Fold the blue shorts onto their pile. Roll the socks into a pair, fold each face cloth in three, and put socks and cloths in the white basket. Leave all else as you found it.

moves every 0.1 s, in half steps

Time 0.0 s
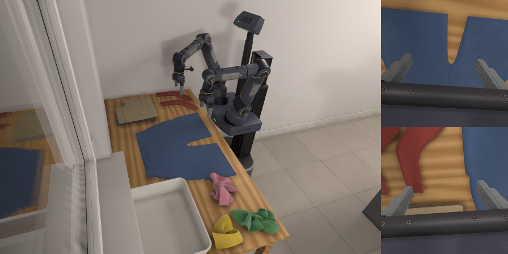C538 R493721637500600500532500405110e535653703 L536714563500600500532500405110e611650584

R501498502 L501498502
R501494502 L501494502
R503484501e500486500 L503484501e500486500
R503470501e500470500 L503470501e500468500
R503458501e500460500 L501458502e500460500
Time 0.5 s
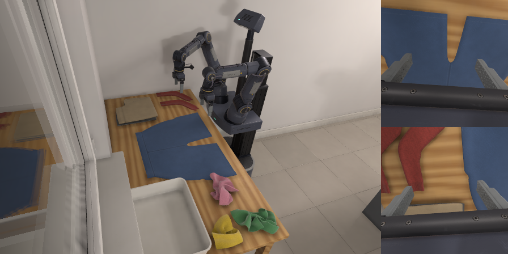C538 R494716637500600500532500405110e535650703 L536709563500600500532500405110e611647584

R501450502e500458500 L501450502e500460500
R501450502e500458500 L501450502e500458500
R501456502e500458500 L501456502e500458500
R501456502e500458500 L502456504e500458500
R501458502e500458500 L503456501e500458500
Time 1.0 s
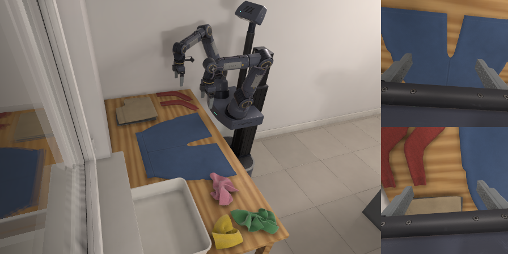C538 R493703637500600500532500405110e536638703 L536696563500600500532500405110e611635584

R503456501e500458500 L501456502e500458500
R503460501e500460500 L501460502e498458501
R501462502e500460500 L501460502e500460500
R502458504e500460500 L502456504e500460500
R502458504e500460500 L503460501e500460500
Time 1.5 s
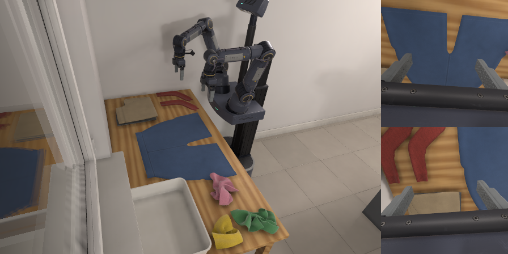C538 R493692637500600500532500405110e536627703 L536685563500600500532500405110e611624584

R501466502e497460499 L502466504e499460498
R501480502e497468499 L501480502e499466498
hold
hold
hold
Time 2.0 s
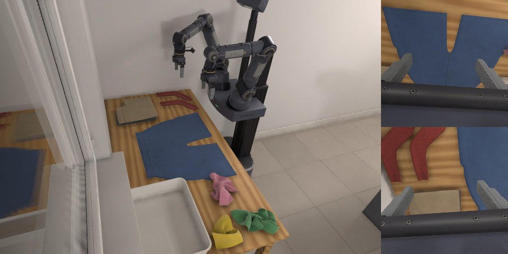C538 R493688638500600500532500405110e535620703 L535681563500600500532500405110e611617584

R503496501
L504496503
B500501500
B499505498
B498512496
B496521494
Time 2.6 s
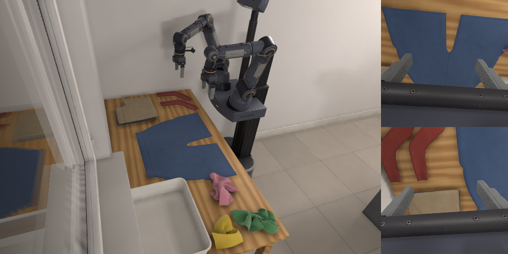C538 R494688636500600500532500405110e537620701 L536681562500600500532500405110e612617582

B495528492
B494535489
B493541487
B492548486
B491553485
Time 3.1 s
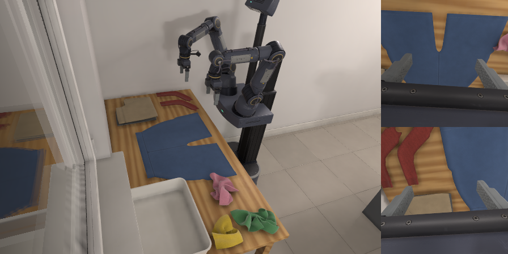C538 R503688622500600500528500404110e548620685 L542681546500600500528500404110e618617563

B490558482
B490562481
B490565481
B489568480
B489568479
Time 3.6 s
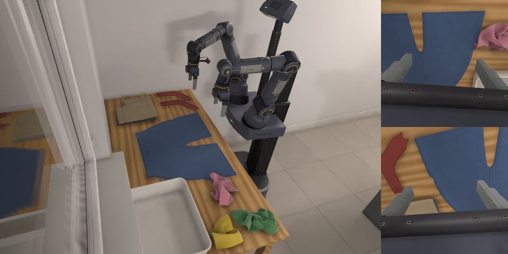C538 R516688598500600500520500402110e566620658 L549681519500600500521500402110e627617531

B489569479
L501498502 B488570479
B489567480
B489564481
B489563481
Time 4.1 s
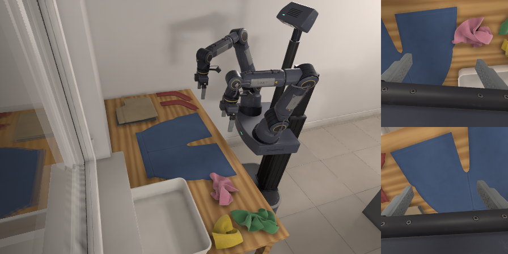C538 R528688571500600500513500401110e583620627 L555681490500600500513500401110e633617495

B491557482
B492552484
B492547486
B493541488
B494534490
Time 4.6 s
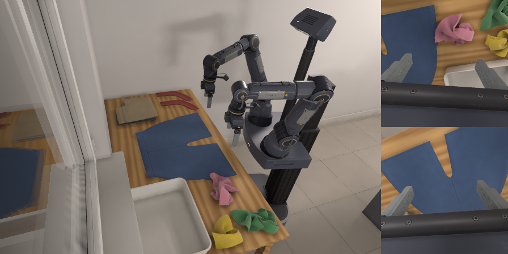C538 R536688552500600500507500400110e594620603 L558681469500600500507500400110e636617468

B495527492
B496520494
B498512496
hold
hold
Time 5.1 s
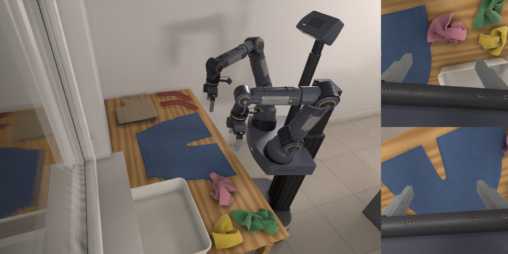C538 R539688543500600500505500400110e597620595 L559681460500600500505500400110e637617459

hold
hold
L500500500
R507502492500494500500 L487500502499500503500
R513508485500486500494 L474504501500500504494
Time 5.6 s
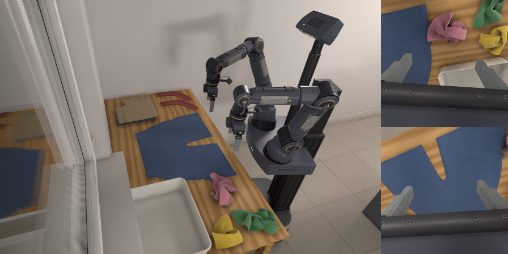C538 R539688543500600500506500400110e597620594 L557681461499600500505500400110e636618459

R520514473500476500500 L456508501500502509500
R524518466500470500490 L445512500499502512490
R527522463500466500500 L439516503499500512500
R526524461500466500493 L440518504501500511496
R525524464500468500500 L440520504499500512500
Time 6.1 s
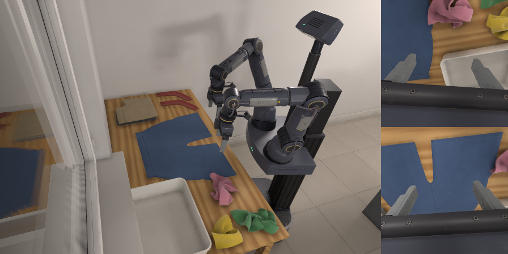C538 R545694533500600501534500406096e595621591 L542685461491600500504501400097e626618459

R525524464498468501496 L440522504499500512496
R525526464498468501500 L439524507499502512500
R523528465500468500496 L442526508499502512496
R524530466500466500500 L442528508499502512500
R524530466500466500496 L442530508499500512496
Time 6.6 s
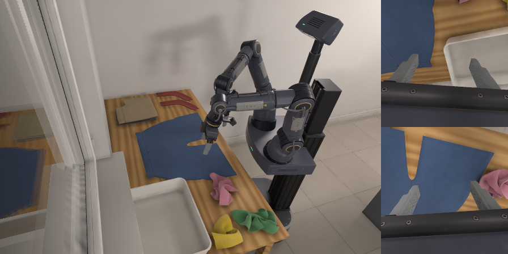C538 R550702523500600500561500421088e592623586 L525693462481598500503500400089e614621459

R524530466500468500500 L442530508499500512500
R522530467498468501496 L444530509499500512496
R522532467500468500500 L445532511500500513500
R520534468500468500497 L444534513500502513496
R520534468500468500500 L444536513499502512500
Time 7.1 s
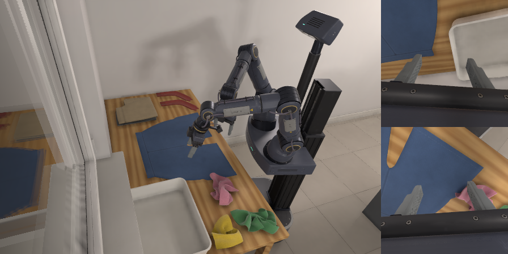C538 R556710514500600501581500442077e587626580 L510701465471596499503500400077e602626460

R519534471498468501496 L446536513499500512496
R521536470498468501500 L446536513499500512500
R519536471500468500496 L447536514501502511496
R518536469500468500500 L445538515501502511500
R518538469500470500496 L445540515499500512497
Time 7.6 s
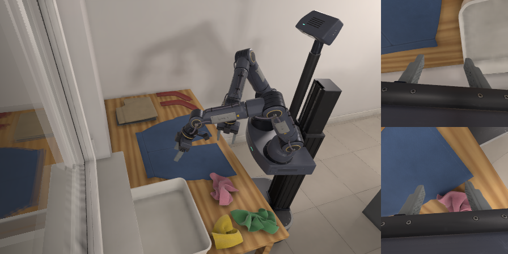C538 R561722504500600501596500472069e583631572 L493713469461592500501501400069e589633462

R517538472500472500500 L448540516499500512500
R517540472498474501497 L449544518499502512496
R517544472498474501500 L450550520500502509500
R516546474500474500496 L449552522500502509497
R516546474500476500500 L449556522500502509500
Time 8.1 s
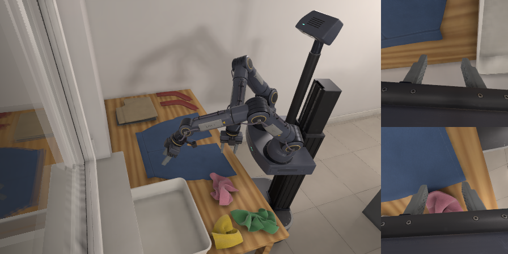C538 R565732496500600500600500496058e578637563 L479725473454589500500500400059e577643465

R516546474498476501497 L450558522500502509496
R516550474500476500500 L451560523499502512500
R515552475500474500496 L450564526499502512497
R513552476498474501500 L450566526500500509500
R514552478498476501500 L452566525500500509500
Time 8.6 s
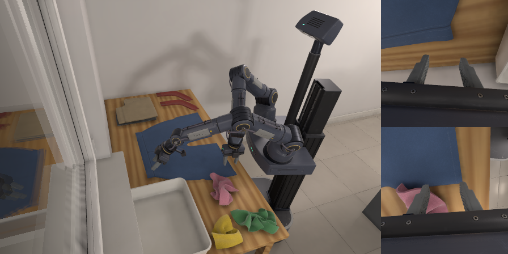C538 R568747489500600501598500520051e575646553 L465743479446584501499500400052e564658471

R512540483500482500500 L466550521500502509500
R510528489500486500500 L478534515
R505512496 L490514507
hold
L501498502
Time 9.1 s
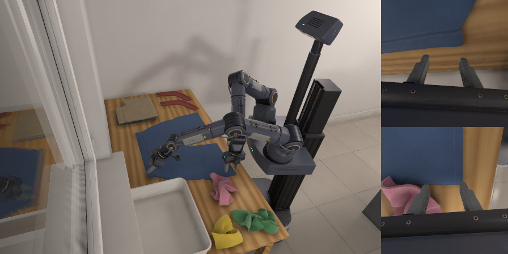C538 R570755485500600500595500532051e574651549 L457754483443582501498500400052e559667474

hold
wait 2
L504496503
R504498503
L504496503
hold
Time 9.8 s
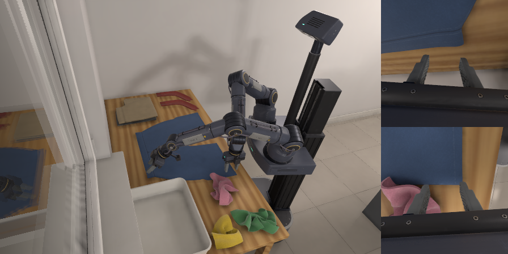C538 R570755485500600500595500532051e574651549 L458753483443582501498500400052e560667474

R501498502
hold
R501502502 L503500501
R501508502 L504506503
R501516502 L504516503
R502522504 L502524504499500503500
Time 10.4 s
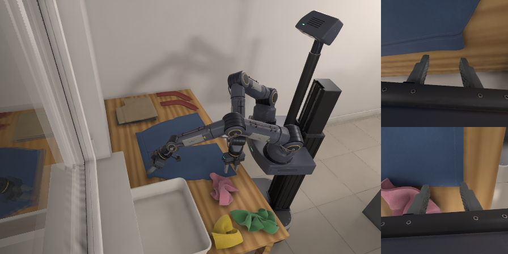C538 R570758485500600500595500532051e574652548 L458756483443582501498500400052e559668474

R502526504 L501528502
R499528503 L504528503
R499524503 L504524503
R502518504 L504516503
R501508502 L504508503
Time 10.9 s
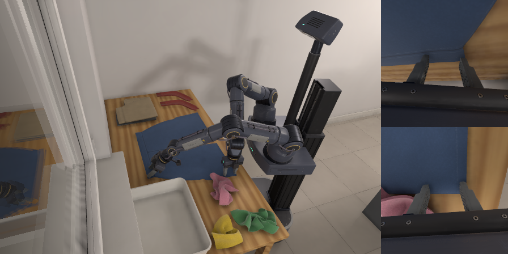C538 R570764486500600501595500532051e573655546 L458763483442581501498500400052e558672475

R503502501 L503502501500500500497
R503500501498500501497e492506506
R501500502498500501508e492506506
L501498502500500500496
hold
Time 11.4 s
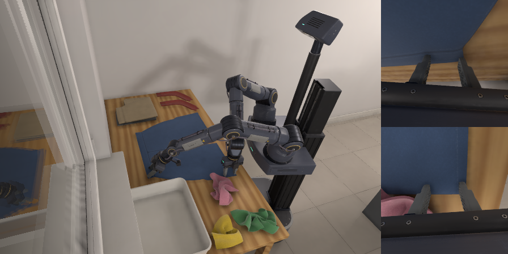C538 R570764486500600500595500532048e572656547 L458763483442582501498500400047e558672475

L503500501500500500503
hold
hold
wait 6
L502498504
hold
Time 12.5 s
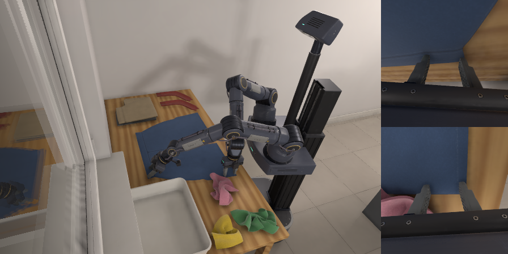C538 R570764486500600500595501532049e572656546 L458763483442582501498500400050e558672475

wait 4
R503500501 L501500502
R503502501 L499502503
R501504502 L498504501
R501506502 L498504501
R501506502
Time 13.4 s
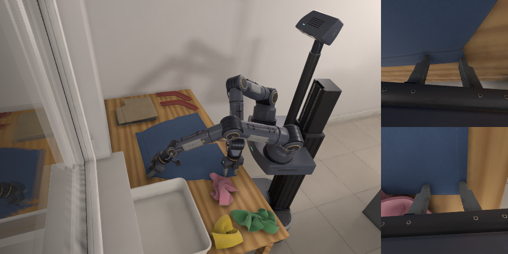C538 R570765485500600500595501532049e572657546 L458763483442582502498500400050e557673475

hold
hold
R501504502500500500500
L500506500
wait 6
R501504502500500500491 L501504502500500500490
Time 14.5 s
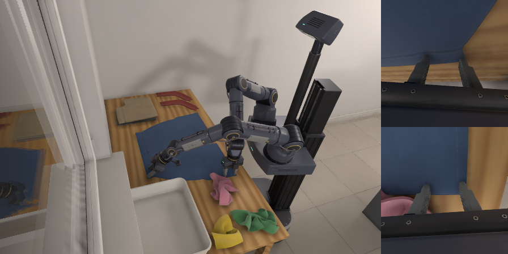C538 R570765485500600500595500532049e572657546 L458763483442581502498500400050e557673475

L501504502500500500490
L500506500498500501490
hold
hold
L502506499499498498500
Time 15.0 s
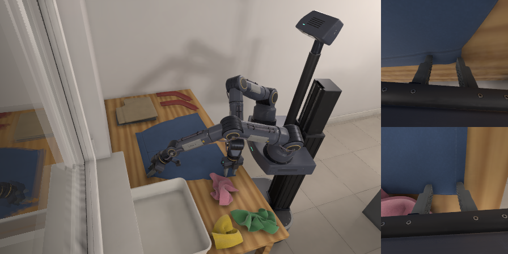C538 R570765485500600500595500532040e572657546 L458763484442581502497500400041e557673475

R502504504500500500493 L502506499499498498494
hold
hold
hold
R503504501500500500493 L501506497499500498492
hold
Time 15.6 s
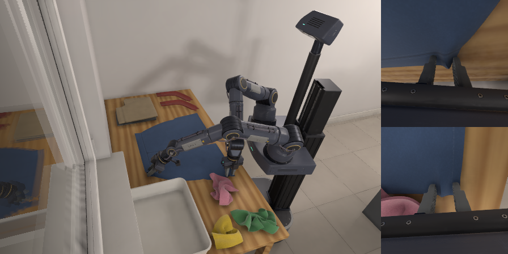C538 R570765486500600500595500532027e571657546 L457763484442582502498500400028e557673475

hold
hold
R501504502498500501492 L501506497498500501492
hold
L502506499
hold
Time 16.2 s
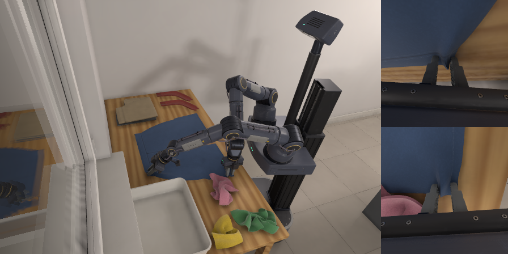C538 R570765485500600500595500533020e572657546 L457763484442581502497500400020e557673475

R502504504500500500493 L502508499499498498493
hold
hold
hold
R503504501500500500493 L502506499500500500493
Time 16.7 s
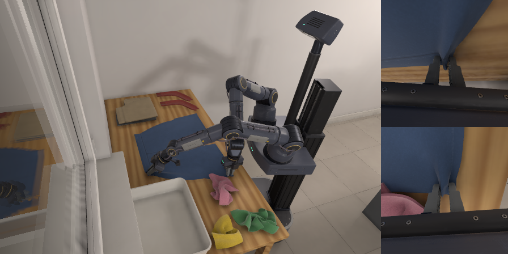C538 R570765486500600500595500533009e571657546 L457763484442581501498500400008e557674475

R503504501500500500493 L502508499500500500493
hold
hold
L502506499
hold
R504506503
L502508499
R504504503
hold
L502506499
hold
hold
hold
L502508499
hold
hold
R504506503 L502506499
hold
hold
R504504503 L502508499
hold
hold
hold
R504506503 L502506499
hold
hold
R504504503
L502508499
hold
hold
L502506499
R504506503
hold
L502508499
R504504503
hold
hold
hold
R504506503 L502506499
hold
hold
R504504503 L502508499
hold
hold
L502506499
R504506503
hold
L502508499
R504504503
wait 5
Le499514485
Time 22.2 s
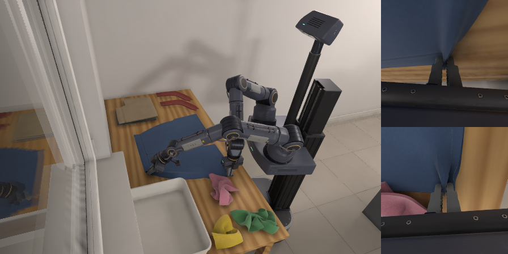C538 R570765486500600499594500533006e572657546 L457763484442581502498500400007e557673475

Le500520471
Le500522471
Le500524471
Le501526471
Le502526472
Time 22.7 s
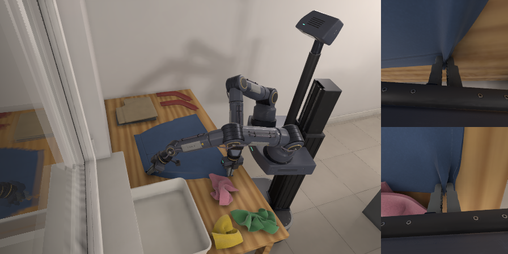C538 R570765486500600499595500533006e572657546 L457763484442581501498500400007e558677467

R504498503 L502504499
R504486503 L502498499497500499500e500510491
R503468505 L501490502e501502497
R502452508 L502480504497500499500
R502442513 L501472506
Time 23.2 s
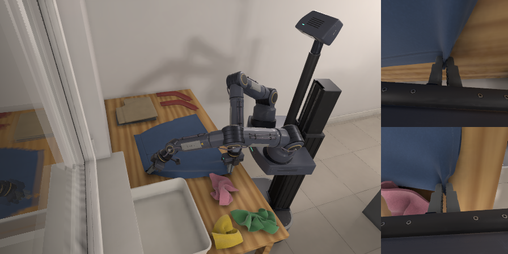C538 R569759486500600500595500533005e572653549 L457762484443582500498499400007e558677465

R501442515 L499472507497500499500
R498444514 L499472507e500498500
R499448516 L498474510498500501500e501500497
R498448519 L499476507496500500500e500500500
R495446522 L498474510e499496507
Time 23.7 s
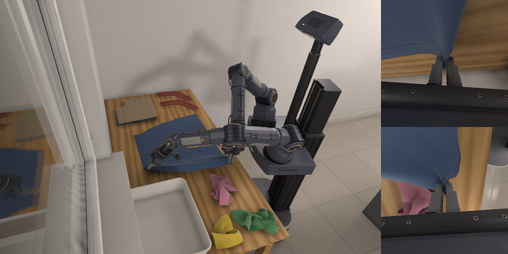C538 R568742491500600499595500533005e574644557 L457754486443582498498496400007e559675465

R494446525 L499476512
R495448527 L500478513497500499500
R493450528 L498476514
R492454530 L497476512498500501500
R491452533 L497478512496500502500
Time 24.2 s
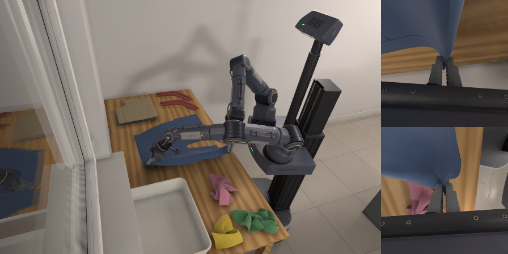C538 R566729498500600499595500533005e577637568 L456748489444583497498495400007e559672468

R492452535 L498478514496500500500
R492456535 L497478517
R491458536 L498480519497500499500
R490460538 L497482517
R490462540 L497482517497500499500
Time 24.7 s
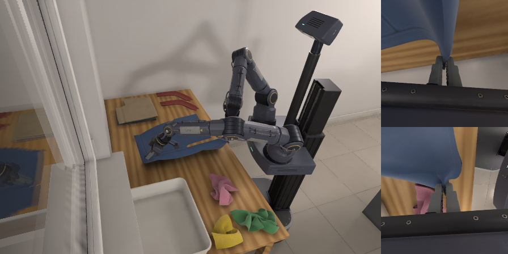C538 R563717508500600499595500533005e580631579 L455743493445583495498492400007e559671472

R490462543 L496482520
R488464544 L497482517498500501500
R490470538 L496484515498500501500
R495480527 L497488512
R497488517 L499494507498500501500
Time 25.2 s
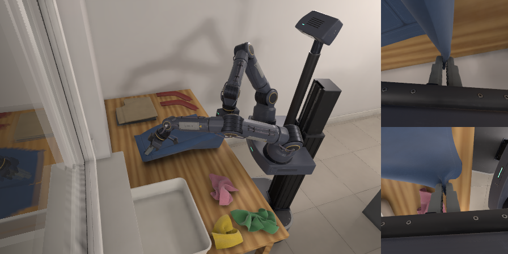C538 R559710518500600499595500533005e584628588 L454739497445583494498491400007e558670476

R502494508
hold
hold
hold
hold
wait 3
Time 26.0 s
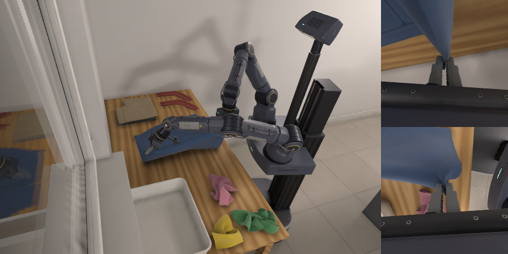C538 R559710518500600499595500533005e585627589 L454739497445583493498490401007e558670476

B501496502
B502488505
R502498504 B504478509
B506468513
B508460516
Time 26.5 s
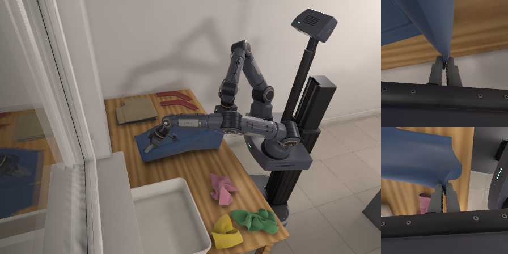C538 R558710526500600500593500536005e581627596 L453739502445583492501490400007e557670483

B510452519
B511447521
B511442524
B513437526
B514435526
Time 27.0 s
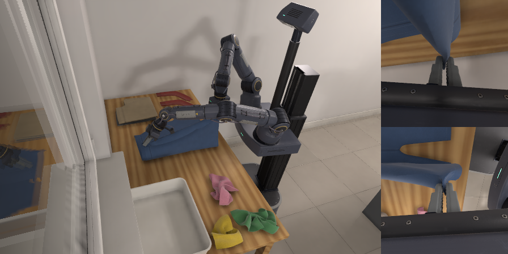C538 R550709549500600500590500544005e568627620 L448739516446583486510490401007e554670505

B513435526
B513435527
B513436526
B513439524
B512443523
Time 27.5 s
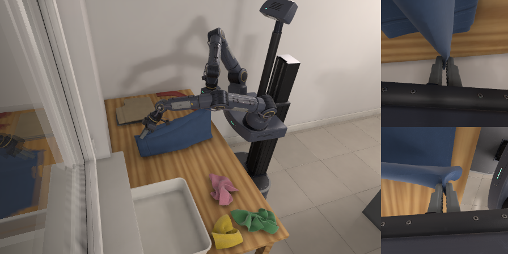C538 R540709574500600499585500553005e551627646 L441739531448583481519490402007e548670530

B510451520
L504498498 B508459517
B506465515
B505474510
B503483506
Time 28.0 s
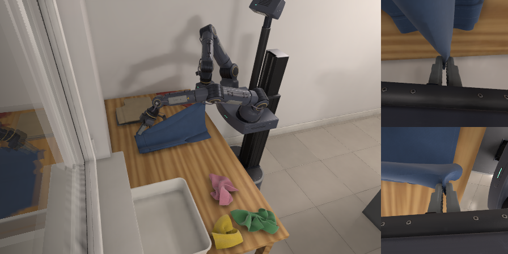C538 R533709587500600499582500557005e539627661 L437739539449583478525490404007e544670545

hold
hold
hold
hold
hold
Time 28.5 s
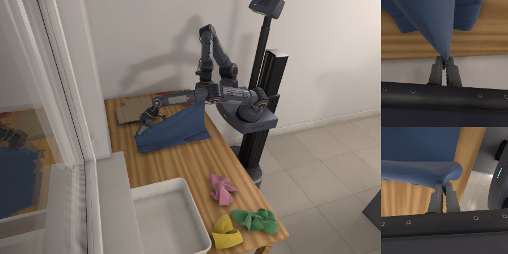C538 R533710587500600499582500557005e538627662 L437739538449583478525490404007e543670547

hold
hold
L503498501
hold
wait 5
R498502510496504497500 L500500504496504497500
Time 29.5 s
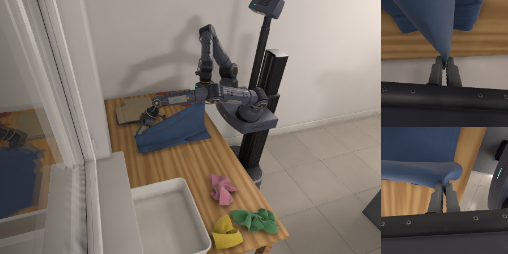C538 R533710587500600499582500557005e538627662 L437739538449583478525490404007e543670547

R495506522492510497500 L499502507491510495500
R490512534488516494500 L498504510486516494500
R488516539485520492500 L498504510481520493500
R485520543482522491500 L499506512480522492500
R487522542482522491500 L499508512480522492500
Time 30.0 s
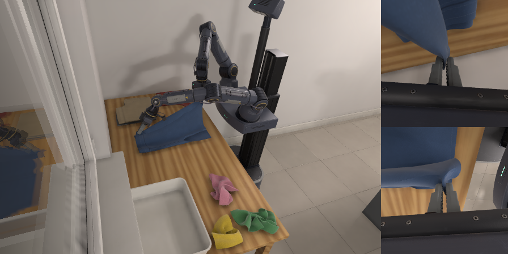C538 R530713594504599489589501546006e539625675 L437741541450583475511478403007e541672550

R488524539482520491500 L496508511480520490500
R489524537483516493500 L496510511480516492500
R491528536486510494500 L496512511481510493500
R492530535486504494500 L496512511482504495500
R491532533484500494500 L498512510484500494500
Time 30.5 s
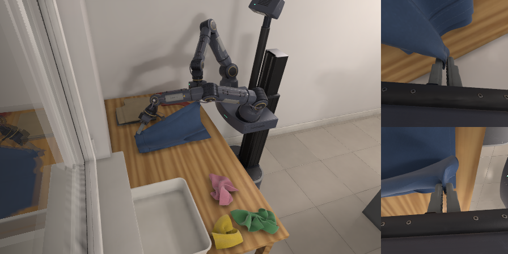C538 R527721604508596472595501532006e540626687 L436744544453582468495461408007e538675556

R491536533484500494500 L496512511484500494500
R492538530486500494500 L497512508485500496500
R493538528486498494500 L498512510485500496500
R495540527486498494500 L499514507483500497500
R494542525487500495500 L497514508485500496500
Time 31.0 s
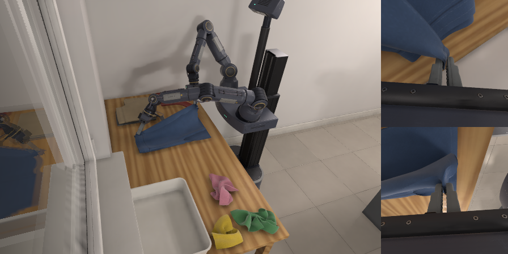C538 R523732613514589457595501532006e535631696 L435748547458579455492447416007e535680565

R495544522488500494500 L497512504488498497500
R496544520491500495500 L498510505488500497500
R498544519491500495500 L499512503488500497500
R498546519491498495500 L501512502490500498500
R497550517491498495500 L499512503490500498500
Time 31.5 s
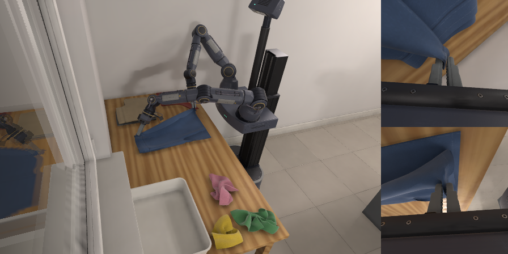C538 R521744618517583447595501532006e527642704 L434752549461575446490439422007e532688572

R498548514492500497500 L500510500490500498500
R501540511492500497500 L502510499492500497500
R503526505 L501504497493500499500
R504514503499498498500
hold
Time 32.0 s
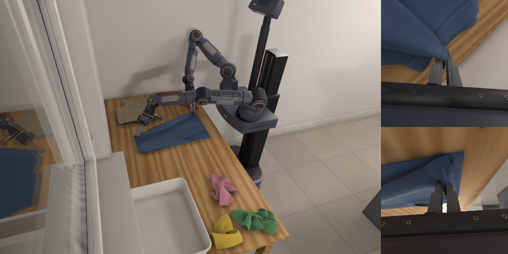C538 R520753620518579442595501532006e521652709 L433755550462572442488434426007e532694577

hold
hold
hold
R508488494 L505492491501500502500
R512476483 L508486485504500503500
R518464473 L511478477504500505500
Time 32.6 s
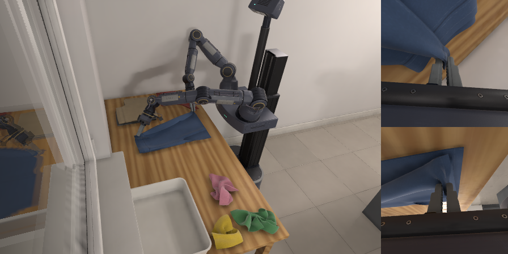C538 R521751619519579442595501532006e522650708 L434753549462572442489435425007e532691574

R521454465 L511472472506500504500
R521450461 L513470472506500504500
R523450460 L513474472506500504500
R523450460 L511474472508500503500
R520450459 L511474472508498503500
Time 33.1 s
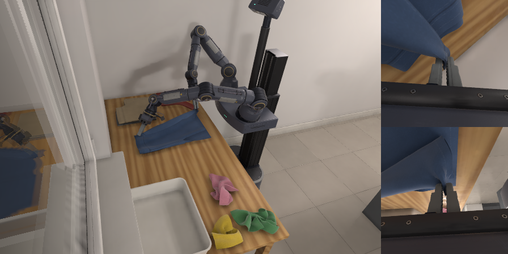C538 R526738608519580442595501532006e526641701 L437747542460575447490439421007e535679566

R520452459 L511476472506500504500
R519452457 L512476474507500505500
R519452457 L512476474506500504500
R519450457 L510478475506500504500
R517452456 L508480476508500503500
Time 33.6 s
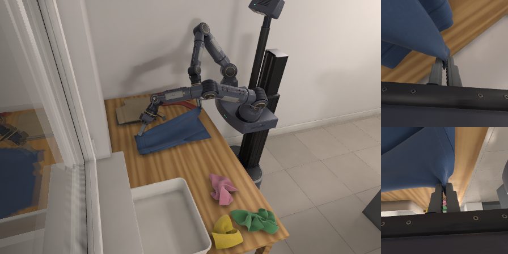C538 R530725597519580443595501532005e531634694 L439741536458576451492443418007e538672559

R519450456 L510478475e512492470
R519452456 L509480478505500502500
R519454457 L509482478506498504500
R519456456 L509482478506500504500
R518456454 L511482477505500502500
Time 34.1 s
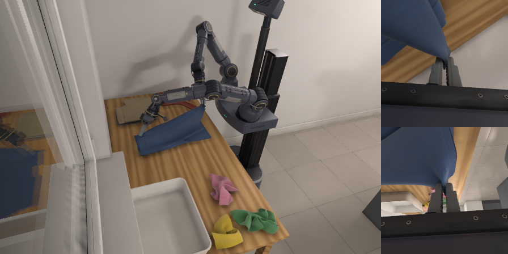C538 R534714586519580443595501533005e534629687 L441737530457578455494448415007e542668552

R519462453 L511484477505500502500
R519464453 L511484477505500502500
R520468450 L512486474505500502500
R520472448 L509486473505500502500
R523474447 L510488471505500502500
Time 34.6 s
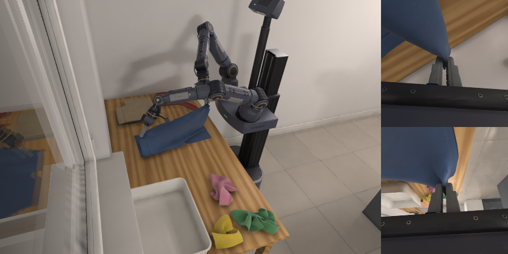C538 R539704571519580443595501533005e536628677 L444732522456580459494452412006e546665546

R522474445500500500500 L513488472504500503500
R522476445 L513488472504500503500
R522480445 L511490472505502502500
R517486456 L510492475
R513490472 L508494485503500501500
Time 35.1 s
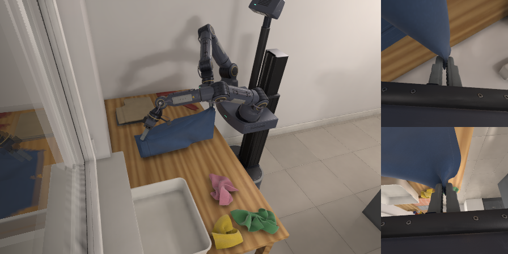C538 R544699557519580443594500533005e536628664 L446730515454581463495456410006e549664540

R509494487 L505496496
L502498499
R501498502
hold
hold
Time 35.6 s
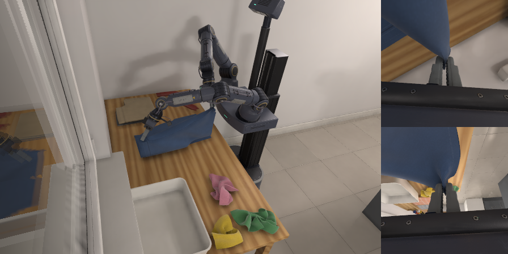C538 R545698554519580443595501533005e536628662 L447730513454581464495457410006e550664539

hold
hold
hold
hold
hold
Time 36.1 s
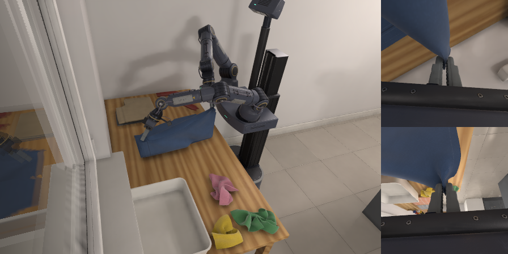C538 R545698554519580443595501533005e536628662 L447730513454581464495457410006e550664539

hold
hold
hold
hold
hold
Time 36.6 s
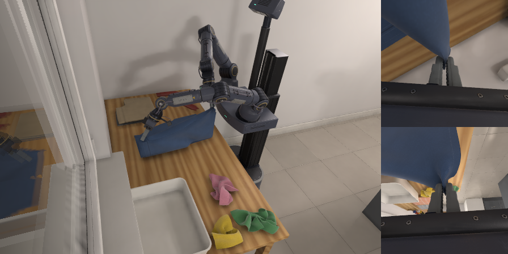C538 R545698554519580443595501533005e536628662 L447730513454581464495457410006e550664539

hold
hold
hold
hold
hold
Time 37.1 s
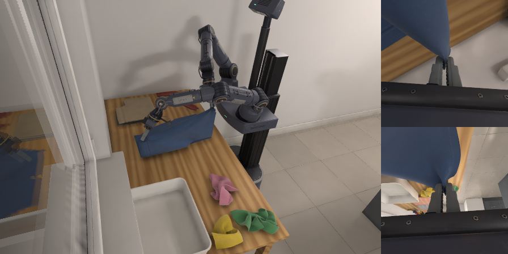C538 R545698554519580443595501533005e536628662 L447730513454581464495457410006e550664539

hold
R499504512 L500498509498500501500
R495514522 L495500518496500500500
R491522536 L491502527495500498500
R486530545 L490506529495500498500
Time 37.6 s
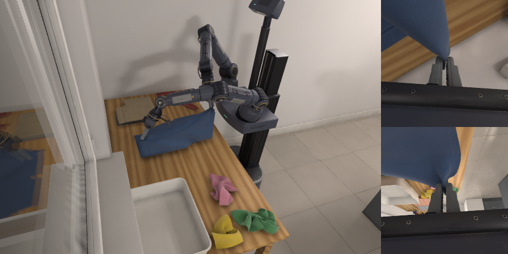C538 R543701558519580443595501533005e536628665 L445731516455581462495455411006e548664542

R485532547 L490506534495500498500
R486532545 L492506530493500499500
R487534542 L492508528493500499500
R487536542 L492510526495500498500
R488536544 L492512526495500498500
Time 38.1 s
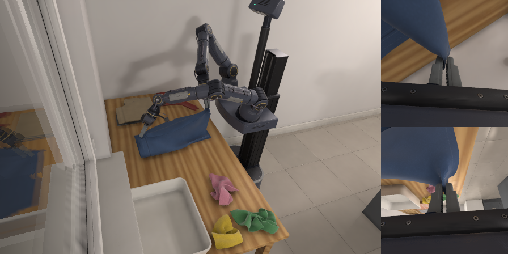C538 R539711570519580443595501533005e533630674 L443733524456579457494450414006e544666548

R489536541 L494512525495500498500
R489538541 L493514523495500498500
R489538541 L494516520495500498500
R487540542 L494516520495500498500
R488538539 L496518520495500498500
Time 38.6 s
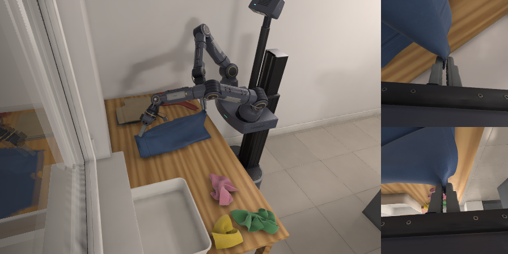C538 R535722581519580443595501533005e529633680 L441738530458578453493446416006e540670554

R488540539 L494518520496502500500
R489540541 L494516520496502500500
R489538541 L496518520495500498500
R489538541 L496518520495500498500
R488538539 L494518520493500499500
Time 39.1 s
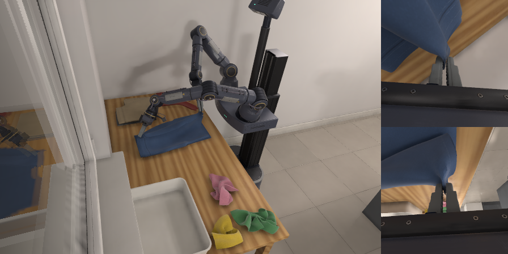C538 R532733592519580443595501533005e525638687 L439744536459576450491442419006e537674560

R488540539 L496516520493500499500
R490540538 L496518520495500498500
R490538538 L494516520495500498500
R489538541 L496518520495500498500
R487538542 L496518520493500499500
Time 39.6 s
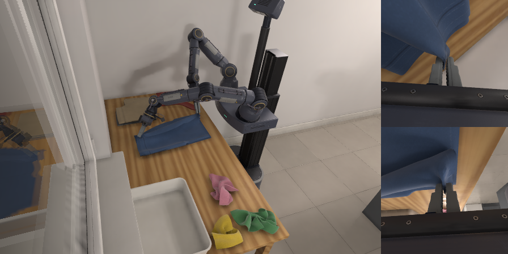C538 R528744602519580443595501533005e520644694 L437749541461574446490438422006e534680566

R489536541 L494518520493500499500
R489536541 L494520520495500498500
R488536544 L496522520496500500500
R489534541 L495520518496500500500
R491526533 L496516515
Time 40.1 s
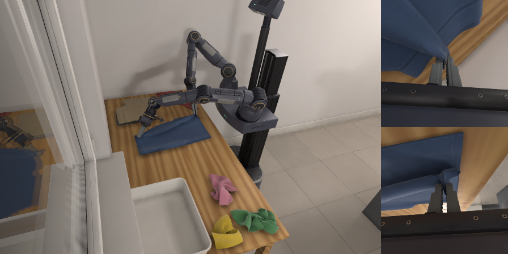C538 R524754614519580443595501533006e518652703 L435755547462572442490434425007e532689573

R496518524 L498512510497502499500
R500508513
hold
hold
hold
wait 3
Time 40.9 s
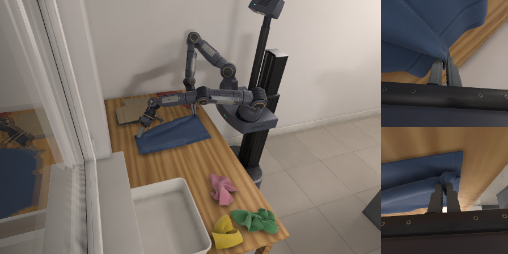C538 R523757617519580443595501533006e518655706 L434757549462572441489434426007e532692575

R503502505 L500500500
R502506508 L499504503
R501508511 L500504504
R501508511 L501504502501500502500
R503506510 L499504503
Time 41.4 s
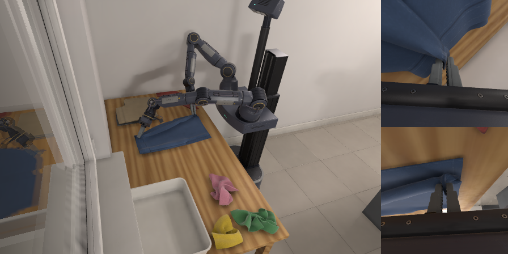C538 R522758619519580442595501533006e517656708 L434758550462572441489434426007e532695577

R503506510 L499504503
R503504507501502497500
hold
R505498502502500499500
hold
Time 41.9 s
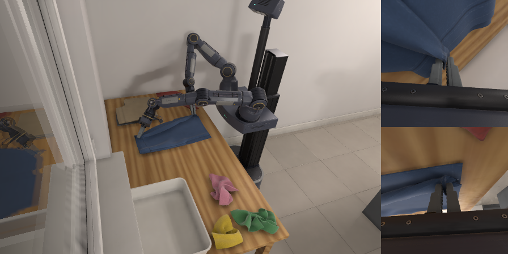C538 R522759620519579442595501532006e517657709 L434759551462572442490434426007e532696578

hold
hold
hold
R502498499500500500500 L504498500
hold
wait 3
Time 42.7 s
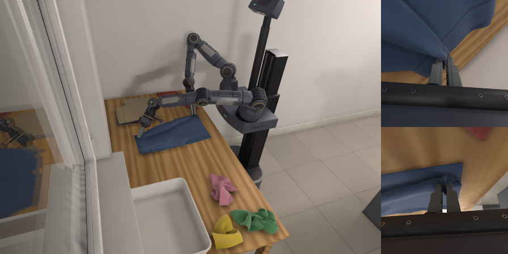C538 R522759620518579442595501532006e517657709 L434759551462572442490434426007e532696577

R504498500502500499529 L503498496500500500529
hold
hold
hold
hold
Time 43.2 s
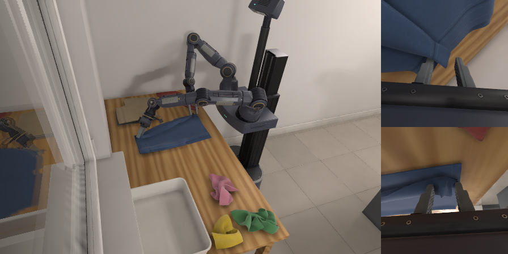C538 R522759620519579442595501532035e517657709 L434759551462572441490434426036e532696577

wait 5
R502500499
hold
R503500496 L505498497
R503500496502500499500
hold
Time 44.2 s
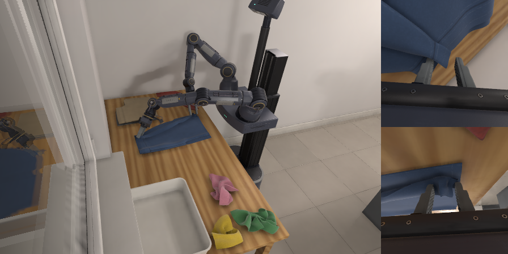C538 R522760620519580443595500532035e517657708 L434759550462572441490434426036e532695577

hold
hold
R499486512 L506486513
R494472525500500500505 L509470527500500500505
R492460535 L511456537
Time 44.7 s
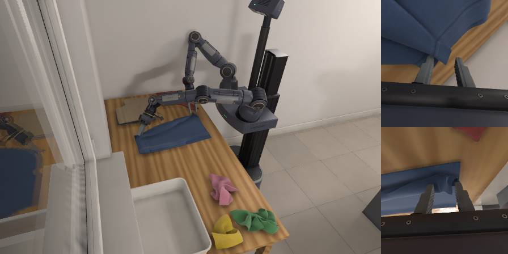C538 R521756624519580443595500532035e520655711 L435755555462572441489434426036e532692578

R492452535502502499506 L518452538504502498506
R492454524507512501500 L525454530511508495500
R504498498500500500500 L497508495498500501500
hold
hold
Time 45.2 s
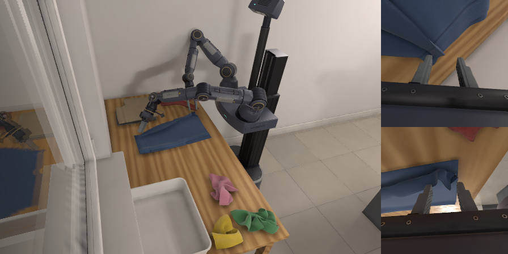C538 R520753625519580443595500531041e524653715 L435753557462572442489434426042e532688579

hold
hold
hold
R502500499
hold
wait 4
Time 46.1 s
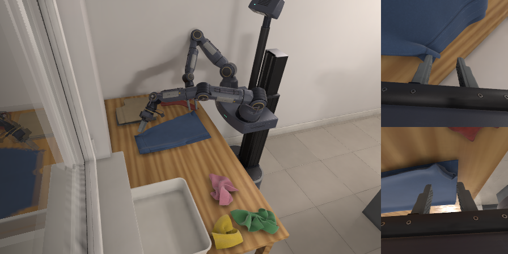C538 R521753625519580443595500531041e523653715 L435753557462572442489434426042e532687579

Re500488487
Re502476472
Re501472466
Re503472465
Re503474465
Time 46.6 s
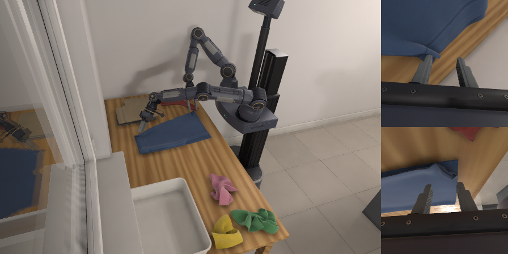C538 R521753625519580443595500531041e524647708 L435753557462572442489434426042e532687579

Re503476465
Re504476462
Re504478462
Re504480462
Re504482462
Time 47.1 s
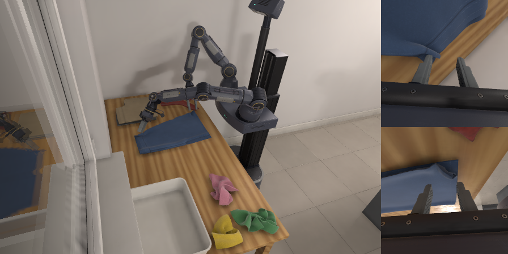C538 R521753625519580443595500531041e526640699 L435753557462572442489434426042e532687579

hold
hold
hold
R498482496505500502500 L512480503505500502500
R491464491511498504504 L522460505511500504503
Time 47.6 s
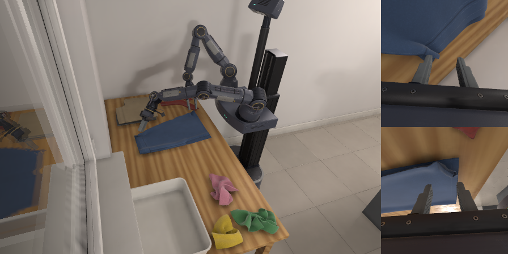C538 R520750625518581445595500532041e527637695 L437750558461573444489436424042e533684578

R486450485519498507500 L534442506517500507500
R481450483524500508506 L542442509520502506506
R478462482520500508500 L543454506520508495500
R478480482513500505500 L539478503517518485500
R478488482511500504500 L536488501515524481500
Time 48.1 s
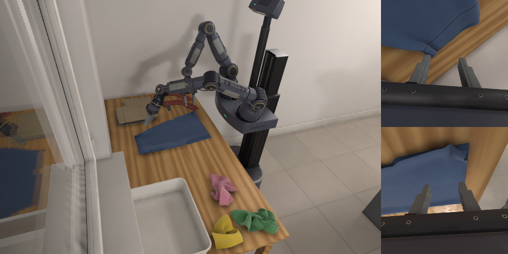C538 R514741620514590459595500532047e538627682 L447739559460583460480450416048e540662566

R481490483511500504504 L536490496514524482504
R480490485511500504500e506496462 L537490493515524481500
R480492485511500504500 L536490492515524481500
R481494485511500504500 L535492490515524481500
R480494485512500506504 L536492487515524481504
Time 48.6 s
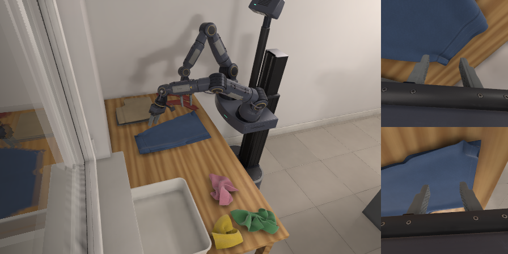C538 R508739616511594469595499532055e539626673 L456737557469593481452467418056e547658552

R478494486512500506500 L537494484515524481500
R480496485511500504500 L540494485514524482500
R477496484509500505500 L541496485514524482500
R476496483509498505504 L543496484515524481504
R473496482511500504500 L546498485515524480500
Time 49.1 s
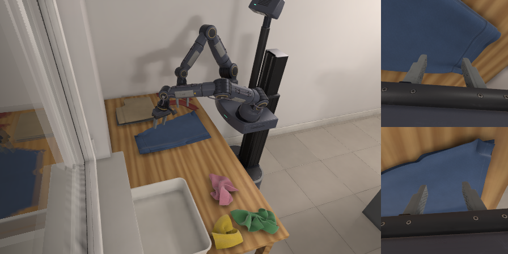C538 R501738612507597479595500533059e539627664 L467736552483599500431488429060e552659540

R473498480511500504500 L549498486513524481500e512520465
R470502479511500504500 L553502486508524485500e517510467
R467508478512500506503 L557510484504526489503
R463518473513500505500 L564522485497528493500
R458530469513500505500 L572534483493530495500
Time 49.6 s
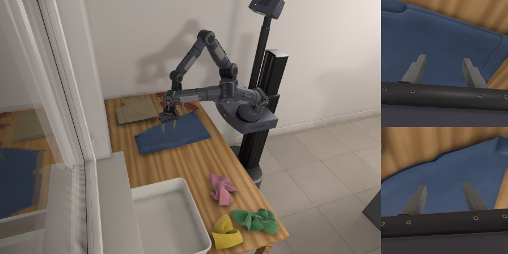C538 R491741605504599490595499533062e536632652 L483740548496600506414499449063e558659532

R453540467514500506500 L576546483493530495500
R454544464512500507503 L576552483493528495500
R464536471509500505500 L563542488494522496500
R475524481506500504500 L546530494495514498503
R488510493504500503500 L523512498497506499500
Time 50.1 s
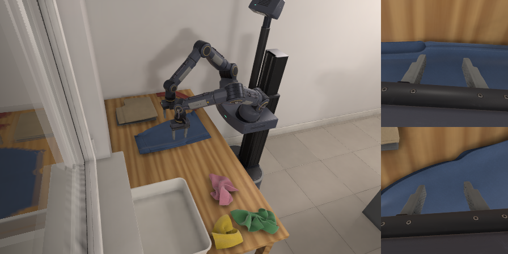C538 R481750597500600500595500533065e530644638 L498750544499600501406499466063e566656526

R497504499 L509502500
hold
hold
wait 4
R500496504 L500500504
hold
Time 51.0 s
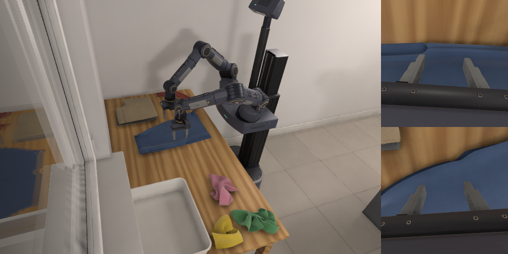C538 R481751597500600500595500533065e529645637 L499751544500600501406500467066e566656525

L499498503
hold
hold
R501506502 L501506502
R499516503500500500497 L501516502500502500497
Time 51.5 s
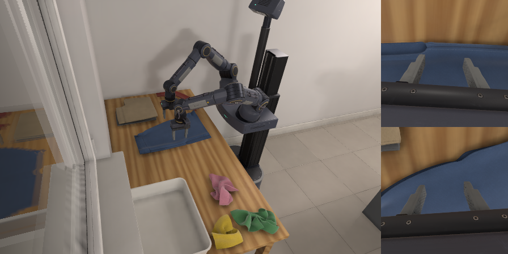C538 R480751597500600500595500533065e529645637 L498751544500600501406500467066e566657525

R496526502 L498524501
R496532502 L498530501
R496536502 L498534501497500499500
R499534503 L498532501e485526496
R499526503 L498524501
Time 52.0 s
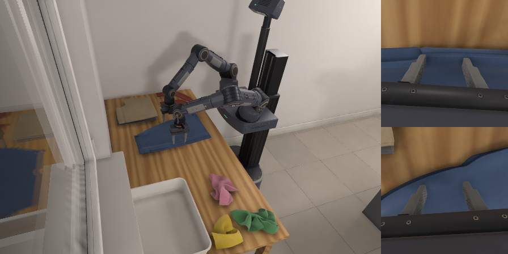C538 R479760598500600500595500532062e526650635 L497760544500600500405500468063e562662525

R501516502 L500516500
R501508502 L501508502500500500497
R501502502498502501497
hold
R501498502500500500500
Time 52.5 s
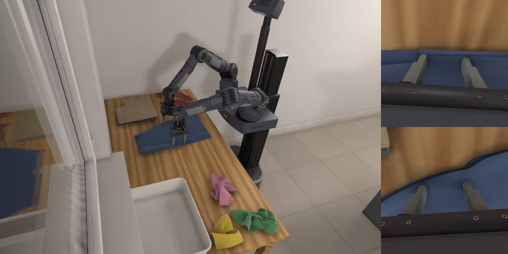C538 R479763598500600500595500532062e525652635 L497763544500600500405500468060e562663525

hold
hold
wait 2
L503500501
R501502502 L503504501
R501506502 L501506502
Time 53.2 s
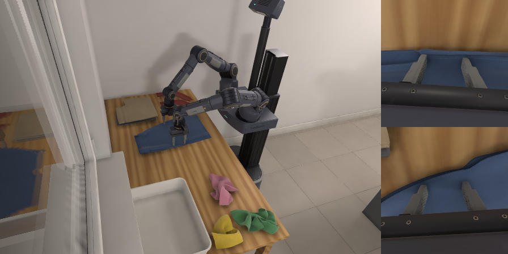C538 R479763598500600500595500532059e525652635 L497763544500600500405500468060e562664525

R501506502 L501506502
R503506501
R503506501 L502502499
R501506502
R501506502 L502504499
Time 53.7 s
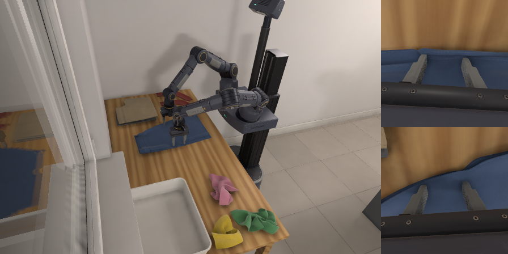C538 R479765598500600500595500532059e524653634 L497764544500600500405500468060e561664525

R503506501
L502504499
R501506502500500500490 L502504499500500500490
R501506502500500500490 L502506499500500500490
R503506501500500500490 L504506498500500500490
L504504498
R501504502
hold
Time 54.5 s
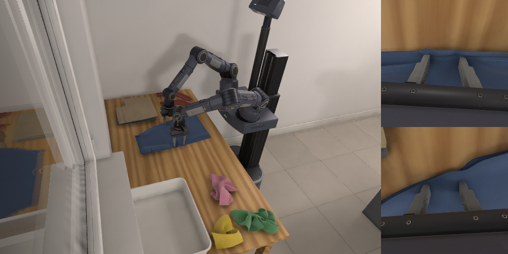C538 R479765598500600500595500532050e524653634 L497764544500600500405500468050e561664525

R501506502500500500490 L502504499498500501490
R501504502500500500490 L502504499498500501490
R501504502500500500490 L500504500
hold
hold
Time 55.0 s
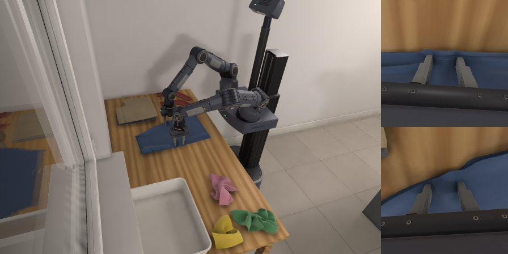C538 R479765598500600500595500532040e524653634 L497764544500600500405500468040e561664525

R504506503
R504506503500500500490 L500504500500500500490
R501504502500500500490 L500504500500500500490
R501506502 L500504500500500500490
hold
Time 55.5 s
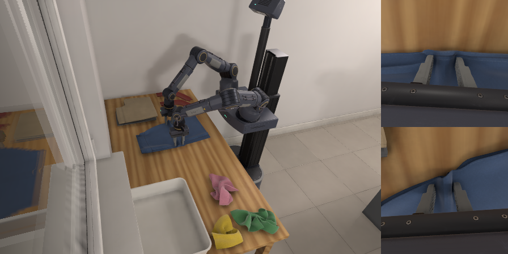C538 R479765597500600500595500532031e524653635 L497764544501600500405501468031e561665525

L501506502
R502504504
R502504504500500500490 L501504502499500503490
R501506502500500500490 L501504502501500502490
L503506501500500500500
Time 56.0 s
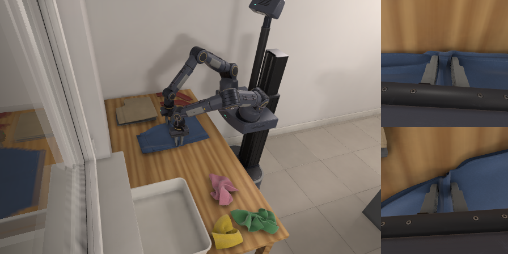C538 R479765598500600500595500532022e524653635 L497764544500600500405500468022e561665525

hold
R502504504500500500490 L504504503500500500490
R502504504500500500490 L503504501500500500490
R501506502 L503506501500500500490
hold
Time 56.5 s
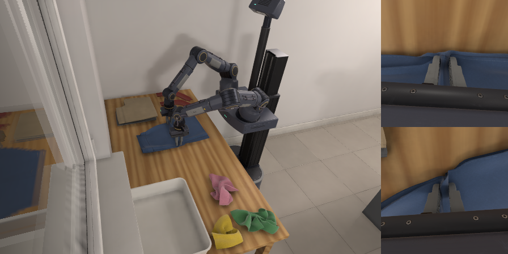C538 R479765598500600500595500532014e524653635 L497764544500600500405500468014e561664525

L504504503500500500492
hold
R501504502500500500493 L503506501500500500495
R501504502500500500493
R501506502500500500493 L504506498499500498500
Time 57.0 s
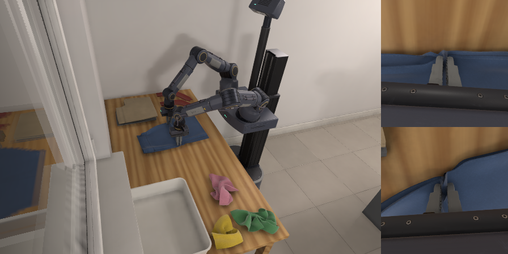C538 R479765597500600499595500532009e524653635 L497764544500600500405500468006e561664525

R500506504500500500495
R500504504500500500495
hold
R500506504
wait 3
R500496504501500502500 L504496498
R500486504502500504500 L504486498498500501500
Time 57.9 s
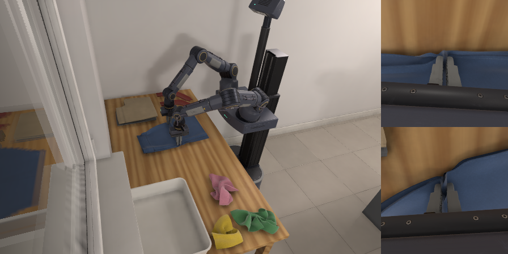C538 R479764597500600499595500532008e524653635 L497764544500600500405500469005e561664525

R500472504500500504500 L504470498497500504500
R500458504500500504500 L504458498498500505500
R500452504500500504500 L504454498497500504490
R500454504500500504500 L502454499497498504500
R500454504501500506500 L502454499497498504500
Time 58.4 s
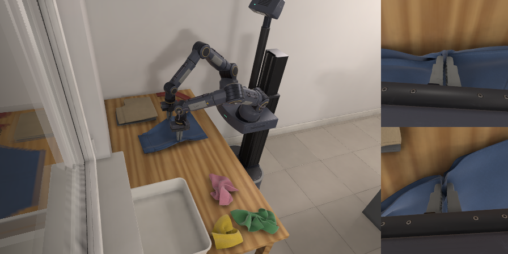C538 R479753597496600498595504532008e528646637 L497753544496600499405496468004e565657525

R500454504501500506500 L504456498497500504500
R500454504500500504500 L504454498497500504500
R498456505500500504500 L502456499497500504500
R498464505500500504500 L502464499497500504500
R501474506 L502476499
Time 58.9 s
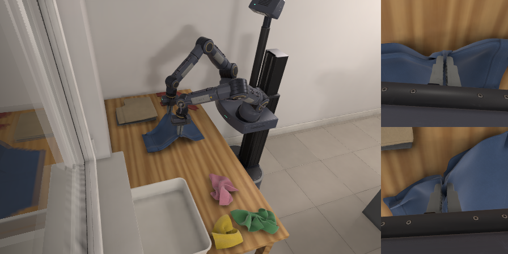C538 R479743597492600498594508532008e533639640 L497742544492600498406492468004e570651526

L501486497
R498494505 L501494497498500501500
hold
hold
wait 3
R501484506500500504500 L504484498497498504500
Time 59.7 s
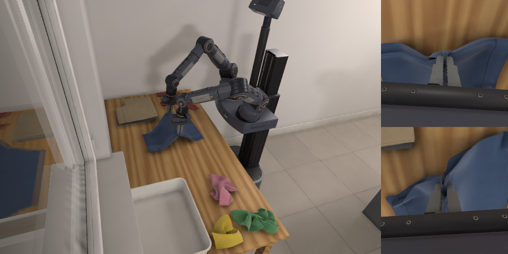C538 R479742597492600498594508532008e533639641 L497742544492600498406492468004e571650527

R501468506497500508500 L504468498496498506500
R500452504496502511500 L504450498495500509500e523478502
R500440504497502512500 L502440499494500512500
R500434504496500515500 L502434499494500514500
R498434505496500515500 L500434500494500514500
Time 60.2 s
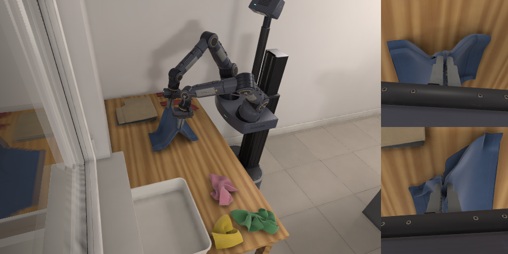C538 R479731597484599495593517532008e541631645 L497731544484599495407483468004e578642528

R497434504496500515500 L498434501494500514500
R495434504496500515500e536474516 L497434499494500514500
R495436504494500516500 L497436499494498514500
R495434503494500516500 L496434500492498515500
R490430503495502518500 L489428501491500518500
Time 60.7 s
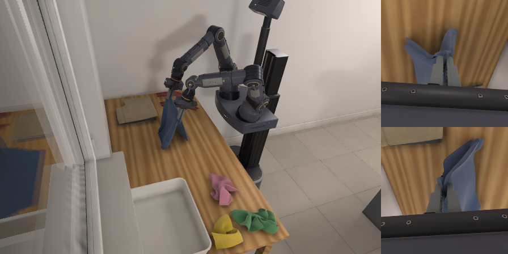C538 R478712597469594489589533531008e550624651 L496712544470595489410468469004e587634532

R482428504494502520500 L482426500492500520500
R475432503494500520500 L478432500493500521500
R470442503494500520500 L471440500492500520500
R467456505493500521500 L465454501492500520500
R461468507493500521500 L461468503491500522500
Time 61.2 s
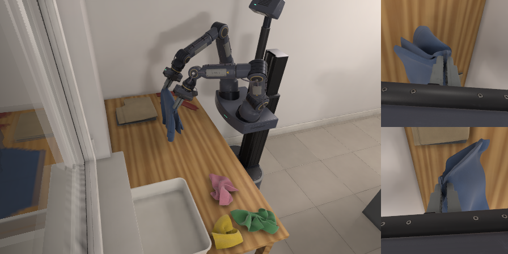C538 R471696597452586484582551528008e556620656 L489696545453587484418451472004e591630536

R453476509493500521500 L453474505491500522500e483504502
R444480509493500521500 L445478506491500522500
R435484512493500521500 L435482507491498522500
R431488513494500520500 L431484509493500521500
R440490513495500518500 L443488510493500517500
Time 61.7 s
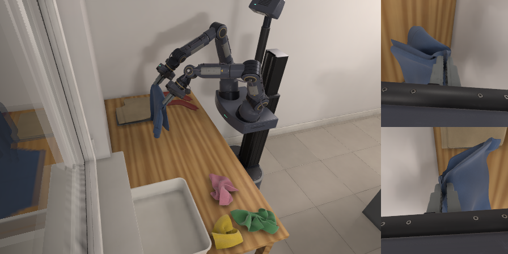C538 R455691599437575479571567524007e553621655 L473691547437575478429434476004e583632537

R459492511495500513500 L461494506494500512500
R481496507 L481494502497500508500
hold
R501498502
hold
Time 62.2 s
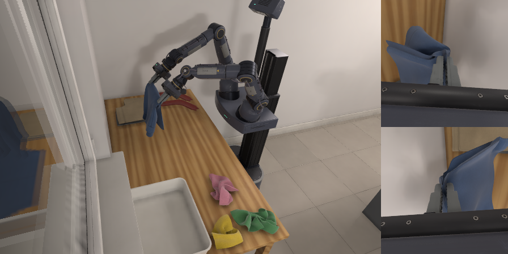C538 R449690601433571477567571523007e551622655 L467691548433571477433430477004e580633538

hold
hold
hold
hold
hold
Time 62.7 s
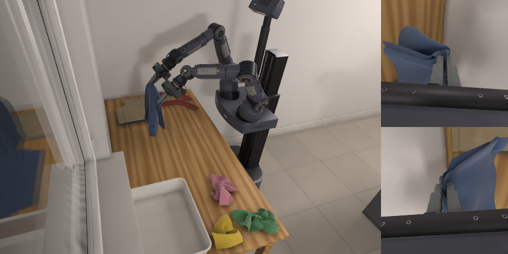C538 R449690601433571477567571523007e551622655 L467691548433571477433430477004e580633538

hold
hold
hold
hold
hold
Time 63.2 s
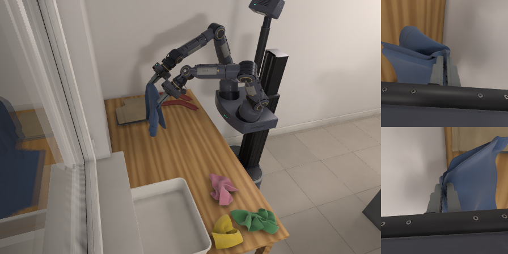C538 R449690601433571477567571523007e550622655 L467691548433571477433430477004e580633538

hold
hold
hold
hold
hold
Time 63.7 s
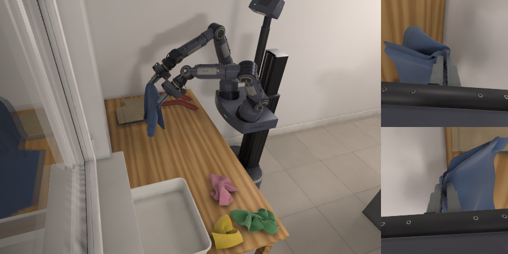C538 R449690601433571477567571523007e550622655 L467691548433571477433430477004e580633538

hold
hold
hold
hold
hold
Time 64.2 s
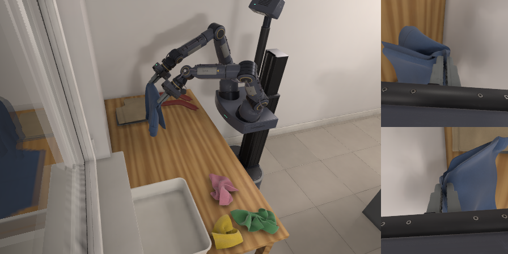C538 R449690601433571477567571523007e550622655 L467691548433571477433430477004e580633538

hold
hold
hold
hold
hold
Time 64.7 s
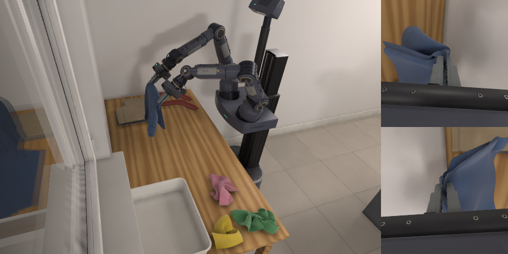C538 R449690601433571477567571523007e550622655 L467691548433571477433430477004e580633538

hold
hold
hold
hold
hold
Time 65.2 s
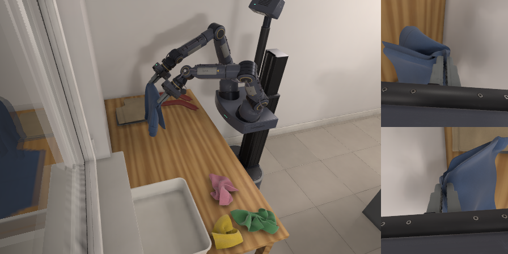C538 R449690601433571477567571523007e550622655 L467691548433571477433430477004e580633538

hold
hold
hold
hold
hold
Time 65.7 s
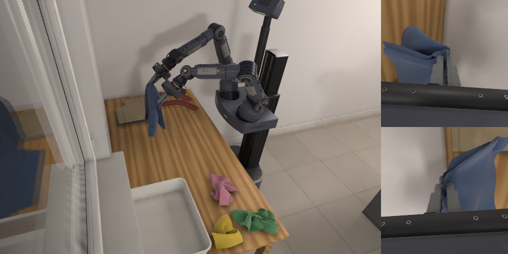C538 R449690601433571477567571523007e550622655 L467691548433571477433430477004e580633538

hold
hold
hold
hold
hold
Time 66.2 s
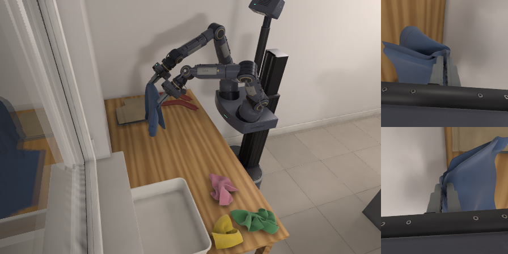C538 R449690601433571477567571523007e550622655 L467691548433571477433430477004e580633538

hold
hold
hold
hold
hold
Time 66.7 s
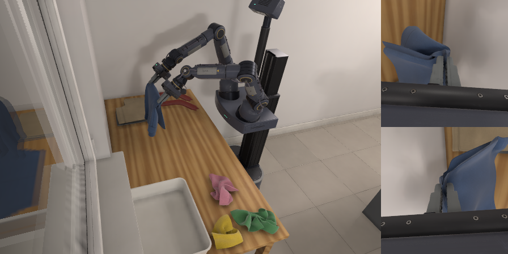C538 R449690601433571477567571523007e550622655 L467691548433571477433430477004e580633538

hold
hold
hold
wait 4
B500492500
B501477500
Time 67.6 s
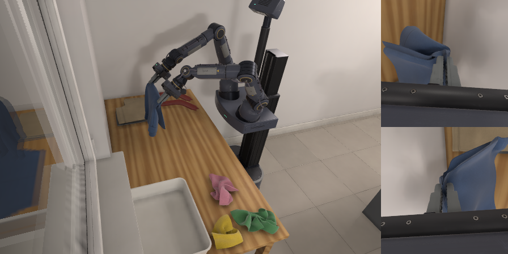C538 R449690601433571477567571523007e550622656 L467691548433571478433430477004e579633539

B502462501
B503453501
B503451500
B502456500
L504498494 B502467500
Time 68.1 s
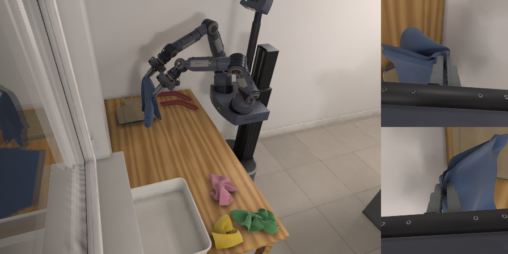C538 R440691624433571477567571523007e541622678 L458691571433571477433430477004e571633561

B501481500
hold
hold
hold
hold
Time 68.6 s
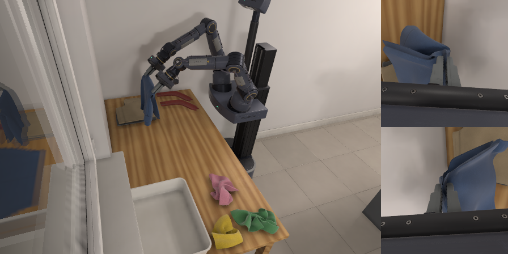C538 R439690627433571477567571523007e540622682 L456691574433571477433429477004e569633566

R502498504 L502498504500500500500
R503498501
hold
hold
hold
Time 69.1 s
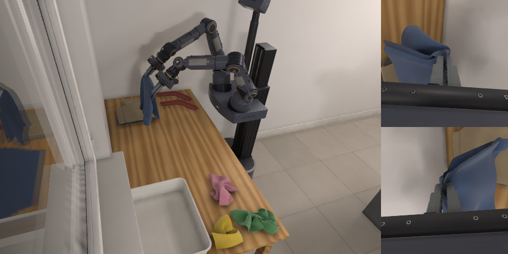C538 R439691627433571477567571523007e540622682 L456691575433571477433430477004e569633566

hold
hold
hold
hold
hold
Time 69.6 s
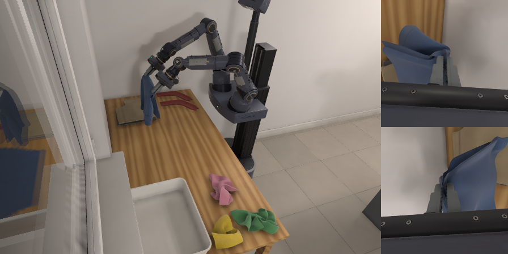C538 R439691627433571477567571523007e540622682 L456691575433571477433430477004e569633566

hold
hold
hold
hold
hold
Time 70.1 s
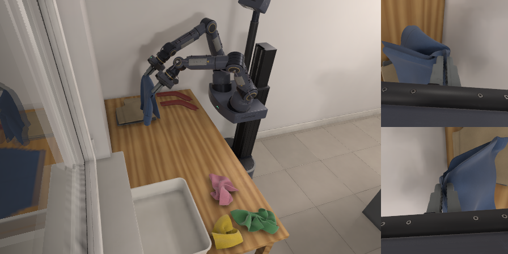C538 R439691627433571477567571523007e540622682 L456691575433571477433430477004e569633565

hold
hold
hold
hold
hold
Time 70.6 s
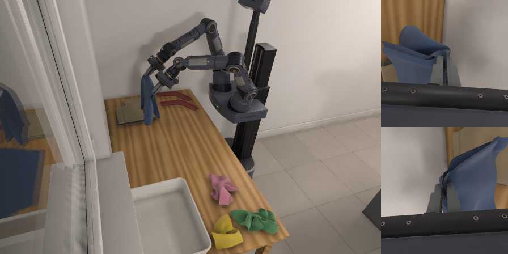C538 R439691627433571477567571523007e540622682 L456691575433571477433430477004e569633565

hold
hold
hold
hold
hold
R492498511499500503500 L491496509497500504500
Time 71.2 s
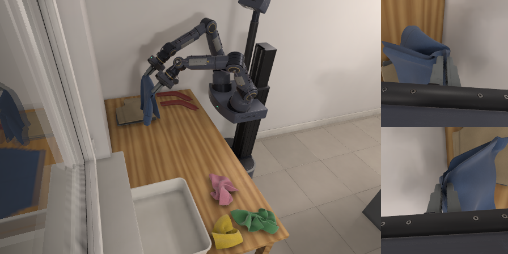C538 R439691627433571477567571523007e540622682 L456691575433571477433430477004e569633565

R478498519498500505500 L479496517496500506500
R465498528497500508500 L466498527497500508500
R456496532496500511500 L457498532496500511500
R451498532496500511500 L452498530494500512500
R451500532494500512500 L452498530494500512500
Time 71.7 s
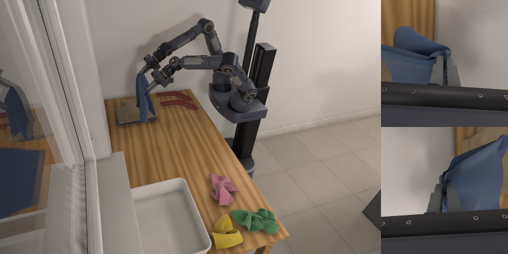C538 R428691634428565475562576521007e535624685 L446691582428565476438424479004e561636570

R450500531495500513500 L451500528495498513500
R450498526497502512500 L452498525495498513500
R451500523496502511500 L450500522496500511500
R450502522494500512500 L450500520496500511500
R450500520495500513500 L451500519495500513500
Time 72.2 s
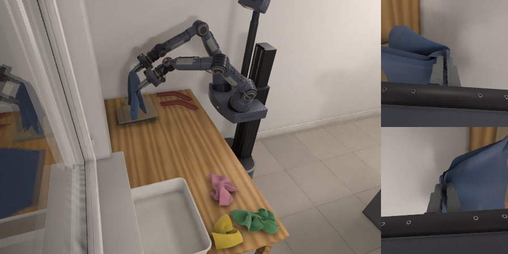C538 R414692641422556473554583518007e526628687 L432692588422557473446418482004e549641577

R450500520497500512500 L451500517495500513500
R451500514495500513500 L451500513495500513500
R448500512495500513500 L449500509494500514500e461538521
R443502510495500513500 L444500507494500516500
R440502509494500516500 L439502507494500516500
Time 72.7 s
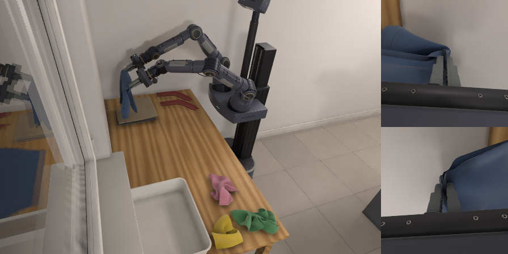C538 R399693645416546471544589515007e516636688 L417692592416546472456411485004e539650583

R437502508494502516500 L438504505494500516500
R440504504494502516500 L441504502494500516500
R445506502494500516500 L445504500494500516500
R452508501494500516500 L451508499494498516500
R461512501496500515500 L462512499494500516500
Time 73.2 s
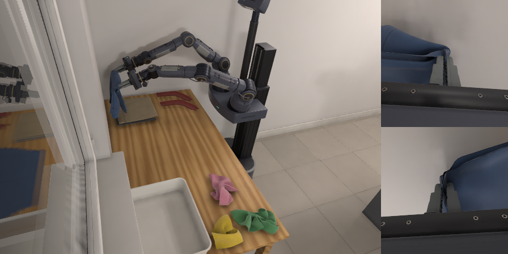C538 R382695646410532469531595510007e505649687 L400695594411533470469406490004e529664593

R472518498497500512500 L471518496495500513500
R481532498495500509500 L480532494498500510500
R486544498496500506500 L487544495498500505500
R490542498 L492542497498500505500
R497528499500502504500 L498530496
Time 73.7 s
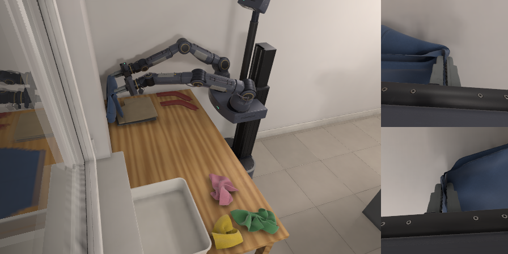C538 R376704646409526468524597508007e500659684 L394703593408526469476403492004e524675598

R503512501 L504514498
hold
hold
R503498501500500500500
hold
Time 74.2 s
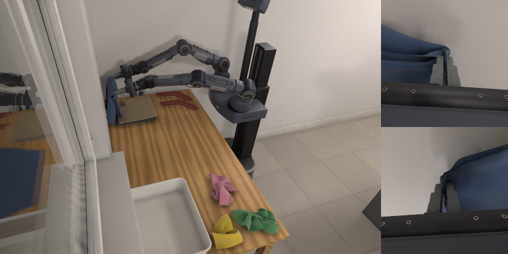C538 R376707646408525469523597508007e500660682 L394706593408525469477403492004e524676598

hold
hold
hold
R502496499
hold
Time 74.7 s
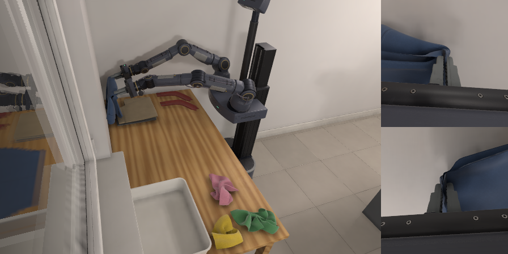C538 R376707646408525469523597508007e500660682 L394706593408525469477403492004e524676598

hold
R503496501
hold
hold
hold
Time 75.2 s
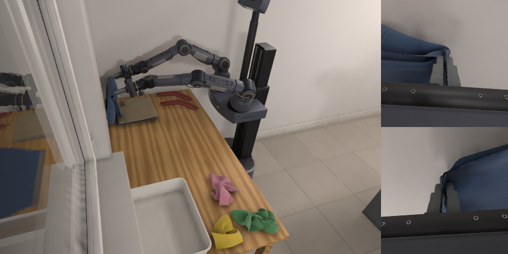C538 R376707646408525469523597508007e500660682 L394706593408525469477403492004e524676598

R512494501500500500500 L512494501
R521490503502500499500 L523492502499498498500
R532486507501500497500 L535490503501498497500e513466481
R537488509502500495500 L540490505502498495500e516462477
R540492510502500495500 L541494507
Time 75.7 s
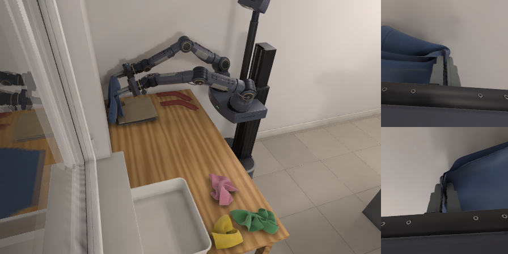C538 R381705647409527469525596508007e504653682 L399705594409527469475404491004e527668594

R539498512502500495500 L542498509502500495500
R537504513504500494500 L540504510503500492500
R537508511504502494500 L538508510503498492500
R537516513503502492500 L538516510501498493500
R535520512503500492500 L536520509501500493500
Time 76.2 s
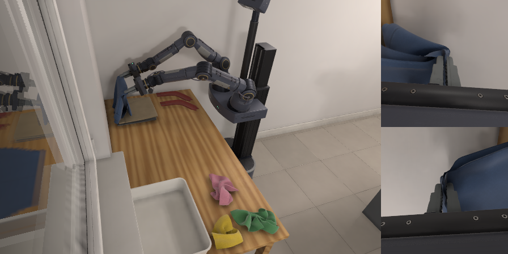C538 R392707650411534470532594511007e509645683 L410707597411534469468406489004e531659591

R527518509502500495500 L528518508502500495500
R519512507503500496500 L520512504503498496500
R511506504 L512506501
R505502502
hold
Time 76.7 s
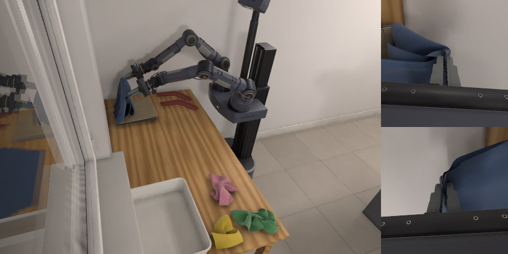C538 R396710651412537470535593512007e511643683 L414711599412537470465407488004e533657590

R503498501
hold
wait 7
R503498501 L504500500
R509504505 L510506502499500498500
R519512507501500497500 L518512505500500496500
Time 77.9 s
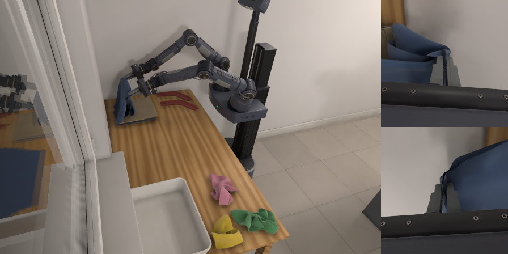C538 R397711652412537470535593512007e511643683 L415712599412538470464407488004e533657590

R527520509502500495500 L528518507502500495500
R535528512501500493500 L536526509502500495500
R535530512501502493500 L536530509501500493500
R535530512504502494500 L536532509503500492500
R537532511504500494500e503498505 L536532509503500492500
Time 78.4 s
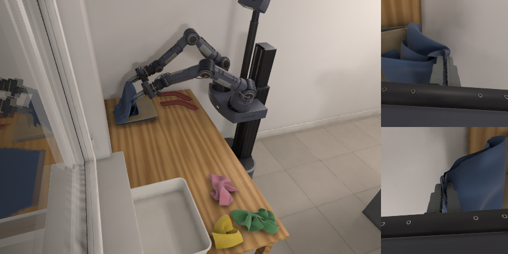C538 R405719654415543471541590514007e513641682 L423719602415544471459410486004e534655589

R536532514503500492500e501498511 L537532511503500492500
R534532515503500492500 L535532512503500492500
R535532512503500492500 L536532509503500492500
R536532514503500492500 L536534509501500493500
R536532514503502492500 L537534511501498493500e497506495
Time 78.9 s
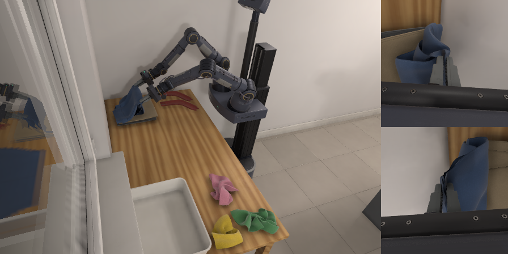C538 R414728658418550472548586516007e514640684 L432729605418550473452413485004e535654588

R536532514503502492500 L537534511503498492500
R535534512503500492500 L536534509503500492500
R533534513504500494500 L534534510503500492500
R533534513503500492500 L537534511503498492500
R535534512503500492500 L536534509503498492500
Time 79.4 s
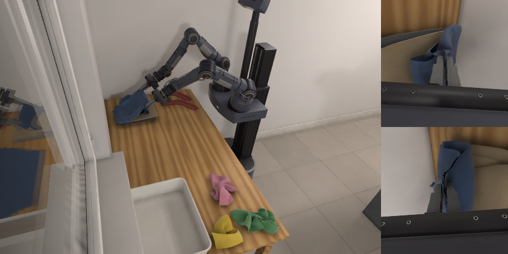C538 R423738661422557473554582518007e513640683 L441738608422557474446418482004e535655587

R533534513503500492500 L534536510501500493500
R532536511503500492500 L531538509501500493500
R530536512504502494500 L529536510503500492500
R523528511502502495500 L526528508501500493500
R514516506 L518518505500500496500
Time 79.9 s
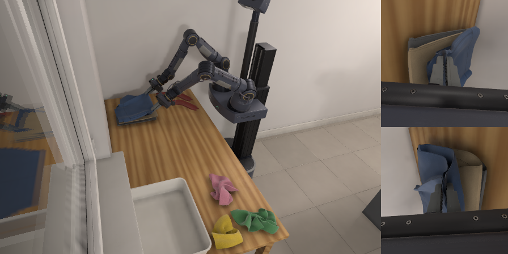C538 R431748664426562475559578520007e512642682 L449748611426562475441421481004e534657587

R509510505501500497500 L510510502
hold
R503498501
hold
L504498498
R504500503 L505500502
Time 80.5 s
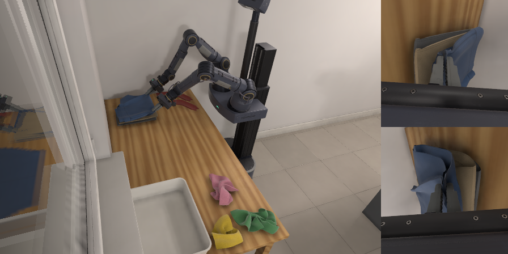C538 R432749664427563475560578520007e512643682 L450749611426563475440422481004e533657587

R509502505 L508502503502498499500
R510504506 L510504502
R509502505 L510504502
R509502505 L509504505499498498500
R509502505501500502500 L509504505
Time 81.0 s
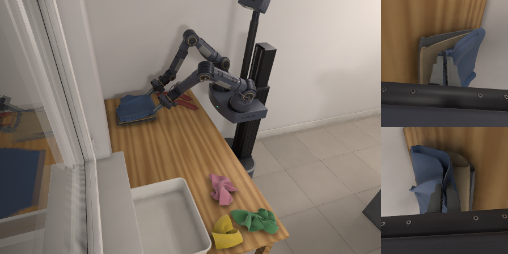C538 R434750665426563475560578520007e512643682 L452751613427563475440422479004e533658587

R506502504 L507502501
hold
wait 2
R503498501500500500523 L502498499500500500526
hold
hold
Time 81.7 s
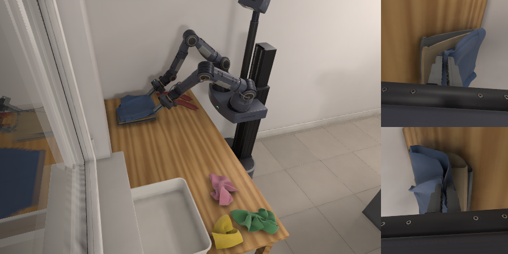C538 R434751665426563475559578520008e511643681 L452751612427563475440422479014e533658587

hold
L503498501
R501496497
hold
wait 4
R504500498 L502498499
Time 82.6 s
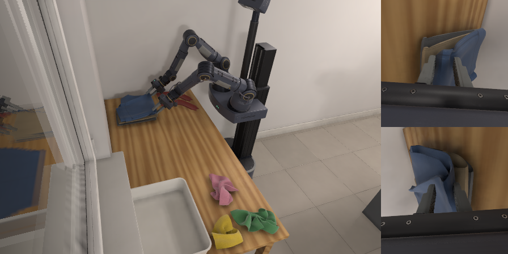C538 R434751665426563475559578520030e512643681 L452751613427563475440423479030e533658588

hold
hold
L504498498
hold
R504496498
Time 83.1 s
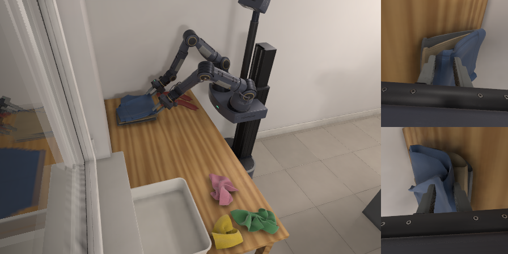C538 R435751665426563475559578520030e512643681 L453751612427563475440423479030e533658587

R512488503 L511488504
R521476507501500497503 L524478508500500500503
R534464510 L536464514502500499500
R542456513500502496504 L541456516503500496505
R546452513501506488500 L544452512507496492500
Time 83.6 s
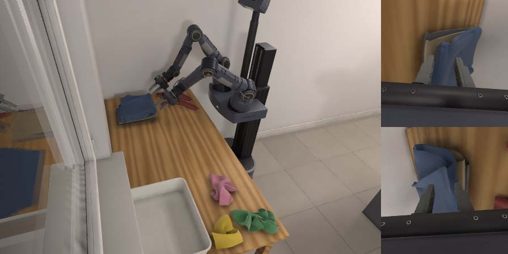C538 R441744667428564475561576520034e518635684 L459744615428564475439423479035e538651587

R547452511500508482503 L543454506512492488500
R548454503499508479500 L539456499515490484500
R551454500499510479500 L540456492515490484504e542466471
R551454495499510479500 L540454485515490484500
R548454490497508479503 L539454479515490484500
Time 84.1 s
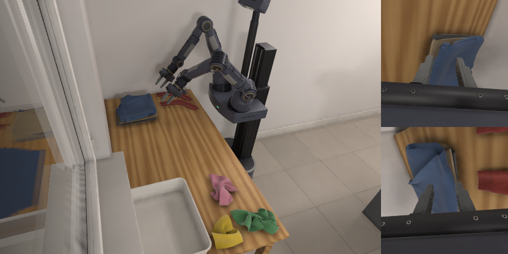C538 R456730668441578480577562513040e535622693 L471730613441578479432438462039e549639581

R540464492498508483500 L529464482512494488500
R528476493499506489500 L520476486507496492500
R513486496500502496500 L510488493505498496500
L503494496501498497500
hold
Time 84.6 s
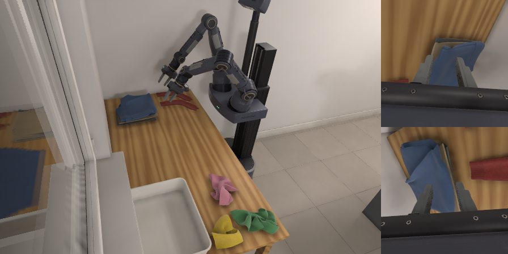C538 R461725667445582482582557510040e542619695 L475726610446582482429444457039e556636577

hold
hold
L503500501500502500500
L502504499498508501500
L499508498496514500500
L496512497492520497500e494514483
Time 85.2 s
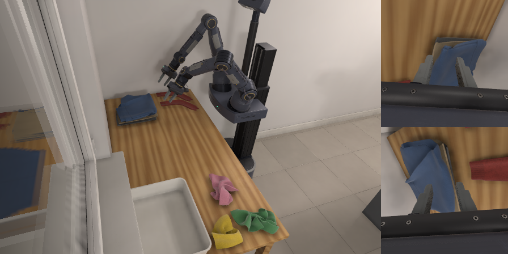C538 R461725667445582482582557510040e542619695 L474726610445582483428443461039e556636576

L493516495490528498500e493520477
L493520495490534498500e493522472
R502498499 L494524496488540497500e494524469
L493526495484548499500e494528465
L493526495483552502500e499530461
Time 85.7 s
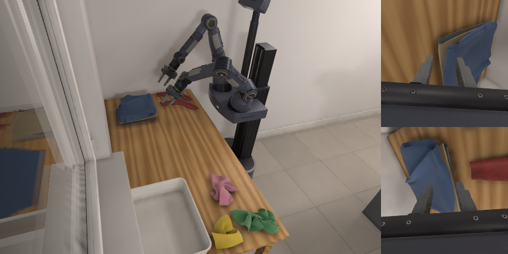C538 R461725666445582482582557510040e542619695 L472733609443582493418443497039e554642568

L494528496482556504500e500534458
L496528495479560508500e502538454
L498526496478564510500e507540450
L500522496478564515500e511542450
L503520496477564518500e515544448
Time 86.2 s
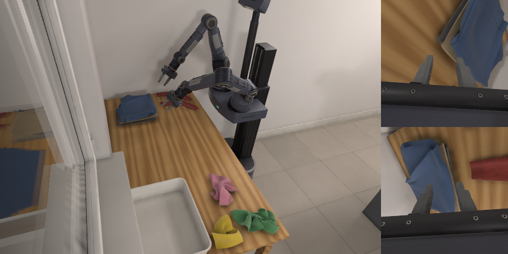C538 R461725666445582482582557510040e542619695 L470741608438577513438442552039e555652556

L505514496476564523500e520546448
L506510495475564526500e524548448
L508508494475562530500e529550449
L508502494474558533500e530548452
L511498495473554535500e531546458
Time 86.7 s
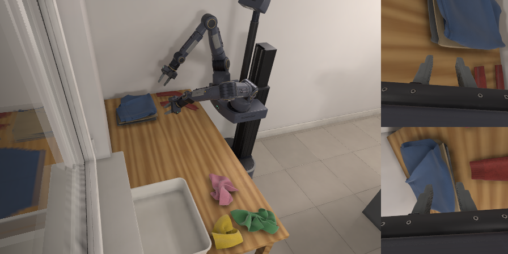C538 R461725666445582482582557510040e542619695 L472744606433566533494451587039e562665542

L513494494473548537500e535544461
L514494491475544536500e535542466
L515492490475538536500
L514490491477534535500
L514488491480530532500
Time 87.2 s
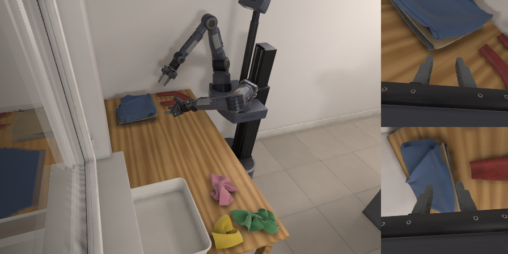C538 R461725666445582482582557510040e542619695 L475742604429552547543480588039e572675533

L511488490483522528500
L512490492485518525500
L511492495487514519500
L507494497489510514500
L504494500494506510500
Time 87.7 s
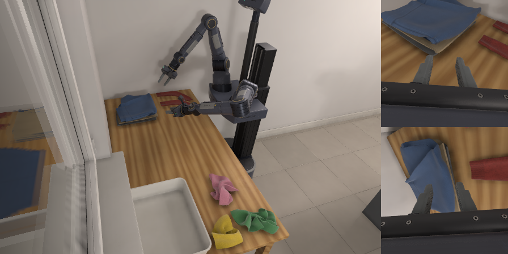C538 R461725666445582482582557510040e542619695 L478740601427544552558501581039e578681529

L503496501
hold
hold
R504502505506500495500
R508504507513500489503
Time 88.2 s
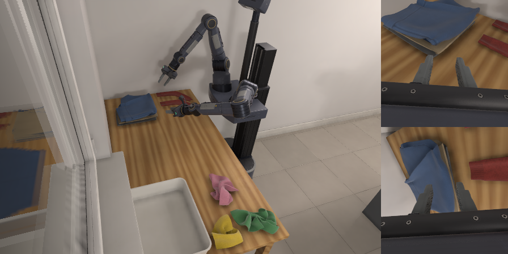C538 R461726666446582482582556510040e542619694 L478739601426542553560504580039e579681529

R508510512517498485500
R508516516522498481504
R510520520525498479500
R508522521525496479505
R505524524525496479500
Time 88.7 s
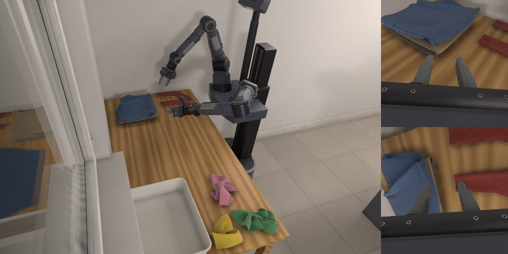C538 R463730671463593501591536522046e538621688 L478739601426542553560504580039e579681529

R503528525525498479500
R503530525525498479500
R502530528525498479504
R500532529525498479500
R499534529526496481500
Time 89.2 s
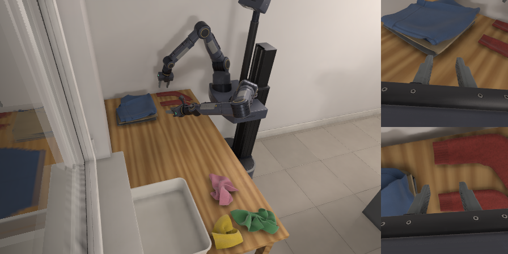C538 R463738677480596521595513530050e529629678 L478739601426542553560504580039e579681529

R497536530523498487500
R494538529520500495500
R489542532519500502500
R486548536518500505500
R481552538516498506500e474552455
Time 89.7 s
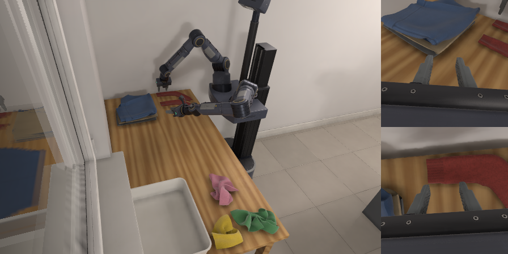C538 R461750686487590541595499532050e521640668 L478739601426542553560504580039e579681529

R479554539516500506500
R484544532512500506500
R491532522509500505500
R497516512
R500502504
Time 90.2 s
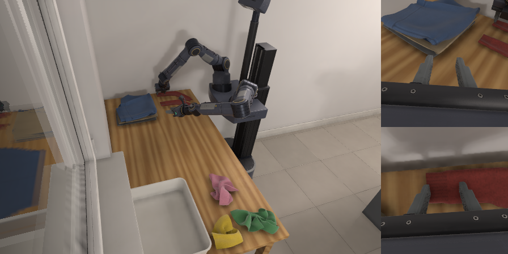C538 R457761693484585550595499532050e516651660 L478739601426542553560504580039e579681529

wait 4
R501500502
hold
hold
hold
R501500502
R501502502
R501504502
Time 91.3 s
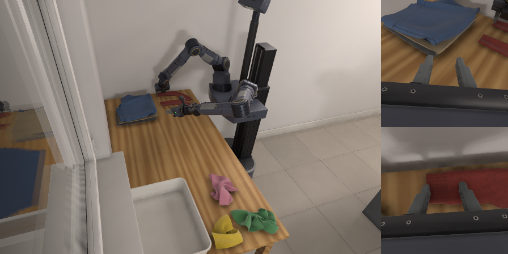C538 R457761693484585550595500532050e516651661 L478739601426542553560504580039e579681529

R501504502
R501504502
R501504502
R502504504
R502504504
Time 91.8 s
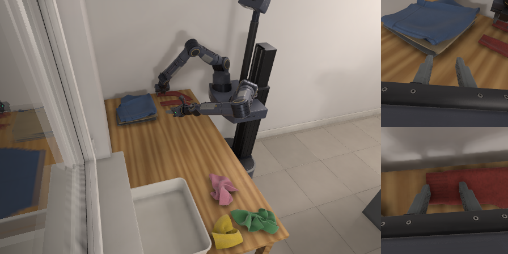C538 R456763693483585550595500532050e515652660 L478739601426542553560504580039e579681529

R503504501
R503504501
R501504502
R501504502
R501504502500500500490
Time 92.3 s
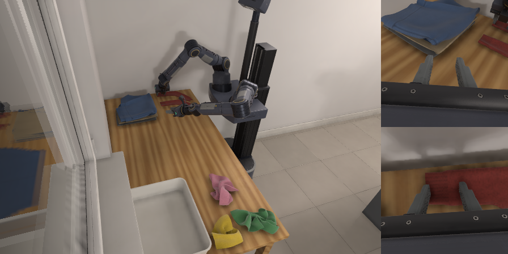C538 R456764693483585550595500532049e515653660 L478739601426542553560504580039e579681529

hold
hold
hold
R504504503
hold
R504504503499500498490
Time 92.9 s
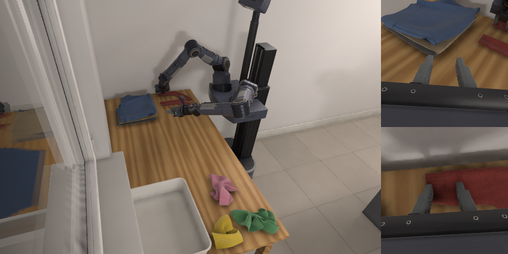C538 R456764693483585551595500532033e515653660 L478739601426542553560504580039e579682529

R504504503499500498490
hold
hold
R502504504500500500490
R502504504500500500490
hold
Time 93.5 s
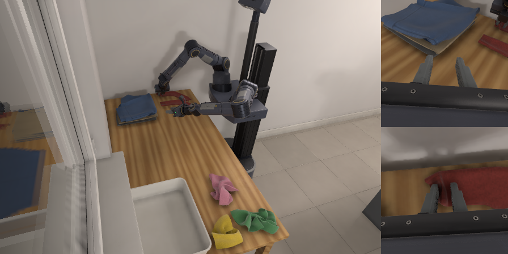C538 R456764693483585551595500532020e515653660 L478739601426542553560504580039e579681529

R504504503499500498500
R504504503499500498490
R504504503499500498490
R504504503499500498490
hold
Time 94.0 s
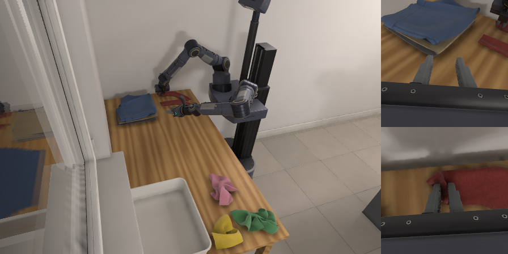C538 R456764693483585550595500532011e515653660 L478739601426542553560504580039e579681529

R504504503500500500494
R504504503500500500495
R504504503500500500495
R502504504499500498495
hold
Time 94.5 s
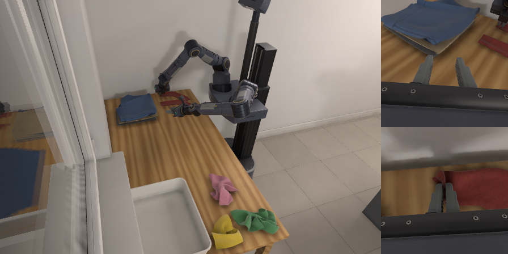C538 R456764693483585550595500532004e515653660 L478739601426542553560504580039e579681529

hold
hold
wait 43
R511492504
R521482507
R530466512
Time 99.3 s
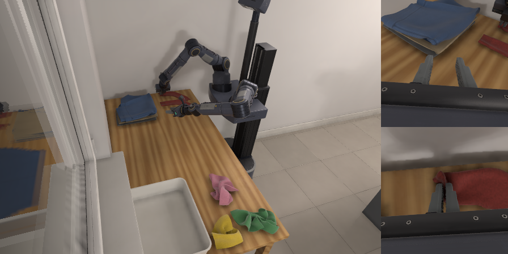C538 R458762694484585550595499532004e516651660 L478739601426542553560504580039e579681529

R538454515
R540450514
R542448513501500502500
R542450513
R542450513
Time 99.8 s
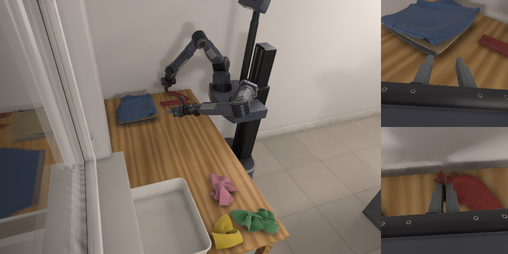C538 R469749697483585550595500532004e528637664 L478739601426542553560504580039e579681529

R540450514
R542450513
R544452512
R544450512e552462524
R544450512e555464527
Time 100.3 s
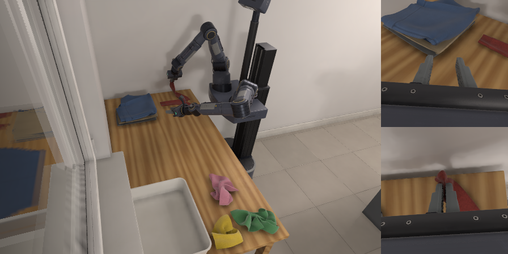C538 R481735700483585550595500532004e542625671 L478739601426542553560504580039e579681529

R543452510e554466534
R545452510e554468538
R544450508e556470542
R540450505498502501500e554474547
R539448503497502499500e552476553
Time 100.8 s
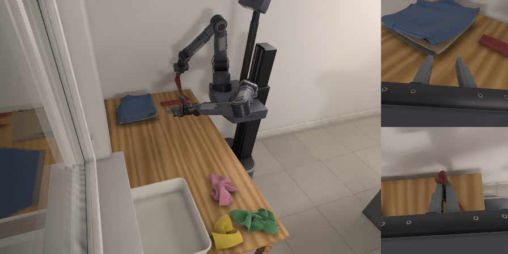C538 R492721701482585549595501532004e558616683 L478739601426542553560504580039e579681529

R539444499496500497500
R540442492495500498500
R543442484494500496500
R541448478494500496500
R534466470492500497500
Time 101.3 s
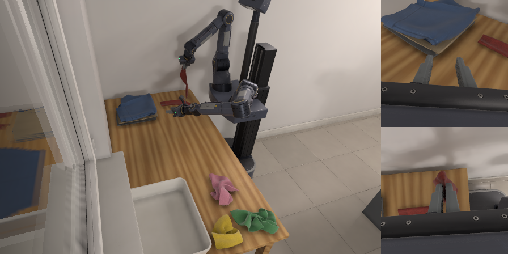C538 R502708699484588545595500532004e570612704 L478739601426542553560504580039e579681529

R532482465492502497500
R531492458494502496500
R531496449494500496500e513500481
R531498441492500497500e515500471
R530500439492500497500
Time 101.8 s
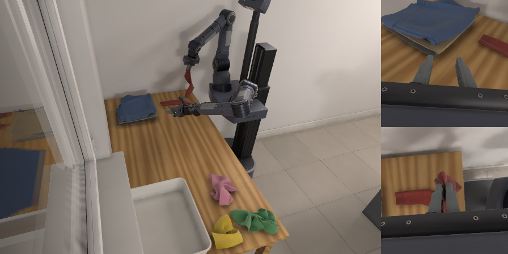C538 R510704687487591539595500532004e573613704 L478739601426542553560504580039e579681529

R526500448495500498500
R516500464495500498500
R509500482
R503500496
hold
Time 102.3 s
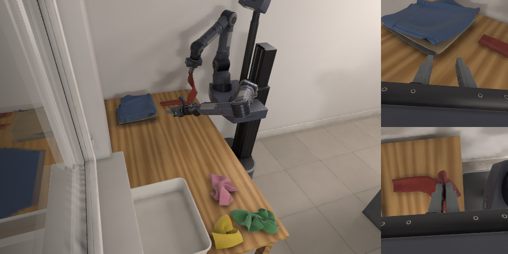C538 R515704676488593535595500532004e574613700 L478739601426542553560504580039e579681529

hold
hold
hold
hold
R502500504
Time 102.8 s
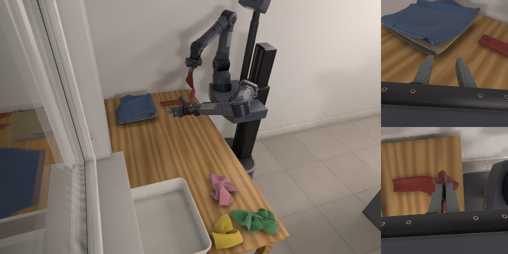C538 R515704676488593535595500532004e574613700 L478739601426542553560504580039e579681529

hold
R502498504
hold
hold
hold
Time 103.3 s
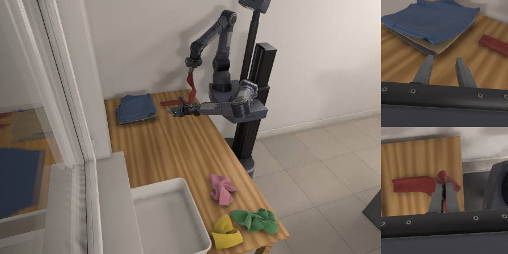C538 R515704676488593535595500532004e574613701 L478739601426542553560504580039e579681529

hold
hold
hold
hold
hold
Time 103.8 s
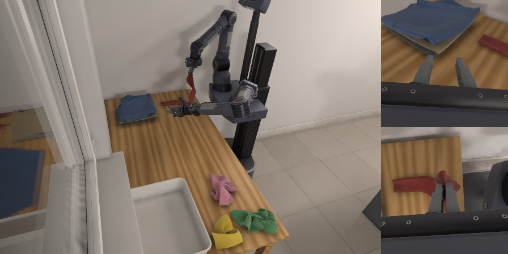C538 R515704676488593535595500532004e574613701 L478739601426542553560504580039e579681529

hold
hold
hold
hold
hold
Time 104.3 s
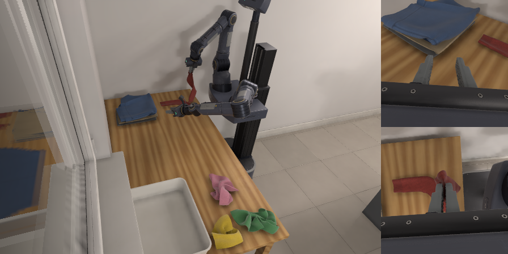C538 R515704676488593535595500532004e574613701 L478739601426542553560504580039e579681529

hold
hold
hold
hold
hold
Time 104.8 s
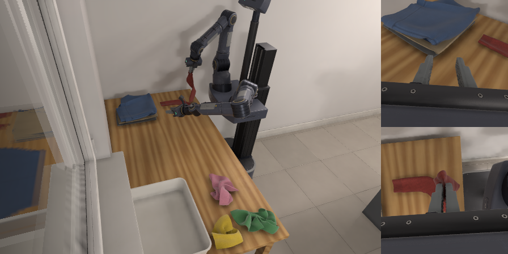C538 R515704676488593535595500532004e574613701 L478739601426542553560504580039e579681529

hold
hold
hold
hold
hold
R505488496
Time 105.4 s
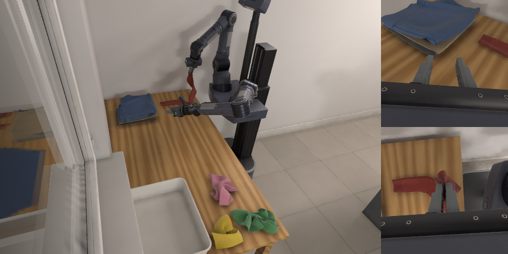C538 R515704676488593535595500532004e574613701 L478739601426542553560504580039e579681529

R506476488497500499500
R508466480496500500500
R511460472495500498500
R514464469495500498500
R513472467495500498500e508500489
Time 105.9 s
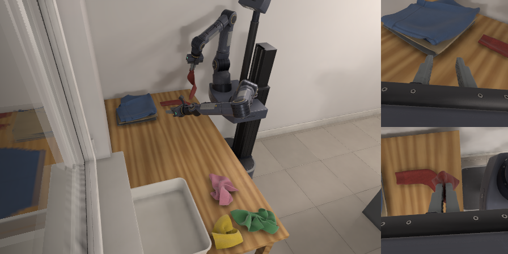C538 R517695670489594532595500532004e575613703 L478739601426542553560504580039e579681529

R515484466495500498500e509500482
R516492464492500497500e507500481
R519498462492500497500
R521500461492500497500
R524504457489500496500
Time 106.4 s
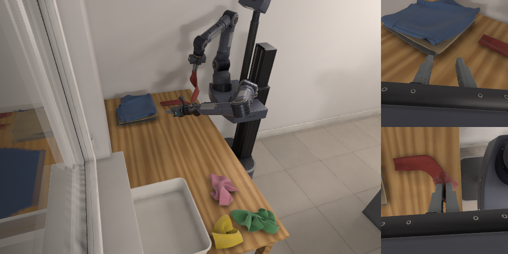C538 R521693659491596526595500532004e577613699 L478739601426542553560504580039e579681529

R527504458489500496500
R523504469
R516502479496500500500
R508502489
R504500498
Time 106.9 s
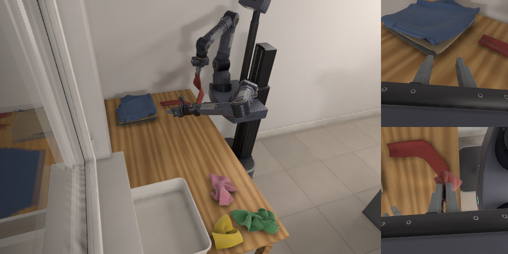C538 R526694650492598520595501532004e578613696 L478739601426542553560504580039e579681529

R501500502499500498500
R502498504
hold
hold
hold
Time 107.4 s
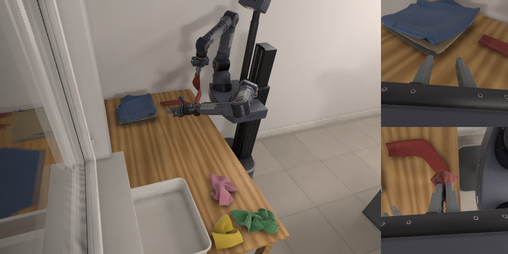C538 R526694651493598520595500532004e578613696 L478739601426542553560504580039e579681529

hold
hold
hold
hold
hold
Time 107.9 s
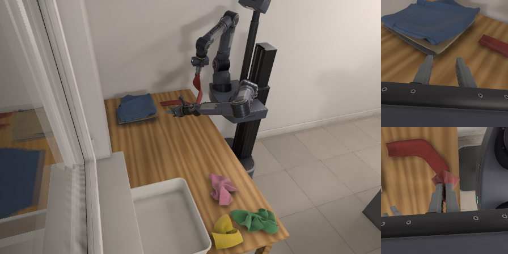C538 R526694651493598520595500532004e578613696 L478739601426542553560504580039e579681529

hold
hold
hold
hold
hold
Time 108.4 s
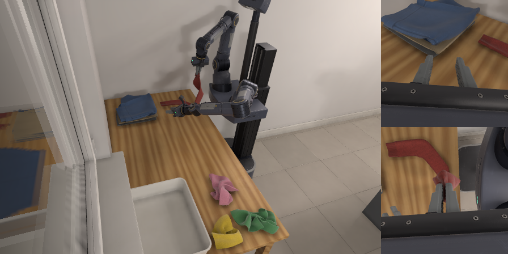C538 R526694651493598520595500532004e578613696 L478739601426542553560504580039e579681529

hold
hold
hold
hold
hold
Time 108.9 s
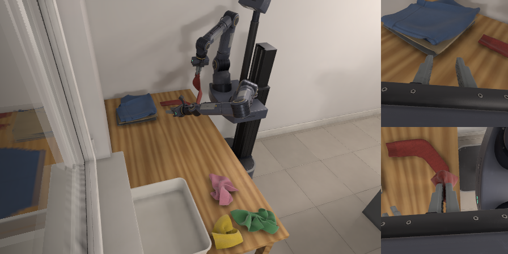C538 R526694651493598520595500532004e578613696 L478739601426542553560504580039e579681529

hold
hold
hold
hold
hold
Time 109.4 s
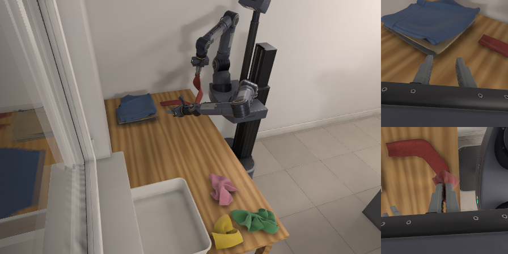C538 R526694651493598520595500532004e578613696 L478739601426542553560504580039e579681529

hold
hold
hold
hold
hold
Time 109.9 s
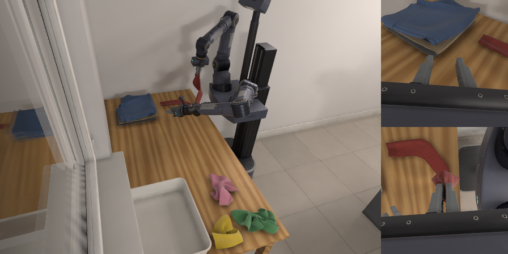C538 R526694651493598520595500532004e578613696 L478739601426542553560504580039e579681529

hold
hold
hold
hold
hold
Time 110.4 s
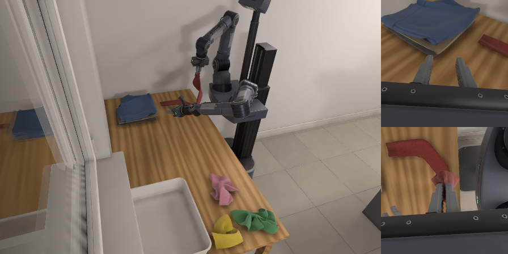C538 R526694651493598520595500532004e578613696 L478739601426542553560504580039e579681529

R498510505
R494522510
R487532515
R483538519e494502483
R479540521e494502478
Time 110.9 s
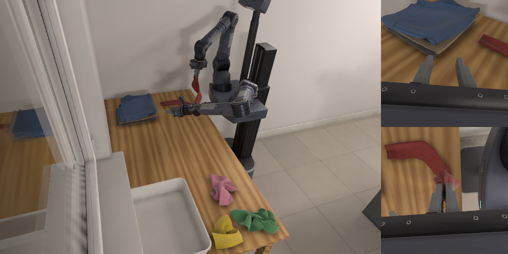C538 R523701653493598520595500532004e577613694 L478739601426542553560504580039e579681529

R478540524502500499500
R473536526503498501500
R470534525504498503500
R468534526
R466534527503500501500
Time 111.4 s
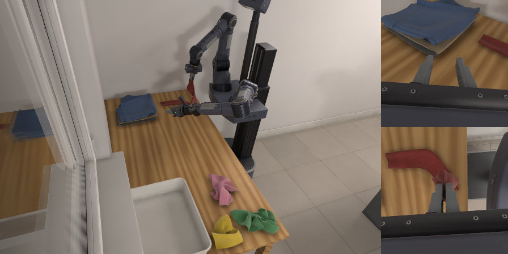C538 R516711659493597522594499533004e572614688 L478739601426542553560504580039e579681529

R466532525503500501500
R465532524504500503500
R465534519
R468534516503500501500
R468536511504500503500e474518455
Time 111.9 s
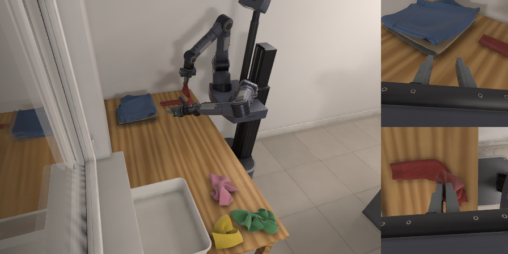C538 R505721665492596526595499532004e564616679 L478739601426542553560504580039e579681529

R469536508504500503500e475520452
R468538507504500503500
R468538507505500502500
R467538505506500504500
R468538502504500505500
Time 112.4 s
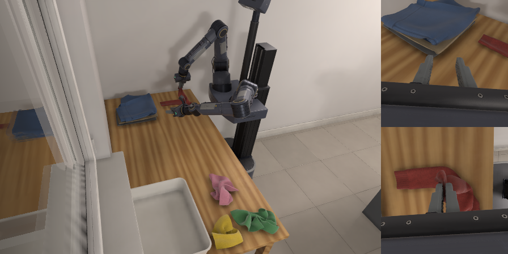C538 R496732666490595531595499532004e556623667 L478739601426542553560504580039e579681529

R468538502504500503500
R466538499505500502500
R467538496505500502500
R469538495504500503500
R469536495504500503500
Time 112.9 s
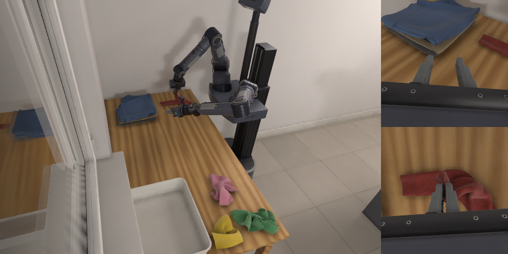C538 R486743666489593535595499532004e546631657 L478739601426542553560504580039e579681529

R467538491
R467536491501500502500
R467536491501500502500
R467536491e472542474
R469534491503500501500e473542475
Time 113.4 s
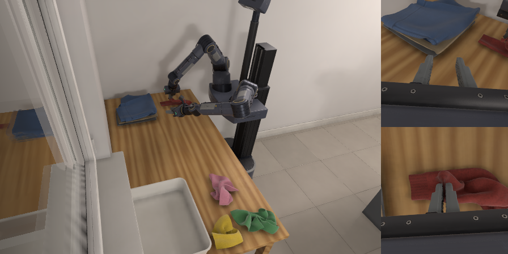C538 R477754663488592537595499532004e537642650 L478739601426542553560504580039e579681529

R474526492e477532484
R482518495
R494508501
R498502501
hold
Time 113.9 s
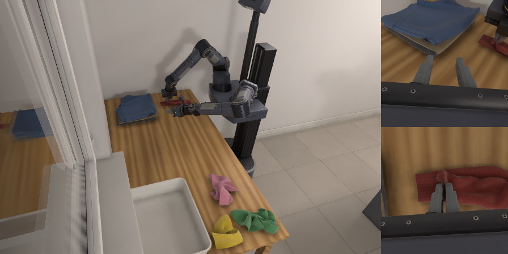C538 R473758661488592538595499532004e533647648 L478739601426542553560504580039e579681529

hold
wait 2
R501502502
R499504503501498502500
R497506504
R498506501
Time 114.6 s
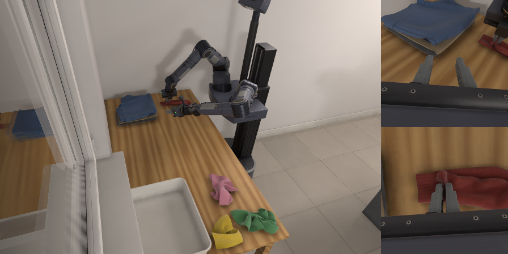C538 R472760661487591539594500533004e533648647 L478739601426542553560504580039e579681529

R498506501
R499506503
hold
R501500502
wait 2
R501498502500500500526
hold
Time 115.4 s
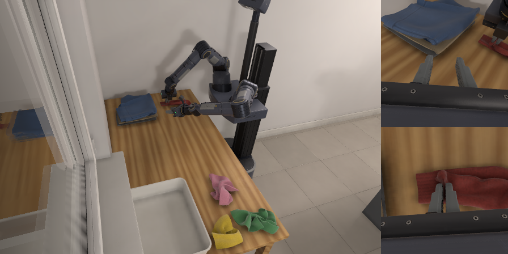C538 R472761661487591539594500533004e532649647 L478739601426542553560504580039e579681529

hold
R501500502
hold
hold
hold
hold
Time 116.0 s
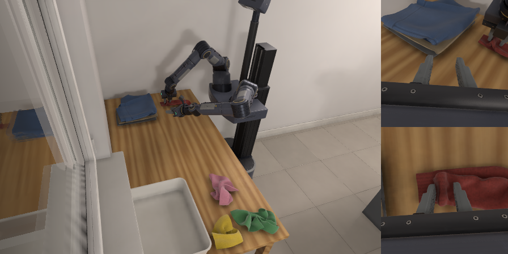C538 R472761661487591539594500533030e532649647 L478739601426542553560504580039e579681529

R496494500496500500507
R490488498490500498523
R485482496482502495500
R485478496479502493525
R493482499476500492500
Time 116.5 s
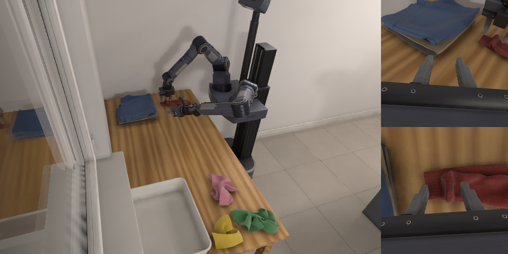C538 R468757660491596526595500532055e527644655 L478739601426542553560504580039e579681529

R498486501473500491500
R501488502471500490500
R501488502471500490500
R502492504476500492500
R502496504484500494500
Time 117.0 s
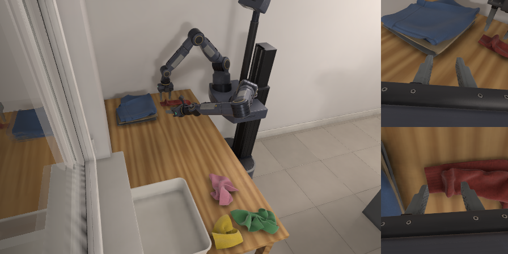C538 R468755660499600504595500532055e520638673 L478739601426542553560504580039e579681529

R501496502492500497500
hold
hold
hold
R502512499
R502522499498500501497
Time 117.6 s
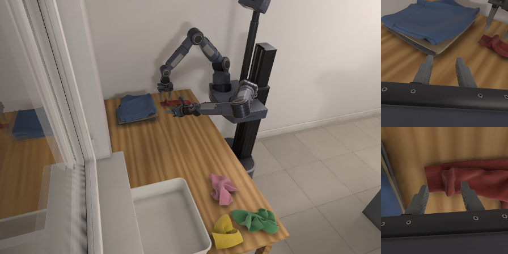C538 R468755660500600500595500532055e519638675 L478739601426542553560504580039e579681529

R502526499
R502526499500500500500
R500526500
R500524500
Re495512489
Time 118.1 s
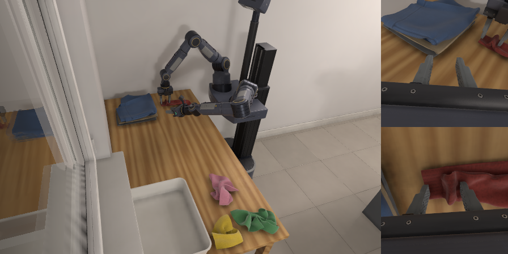C538 R468762660500600500595500532052e515643674 L478739601426542553560504580039e579681529

R503502501
hold
hold
R501500502
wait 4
R501502502
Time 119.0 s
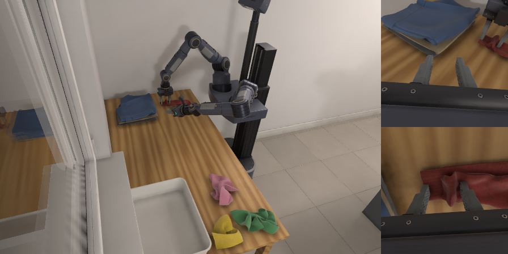C538 R468763659500600500595500532052e515643673 L478739601426542553560504580039e579681529

R501504502
R501506502
R503506501
R503506501
R501506502
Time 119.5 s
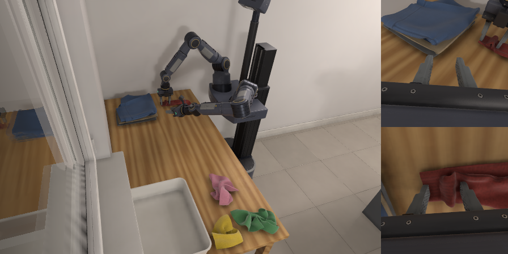C538 R468765659500600500595500532052e515644673 L478739601426542553560504580039e579681529

hold
R503504501500500500491
hold
hold
R501504502
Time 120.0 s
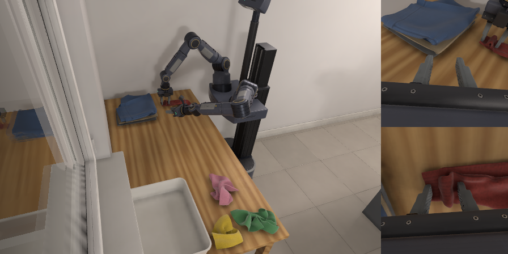C538 R468765659500600500595500532043e515644672 L478739601426542553560504580039e579682529

R501504502498500501490
hold
hold
hold
R499504503501500502491
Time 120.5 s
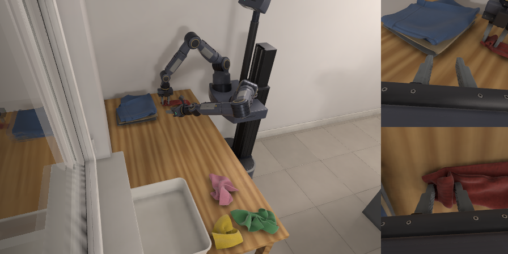C538 R468765659500600500595500532027e514644673 L478739601426542553560504580039e579681529

hold
R501506502
hold
R501504502498500501490
hold
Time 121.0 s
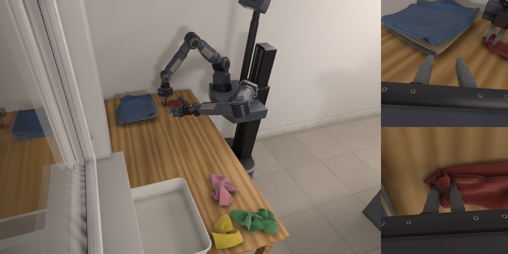C538 R468765659500600500595500532016e514644673 L478739601426542553560504580039e579681529

hold
hold
R501506502501500502492
R501504502501500502492
hold
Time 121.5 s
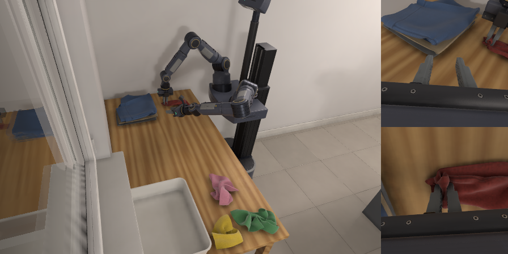C538 R468765659500600500595500532008e515644672 L478739601426542553560504580039e579681529

R501506502
hold
hold
R501504502
hold
hold
R501506502
hold
R501504502
hold
hold
hold
R501506502
hold
hold
R501504502
hold
hold
R501506502
hold
hold
R501504502
hold
hold
R501506502
hold
hold
R501504502
hold
R501506502
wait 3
R501504502
hold
hold
R501506502
hold
hold
R501504502
hold
hold
R501506502
hold
hold
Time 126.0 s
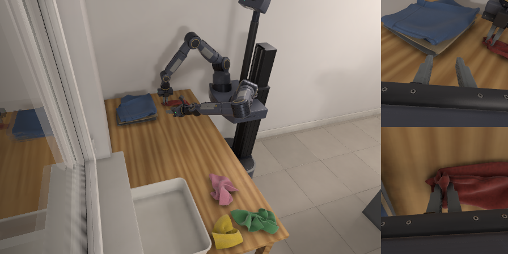C538 R468765659500600500595500532008e515644673 L478739601426542553560504580039e579681529

R501504502
hold
hold
R501506502
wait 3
R509494505 L501498502500500500503
R519480507500498500500 L501498502500500500505
R529460510
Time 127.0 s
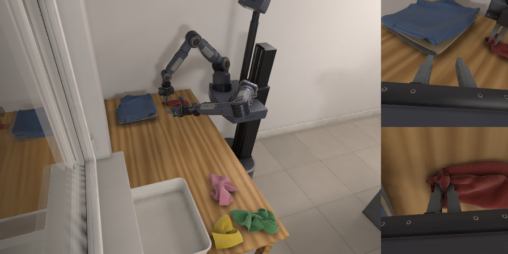C538 R471762660500600500594500533007e516642673 L478739601426542553560504580039e579681529

R533446513500498500500 L504498503500500500508
R537442511
R536444509500498500500
R535444508500496500500
R535446508 L501500502500500500506
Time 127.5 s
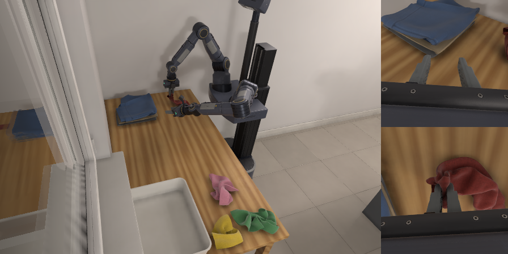C538 R479748662500600500594501535007e528629680 L478739601426542553560504580047e579681529

R536446505499496498500
R535446503499494498500e544468519 L501498502500500500504
R537446498500494500500e548470517
R541448493500494500500 L501498502498500501504
R542448491502492499500
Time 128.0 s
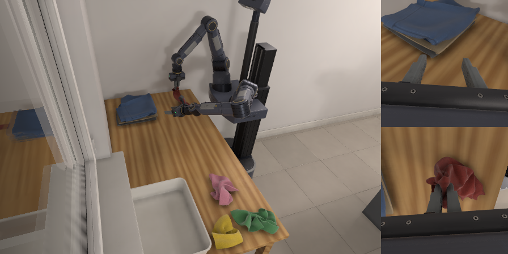C538 R489733662500600499592500539007e541620687 L478739601426542553560504580061e579681529

R542446486500492500500 L501498502500500500505
R541448483500492500500
R538448482500492500500 L503500501500500500504
R534446479500492500500
R530446479499492498500 L501498502500500500503
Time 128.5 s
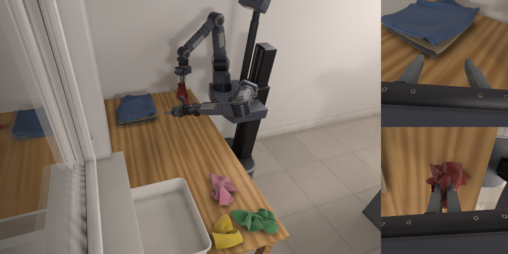C538 R501717656500600499588501547007e552615695 L478739601427542553560504580073e579681529

R525442479499488498500
R520440482500482500500 L501498502500500500503
R519438480500480500500
R516436479500480500500e516498510 L503500501500500500503
R516438479500480500500
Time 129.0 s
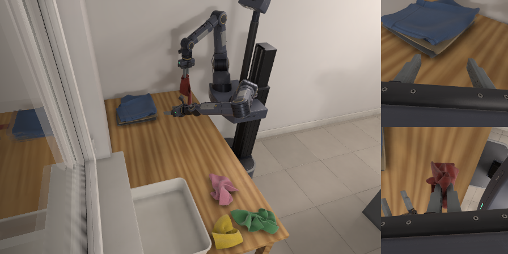C538 R506700650500600499579501561007e558614702 L478739601427542553560504580079e579681529

R516440479500480500500
R511446477500478504500 L501498502
R505450473499476507500
R496452469499474512500
R486456462499472516500
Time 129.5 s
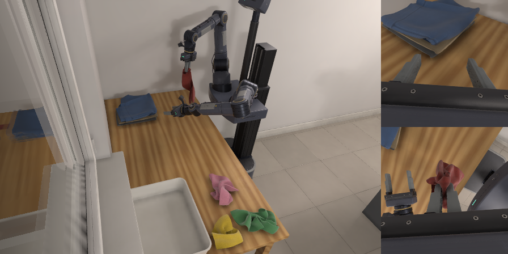C538 R506685642493600498563506578007e560614703 L478739601427542553560504580079e579681529

R477458458497472517500
R469458455497472517500
R461462452497474517500 L501498502
R458466449497474517500
R462474458498478514500
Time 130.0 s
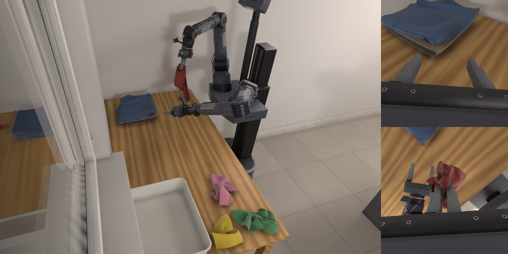C538 R497676629480598494542515590007e558614695 L478739601427542553560504580079e579681529

R474482473498484510500
R488490488498492505500
R496496497
hold
hold
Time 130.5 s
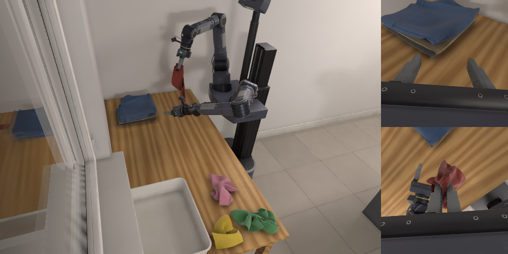C538 R493674625476597491534517593007e556615692 L478739601427542553560504580079e579681529

hold
hold
hold
L500498504
hold
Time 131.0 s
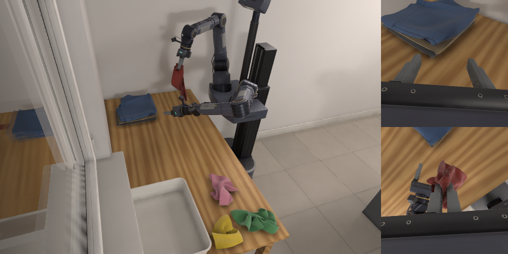C538 R493674625476597491534517592007e556615692 L478739601427542553560504580079e578681529

hold
hold
hold
hold
hold
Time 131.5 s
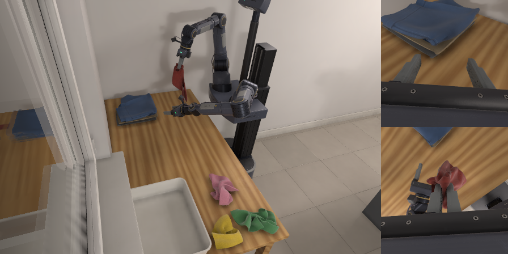C538 R493674625476597491534517592007e556615692 L478739601427542553560504580079e578681529

hold
hold
hold
hold
hold
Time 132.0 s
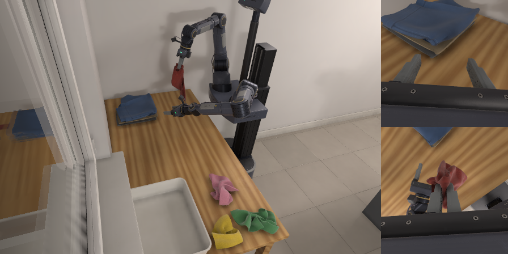C538 R493674625476597491534517592007e556615692 L478739601427542553560504580079e578681529

hold
hold
hold
hold
hold
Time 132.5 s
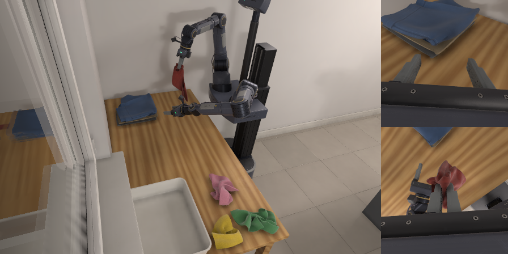C538 R493674625476597491534517592007e556615692 L478739601427542553560504580079e578681529

hold
hold
hold
hold
hold
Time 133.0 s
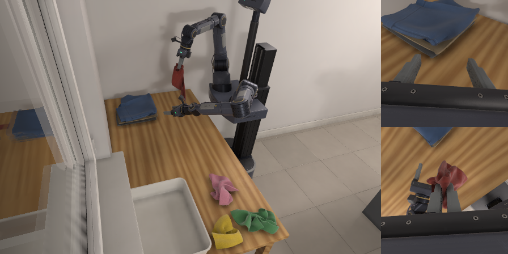C538 R493674625476597491534517592007e556615692 L478739601427542553560504580079e578681529

hold
hold
hold
hold
hold
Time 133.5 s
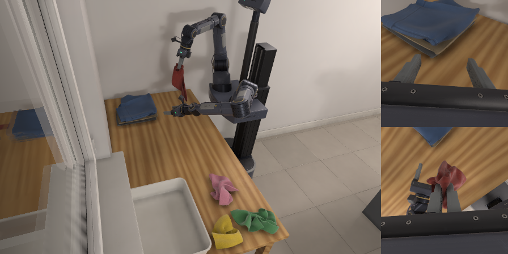C538 R493674625476597491534517592007e556615692 L478739601427542553560504580079e578681529

hold
hold
hold
hold
hold
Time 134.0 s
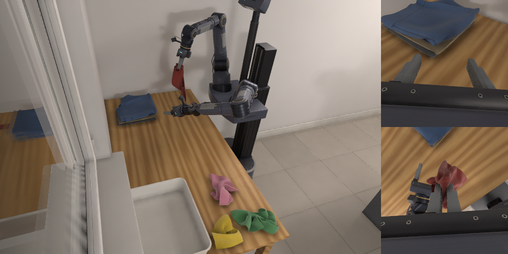C538 R493674625476597491534517592007e556615692 L478739601427542553560504580079e578681529

hold
hold
hold
hold
hold
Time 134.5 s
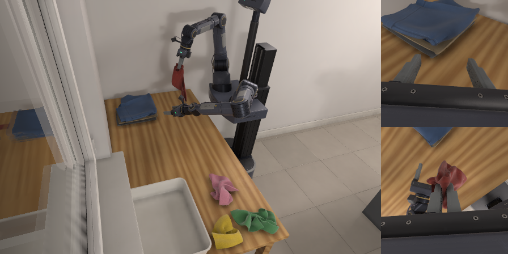C538 R493674625476597491534517592007e556615692 L478739601427542553560504580079e578681529

hold
hold
hold
hold
hold
hold
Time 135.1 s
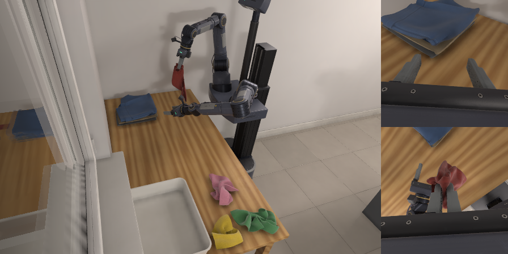C538 R493674625476597491534517592007e556615692 L478739601427542553560504580079e578681529

hold
hold
hold
hold
hold
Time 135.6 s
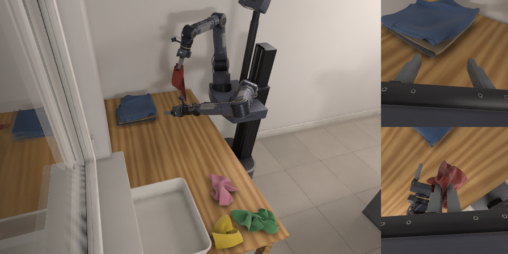C538 R493674625476597491534517592007e556615692 L478739601427542553560504580079e578681529

hold
hold
hold
hold
R496492500498496501500
R487484495495492503500
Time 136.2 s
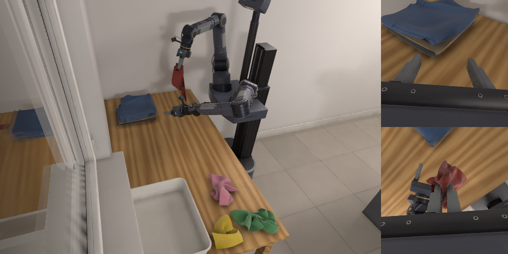C538 R493673625476597491533517593007e556615692 L478739601427542553560504580079e578681529

R477478489493490503500
R473474486490486503500e490502489
R472476483490484503500e489504490
R471478481488484503500
R471484481488486503500
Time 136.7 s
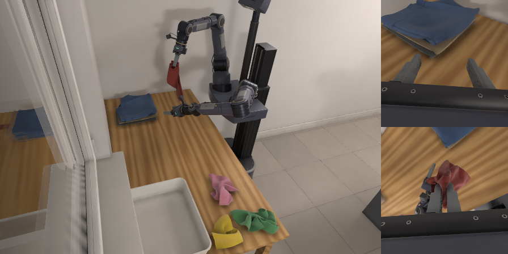C538 R486668621475595481522525594007e553616691 L478739601427542553560504580079e578681529

R472486478489486505500
R474492479493486503500
R474496479492486502500
R474502477494488501500
R477504476494488501500
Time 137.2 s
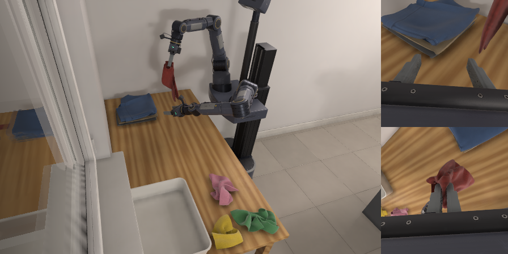C538 R477666614476592469508533594007e547618687 L478739601427542553560504580079e578681529

R478506473494488501500
R479508470494490501500
R479512470494490501500
R481514469494488501500
R486512476496490502500
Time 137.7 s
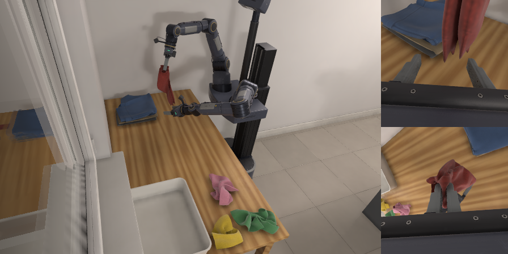C538 R471669605480590462497538592007e539622682 L478739601427542553560504580079e578681529

R492510484
R497504493498498501500
R500500500
hold
hold
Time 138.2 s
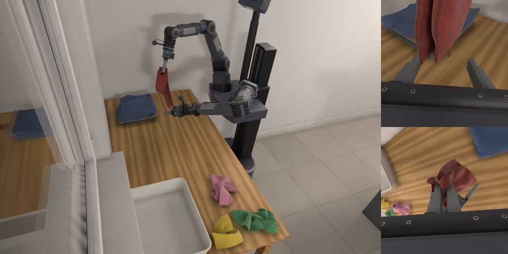C538 R470671602480590461495539592007e538624680 L478739601427542553560504580079e578681529

hold
hold
hold
hold
hold
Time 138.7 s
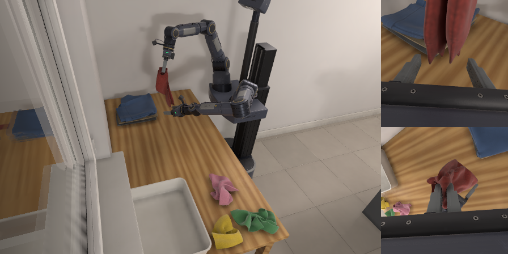C538 R470671602480590461495539592007e538624680 L478739601427542553560504580079e578681529

hold
hold
hold
hold
hold
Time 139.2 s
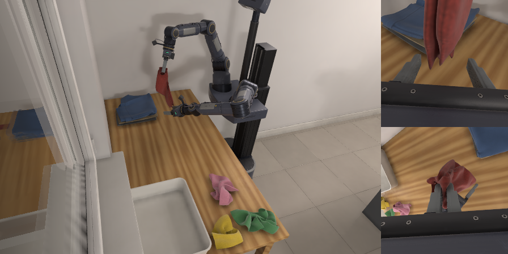C538 R470671602480590461495539592007e538624680 L478739601427542553560504580079e578681529

hold
hold
hold
hold
hold
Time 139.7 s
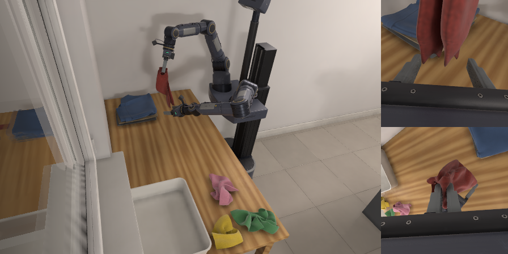C538 R470671602480590461495539592007e538624680 L478739601427542553560504580079e578681529

hold
hold
hold
hold
hold
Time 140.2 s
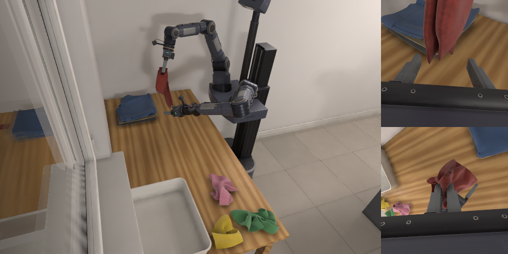C538 R470671602480590461495539592007e538624680 L478739601427542553560504580079e578681529

hold
hold
hold
hold
hold
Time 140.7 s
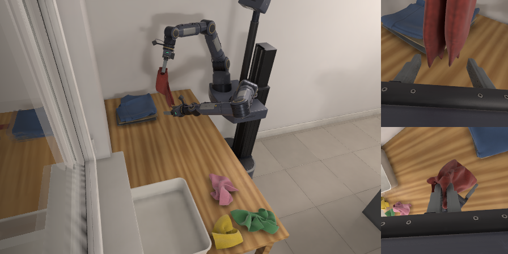C538 R470671602480590461495539592007e538624680 L478739601427542553560504580079e578681529

hold
hold
hold
hold
hold
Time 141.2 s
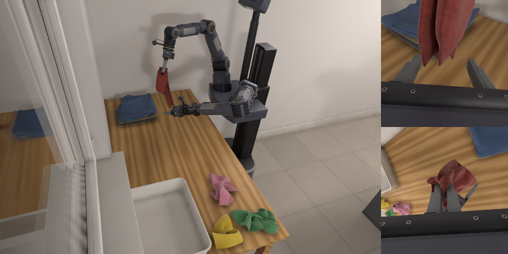C538 R470671602480590461495539592007e538624680 L478739601427542553560504580079e578681529

hold
hold
hold
hold
hold
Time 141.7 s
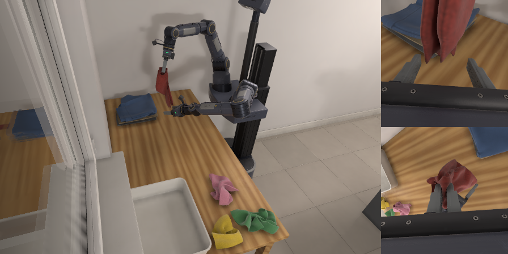C538 R470671602480590461495539592007e538624680 L478739601427542553560504580079e578681529

hold
hold
hold
hold
hold
hold
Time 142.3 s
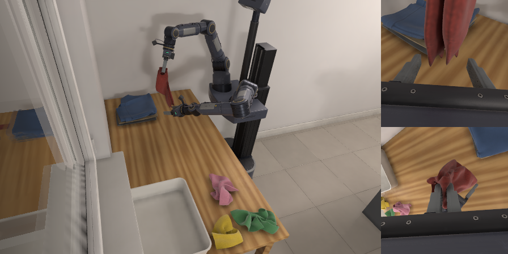C538 R470671602480590461495539592007e538624680 L478739601427542553560504580079e578681529

hold
hold
hold
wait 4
R506502499
R512508497
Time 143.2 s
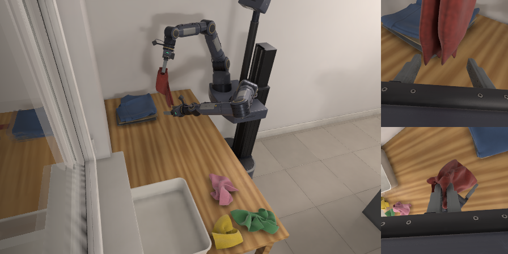C538 R470671602480590461495539592007e538624680 L478739601427542553560504580079e578681529

R517514494
R519518493
R517522494
R513524496
R508526498
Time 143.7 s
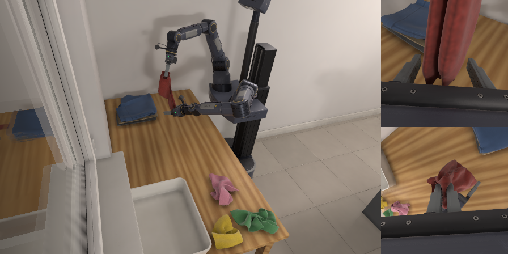C538 R474677600480590461495539592007e540623680 L478739601427542553560504580079e578681529

R507528501
R505522502
R504514503
hold
R501502502
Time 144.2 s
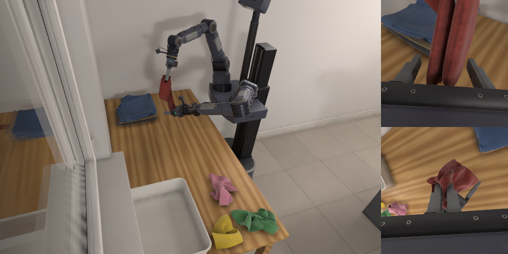C538 R475682600480590461495539592007e540623680 L478739601427542553560504580079e578681529

hold
hold
R502498504
hold
hold
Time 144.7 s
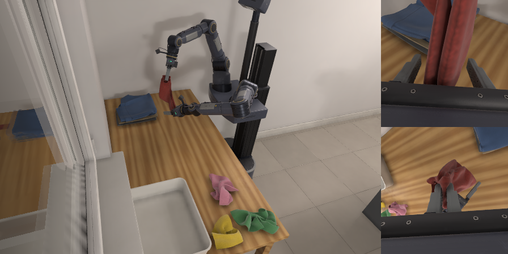C538 R475682599480590461495539592007e539623680 L478739601427542553560504580079e578681529

hold
hold
hold
hold
hold
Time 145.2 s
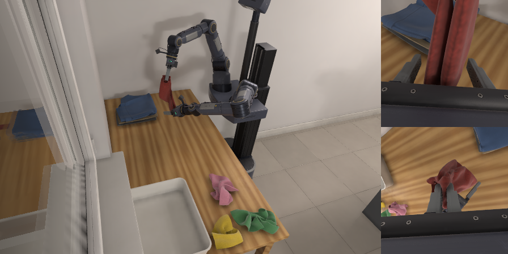C538 R475682599480590461495539592007e539623680 L478739601427542553560504580079e578681529

hold
hold
hold
hold
L501500502498500501460
L501500502498500501460
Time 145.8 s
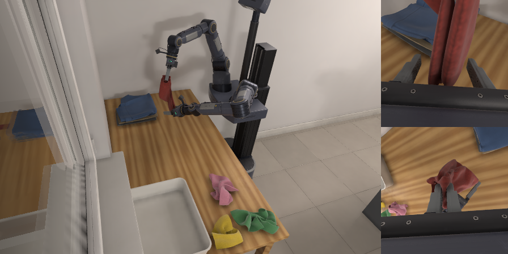C538 R475682599480590461495539592007e539623680 L478739601427543553560504580079e578681529

L502498504500500500460
hold
L501498502500500500461
hold
hold
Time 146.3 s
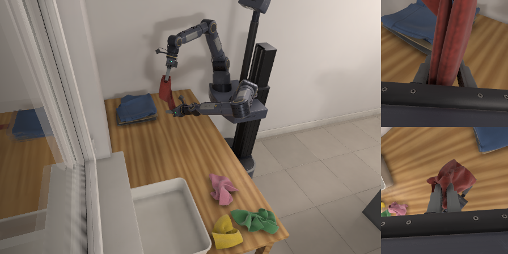C538 R475682599480590461495539592007e539623680 L478739601427542553560504580039e578681529

hold
L502498504500500500470
hold
hold
hold
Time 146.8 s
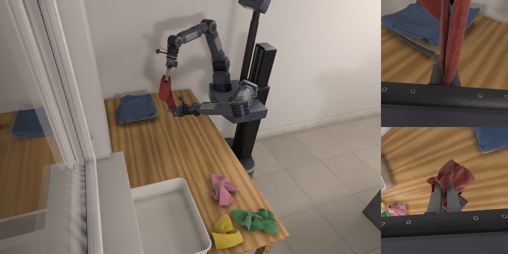C538 R475682599480590461495539592007e539623680 L478739601427542553560504580004e578681529

hold
hold
R500502504498504496500
R499504507497510495500e501500493
R499508512497516490500
R499510512498518487500
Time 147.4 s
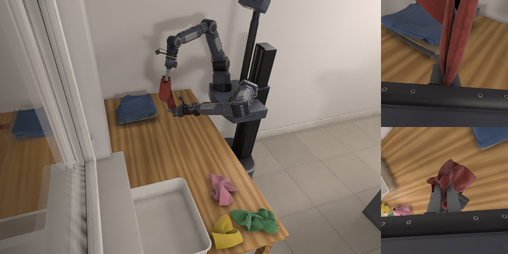C538 R474684601482590461505540591007e540623679 L478739601427542553560504580004e578681529

R497514512498520486500
R498512514496522487500
R498512514496522487500
R498510514498522487500 L503498501
R495514513498522487500
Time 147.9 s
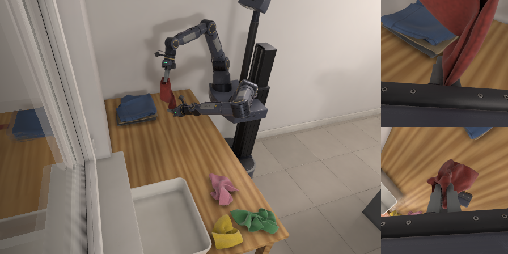C538 R473688604486592462529540587007e539623679 L478739601427542553560504580004e578681529

R497512512496522487500
R497512512496522487500
R497510512498520487500
R498510510497514490500
R500506509498510492500
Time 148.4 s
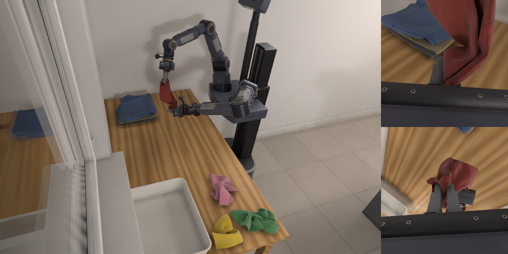C538 R472691606489592462547539580007e537624679 L478739601427542553560504580004e578681529

R501502506498506496500
hold
hold
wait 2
R500498500 L500500500508494494500
R498500501499500498500 L498504496517486485500
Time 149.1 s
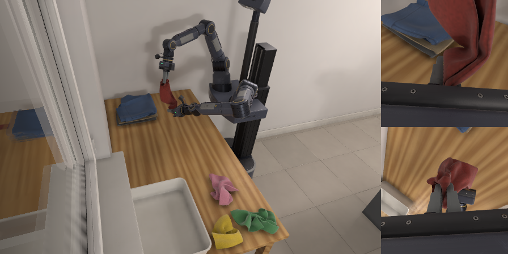C538 R472691606490592461549538578007e537624679 L478740601426543553558501581004e578682529

R497502499 L499504494520482482500
R497502499499498498500 L500504496521482483500
R499500498499498498500 L500504496521484483500
R498500501499498498500 L500506496520484482500
R498500501497498499500 L500504496520482482500
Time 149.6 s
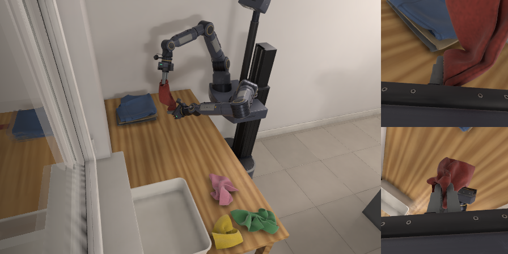C538 R471692605492592461549538578007e535625679 L477741599426545550545478587004e578681529

R498500501496500497500 L502506495521482483500
R497500499 L502506495521484483500
R497502499499498498500 L503506496520484482500
R497502499 L503506496518482482500
R497500499499498498500 L503506496519482484500
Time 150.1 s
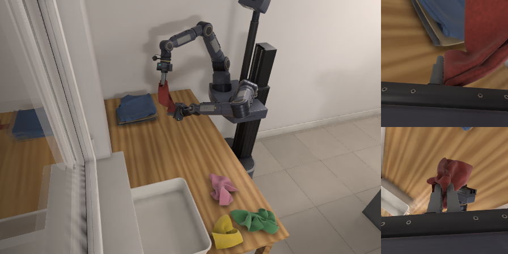C538 R470693605494591459549538578007e533627678 L477743597426549546522453585004e579683529

R499500498 L504504498521484483500
R498500501499500498500 L503502501521486483500
R498500501497500499500 L504502503522484485500
R497500499497498499500 L504502503522484485500
R499500498499498498500 L504500505523486484500
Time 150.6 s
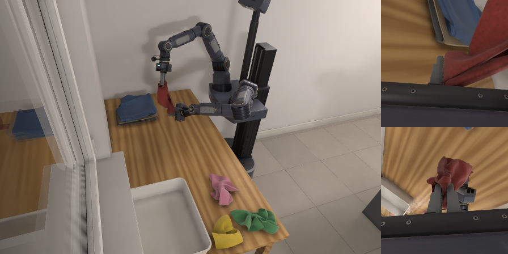C538 R469693604496591458549538578007e531628678 L478745597427551545503436577004e579684528

R498500501499500498500 L504500505523486484500
R498502501498500496500 L504498505523484484500
R497502499 L503498505522486485500
R497500499497498499500 L503500505522486485500
R497500499497498499500 L504500505522486485500
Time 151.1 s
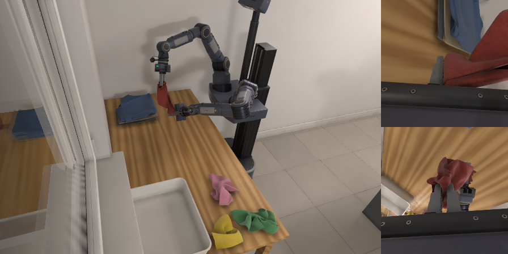C538 R468694603499590457549538579007e529629677 L478745597428552547480421558004e579684528

R497500499 L504500505522486485500
R498500501499498498500 L504500505523484484500
R498500501 L504500505523484484500
R497500499499500498500 L503500505522486485500
R500500500 L502500504512492492500
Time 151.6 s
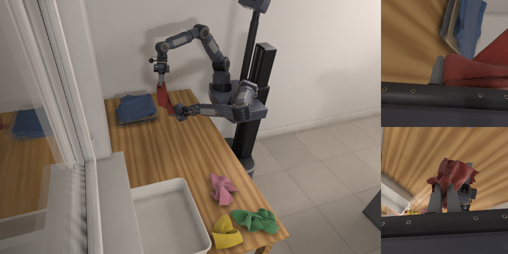C538 R467694602500590457548538579007e528631676 L479745598429552548463415538004e580686528

hold
hold
L502498504
hold
hold
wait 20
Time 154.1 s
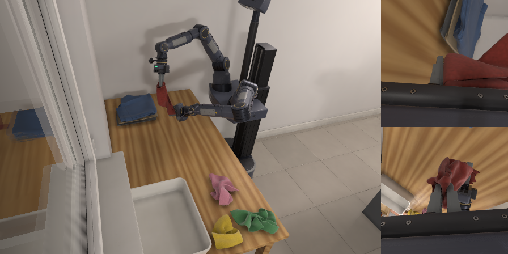C538 R467695602500590456549538579007e527631676 L479745598429552548460415534004e580687527

L502498504502498499500
R503500505499502498500 L503498505512492492500e500510500
R505502506499504498500e505498497 L503498507522488485500
R508502507499506498500 L504496509525486483500e503510496
R510502506498506501500 L506496508525484483500
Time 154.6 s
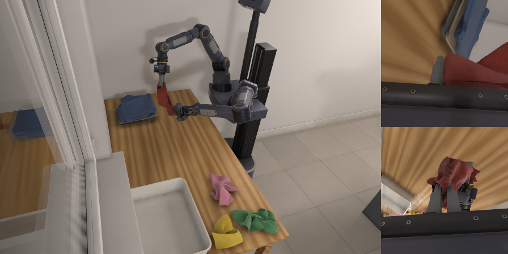C538 R467695603500590456551538578007e529630676 L480745599430552549452415522004e581689527

R508504507500506500500 L506500508527484483500
R506502508499506498500 L504498509527486483500
R506500508499506498500 L502496508525486483500
R508500507499506498500 L503496507525484483500
R509502505 L504496509525484483500
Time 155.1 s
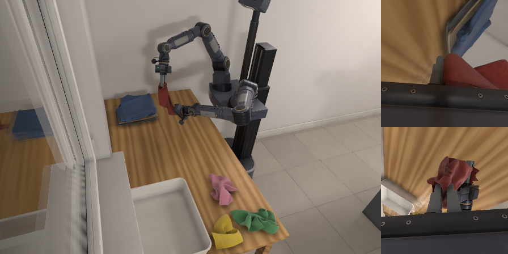C538 R469696604499590455556538574007e531627678 L481745601431551552436424491004e581691527

R509502505500504500500 L504496509524484482500e500514500
R507500505500506500500 L504496509524486482500e502514499
R507500505500506500500 L503494507525486483500
R507500505499506498500 L502494508525486483500
R507502505 L502496508524484482500
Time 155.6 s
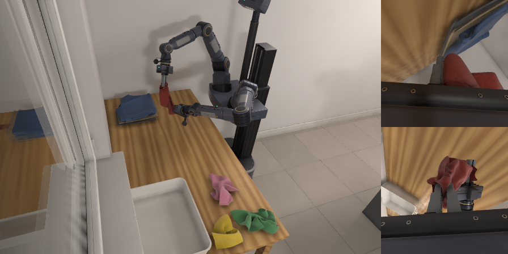C538 R471697605497590456559537571007e533627679 L481744602432550554428439467004e582693526

R507500505500504500500 L503496507526484481500
R507500505500506500500 L503494507525486483500
R507500505500506500500 L503496507527486483500
R506500504500504500500 L502494508524484482500
R506500504500504500500 L501494506524484482500
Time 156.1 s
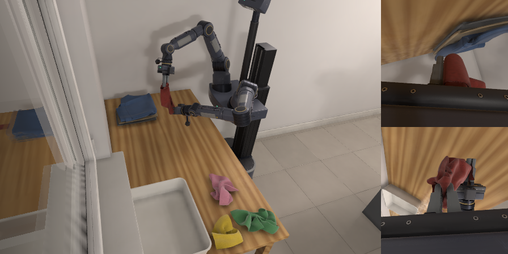C538 R472698605495590456563537568007e534626679 L481743603433548557426466442004e581691527

R506500504502504499500 L503494507524486482500
R508500503502504499500 L503496505526486481500
R507500501500504500500 L503496505526486481500
R504500505500504500500 L501494506524484482500
R504500505500504500500 L501494506524484482500
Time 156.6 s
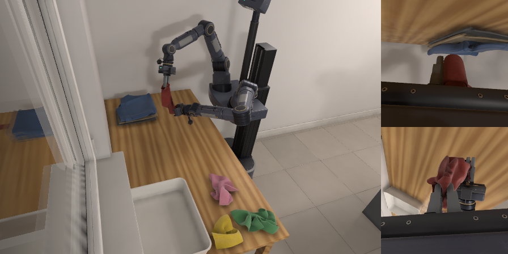C538 R474698605494590457565536566007e536625679 L482742604434547559431492428004e581690527

R506500504500504500500 L501494506524486482500
R507500501500504500500 L502494504524486482500
R504498500500504500500 L503494505524486482500
R505498502 L501494506524486482500
R505500502500504500500 L501494506526484481500
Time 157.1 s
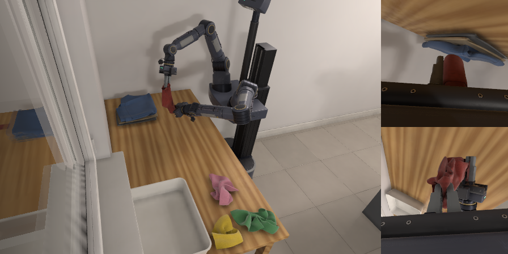C538 R475698605493590457568536564007e537624679 L482741606434545560444524421004e581690527

L500494504524486482500
R505500502499502498500 L502494504524486482500
R504500500499502498500 L502496504526486481500
R504500500500504500500 L500494504524486482500
R504500500 L500494504523486482500
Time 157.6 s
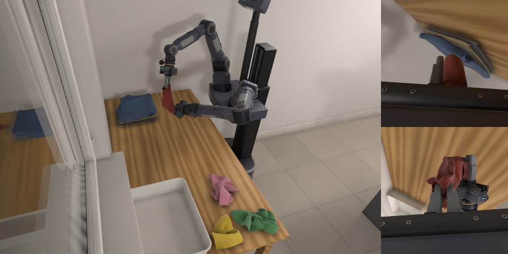C538 R475699605492590457570535562007e538624679 L481739606433542561462552423004e581690527

L502496504514492489500
hold
hold
hold
hold
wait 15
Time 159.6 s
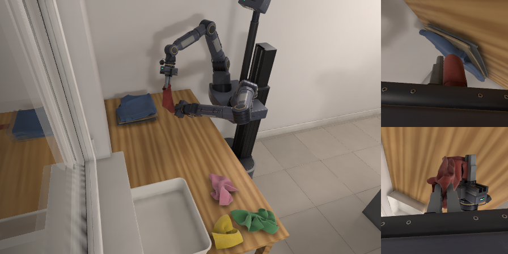C538 R476699605492590457570536562007e538624679 L482739606433542562468558425004e581689527

R503504501 L501498502514492487500
R504508500 L501498502526482476500
R504510500499502498500 L501498502531480472500
R504510500 L502498504531482472500
R504512500 L502500504532482474500
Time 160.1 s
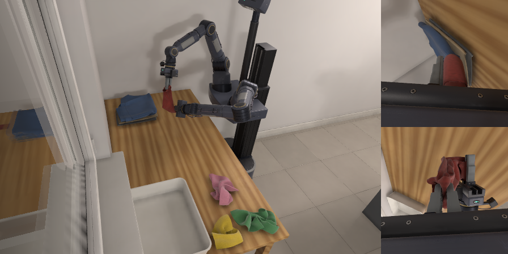C538 R476702604492590457571535561007e538624678 L482739606433542562494579439004e580687527

R506510499 L501500502532480474500
R506510499499500498500 L501498502529480473500
R504510500 L502498504531482472500
R503510501497502499500 L502498504531482472500
R504508500 L501498502529480473500
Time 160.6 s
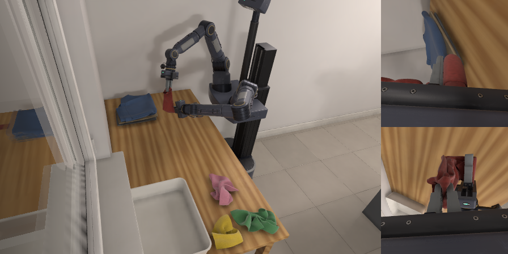C538 R477705603493590456572535560007e537625678 L482739606433542561526591467004e580685528

R504506500 L501498502529482473500
R504508500499500498500 L501498502532482474500
R504508500 L501498502530480475500
R504508500 L501498502529480473500
R505508497 L502498504531482472500
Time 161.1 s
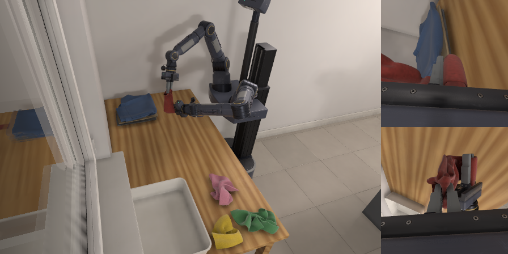C538 R478708603494590456572535560007e536625677 L481739606433542561553585500004e579683528

R505508497497502499500 L501500502532482474500
R504508498 L501500502531480472500
R504508500499500498500 L501498502531480472500
R504508500 L502498504530482475500
R504508500 L503498501530482475500
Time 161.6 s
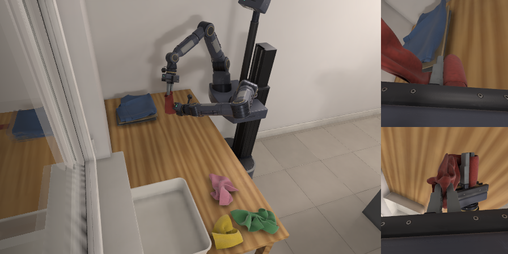C538 R479710602494589455573534559007e535626677 L481739606433541561568566530004e579682529

R504508498497500499500 L501498502531482472500
R504508498 L501498502531482472500
R504510500499502498500 L501500502531480472500
R506508499 L501500502529480473500
R505506497 L502498504529482473500
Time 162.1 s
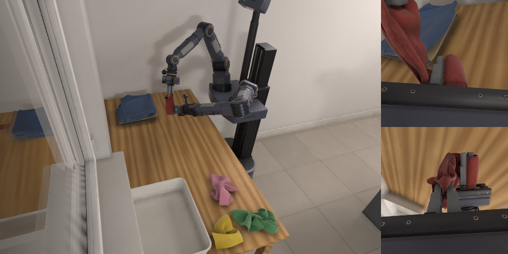C538 R480713601495589455574534558007e535627676 L481739606433542561574530561004e578681529

R504506498497500499500e498502492 L502496504531482472500
R504508500 L501498502531480472500
R504510500 L501500502531480472500
R504510498499500498500 L501500502532482474500
R504508498 L501498502528482475500
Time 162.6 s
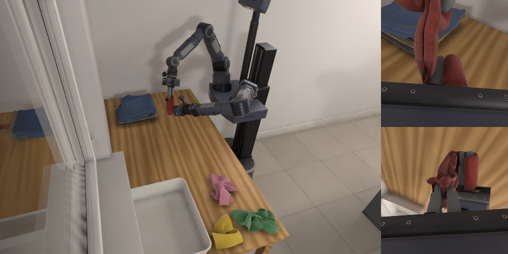C538 R480716599496588453574534558007e534627675 L481739606433541562564491576004e577679530

L501498502517488485500
hold
hold
hold
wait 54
B500502500
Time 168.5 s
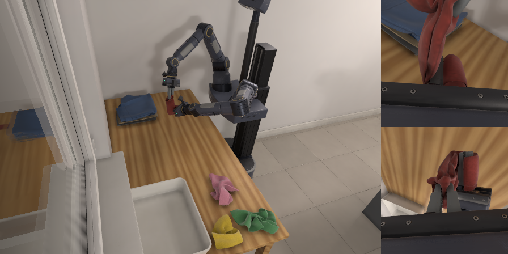C538 R481716599496588453574534558007e534627674 L481739606433541561561484578004e577679530

B500511500
B500526500
B499540500
B499549500
L505498497500500500500 B499552500
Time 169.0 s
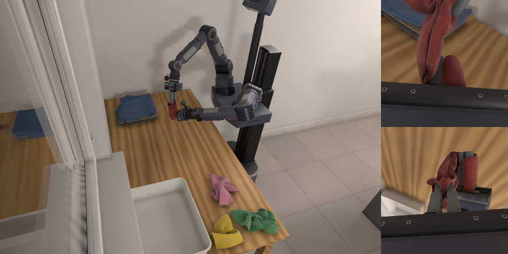C538 R486716584496588453574534558007e539628659 L487739591433541561561484578004e583679515

B500551500
B500542500
B500529500
L499498507 B499514500
hold
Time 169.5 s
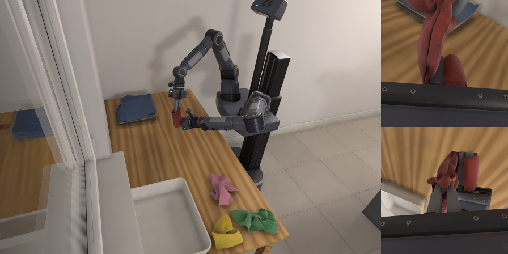C538 R493716565496588454574534558007e546627641 L493739572433541561561484578004e589679496

hold
hold
hold
hold
hold
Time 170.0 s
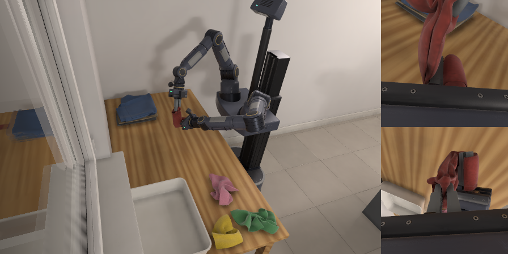C538 R493716566496588453574534558007e546628641 L493739573433541561561484578004e589679496

hold
hold
hold
R509500509495502503500 L501498502502500499500
R516502519490504507500 L501498502503498496500
R517502521486506509500 L502498504503498496500
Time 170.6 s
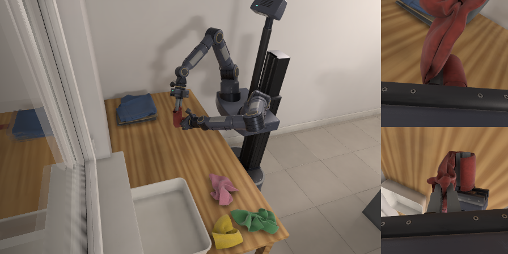C538 R494717568493587450574538556007e547626644 L493739573433542561561483578004e589679497

R516502519486506509500 L502498504504498498500
R515504517486504509500 L501500502504498498500
R517504516486504509500 L501500502503496496500
R515506517487504506500 L501498502503496496500
R516506515487504506500 L501498502503498496500
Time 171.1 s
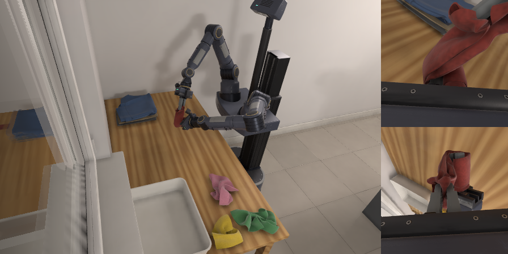C538 R498718572484578440573551546007e546623655 L493739573432542561558479579004e589679496

R515508513486506509500 L503498501505498496500
R515510513486506509500
R515512513486504509500 L501498502504498498500
R512512512488504508500 L501500502503498496500
R511514510488504508500 L501500502503498496500
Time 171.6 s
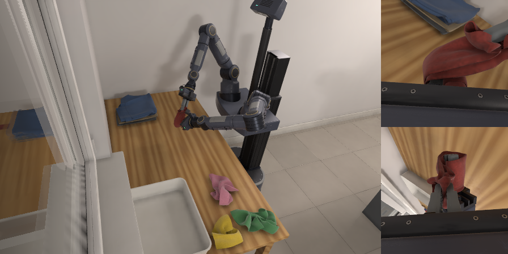C538 R502722575474569432570562536007e538627667 L493739573433542561556475579004e589678497

R513512509488504508500 L501498502504498498500
R512510507488504508500e446546544 L501498502505498497500
R513510505488504508500e448550539 L501498502505498496500
R511512504488504508500e450552531 L501500502503498496500
R508510503488504508500e456550523 L501500502503498496500
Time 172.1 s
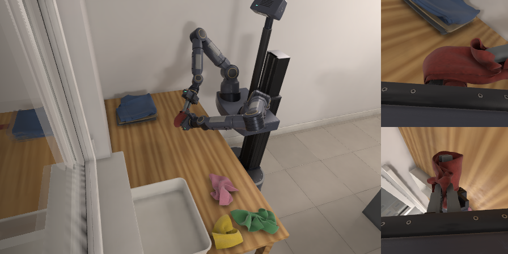C538 R505725576466559426566570526007e524639679 L493739573433542561554471579004e589678497

R508512503488504508500 L503498501503498496500
R509512505490504507500 L503498501504498498500
R508512503490502507500 L503498501504498498500
R507512501490502507500 L500498500505498496500
R507512501492504506500 L501498502505498496500
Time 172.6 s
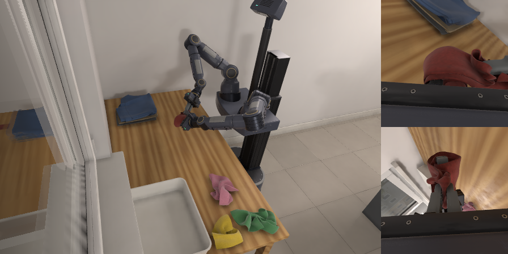C538 R506729577460549423562577517007e515651682 L493739573433542562552466579004e589678497

R507510501492504506500 L501498502503496496500
R507510501492504506500 L502498499503496496500
R507512501492504506500 L501500502504498498500
R505512497494504505500 L501500502504498498500
R505510497494504505500e482538491 L500498500503498496500
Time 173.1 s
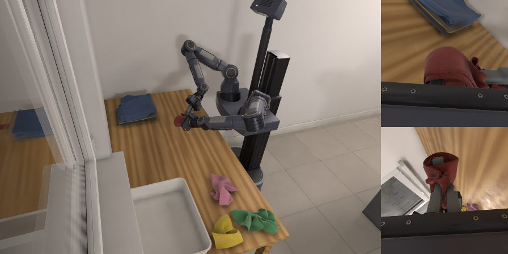C538 R507732576455542421559580509007e509661680 L493739573432541561549464579004e589679497

Re489528496
L501498502502500499500
L503498501
hold
hold
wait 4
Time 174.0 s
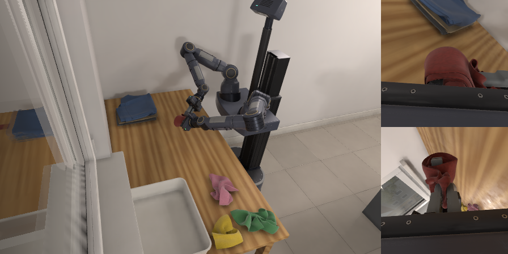C538 R508733576454540421557581507007e508664680 L493739573433541561549462579004e589678497

R504502503499502503500
R507504505
R510504506498500501500
R510504506498500501500
R510504506498502501500
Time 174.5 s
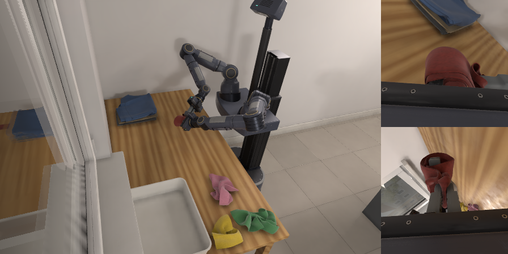C538 R509734577452538421556583505007e507667680 L494739573433541561549462579004e589678497

R510504506499502503500
R512506507499500503500
R512508507498500501500
R511506508498502501500
R512506507
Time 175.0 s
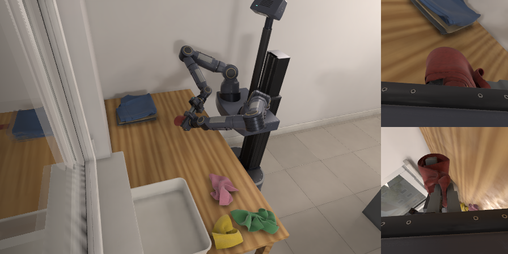C538 R511735578450536421555584503008e505670678 L494739573433541561549462579004e589678497

R512506507499500503500
R512506507499500503500
R511506508
R511506508498500501500
R511506508
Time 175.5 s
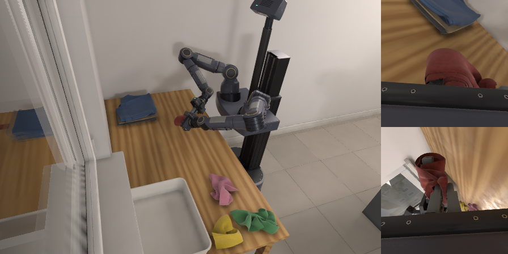C538 R513737579449533421553585501007e504674677 L494739573433541561549462579004e589678497

R511506508500502500500
R512506507
R512508507500500500500
R510506506499500503495e496520500
R508506507
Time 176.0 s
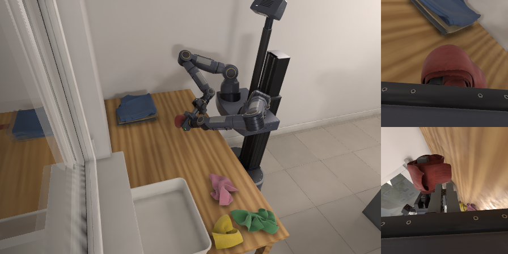C538 R516739581448533421552585501006e503678676 L493739573433541561548462579004e589678497

R510504506
R507502505
hold
hold
hold
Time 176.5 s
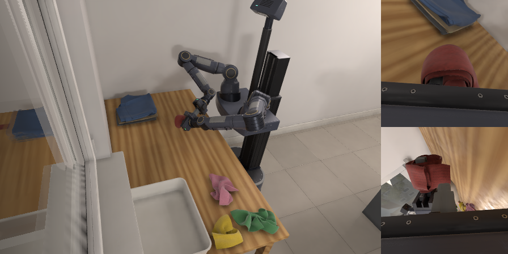C538 R517739581448532421552585500000e503679676 L493739573433541561548462579004e589678497

hold
hold
hold
hold
hold
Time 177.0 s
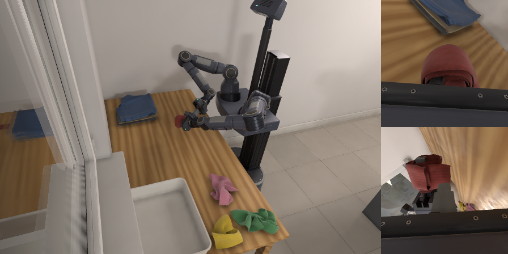C538 R517739581448532421552585500000e503679676 L493739573433541561548462579004e589678497

hold
hold
hold
hold
hold
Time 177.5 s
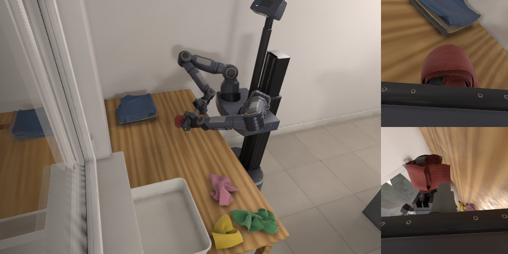C538 R517739581448532421552585500000e503679676 L493739573433541561548462579004e589678497

R500488509503498496509
R496476520507494492525
R491466527514492489500
R488460530517490485540
R487458528519488484540
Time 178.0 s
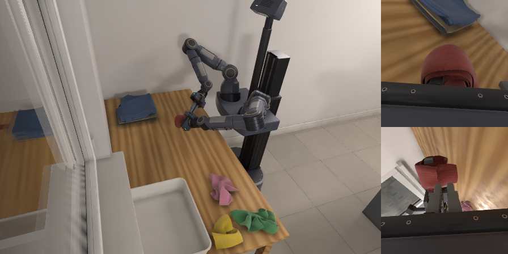C538 R515732587457546422560579513016e511660686 L493739573433541561549462579004e589678497

R485460525519488484540
R488466517518488482536
R489474510520488482532
R485480501520488482500
R481480493520488482514
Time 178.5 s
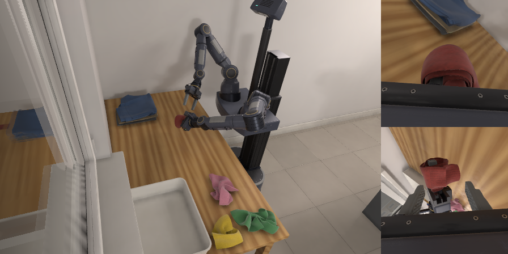C538 R510724590474565429570564533076e532634690 L493739573433541561548462579004e589678497

R473480486520486482500
R466480481520486482510
R462484481520488482500
R457486481522488481511
R462490481523488482500
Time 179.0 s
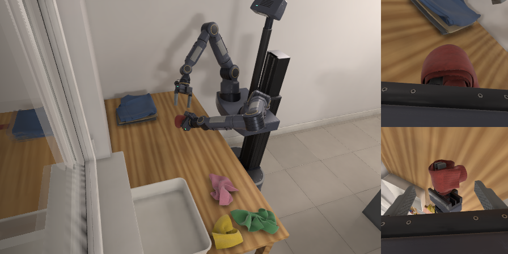C538 R500720585494579439574545550102e541624670 L493739573433541561548462579004e589678497

R469494482523488482508
R482498486521488483500
R493500490517490485500
R502506490511492490500
R506514488506496495500
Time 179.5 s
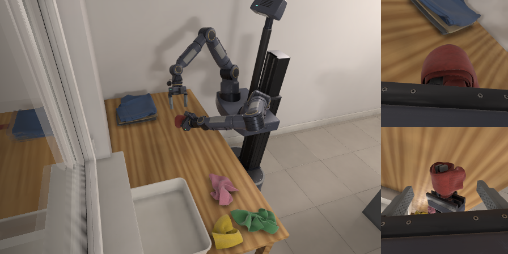C538 R496720580512588454573524564110e537629657 L493739573433541561548462579004e589678497

R508524485505498496500
R509532482503498496500
R511544481503498496500
R510552480503498496500
R511558477503498496500
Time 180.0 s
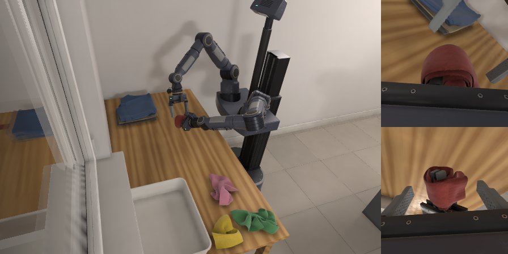C538 R498730575516589458572519566110e532634649 L493739573433541561548462579004e589678497

R511560477503498496500
R511552481504498498500
R507536488502498499500
R505520493
hold
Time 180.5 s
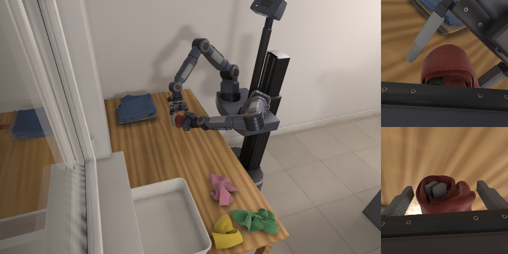C538 R500743570519590460571516568110e527641642 L493739573433541561548462579004e589678497

hold
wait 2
R499498503500500500492
R498498501500500500475
R497498499
R497498499500500500468
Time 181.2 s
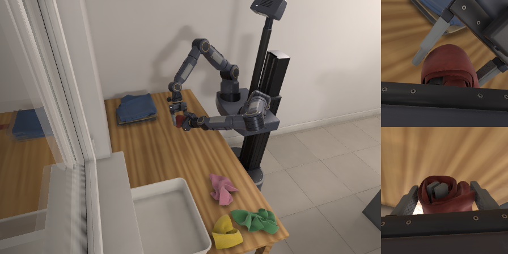C538 R499743570519590460571516568080e527642642 L493739573433541561548462579004e589678497

R496498497
R496498497500500500490
R496498497500500500490
R497498499500500500490
R499498498498500501490
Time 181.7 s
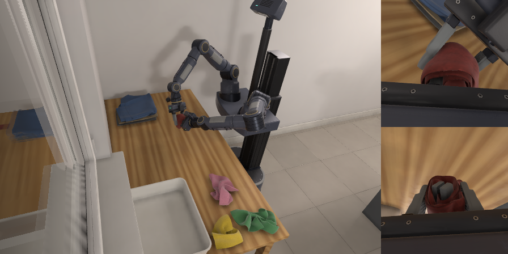C538 R498742568519590460572516568050e527643641 L494739573433541561549462579004e589678497

R500500500
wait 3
L501498502500500500510
L501498502500500500506
hold
hold
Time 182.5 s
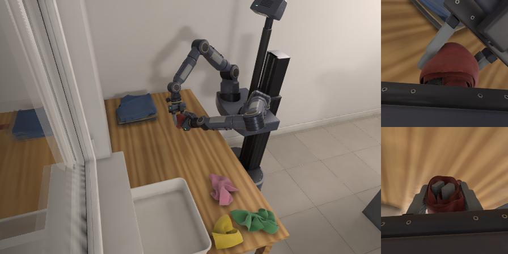C538 R498742568518590459571516568052e526643641 L493739573433541561549462579007e589678497

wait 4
L503498501
L504496500
L505496497
L505494497
L507494497
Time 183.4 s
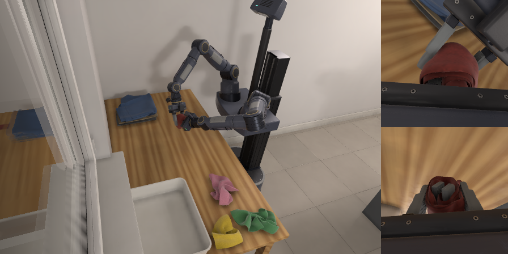C538 R498742568519590460571516568052e527643641 L494739572433541561549462579008e590677497

L507494497
L507494497
L507494497
L506494495
L506494495
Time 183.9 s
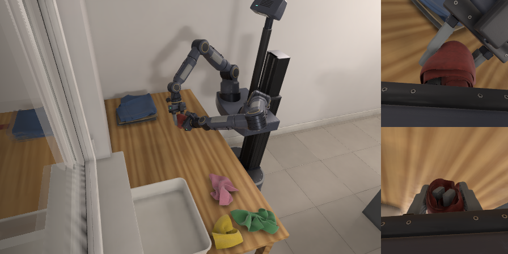C538 R498742568518590459571516568050e526643641 L495738571433541562549462579009e591676496

L507496497
L507496497
L505494497
L505494497
hold
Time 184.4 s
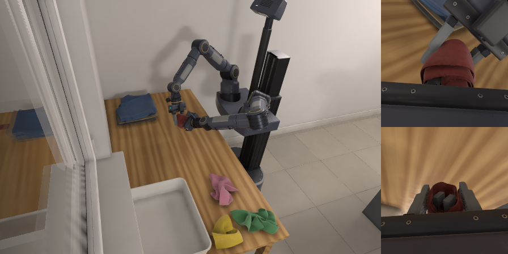C538 R498743568518590460571516568050e526643641 L497737570433541561548462579010e593674496

hold
hold
hold
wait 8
L499500503
L496502506
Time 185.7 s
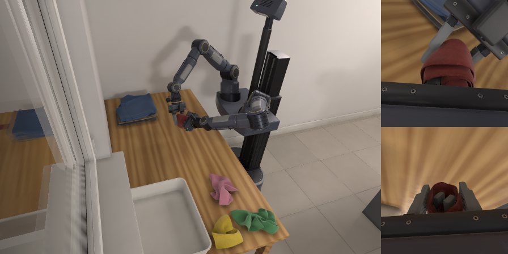C538 R498743568518590460571516568050e526643641 L497737570433541561548462579010e593675496

L495502507
L495502507
L495502507
L493502508
L493502508
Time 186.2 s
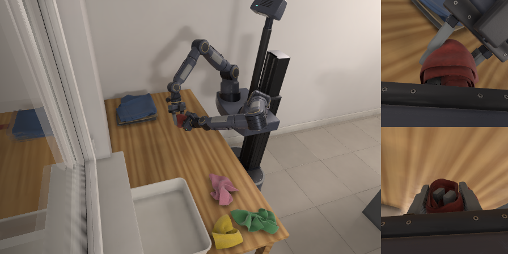C538 R497743568518590460572516568050e526643641 L495738571433541562548462579009e591676497

L493504508
L494504510
L494504510
L495502507
hold
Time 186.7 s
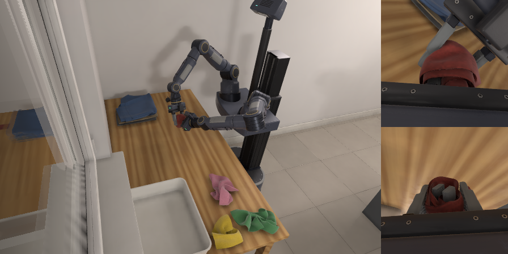C538 R497743569518590460572516568051e526643641 L494739573433541561548462579009e589678497

hold
hold
R506496499500498500508
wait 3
L500498504500500500497
hold
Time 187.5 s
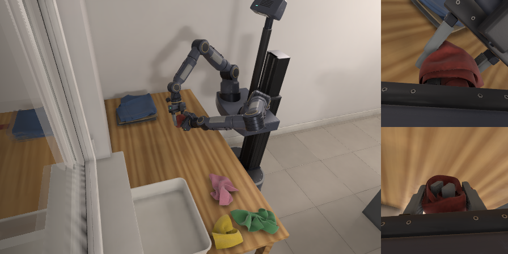C538 R498743568518590460571516568059e527643641 L493739573433541561548462579010e589678497

hold
hold
L501498502500500500505
hold
hold
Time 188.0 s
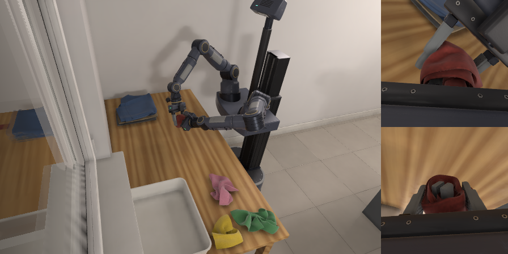C538 R498742568518590460571516568059e527643641 L493739573433541561548462579009e589678497

hold
L504500503500500500497
hold
L501498502
R501500502497500499500 L501498502498500501504
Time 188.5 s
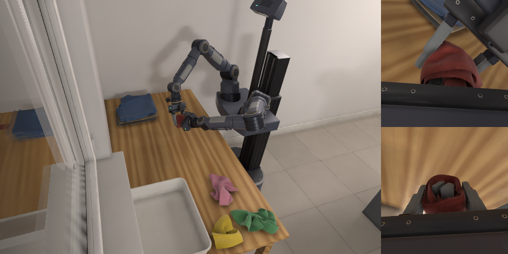C538 R498743568518590460571516568059e527643641 L493739573433541561548461579005e589678497

R503504501496500495500 L504504503496500495500
R505506502493500490500 L504510503491500491500
R506508499490500489500 L504512503490500489500
R505510502489500490500 L505514502490500489500
R507510501489500490500 L505514502489500487500
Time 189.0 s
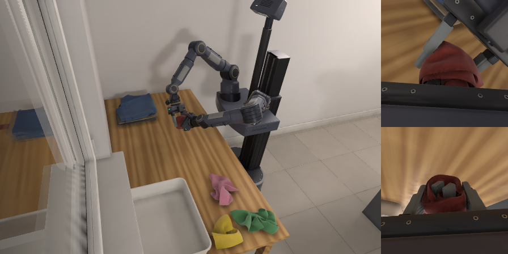C538 R499745568526584453573515567059e522646645 L494743573437551558545464582010e585670501

R507508501490500489500 L505512502488500488500
R506508499489500487500 L504512500489500490500
R506508499489500487500 L504512500490500489500
R506510499490500489500 L505512502489500487500
R506508499489500490500 L505512502489500487500
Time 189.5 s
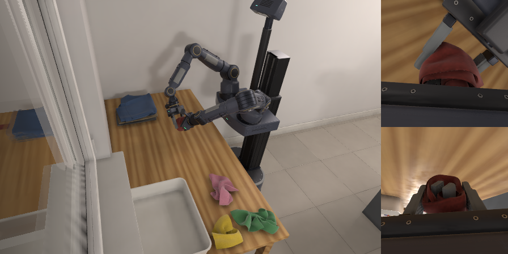C538 R500748567534577446574514566059e516653649 L495746573442562553542467585010e578657510

R505508502489502490500 L505512502490500489500
R505508502490502489500 L506512499489500490500
R506508499490500489500 L506512499489500490500
R506508499489500487500 L504512500490500489500
R504510500489500487500 L505512502489500487500
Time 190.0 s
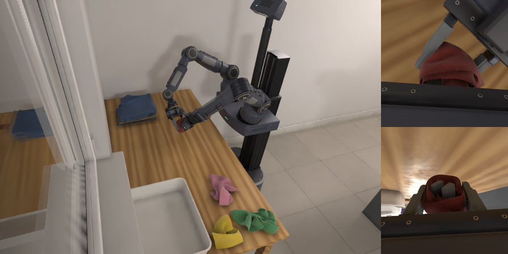C538 R501751567542566438576512564059e511660653 L496750572450574546538472588010e572648522

R504508500489500490500 L506512499489500487500
R507508501489500490500 L506512499490500489500
R506508499490500489500 L506512499490500489500
R506508499490500489500 L507512501489500490500
R506506499490500489500 L506510499489500490500
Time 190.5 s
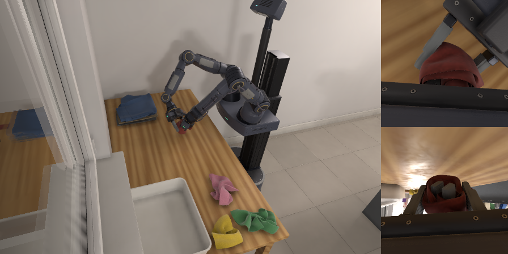C538 R502753567548556432577510563059e506668657 L497753572457582539536476590010e566642536

L504506500
R503500501497500499500 L503502501498500496500
hold
hold
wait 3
R502500499
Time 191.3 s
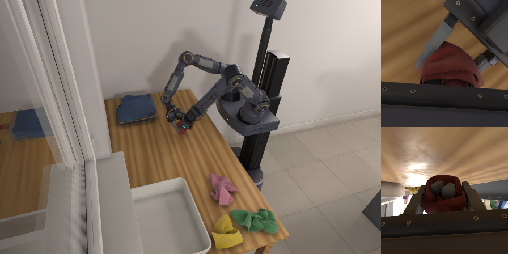C538 R503754567549553431577510563059e505671658 L498754572460584536535477591010e564640540

hold
hold
hold
R503498501500500500511 L501498502498500501511
hold
hold
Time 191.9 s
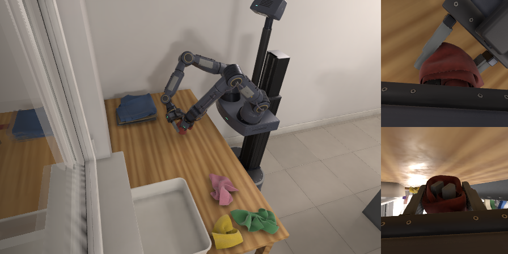C538 R503754567549553431577510563059e505671657 L498754572460584536535478591015e564640540

hold
hold
hold
R501498502500500500494 L502498499500500500490
hold
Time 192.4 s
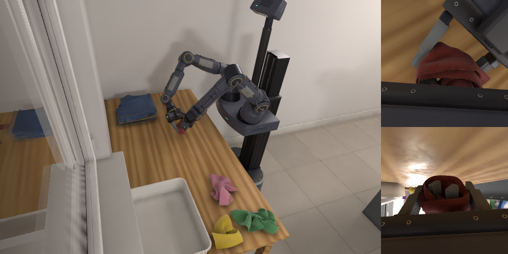C538 R503754567549553431577510563069e505671657 L498754572460584536535478591020e564640541

hold
L501500502
hold
L503498501500500500497
L503498501
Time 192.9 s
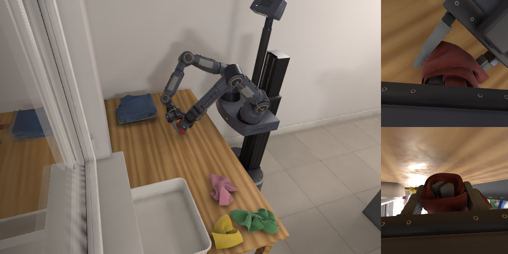C538 R503754567549553431577510563064e505671657 L498754572460584536535478591005e564640541

R503498501500500500503 L503498501500500500504
hold
hold
hold
L501498502500500500497
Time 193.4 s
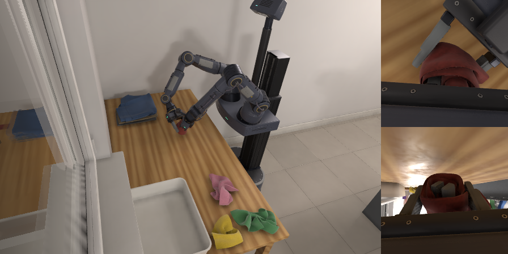C538 R503754567549553431577510563067e505671657 L498754572460584536535478591009e564640541

R500498500500500500497
hold
R503500501500500500509 L502500499501500502509
hold
L503498501500500500500
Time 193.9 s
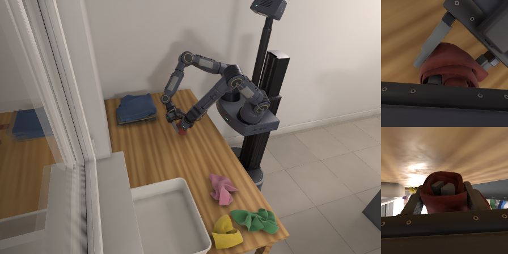C538 R503754567549553431577510563066e505671657 L498754572460584536535478591008e565641540

L501498502
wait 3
R501498502500500500494 L503498501500500500505
hold
hold
R502498499
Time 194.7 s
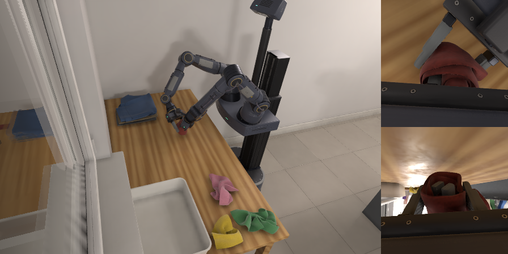C538 R503754567550553431577510563061e505671657 L498754572460584536535478591008e564640540

hold
hold
L503498501498502501500
L502496499495508504500
R503498501500500500503 L504494498499504503500
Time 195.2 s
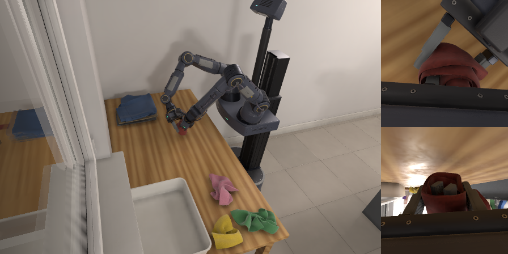C538 R503754567550553431577510563060e505671657 L498754572460584536538479590013e565640540

L504494498506490495500
L504494498506488495500
R501500502500500500497 L504494500497506504500
L504492500494510505500
L504492498501494497500
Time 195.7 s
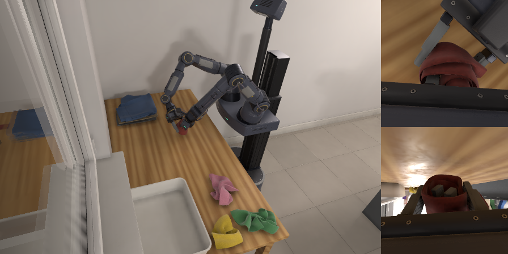C538 R503754567550553431577510563063e505671657 L498753571460584536537479590013e566639540

R501498502498500501496 L504494498505490496500
L504494500499506503500
R503498501500500500503 L504494498495510504500
L504494498503494496500
L504494500
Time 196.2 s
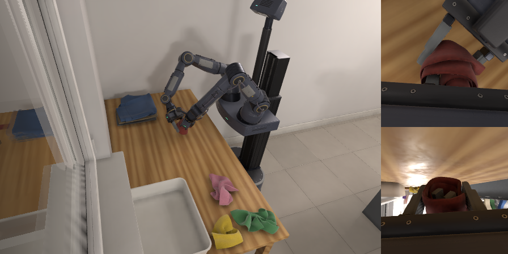C538 R503754567550553431577510563059e505671657 L499751571460584536534477591013e567638541

L504494498497506504500
L505494497494512505500
L504494498498502501500
L503494501502494499500
hold
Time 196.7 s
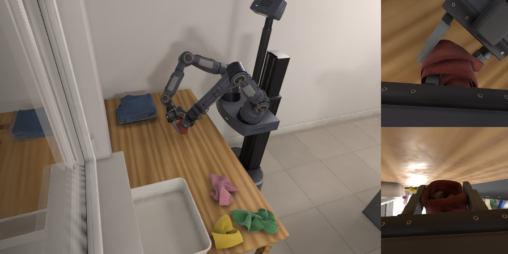C538 R503754567550553431577510563062e505671657 L500750570460584536536478591013e568637541

L502498499502498499500
hold
hold
hold
hold
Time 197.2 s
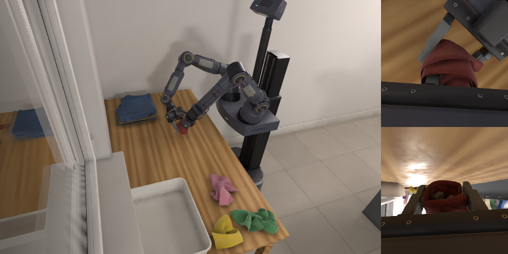C538 R503754567550553431577510563062e505671657 L500750570460584536535477591013e568637541

hold
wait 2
R501498502500500500516 L504500503495500494503
L503498501489500487500
R501498502 L500496504487500486500
L501498502487500486500
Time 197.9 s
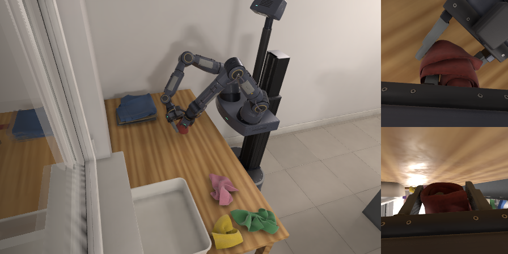C538 R503754567550553431577510563077e505671657 L500750570466589531534481592016e566634550

L502498499487500486500
L502496499488500488500
L503496501488500488500
L501498502487500486500
L501498502489500486500
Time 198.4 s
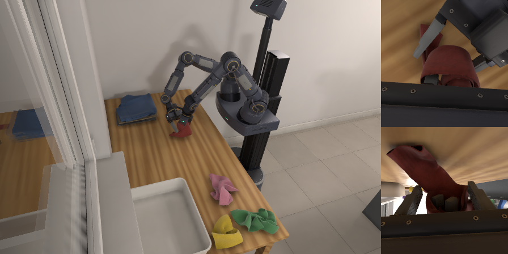C538 R503754567550553431577510563078e505671657 L500750570478595520532488594016e562633566

L502496499489500487500
L502496499492500493500
hold
L502498499500500500497
L502500499500500500500
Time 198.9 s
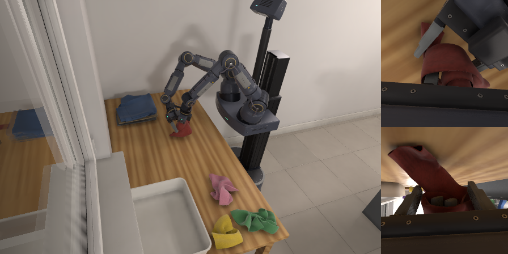C538 R503754567550553431577510563078e505671657 L500749570484598515531491595016e561634572

hold
L501498502500500500509
hold
hold
hold
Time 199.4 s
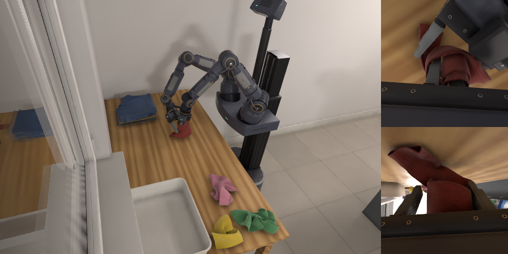C538 R503754567550553431577510563078e505671657 L500749570484598515531491595015e561634572

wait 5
L504498498
hold
hold
hold
L503500501500500500493
L503500501500500500493
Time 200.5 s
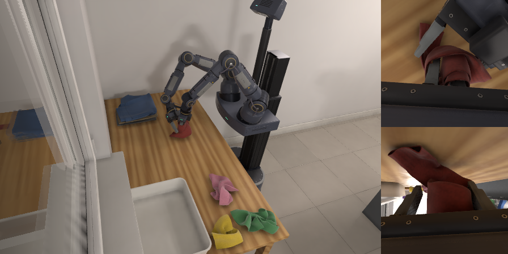C538 R503754567550553431577510563078e505671657 L500749570484598515531491595015e561634572

L500498500500500500493
L500498500
L503498501500500500495
hold
hold
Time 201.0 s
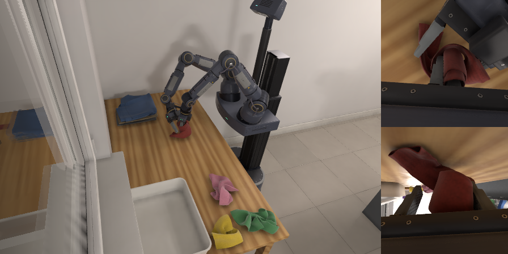C538 R503754567550553431577510563078e505671657 L500749570484598515531491595004e561634572

hold
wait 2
R494490510
R485480520 L502496499
R476468534 L502492499
R471462541501500502497 L501488502
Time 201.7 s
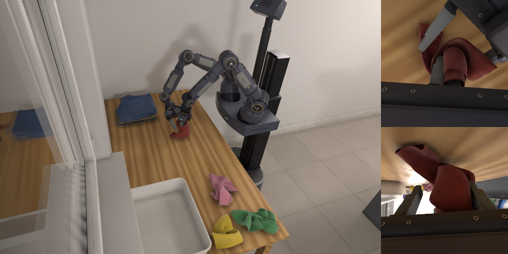C538 R500750571550553431577510563078e506669660 L500749570484598515531491595004e561633572

R471462545506502504500e513462518 L501484502
R473464546512502506494 L502480499
R476468547519504511500 L503470496
R477472549527506514496 L505460496
R479474548529506515500 L505452496
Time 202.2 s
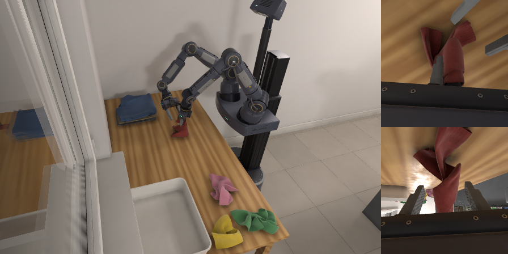C538 R492741584543566438579507561068e512655664 L500742570484598515531491595004e565630573

R479474548529506515496 L504444494
R479476548530506517500 L504438494
R481476544530506517496 L505434493
R482476542530506517500 L505432496
R483476539529508515500 L503434496
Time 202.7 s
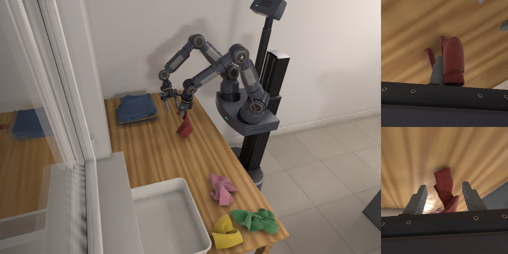C538 R486734597528586457582502557060e522641662 L501725568484598515531491595004e574624573

R488478535524508513500 L502436499503500505500
R489476532520510510500 L499434503507500510500
R492476528517510507500 L502434504510500511500
R490478525515510508497 L499434503510500511500
R492480524513510509500 L499432503511500513500
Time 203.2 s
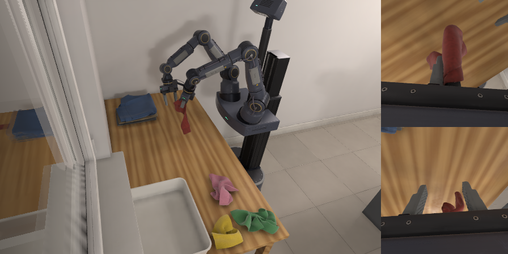C538 R483729605517594471586499550060e529634660 L500709568477595520531488594004e585619569

R493480523512510507495 L499430503512500512500
R493480521514510506500 L500426504512502512500
R493480519514510506500 L500430504510500511500
R497486512510508506500 L499444503508500507500
R500490509507506505500 L501460502505500506500
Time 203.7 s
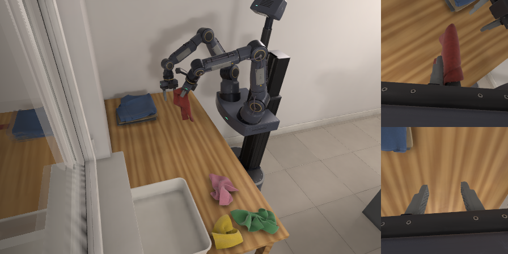C538 R480723610508598482591500541055e534630659 L500689569467590530533481592004e594616564

L500478500
hold
hold
hold
hold
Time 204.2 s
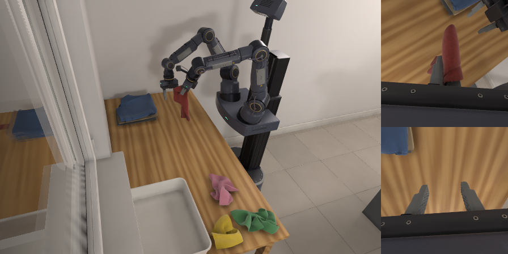C538 R480723611507598484592500540055e535630658 L499686569465589531534481592004e595616563

hold
hold
hold
hold
hold
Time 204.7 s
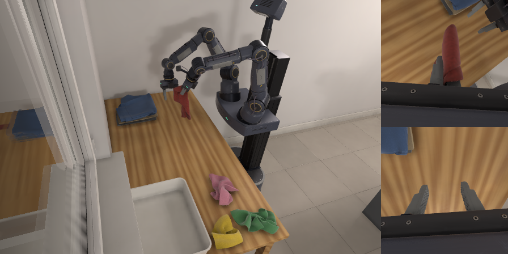C538 R480723611507598484592500540055e535630658 L499686569466589531534481592004e595616563

hold
hold
hold
hold
hold
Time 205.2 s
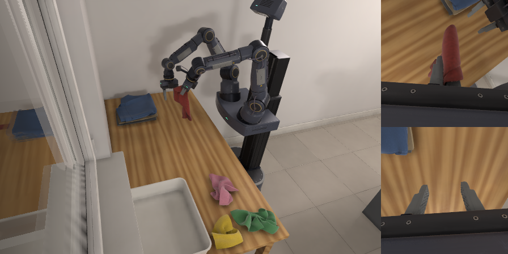C538 R480723611507598484592500540055e535630658 L499686569466589531534481592004e595616563

hold
hold
hold
hold
hold
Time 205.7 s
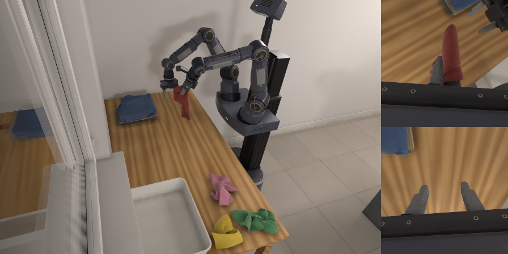C538 R480723611507598484592500540055e535630658 L499686569466589531534481592004e595616563

hold
hold
hold
hold
hold
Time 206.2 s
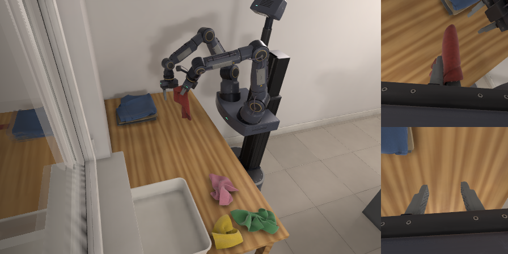C538 R480723611507598484592500540055e535630658 L499686569466589531534481592004e595616563

hold
hold
hold
hold
hold
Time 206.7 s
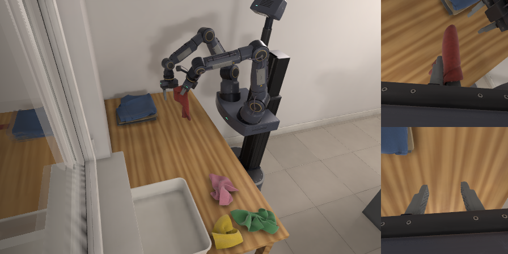C538 R480723611507598484592500540055e535630658 L499686569466589531534481592004e595616563

hold
hold
hold
hold
hold
hold
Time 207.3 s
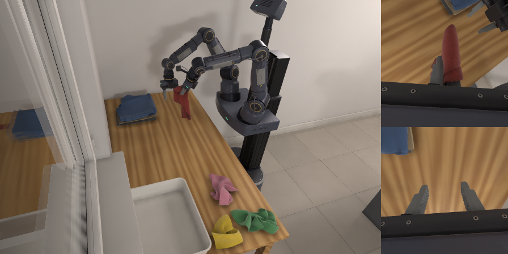C538 R480723611507598484592500540055e535630658 L499686569466589531534481592004e595616563

L501498502501502502500
L501500502500506504500
L501500502497512508500
L502500504495518513500
L502502504493522517500
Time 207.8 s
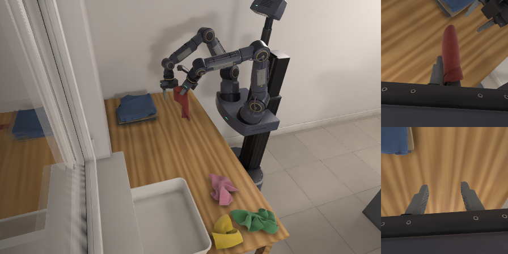C538 R480723611507598484592500540055e535630658 L499687569463587532542485589004e596616562

L500504504492524520500
L500504504492526520500
L501504502493526521500
L502502504494524520500
L502502504493524519500
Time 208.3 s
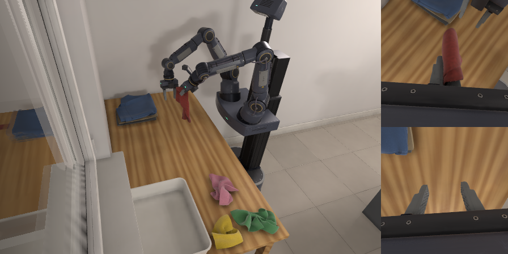C538 R480723611507598484592500540055e535630658 L499688570454581536565503576004e600616558

L500504504492526520500
L500504504492526520500
L502504504492526520500
L504504503492526520500
L502504504492526520500
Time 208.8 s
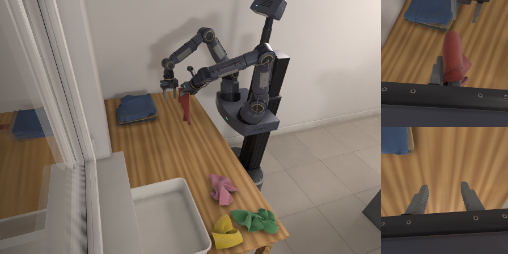C538 R480723611507598484592500540055e535630658 L499690571449575542579522557004e601617554

L502502504493524519500
L502504504492524520500
L503504501490524520500
L503504501488522521500
L501506502487518524500
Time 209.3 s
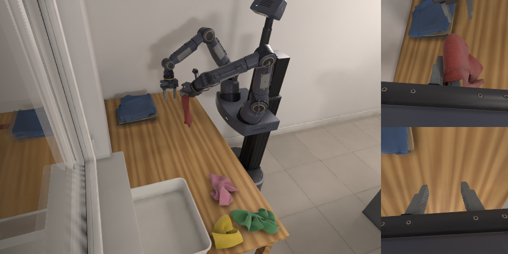C538 R480723611507598484592500540055e535630658 L498691571445569547583542536004e602617550

L501506502485518525500
L503506501484518523500
L503506501484516523500
L503506501485516525500
L503506501485518525500
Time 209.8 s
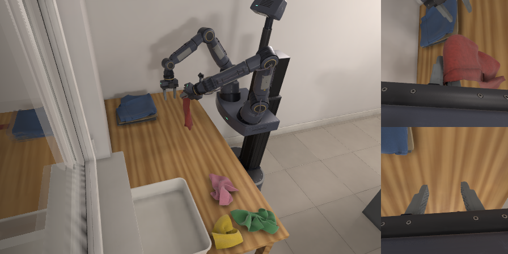C538 R480723611507598484592500540055e535630658 L498693571437562547575564516004e604618547

L503506501485518525500
L503506501485518525500
L501504502485518525500
L501504502484516523500
L503504501484516523500
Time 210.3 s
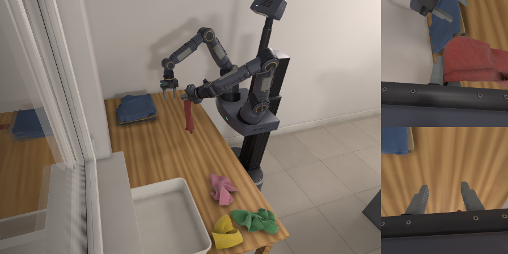C538 R480723611507598484592500540055e535630658 L498695571432554550559580494004e603619544

L503504501484518523500
L503502501483518524500
L501502502480516523500
L503504501479516521500
L504504503478516519500
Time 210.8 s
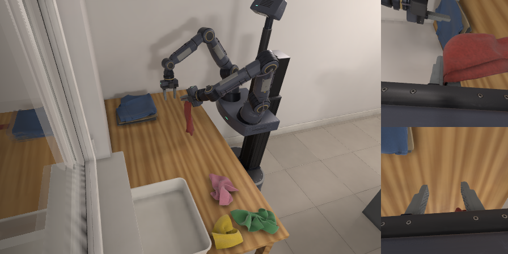C538 R480723611507598484592500540055e535630658 L499696571429548552541588474004e603621541

L503502501478514519500
L501502502476514520500
L501502502476516520500
L503502501479516521500
L503502501479516521500
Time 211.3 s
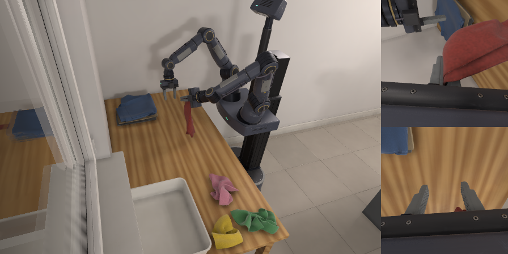C538 R480723611507598484592500540055e535630658 L499697571428545553516585450004e602621539

L503502501478516519500
L503502501478514519500
L501500502478514519500
L501500502483512515500
L503500501489508510500
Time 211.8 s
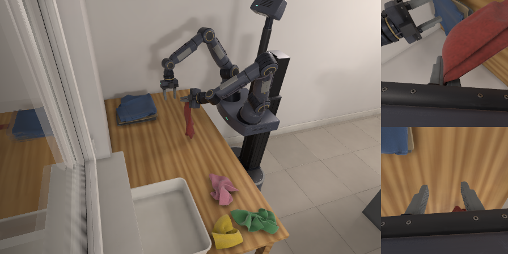C538 R480723611507598484592500540055e535630658 L499698571427543554496575434004e601622538

L503498501495504507500
hold
hold
hold
hold
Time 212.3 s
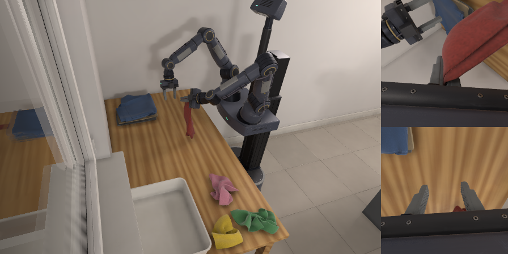C538 R480723611507598484592500540055e535630658 L499698571427542554494574434004e601622538

hold
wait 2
R503496496506498504500 L498512501501500497500
R504494489514496506500e511498468 L493528499503502496500
R506494484520496508500e514500455 L487542495502502495500
R506494484522494509500e515502453 L480552492504502494500
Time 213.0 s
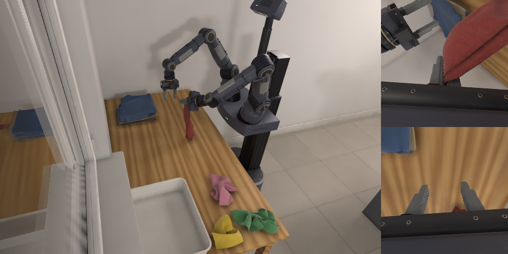C538 R480722609503600493591500542055e537629653 L497704571429543555495576435004e596625536

R506496486517496507500 L475554490503502492500
R507502488506498504500 L471548490501502493500
R506504490 L466546490501500493500
R505506493500498500500 L464544484501500493500
R505508493 L462542481501502493500
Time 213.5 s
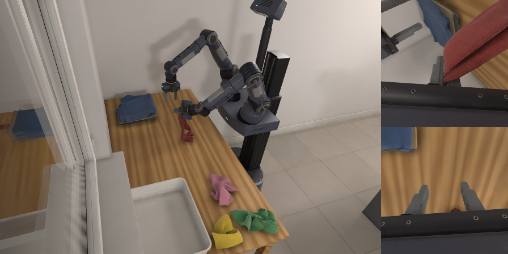C538 R482723605500600501589500545055e539630647 L487718567433547557500577437004e581633532

R504508494500498500500 L461540479502502495500
R504508494 L459540480502502495500
R505508493500498500500 L458540478501500493500
R506508490 L459540480503502492500
R506508490500498500500 L459542480503502492500
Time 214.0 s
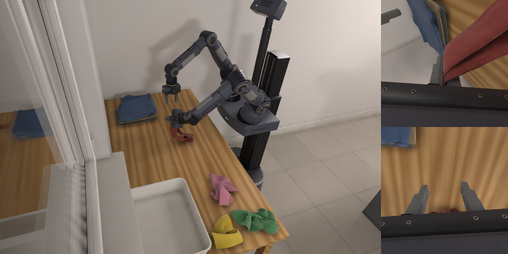C538 R482726603500600501589500546055e538631645 L476730561437550560504579438004e567644531

R506506488 L461542479501502493500
R507506488500498500500 L463540478502502495500
R508506485 L461538479502500495500
R506506486498498501500 L458534478502500495500
R506506486498496501500 L456526477500502496500
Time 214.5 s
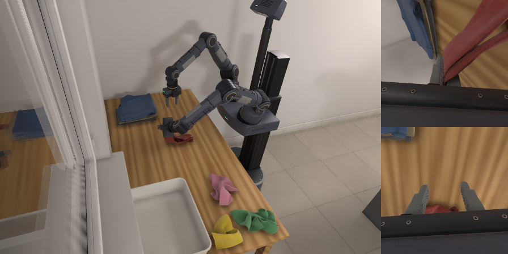C538 R484728599500600500588500548055e538632643 L464741555442553562508580440004e556658531

R506508484500496500500 L454522473498504496500e459556515
R504508480500496500500 L451516472
R505508482500496500500 L450512475499502498500
R504506485 L461508479500502500500
R502504490500498500500 L473504486498502501500
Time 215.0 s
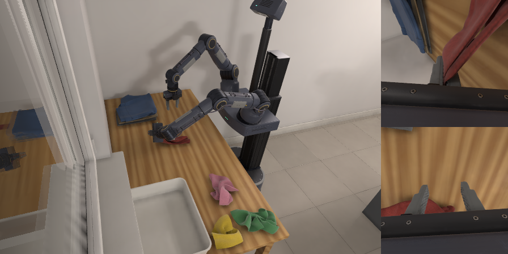C538 R485730594500600501586500551055e537634640 L452746548445555564508579439004e546674534

R501502497 L486498494
hold
hold
hold
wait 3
R501498502
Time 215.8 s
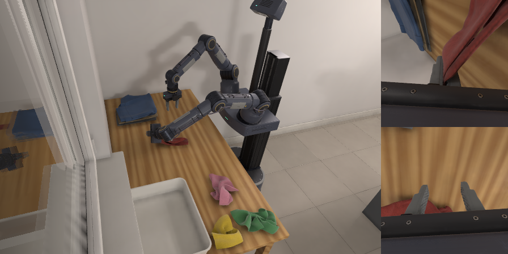C538 R484731593500600501586500551055e536635639 L449746547445555563508579439004e546676535

hold
hold
R506504490497502499500 L503498501500502500500
R513510476494504496500 L503498501500506500500
R519516462489508496500 L500500500500510500500
R525522450487510495503 L500498500499512503500
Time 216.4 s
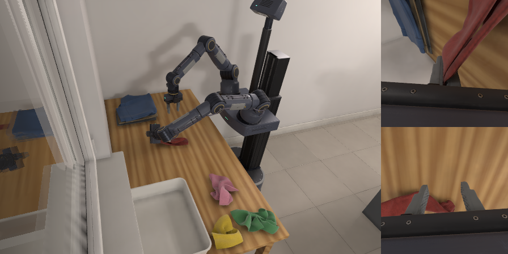C538 R487734586502600495588501547055e536636638 L449746547449554566504579439004e545679535

R527524445487510495500 L503498501499512503500
R525522446488510494500 L503496501498514501500
R527522445488510493500 L501498502500514500500
R525522446486512494500 L501498502501512502500
R525522446487512495500 L501498502499512503500
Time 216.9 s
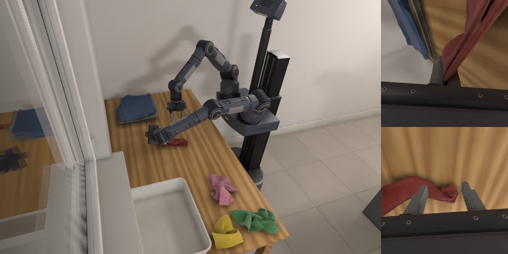C538 R494740571507598483593501538058e534641633 L449746546457554572496579438004e543689535

R525522446487510495500 L504496503499512503500
R527522445486510494500e497522475 L505498502498512501500
R524522448486510494500 L506498504500508500500
R519516457489508496500 L508498507501504502500
R514510473492506497500 L507496505501502502500e500510500
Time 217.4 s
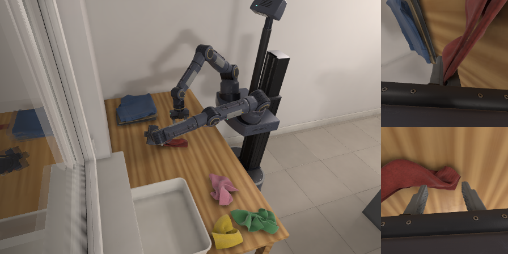C538 R499746557509595471595500530058e533646627 L449746546462554575490578439004e542702537

R509504487 Le499514503
hold
hold
hold
hold
R501488511501500502500 L508488503499500503500
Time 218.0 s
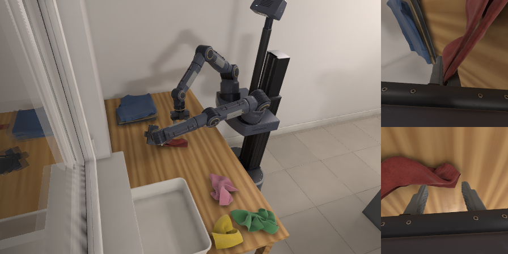C538 R500747556509595470596500529058e533646626 L449746546462554575490578439004e542704537

R502478519503500501500 L512478503497498504500
R503466530505498502500 L520466506497496504500
R501456544508496503500 L529460506497496504500
R501452553509496505500 L536452505496494506500
R500456555509498505500 L539446508496494506500
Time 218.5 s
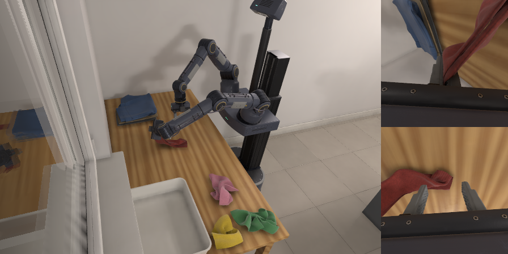C538 R500737565507597476595500531058e537638632 L454737547456554572489577437004e546674534

R497466555510498502500 L541448507498492505500
R493478554510496502500 L541450507498488505500
R494488556508498503500 L543450506495486504500
R494490556508498503500 L546452507495486504500
R491490555508498503500 L548454508495484504500
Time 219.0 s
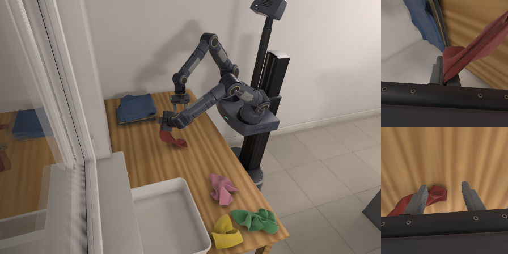C538 R499732580506599484594500533058e540632640 L466723548445553565493574433004e560650533

R490494554508498503500 L550454507495484504500
R492496553508498503500 L550454507495484504500
R492496553508498503500 L552454506497484504500
R495496549508496503500 L554454505495484504500
R495498545508496503500 L553456503494484505500
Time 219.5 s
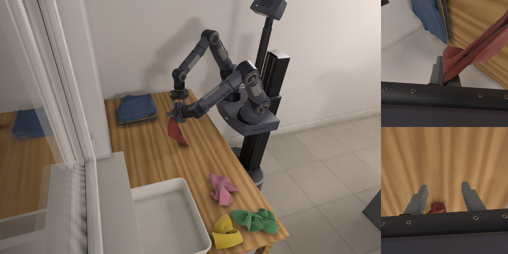C538 R496731595503600492593500536058e541629645 L481710549432552551502571430004e579632535

R495498540506496504500e507494505 L552456502494484505500
R495498540506496504500 L551456500494482505500
R496498538506496504500 L553456499493482508500
R497500535508496503500 L555458498493484508500
R498500528505496502500 L547464497494486505500
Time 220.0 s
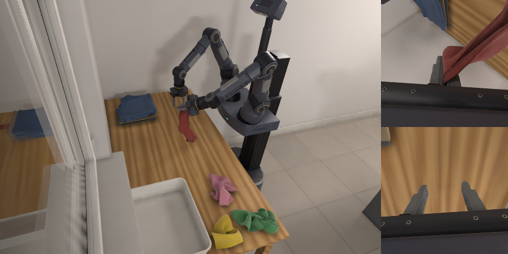C538 R495731605501600498592500539058e543627648 L495699548422550536509567427004e600622539

R500498522504498503500 L537472498495488504500
R499498516503500501500 L524482499496492502500
hold
L503498501
hold
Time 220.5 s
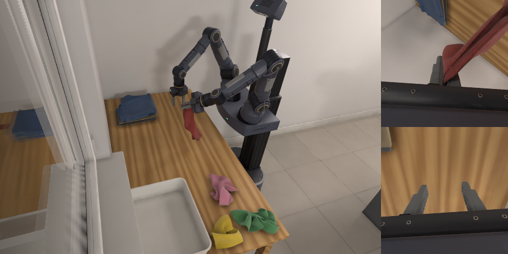C538 R494731607500600500592500540058e543626649 L499696548419550532512566426004e608619542

hold
hold
hold
hold
hold
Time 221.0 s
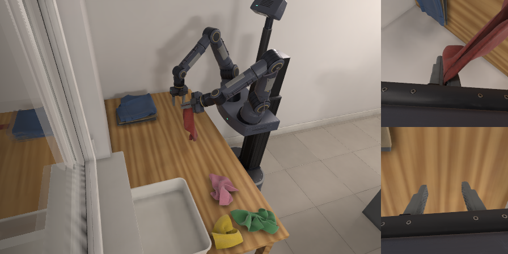C538 R494731607500600500592500540058e543626649 L499696548419550532512566426004e609619542

hold
hold
hold
hold
hold
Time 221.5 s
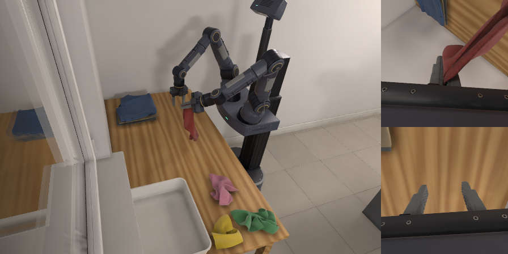C538 R494731607500600500592500540058e543626649 L499696548419550532512566426004e609619542

hold
hold
hold
hold
hold
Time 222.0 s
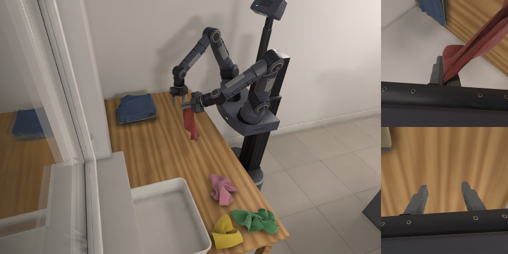C538 R494731607500600500592500540058e543626649 L499696548419550532512566426004e609619542

hold
hold
hold
hold
hold
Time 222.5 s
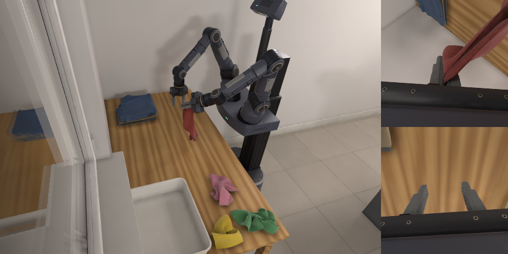C538 R494731607500600500592500540058e543626649 L499696548419550532512566426004e609619542

hold
hold
hold
hold
hold
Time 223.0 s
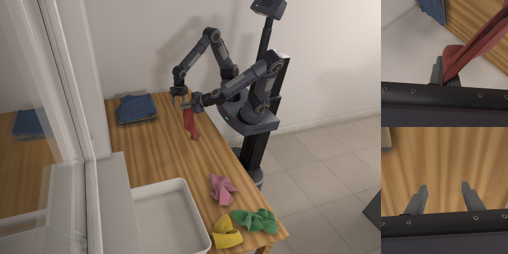C538 R494731607500600500592500540058e543626649 L499696548419550532512566426004e609619542

hold
hold
hold
hold
hold
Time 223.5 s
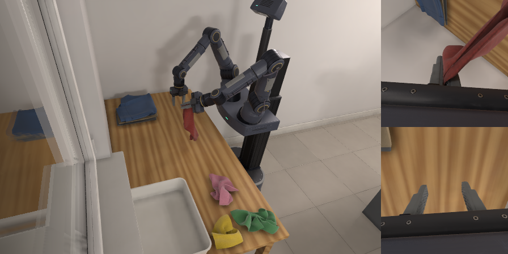C538 R494731607500600500592500540058e543626649 L499696548419550532512566426004e609619542

hold
hold
hold
hold
hold
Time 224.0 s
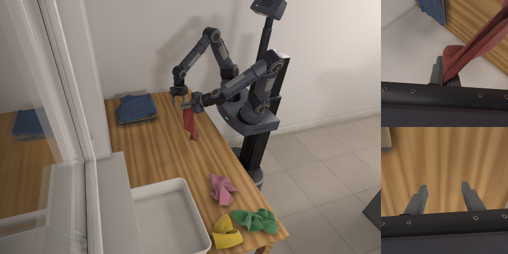C538 R494731607500600500592500540058e543626649 L499696548419550532512566426004e609619542

hold
hold
hold
hold
R502496499499506498500 L502496504499502503500
R504494498495514494500 L504494503497504504500
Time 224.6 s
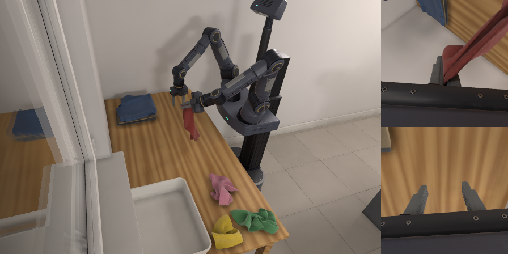C538 R494730607501600499593499537058e543626649 L499695548419549532511566426004e609619541

R505490496493522490500 L504492505495506504500
R505486493491526486500 L505490506495508507500
R506486490489530486500 L505490506495510507500
R505486493489532486500 L505490506495510507500
R505484493491530486500 L505490506495508509500
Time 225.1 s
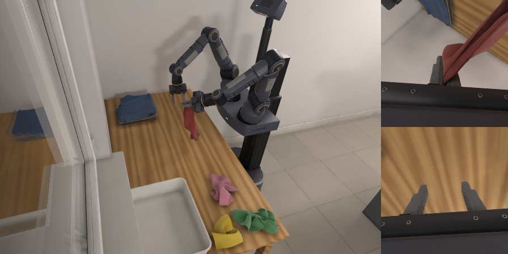C538 R495727604512599488599489511058e541627652 L500693549419546536500563422004e609619541

R505484491491530486500 L505490506495508509500
R504486489489530487500 L505490506495510507500
R504486489489530486500 L504490505495510507500
R505484491490530485500 L504490505495510507500
R505484491490530485497 L505490506495510507500
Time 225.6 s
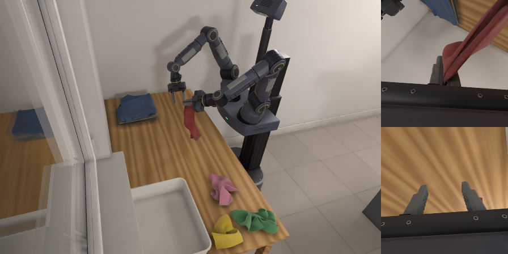C538 R496723601520595475596476484058e540627655 L501691550419542542489559420004e610620541

R504486489490530485500 L505490506495508507500
R502486490489532486500 L505490506495508509500
R502484490489530487500 L505492506497510508500
R504484489491530486500e504498505 L507492505495510507500
R503484488492528484500e503500501 L507490505495510507500
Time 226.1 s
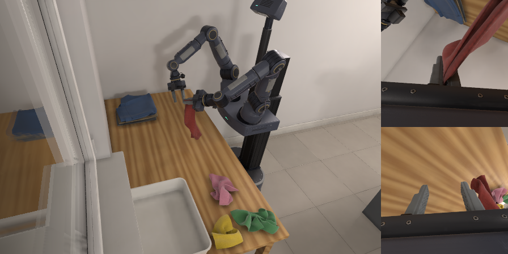C538 R496720598522589461585462463055e540626658 L502689551420538546479555419004e610620541

R504484489491528482500 L507490505495510509500
R504484489494526478500 L504490505494510512500
R506486490497522475500 L505488506494510512500
R506486488498520472500 L505488506496510511500
R506484488500522471497 L505488506497510512500
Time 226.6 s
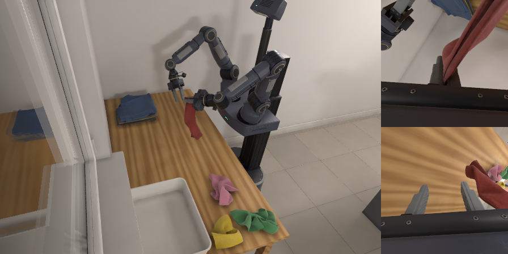C538 R497716595531581451564444447055e538628658 L503686552421533552467549419004e610620540

R506482488500522471500 L505490506495510513500
R506482488498520472500 L505490506494510512500
R505484487498520472500 L505488506494510512500
R503484488498522472500 L507488505494512512500
R505484487498522472500 L507490505495512513500
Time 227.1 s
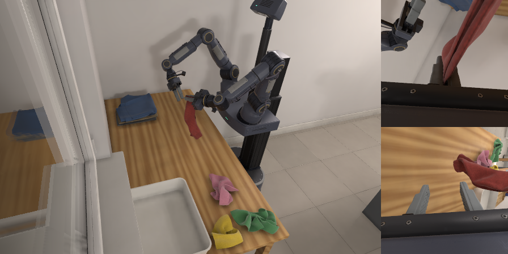C538 R498711591541570441531429437052e534630657 L505683554424526559452539421004e609621539

R505484487498522472500 L507490505495510513500
R503484488499522474500 L505490506496510511500
R503482488499522474500 L506490508496510511500
R503484488498520472500 L505492506494510512500
R503484488498522472497 L507492505495510513500
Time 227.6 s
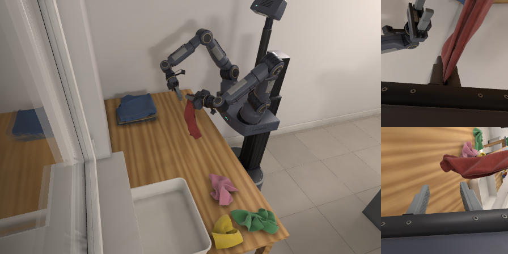C538 R499707587545559433501424435052e532632658 L506681555426521565443531424004e608622538

R503484488498522472500 L507494505495510513500
R504484489500520471500 L507494505494510512500
R506484488501514471500 L505494506496510511500
R506484488502510468500e488512484 L505494506499508512500
R506486490504506467500 L505496506498508510500
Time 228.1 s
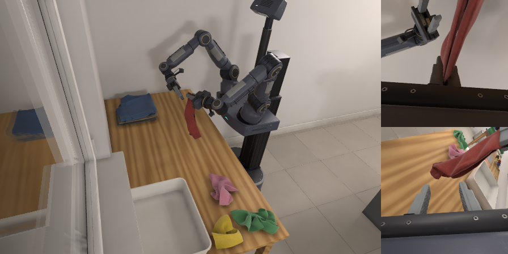C538 R499703583549545425467430437049e530634657 L507680556431514571432522429004e606623536

R506486490504506467500 L507496505498508510500
R505486491504508467500 L507494505499508512500
R505484491504508467500 L505494506498506510500
R505484491505506464500 L505496506498506510500
R505486491505506464500 L505496506499508512500
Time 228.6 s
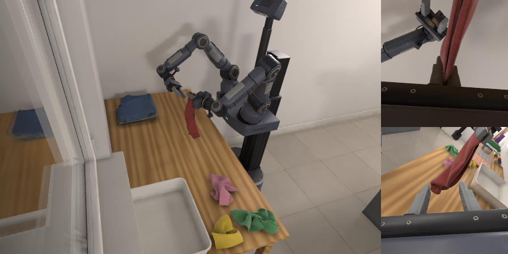C538 R500699580557531424442448437049e526638655 L508679557434509575426513434004e604624534

R504486489504508467500 L505496506497508512500
R505486491504508467500 L507496505496508511500
R505484491504506467500 L508494507498508510500
R505484491504506467500 L505496506498508510500
R503486492504508467500 L505496506498508510500
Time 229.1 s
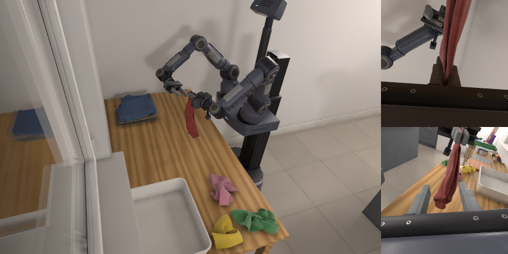C538 R501695577559515421425473439049e523641654 L509679558440504580421505439004e601625533

R503486492504508467500 L505496506498506510500
R504486489504506467500 L505498506499506512500e486504498
R504488489504506467500 L507498505499508512500
R502490495503506474500 L505498506497506508500
R501492497502504481500 L504498505498504505500
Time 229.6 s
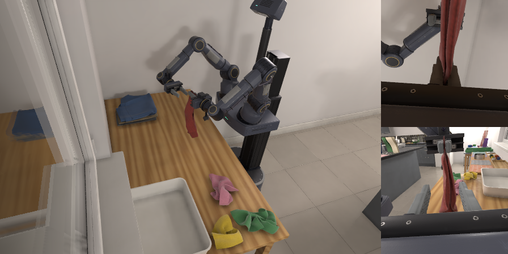C538 R501692574557502418418496443049e522643654 L510678559444500583417497444004e599626532

hold
hold
R503498501
hold
hold
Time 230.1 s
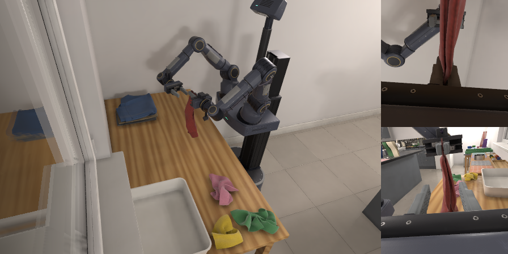C538 R501692574556500417417500444049e521643654 L511678560444500583417496444004e598626532

hold
hold
L502498504
hold
hold
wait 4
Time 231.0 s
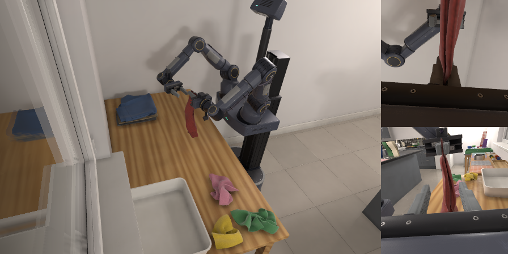C538 R501692574556500417417500444049e521643654 L511678560444500583417496444004e598626532

hold
hold
R508498489e505500487
R517498476500502500497
R527500460
R533498449
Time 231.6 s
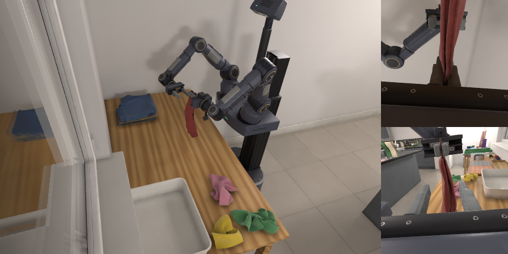C538 R503692570556500417417500444049e523643651 L510678560444500583417496444004e599626532

R538498444
R538498446
R538500446500502500487
R537500449500500500484
R532498460500500500500
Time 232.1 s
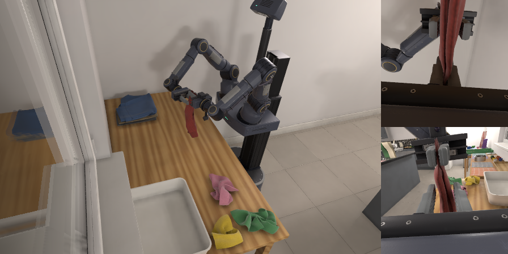C538 R513692554555500417417500445030e525643644 L511678560444500583417496444004e599626532

R521498474e508498480
R510498489e506500486
R504498498
hold
R502498504500500500470
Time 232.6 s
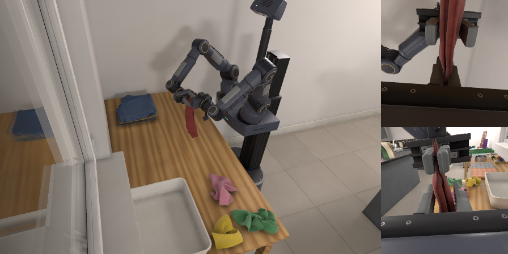C538 R517692549555500417417500445030e527642642 L511678560444500583417496444004e599626532

hold
hold
hold
hold
hold
hold
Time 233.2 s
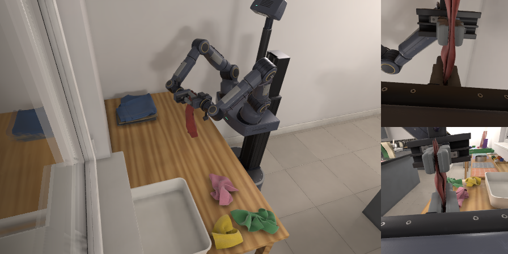C538 R517692549555500417417500445004e527642642 L511678560444500583417496444004e599626532

hold
hold
hold
hold
hold
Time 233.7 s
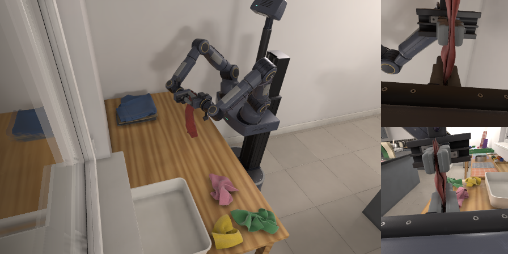C538 R517692549555500417417500445004e527642642 L511678560444500583417496444004e599626532

hold
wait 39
L501498502500500500518
hold
hold
hold
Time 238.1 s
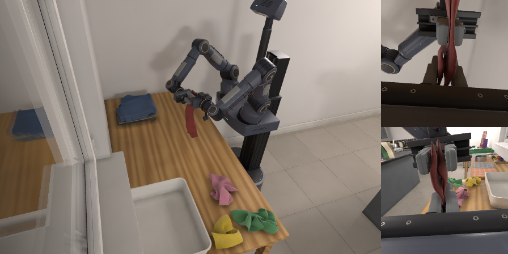C538 R517692549555500417417500445004e527642642 L510678560444500583417496444022e598626532

hold
hold
hold
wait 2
L506502495
L512504488
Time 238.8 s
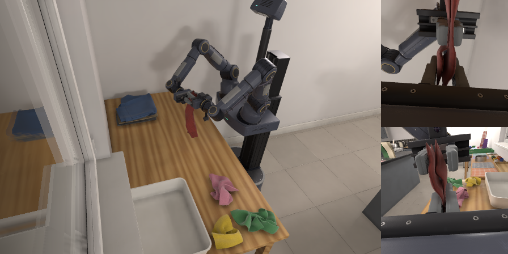C538 R517692549555500417417500445004e527642642 L511679558444500583417496444022e599627531

L515504484
L515504484
L515504484
L512504488
L508502494
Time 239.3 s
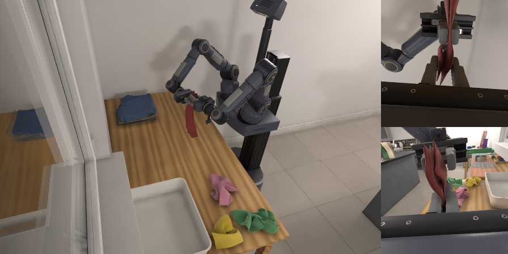C538 R517692549555500417417500445004e527642642 L514680554444500583417496444022e599627530

hold
hold
L501498502498500501478
hold
L502498504500500500500
hold
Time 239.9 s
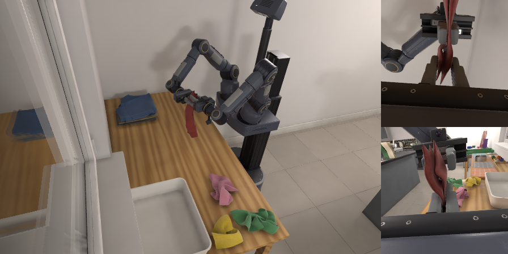C538 R517692549555500417417500445004e527642642 L514680554444500583417496444022e599627530

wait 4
R502498504500500500510
R502498504500500500508
hold
hold
hold
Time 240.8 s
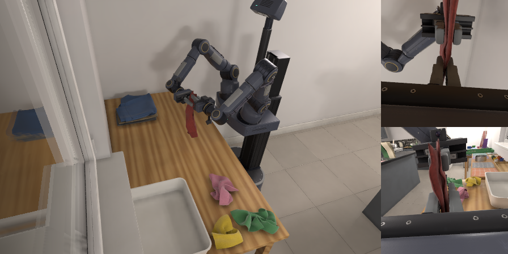C538 R517692549555500417417500445012e527642642 L514680554444500583417496444004e599627530

hold
hold
hold
hold
hold
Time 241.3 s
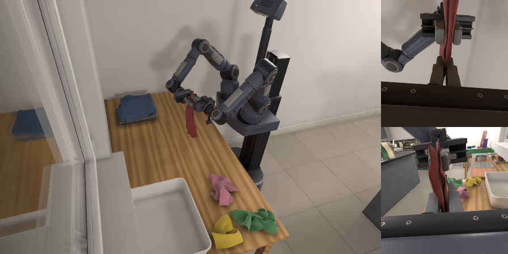C538 R517692549555500417417500445012e527642642 L514680554444500583417496444004e599627530

hold
R501508502
R501516502
R500526504
R500534504
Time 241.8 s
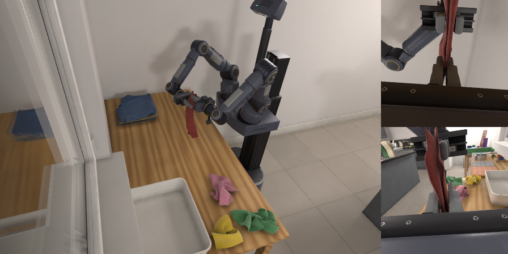C538 R516697549555500417417500445012e525644641 L514680554444500583417496444004e599627530

R502538504
R502536504
R502536504
R502538504
R501536502
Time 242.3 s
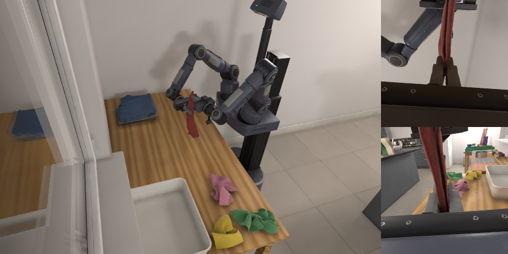C538 R516707550555500417417500445012e522650639 L514680554444500583417496444004e599627530

R501536502
R501534502
R503536501e492524484
R504536498
R506536495
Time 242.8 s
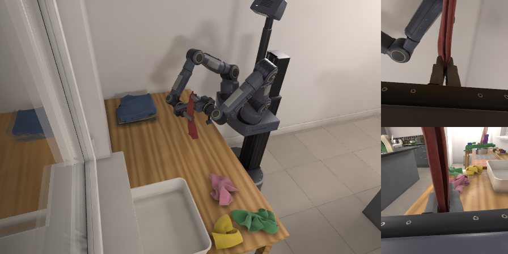C538 R517718549555500417417500445012e519657636 L515680554444500583417496444004e599627530

R508536494
R509534491
R509534491
R509534491
R510532489
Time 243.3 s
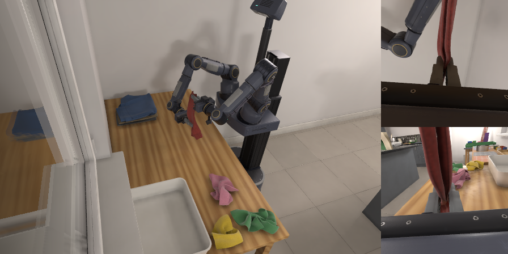C538 R519728546555500417417500445012e517664632 L514680554444500583417496444004e599627530

R510530489
R509524491
R506514495
R505508497
hold
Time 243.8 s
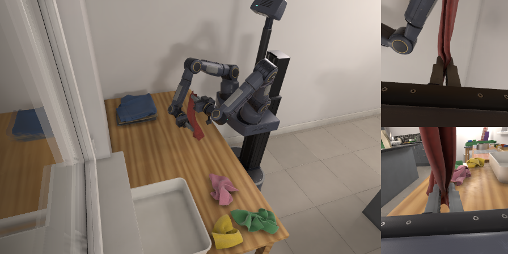C538 R520733543555500417417500445012e516669629 L514680554444500583417496444004e599627530

hold
hold
hold
hold
hold
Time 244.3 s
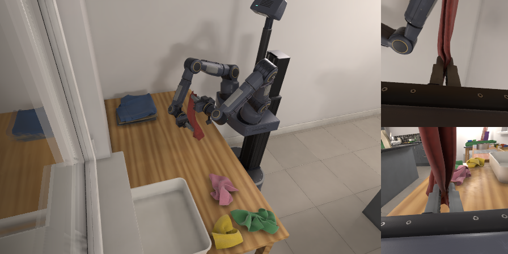C538 R520733543555500417417500445012e516669629 L514680554444500583417496444004e599627530

hold
R501498502498500501540
R501498502498500501540
R501498502500500500540
R502498504500500500540
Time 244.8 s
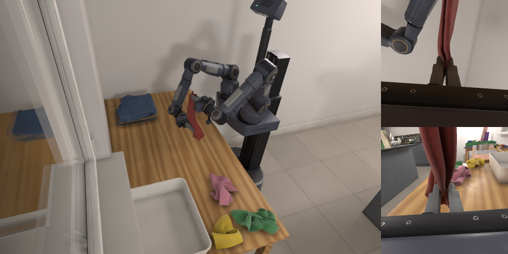C538 R520733543555500417417500445016e516669629 L514680554444500583417496444004e599627530

R502498504500500500540
R501498502500500500540
R501498502500500500532
hold
hold
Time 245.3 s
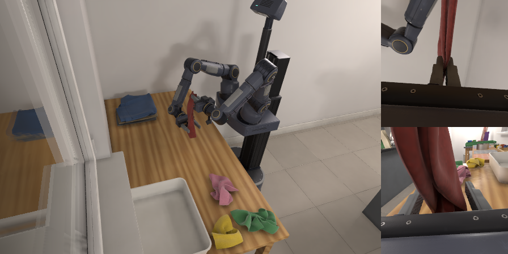C538 R520733543555500417417500445069e516669629 L514680554444500583417496444004e599627530

hold
hold
hold
hold
hold
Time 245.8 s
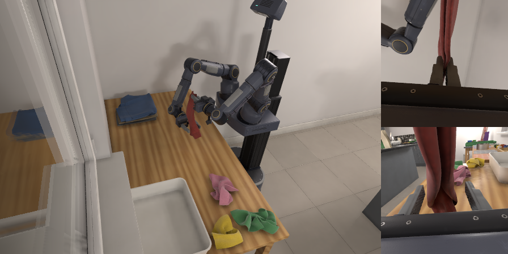C538 R520733543555500417417500445069e516669629 L514680554444500583417496444004e599627530

hold
R505494502
R508488503
R510484502
R509486500e508488494
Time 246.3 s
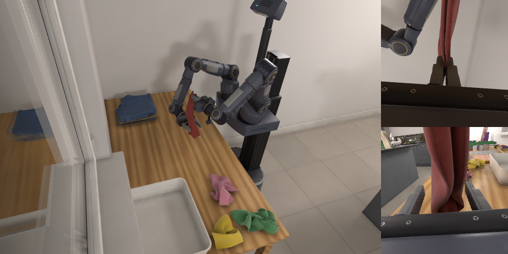C538 R522731543555500417417500445069e516667630 L514680554444500583417496444004e599627530

R505492502
hold
hold
hold
hold
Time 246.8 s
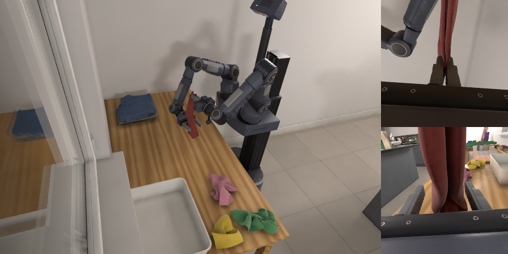C538 R522730543555500417417500445069e517666629 L514680554444500583417496444004e599627530

hold
hold
hold
hold
hold
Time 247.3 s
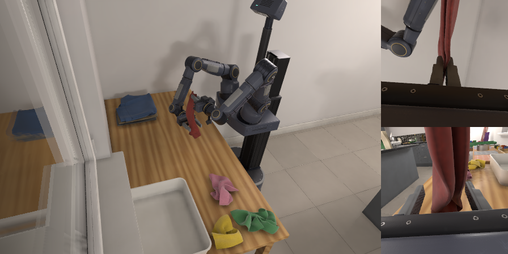C538 R522730543555500417417500445069e517666629 L514680554444500583417496444004e599627530

hold
hold
hold
hold
hold
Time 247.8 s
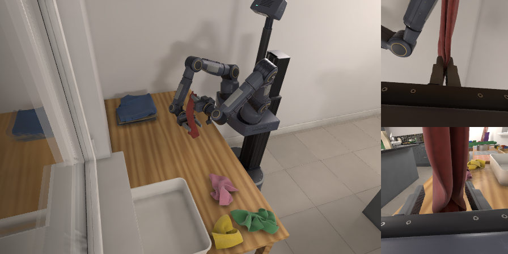C538 R522730543555500417417500445069e517666629 L514680554444500583417496444004e599627530

hold
hold
hold
hold
hold
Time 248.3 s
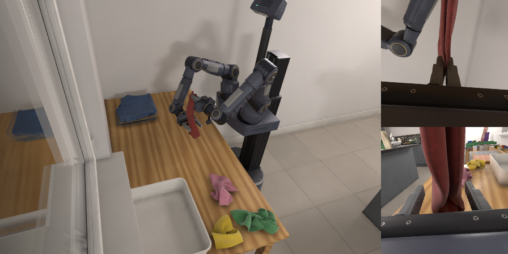C538 R522730543555500417417500445069e517666629 L514680554444500583417496444004e599627530

hold
hold
hold
hold
hold
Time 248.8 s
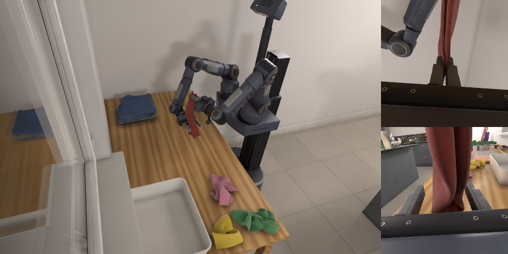C538 R522730543555500417417500445069e517666629 L514680554444500583417496444004e599627530

hold
hold
hold
hold
hold
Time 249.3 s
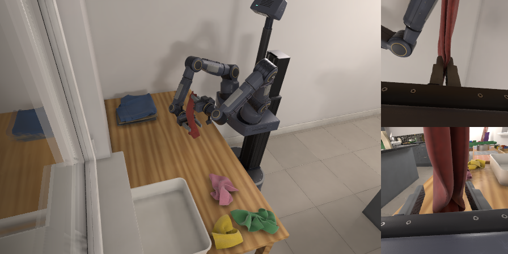C538 R522730543555500417417500445069e517666629 L514680554444500583417496444004e599627530

hold
hold
hold
hold
R505502502500494500500
R509506500500488500500
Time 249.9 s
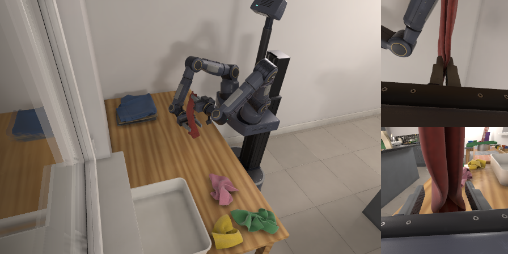C538 R522730543557500418418500443070e517667629 L515680554444500583417496444004e599627530

R513510498500482500500
R514510498500478500500
R517512498500474500500
R517514498500474500500
R517514498500476500500
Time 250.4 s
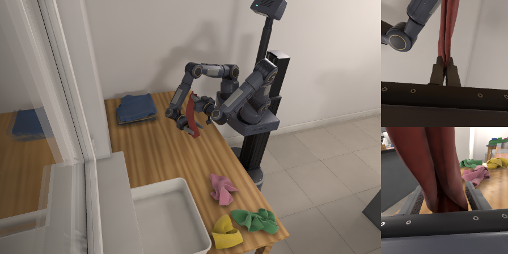C538 R526733542571500430430500429070e517676623 L514680554444500583417496444004e599627530

R515512499498474501500
R515512499498474501500
R515512499500476500500
R515512499500476500500
R513512500500476500500
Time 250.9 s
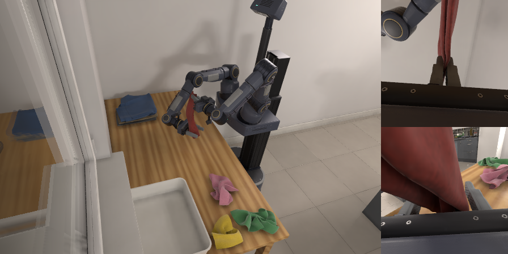C538 R530738541587501451451500413070e519689617 L514680554444500583417496444004e599627530

R512510501500482500500
R509506500500488500500
hold
R504500503500498500500
R502498504
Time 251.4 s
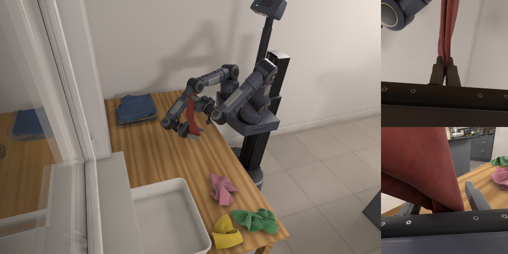C538 R532740541592501461461500408069e521697614 L514680554444500583417496444004e599627530

hold
hold
R501498502498500501490
hold
hold
hold
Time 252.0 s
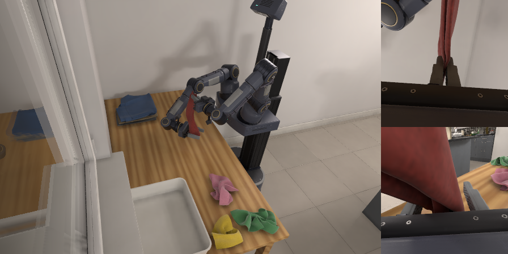C538 R531740541592501461461500408060e521697614 L514680554444500583417496444004e599627530

hold
hold
R502498504500500500490
hold
hold
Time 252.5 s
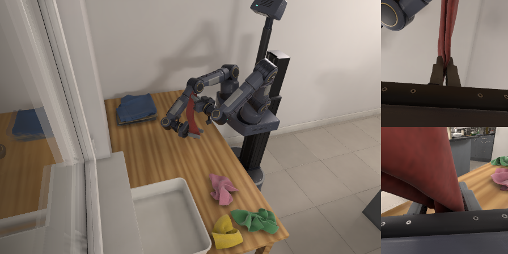C538 R532740541592501461461500408050e521697614 L514680554444500583417496444004e599627530

R501498502500500500490
hold
hold
R502498504500500500490
hold
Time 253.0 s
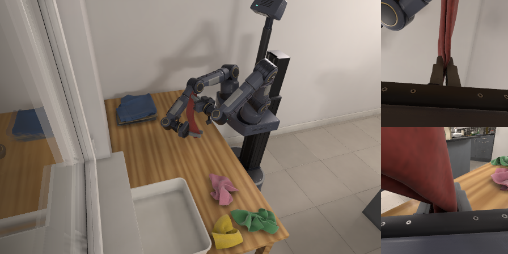C538 R531740541592501461461500408030e521697614 L514680554444500583417496444004e599627530

hold
R501498502500500500490
hold
hold
R502498504498500501480
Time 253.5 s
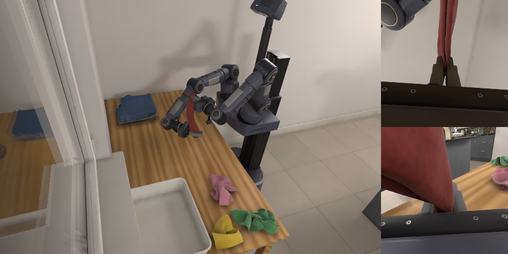C538 R531740541592501461461500408013e521697614 L514680554444500583417496444004e599627530

hold
R502498504500500500500
hold
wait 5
R501498497500512500500 L501498502510500484500
R499498494500522500500 L501498502522500467500
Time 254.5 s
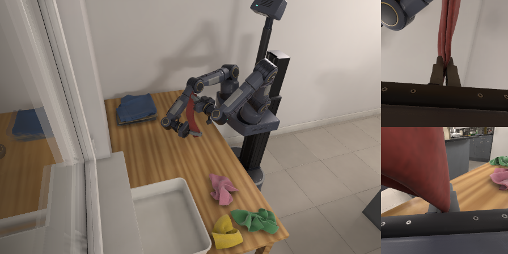C538 R531740541590501457457500410004e521695615 L514680554444500583417502444004e599627530

R497498495500524500500 L502498504525500464500
R499498494500524500500 L502498504525500464500
R499496494500526500500e496460511 L502498504526500461500
R497498495500526500500 L502498504527500463500
R497498495500526500500 L501498502525500464500
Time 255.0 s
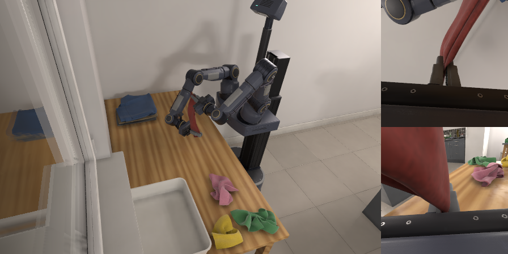C538 R531740538578500437437500422004e519683618 L514680554444500583425544450004e599627531

R499496494500524500500 L501500502525500464500
R499496494501524502500 L502498504525500464500
R498498492500526500500 L502498504526500461500
R497496493498526501500 L502498504526500461500
R497494495498522501500 L501498502525500464500
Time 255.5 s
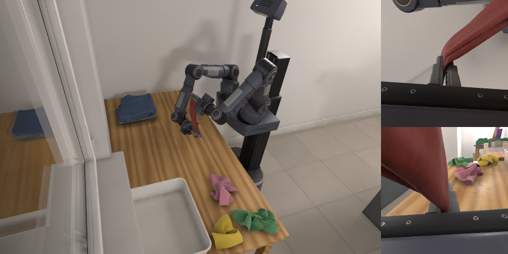C538 R530739536561500420420500439004e518676623 L514680554444500583448578465004e599627531

R502494499500514500500 L502498504525500464500
R504494503 L502498504527500463500
R504494505 L501498502527500463500
R504494505 L501500502527500463500
R504492505 L502498504525500464500
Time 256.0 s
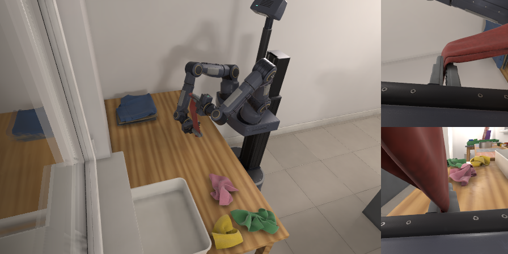C538 R530738536556500417417500444004e518673624 L514680554445500583477596485004e598627531

L502498504521500465500
R502496504 L502498504514500478500
hold
hold
hold
hold
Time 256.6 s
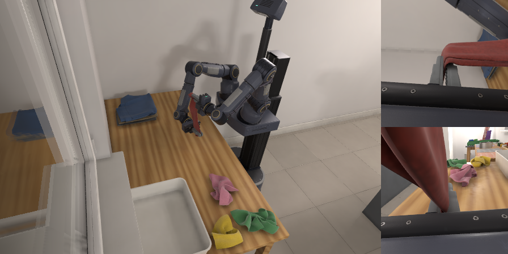C538 R530737536556500417417500444004e518672624 L514680554444500583497600498004e598627531

R500494504 L502498504513500481500
R500488504 L502498504526500461500
R501488506 L502498504530500457500
R501490506 L501498502530500457500
R501490506 L501498502531500454500
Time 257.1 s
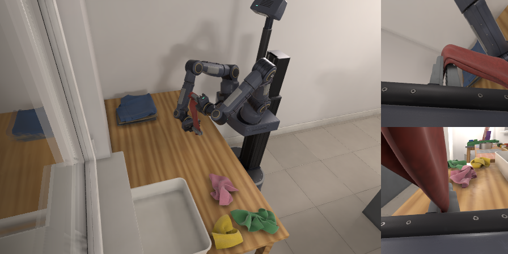C538 R530735537556500417417500444004e518670625 L514680554445500583532593521004e598627532

R500488504 L501498502531500454500
R500488504 L502498504531500454500e492498506
R501490506 L502498504529500455500
R501490506 L502498504531500454500
R500490504e505492497 L501498502532498456500
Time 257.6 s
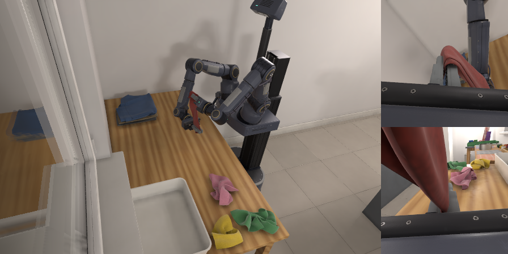C538 R530732538556500417417500444004e518668627 L514680554445500583566561544004e597626533

R500488504 L501498502531498454500
R501488506 L502498504529500455500
R499490507 L502498504530500457500
R498490505 L502498504530500457500
R500488504 L501498502531500454500
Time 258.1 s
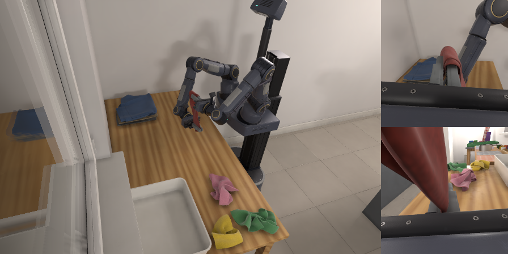C538 R530730539556500417417500444004e519666627 L514680554444500583582513555004e597626533

R501488506 L501498502531500454500
R500488504 L502498504531500454500
R500488504 L502498504531500454500
R502490504 L502498504530500457500
R502490504 L501500502528500457500
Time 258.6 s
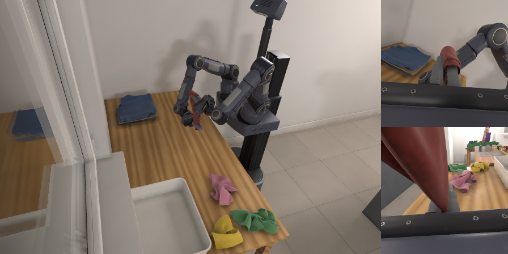C538 R530727539556500417417500444004e519663628 L514680554445500583577462551004e596626533

L501500502518500473500
hold
hold
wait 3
R482492491491502513500 L502498504507500488500
R463488478483502524500 L502498504515500475500
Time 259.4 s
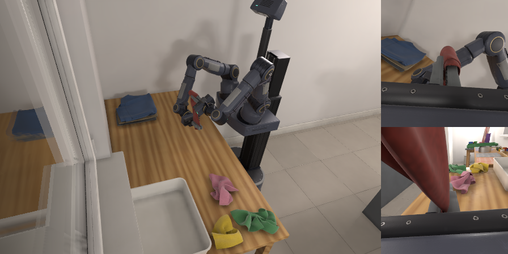C538 R528726538555500417417495445004e519663628 L514680554445500583572450548004e596626533

R457484474482500527500 L502498504519500471500
R457482476481500529500 L501498502519500471500
R461478479481502529500 L502498504518500473500
R464476480480502527500 L502498504518500473500
R464472482480500527500 L502498504519500471500
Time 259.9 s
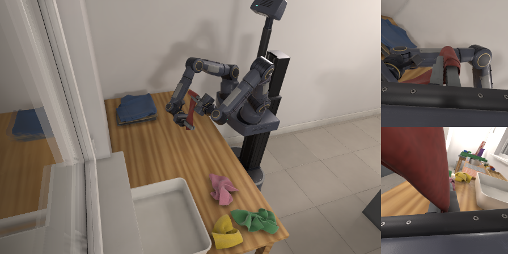C538 R516721531555500417422464448004e518667627 L514680554445500583555425537004e596626534

R464470482481500529500 L501498502519500471500
R467468483481500529500e505508491 L501498502520500473500
R473466484480500527500e505508491 L504498503520500473500
R475464485480500527500e502508495 L504498503517500472500
R477462489480500527500e502506495 L502498504517500472500
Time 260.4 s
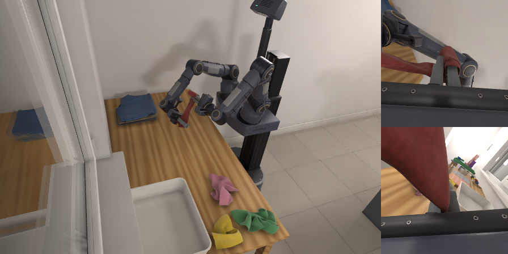C538 R508714527555501417435438456004e519670625 L514680554445500583534409523004e596626534

R478462491480502527500 L502498504519500471500
R480462492480502527500 L502498504520500473500
R484460494481500529500 L502498504518500473500
R487460495481500529500 L501498502517500472500
R488458497480500527500 L501498502519500471500
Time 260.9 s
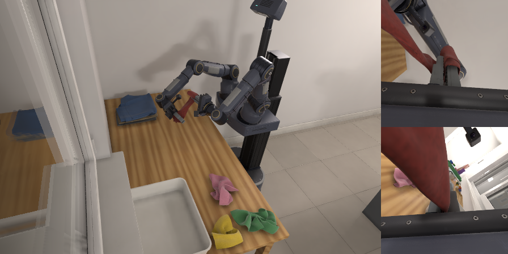C538 R502704524555501416455416470004e519669624 L514680554445500583508400505004e596626534

R491458500480500527500 L502498504520500473500
R494458501481500529500 L502498504520500473500
R496460502481500529500 L502498504517500472500e492500506
R497462504481500529500 L502498504517500472500
R499462507480500527500 L501498502519500471500
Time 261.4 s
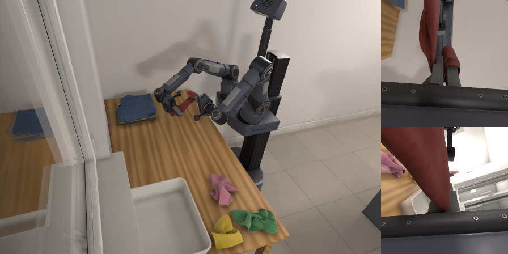C538 R500692523555501416482402488004e520666625 L514680554445500583478403486004e595625535

R502462508480500527500 L501500502519500471500
R503468507482500527500 L501500502516500474500
R503478505488500517500 L502498504510500484500
hold
hold
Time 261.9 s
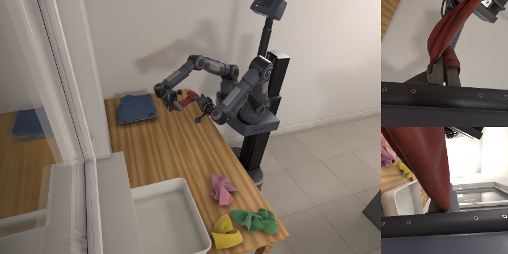C538 R500686524555500416500400500004e521663627 L514680554445500583461411475004e595625536

R502498504
hold
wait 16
R501482506491498513500
R502468508482498527500
R504464509481498529500
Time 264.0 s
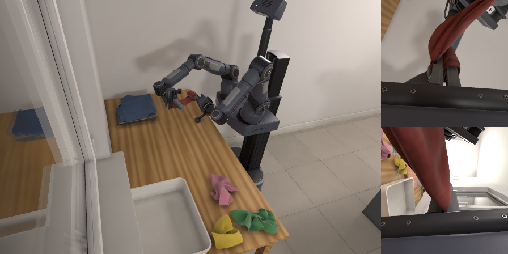C538 R500682524555500417509401506004e521662627 L514680554445500583461411475004e595625536

R506466508481500529500
R507468510479500530500e510480502
R510468511479500530500e511478504
R512468512479500530500
R511470514481500529500
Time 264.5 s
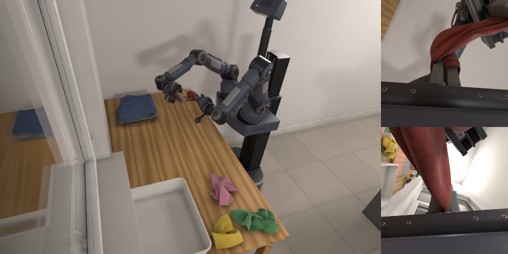C538 R502673527555500417539412526005e523655630 L514680554445500583461411475004e595625535

R511472514481498529500
R514474515481498529500
R516474515479500530500
R517476516479500530500
R518478518481500529500
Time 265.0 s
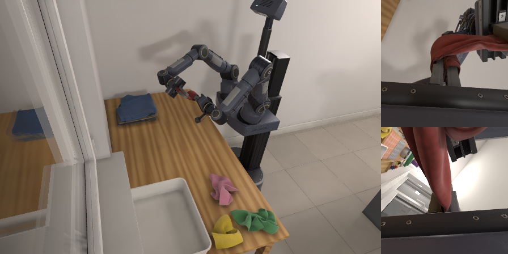C538 R506666530556500417562433541005e525649634 L514680554445500583461411475004e595625535

R518480518481500529500
R519482517481500529500
R519482517479500530500
R519486517479498530500
R518488520481498529500
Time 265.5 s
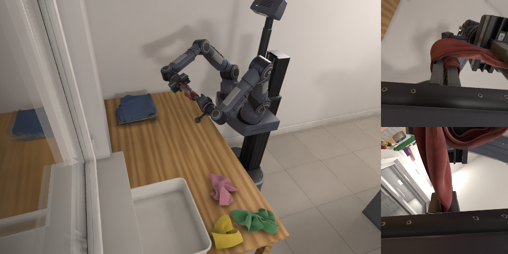C538 R511662534556500417577461551005e528642640 L514680554445500583461411475004e595625535

R518490520481500529500e511480514
R520492519481500529500e513480514
R522494518479500530500e510484515
R520494519478500528500
R520496519479500530500
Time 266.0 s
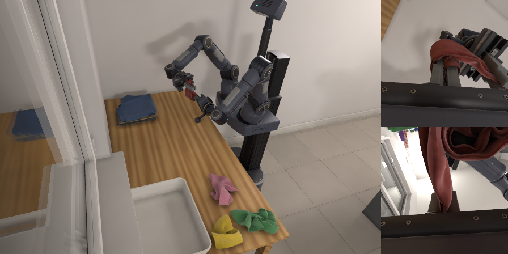C538 R516661539555500417583494555005e531637645 L514680554445500583461411475004e594625535

R518498518481500529500
R519500517481498529500
R519500517479498530500
R517502516481500529500
R517504516481500529500
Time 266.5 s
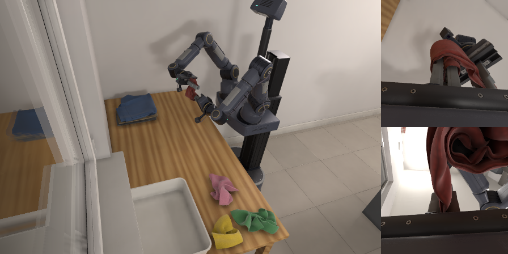C538 R520662543556500417580528554005e532634649 L514680554445500583461411475004e595625535

R517506516479500530500
R516506515479500530500
R514506515481500529500e505494506
R513508514482500527500
R509504509488500517500
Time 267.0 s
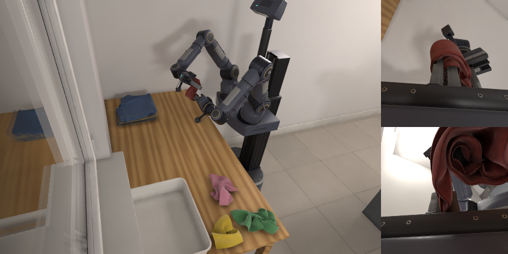C538 R524664546556500417569556546005e534632653 L514680554445500583461411475004e595625535

hold
hold
hold
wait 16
R503504505496500506500
R503508507492500511500
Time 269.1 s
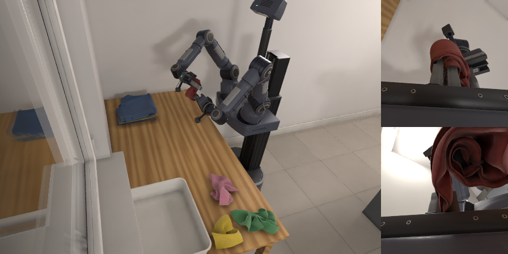C538 R524665546556500417566560545005e534632653 L514680554445500583461411475004e595625535

R503514510490500516500
R506518513489500519500
R509518514488500517500
R512518512491500513500
R512518512493500512500
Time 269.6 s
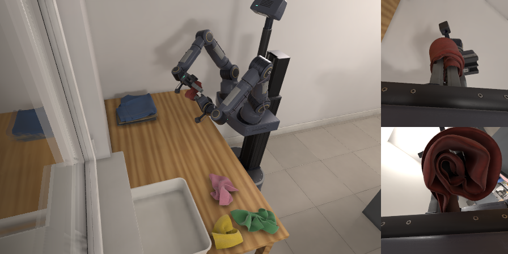C538 R526670549556500417557573538005e533632655 L514680554445501583461411475004e595625535

R515520513494500510500
R514522511495498507500e470520525
R512520507496500506500e447538548
R504514509497502504500e455534544 L499498503502498499500
R506510508497500504500e472524525
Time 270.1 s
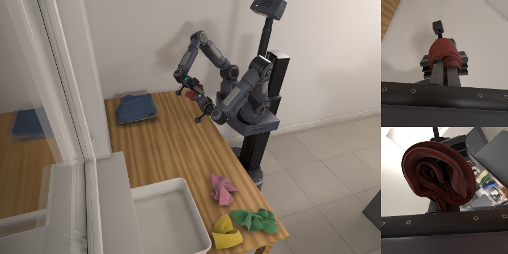C538 R528675551556500417553577535005e525638662 L514680554445500583461411475004e595625535

Re486514511
hold
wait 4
R502500504500500500511
hold
hold
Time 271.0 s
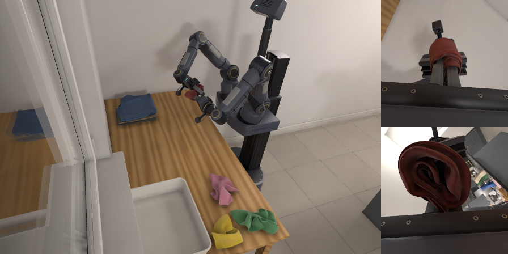C538 R529675551556501417551578535015e523639664 L514680554444500583461411474004e595625536

hold
hold
hold
hold
R504502503501500497500
R507506505e492508506
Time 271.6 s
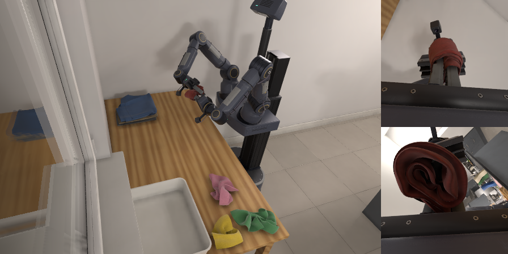C538 R529676551556500417552577536016e523639664 L514680554444500583461411474004e595625536

R510512506503500496500e487514511
R509518509504502494500e486516511
R508520507e483518510
R505518506503500496500e484518508
R505520506503500496500e483520506
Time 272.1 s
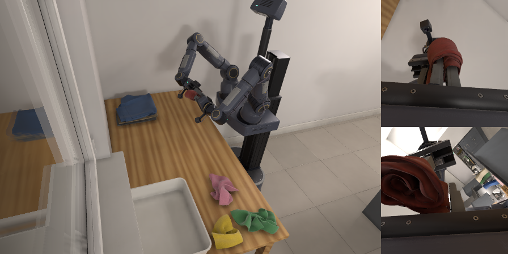C538 R531681552555500417556574537016e520643667 L514680554444500583461411474004e595625536

R504522505503500496500e484520503
R502522504503500496500e485520501 L503498501
R501522502503500496500e485520501
R498522501503500496500
R498520501
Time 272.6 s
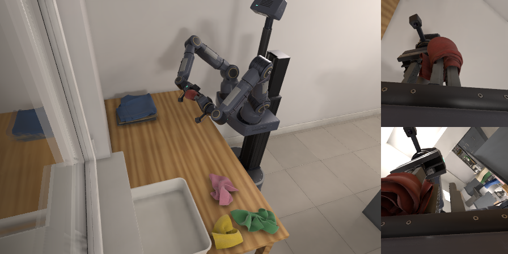C538 R530687552555500417558571539016e516648668 L514680554444500583461411474004e595625535

R498514501501500497500
R498510501
hold
hold
hold
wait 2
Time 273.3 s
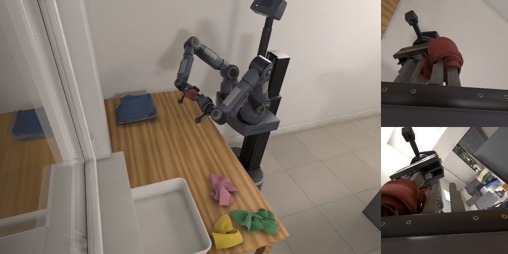C538 R530689552555500417559570539016e514650667 L514680554444500583461411474004e595625535

R507500514507502501500 L501502502
R512502530514504502504 L501508502
R515502544520508506500 L504512503498502501500
R514502547526510508508 L504518503
R507500539528510507500 L501520502
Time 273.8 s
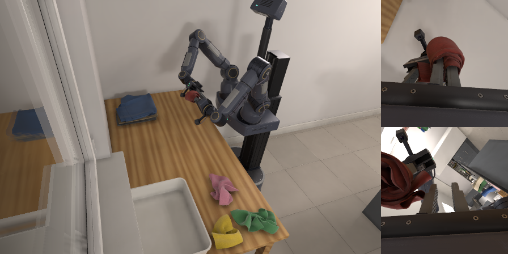C538 R533690561549517415559565547024e523640674 L515684554445501584461411475004e593626534

R499498525529510506505 L501520502
R491494518530510508500 L501522502
R490492516530510508505 L503522501
R490490516529512506500 L503522501
R491490513528512507504 L501522502
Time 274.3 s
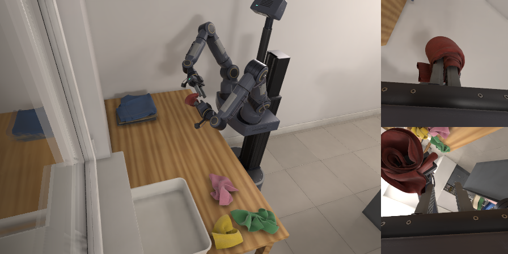C538 R530689566540541418562554557034e537627676 L515690554445500584461411475004e589629532

R489492510529512506500 L501524502
R488494508530512508507 L501524502
R492498506530510508500 L503524501
R491502504529510506507 L503522501
R488506499529512506500 L501524502
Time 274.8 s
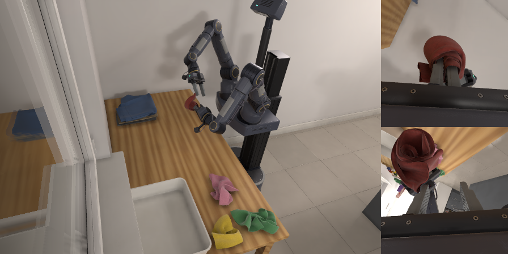C538 R527688567528567431566540564052e547621672 L514697554445500584461411475004e585632530

R488508497529512506506 L501522502
R487508495529512506500 L501522502
R484510494528512508507 L502522504
R484510494528512508500 L502524504
R484510494529512506507 L503524501
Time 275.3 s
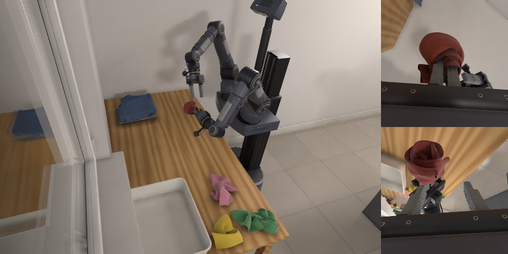C538 R522691565516585450571526566071e550620662 L514704554445500583461411475004e581636528

R483512493529512506500 L501524502
R482514491529512506506 L501524502
R484514490528510507500 L501522502
R484518490528510508506 L502522504
R483526488530512508500 L502524504
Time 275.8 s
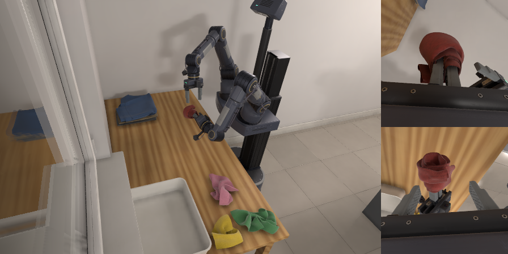C538 R517696562506596474577512563084e551623646 L514711554445500584461411475004e577641526

R486532485529512506506 L501524502
R485536483528512507500 L501524502
R485538483528510507500 L502522504e481518498
R489532487522508505500 L502518504
R494524492513506505500 L501512502
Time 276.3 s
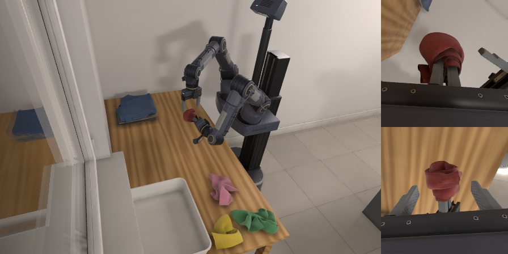C538 R513705558501600497582501557090e551632627 L514717554445500584461411475004e573645524

R498512496
R500502500503500501503
L502498504
hold
hold
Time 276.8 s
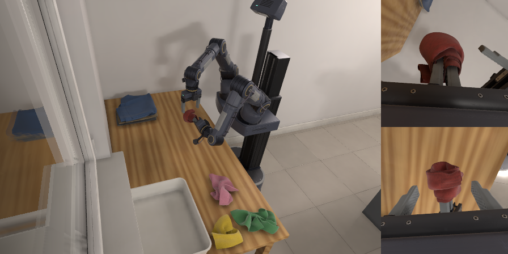C538 R513707557500600501583500556091e551634624 L514718554445501584461411475004e573646524

hold
hold
hold
R500498504 L501498502490500516500
R500498504497502499506 L501498502478500533500
L502498504475500536500
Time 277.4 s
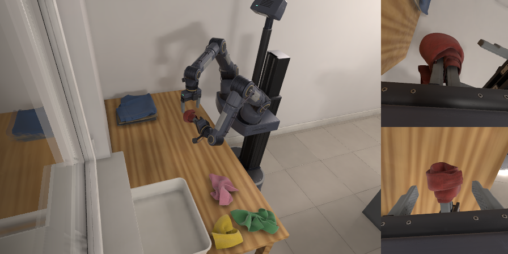C538 R512706557500600500583500555093e551634625 L514718554445501583476404485004e573646524

R501500502500500500509 L502498504475500536500
R501500502500500500500 L501498502474500539500
R501502502 L501498502474500539500
R500504504 L502498504474500539500
R502508504 L502498504473500537500
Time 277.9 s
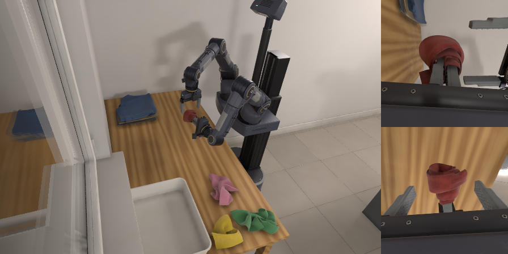C538 R512708557500600500583500555102e550634625 L514718554445500583512401508004e574646522

R502512504e504504494 L501498502473500537500
R502520504e503504492 L501500502477500535500
R501526502 L501500502484500523500
R501530502
R502536504
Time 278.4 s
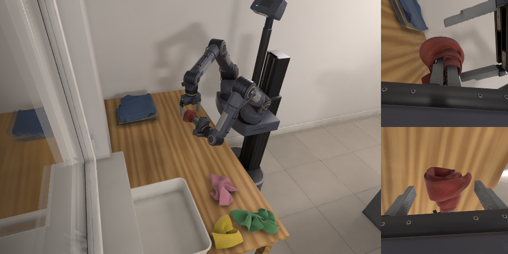C538 R512715557500600500583500555102e550635623 L514718554445501583532408522004e575646522

R502540504
R501542502
R503540501
R503524501
hold
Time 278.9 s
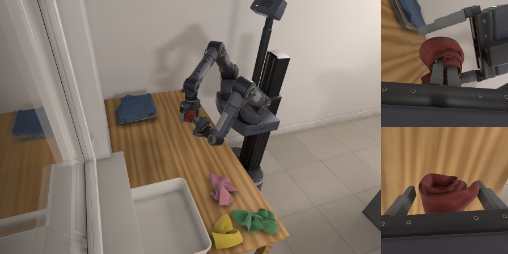C538 R512724557500600500583500555102e549638621 L514718554445501583532408522004e575646522

hold
R502498504
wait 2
R501500502500500500490
R501502502500500500480
R501504502
R502504504498500501470
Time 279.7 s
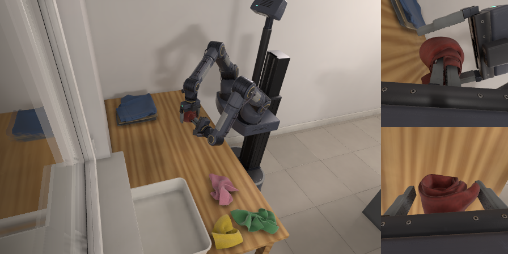C538 R512725557500600500583500555102e549638621 L514718554445501583531408522004e575646522

R502502504
R501500502500500500500
hold
R501500502500500500490
hold
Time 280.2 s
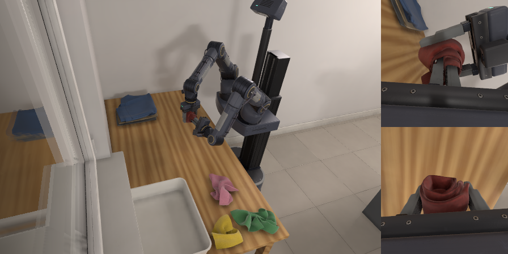C538 R512726557500600500583500555062e549638621 L514718554445501583531408522004e575646522

hold
hold
R502498504500500500490
hold
hold
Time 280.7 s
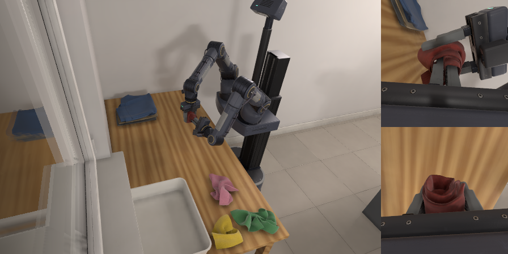C538 R512726557500600500583500555052e549638621 L514718554445501583531408522004e575646522

hold
R501498502500500500490
hold
hold
hold
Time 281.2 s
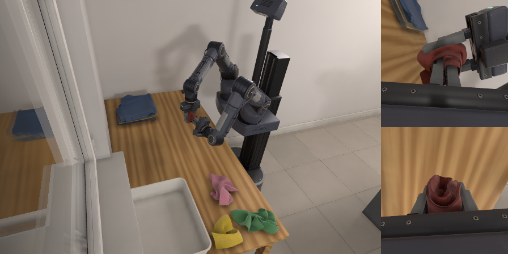C538 R512726557500600500583500555042e549638621 L514718554445501583531408522004e575646522

R501500502498500501490
hold
R501498502500500500497
hold
R503498501500500500490
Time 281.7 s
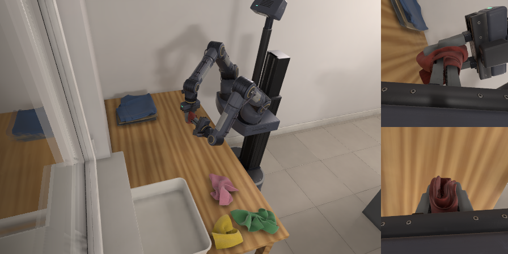C538 R512726557500600500583500555026e549638621 L514718554445501583532408522004e575646522

R504498503500500500490
R504498500500500500490
R503498501500500500490
R504498500498500501490 L498498505500500500500
R504498500498500501490 L498498505
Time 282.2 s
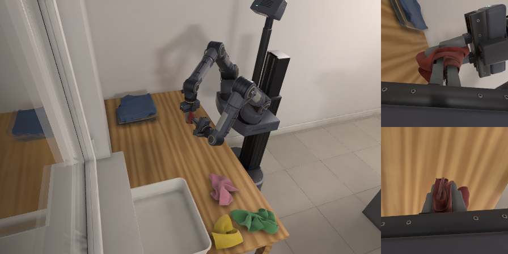C538 R512726557500600500584500555018e548638621 L515718553445501584532408522004e575646522

R507498501500500500491
R507498501499498498491
R506498499497498499491
hold
R507498501500500500500
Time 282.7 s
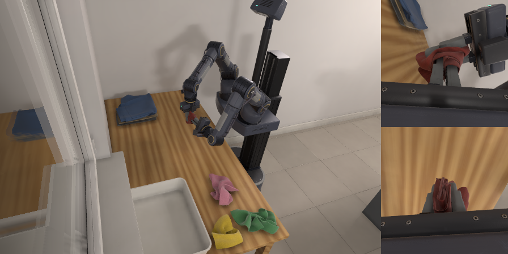C538 R512726557500600500583500555017e548638621 L515718554445501584532408521004e575646522

hold
L497498504
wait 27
L497498504500498500510
L497498504500498500509
hold
hold
R507500501500500500492
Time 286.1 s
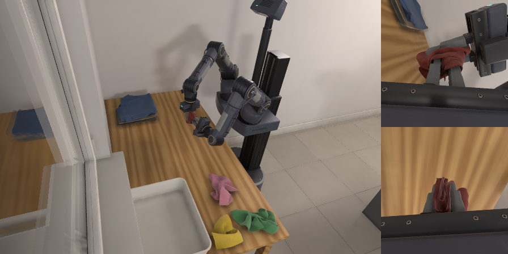C538 R512725557500600500584500555015e548638621 L515718553445501584532408522012e575646522

R507500501500500500492
R507500501500498500492
hold
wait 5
L498498501
L501498497
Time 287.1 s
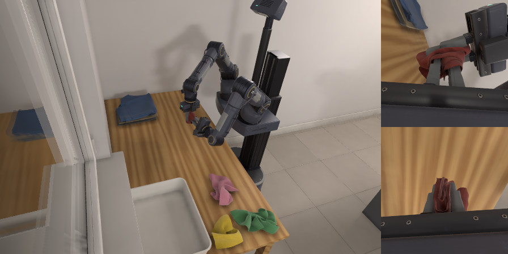C538 R512725557500600500583500555015e548638621 L515718553445501584532408521012e575646521

L505498493
L506496488
L508498485
L510498484
R502500504 L512498483
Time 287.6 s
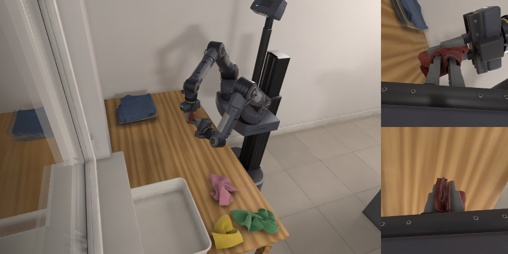C538 R512726557500600500583500555014e549638621 L517718550445501583532408522013e576646520

L513498485
L513498485
L513498485
L514498482
L515498481e500504496
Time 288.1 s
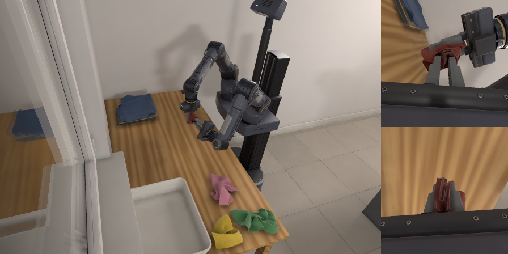C538 R512726557500600500583500555014e549638621 L520718544445501583532408522013e578647519

L517498481e500504496
L515498481
L513498485
L510498489
hold
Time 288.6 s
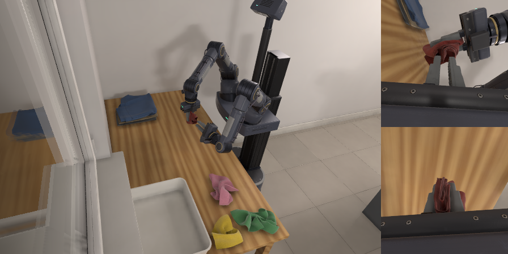C538 R512726557500600500583500555014e548638621 L524717539445501583532408522013e579647517

hold
hold
hold
R498498505498500501500 L504498500493502503500
R494498510497502504500 L507496497486504509503
R489498514498502505500 L510492493477504513500
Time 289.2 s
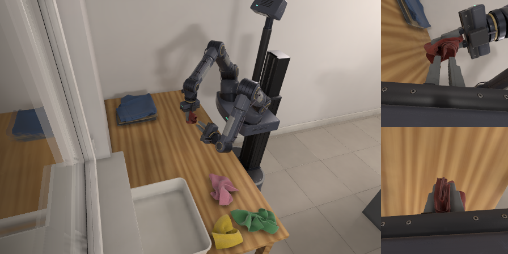C538 R511726558499600499584501555014e549637622 L524717539446503584535410526013e580646518

R486500518498502505500 L511490490472504516506
R483500519498504505500 L513490489469506519500
R482498518496504506500 L511492490469506519508
R482498518496502506500 L511492490468506517500
R482500518498502505500 L512494492468506517500
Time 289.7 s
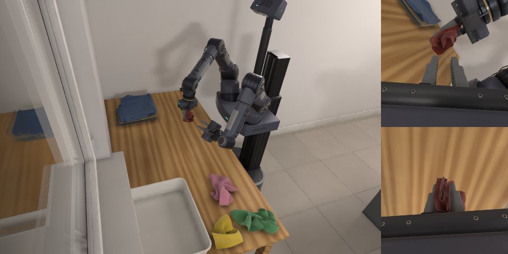C538 R506726562494600497585507552014e549635625 L527715535449519583552430548021e585640521

R479500517499504507500 L512494492469504519500
R481500516497504508500 L510492493469504519505
R481500516496502506500 L510492493468506517500
R481500516496502506500 L508494494468506517500
R481502516496504506500 L507494497470506517500
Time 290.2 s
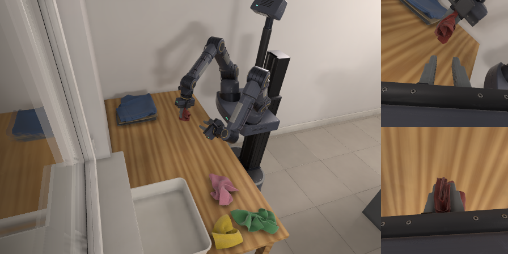C538 R501727566488599495586513550014e548634627 L530714533448534578565457562026e591633525

R480500514497504508500 L507494497468506517505
R480500514499502507500 L506494499470508517500
R480500514496502506500 L505494502470510517500
R477502513496504506500 L505496502469514515500
R477502513497504508500 L508496503469516510505
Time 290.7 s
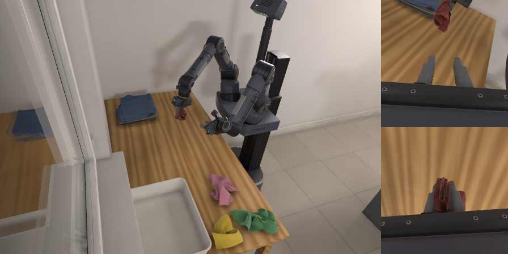C538 R495727569482598494586519547014e548633629 L531713532448546572575484564031e597628529

R478502510497502508500 L508496503471518509500
R477502511495502507500 L508496503471520509503
R476504514496504506500 L508496503471518509500
R475504512497504508500 L507496501471518509500
R474504510495502509500e500504496 L507496501471518509500
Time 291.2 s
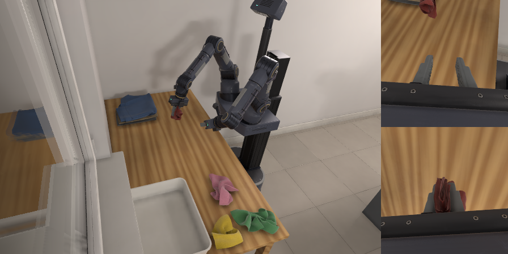C538 R488729572475596491586526543014e547633629 L533712532456562565586510549039e601624534

R476504509496502506500 L507498501471518509505
R474504510496504506500 L507498501469518508500
R474506510495504509500 L507496501469518508503
R476506509495502509500 L505496502471520509500
R476504509496502506500 L504498500471520509500
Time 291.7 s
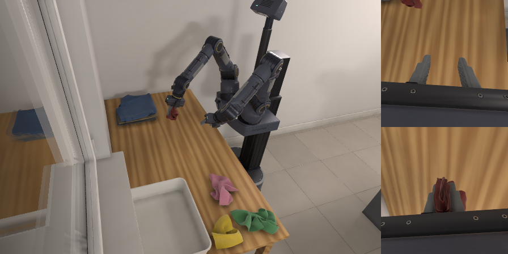C538 R481731574469594489585533541013e546634629 L534712531460575553592529528047e607621538

R476506509496504506500 L504498498471518509500
R478506509497504508500 L504496500471518509504
R480504510497502508500 L504496500472522507500
R480504510495502507500 L505498502475526503500
R479506508495502507500 L504498503479528501500
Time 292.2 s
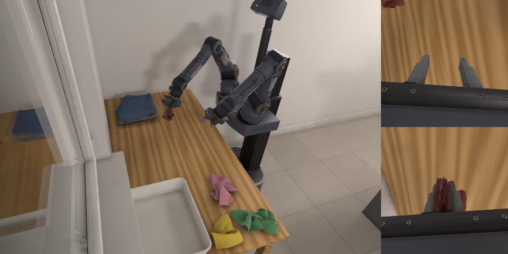C538 R474733576463592487584539537013e544635629 L535712531465584540592539499051e612619541

R479506508496502506500 L502496504480528501500
R481504507496502506500 L503496505480530501500
R481504507496502506500 L503498507479530501503
R482506509496504506500 L503498507479530501500
R481506507496504506500 L503496510480530501504
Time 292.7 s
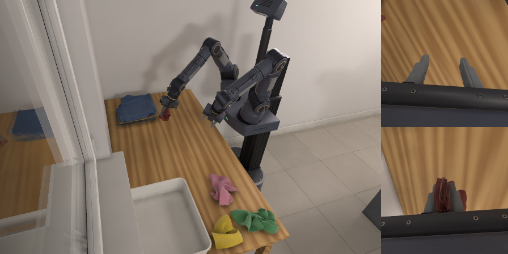C538 R469735578458590486583544534013e543637628 L536712532474591532587536466055e612619543

R481506507496502506500 L501496511480528501500
R481504507496502506500 L499498512480528501500
R484506508496502506500 L499498512478530500500
R485506505496502506500 L499498512478530500500
R483506506496502506500 L500496513480530501500
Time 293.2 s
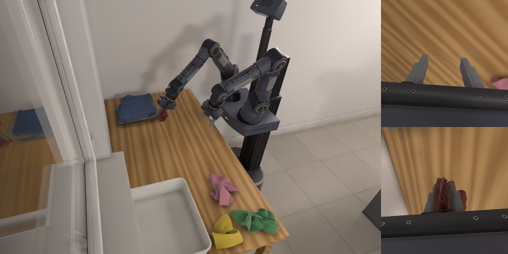C538 R464737579454587484581549531013e541638627 L535711534481596520573527437055e612618544

R483506506496502506500 L500496513480530501503
R485506505496502506500 L497498512480528501500
R485506505496502506500 L496498515480528501500
R485506505496502506500 L496496515480530501500
R486506507496502506500 L496496515479530501503
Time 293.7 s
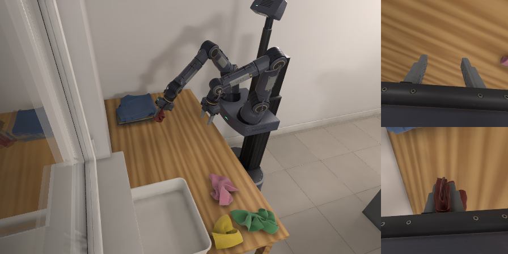C538 R459739580449584482579554529013e540641626 L534711538484599506551513415060e612618545

R485506505496502506500 L496498515479530501500
R485506505496502506500 L494498516480528501500
R488504503 L497498512485522501500
R495504503497502504500 L498498510489516501500
hold
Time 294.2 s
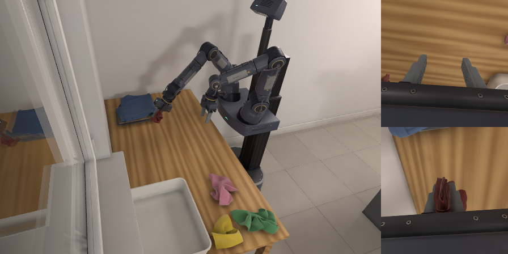C538 R456741581446582481578557526013e539642624 L533711541483598495533501406060e612617546

L502498504
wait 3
L501498502
B500501500
B500507500
B500517500
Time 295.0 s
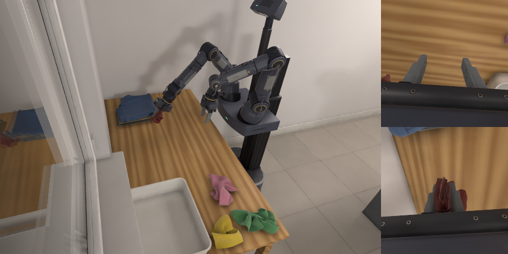C538 R456741580446582481578557526013e539643623 L533711540483598495532500405060e613617545

B500528500
L505500496500500500500 B500537500
B500544500
B500551501
B500558501
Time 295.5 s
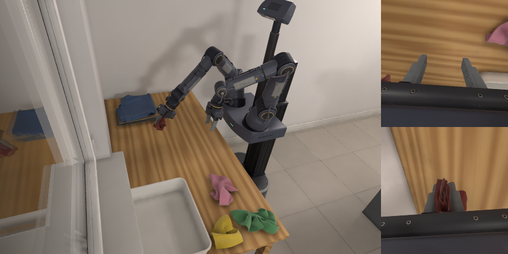C538 R462741563446582481578557526013e546643603 L539711523484599495532500405060e620617525

B500563500
B500566500
B500568500
B500568501
B499565501
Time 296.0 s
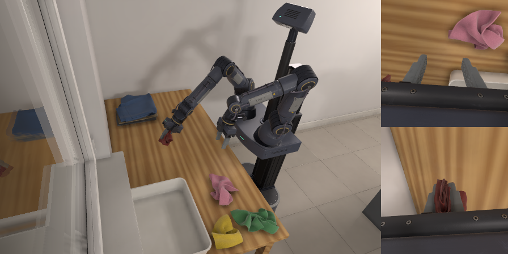C538 R475741525446582481578557526013e558643569 L552711485484599495532500405060e631617491

B499563500
B500558500
B500553500
B500545500
B500538500
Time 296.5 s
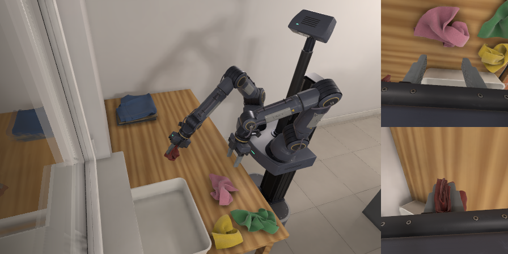C538 R485741496446582481578557526013e568643540 L562711456484599495532500405060e641617462

B500528501
L500498504 B500519500
B500508500
hold
hold
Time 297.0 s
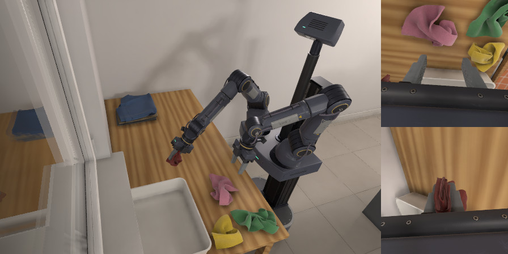C538 R488741488446582481578557526013e571642532 L565711448484599495533500405060e644617454

hold
hold
hold
hold
R501498502500500500500
hold
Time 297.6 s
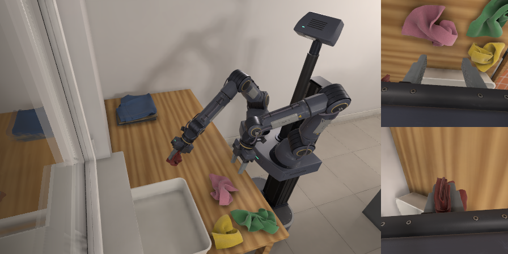C538 R488741488446582481578557526013e571643532 L565711448484599495533500405060e644617454

hold
hold
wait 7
R496508502
R491522500
R487534500
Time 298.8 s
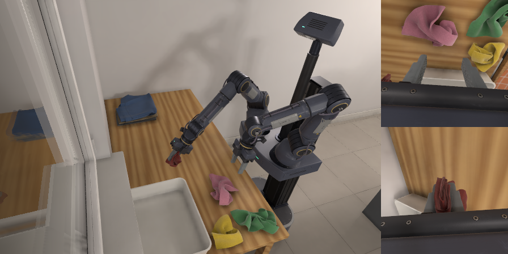C538 R487742488446582482578557527013e569644531 L565711448484598495533500405060e644617454

R489542501
R496546502
R504546503
R507536505
R509524505
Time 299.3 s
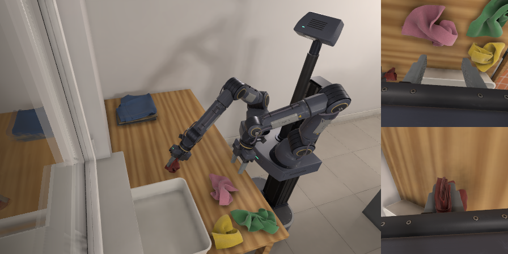C538 R485754488446582481578557527013e566652527 L565711448484598495533500405060e644617454

R506510504
R504500503
hold
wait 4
R501500502
R504502503
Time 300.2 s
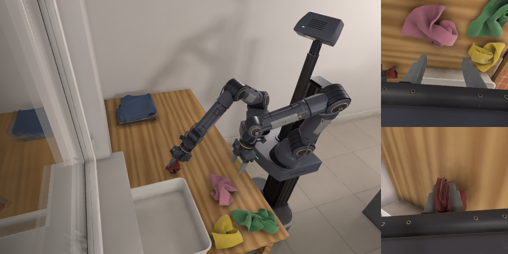C538 R487757488446582481578557527013e566652526 L565711448484599495533500405060e644617454

R505506502
R506508504
R506508504
R508508503
R508506503
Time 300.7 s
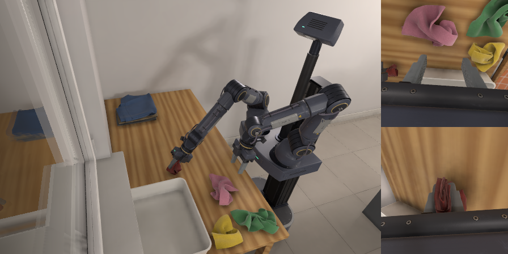C538 R488759489446582481578557527013e567653525 L565711448484599495533500405060e644617454

R506506504499502503500
R506508504
R506508504
R504504503
R504502503
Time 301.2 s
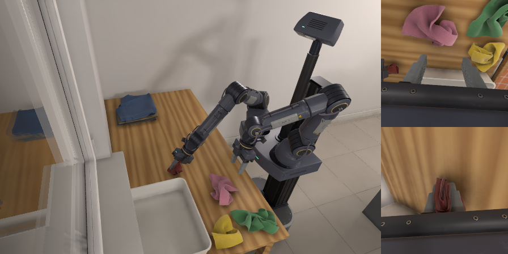C538 R489761489445582482577558526013e568654523 L565711448484599495533500405060e644617454

hold
hold
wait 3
R503498501500500500510
R505498502500498500521
R506496504
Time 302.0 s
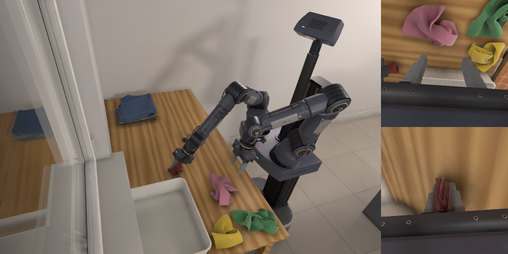C538 R490762489446582482578557527021e568654523 L565711448484599495533500405060e644617454

R504494505498500501532
R504490503
R506490504500500500514
R506492504
R506494504500500500511
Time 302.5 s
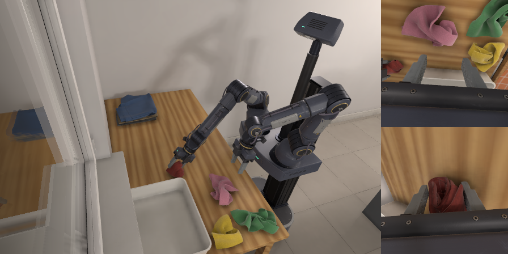C538 R491760490446582481577558527063e569652523 L565711448484599495533500405060e644617454

R506492504
R509492505500500500511
R506490504
R506494504500500500504
R504494503
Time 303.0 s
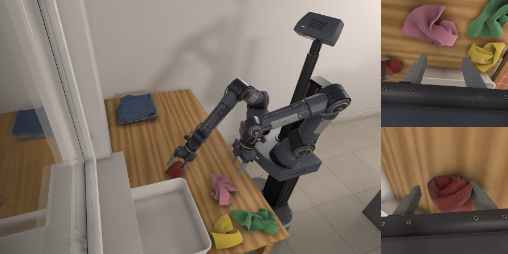C538 R493758490446582481577558527082e571651524 L565711448484599495533500405060e644617454

R506494504
R512492506
R517492507
R525488510
R528486511
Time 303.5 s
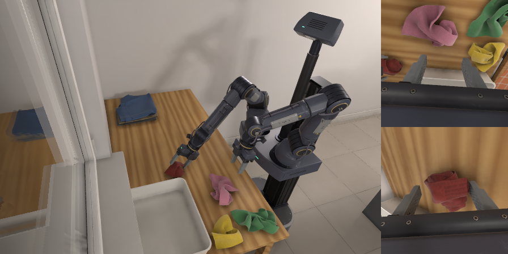C538 R497756492445582481577558527082e574648523 L565711448484599495533500405060e644617454

R517490507
R506496504
hold
hold
hold
R508484503501500497500 L506502504
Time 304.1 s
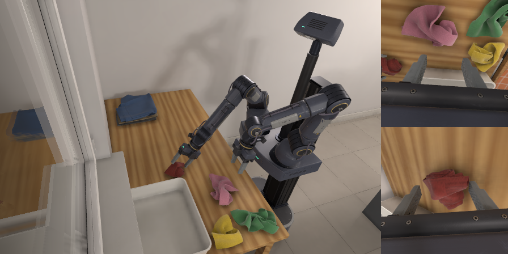C538 R498755492445582481577558527082e576646524 L565711448484599495533500405060e644617454

R516466506501500493497 L512506507501500497500
R527452509504500489500 L518512509500500496500
R536450516505502487491 L523518511500500496500
R549454514505500482500 L525522510501500497500
R558464514507500479483 L525524510503500496496
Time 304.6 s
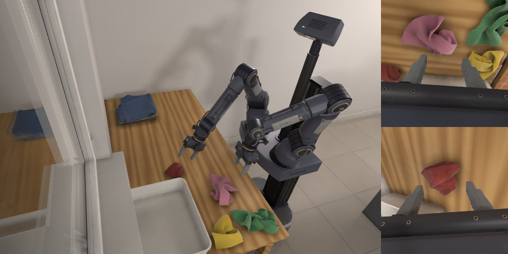C538 R507744494455588484583548528073e578635534 L569715450487599495533500405060e645617454

R568476512510500475500 L525526510502500495500
R575480504509500473493 L523526511500500496495
R576486501505500473500 L522526509
R571494499500498473496e495488527 L518524509501500497500
R563500496491498473500e483494533 L514522506
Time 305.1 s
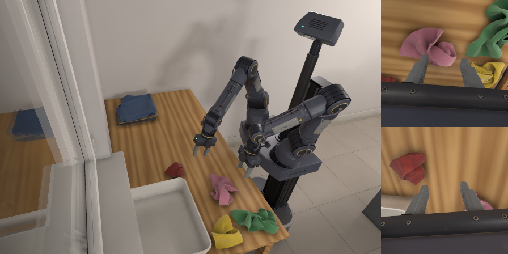C538 R526739495477597489592525531054e579629543 L575722452490599496533500405055e644617454

R556502491483498473496e473496542 L513522505502500499497
R553504490481496474500e466500545 L513520505
R552506488481496474496 L512518506
R549508487481496474500 L509518505499500498500
R544512485482496476500 L506518504
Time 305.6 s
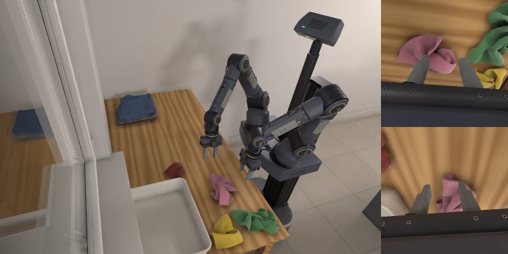C538 R541741491504596471595506531046e571630555 L578729453491600497533500405052e642618454

R532512487486498480500 L504514505
R522508491489498486500 L504508503500500500497
R512504497 L503502501500500500497
hold
L501498502500500500497
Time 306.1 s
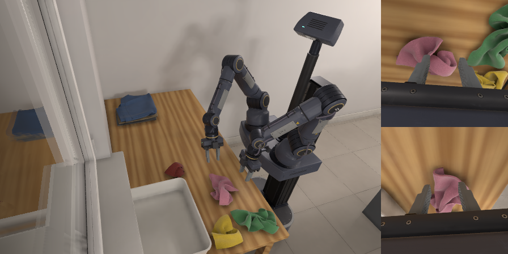C538 R545743489512593464595500532046e565633558 L578731453492600497533500405049e640618454

L501498502
hold
hold
L499504503500508500500
L495510504499514498500
L494518505500522496500
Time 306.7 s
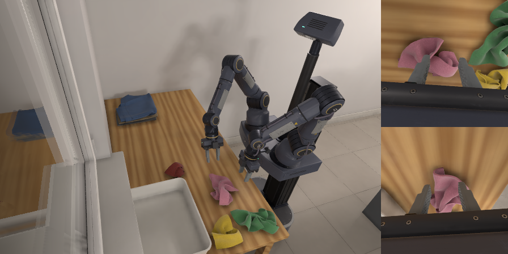C538 R545743489512593464595500532046e565633558 L578732454492600497528500404049e638618453

L493526508500528496496
L493532508500530496500
R503498501 L492534506500532496494
L494536505500532496500
L495538504501530497495
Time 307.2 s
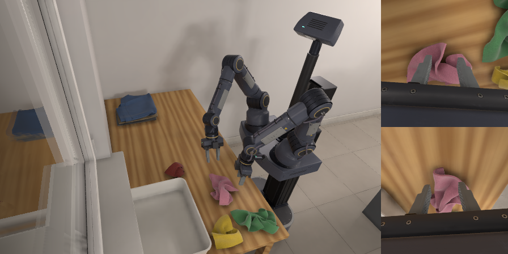C538 R545743489512593464595500532046e565633558 L575742455497600499496499400042e627621451

L496542506501532497500
L496542506500530496500
L498544505498526496500
L499546503499520498500
L499550503
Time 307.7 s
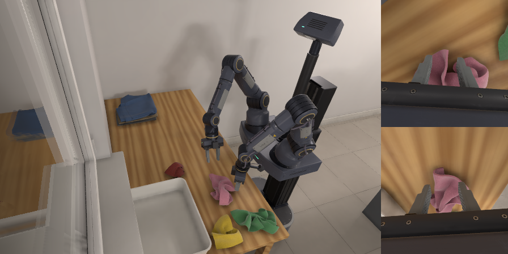C538 R545743489512593464595500532046e565633558 L574755456500600500472500404042e614627449

L499552503500504500500
L499544503
L499530503
L501514502
hold
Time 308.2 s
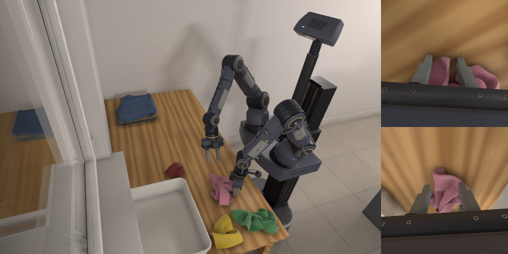C538 R545743489512593464595500532046e565633558 L574764456500600500472500404042e604633449

hold
L501498502500500500488
hold
hold
hold
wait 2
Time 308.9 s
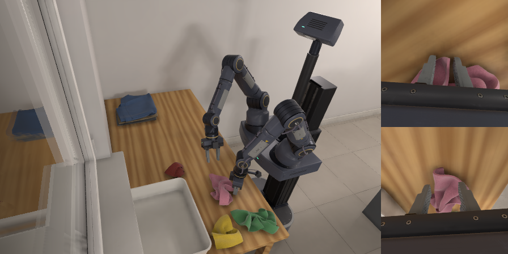C538 R545743489512593464595500532046e565633558 L574764456500600500472500404030e604633449

L503500501500500500490
hold
hold
L501498502500500500490
L501498502500500500490
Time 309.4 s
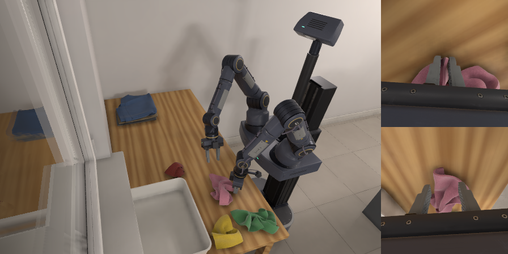C538 R545743489512593464595500532046e565633558 L574764456500600500472500404013e604633449

L500498500500500500495
L500498500498500501495
L501498502498500501495
L503500501500500500500
L503500501
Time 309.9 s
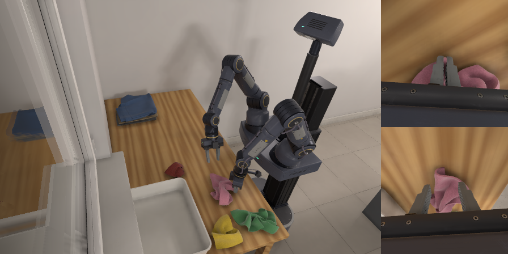C538 R545743489512593464595500532046e565633558 L574764456500600500472500404003e604633449

hold
hold
L501498502500500500490
hold
hold
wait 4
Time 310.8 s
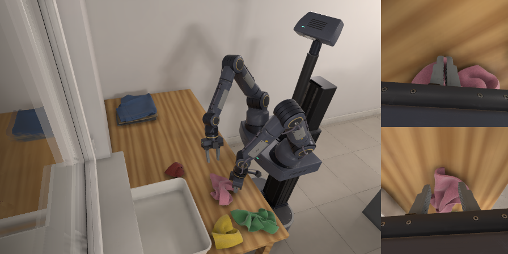C538 R545743489512593464595500532046e565633558 L574764456500600500472500404003e604633449

R498498510499500498500 L500482500500502500500
R494496520497500499500 L496462500500506500500
R490494534495500498500 L493442503500510500500
R487494542494500496503 L491430504500512500500
R485492547494500496500 L489422505500512500500
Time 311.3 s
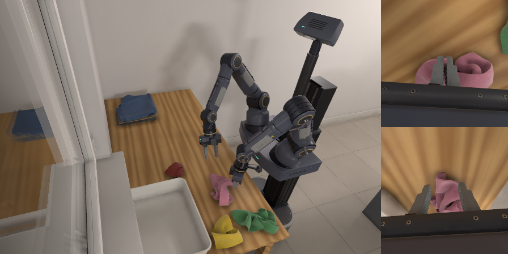C538 R543742496514591462595499532046e563633566 L572752457500600500465500406003e614628449

R487492546493500499504 L489424505500514500500
R486492549493500499500 L487422506501514502500
R484492550494500496505 L486424509501514502500
R481490549492500497500 L483424510501518502500
R481490549492500497500 L483422510501520502500
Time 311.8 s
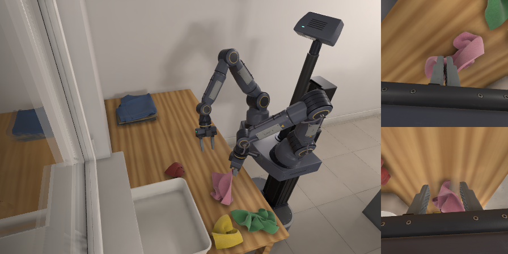C538 R538740509515588455595500532051e562633580 L568731459499600500453500412003e628622450

R480490552492500497500 L482420513502520504500
R480488550492500497500 L482424518504520503500
R477488549492500497500 L480426518504520503500
R476488552492500497503e503504534 L478424519502520504500
R478488551492500497500 L477426522502520504500
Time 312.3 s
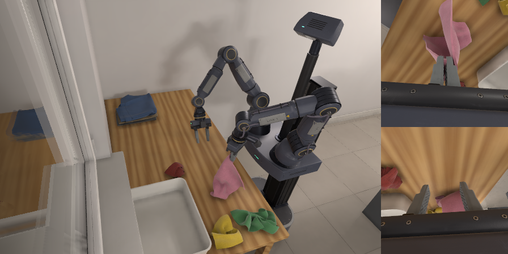C538 R532738521518584449595500532051e562633592 L563712462496600503438500421003e636619451

R479490548492500497504 L478432524502520504500
R479492548491500495500 L475434527504520503500
R481492549489500496500 L473434531504520503500
R482494546490500498500 L472436534504518503500
R483494548492500497503 L470432539504518503500
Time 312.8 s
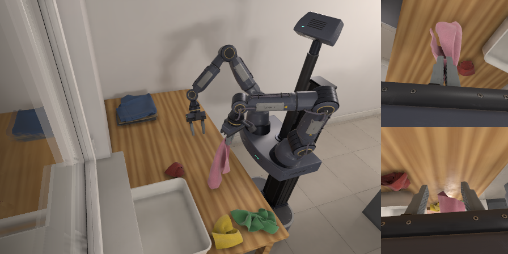C538 R526735536520579441595500532055e563636601 L555691471494600507424500436003e634619453

R484494545492500497500 L470436543504518503500
R484494545489500496500 L467442547504520503500
R483494544489500496500 L466446550504520503500
R483494544492500497500 L466452554504518503500
R483494544492500497500 L469462555504516503500
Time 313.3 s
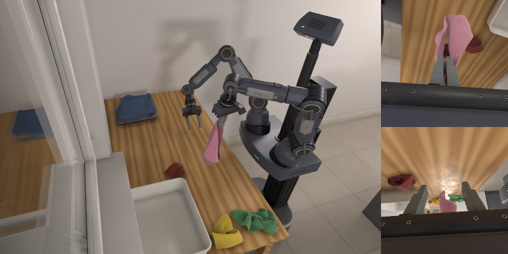C538 R521734548522573435595500532058e563639608 L546677483494599511414500449003e624621456

R483492544489500496500 L469470559504516503500
R484492541489500496500 L470476561504514503500
R483492544491500495500 L469478566504514503500
R484492541491500495500 L470484568504514503500
R483490539490500498500 L471486569503512501500
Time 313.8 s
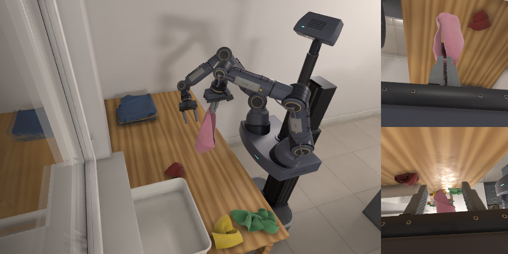C538 R516732561525565428595499532058e561644614 L536669502494599515407500463003e611624463

R488492530493500499500 L478492555503510501500
R493494521495500498500 L486496540
R498496510 L494498520501504502500
hold
hold
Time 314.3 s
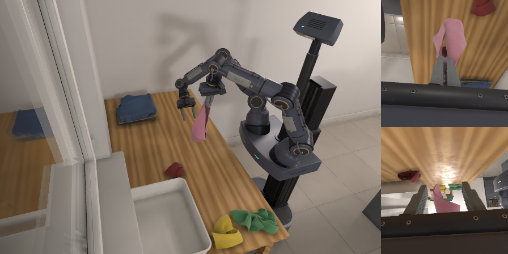C538 R513731566526562425595500532058e561647616 L532668512494599516405500468003e605626469

hold
hold
hold
R503498496 L503498496
R502498495 L504498494
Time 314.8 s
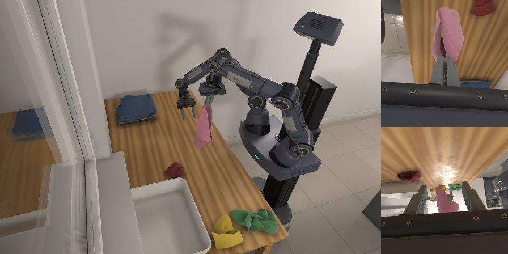C538 R513731566526562425595500532058e560647616 L532668512494599516405500468003e605626469

R503498496
hold
hold
hold
hold
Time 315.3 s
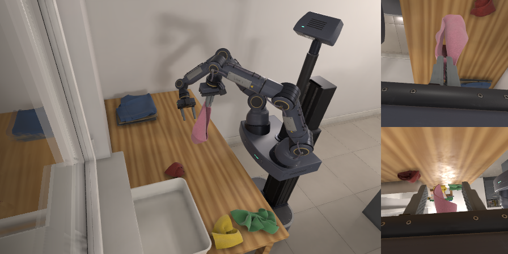C538 R513731566526562425595500532058e560647616 L532668511494599516405500468003e605626468

hold
hold
hold
hold
hold
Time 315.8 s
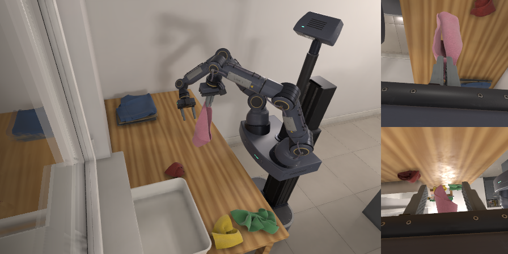C538 R513731566526562425595500532058e560647616 L532668511494599516405500468003e605626468

hold
hold
hold
hold
hold
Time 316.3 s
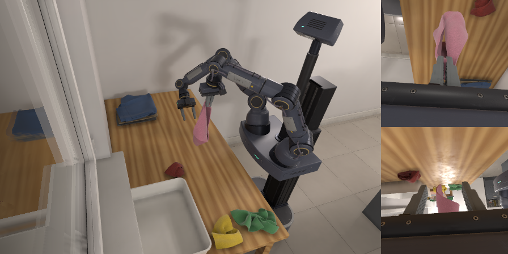C538 R513731566526562425595500532058e560647616 L532668511494599516405500468003e605626468

hold
hold
hold
hold
hold
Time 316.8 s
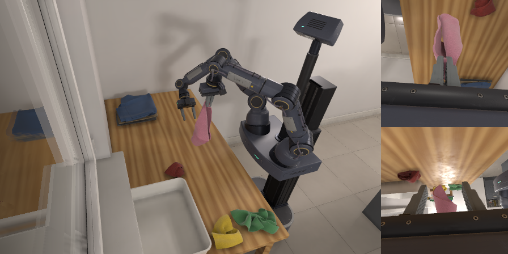C538 R513731566526562425595500532058e560647616 L532668511494599516405500468003e605626468

hold
hold
hold
hold
hold
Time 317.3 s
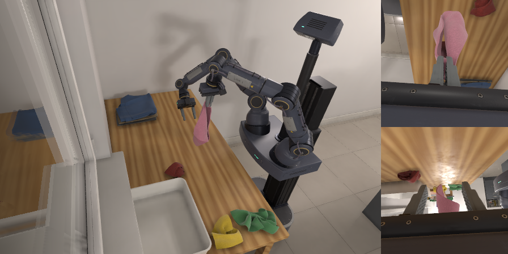C538 R513731566526562425595500532058e560647616 L532668511494599516405500468003e605626468

hold
hold
hold
hold
hold
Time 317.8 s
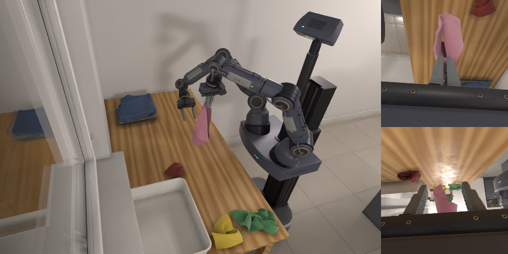C538 R513731566526562425595500532058e560647616 L532668511494599516405500468003e605626468

hold
hold
hold
hold
hold
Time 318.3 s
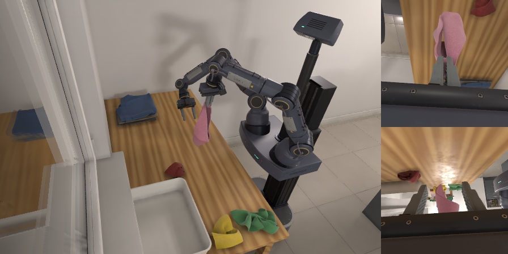C538 R513731566526562425595500532058e560647616 L532668511494599516405500468003e605626468

hold
hold
hold
hold
hold
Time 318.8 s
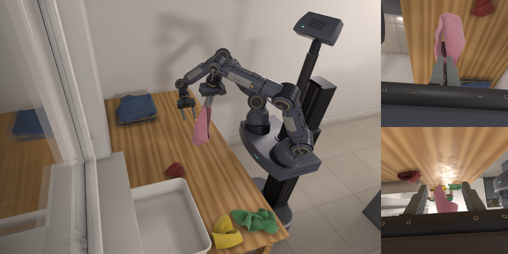C538 R513731566526562425595500532058e560647616 L532668511494599516405500468003e605626468

hold
hold
hold
hold
hold
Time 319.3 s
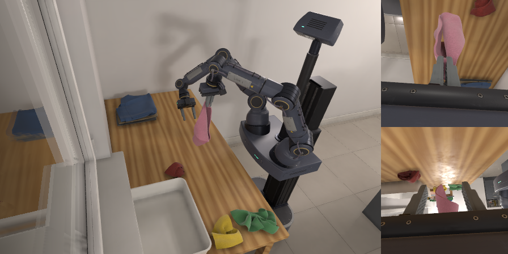C538 R513731566526562425595500532058e560647616 L532668511494599516405500468003e605626468

hold
hold
hold
hold
hold
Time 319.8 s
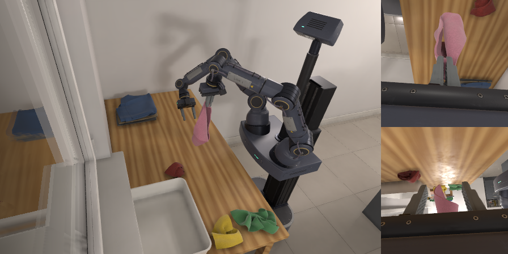C538 R513731566526562425595500532058e560647616 L532668511494599516405500468003e605626468

hold
hold
hold
hold
hold
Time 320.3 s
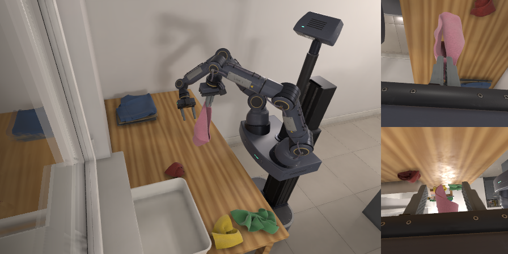C538 R513731566526562425595500532058e560647616 L532668511494599516405500468003e605626468

hold
hold
hold
hold
hold
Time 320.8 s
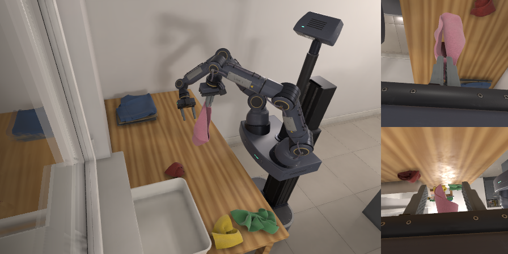C538 R513731566526562425595500532058e560647616 L532668511494599516405500468003e605626468

hold
hold
hold
hold
hold
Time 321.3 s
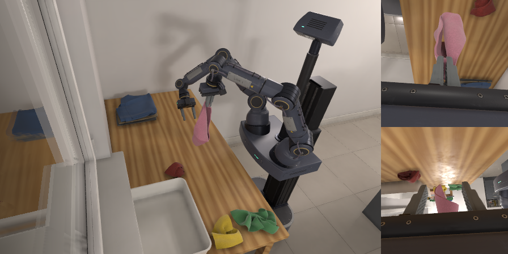C538 R513731566526562425595500532058e560647616 L532668511494599516405500468003e605626468

hold
hold
hold
hold
hold
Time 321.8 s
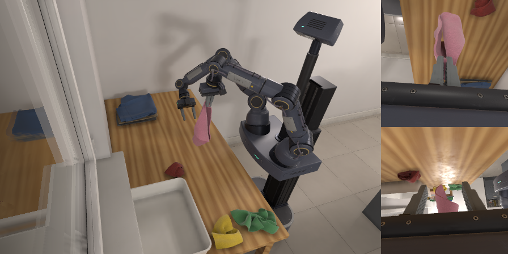C538 R513731566526562425595500532058e560647616 L532668511494599516405500468003e605626468

hold
R492488484497498499500
R478476468492496497497
R469466450489496496500
R463458438487494495500
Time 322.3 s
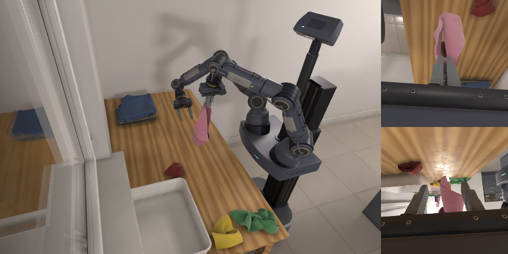C538 R508725558529556423594499535055e557649614 L532668511494599516405500468003e605626468

R467456432486494494496
R475458430486494494493
R486460434485494496500
R495464434484494494497e477516471
R502468435484494494500
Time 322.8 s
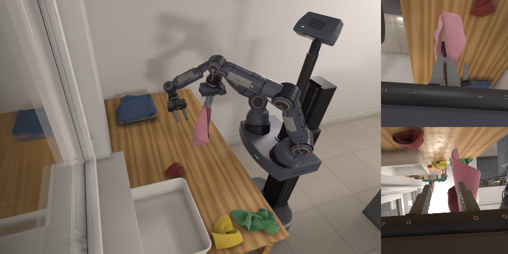C538 R502715539537543418591499541045e549655607 L532668511494599516405500468003e605626468

R511470435484494494495
R521472437483494493500
R530474437482492491496
R537476433480492490500
R539478434480494490500
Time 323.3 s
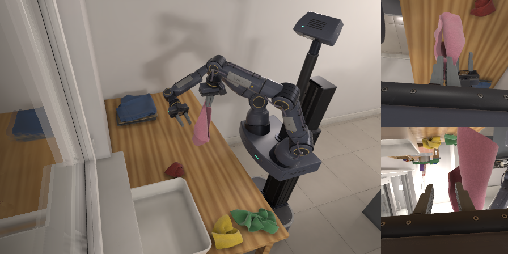C538 R509708522546525415588500547036e546658602 L532668511494599516405500468003e605626469

R535484448485494492500
R528490466488496494500
R516494483
R506498495499500498497
R502498499500500500500
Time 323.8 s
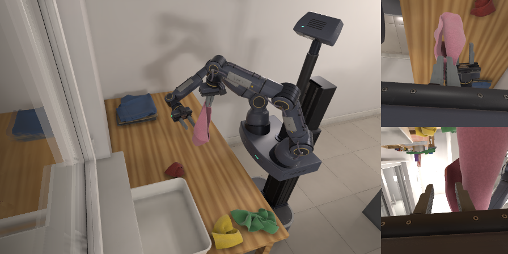C538 R513707515549517414587500550036e544660601 L532668511494599516405500468003e605626469

hold
R503498501
hold
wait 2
R507500492
R515502484
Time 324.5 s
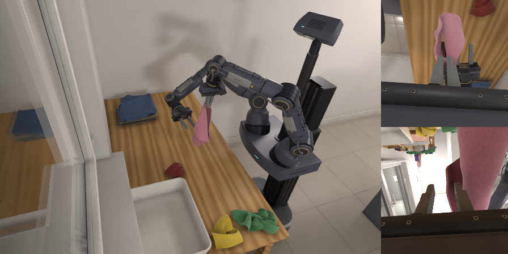C538 R513707515549517414587500549033e544660601 L532668511494599516405500468003e605626468

R519502475
R523502469500500500497
R526504467
R525504468
R521502474501500502500
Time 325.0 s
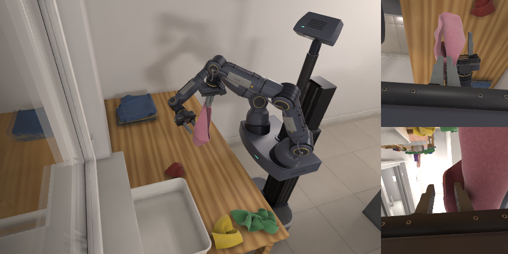C538 R519708507549517414587500550031e544659599 L532668511494599516405500468003e605626469

R514500482
R509498491
hold
hold
R502500499500500500470
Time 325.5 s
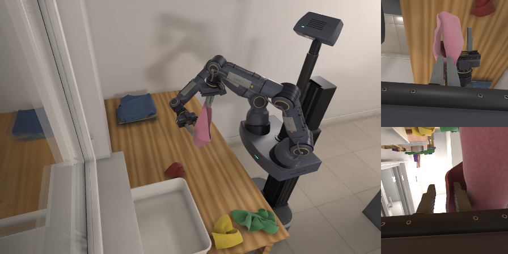C538 R521708505549517414587500550030e544658598 L532668511494599516405500468003e605626469

hold
hold
hold
hold
hold
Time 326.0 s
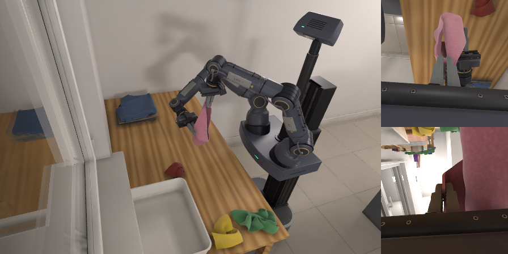C538 R521708505549517415587500550003e544658598 L532668511494599516405500468003e605626468

hold
hold
hold
hold
hold
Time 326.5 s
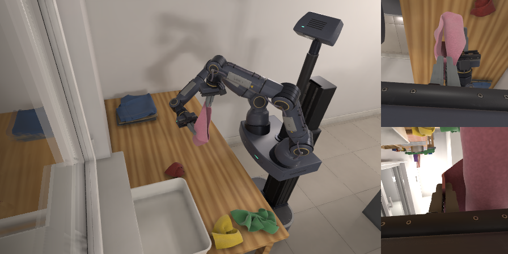C538 R520708505549517414587500550003e544658598 L532668511494599516405500468003e605626468

hold
hold
hold
hold
hold
hold
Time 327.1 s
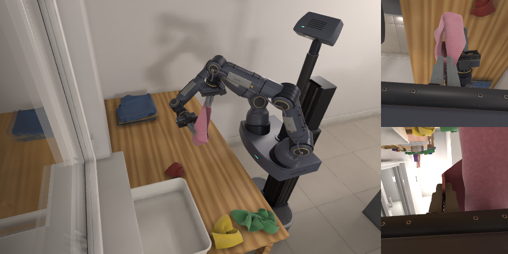C538 R520708505549517414587500550003e544658598 L532668511494599516405500468003e605626468

R500500513506500504500 L504502498
R498500528514502506500 L504506498
R498502541520504510500 L503510501
R494504552525504515500 L503514501
R494504556527504516500 L503518501
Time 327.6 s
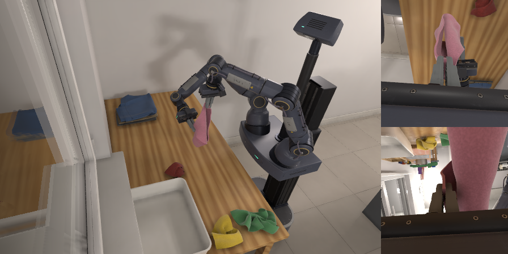C538 R519709513545533417588500547003e549651600 L532671511494599516405500468003e605626468

R494504556527504516500 L502518499499500498500
R496504555527504516500 L502518499
R495502554528504513500 L503518501498502501500
R496500551528504513500 L503518501498502501500
R496498551528504513500 L503518501
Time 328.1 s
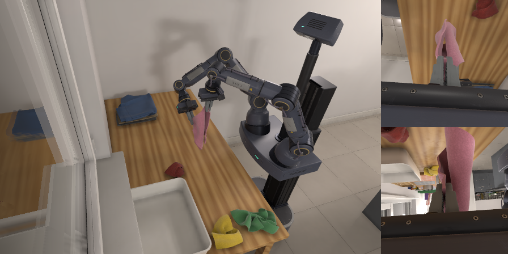C538 R517710527537557426590499544003e559640602 L532676512495599515405500468003e605626468

R496494551528506513500 L502520504497500499500
R497490553529506515500 L500520504
R497486553529504515500 L501522506497500499500
R497484548528504513500 L502522504
R498482546528504513500 L500522504498500501500
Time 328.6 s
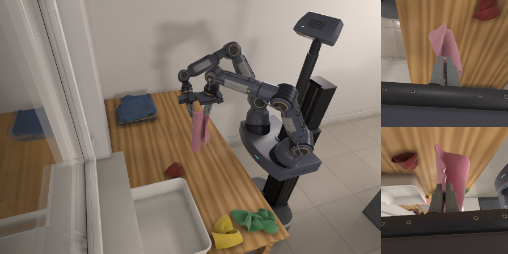C538 R516708542525578443592500540003e570631601 L532682513496599513405500468003e603627468

R499480545530504512500 L500522504498500501500
R499478540530504512500 L501524506497500499500
R499478538530504512500 L501524506
R499476536530504512500 L501524506497502499500
R500474533530504512500 L502524504
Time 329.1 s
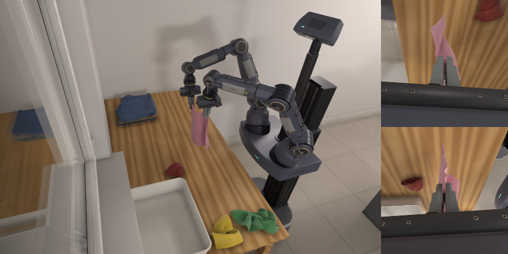C538 R515702555512594469593500536003e578625599 L531689515497599510405500468003e601628470

R502470532529504510500 L500526504497500499500
R503468530528504511500 L500526504
R501474521522504509500 L500520504498500501500
R502482514516504506500 L501512502
L503506501
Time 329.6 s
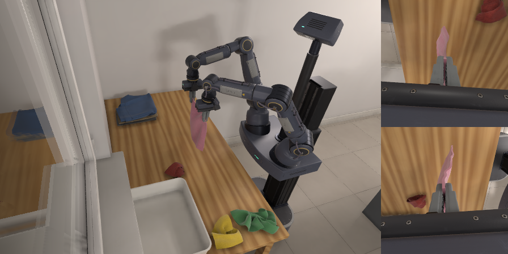C538 R515696561504599490594500533003e584622598 L530695516497600509405500468003e599629471

R503496501503500501500
hold
R504498498
hold
hold
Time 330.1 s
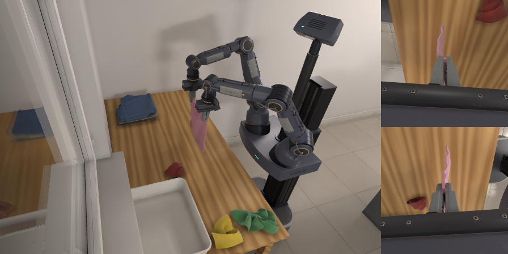C538 R515695562503600492595500532003e584622598 L530696516497600509405500468003e599629471

hold
hold
hold
hold
hold
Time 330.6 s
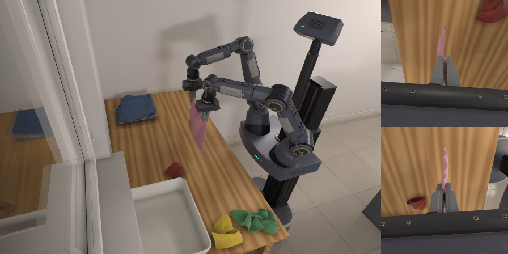C538 R515695562503600492595500532003e584622598 L530696516497600509405500468003e599629471

hold
hold
hold
hold
hold
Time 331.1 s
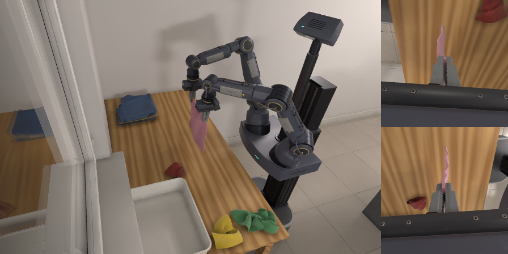C538 R515695562503600492595500532003e584622598 L530696516497600509405500468003e599629471

hold
hold
hold
hold
hold
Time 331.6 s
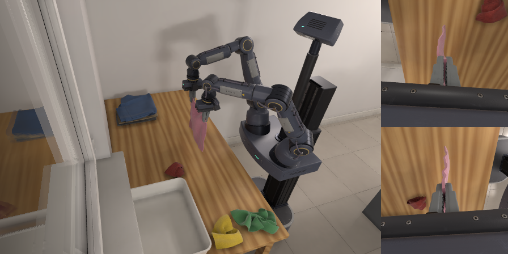C538 R515695562503600492595500532003e584622598 L530696516497600509405500468003e599629471

hold
hold
hold
hold
hold
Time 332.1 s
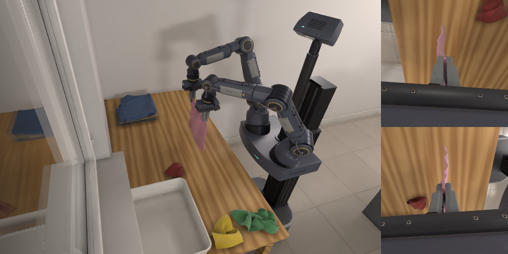C538 R515695562503600492595500532003e584622598 L530696516497600509405500468003e599629471

hold
hold
hold
hold
hold
hold
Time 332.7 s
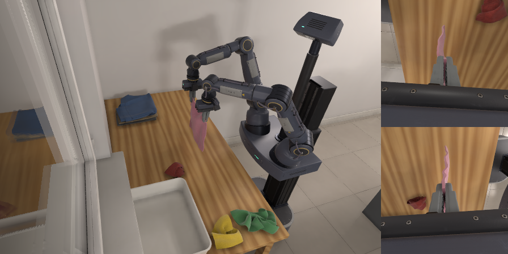C538 R515695562503600492595500532003e584622598 L530696516497600509405500468003e599629471

hold
hold
hold
hold
R490500498 L492498497
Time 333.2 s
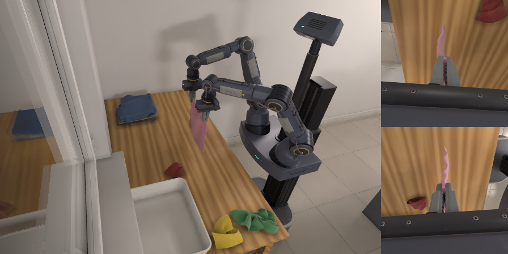C538 R515695562503600492595500532003e584622598 L530696516497600509405500468003e599629471

R475500499499500503500 L475500494498500501500
R458504500500500504500 L460504490496500502500
R449506500500502504500 L452506492497502504500
R444508498498502505500 L446506490495502504500
R445510497499500507500 L448508489495500504500
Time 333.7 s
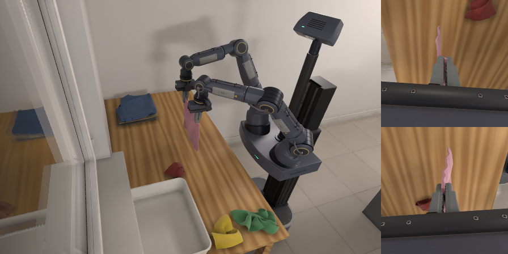C538 R504697562501600492595502532003e575625595 L520697515495600507405498468003e592635475

R445512497500500509500 L448512489496500506500
R444516494498502510500 L446516488497500508500
R443522492496500511500 L444522489496500511500
R447528492496500511500 L448528489496500511500
R466532494496500511500 L468534493496502511500
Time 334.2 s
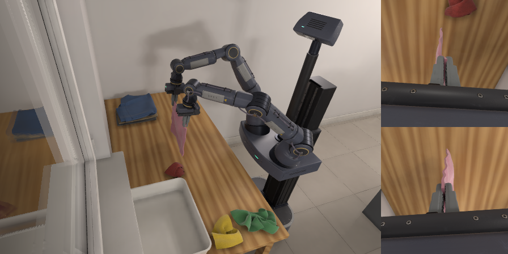C538 R487703561492599489594511532003e565632592 L503703512488599503406490468003e583644480

R488536497498500510500 L488538497496502511500
R511538504498500510500e511492504 L512540501496500511500
R528544508496500511500 L528542507498500510500
R536544509495500509500 L537544511498500510500
R537542511496502506500 L538544510499500507500
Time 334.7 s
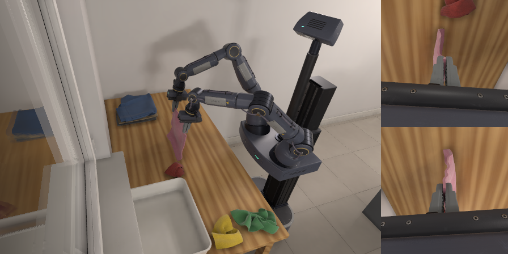C538 R489715562484598487593520532003e568630595 L506715513479598500407480469003e586641478

R537542511498500505500 L538542510500500504500
R539540512 L538540510499500503500
R541538511499500503500 L541538511499500503500
R542538513 L542538513499500503500
R542536513500500504500 L542536513499500503500
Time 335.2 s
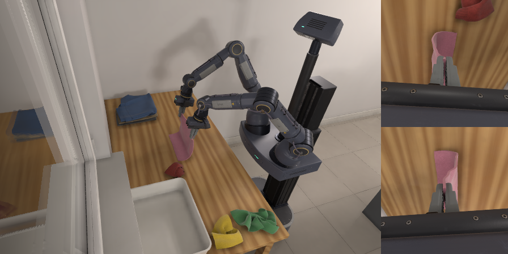C538 R499726566481597485592523531003e573628598 L516726516476597499408477469003e590637478

R544536512 L542536513499500503500
R544536512499500503500 L544536512500500504500
R543536515 L544536512499500503500
R545536514502500495500 L547536515502500495500
R546536513505500487500 L546536513505500487500
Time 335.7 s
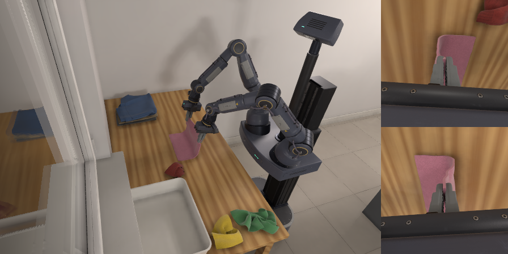C538 R511737570480597486592523531003e575627600 L528737520476597499408477469003e592635481

R549536514507500481500 L546536513507500481500
R547534515507500479500 L549536514507500479500
R539526512507500481500 L540526514507500481500
R528518508506500486500 L528518508505500487500
R516508506 L515506504
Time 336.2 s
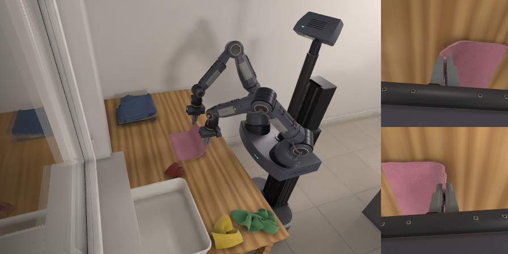C538 R521745573495599491594507532003e572629599 L538745524491600504406493468003e588638479

R507500501 L506500499501500497500
hold
hold
hold
R509502500 L510502502
R518506505 L519508507
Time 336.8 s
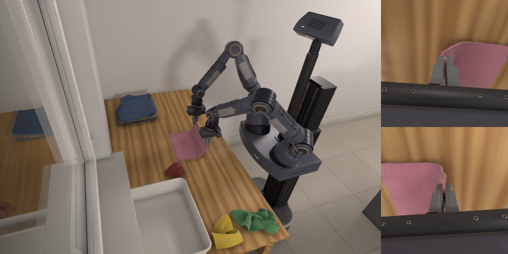C538 R522746573497600492595506532003e572629599 L539745524493600505405495468003e588639479

R527510509 L527512509501500502500
R534514510498500501500 L534516510
R537518511500500500500 L537520511
R534520510503500496500 L534520510501500497500
R531522509504500489500 L531522509505500491500
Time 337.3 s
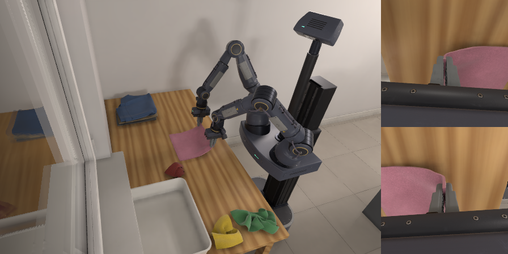C538 R530751576498600492595505532003e573628600 L547751527493600505405495468003e589638483

R528520507506500484500 L526520508506500484500
R514514502507500479500 L515516504509502478500
R502506499508500476500 L502508499510500475500
R493502495509500473500 L495504494509500473500
R490502494509500473500 L491502495509500473500
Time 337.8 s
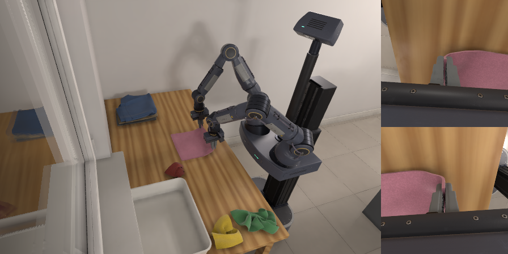C538 R533754577518598498593484532003e564633597 L550755528513598512407516468003e582646476

R488504494509500473500 L488502494510500475500
R488504494510500475500 L488504494510500475500
R488502493510500475500 L488504493509500473500
R488502493508500476500 L486504494508500474500
R484504494509500473500 L483504493508500474500
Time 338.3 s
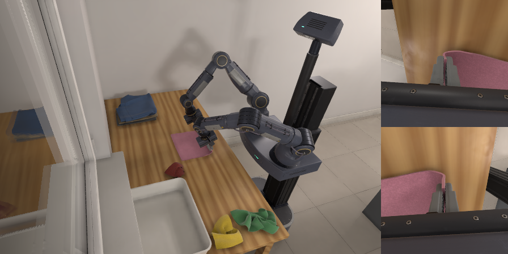C538 R529756575541591506586459529003e553643592 L545756527537591520414541471003e574660472

R481504493509500473500 L483504493509500473500
R478504491509500473500 L478504491509500473500
R478504491508500476500 L478506491508500476500
R480504492507500481500 L481506493507500481500
R488504493505500487500 L488502494505500487500
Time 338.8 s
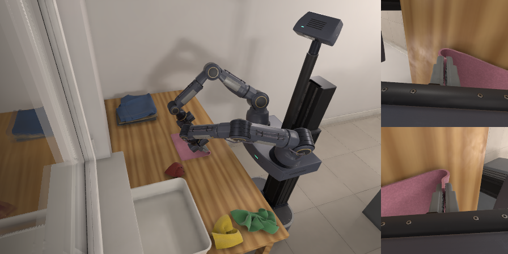C538 R522757574561578513574438525003e542658585 L539757525556578526426562475003e567676474

L496500495
hold
hold
R502498499
R500498500502500499500
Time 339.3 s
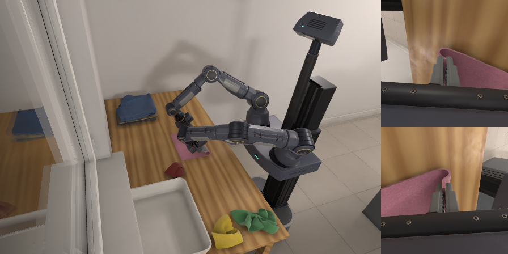C538 R522758573563577513573436525003e541660584 L538757524558577527427564475003e567679475

R497498499501500497500 L496500497501500497500
R494500501503500496500 L493500495503500496500
R486502502502500495500 L488502494502500495500
R483504502503498492500 L486504494503500492500
R483506502504498494500 L486506494503500492500
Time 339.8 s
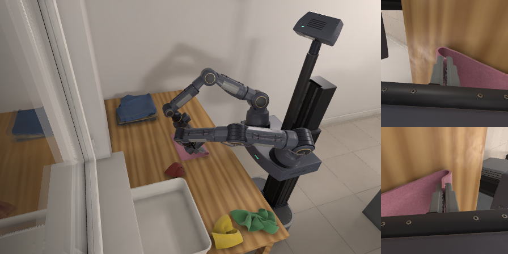C538 R518758574566573515570432524003e538665582 L535758523562574528430568476003e565685477

R483506502504500494500 L486508494502500495500
R485508501 L488510493503500496500
R487512500503500496500 L488512494501500497500
R489510501 L493510495501500497500
R494506501 L497506495
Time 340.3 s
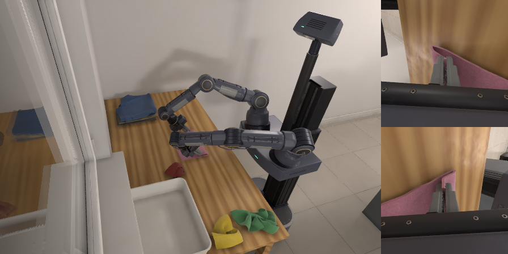C538 R514761574569570517567429523003e535674580 L531761522564571529433570477003e564695482

R497502499500500500500 L500502496
hold
R503498501
hold
R503496501500500500516 L504498498500500500516
R504492500 L506494499
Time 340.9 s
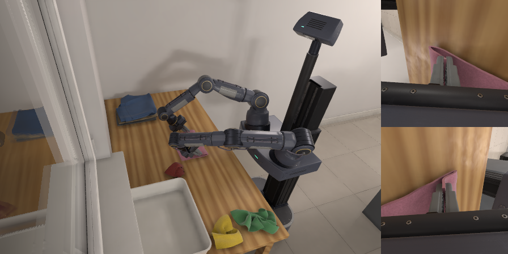C538 R513762574569570516567429523003e535675579 L530762522564571530433571477003e564696483

R507490501 L508490498
R504492500 L505490497
L504494498499500498500
R502498499
hold
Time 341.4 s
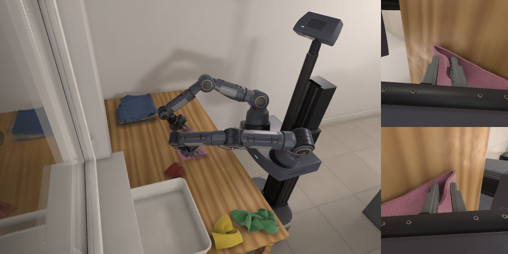C538 R513760574569570517567429523019e535673580 L531760522565570529433571477019e564695483

hold
R493490495497500504500 L494492496500500504500
R480484492496500506503 L482486491497500508503
R469478486496500511500 L472478487496500511500
R465476483495502513506 L466476485495500513506
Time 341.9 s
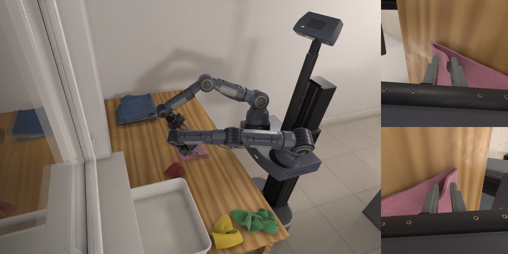C538 R509758573566574515570433524019e535673579 L527758520561574528430567476019e565695484

R464474484494500520500 L464476486494500520500
R465478483494498525505 L467478487490502525503
R470480483494498529500 L468480489487502528500
R471482485492498530503 L469484491487502528503
R472486487491498533500 L471488490486502531500
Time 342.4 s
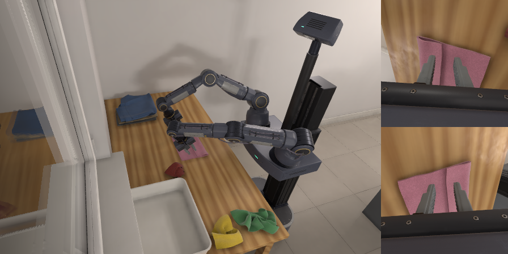C538 R500753569549586511582450528031e539663580 L517753517545587521418550472031e565685484

R472494487491500533500 L472494492486502531500
R474502488492500530500 L473502491487500528500
R474510488492500530504 L473510491487500528504
R474518488493498532500 L474516492486502531500
R477520489493498532500 L476520492487502528500
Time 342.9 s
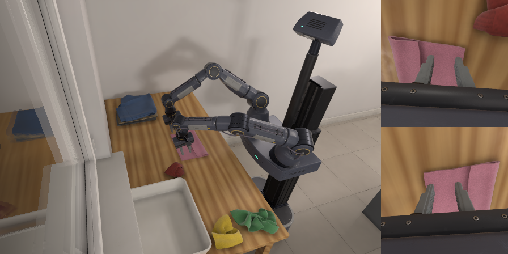C538 R492754566521598505593478531035e543654584 L509754515520598509408521468035e568672483

R485518492494500525500 L483518493491500522500
R490514494495500518500 L490514494493500517500
R496506495 L496506497
hold
hold
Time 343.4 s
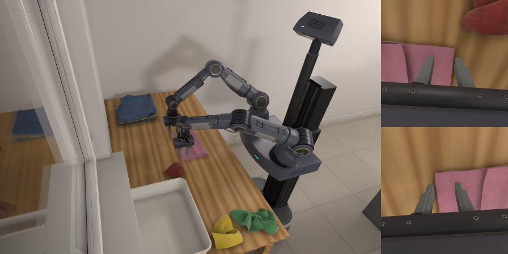C538 R488758564505600501595495532035e545652585 L505758514505600502405505468035e569669484

hold
R502506499 L502506499
R502512499 L502514499
R500516500 L499516498
R500514500 L499514498
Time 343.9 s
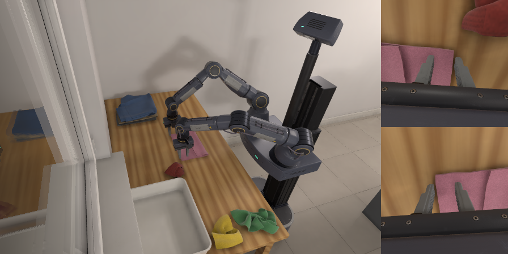C538 R488760564505600501595495532035e544654585 L505761514505600502405505468035e569671484

R502514499 L500514500500498500500
R502514499 L502514499
L502508499
hold
R502498499
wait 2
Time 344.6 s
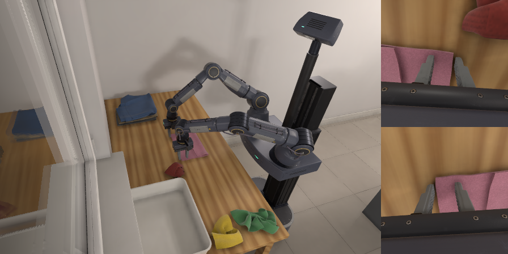C538 R487764564505600501595495532035e543656584 L504764514505600502406505467035e568673484

R502500499 L502500499
R502502499 L502502499
R502504499 L504504498
R502504499 L504504498
R504502498 L504504498
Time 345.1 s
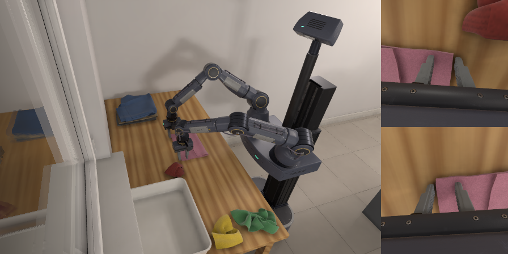C538 R487765564505600501595495532035e542657584 L504765514505600502406505467035e568674485

R504504498 L502504499
R504504498 L504506498
R503504501
hold
R504502498500500500492 L504504500500500500492
hold
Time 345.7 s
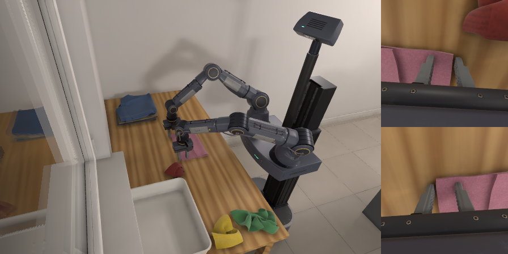C538 R487765564505600501595495532035e542657584 L504765514505600502406505467035e568674485

hold
hold
R502504499 L502504499
hold
R502502499501500502494 L501504497500500500494
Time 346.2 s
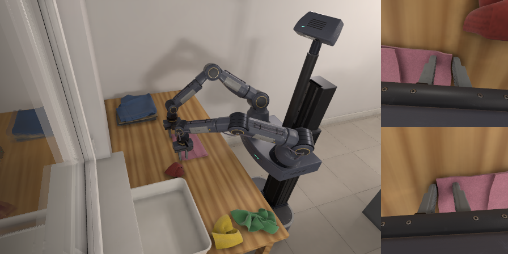C538 R488765564505600502595494532022e542657584 L505765514505600502406506467022e568674485

hold
R500502500500500500494 L501504497499500503493
hold
R502504499501502502492 L501504497498500501492
R502504499501500502492 L501504497500500500492
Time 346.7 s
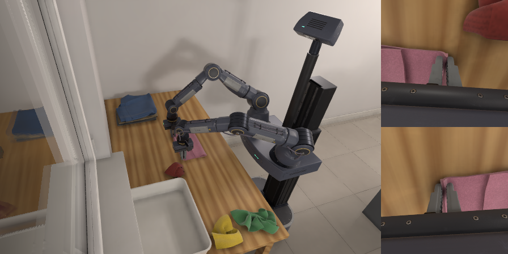C538 R488765564505600502595495532007e542657584 L505765514505600502406505467006e568674485

R501504497498500501495
R501502497
R502502499 L502502499
hold
L501504497
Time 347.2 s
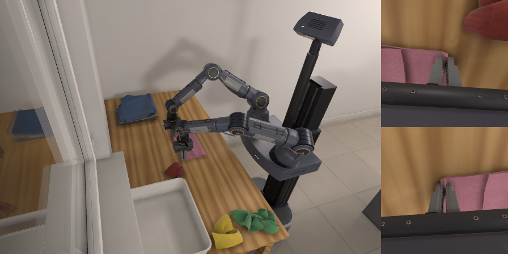C538 R488765564505600501595495532004e542657584 L505765514505600502406506467007e568674485

hold
hold
hold
hold
R502504499
hold
hold
hold
R502502499
L502504499
hold
R502504499
hold
hold
hold
R502502499
hold
hold
R502504499
hold
hold
hold
R502502499
hold
hold
R502504499 L502502499
hold
L502504499
hold
R502502499
hold
hold
R502504499
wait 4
R502502499
hold
hold
R502504499
hold
hold
hold
R502502499
hold
hold
R503496501500500504500 L504498500498500505500
R507488501497500512500 L507490501494500512500
R512476503495500518500 L512478503493500519500
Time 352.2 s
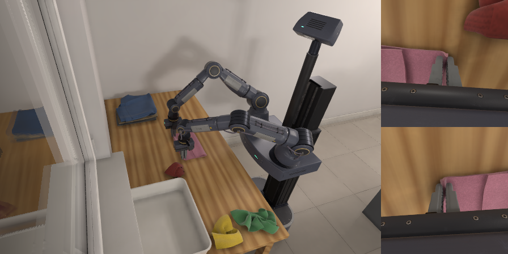C538 R488763565499600500595501532004e544654585 L505764515500600499405499467006e569671485

R516468506493498521500 L517468503493502523500
R518470505492498524500 L520470504492502524500
R520474506492500524500 L520476506492500524500
R523478507492500524500 L523478507492500524500
R525480506492500524500 L525480506492500524500
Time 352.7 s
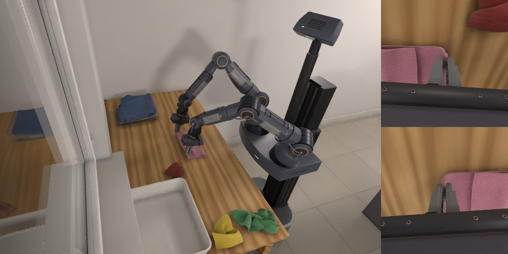C538 R493757566478597493592524532004e554642590 L511757516477597492408476469006e577653488

R526484508492500524500 L526484508492500524500
R526486508492500524500 L528486507491500522500
R528492508492500524500 L530492508491500522500
R531496509492500524500 L531496509492500524500
R531500509492500524500 L531500509492500524500
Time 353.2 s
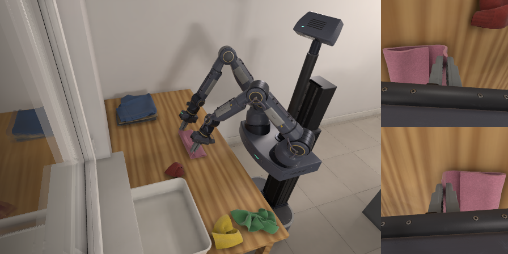C538 R501755569456589485584546529004e562634590 L518755519456588485416453472006e588643504

R531502509492500524500 L531502509492500524500
R531502509493500523500 L533506509493500521500
R528504508493500523500 L530506508493500521500
R528510507493500521500 L528510507493500521500
R527516509493500519500 L528514508493498519500
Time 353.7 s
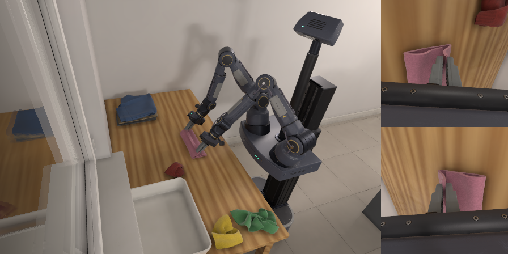C538 R509757571439577479573564525004e560634584 L526757521439576480427436476006e608649538

R525518510494500516500 L526518508494498516500
R523520507495500513500 L525520506495500513500
R520516504498500510500 L520516504497500508500
R514512502 L514512502
R507506501
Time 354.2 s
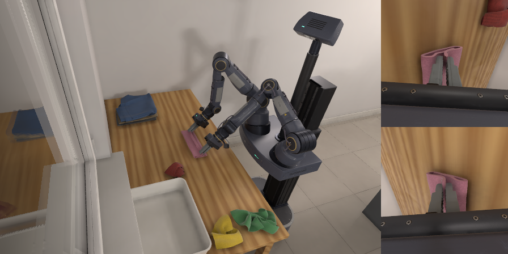C538 R513761573433571478567571523004e553641583 L531761523433571477433429477006e623666556

hold
L504500498500500500495
hold
L502500499
hold
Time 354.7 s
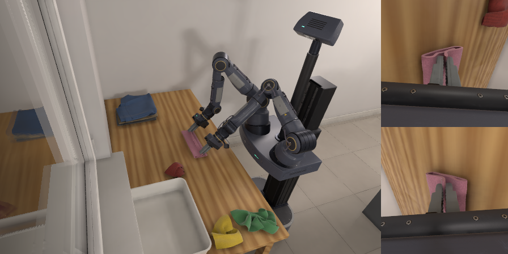C538 R514761573433571477567570523004e553642583 L531762523433571477433429477004e623666556

hold
R502490499498500501518 L502490499499500503518
R504484498 L504484500
R504488500 L504486500
L504494498500500500500
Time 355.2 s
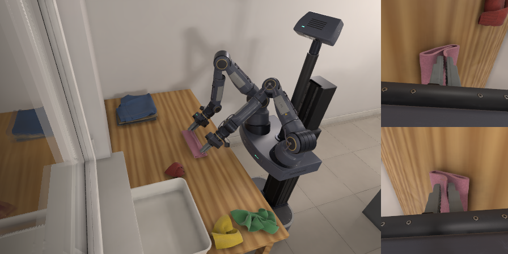C538 R514759573433571477567571523019e554640584 L531759523433570477433429478008e624664556

R502498499
hold
hold
hold
hold
R512498503501502497500 L510500502501500497500
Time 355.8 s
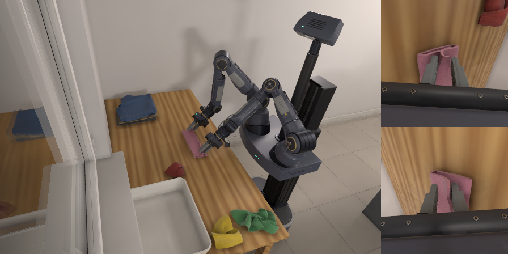C538 R514759573433571477567571523022e554640584 L531759523433570477433429478022e624664556

R523498507502502495504 L521498507502500495504
R533496509504500494500 L532496511503500492500
R537494511503500492506 L538496510505500491506
R534492510504500489500 L536494509505500487500
R528488508506500484500 L528488508506500484500
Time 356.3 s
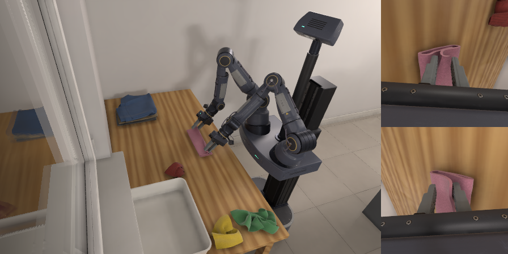C538 R522758576439577480573564524028e559636586 L540758526440577479427437475022e623653549

R524478504508500480500 L522480505507500481500
R522470505507500479500 L520472506507500479500
R515472504505500482500 L513470505507500483500
R508478503506500488500 L507476501506500488500
R504486500504500494500 L504486500
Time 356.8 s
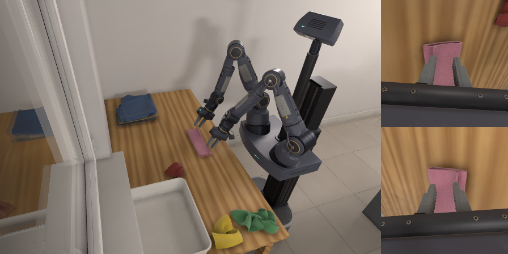C538 R526752577452586484582550528028e572626589 L543752527452586484418449472028e610635524

hold
hold
R502498499
L503498496502498499500
R500492496501500497500 L509490487503494496500
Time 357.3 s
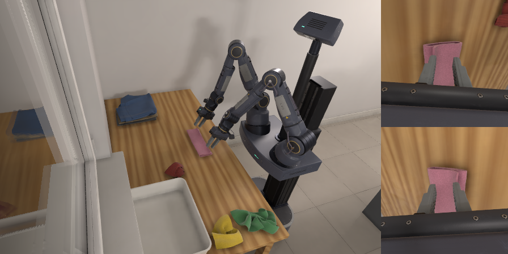C538 R526752577453587484582550528028e573625590 L543752527453587484418450471028e610634523

R499484494502500495503 L513480472506488495503
R499476489503500492500 L519468456510482493500
R498472486505500487506 L526460443514476491506
R496470487505500487500 L528458438514474491500
R495472489505500487500 L528462438514474491500
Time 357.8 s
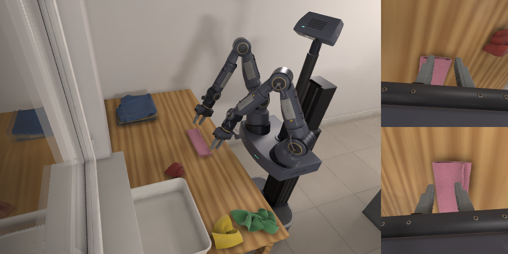C538 R525745574462592487587540529034e581622593 L549742513463592485423461450034e610625504

R497474488505498487500 L528464438515474490500
R497474488505498487504 L527466436515474490504
R495476489505500487500 L528470433513474489500
R493478490505500487500 L531474434513474489500
R494482492501500488500 L531480434514472491500
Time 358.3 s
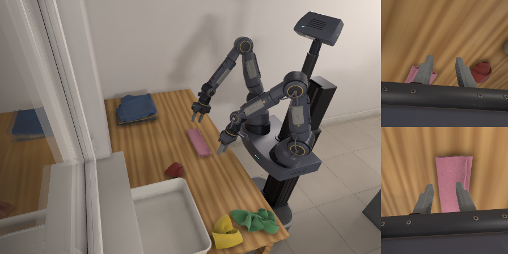C538 R523739572474596491591527531038e583622596 L556734495475596490435476428038e617619481

R494484492496498487500 L531484434512472492504
R494484492489498486500 L531488434510472493500
R494484492484498485503 L531490434506472495500
R493484490482498486500 L533490431505472496500
R495484489480496485504 L534490433506472495500
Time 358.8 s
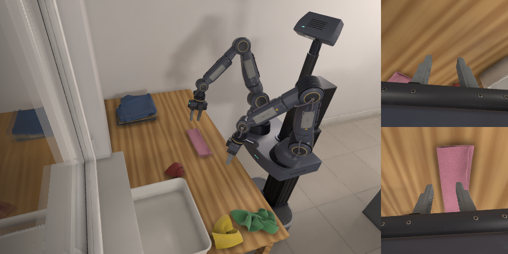C538 R520735569488597478594518530039e581624601 L564731476482598493456485411042e626617468

R493484490480496485500 L538492431506470495500
R493486490481498485500 L540492432505470496503
R493486490480498485500 L539492434505472496500
R493484490480496485500 L542494431505472493505
R493486490480496485500 L545494432505472493500
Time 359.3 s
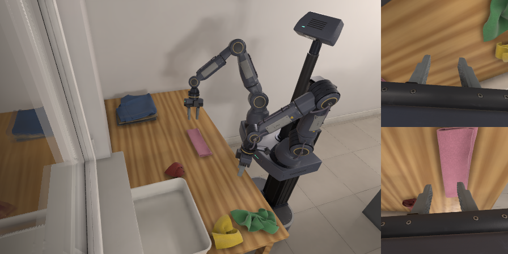C538 R518731567501592461595511530042e576628605 L574729459489599494479492402047e636617459

R493488490482498486503 L545494432505472496500
R494490492481498485500 L547494431505470496500
R494490492480498485500 L547496431506470495500
R491490491480496485500 L548496428506470495500
R491492491482496486500 L548498433505472496503
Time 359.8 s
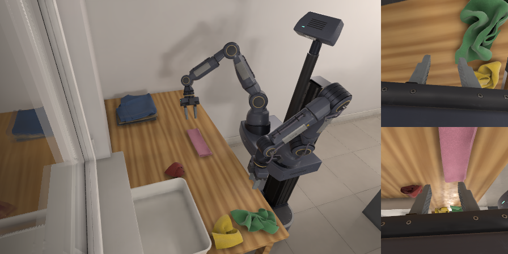C538 R516729564515582445595504531045e569634608 L586728440495600498507498400047e645617455

R495494494486498489500 L538498446503478496500
R498496496489500492500 L526498465503486496500
L515498480
L505500493500498500500
hold
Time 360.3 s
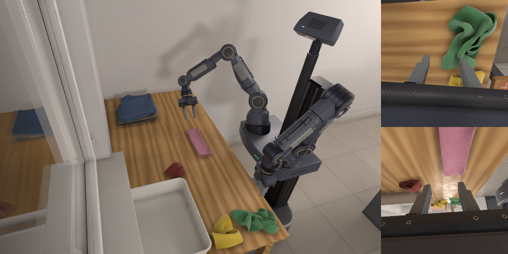C538 R514728563521577439595500532045e566637609 L591728431497600500519500402050e647617454

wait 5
L501498502
hold
hold
hold
L497502499500492500500
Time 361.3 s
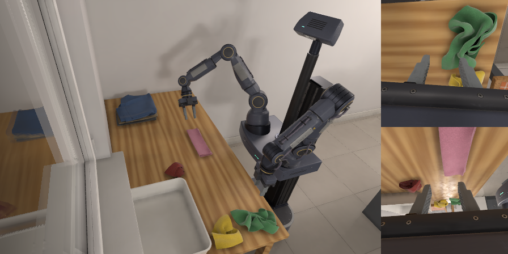C538 R515728563520577439595500532045e566637609 L591728431497600500519500402050e647617454

L492508497500484500500
R500498500 L488512494500476500500
L486514494502470499500
L484516494502466499500
L484516494500464500497
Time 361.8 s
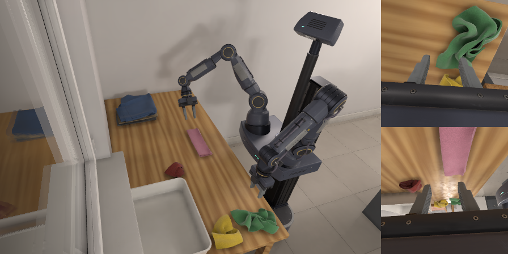C538 R514728563520577439595500532045e565637609 L588732430498600500542501409050e640618454

L484516494499466498500
L484516494500466500500
L486516494500466500500
L486516494502466499500
L484516494502466499500
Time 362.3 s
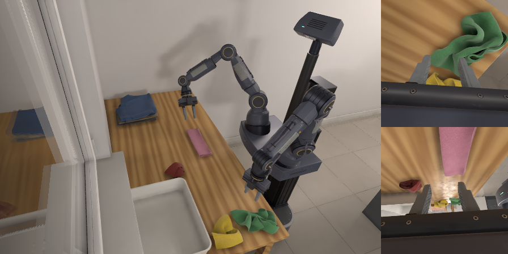C538 R514728563520577439595500532045e566637609 L583736428499600500569500428047e629620454

L486518494500466500500
L486518494500466500500
L486518494500466500500
L487518495500466500500
L487518495500468500497
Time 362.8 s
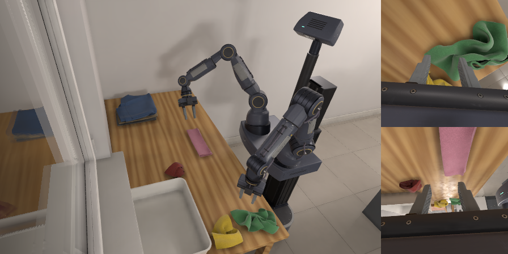C538 R514728563520577439595500532045e566637609 L578742427500600500589500454047e620623455

L486518494499466498497
L488518493499466498500
L487518495499466498500
L487518495501466497500
L487520495501466497500
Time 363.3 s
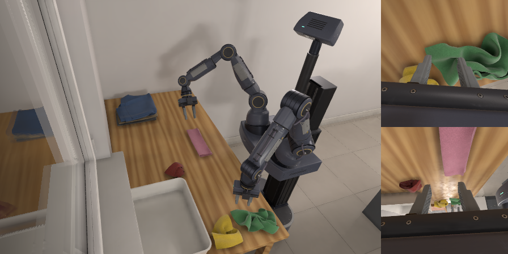C538 R514728563520577439595500532045e566637609 L574747425503600500599498486044e610627456

L488520494499466498500
L488518494499468498500
L488518494500468500500
L488520494500466500500
L491520495499466498500
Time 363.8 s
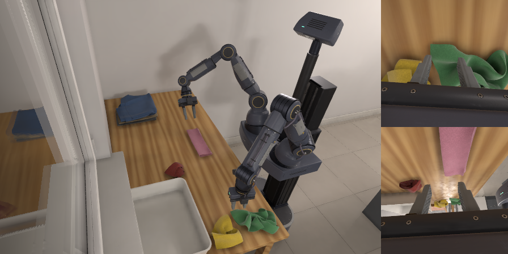C538 R514728563520577439595500532045e566637609 L570753424504600501598496518044e601632457

L492516497499474498500
L495510498500482500500
L499506498
L502502499500498500500
hold
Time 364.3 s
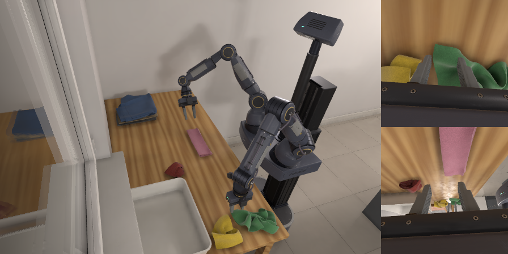C538 R514728563520577439595500532045e566637609 L569756423505600502595495532044e598635457

L500498500
L500500500
L500508500
L500518500
L498522501
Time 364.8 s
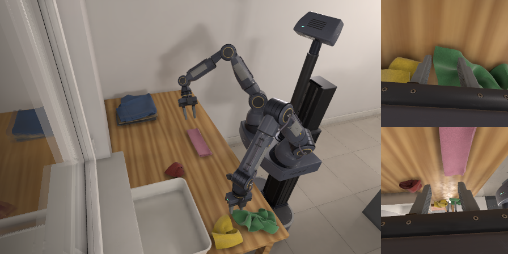C538 R514728564520577439595500532045e566637609 L568758423505600502595495532044e596636457

L496520502
L499520503
L499520503
L500512500
hold
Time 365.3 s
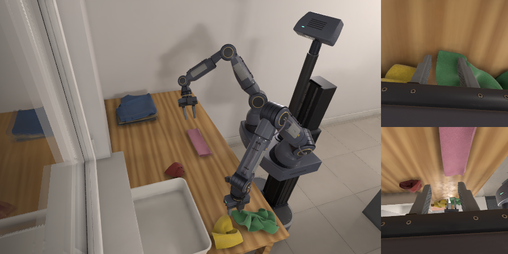C538 R514728563520577439595500532045e566637609 L567763424505600502595495532044e593639455

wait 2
L503500501
L503502501
L503504501
L502504499
L502504499
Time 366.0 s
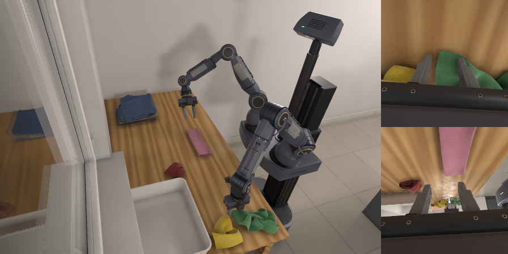C538 R514728563520577439595500532045e566637609 L567764424505600502595495532044e593640455

hold
L503502501
L502504499
L502504499500500500492
hold
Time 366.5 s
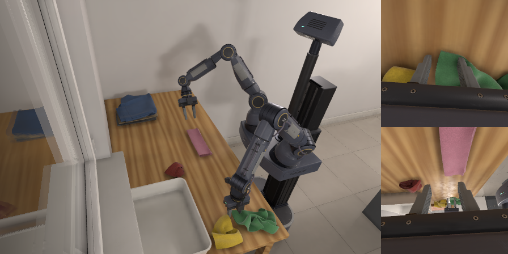C538 R514728564520577439595500532045e566637609 L567765424505600502595494532044e592640455

hold
hold
hold
hold
L500502500501500502490
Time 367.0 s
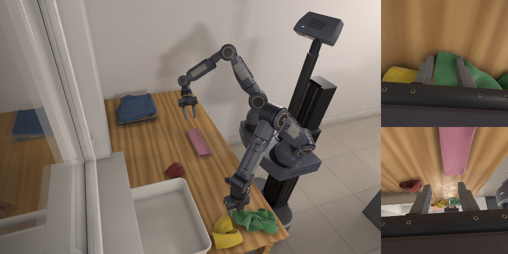C538 R514728564520577439595500532045e566637609 L568765424506600502595494532030e592640455

L500502500501500502490
hold
hold
L502502499498500501495
hold
L500504500
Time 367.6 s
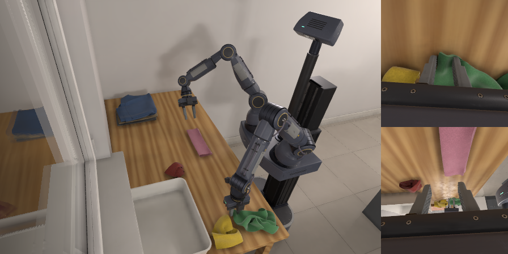C538 R514728564520577439595500532045e566637609 L568765424505600502595494532027e592640455

hold
L500502500
hold
L500502500501500502493
hold
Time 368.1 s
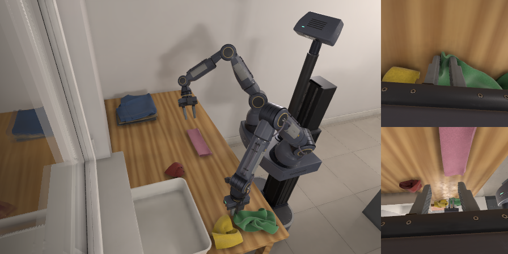C538 R514728564520577439595500532045e566637609 L567765424505600502595494532016e592640455

L501504497
hold
L502502499498500501492
L502502499498500501492
hold
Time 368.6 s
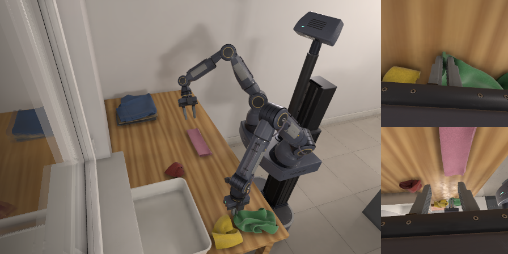C538 R514728564520577439595500532045e566637609 L567765424505600501595494532007e592640455

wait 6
L502504499
hold
hold
L502502499
hold
hold
hold
L502504499
hold
hold
L502502499
hold
hold
hold
L502504499
hold
hold
L502502499
hold
hold
hold
L502504499
hold
hold
hold
L502502499
hold
hold
hold
L502504499
hold
hold
L502502499
hold
hold
L502504499
hold
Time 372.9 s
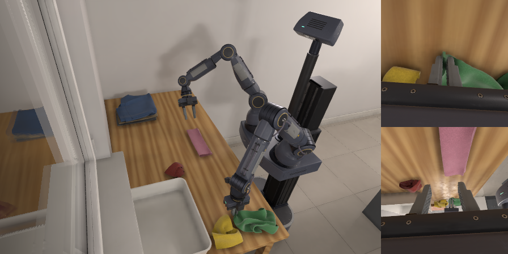C538 R514728564520577439595500532045e566637609 L567765424505600501595494532007e592640455

hold
L502502499
hold
hold
L502504499
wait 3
L506486499501508502500
L512468501501516502500
L517450503500524504500
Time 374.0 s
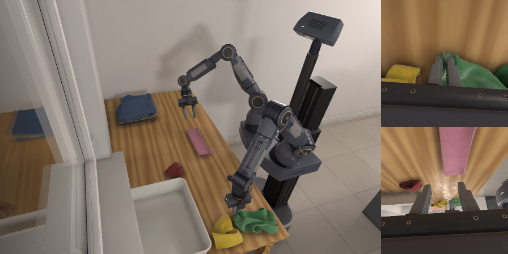C538 R514728563520577439595500532045e566637609 L568762424505600502596495526007e595638455

L519436502500532504500
L519430502500536504500
L517432503500536504500
L515434504500534504500
L512438503499534503500
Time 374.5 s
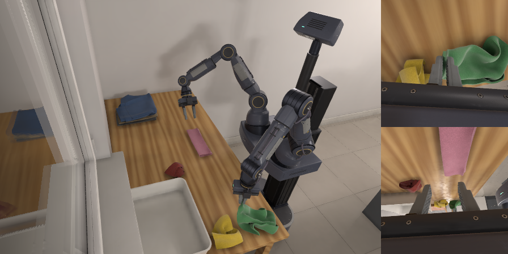C538 R514728563520577439595500532045e566637609 L573742425500600500600500491007e612625457

L508440503499536503500
L506442504500536500500
L507444505500534500500
L505444506500536500500
L503446507500536500500
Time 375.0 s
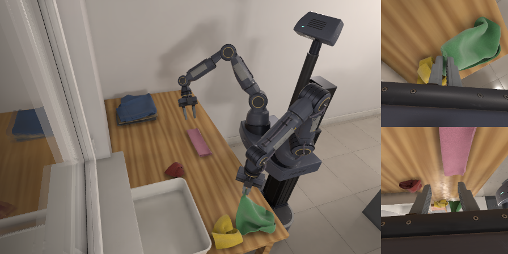C538 R514728563520577439595500532045e566637609 L574726426499600500591501458007e627619457

L503448510500536500500
L503448512499536498500
L502450513499534498500
L498450514500536500500
L500454513500536500500
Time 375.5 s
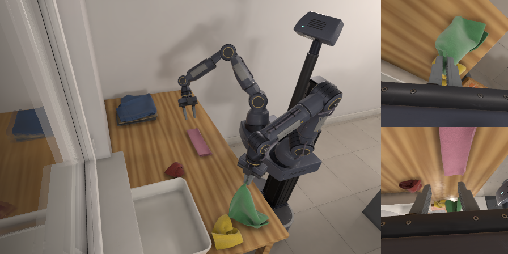C538 R514728563520577439595500532045e566637609 L574714429500600500574500432007e637617457

L499456516500536500500
L499456516500536500500
L497456517500536500500
L493456519501536502500
L491460522501534502500
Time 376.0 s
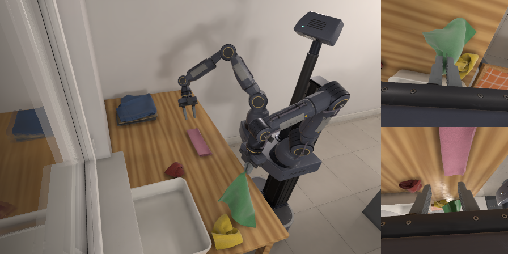C538 R514728563520577439595500532045e566637609 L573702434499600500546501411007e644616457

L489460528501534502500
L483458535499536503500
L481458538499536503500
L479460544499536503500
L477462544502534504500
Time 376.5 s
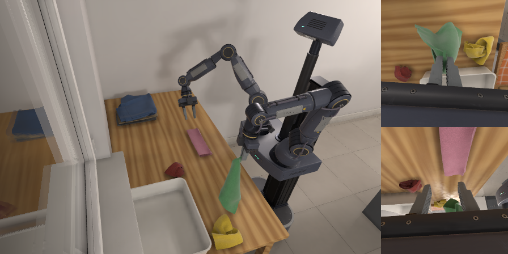C538 R514728563520577439595500532045e566637609 L567690445496600500511501401007e646616457

L474462548502536504500
L473464551499536503500
L472468553499534503500
L472470553499534503500
L472470553499536503500
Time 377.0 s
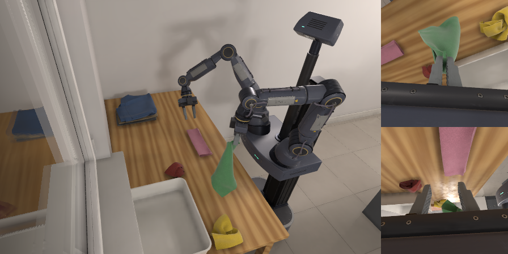C538 R514728563520577439595500532045e566637609 L559680459494600501477500403007e642616460

L472474553502536504500
L474478552502536504500
L474480552502536504500
L473480555504536503500
L473482555504534503500
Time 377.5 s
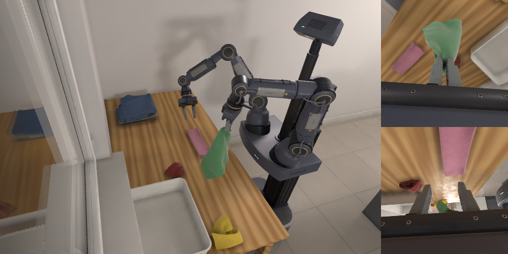C538 R514728564520577439595500532045e566637609 L552675473493600505448501415006e635616463

L471482556504534505500
L469482559504536505500
L469484559504534505500e461504525
L470486561503534505500
L470486563502534504500
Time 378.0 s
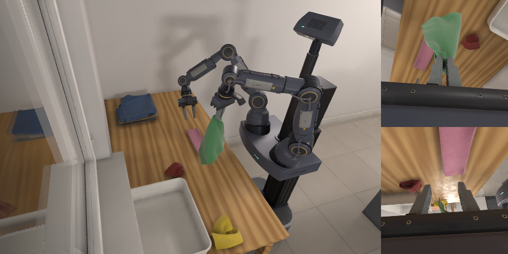C538 R514728564520577439595500532045e566637609 L543671489492599511423501437006e625617469

L468488562504536503500
L467490565504536505500
L469492564504534505500
L474494552504526503500
L483496533503518501500
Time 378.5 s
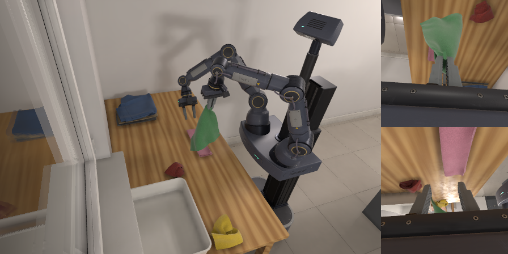C538 R514728564520577439595500532045e566637609 L534668507494599516406500465006e613621475

R504498498 L494498516501510502500
hold
hold
hold
hold
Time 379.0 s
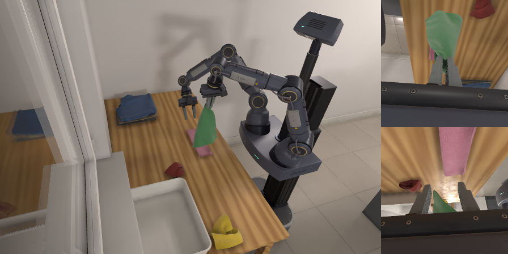C538 R514728564520577439595500532045e566637609 L533668509494598516405499468006e611622476

L502498499
hold
hold
hold
hold
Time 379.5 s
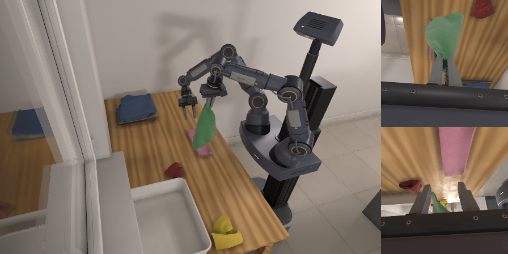C538 R514728564520577439595500532045e566637609 L533668509494598516405500468006e611622476

hold
hold
hold
hold
hold
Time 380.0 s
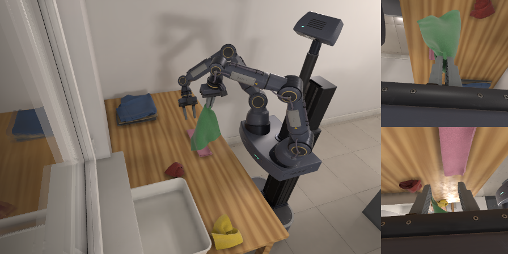C538 R514728564520577439595500532045e566637609 L533668509494598516405500468006e611622476

hold
hold
hold
hold
hold
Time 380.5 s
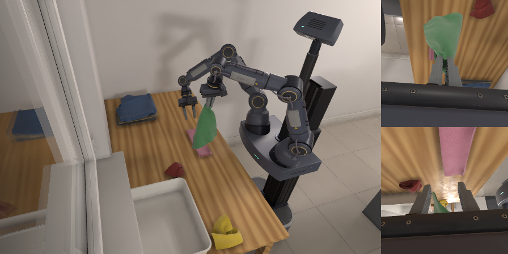C538 R514728564520577439595500532045e566637609 L533668509494598516405500468006e611622476

hold
hold
hold
hold
hold
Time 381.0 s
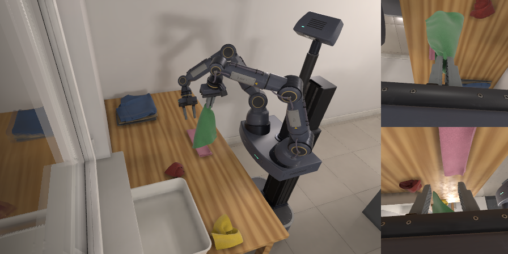C538 R514728564520577439595500532045e566637609 L533668509494598516405500468006e611622476

hold
hold
hold
hold
hold
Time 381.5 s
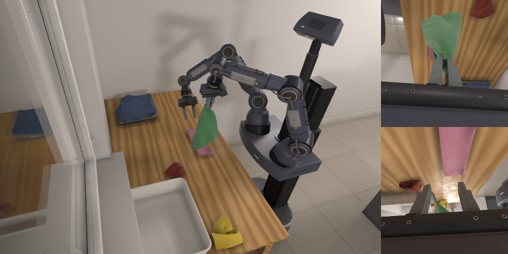C538 R514728564520577439595500532045e566637609 L533668509494598516405500468006e611622476

hold
hold
hold
hold
hold
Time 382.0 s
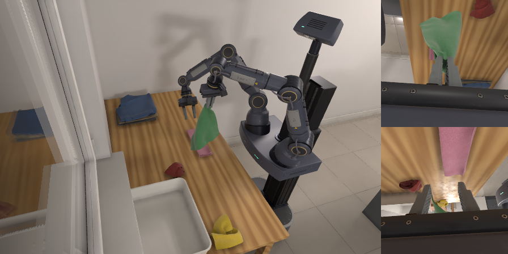C538 R514728564520577439595500532045e566637609 L533668509494598516405500468006e611622476

hold
hold
hold
hold
hold
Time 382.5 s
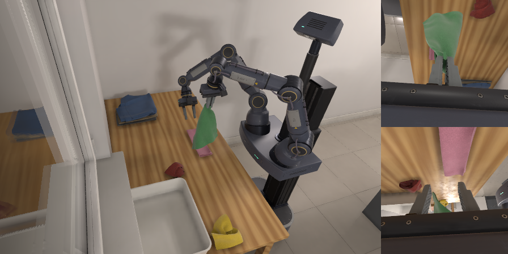C538 R514728564520577439595500532045e566637609 L533668509494598516405500468006e611622476

hold
hold
L505498496
hold
hold
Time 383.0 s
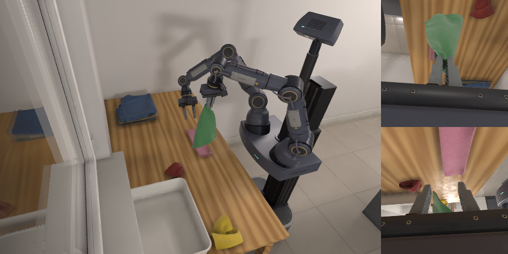C538 R514728564520577439595500532045e566637609 L533668509494598516405499468006e611622476

hold
hold
hold
hold
hold
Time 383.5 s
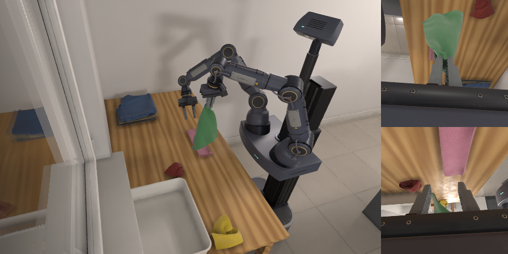C538 R514728564520577439595500532045e566637609 L533668509494598516405500468006e611622476

hold
hold
hold
hold
hold
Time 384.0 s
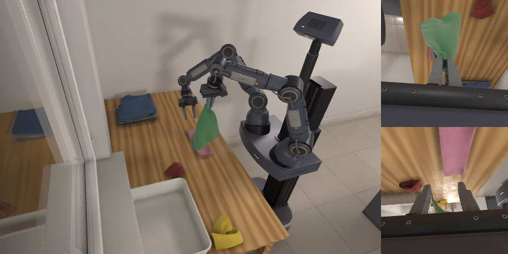C538 R514728564520577439595500532045e566637609 L533668509494598516405500468006e611622476

hold
hold
hold
hold
hold
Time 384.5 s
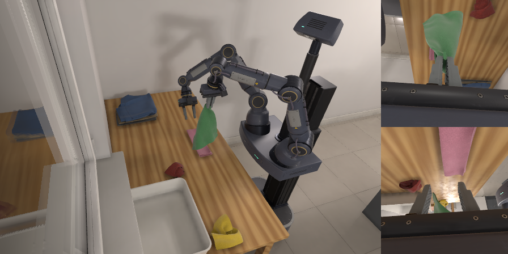C538 R514728564520577439595500532045e566637609 L533668509494598516405500468006e611622476

hold
hold
hold
hold
hold
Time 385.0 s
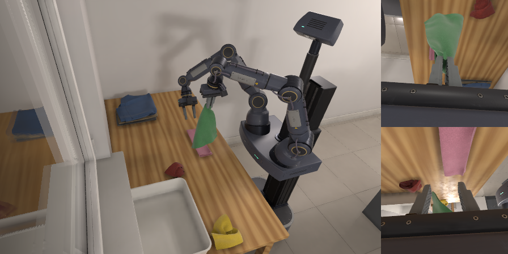C538 R514728564520577439595500532045e566637609 L533668509494598516405500468006e611622476

hold
hold
hold
hold
hold
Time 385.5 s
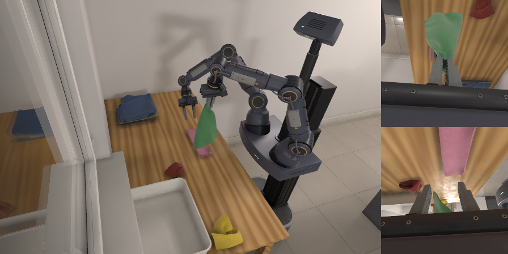C538 R514728564520577439595500532045e566637609 L533668509494598516405500468006e611622476

hold
hold
hold
hold
hold
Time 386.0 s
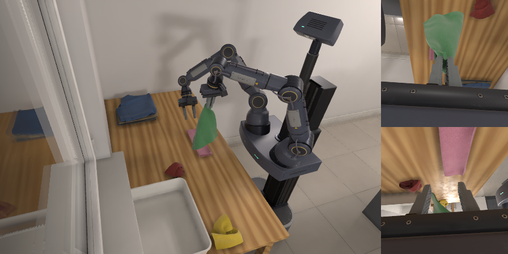C538 R514728564520577439595500532045e566637609 L533668509494598516405500468006e611622476

hold
hold
hold
hold
hold
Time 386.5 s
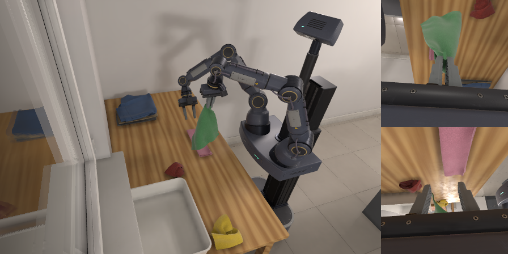C538 R514728564520577439595500532045e566637609 L533668509494598516405500468006e611622476

hold
hold
hold
hold
hold
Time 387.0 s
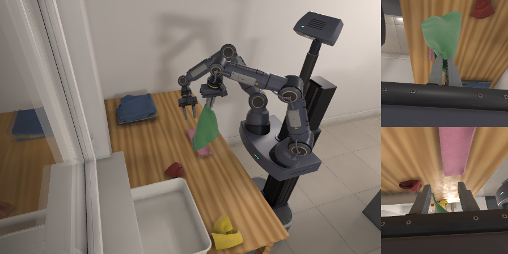C538 R514728564520577439595500532045e566637609 L533668509494598516405500468006e611622476

hold
hold
hold
hold
hold
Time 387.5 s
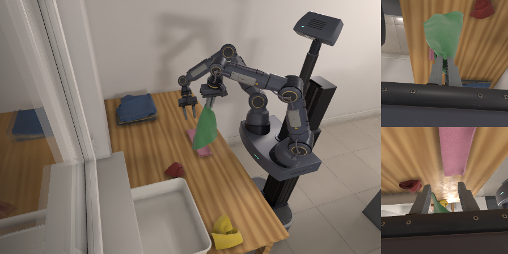C538 R514728564520577439595500532045e566637609 L533668509494598516405500468006e611622476

hold
hold
hold
R505496496496500500500 L499498498500494500500
R507494492492500497500 L493498499500488500500
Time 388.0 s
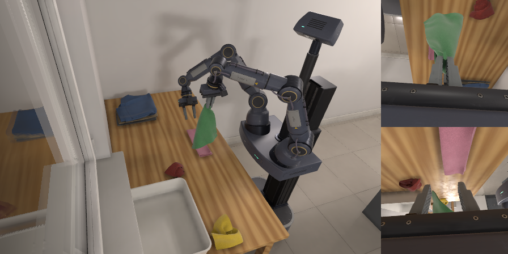C538 R515728563521575437595500532045e566637609 L533668508494598516406500465006e611622476

R507490488487500495500 L488496499500480500500
R510488484484500494497 L483494497500474500500
R512488483484500494497 L483496497500472500500
R512488483482502495500 L483496497501474502500
R512486483482502495500 L483496497501474502500
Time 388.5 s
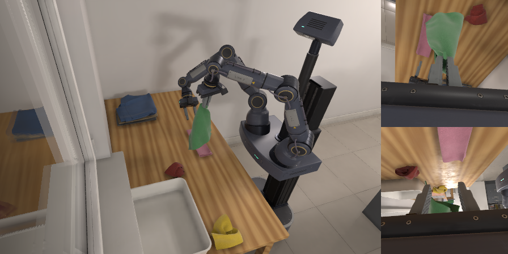C538 R517725559524564427595501531043e565640612 L527667508490598514417500444006e608623479

R510486484482502495500 L480496496500472500500
R509486482482500495500 L482496495500472500500
R510488484483500493500 L483496497501474502500
R512486483483500493500 L483496497500472500500
R512486483482500495500 L483496497500472500500
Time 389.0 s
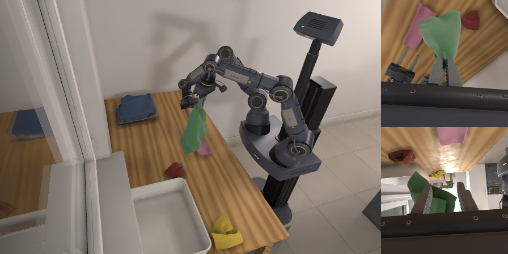C538 R519722555527549417595500531042e563643615 L522667508487599511435500424006e604625482

R510488484482502495500 L483496497500472500500
R510488484481502493497 L483494497500472500500
R511486486484500494500 L483494497501474502500
R511488486484500494497 L483496497501476502500
R509490487487502495500 L489498496500480500500
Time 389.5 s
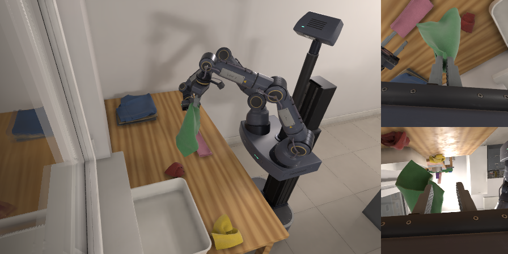C538 R521719551528534410596500530039e562646617 L516666507484598508456500410006e600628486

R507492492490502498500 L492498497500484500500
R505494496496500500500
hold
hold
hold
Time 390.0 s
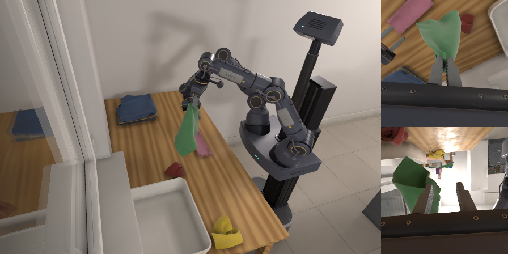C538 R522718550528531409596500529039e562647618 L515666507484598507461500408006e599629487

hold
hold
hold
hold
hold
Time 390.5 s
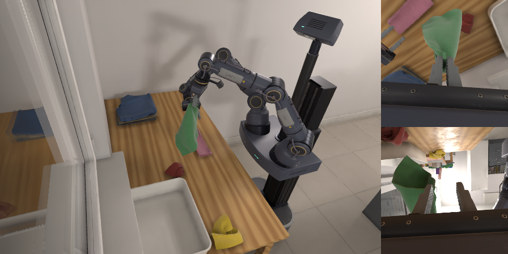C538 R521718550528531409596500529039e562647618 L515666507484598507460500408006e599629487

hold
hold
hold
hold
hold
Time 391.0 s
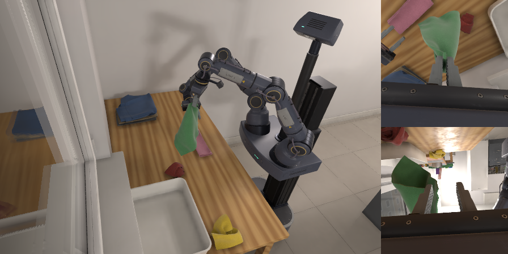C538 R521718550528531409596500529039e562647618 L515666507484598507460500408006e599629487

hold
hold
hold
hold
hold
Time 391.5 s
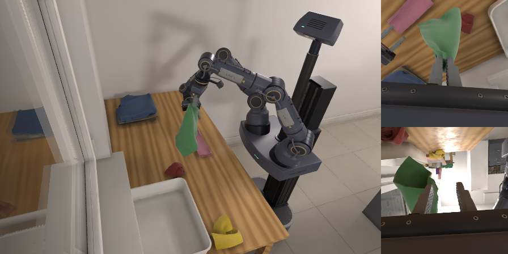C538 R521718550528531409596500529039e562647618 L515666507484598507460500408006e599629487

hold
hold
hold
hold
hold
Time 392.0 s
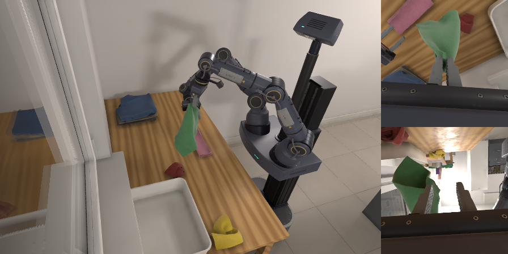C538 R521718550528531409596500529039e562647618 L515666507484598507460500408006e599629487

hold
hold
hold
hold
hold
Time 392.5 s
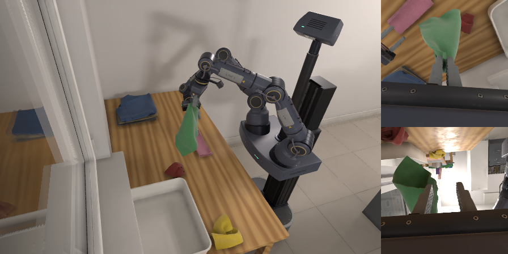C538 R521718550528531409596500529039e562647618 L515666507484598507460500408006e599629487

hold
hold
hold
hold
hold
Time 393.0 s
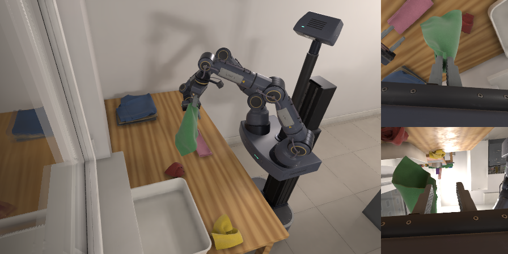C538 R521718550528531409596500529039e562647618 L515666507484598507460500408006e599629487

hold
hold
hold
hold
hold
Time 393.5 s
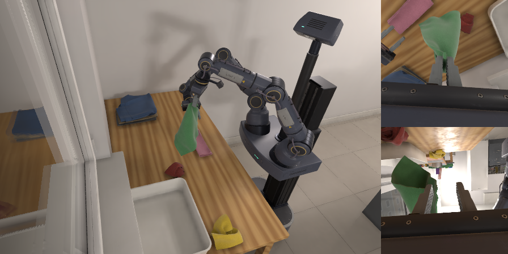C538 R521718550528531409596500529039e562647618 L515666507484598507460500408006e599629487

hold
hold
hold
hold
hold
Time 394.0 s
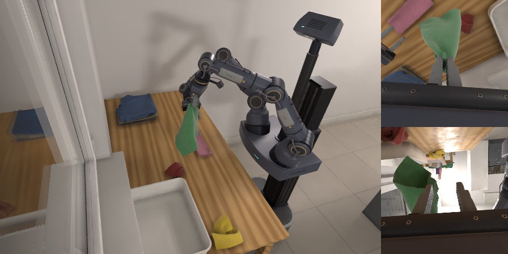C538 R521718550528531409596500529039e562647618 L515666507484598507460500408006e599629487

hold
hold
hold
hold
hold
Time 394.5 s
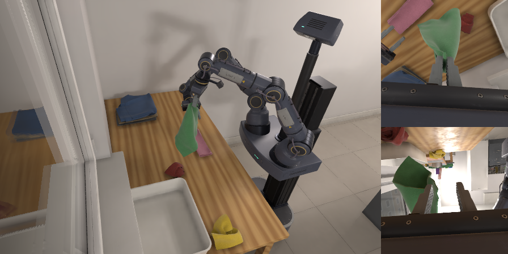C538 R521718550528531409596500529039e562647618 L515666507484598507460500408006e599629487

hold
hold
hold
hold
hold
hold
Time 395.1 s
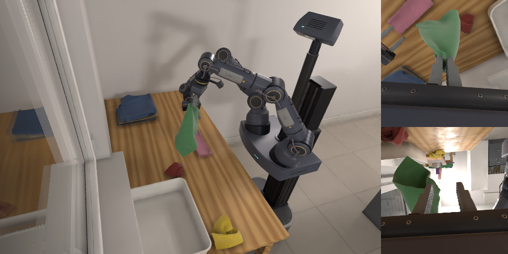C538 R521718550528531409596500529039e562647618 L515666507484598507460500408006e599629487

R504486489500506500500
R507474479500514500500
R509464467502522499500
R509460458502528499497
R508466452503532501500
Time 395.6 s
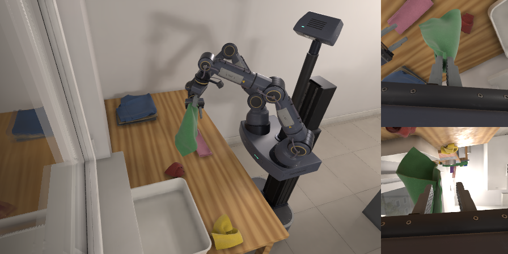C538 R523710542510532406599500511039e569639617 L515666507484598507460500408006e599629487

R508478452503530501500
R508488452500522500500
R508498452500512500496
R504510449
R501516446
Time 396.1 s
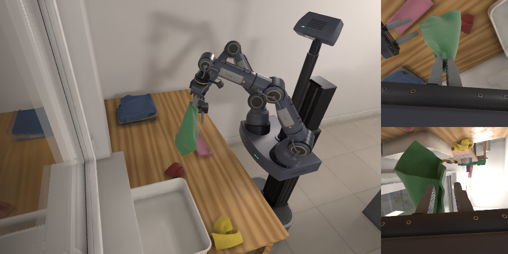C538 R524710530497533405600500497032e572635614 L515666507484598507460500408006e598629487

R499516456
R500514469
R501506484 L504498498
hold
hold
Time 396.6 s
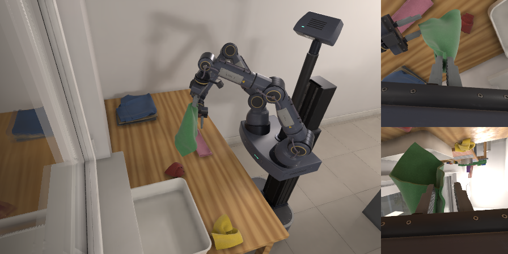C538 R523713523497532405600500497032e568638613 L515666507484598507460500408006e599629487

hold
hold
hold
hold
hold
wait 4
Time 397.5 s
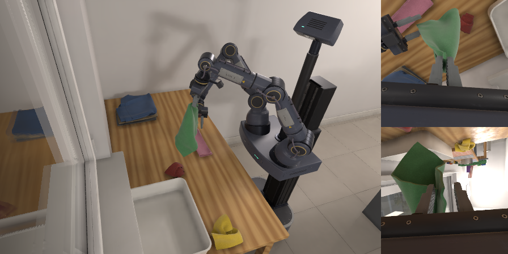C538 R523713523497532405600500497032e568638613 L515666507484598507460500408006e599629487

R504500498500502500467
hold
R502498499
hold
hold
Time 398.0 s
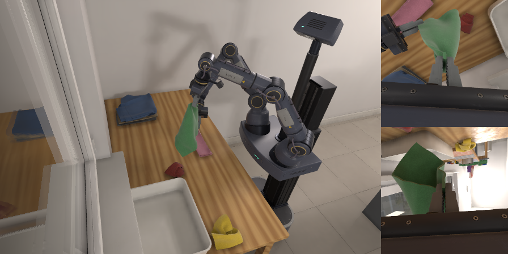C538 R523713523496532405600499496003e568638613 L515666507484598507460500408006e599629487

hold
hold
hold
hold
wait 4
R501494511507498501500 L505502493501504502500
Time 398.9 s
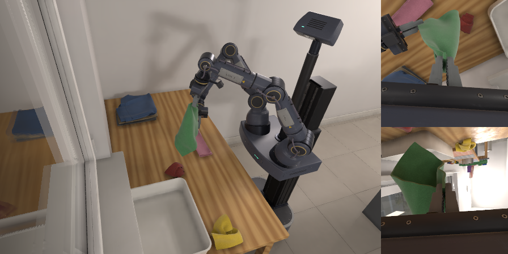C538 R523713523496532405600499496003e568638613 L515666507484598507460500408006e599629487

R500486522514494502500 L509506487502510504500
R500478531521490501500 L515512481503514505500
R497472535527490500500 L518516478504518505500
R499468534529488501500 L521522474504522505500
R501468526529488501500 L521522474503522507500
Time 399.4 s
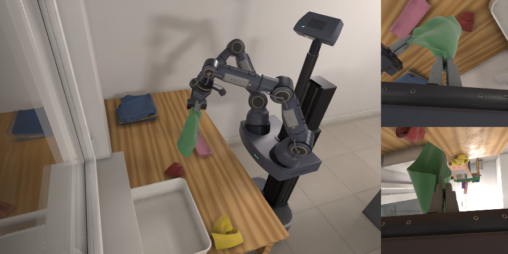C538 R522707531503551414600500504003e576629609 L518670502482598512447501415006e605625480

R502466519530490503500 L520524477507522510500
R505464511530490503500 L521524474509522509500
R506462504529490504500 L525526470510520511500
R504460500529490504500 L528530471511520513500
R506458499531490505500 L529532473513522514500
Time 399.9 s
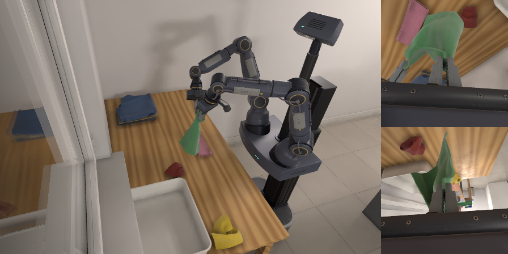C538 R522697535509573433599501513003e583624604 L524678495475594524431501428006e616620468

R506458499529490506500 L526532476513522514500
R505456497529490506500 L522534485513522514500
R505456497529490504500 L519536498515522513500
R505456497527490505500 L515538504519520511500
R505456497523490507500 L512538507521520512500
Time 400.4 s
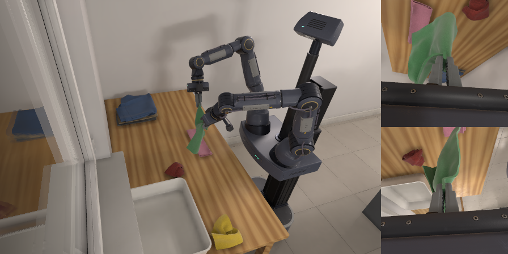C538 R523685534510589456598500522003e585622599 L529688492471586543418501443006e622620458

R507456497524490508500 L512540512521520512500e493510477
R509456496523492507500 L511540514521520512500
R508456494523492507500 L510542517521520512500
R508458494523492507500 L509542518521518512500
R506466495519492507500 L507534514516514510500
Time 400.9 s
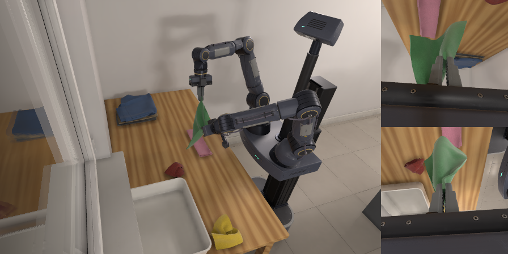C538 R524675533507597475596501529003e583621594 L531699496472573563409501458006e618625451

R505476497512494503500 L505524511512510506495
R504486500507498501500 L504512505506506504500
L503506501
hold
hold
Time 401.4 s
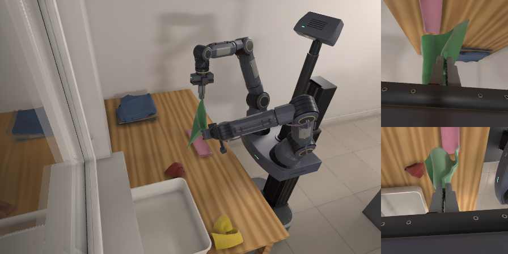C538 R525671532505599485595500532003e582621591 L532703498473566570406500465004e616627448

hold
hold
hold
hold
hold
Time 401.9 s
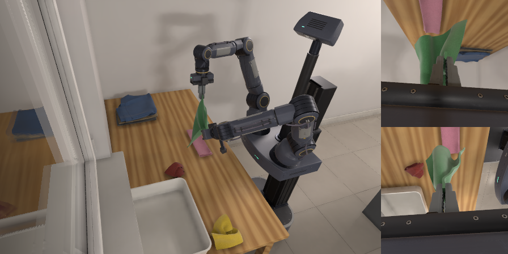C538 R525671532505599484595500532003e582621591 L532703498473566570406500465004e616627448

hold
hold
hold
hold
hold
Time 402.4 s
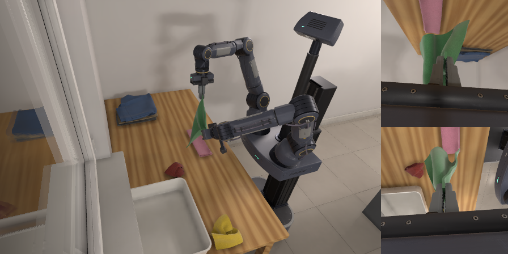C538 R525671532505599484595500532003e582621591 L532703498473566570406500465004e616627448

hold
hold
hold
hold
hold
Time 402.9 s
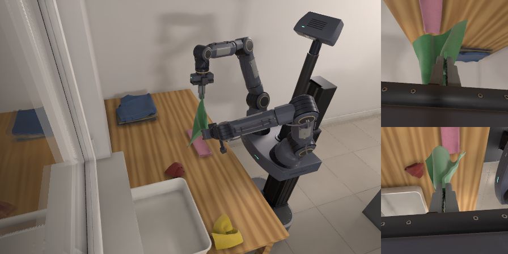C538 R525671532505599484595500532003e582621591 L532703498473566570406500465004e616627448

hold
hold
hold
hold
hold
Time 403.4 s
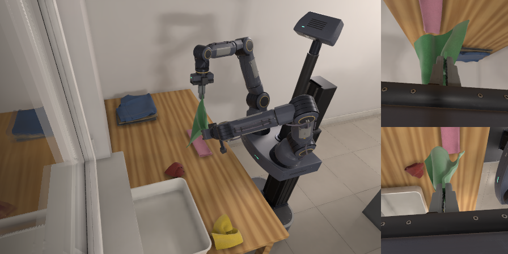C538 R525671532505599484595500532003e582621591 L532703498473566570406500465004e616627448

hold
hold
hold
hold
hold
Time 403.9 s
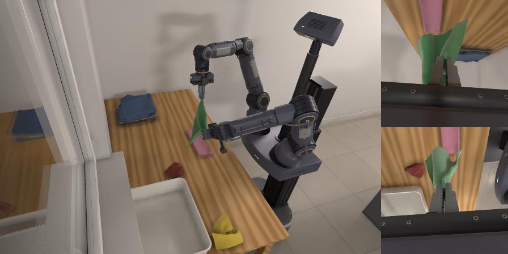C538 R525671532505599484595500532003e582621591 L532703498473566570406500465004e616627448

hold
hold
hold
hold
hold
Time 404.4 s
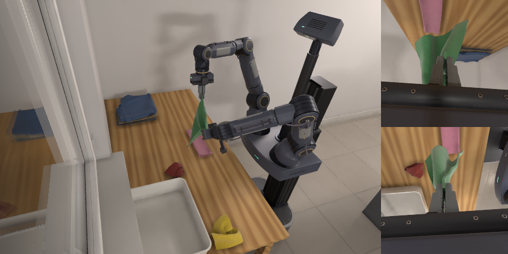C538 R525671532505599484595500532003e582621591 L532703498473566570406500465004e616627448

hold
hold
hold
hold
hold
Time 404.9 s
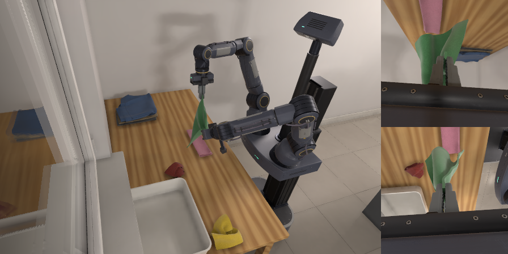C538 R525671532505599484595500532003e582621591 L532703498473566570406500465004e616627448

hold
L503498501500500500500
hold
hold
hold
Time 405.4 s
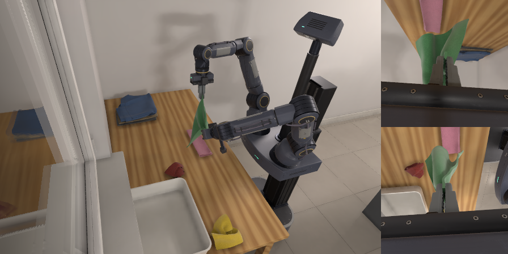C538 R525671532505599484595500532003e582621592 L532703499473565571406500465004e616627448

L501502497497500499532
hold
hold
hold
hold
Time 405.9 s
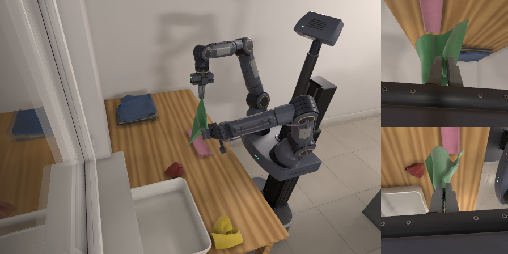C538 R525671532505599484595500532003e582621592 L531703498474566571406500465016e616627448

hold
L503496501
hold
L503498501
hold
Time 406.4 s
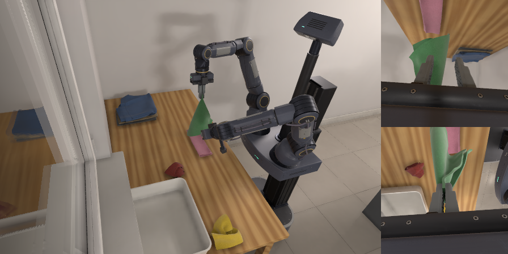C538 R525671532505599484595500532003e582621592 L532703498474566570406500465036e616627448

hold
hold
hold
L501500502
L501500502497500499500
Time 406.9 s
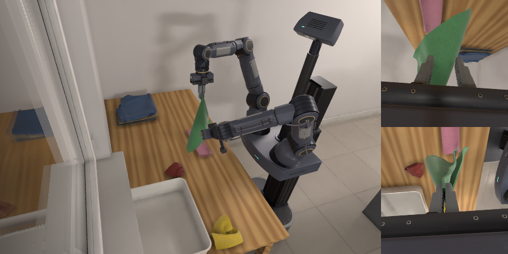C538 R525671532505599484595500532003e582621592 L532703498474566570406500465036e616627448

hold
hold
hold
hold
hold
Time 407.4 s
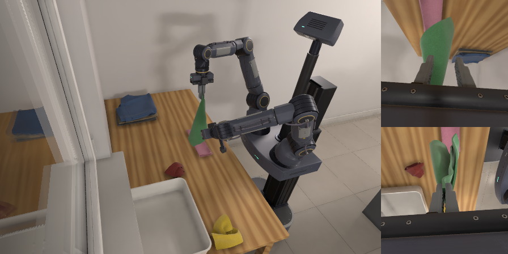C538 R525671532505599484595500532003e582621592 L531703498474567569406500465036e616627448

hold
L503498501
L504502498504500503500
L505510493511500504500
L508518485516502506500
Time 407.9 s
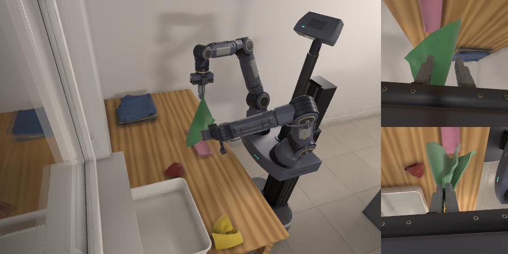C538 R525671532505599484595500532003e582621592 L532704498473564572406500465036e615628447

L511526481524502508500
L513530481529502510500
L514530478530502512500
L513524481525502510500
L509518487520502508500
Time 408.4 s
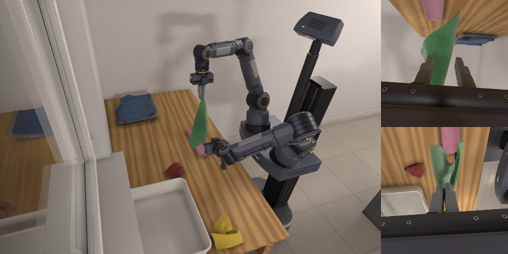C538 R525671532505599484595500532003e582621592 L534711492470544585406500466036e613638434

L505510493512502506500
hold
L503500501
hold
hold
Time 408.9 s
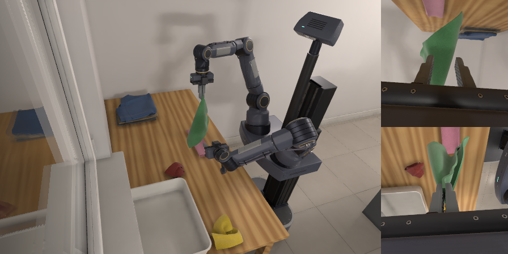C538 R525671532505599484595500532003e582621592 L535713491470537588405500468036e612641431

hold
hold
hold
hold
hold
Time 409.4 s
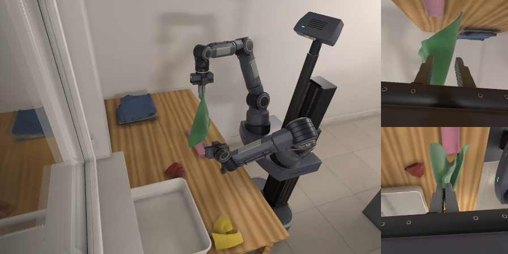C538 R525671532505599484595500532003e582621592 L535713491470537588405500467036e612641431

hold
hold
hold
hold
hold
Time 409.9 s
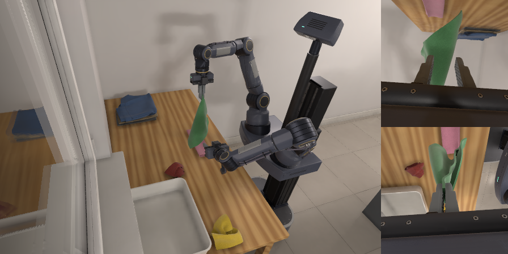C538 R525671532505599484595500532003e582621592 L535713491470537588405500467036e612641431

hold
hold
hold
hold
hold
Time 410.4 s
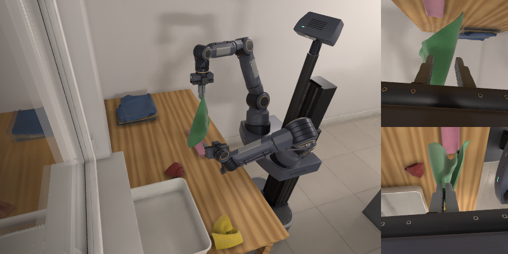C538 R525671532505599484595500532003e582621592 L535713491470537588405500467036e612641431

hold
hold
hold
hold
hold
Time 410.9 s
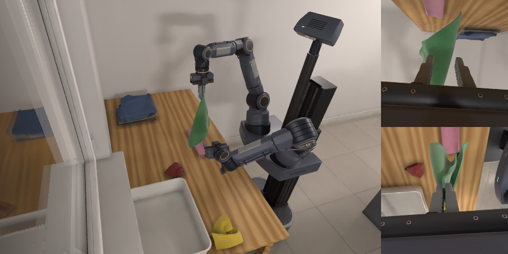C538 R525671532505599484595500532003e582621592 L535713491470537588405500467036e612641431

hold
hold
hold
hold
hold
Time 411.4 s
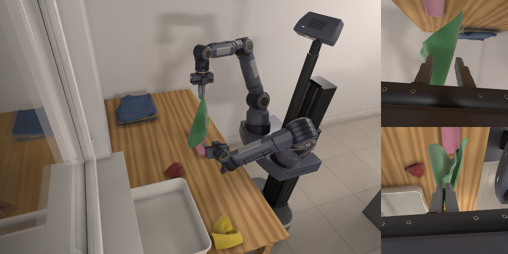C538 R525671532505599484595500532003e582621592 L535713491470537588405500467036e612641431

hold
hold
hold
hold
hold
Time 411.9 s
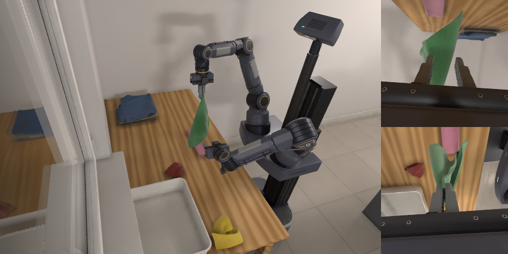C538 R525671532505599484595500532003e582621592 L535713491470537588405500467036e612641431

hold
hold
hold
hold
hold
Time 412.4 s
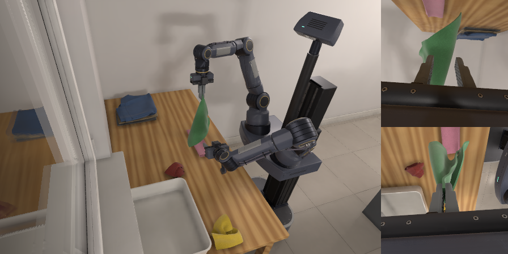C538 R525671532505599484595500532003e582621592 L535713491470537588405500467036e612641431

hold
hold
hold
hold
hold
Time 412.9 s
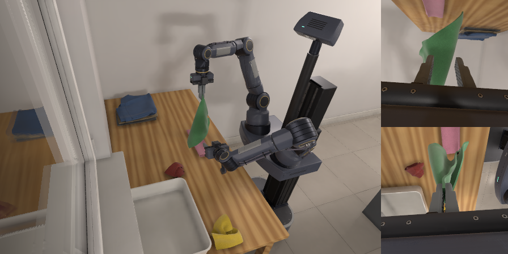C538 R525671532505599484595500532003e582621592 L535713491470537588405500467036e612641431

hold
hold
hold
hold
hold
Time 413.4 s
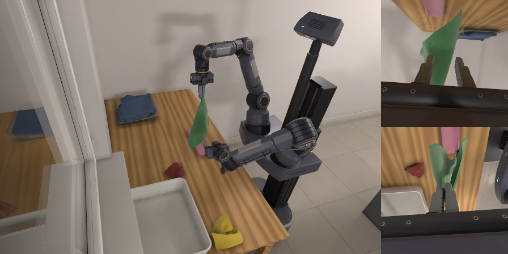C538 R525671532505599484595500532003e582621592 L535713491470537588405500467036e612641431

hold
hold
hold
hold
hold
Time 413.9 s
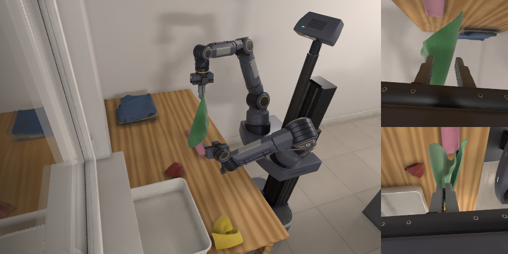C538 R525671532505599484595500532003e582621592 L535713491470537588405500467036e612641431

hold
hold
hold
hold
hold
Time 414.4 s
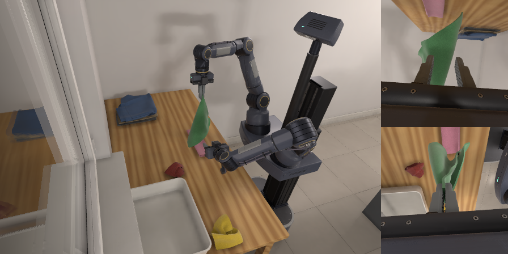C538 R525671532505599484595500532003e582621592 L535713491470537588405500467036e612641431

hold
hold
hold
hold
hold
R501500502506496504500
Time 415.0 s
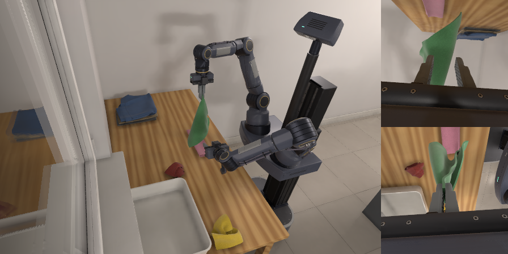C538 R525671532505599485595500532003e582621592 L535713491470537588405500467036e612641431

R497502504512494507500
R497504504520494510500
R496504506527492514500
R496504506530492517500
R496504506530492517500
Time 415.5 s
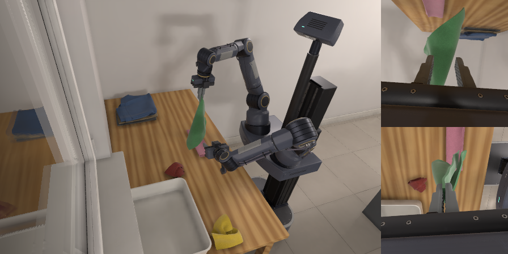C538 R524672533495600505592503538003e581621587 L535713491470537588405500467036e612641431

R494502505529492515500
R494502505529490515500
R494502505530490517500
R494502505528492517500
R495502504527492516500
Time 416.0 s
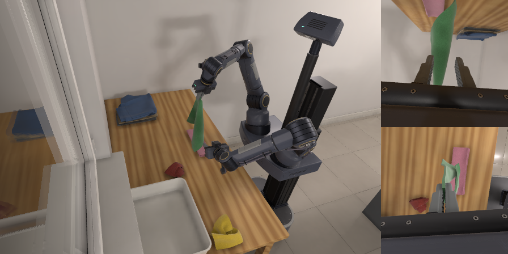C538 R521673535478592533588504547003e579621580 L535713491470537588405500467036e612641431

R495500504529492515500
R494500505529490515500
R494500505529490515500
R495498504530492517500
R495498504527492516500
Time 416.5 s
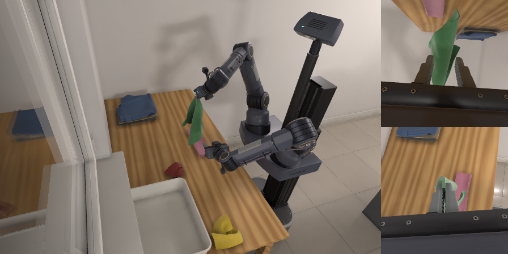C538 R519673536463575555584502555003e579621573 L535713491470537588405500467036e612641431

R495498504521492512500
R499500503515494508500
R501498502509498505500
hold
hold
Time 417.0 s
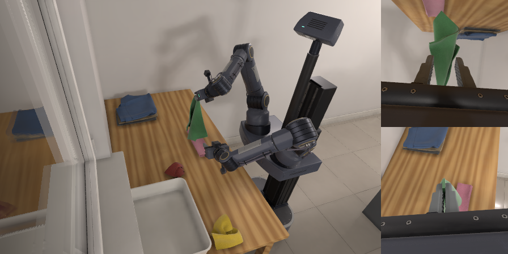C538 R519673536457567561582500558003e579622569 L535713491470537588405500467036e612641431

R501500502
hold
hold
R502500504
R501500506
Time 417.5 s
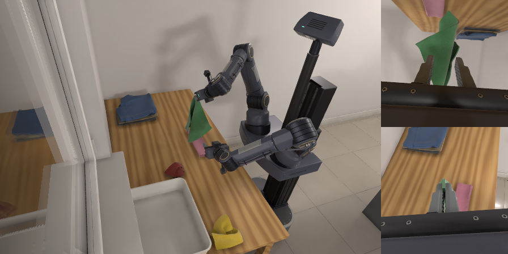C538 R518673536457567561582500558003e578622569 L535713491470537588405500467036e612641431

hold
hold
hold
hold
hold
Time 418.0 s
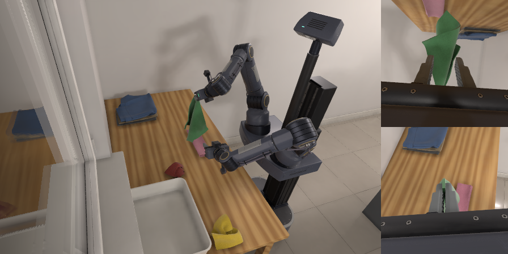C538 R518673536457567561582500558003e579622570 L535713491470537588405500467036e612641431

hold
hold
hold
hold
hold
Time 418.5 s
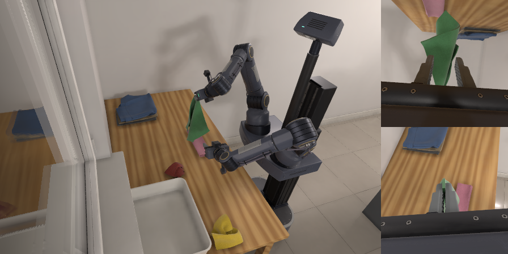C538 R518673536457567561582500558003e579622570 L535713491470537588405500467036e612641431

hold
hold
hold
hold
hold
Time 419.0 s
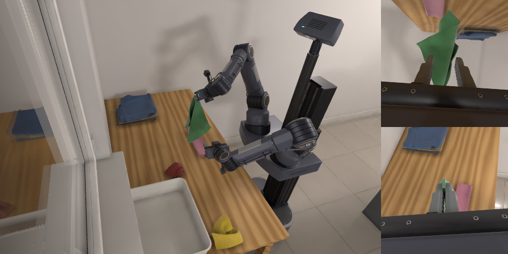C538 R518673536457567561582500558003e579622570 L535713491470537588405500467036e612641431

hold
hold
hold
hold
hold
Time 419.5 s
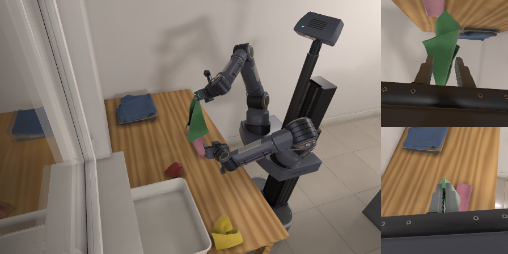C538 R518673536457567561582500558003e579622570 L535713491470537588405500467036e612641431

hold
hold
hold
hold
hold
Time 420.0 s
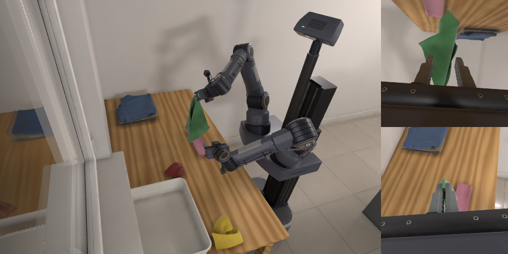C538 R518673536457567561582500558003e579622570 L535713491470537588405500467036e612641431

hold
hold
hold
hold
hold
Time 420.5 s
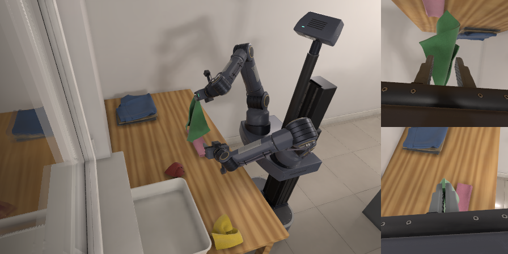C538 R518673536457567561582500558003e579622570 L535713491470537588405500467036e612641431

hold
hold
hold
hold
hold
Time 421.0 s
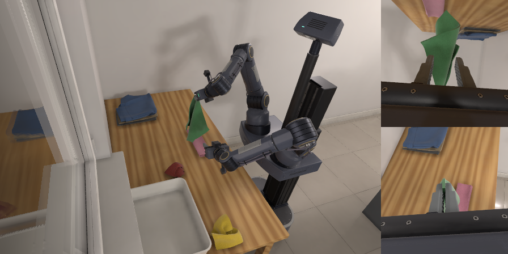C538 R518673536457567561582500558003e579622570 L535713491470537588405500467036e612641431

hold
hold
hold
hold
hold
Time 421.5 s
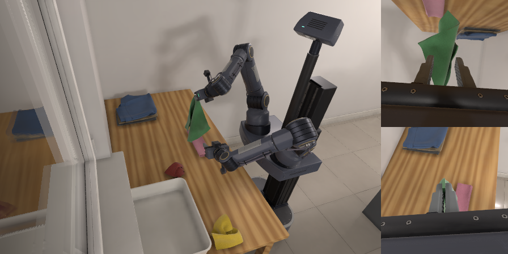C538 R518673536457567561582500558003e579622570 L535713491470537588405500467036e612641431

hold
hold
hold
hold
hold
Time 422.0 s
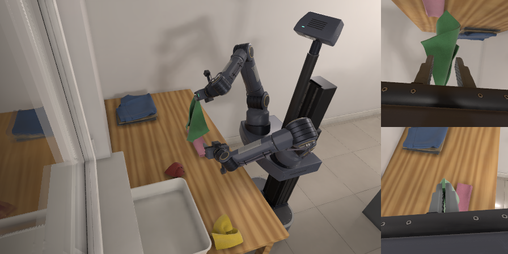C538 R518673536457567561582500558003e579622570 L535713491470537588405500467036e612641431

hold
hold
hold
hold
hold
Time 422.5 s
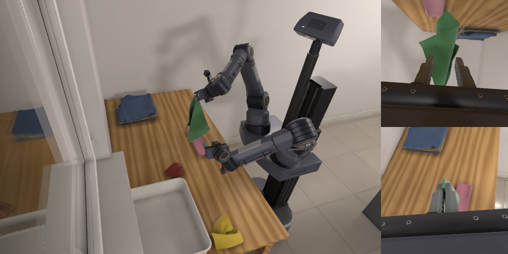C538 R518673536457567561582500558003e579622570 L535713491470537588405500467036e612641431

hold
hold
hold
hold
hold
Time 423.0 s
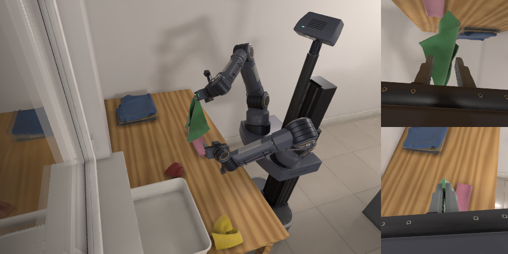C538 R518673536457567561582500558003e579622570 L535713491470537588405500467036e612641431

hold
hold
hold
hold
hold
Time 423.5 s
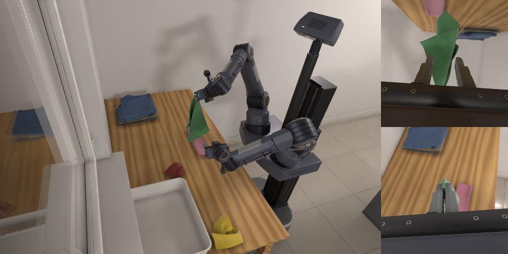C538 R518673536457567561582500558003e579622570 L535713491470537588405500467036e612641431

hold
hold
hold
hold
hold
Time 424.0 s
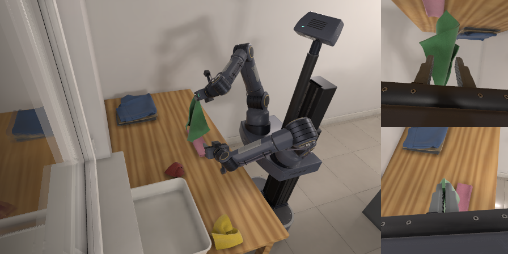C538 R518673536457567561582500558003e579622570 L535713491470537588405500467036e612641431

hold
hold
hold
hold
hold
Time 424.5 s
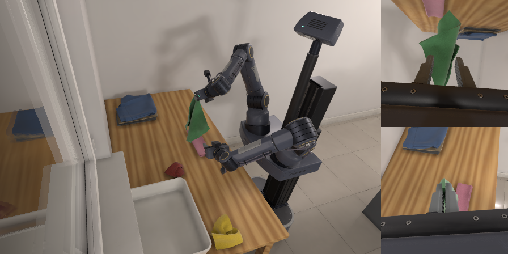C538 R518673536457567561582500558003e579622570 L535713491470537588405500467036e612641431

hold
hold
hold
hold
hold
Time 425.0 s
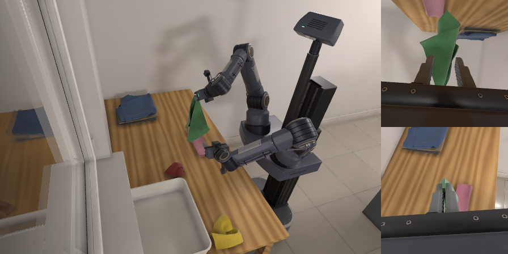C538 R518673536457567561582500558003e579622570 L535713491470537588405500467036e612641431

hold
hold
hold
hold
hold
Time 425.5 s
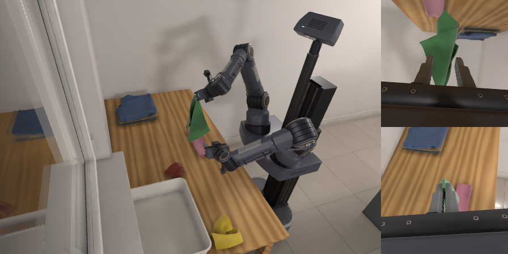C538 R518673536457567561582500558003e579622570 L535713491470537588405500467036e612641431

R496500497
R488500494499502498500
R480502490
R475504485498504501500
R473504484498504501500
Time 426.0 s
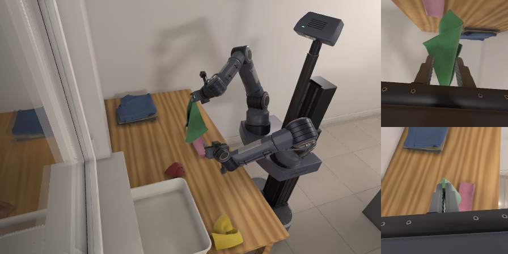C538 R513674533460568561584500555003e576624566 L535713491470537588405500467036e612641431

R472502483497502499500
R472502483497502499500
R473504484498504501500
R473504484498504501500
R473504484499504498500
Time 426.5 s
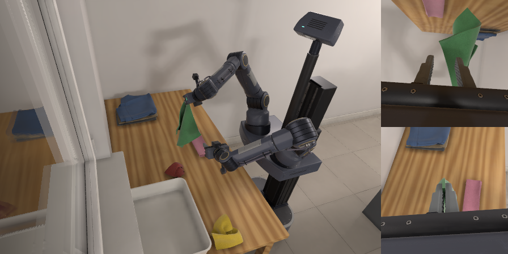C538 R505675528462569561585500552003e570629559 L535713491470537588405500467036e612641431

R473504484499504498500
R473504484
R473502484498502501500
R473502486497504499500
R479502488
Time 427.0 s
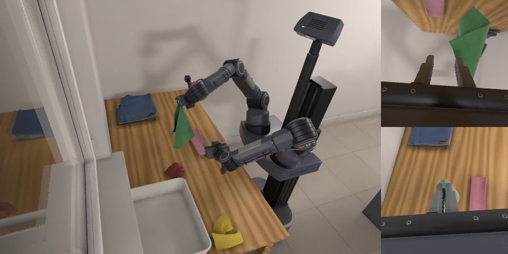C538 R497677524466571562587500549003e565635551 L535713491470537588405500467036e612641431

R488502493498502501500
R495500498
R500498500500500500500
R501498502
hold
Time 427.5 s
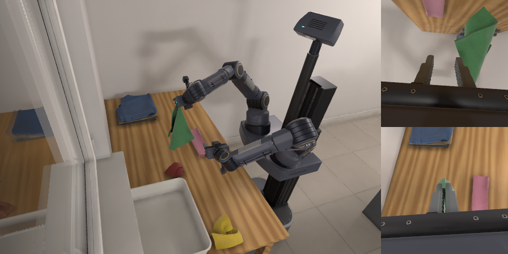C538 R495677522466571562587500549003e564637548 L535713491470537588405500467036e612641431

hold
hold
hold
L501502502496500502500
L499510503491500504500
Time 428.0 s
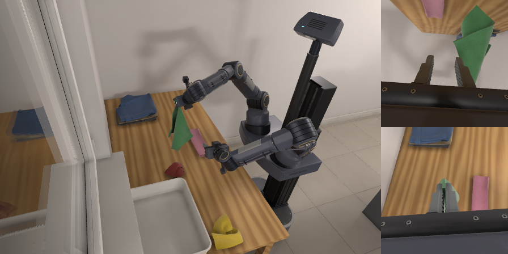C538 R495677523466571562587500549003e564637548 L535714491470538587405499467036e612641431

L495518504484500508500
L492524506478500509500
L488530512472496507500
L485534520472492502500
L484536526471488499500
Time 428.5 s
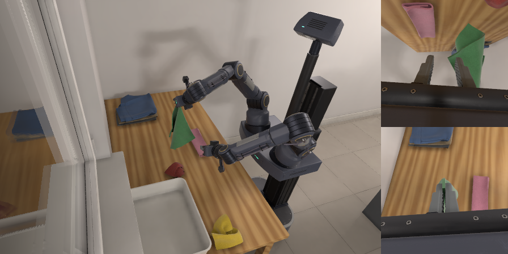C538 R495677523466571562587500549003e564637548 L531722494464555575407486466036e610638435

L483536528470484497500
L483534528467482500500
L481528525464478504500
L479518521464476508500
L478508519466474512500
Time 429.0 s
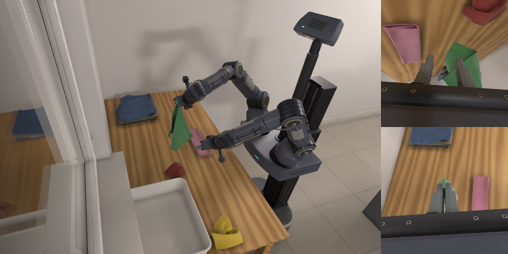C538 R495677523466571562587500549003e564637548 L526730500452572550414473456036e606632449

L484498523476468509500
L495492536495456503500
L505492542511448499500e497480572
L511492541517446498500e501484571
L513488536519448502500e505484571
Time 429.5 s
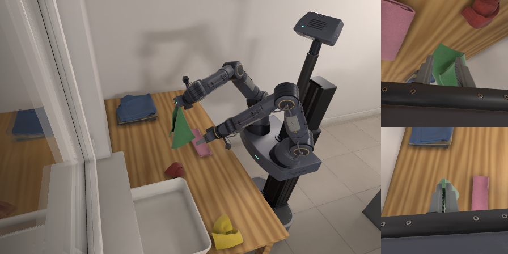C538 R495677523466571562587500549003e564637548 L525728510434572521444472422036e606626469

L516484532519448507500e510484571
L517478525520452510500e516486566
L517476521521456512500e521488561
L515474517520462515500e520490555
L516474515521466516500e522492551
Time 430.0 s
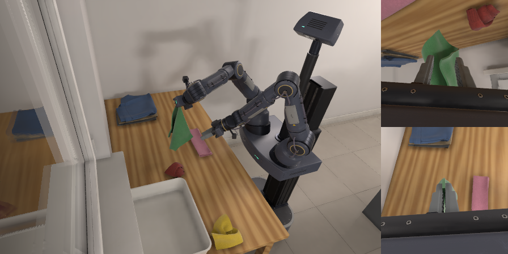C538 R495677523466571562587500549003e564637548 L529722516421561505483486402036e611622486

L516474510519470515500e521494543
L515474508516476515500e519494535
L512476507513482514500e517496530
L510482506511486513500e513498523
L507486505509490509500e510500515
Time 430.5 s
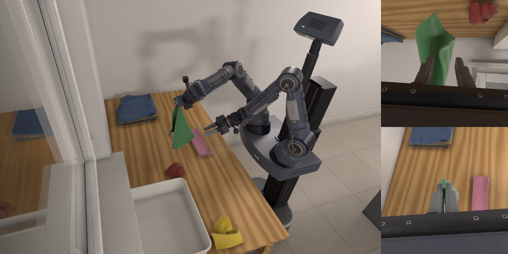C538 R495677523466571562587500549003e564637548 L532717518414552497502498400036e616620495

L505492502504494505500
hold
hold
hold
hold
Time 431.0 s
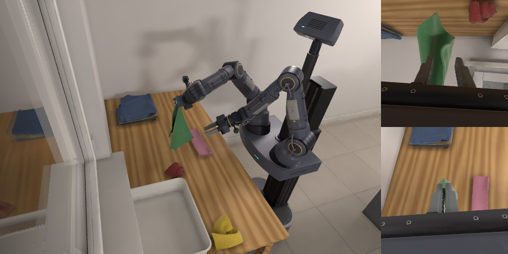C538 R495677523466571562587500549003e564637548 L533716518414550496505500400036e617620496

hold
hold
hold
hold
hold
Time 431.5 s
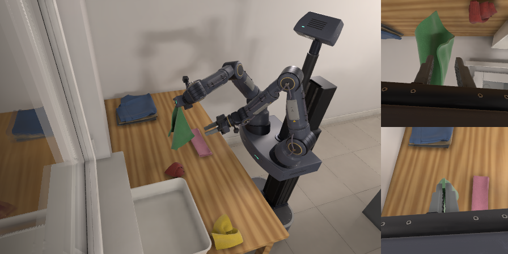C538 R495677523466571562587500549003e564637548 L533716518414550496505500400036e617620497

hold
hold
hold
hold
hold
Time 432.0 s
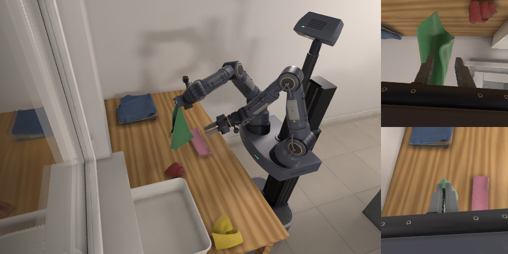C538 R495677523466571562587500549003e564637548 L533716518414550496505500400036e617620496

hold
hold
hold
hold
hold
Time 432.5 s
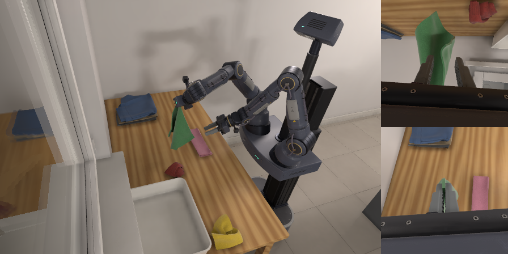C538 R495677523466571562587500549003e564637548 L533716518414550496505500400036e617620496

hold
hold
hold
hold
hold
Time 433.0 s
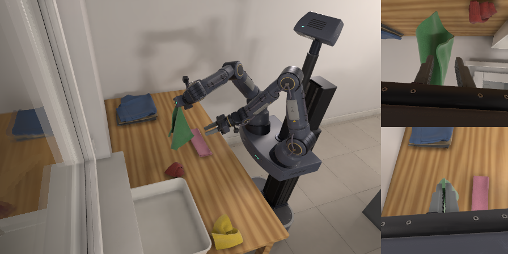C538 R495677523466571562587500549003e564637548 L533716518414550496505500400036e617620496

hold
hold
hold
hold
hold
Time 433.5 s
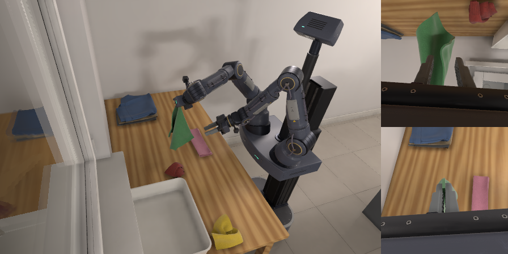C538 R495677523466571562587500549003e564637548 L533716518414550496505500400036e617620496

hold
hold
hold
hold
hold
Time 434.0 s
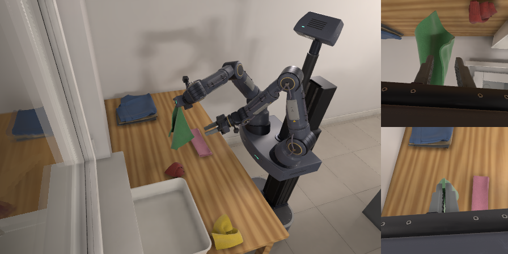C538 R495677523466571562587500549003e564637548 L533716518414550496505500400036e617620496

hold
hold
hold
hold
hold
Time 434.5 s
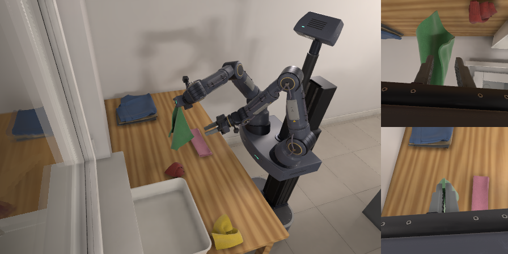C538 R495677523466571562587500549003e564637548 L533716518414550496505500400036e617620496

hold
hold
hold
hold
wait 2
L501498502
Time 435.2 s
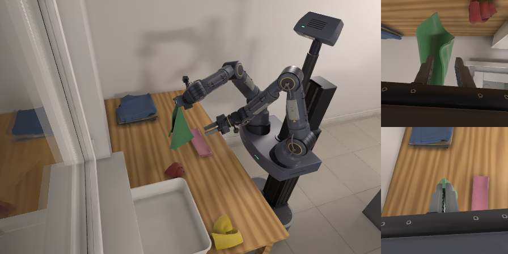C538 R495677523466571562587500549003e564637548 L533716518414550496505500400036e617620496

L490502503500498500500
L480508505501494502504
L467514505501490502500
L458518505499488503505
L454522502499490503500
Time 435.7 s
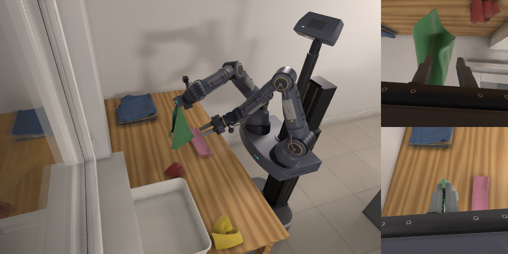C538 R495677523466571562587500549003e564637548 L525719519413549490512500401041e611624502

L455522499501492502500
L455522495
L457524494
L468520493
L480512494
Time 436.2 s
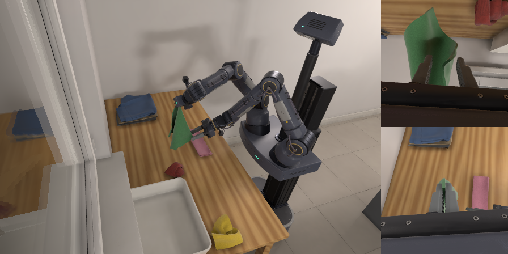C538 R495677523466571562587500549003e564637548 L513725519414549487515500401041e602631506

L491504495
hold
hold
hold
hold
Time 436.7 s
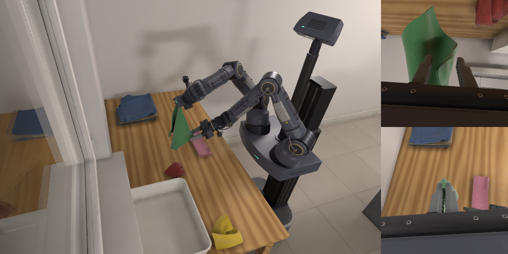C538 R495677523466571562587500549003e564637548 L512726518413548487515500401041e601632506

hold
L502498499500500500460
hold
hold
hold
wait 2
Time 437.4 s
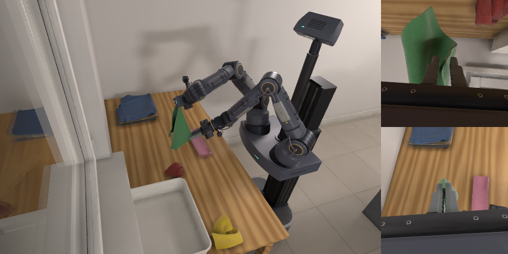C538 R495677523466571562587500549003e564637548 L512726518414549487515500401012e601632506

hold
hold
hold
hold
hold
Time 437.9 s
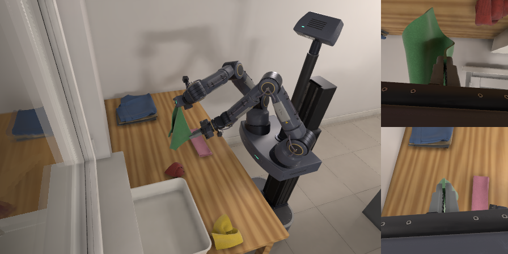C538 R495677523466571562587500549003e564637548 L512726518414549487515500401003e601632506

hold
hold
hold
hold
hold
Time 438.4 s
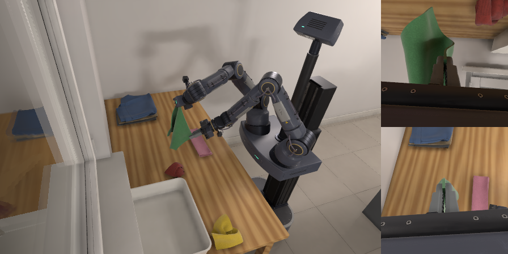C538 R495677523466571562587500549003e564637548 L512726518414549487515500401003e601632506

hold
hold
hold
hold
R508502498497502499500 L510498493498506496500
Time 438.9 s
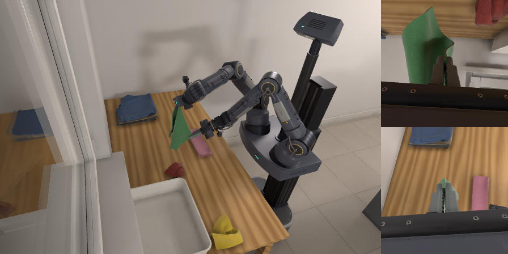C538 R495677523466571561588500548003e564637548 L512726518414549487514500401003e601632506

R513504494494504496500 L518496482498512492500
R519506489488504494500 L527492469499520489500
R524510486486504494500 L535490461499526485500
R527512487485504492500 L537488458498528483500
R525512488485504492500 L537488458498528483500
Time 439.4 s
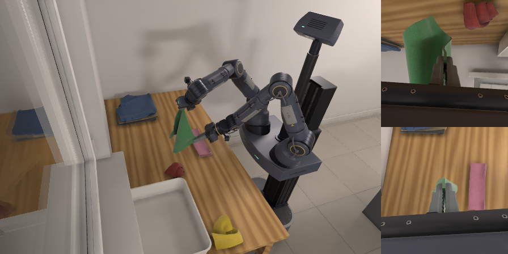C538 R500680520472580554589500545003e564636550 L520724508420559504493498400003e606625489

R525510488485504492500 L534488459499528485500
R525510488485504492500 L532488460499528485500
R525510488485504492500 L530486461498528483500
R527510487485506492500 L529486459498528483500
R527510487485506492500 L528484456494528483500
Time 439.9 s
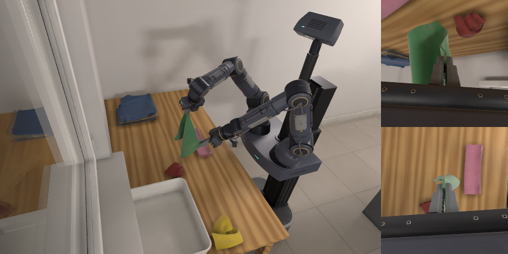C538 R506683516480588544591500542003e564635554 L527721498432570521470499405003e615621466

R524512486485504492500 L525484455492526484500
R525510488484504494500 L524484457490524485500
R526510490484504494500 L524482457490526483500
R528510489486504494500 L525482459490526483500
R525510488485504492500 L524482457490526483500
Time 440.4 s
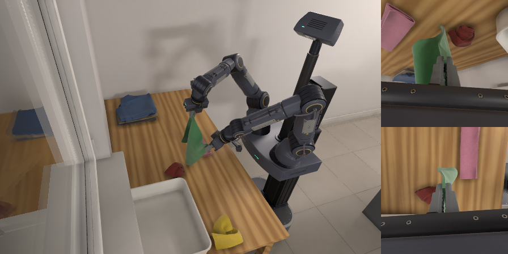C538 R514686512487594530592500538003e565633559 L534716484452583529445497417003e624620456

R525508488483504493500 L524480457490524483500
R525510488484504494500 L522478458490524483500
R526510490484504494500e495498522 L524478462490526483500
R526510490486504494500 L522478463488526484500
R523510489486504494500 L519476462487524486500
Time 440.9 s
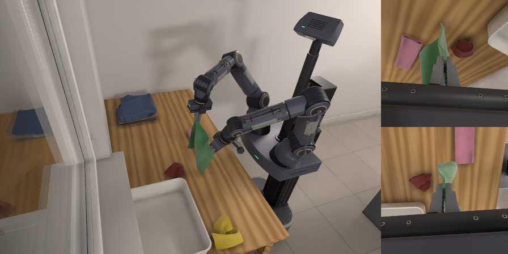C538 R520690508494598517594500535003e565631565 L540710473472592529426499432003e626621454

R523510489486502494500 L518474464485524487500
R523510489486502494500 L517472465481526489500
R523510489487502495500 L515470466481524489500
R522510490485504496500 L514470464481524489500
R522510491487504495500 L513468467481524489500
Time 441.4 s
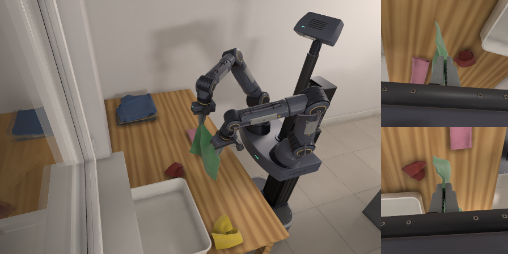C538 R525693505498600505594500533003e566630570 L543703464486597519414498449003e626621454

R522512491487502495500 L511466468481526489500
R520510490487502495500 L512466470483524488500
R516508492489502496500 L509474478487518491500
R511506495492502497500 L506480486491512495500
R506502499 L504490494495506498500
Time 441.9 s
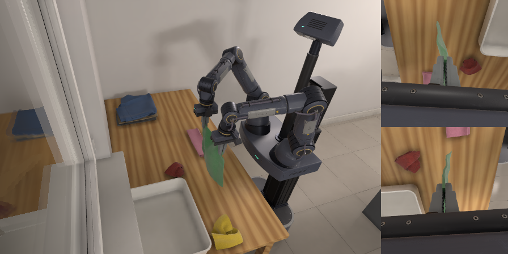C538 R530696503502600494595500532003e566629574 L546696456497600507406500467003e624621455

hold
hold
hold
hold
hold
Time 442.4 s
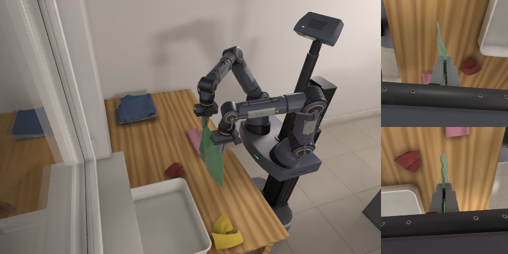C538 R530696503502600494595500531003e567629575 L546696456498600506406500467003e624621455

hold
hold
L503498501500502500500
hold
hold
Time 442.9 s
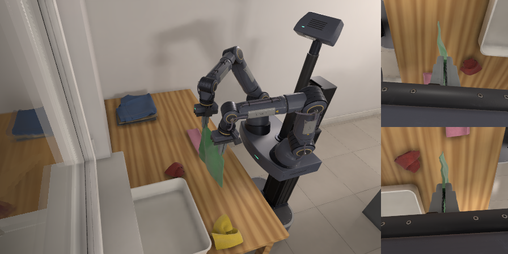C538 R530696502502600494595500532003e566629575 L546696456498600506405500468003e624621455

hold
hold
hold
hold
hold
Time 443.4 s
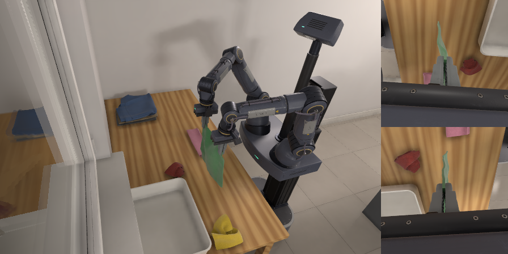C538 R530696503502600494595500532003e566629575 L546696456498600506405500468003e624621455

hold
hold
hold
hold
hold
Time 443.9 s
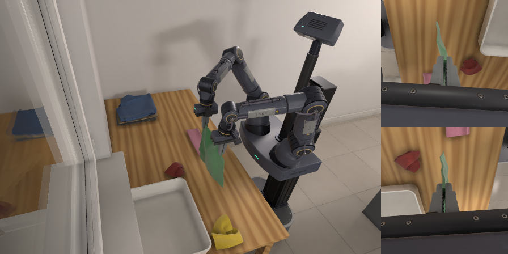C538 R530696503502600494595500532003e566629575 L546696456498600506405500468003e624621455

hold
hold
hold
hold
hold
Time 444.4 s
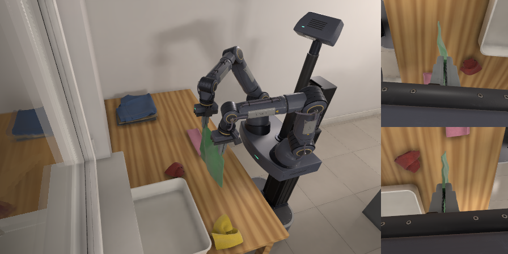C538 R530696503502600494595500532003e566629575 L546696456498600506405500468003e624621455

hold
hold
hold
hold
R492502497499500503500 L490502494501500502500
R479504493497500504500 L480506485500500504500
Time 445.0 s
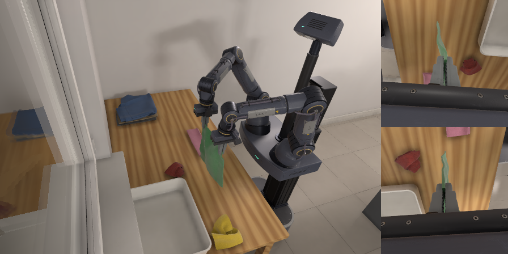C538 R529696502501600493595501532003e566629574 L545696455497600506405499468003e623621455

R465512488496500506500 L469512477497502508500
R459520489496498511500 L464518475496502511500
R458528487497500512500 L463528473496500511500
R460534486495500513500 L464536475495500513500
R473538491494500512500 L474540484495500513500
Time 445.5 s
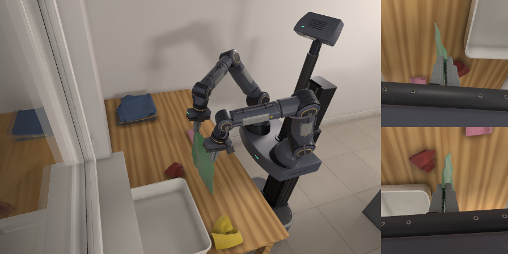C538 R518702498493599490594510532003e562632571 L535703448489599504406490468003e617624453

R490542498494500512500 L493540495497500512500
R509544505496500511500 L512542506496500511500
R525544510496500511500 L525544510496500511500
R533544513497500508500 L532542511497500508500
R535542512498500505500 L535540512498500505500
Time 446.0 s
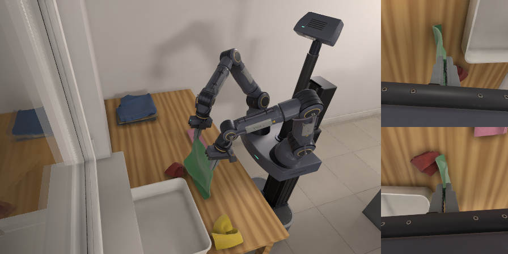C538 R520715499484598487593520532003e564631573 L538715449479598501407481469003e620623452

R535542512 L535542512
R533540513499500503500 L535540512499500503500
R536538514 L537538513
R538538515 L538538515
R540536514 L538538515e502496508
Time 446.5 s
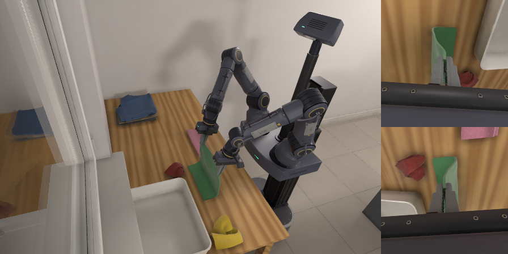C538 R530726503482597486592521532003e566630574 L547726452478597500407479469003e623622452

R540536514498500501500 L538536515
R538536515 L538534515499500503500
R538536515 L540536514
R540534514501500497500 L540536514501500497500
R543534515504500494500 L543534515503500492500
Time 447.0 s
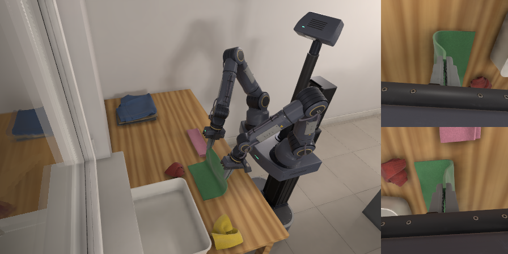C538 R539736506482597486592522532003e567629572 L557736456477597500408478469003e624622454

R544536517506500488500 L545534516503500488500
R546536518505500487500 L545534516504502485500
R545532516505500487500 L545532516505502487500
R545530516505500487500 L548530517506500488500
R546530518504500489500 L546530518505500491500
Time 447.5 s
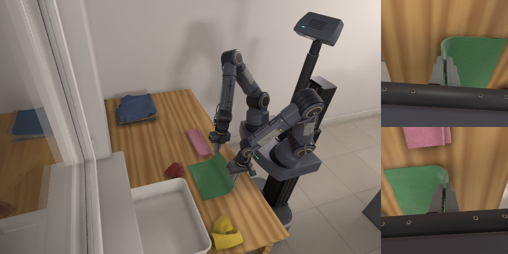C538 R551745510493599490594510532003e564631569 L569745459488599504406490469003e620623453

R546530518503500492500 L544530517503500492500
R542530513505500487500 L543528515504500485500
R532526511507500479500 L533526513507500479500
R517520507508500476500e453540509 L517520507508500474500
R504510503508500474500e453542514 L503510501508500474500
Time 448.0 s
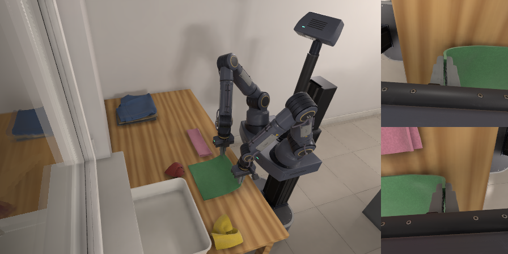C538 R562754513509600496594493532003e558637568 L579754463505599509405508468003e613627451

R496504500509500473500e458542509 L496504500510500475500
R492504497509500473500 L492502497510500475500
R489504496508500474500 L489504496508500476500
R489504496508500476500 L488504497508500474500
R488504497508500476500 L488504497508500474500
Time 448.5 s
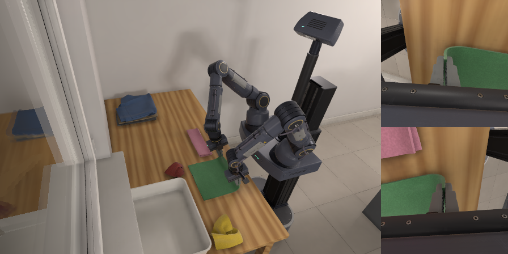C538 R559755513531595503590470531003e548648569 L577755462526595516410530470003e603635447

R484504494508500476500 L486504494508500476500
R482504495508500476500 L484504494508500476500
R481504493510500475500 L481504493508500476500
R479504493510500475500 L479504493509500473500
R479506493508500476500 L477504493508500476500
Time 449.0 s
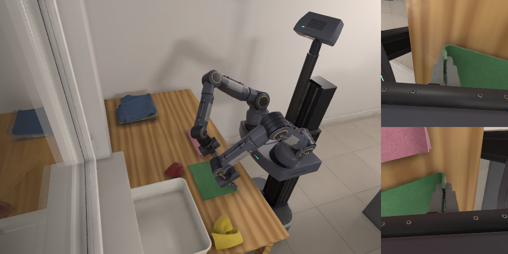C538 R553756510555583511579445527003e541662565 L571756460550583524421556474003e591647445

R481506493507500481500 L480504494507500481500
R487502495505500487500 L487504495505500487500
R495500498
L501500502
R504500503500500500500 L501498502
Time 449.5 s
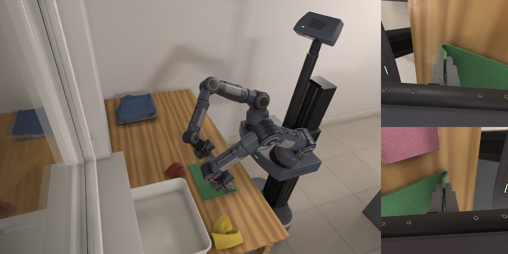C538 R550757509563576514573436525003e538669562 L567757459559576527427564476003e586654445

R501498502
hold
hold
hold
R502498499
hold
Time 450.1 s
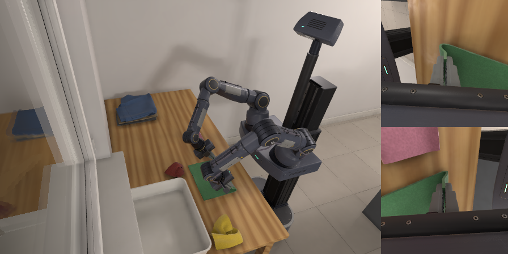C538 R550757509563577514573436525003e538669562 L567757459558576527427564476003e586654445

hold
hold
R497500499501500497500 L496498497501500497500
R492502497 L491500495500500496500
R486504498502500495500 L488504493501500493500
R483504497503500492500 L485504492503500492500
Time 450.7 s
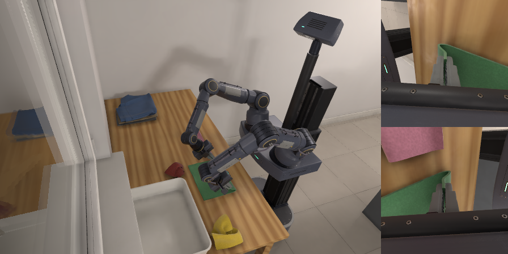C538 R548758509565575515571434524003e538671560 L565758458561575528429566476003e584657445

R482506495503500492500 L482506491503498492500
R482508495504500494500 L483508493502500495500
R484510494 L484510494500500496500
R485512496501500497500 L484510494501500497500
R488510497501500497500 L487510495501500497500
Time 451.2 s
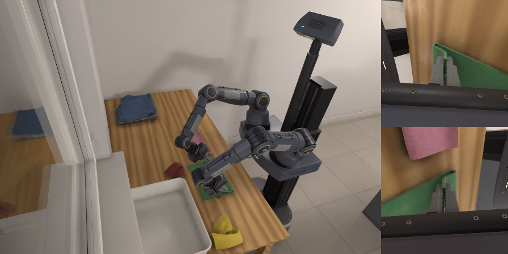C538 R543760507568571516567430523003e537679556 L560760456564571529433570477003e580665445

R493508499 L493508499
L497504499
hold
hold
hold
R501494502500500500516 L504492503500500500516
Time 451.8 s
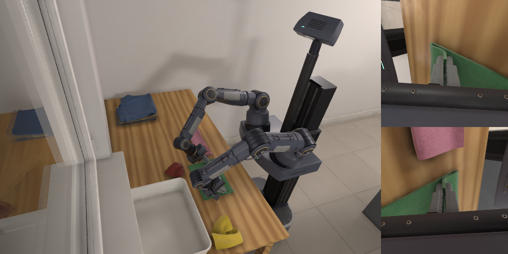C538 R541762507569571516567429523003e536680555 L559762455565570529433571477003e579668445

R503490501 L504488503
R503492501 L504492503
hold
hold
hold
hold
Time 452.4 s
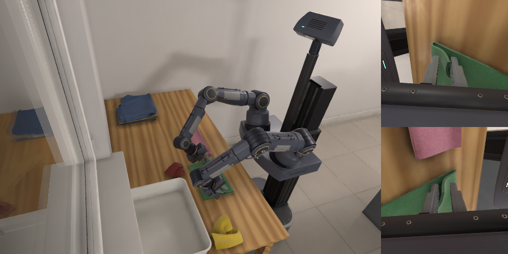C538 R541760507569571516567429523019e537680555 L559760455565570529433571477019e579666445

hold
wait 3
R493492499499500503500 L492492497499500503500
R481486493496500506503 L479484493499500507503
R471478490495500509500 L469478491498500510500
R463474489495500513506 L463476487495500513506
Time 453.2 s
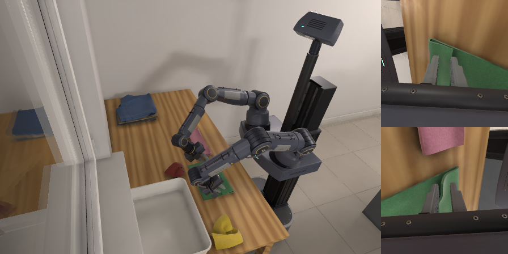C538 R536757505565574515571433524024e537678555 L554757454561574528429567476025e580665445

R463476487494500520500 L463476487492500520500
R465480488492498526503 L465478488488500526503
R468480489492498528500 L468480489487502528500
R471484490492498530503 L469484491487502528503
R472490487493500532500 L472490492487502528500
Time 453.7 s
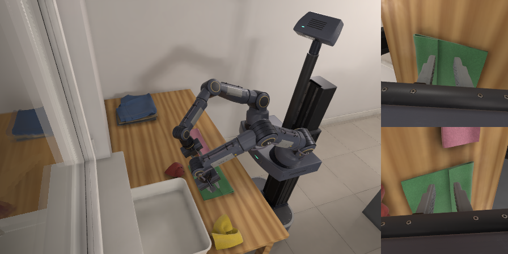C538 R527752501544589510585455529031e540668555 L544752450541589519415545471031e584656447

R472496489493500532500 L472496492485502529500e516466515
R473502491492498530500 L473504491487500528500e513472514
R472508489491498531504 L472508492487500528504
R474518488492500530500 L475516490485500529500
R478522491492500530500 L476522492485502529500
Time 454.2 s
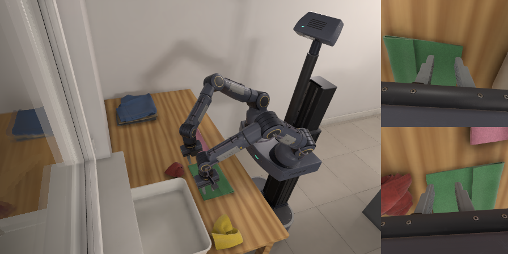C538 R519755498516599504593483532035e543660556 L536755448515599507407516468035e588648450

R483520493494500525500 L481520493489502523500
R488514494495500518500 L488514497493500517500
R495508498 L495508498
hold
hold
hold
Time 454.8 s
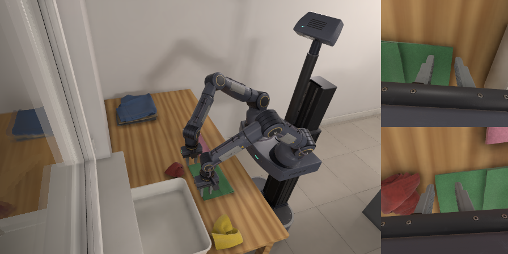C538 R517758497506600501595494532035e544658556 L533758447505600502406505468035e589647451

R501504502 L503504501
R500512500501500502500 L503512501
R500516500 L501516502
R502514499 L501514502
R500512500 L503512501
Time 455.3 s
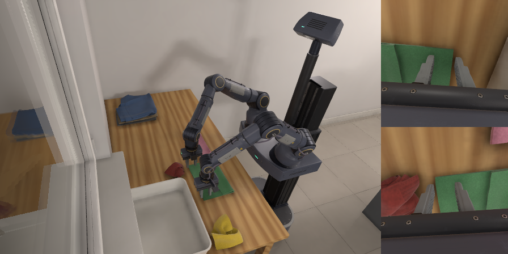C538 R516761497505600502595495532035e544660554 L533761447505600502406505468035e587648450

R500512500 L503512501
R503508501 L502508499
R503502501 L500502500
hold
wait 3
R501500502 L503500501
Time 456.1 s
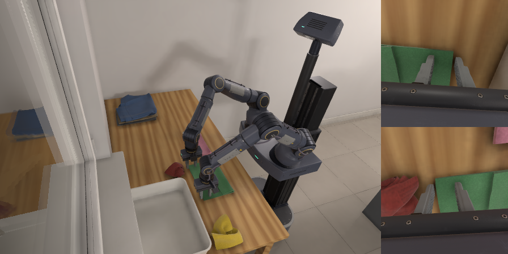C538 R516763497505600502595495532035e543661554 L533763447505600502406505468035e587650450

R501504502 L503502501
R501506502 L503504501
R503504501 L501504502
R503504501 L501504502
R503504501 L503504501
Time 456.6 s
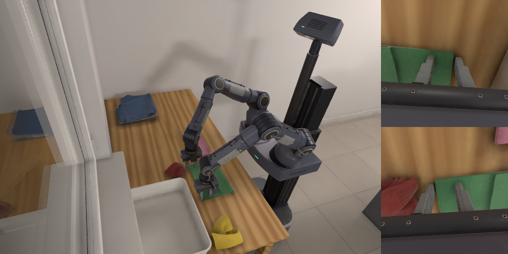C538 R516765497505600502595495532035e543662554 L534765447505600502406505468035e586650450

R501504502 L503504501
R501504502 L503504501
hold
R501504502500500500492 L503502501500500500492
L503504501
R503504501501500502491
hold
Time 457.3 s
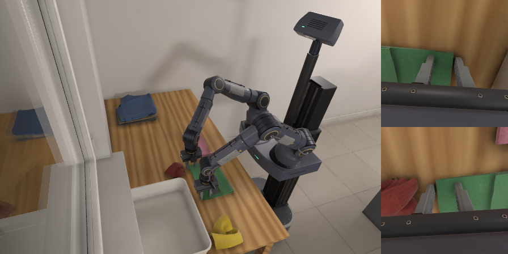C538 R516765497505600502595494532034e543662553 L534765447505600502406505468035e586651450

R501504502
R501504502498500501503 L500502500
R501504502498500501495 L500502500498500501494
hold
hold
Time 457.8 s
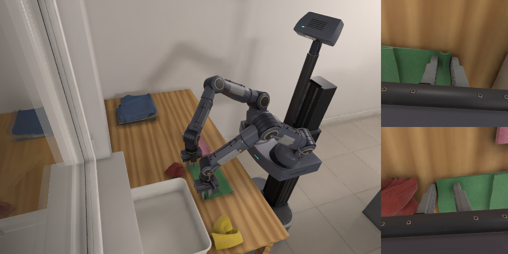C538 R516765497505600501595495532029e543662554 L534765447505600502406506468022e586651450

hold
hold
hold
R499502503501500502493 L500504500501500502494
hold
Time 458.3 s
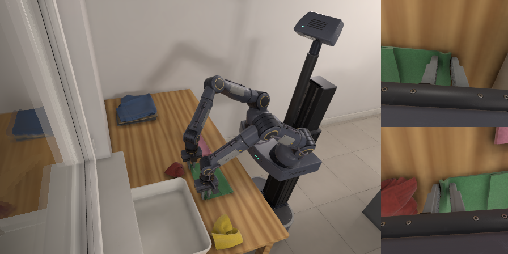C538 R517765497505600502595495532016e543662553 L534765447505600502406506468022e586651450

hold
R501504502 L500502500
R501504502500500500492 L500502500498500501492
R501504502500500500492 L500504500498500501492
L501504502
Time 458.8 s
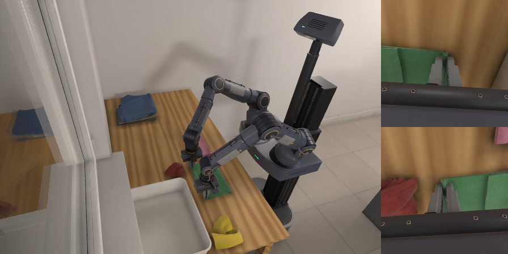C538 R517765497505600502595495532006e543662553 L534765447505600502406505468007e586651450

hold
R498504501 L501502502500500500495
hold
L500504500
hold
R501502502
R501504502
L500502500
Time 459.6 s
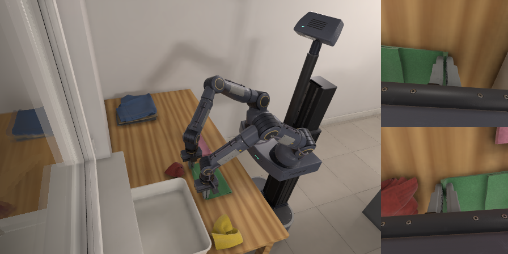C538 R516765497505600502595495532006e543662553 L534765447505600502406506468004e586651450

hold
hold
L501504502
hold
hold
L501502502
hold
hold
R501502502 L501504502
hold
R501504502
hold
L501502502
hold
L501504502
hold
hold
hold
hold
hold
L501502502
hold
hold
L501504502
hold
hold
hold
R501506502 L501502502
R501504502
L501504502
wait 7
L501502502
hold
hold
L501504502
hold
hold
R504496503498500505500 L503496501499500507500
R507486505494498512500 L505486502497500512500
R512476507493498519500 L513476505493502519500
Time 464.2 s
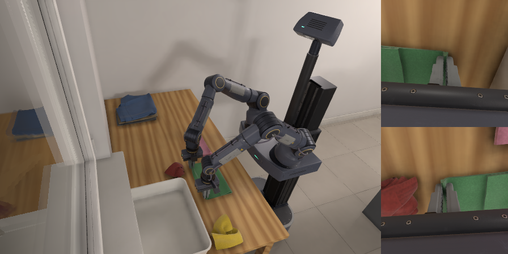C538 R517764497502600501595498532006e544659554 L534764447502600501405502467004e588648450

R517468507493500523500 L519470507491502522500
R522468509492500524500 L521470507492500524500
R525474510491500522500 L521472507492500524500
R527478509493500521500 L526476508493500521500
R529478510493500521500 L529480510493500521500
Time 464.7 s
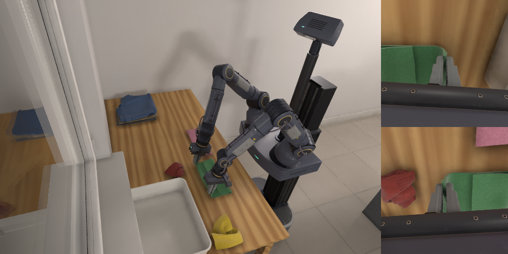C538 R522757499481598493593520532006e555644555 L539757448481598494407480469004e598635455

R532484511493500521500 L532484511493500521500
R533492513494500520500 L533490513493500521500
R533498513494500520500 L533498513493500521500
R533500513493500521500 L535502512493500521500
R533502513493500519500e572482438 L535504512493500519500
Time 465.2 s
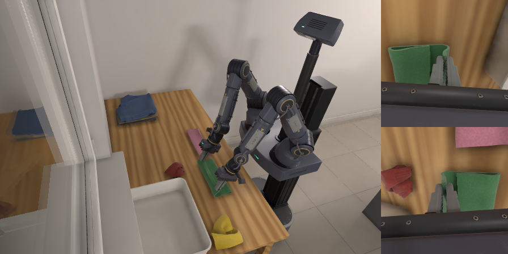C538 R530755502462592487586540530006e573633543 L548755451462592488413460471004e600629470

R536506514495502518500e544494461 L532504511493500519500
R531512514494502516500 L528510511493500517500
R530516512494500516500 L530516512494500514500
R527518509494500512500 L529518510495500513500
R526522508495500509500 L528522508496500511500
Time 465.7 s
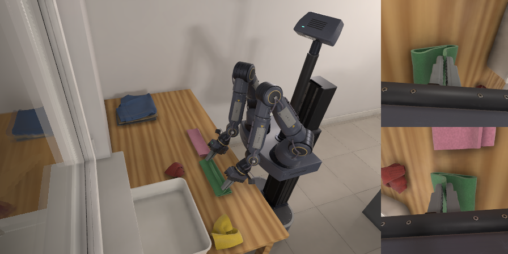C538 R539758505448584483579554528006e575634538 L556758454448584483420446473004e593634486

R523520507496500506500 L521520507
R516512506 L516512506
R511506504 L511506504
hold
hold
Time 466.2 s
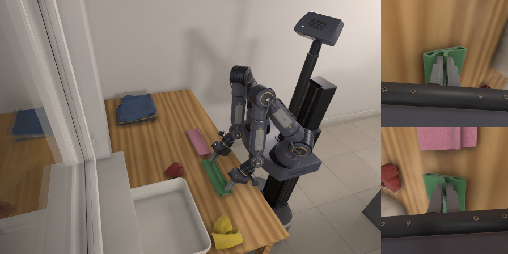C538 R543761506446582481577558527006e572638536 L561761455446582482422443474004e588639489

hold
hold
L501500502
L499500503
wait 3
R503490501500500500516 L503490501498498501518
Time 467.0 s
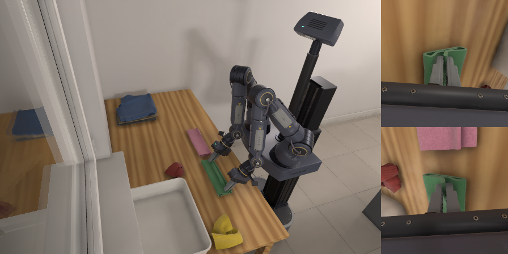C538 R543761506446582481577558527006e572638536 L560762456446582482422443474004e588639489

R504484500 L505482502
R504488500500502500500 L505486502
hold
R500498500 L502498499
hold
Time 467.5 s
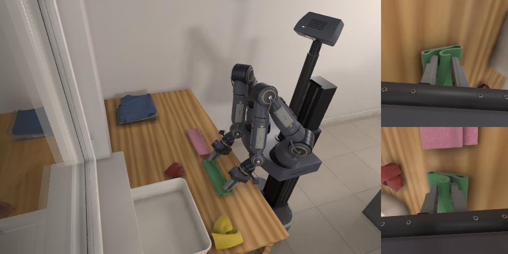C538 R544759506446582482578557526021e574636537 L561759456446582481423443474022e590636490

hold
hold
R512498506501498497500e509494500 L511496504501500497500
R522494509503498492504 L521494507503500492504
R528486511505500487500 L529488510505500487500
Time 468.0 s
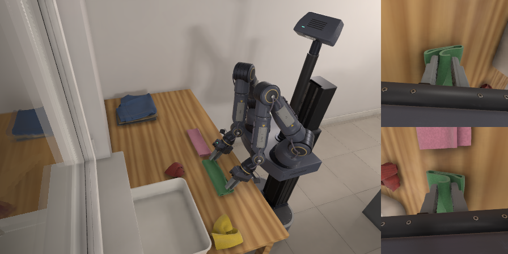C538 R547758507449584483580554528022e576634538 L564758457449584482420446473024e593635489

R530482512507500483500 L530482512506500484500
R528476511508500480500 L525476510507500481500
R521470507507500481500e535468526 L521472507508500480500
R512472503506500484500 L514472506507500483500
R508478503505500487500 L508476503505500487500
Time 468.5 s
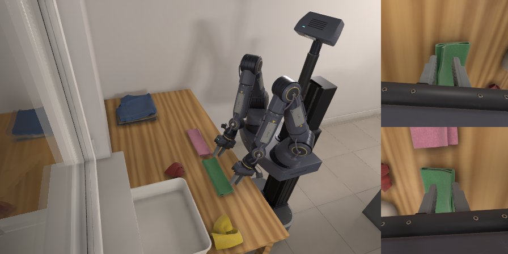C538 R552752509464592488587538530026e585626544 L569752459463592488413462470026e608623479

R505486502e491494527 L504484503
R504494503501500497500e499498507
L503498501
hold
hold
R495494509498500496500 L502492495501496497500
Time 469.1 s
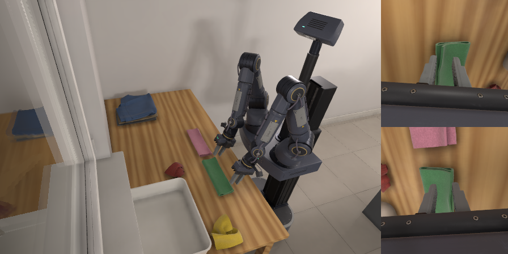C538 R552751509466593488588536531026e583625548 L570751459465593488412463470026e611621476

R489484519497500495503 L502482486505488496503
R483474533494498492500 L502472472508480494500
R478466542492496488505 L502466463510474493504
R473464546493496486500 L501462460510472493500
R472466549493496486500 L500464458510472493500
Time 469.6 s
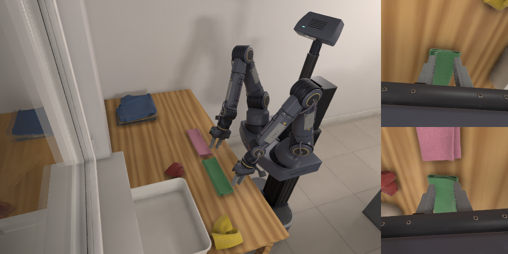C538 R547744518475595483591529530031e576623570 L570743450473596489418471451030e623619464

R472468547493496486500 L498468454512472492500
R472472544493496486503 L496472455512472492504
R472476544493498486500 L494476456512470492500
R472480547492498484500 L494480456512470492500
R471482545489496486500 L494484454507470492500
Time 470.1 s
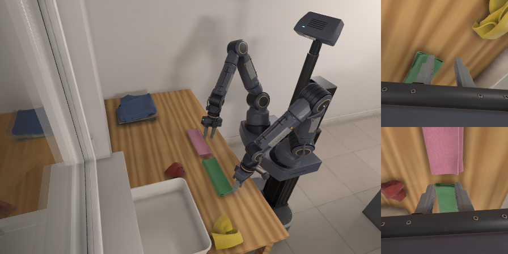C538 R540737529488596476593520531034e575625593 L568736439482598494431483429034e627619457

R470484543485496487504 L491486449505468493505
R470486543482498486500 L488488448505468496500
R469488542482498486500 L488490448505470496500
R471488541483498488500 L486490449504470494500
R471486541483498488503 L483490446504468494505
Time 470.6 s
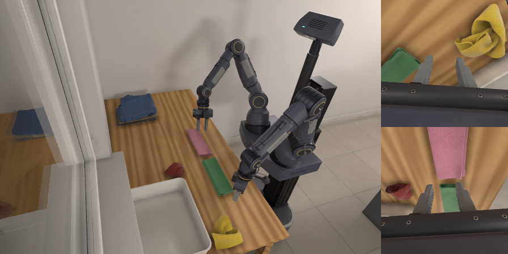C538 R531733541501592462594512531038e574630608 L565733425489599495454491411039e621622454

R469488542482498486500 L482490444505468496500
R469490542482498486500 L479492443505468496500
R469490542482498486500 L478494444504468494500
R468490540482498486503 L478494444502470495505
R468492540482498486500 L475494443503470496500
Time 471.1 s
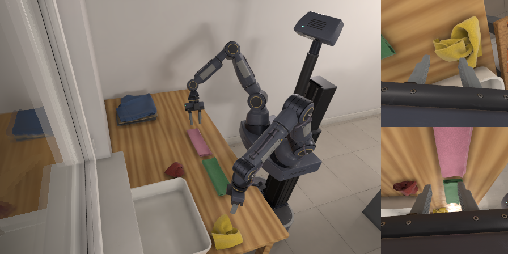C538 R522730553513584447595505531044e571638617 L559731410497600497483497402049e611629450

R470492539483498488500 L474496441505470496500e451540481
R475494532486498489500 L478498450505474496500
R484498521489500492500 L484498468502482499500
R493498512494500496500 L494498483500490500500
hold
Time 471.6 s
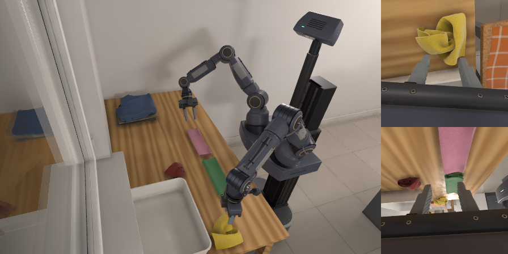C538 R515729561522574436595500532044e566646622 L552731397500600500506500400049e602636446

hold
R502500499
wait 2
R502498499
R501498497
hold
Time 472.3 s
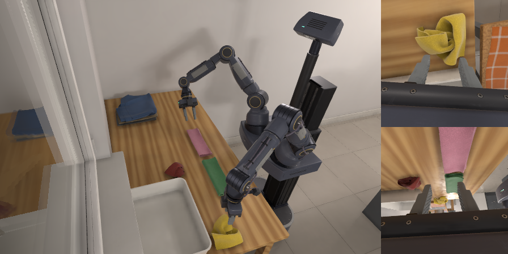C538 R515728561522574436595500532044e566646622 L552731397500600500506500400049e602636446

hold
hold
L504500503502494504500
L508502507502486508497
L511504514502480513500
L513504518502476514500
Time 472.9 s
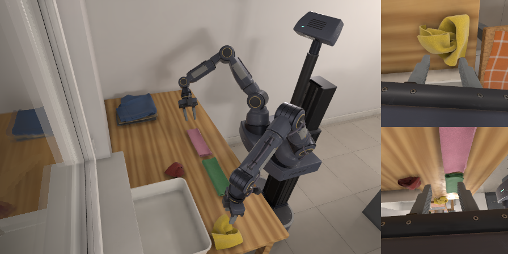C538 R515729561522574436595500532044e566646622 L553731399495600501516502401049e605634447

L513504518502472514500
L515506517503470516500
L512506516503472516500
L512506516503472516500
L512506516503472516495
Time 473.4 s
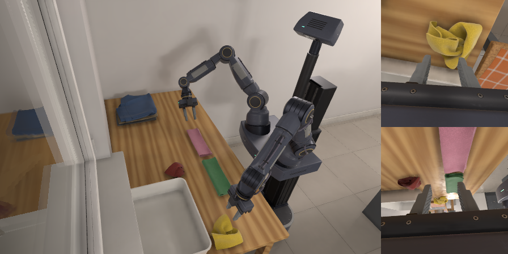C538 R515728561522574436595500532044e566646622 L557733403480598500541509409046e612629448

L511508514503472516493
L511508513503472516500
L511506513503472516500
L511508513503472516500
L510508511503472516496
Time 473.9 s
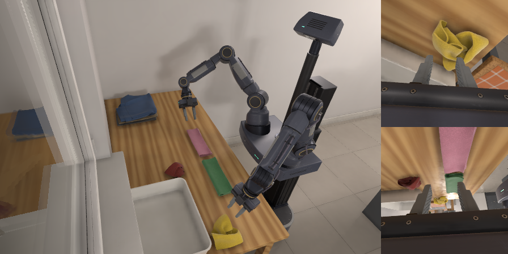C538 R515728561522574436595500532044e566646622 L559735407467594496560518422039e619625448

L507508510503474516500
L507508510502472517500
L507508510502472517500
L506508508503472516497
L505508506505472515500
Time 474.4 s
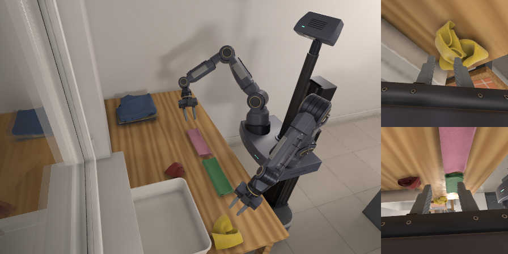C538 R515728561522574436595500532044e566646622 L561738410454588487576532443032e626624445

L503508507506474517500
L503508507506480517500
L504506505506488513500
L503506505506492513500
L501506506507490514497
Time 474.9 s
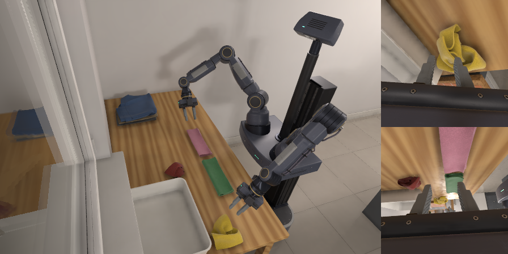C538 R515728561522574436595500532044e566646622 L561740411446582484579544458032e637629433

L502504504510488515500
L500504504510488517500
L501506506510486520500
L501506506511484523500
L500508504512482525500
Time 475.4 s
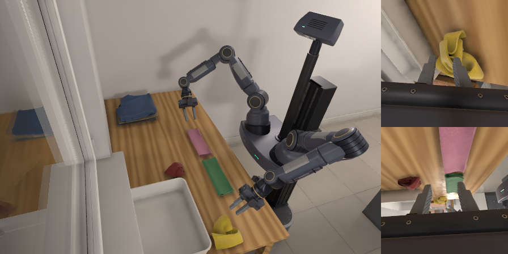C538 R515728561522574436595500532044e566646622 L561743413434573483575561474029e654644417

L500508504512482525500
L499510507512482525500
L500510504512482525500
L500510504514482524497
L500512504514482524497
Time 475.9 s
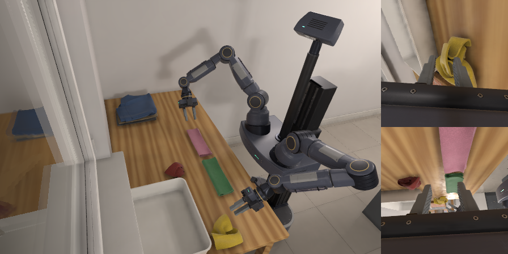C538 R515728561522574436595500532044e566646622 L561746414422559479561579495029e670671404

L500512504512482525500
L499512503512482525500
Re500500500 L501510502512484521500e536612505
L501508502508488516500e524584508
L501504502505492511500e512552507
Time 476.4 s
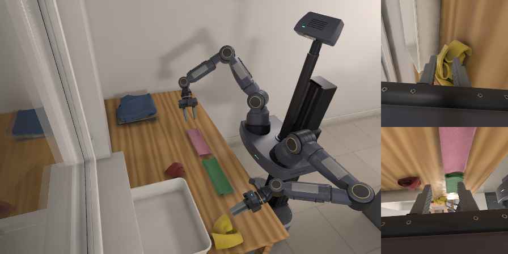C538 R515728561522574436595500532044e566646622 L561749414415545472544589513026e680700404

hold
hold
hold
L495502498
L487506495
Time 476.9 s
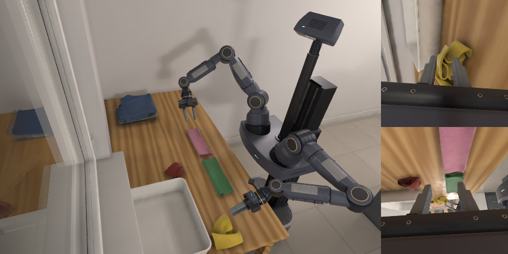C538 R515728561522574436595500532044e566646622 L560750414415544471542590514026e681703404

L480512494
L472514492
L469514491
L472514492
L477512493
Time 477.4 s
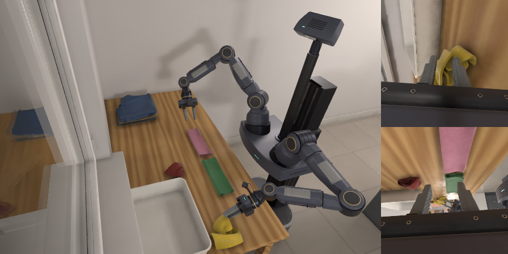C538 R515728561522574436595500532044e566646622 L552754412415544471542590514026e673707402

L485506496498500501500
L493502499
hold
hold
L503498501
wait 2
L502498499
L502496499
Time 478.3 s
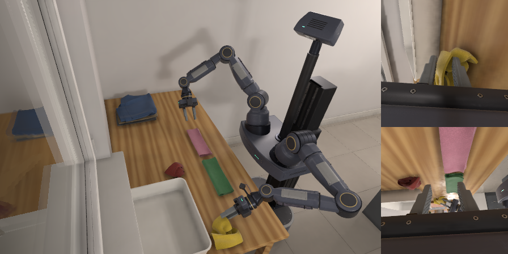C538 R515728561522574436595500532044e566646622 L550755411415544471541590514026e671709401

hold
hold
hold
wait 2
L503500501500500500520
hold
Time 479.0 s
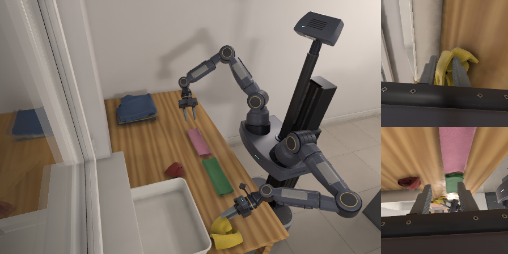C538 R515728561522574436595500532044e566646622 L550755411415544471541590514026e671708401

hold
hold
hold
hold
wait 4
L499498503500500500491
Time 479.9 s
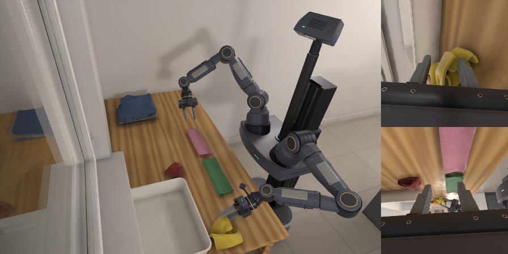C538 R515728561522574436595500532044e566646622 L550755411415544471541590514046e671708401

L495498504502500499483
L496500506
L496500506500500500483
L497500508
hold
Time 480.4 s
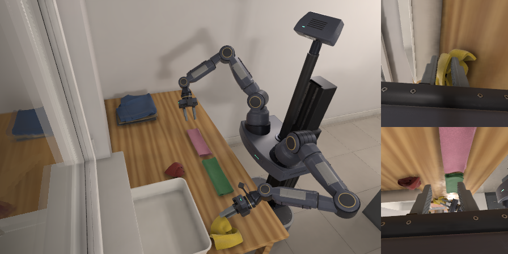C538 R515728561522574436595500532044e566646622 L549755412415544471542590514022e669709401

L500498504
L501498502500500500494
hold
L502500499500500500492
L501500502500500500492
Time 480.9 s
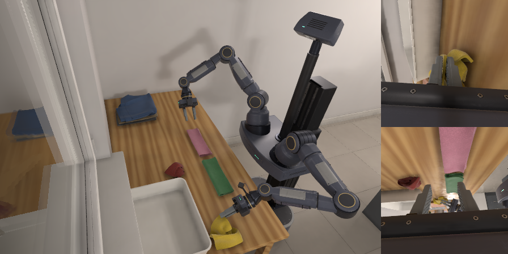C538 R515728561522574436595500532044e566646622 L549755412415544471542590514007e669709401

L501498502500500500495
hold
hold
hold
hold
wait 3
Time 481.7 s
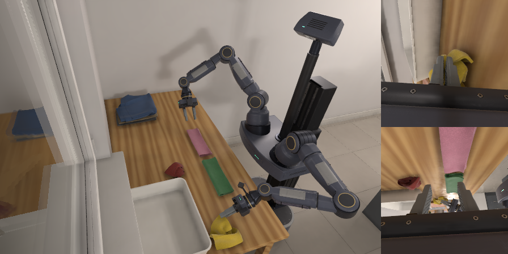C538 R515728561522574436595500532044e566646622 L549755413415544471542590514003e668709401

Le495492498
Le482458491
Le465430488
Le457420490
Le457426494
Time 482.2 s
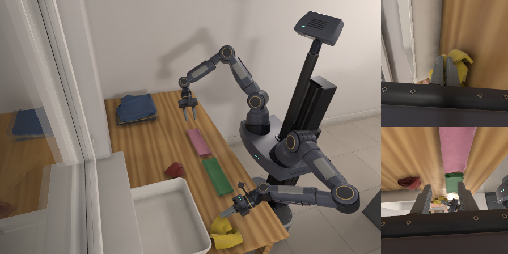C538 R515728561522574436595500532044e566646622 L549755413415544471542590514003e663696399

L503500501e453426498
Le448428503
Le444428507
Le443434512
Le445440515
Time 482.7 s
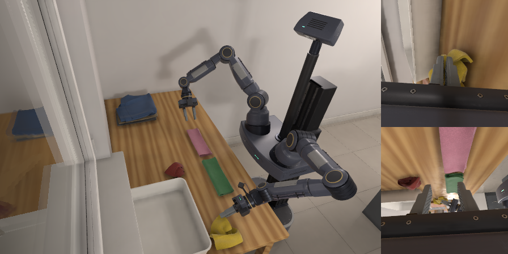C538 R515729561522574436595500532044e566646622 L549755413415544471542590514003e649677400

Le441442520
L502490499499500498500e447440523
L504474498498502492500e472432529
L505454496499504485500e492416539
L506436495499506476500e503388561
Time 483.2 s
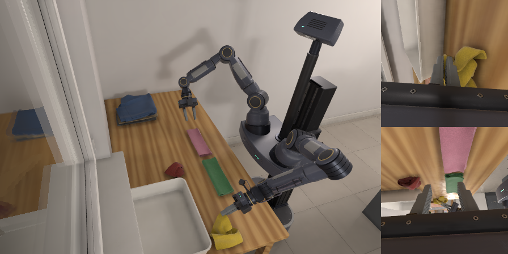C538 R515728561522574436595500532044e566646622 L549748412418551473549586513003e639658408

L508424494500506471500
L507424497499506470500
L507428497499510470500
L506434499498514472500
L505440502494516474500
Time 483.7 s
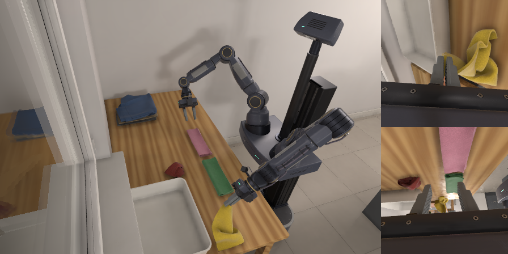C538 R515729561522574436595500532044e566646622 L551730411431569478570571507003e641630431

L504440503492520475500
L504444505491522478500
L506448504491522478500
L505450502491522478500
L505452502491522478500
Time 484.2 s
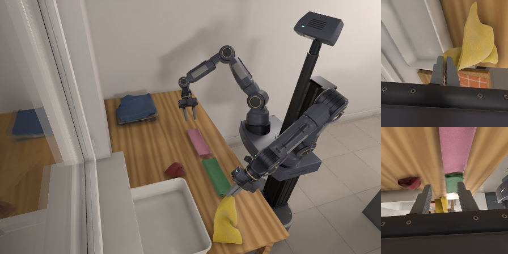C538 R515729561522574436595500532044e566646622 L551715412444581484583555486003e640620449

L505456502491524476500
L505458502491522478500
L506458504491522478500
L506458504491522478500
L504456505491524478500
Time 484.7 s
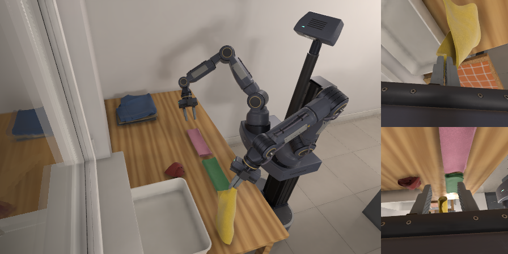C538 R515729561522574436595500532044e566646622 L553703413460591487587534464003e641619451

L503458507494528483500
L503458507496530487500
L503458507497530488500
L501456511497530488500
L502456513495530489500
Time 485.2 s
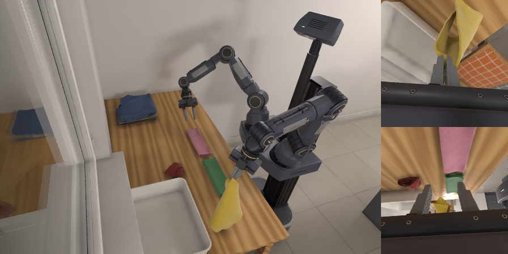C538 R515729561522574436595500532044e566646622 L553690415471595493576519437003e640619452

L501456515495530489500
L501458515497530488500
L502460517497532488500
L502462519497532488500
L502464519495530489500
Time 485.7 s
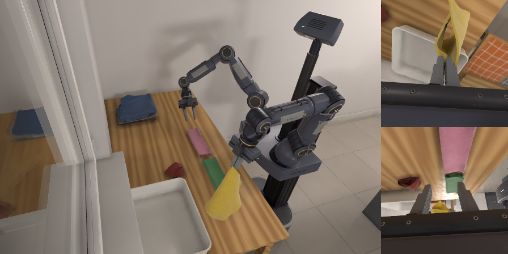C538 R515729561522574436595500532044e566646622 L553680419479598496558510419003e638619452

L501468520495530489500
L500470522497530488500
L500474522497530488500
L500478522496530491500
L499480525497532493500
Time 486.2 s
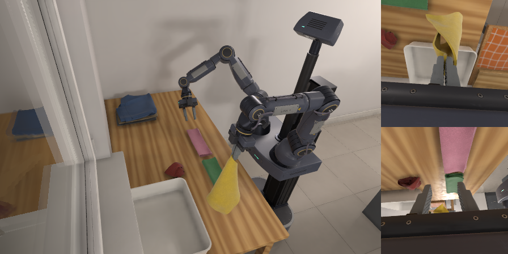C538 R515729561522574436595500532044e566646622 L552672426488599497530501405003e634619452

L499482529498532496500
L495484536500532500500
L493484541501534502500
L491486546501534502500
L491486551500532500500
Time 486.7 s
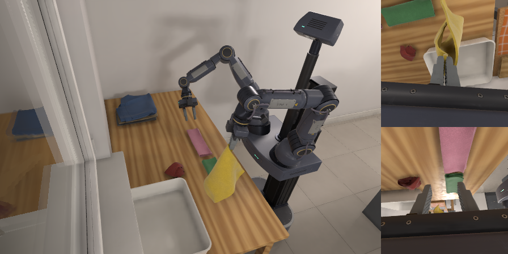C538 R515729561522574436595500532044e566646622 L550668437488599500499500400003e633619453

L491486555500534500500
L490488558501534502500
L489490561501532502500
L489490561501532502500
L488492563501534502500
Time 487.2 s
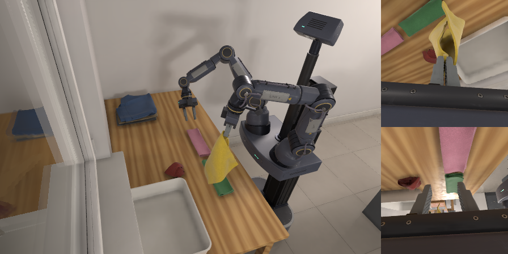C538 R515729561522574436595500532044e566646622 L547665454488599504467500405003e632619455

L488494563501534502500
L487494564501532502500
L487496566501532502500
L487498566501532502500
L487500564501532502500
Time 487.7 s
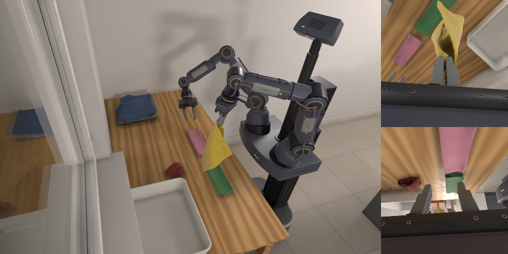C538 R515729561522574436595500532044e566646622 L542665472489599508440500420003e627619458

L485500565501534502500
L485502570503534501500
L486504571503532501500
L483504575502534504500
L483506575502532504500
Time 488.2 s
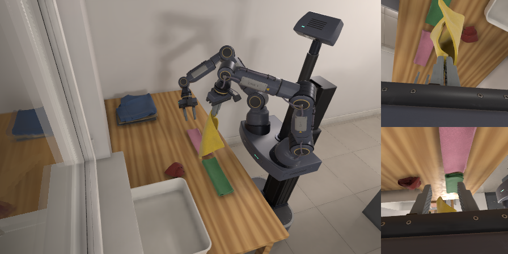C538 R515729561522574436595500532044e566646622 L537666492491599513418499443003e618621462

L482508578503532501500
L482508578503534501500
L482508573501530502500
L488506554501522502500
L494504534501514502500
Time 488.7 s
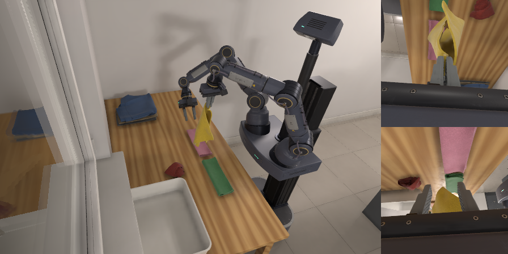C538 R515729561522574436595500532044e566646622 L533668510494599515406500465003e608624470

L501500515503508501500
hold
L503498496500500500500
hold
hold
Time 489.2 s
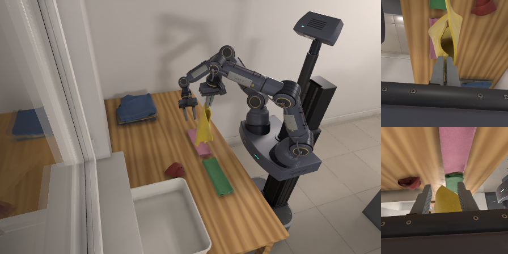C538 R515729561522574436595500532044e566646622 L532668512494598516405500468003e607625471

hold
hold
L505500496
hold
hold
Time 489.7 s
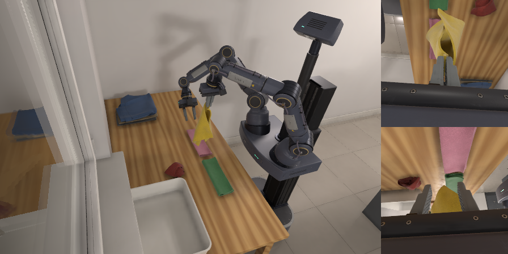C538 R515729561522574436595500532044e566646622 L532669511494598516405500468003e607625471

hold
hold
hold
hold
hold
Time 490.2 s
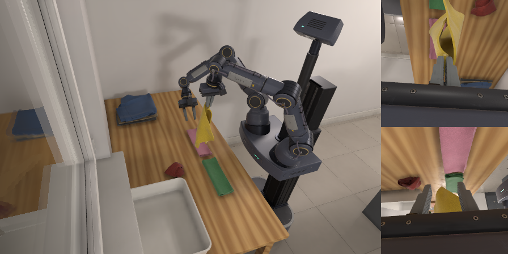C538 R515729561522574436595500532044e566646622 L532668511494599516405500468003e607625471

hold
hold
hold
hold
hold
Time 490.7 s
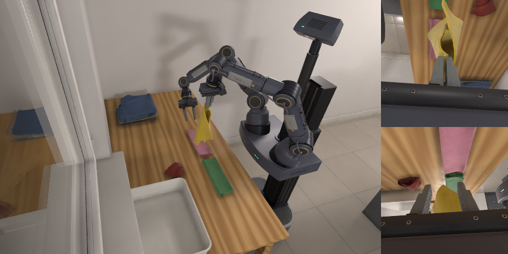C538 R515729561522574436595500532044e566646622 L532668511494599516405500468003e607625471

hold
hold
hold
hold
hold
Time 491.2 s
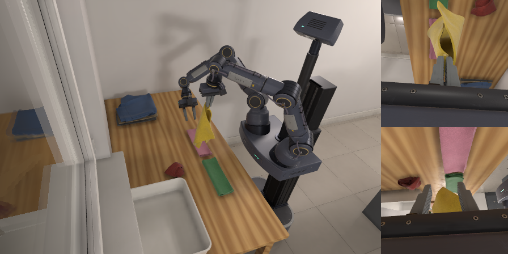C538 R515729561522574436595500532044e566646622 L532668511494599516405500468003e607625471

hold
hold
hold
hold
hold
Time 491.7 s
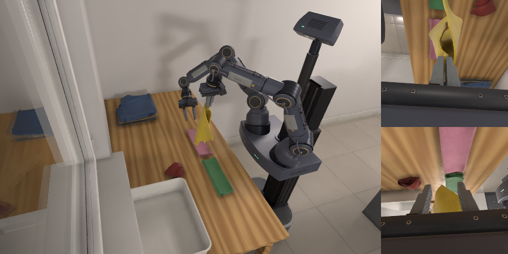C538 R515729561522574436595500532044e566646622 L532668511494599516405500468003e607625471

hold
hold
hold
hold
hold
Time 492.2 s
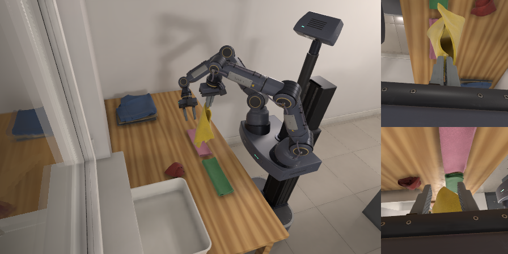C538 R515729561522574436595500532044e566646622 L532668511494599516405500468003e607625471

hold
hold
hold
hold
hold
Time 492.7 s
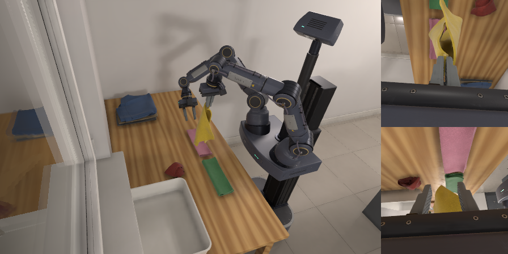C538 R515729561522574436595500532044e566646622 L532668511494599516405500468003e607625471

hold
L505498493493502499500
L509500487486504498500
L510502480479506497500
L511502472472506493500
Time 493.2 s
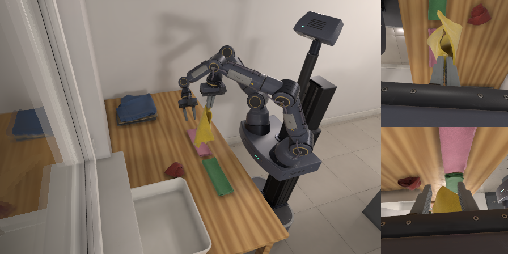C538 R515729561522574436595500532044e566646622 L534669508496600504404498471003e606625473

L512502470470506492500
L512502470471506494500
L513500472471508494500
L513500472471508494500
L513500472469506495500
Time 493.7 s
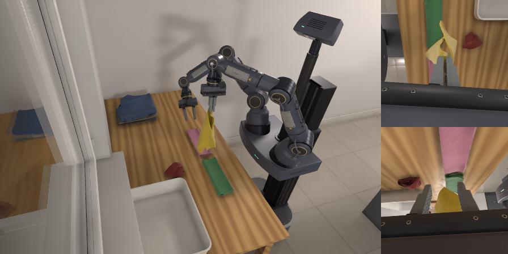C538 R515729561522574436595500532044e566646622 L536670501502597476403496478003e604625479

L512500470468506493500
L512500470470508492500
L513500472471508494500
L513498472469508495500
L513498472468508493500
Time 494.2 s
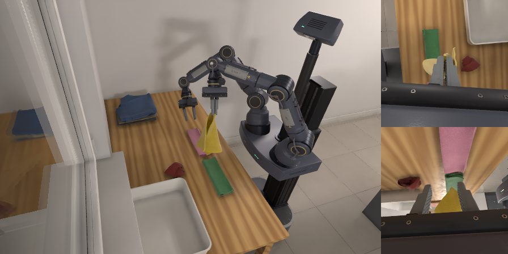C538 R515729561522574436595500532044e566646622 L539670494504587451401496485003e604625484

L511498472471506494500
L511498472471506494500
L511496472471508494500e509496527
L512496474472508493500e514496533
L510496480478506495500e511496528
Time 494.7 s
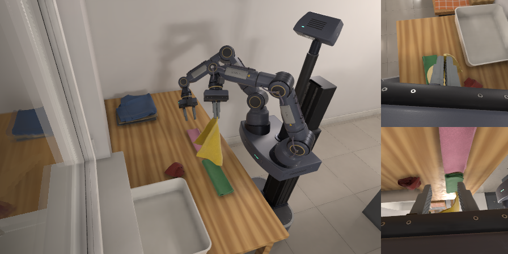C538 R515729561522574436595500532044e566646622 L541669486505568427400499492003e606624490

L506498486483504497500e504498518
L505498491e501500511
hold
hold
hold
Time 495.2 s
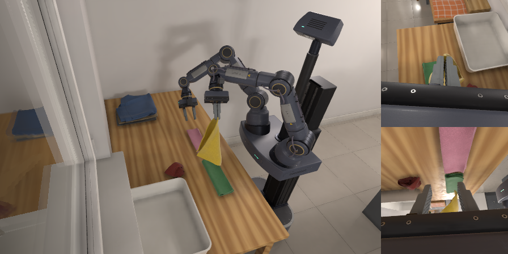C538 R515729561522574436595500532044e566646622 L541669484505564423400500494003e607624492

hold
hold
hold
hold
hold
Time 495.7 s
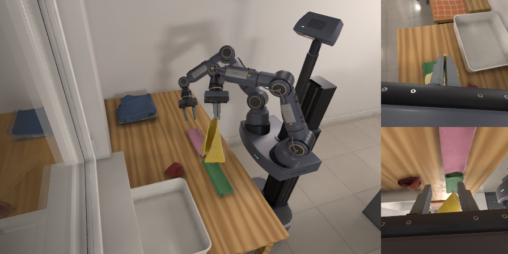C538 R515729561522574436595500532044e566646622 L541669484505564424400500494003e607624492

hold
hold
hold
hold
hold
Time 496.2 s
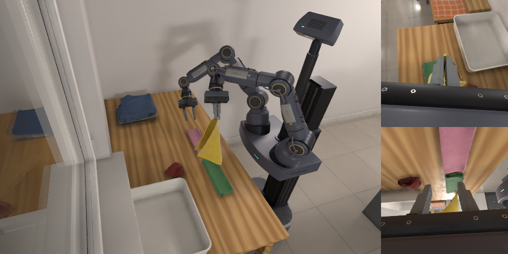C538 R515729561522574436595500532044e566646622 L541669484505564424400500494003e607624492

hold
hold
hold
hold
hold
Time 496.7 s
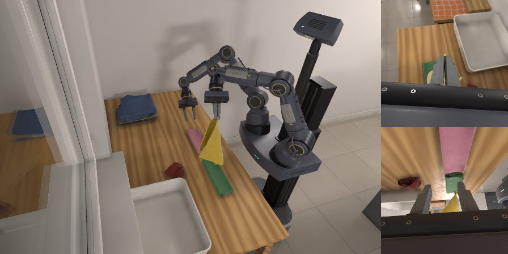C538 R515729561522574436595500532044e566646622 L541669484505564424400500494003e607624492

hold
hold
hold
hold
hold
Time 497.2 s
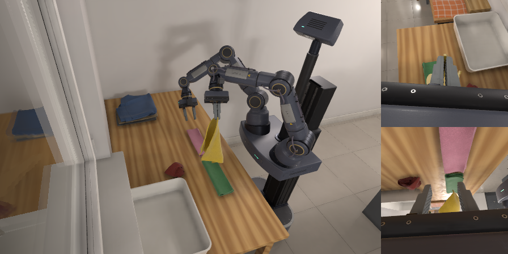C538 R515729561522574436595500532044e566646622 L541669484505564424400500494003e607624492

hold
hold
hold
hold
hold
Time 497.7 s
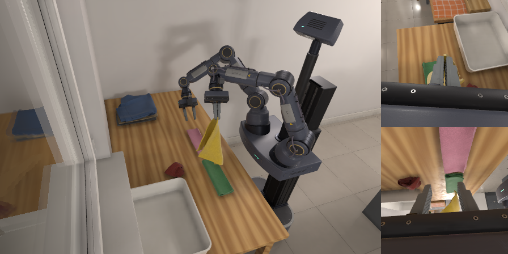C538 R515729561522574436595500532044e566646622 L541669484505564424400500494003e607624492

hold
hold
hold
hold
hold
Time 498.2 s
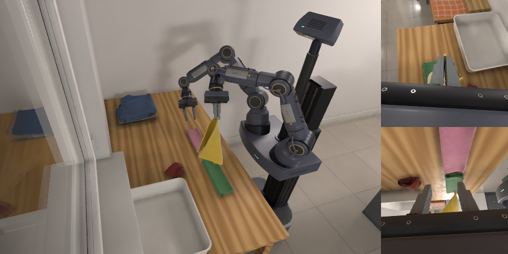C538 R515729561522574436595500532044e566646622 L541669484505564424400500494003e607624492

hold
hold
hold
hold
hold
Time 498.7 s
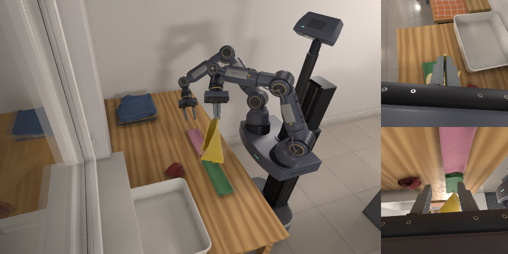C538 R515729561522574436595500532044e566646622 L541669484505564424400500494003e607624492

hold
hold
hold
hold
hold
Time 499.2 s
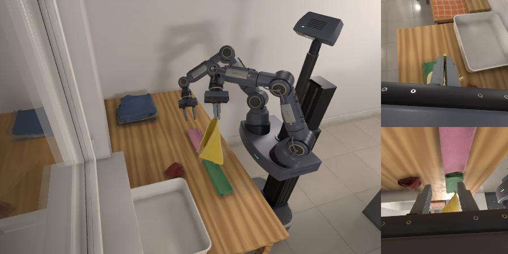C538 R515729561522574436595500532044e566646622 L541669484505564424400500494003e607624492

hold
hold
hold
hold
hold
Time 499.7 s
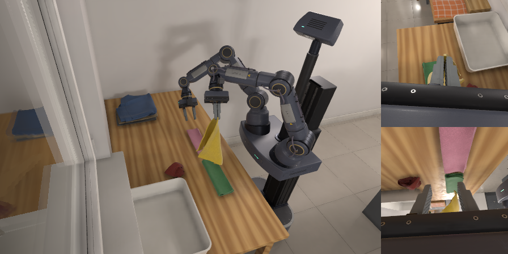C538 R515729561522574436595500532044e566646622 L541669484505564424400500494003e607624492

hold
hold
hold
hold
hold
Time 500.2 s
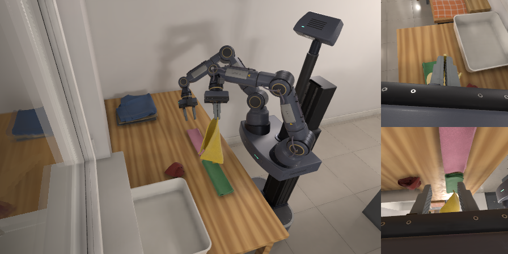C538 R515729561522574436595500532044e566646622 L541669484505564424400500494003e607624492

hold
hold
L502498499500508500500
L502498499500516500500
L503498501498524501500
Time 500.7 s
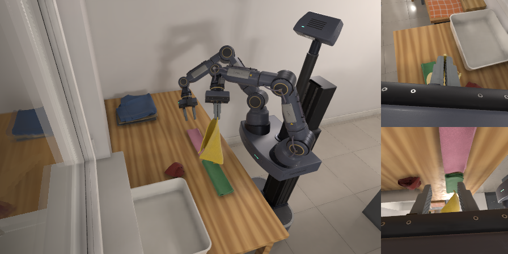C538 R515729561522574436595500532044e566646622 L541669485499564423400500502003e609623491

L499496503498530501500
L500496504498532501500
L500498504499532503500
L498498505499532503500
L499496507500532500500
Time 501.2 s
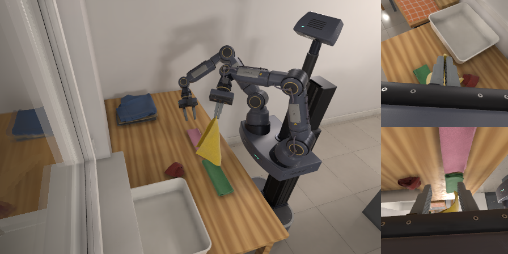C538 R515729561522574436595500532044e566646622 L540669486475563426405499531003e618619486

L499496507500534500500
L499498507498534501500
L498498510498532501500
L496496511498532501500
L497498508498534501500
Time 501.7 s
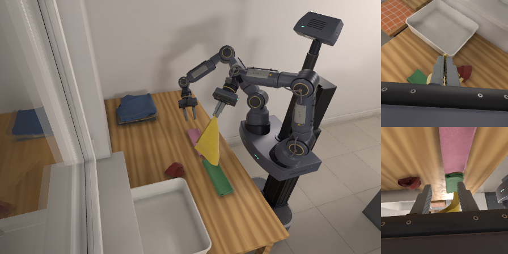C538 R515729561522574436595500532044e566646622 L539668489453561437420500559003e626616479

L498498510499534503500
L498498510501532502500
L496496511500532500500
L497498512498532501500
L497498512498532501500
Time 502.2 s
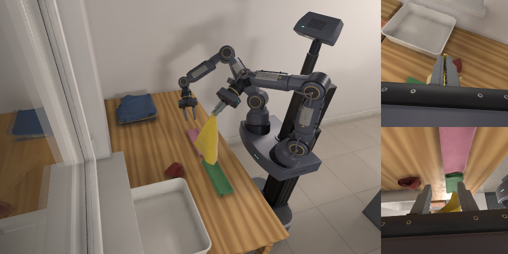C538 R515729561522574436595500532044e566646622 L537668493435560453442500581003e633615472

L497498512501534502500
L497498512501534502500
L498498514501534502500
L496498515501532502500
L496498515501534502500
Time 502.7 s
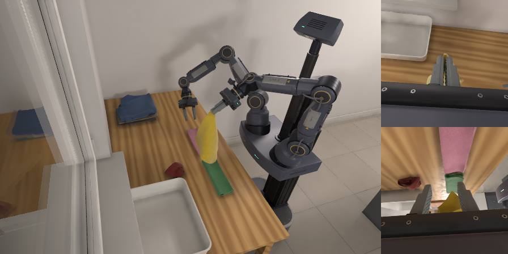C538 R515729561522574436595500532044e566646622 L535668497423559476470499595003e640615465

L497498517501534502500
L498500519500532500500
L498500519498534501500
L498500519501534502500
L498498519501534502500
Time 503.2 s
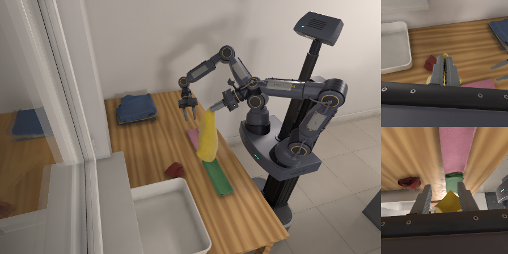C538 R515729561522574436595500532044e566646622 L534668502419558501501499600003e645615460

L499498521501534502500
L499498521501534502500
L499498521500532500500
L499498521498532501500
L500500518499526503500
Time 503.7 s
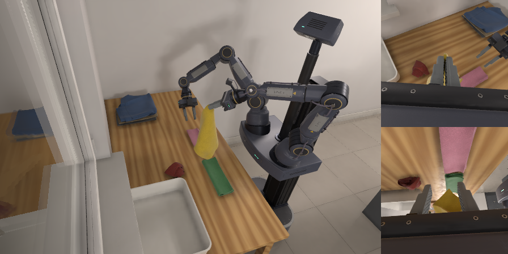C538 R515729561522574436595500532044e566646622 L533668507422558524529500596003e646616457

L501500511501518502500
hold
L503498501
hold
hold
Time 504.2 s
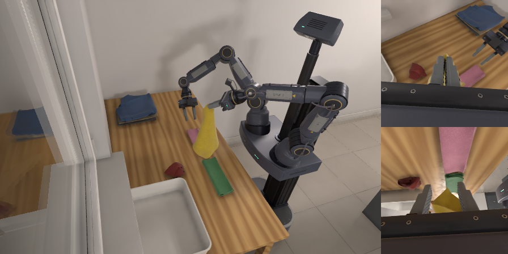C538 R515729561522574436595500532044e566646622 L533668509424557530536499593003e646617456

hold
hold
hold
hold
hold
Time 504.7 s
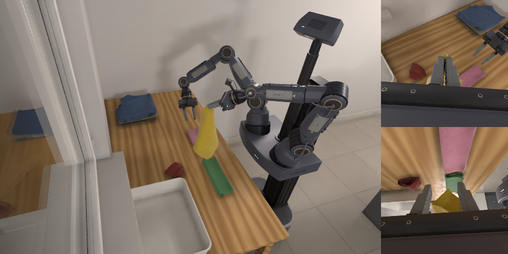C538 R515729561522574436595500532044e566646622 L533668509424557530536499593003e646617456

hold
hold
hold
hold
hold
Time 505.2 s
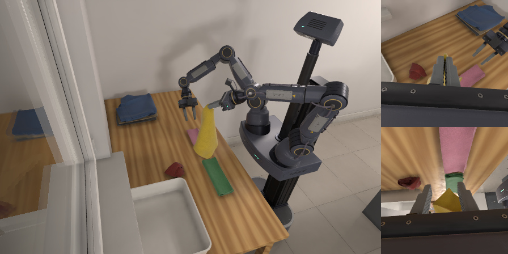C538 R515729561522574436595500532044e566646622 L533668509424557530536500593003e646617456

hold
hold
hold
hold
hold
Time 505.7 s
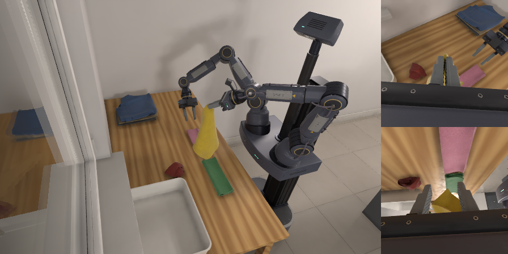C538 R515729561522574436595500532044e566646622 L533668509424557530536500593003e646617456

hold
hold
hold
hold
hold
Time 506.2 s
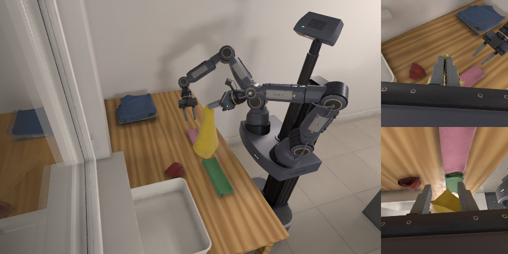C538 R515729561522574436595500532044e566646622 L533668509424557530536500593003e646617456

hold
hold
hold
hold
hold
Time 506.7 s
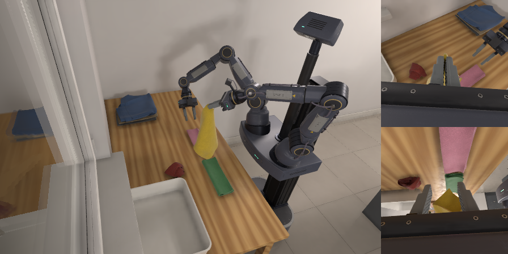C538 R515729561522574436595500532044e566646622 L533668509424557530536500593003e646617456

hold
hold
hold
hold
hold
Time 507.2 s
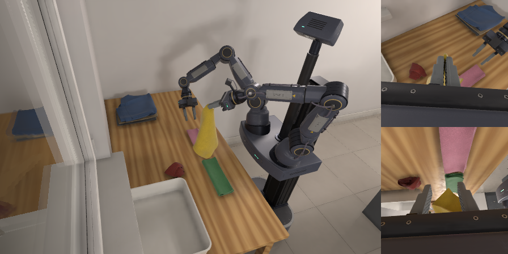C538 R515729561522574436595500532044e566646622 L533668509424557530536500593003e646617456

hold
hold
hold
hold
hold
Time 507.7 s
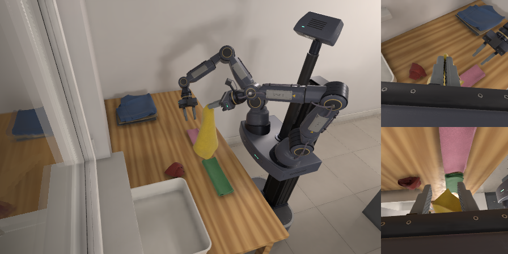C538 R515729561522574436595500532044e566646622 L533668509424557530536500593003e646617456

hold
hold
hold
hold
hold
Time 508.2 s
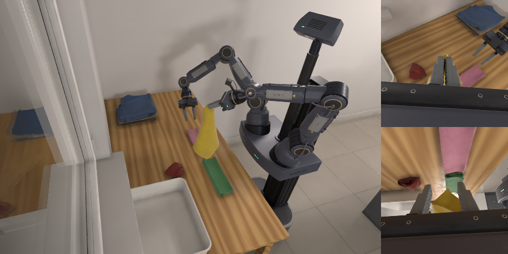C538 R515729561522574436595500532044e566646622 L533668509424557530536500593003e646617456

hold
hold
hold
hold
hold
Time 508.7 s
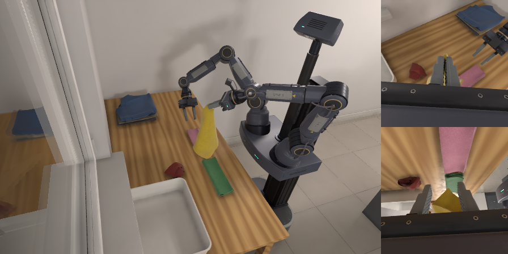C538 R515729561522574436595500532044e566646622 L533668509424557530536500593003e646617456

hold
hold
hold
hold
hold
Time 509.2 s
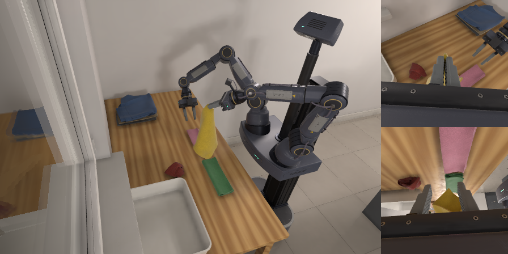C538 R515729561522574436595500532044e566646622 L533668509424557530536500593003e646617456

R510492489497498499500
R517482476492496497494
R523474465486494494500
R530468457483492493490
R535466452480490492500
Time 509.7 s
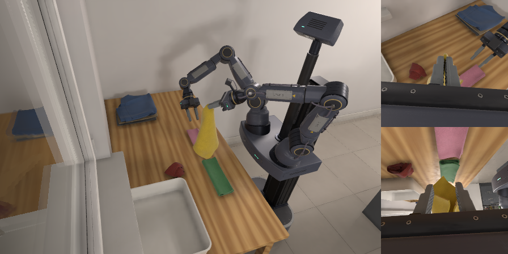C538 R520723553528565430593499537034e566646622 L533668509424557530536500593003e646617456

R532466451480490492492
R532466451480490492500
R532464451480490492495
R533464453482492491500
R534466455482492491500
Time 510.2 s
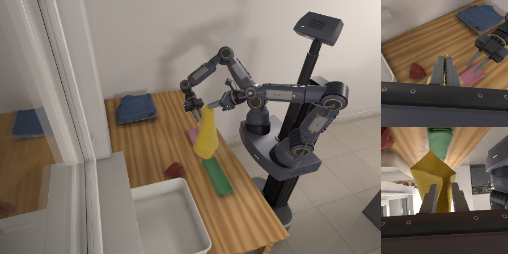C538 R529714539540549423589499545024e564648622 L533668509424557530536499593003e646617456

R527472463486492494500
R519480475488494494500
R510490489
R505496496497500499497
R502498499500500500497
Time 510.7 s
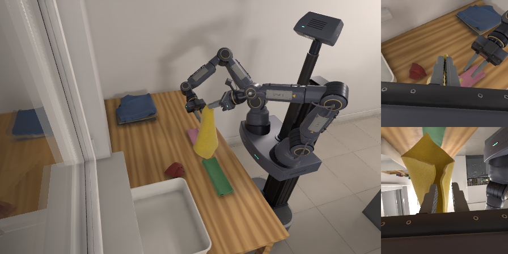C538 R532710535544542421588500548024e562650622 L533668509424557530536499593003e646617456

hold
hold
hold
hold
hold
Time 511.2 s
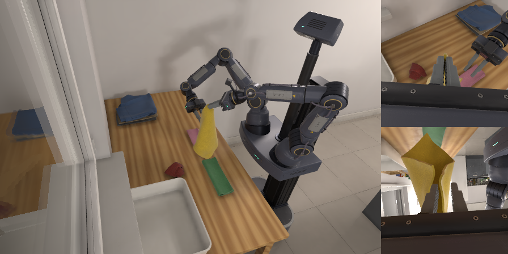C538 R531710535544543421587499548021e562650622 L533668509424557530536499593003e646617456

hold
hold
hold
hold
hold
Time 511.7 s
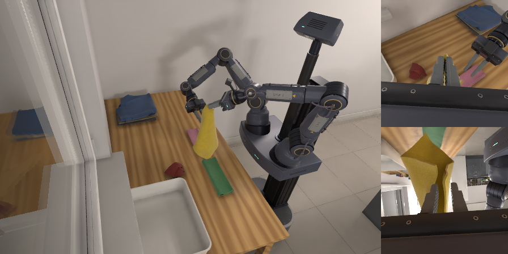C538 R531710535544543421587499548021e562650622 L533668509424557530536499593003e646617456

hold
hold
hold
hold
hold
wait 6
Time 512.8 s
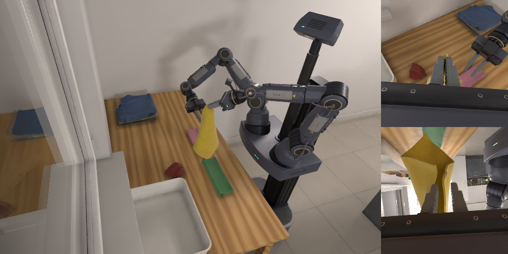C538 R531710535544543421587499548021e562650622 L533668509424557530536499593003e646617456

hold
hold
hold
hold
hold
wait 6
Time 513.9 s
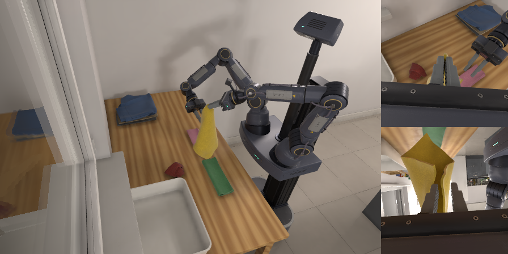C538 R531710535544543421587499548021e562650622 L533668509424557530536499593003e646617456

hold
hold
hold
hold
hold
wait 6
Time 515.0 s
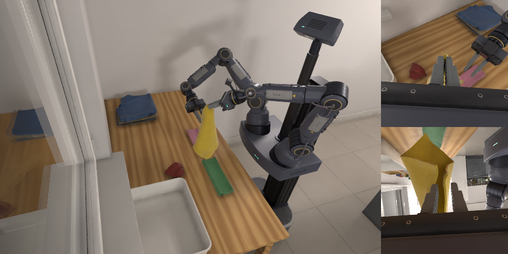C538 R531710535544543421587500548021e562650622 L533668509424557530536499593003e646617456

R506500495
R512502488
R515506481498502501500
R516508477
R517510476
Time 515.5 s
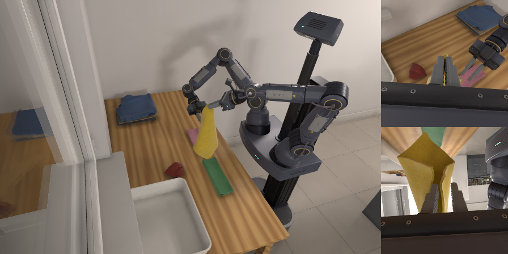C538 R534712531543542420588500548021e562650622 L533668509424557530536500593003e646617456

R518510473
R518512473
R515512475
R512510483
R509506487
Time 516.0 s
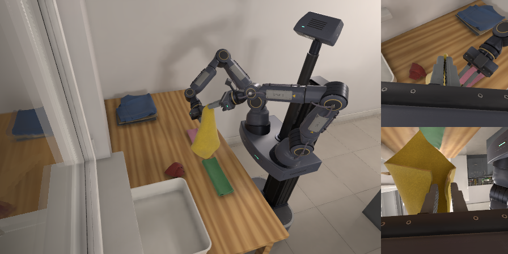C538 R538715525543542420588500548021e560651620 L533668509424557530536499593003e646617456

hold
hold
hold
hold
hold
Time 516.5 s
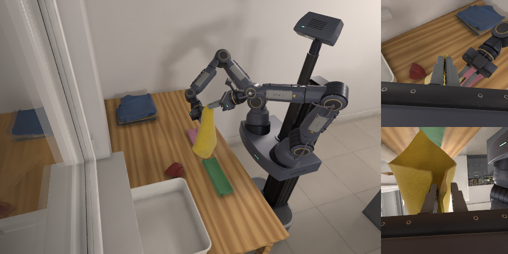C538 R538715524543542420588500548021e559652620 L533668509424557530536499593003e646617456

hold
hold
hold
hold
hold
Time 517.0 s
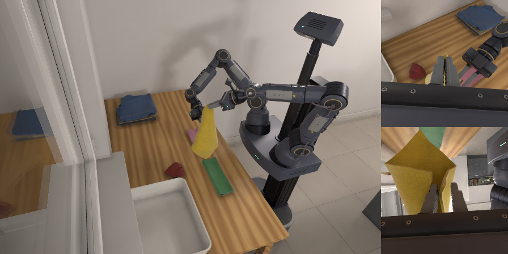C538 R538715524543542420588500548021e559652620 L533668509424557530536499593003e646617456

hold
hold
hold
hold
hold
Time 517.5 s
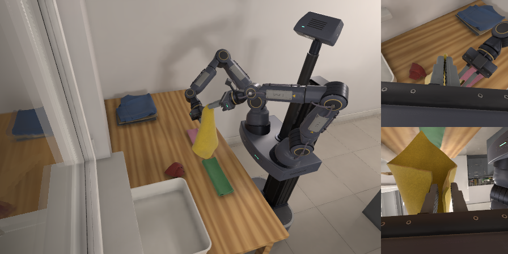C538 R538715524543542420588500548021e559652620 L533668509424557530536499593003e646617456

hold
hold
hold
hold
hold
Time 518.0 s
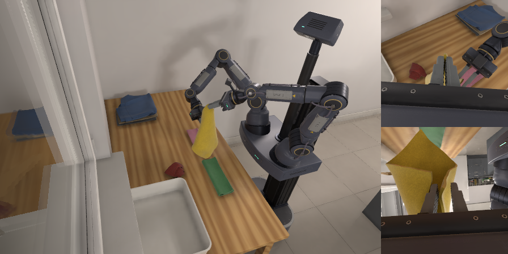C538 R538715524543542420588500548021e559652620 L533668509424557530536499593003e646617456

hold
hold
hold
hold
hold
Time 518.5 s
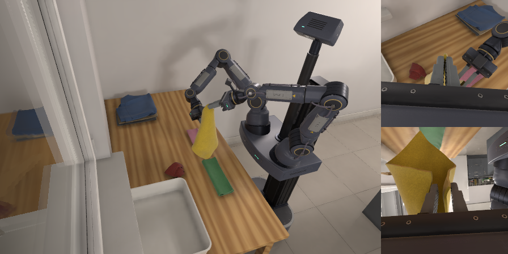C538 R538715524543542420588500548021e559652620 L533668509424557530536499593003e646617456

hold
hold
hold
hold
hold
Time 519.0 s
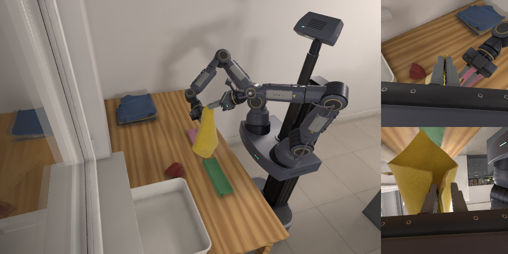C538 R538715524543542420588500548021e559652620 L533668509424557530536499593003e646617456

hold
hold
hold
hold
hold
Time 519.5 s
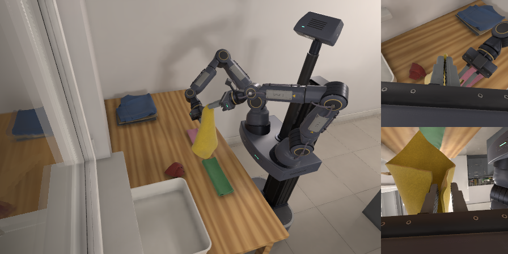C538 R538715524543542420588500548021e559652620 L533668509424557530536499593003e646617456

hold
hold
hold
hold
hold
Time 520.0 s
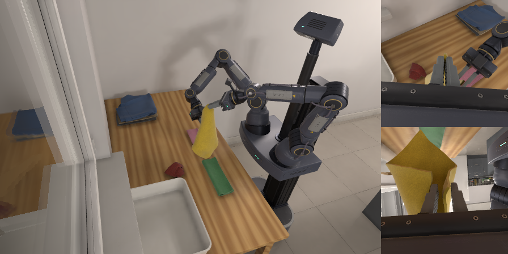C538 R538715524543542420588500548021e559652620 L533668509424557530536499593003e646617456

hold
hold
hold
R502498499501500502494
hold
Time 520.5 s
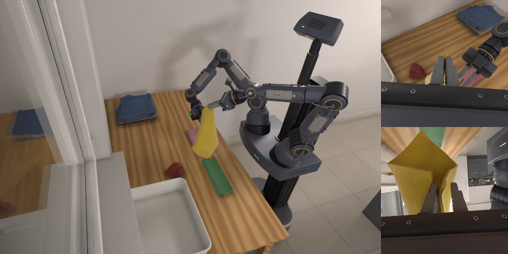C538 R538715524543543420588500548021e559651620 L533668509424557530536499593003e646617456

hold
hold
hold
hold
R503500501500500500485
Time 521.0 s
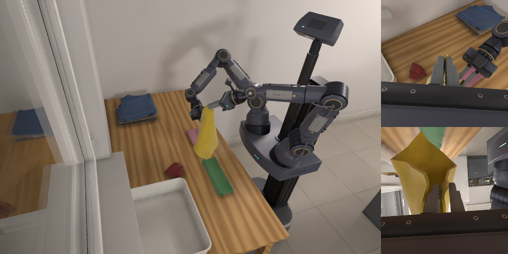C538 R538715524543543420588500548015e559651620 L533668509424557530536499593003e646617456

hold
hold
R504498498
hold
hold
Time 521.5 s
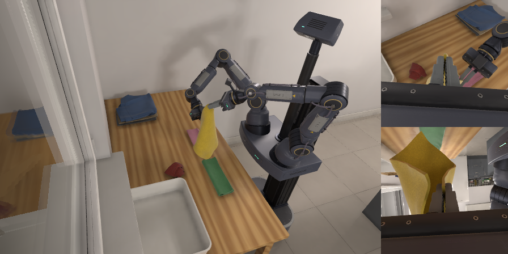C538 R538715524543543420588500548003e559651620 L533668509424557530536499593003e646617456

hold
hold
hold
hold
hold
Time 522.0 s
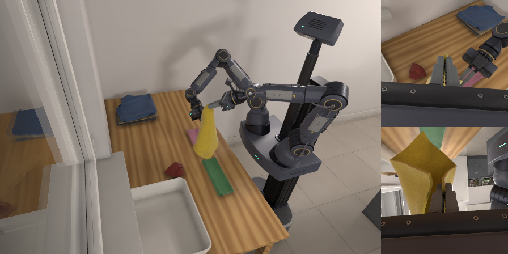C538 R538715524543543420588500548003e559651620 L533668509424557530536499593003e646617456

hold
hold
hold
hold
hold
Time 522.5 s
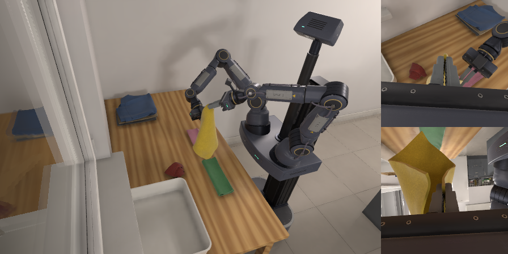C538 R538715524543543420588500548003e559651620 L533668509424557530536499593003e646617456

hold
hold
hold
hold
hold
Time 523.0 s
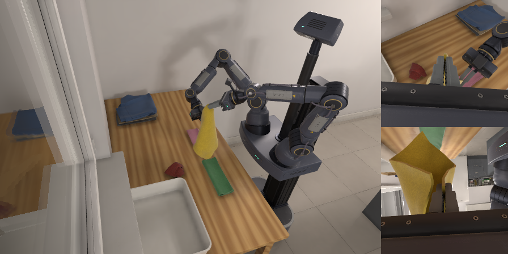C538 R538715524543543420588500548003e559651620 L533668509424557530536499593003e646617456

hold
hold
hold
hold
R500496500503500501500 L504500498499494498500
R498494501505500502500 L505500493499486494500
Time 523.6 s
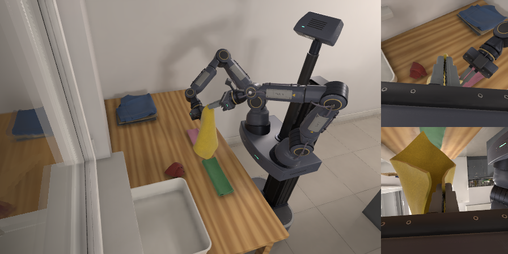C538 R538715524543544421588500548003e560651620 L533668509423558527533499595003e646616457

R497490504506502504500 L506500488502478490500
R495488504510502506500 L505502487501472488500
R495488503512502506500 L506502484500470487500
R496486500512502506500 L507502483500468487500
R496486502512502506500 L507504481500468487500
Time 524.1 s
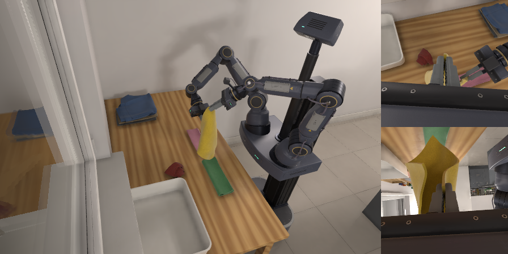C538 R536712525539553425589500546003e563645617 L534669505426567507506496600003e643616460

R495488503512502506500 L508504480500468487500
R494488501512502506500 L509504482502468486500
R496488500512500506500 L509506482502468486500
R498486501512502507500 L509506482500468487500
R496486502512502507500 L509506482500468487500
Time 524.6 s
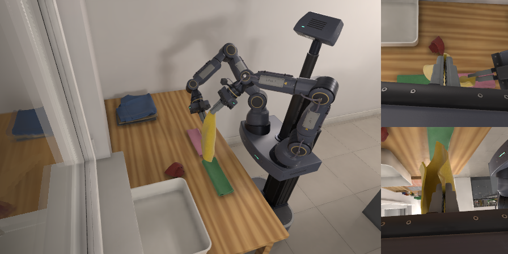C538 R534709526535563431589500545003e566639614 L536671500437577487476496597003e638615464

R496488500510502506500 L511506481501470488500
R496488500510502506500 L511506481500470487500
R496486500512502506500 L511506481502468486500
R496486500512502506500 L511506481503468488500
R497488499513502505500 L509506482506470488500
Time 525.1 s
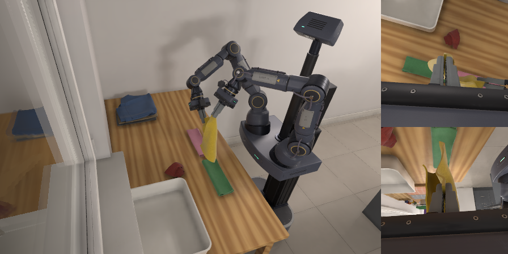C538 R532706526530572438590500543003e570635610 L538673495453584472448499585003e631616468

R497488499514502506500 L509506482509470491500
R496488497514502506500 L508508480512468492500
R496488497514502506500 L508510480514470491500
R496488497514504506500 L507510479514470491500
R498486496514504506500 L507510479512468492500e486502509
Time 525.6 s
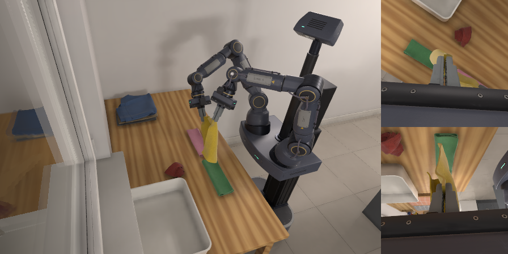C538 R531703525524582447591499541003e572631606 L539676489469591471425496566003e627616470

R498486496514502506500 L507512479512470492500
R498486496514502506500 L507512479512470492500
R498488496514504506500 L507512477514468491500
R497488495514504506500 L507512479514468491500
R497486495512502507500 L507514479511470490500
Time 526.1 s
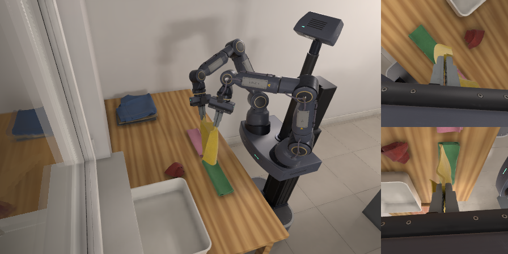C538 R529700524518589458592499539003e573628602 L541680484485596476409496541003e623617470

R498486496514502506500 L506514480512470492500
R498488496514504506500 L507514481514470491500
R496490495514504506500 L508514480514470491500
R496490497514502506500 L508516480513470496500
R498490496516502506500 L507516481513468500500
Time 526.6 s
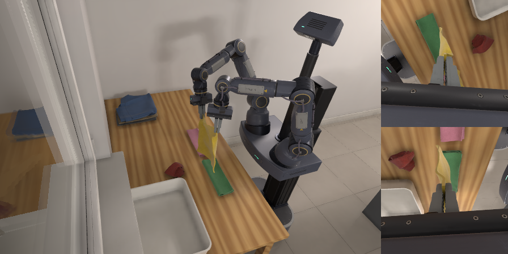C538 R528697523512595471593500537003e574627598 L542684478497599485401499513003e619619468

R498488496516504506500 L507516481514468502500
R497490495517504507500 L506518484516470501500
R498490496517504507500 L506518484516470501500
R496490497514504506500 L506518484514468502500
R496490495514504506500 L507520481514468502500
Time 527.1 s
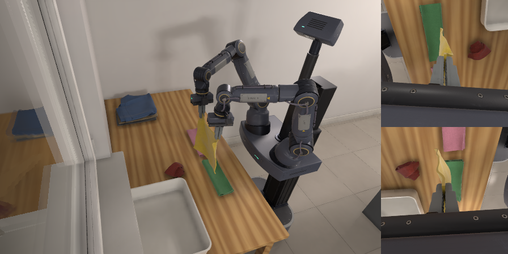C538 R527694522505599485594500533003e573626592 L543690474498600499401498483003e620619465

R497490495516502506500 L506520484513472500500
R498492496513502505500 L503516488512476501500
R499494498508502503500 L503512492507484501500
L505504496504492500500
hold
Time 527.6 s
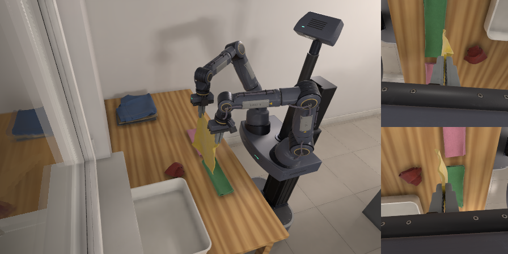C538 R526693521503600493595500532003e571626588 L543693471498600507405500468003e621620462

hold
hold
hold
L501500502
R504500503
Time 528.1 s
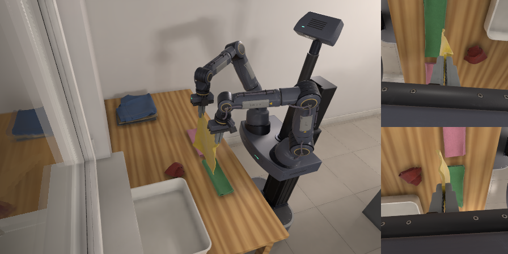C538 R526693521503600493595500532003e571626588 L543693471498600507405500468003e621620462

hold
hold
hold
hold
hold
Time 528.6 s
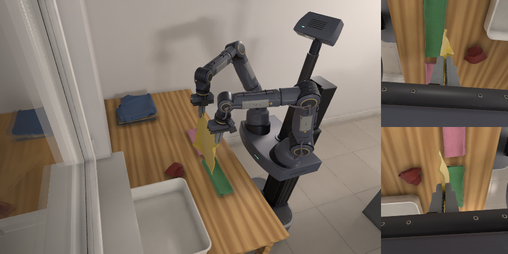C538 R526693522503600493595500532003e571626588 L543693471498600507405500468003e621620462

hold
hold
hold
hold
hold
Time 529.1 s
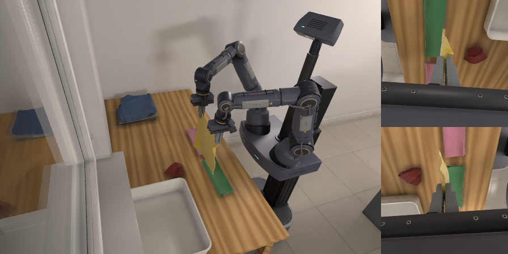C538 R526693522503600493595500532003e571626588 L543693471498600507405500468003e621620462

hold
hold
hold
hold
B500506500
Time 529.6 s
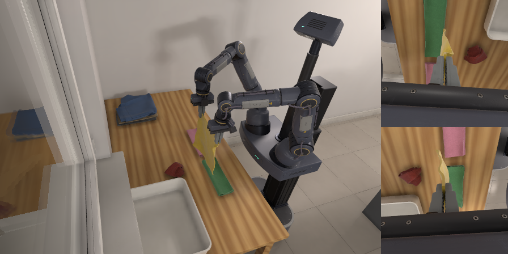C538 R526693522503600493595500532003e571626588 L543693471498600507405500468003e621620462

B500517500
B500530499
B500542499
B500551500
B501558500
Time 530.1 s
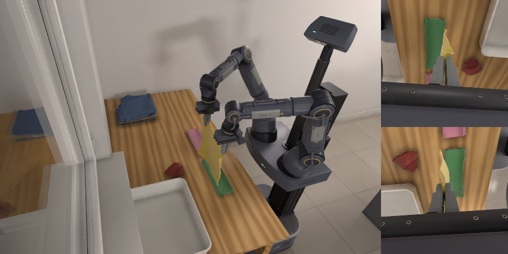C538 R533693501503600493595500532003e577626571 L550693451498600507405500468003e627620444

B501559499
B500559499
B500554499
B500546499
B500537500
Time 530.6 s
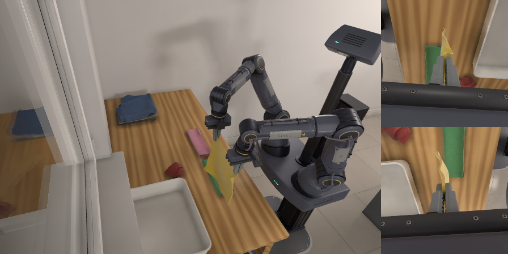C538 R542693474503600493595500532003e587626543 L559693423498600507405500469003e636620416

R500498504 B500523500
L501498506
B500502500
hold
B500502500
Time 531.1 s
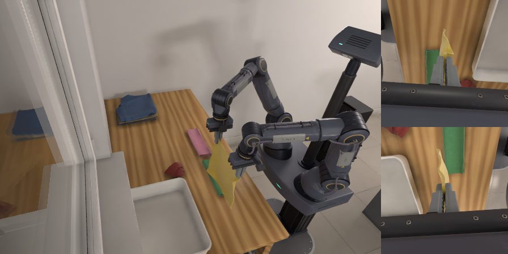C538 R543693471503600493595500532003e589626537 L560693420498600507405500469003e638620410

B500503500
B500504500
B500505500
B500506500
B500506500
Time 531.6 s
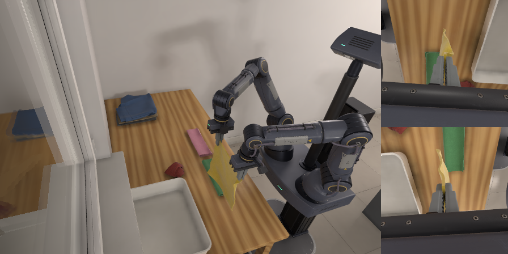C538 R544693468503600493595500532003e590626534 L561693417498600507405500469003e639620408

B500507500
B500508499
B500508499
B500509500
B500510500
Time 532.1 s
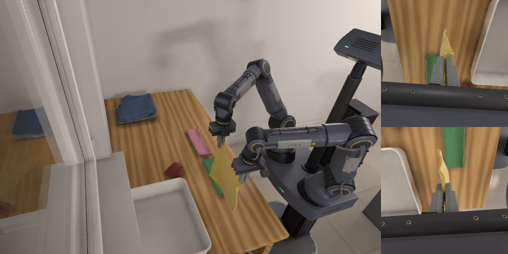C538 R545693464503600493595500532003e591626530 L562693414498600507405500469003e640620404

B500510500
B500510500
B500510500
B500510500
B500511500
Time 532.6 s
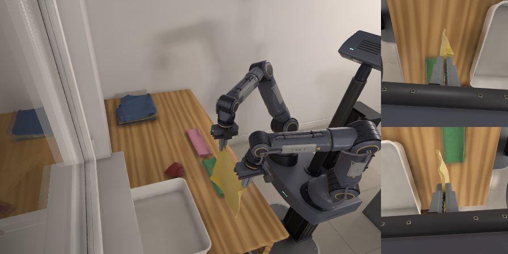C538 R547693458503600493595500532003e593626525 L564693408498600507405500469003e642620399

B500511500
B500511500
B500510500
B500510500
B500510500
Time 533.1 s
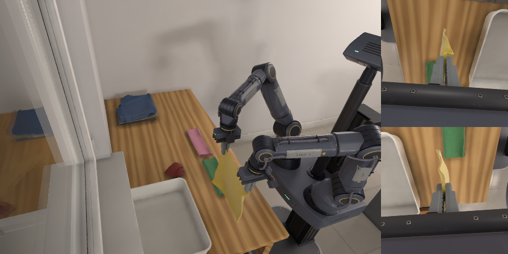C538 R549693453503600493595500532003e595626520 L566693402498600507405500469003e644620393

B500509499
B500509499
B500509500
B500508500
B501507500
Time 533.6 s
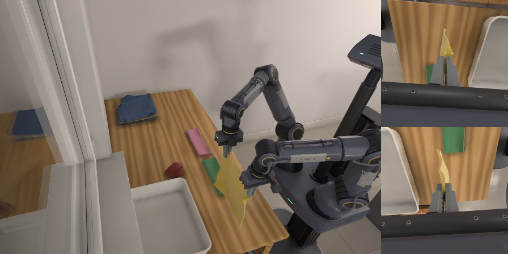C538 R551693449503600493595500532003e596626515 L567693398498600507405500469003e645620389

B501506500
B500505500
B500505500
B500504500
B500503500
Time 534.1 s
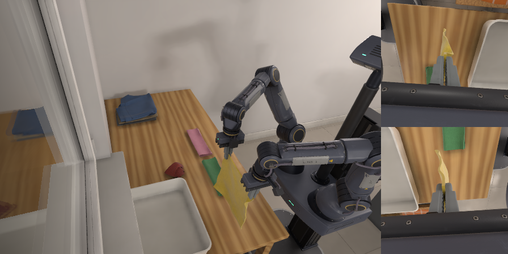C538 R552693446503600493595500532003e597626512 L568693395498600507405500469003e646620386

hold
hold
hold
hold
hold
hold
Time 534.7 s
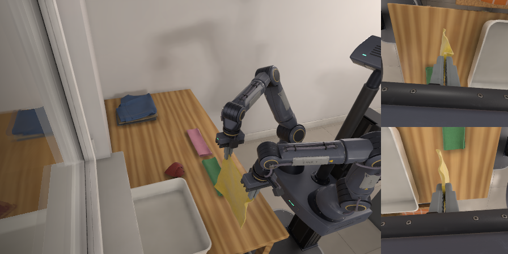C538 R552693446503600493595500532003e597626512 L568693395498600507405500469003e646620385

hold
hold
hold
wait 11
R498502487 L498502487494500501500
R493506472499500503500 L493506472488498499500
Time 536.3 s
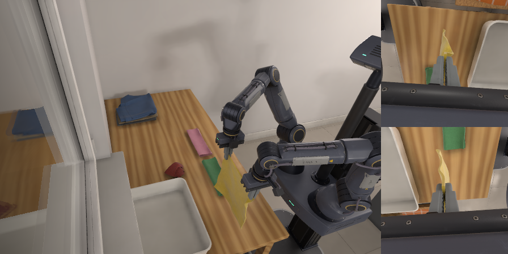C538 R551693446503600493595500532003e597627511 L568693395498600506405500469003e646620385

R485514460499500507500 L487514460481498498500
R477520458497500508500 L483522455475498499500
R470526466497500508500 L474526464477498502500
R463532478496500511500 L466530476483498506500
R464536484495500513500 L464536484489498510500
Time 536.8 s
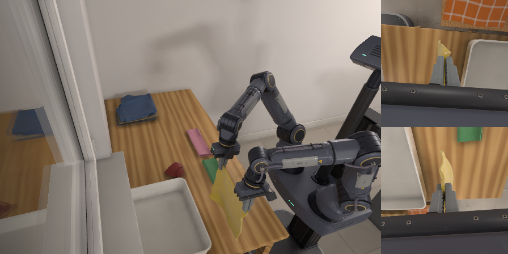C538 R544700435496600491594507532003e590630504 L561700384497599487406493468003e639622388

R468540489495500513500 L469540486494500514500
R488544497495500513500 L488544494495500513500
R509544505496500511500 L510544502496500511500
R525542510496500511500 L525544510496500511500
R532544511496502511500 L532544511498500510500
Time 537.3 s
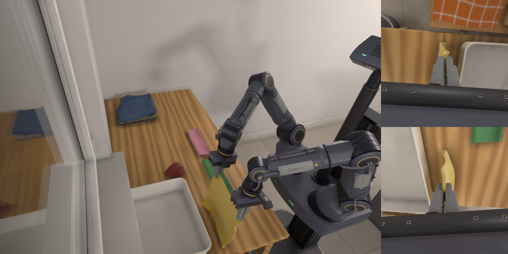C538 R542712434485598488593518532003e590631505 L559712384487598482407482468003e638622389

R536546514 L537544511498500505500
R535542512499500503500 L537542511499500503500
R535540512 L535542512
R537540513 L537540513
R538538515 L539538512
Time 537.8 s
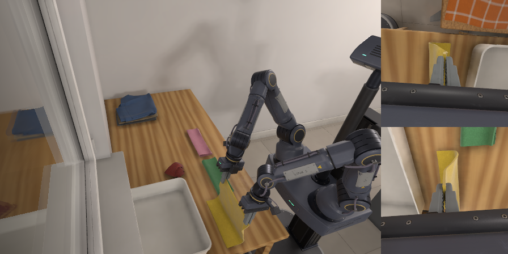C538 R550723437482597487593521531003e593629507 L568723387484597482407479468003e641621390

R540538514499500503500 L540538514499500503500
R541538516 L540538514
R540536514 L540536514
R542536513501500497500 L542536513501500497500
R543538515502500495500 L545536514502500495500
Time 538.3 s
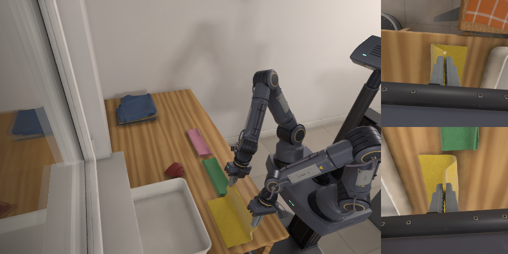C538 R561734441481597486592522531003e594628505 L578734390483597481408478469003e641620392

R544536517503500492500 L545536514503500492500
R546534518506500488500 L545536516505500487500
R548534517506500486500 L545534516504498485500
R548534517505500487500 L550534516505500487500
R548532517504500489500 L548532517504500489500
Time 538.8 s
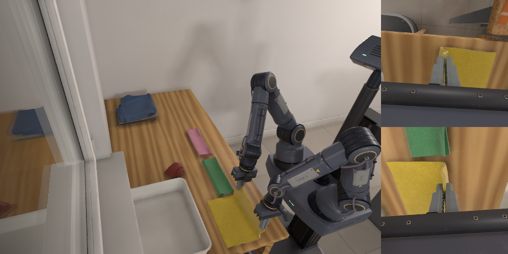C538 R574745446493599490594510532003e591630503 L592745395495599485406490468003e637622393

R548530517502500490500 L548530517505500491500
R546532518505500487500 L547532515505500487500e478510506
R540530514507500481500 L540530514507500481500e471516499
R524524508508500476500 L524524508507500477500
R506514504510500475500 L507514501508500474500
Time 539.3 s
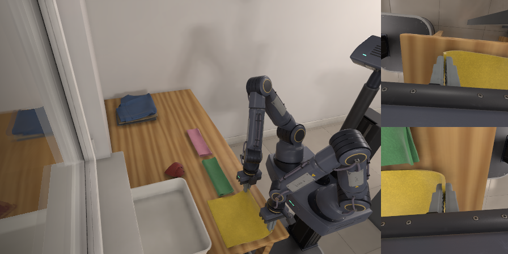C538 R585754449507600495595495532003e585634501 L602753398509599490405505468003e630626393

R497506499509500473500 L496506497509500473500
R494502496508500474500 L492502497510500475500
R489502496508500474500 L492502497510500475500
R489504496509500473500 L489504496509498473500
R487504495510500475500 L487504495509498473500
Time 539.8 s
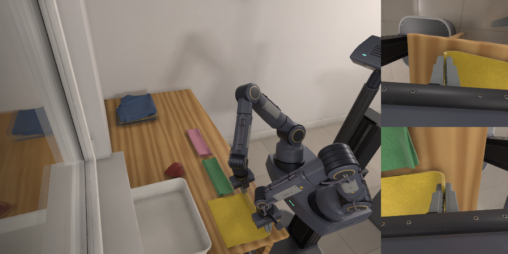C538 R582755448532595503590468530003e575645502 L599755397534594499410532469003e621634386

R485504496510500475500 L486504494508500476500
R484504494509500473500 L485504492508500476500
R481504493508500474500e467558487 L481506493509500473500
R477506493508500474500 L478506491509500473500
R476506492508500476500 L477506489508500476500
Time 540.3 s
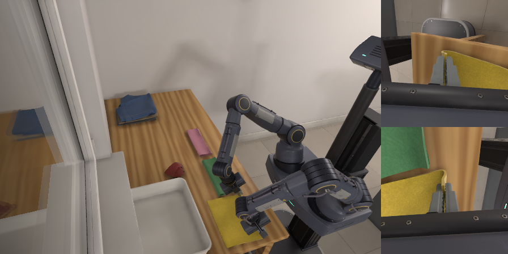C538 R577757446554583510579445527003e567659498 L594756396555583506421555473003e610647382

R481504493508500480500 L480504492507500481500
R487504495506500488500 L487502495505500487500
R495502498504500494500 L495500498
hold
L502500499499502498500
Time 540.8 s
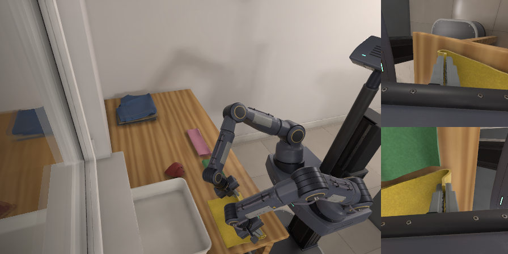C538 R573758445563576514573436524003e564666494 L590757394564576510427564475003e605654381

hold
L502500499500500500500
L503498501
R500498500
R496498500501500497500 L495500498501500497500
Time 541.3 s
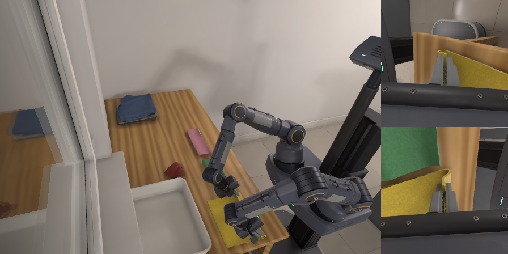C538 R573758445563577514573436524003e564666494 L590757394564576509427564475003e605654381

R493500499500498496500 L485502496503498496500
R488504497501498493500 L477504493505498496500
R485506496503500492500 L474506492505498493500
R482510495503500492500 L472510493505498493500
R480512494504500494500 L475514494504498494500
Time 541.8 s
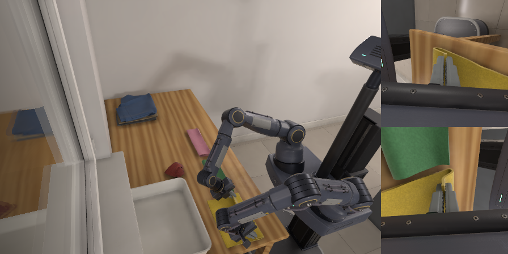C538 R570759444567573515569432524003e562672491 L585759393567573513431568476003e601663381

R485512496503500496500 L480514496
R490512498501500497500 L488510497501500497500
L497504499
L500502500
hold
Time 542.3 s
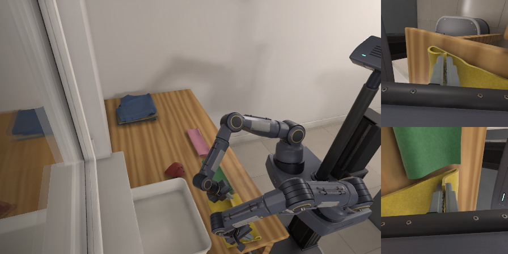C538 R566761443569571516567429523003e561676489 L580761392569570514433571477003e599668381

hold
hold
R502494499500500500516 L503494501500500500516
R502492499 L503490501
R503492501
L502496499
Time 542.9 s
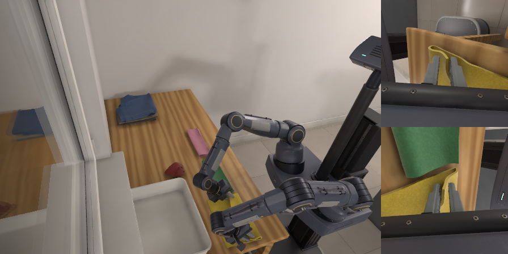C538 R566760443569571516567429523019e561676489 L580760392569570514433571477019e599667381

hold
R500498500 L500496500501500502500
R489492496499498503500 L490490498500498504500
R479484493499498507503 L480484494499498507503
R469478491497498512500 L469478491499498512500
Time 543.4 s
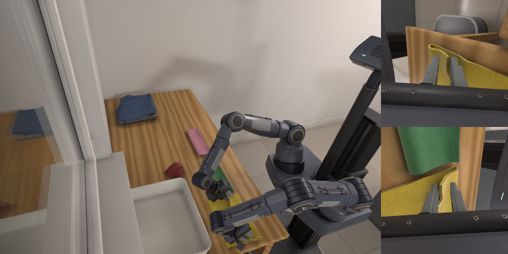C538 R564759443567572516568431524019e562675488 L578759391567573515431569476019e599666380

R462474490496498515506 L463474489499496516506
R462476490494498520500 L466476490497496521500
R467480491494498525503 L470480492495498527503
R471482494494498529500 L473484495493500528500
R472486493492498530503 L476486496492498528503
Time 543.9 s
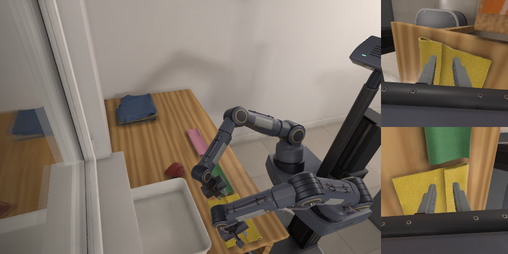C538 R553753440550585514581448528028e564666489 L568753389550585514419552473028e604658380

R472492493492500528500 L476490496492498528500
R473496495492500528500 L476496496493500528500
R473502495492498528500 L473504495492500530500
R472508493492498528504 L473510495492498530504
R472516493492500528500 L475516494492500528500
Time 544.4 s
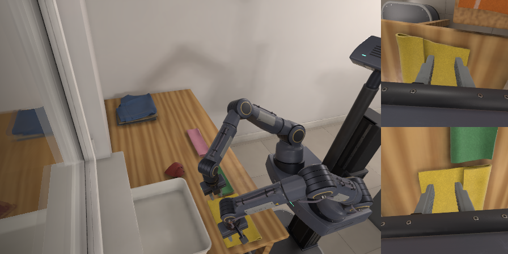C538 R545753438525597507591474532035e568658492 L561753387524597508409526469035e609649380

R477522493492500528500 L478520495492500528500
R482526495492500526500 L481524498492500526500
R488528497494500520500 L488528497494500520500
R493530499 L495532498
R499528498 L499528498
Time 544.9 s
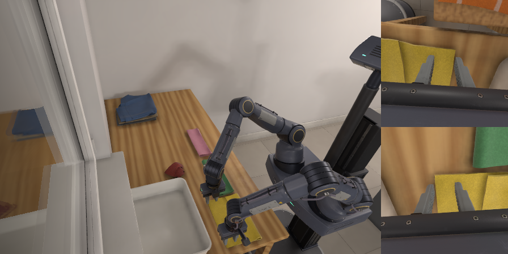C538 R541760437506600502594494533035e569656491 L556760387505600502405506468035e610648381

R500516500 L499514498
R501502502499500503500
R504498503 L503498501
R503498501500500500500
hold
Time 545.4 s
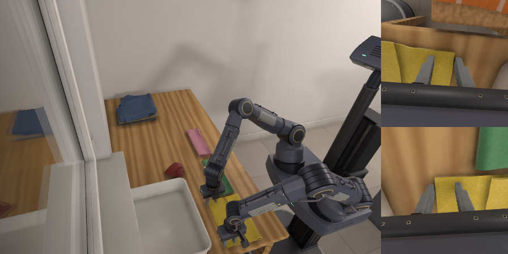C538 R540763437505600502594495533035e569657491 L556763386505600502405506468035e609649380

hold
hold
R503500501 L503500501
R503504501 L503504501
R503506501 L503504501
L502504499
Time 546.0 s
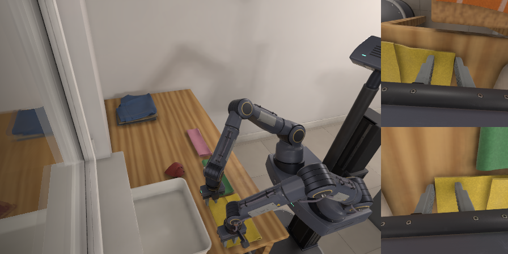C538 R540764437505600502594495533035e568658490 L556764386505600502405506468035e609650381

R503502501 L503504501
R503504501 L501504502
R502506499 L501502502
R500504500 L502502499
R501504502 L502504499
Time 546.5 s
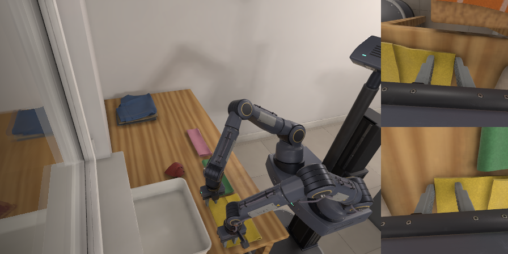C538 R540765437505600502594495533035e568658490 L556765386505600502405506468035e608650380

R503504501500500500492 L503502501500500500492
L503502501
hold
L502504499
L503504501500500500500
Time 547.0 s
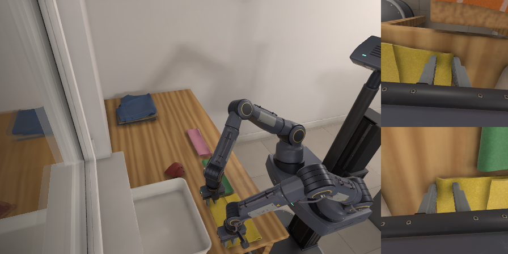C538 R540765437505600502594495533027e568658490 L556765386505600502405505468027e608650380

L503502501
R503504501500500500494 L503502501500500500495
hold
R503502501500500500494 L503504501500500500493
hold
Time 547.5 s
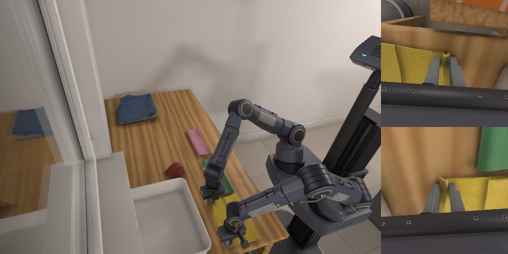C538 R540765437504600501594495533015e568658490 L556765386504600502405505468016e608650381

hold
R503504501 L504502500
R503504501502500499492 L503502501500500500492
R503504501502500499492 L503504501500500500492
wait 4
R503502501
hold
hold
hold
R501504502
hold
L503502501
hold
hold
L503504501
hold
R503502501
hold
R503504501
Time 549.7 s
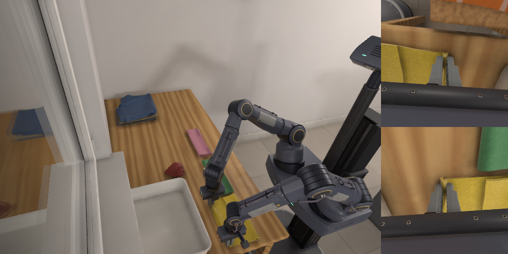C538 R540765437505600502594495533006e568658490 L556765386504600502405505468006e608650381

hold
hold
L503502501
hold
L503504501
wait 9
L503502501
hold
L503504501
hold
hold
hold
hold
hold
hold
hold
L503502501
hold
L503504501
hold
hold
hold
hold
hold
hold
hold
R504496503498500505500 L505496502497500504500
R509488505496500511500 L510488502495500509500
R514478506494502516500 L515478504494500516500
R518468505493502521495 L519470507493500521500
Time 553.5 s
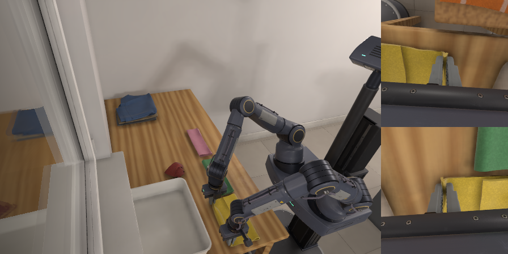C538 R542763438498600499595502532006e571653491 L557762387498600499405498468006e611645382

R520468506492500524500 L521470507493500523500
R524474508491500522500 L524474508493500521500
R528476508493500521500 L526476508491500522500
R531478509493500521500 L528478508491500522500
R533482509493500521500 L534482510493500521500
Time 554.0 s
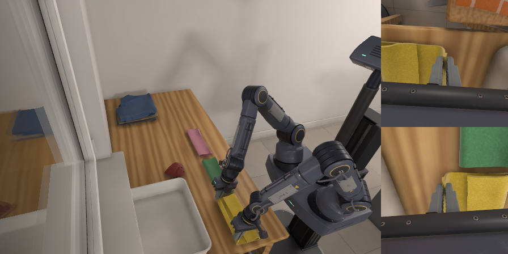C538 R549756440476597492592525531004e583638490 L564755389476597492408475469006e621633391

R531488509493500521500 L534490510493500519500
R531496509494500520500 L531496509493500519500
R532500511493502519500e545476451 L532500511493500519500
R533502513493502519500e519490475 L534502510493500519500
R534506510493500519500e494504496 L534506510492500520500
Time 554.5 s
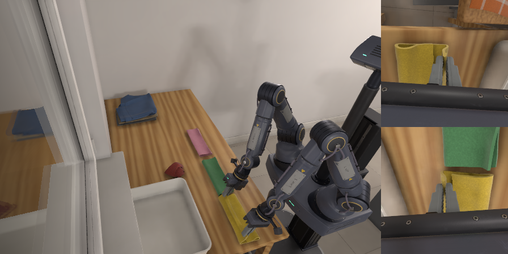C538 R557755442459590486586543529004e594630480 L573755391459590487415457471006e624629414

R532508507493500519500 L531510509492500520500
R530512508493500517500 L531512509494500516500
R529518506494500514500 L530518508494500512500
R529522506496500511500 L530522508495500509500
R525520506497500508500 L526520508499500507500
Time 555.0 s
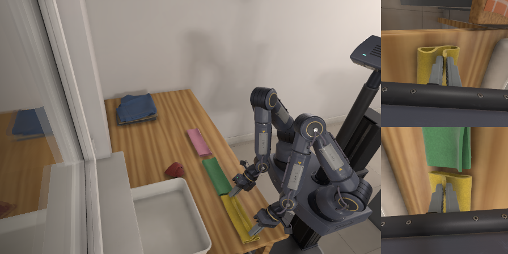C538 R566759444447583482579556527004e587637480 L581759394447583482421444474006e621640438

R520514504 L520516504
R512508503 L512510503
hold
R503500501 L503500501
hold
hold
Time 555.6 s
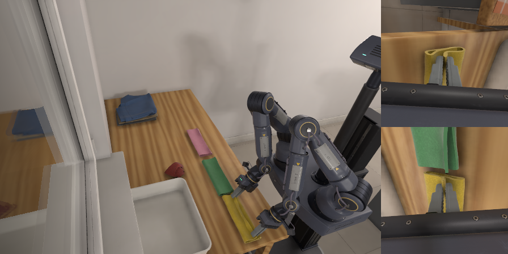C538 R568761445446582481578557526004e584640478 L584761395446582482422443473006e619644441

R500498500500500500518 L503498501498500501516
R500492500 L503492501
R503486501 L503486501
R504488500
L502496499
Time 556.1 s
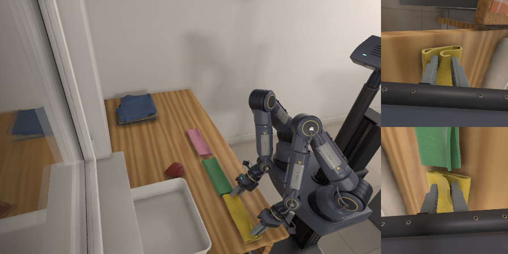C538 R568759445446582481578557526022e586638479 L584759395446582481422443474022e621642442

hold
R503500501502500499500 L504498500
R516496506502500495500 L516494506502500495500
R529488510506500488500 L529490510505500487500
R536478514508500480500 L536478514507500479500
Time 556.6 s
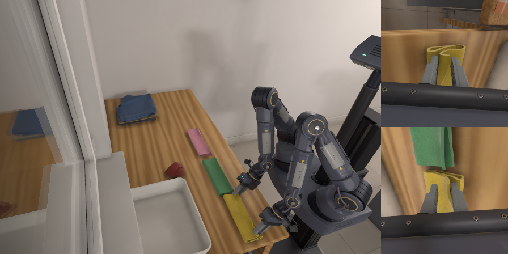C538 R572758447451586484581551528022e588635480 L588758396452586483419449473022e624638439

R533468513510500475505 L535468512510498475503
R524462508508500476500 L526462508508496476500
R514460502506502480513 L515462504508494480505
R504462500505500482500 L509462500509488482500
R498466501505500487508 L506464495511480486500
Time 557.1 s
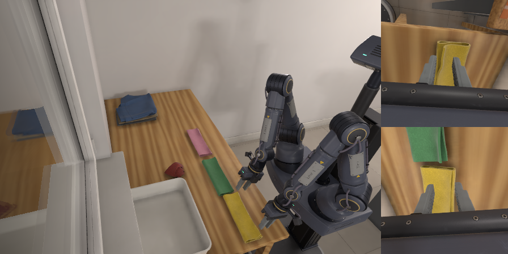C538 R576748448468594489589534530035e603623488 L593749398469594488413467464027e639621412

R491468504505500487500 L505466491512474488500
R485468505505500487509 L507468488512474488504
R482470504505500487500 L507470488512474488500
R482474504505500487507 L509472487512474488503
R482476504506498488500 L509474487510474489500
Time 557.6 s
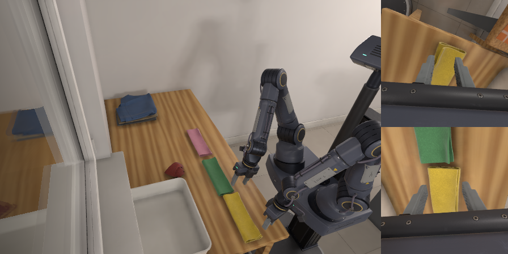C538 R571740449481598494593520531059e601623501 L595739394484599494423484439034e648617395

R482476504504498489507 L509476487508474489500
R482476504504500489500 L509478487505472493500
R480476505505500491507 L509478487504470494505
R479480503503500492500 L512478488504470494500
R479480503503500492507 L514480487504470494500
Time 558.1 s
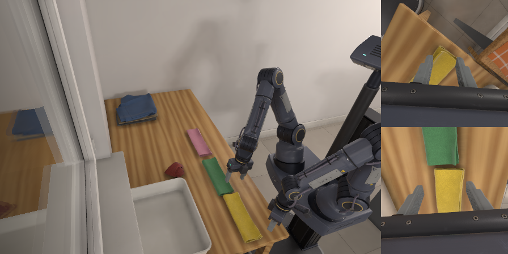C538 R566734450490599497594510532079e599625505 L597733390493600496442492419039e653616392

R480480505503500492500 L513480485505472496500
R478482506503502492507 L513482485505472496505
R478484504503500492500 L515484486504470494500
R478484504503500492503 L516484488504470494500
R480488505504500494500 L514486489505476496500
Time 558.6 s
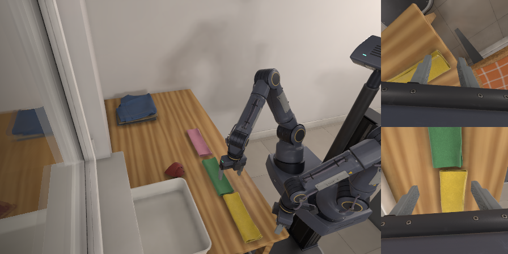C538 R560729451498600499595503532090e596627507 L600729386498600498464498407044e657615390

R487492504502500495500 L511490490503482496500
R493494503 L508496494501488497500
hold
hold
hold
B500495500
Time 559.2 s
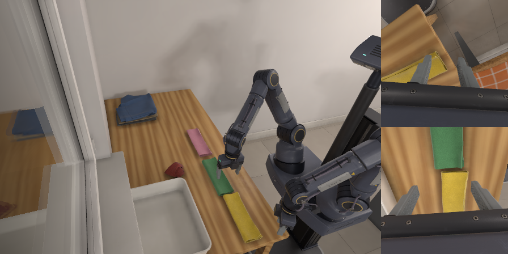C538 R558728452500600500595500532090e594627507 L602728385500600500473500404044e658615389

B500483500
B500469501
B500456501
B500449501
B500447501
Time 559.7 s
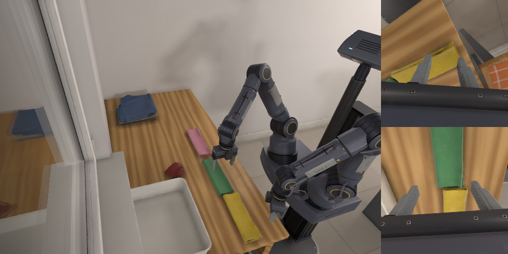C538 R552728469500600500595500532090e588627524 L596728402500600500473500404044e652615407

B501451501
B501459501
B500472500
B500487501
B505490510
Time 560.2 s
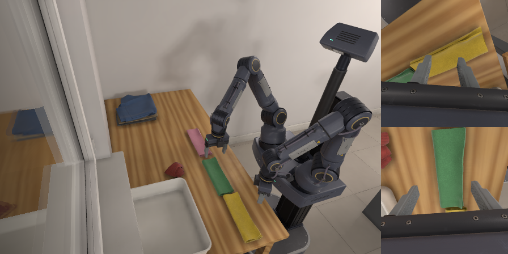C538 R545728487500600499595500532090e582627542 L590728420500600499473499404044e646615425

B514482526
B522472540
B525469544
B521474537
B511486520
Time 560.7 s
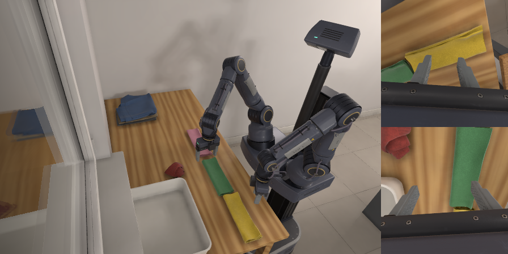C538 R532729481501600500590500544090e562628540 L585728420501600499486499401044e641615432

hold
hold
hold
hold
hold
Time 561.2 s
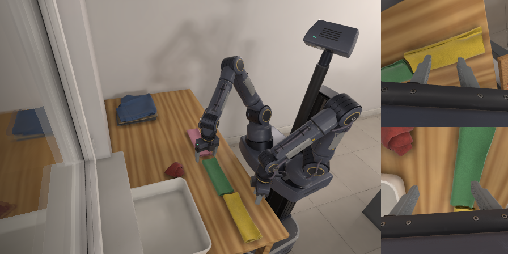C538 R532728479500600500589500546090e561627539 L585728420500600500487500401044e641615432

hold
hold
R486500509495498498503
R468504516490494494508
R451508523484490490500
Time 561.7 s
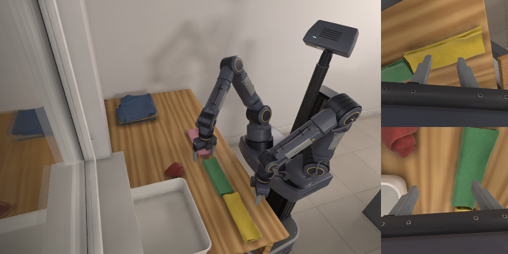C538 R529729481502600496588500547098e559628542 L585728420500600500487500401044e641615432

R440514527478486486506
R437520526477486484500
R441524520478486486505
R446528513478486486500
R451532508478486486500
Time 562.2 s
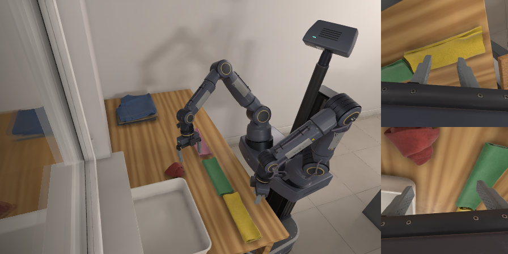C538 R514734487516597479582499558109e548639551 L585728420500600500487500401044e641615432

R454536502477488484500
R460538495479490484500
R463548493478490482500
R467552491479490484500
R475544494484492485500
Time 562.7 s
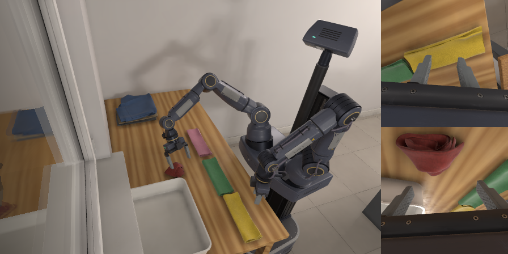C538 R501747486536585461574500568109e533661553 L585728420500600500487500401044e641615432

R486532494489496490500
R494518496494498496500
hold
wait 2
R502498499
hold
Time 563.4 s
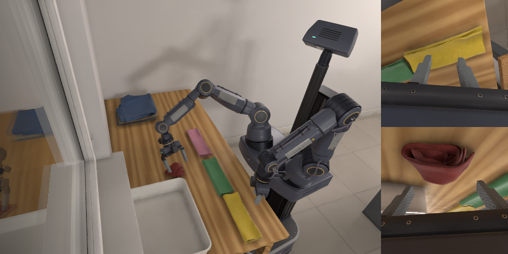C538 R498752485541581457572500569109e530669553 L585728420500600500487500401044e641615432

R501496497
hold
hold
hold
R503506501
R503516501
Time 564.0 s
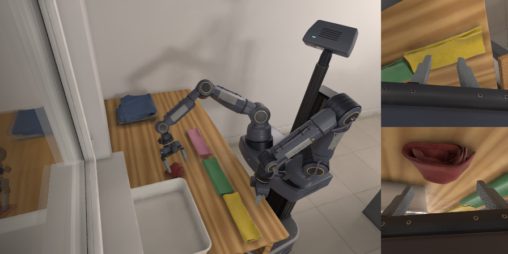C538 R498752485541581457572500569109e530669552 L585728420500600500487500401044e641615432

R501526502
R500532500
R501534502
R501532502
R501524502
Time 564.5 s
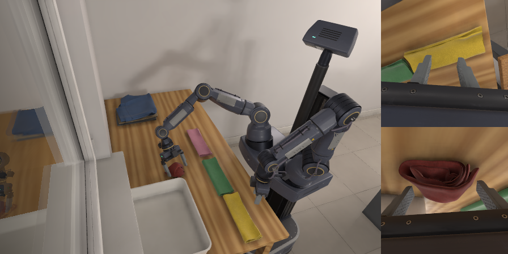C538 R498760485541581458572500569109e528674552 L585728420500600500487500401044e641615432

R502516499
R502508499
hold
hold
R501498502500500500491
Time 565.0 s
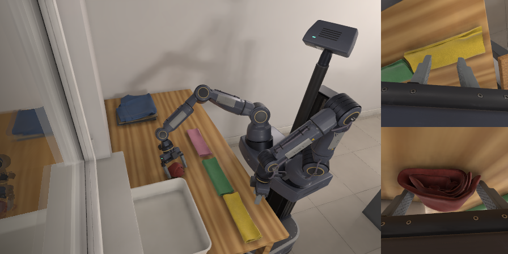C538 R498763485541581458572500569109e528676552 L585728420500600500487500401044e641615432

hold
R502498499
hold
hold
hold
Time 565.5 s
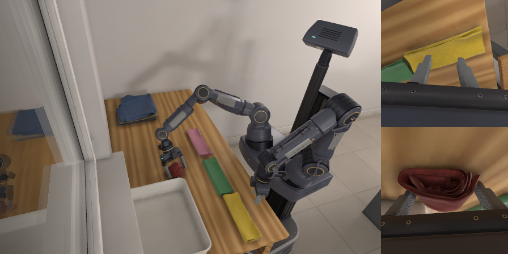C538 R498763485541581458572500569100e528676551 L585728420500600500487500401044e641615432

R503498501500500500490
hold
hold
hold
R502498499500500500490
hold
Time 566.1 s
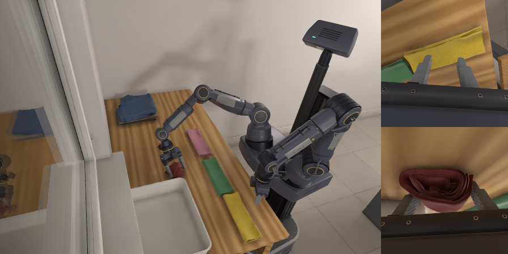C538 R498763485541581458572500569080e528676551 L585728420500600500487500401044e641615432

hold
hold
R501498502500500500490
hold
hold
hold
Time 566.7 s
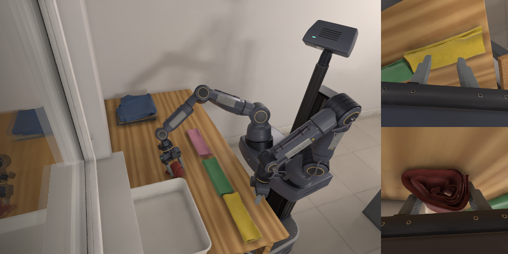C538 R498763485541581458572500569070e528676551 L585728420500600500487500401044e641615432

R502498499500500500490
R502498499500500500490
hold
hold
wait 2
R503498501501500502503
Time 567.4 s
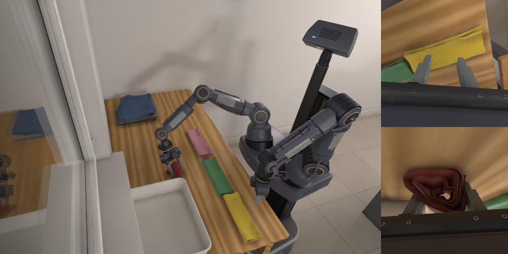C538 R498763485541581458572500569063e528676551 L585728420500600500487500401044e641615432

hold
R502498499500500500497
hold
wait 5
R503498501500500500503
hold
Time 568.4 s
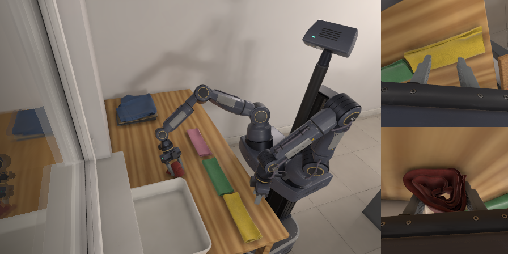C538 R498763485541581458572500569060e528676551 L585728420500600500487500401044e641615432

R503500501
hold
hold
R501498502500500500497
hold
R502498499500500500509
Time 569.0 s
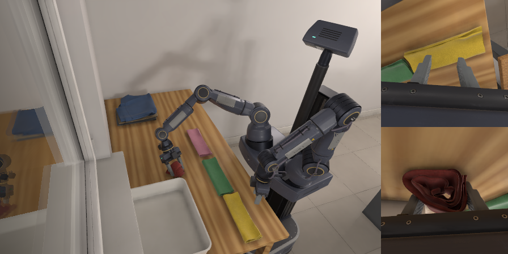C538 R498763486541581458572500569063e528676552 L585728420500600500487500401044e641615432

hold
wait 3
R503498501500500500490
R503498501500500500490
R503498501500500500490
hold
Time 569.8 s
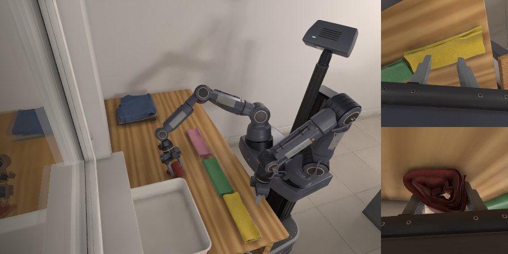C538 R498763485541581458572499569054e528676551 L585728420500600500487500401044e641615432

hold
R500498500499500503503
R500498500499500503494
R502498499500500500490
R502498499500500500490
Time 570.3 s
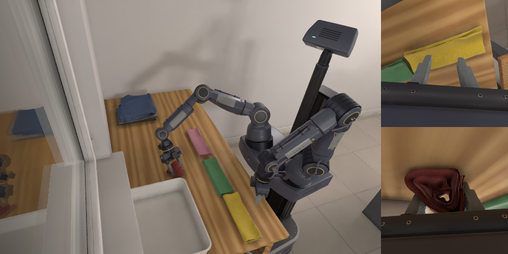C538 R498763485541581458572500569054e528676552 L585728420500600500487500401044e641615432

R502498499500500500490
R503498501500500500503
hold
R503500501500500500495
hold
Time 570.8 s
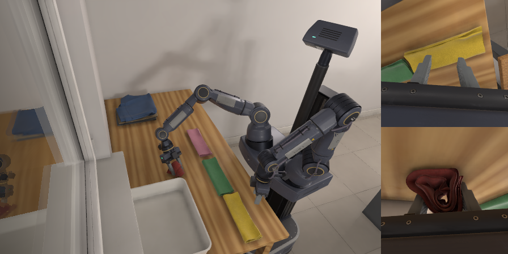C538 R498763485541581458572500569048e528676552 L585728420500600500487500401044e641615432

R500498500500500500490
R500498500500500500490
R502498499500500500503
hold
hold
hold
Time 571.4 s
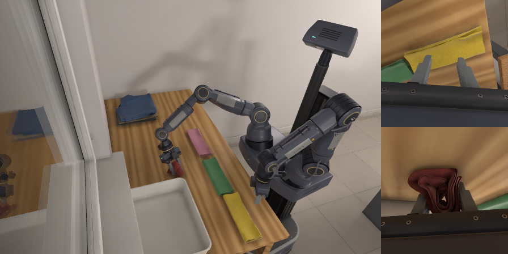C538 R498763485541581457572500569042e528676552 L585728420500600500487500401044e641615432

hold
hold
R503498501500500500493
hold
hold
R502500499500500500504
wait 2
R503498501501500502495
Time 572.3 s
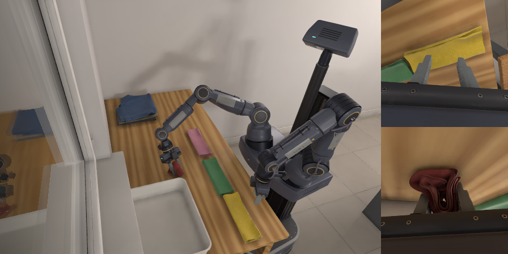C538 R498763485541581458572500569036e528676551 L585728420500600500487500401044e641615432

hold
R502498499500500500494
hold
hold
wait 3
R503498501500500500510
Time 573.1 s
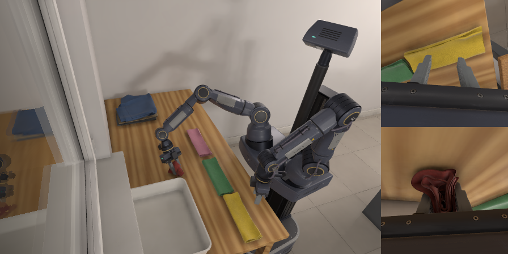C538 R498763485541581458572500569030e528676551 L585728420500600500487500401044e641615432

R501492502
R501484502500500500507
R503476501
R503470501501500502490
R501468502501500502490
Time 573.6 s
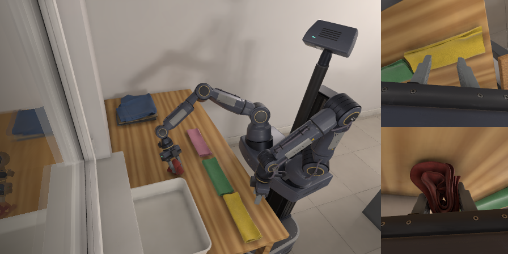C538 R498759486541581458572500569040e529673552 L585728420500600500487500401044e641615432

R501468502500500500490
R503474501
R503482501
hold
hold
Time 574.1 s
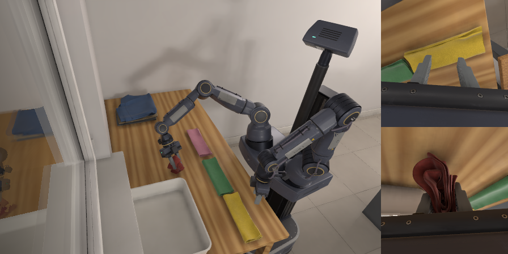C538 R498753486541581458572500569030e530670553 L585728420500600500487500401044e641615432

hold
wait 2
R501498502500502500490
R501498502500502500490
R503498501500500500490
hold
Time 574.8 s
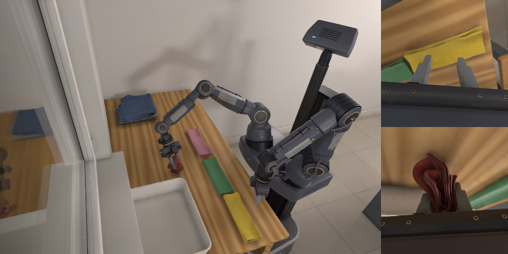C538 R498753486540581458573500569030e530670553 L585728420500600500487500401044e641615432

R502498499
hold
hold
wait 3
R502478499500504500500
R501456497500510500500
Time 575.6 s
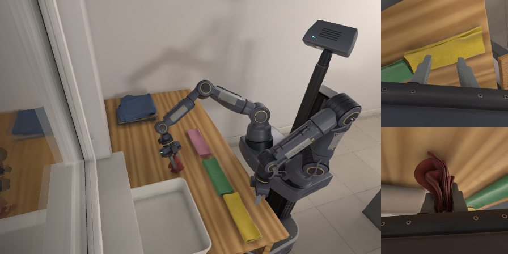C538 R498752486540581457573500568021e530669553 L585728420500600500487500401044e641615432

R500432496499518503500
R501420493498522501500
R501424493500522500500
R500436491500524500500
R496452487500526500500
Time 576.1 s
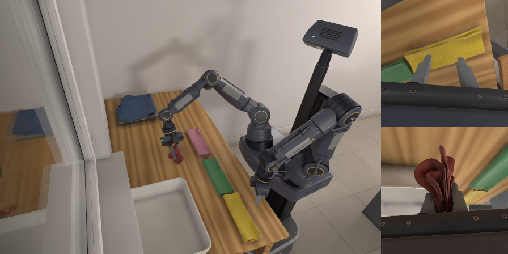C538 R497733484530581450585501552021e537655557 L585728420500600500487500401044e641615432

R494468483499528498500
R491478476497530499500
R483482470498530501500
R479482461500532500500
R476482454500532500500
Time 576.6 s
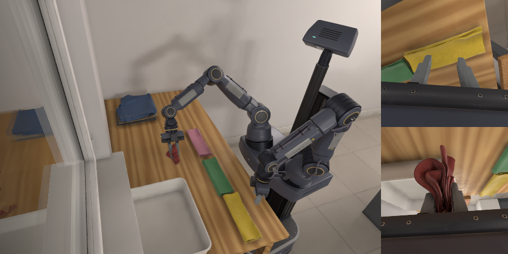C538 R493727477515581443597500526021e541649555 L585728420500600500487500401044e641615432

R471486449498532501500
R470488446498532501500
R469488444498532501500
R468488442498532501500
R467492445500532500500
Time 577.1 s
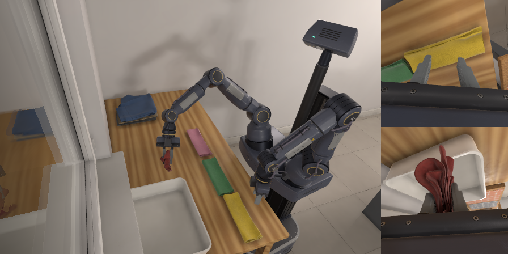C538 R484724462497580440600500496021e540648546 L585728420500600500487500401044e641615432

R468494442500532500500
R469494444499532503500
R471498449499532503500
R472500451498532501500
R470504448498532501500
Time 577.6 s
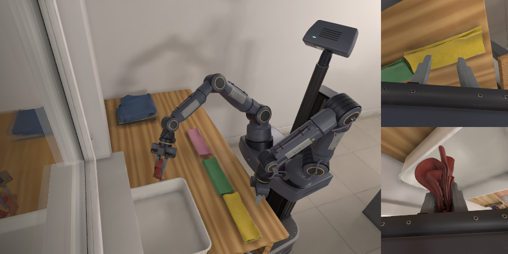C538 R475723447479580443594500466021e541648530 L585728420500600499487500401044e641615432

R470506448499532503500
R470510448501532502500
R470514448500532500500
R472520447498532501500
R476522454499532503500
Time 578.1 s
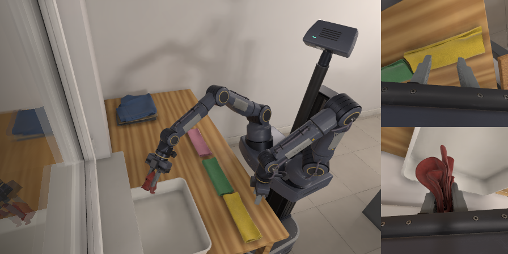C538 R466727433464579451581500441021e543654509 L585728420500600500487500401044e641615432

R476522458498532501500
R477526462498532501500
R478532468501530502500
R483544473501524502500
R483560479498520501500
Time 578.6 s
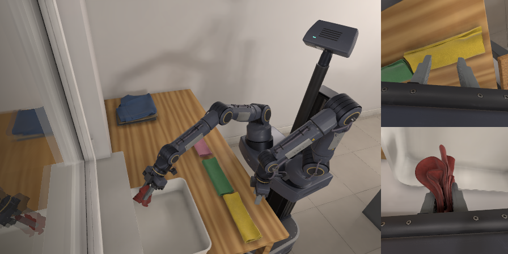C538 R460735422451579463561500421021e546668491 L585728420500600500487500401044e641615432

R490570483498516501500
R497570484500514500500
R503570483
R507564481
R507550483
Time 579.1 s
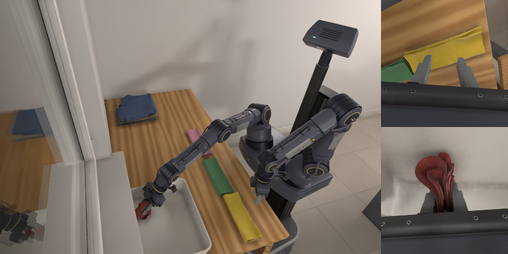C538 R458756416447579468552500414021e546688484 L585728420500600500487500401044e641615432

R506532488
R505514496
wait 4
R502500504
hold
hold
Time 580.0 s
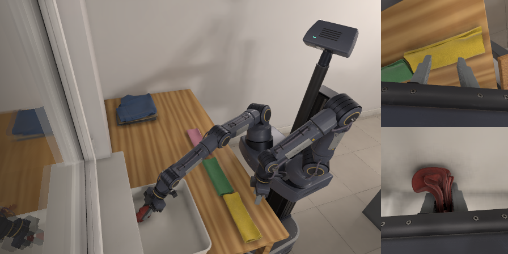C538 R459760414447579468552500414021e547693483 L585728420500600500487500401044e641615432

R504498503
hold
hold
hold
hold
R501498506500502500508
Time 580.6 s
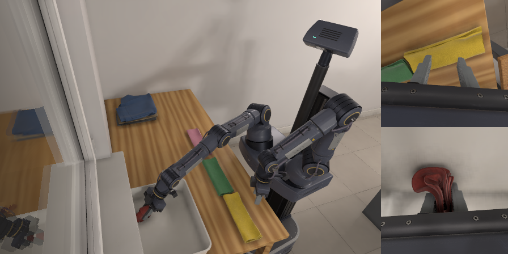C538 R459760414447579468552500414021e547693483 L585728420500600500487500401044e641615432

R501498506500502500516
R501498506
R501498506500500500525
R499496507
R499494507500500500509
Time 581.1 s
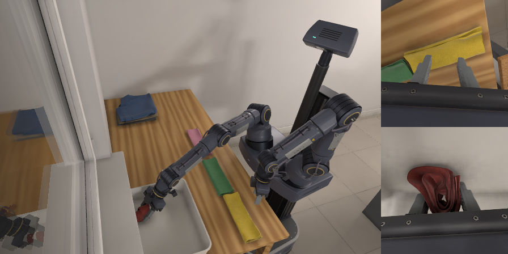C538 R458760416447579469551500414053e546692483 L585728420500600500487500401044e641615432

R499494507
R499496507498500501509
R499496507
R499494507500500500509
R499496507
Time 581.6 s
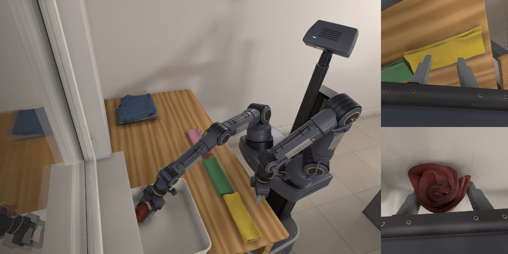C538 R457759417447579468551500414073e546690484 L585728420500600500487500401044e641615432

R499496507500500500509
R499496507
hold
R500496504
hold
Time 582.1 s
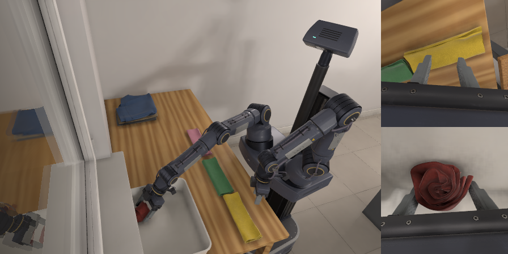C538 R457759418447579468551500414082e545689485 L585728420500600500487500401044e641615432

hold
hold
hold
R503498501500500500510
R503498501500500500520
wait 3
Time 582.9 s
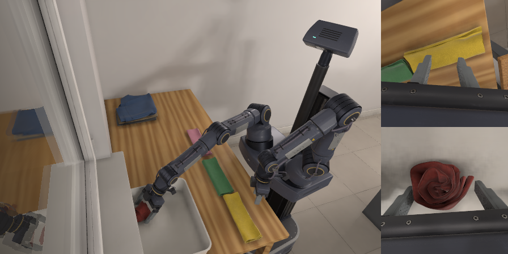C538 R457759418447579469551500414102e545690485 L585728420500600500487500401044e641615432

R501498502500500500506
hold
hold
hold
R504494503
R504486503
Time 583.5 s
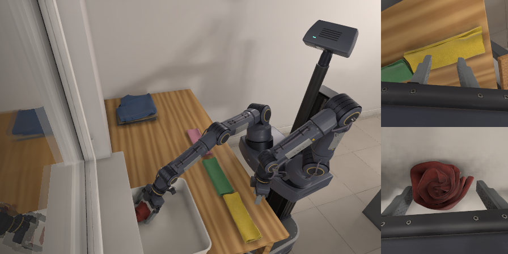C538 R457759418447579469551500414108e545690485 L585728420500600500487500401044e641615432

R504474503
R506462504
R509454505
R512450506
R514454506502500499495
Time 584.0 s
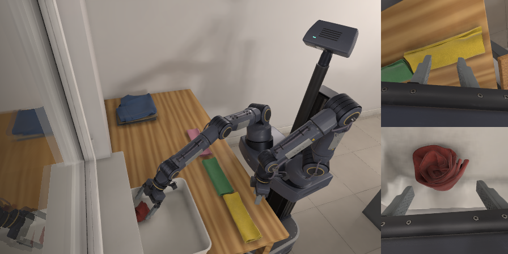C538 R458749418447579468551500414108e547680485 L585728420500600500487500401044e641615432

R518458505503502496500
R523464507505504491489
R530464508506504488500
R537464507507504488494
R543470506507506488500
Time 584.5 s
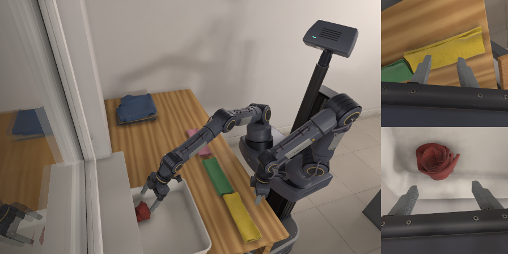C538 R465739420453584474548500413092e550670486 L585728420500600500487500401044e641615432

R545474505506506488497
R538478506505504491500
R529486504504504494500
R515492504503502496500
hold
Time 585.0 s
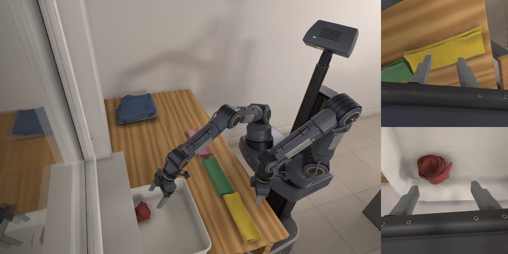C538 R473734420458588479545500411089e554664485 L586728420500600500487500401044e641615432

hold
R503500501
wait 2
R520496508501500497497 L501500497500498500500
R540492514502502495492 L500500491500496500500
R561486520505502491500 L501502484500492500500
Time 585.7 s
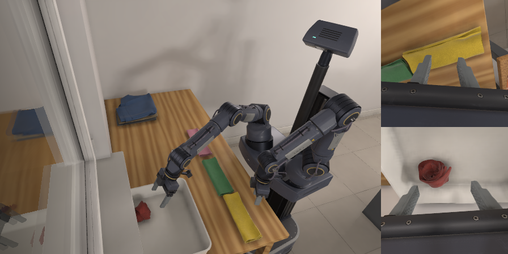C538 R478734421460589480544500410089e556660485 L585729418500600500488500401044e640615432

R577488525506502488486 L502504481500490500500
R585490528506504488500 L501506479500488500500
R585494528507504488492 L500506478498488501500
R582496527506504486500 L500506478498490501500
R584496526506504486494 L501506479500490500500
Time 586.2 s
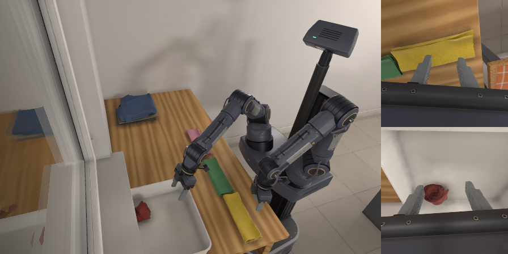C538 R497732427468594485542500409070e566645489 L585730413500600499498499400044e638616431

R584496526506504486500 L502508481500490500500
R584498526506504486495 L499510480500490500500
R583500525505502487500 L499508480501490502500
R585500524503502488497 L499508480503488501500
R586502523500504487500 L500510482503488501500
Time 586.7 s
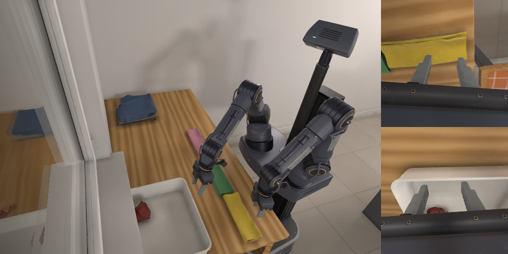C538 R520732434480598490539499408056e576635493 L585733407500600501508501400044e634618429

R586508523500504487497 L499510485505490502500
R590512526498504486500 L498510486505490502500
R586516523498504486497 L499512485505490502500
R585520524498504486500 L499516485507492501500
R581524521498504486497 L497518484507490501500
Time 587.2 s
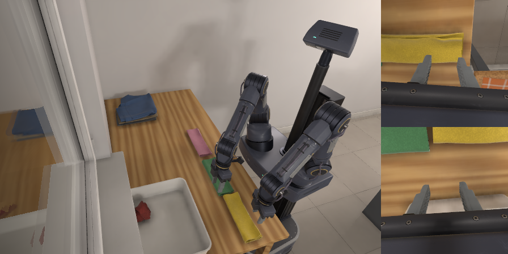C538 R546736440493599489535492407050e582628499 L584737401499600507518507402044e630620425

R576528519496504487500 L497520484507490501500
R566532517497502488500 L498526486507490501500
R556546515495500489500 L497542484508488503500
R548556512494500492500 L496556482509488505500
R537552511497500493500 L496552487506490504500
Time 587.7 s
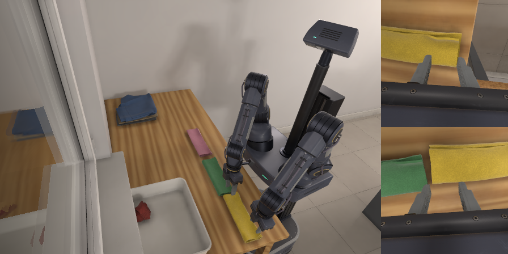C538 R564748444503599485532485406047e581629498 L583748396496599514528515405044e622626417

R524538508497500495500 L498538492505492502500
R512520506 L499518498
L500506500
hold
hold
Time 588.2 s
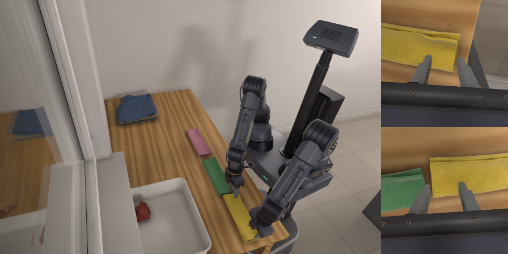C538 R567753444506599484531483407047e579631496 L582753395495598517532517407044e619630413

hold
hold
L499496503
R498498501
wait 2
L502498504
hold
R501504502 L501502502
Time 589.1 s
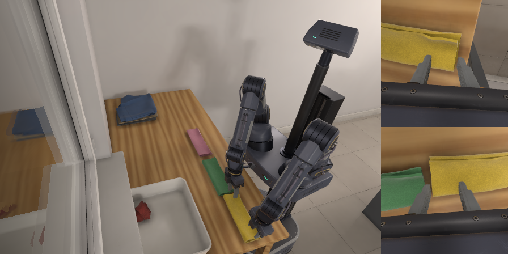C538 R567753444506599484531483407047e579631496 L582753395495598517532517407044e619630413

R501510502 L501508502
R503516501 L501518502
R504524503 L501524502
R504530503 L500528500
R505530502 L500530500
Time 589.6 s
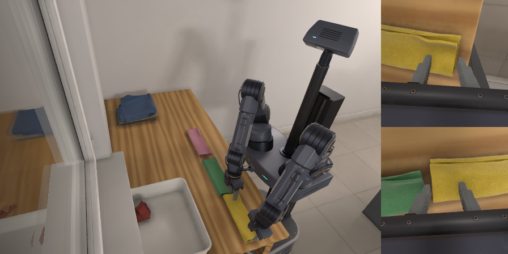C538 R567759444506599484532483407047e578634493 L582759395495598517531517407044e616633411

R504526503 L503526501499498503500
R504520503 L502520504
R503510501 L501510502
R501504502498498501500
R499500503498498501497 L501500502
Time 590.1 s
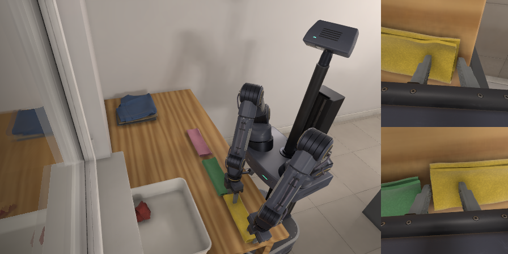C538 R567764444505598483532483407047e576637490 L582763395494598516532518407044e614636408

hold
hold
R501500502500500500508
hold
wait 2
L501500502
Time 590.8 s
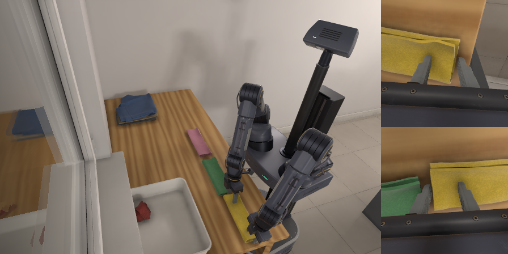C538 R567764444505598483532482407045e576637490 L582763395494598516532518407044e614636408

R501502502 L501502502
hold
R501502502 L501502502
R501502502
hold
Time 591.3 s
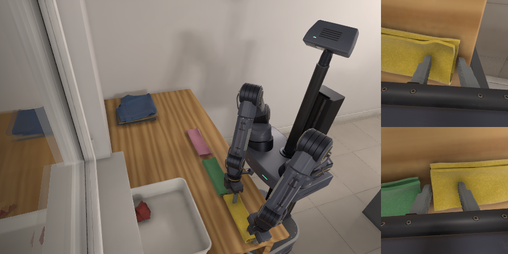C538 R567764444505598483532482407045e576637490 L582764395494598516532518407044e613636408

R503502501 L499502503
R503504501500500500492 L499502503500500500494
R504502498497500499500 L500502504502500499500
R504502494495500498490 L501502506504500500490
R505504491494500496500 L500502509505500502500
R506502490491500495500 L499502507506500504490
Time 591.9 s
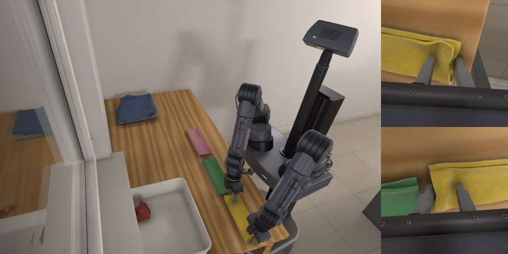C538 R568764443506598481532480408038e574638491 L582764396493598519532520407034e614637407

R503500496492502497490 L500502509508500503490
R502502495489502496490 L500502504508500503496
R503502496489500496495 L499502507509500505500
R504502498492500497490 L499502507508500503490
R503504496495500498490 L500502504505500502490
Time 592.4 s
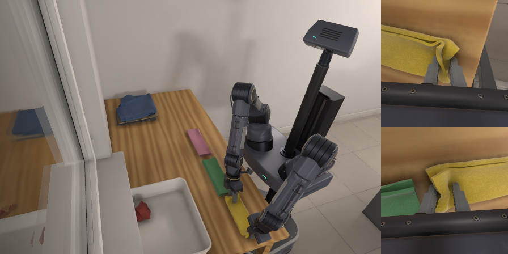C538 R568764442509596473531471409026e568639494 L581764398490596528531529409016e616638403

R503504496497500499490 L503502501503500501492
R502502504500500500491 L503502501500500500492
R500502504500500500491 L502504499497500499493
R500504504500500500491 L502504499497500499494
R500506504502500499492 L503504501497498499494
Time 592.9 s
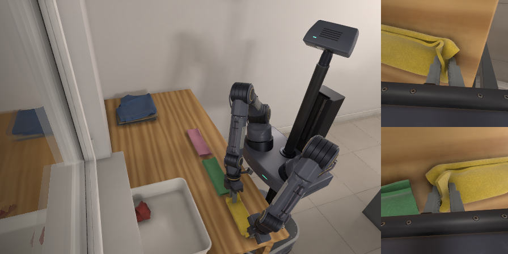C538 R569764441510595470531469410014e567639495 L581764398490595529530531410012e617639402

R501506506503500501493 L502504499497498499494
R499506507503500501493 L502504499499500498494
hold
hold
hold
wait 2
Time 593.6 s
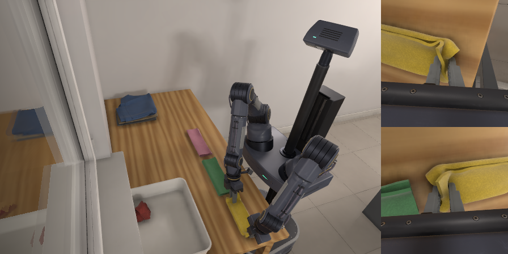C538 R569764441510595470531469410014e567639495 L581764398490595529531531410012e617639402

R501498506 L502496499
R501490506505500502500 L502488499495500498500
R501482506508502503500 L503478501492500497500
R498472505508502503500 L503470501492498497500
R498466505507500501500 L502464499492498497500
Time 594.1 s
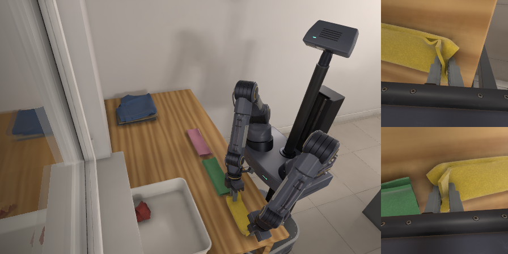C538 R568760441509596474531473409012e572636495 L581760398491596526531528409011e618635406

R498466505507500501500 L500464500492500497500
R496466506506500504500 L498464501492500497500
R494466505508500503500 L497464499492500497500
R493466503508500503500 L496464497492500497500
R490466503508500503500 L495466498492500497500
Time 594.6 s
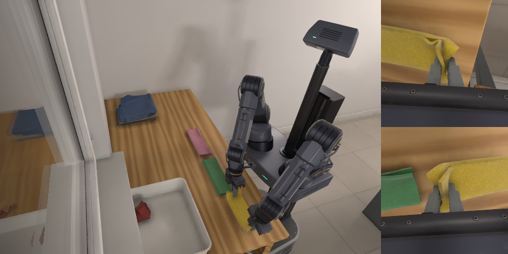C538 R567751441507598479531478408012e578631498 L580750398493598520531522407011e621629413

R491472504 L496472500493498499500
R494480505505500502500 L497480499
R498490505 L500490500497500499500
hold
L502498499
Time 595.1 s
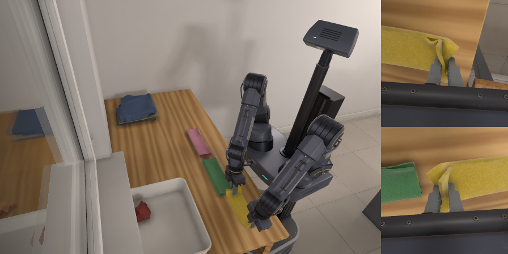C538 R566746441506598482531481407012e580629499 L579746398494598518532519407011e622627416

hold
R497498504 L501496497
R488490503501500502500 L492488497496500500500
R479480501502500504500 L481478498
R463468498503500505500 L468468498495498503500
R454462496503502507500 L455462495493498503500
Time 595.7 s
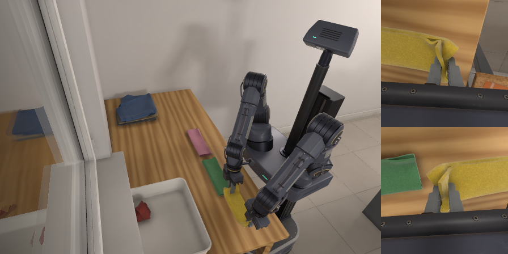C538 R563744440505598483532482407012e581628500 L576743398493598517532518407010e623626418

R448462494503502507500 L449460496493498503500
R446468495503500507500 L449466496493498503500
R446474495501500506500 L449474496493500503500
R446480495501502506500 L447480497493500503500
R444486494502502508500 L444486494494498505500
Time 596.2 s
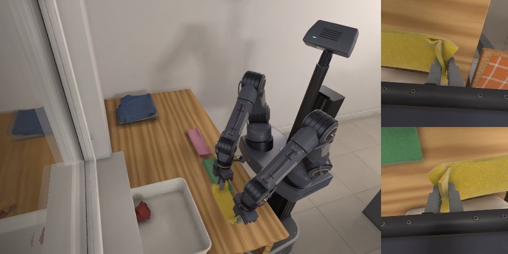C538 R547734438498599484532486406012e579628501 L561734397489599510532513406010e619626421

R441490493502500508500 L444490494495498504500
R440492496501500506500 L442492495496500506500
R437492495499502507500 L437492495495500507500
R440494496500502509500 L438494492494498505500e460520510
R440494496500500509500 L438494492494498505500e460522510
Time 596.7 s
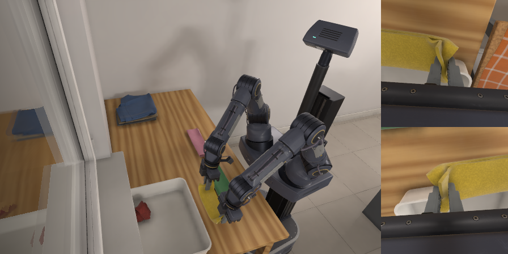C538 R530733435491598485532488406012e574632498 L543733395484599507532511406010e610631423

R437494495499500507500 L438494492495500507500e463524507
R437496495499500507500 L440496491495500507500
R437496495500502509500 L440496491495498507500
R441498493500502509500 L442498490496498506500
R438502490499500507500 L438502487496498506500
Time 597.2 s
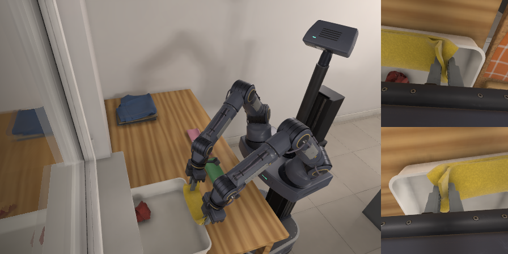C538 R512732433485598484532490406012e567638495 L526732392479598503532510406010e600638423

R438506490499500507500 L438506487495500504500
R435510489499502507500 L436510487494500505500
R435512489499502507500 L436512487495498507500
R439516489499500507500 L440516487496498506500
R444518489499500507500 L445518487496498506500
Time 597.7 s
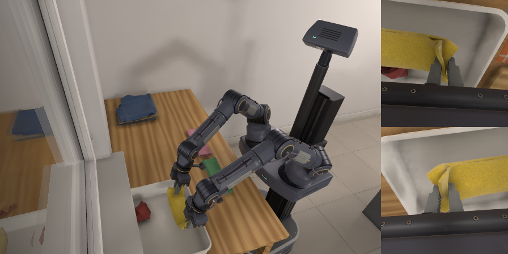C538 R494735430479596483532491406012e559650491 L508735389474597500532509406010e589651422

R449520491499502507500 L450520489495500507500
R454522491499502507500 L456524488495500507500
R459532493499500507500 L461532488
R463542493 L465542488497498504500
R471550494 L475552490
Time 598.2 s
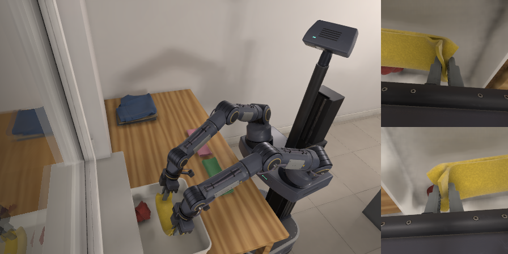C538 R481744427474595483532492406012e552663488 L495744386470595498532508406010e582666420

R480558496499502503500 L480558492
R490560498 L490558494499500503500
R496556502501500502500 L501556497
R499542503 L504544498
R502532504 L504532498
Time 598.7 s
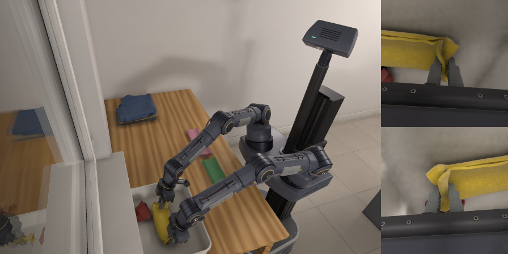C538 R478759426473595483532492406012e548674485 L492759385468595498532509406010e579678418

R504518503 L504516498
hold
hold
hold
R503502505500500500510 L506502499499498498510
R504502509500500500517 L510502497499498498519
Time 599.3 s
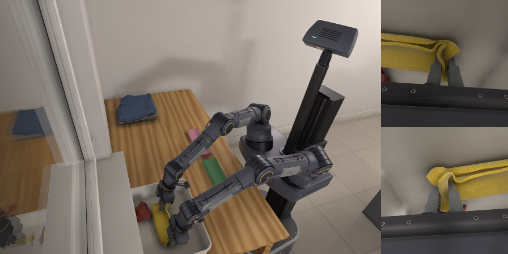C538 R478761426473595482532491406012e548675485 L492761385468595498532509406010e578679418

R503500512 L511502495
R502498513502500499524 L509498491499500498527
R499496512 L505494493
R500494509500500500520 L505494496500500500508
R500492509 L506492495
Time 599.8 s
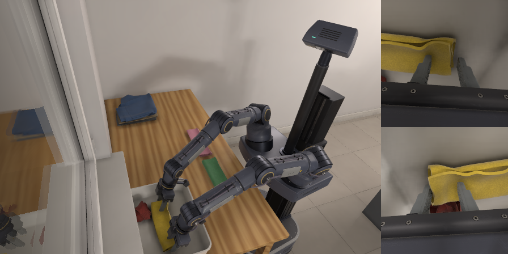C538 R478760429474595483532492406045e548673487 L493761382469595498533508406045e579679417

R499492507 L506492495
hold
R504496503 L503496501
R504488503 L501488502
R504478503 L504478503499500498500
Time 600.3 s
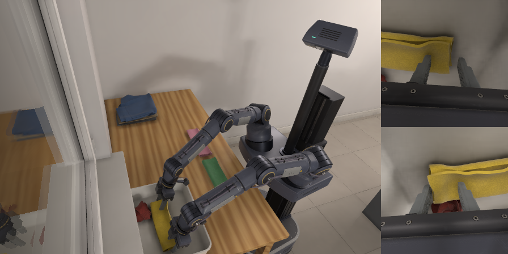C538 R477759430474595482532492406045e548672487 L494759381469595498533508406045e579678416

R506468504501500497500 L506466504
R511458504 L510458506501500497500
R513456505501500497500 L514458506501500497500
R515458508501500497500 L517460507500500496500
R519460511501500497500 L519460511502500495500
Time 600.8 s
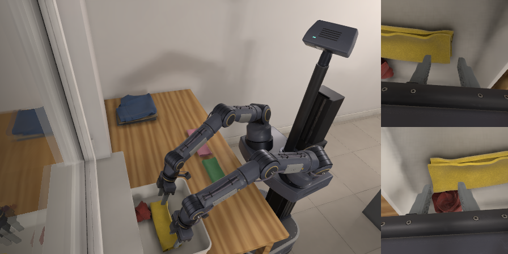C538 R480750430476595483532492406045e550665489 L496750382471596498533508406045e581670418

R521462512502500495500 L522460514
R525464515 L527462514501500497500
R527464516501500497500 L527464516500502496500
R525472515501500497500 L523472516
R519482511 L519480511501500497500
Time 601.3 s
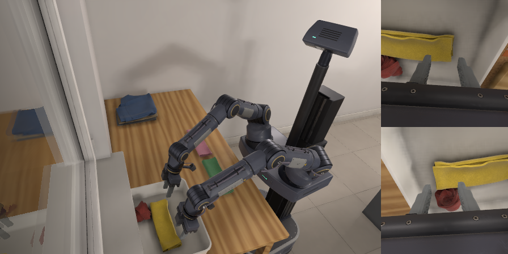C538 R486740434479596484532491406045e553655493 L502740386474597499532507406045e585659420

R510490506501500497500
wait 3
R503498501
hold
R503498501
R503498501
hold
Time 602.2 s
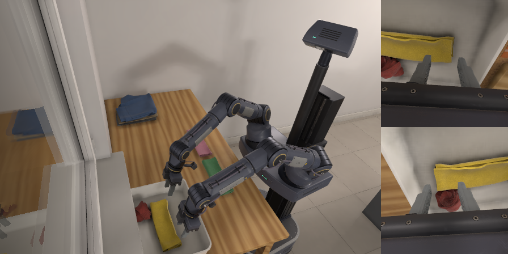C538 R487739434480597485532492405045e554653493 L503739386475597499533508406045e586658420

R503498501
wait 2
R513494514 L516492515502500499500
R527490529501498497500 L529488528e511468519
R542482546500498496500 L542482542501500497500
R552482557500500496500 L553480554502500495500
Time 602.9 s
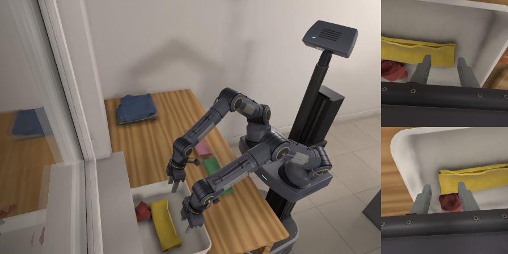C538 R491737438481597485532491406045e556647497 L507737390476597500533508406045e589651424

R555484560502500495500 L557480559504502494500
R554486561501498493500 L557486559505502496500
R552490562501498493500 L555490558505500496500
R553492563501500493500 L554490561504500494500
R552494562502500495500 L553492559504502494500
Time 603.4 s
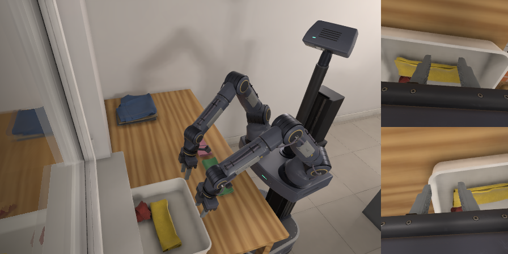C538 R506734455487598485532490406045e563633510 L523734406480598503533510406045e599636431

R553496563502498495500 L553496559504502494500
R551500564501498493500 L552498562504500494500
R553502568500500491500 L553500568505500496500
R554504570500500491500 L554504570506500495500
R553506568499500494500 L553508568506502495500
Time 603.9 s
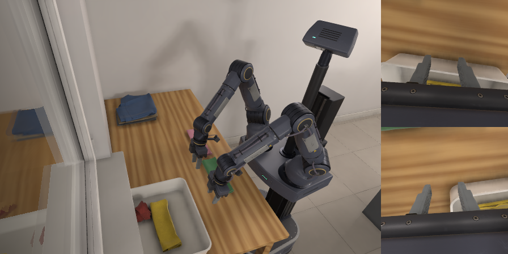C538 R522734474493599485532488406045e569625524 L538734425486599508532512406045e607628437

R551510569499500494500 L553510568506502495500e519482526
R548514568501498493500 L550512567505500496500e516484528
R547516566501498493500 L546514567505500496500
R545518561499500494500 L544518563506502495500
R539522557499500494500 L539522557505502496500
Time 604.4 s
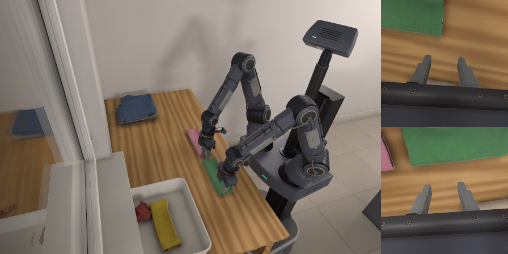C538 R535738492499599484532485407045e573621536 L552738443490599513532515406045e612624443

R534530552499500494500 L533530551505500496500
R530546548499500494500 L531546547505500496500
R527558542501498493500 L527558542505502496500
R520552533 L520552533
R512536521499500498500 L514536520502500499500
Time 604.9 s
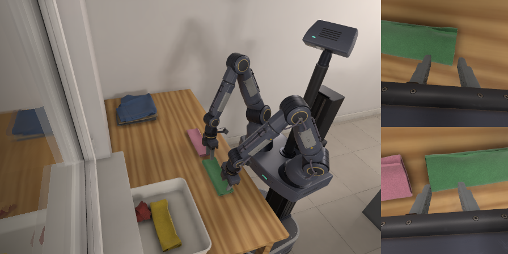C538 R542751504505599484532483407045e566624539 L559750455494599516532517407045e606627446

R507518510 L508518512
hold
L502498499
R502498499
hold
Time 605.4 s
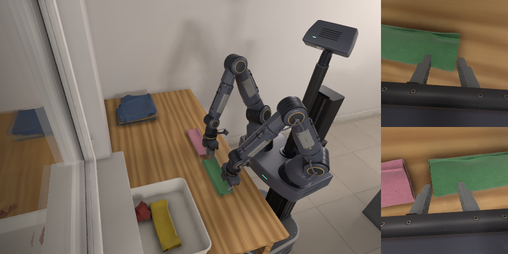C538 R543753506505598483532482407045e564625539 L560753457494598517532518407045e605629446

hold
L502500499
R502500499 L501500497
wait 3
R503504501 L503506501
R503512501 L503514501
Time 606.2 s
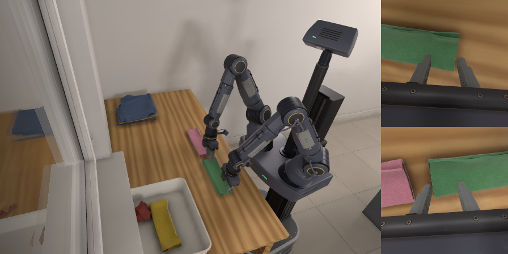C538 R543754506505598483532482407045e564625539 L560754456494598517532518407045e604629446

R502522499 L502522499
R502526499 L502528499
R503530501 L502532499
R503528501502500499500 L503528501
R503522501 L503522501500500500500
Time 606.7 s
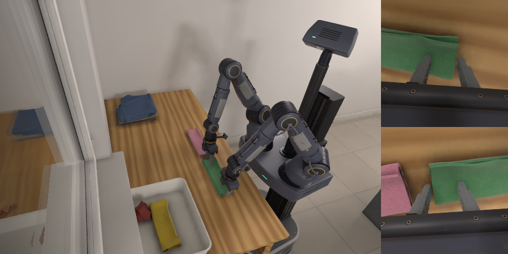C538 R543761506506599484532483407045e557630536 L560761456494598517532517407045e599634445

R503514501 L502516499
R503506501
hold
hold
L503500501
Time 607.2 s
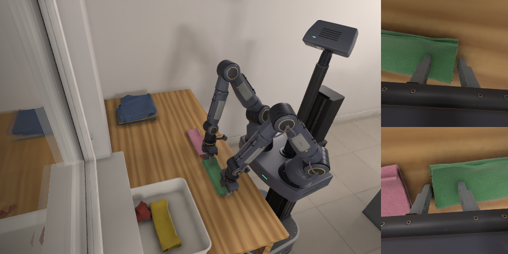C538 R543763506506599484532483407045e556631535 L560763456494598517532517407045e597635444

R503502501 L503502501
L503504501
R502502499
R502502499 L501502502
R502502499 L501504502
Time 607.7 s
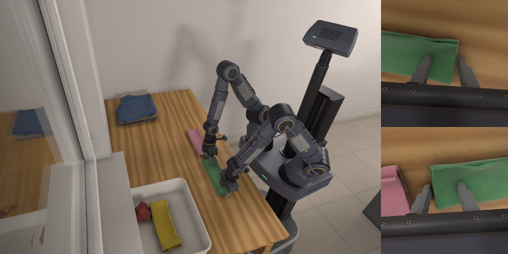C538 R543764506506599484532483407045e555632535 L560764457494598517532518407045e597635444

R502502499
R502502499 L502502499
R504502498498500501493 L501502502500502500495
R503502496496500500500 L500502504503502501500
R504502494495500498490 L498504505505500502489
R505504491494500496500 L499504507508500503500
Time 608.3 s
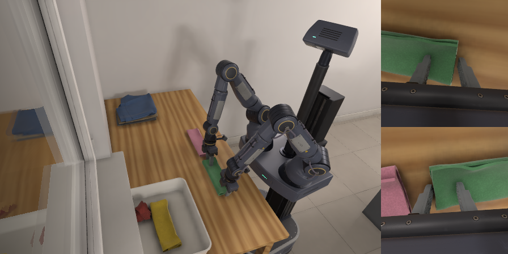C538 R543764505506598481532480407036e554633537 L560764457494598518532519407043e596636443

R504502494492500497490 L498502510510500502486
R505502493490500498490 L499502507511500504500
R505502496489500496495 L500502504509500505490
R504502494491500495500 L499502507509500505490
R504502494495500498490 L501502502507500501490
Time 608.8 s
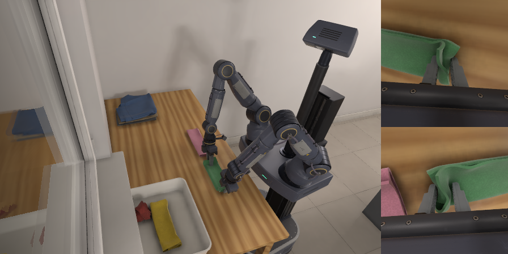C538 R544764504509596474531472409027e552635545 L559764459491596526531528409020e597637435

R504502494497500499490 L502502499504500500490
R501502497497500499490 L502502499501500502490
R501500502498500501491
R501502502501500502492 L503504501
R501504502503500501493 L504504498499500498493
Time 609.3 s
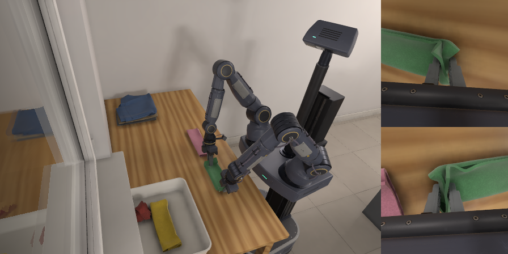C538 R544764503510595471531469410014e551635546 L559764460490595529530531410015e597638432

R499504503502500499493 L503504496499500498493
R499504503500500500493 L503504496497500499493
R500504504501500502493 L504504498
L504506498497500499494
L503506496497500499494
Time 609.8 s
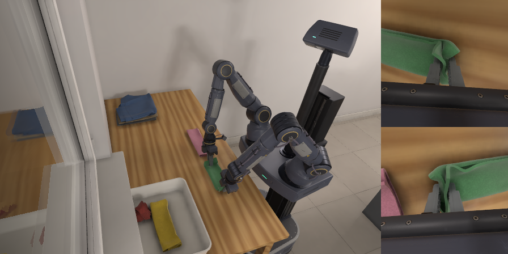C538 R544764503510595471531469410013e551636546 L559764460491595529530531410012e597638433

L503504496497500499494
hold
hold
R502498504 L503498496497498499500
R501490502505500502500 L503490496
R501478502508500503500 L504480498495498498500
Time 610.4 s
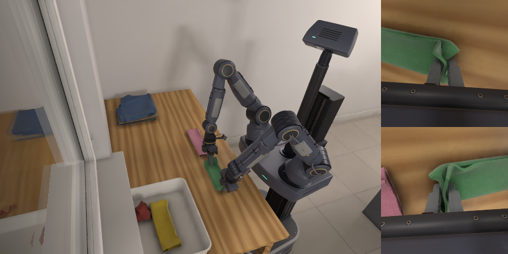C538 R544763502510595472531470410012e552634546 L558763460491595529531530410011e598637434

R501470502508500503500 L503470496493498499500
R501466502506502504500 L503464496493500499500
R502466499508500503500 L502466495492500497500
R498464496508500503500 L498466492492500497500
R497464495508500503500 L500466491492500497500
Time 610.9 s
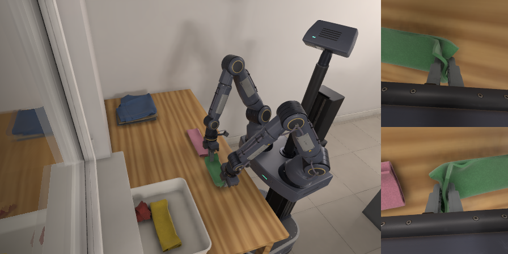C538 R544754502508597478531476408011e562627542 L558754460492597523531524408011e603630441

R497466495508500503500 L499466489492498497500
R497468495506500504500 L497468490492500497500
R497474495505500502500 L497474490495500498500
R496482497505500502500 L500480491496500500500
R497490499
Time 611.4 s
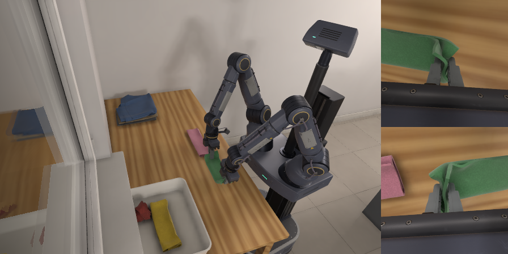C538 R543747500506598482532481407011e568623540 L557746458494598518532520407011e608626445

hold
hold
R497490493 L497490488497498499500
R491482482503500501500 L491482478
R487472468504500503500 L485472465496500500500
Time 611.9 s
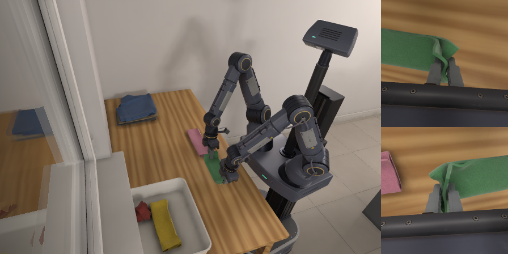C538 R542744497506598483532482407011e569622539 L556744455494598517532518407011e609626445

R482468458504500503500 L481466456496500500500
R478466455504500503500 L479466452495500498500
R477468453504500503500 L477468453495500498500
R477472451504500503500 L476472454494500501500
R477478453504500503500 L477478453
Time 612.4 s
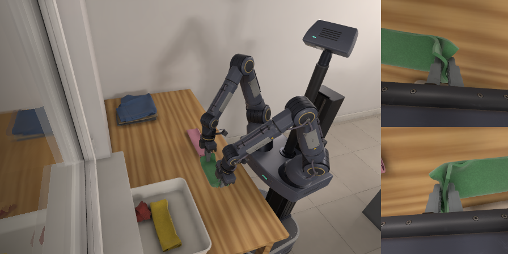C538 R535736484504599486532485406011e571622533 L549736443494599514532515406010e611625442

R477484451504500503500 L477484451496498500500
R476488450 L474490450
R474492450502500504500 L476492450496500500500
R475492448 L476494450
R475494448 L475494448
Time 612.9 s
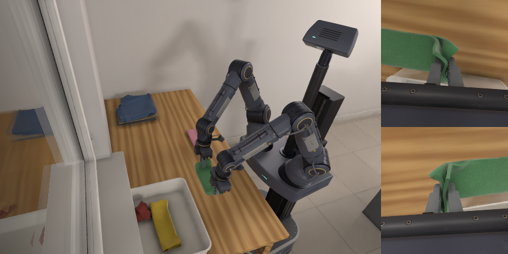C538 R529734471502599487532487406011e568625523 L542733430494599511532513406010e607628437

R472496447501500502500 L473494444497500499500
R472496447504500503500 L474494446496500500500
R472494447 L474496446
R471496449 L474496446
R469498450501500502500 L470498448496500502500
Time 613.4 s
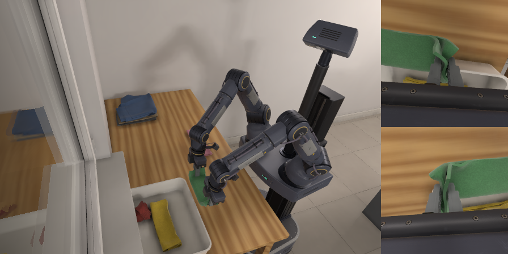C538 R519733454501599489532489406011e564631512 L533732414494599510532511406010e602634431

R469498453 L469498450e471528490
R468498457502500504500 L469498455e469532491
R462502458 L463502456497498499500e467540483
R457508456 L460508455
R454516455503500501500 L456514455496500500500
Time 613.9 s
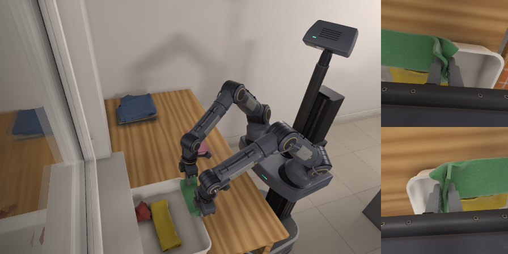C538 R509734442500599490532490406011e558641501 L523734401494599508533510406010e593643427

R454522460 L454520455
R458526464 L459526462
R465530473501500502500 L469530468
R476536483 L479536479
R487544491 L487544486497500499500
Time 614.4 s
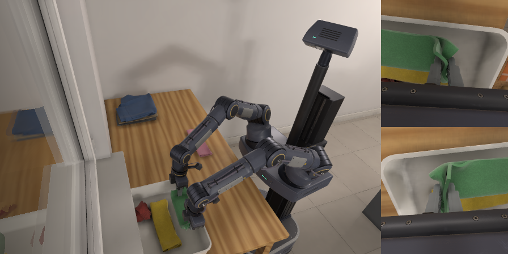C538 R500742433500600491532492406011e552657492 L514741393494600508533509406010e585659421

R492554497 L494552492
R496560500 L500558496
R496562502 L501560497
R500558504 L502558499
R501546506 L503544501
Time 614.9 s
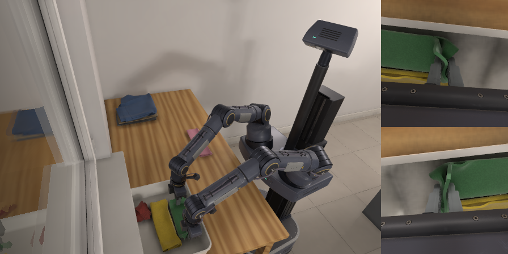C538 R499759432500600491532491406011e549666489 L512759391495600507532508406010e581669419

R501532506 L503530501
R500514504 L503514501
hold
hold
hold
R500504509503500501510 L503500501498500501510
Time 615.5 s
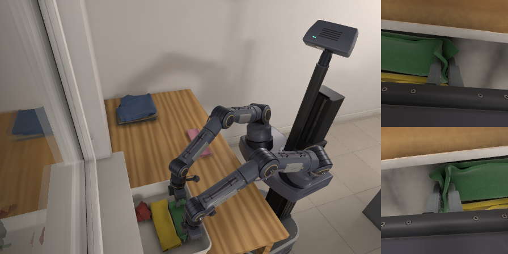C538 R498761432499600490532491406011e548668489 L512761391494600507532508406010e580671419

R500504513503500501518 L504500498498500501519
R498502514 L505498496
R498498514500500500519 L505496493500500500527
R499492512 L505492496
R501492511500500500508 L505492496500500500508
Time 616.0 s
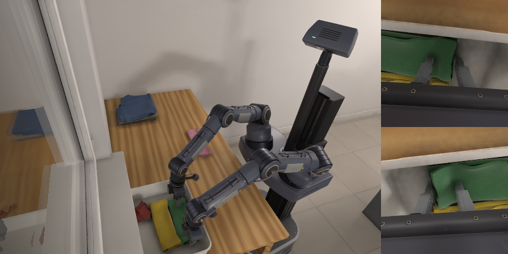C538 R498761435499600491532492406037e548667490 L513761390494600507532508406037e581670418

R500494509 L505492496
R497494508 L504494494
R499496507
R502496504 L503496501
R503488501 L504488503
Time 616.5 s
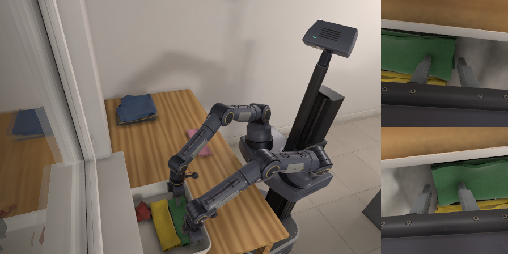C538 R497760436499600491532492406045e548666491 L514760388494600507532508406045e581670417

R503478501 L503478501
R502466504 L501466502
R502458504 L502458504
R502456504 L503454505
R502456504 L503456505
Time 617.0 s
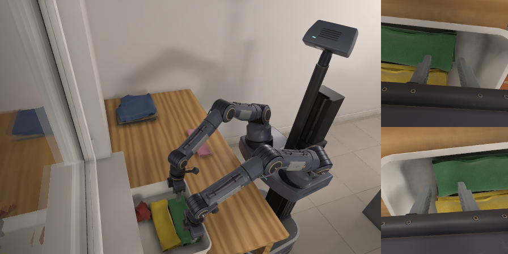C538 R497751437499600491532492406045e549661493 L514751389494600507532508406045e583665418

R505456506 L503454507
R507456510 L507456510
R509454514 L511454513
R511458514 L511460514
R510466511 L509466514
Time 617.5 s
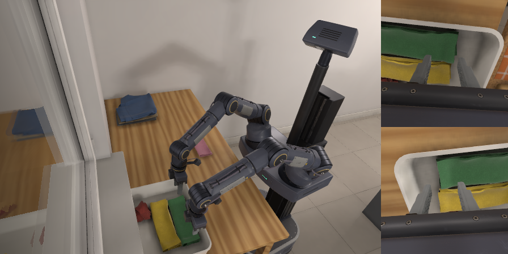C538 R499739439499600491532492406045e552653496 L515739391494600507532508406045e586657420

R507478510 L507478510
R505488506 L505488506
hold
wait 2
R501500502
hold
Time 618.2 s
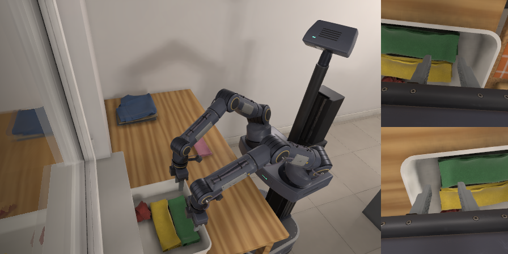C538 R500737440499600491532492406045e553650497 L516736392494600507532508406045e588654421

L502498504
hold
hold
hold
R505496520 L506496517
R509492542 L511492537e503478525
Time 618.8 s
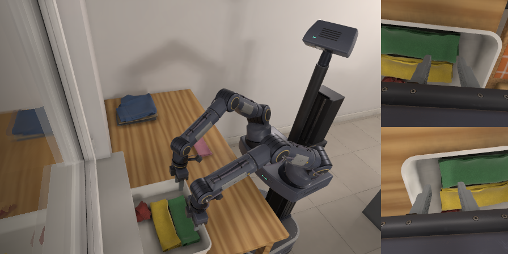C538 R500737442500600491532492406045e553649498 L516736394494600507532508406045e588653422

R515486564 L517488558
R518484578 L519486573501500502500
R518484584 L520488579
R518486584497500499500 L521488581
R518490583 L520490579502500499500
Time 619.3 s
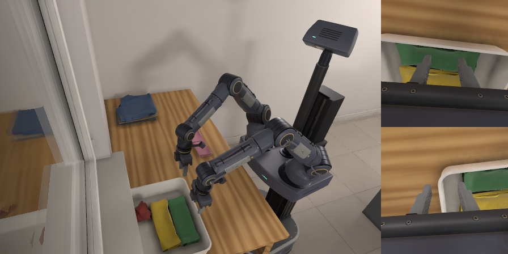C538 R504733460499600491532491406045e556636513 L521733411493600507532509406045e593642432

R516492583 L518492578
R518494583 L516494579
R517496585 L518496583
R516496583499498498500 L516498583503500501500
R515498586 L516500583
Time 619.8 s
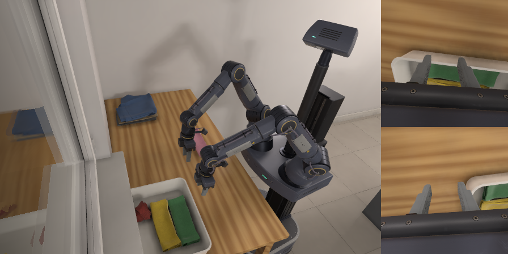C538 R508732482500599489532490406045e561628529 L525732433493599508532510406045e597635442

R515500586499500498500 L514500584
R514502584499500498500 L513502582502500499500
R512504585499500498500 L514504584504500498500
R512504585499500498500 L514506584504500500500e503498543
R514504584499500498500 L512506585e504500545
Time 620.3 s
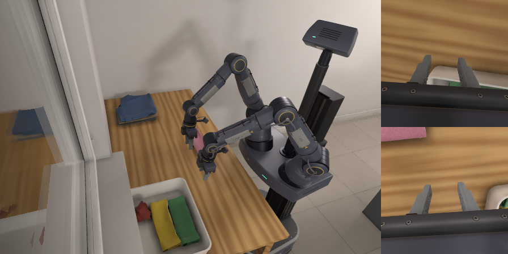C538 R512733508502599488533488406045e565624543 L529733458494599511532512406045e599633453

R514506584499500498500 L514506584502500499500e502504541
R512508585499500498500 L513508587e500506542
R510508586499500498500 L510508586504500500500e500506542
R511508583499500498500 L511510583e499508540
R510510582499500498500 L510510582
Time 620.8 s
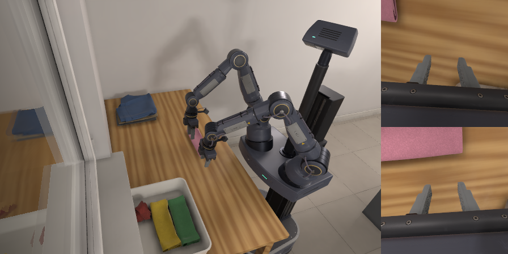C538 R515735532503599486532486406045e569624554 L532736482494599513532514406045e600634465

R511512579499500498500 L510510582502502499500
R512512581499500498500 L510512582
R511514579 L511518579503500501500
R510520575 L510520575
R509528573499500498500 L509528573503500501500
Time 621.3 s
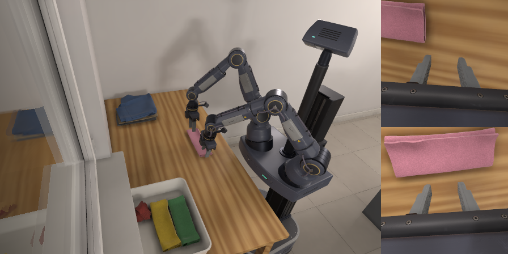C538 R518740554505599485532484407045e569625560 L534741504494599514532515407045e600638477

R509536573 L511538573
R507544574 L509544573503500501500
R508544572 L508544572
R508536554 L508536554
R506524535500500500500 L506524535
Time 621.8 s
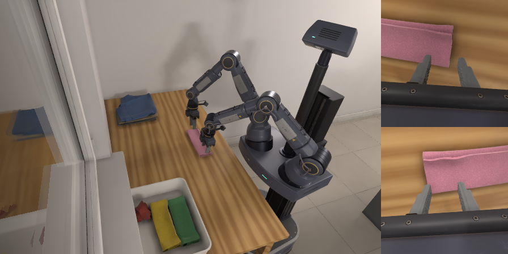C538 R519751573506599484532483407045e562632567 L536752523494599515532516407045e598647488

R503510516 L503512516
hold
hold
hold
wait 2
R504498498 L503498496
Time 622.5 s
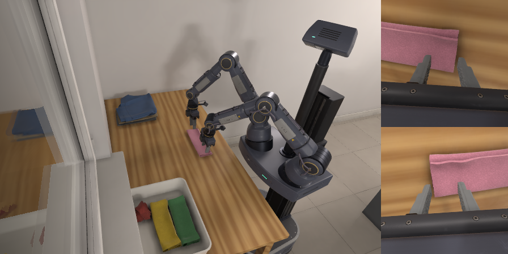C538 R519753575506599484532483407045e561633568 L537754525494599516532517407045e597649490

R505496497 L502498495
R504496498
hold
hold
R502506499 L503504501
R504514498 L503512501
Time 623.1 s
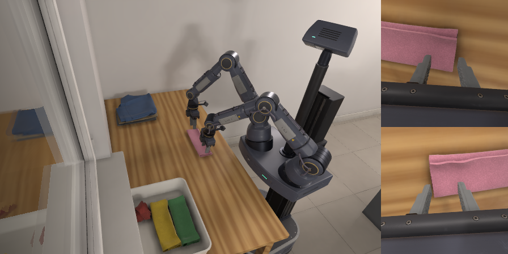C538 R520753575506599484532483407045e561633568 L537754525494599516532517407045e597649490

R504522498 L503522501502500499500
R502528499 L503526501
R502532499 L503528501
R504530500498502501500 L503528501
R504522500 L503522501
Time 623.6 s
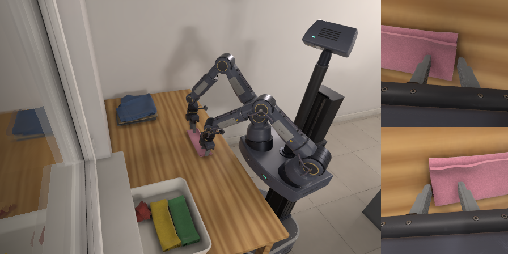C538 R520761575506598484532483407045e556637569 L537761525495599516532517407045e594653490

R503514501 L503512501
R502508499 L503506501
hold
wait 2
L502500499
R504502498 L502502499
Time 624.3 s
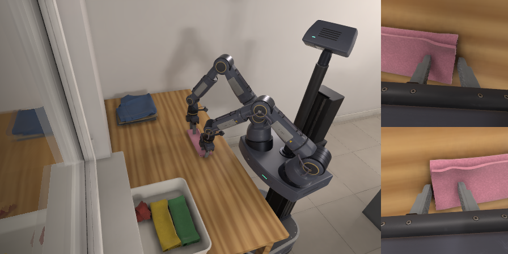C538 R520763575506598483531482407045e555639570 L537764526495598516532517407045e594654491

L502504499
hold
R502502499
L502502499
R504502498
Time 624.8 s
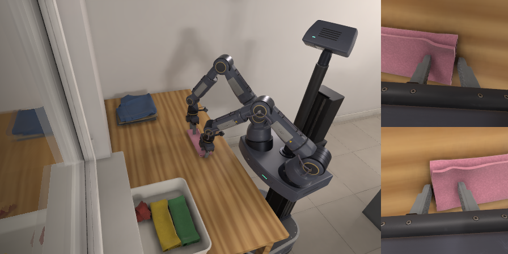C538 R520764575506598483531482407045e555639570 L537764526495598517532517407045e593655491

R503500496500500500493 L503502501500500500495
R503502496498500501500 L501504502503500501500
R504502494496500500490 L500504504505500502489
R505502493495500498500 L499504507506500504500
R505502493494500496490 L500502504508500503490
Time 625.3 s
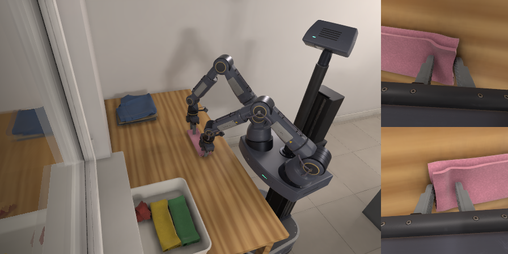C538 R521764574507598480531479407031e555640571 L536764527493598521531522408029e593654490

R505502491491500495490 L501502506510500502490
R504502494489500496490 L502504504508500503496
R505502496490500498500 L502504504508500503500
R504502498493500499490 L502504504508500503490
R504502498497500499490 L503504501505500502490
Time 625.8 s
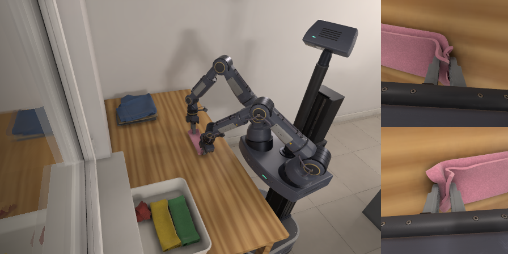C538 R521764572509595471530469410016e554642574 L535764528490595529531530410015e591653485

R503502501500500500492 L504504498502500499492
R503502501502500499492 L504504498499500498492
R501504502503500501493 L504506498499500498494
R502504504503500501493 L504506498500500500494
R502504504503500501493 L505506497498500501495
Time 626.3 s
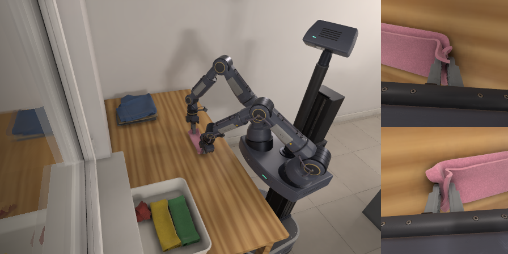C538 R521764572510595471530469410013e554642574 L535764529490595530531531410009e590653484

L505506497497500499495
hold
hold
R502498504 L505498497
R502488504505500502500 L504490498496502497500
R503478501 L504480498494502496500
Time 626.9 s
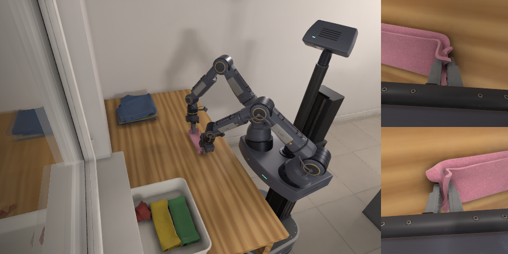C538 R521763572509595472530470410011e555640573 L535763529491595528531530410009e591653485

R502470499508500503500 L504470498495502498500
R502464499508500503500 L503464496495502498500
R503462496508498503500 L502466495492500497500
R500464496508500503500 L501464493492500497500
R499464494508500503500 L501464493493500499500
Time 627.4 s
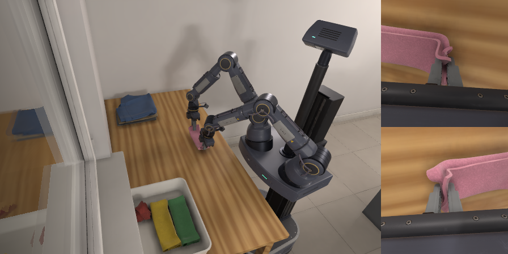C538 R521754571508597478531476408010e561634569 L535754528493597523531524408008e595649487

R497464490506500504500 L499466489495500498500
R497466490506500504500 L499468489494500496500
R497472493505500502500 L498474492495500498500
R497480495504500500500 L501484493496502500500
R501490497 L503492496
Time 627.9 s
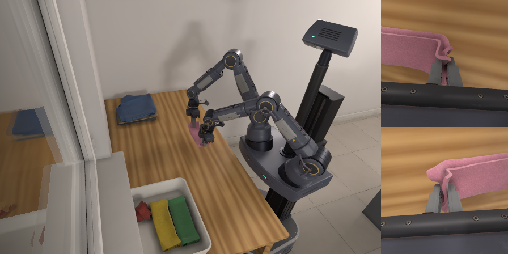C538 R520747568506598482531481407010e566629566 L534747526494598518531519407008e597647487

hold
L502498499
hold
R501496497 L503498496
R502490486 L504492485
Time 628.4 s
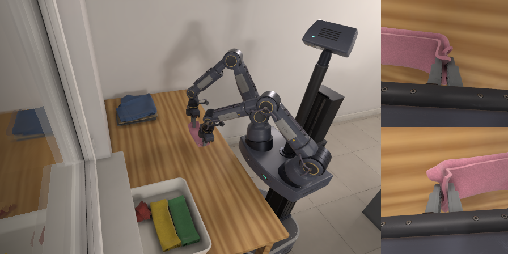C538 R520746568506598482531481407010e566629566 L534747526494598518531519407008e597646487

R501484471503500501500 L501484471
R500476453 L500474453497498499500
R500468440504500503500 L500468440
R500468436 L498466436497500499500
R500468431 L497468433
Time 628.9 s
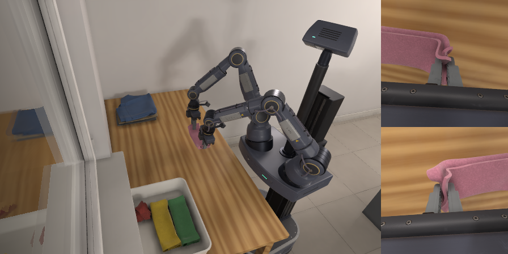C538 R519739553505599484532483407010e570625562 L533739512495598517532518407008e599640479

R497474433503498501500 L497474435497500499500
R496476431 L497476435497500499500
R498482432503500501500 L497482433497500499500
R497486430 L496484431497500499500
R497490428501500502500 L497488430497500499500
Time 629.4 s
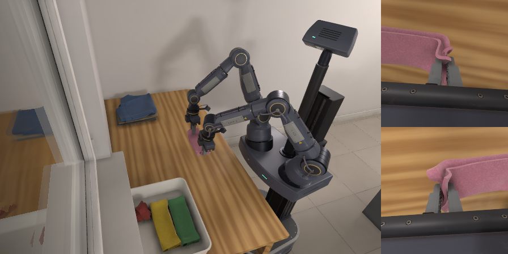C538 R518734534505599486532485406010e571623557 L531734493495599515532516407008e599636469

R497492430 L497492430496500500500
R497492430502500504500 L496492431
R495492429 L495492429
R495492429 L497494428498500501500e499496474
R496494427503500501500 L496492427496500502500
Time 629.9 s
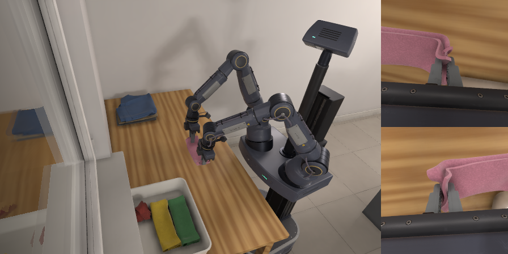C538 R516733514503599487532486406010e568623550 L529732474495599513532514406008e599633460

R495494429 L495492429496498500500
R496494427502500504500 L495494425
R494494427 L494494427498500501500
R494494427 L494494427496500502500
R493496426501500502500 L493496426
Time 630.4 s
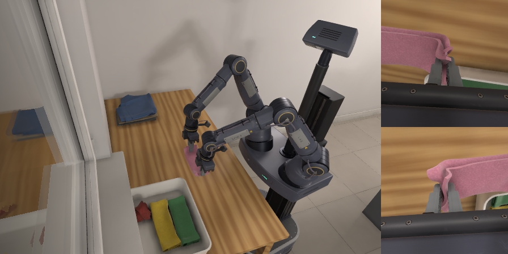C538 R513732494502599488532488406010e564625539 L527731454494599511532512406008e599633451

R492496428 L493496426
R492496428502500504500 L493496426498500501500
R492496428 L491496427496500500500
R490498429 L489496427
R489498430501500502500 L489498430
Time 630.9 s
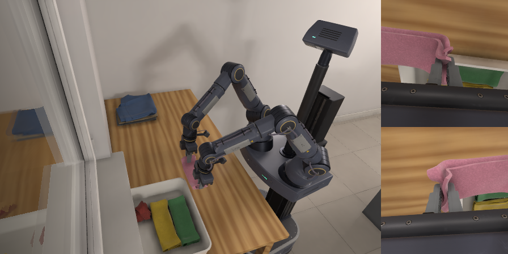C538 R510731475500599489533489406010e560630526 L524730434494599509532510406008e596636442

R488500428 L488500428498500501500
R486500425503500501500 L486502425
R481502423 L482502422
R480504421501500502500 L482504420497500499500
R479508424 L480508421
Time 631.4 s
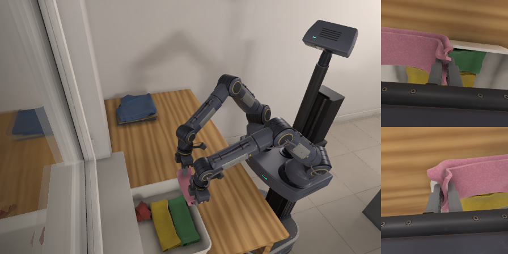C538 R505732453500600490532491406010e555638511 L518731413495600508532509406008e592643432

R480510425501500502500 L479508424496500502500
R480512432 L480510432
R484514439501500502500 L484514439
R487518451501500502500 L487518451497500499500
R490526460 L489526459
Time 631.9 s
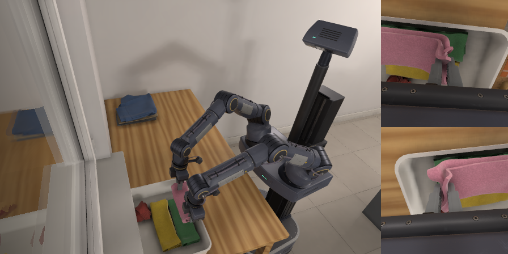C538 R499737436499600491532492406010e551652497 L513736396494600507532508406008e586655423

R492546470 L492546469
R494566478 L496566478
R496572491 L498572487
R499568498 L501568497
R502554504 L503552501
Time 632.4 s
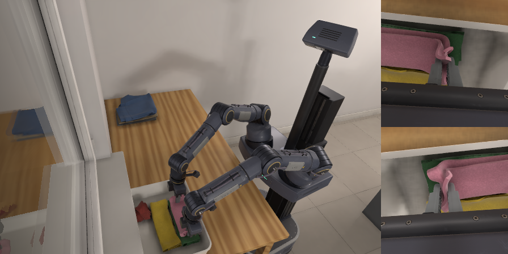C538 R498753432499600491532492406010e548665491 L512752391494600507532508406008e582666419

R502538504 L503536501
R502516504 L503516501
L503504501
hold
hold
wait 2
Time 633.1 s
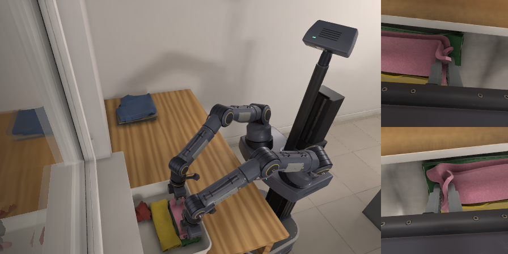C538 R498758432499600491532491406010e548667490 L512757391494600507532508406008e581669418

R499498507502500499510 L504500500500500500511
R498496510502500499518 L505498497503500501520
R499494512 L505496493
R497494512501500502526 L505494491498500501529
R497494512 L505494491
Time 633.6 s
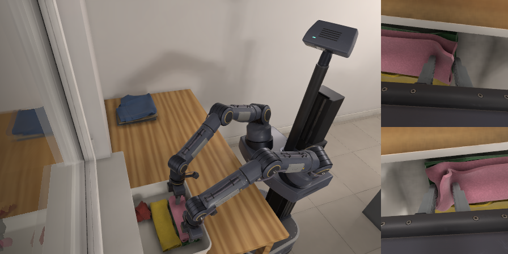C538 R497757434499600491532492406033e547666491 L513757389494600508532509406036e582669417

R498492510500500500520 L504492494499502498516
R498492510 L505494493
R498494510500500500508 L504494494500500500508
R500494509 L504492494
R500494509 L504492494
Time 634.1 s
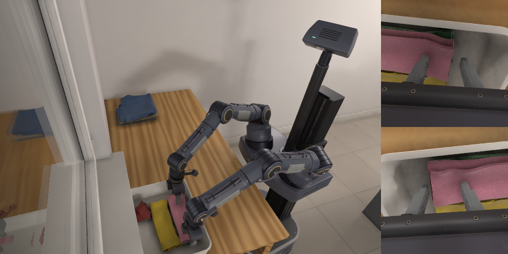C538 R496756437499600491532492406054e547664493 L513755387494600508532509406054e582669416

hold
R502494504 L504496500
R501484502 L503486501
R503472501 L501472502
R503458501 L501458502
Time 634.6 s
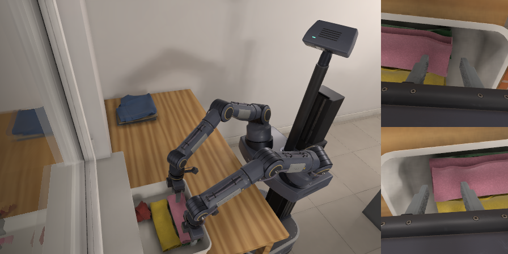C538 R496751437499600491532492406054e547662494 L513751387494600508532509406054e583667416

R503446501 L503446501
R501440502502500499500 L504440503
R503440501 L504438503499500498500
R503440501502500499500 L503440501498500496500
R503440501501500497500 L503442501
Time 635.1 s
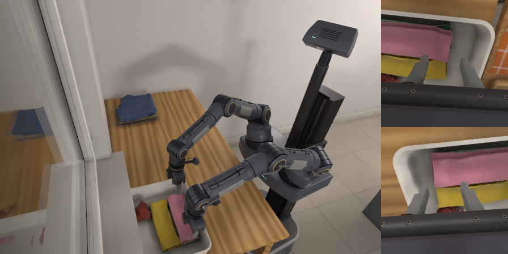C538 R496735437500600492532493406054e550656495 L514735387496600507532508406054e585661417

R504440503503500496500 L501442502501500497500
R504444503 L502444504500500496500
R501456502502500499500 L504456503
R501470502 L504468503
R503484501 L503482501
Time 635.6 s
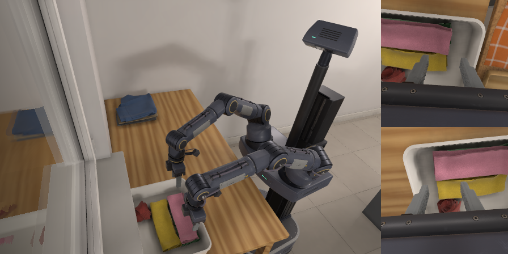C538 R496723437502600494532494406054e551654496 L514723387498600507532507406054e586660417

hold
hold
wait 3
R502500504 L502498504
R503500505 L503498505
hold
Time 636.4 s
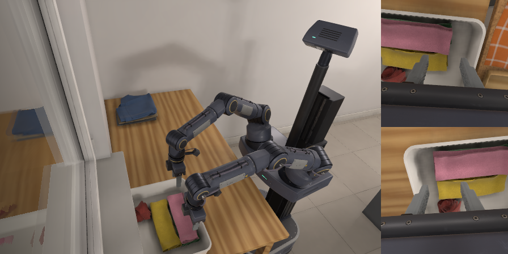C538 R497724437502600494532494406054e551654496 L514723387498600507532507406054e586660418

hold
hold
R512498512500500500504 L516498506498500501504e505480511
R525496524501500502512 L531496514498500501512
R537490535 L550492520496500502500
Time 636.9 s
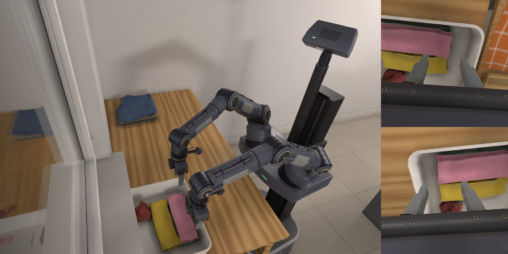C538 R500723440501600494532494406064e553650498 L518723389497600506532507406054e588654420

R546490545502500504517 L560492524496500502520
R550492549502500504500 L567490528496500502500
R552492548502500504508 L566490526496500502509
R550490549502500504500 L566492526496500502500
R549490547502500504509 L566492526496500502508
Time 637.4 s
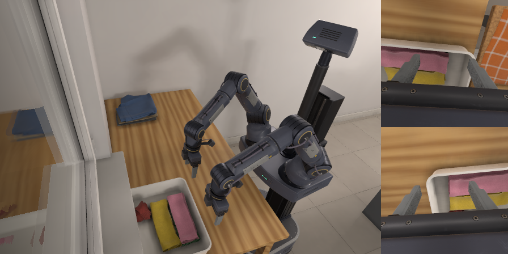C538 R514721453497600496533497405088e562634510 L536721395495600502532504405089e603635426

R549492547502500504500 L563492525496500502500
R551492546502500504508 L563492525496500502508
R549492547502500504500 L566492526496500502500
R549490547502500504508 L566492526496500502508
R552490548 L566492526496500502500
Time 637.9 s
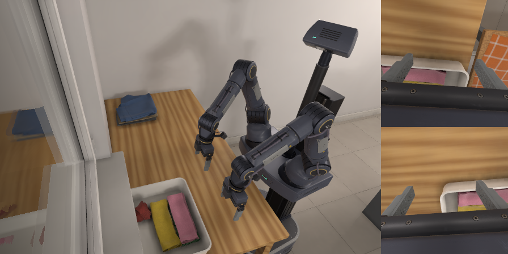C538 R526719464494600497533499405107e572623521 L551720401493600499532501405107e619623429

R549492547501500502503 L563492525496500502503
R538494537502500504500 L550494520
R526496525 L536494514
R515498513 L519496507
hold
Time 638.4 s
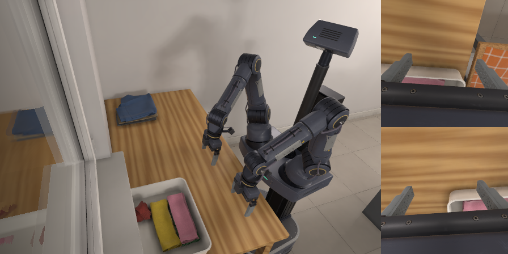C538 R535718473492600497533500405110e578619529 L563718406492600497532500405110e630618430

hold
hold
hold
hold
hold
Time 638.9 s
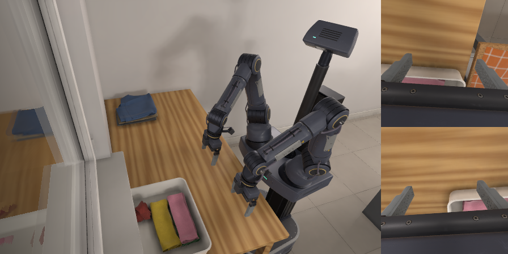C538 R535718473492600497533500405110e578619529 L563718406492600498532500405110e630618430

hold
hold
hold
hold
hold
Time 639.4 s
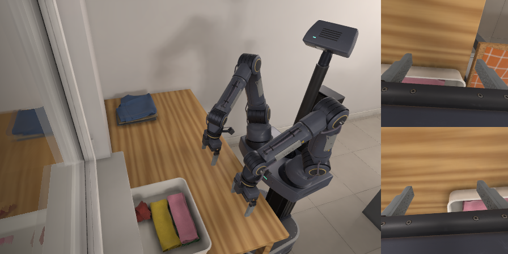C538 R535718473492600498533500405110e578619529 L563718406492600498532500405110e630618430

done
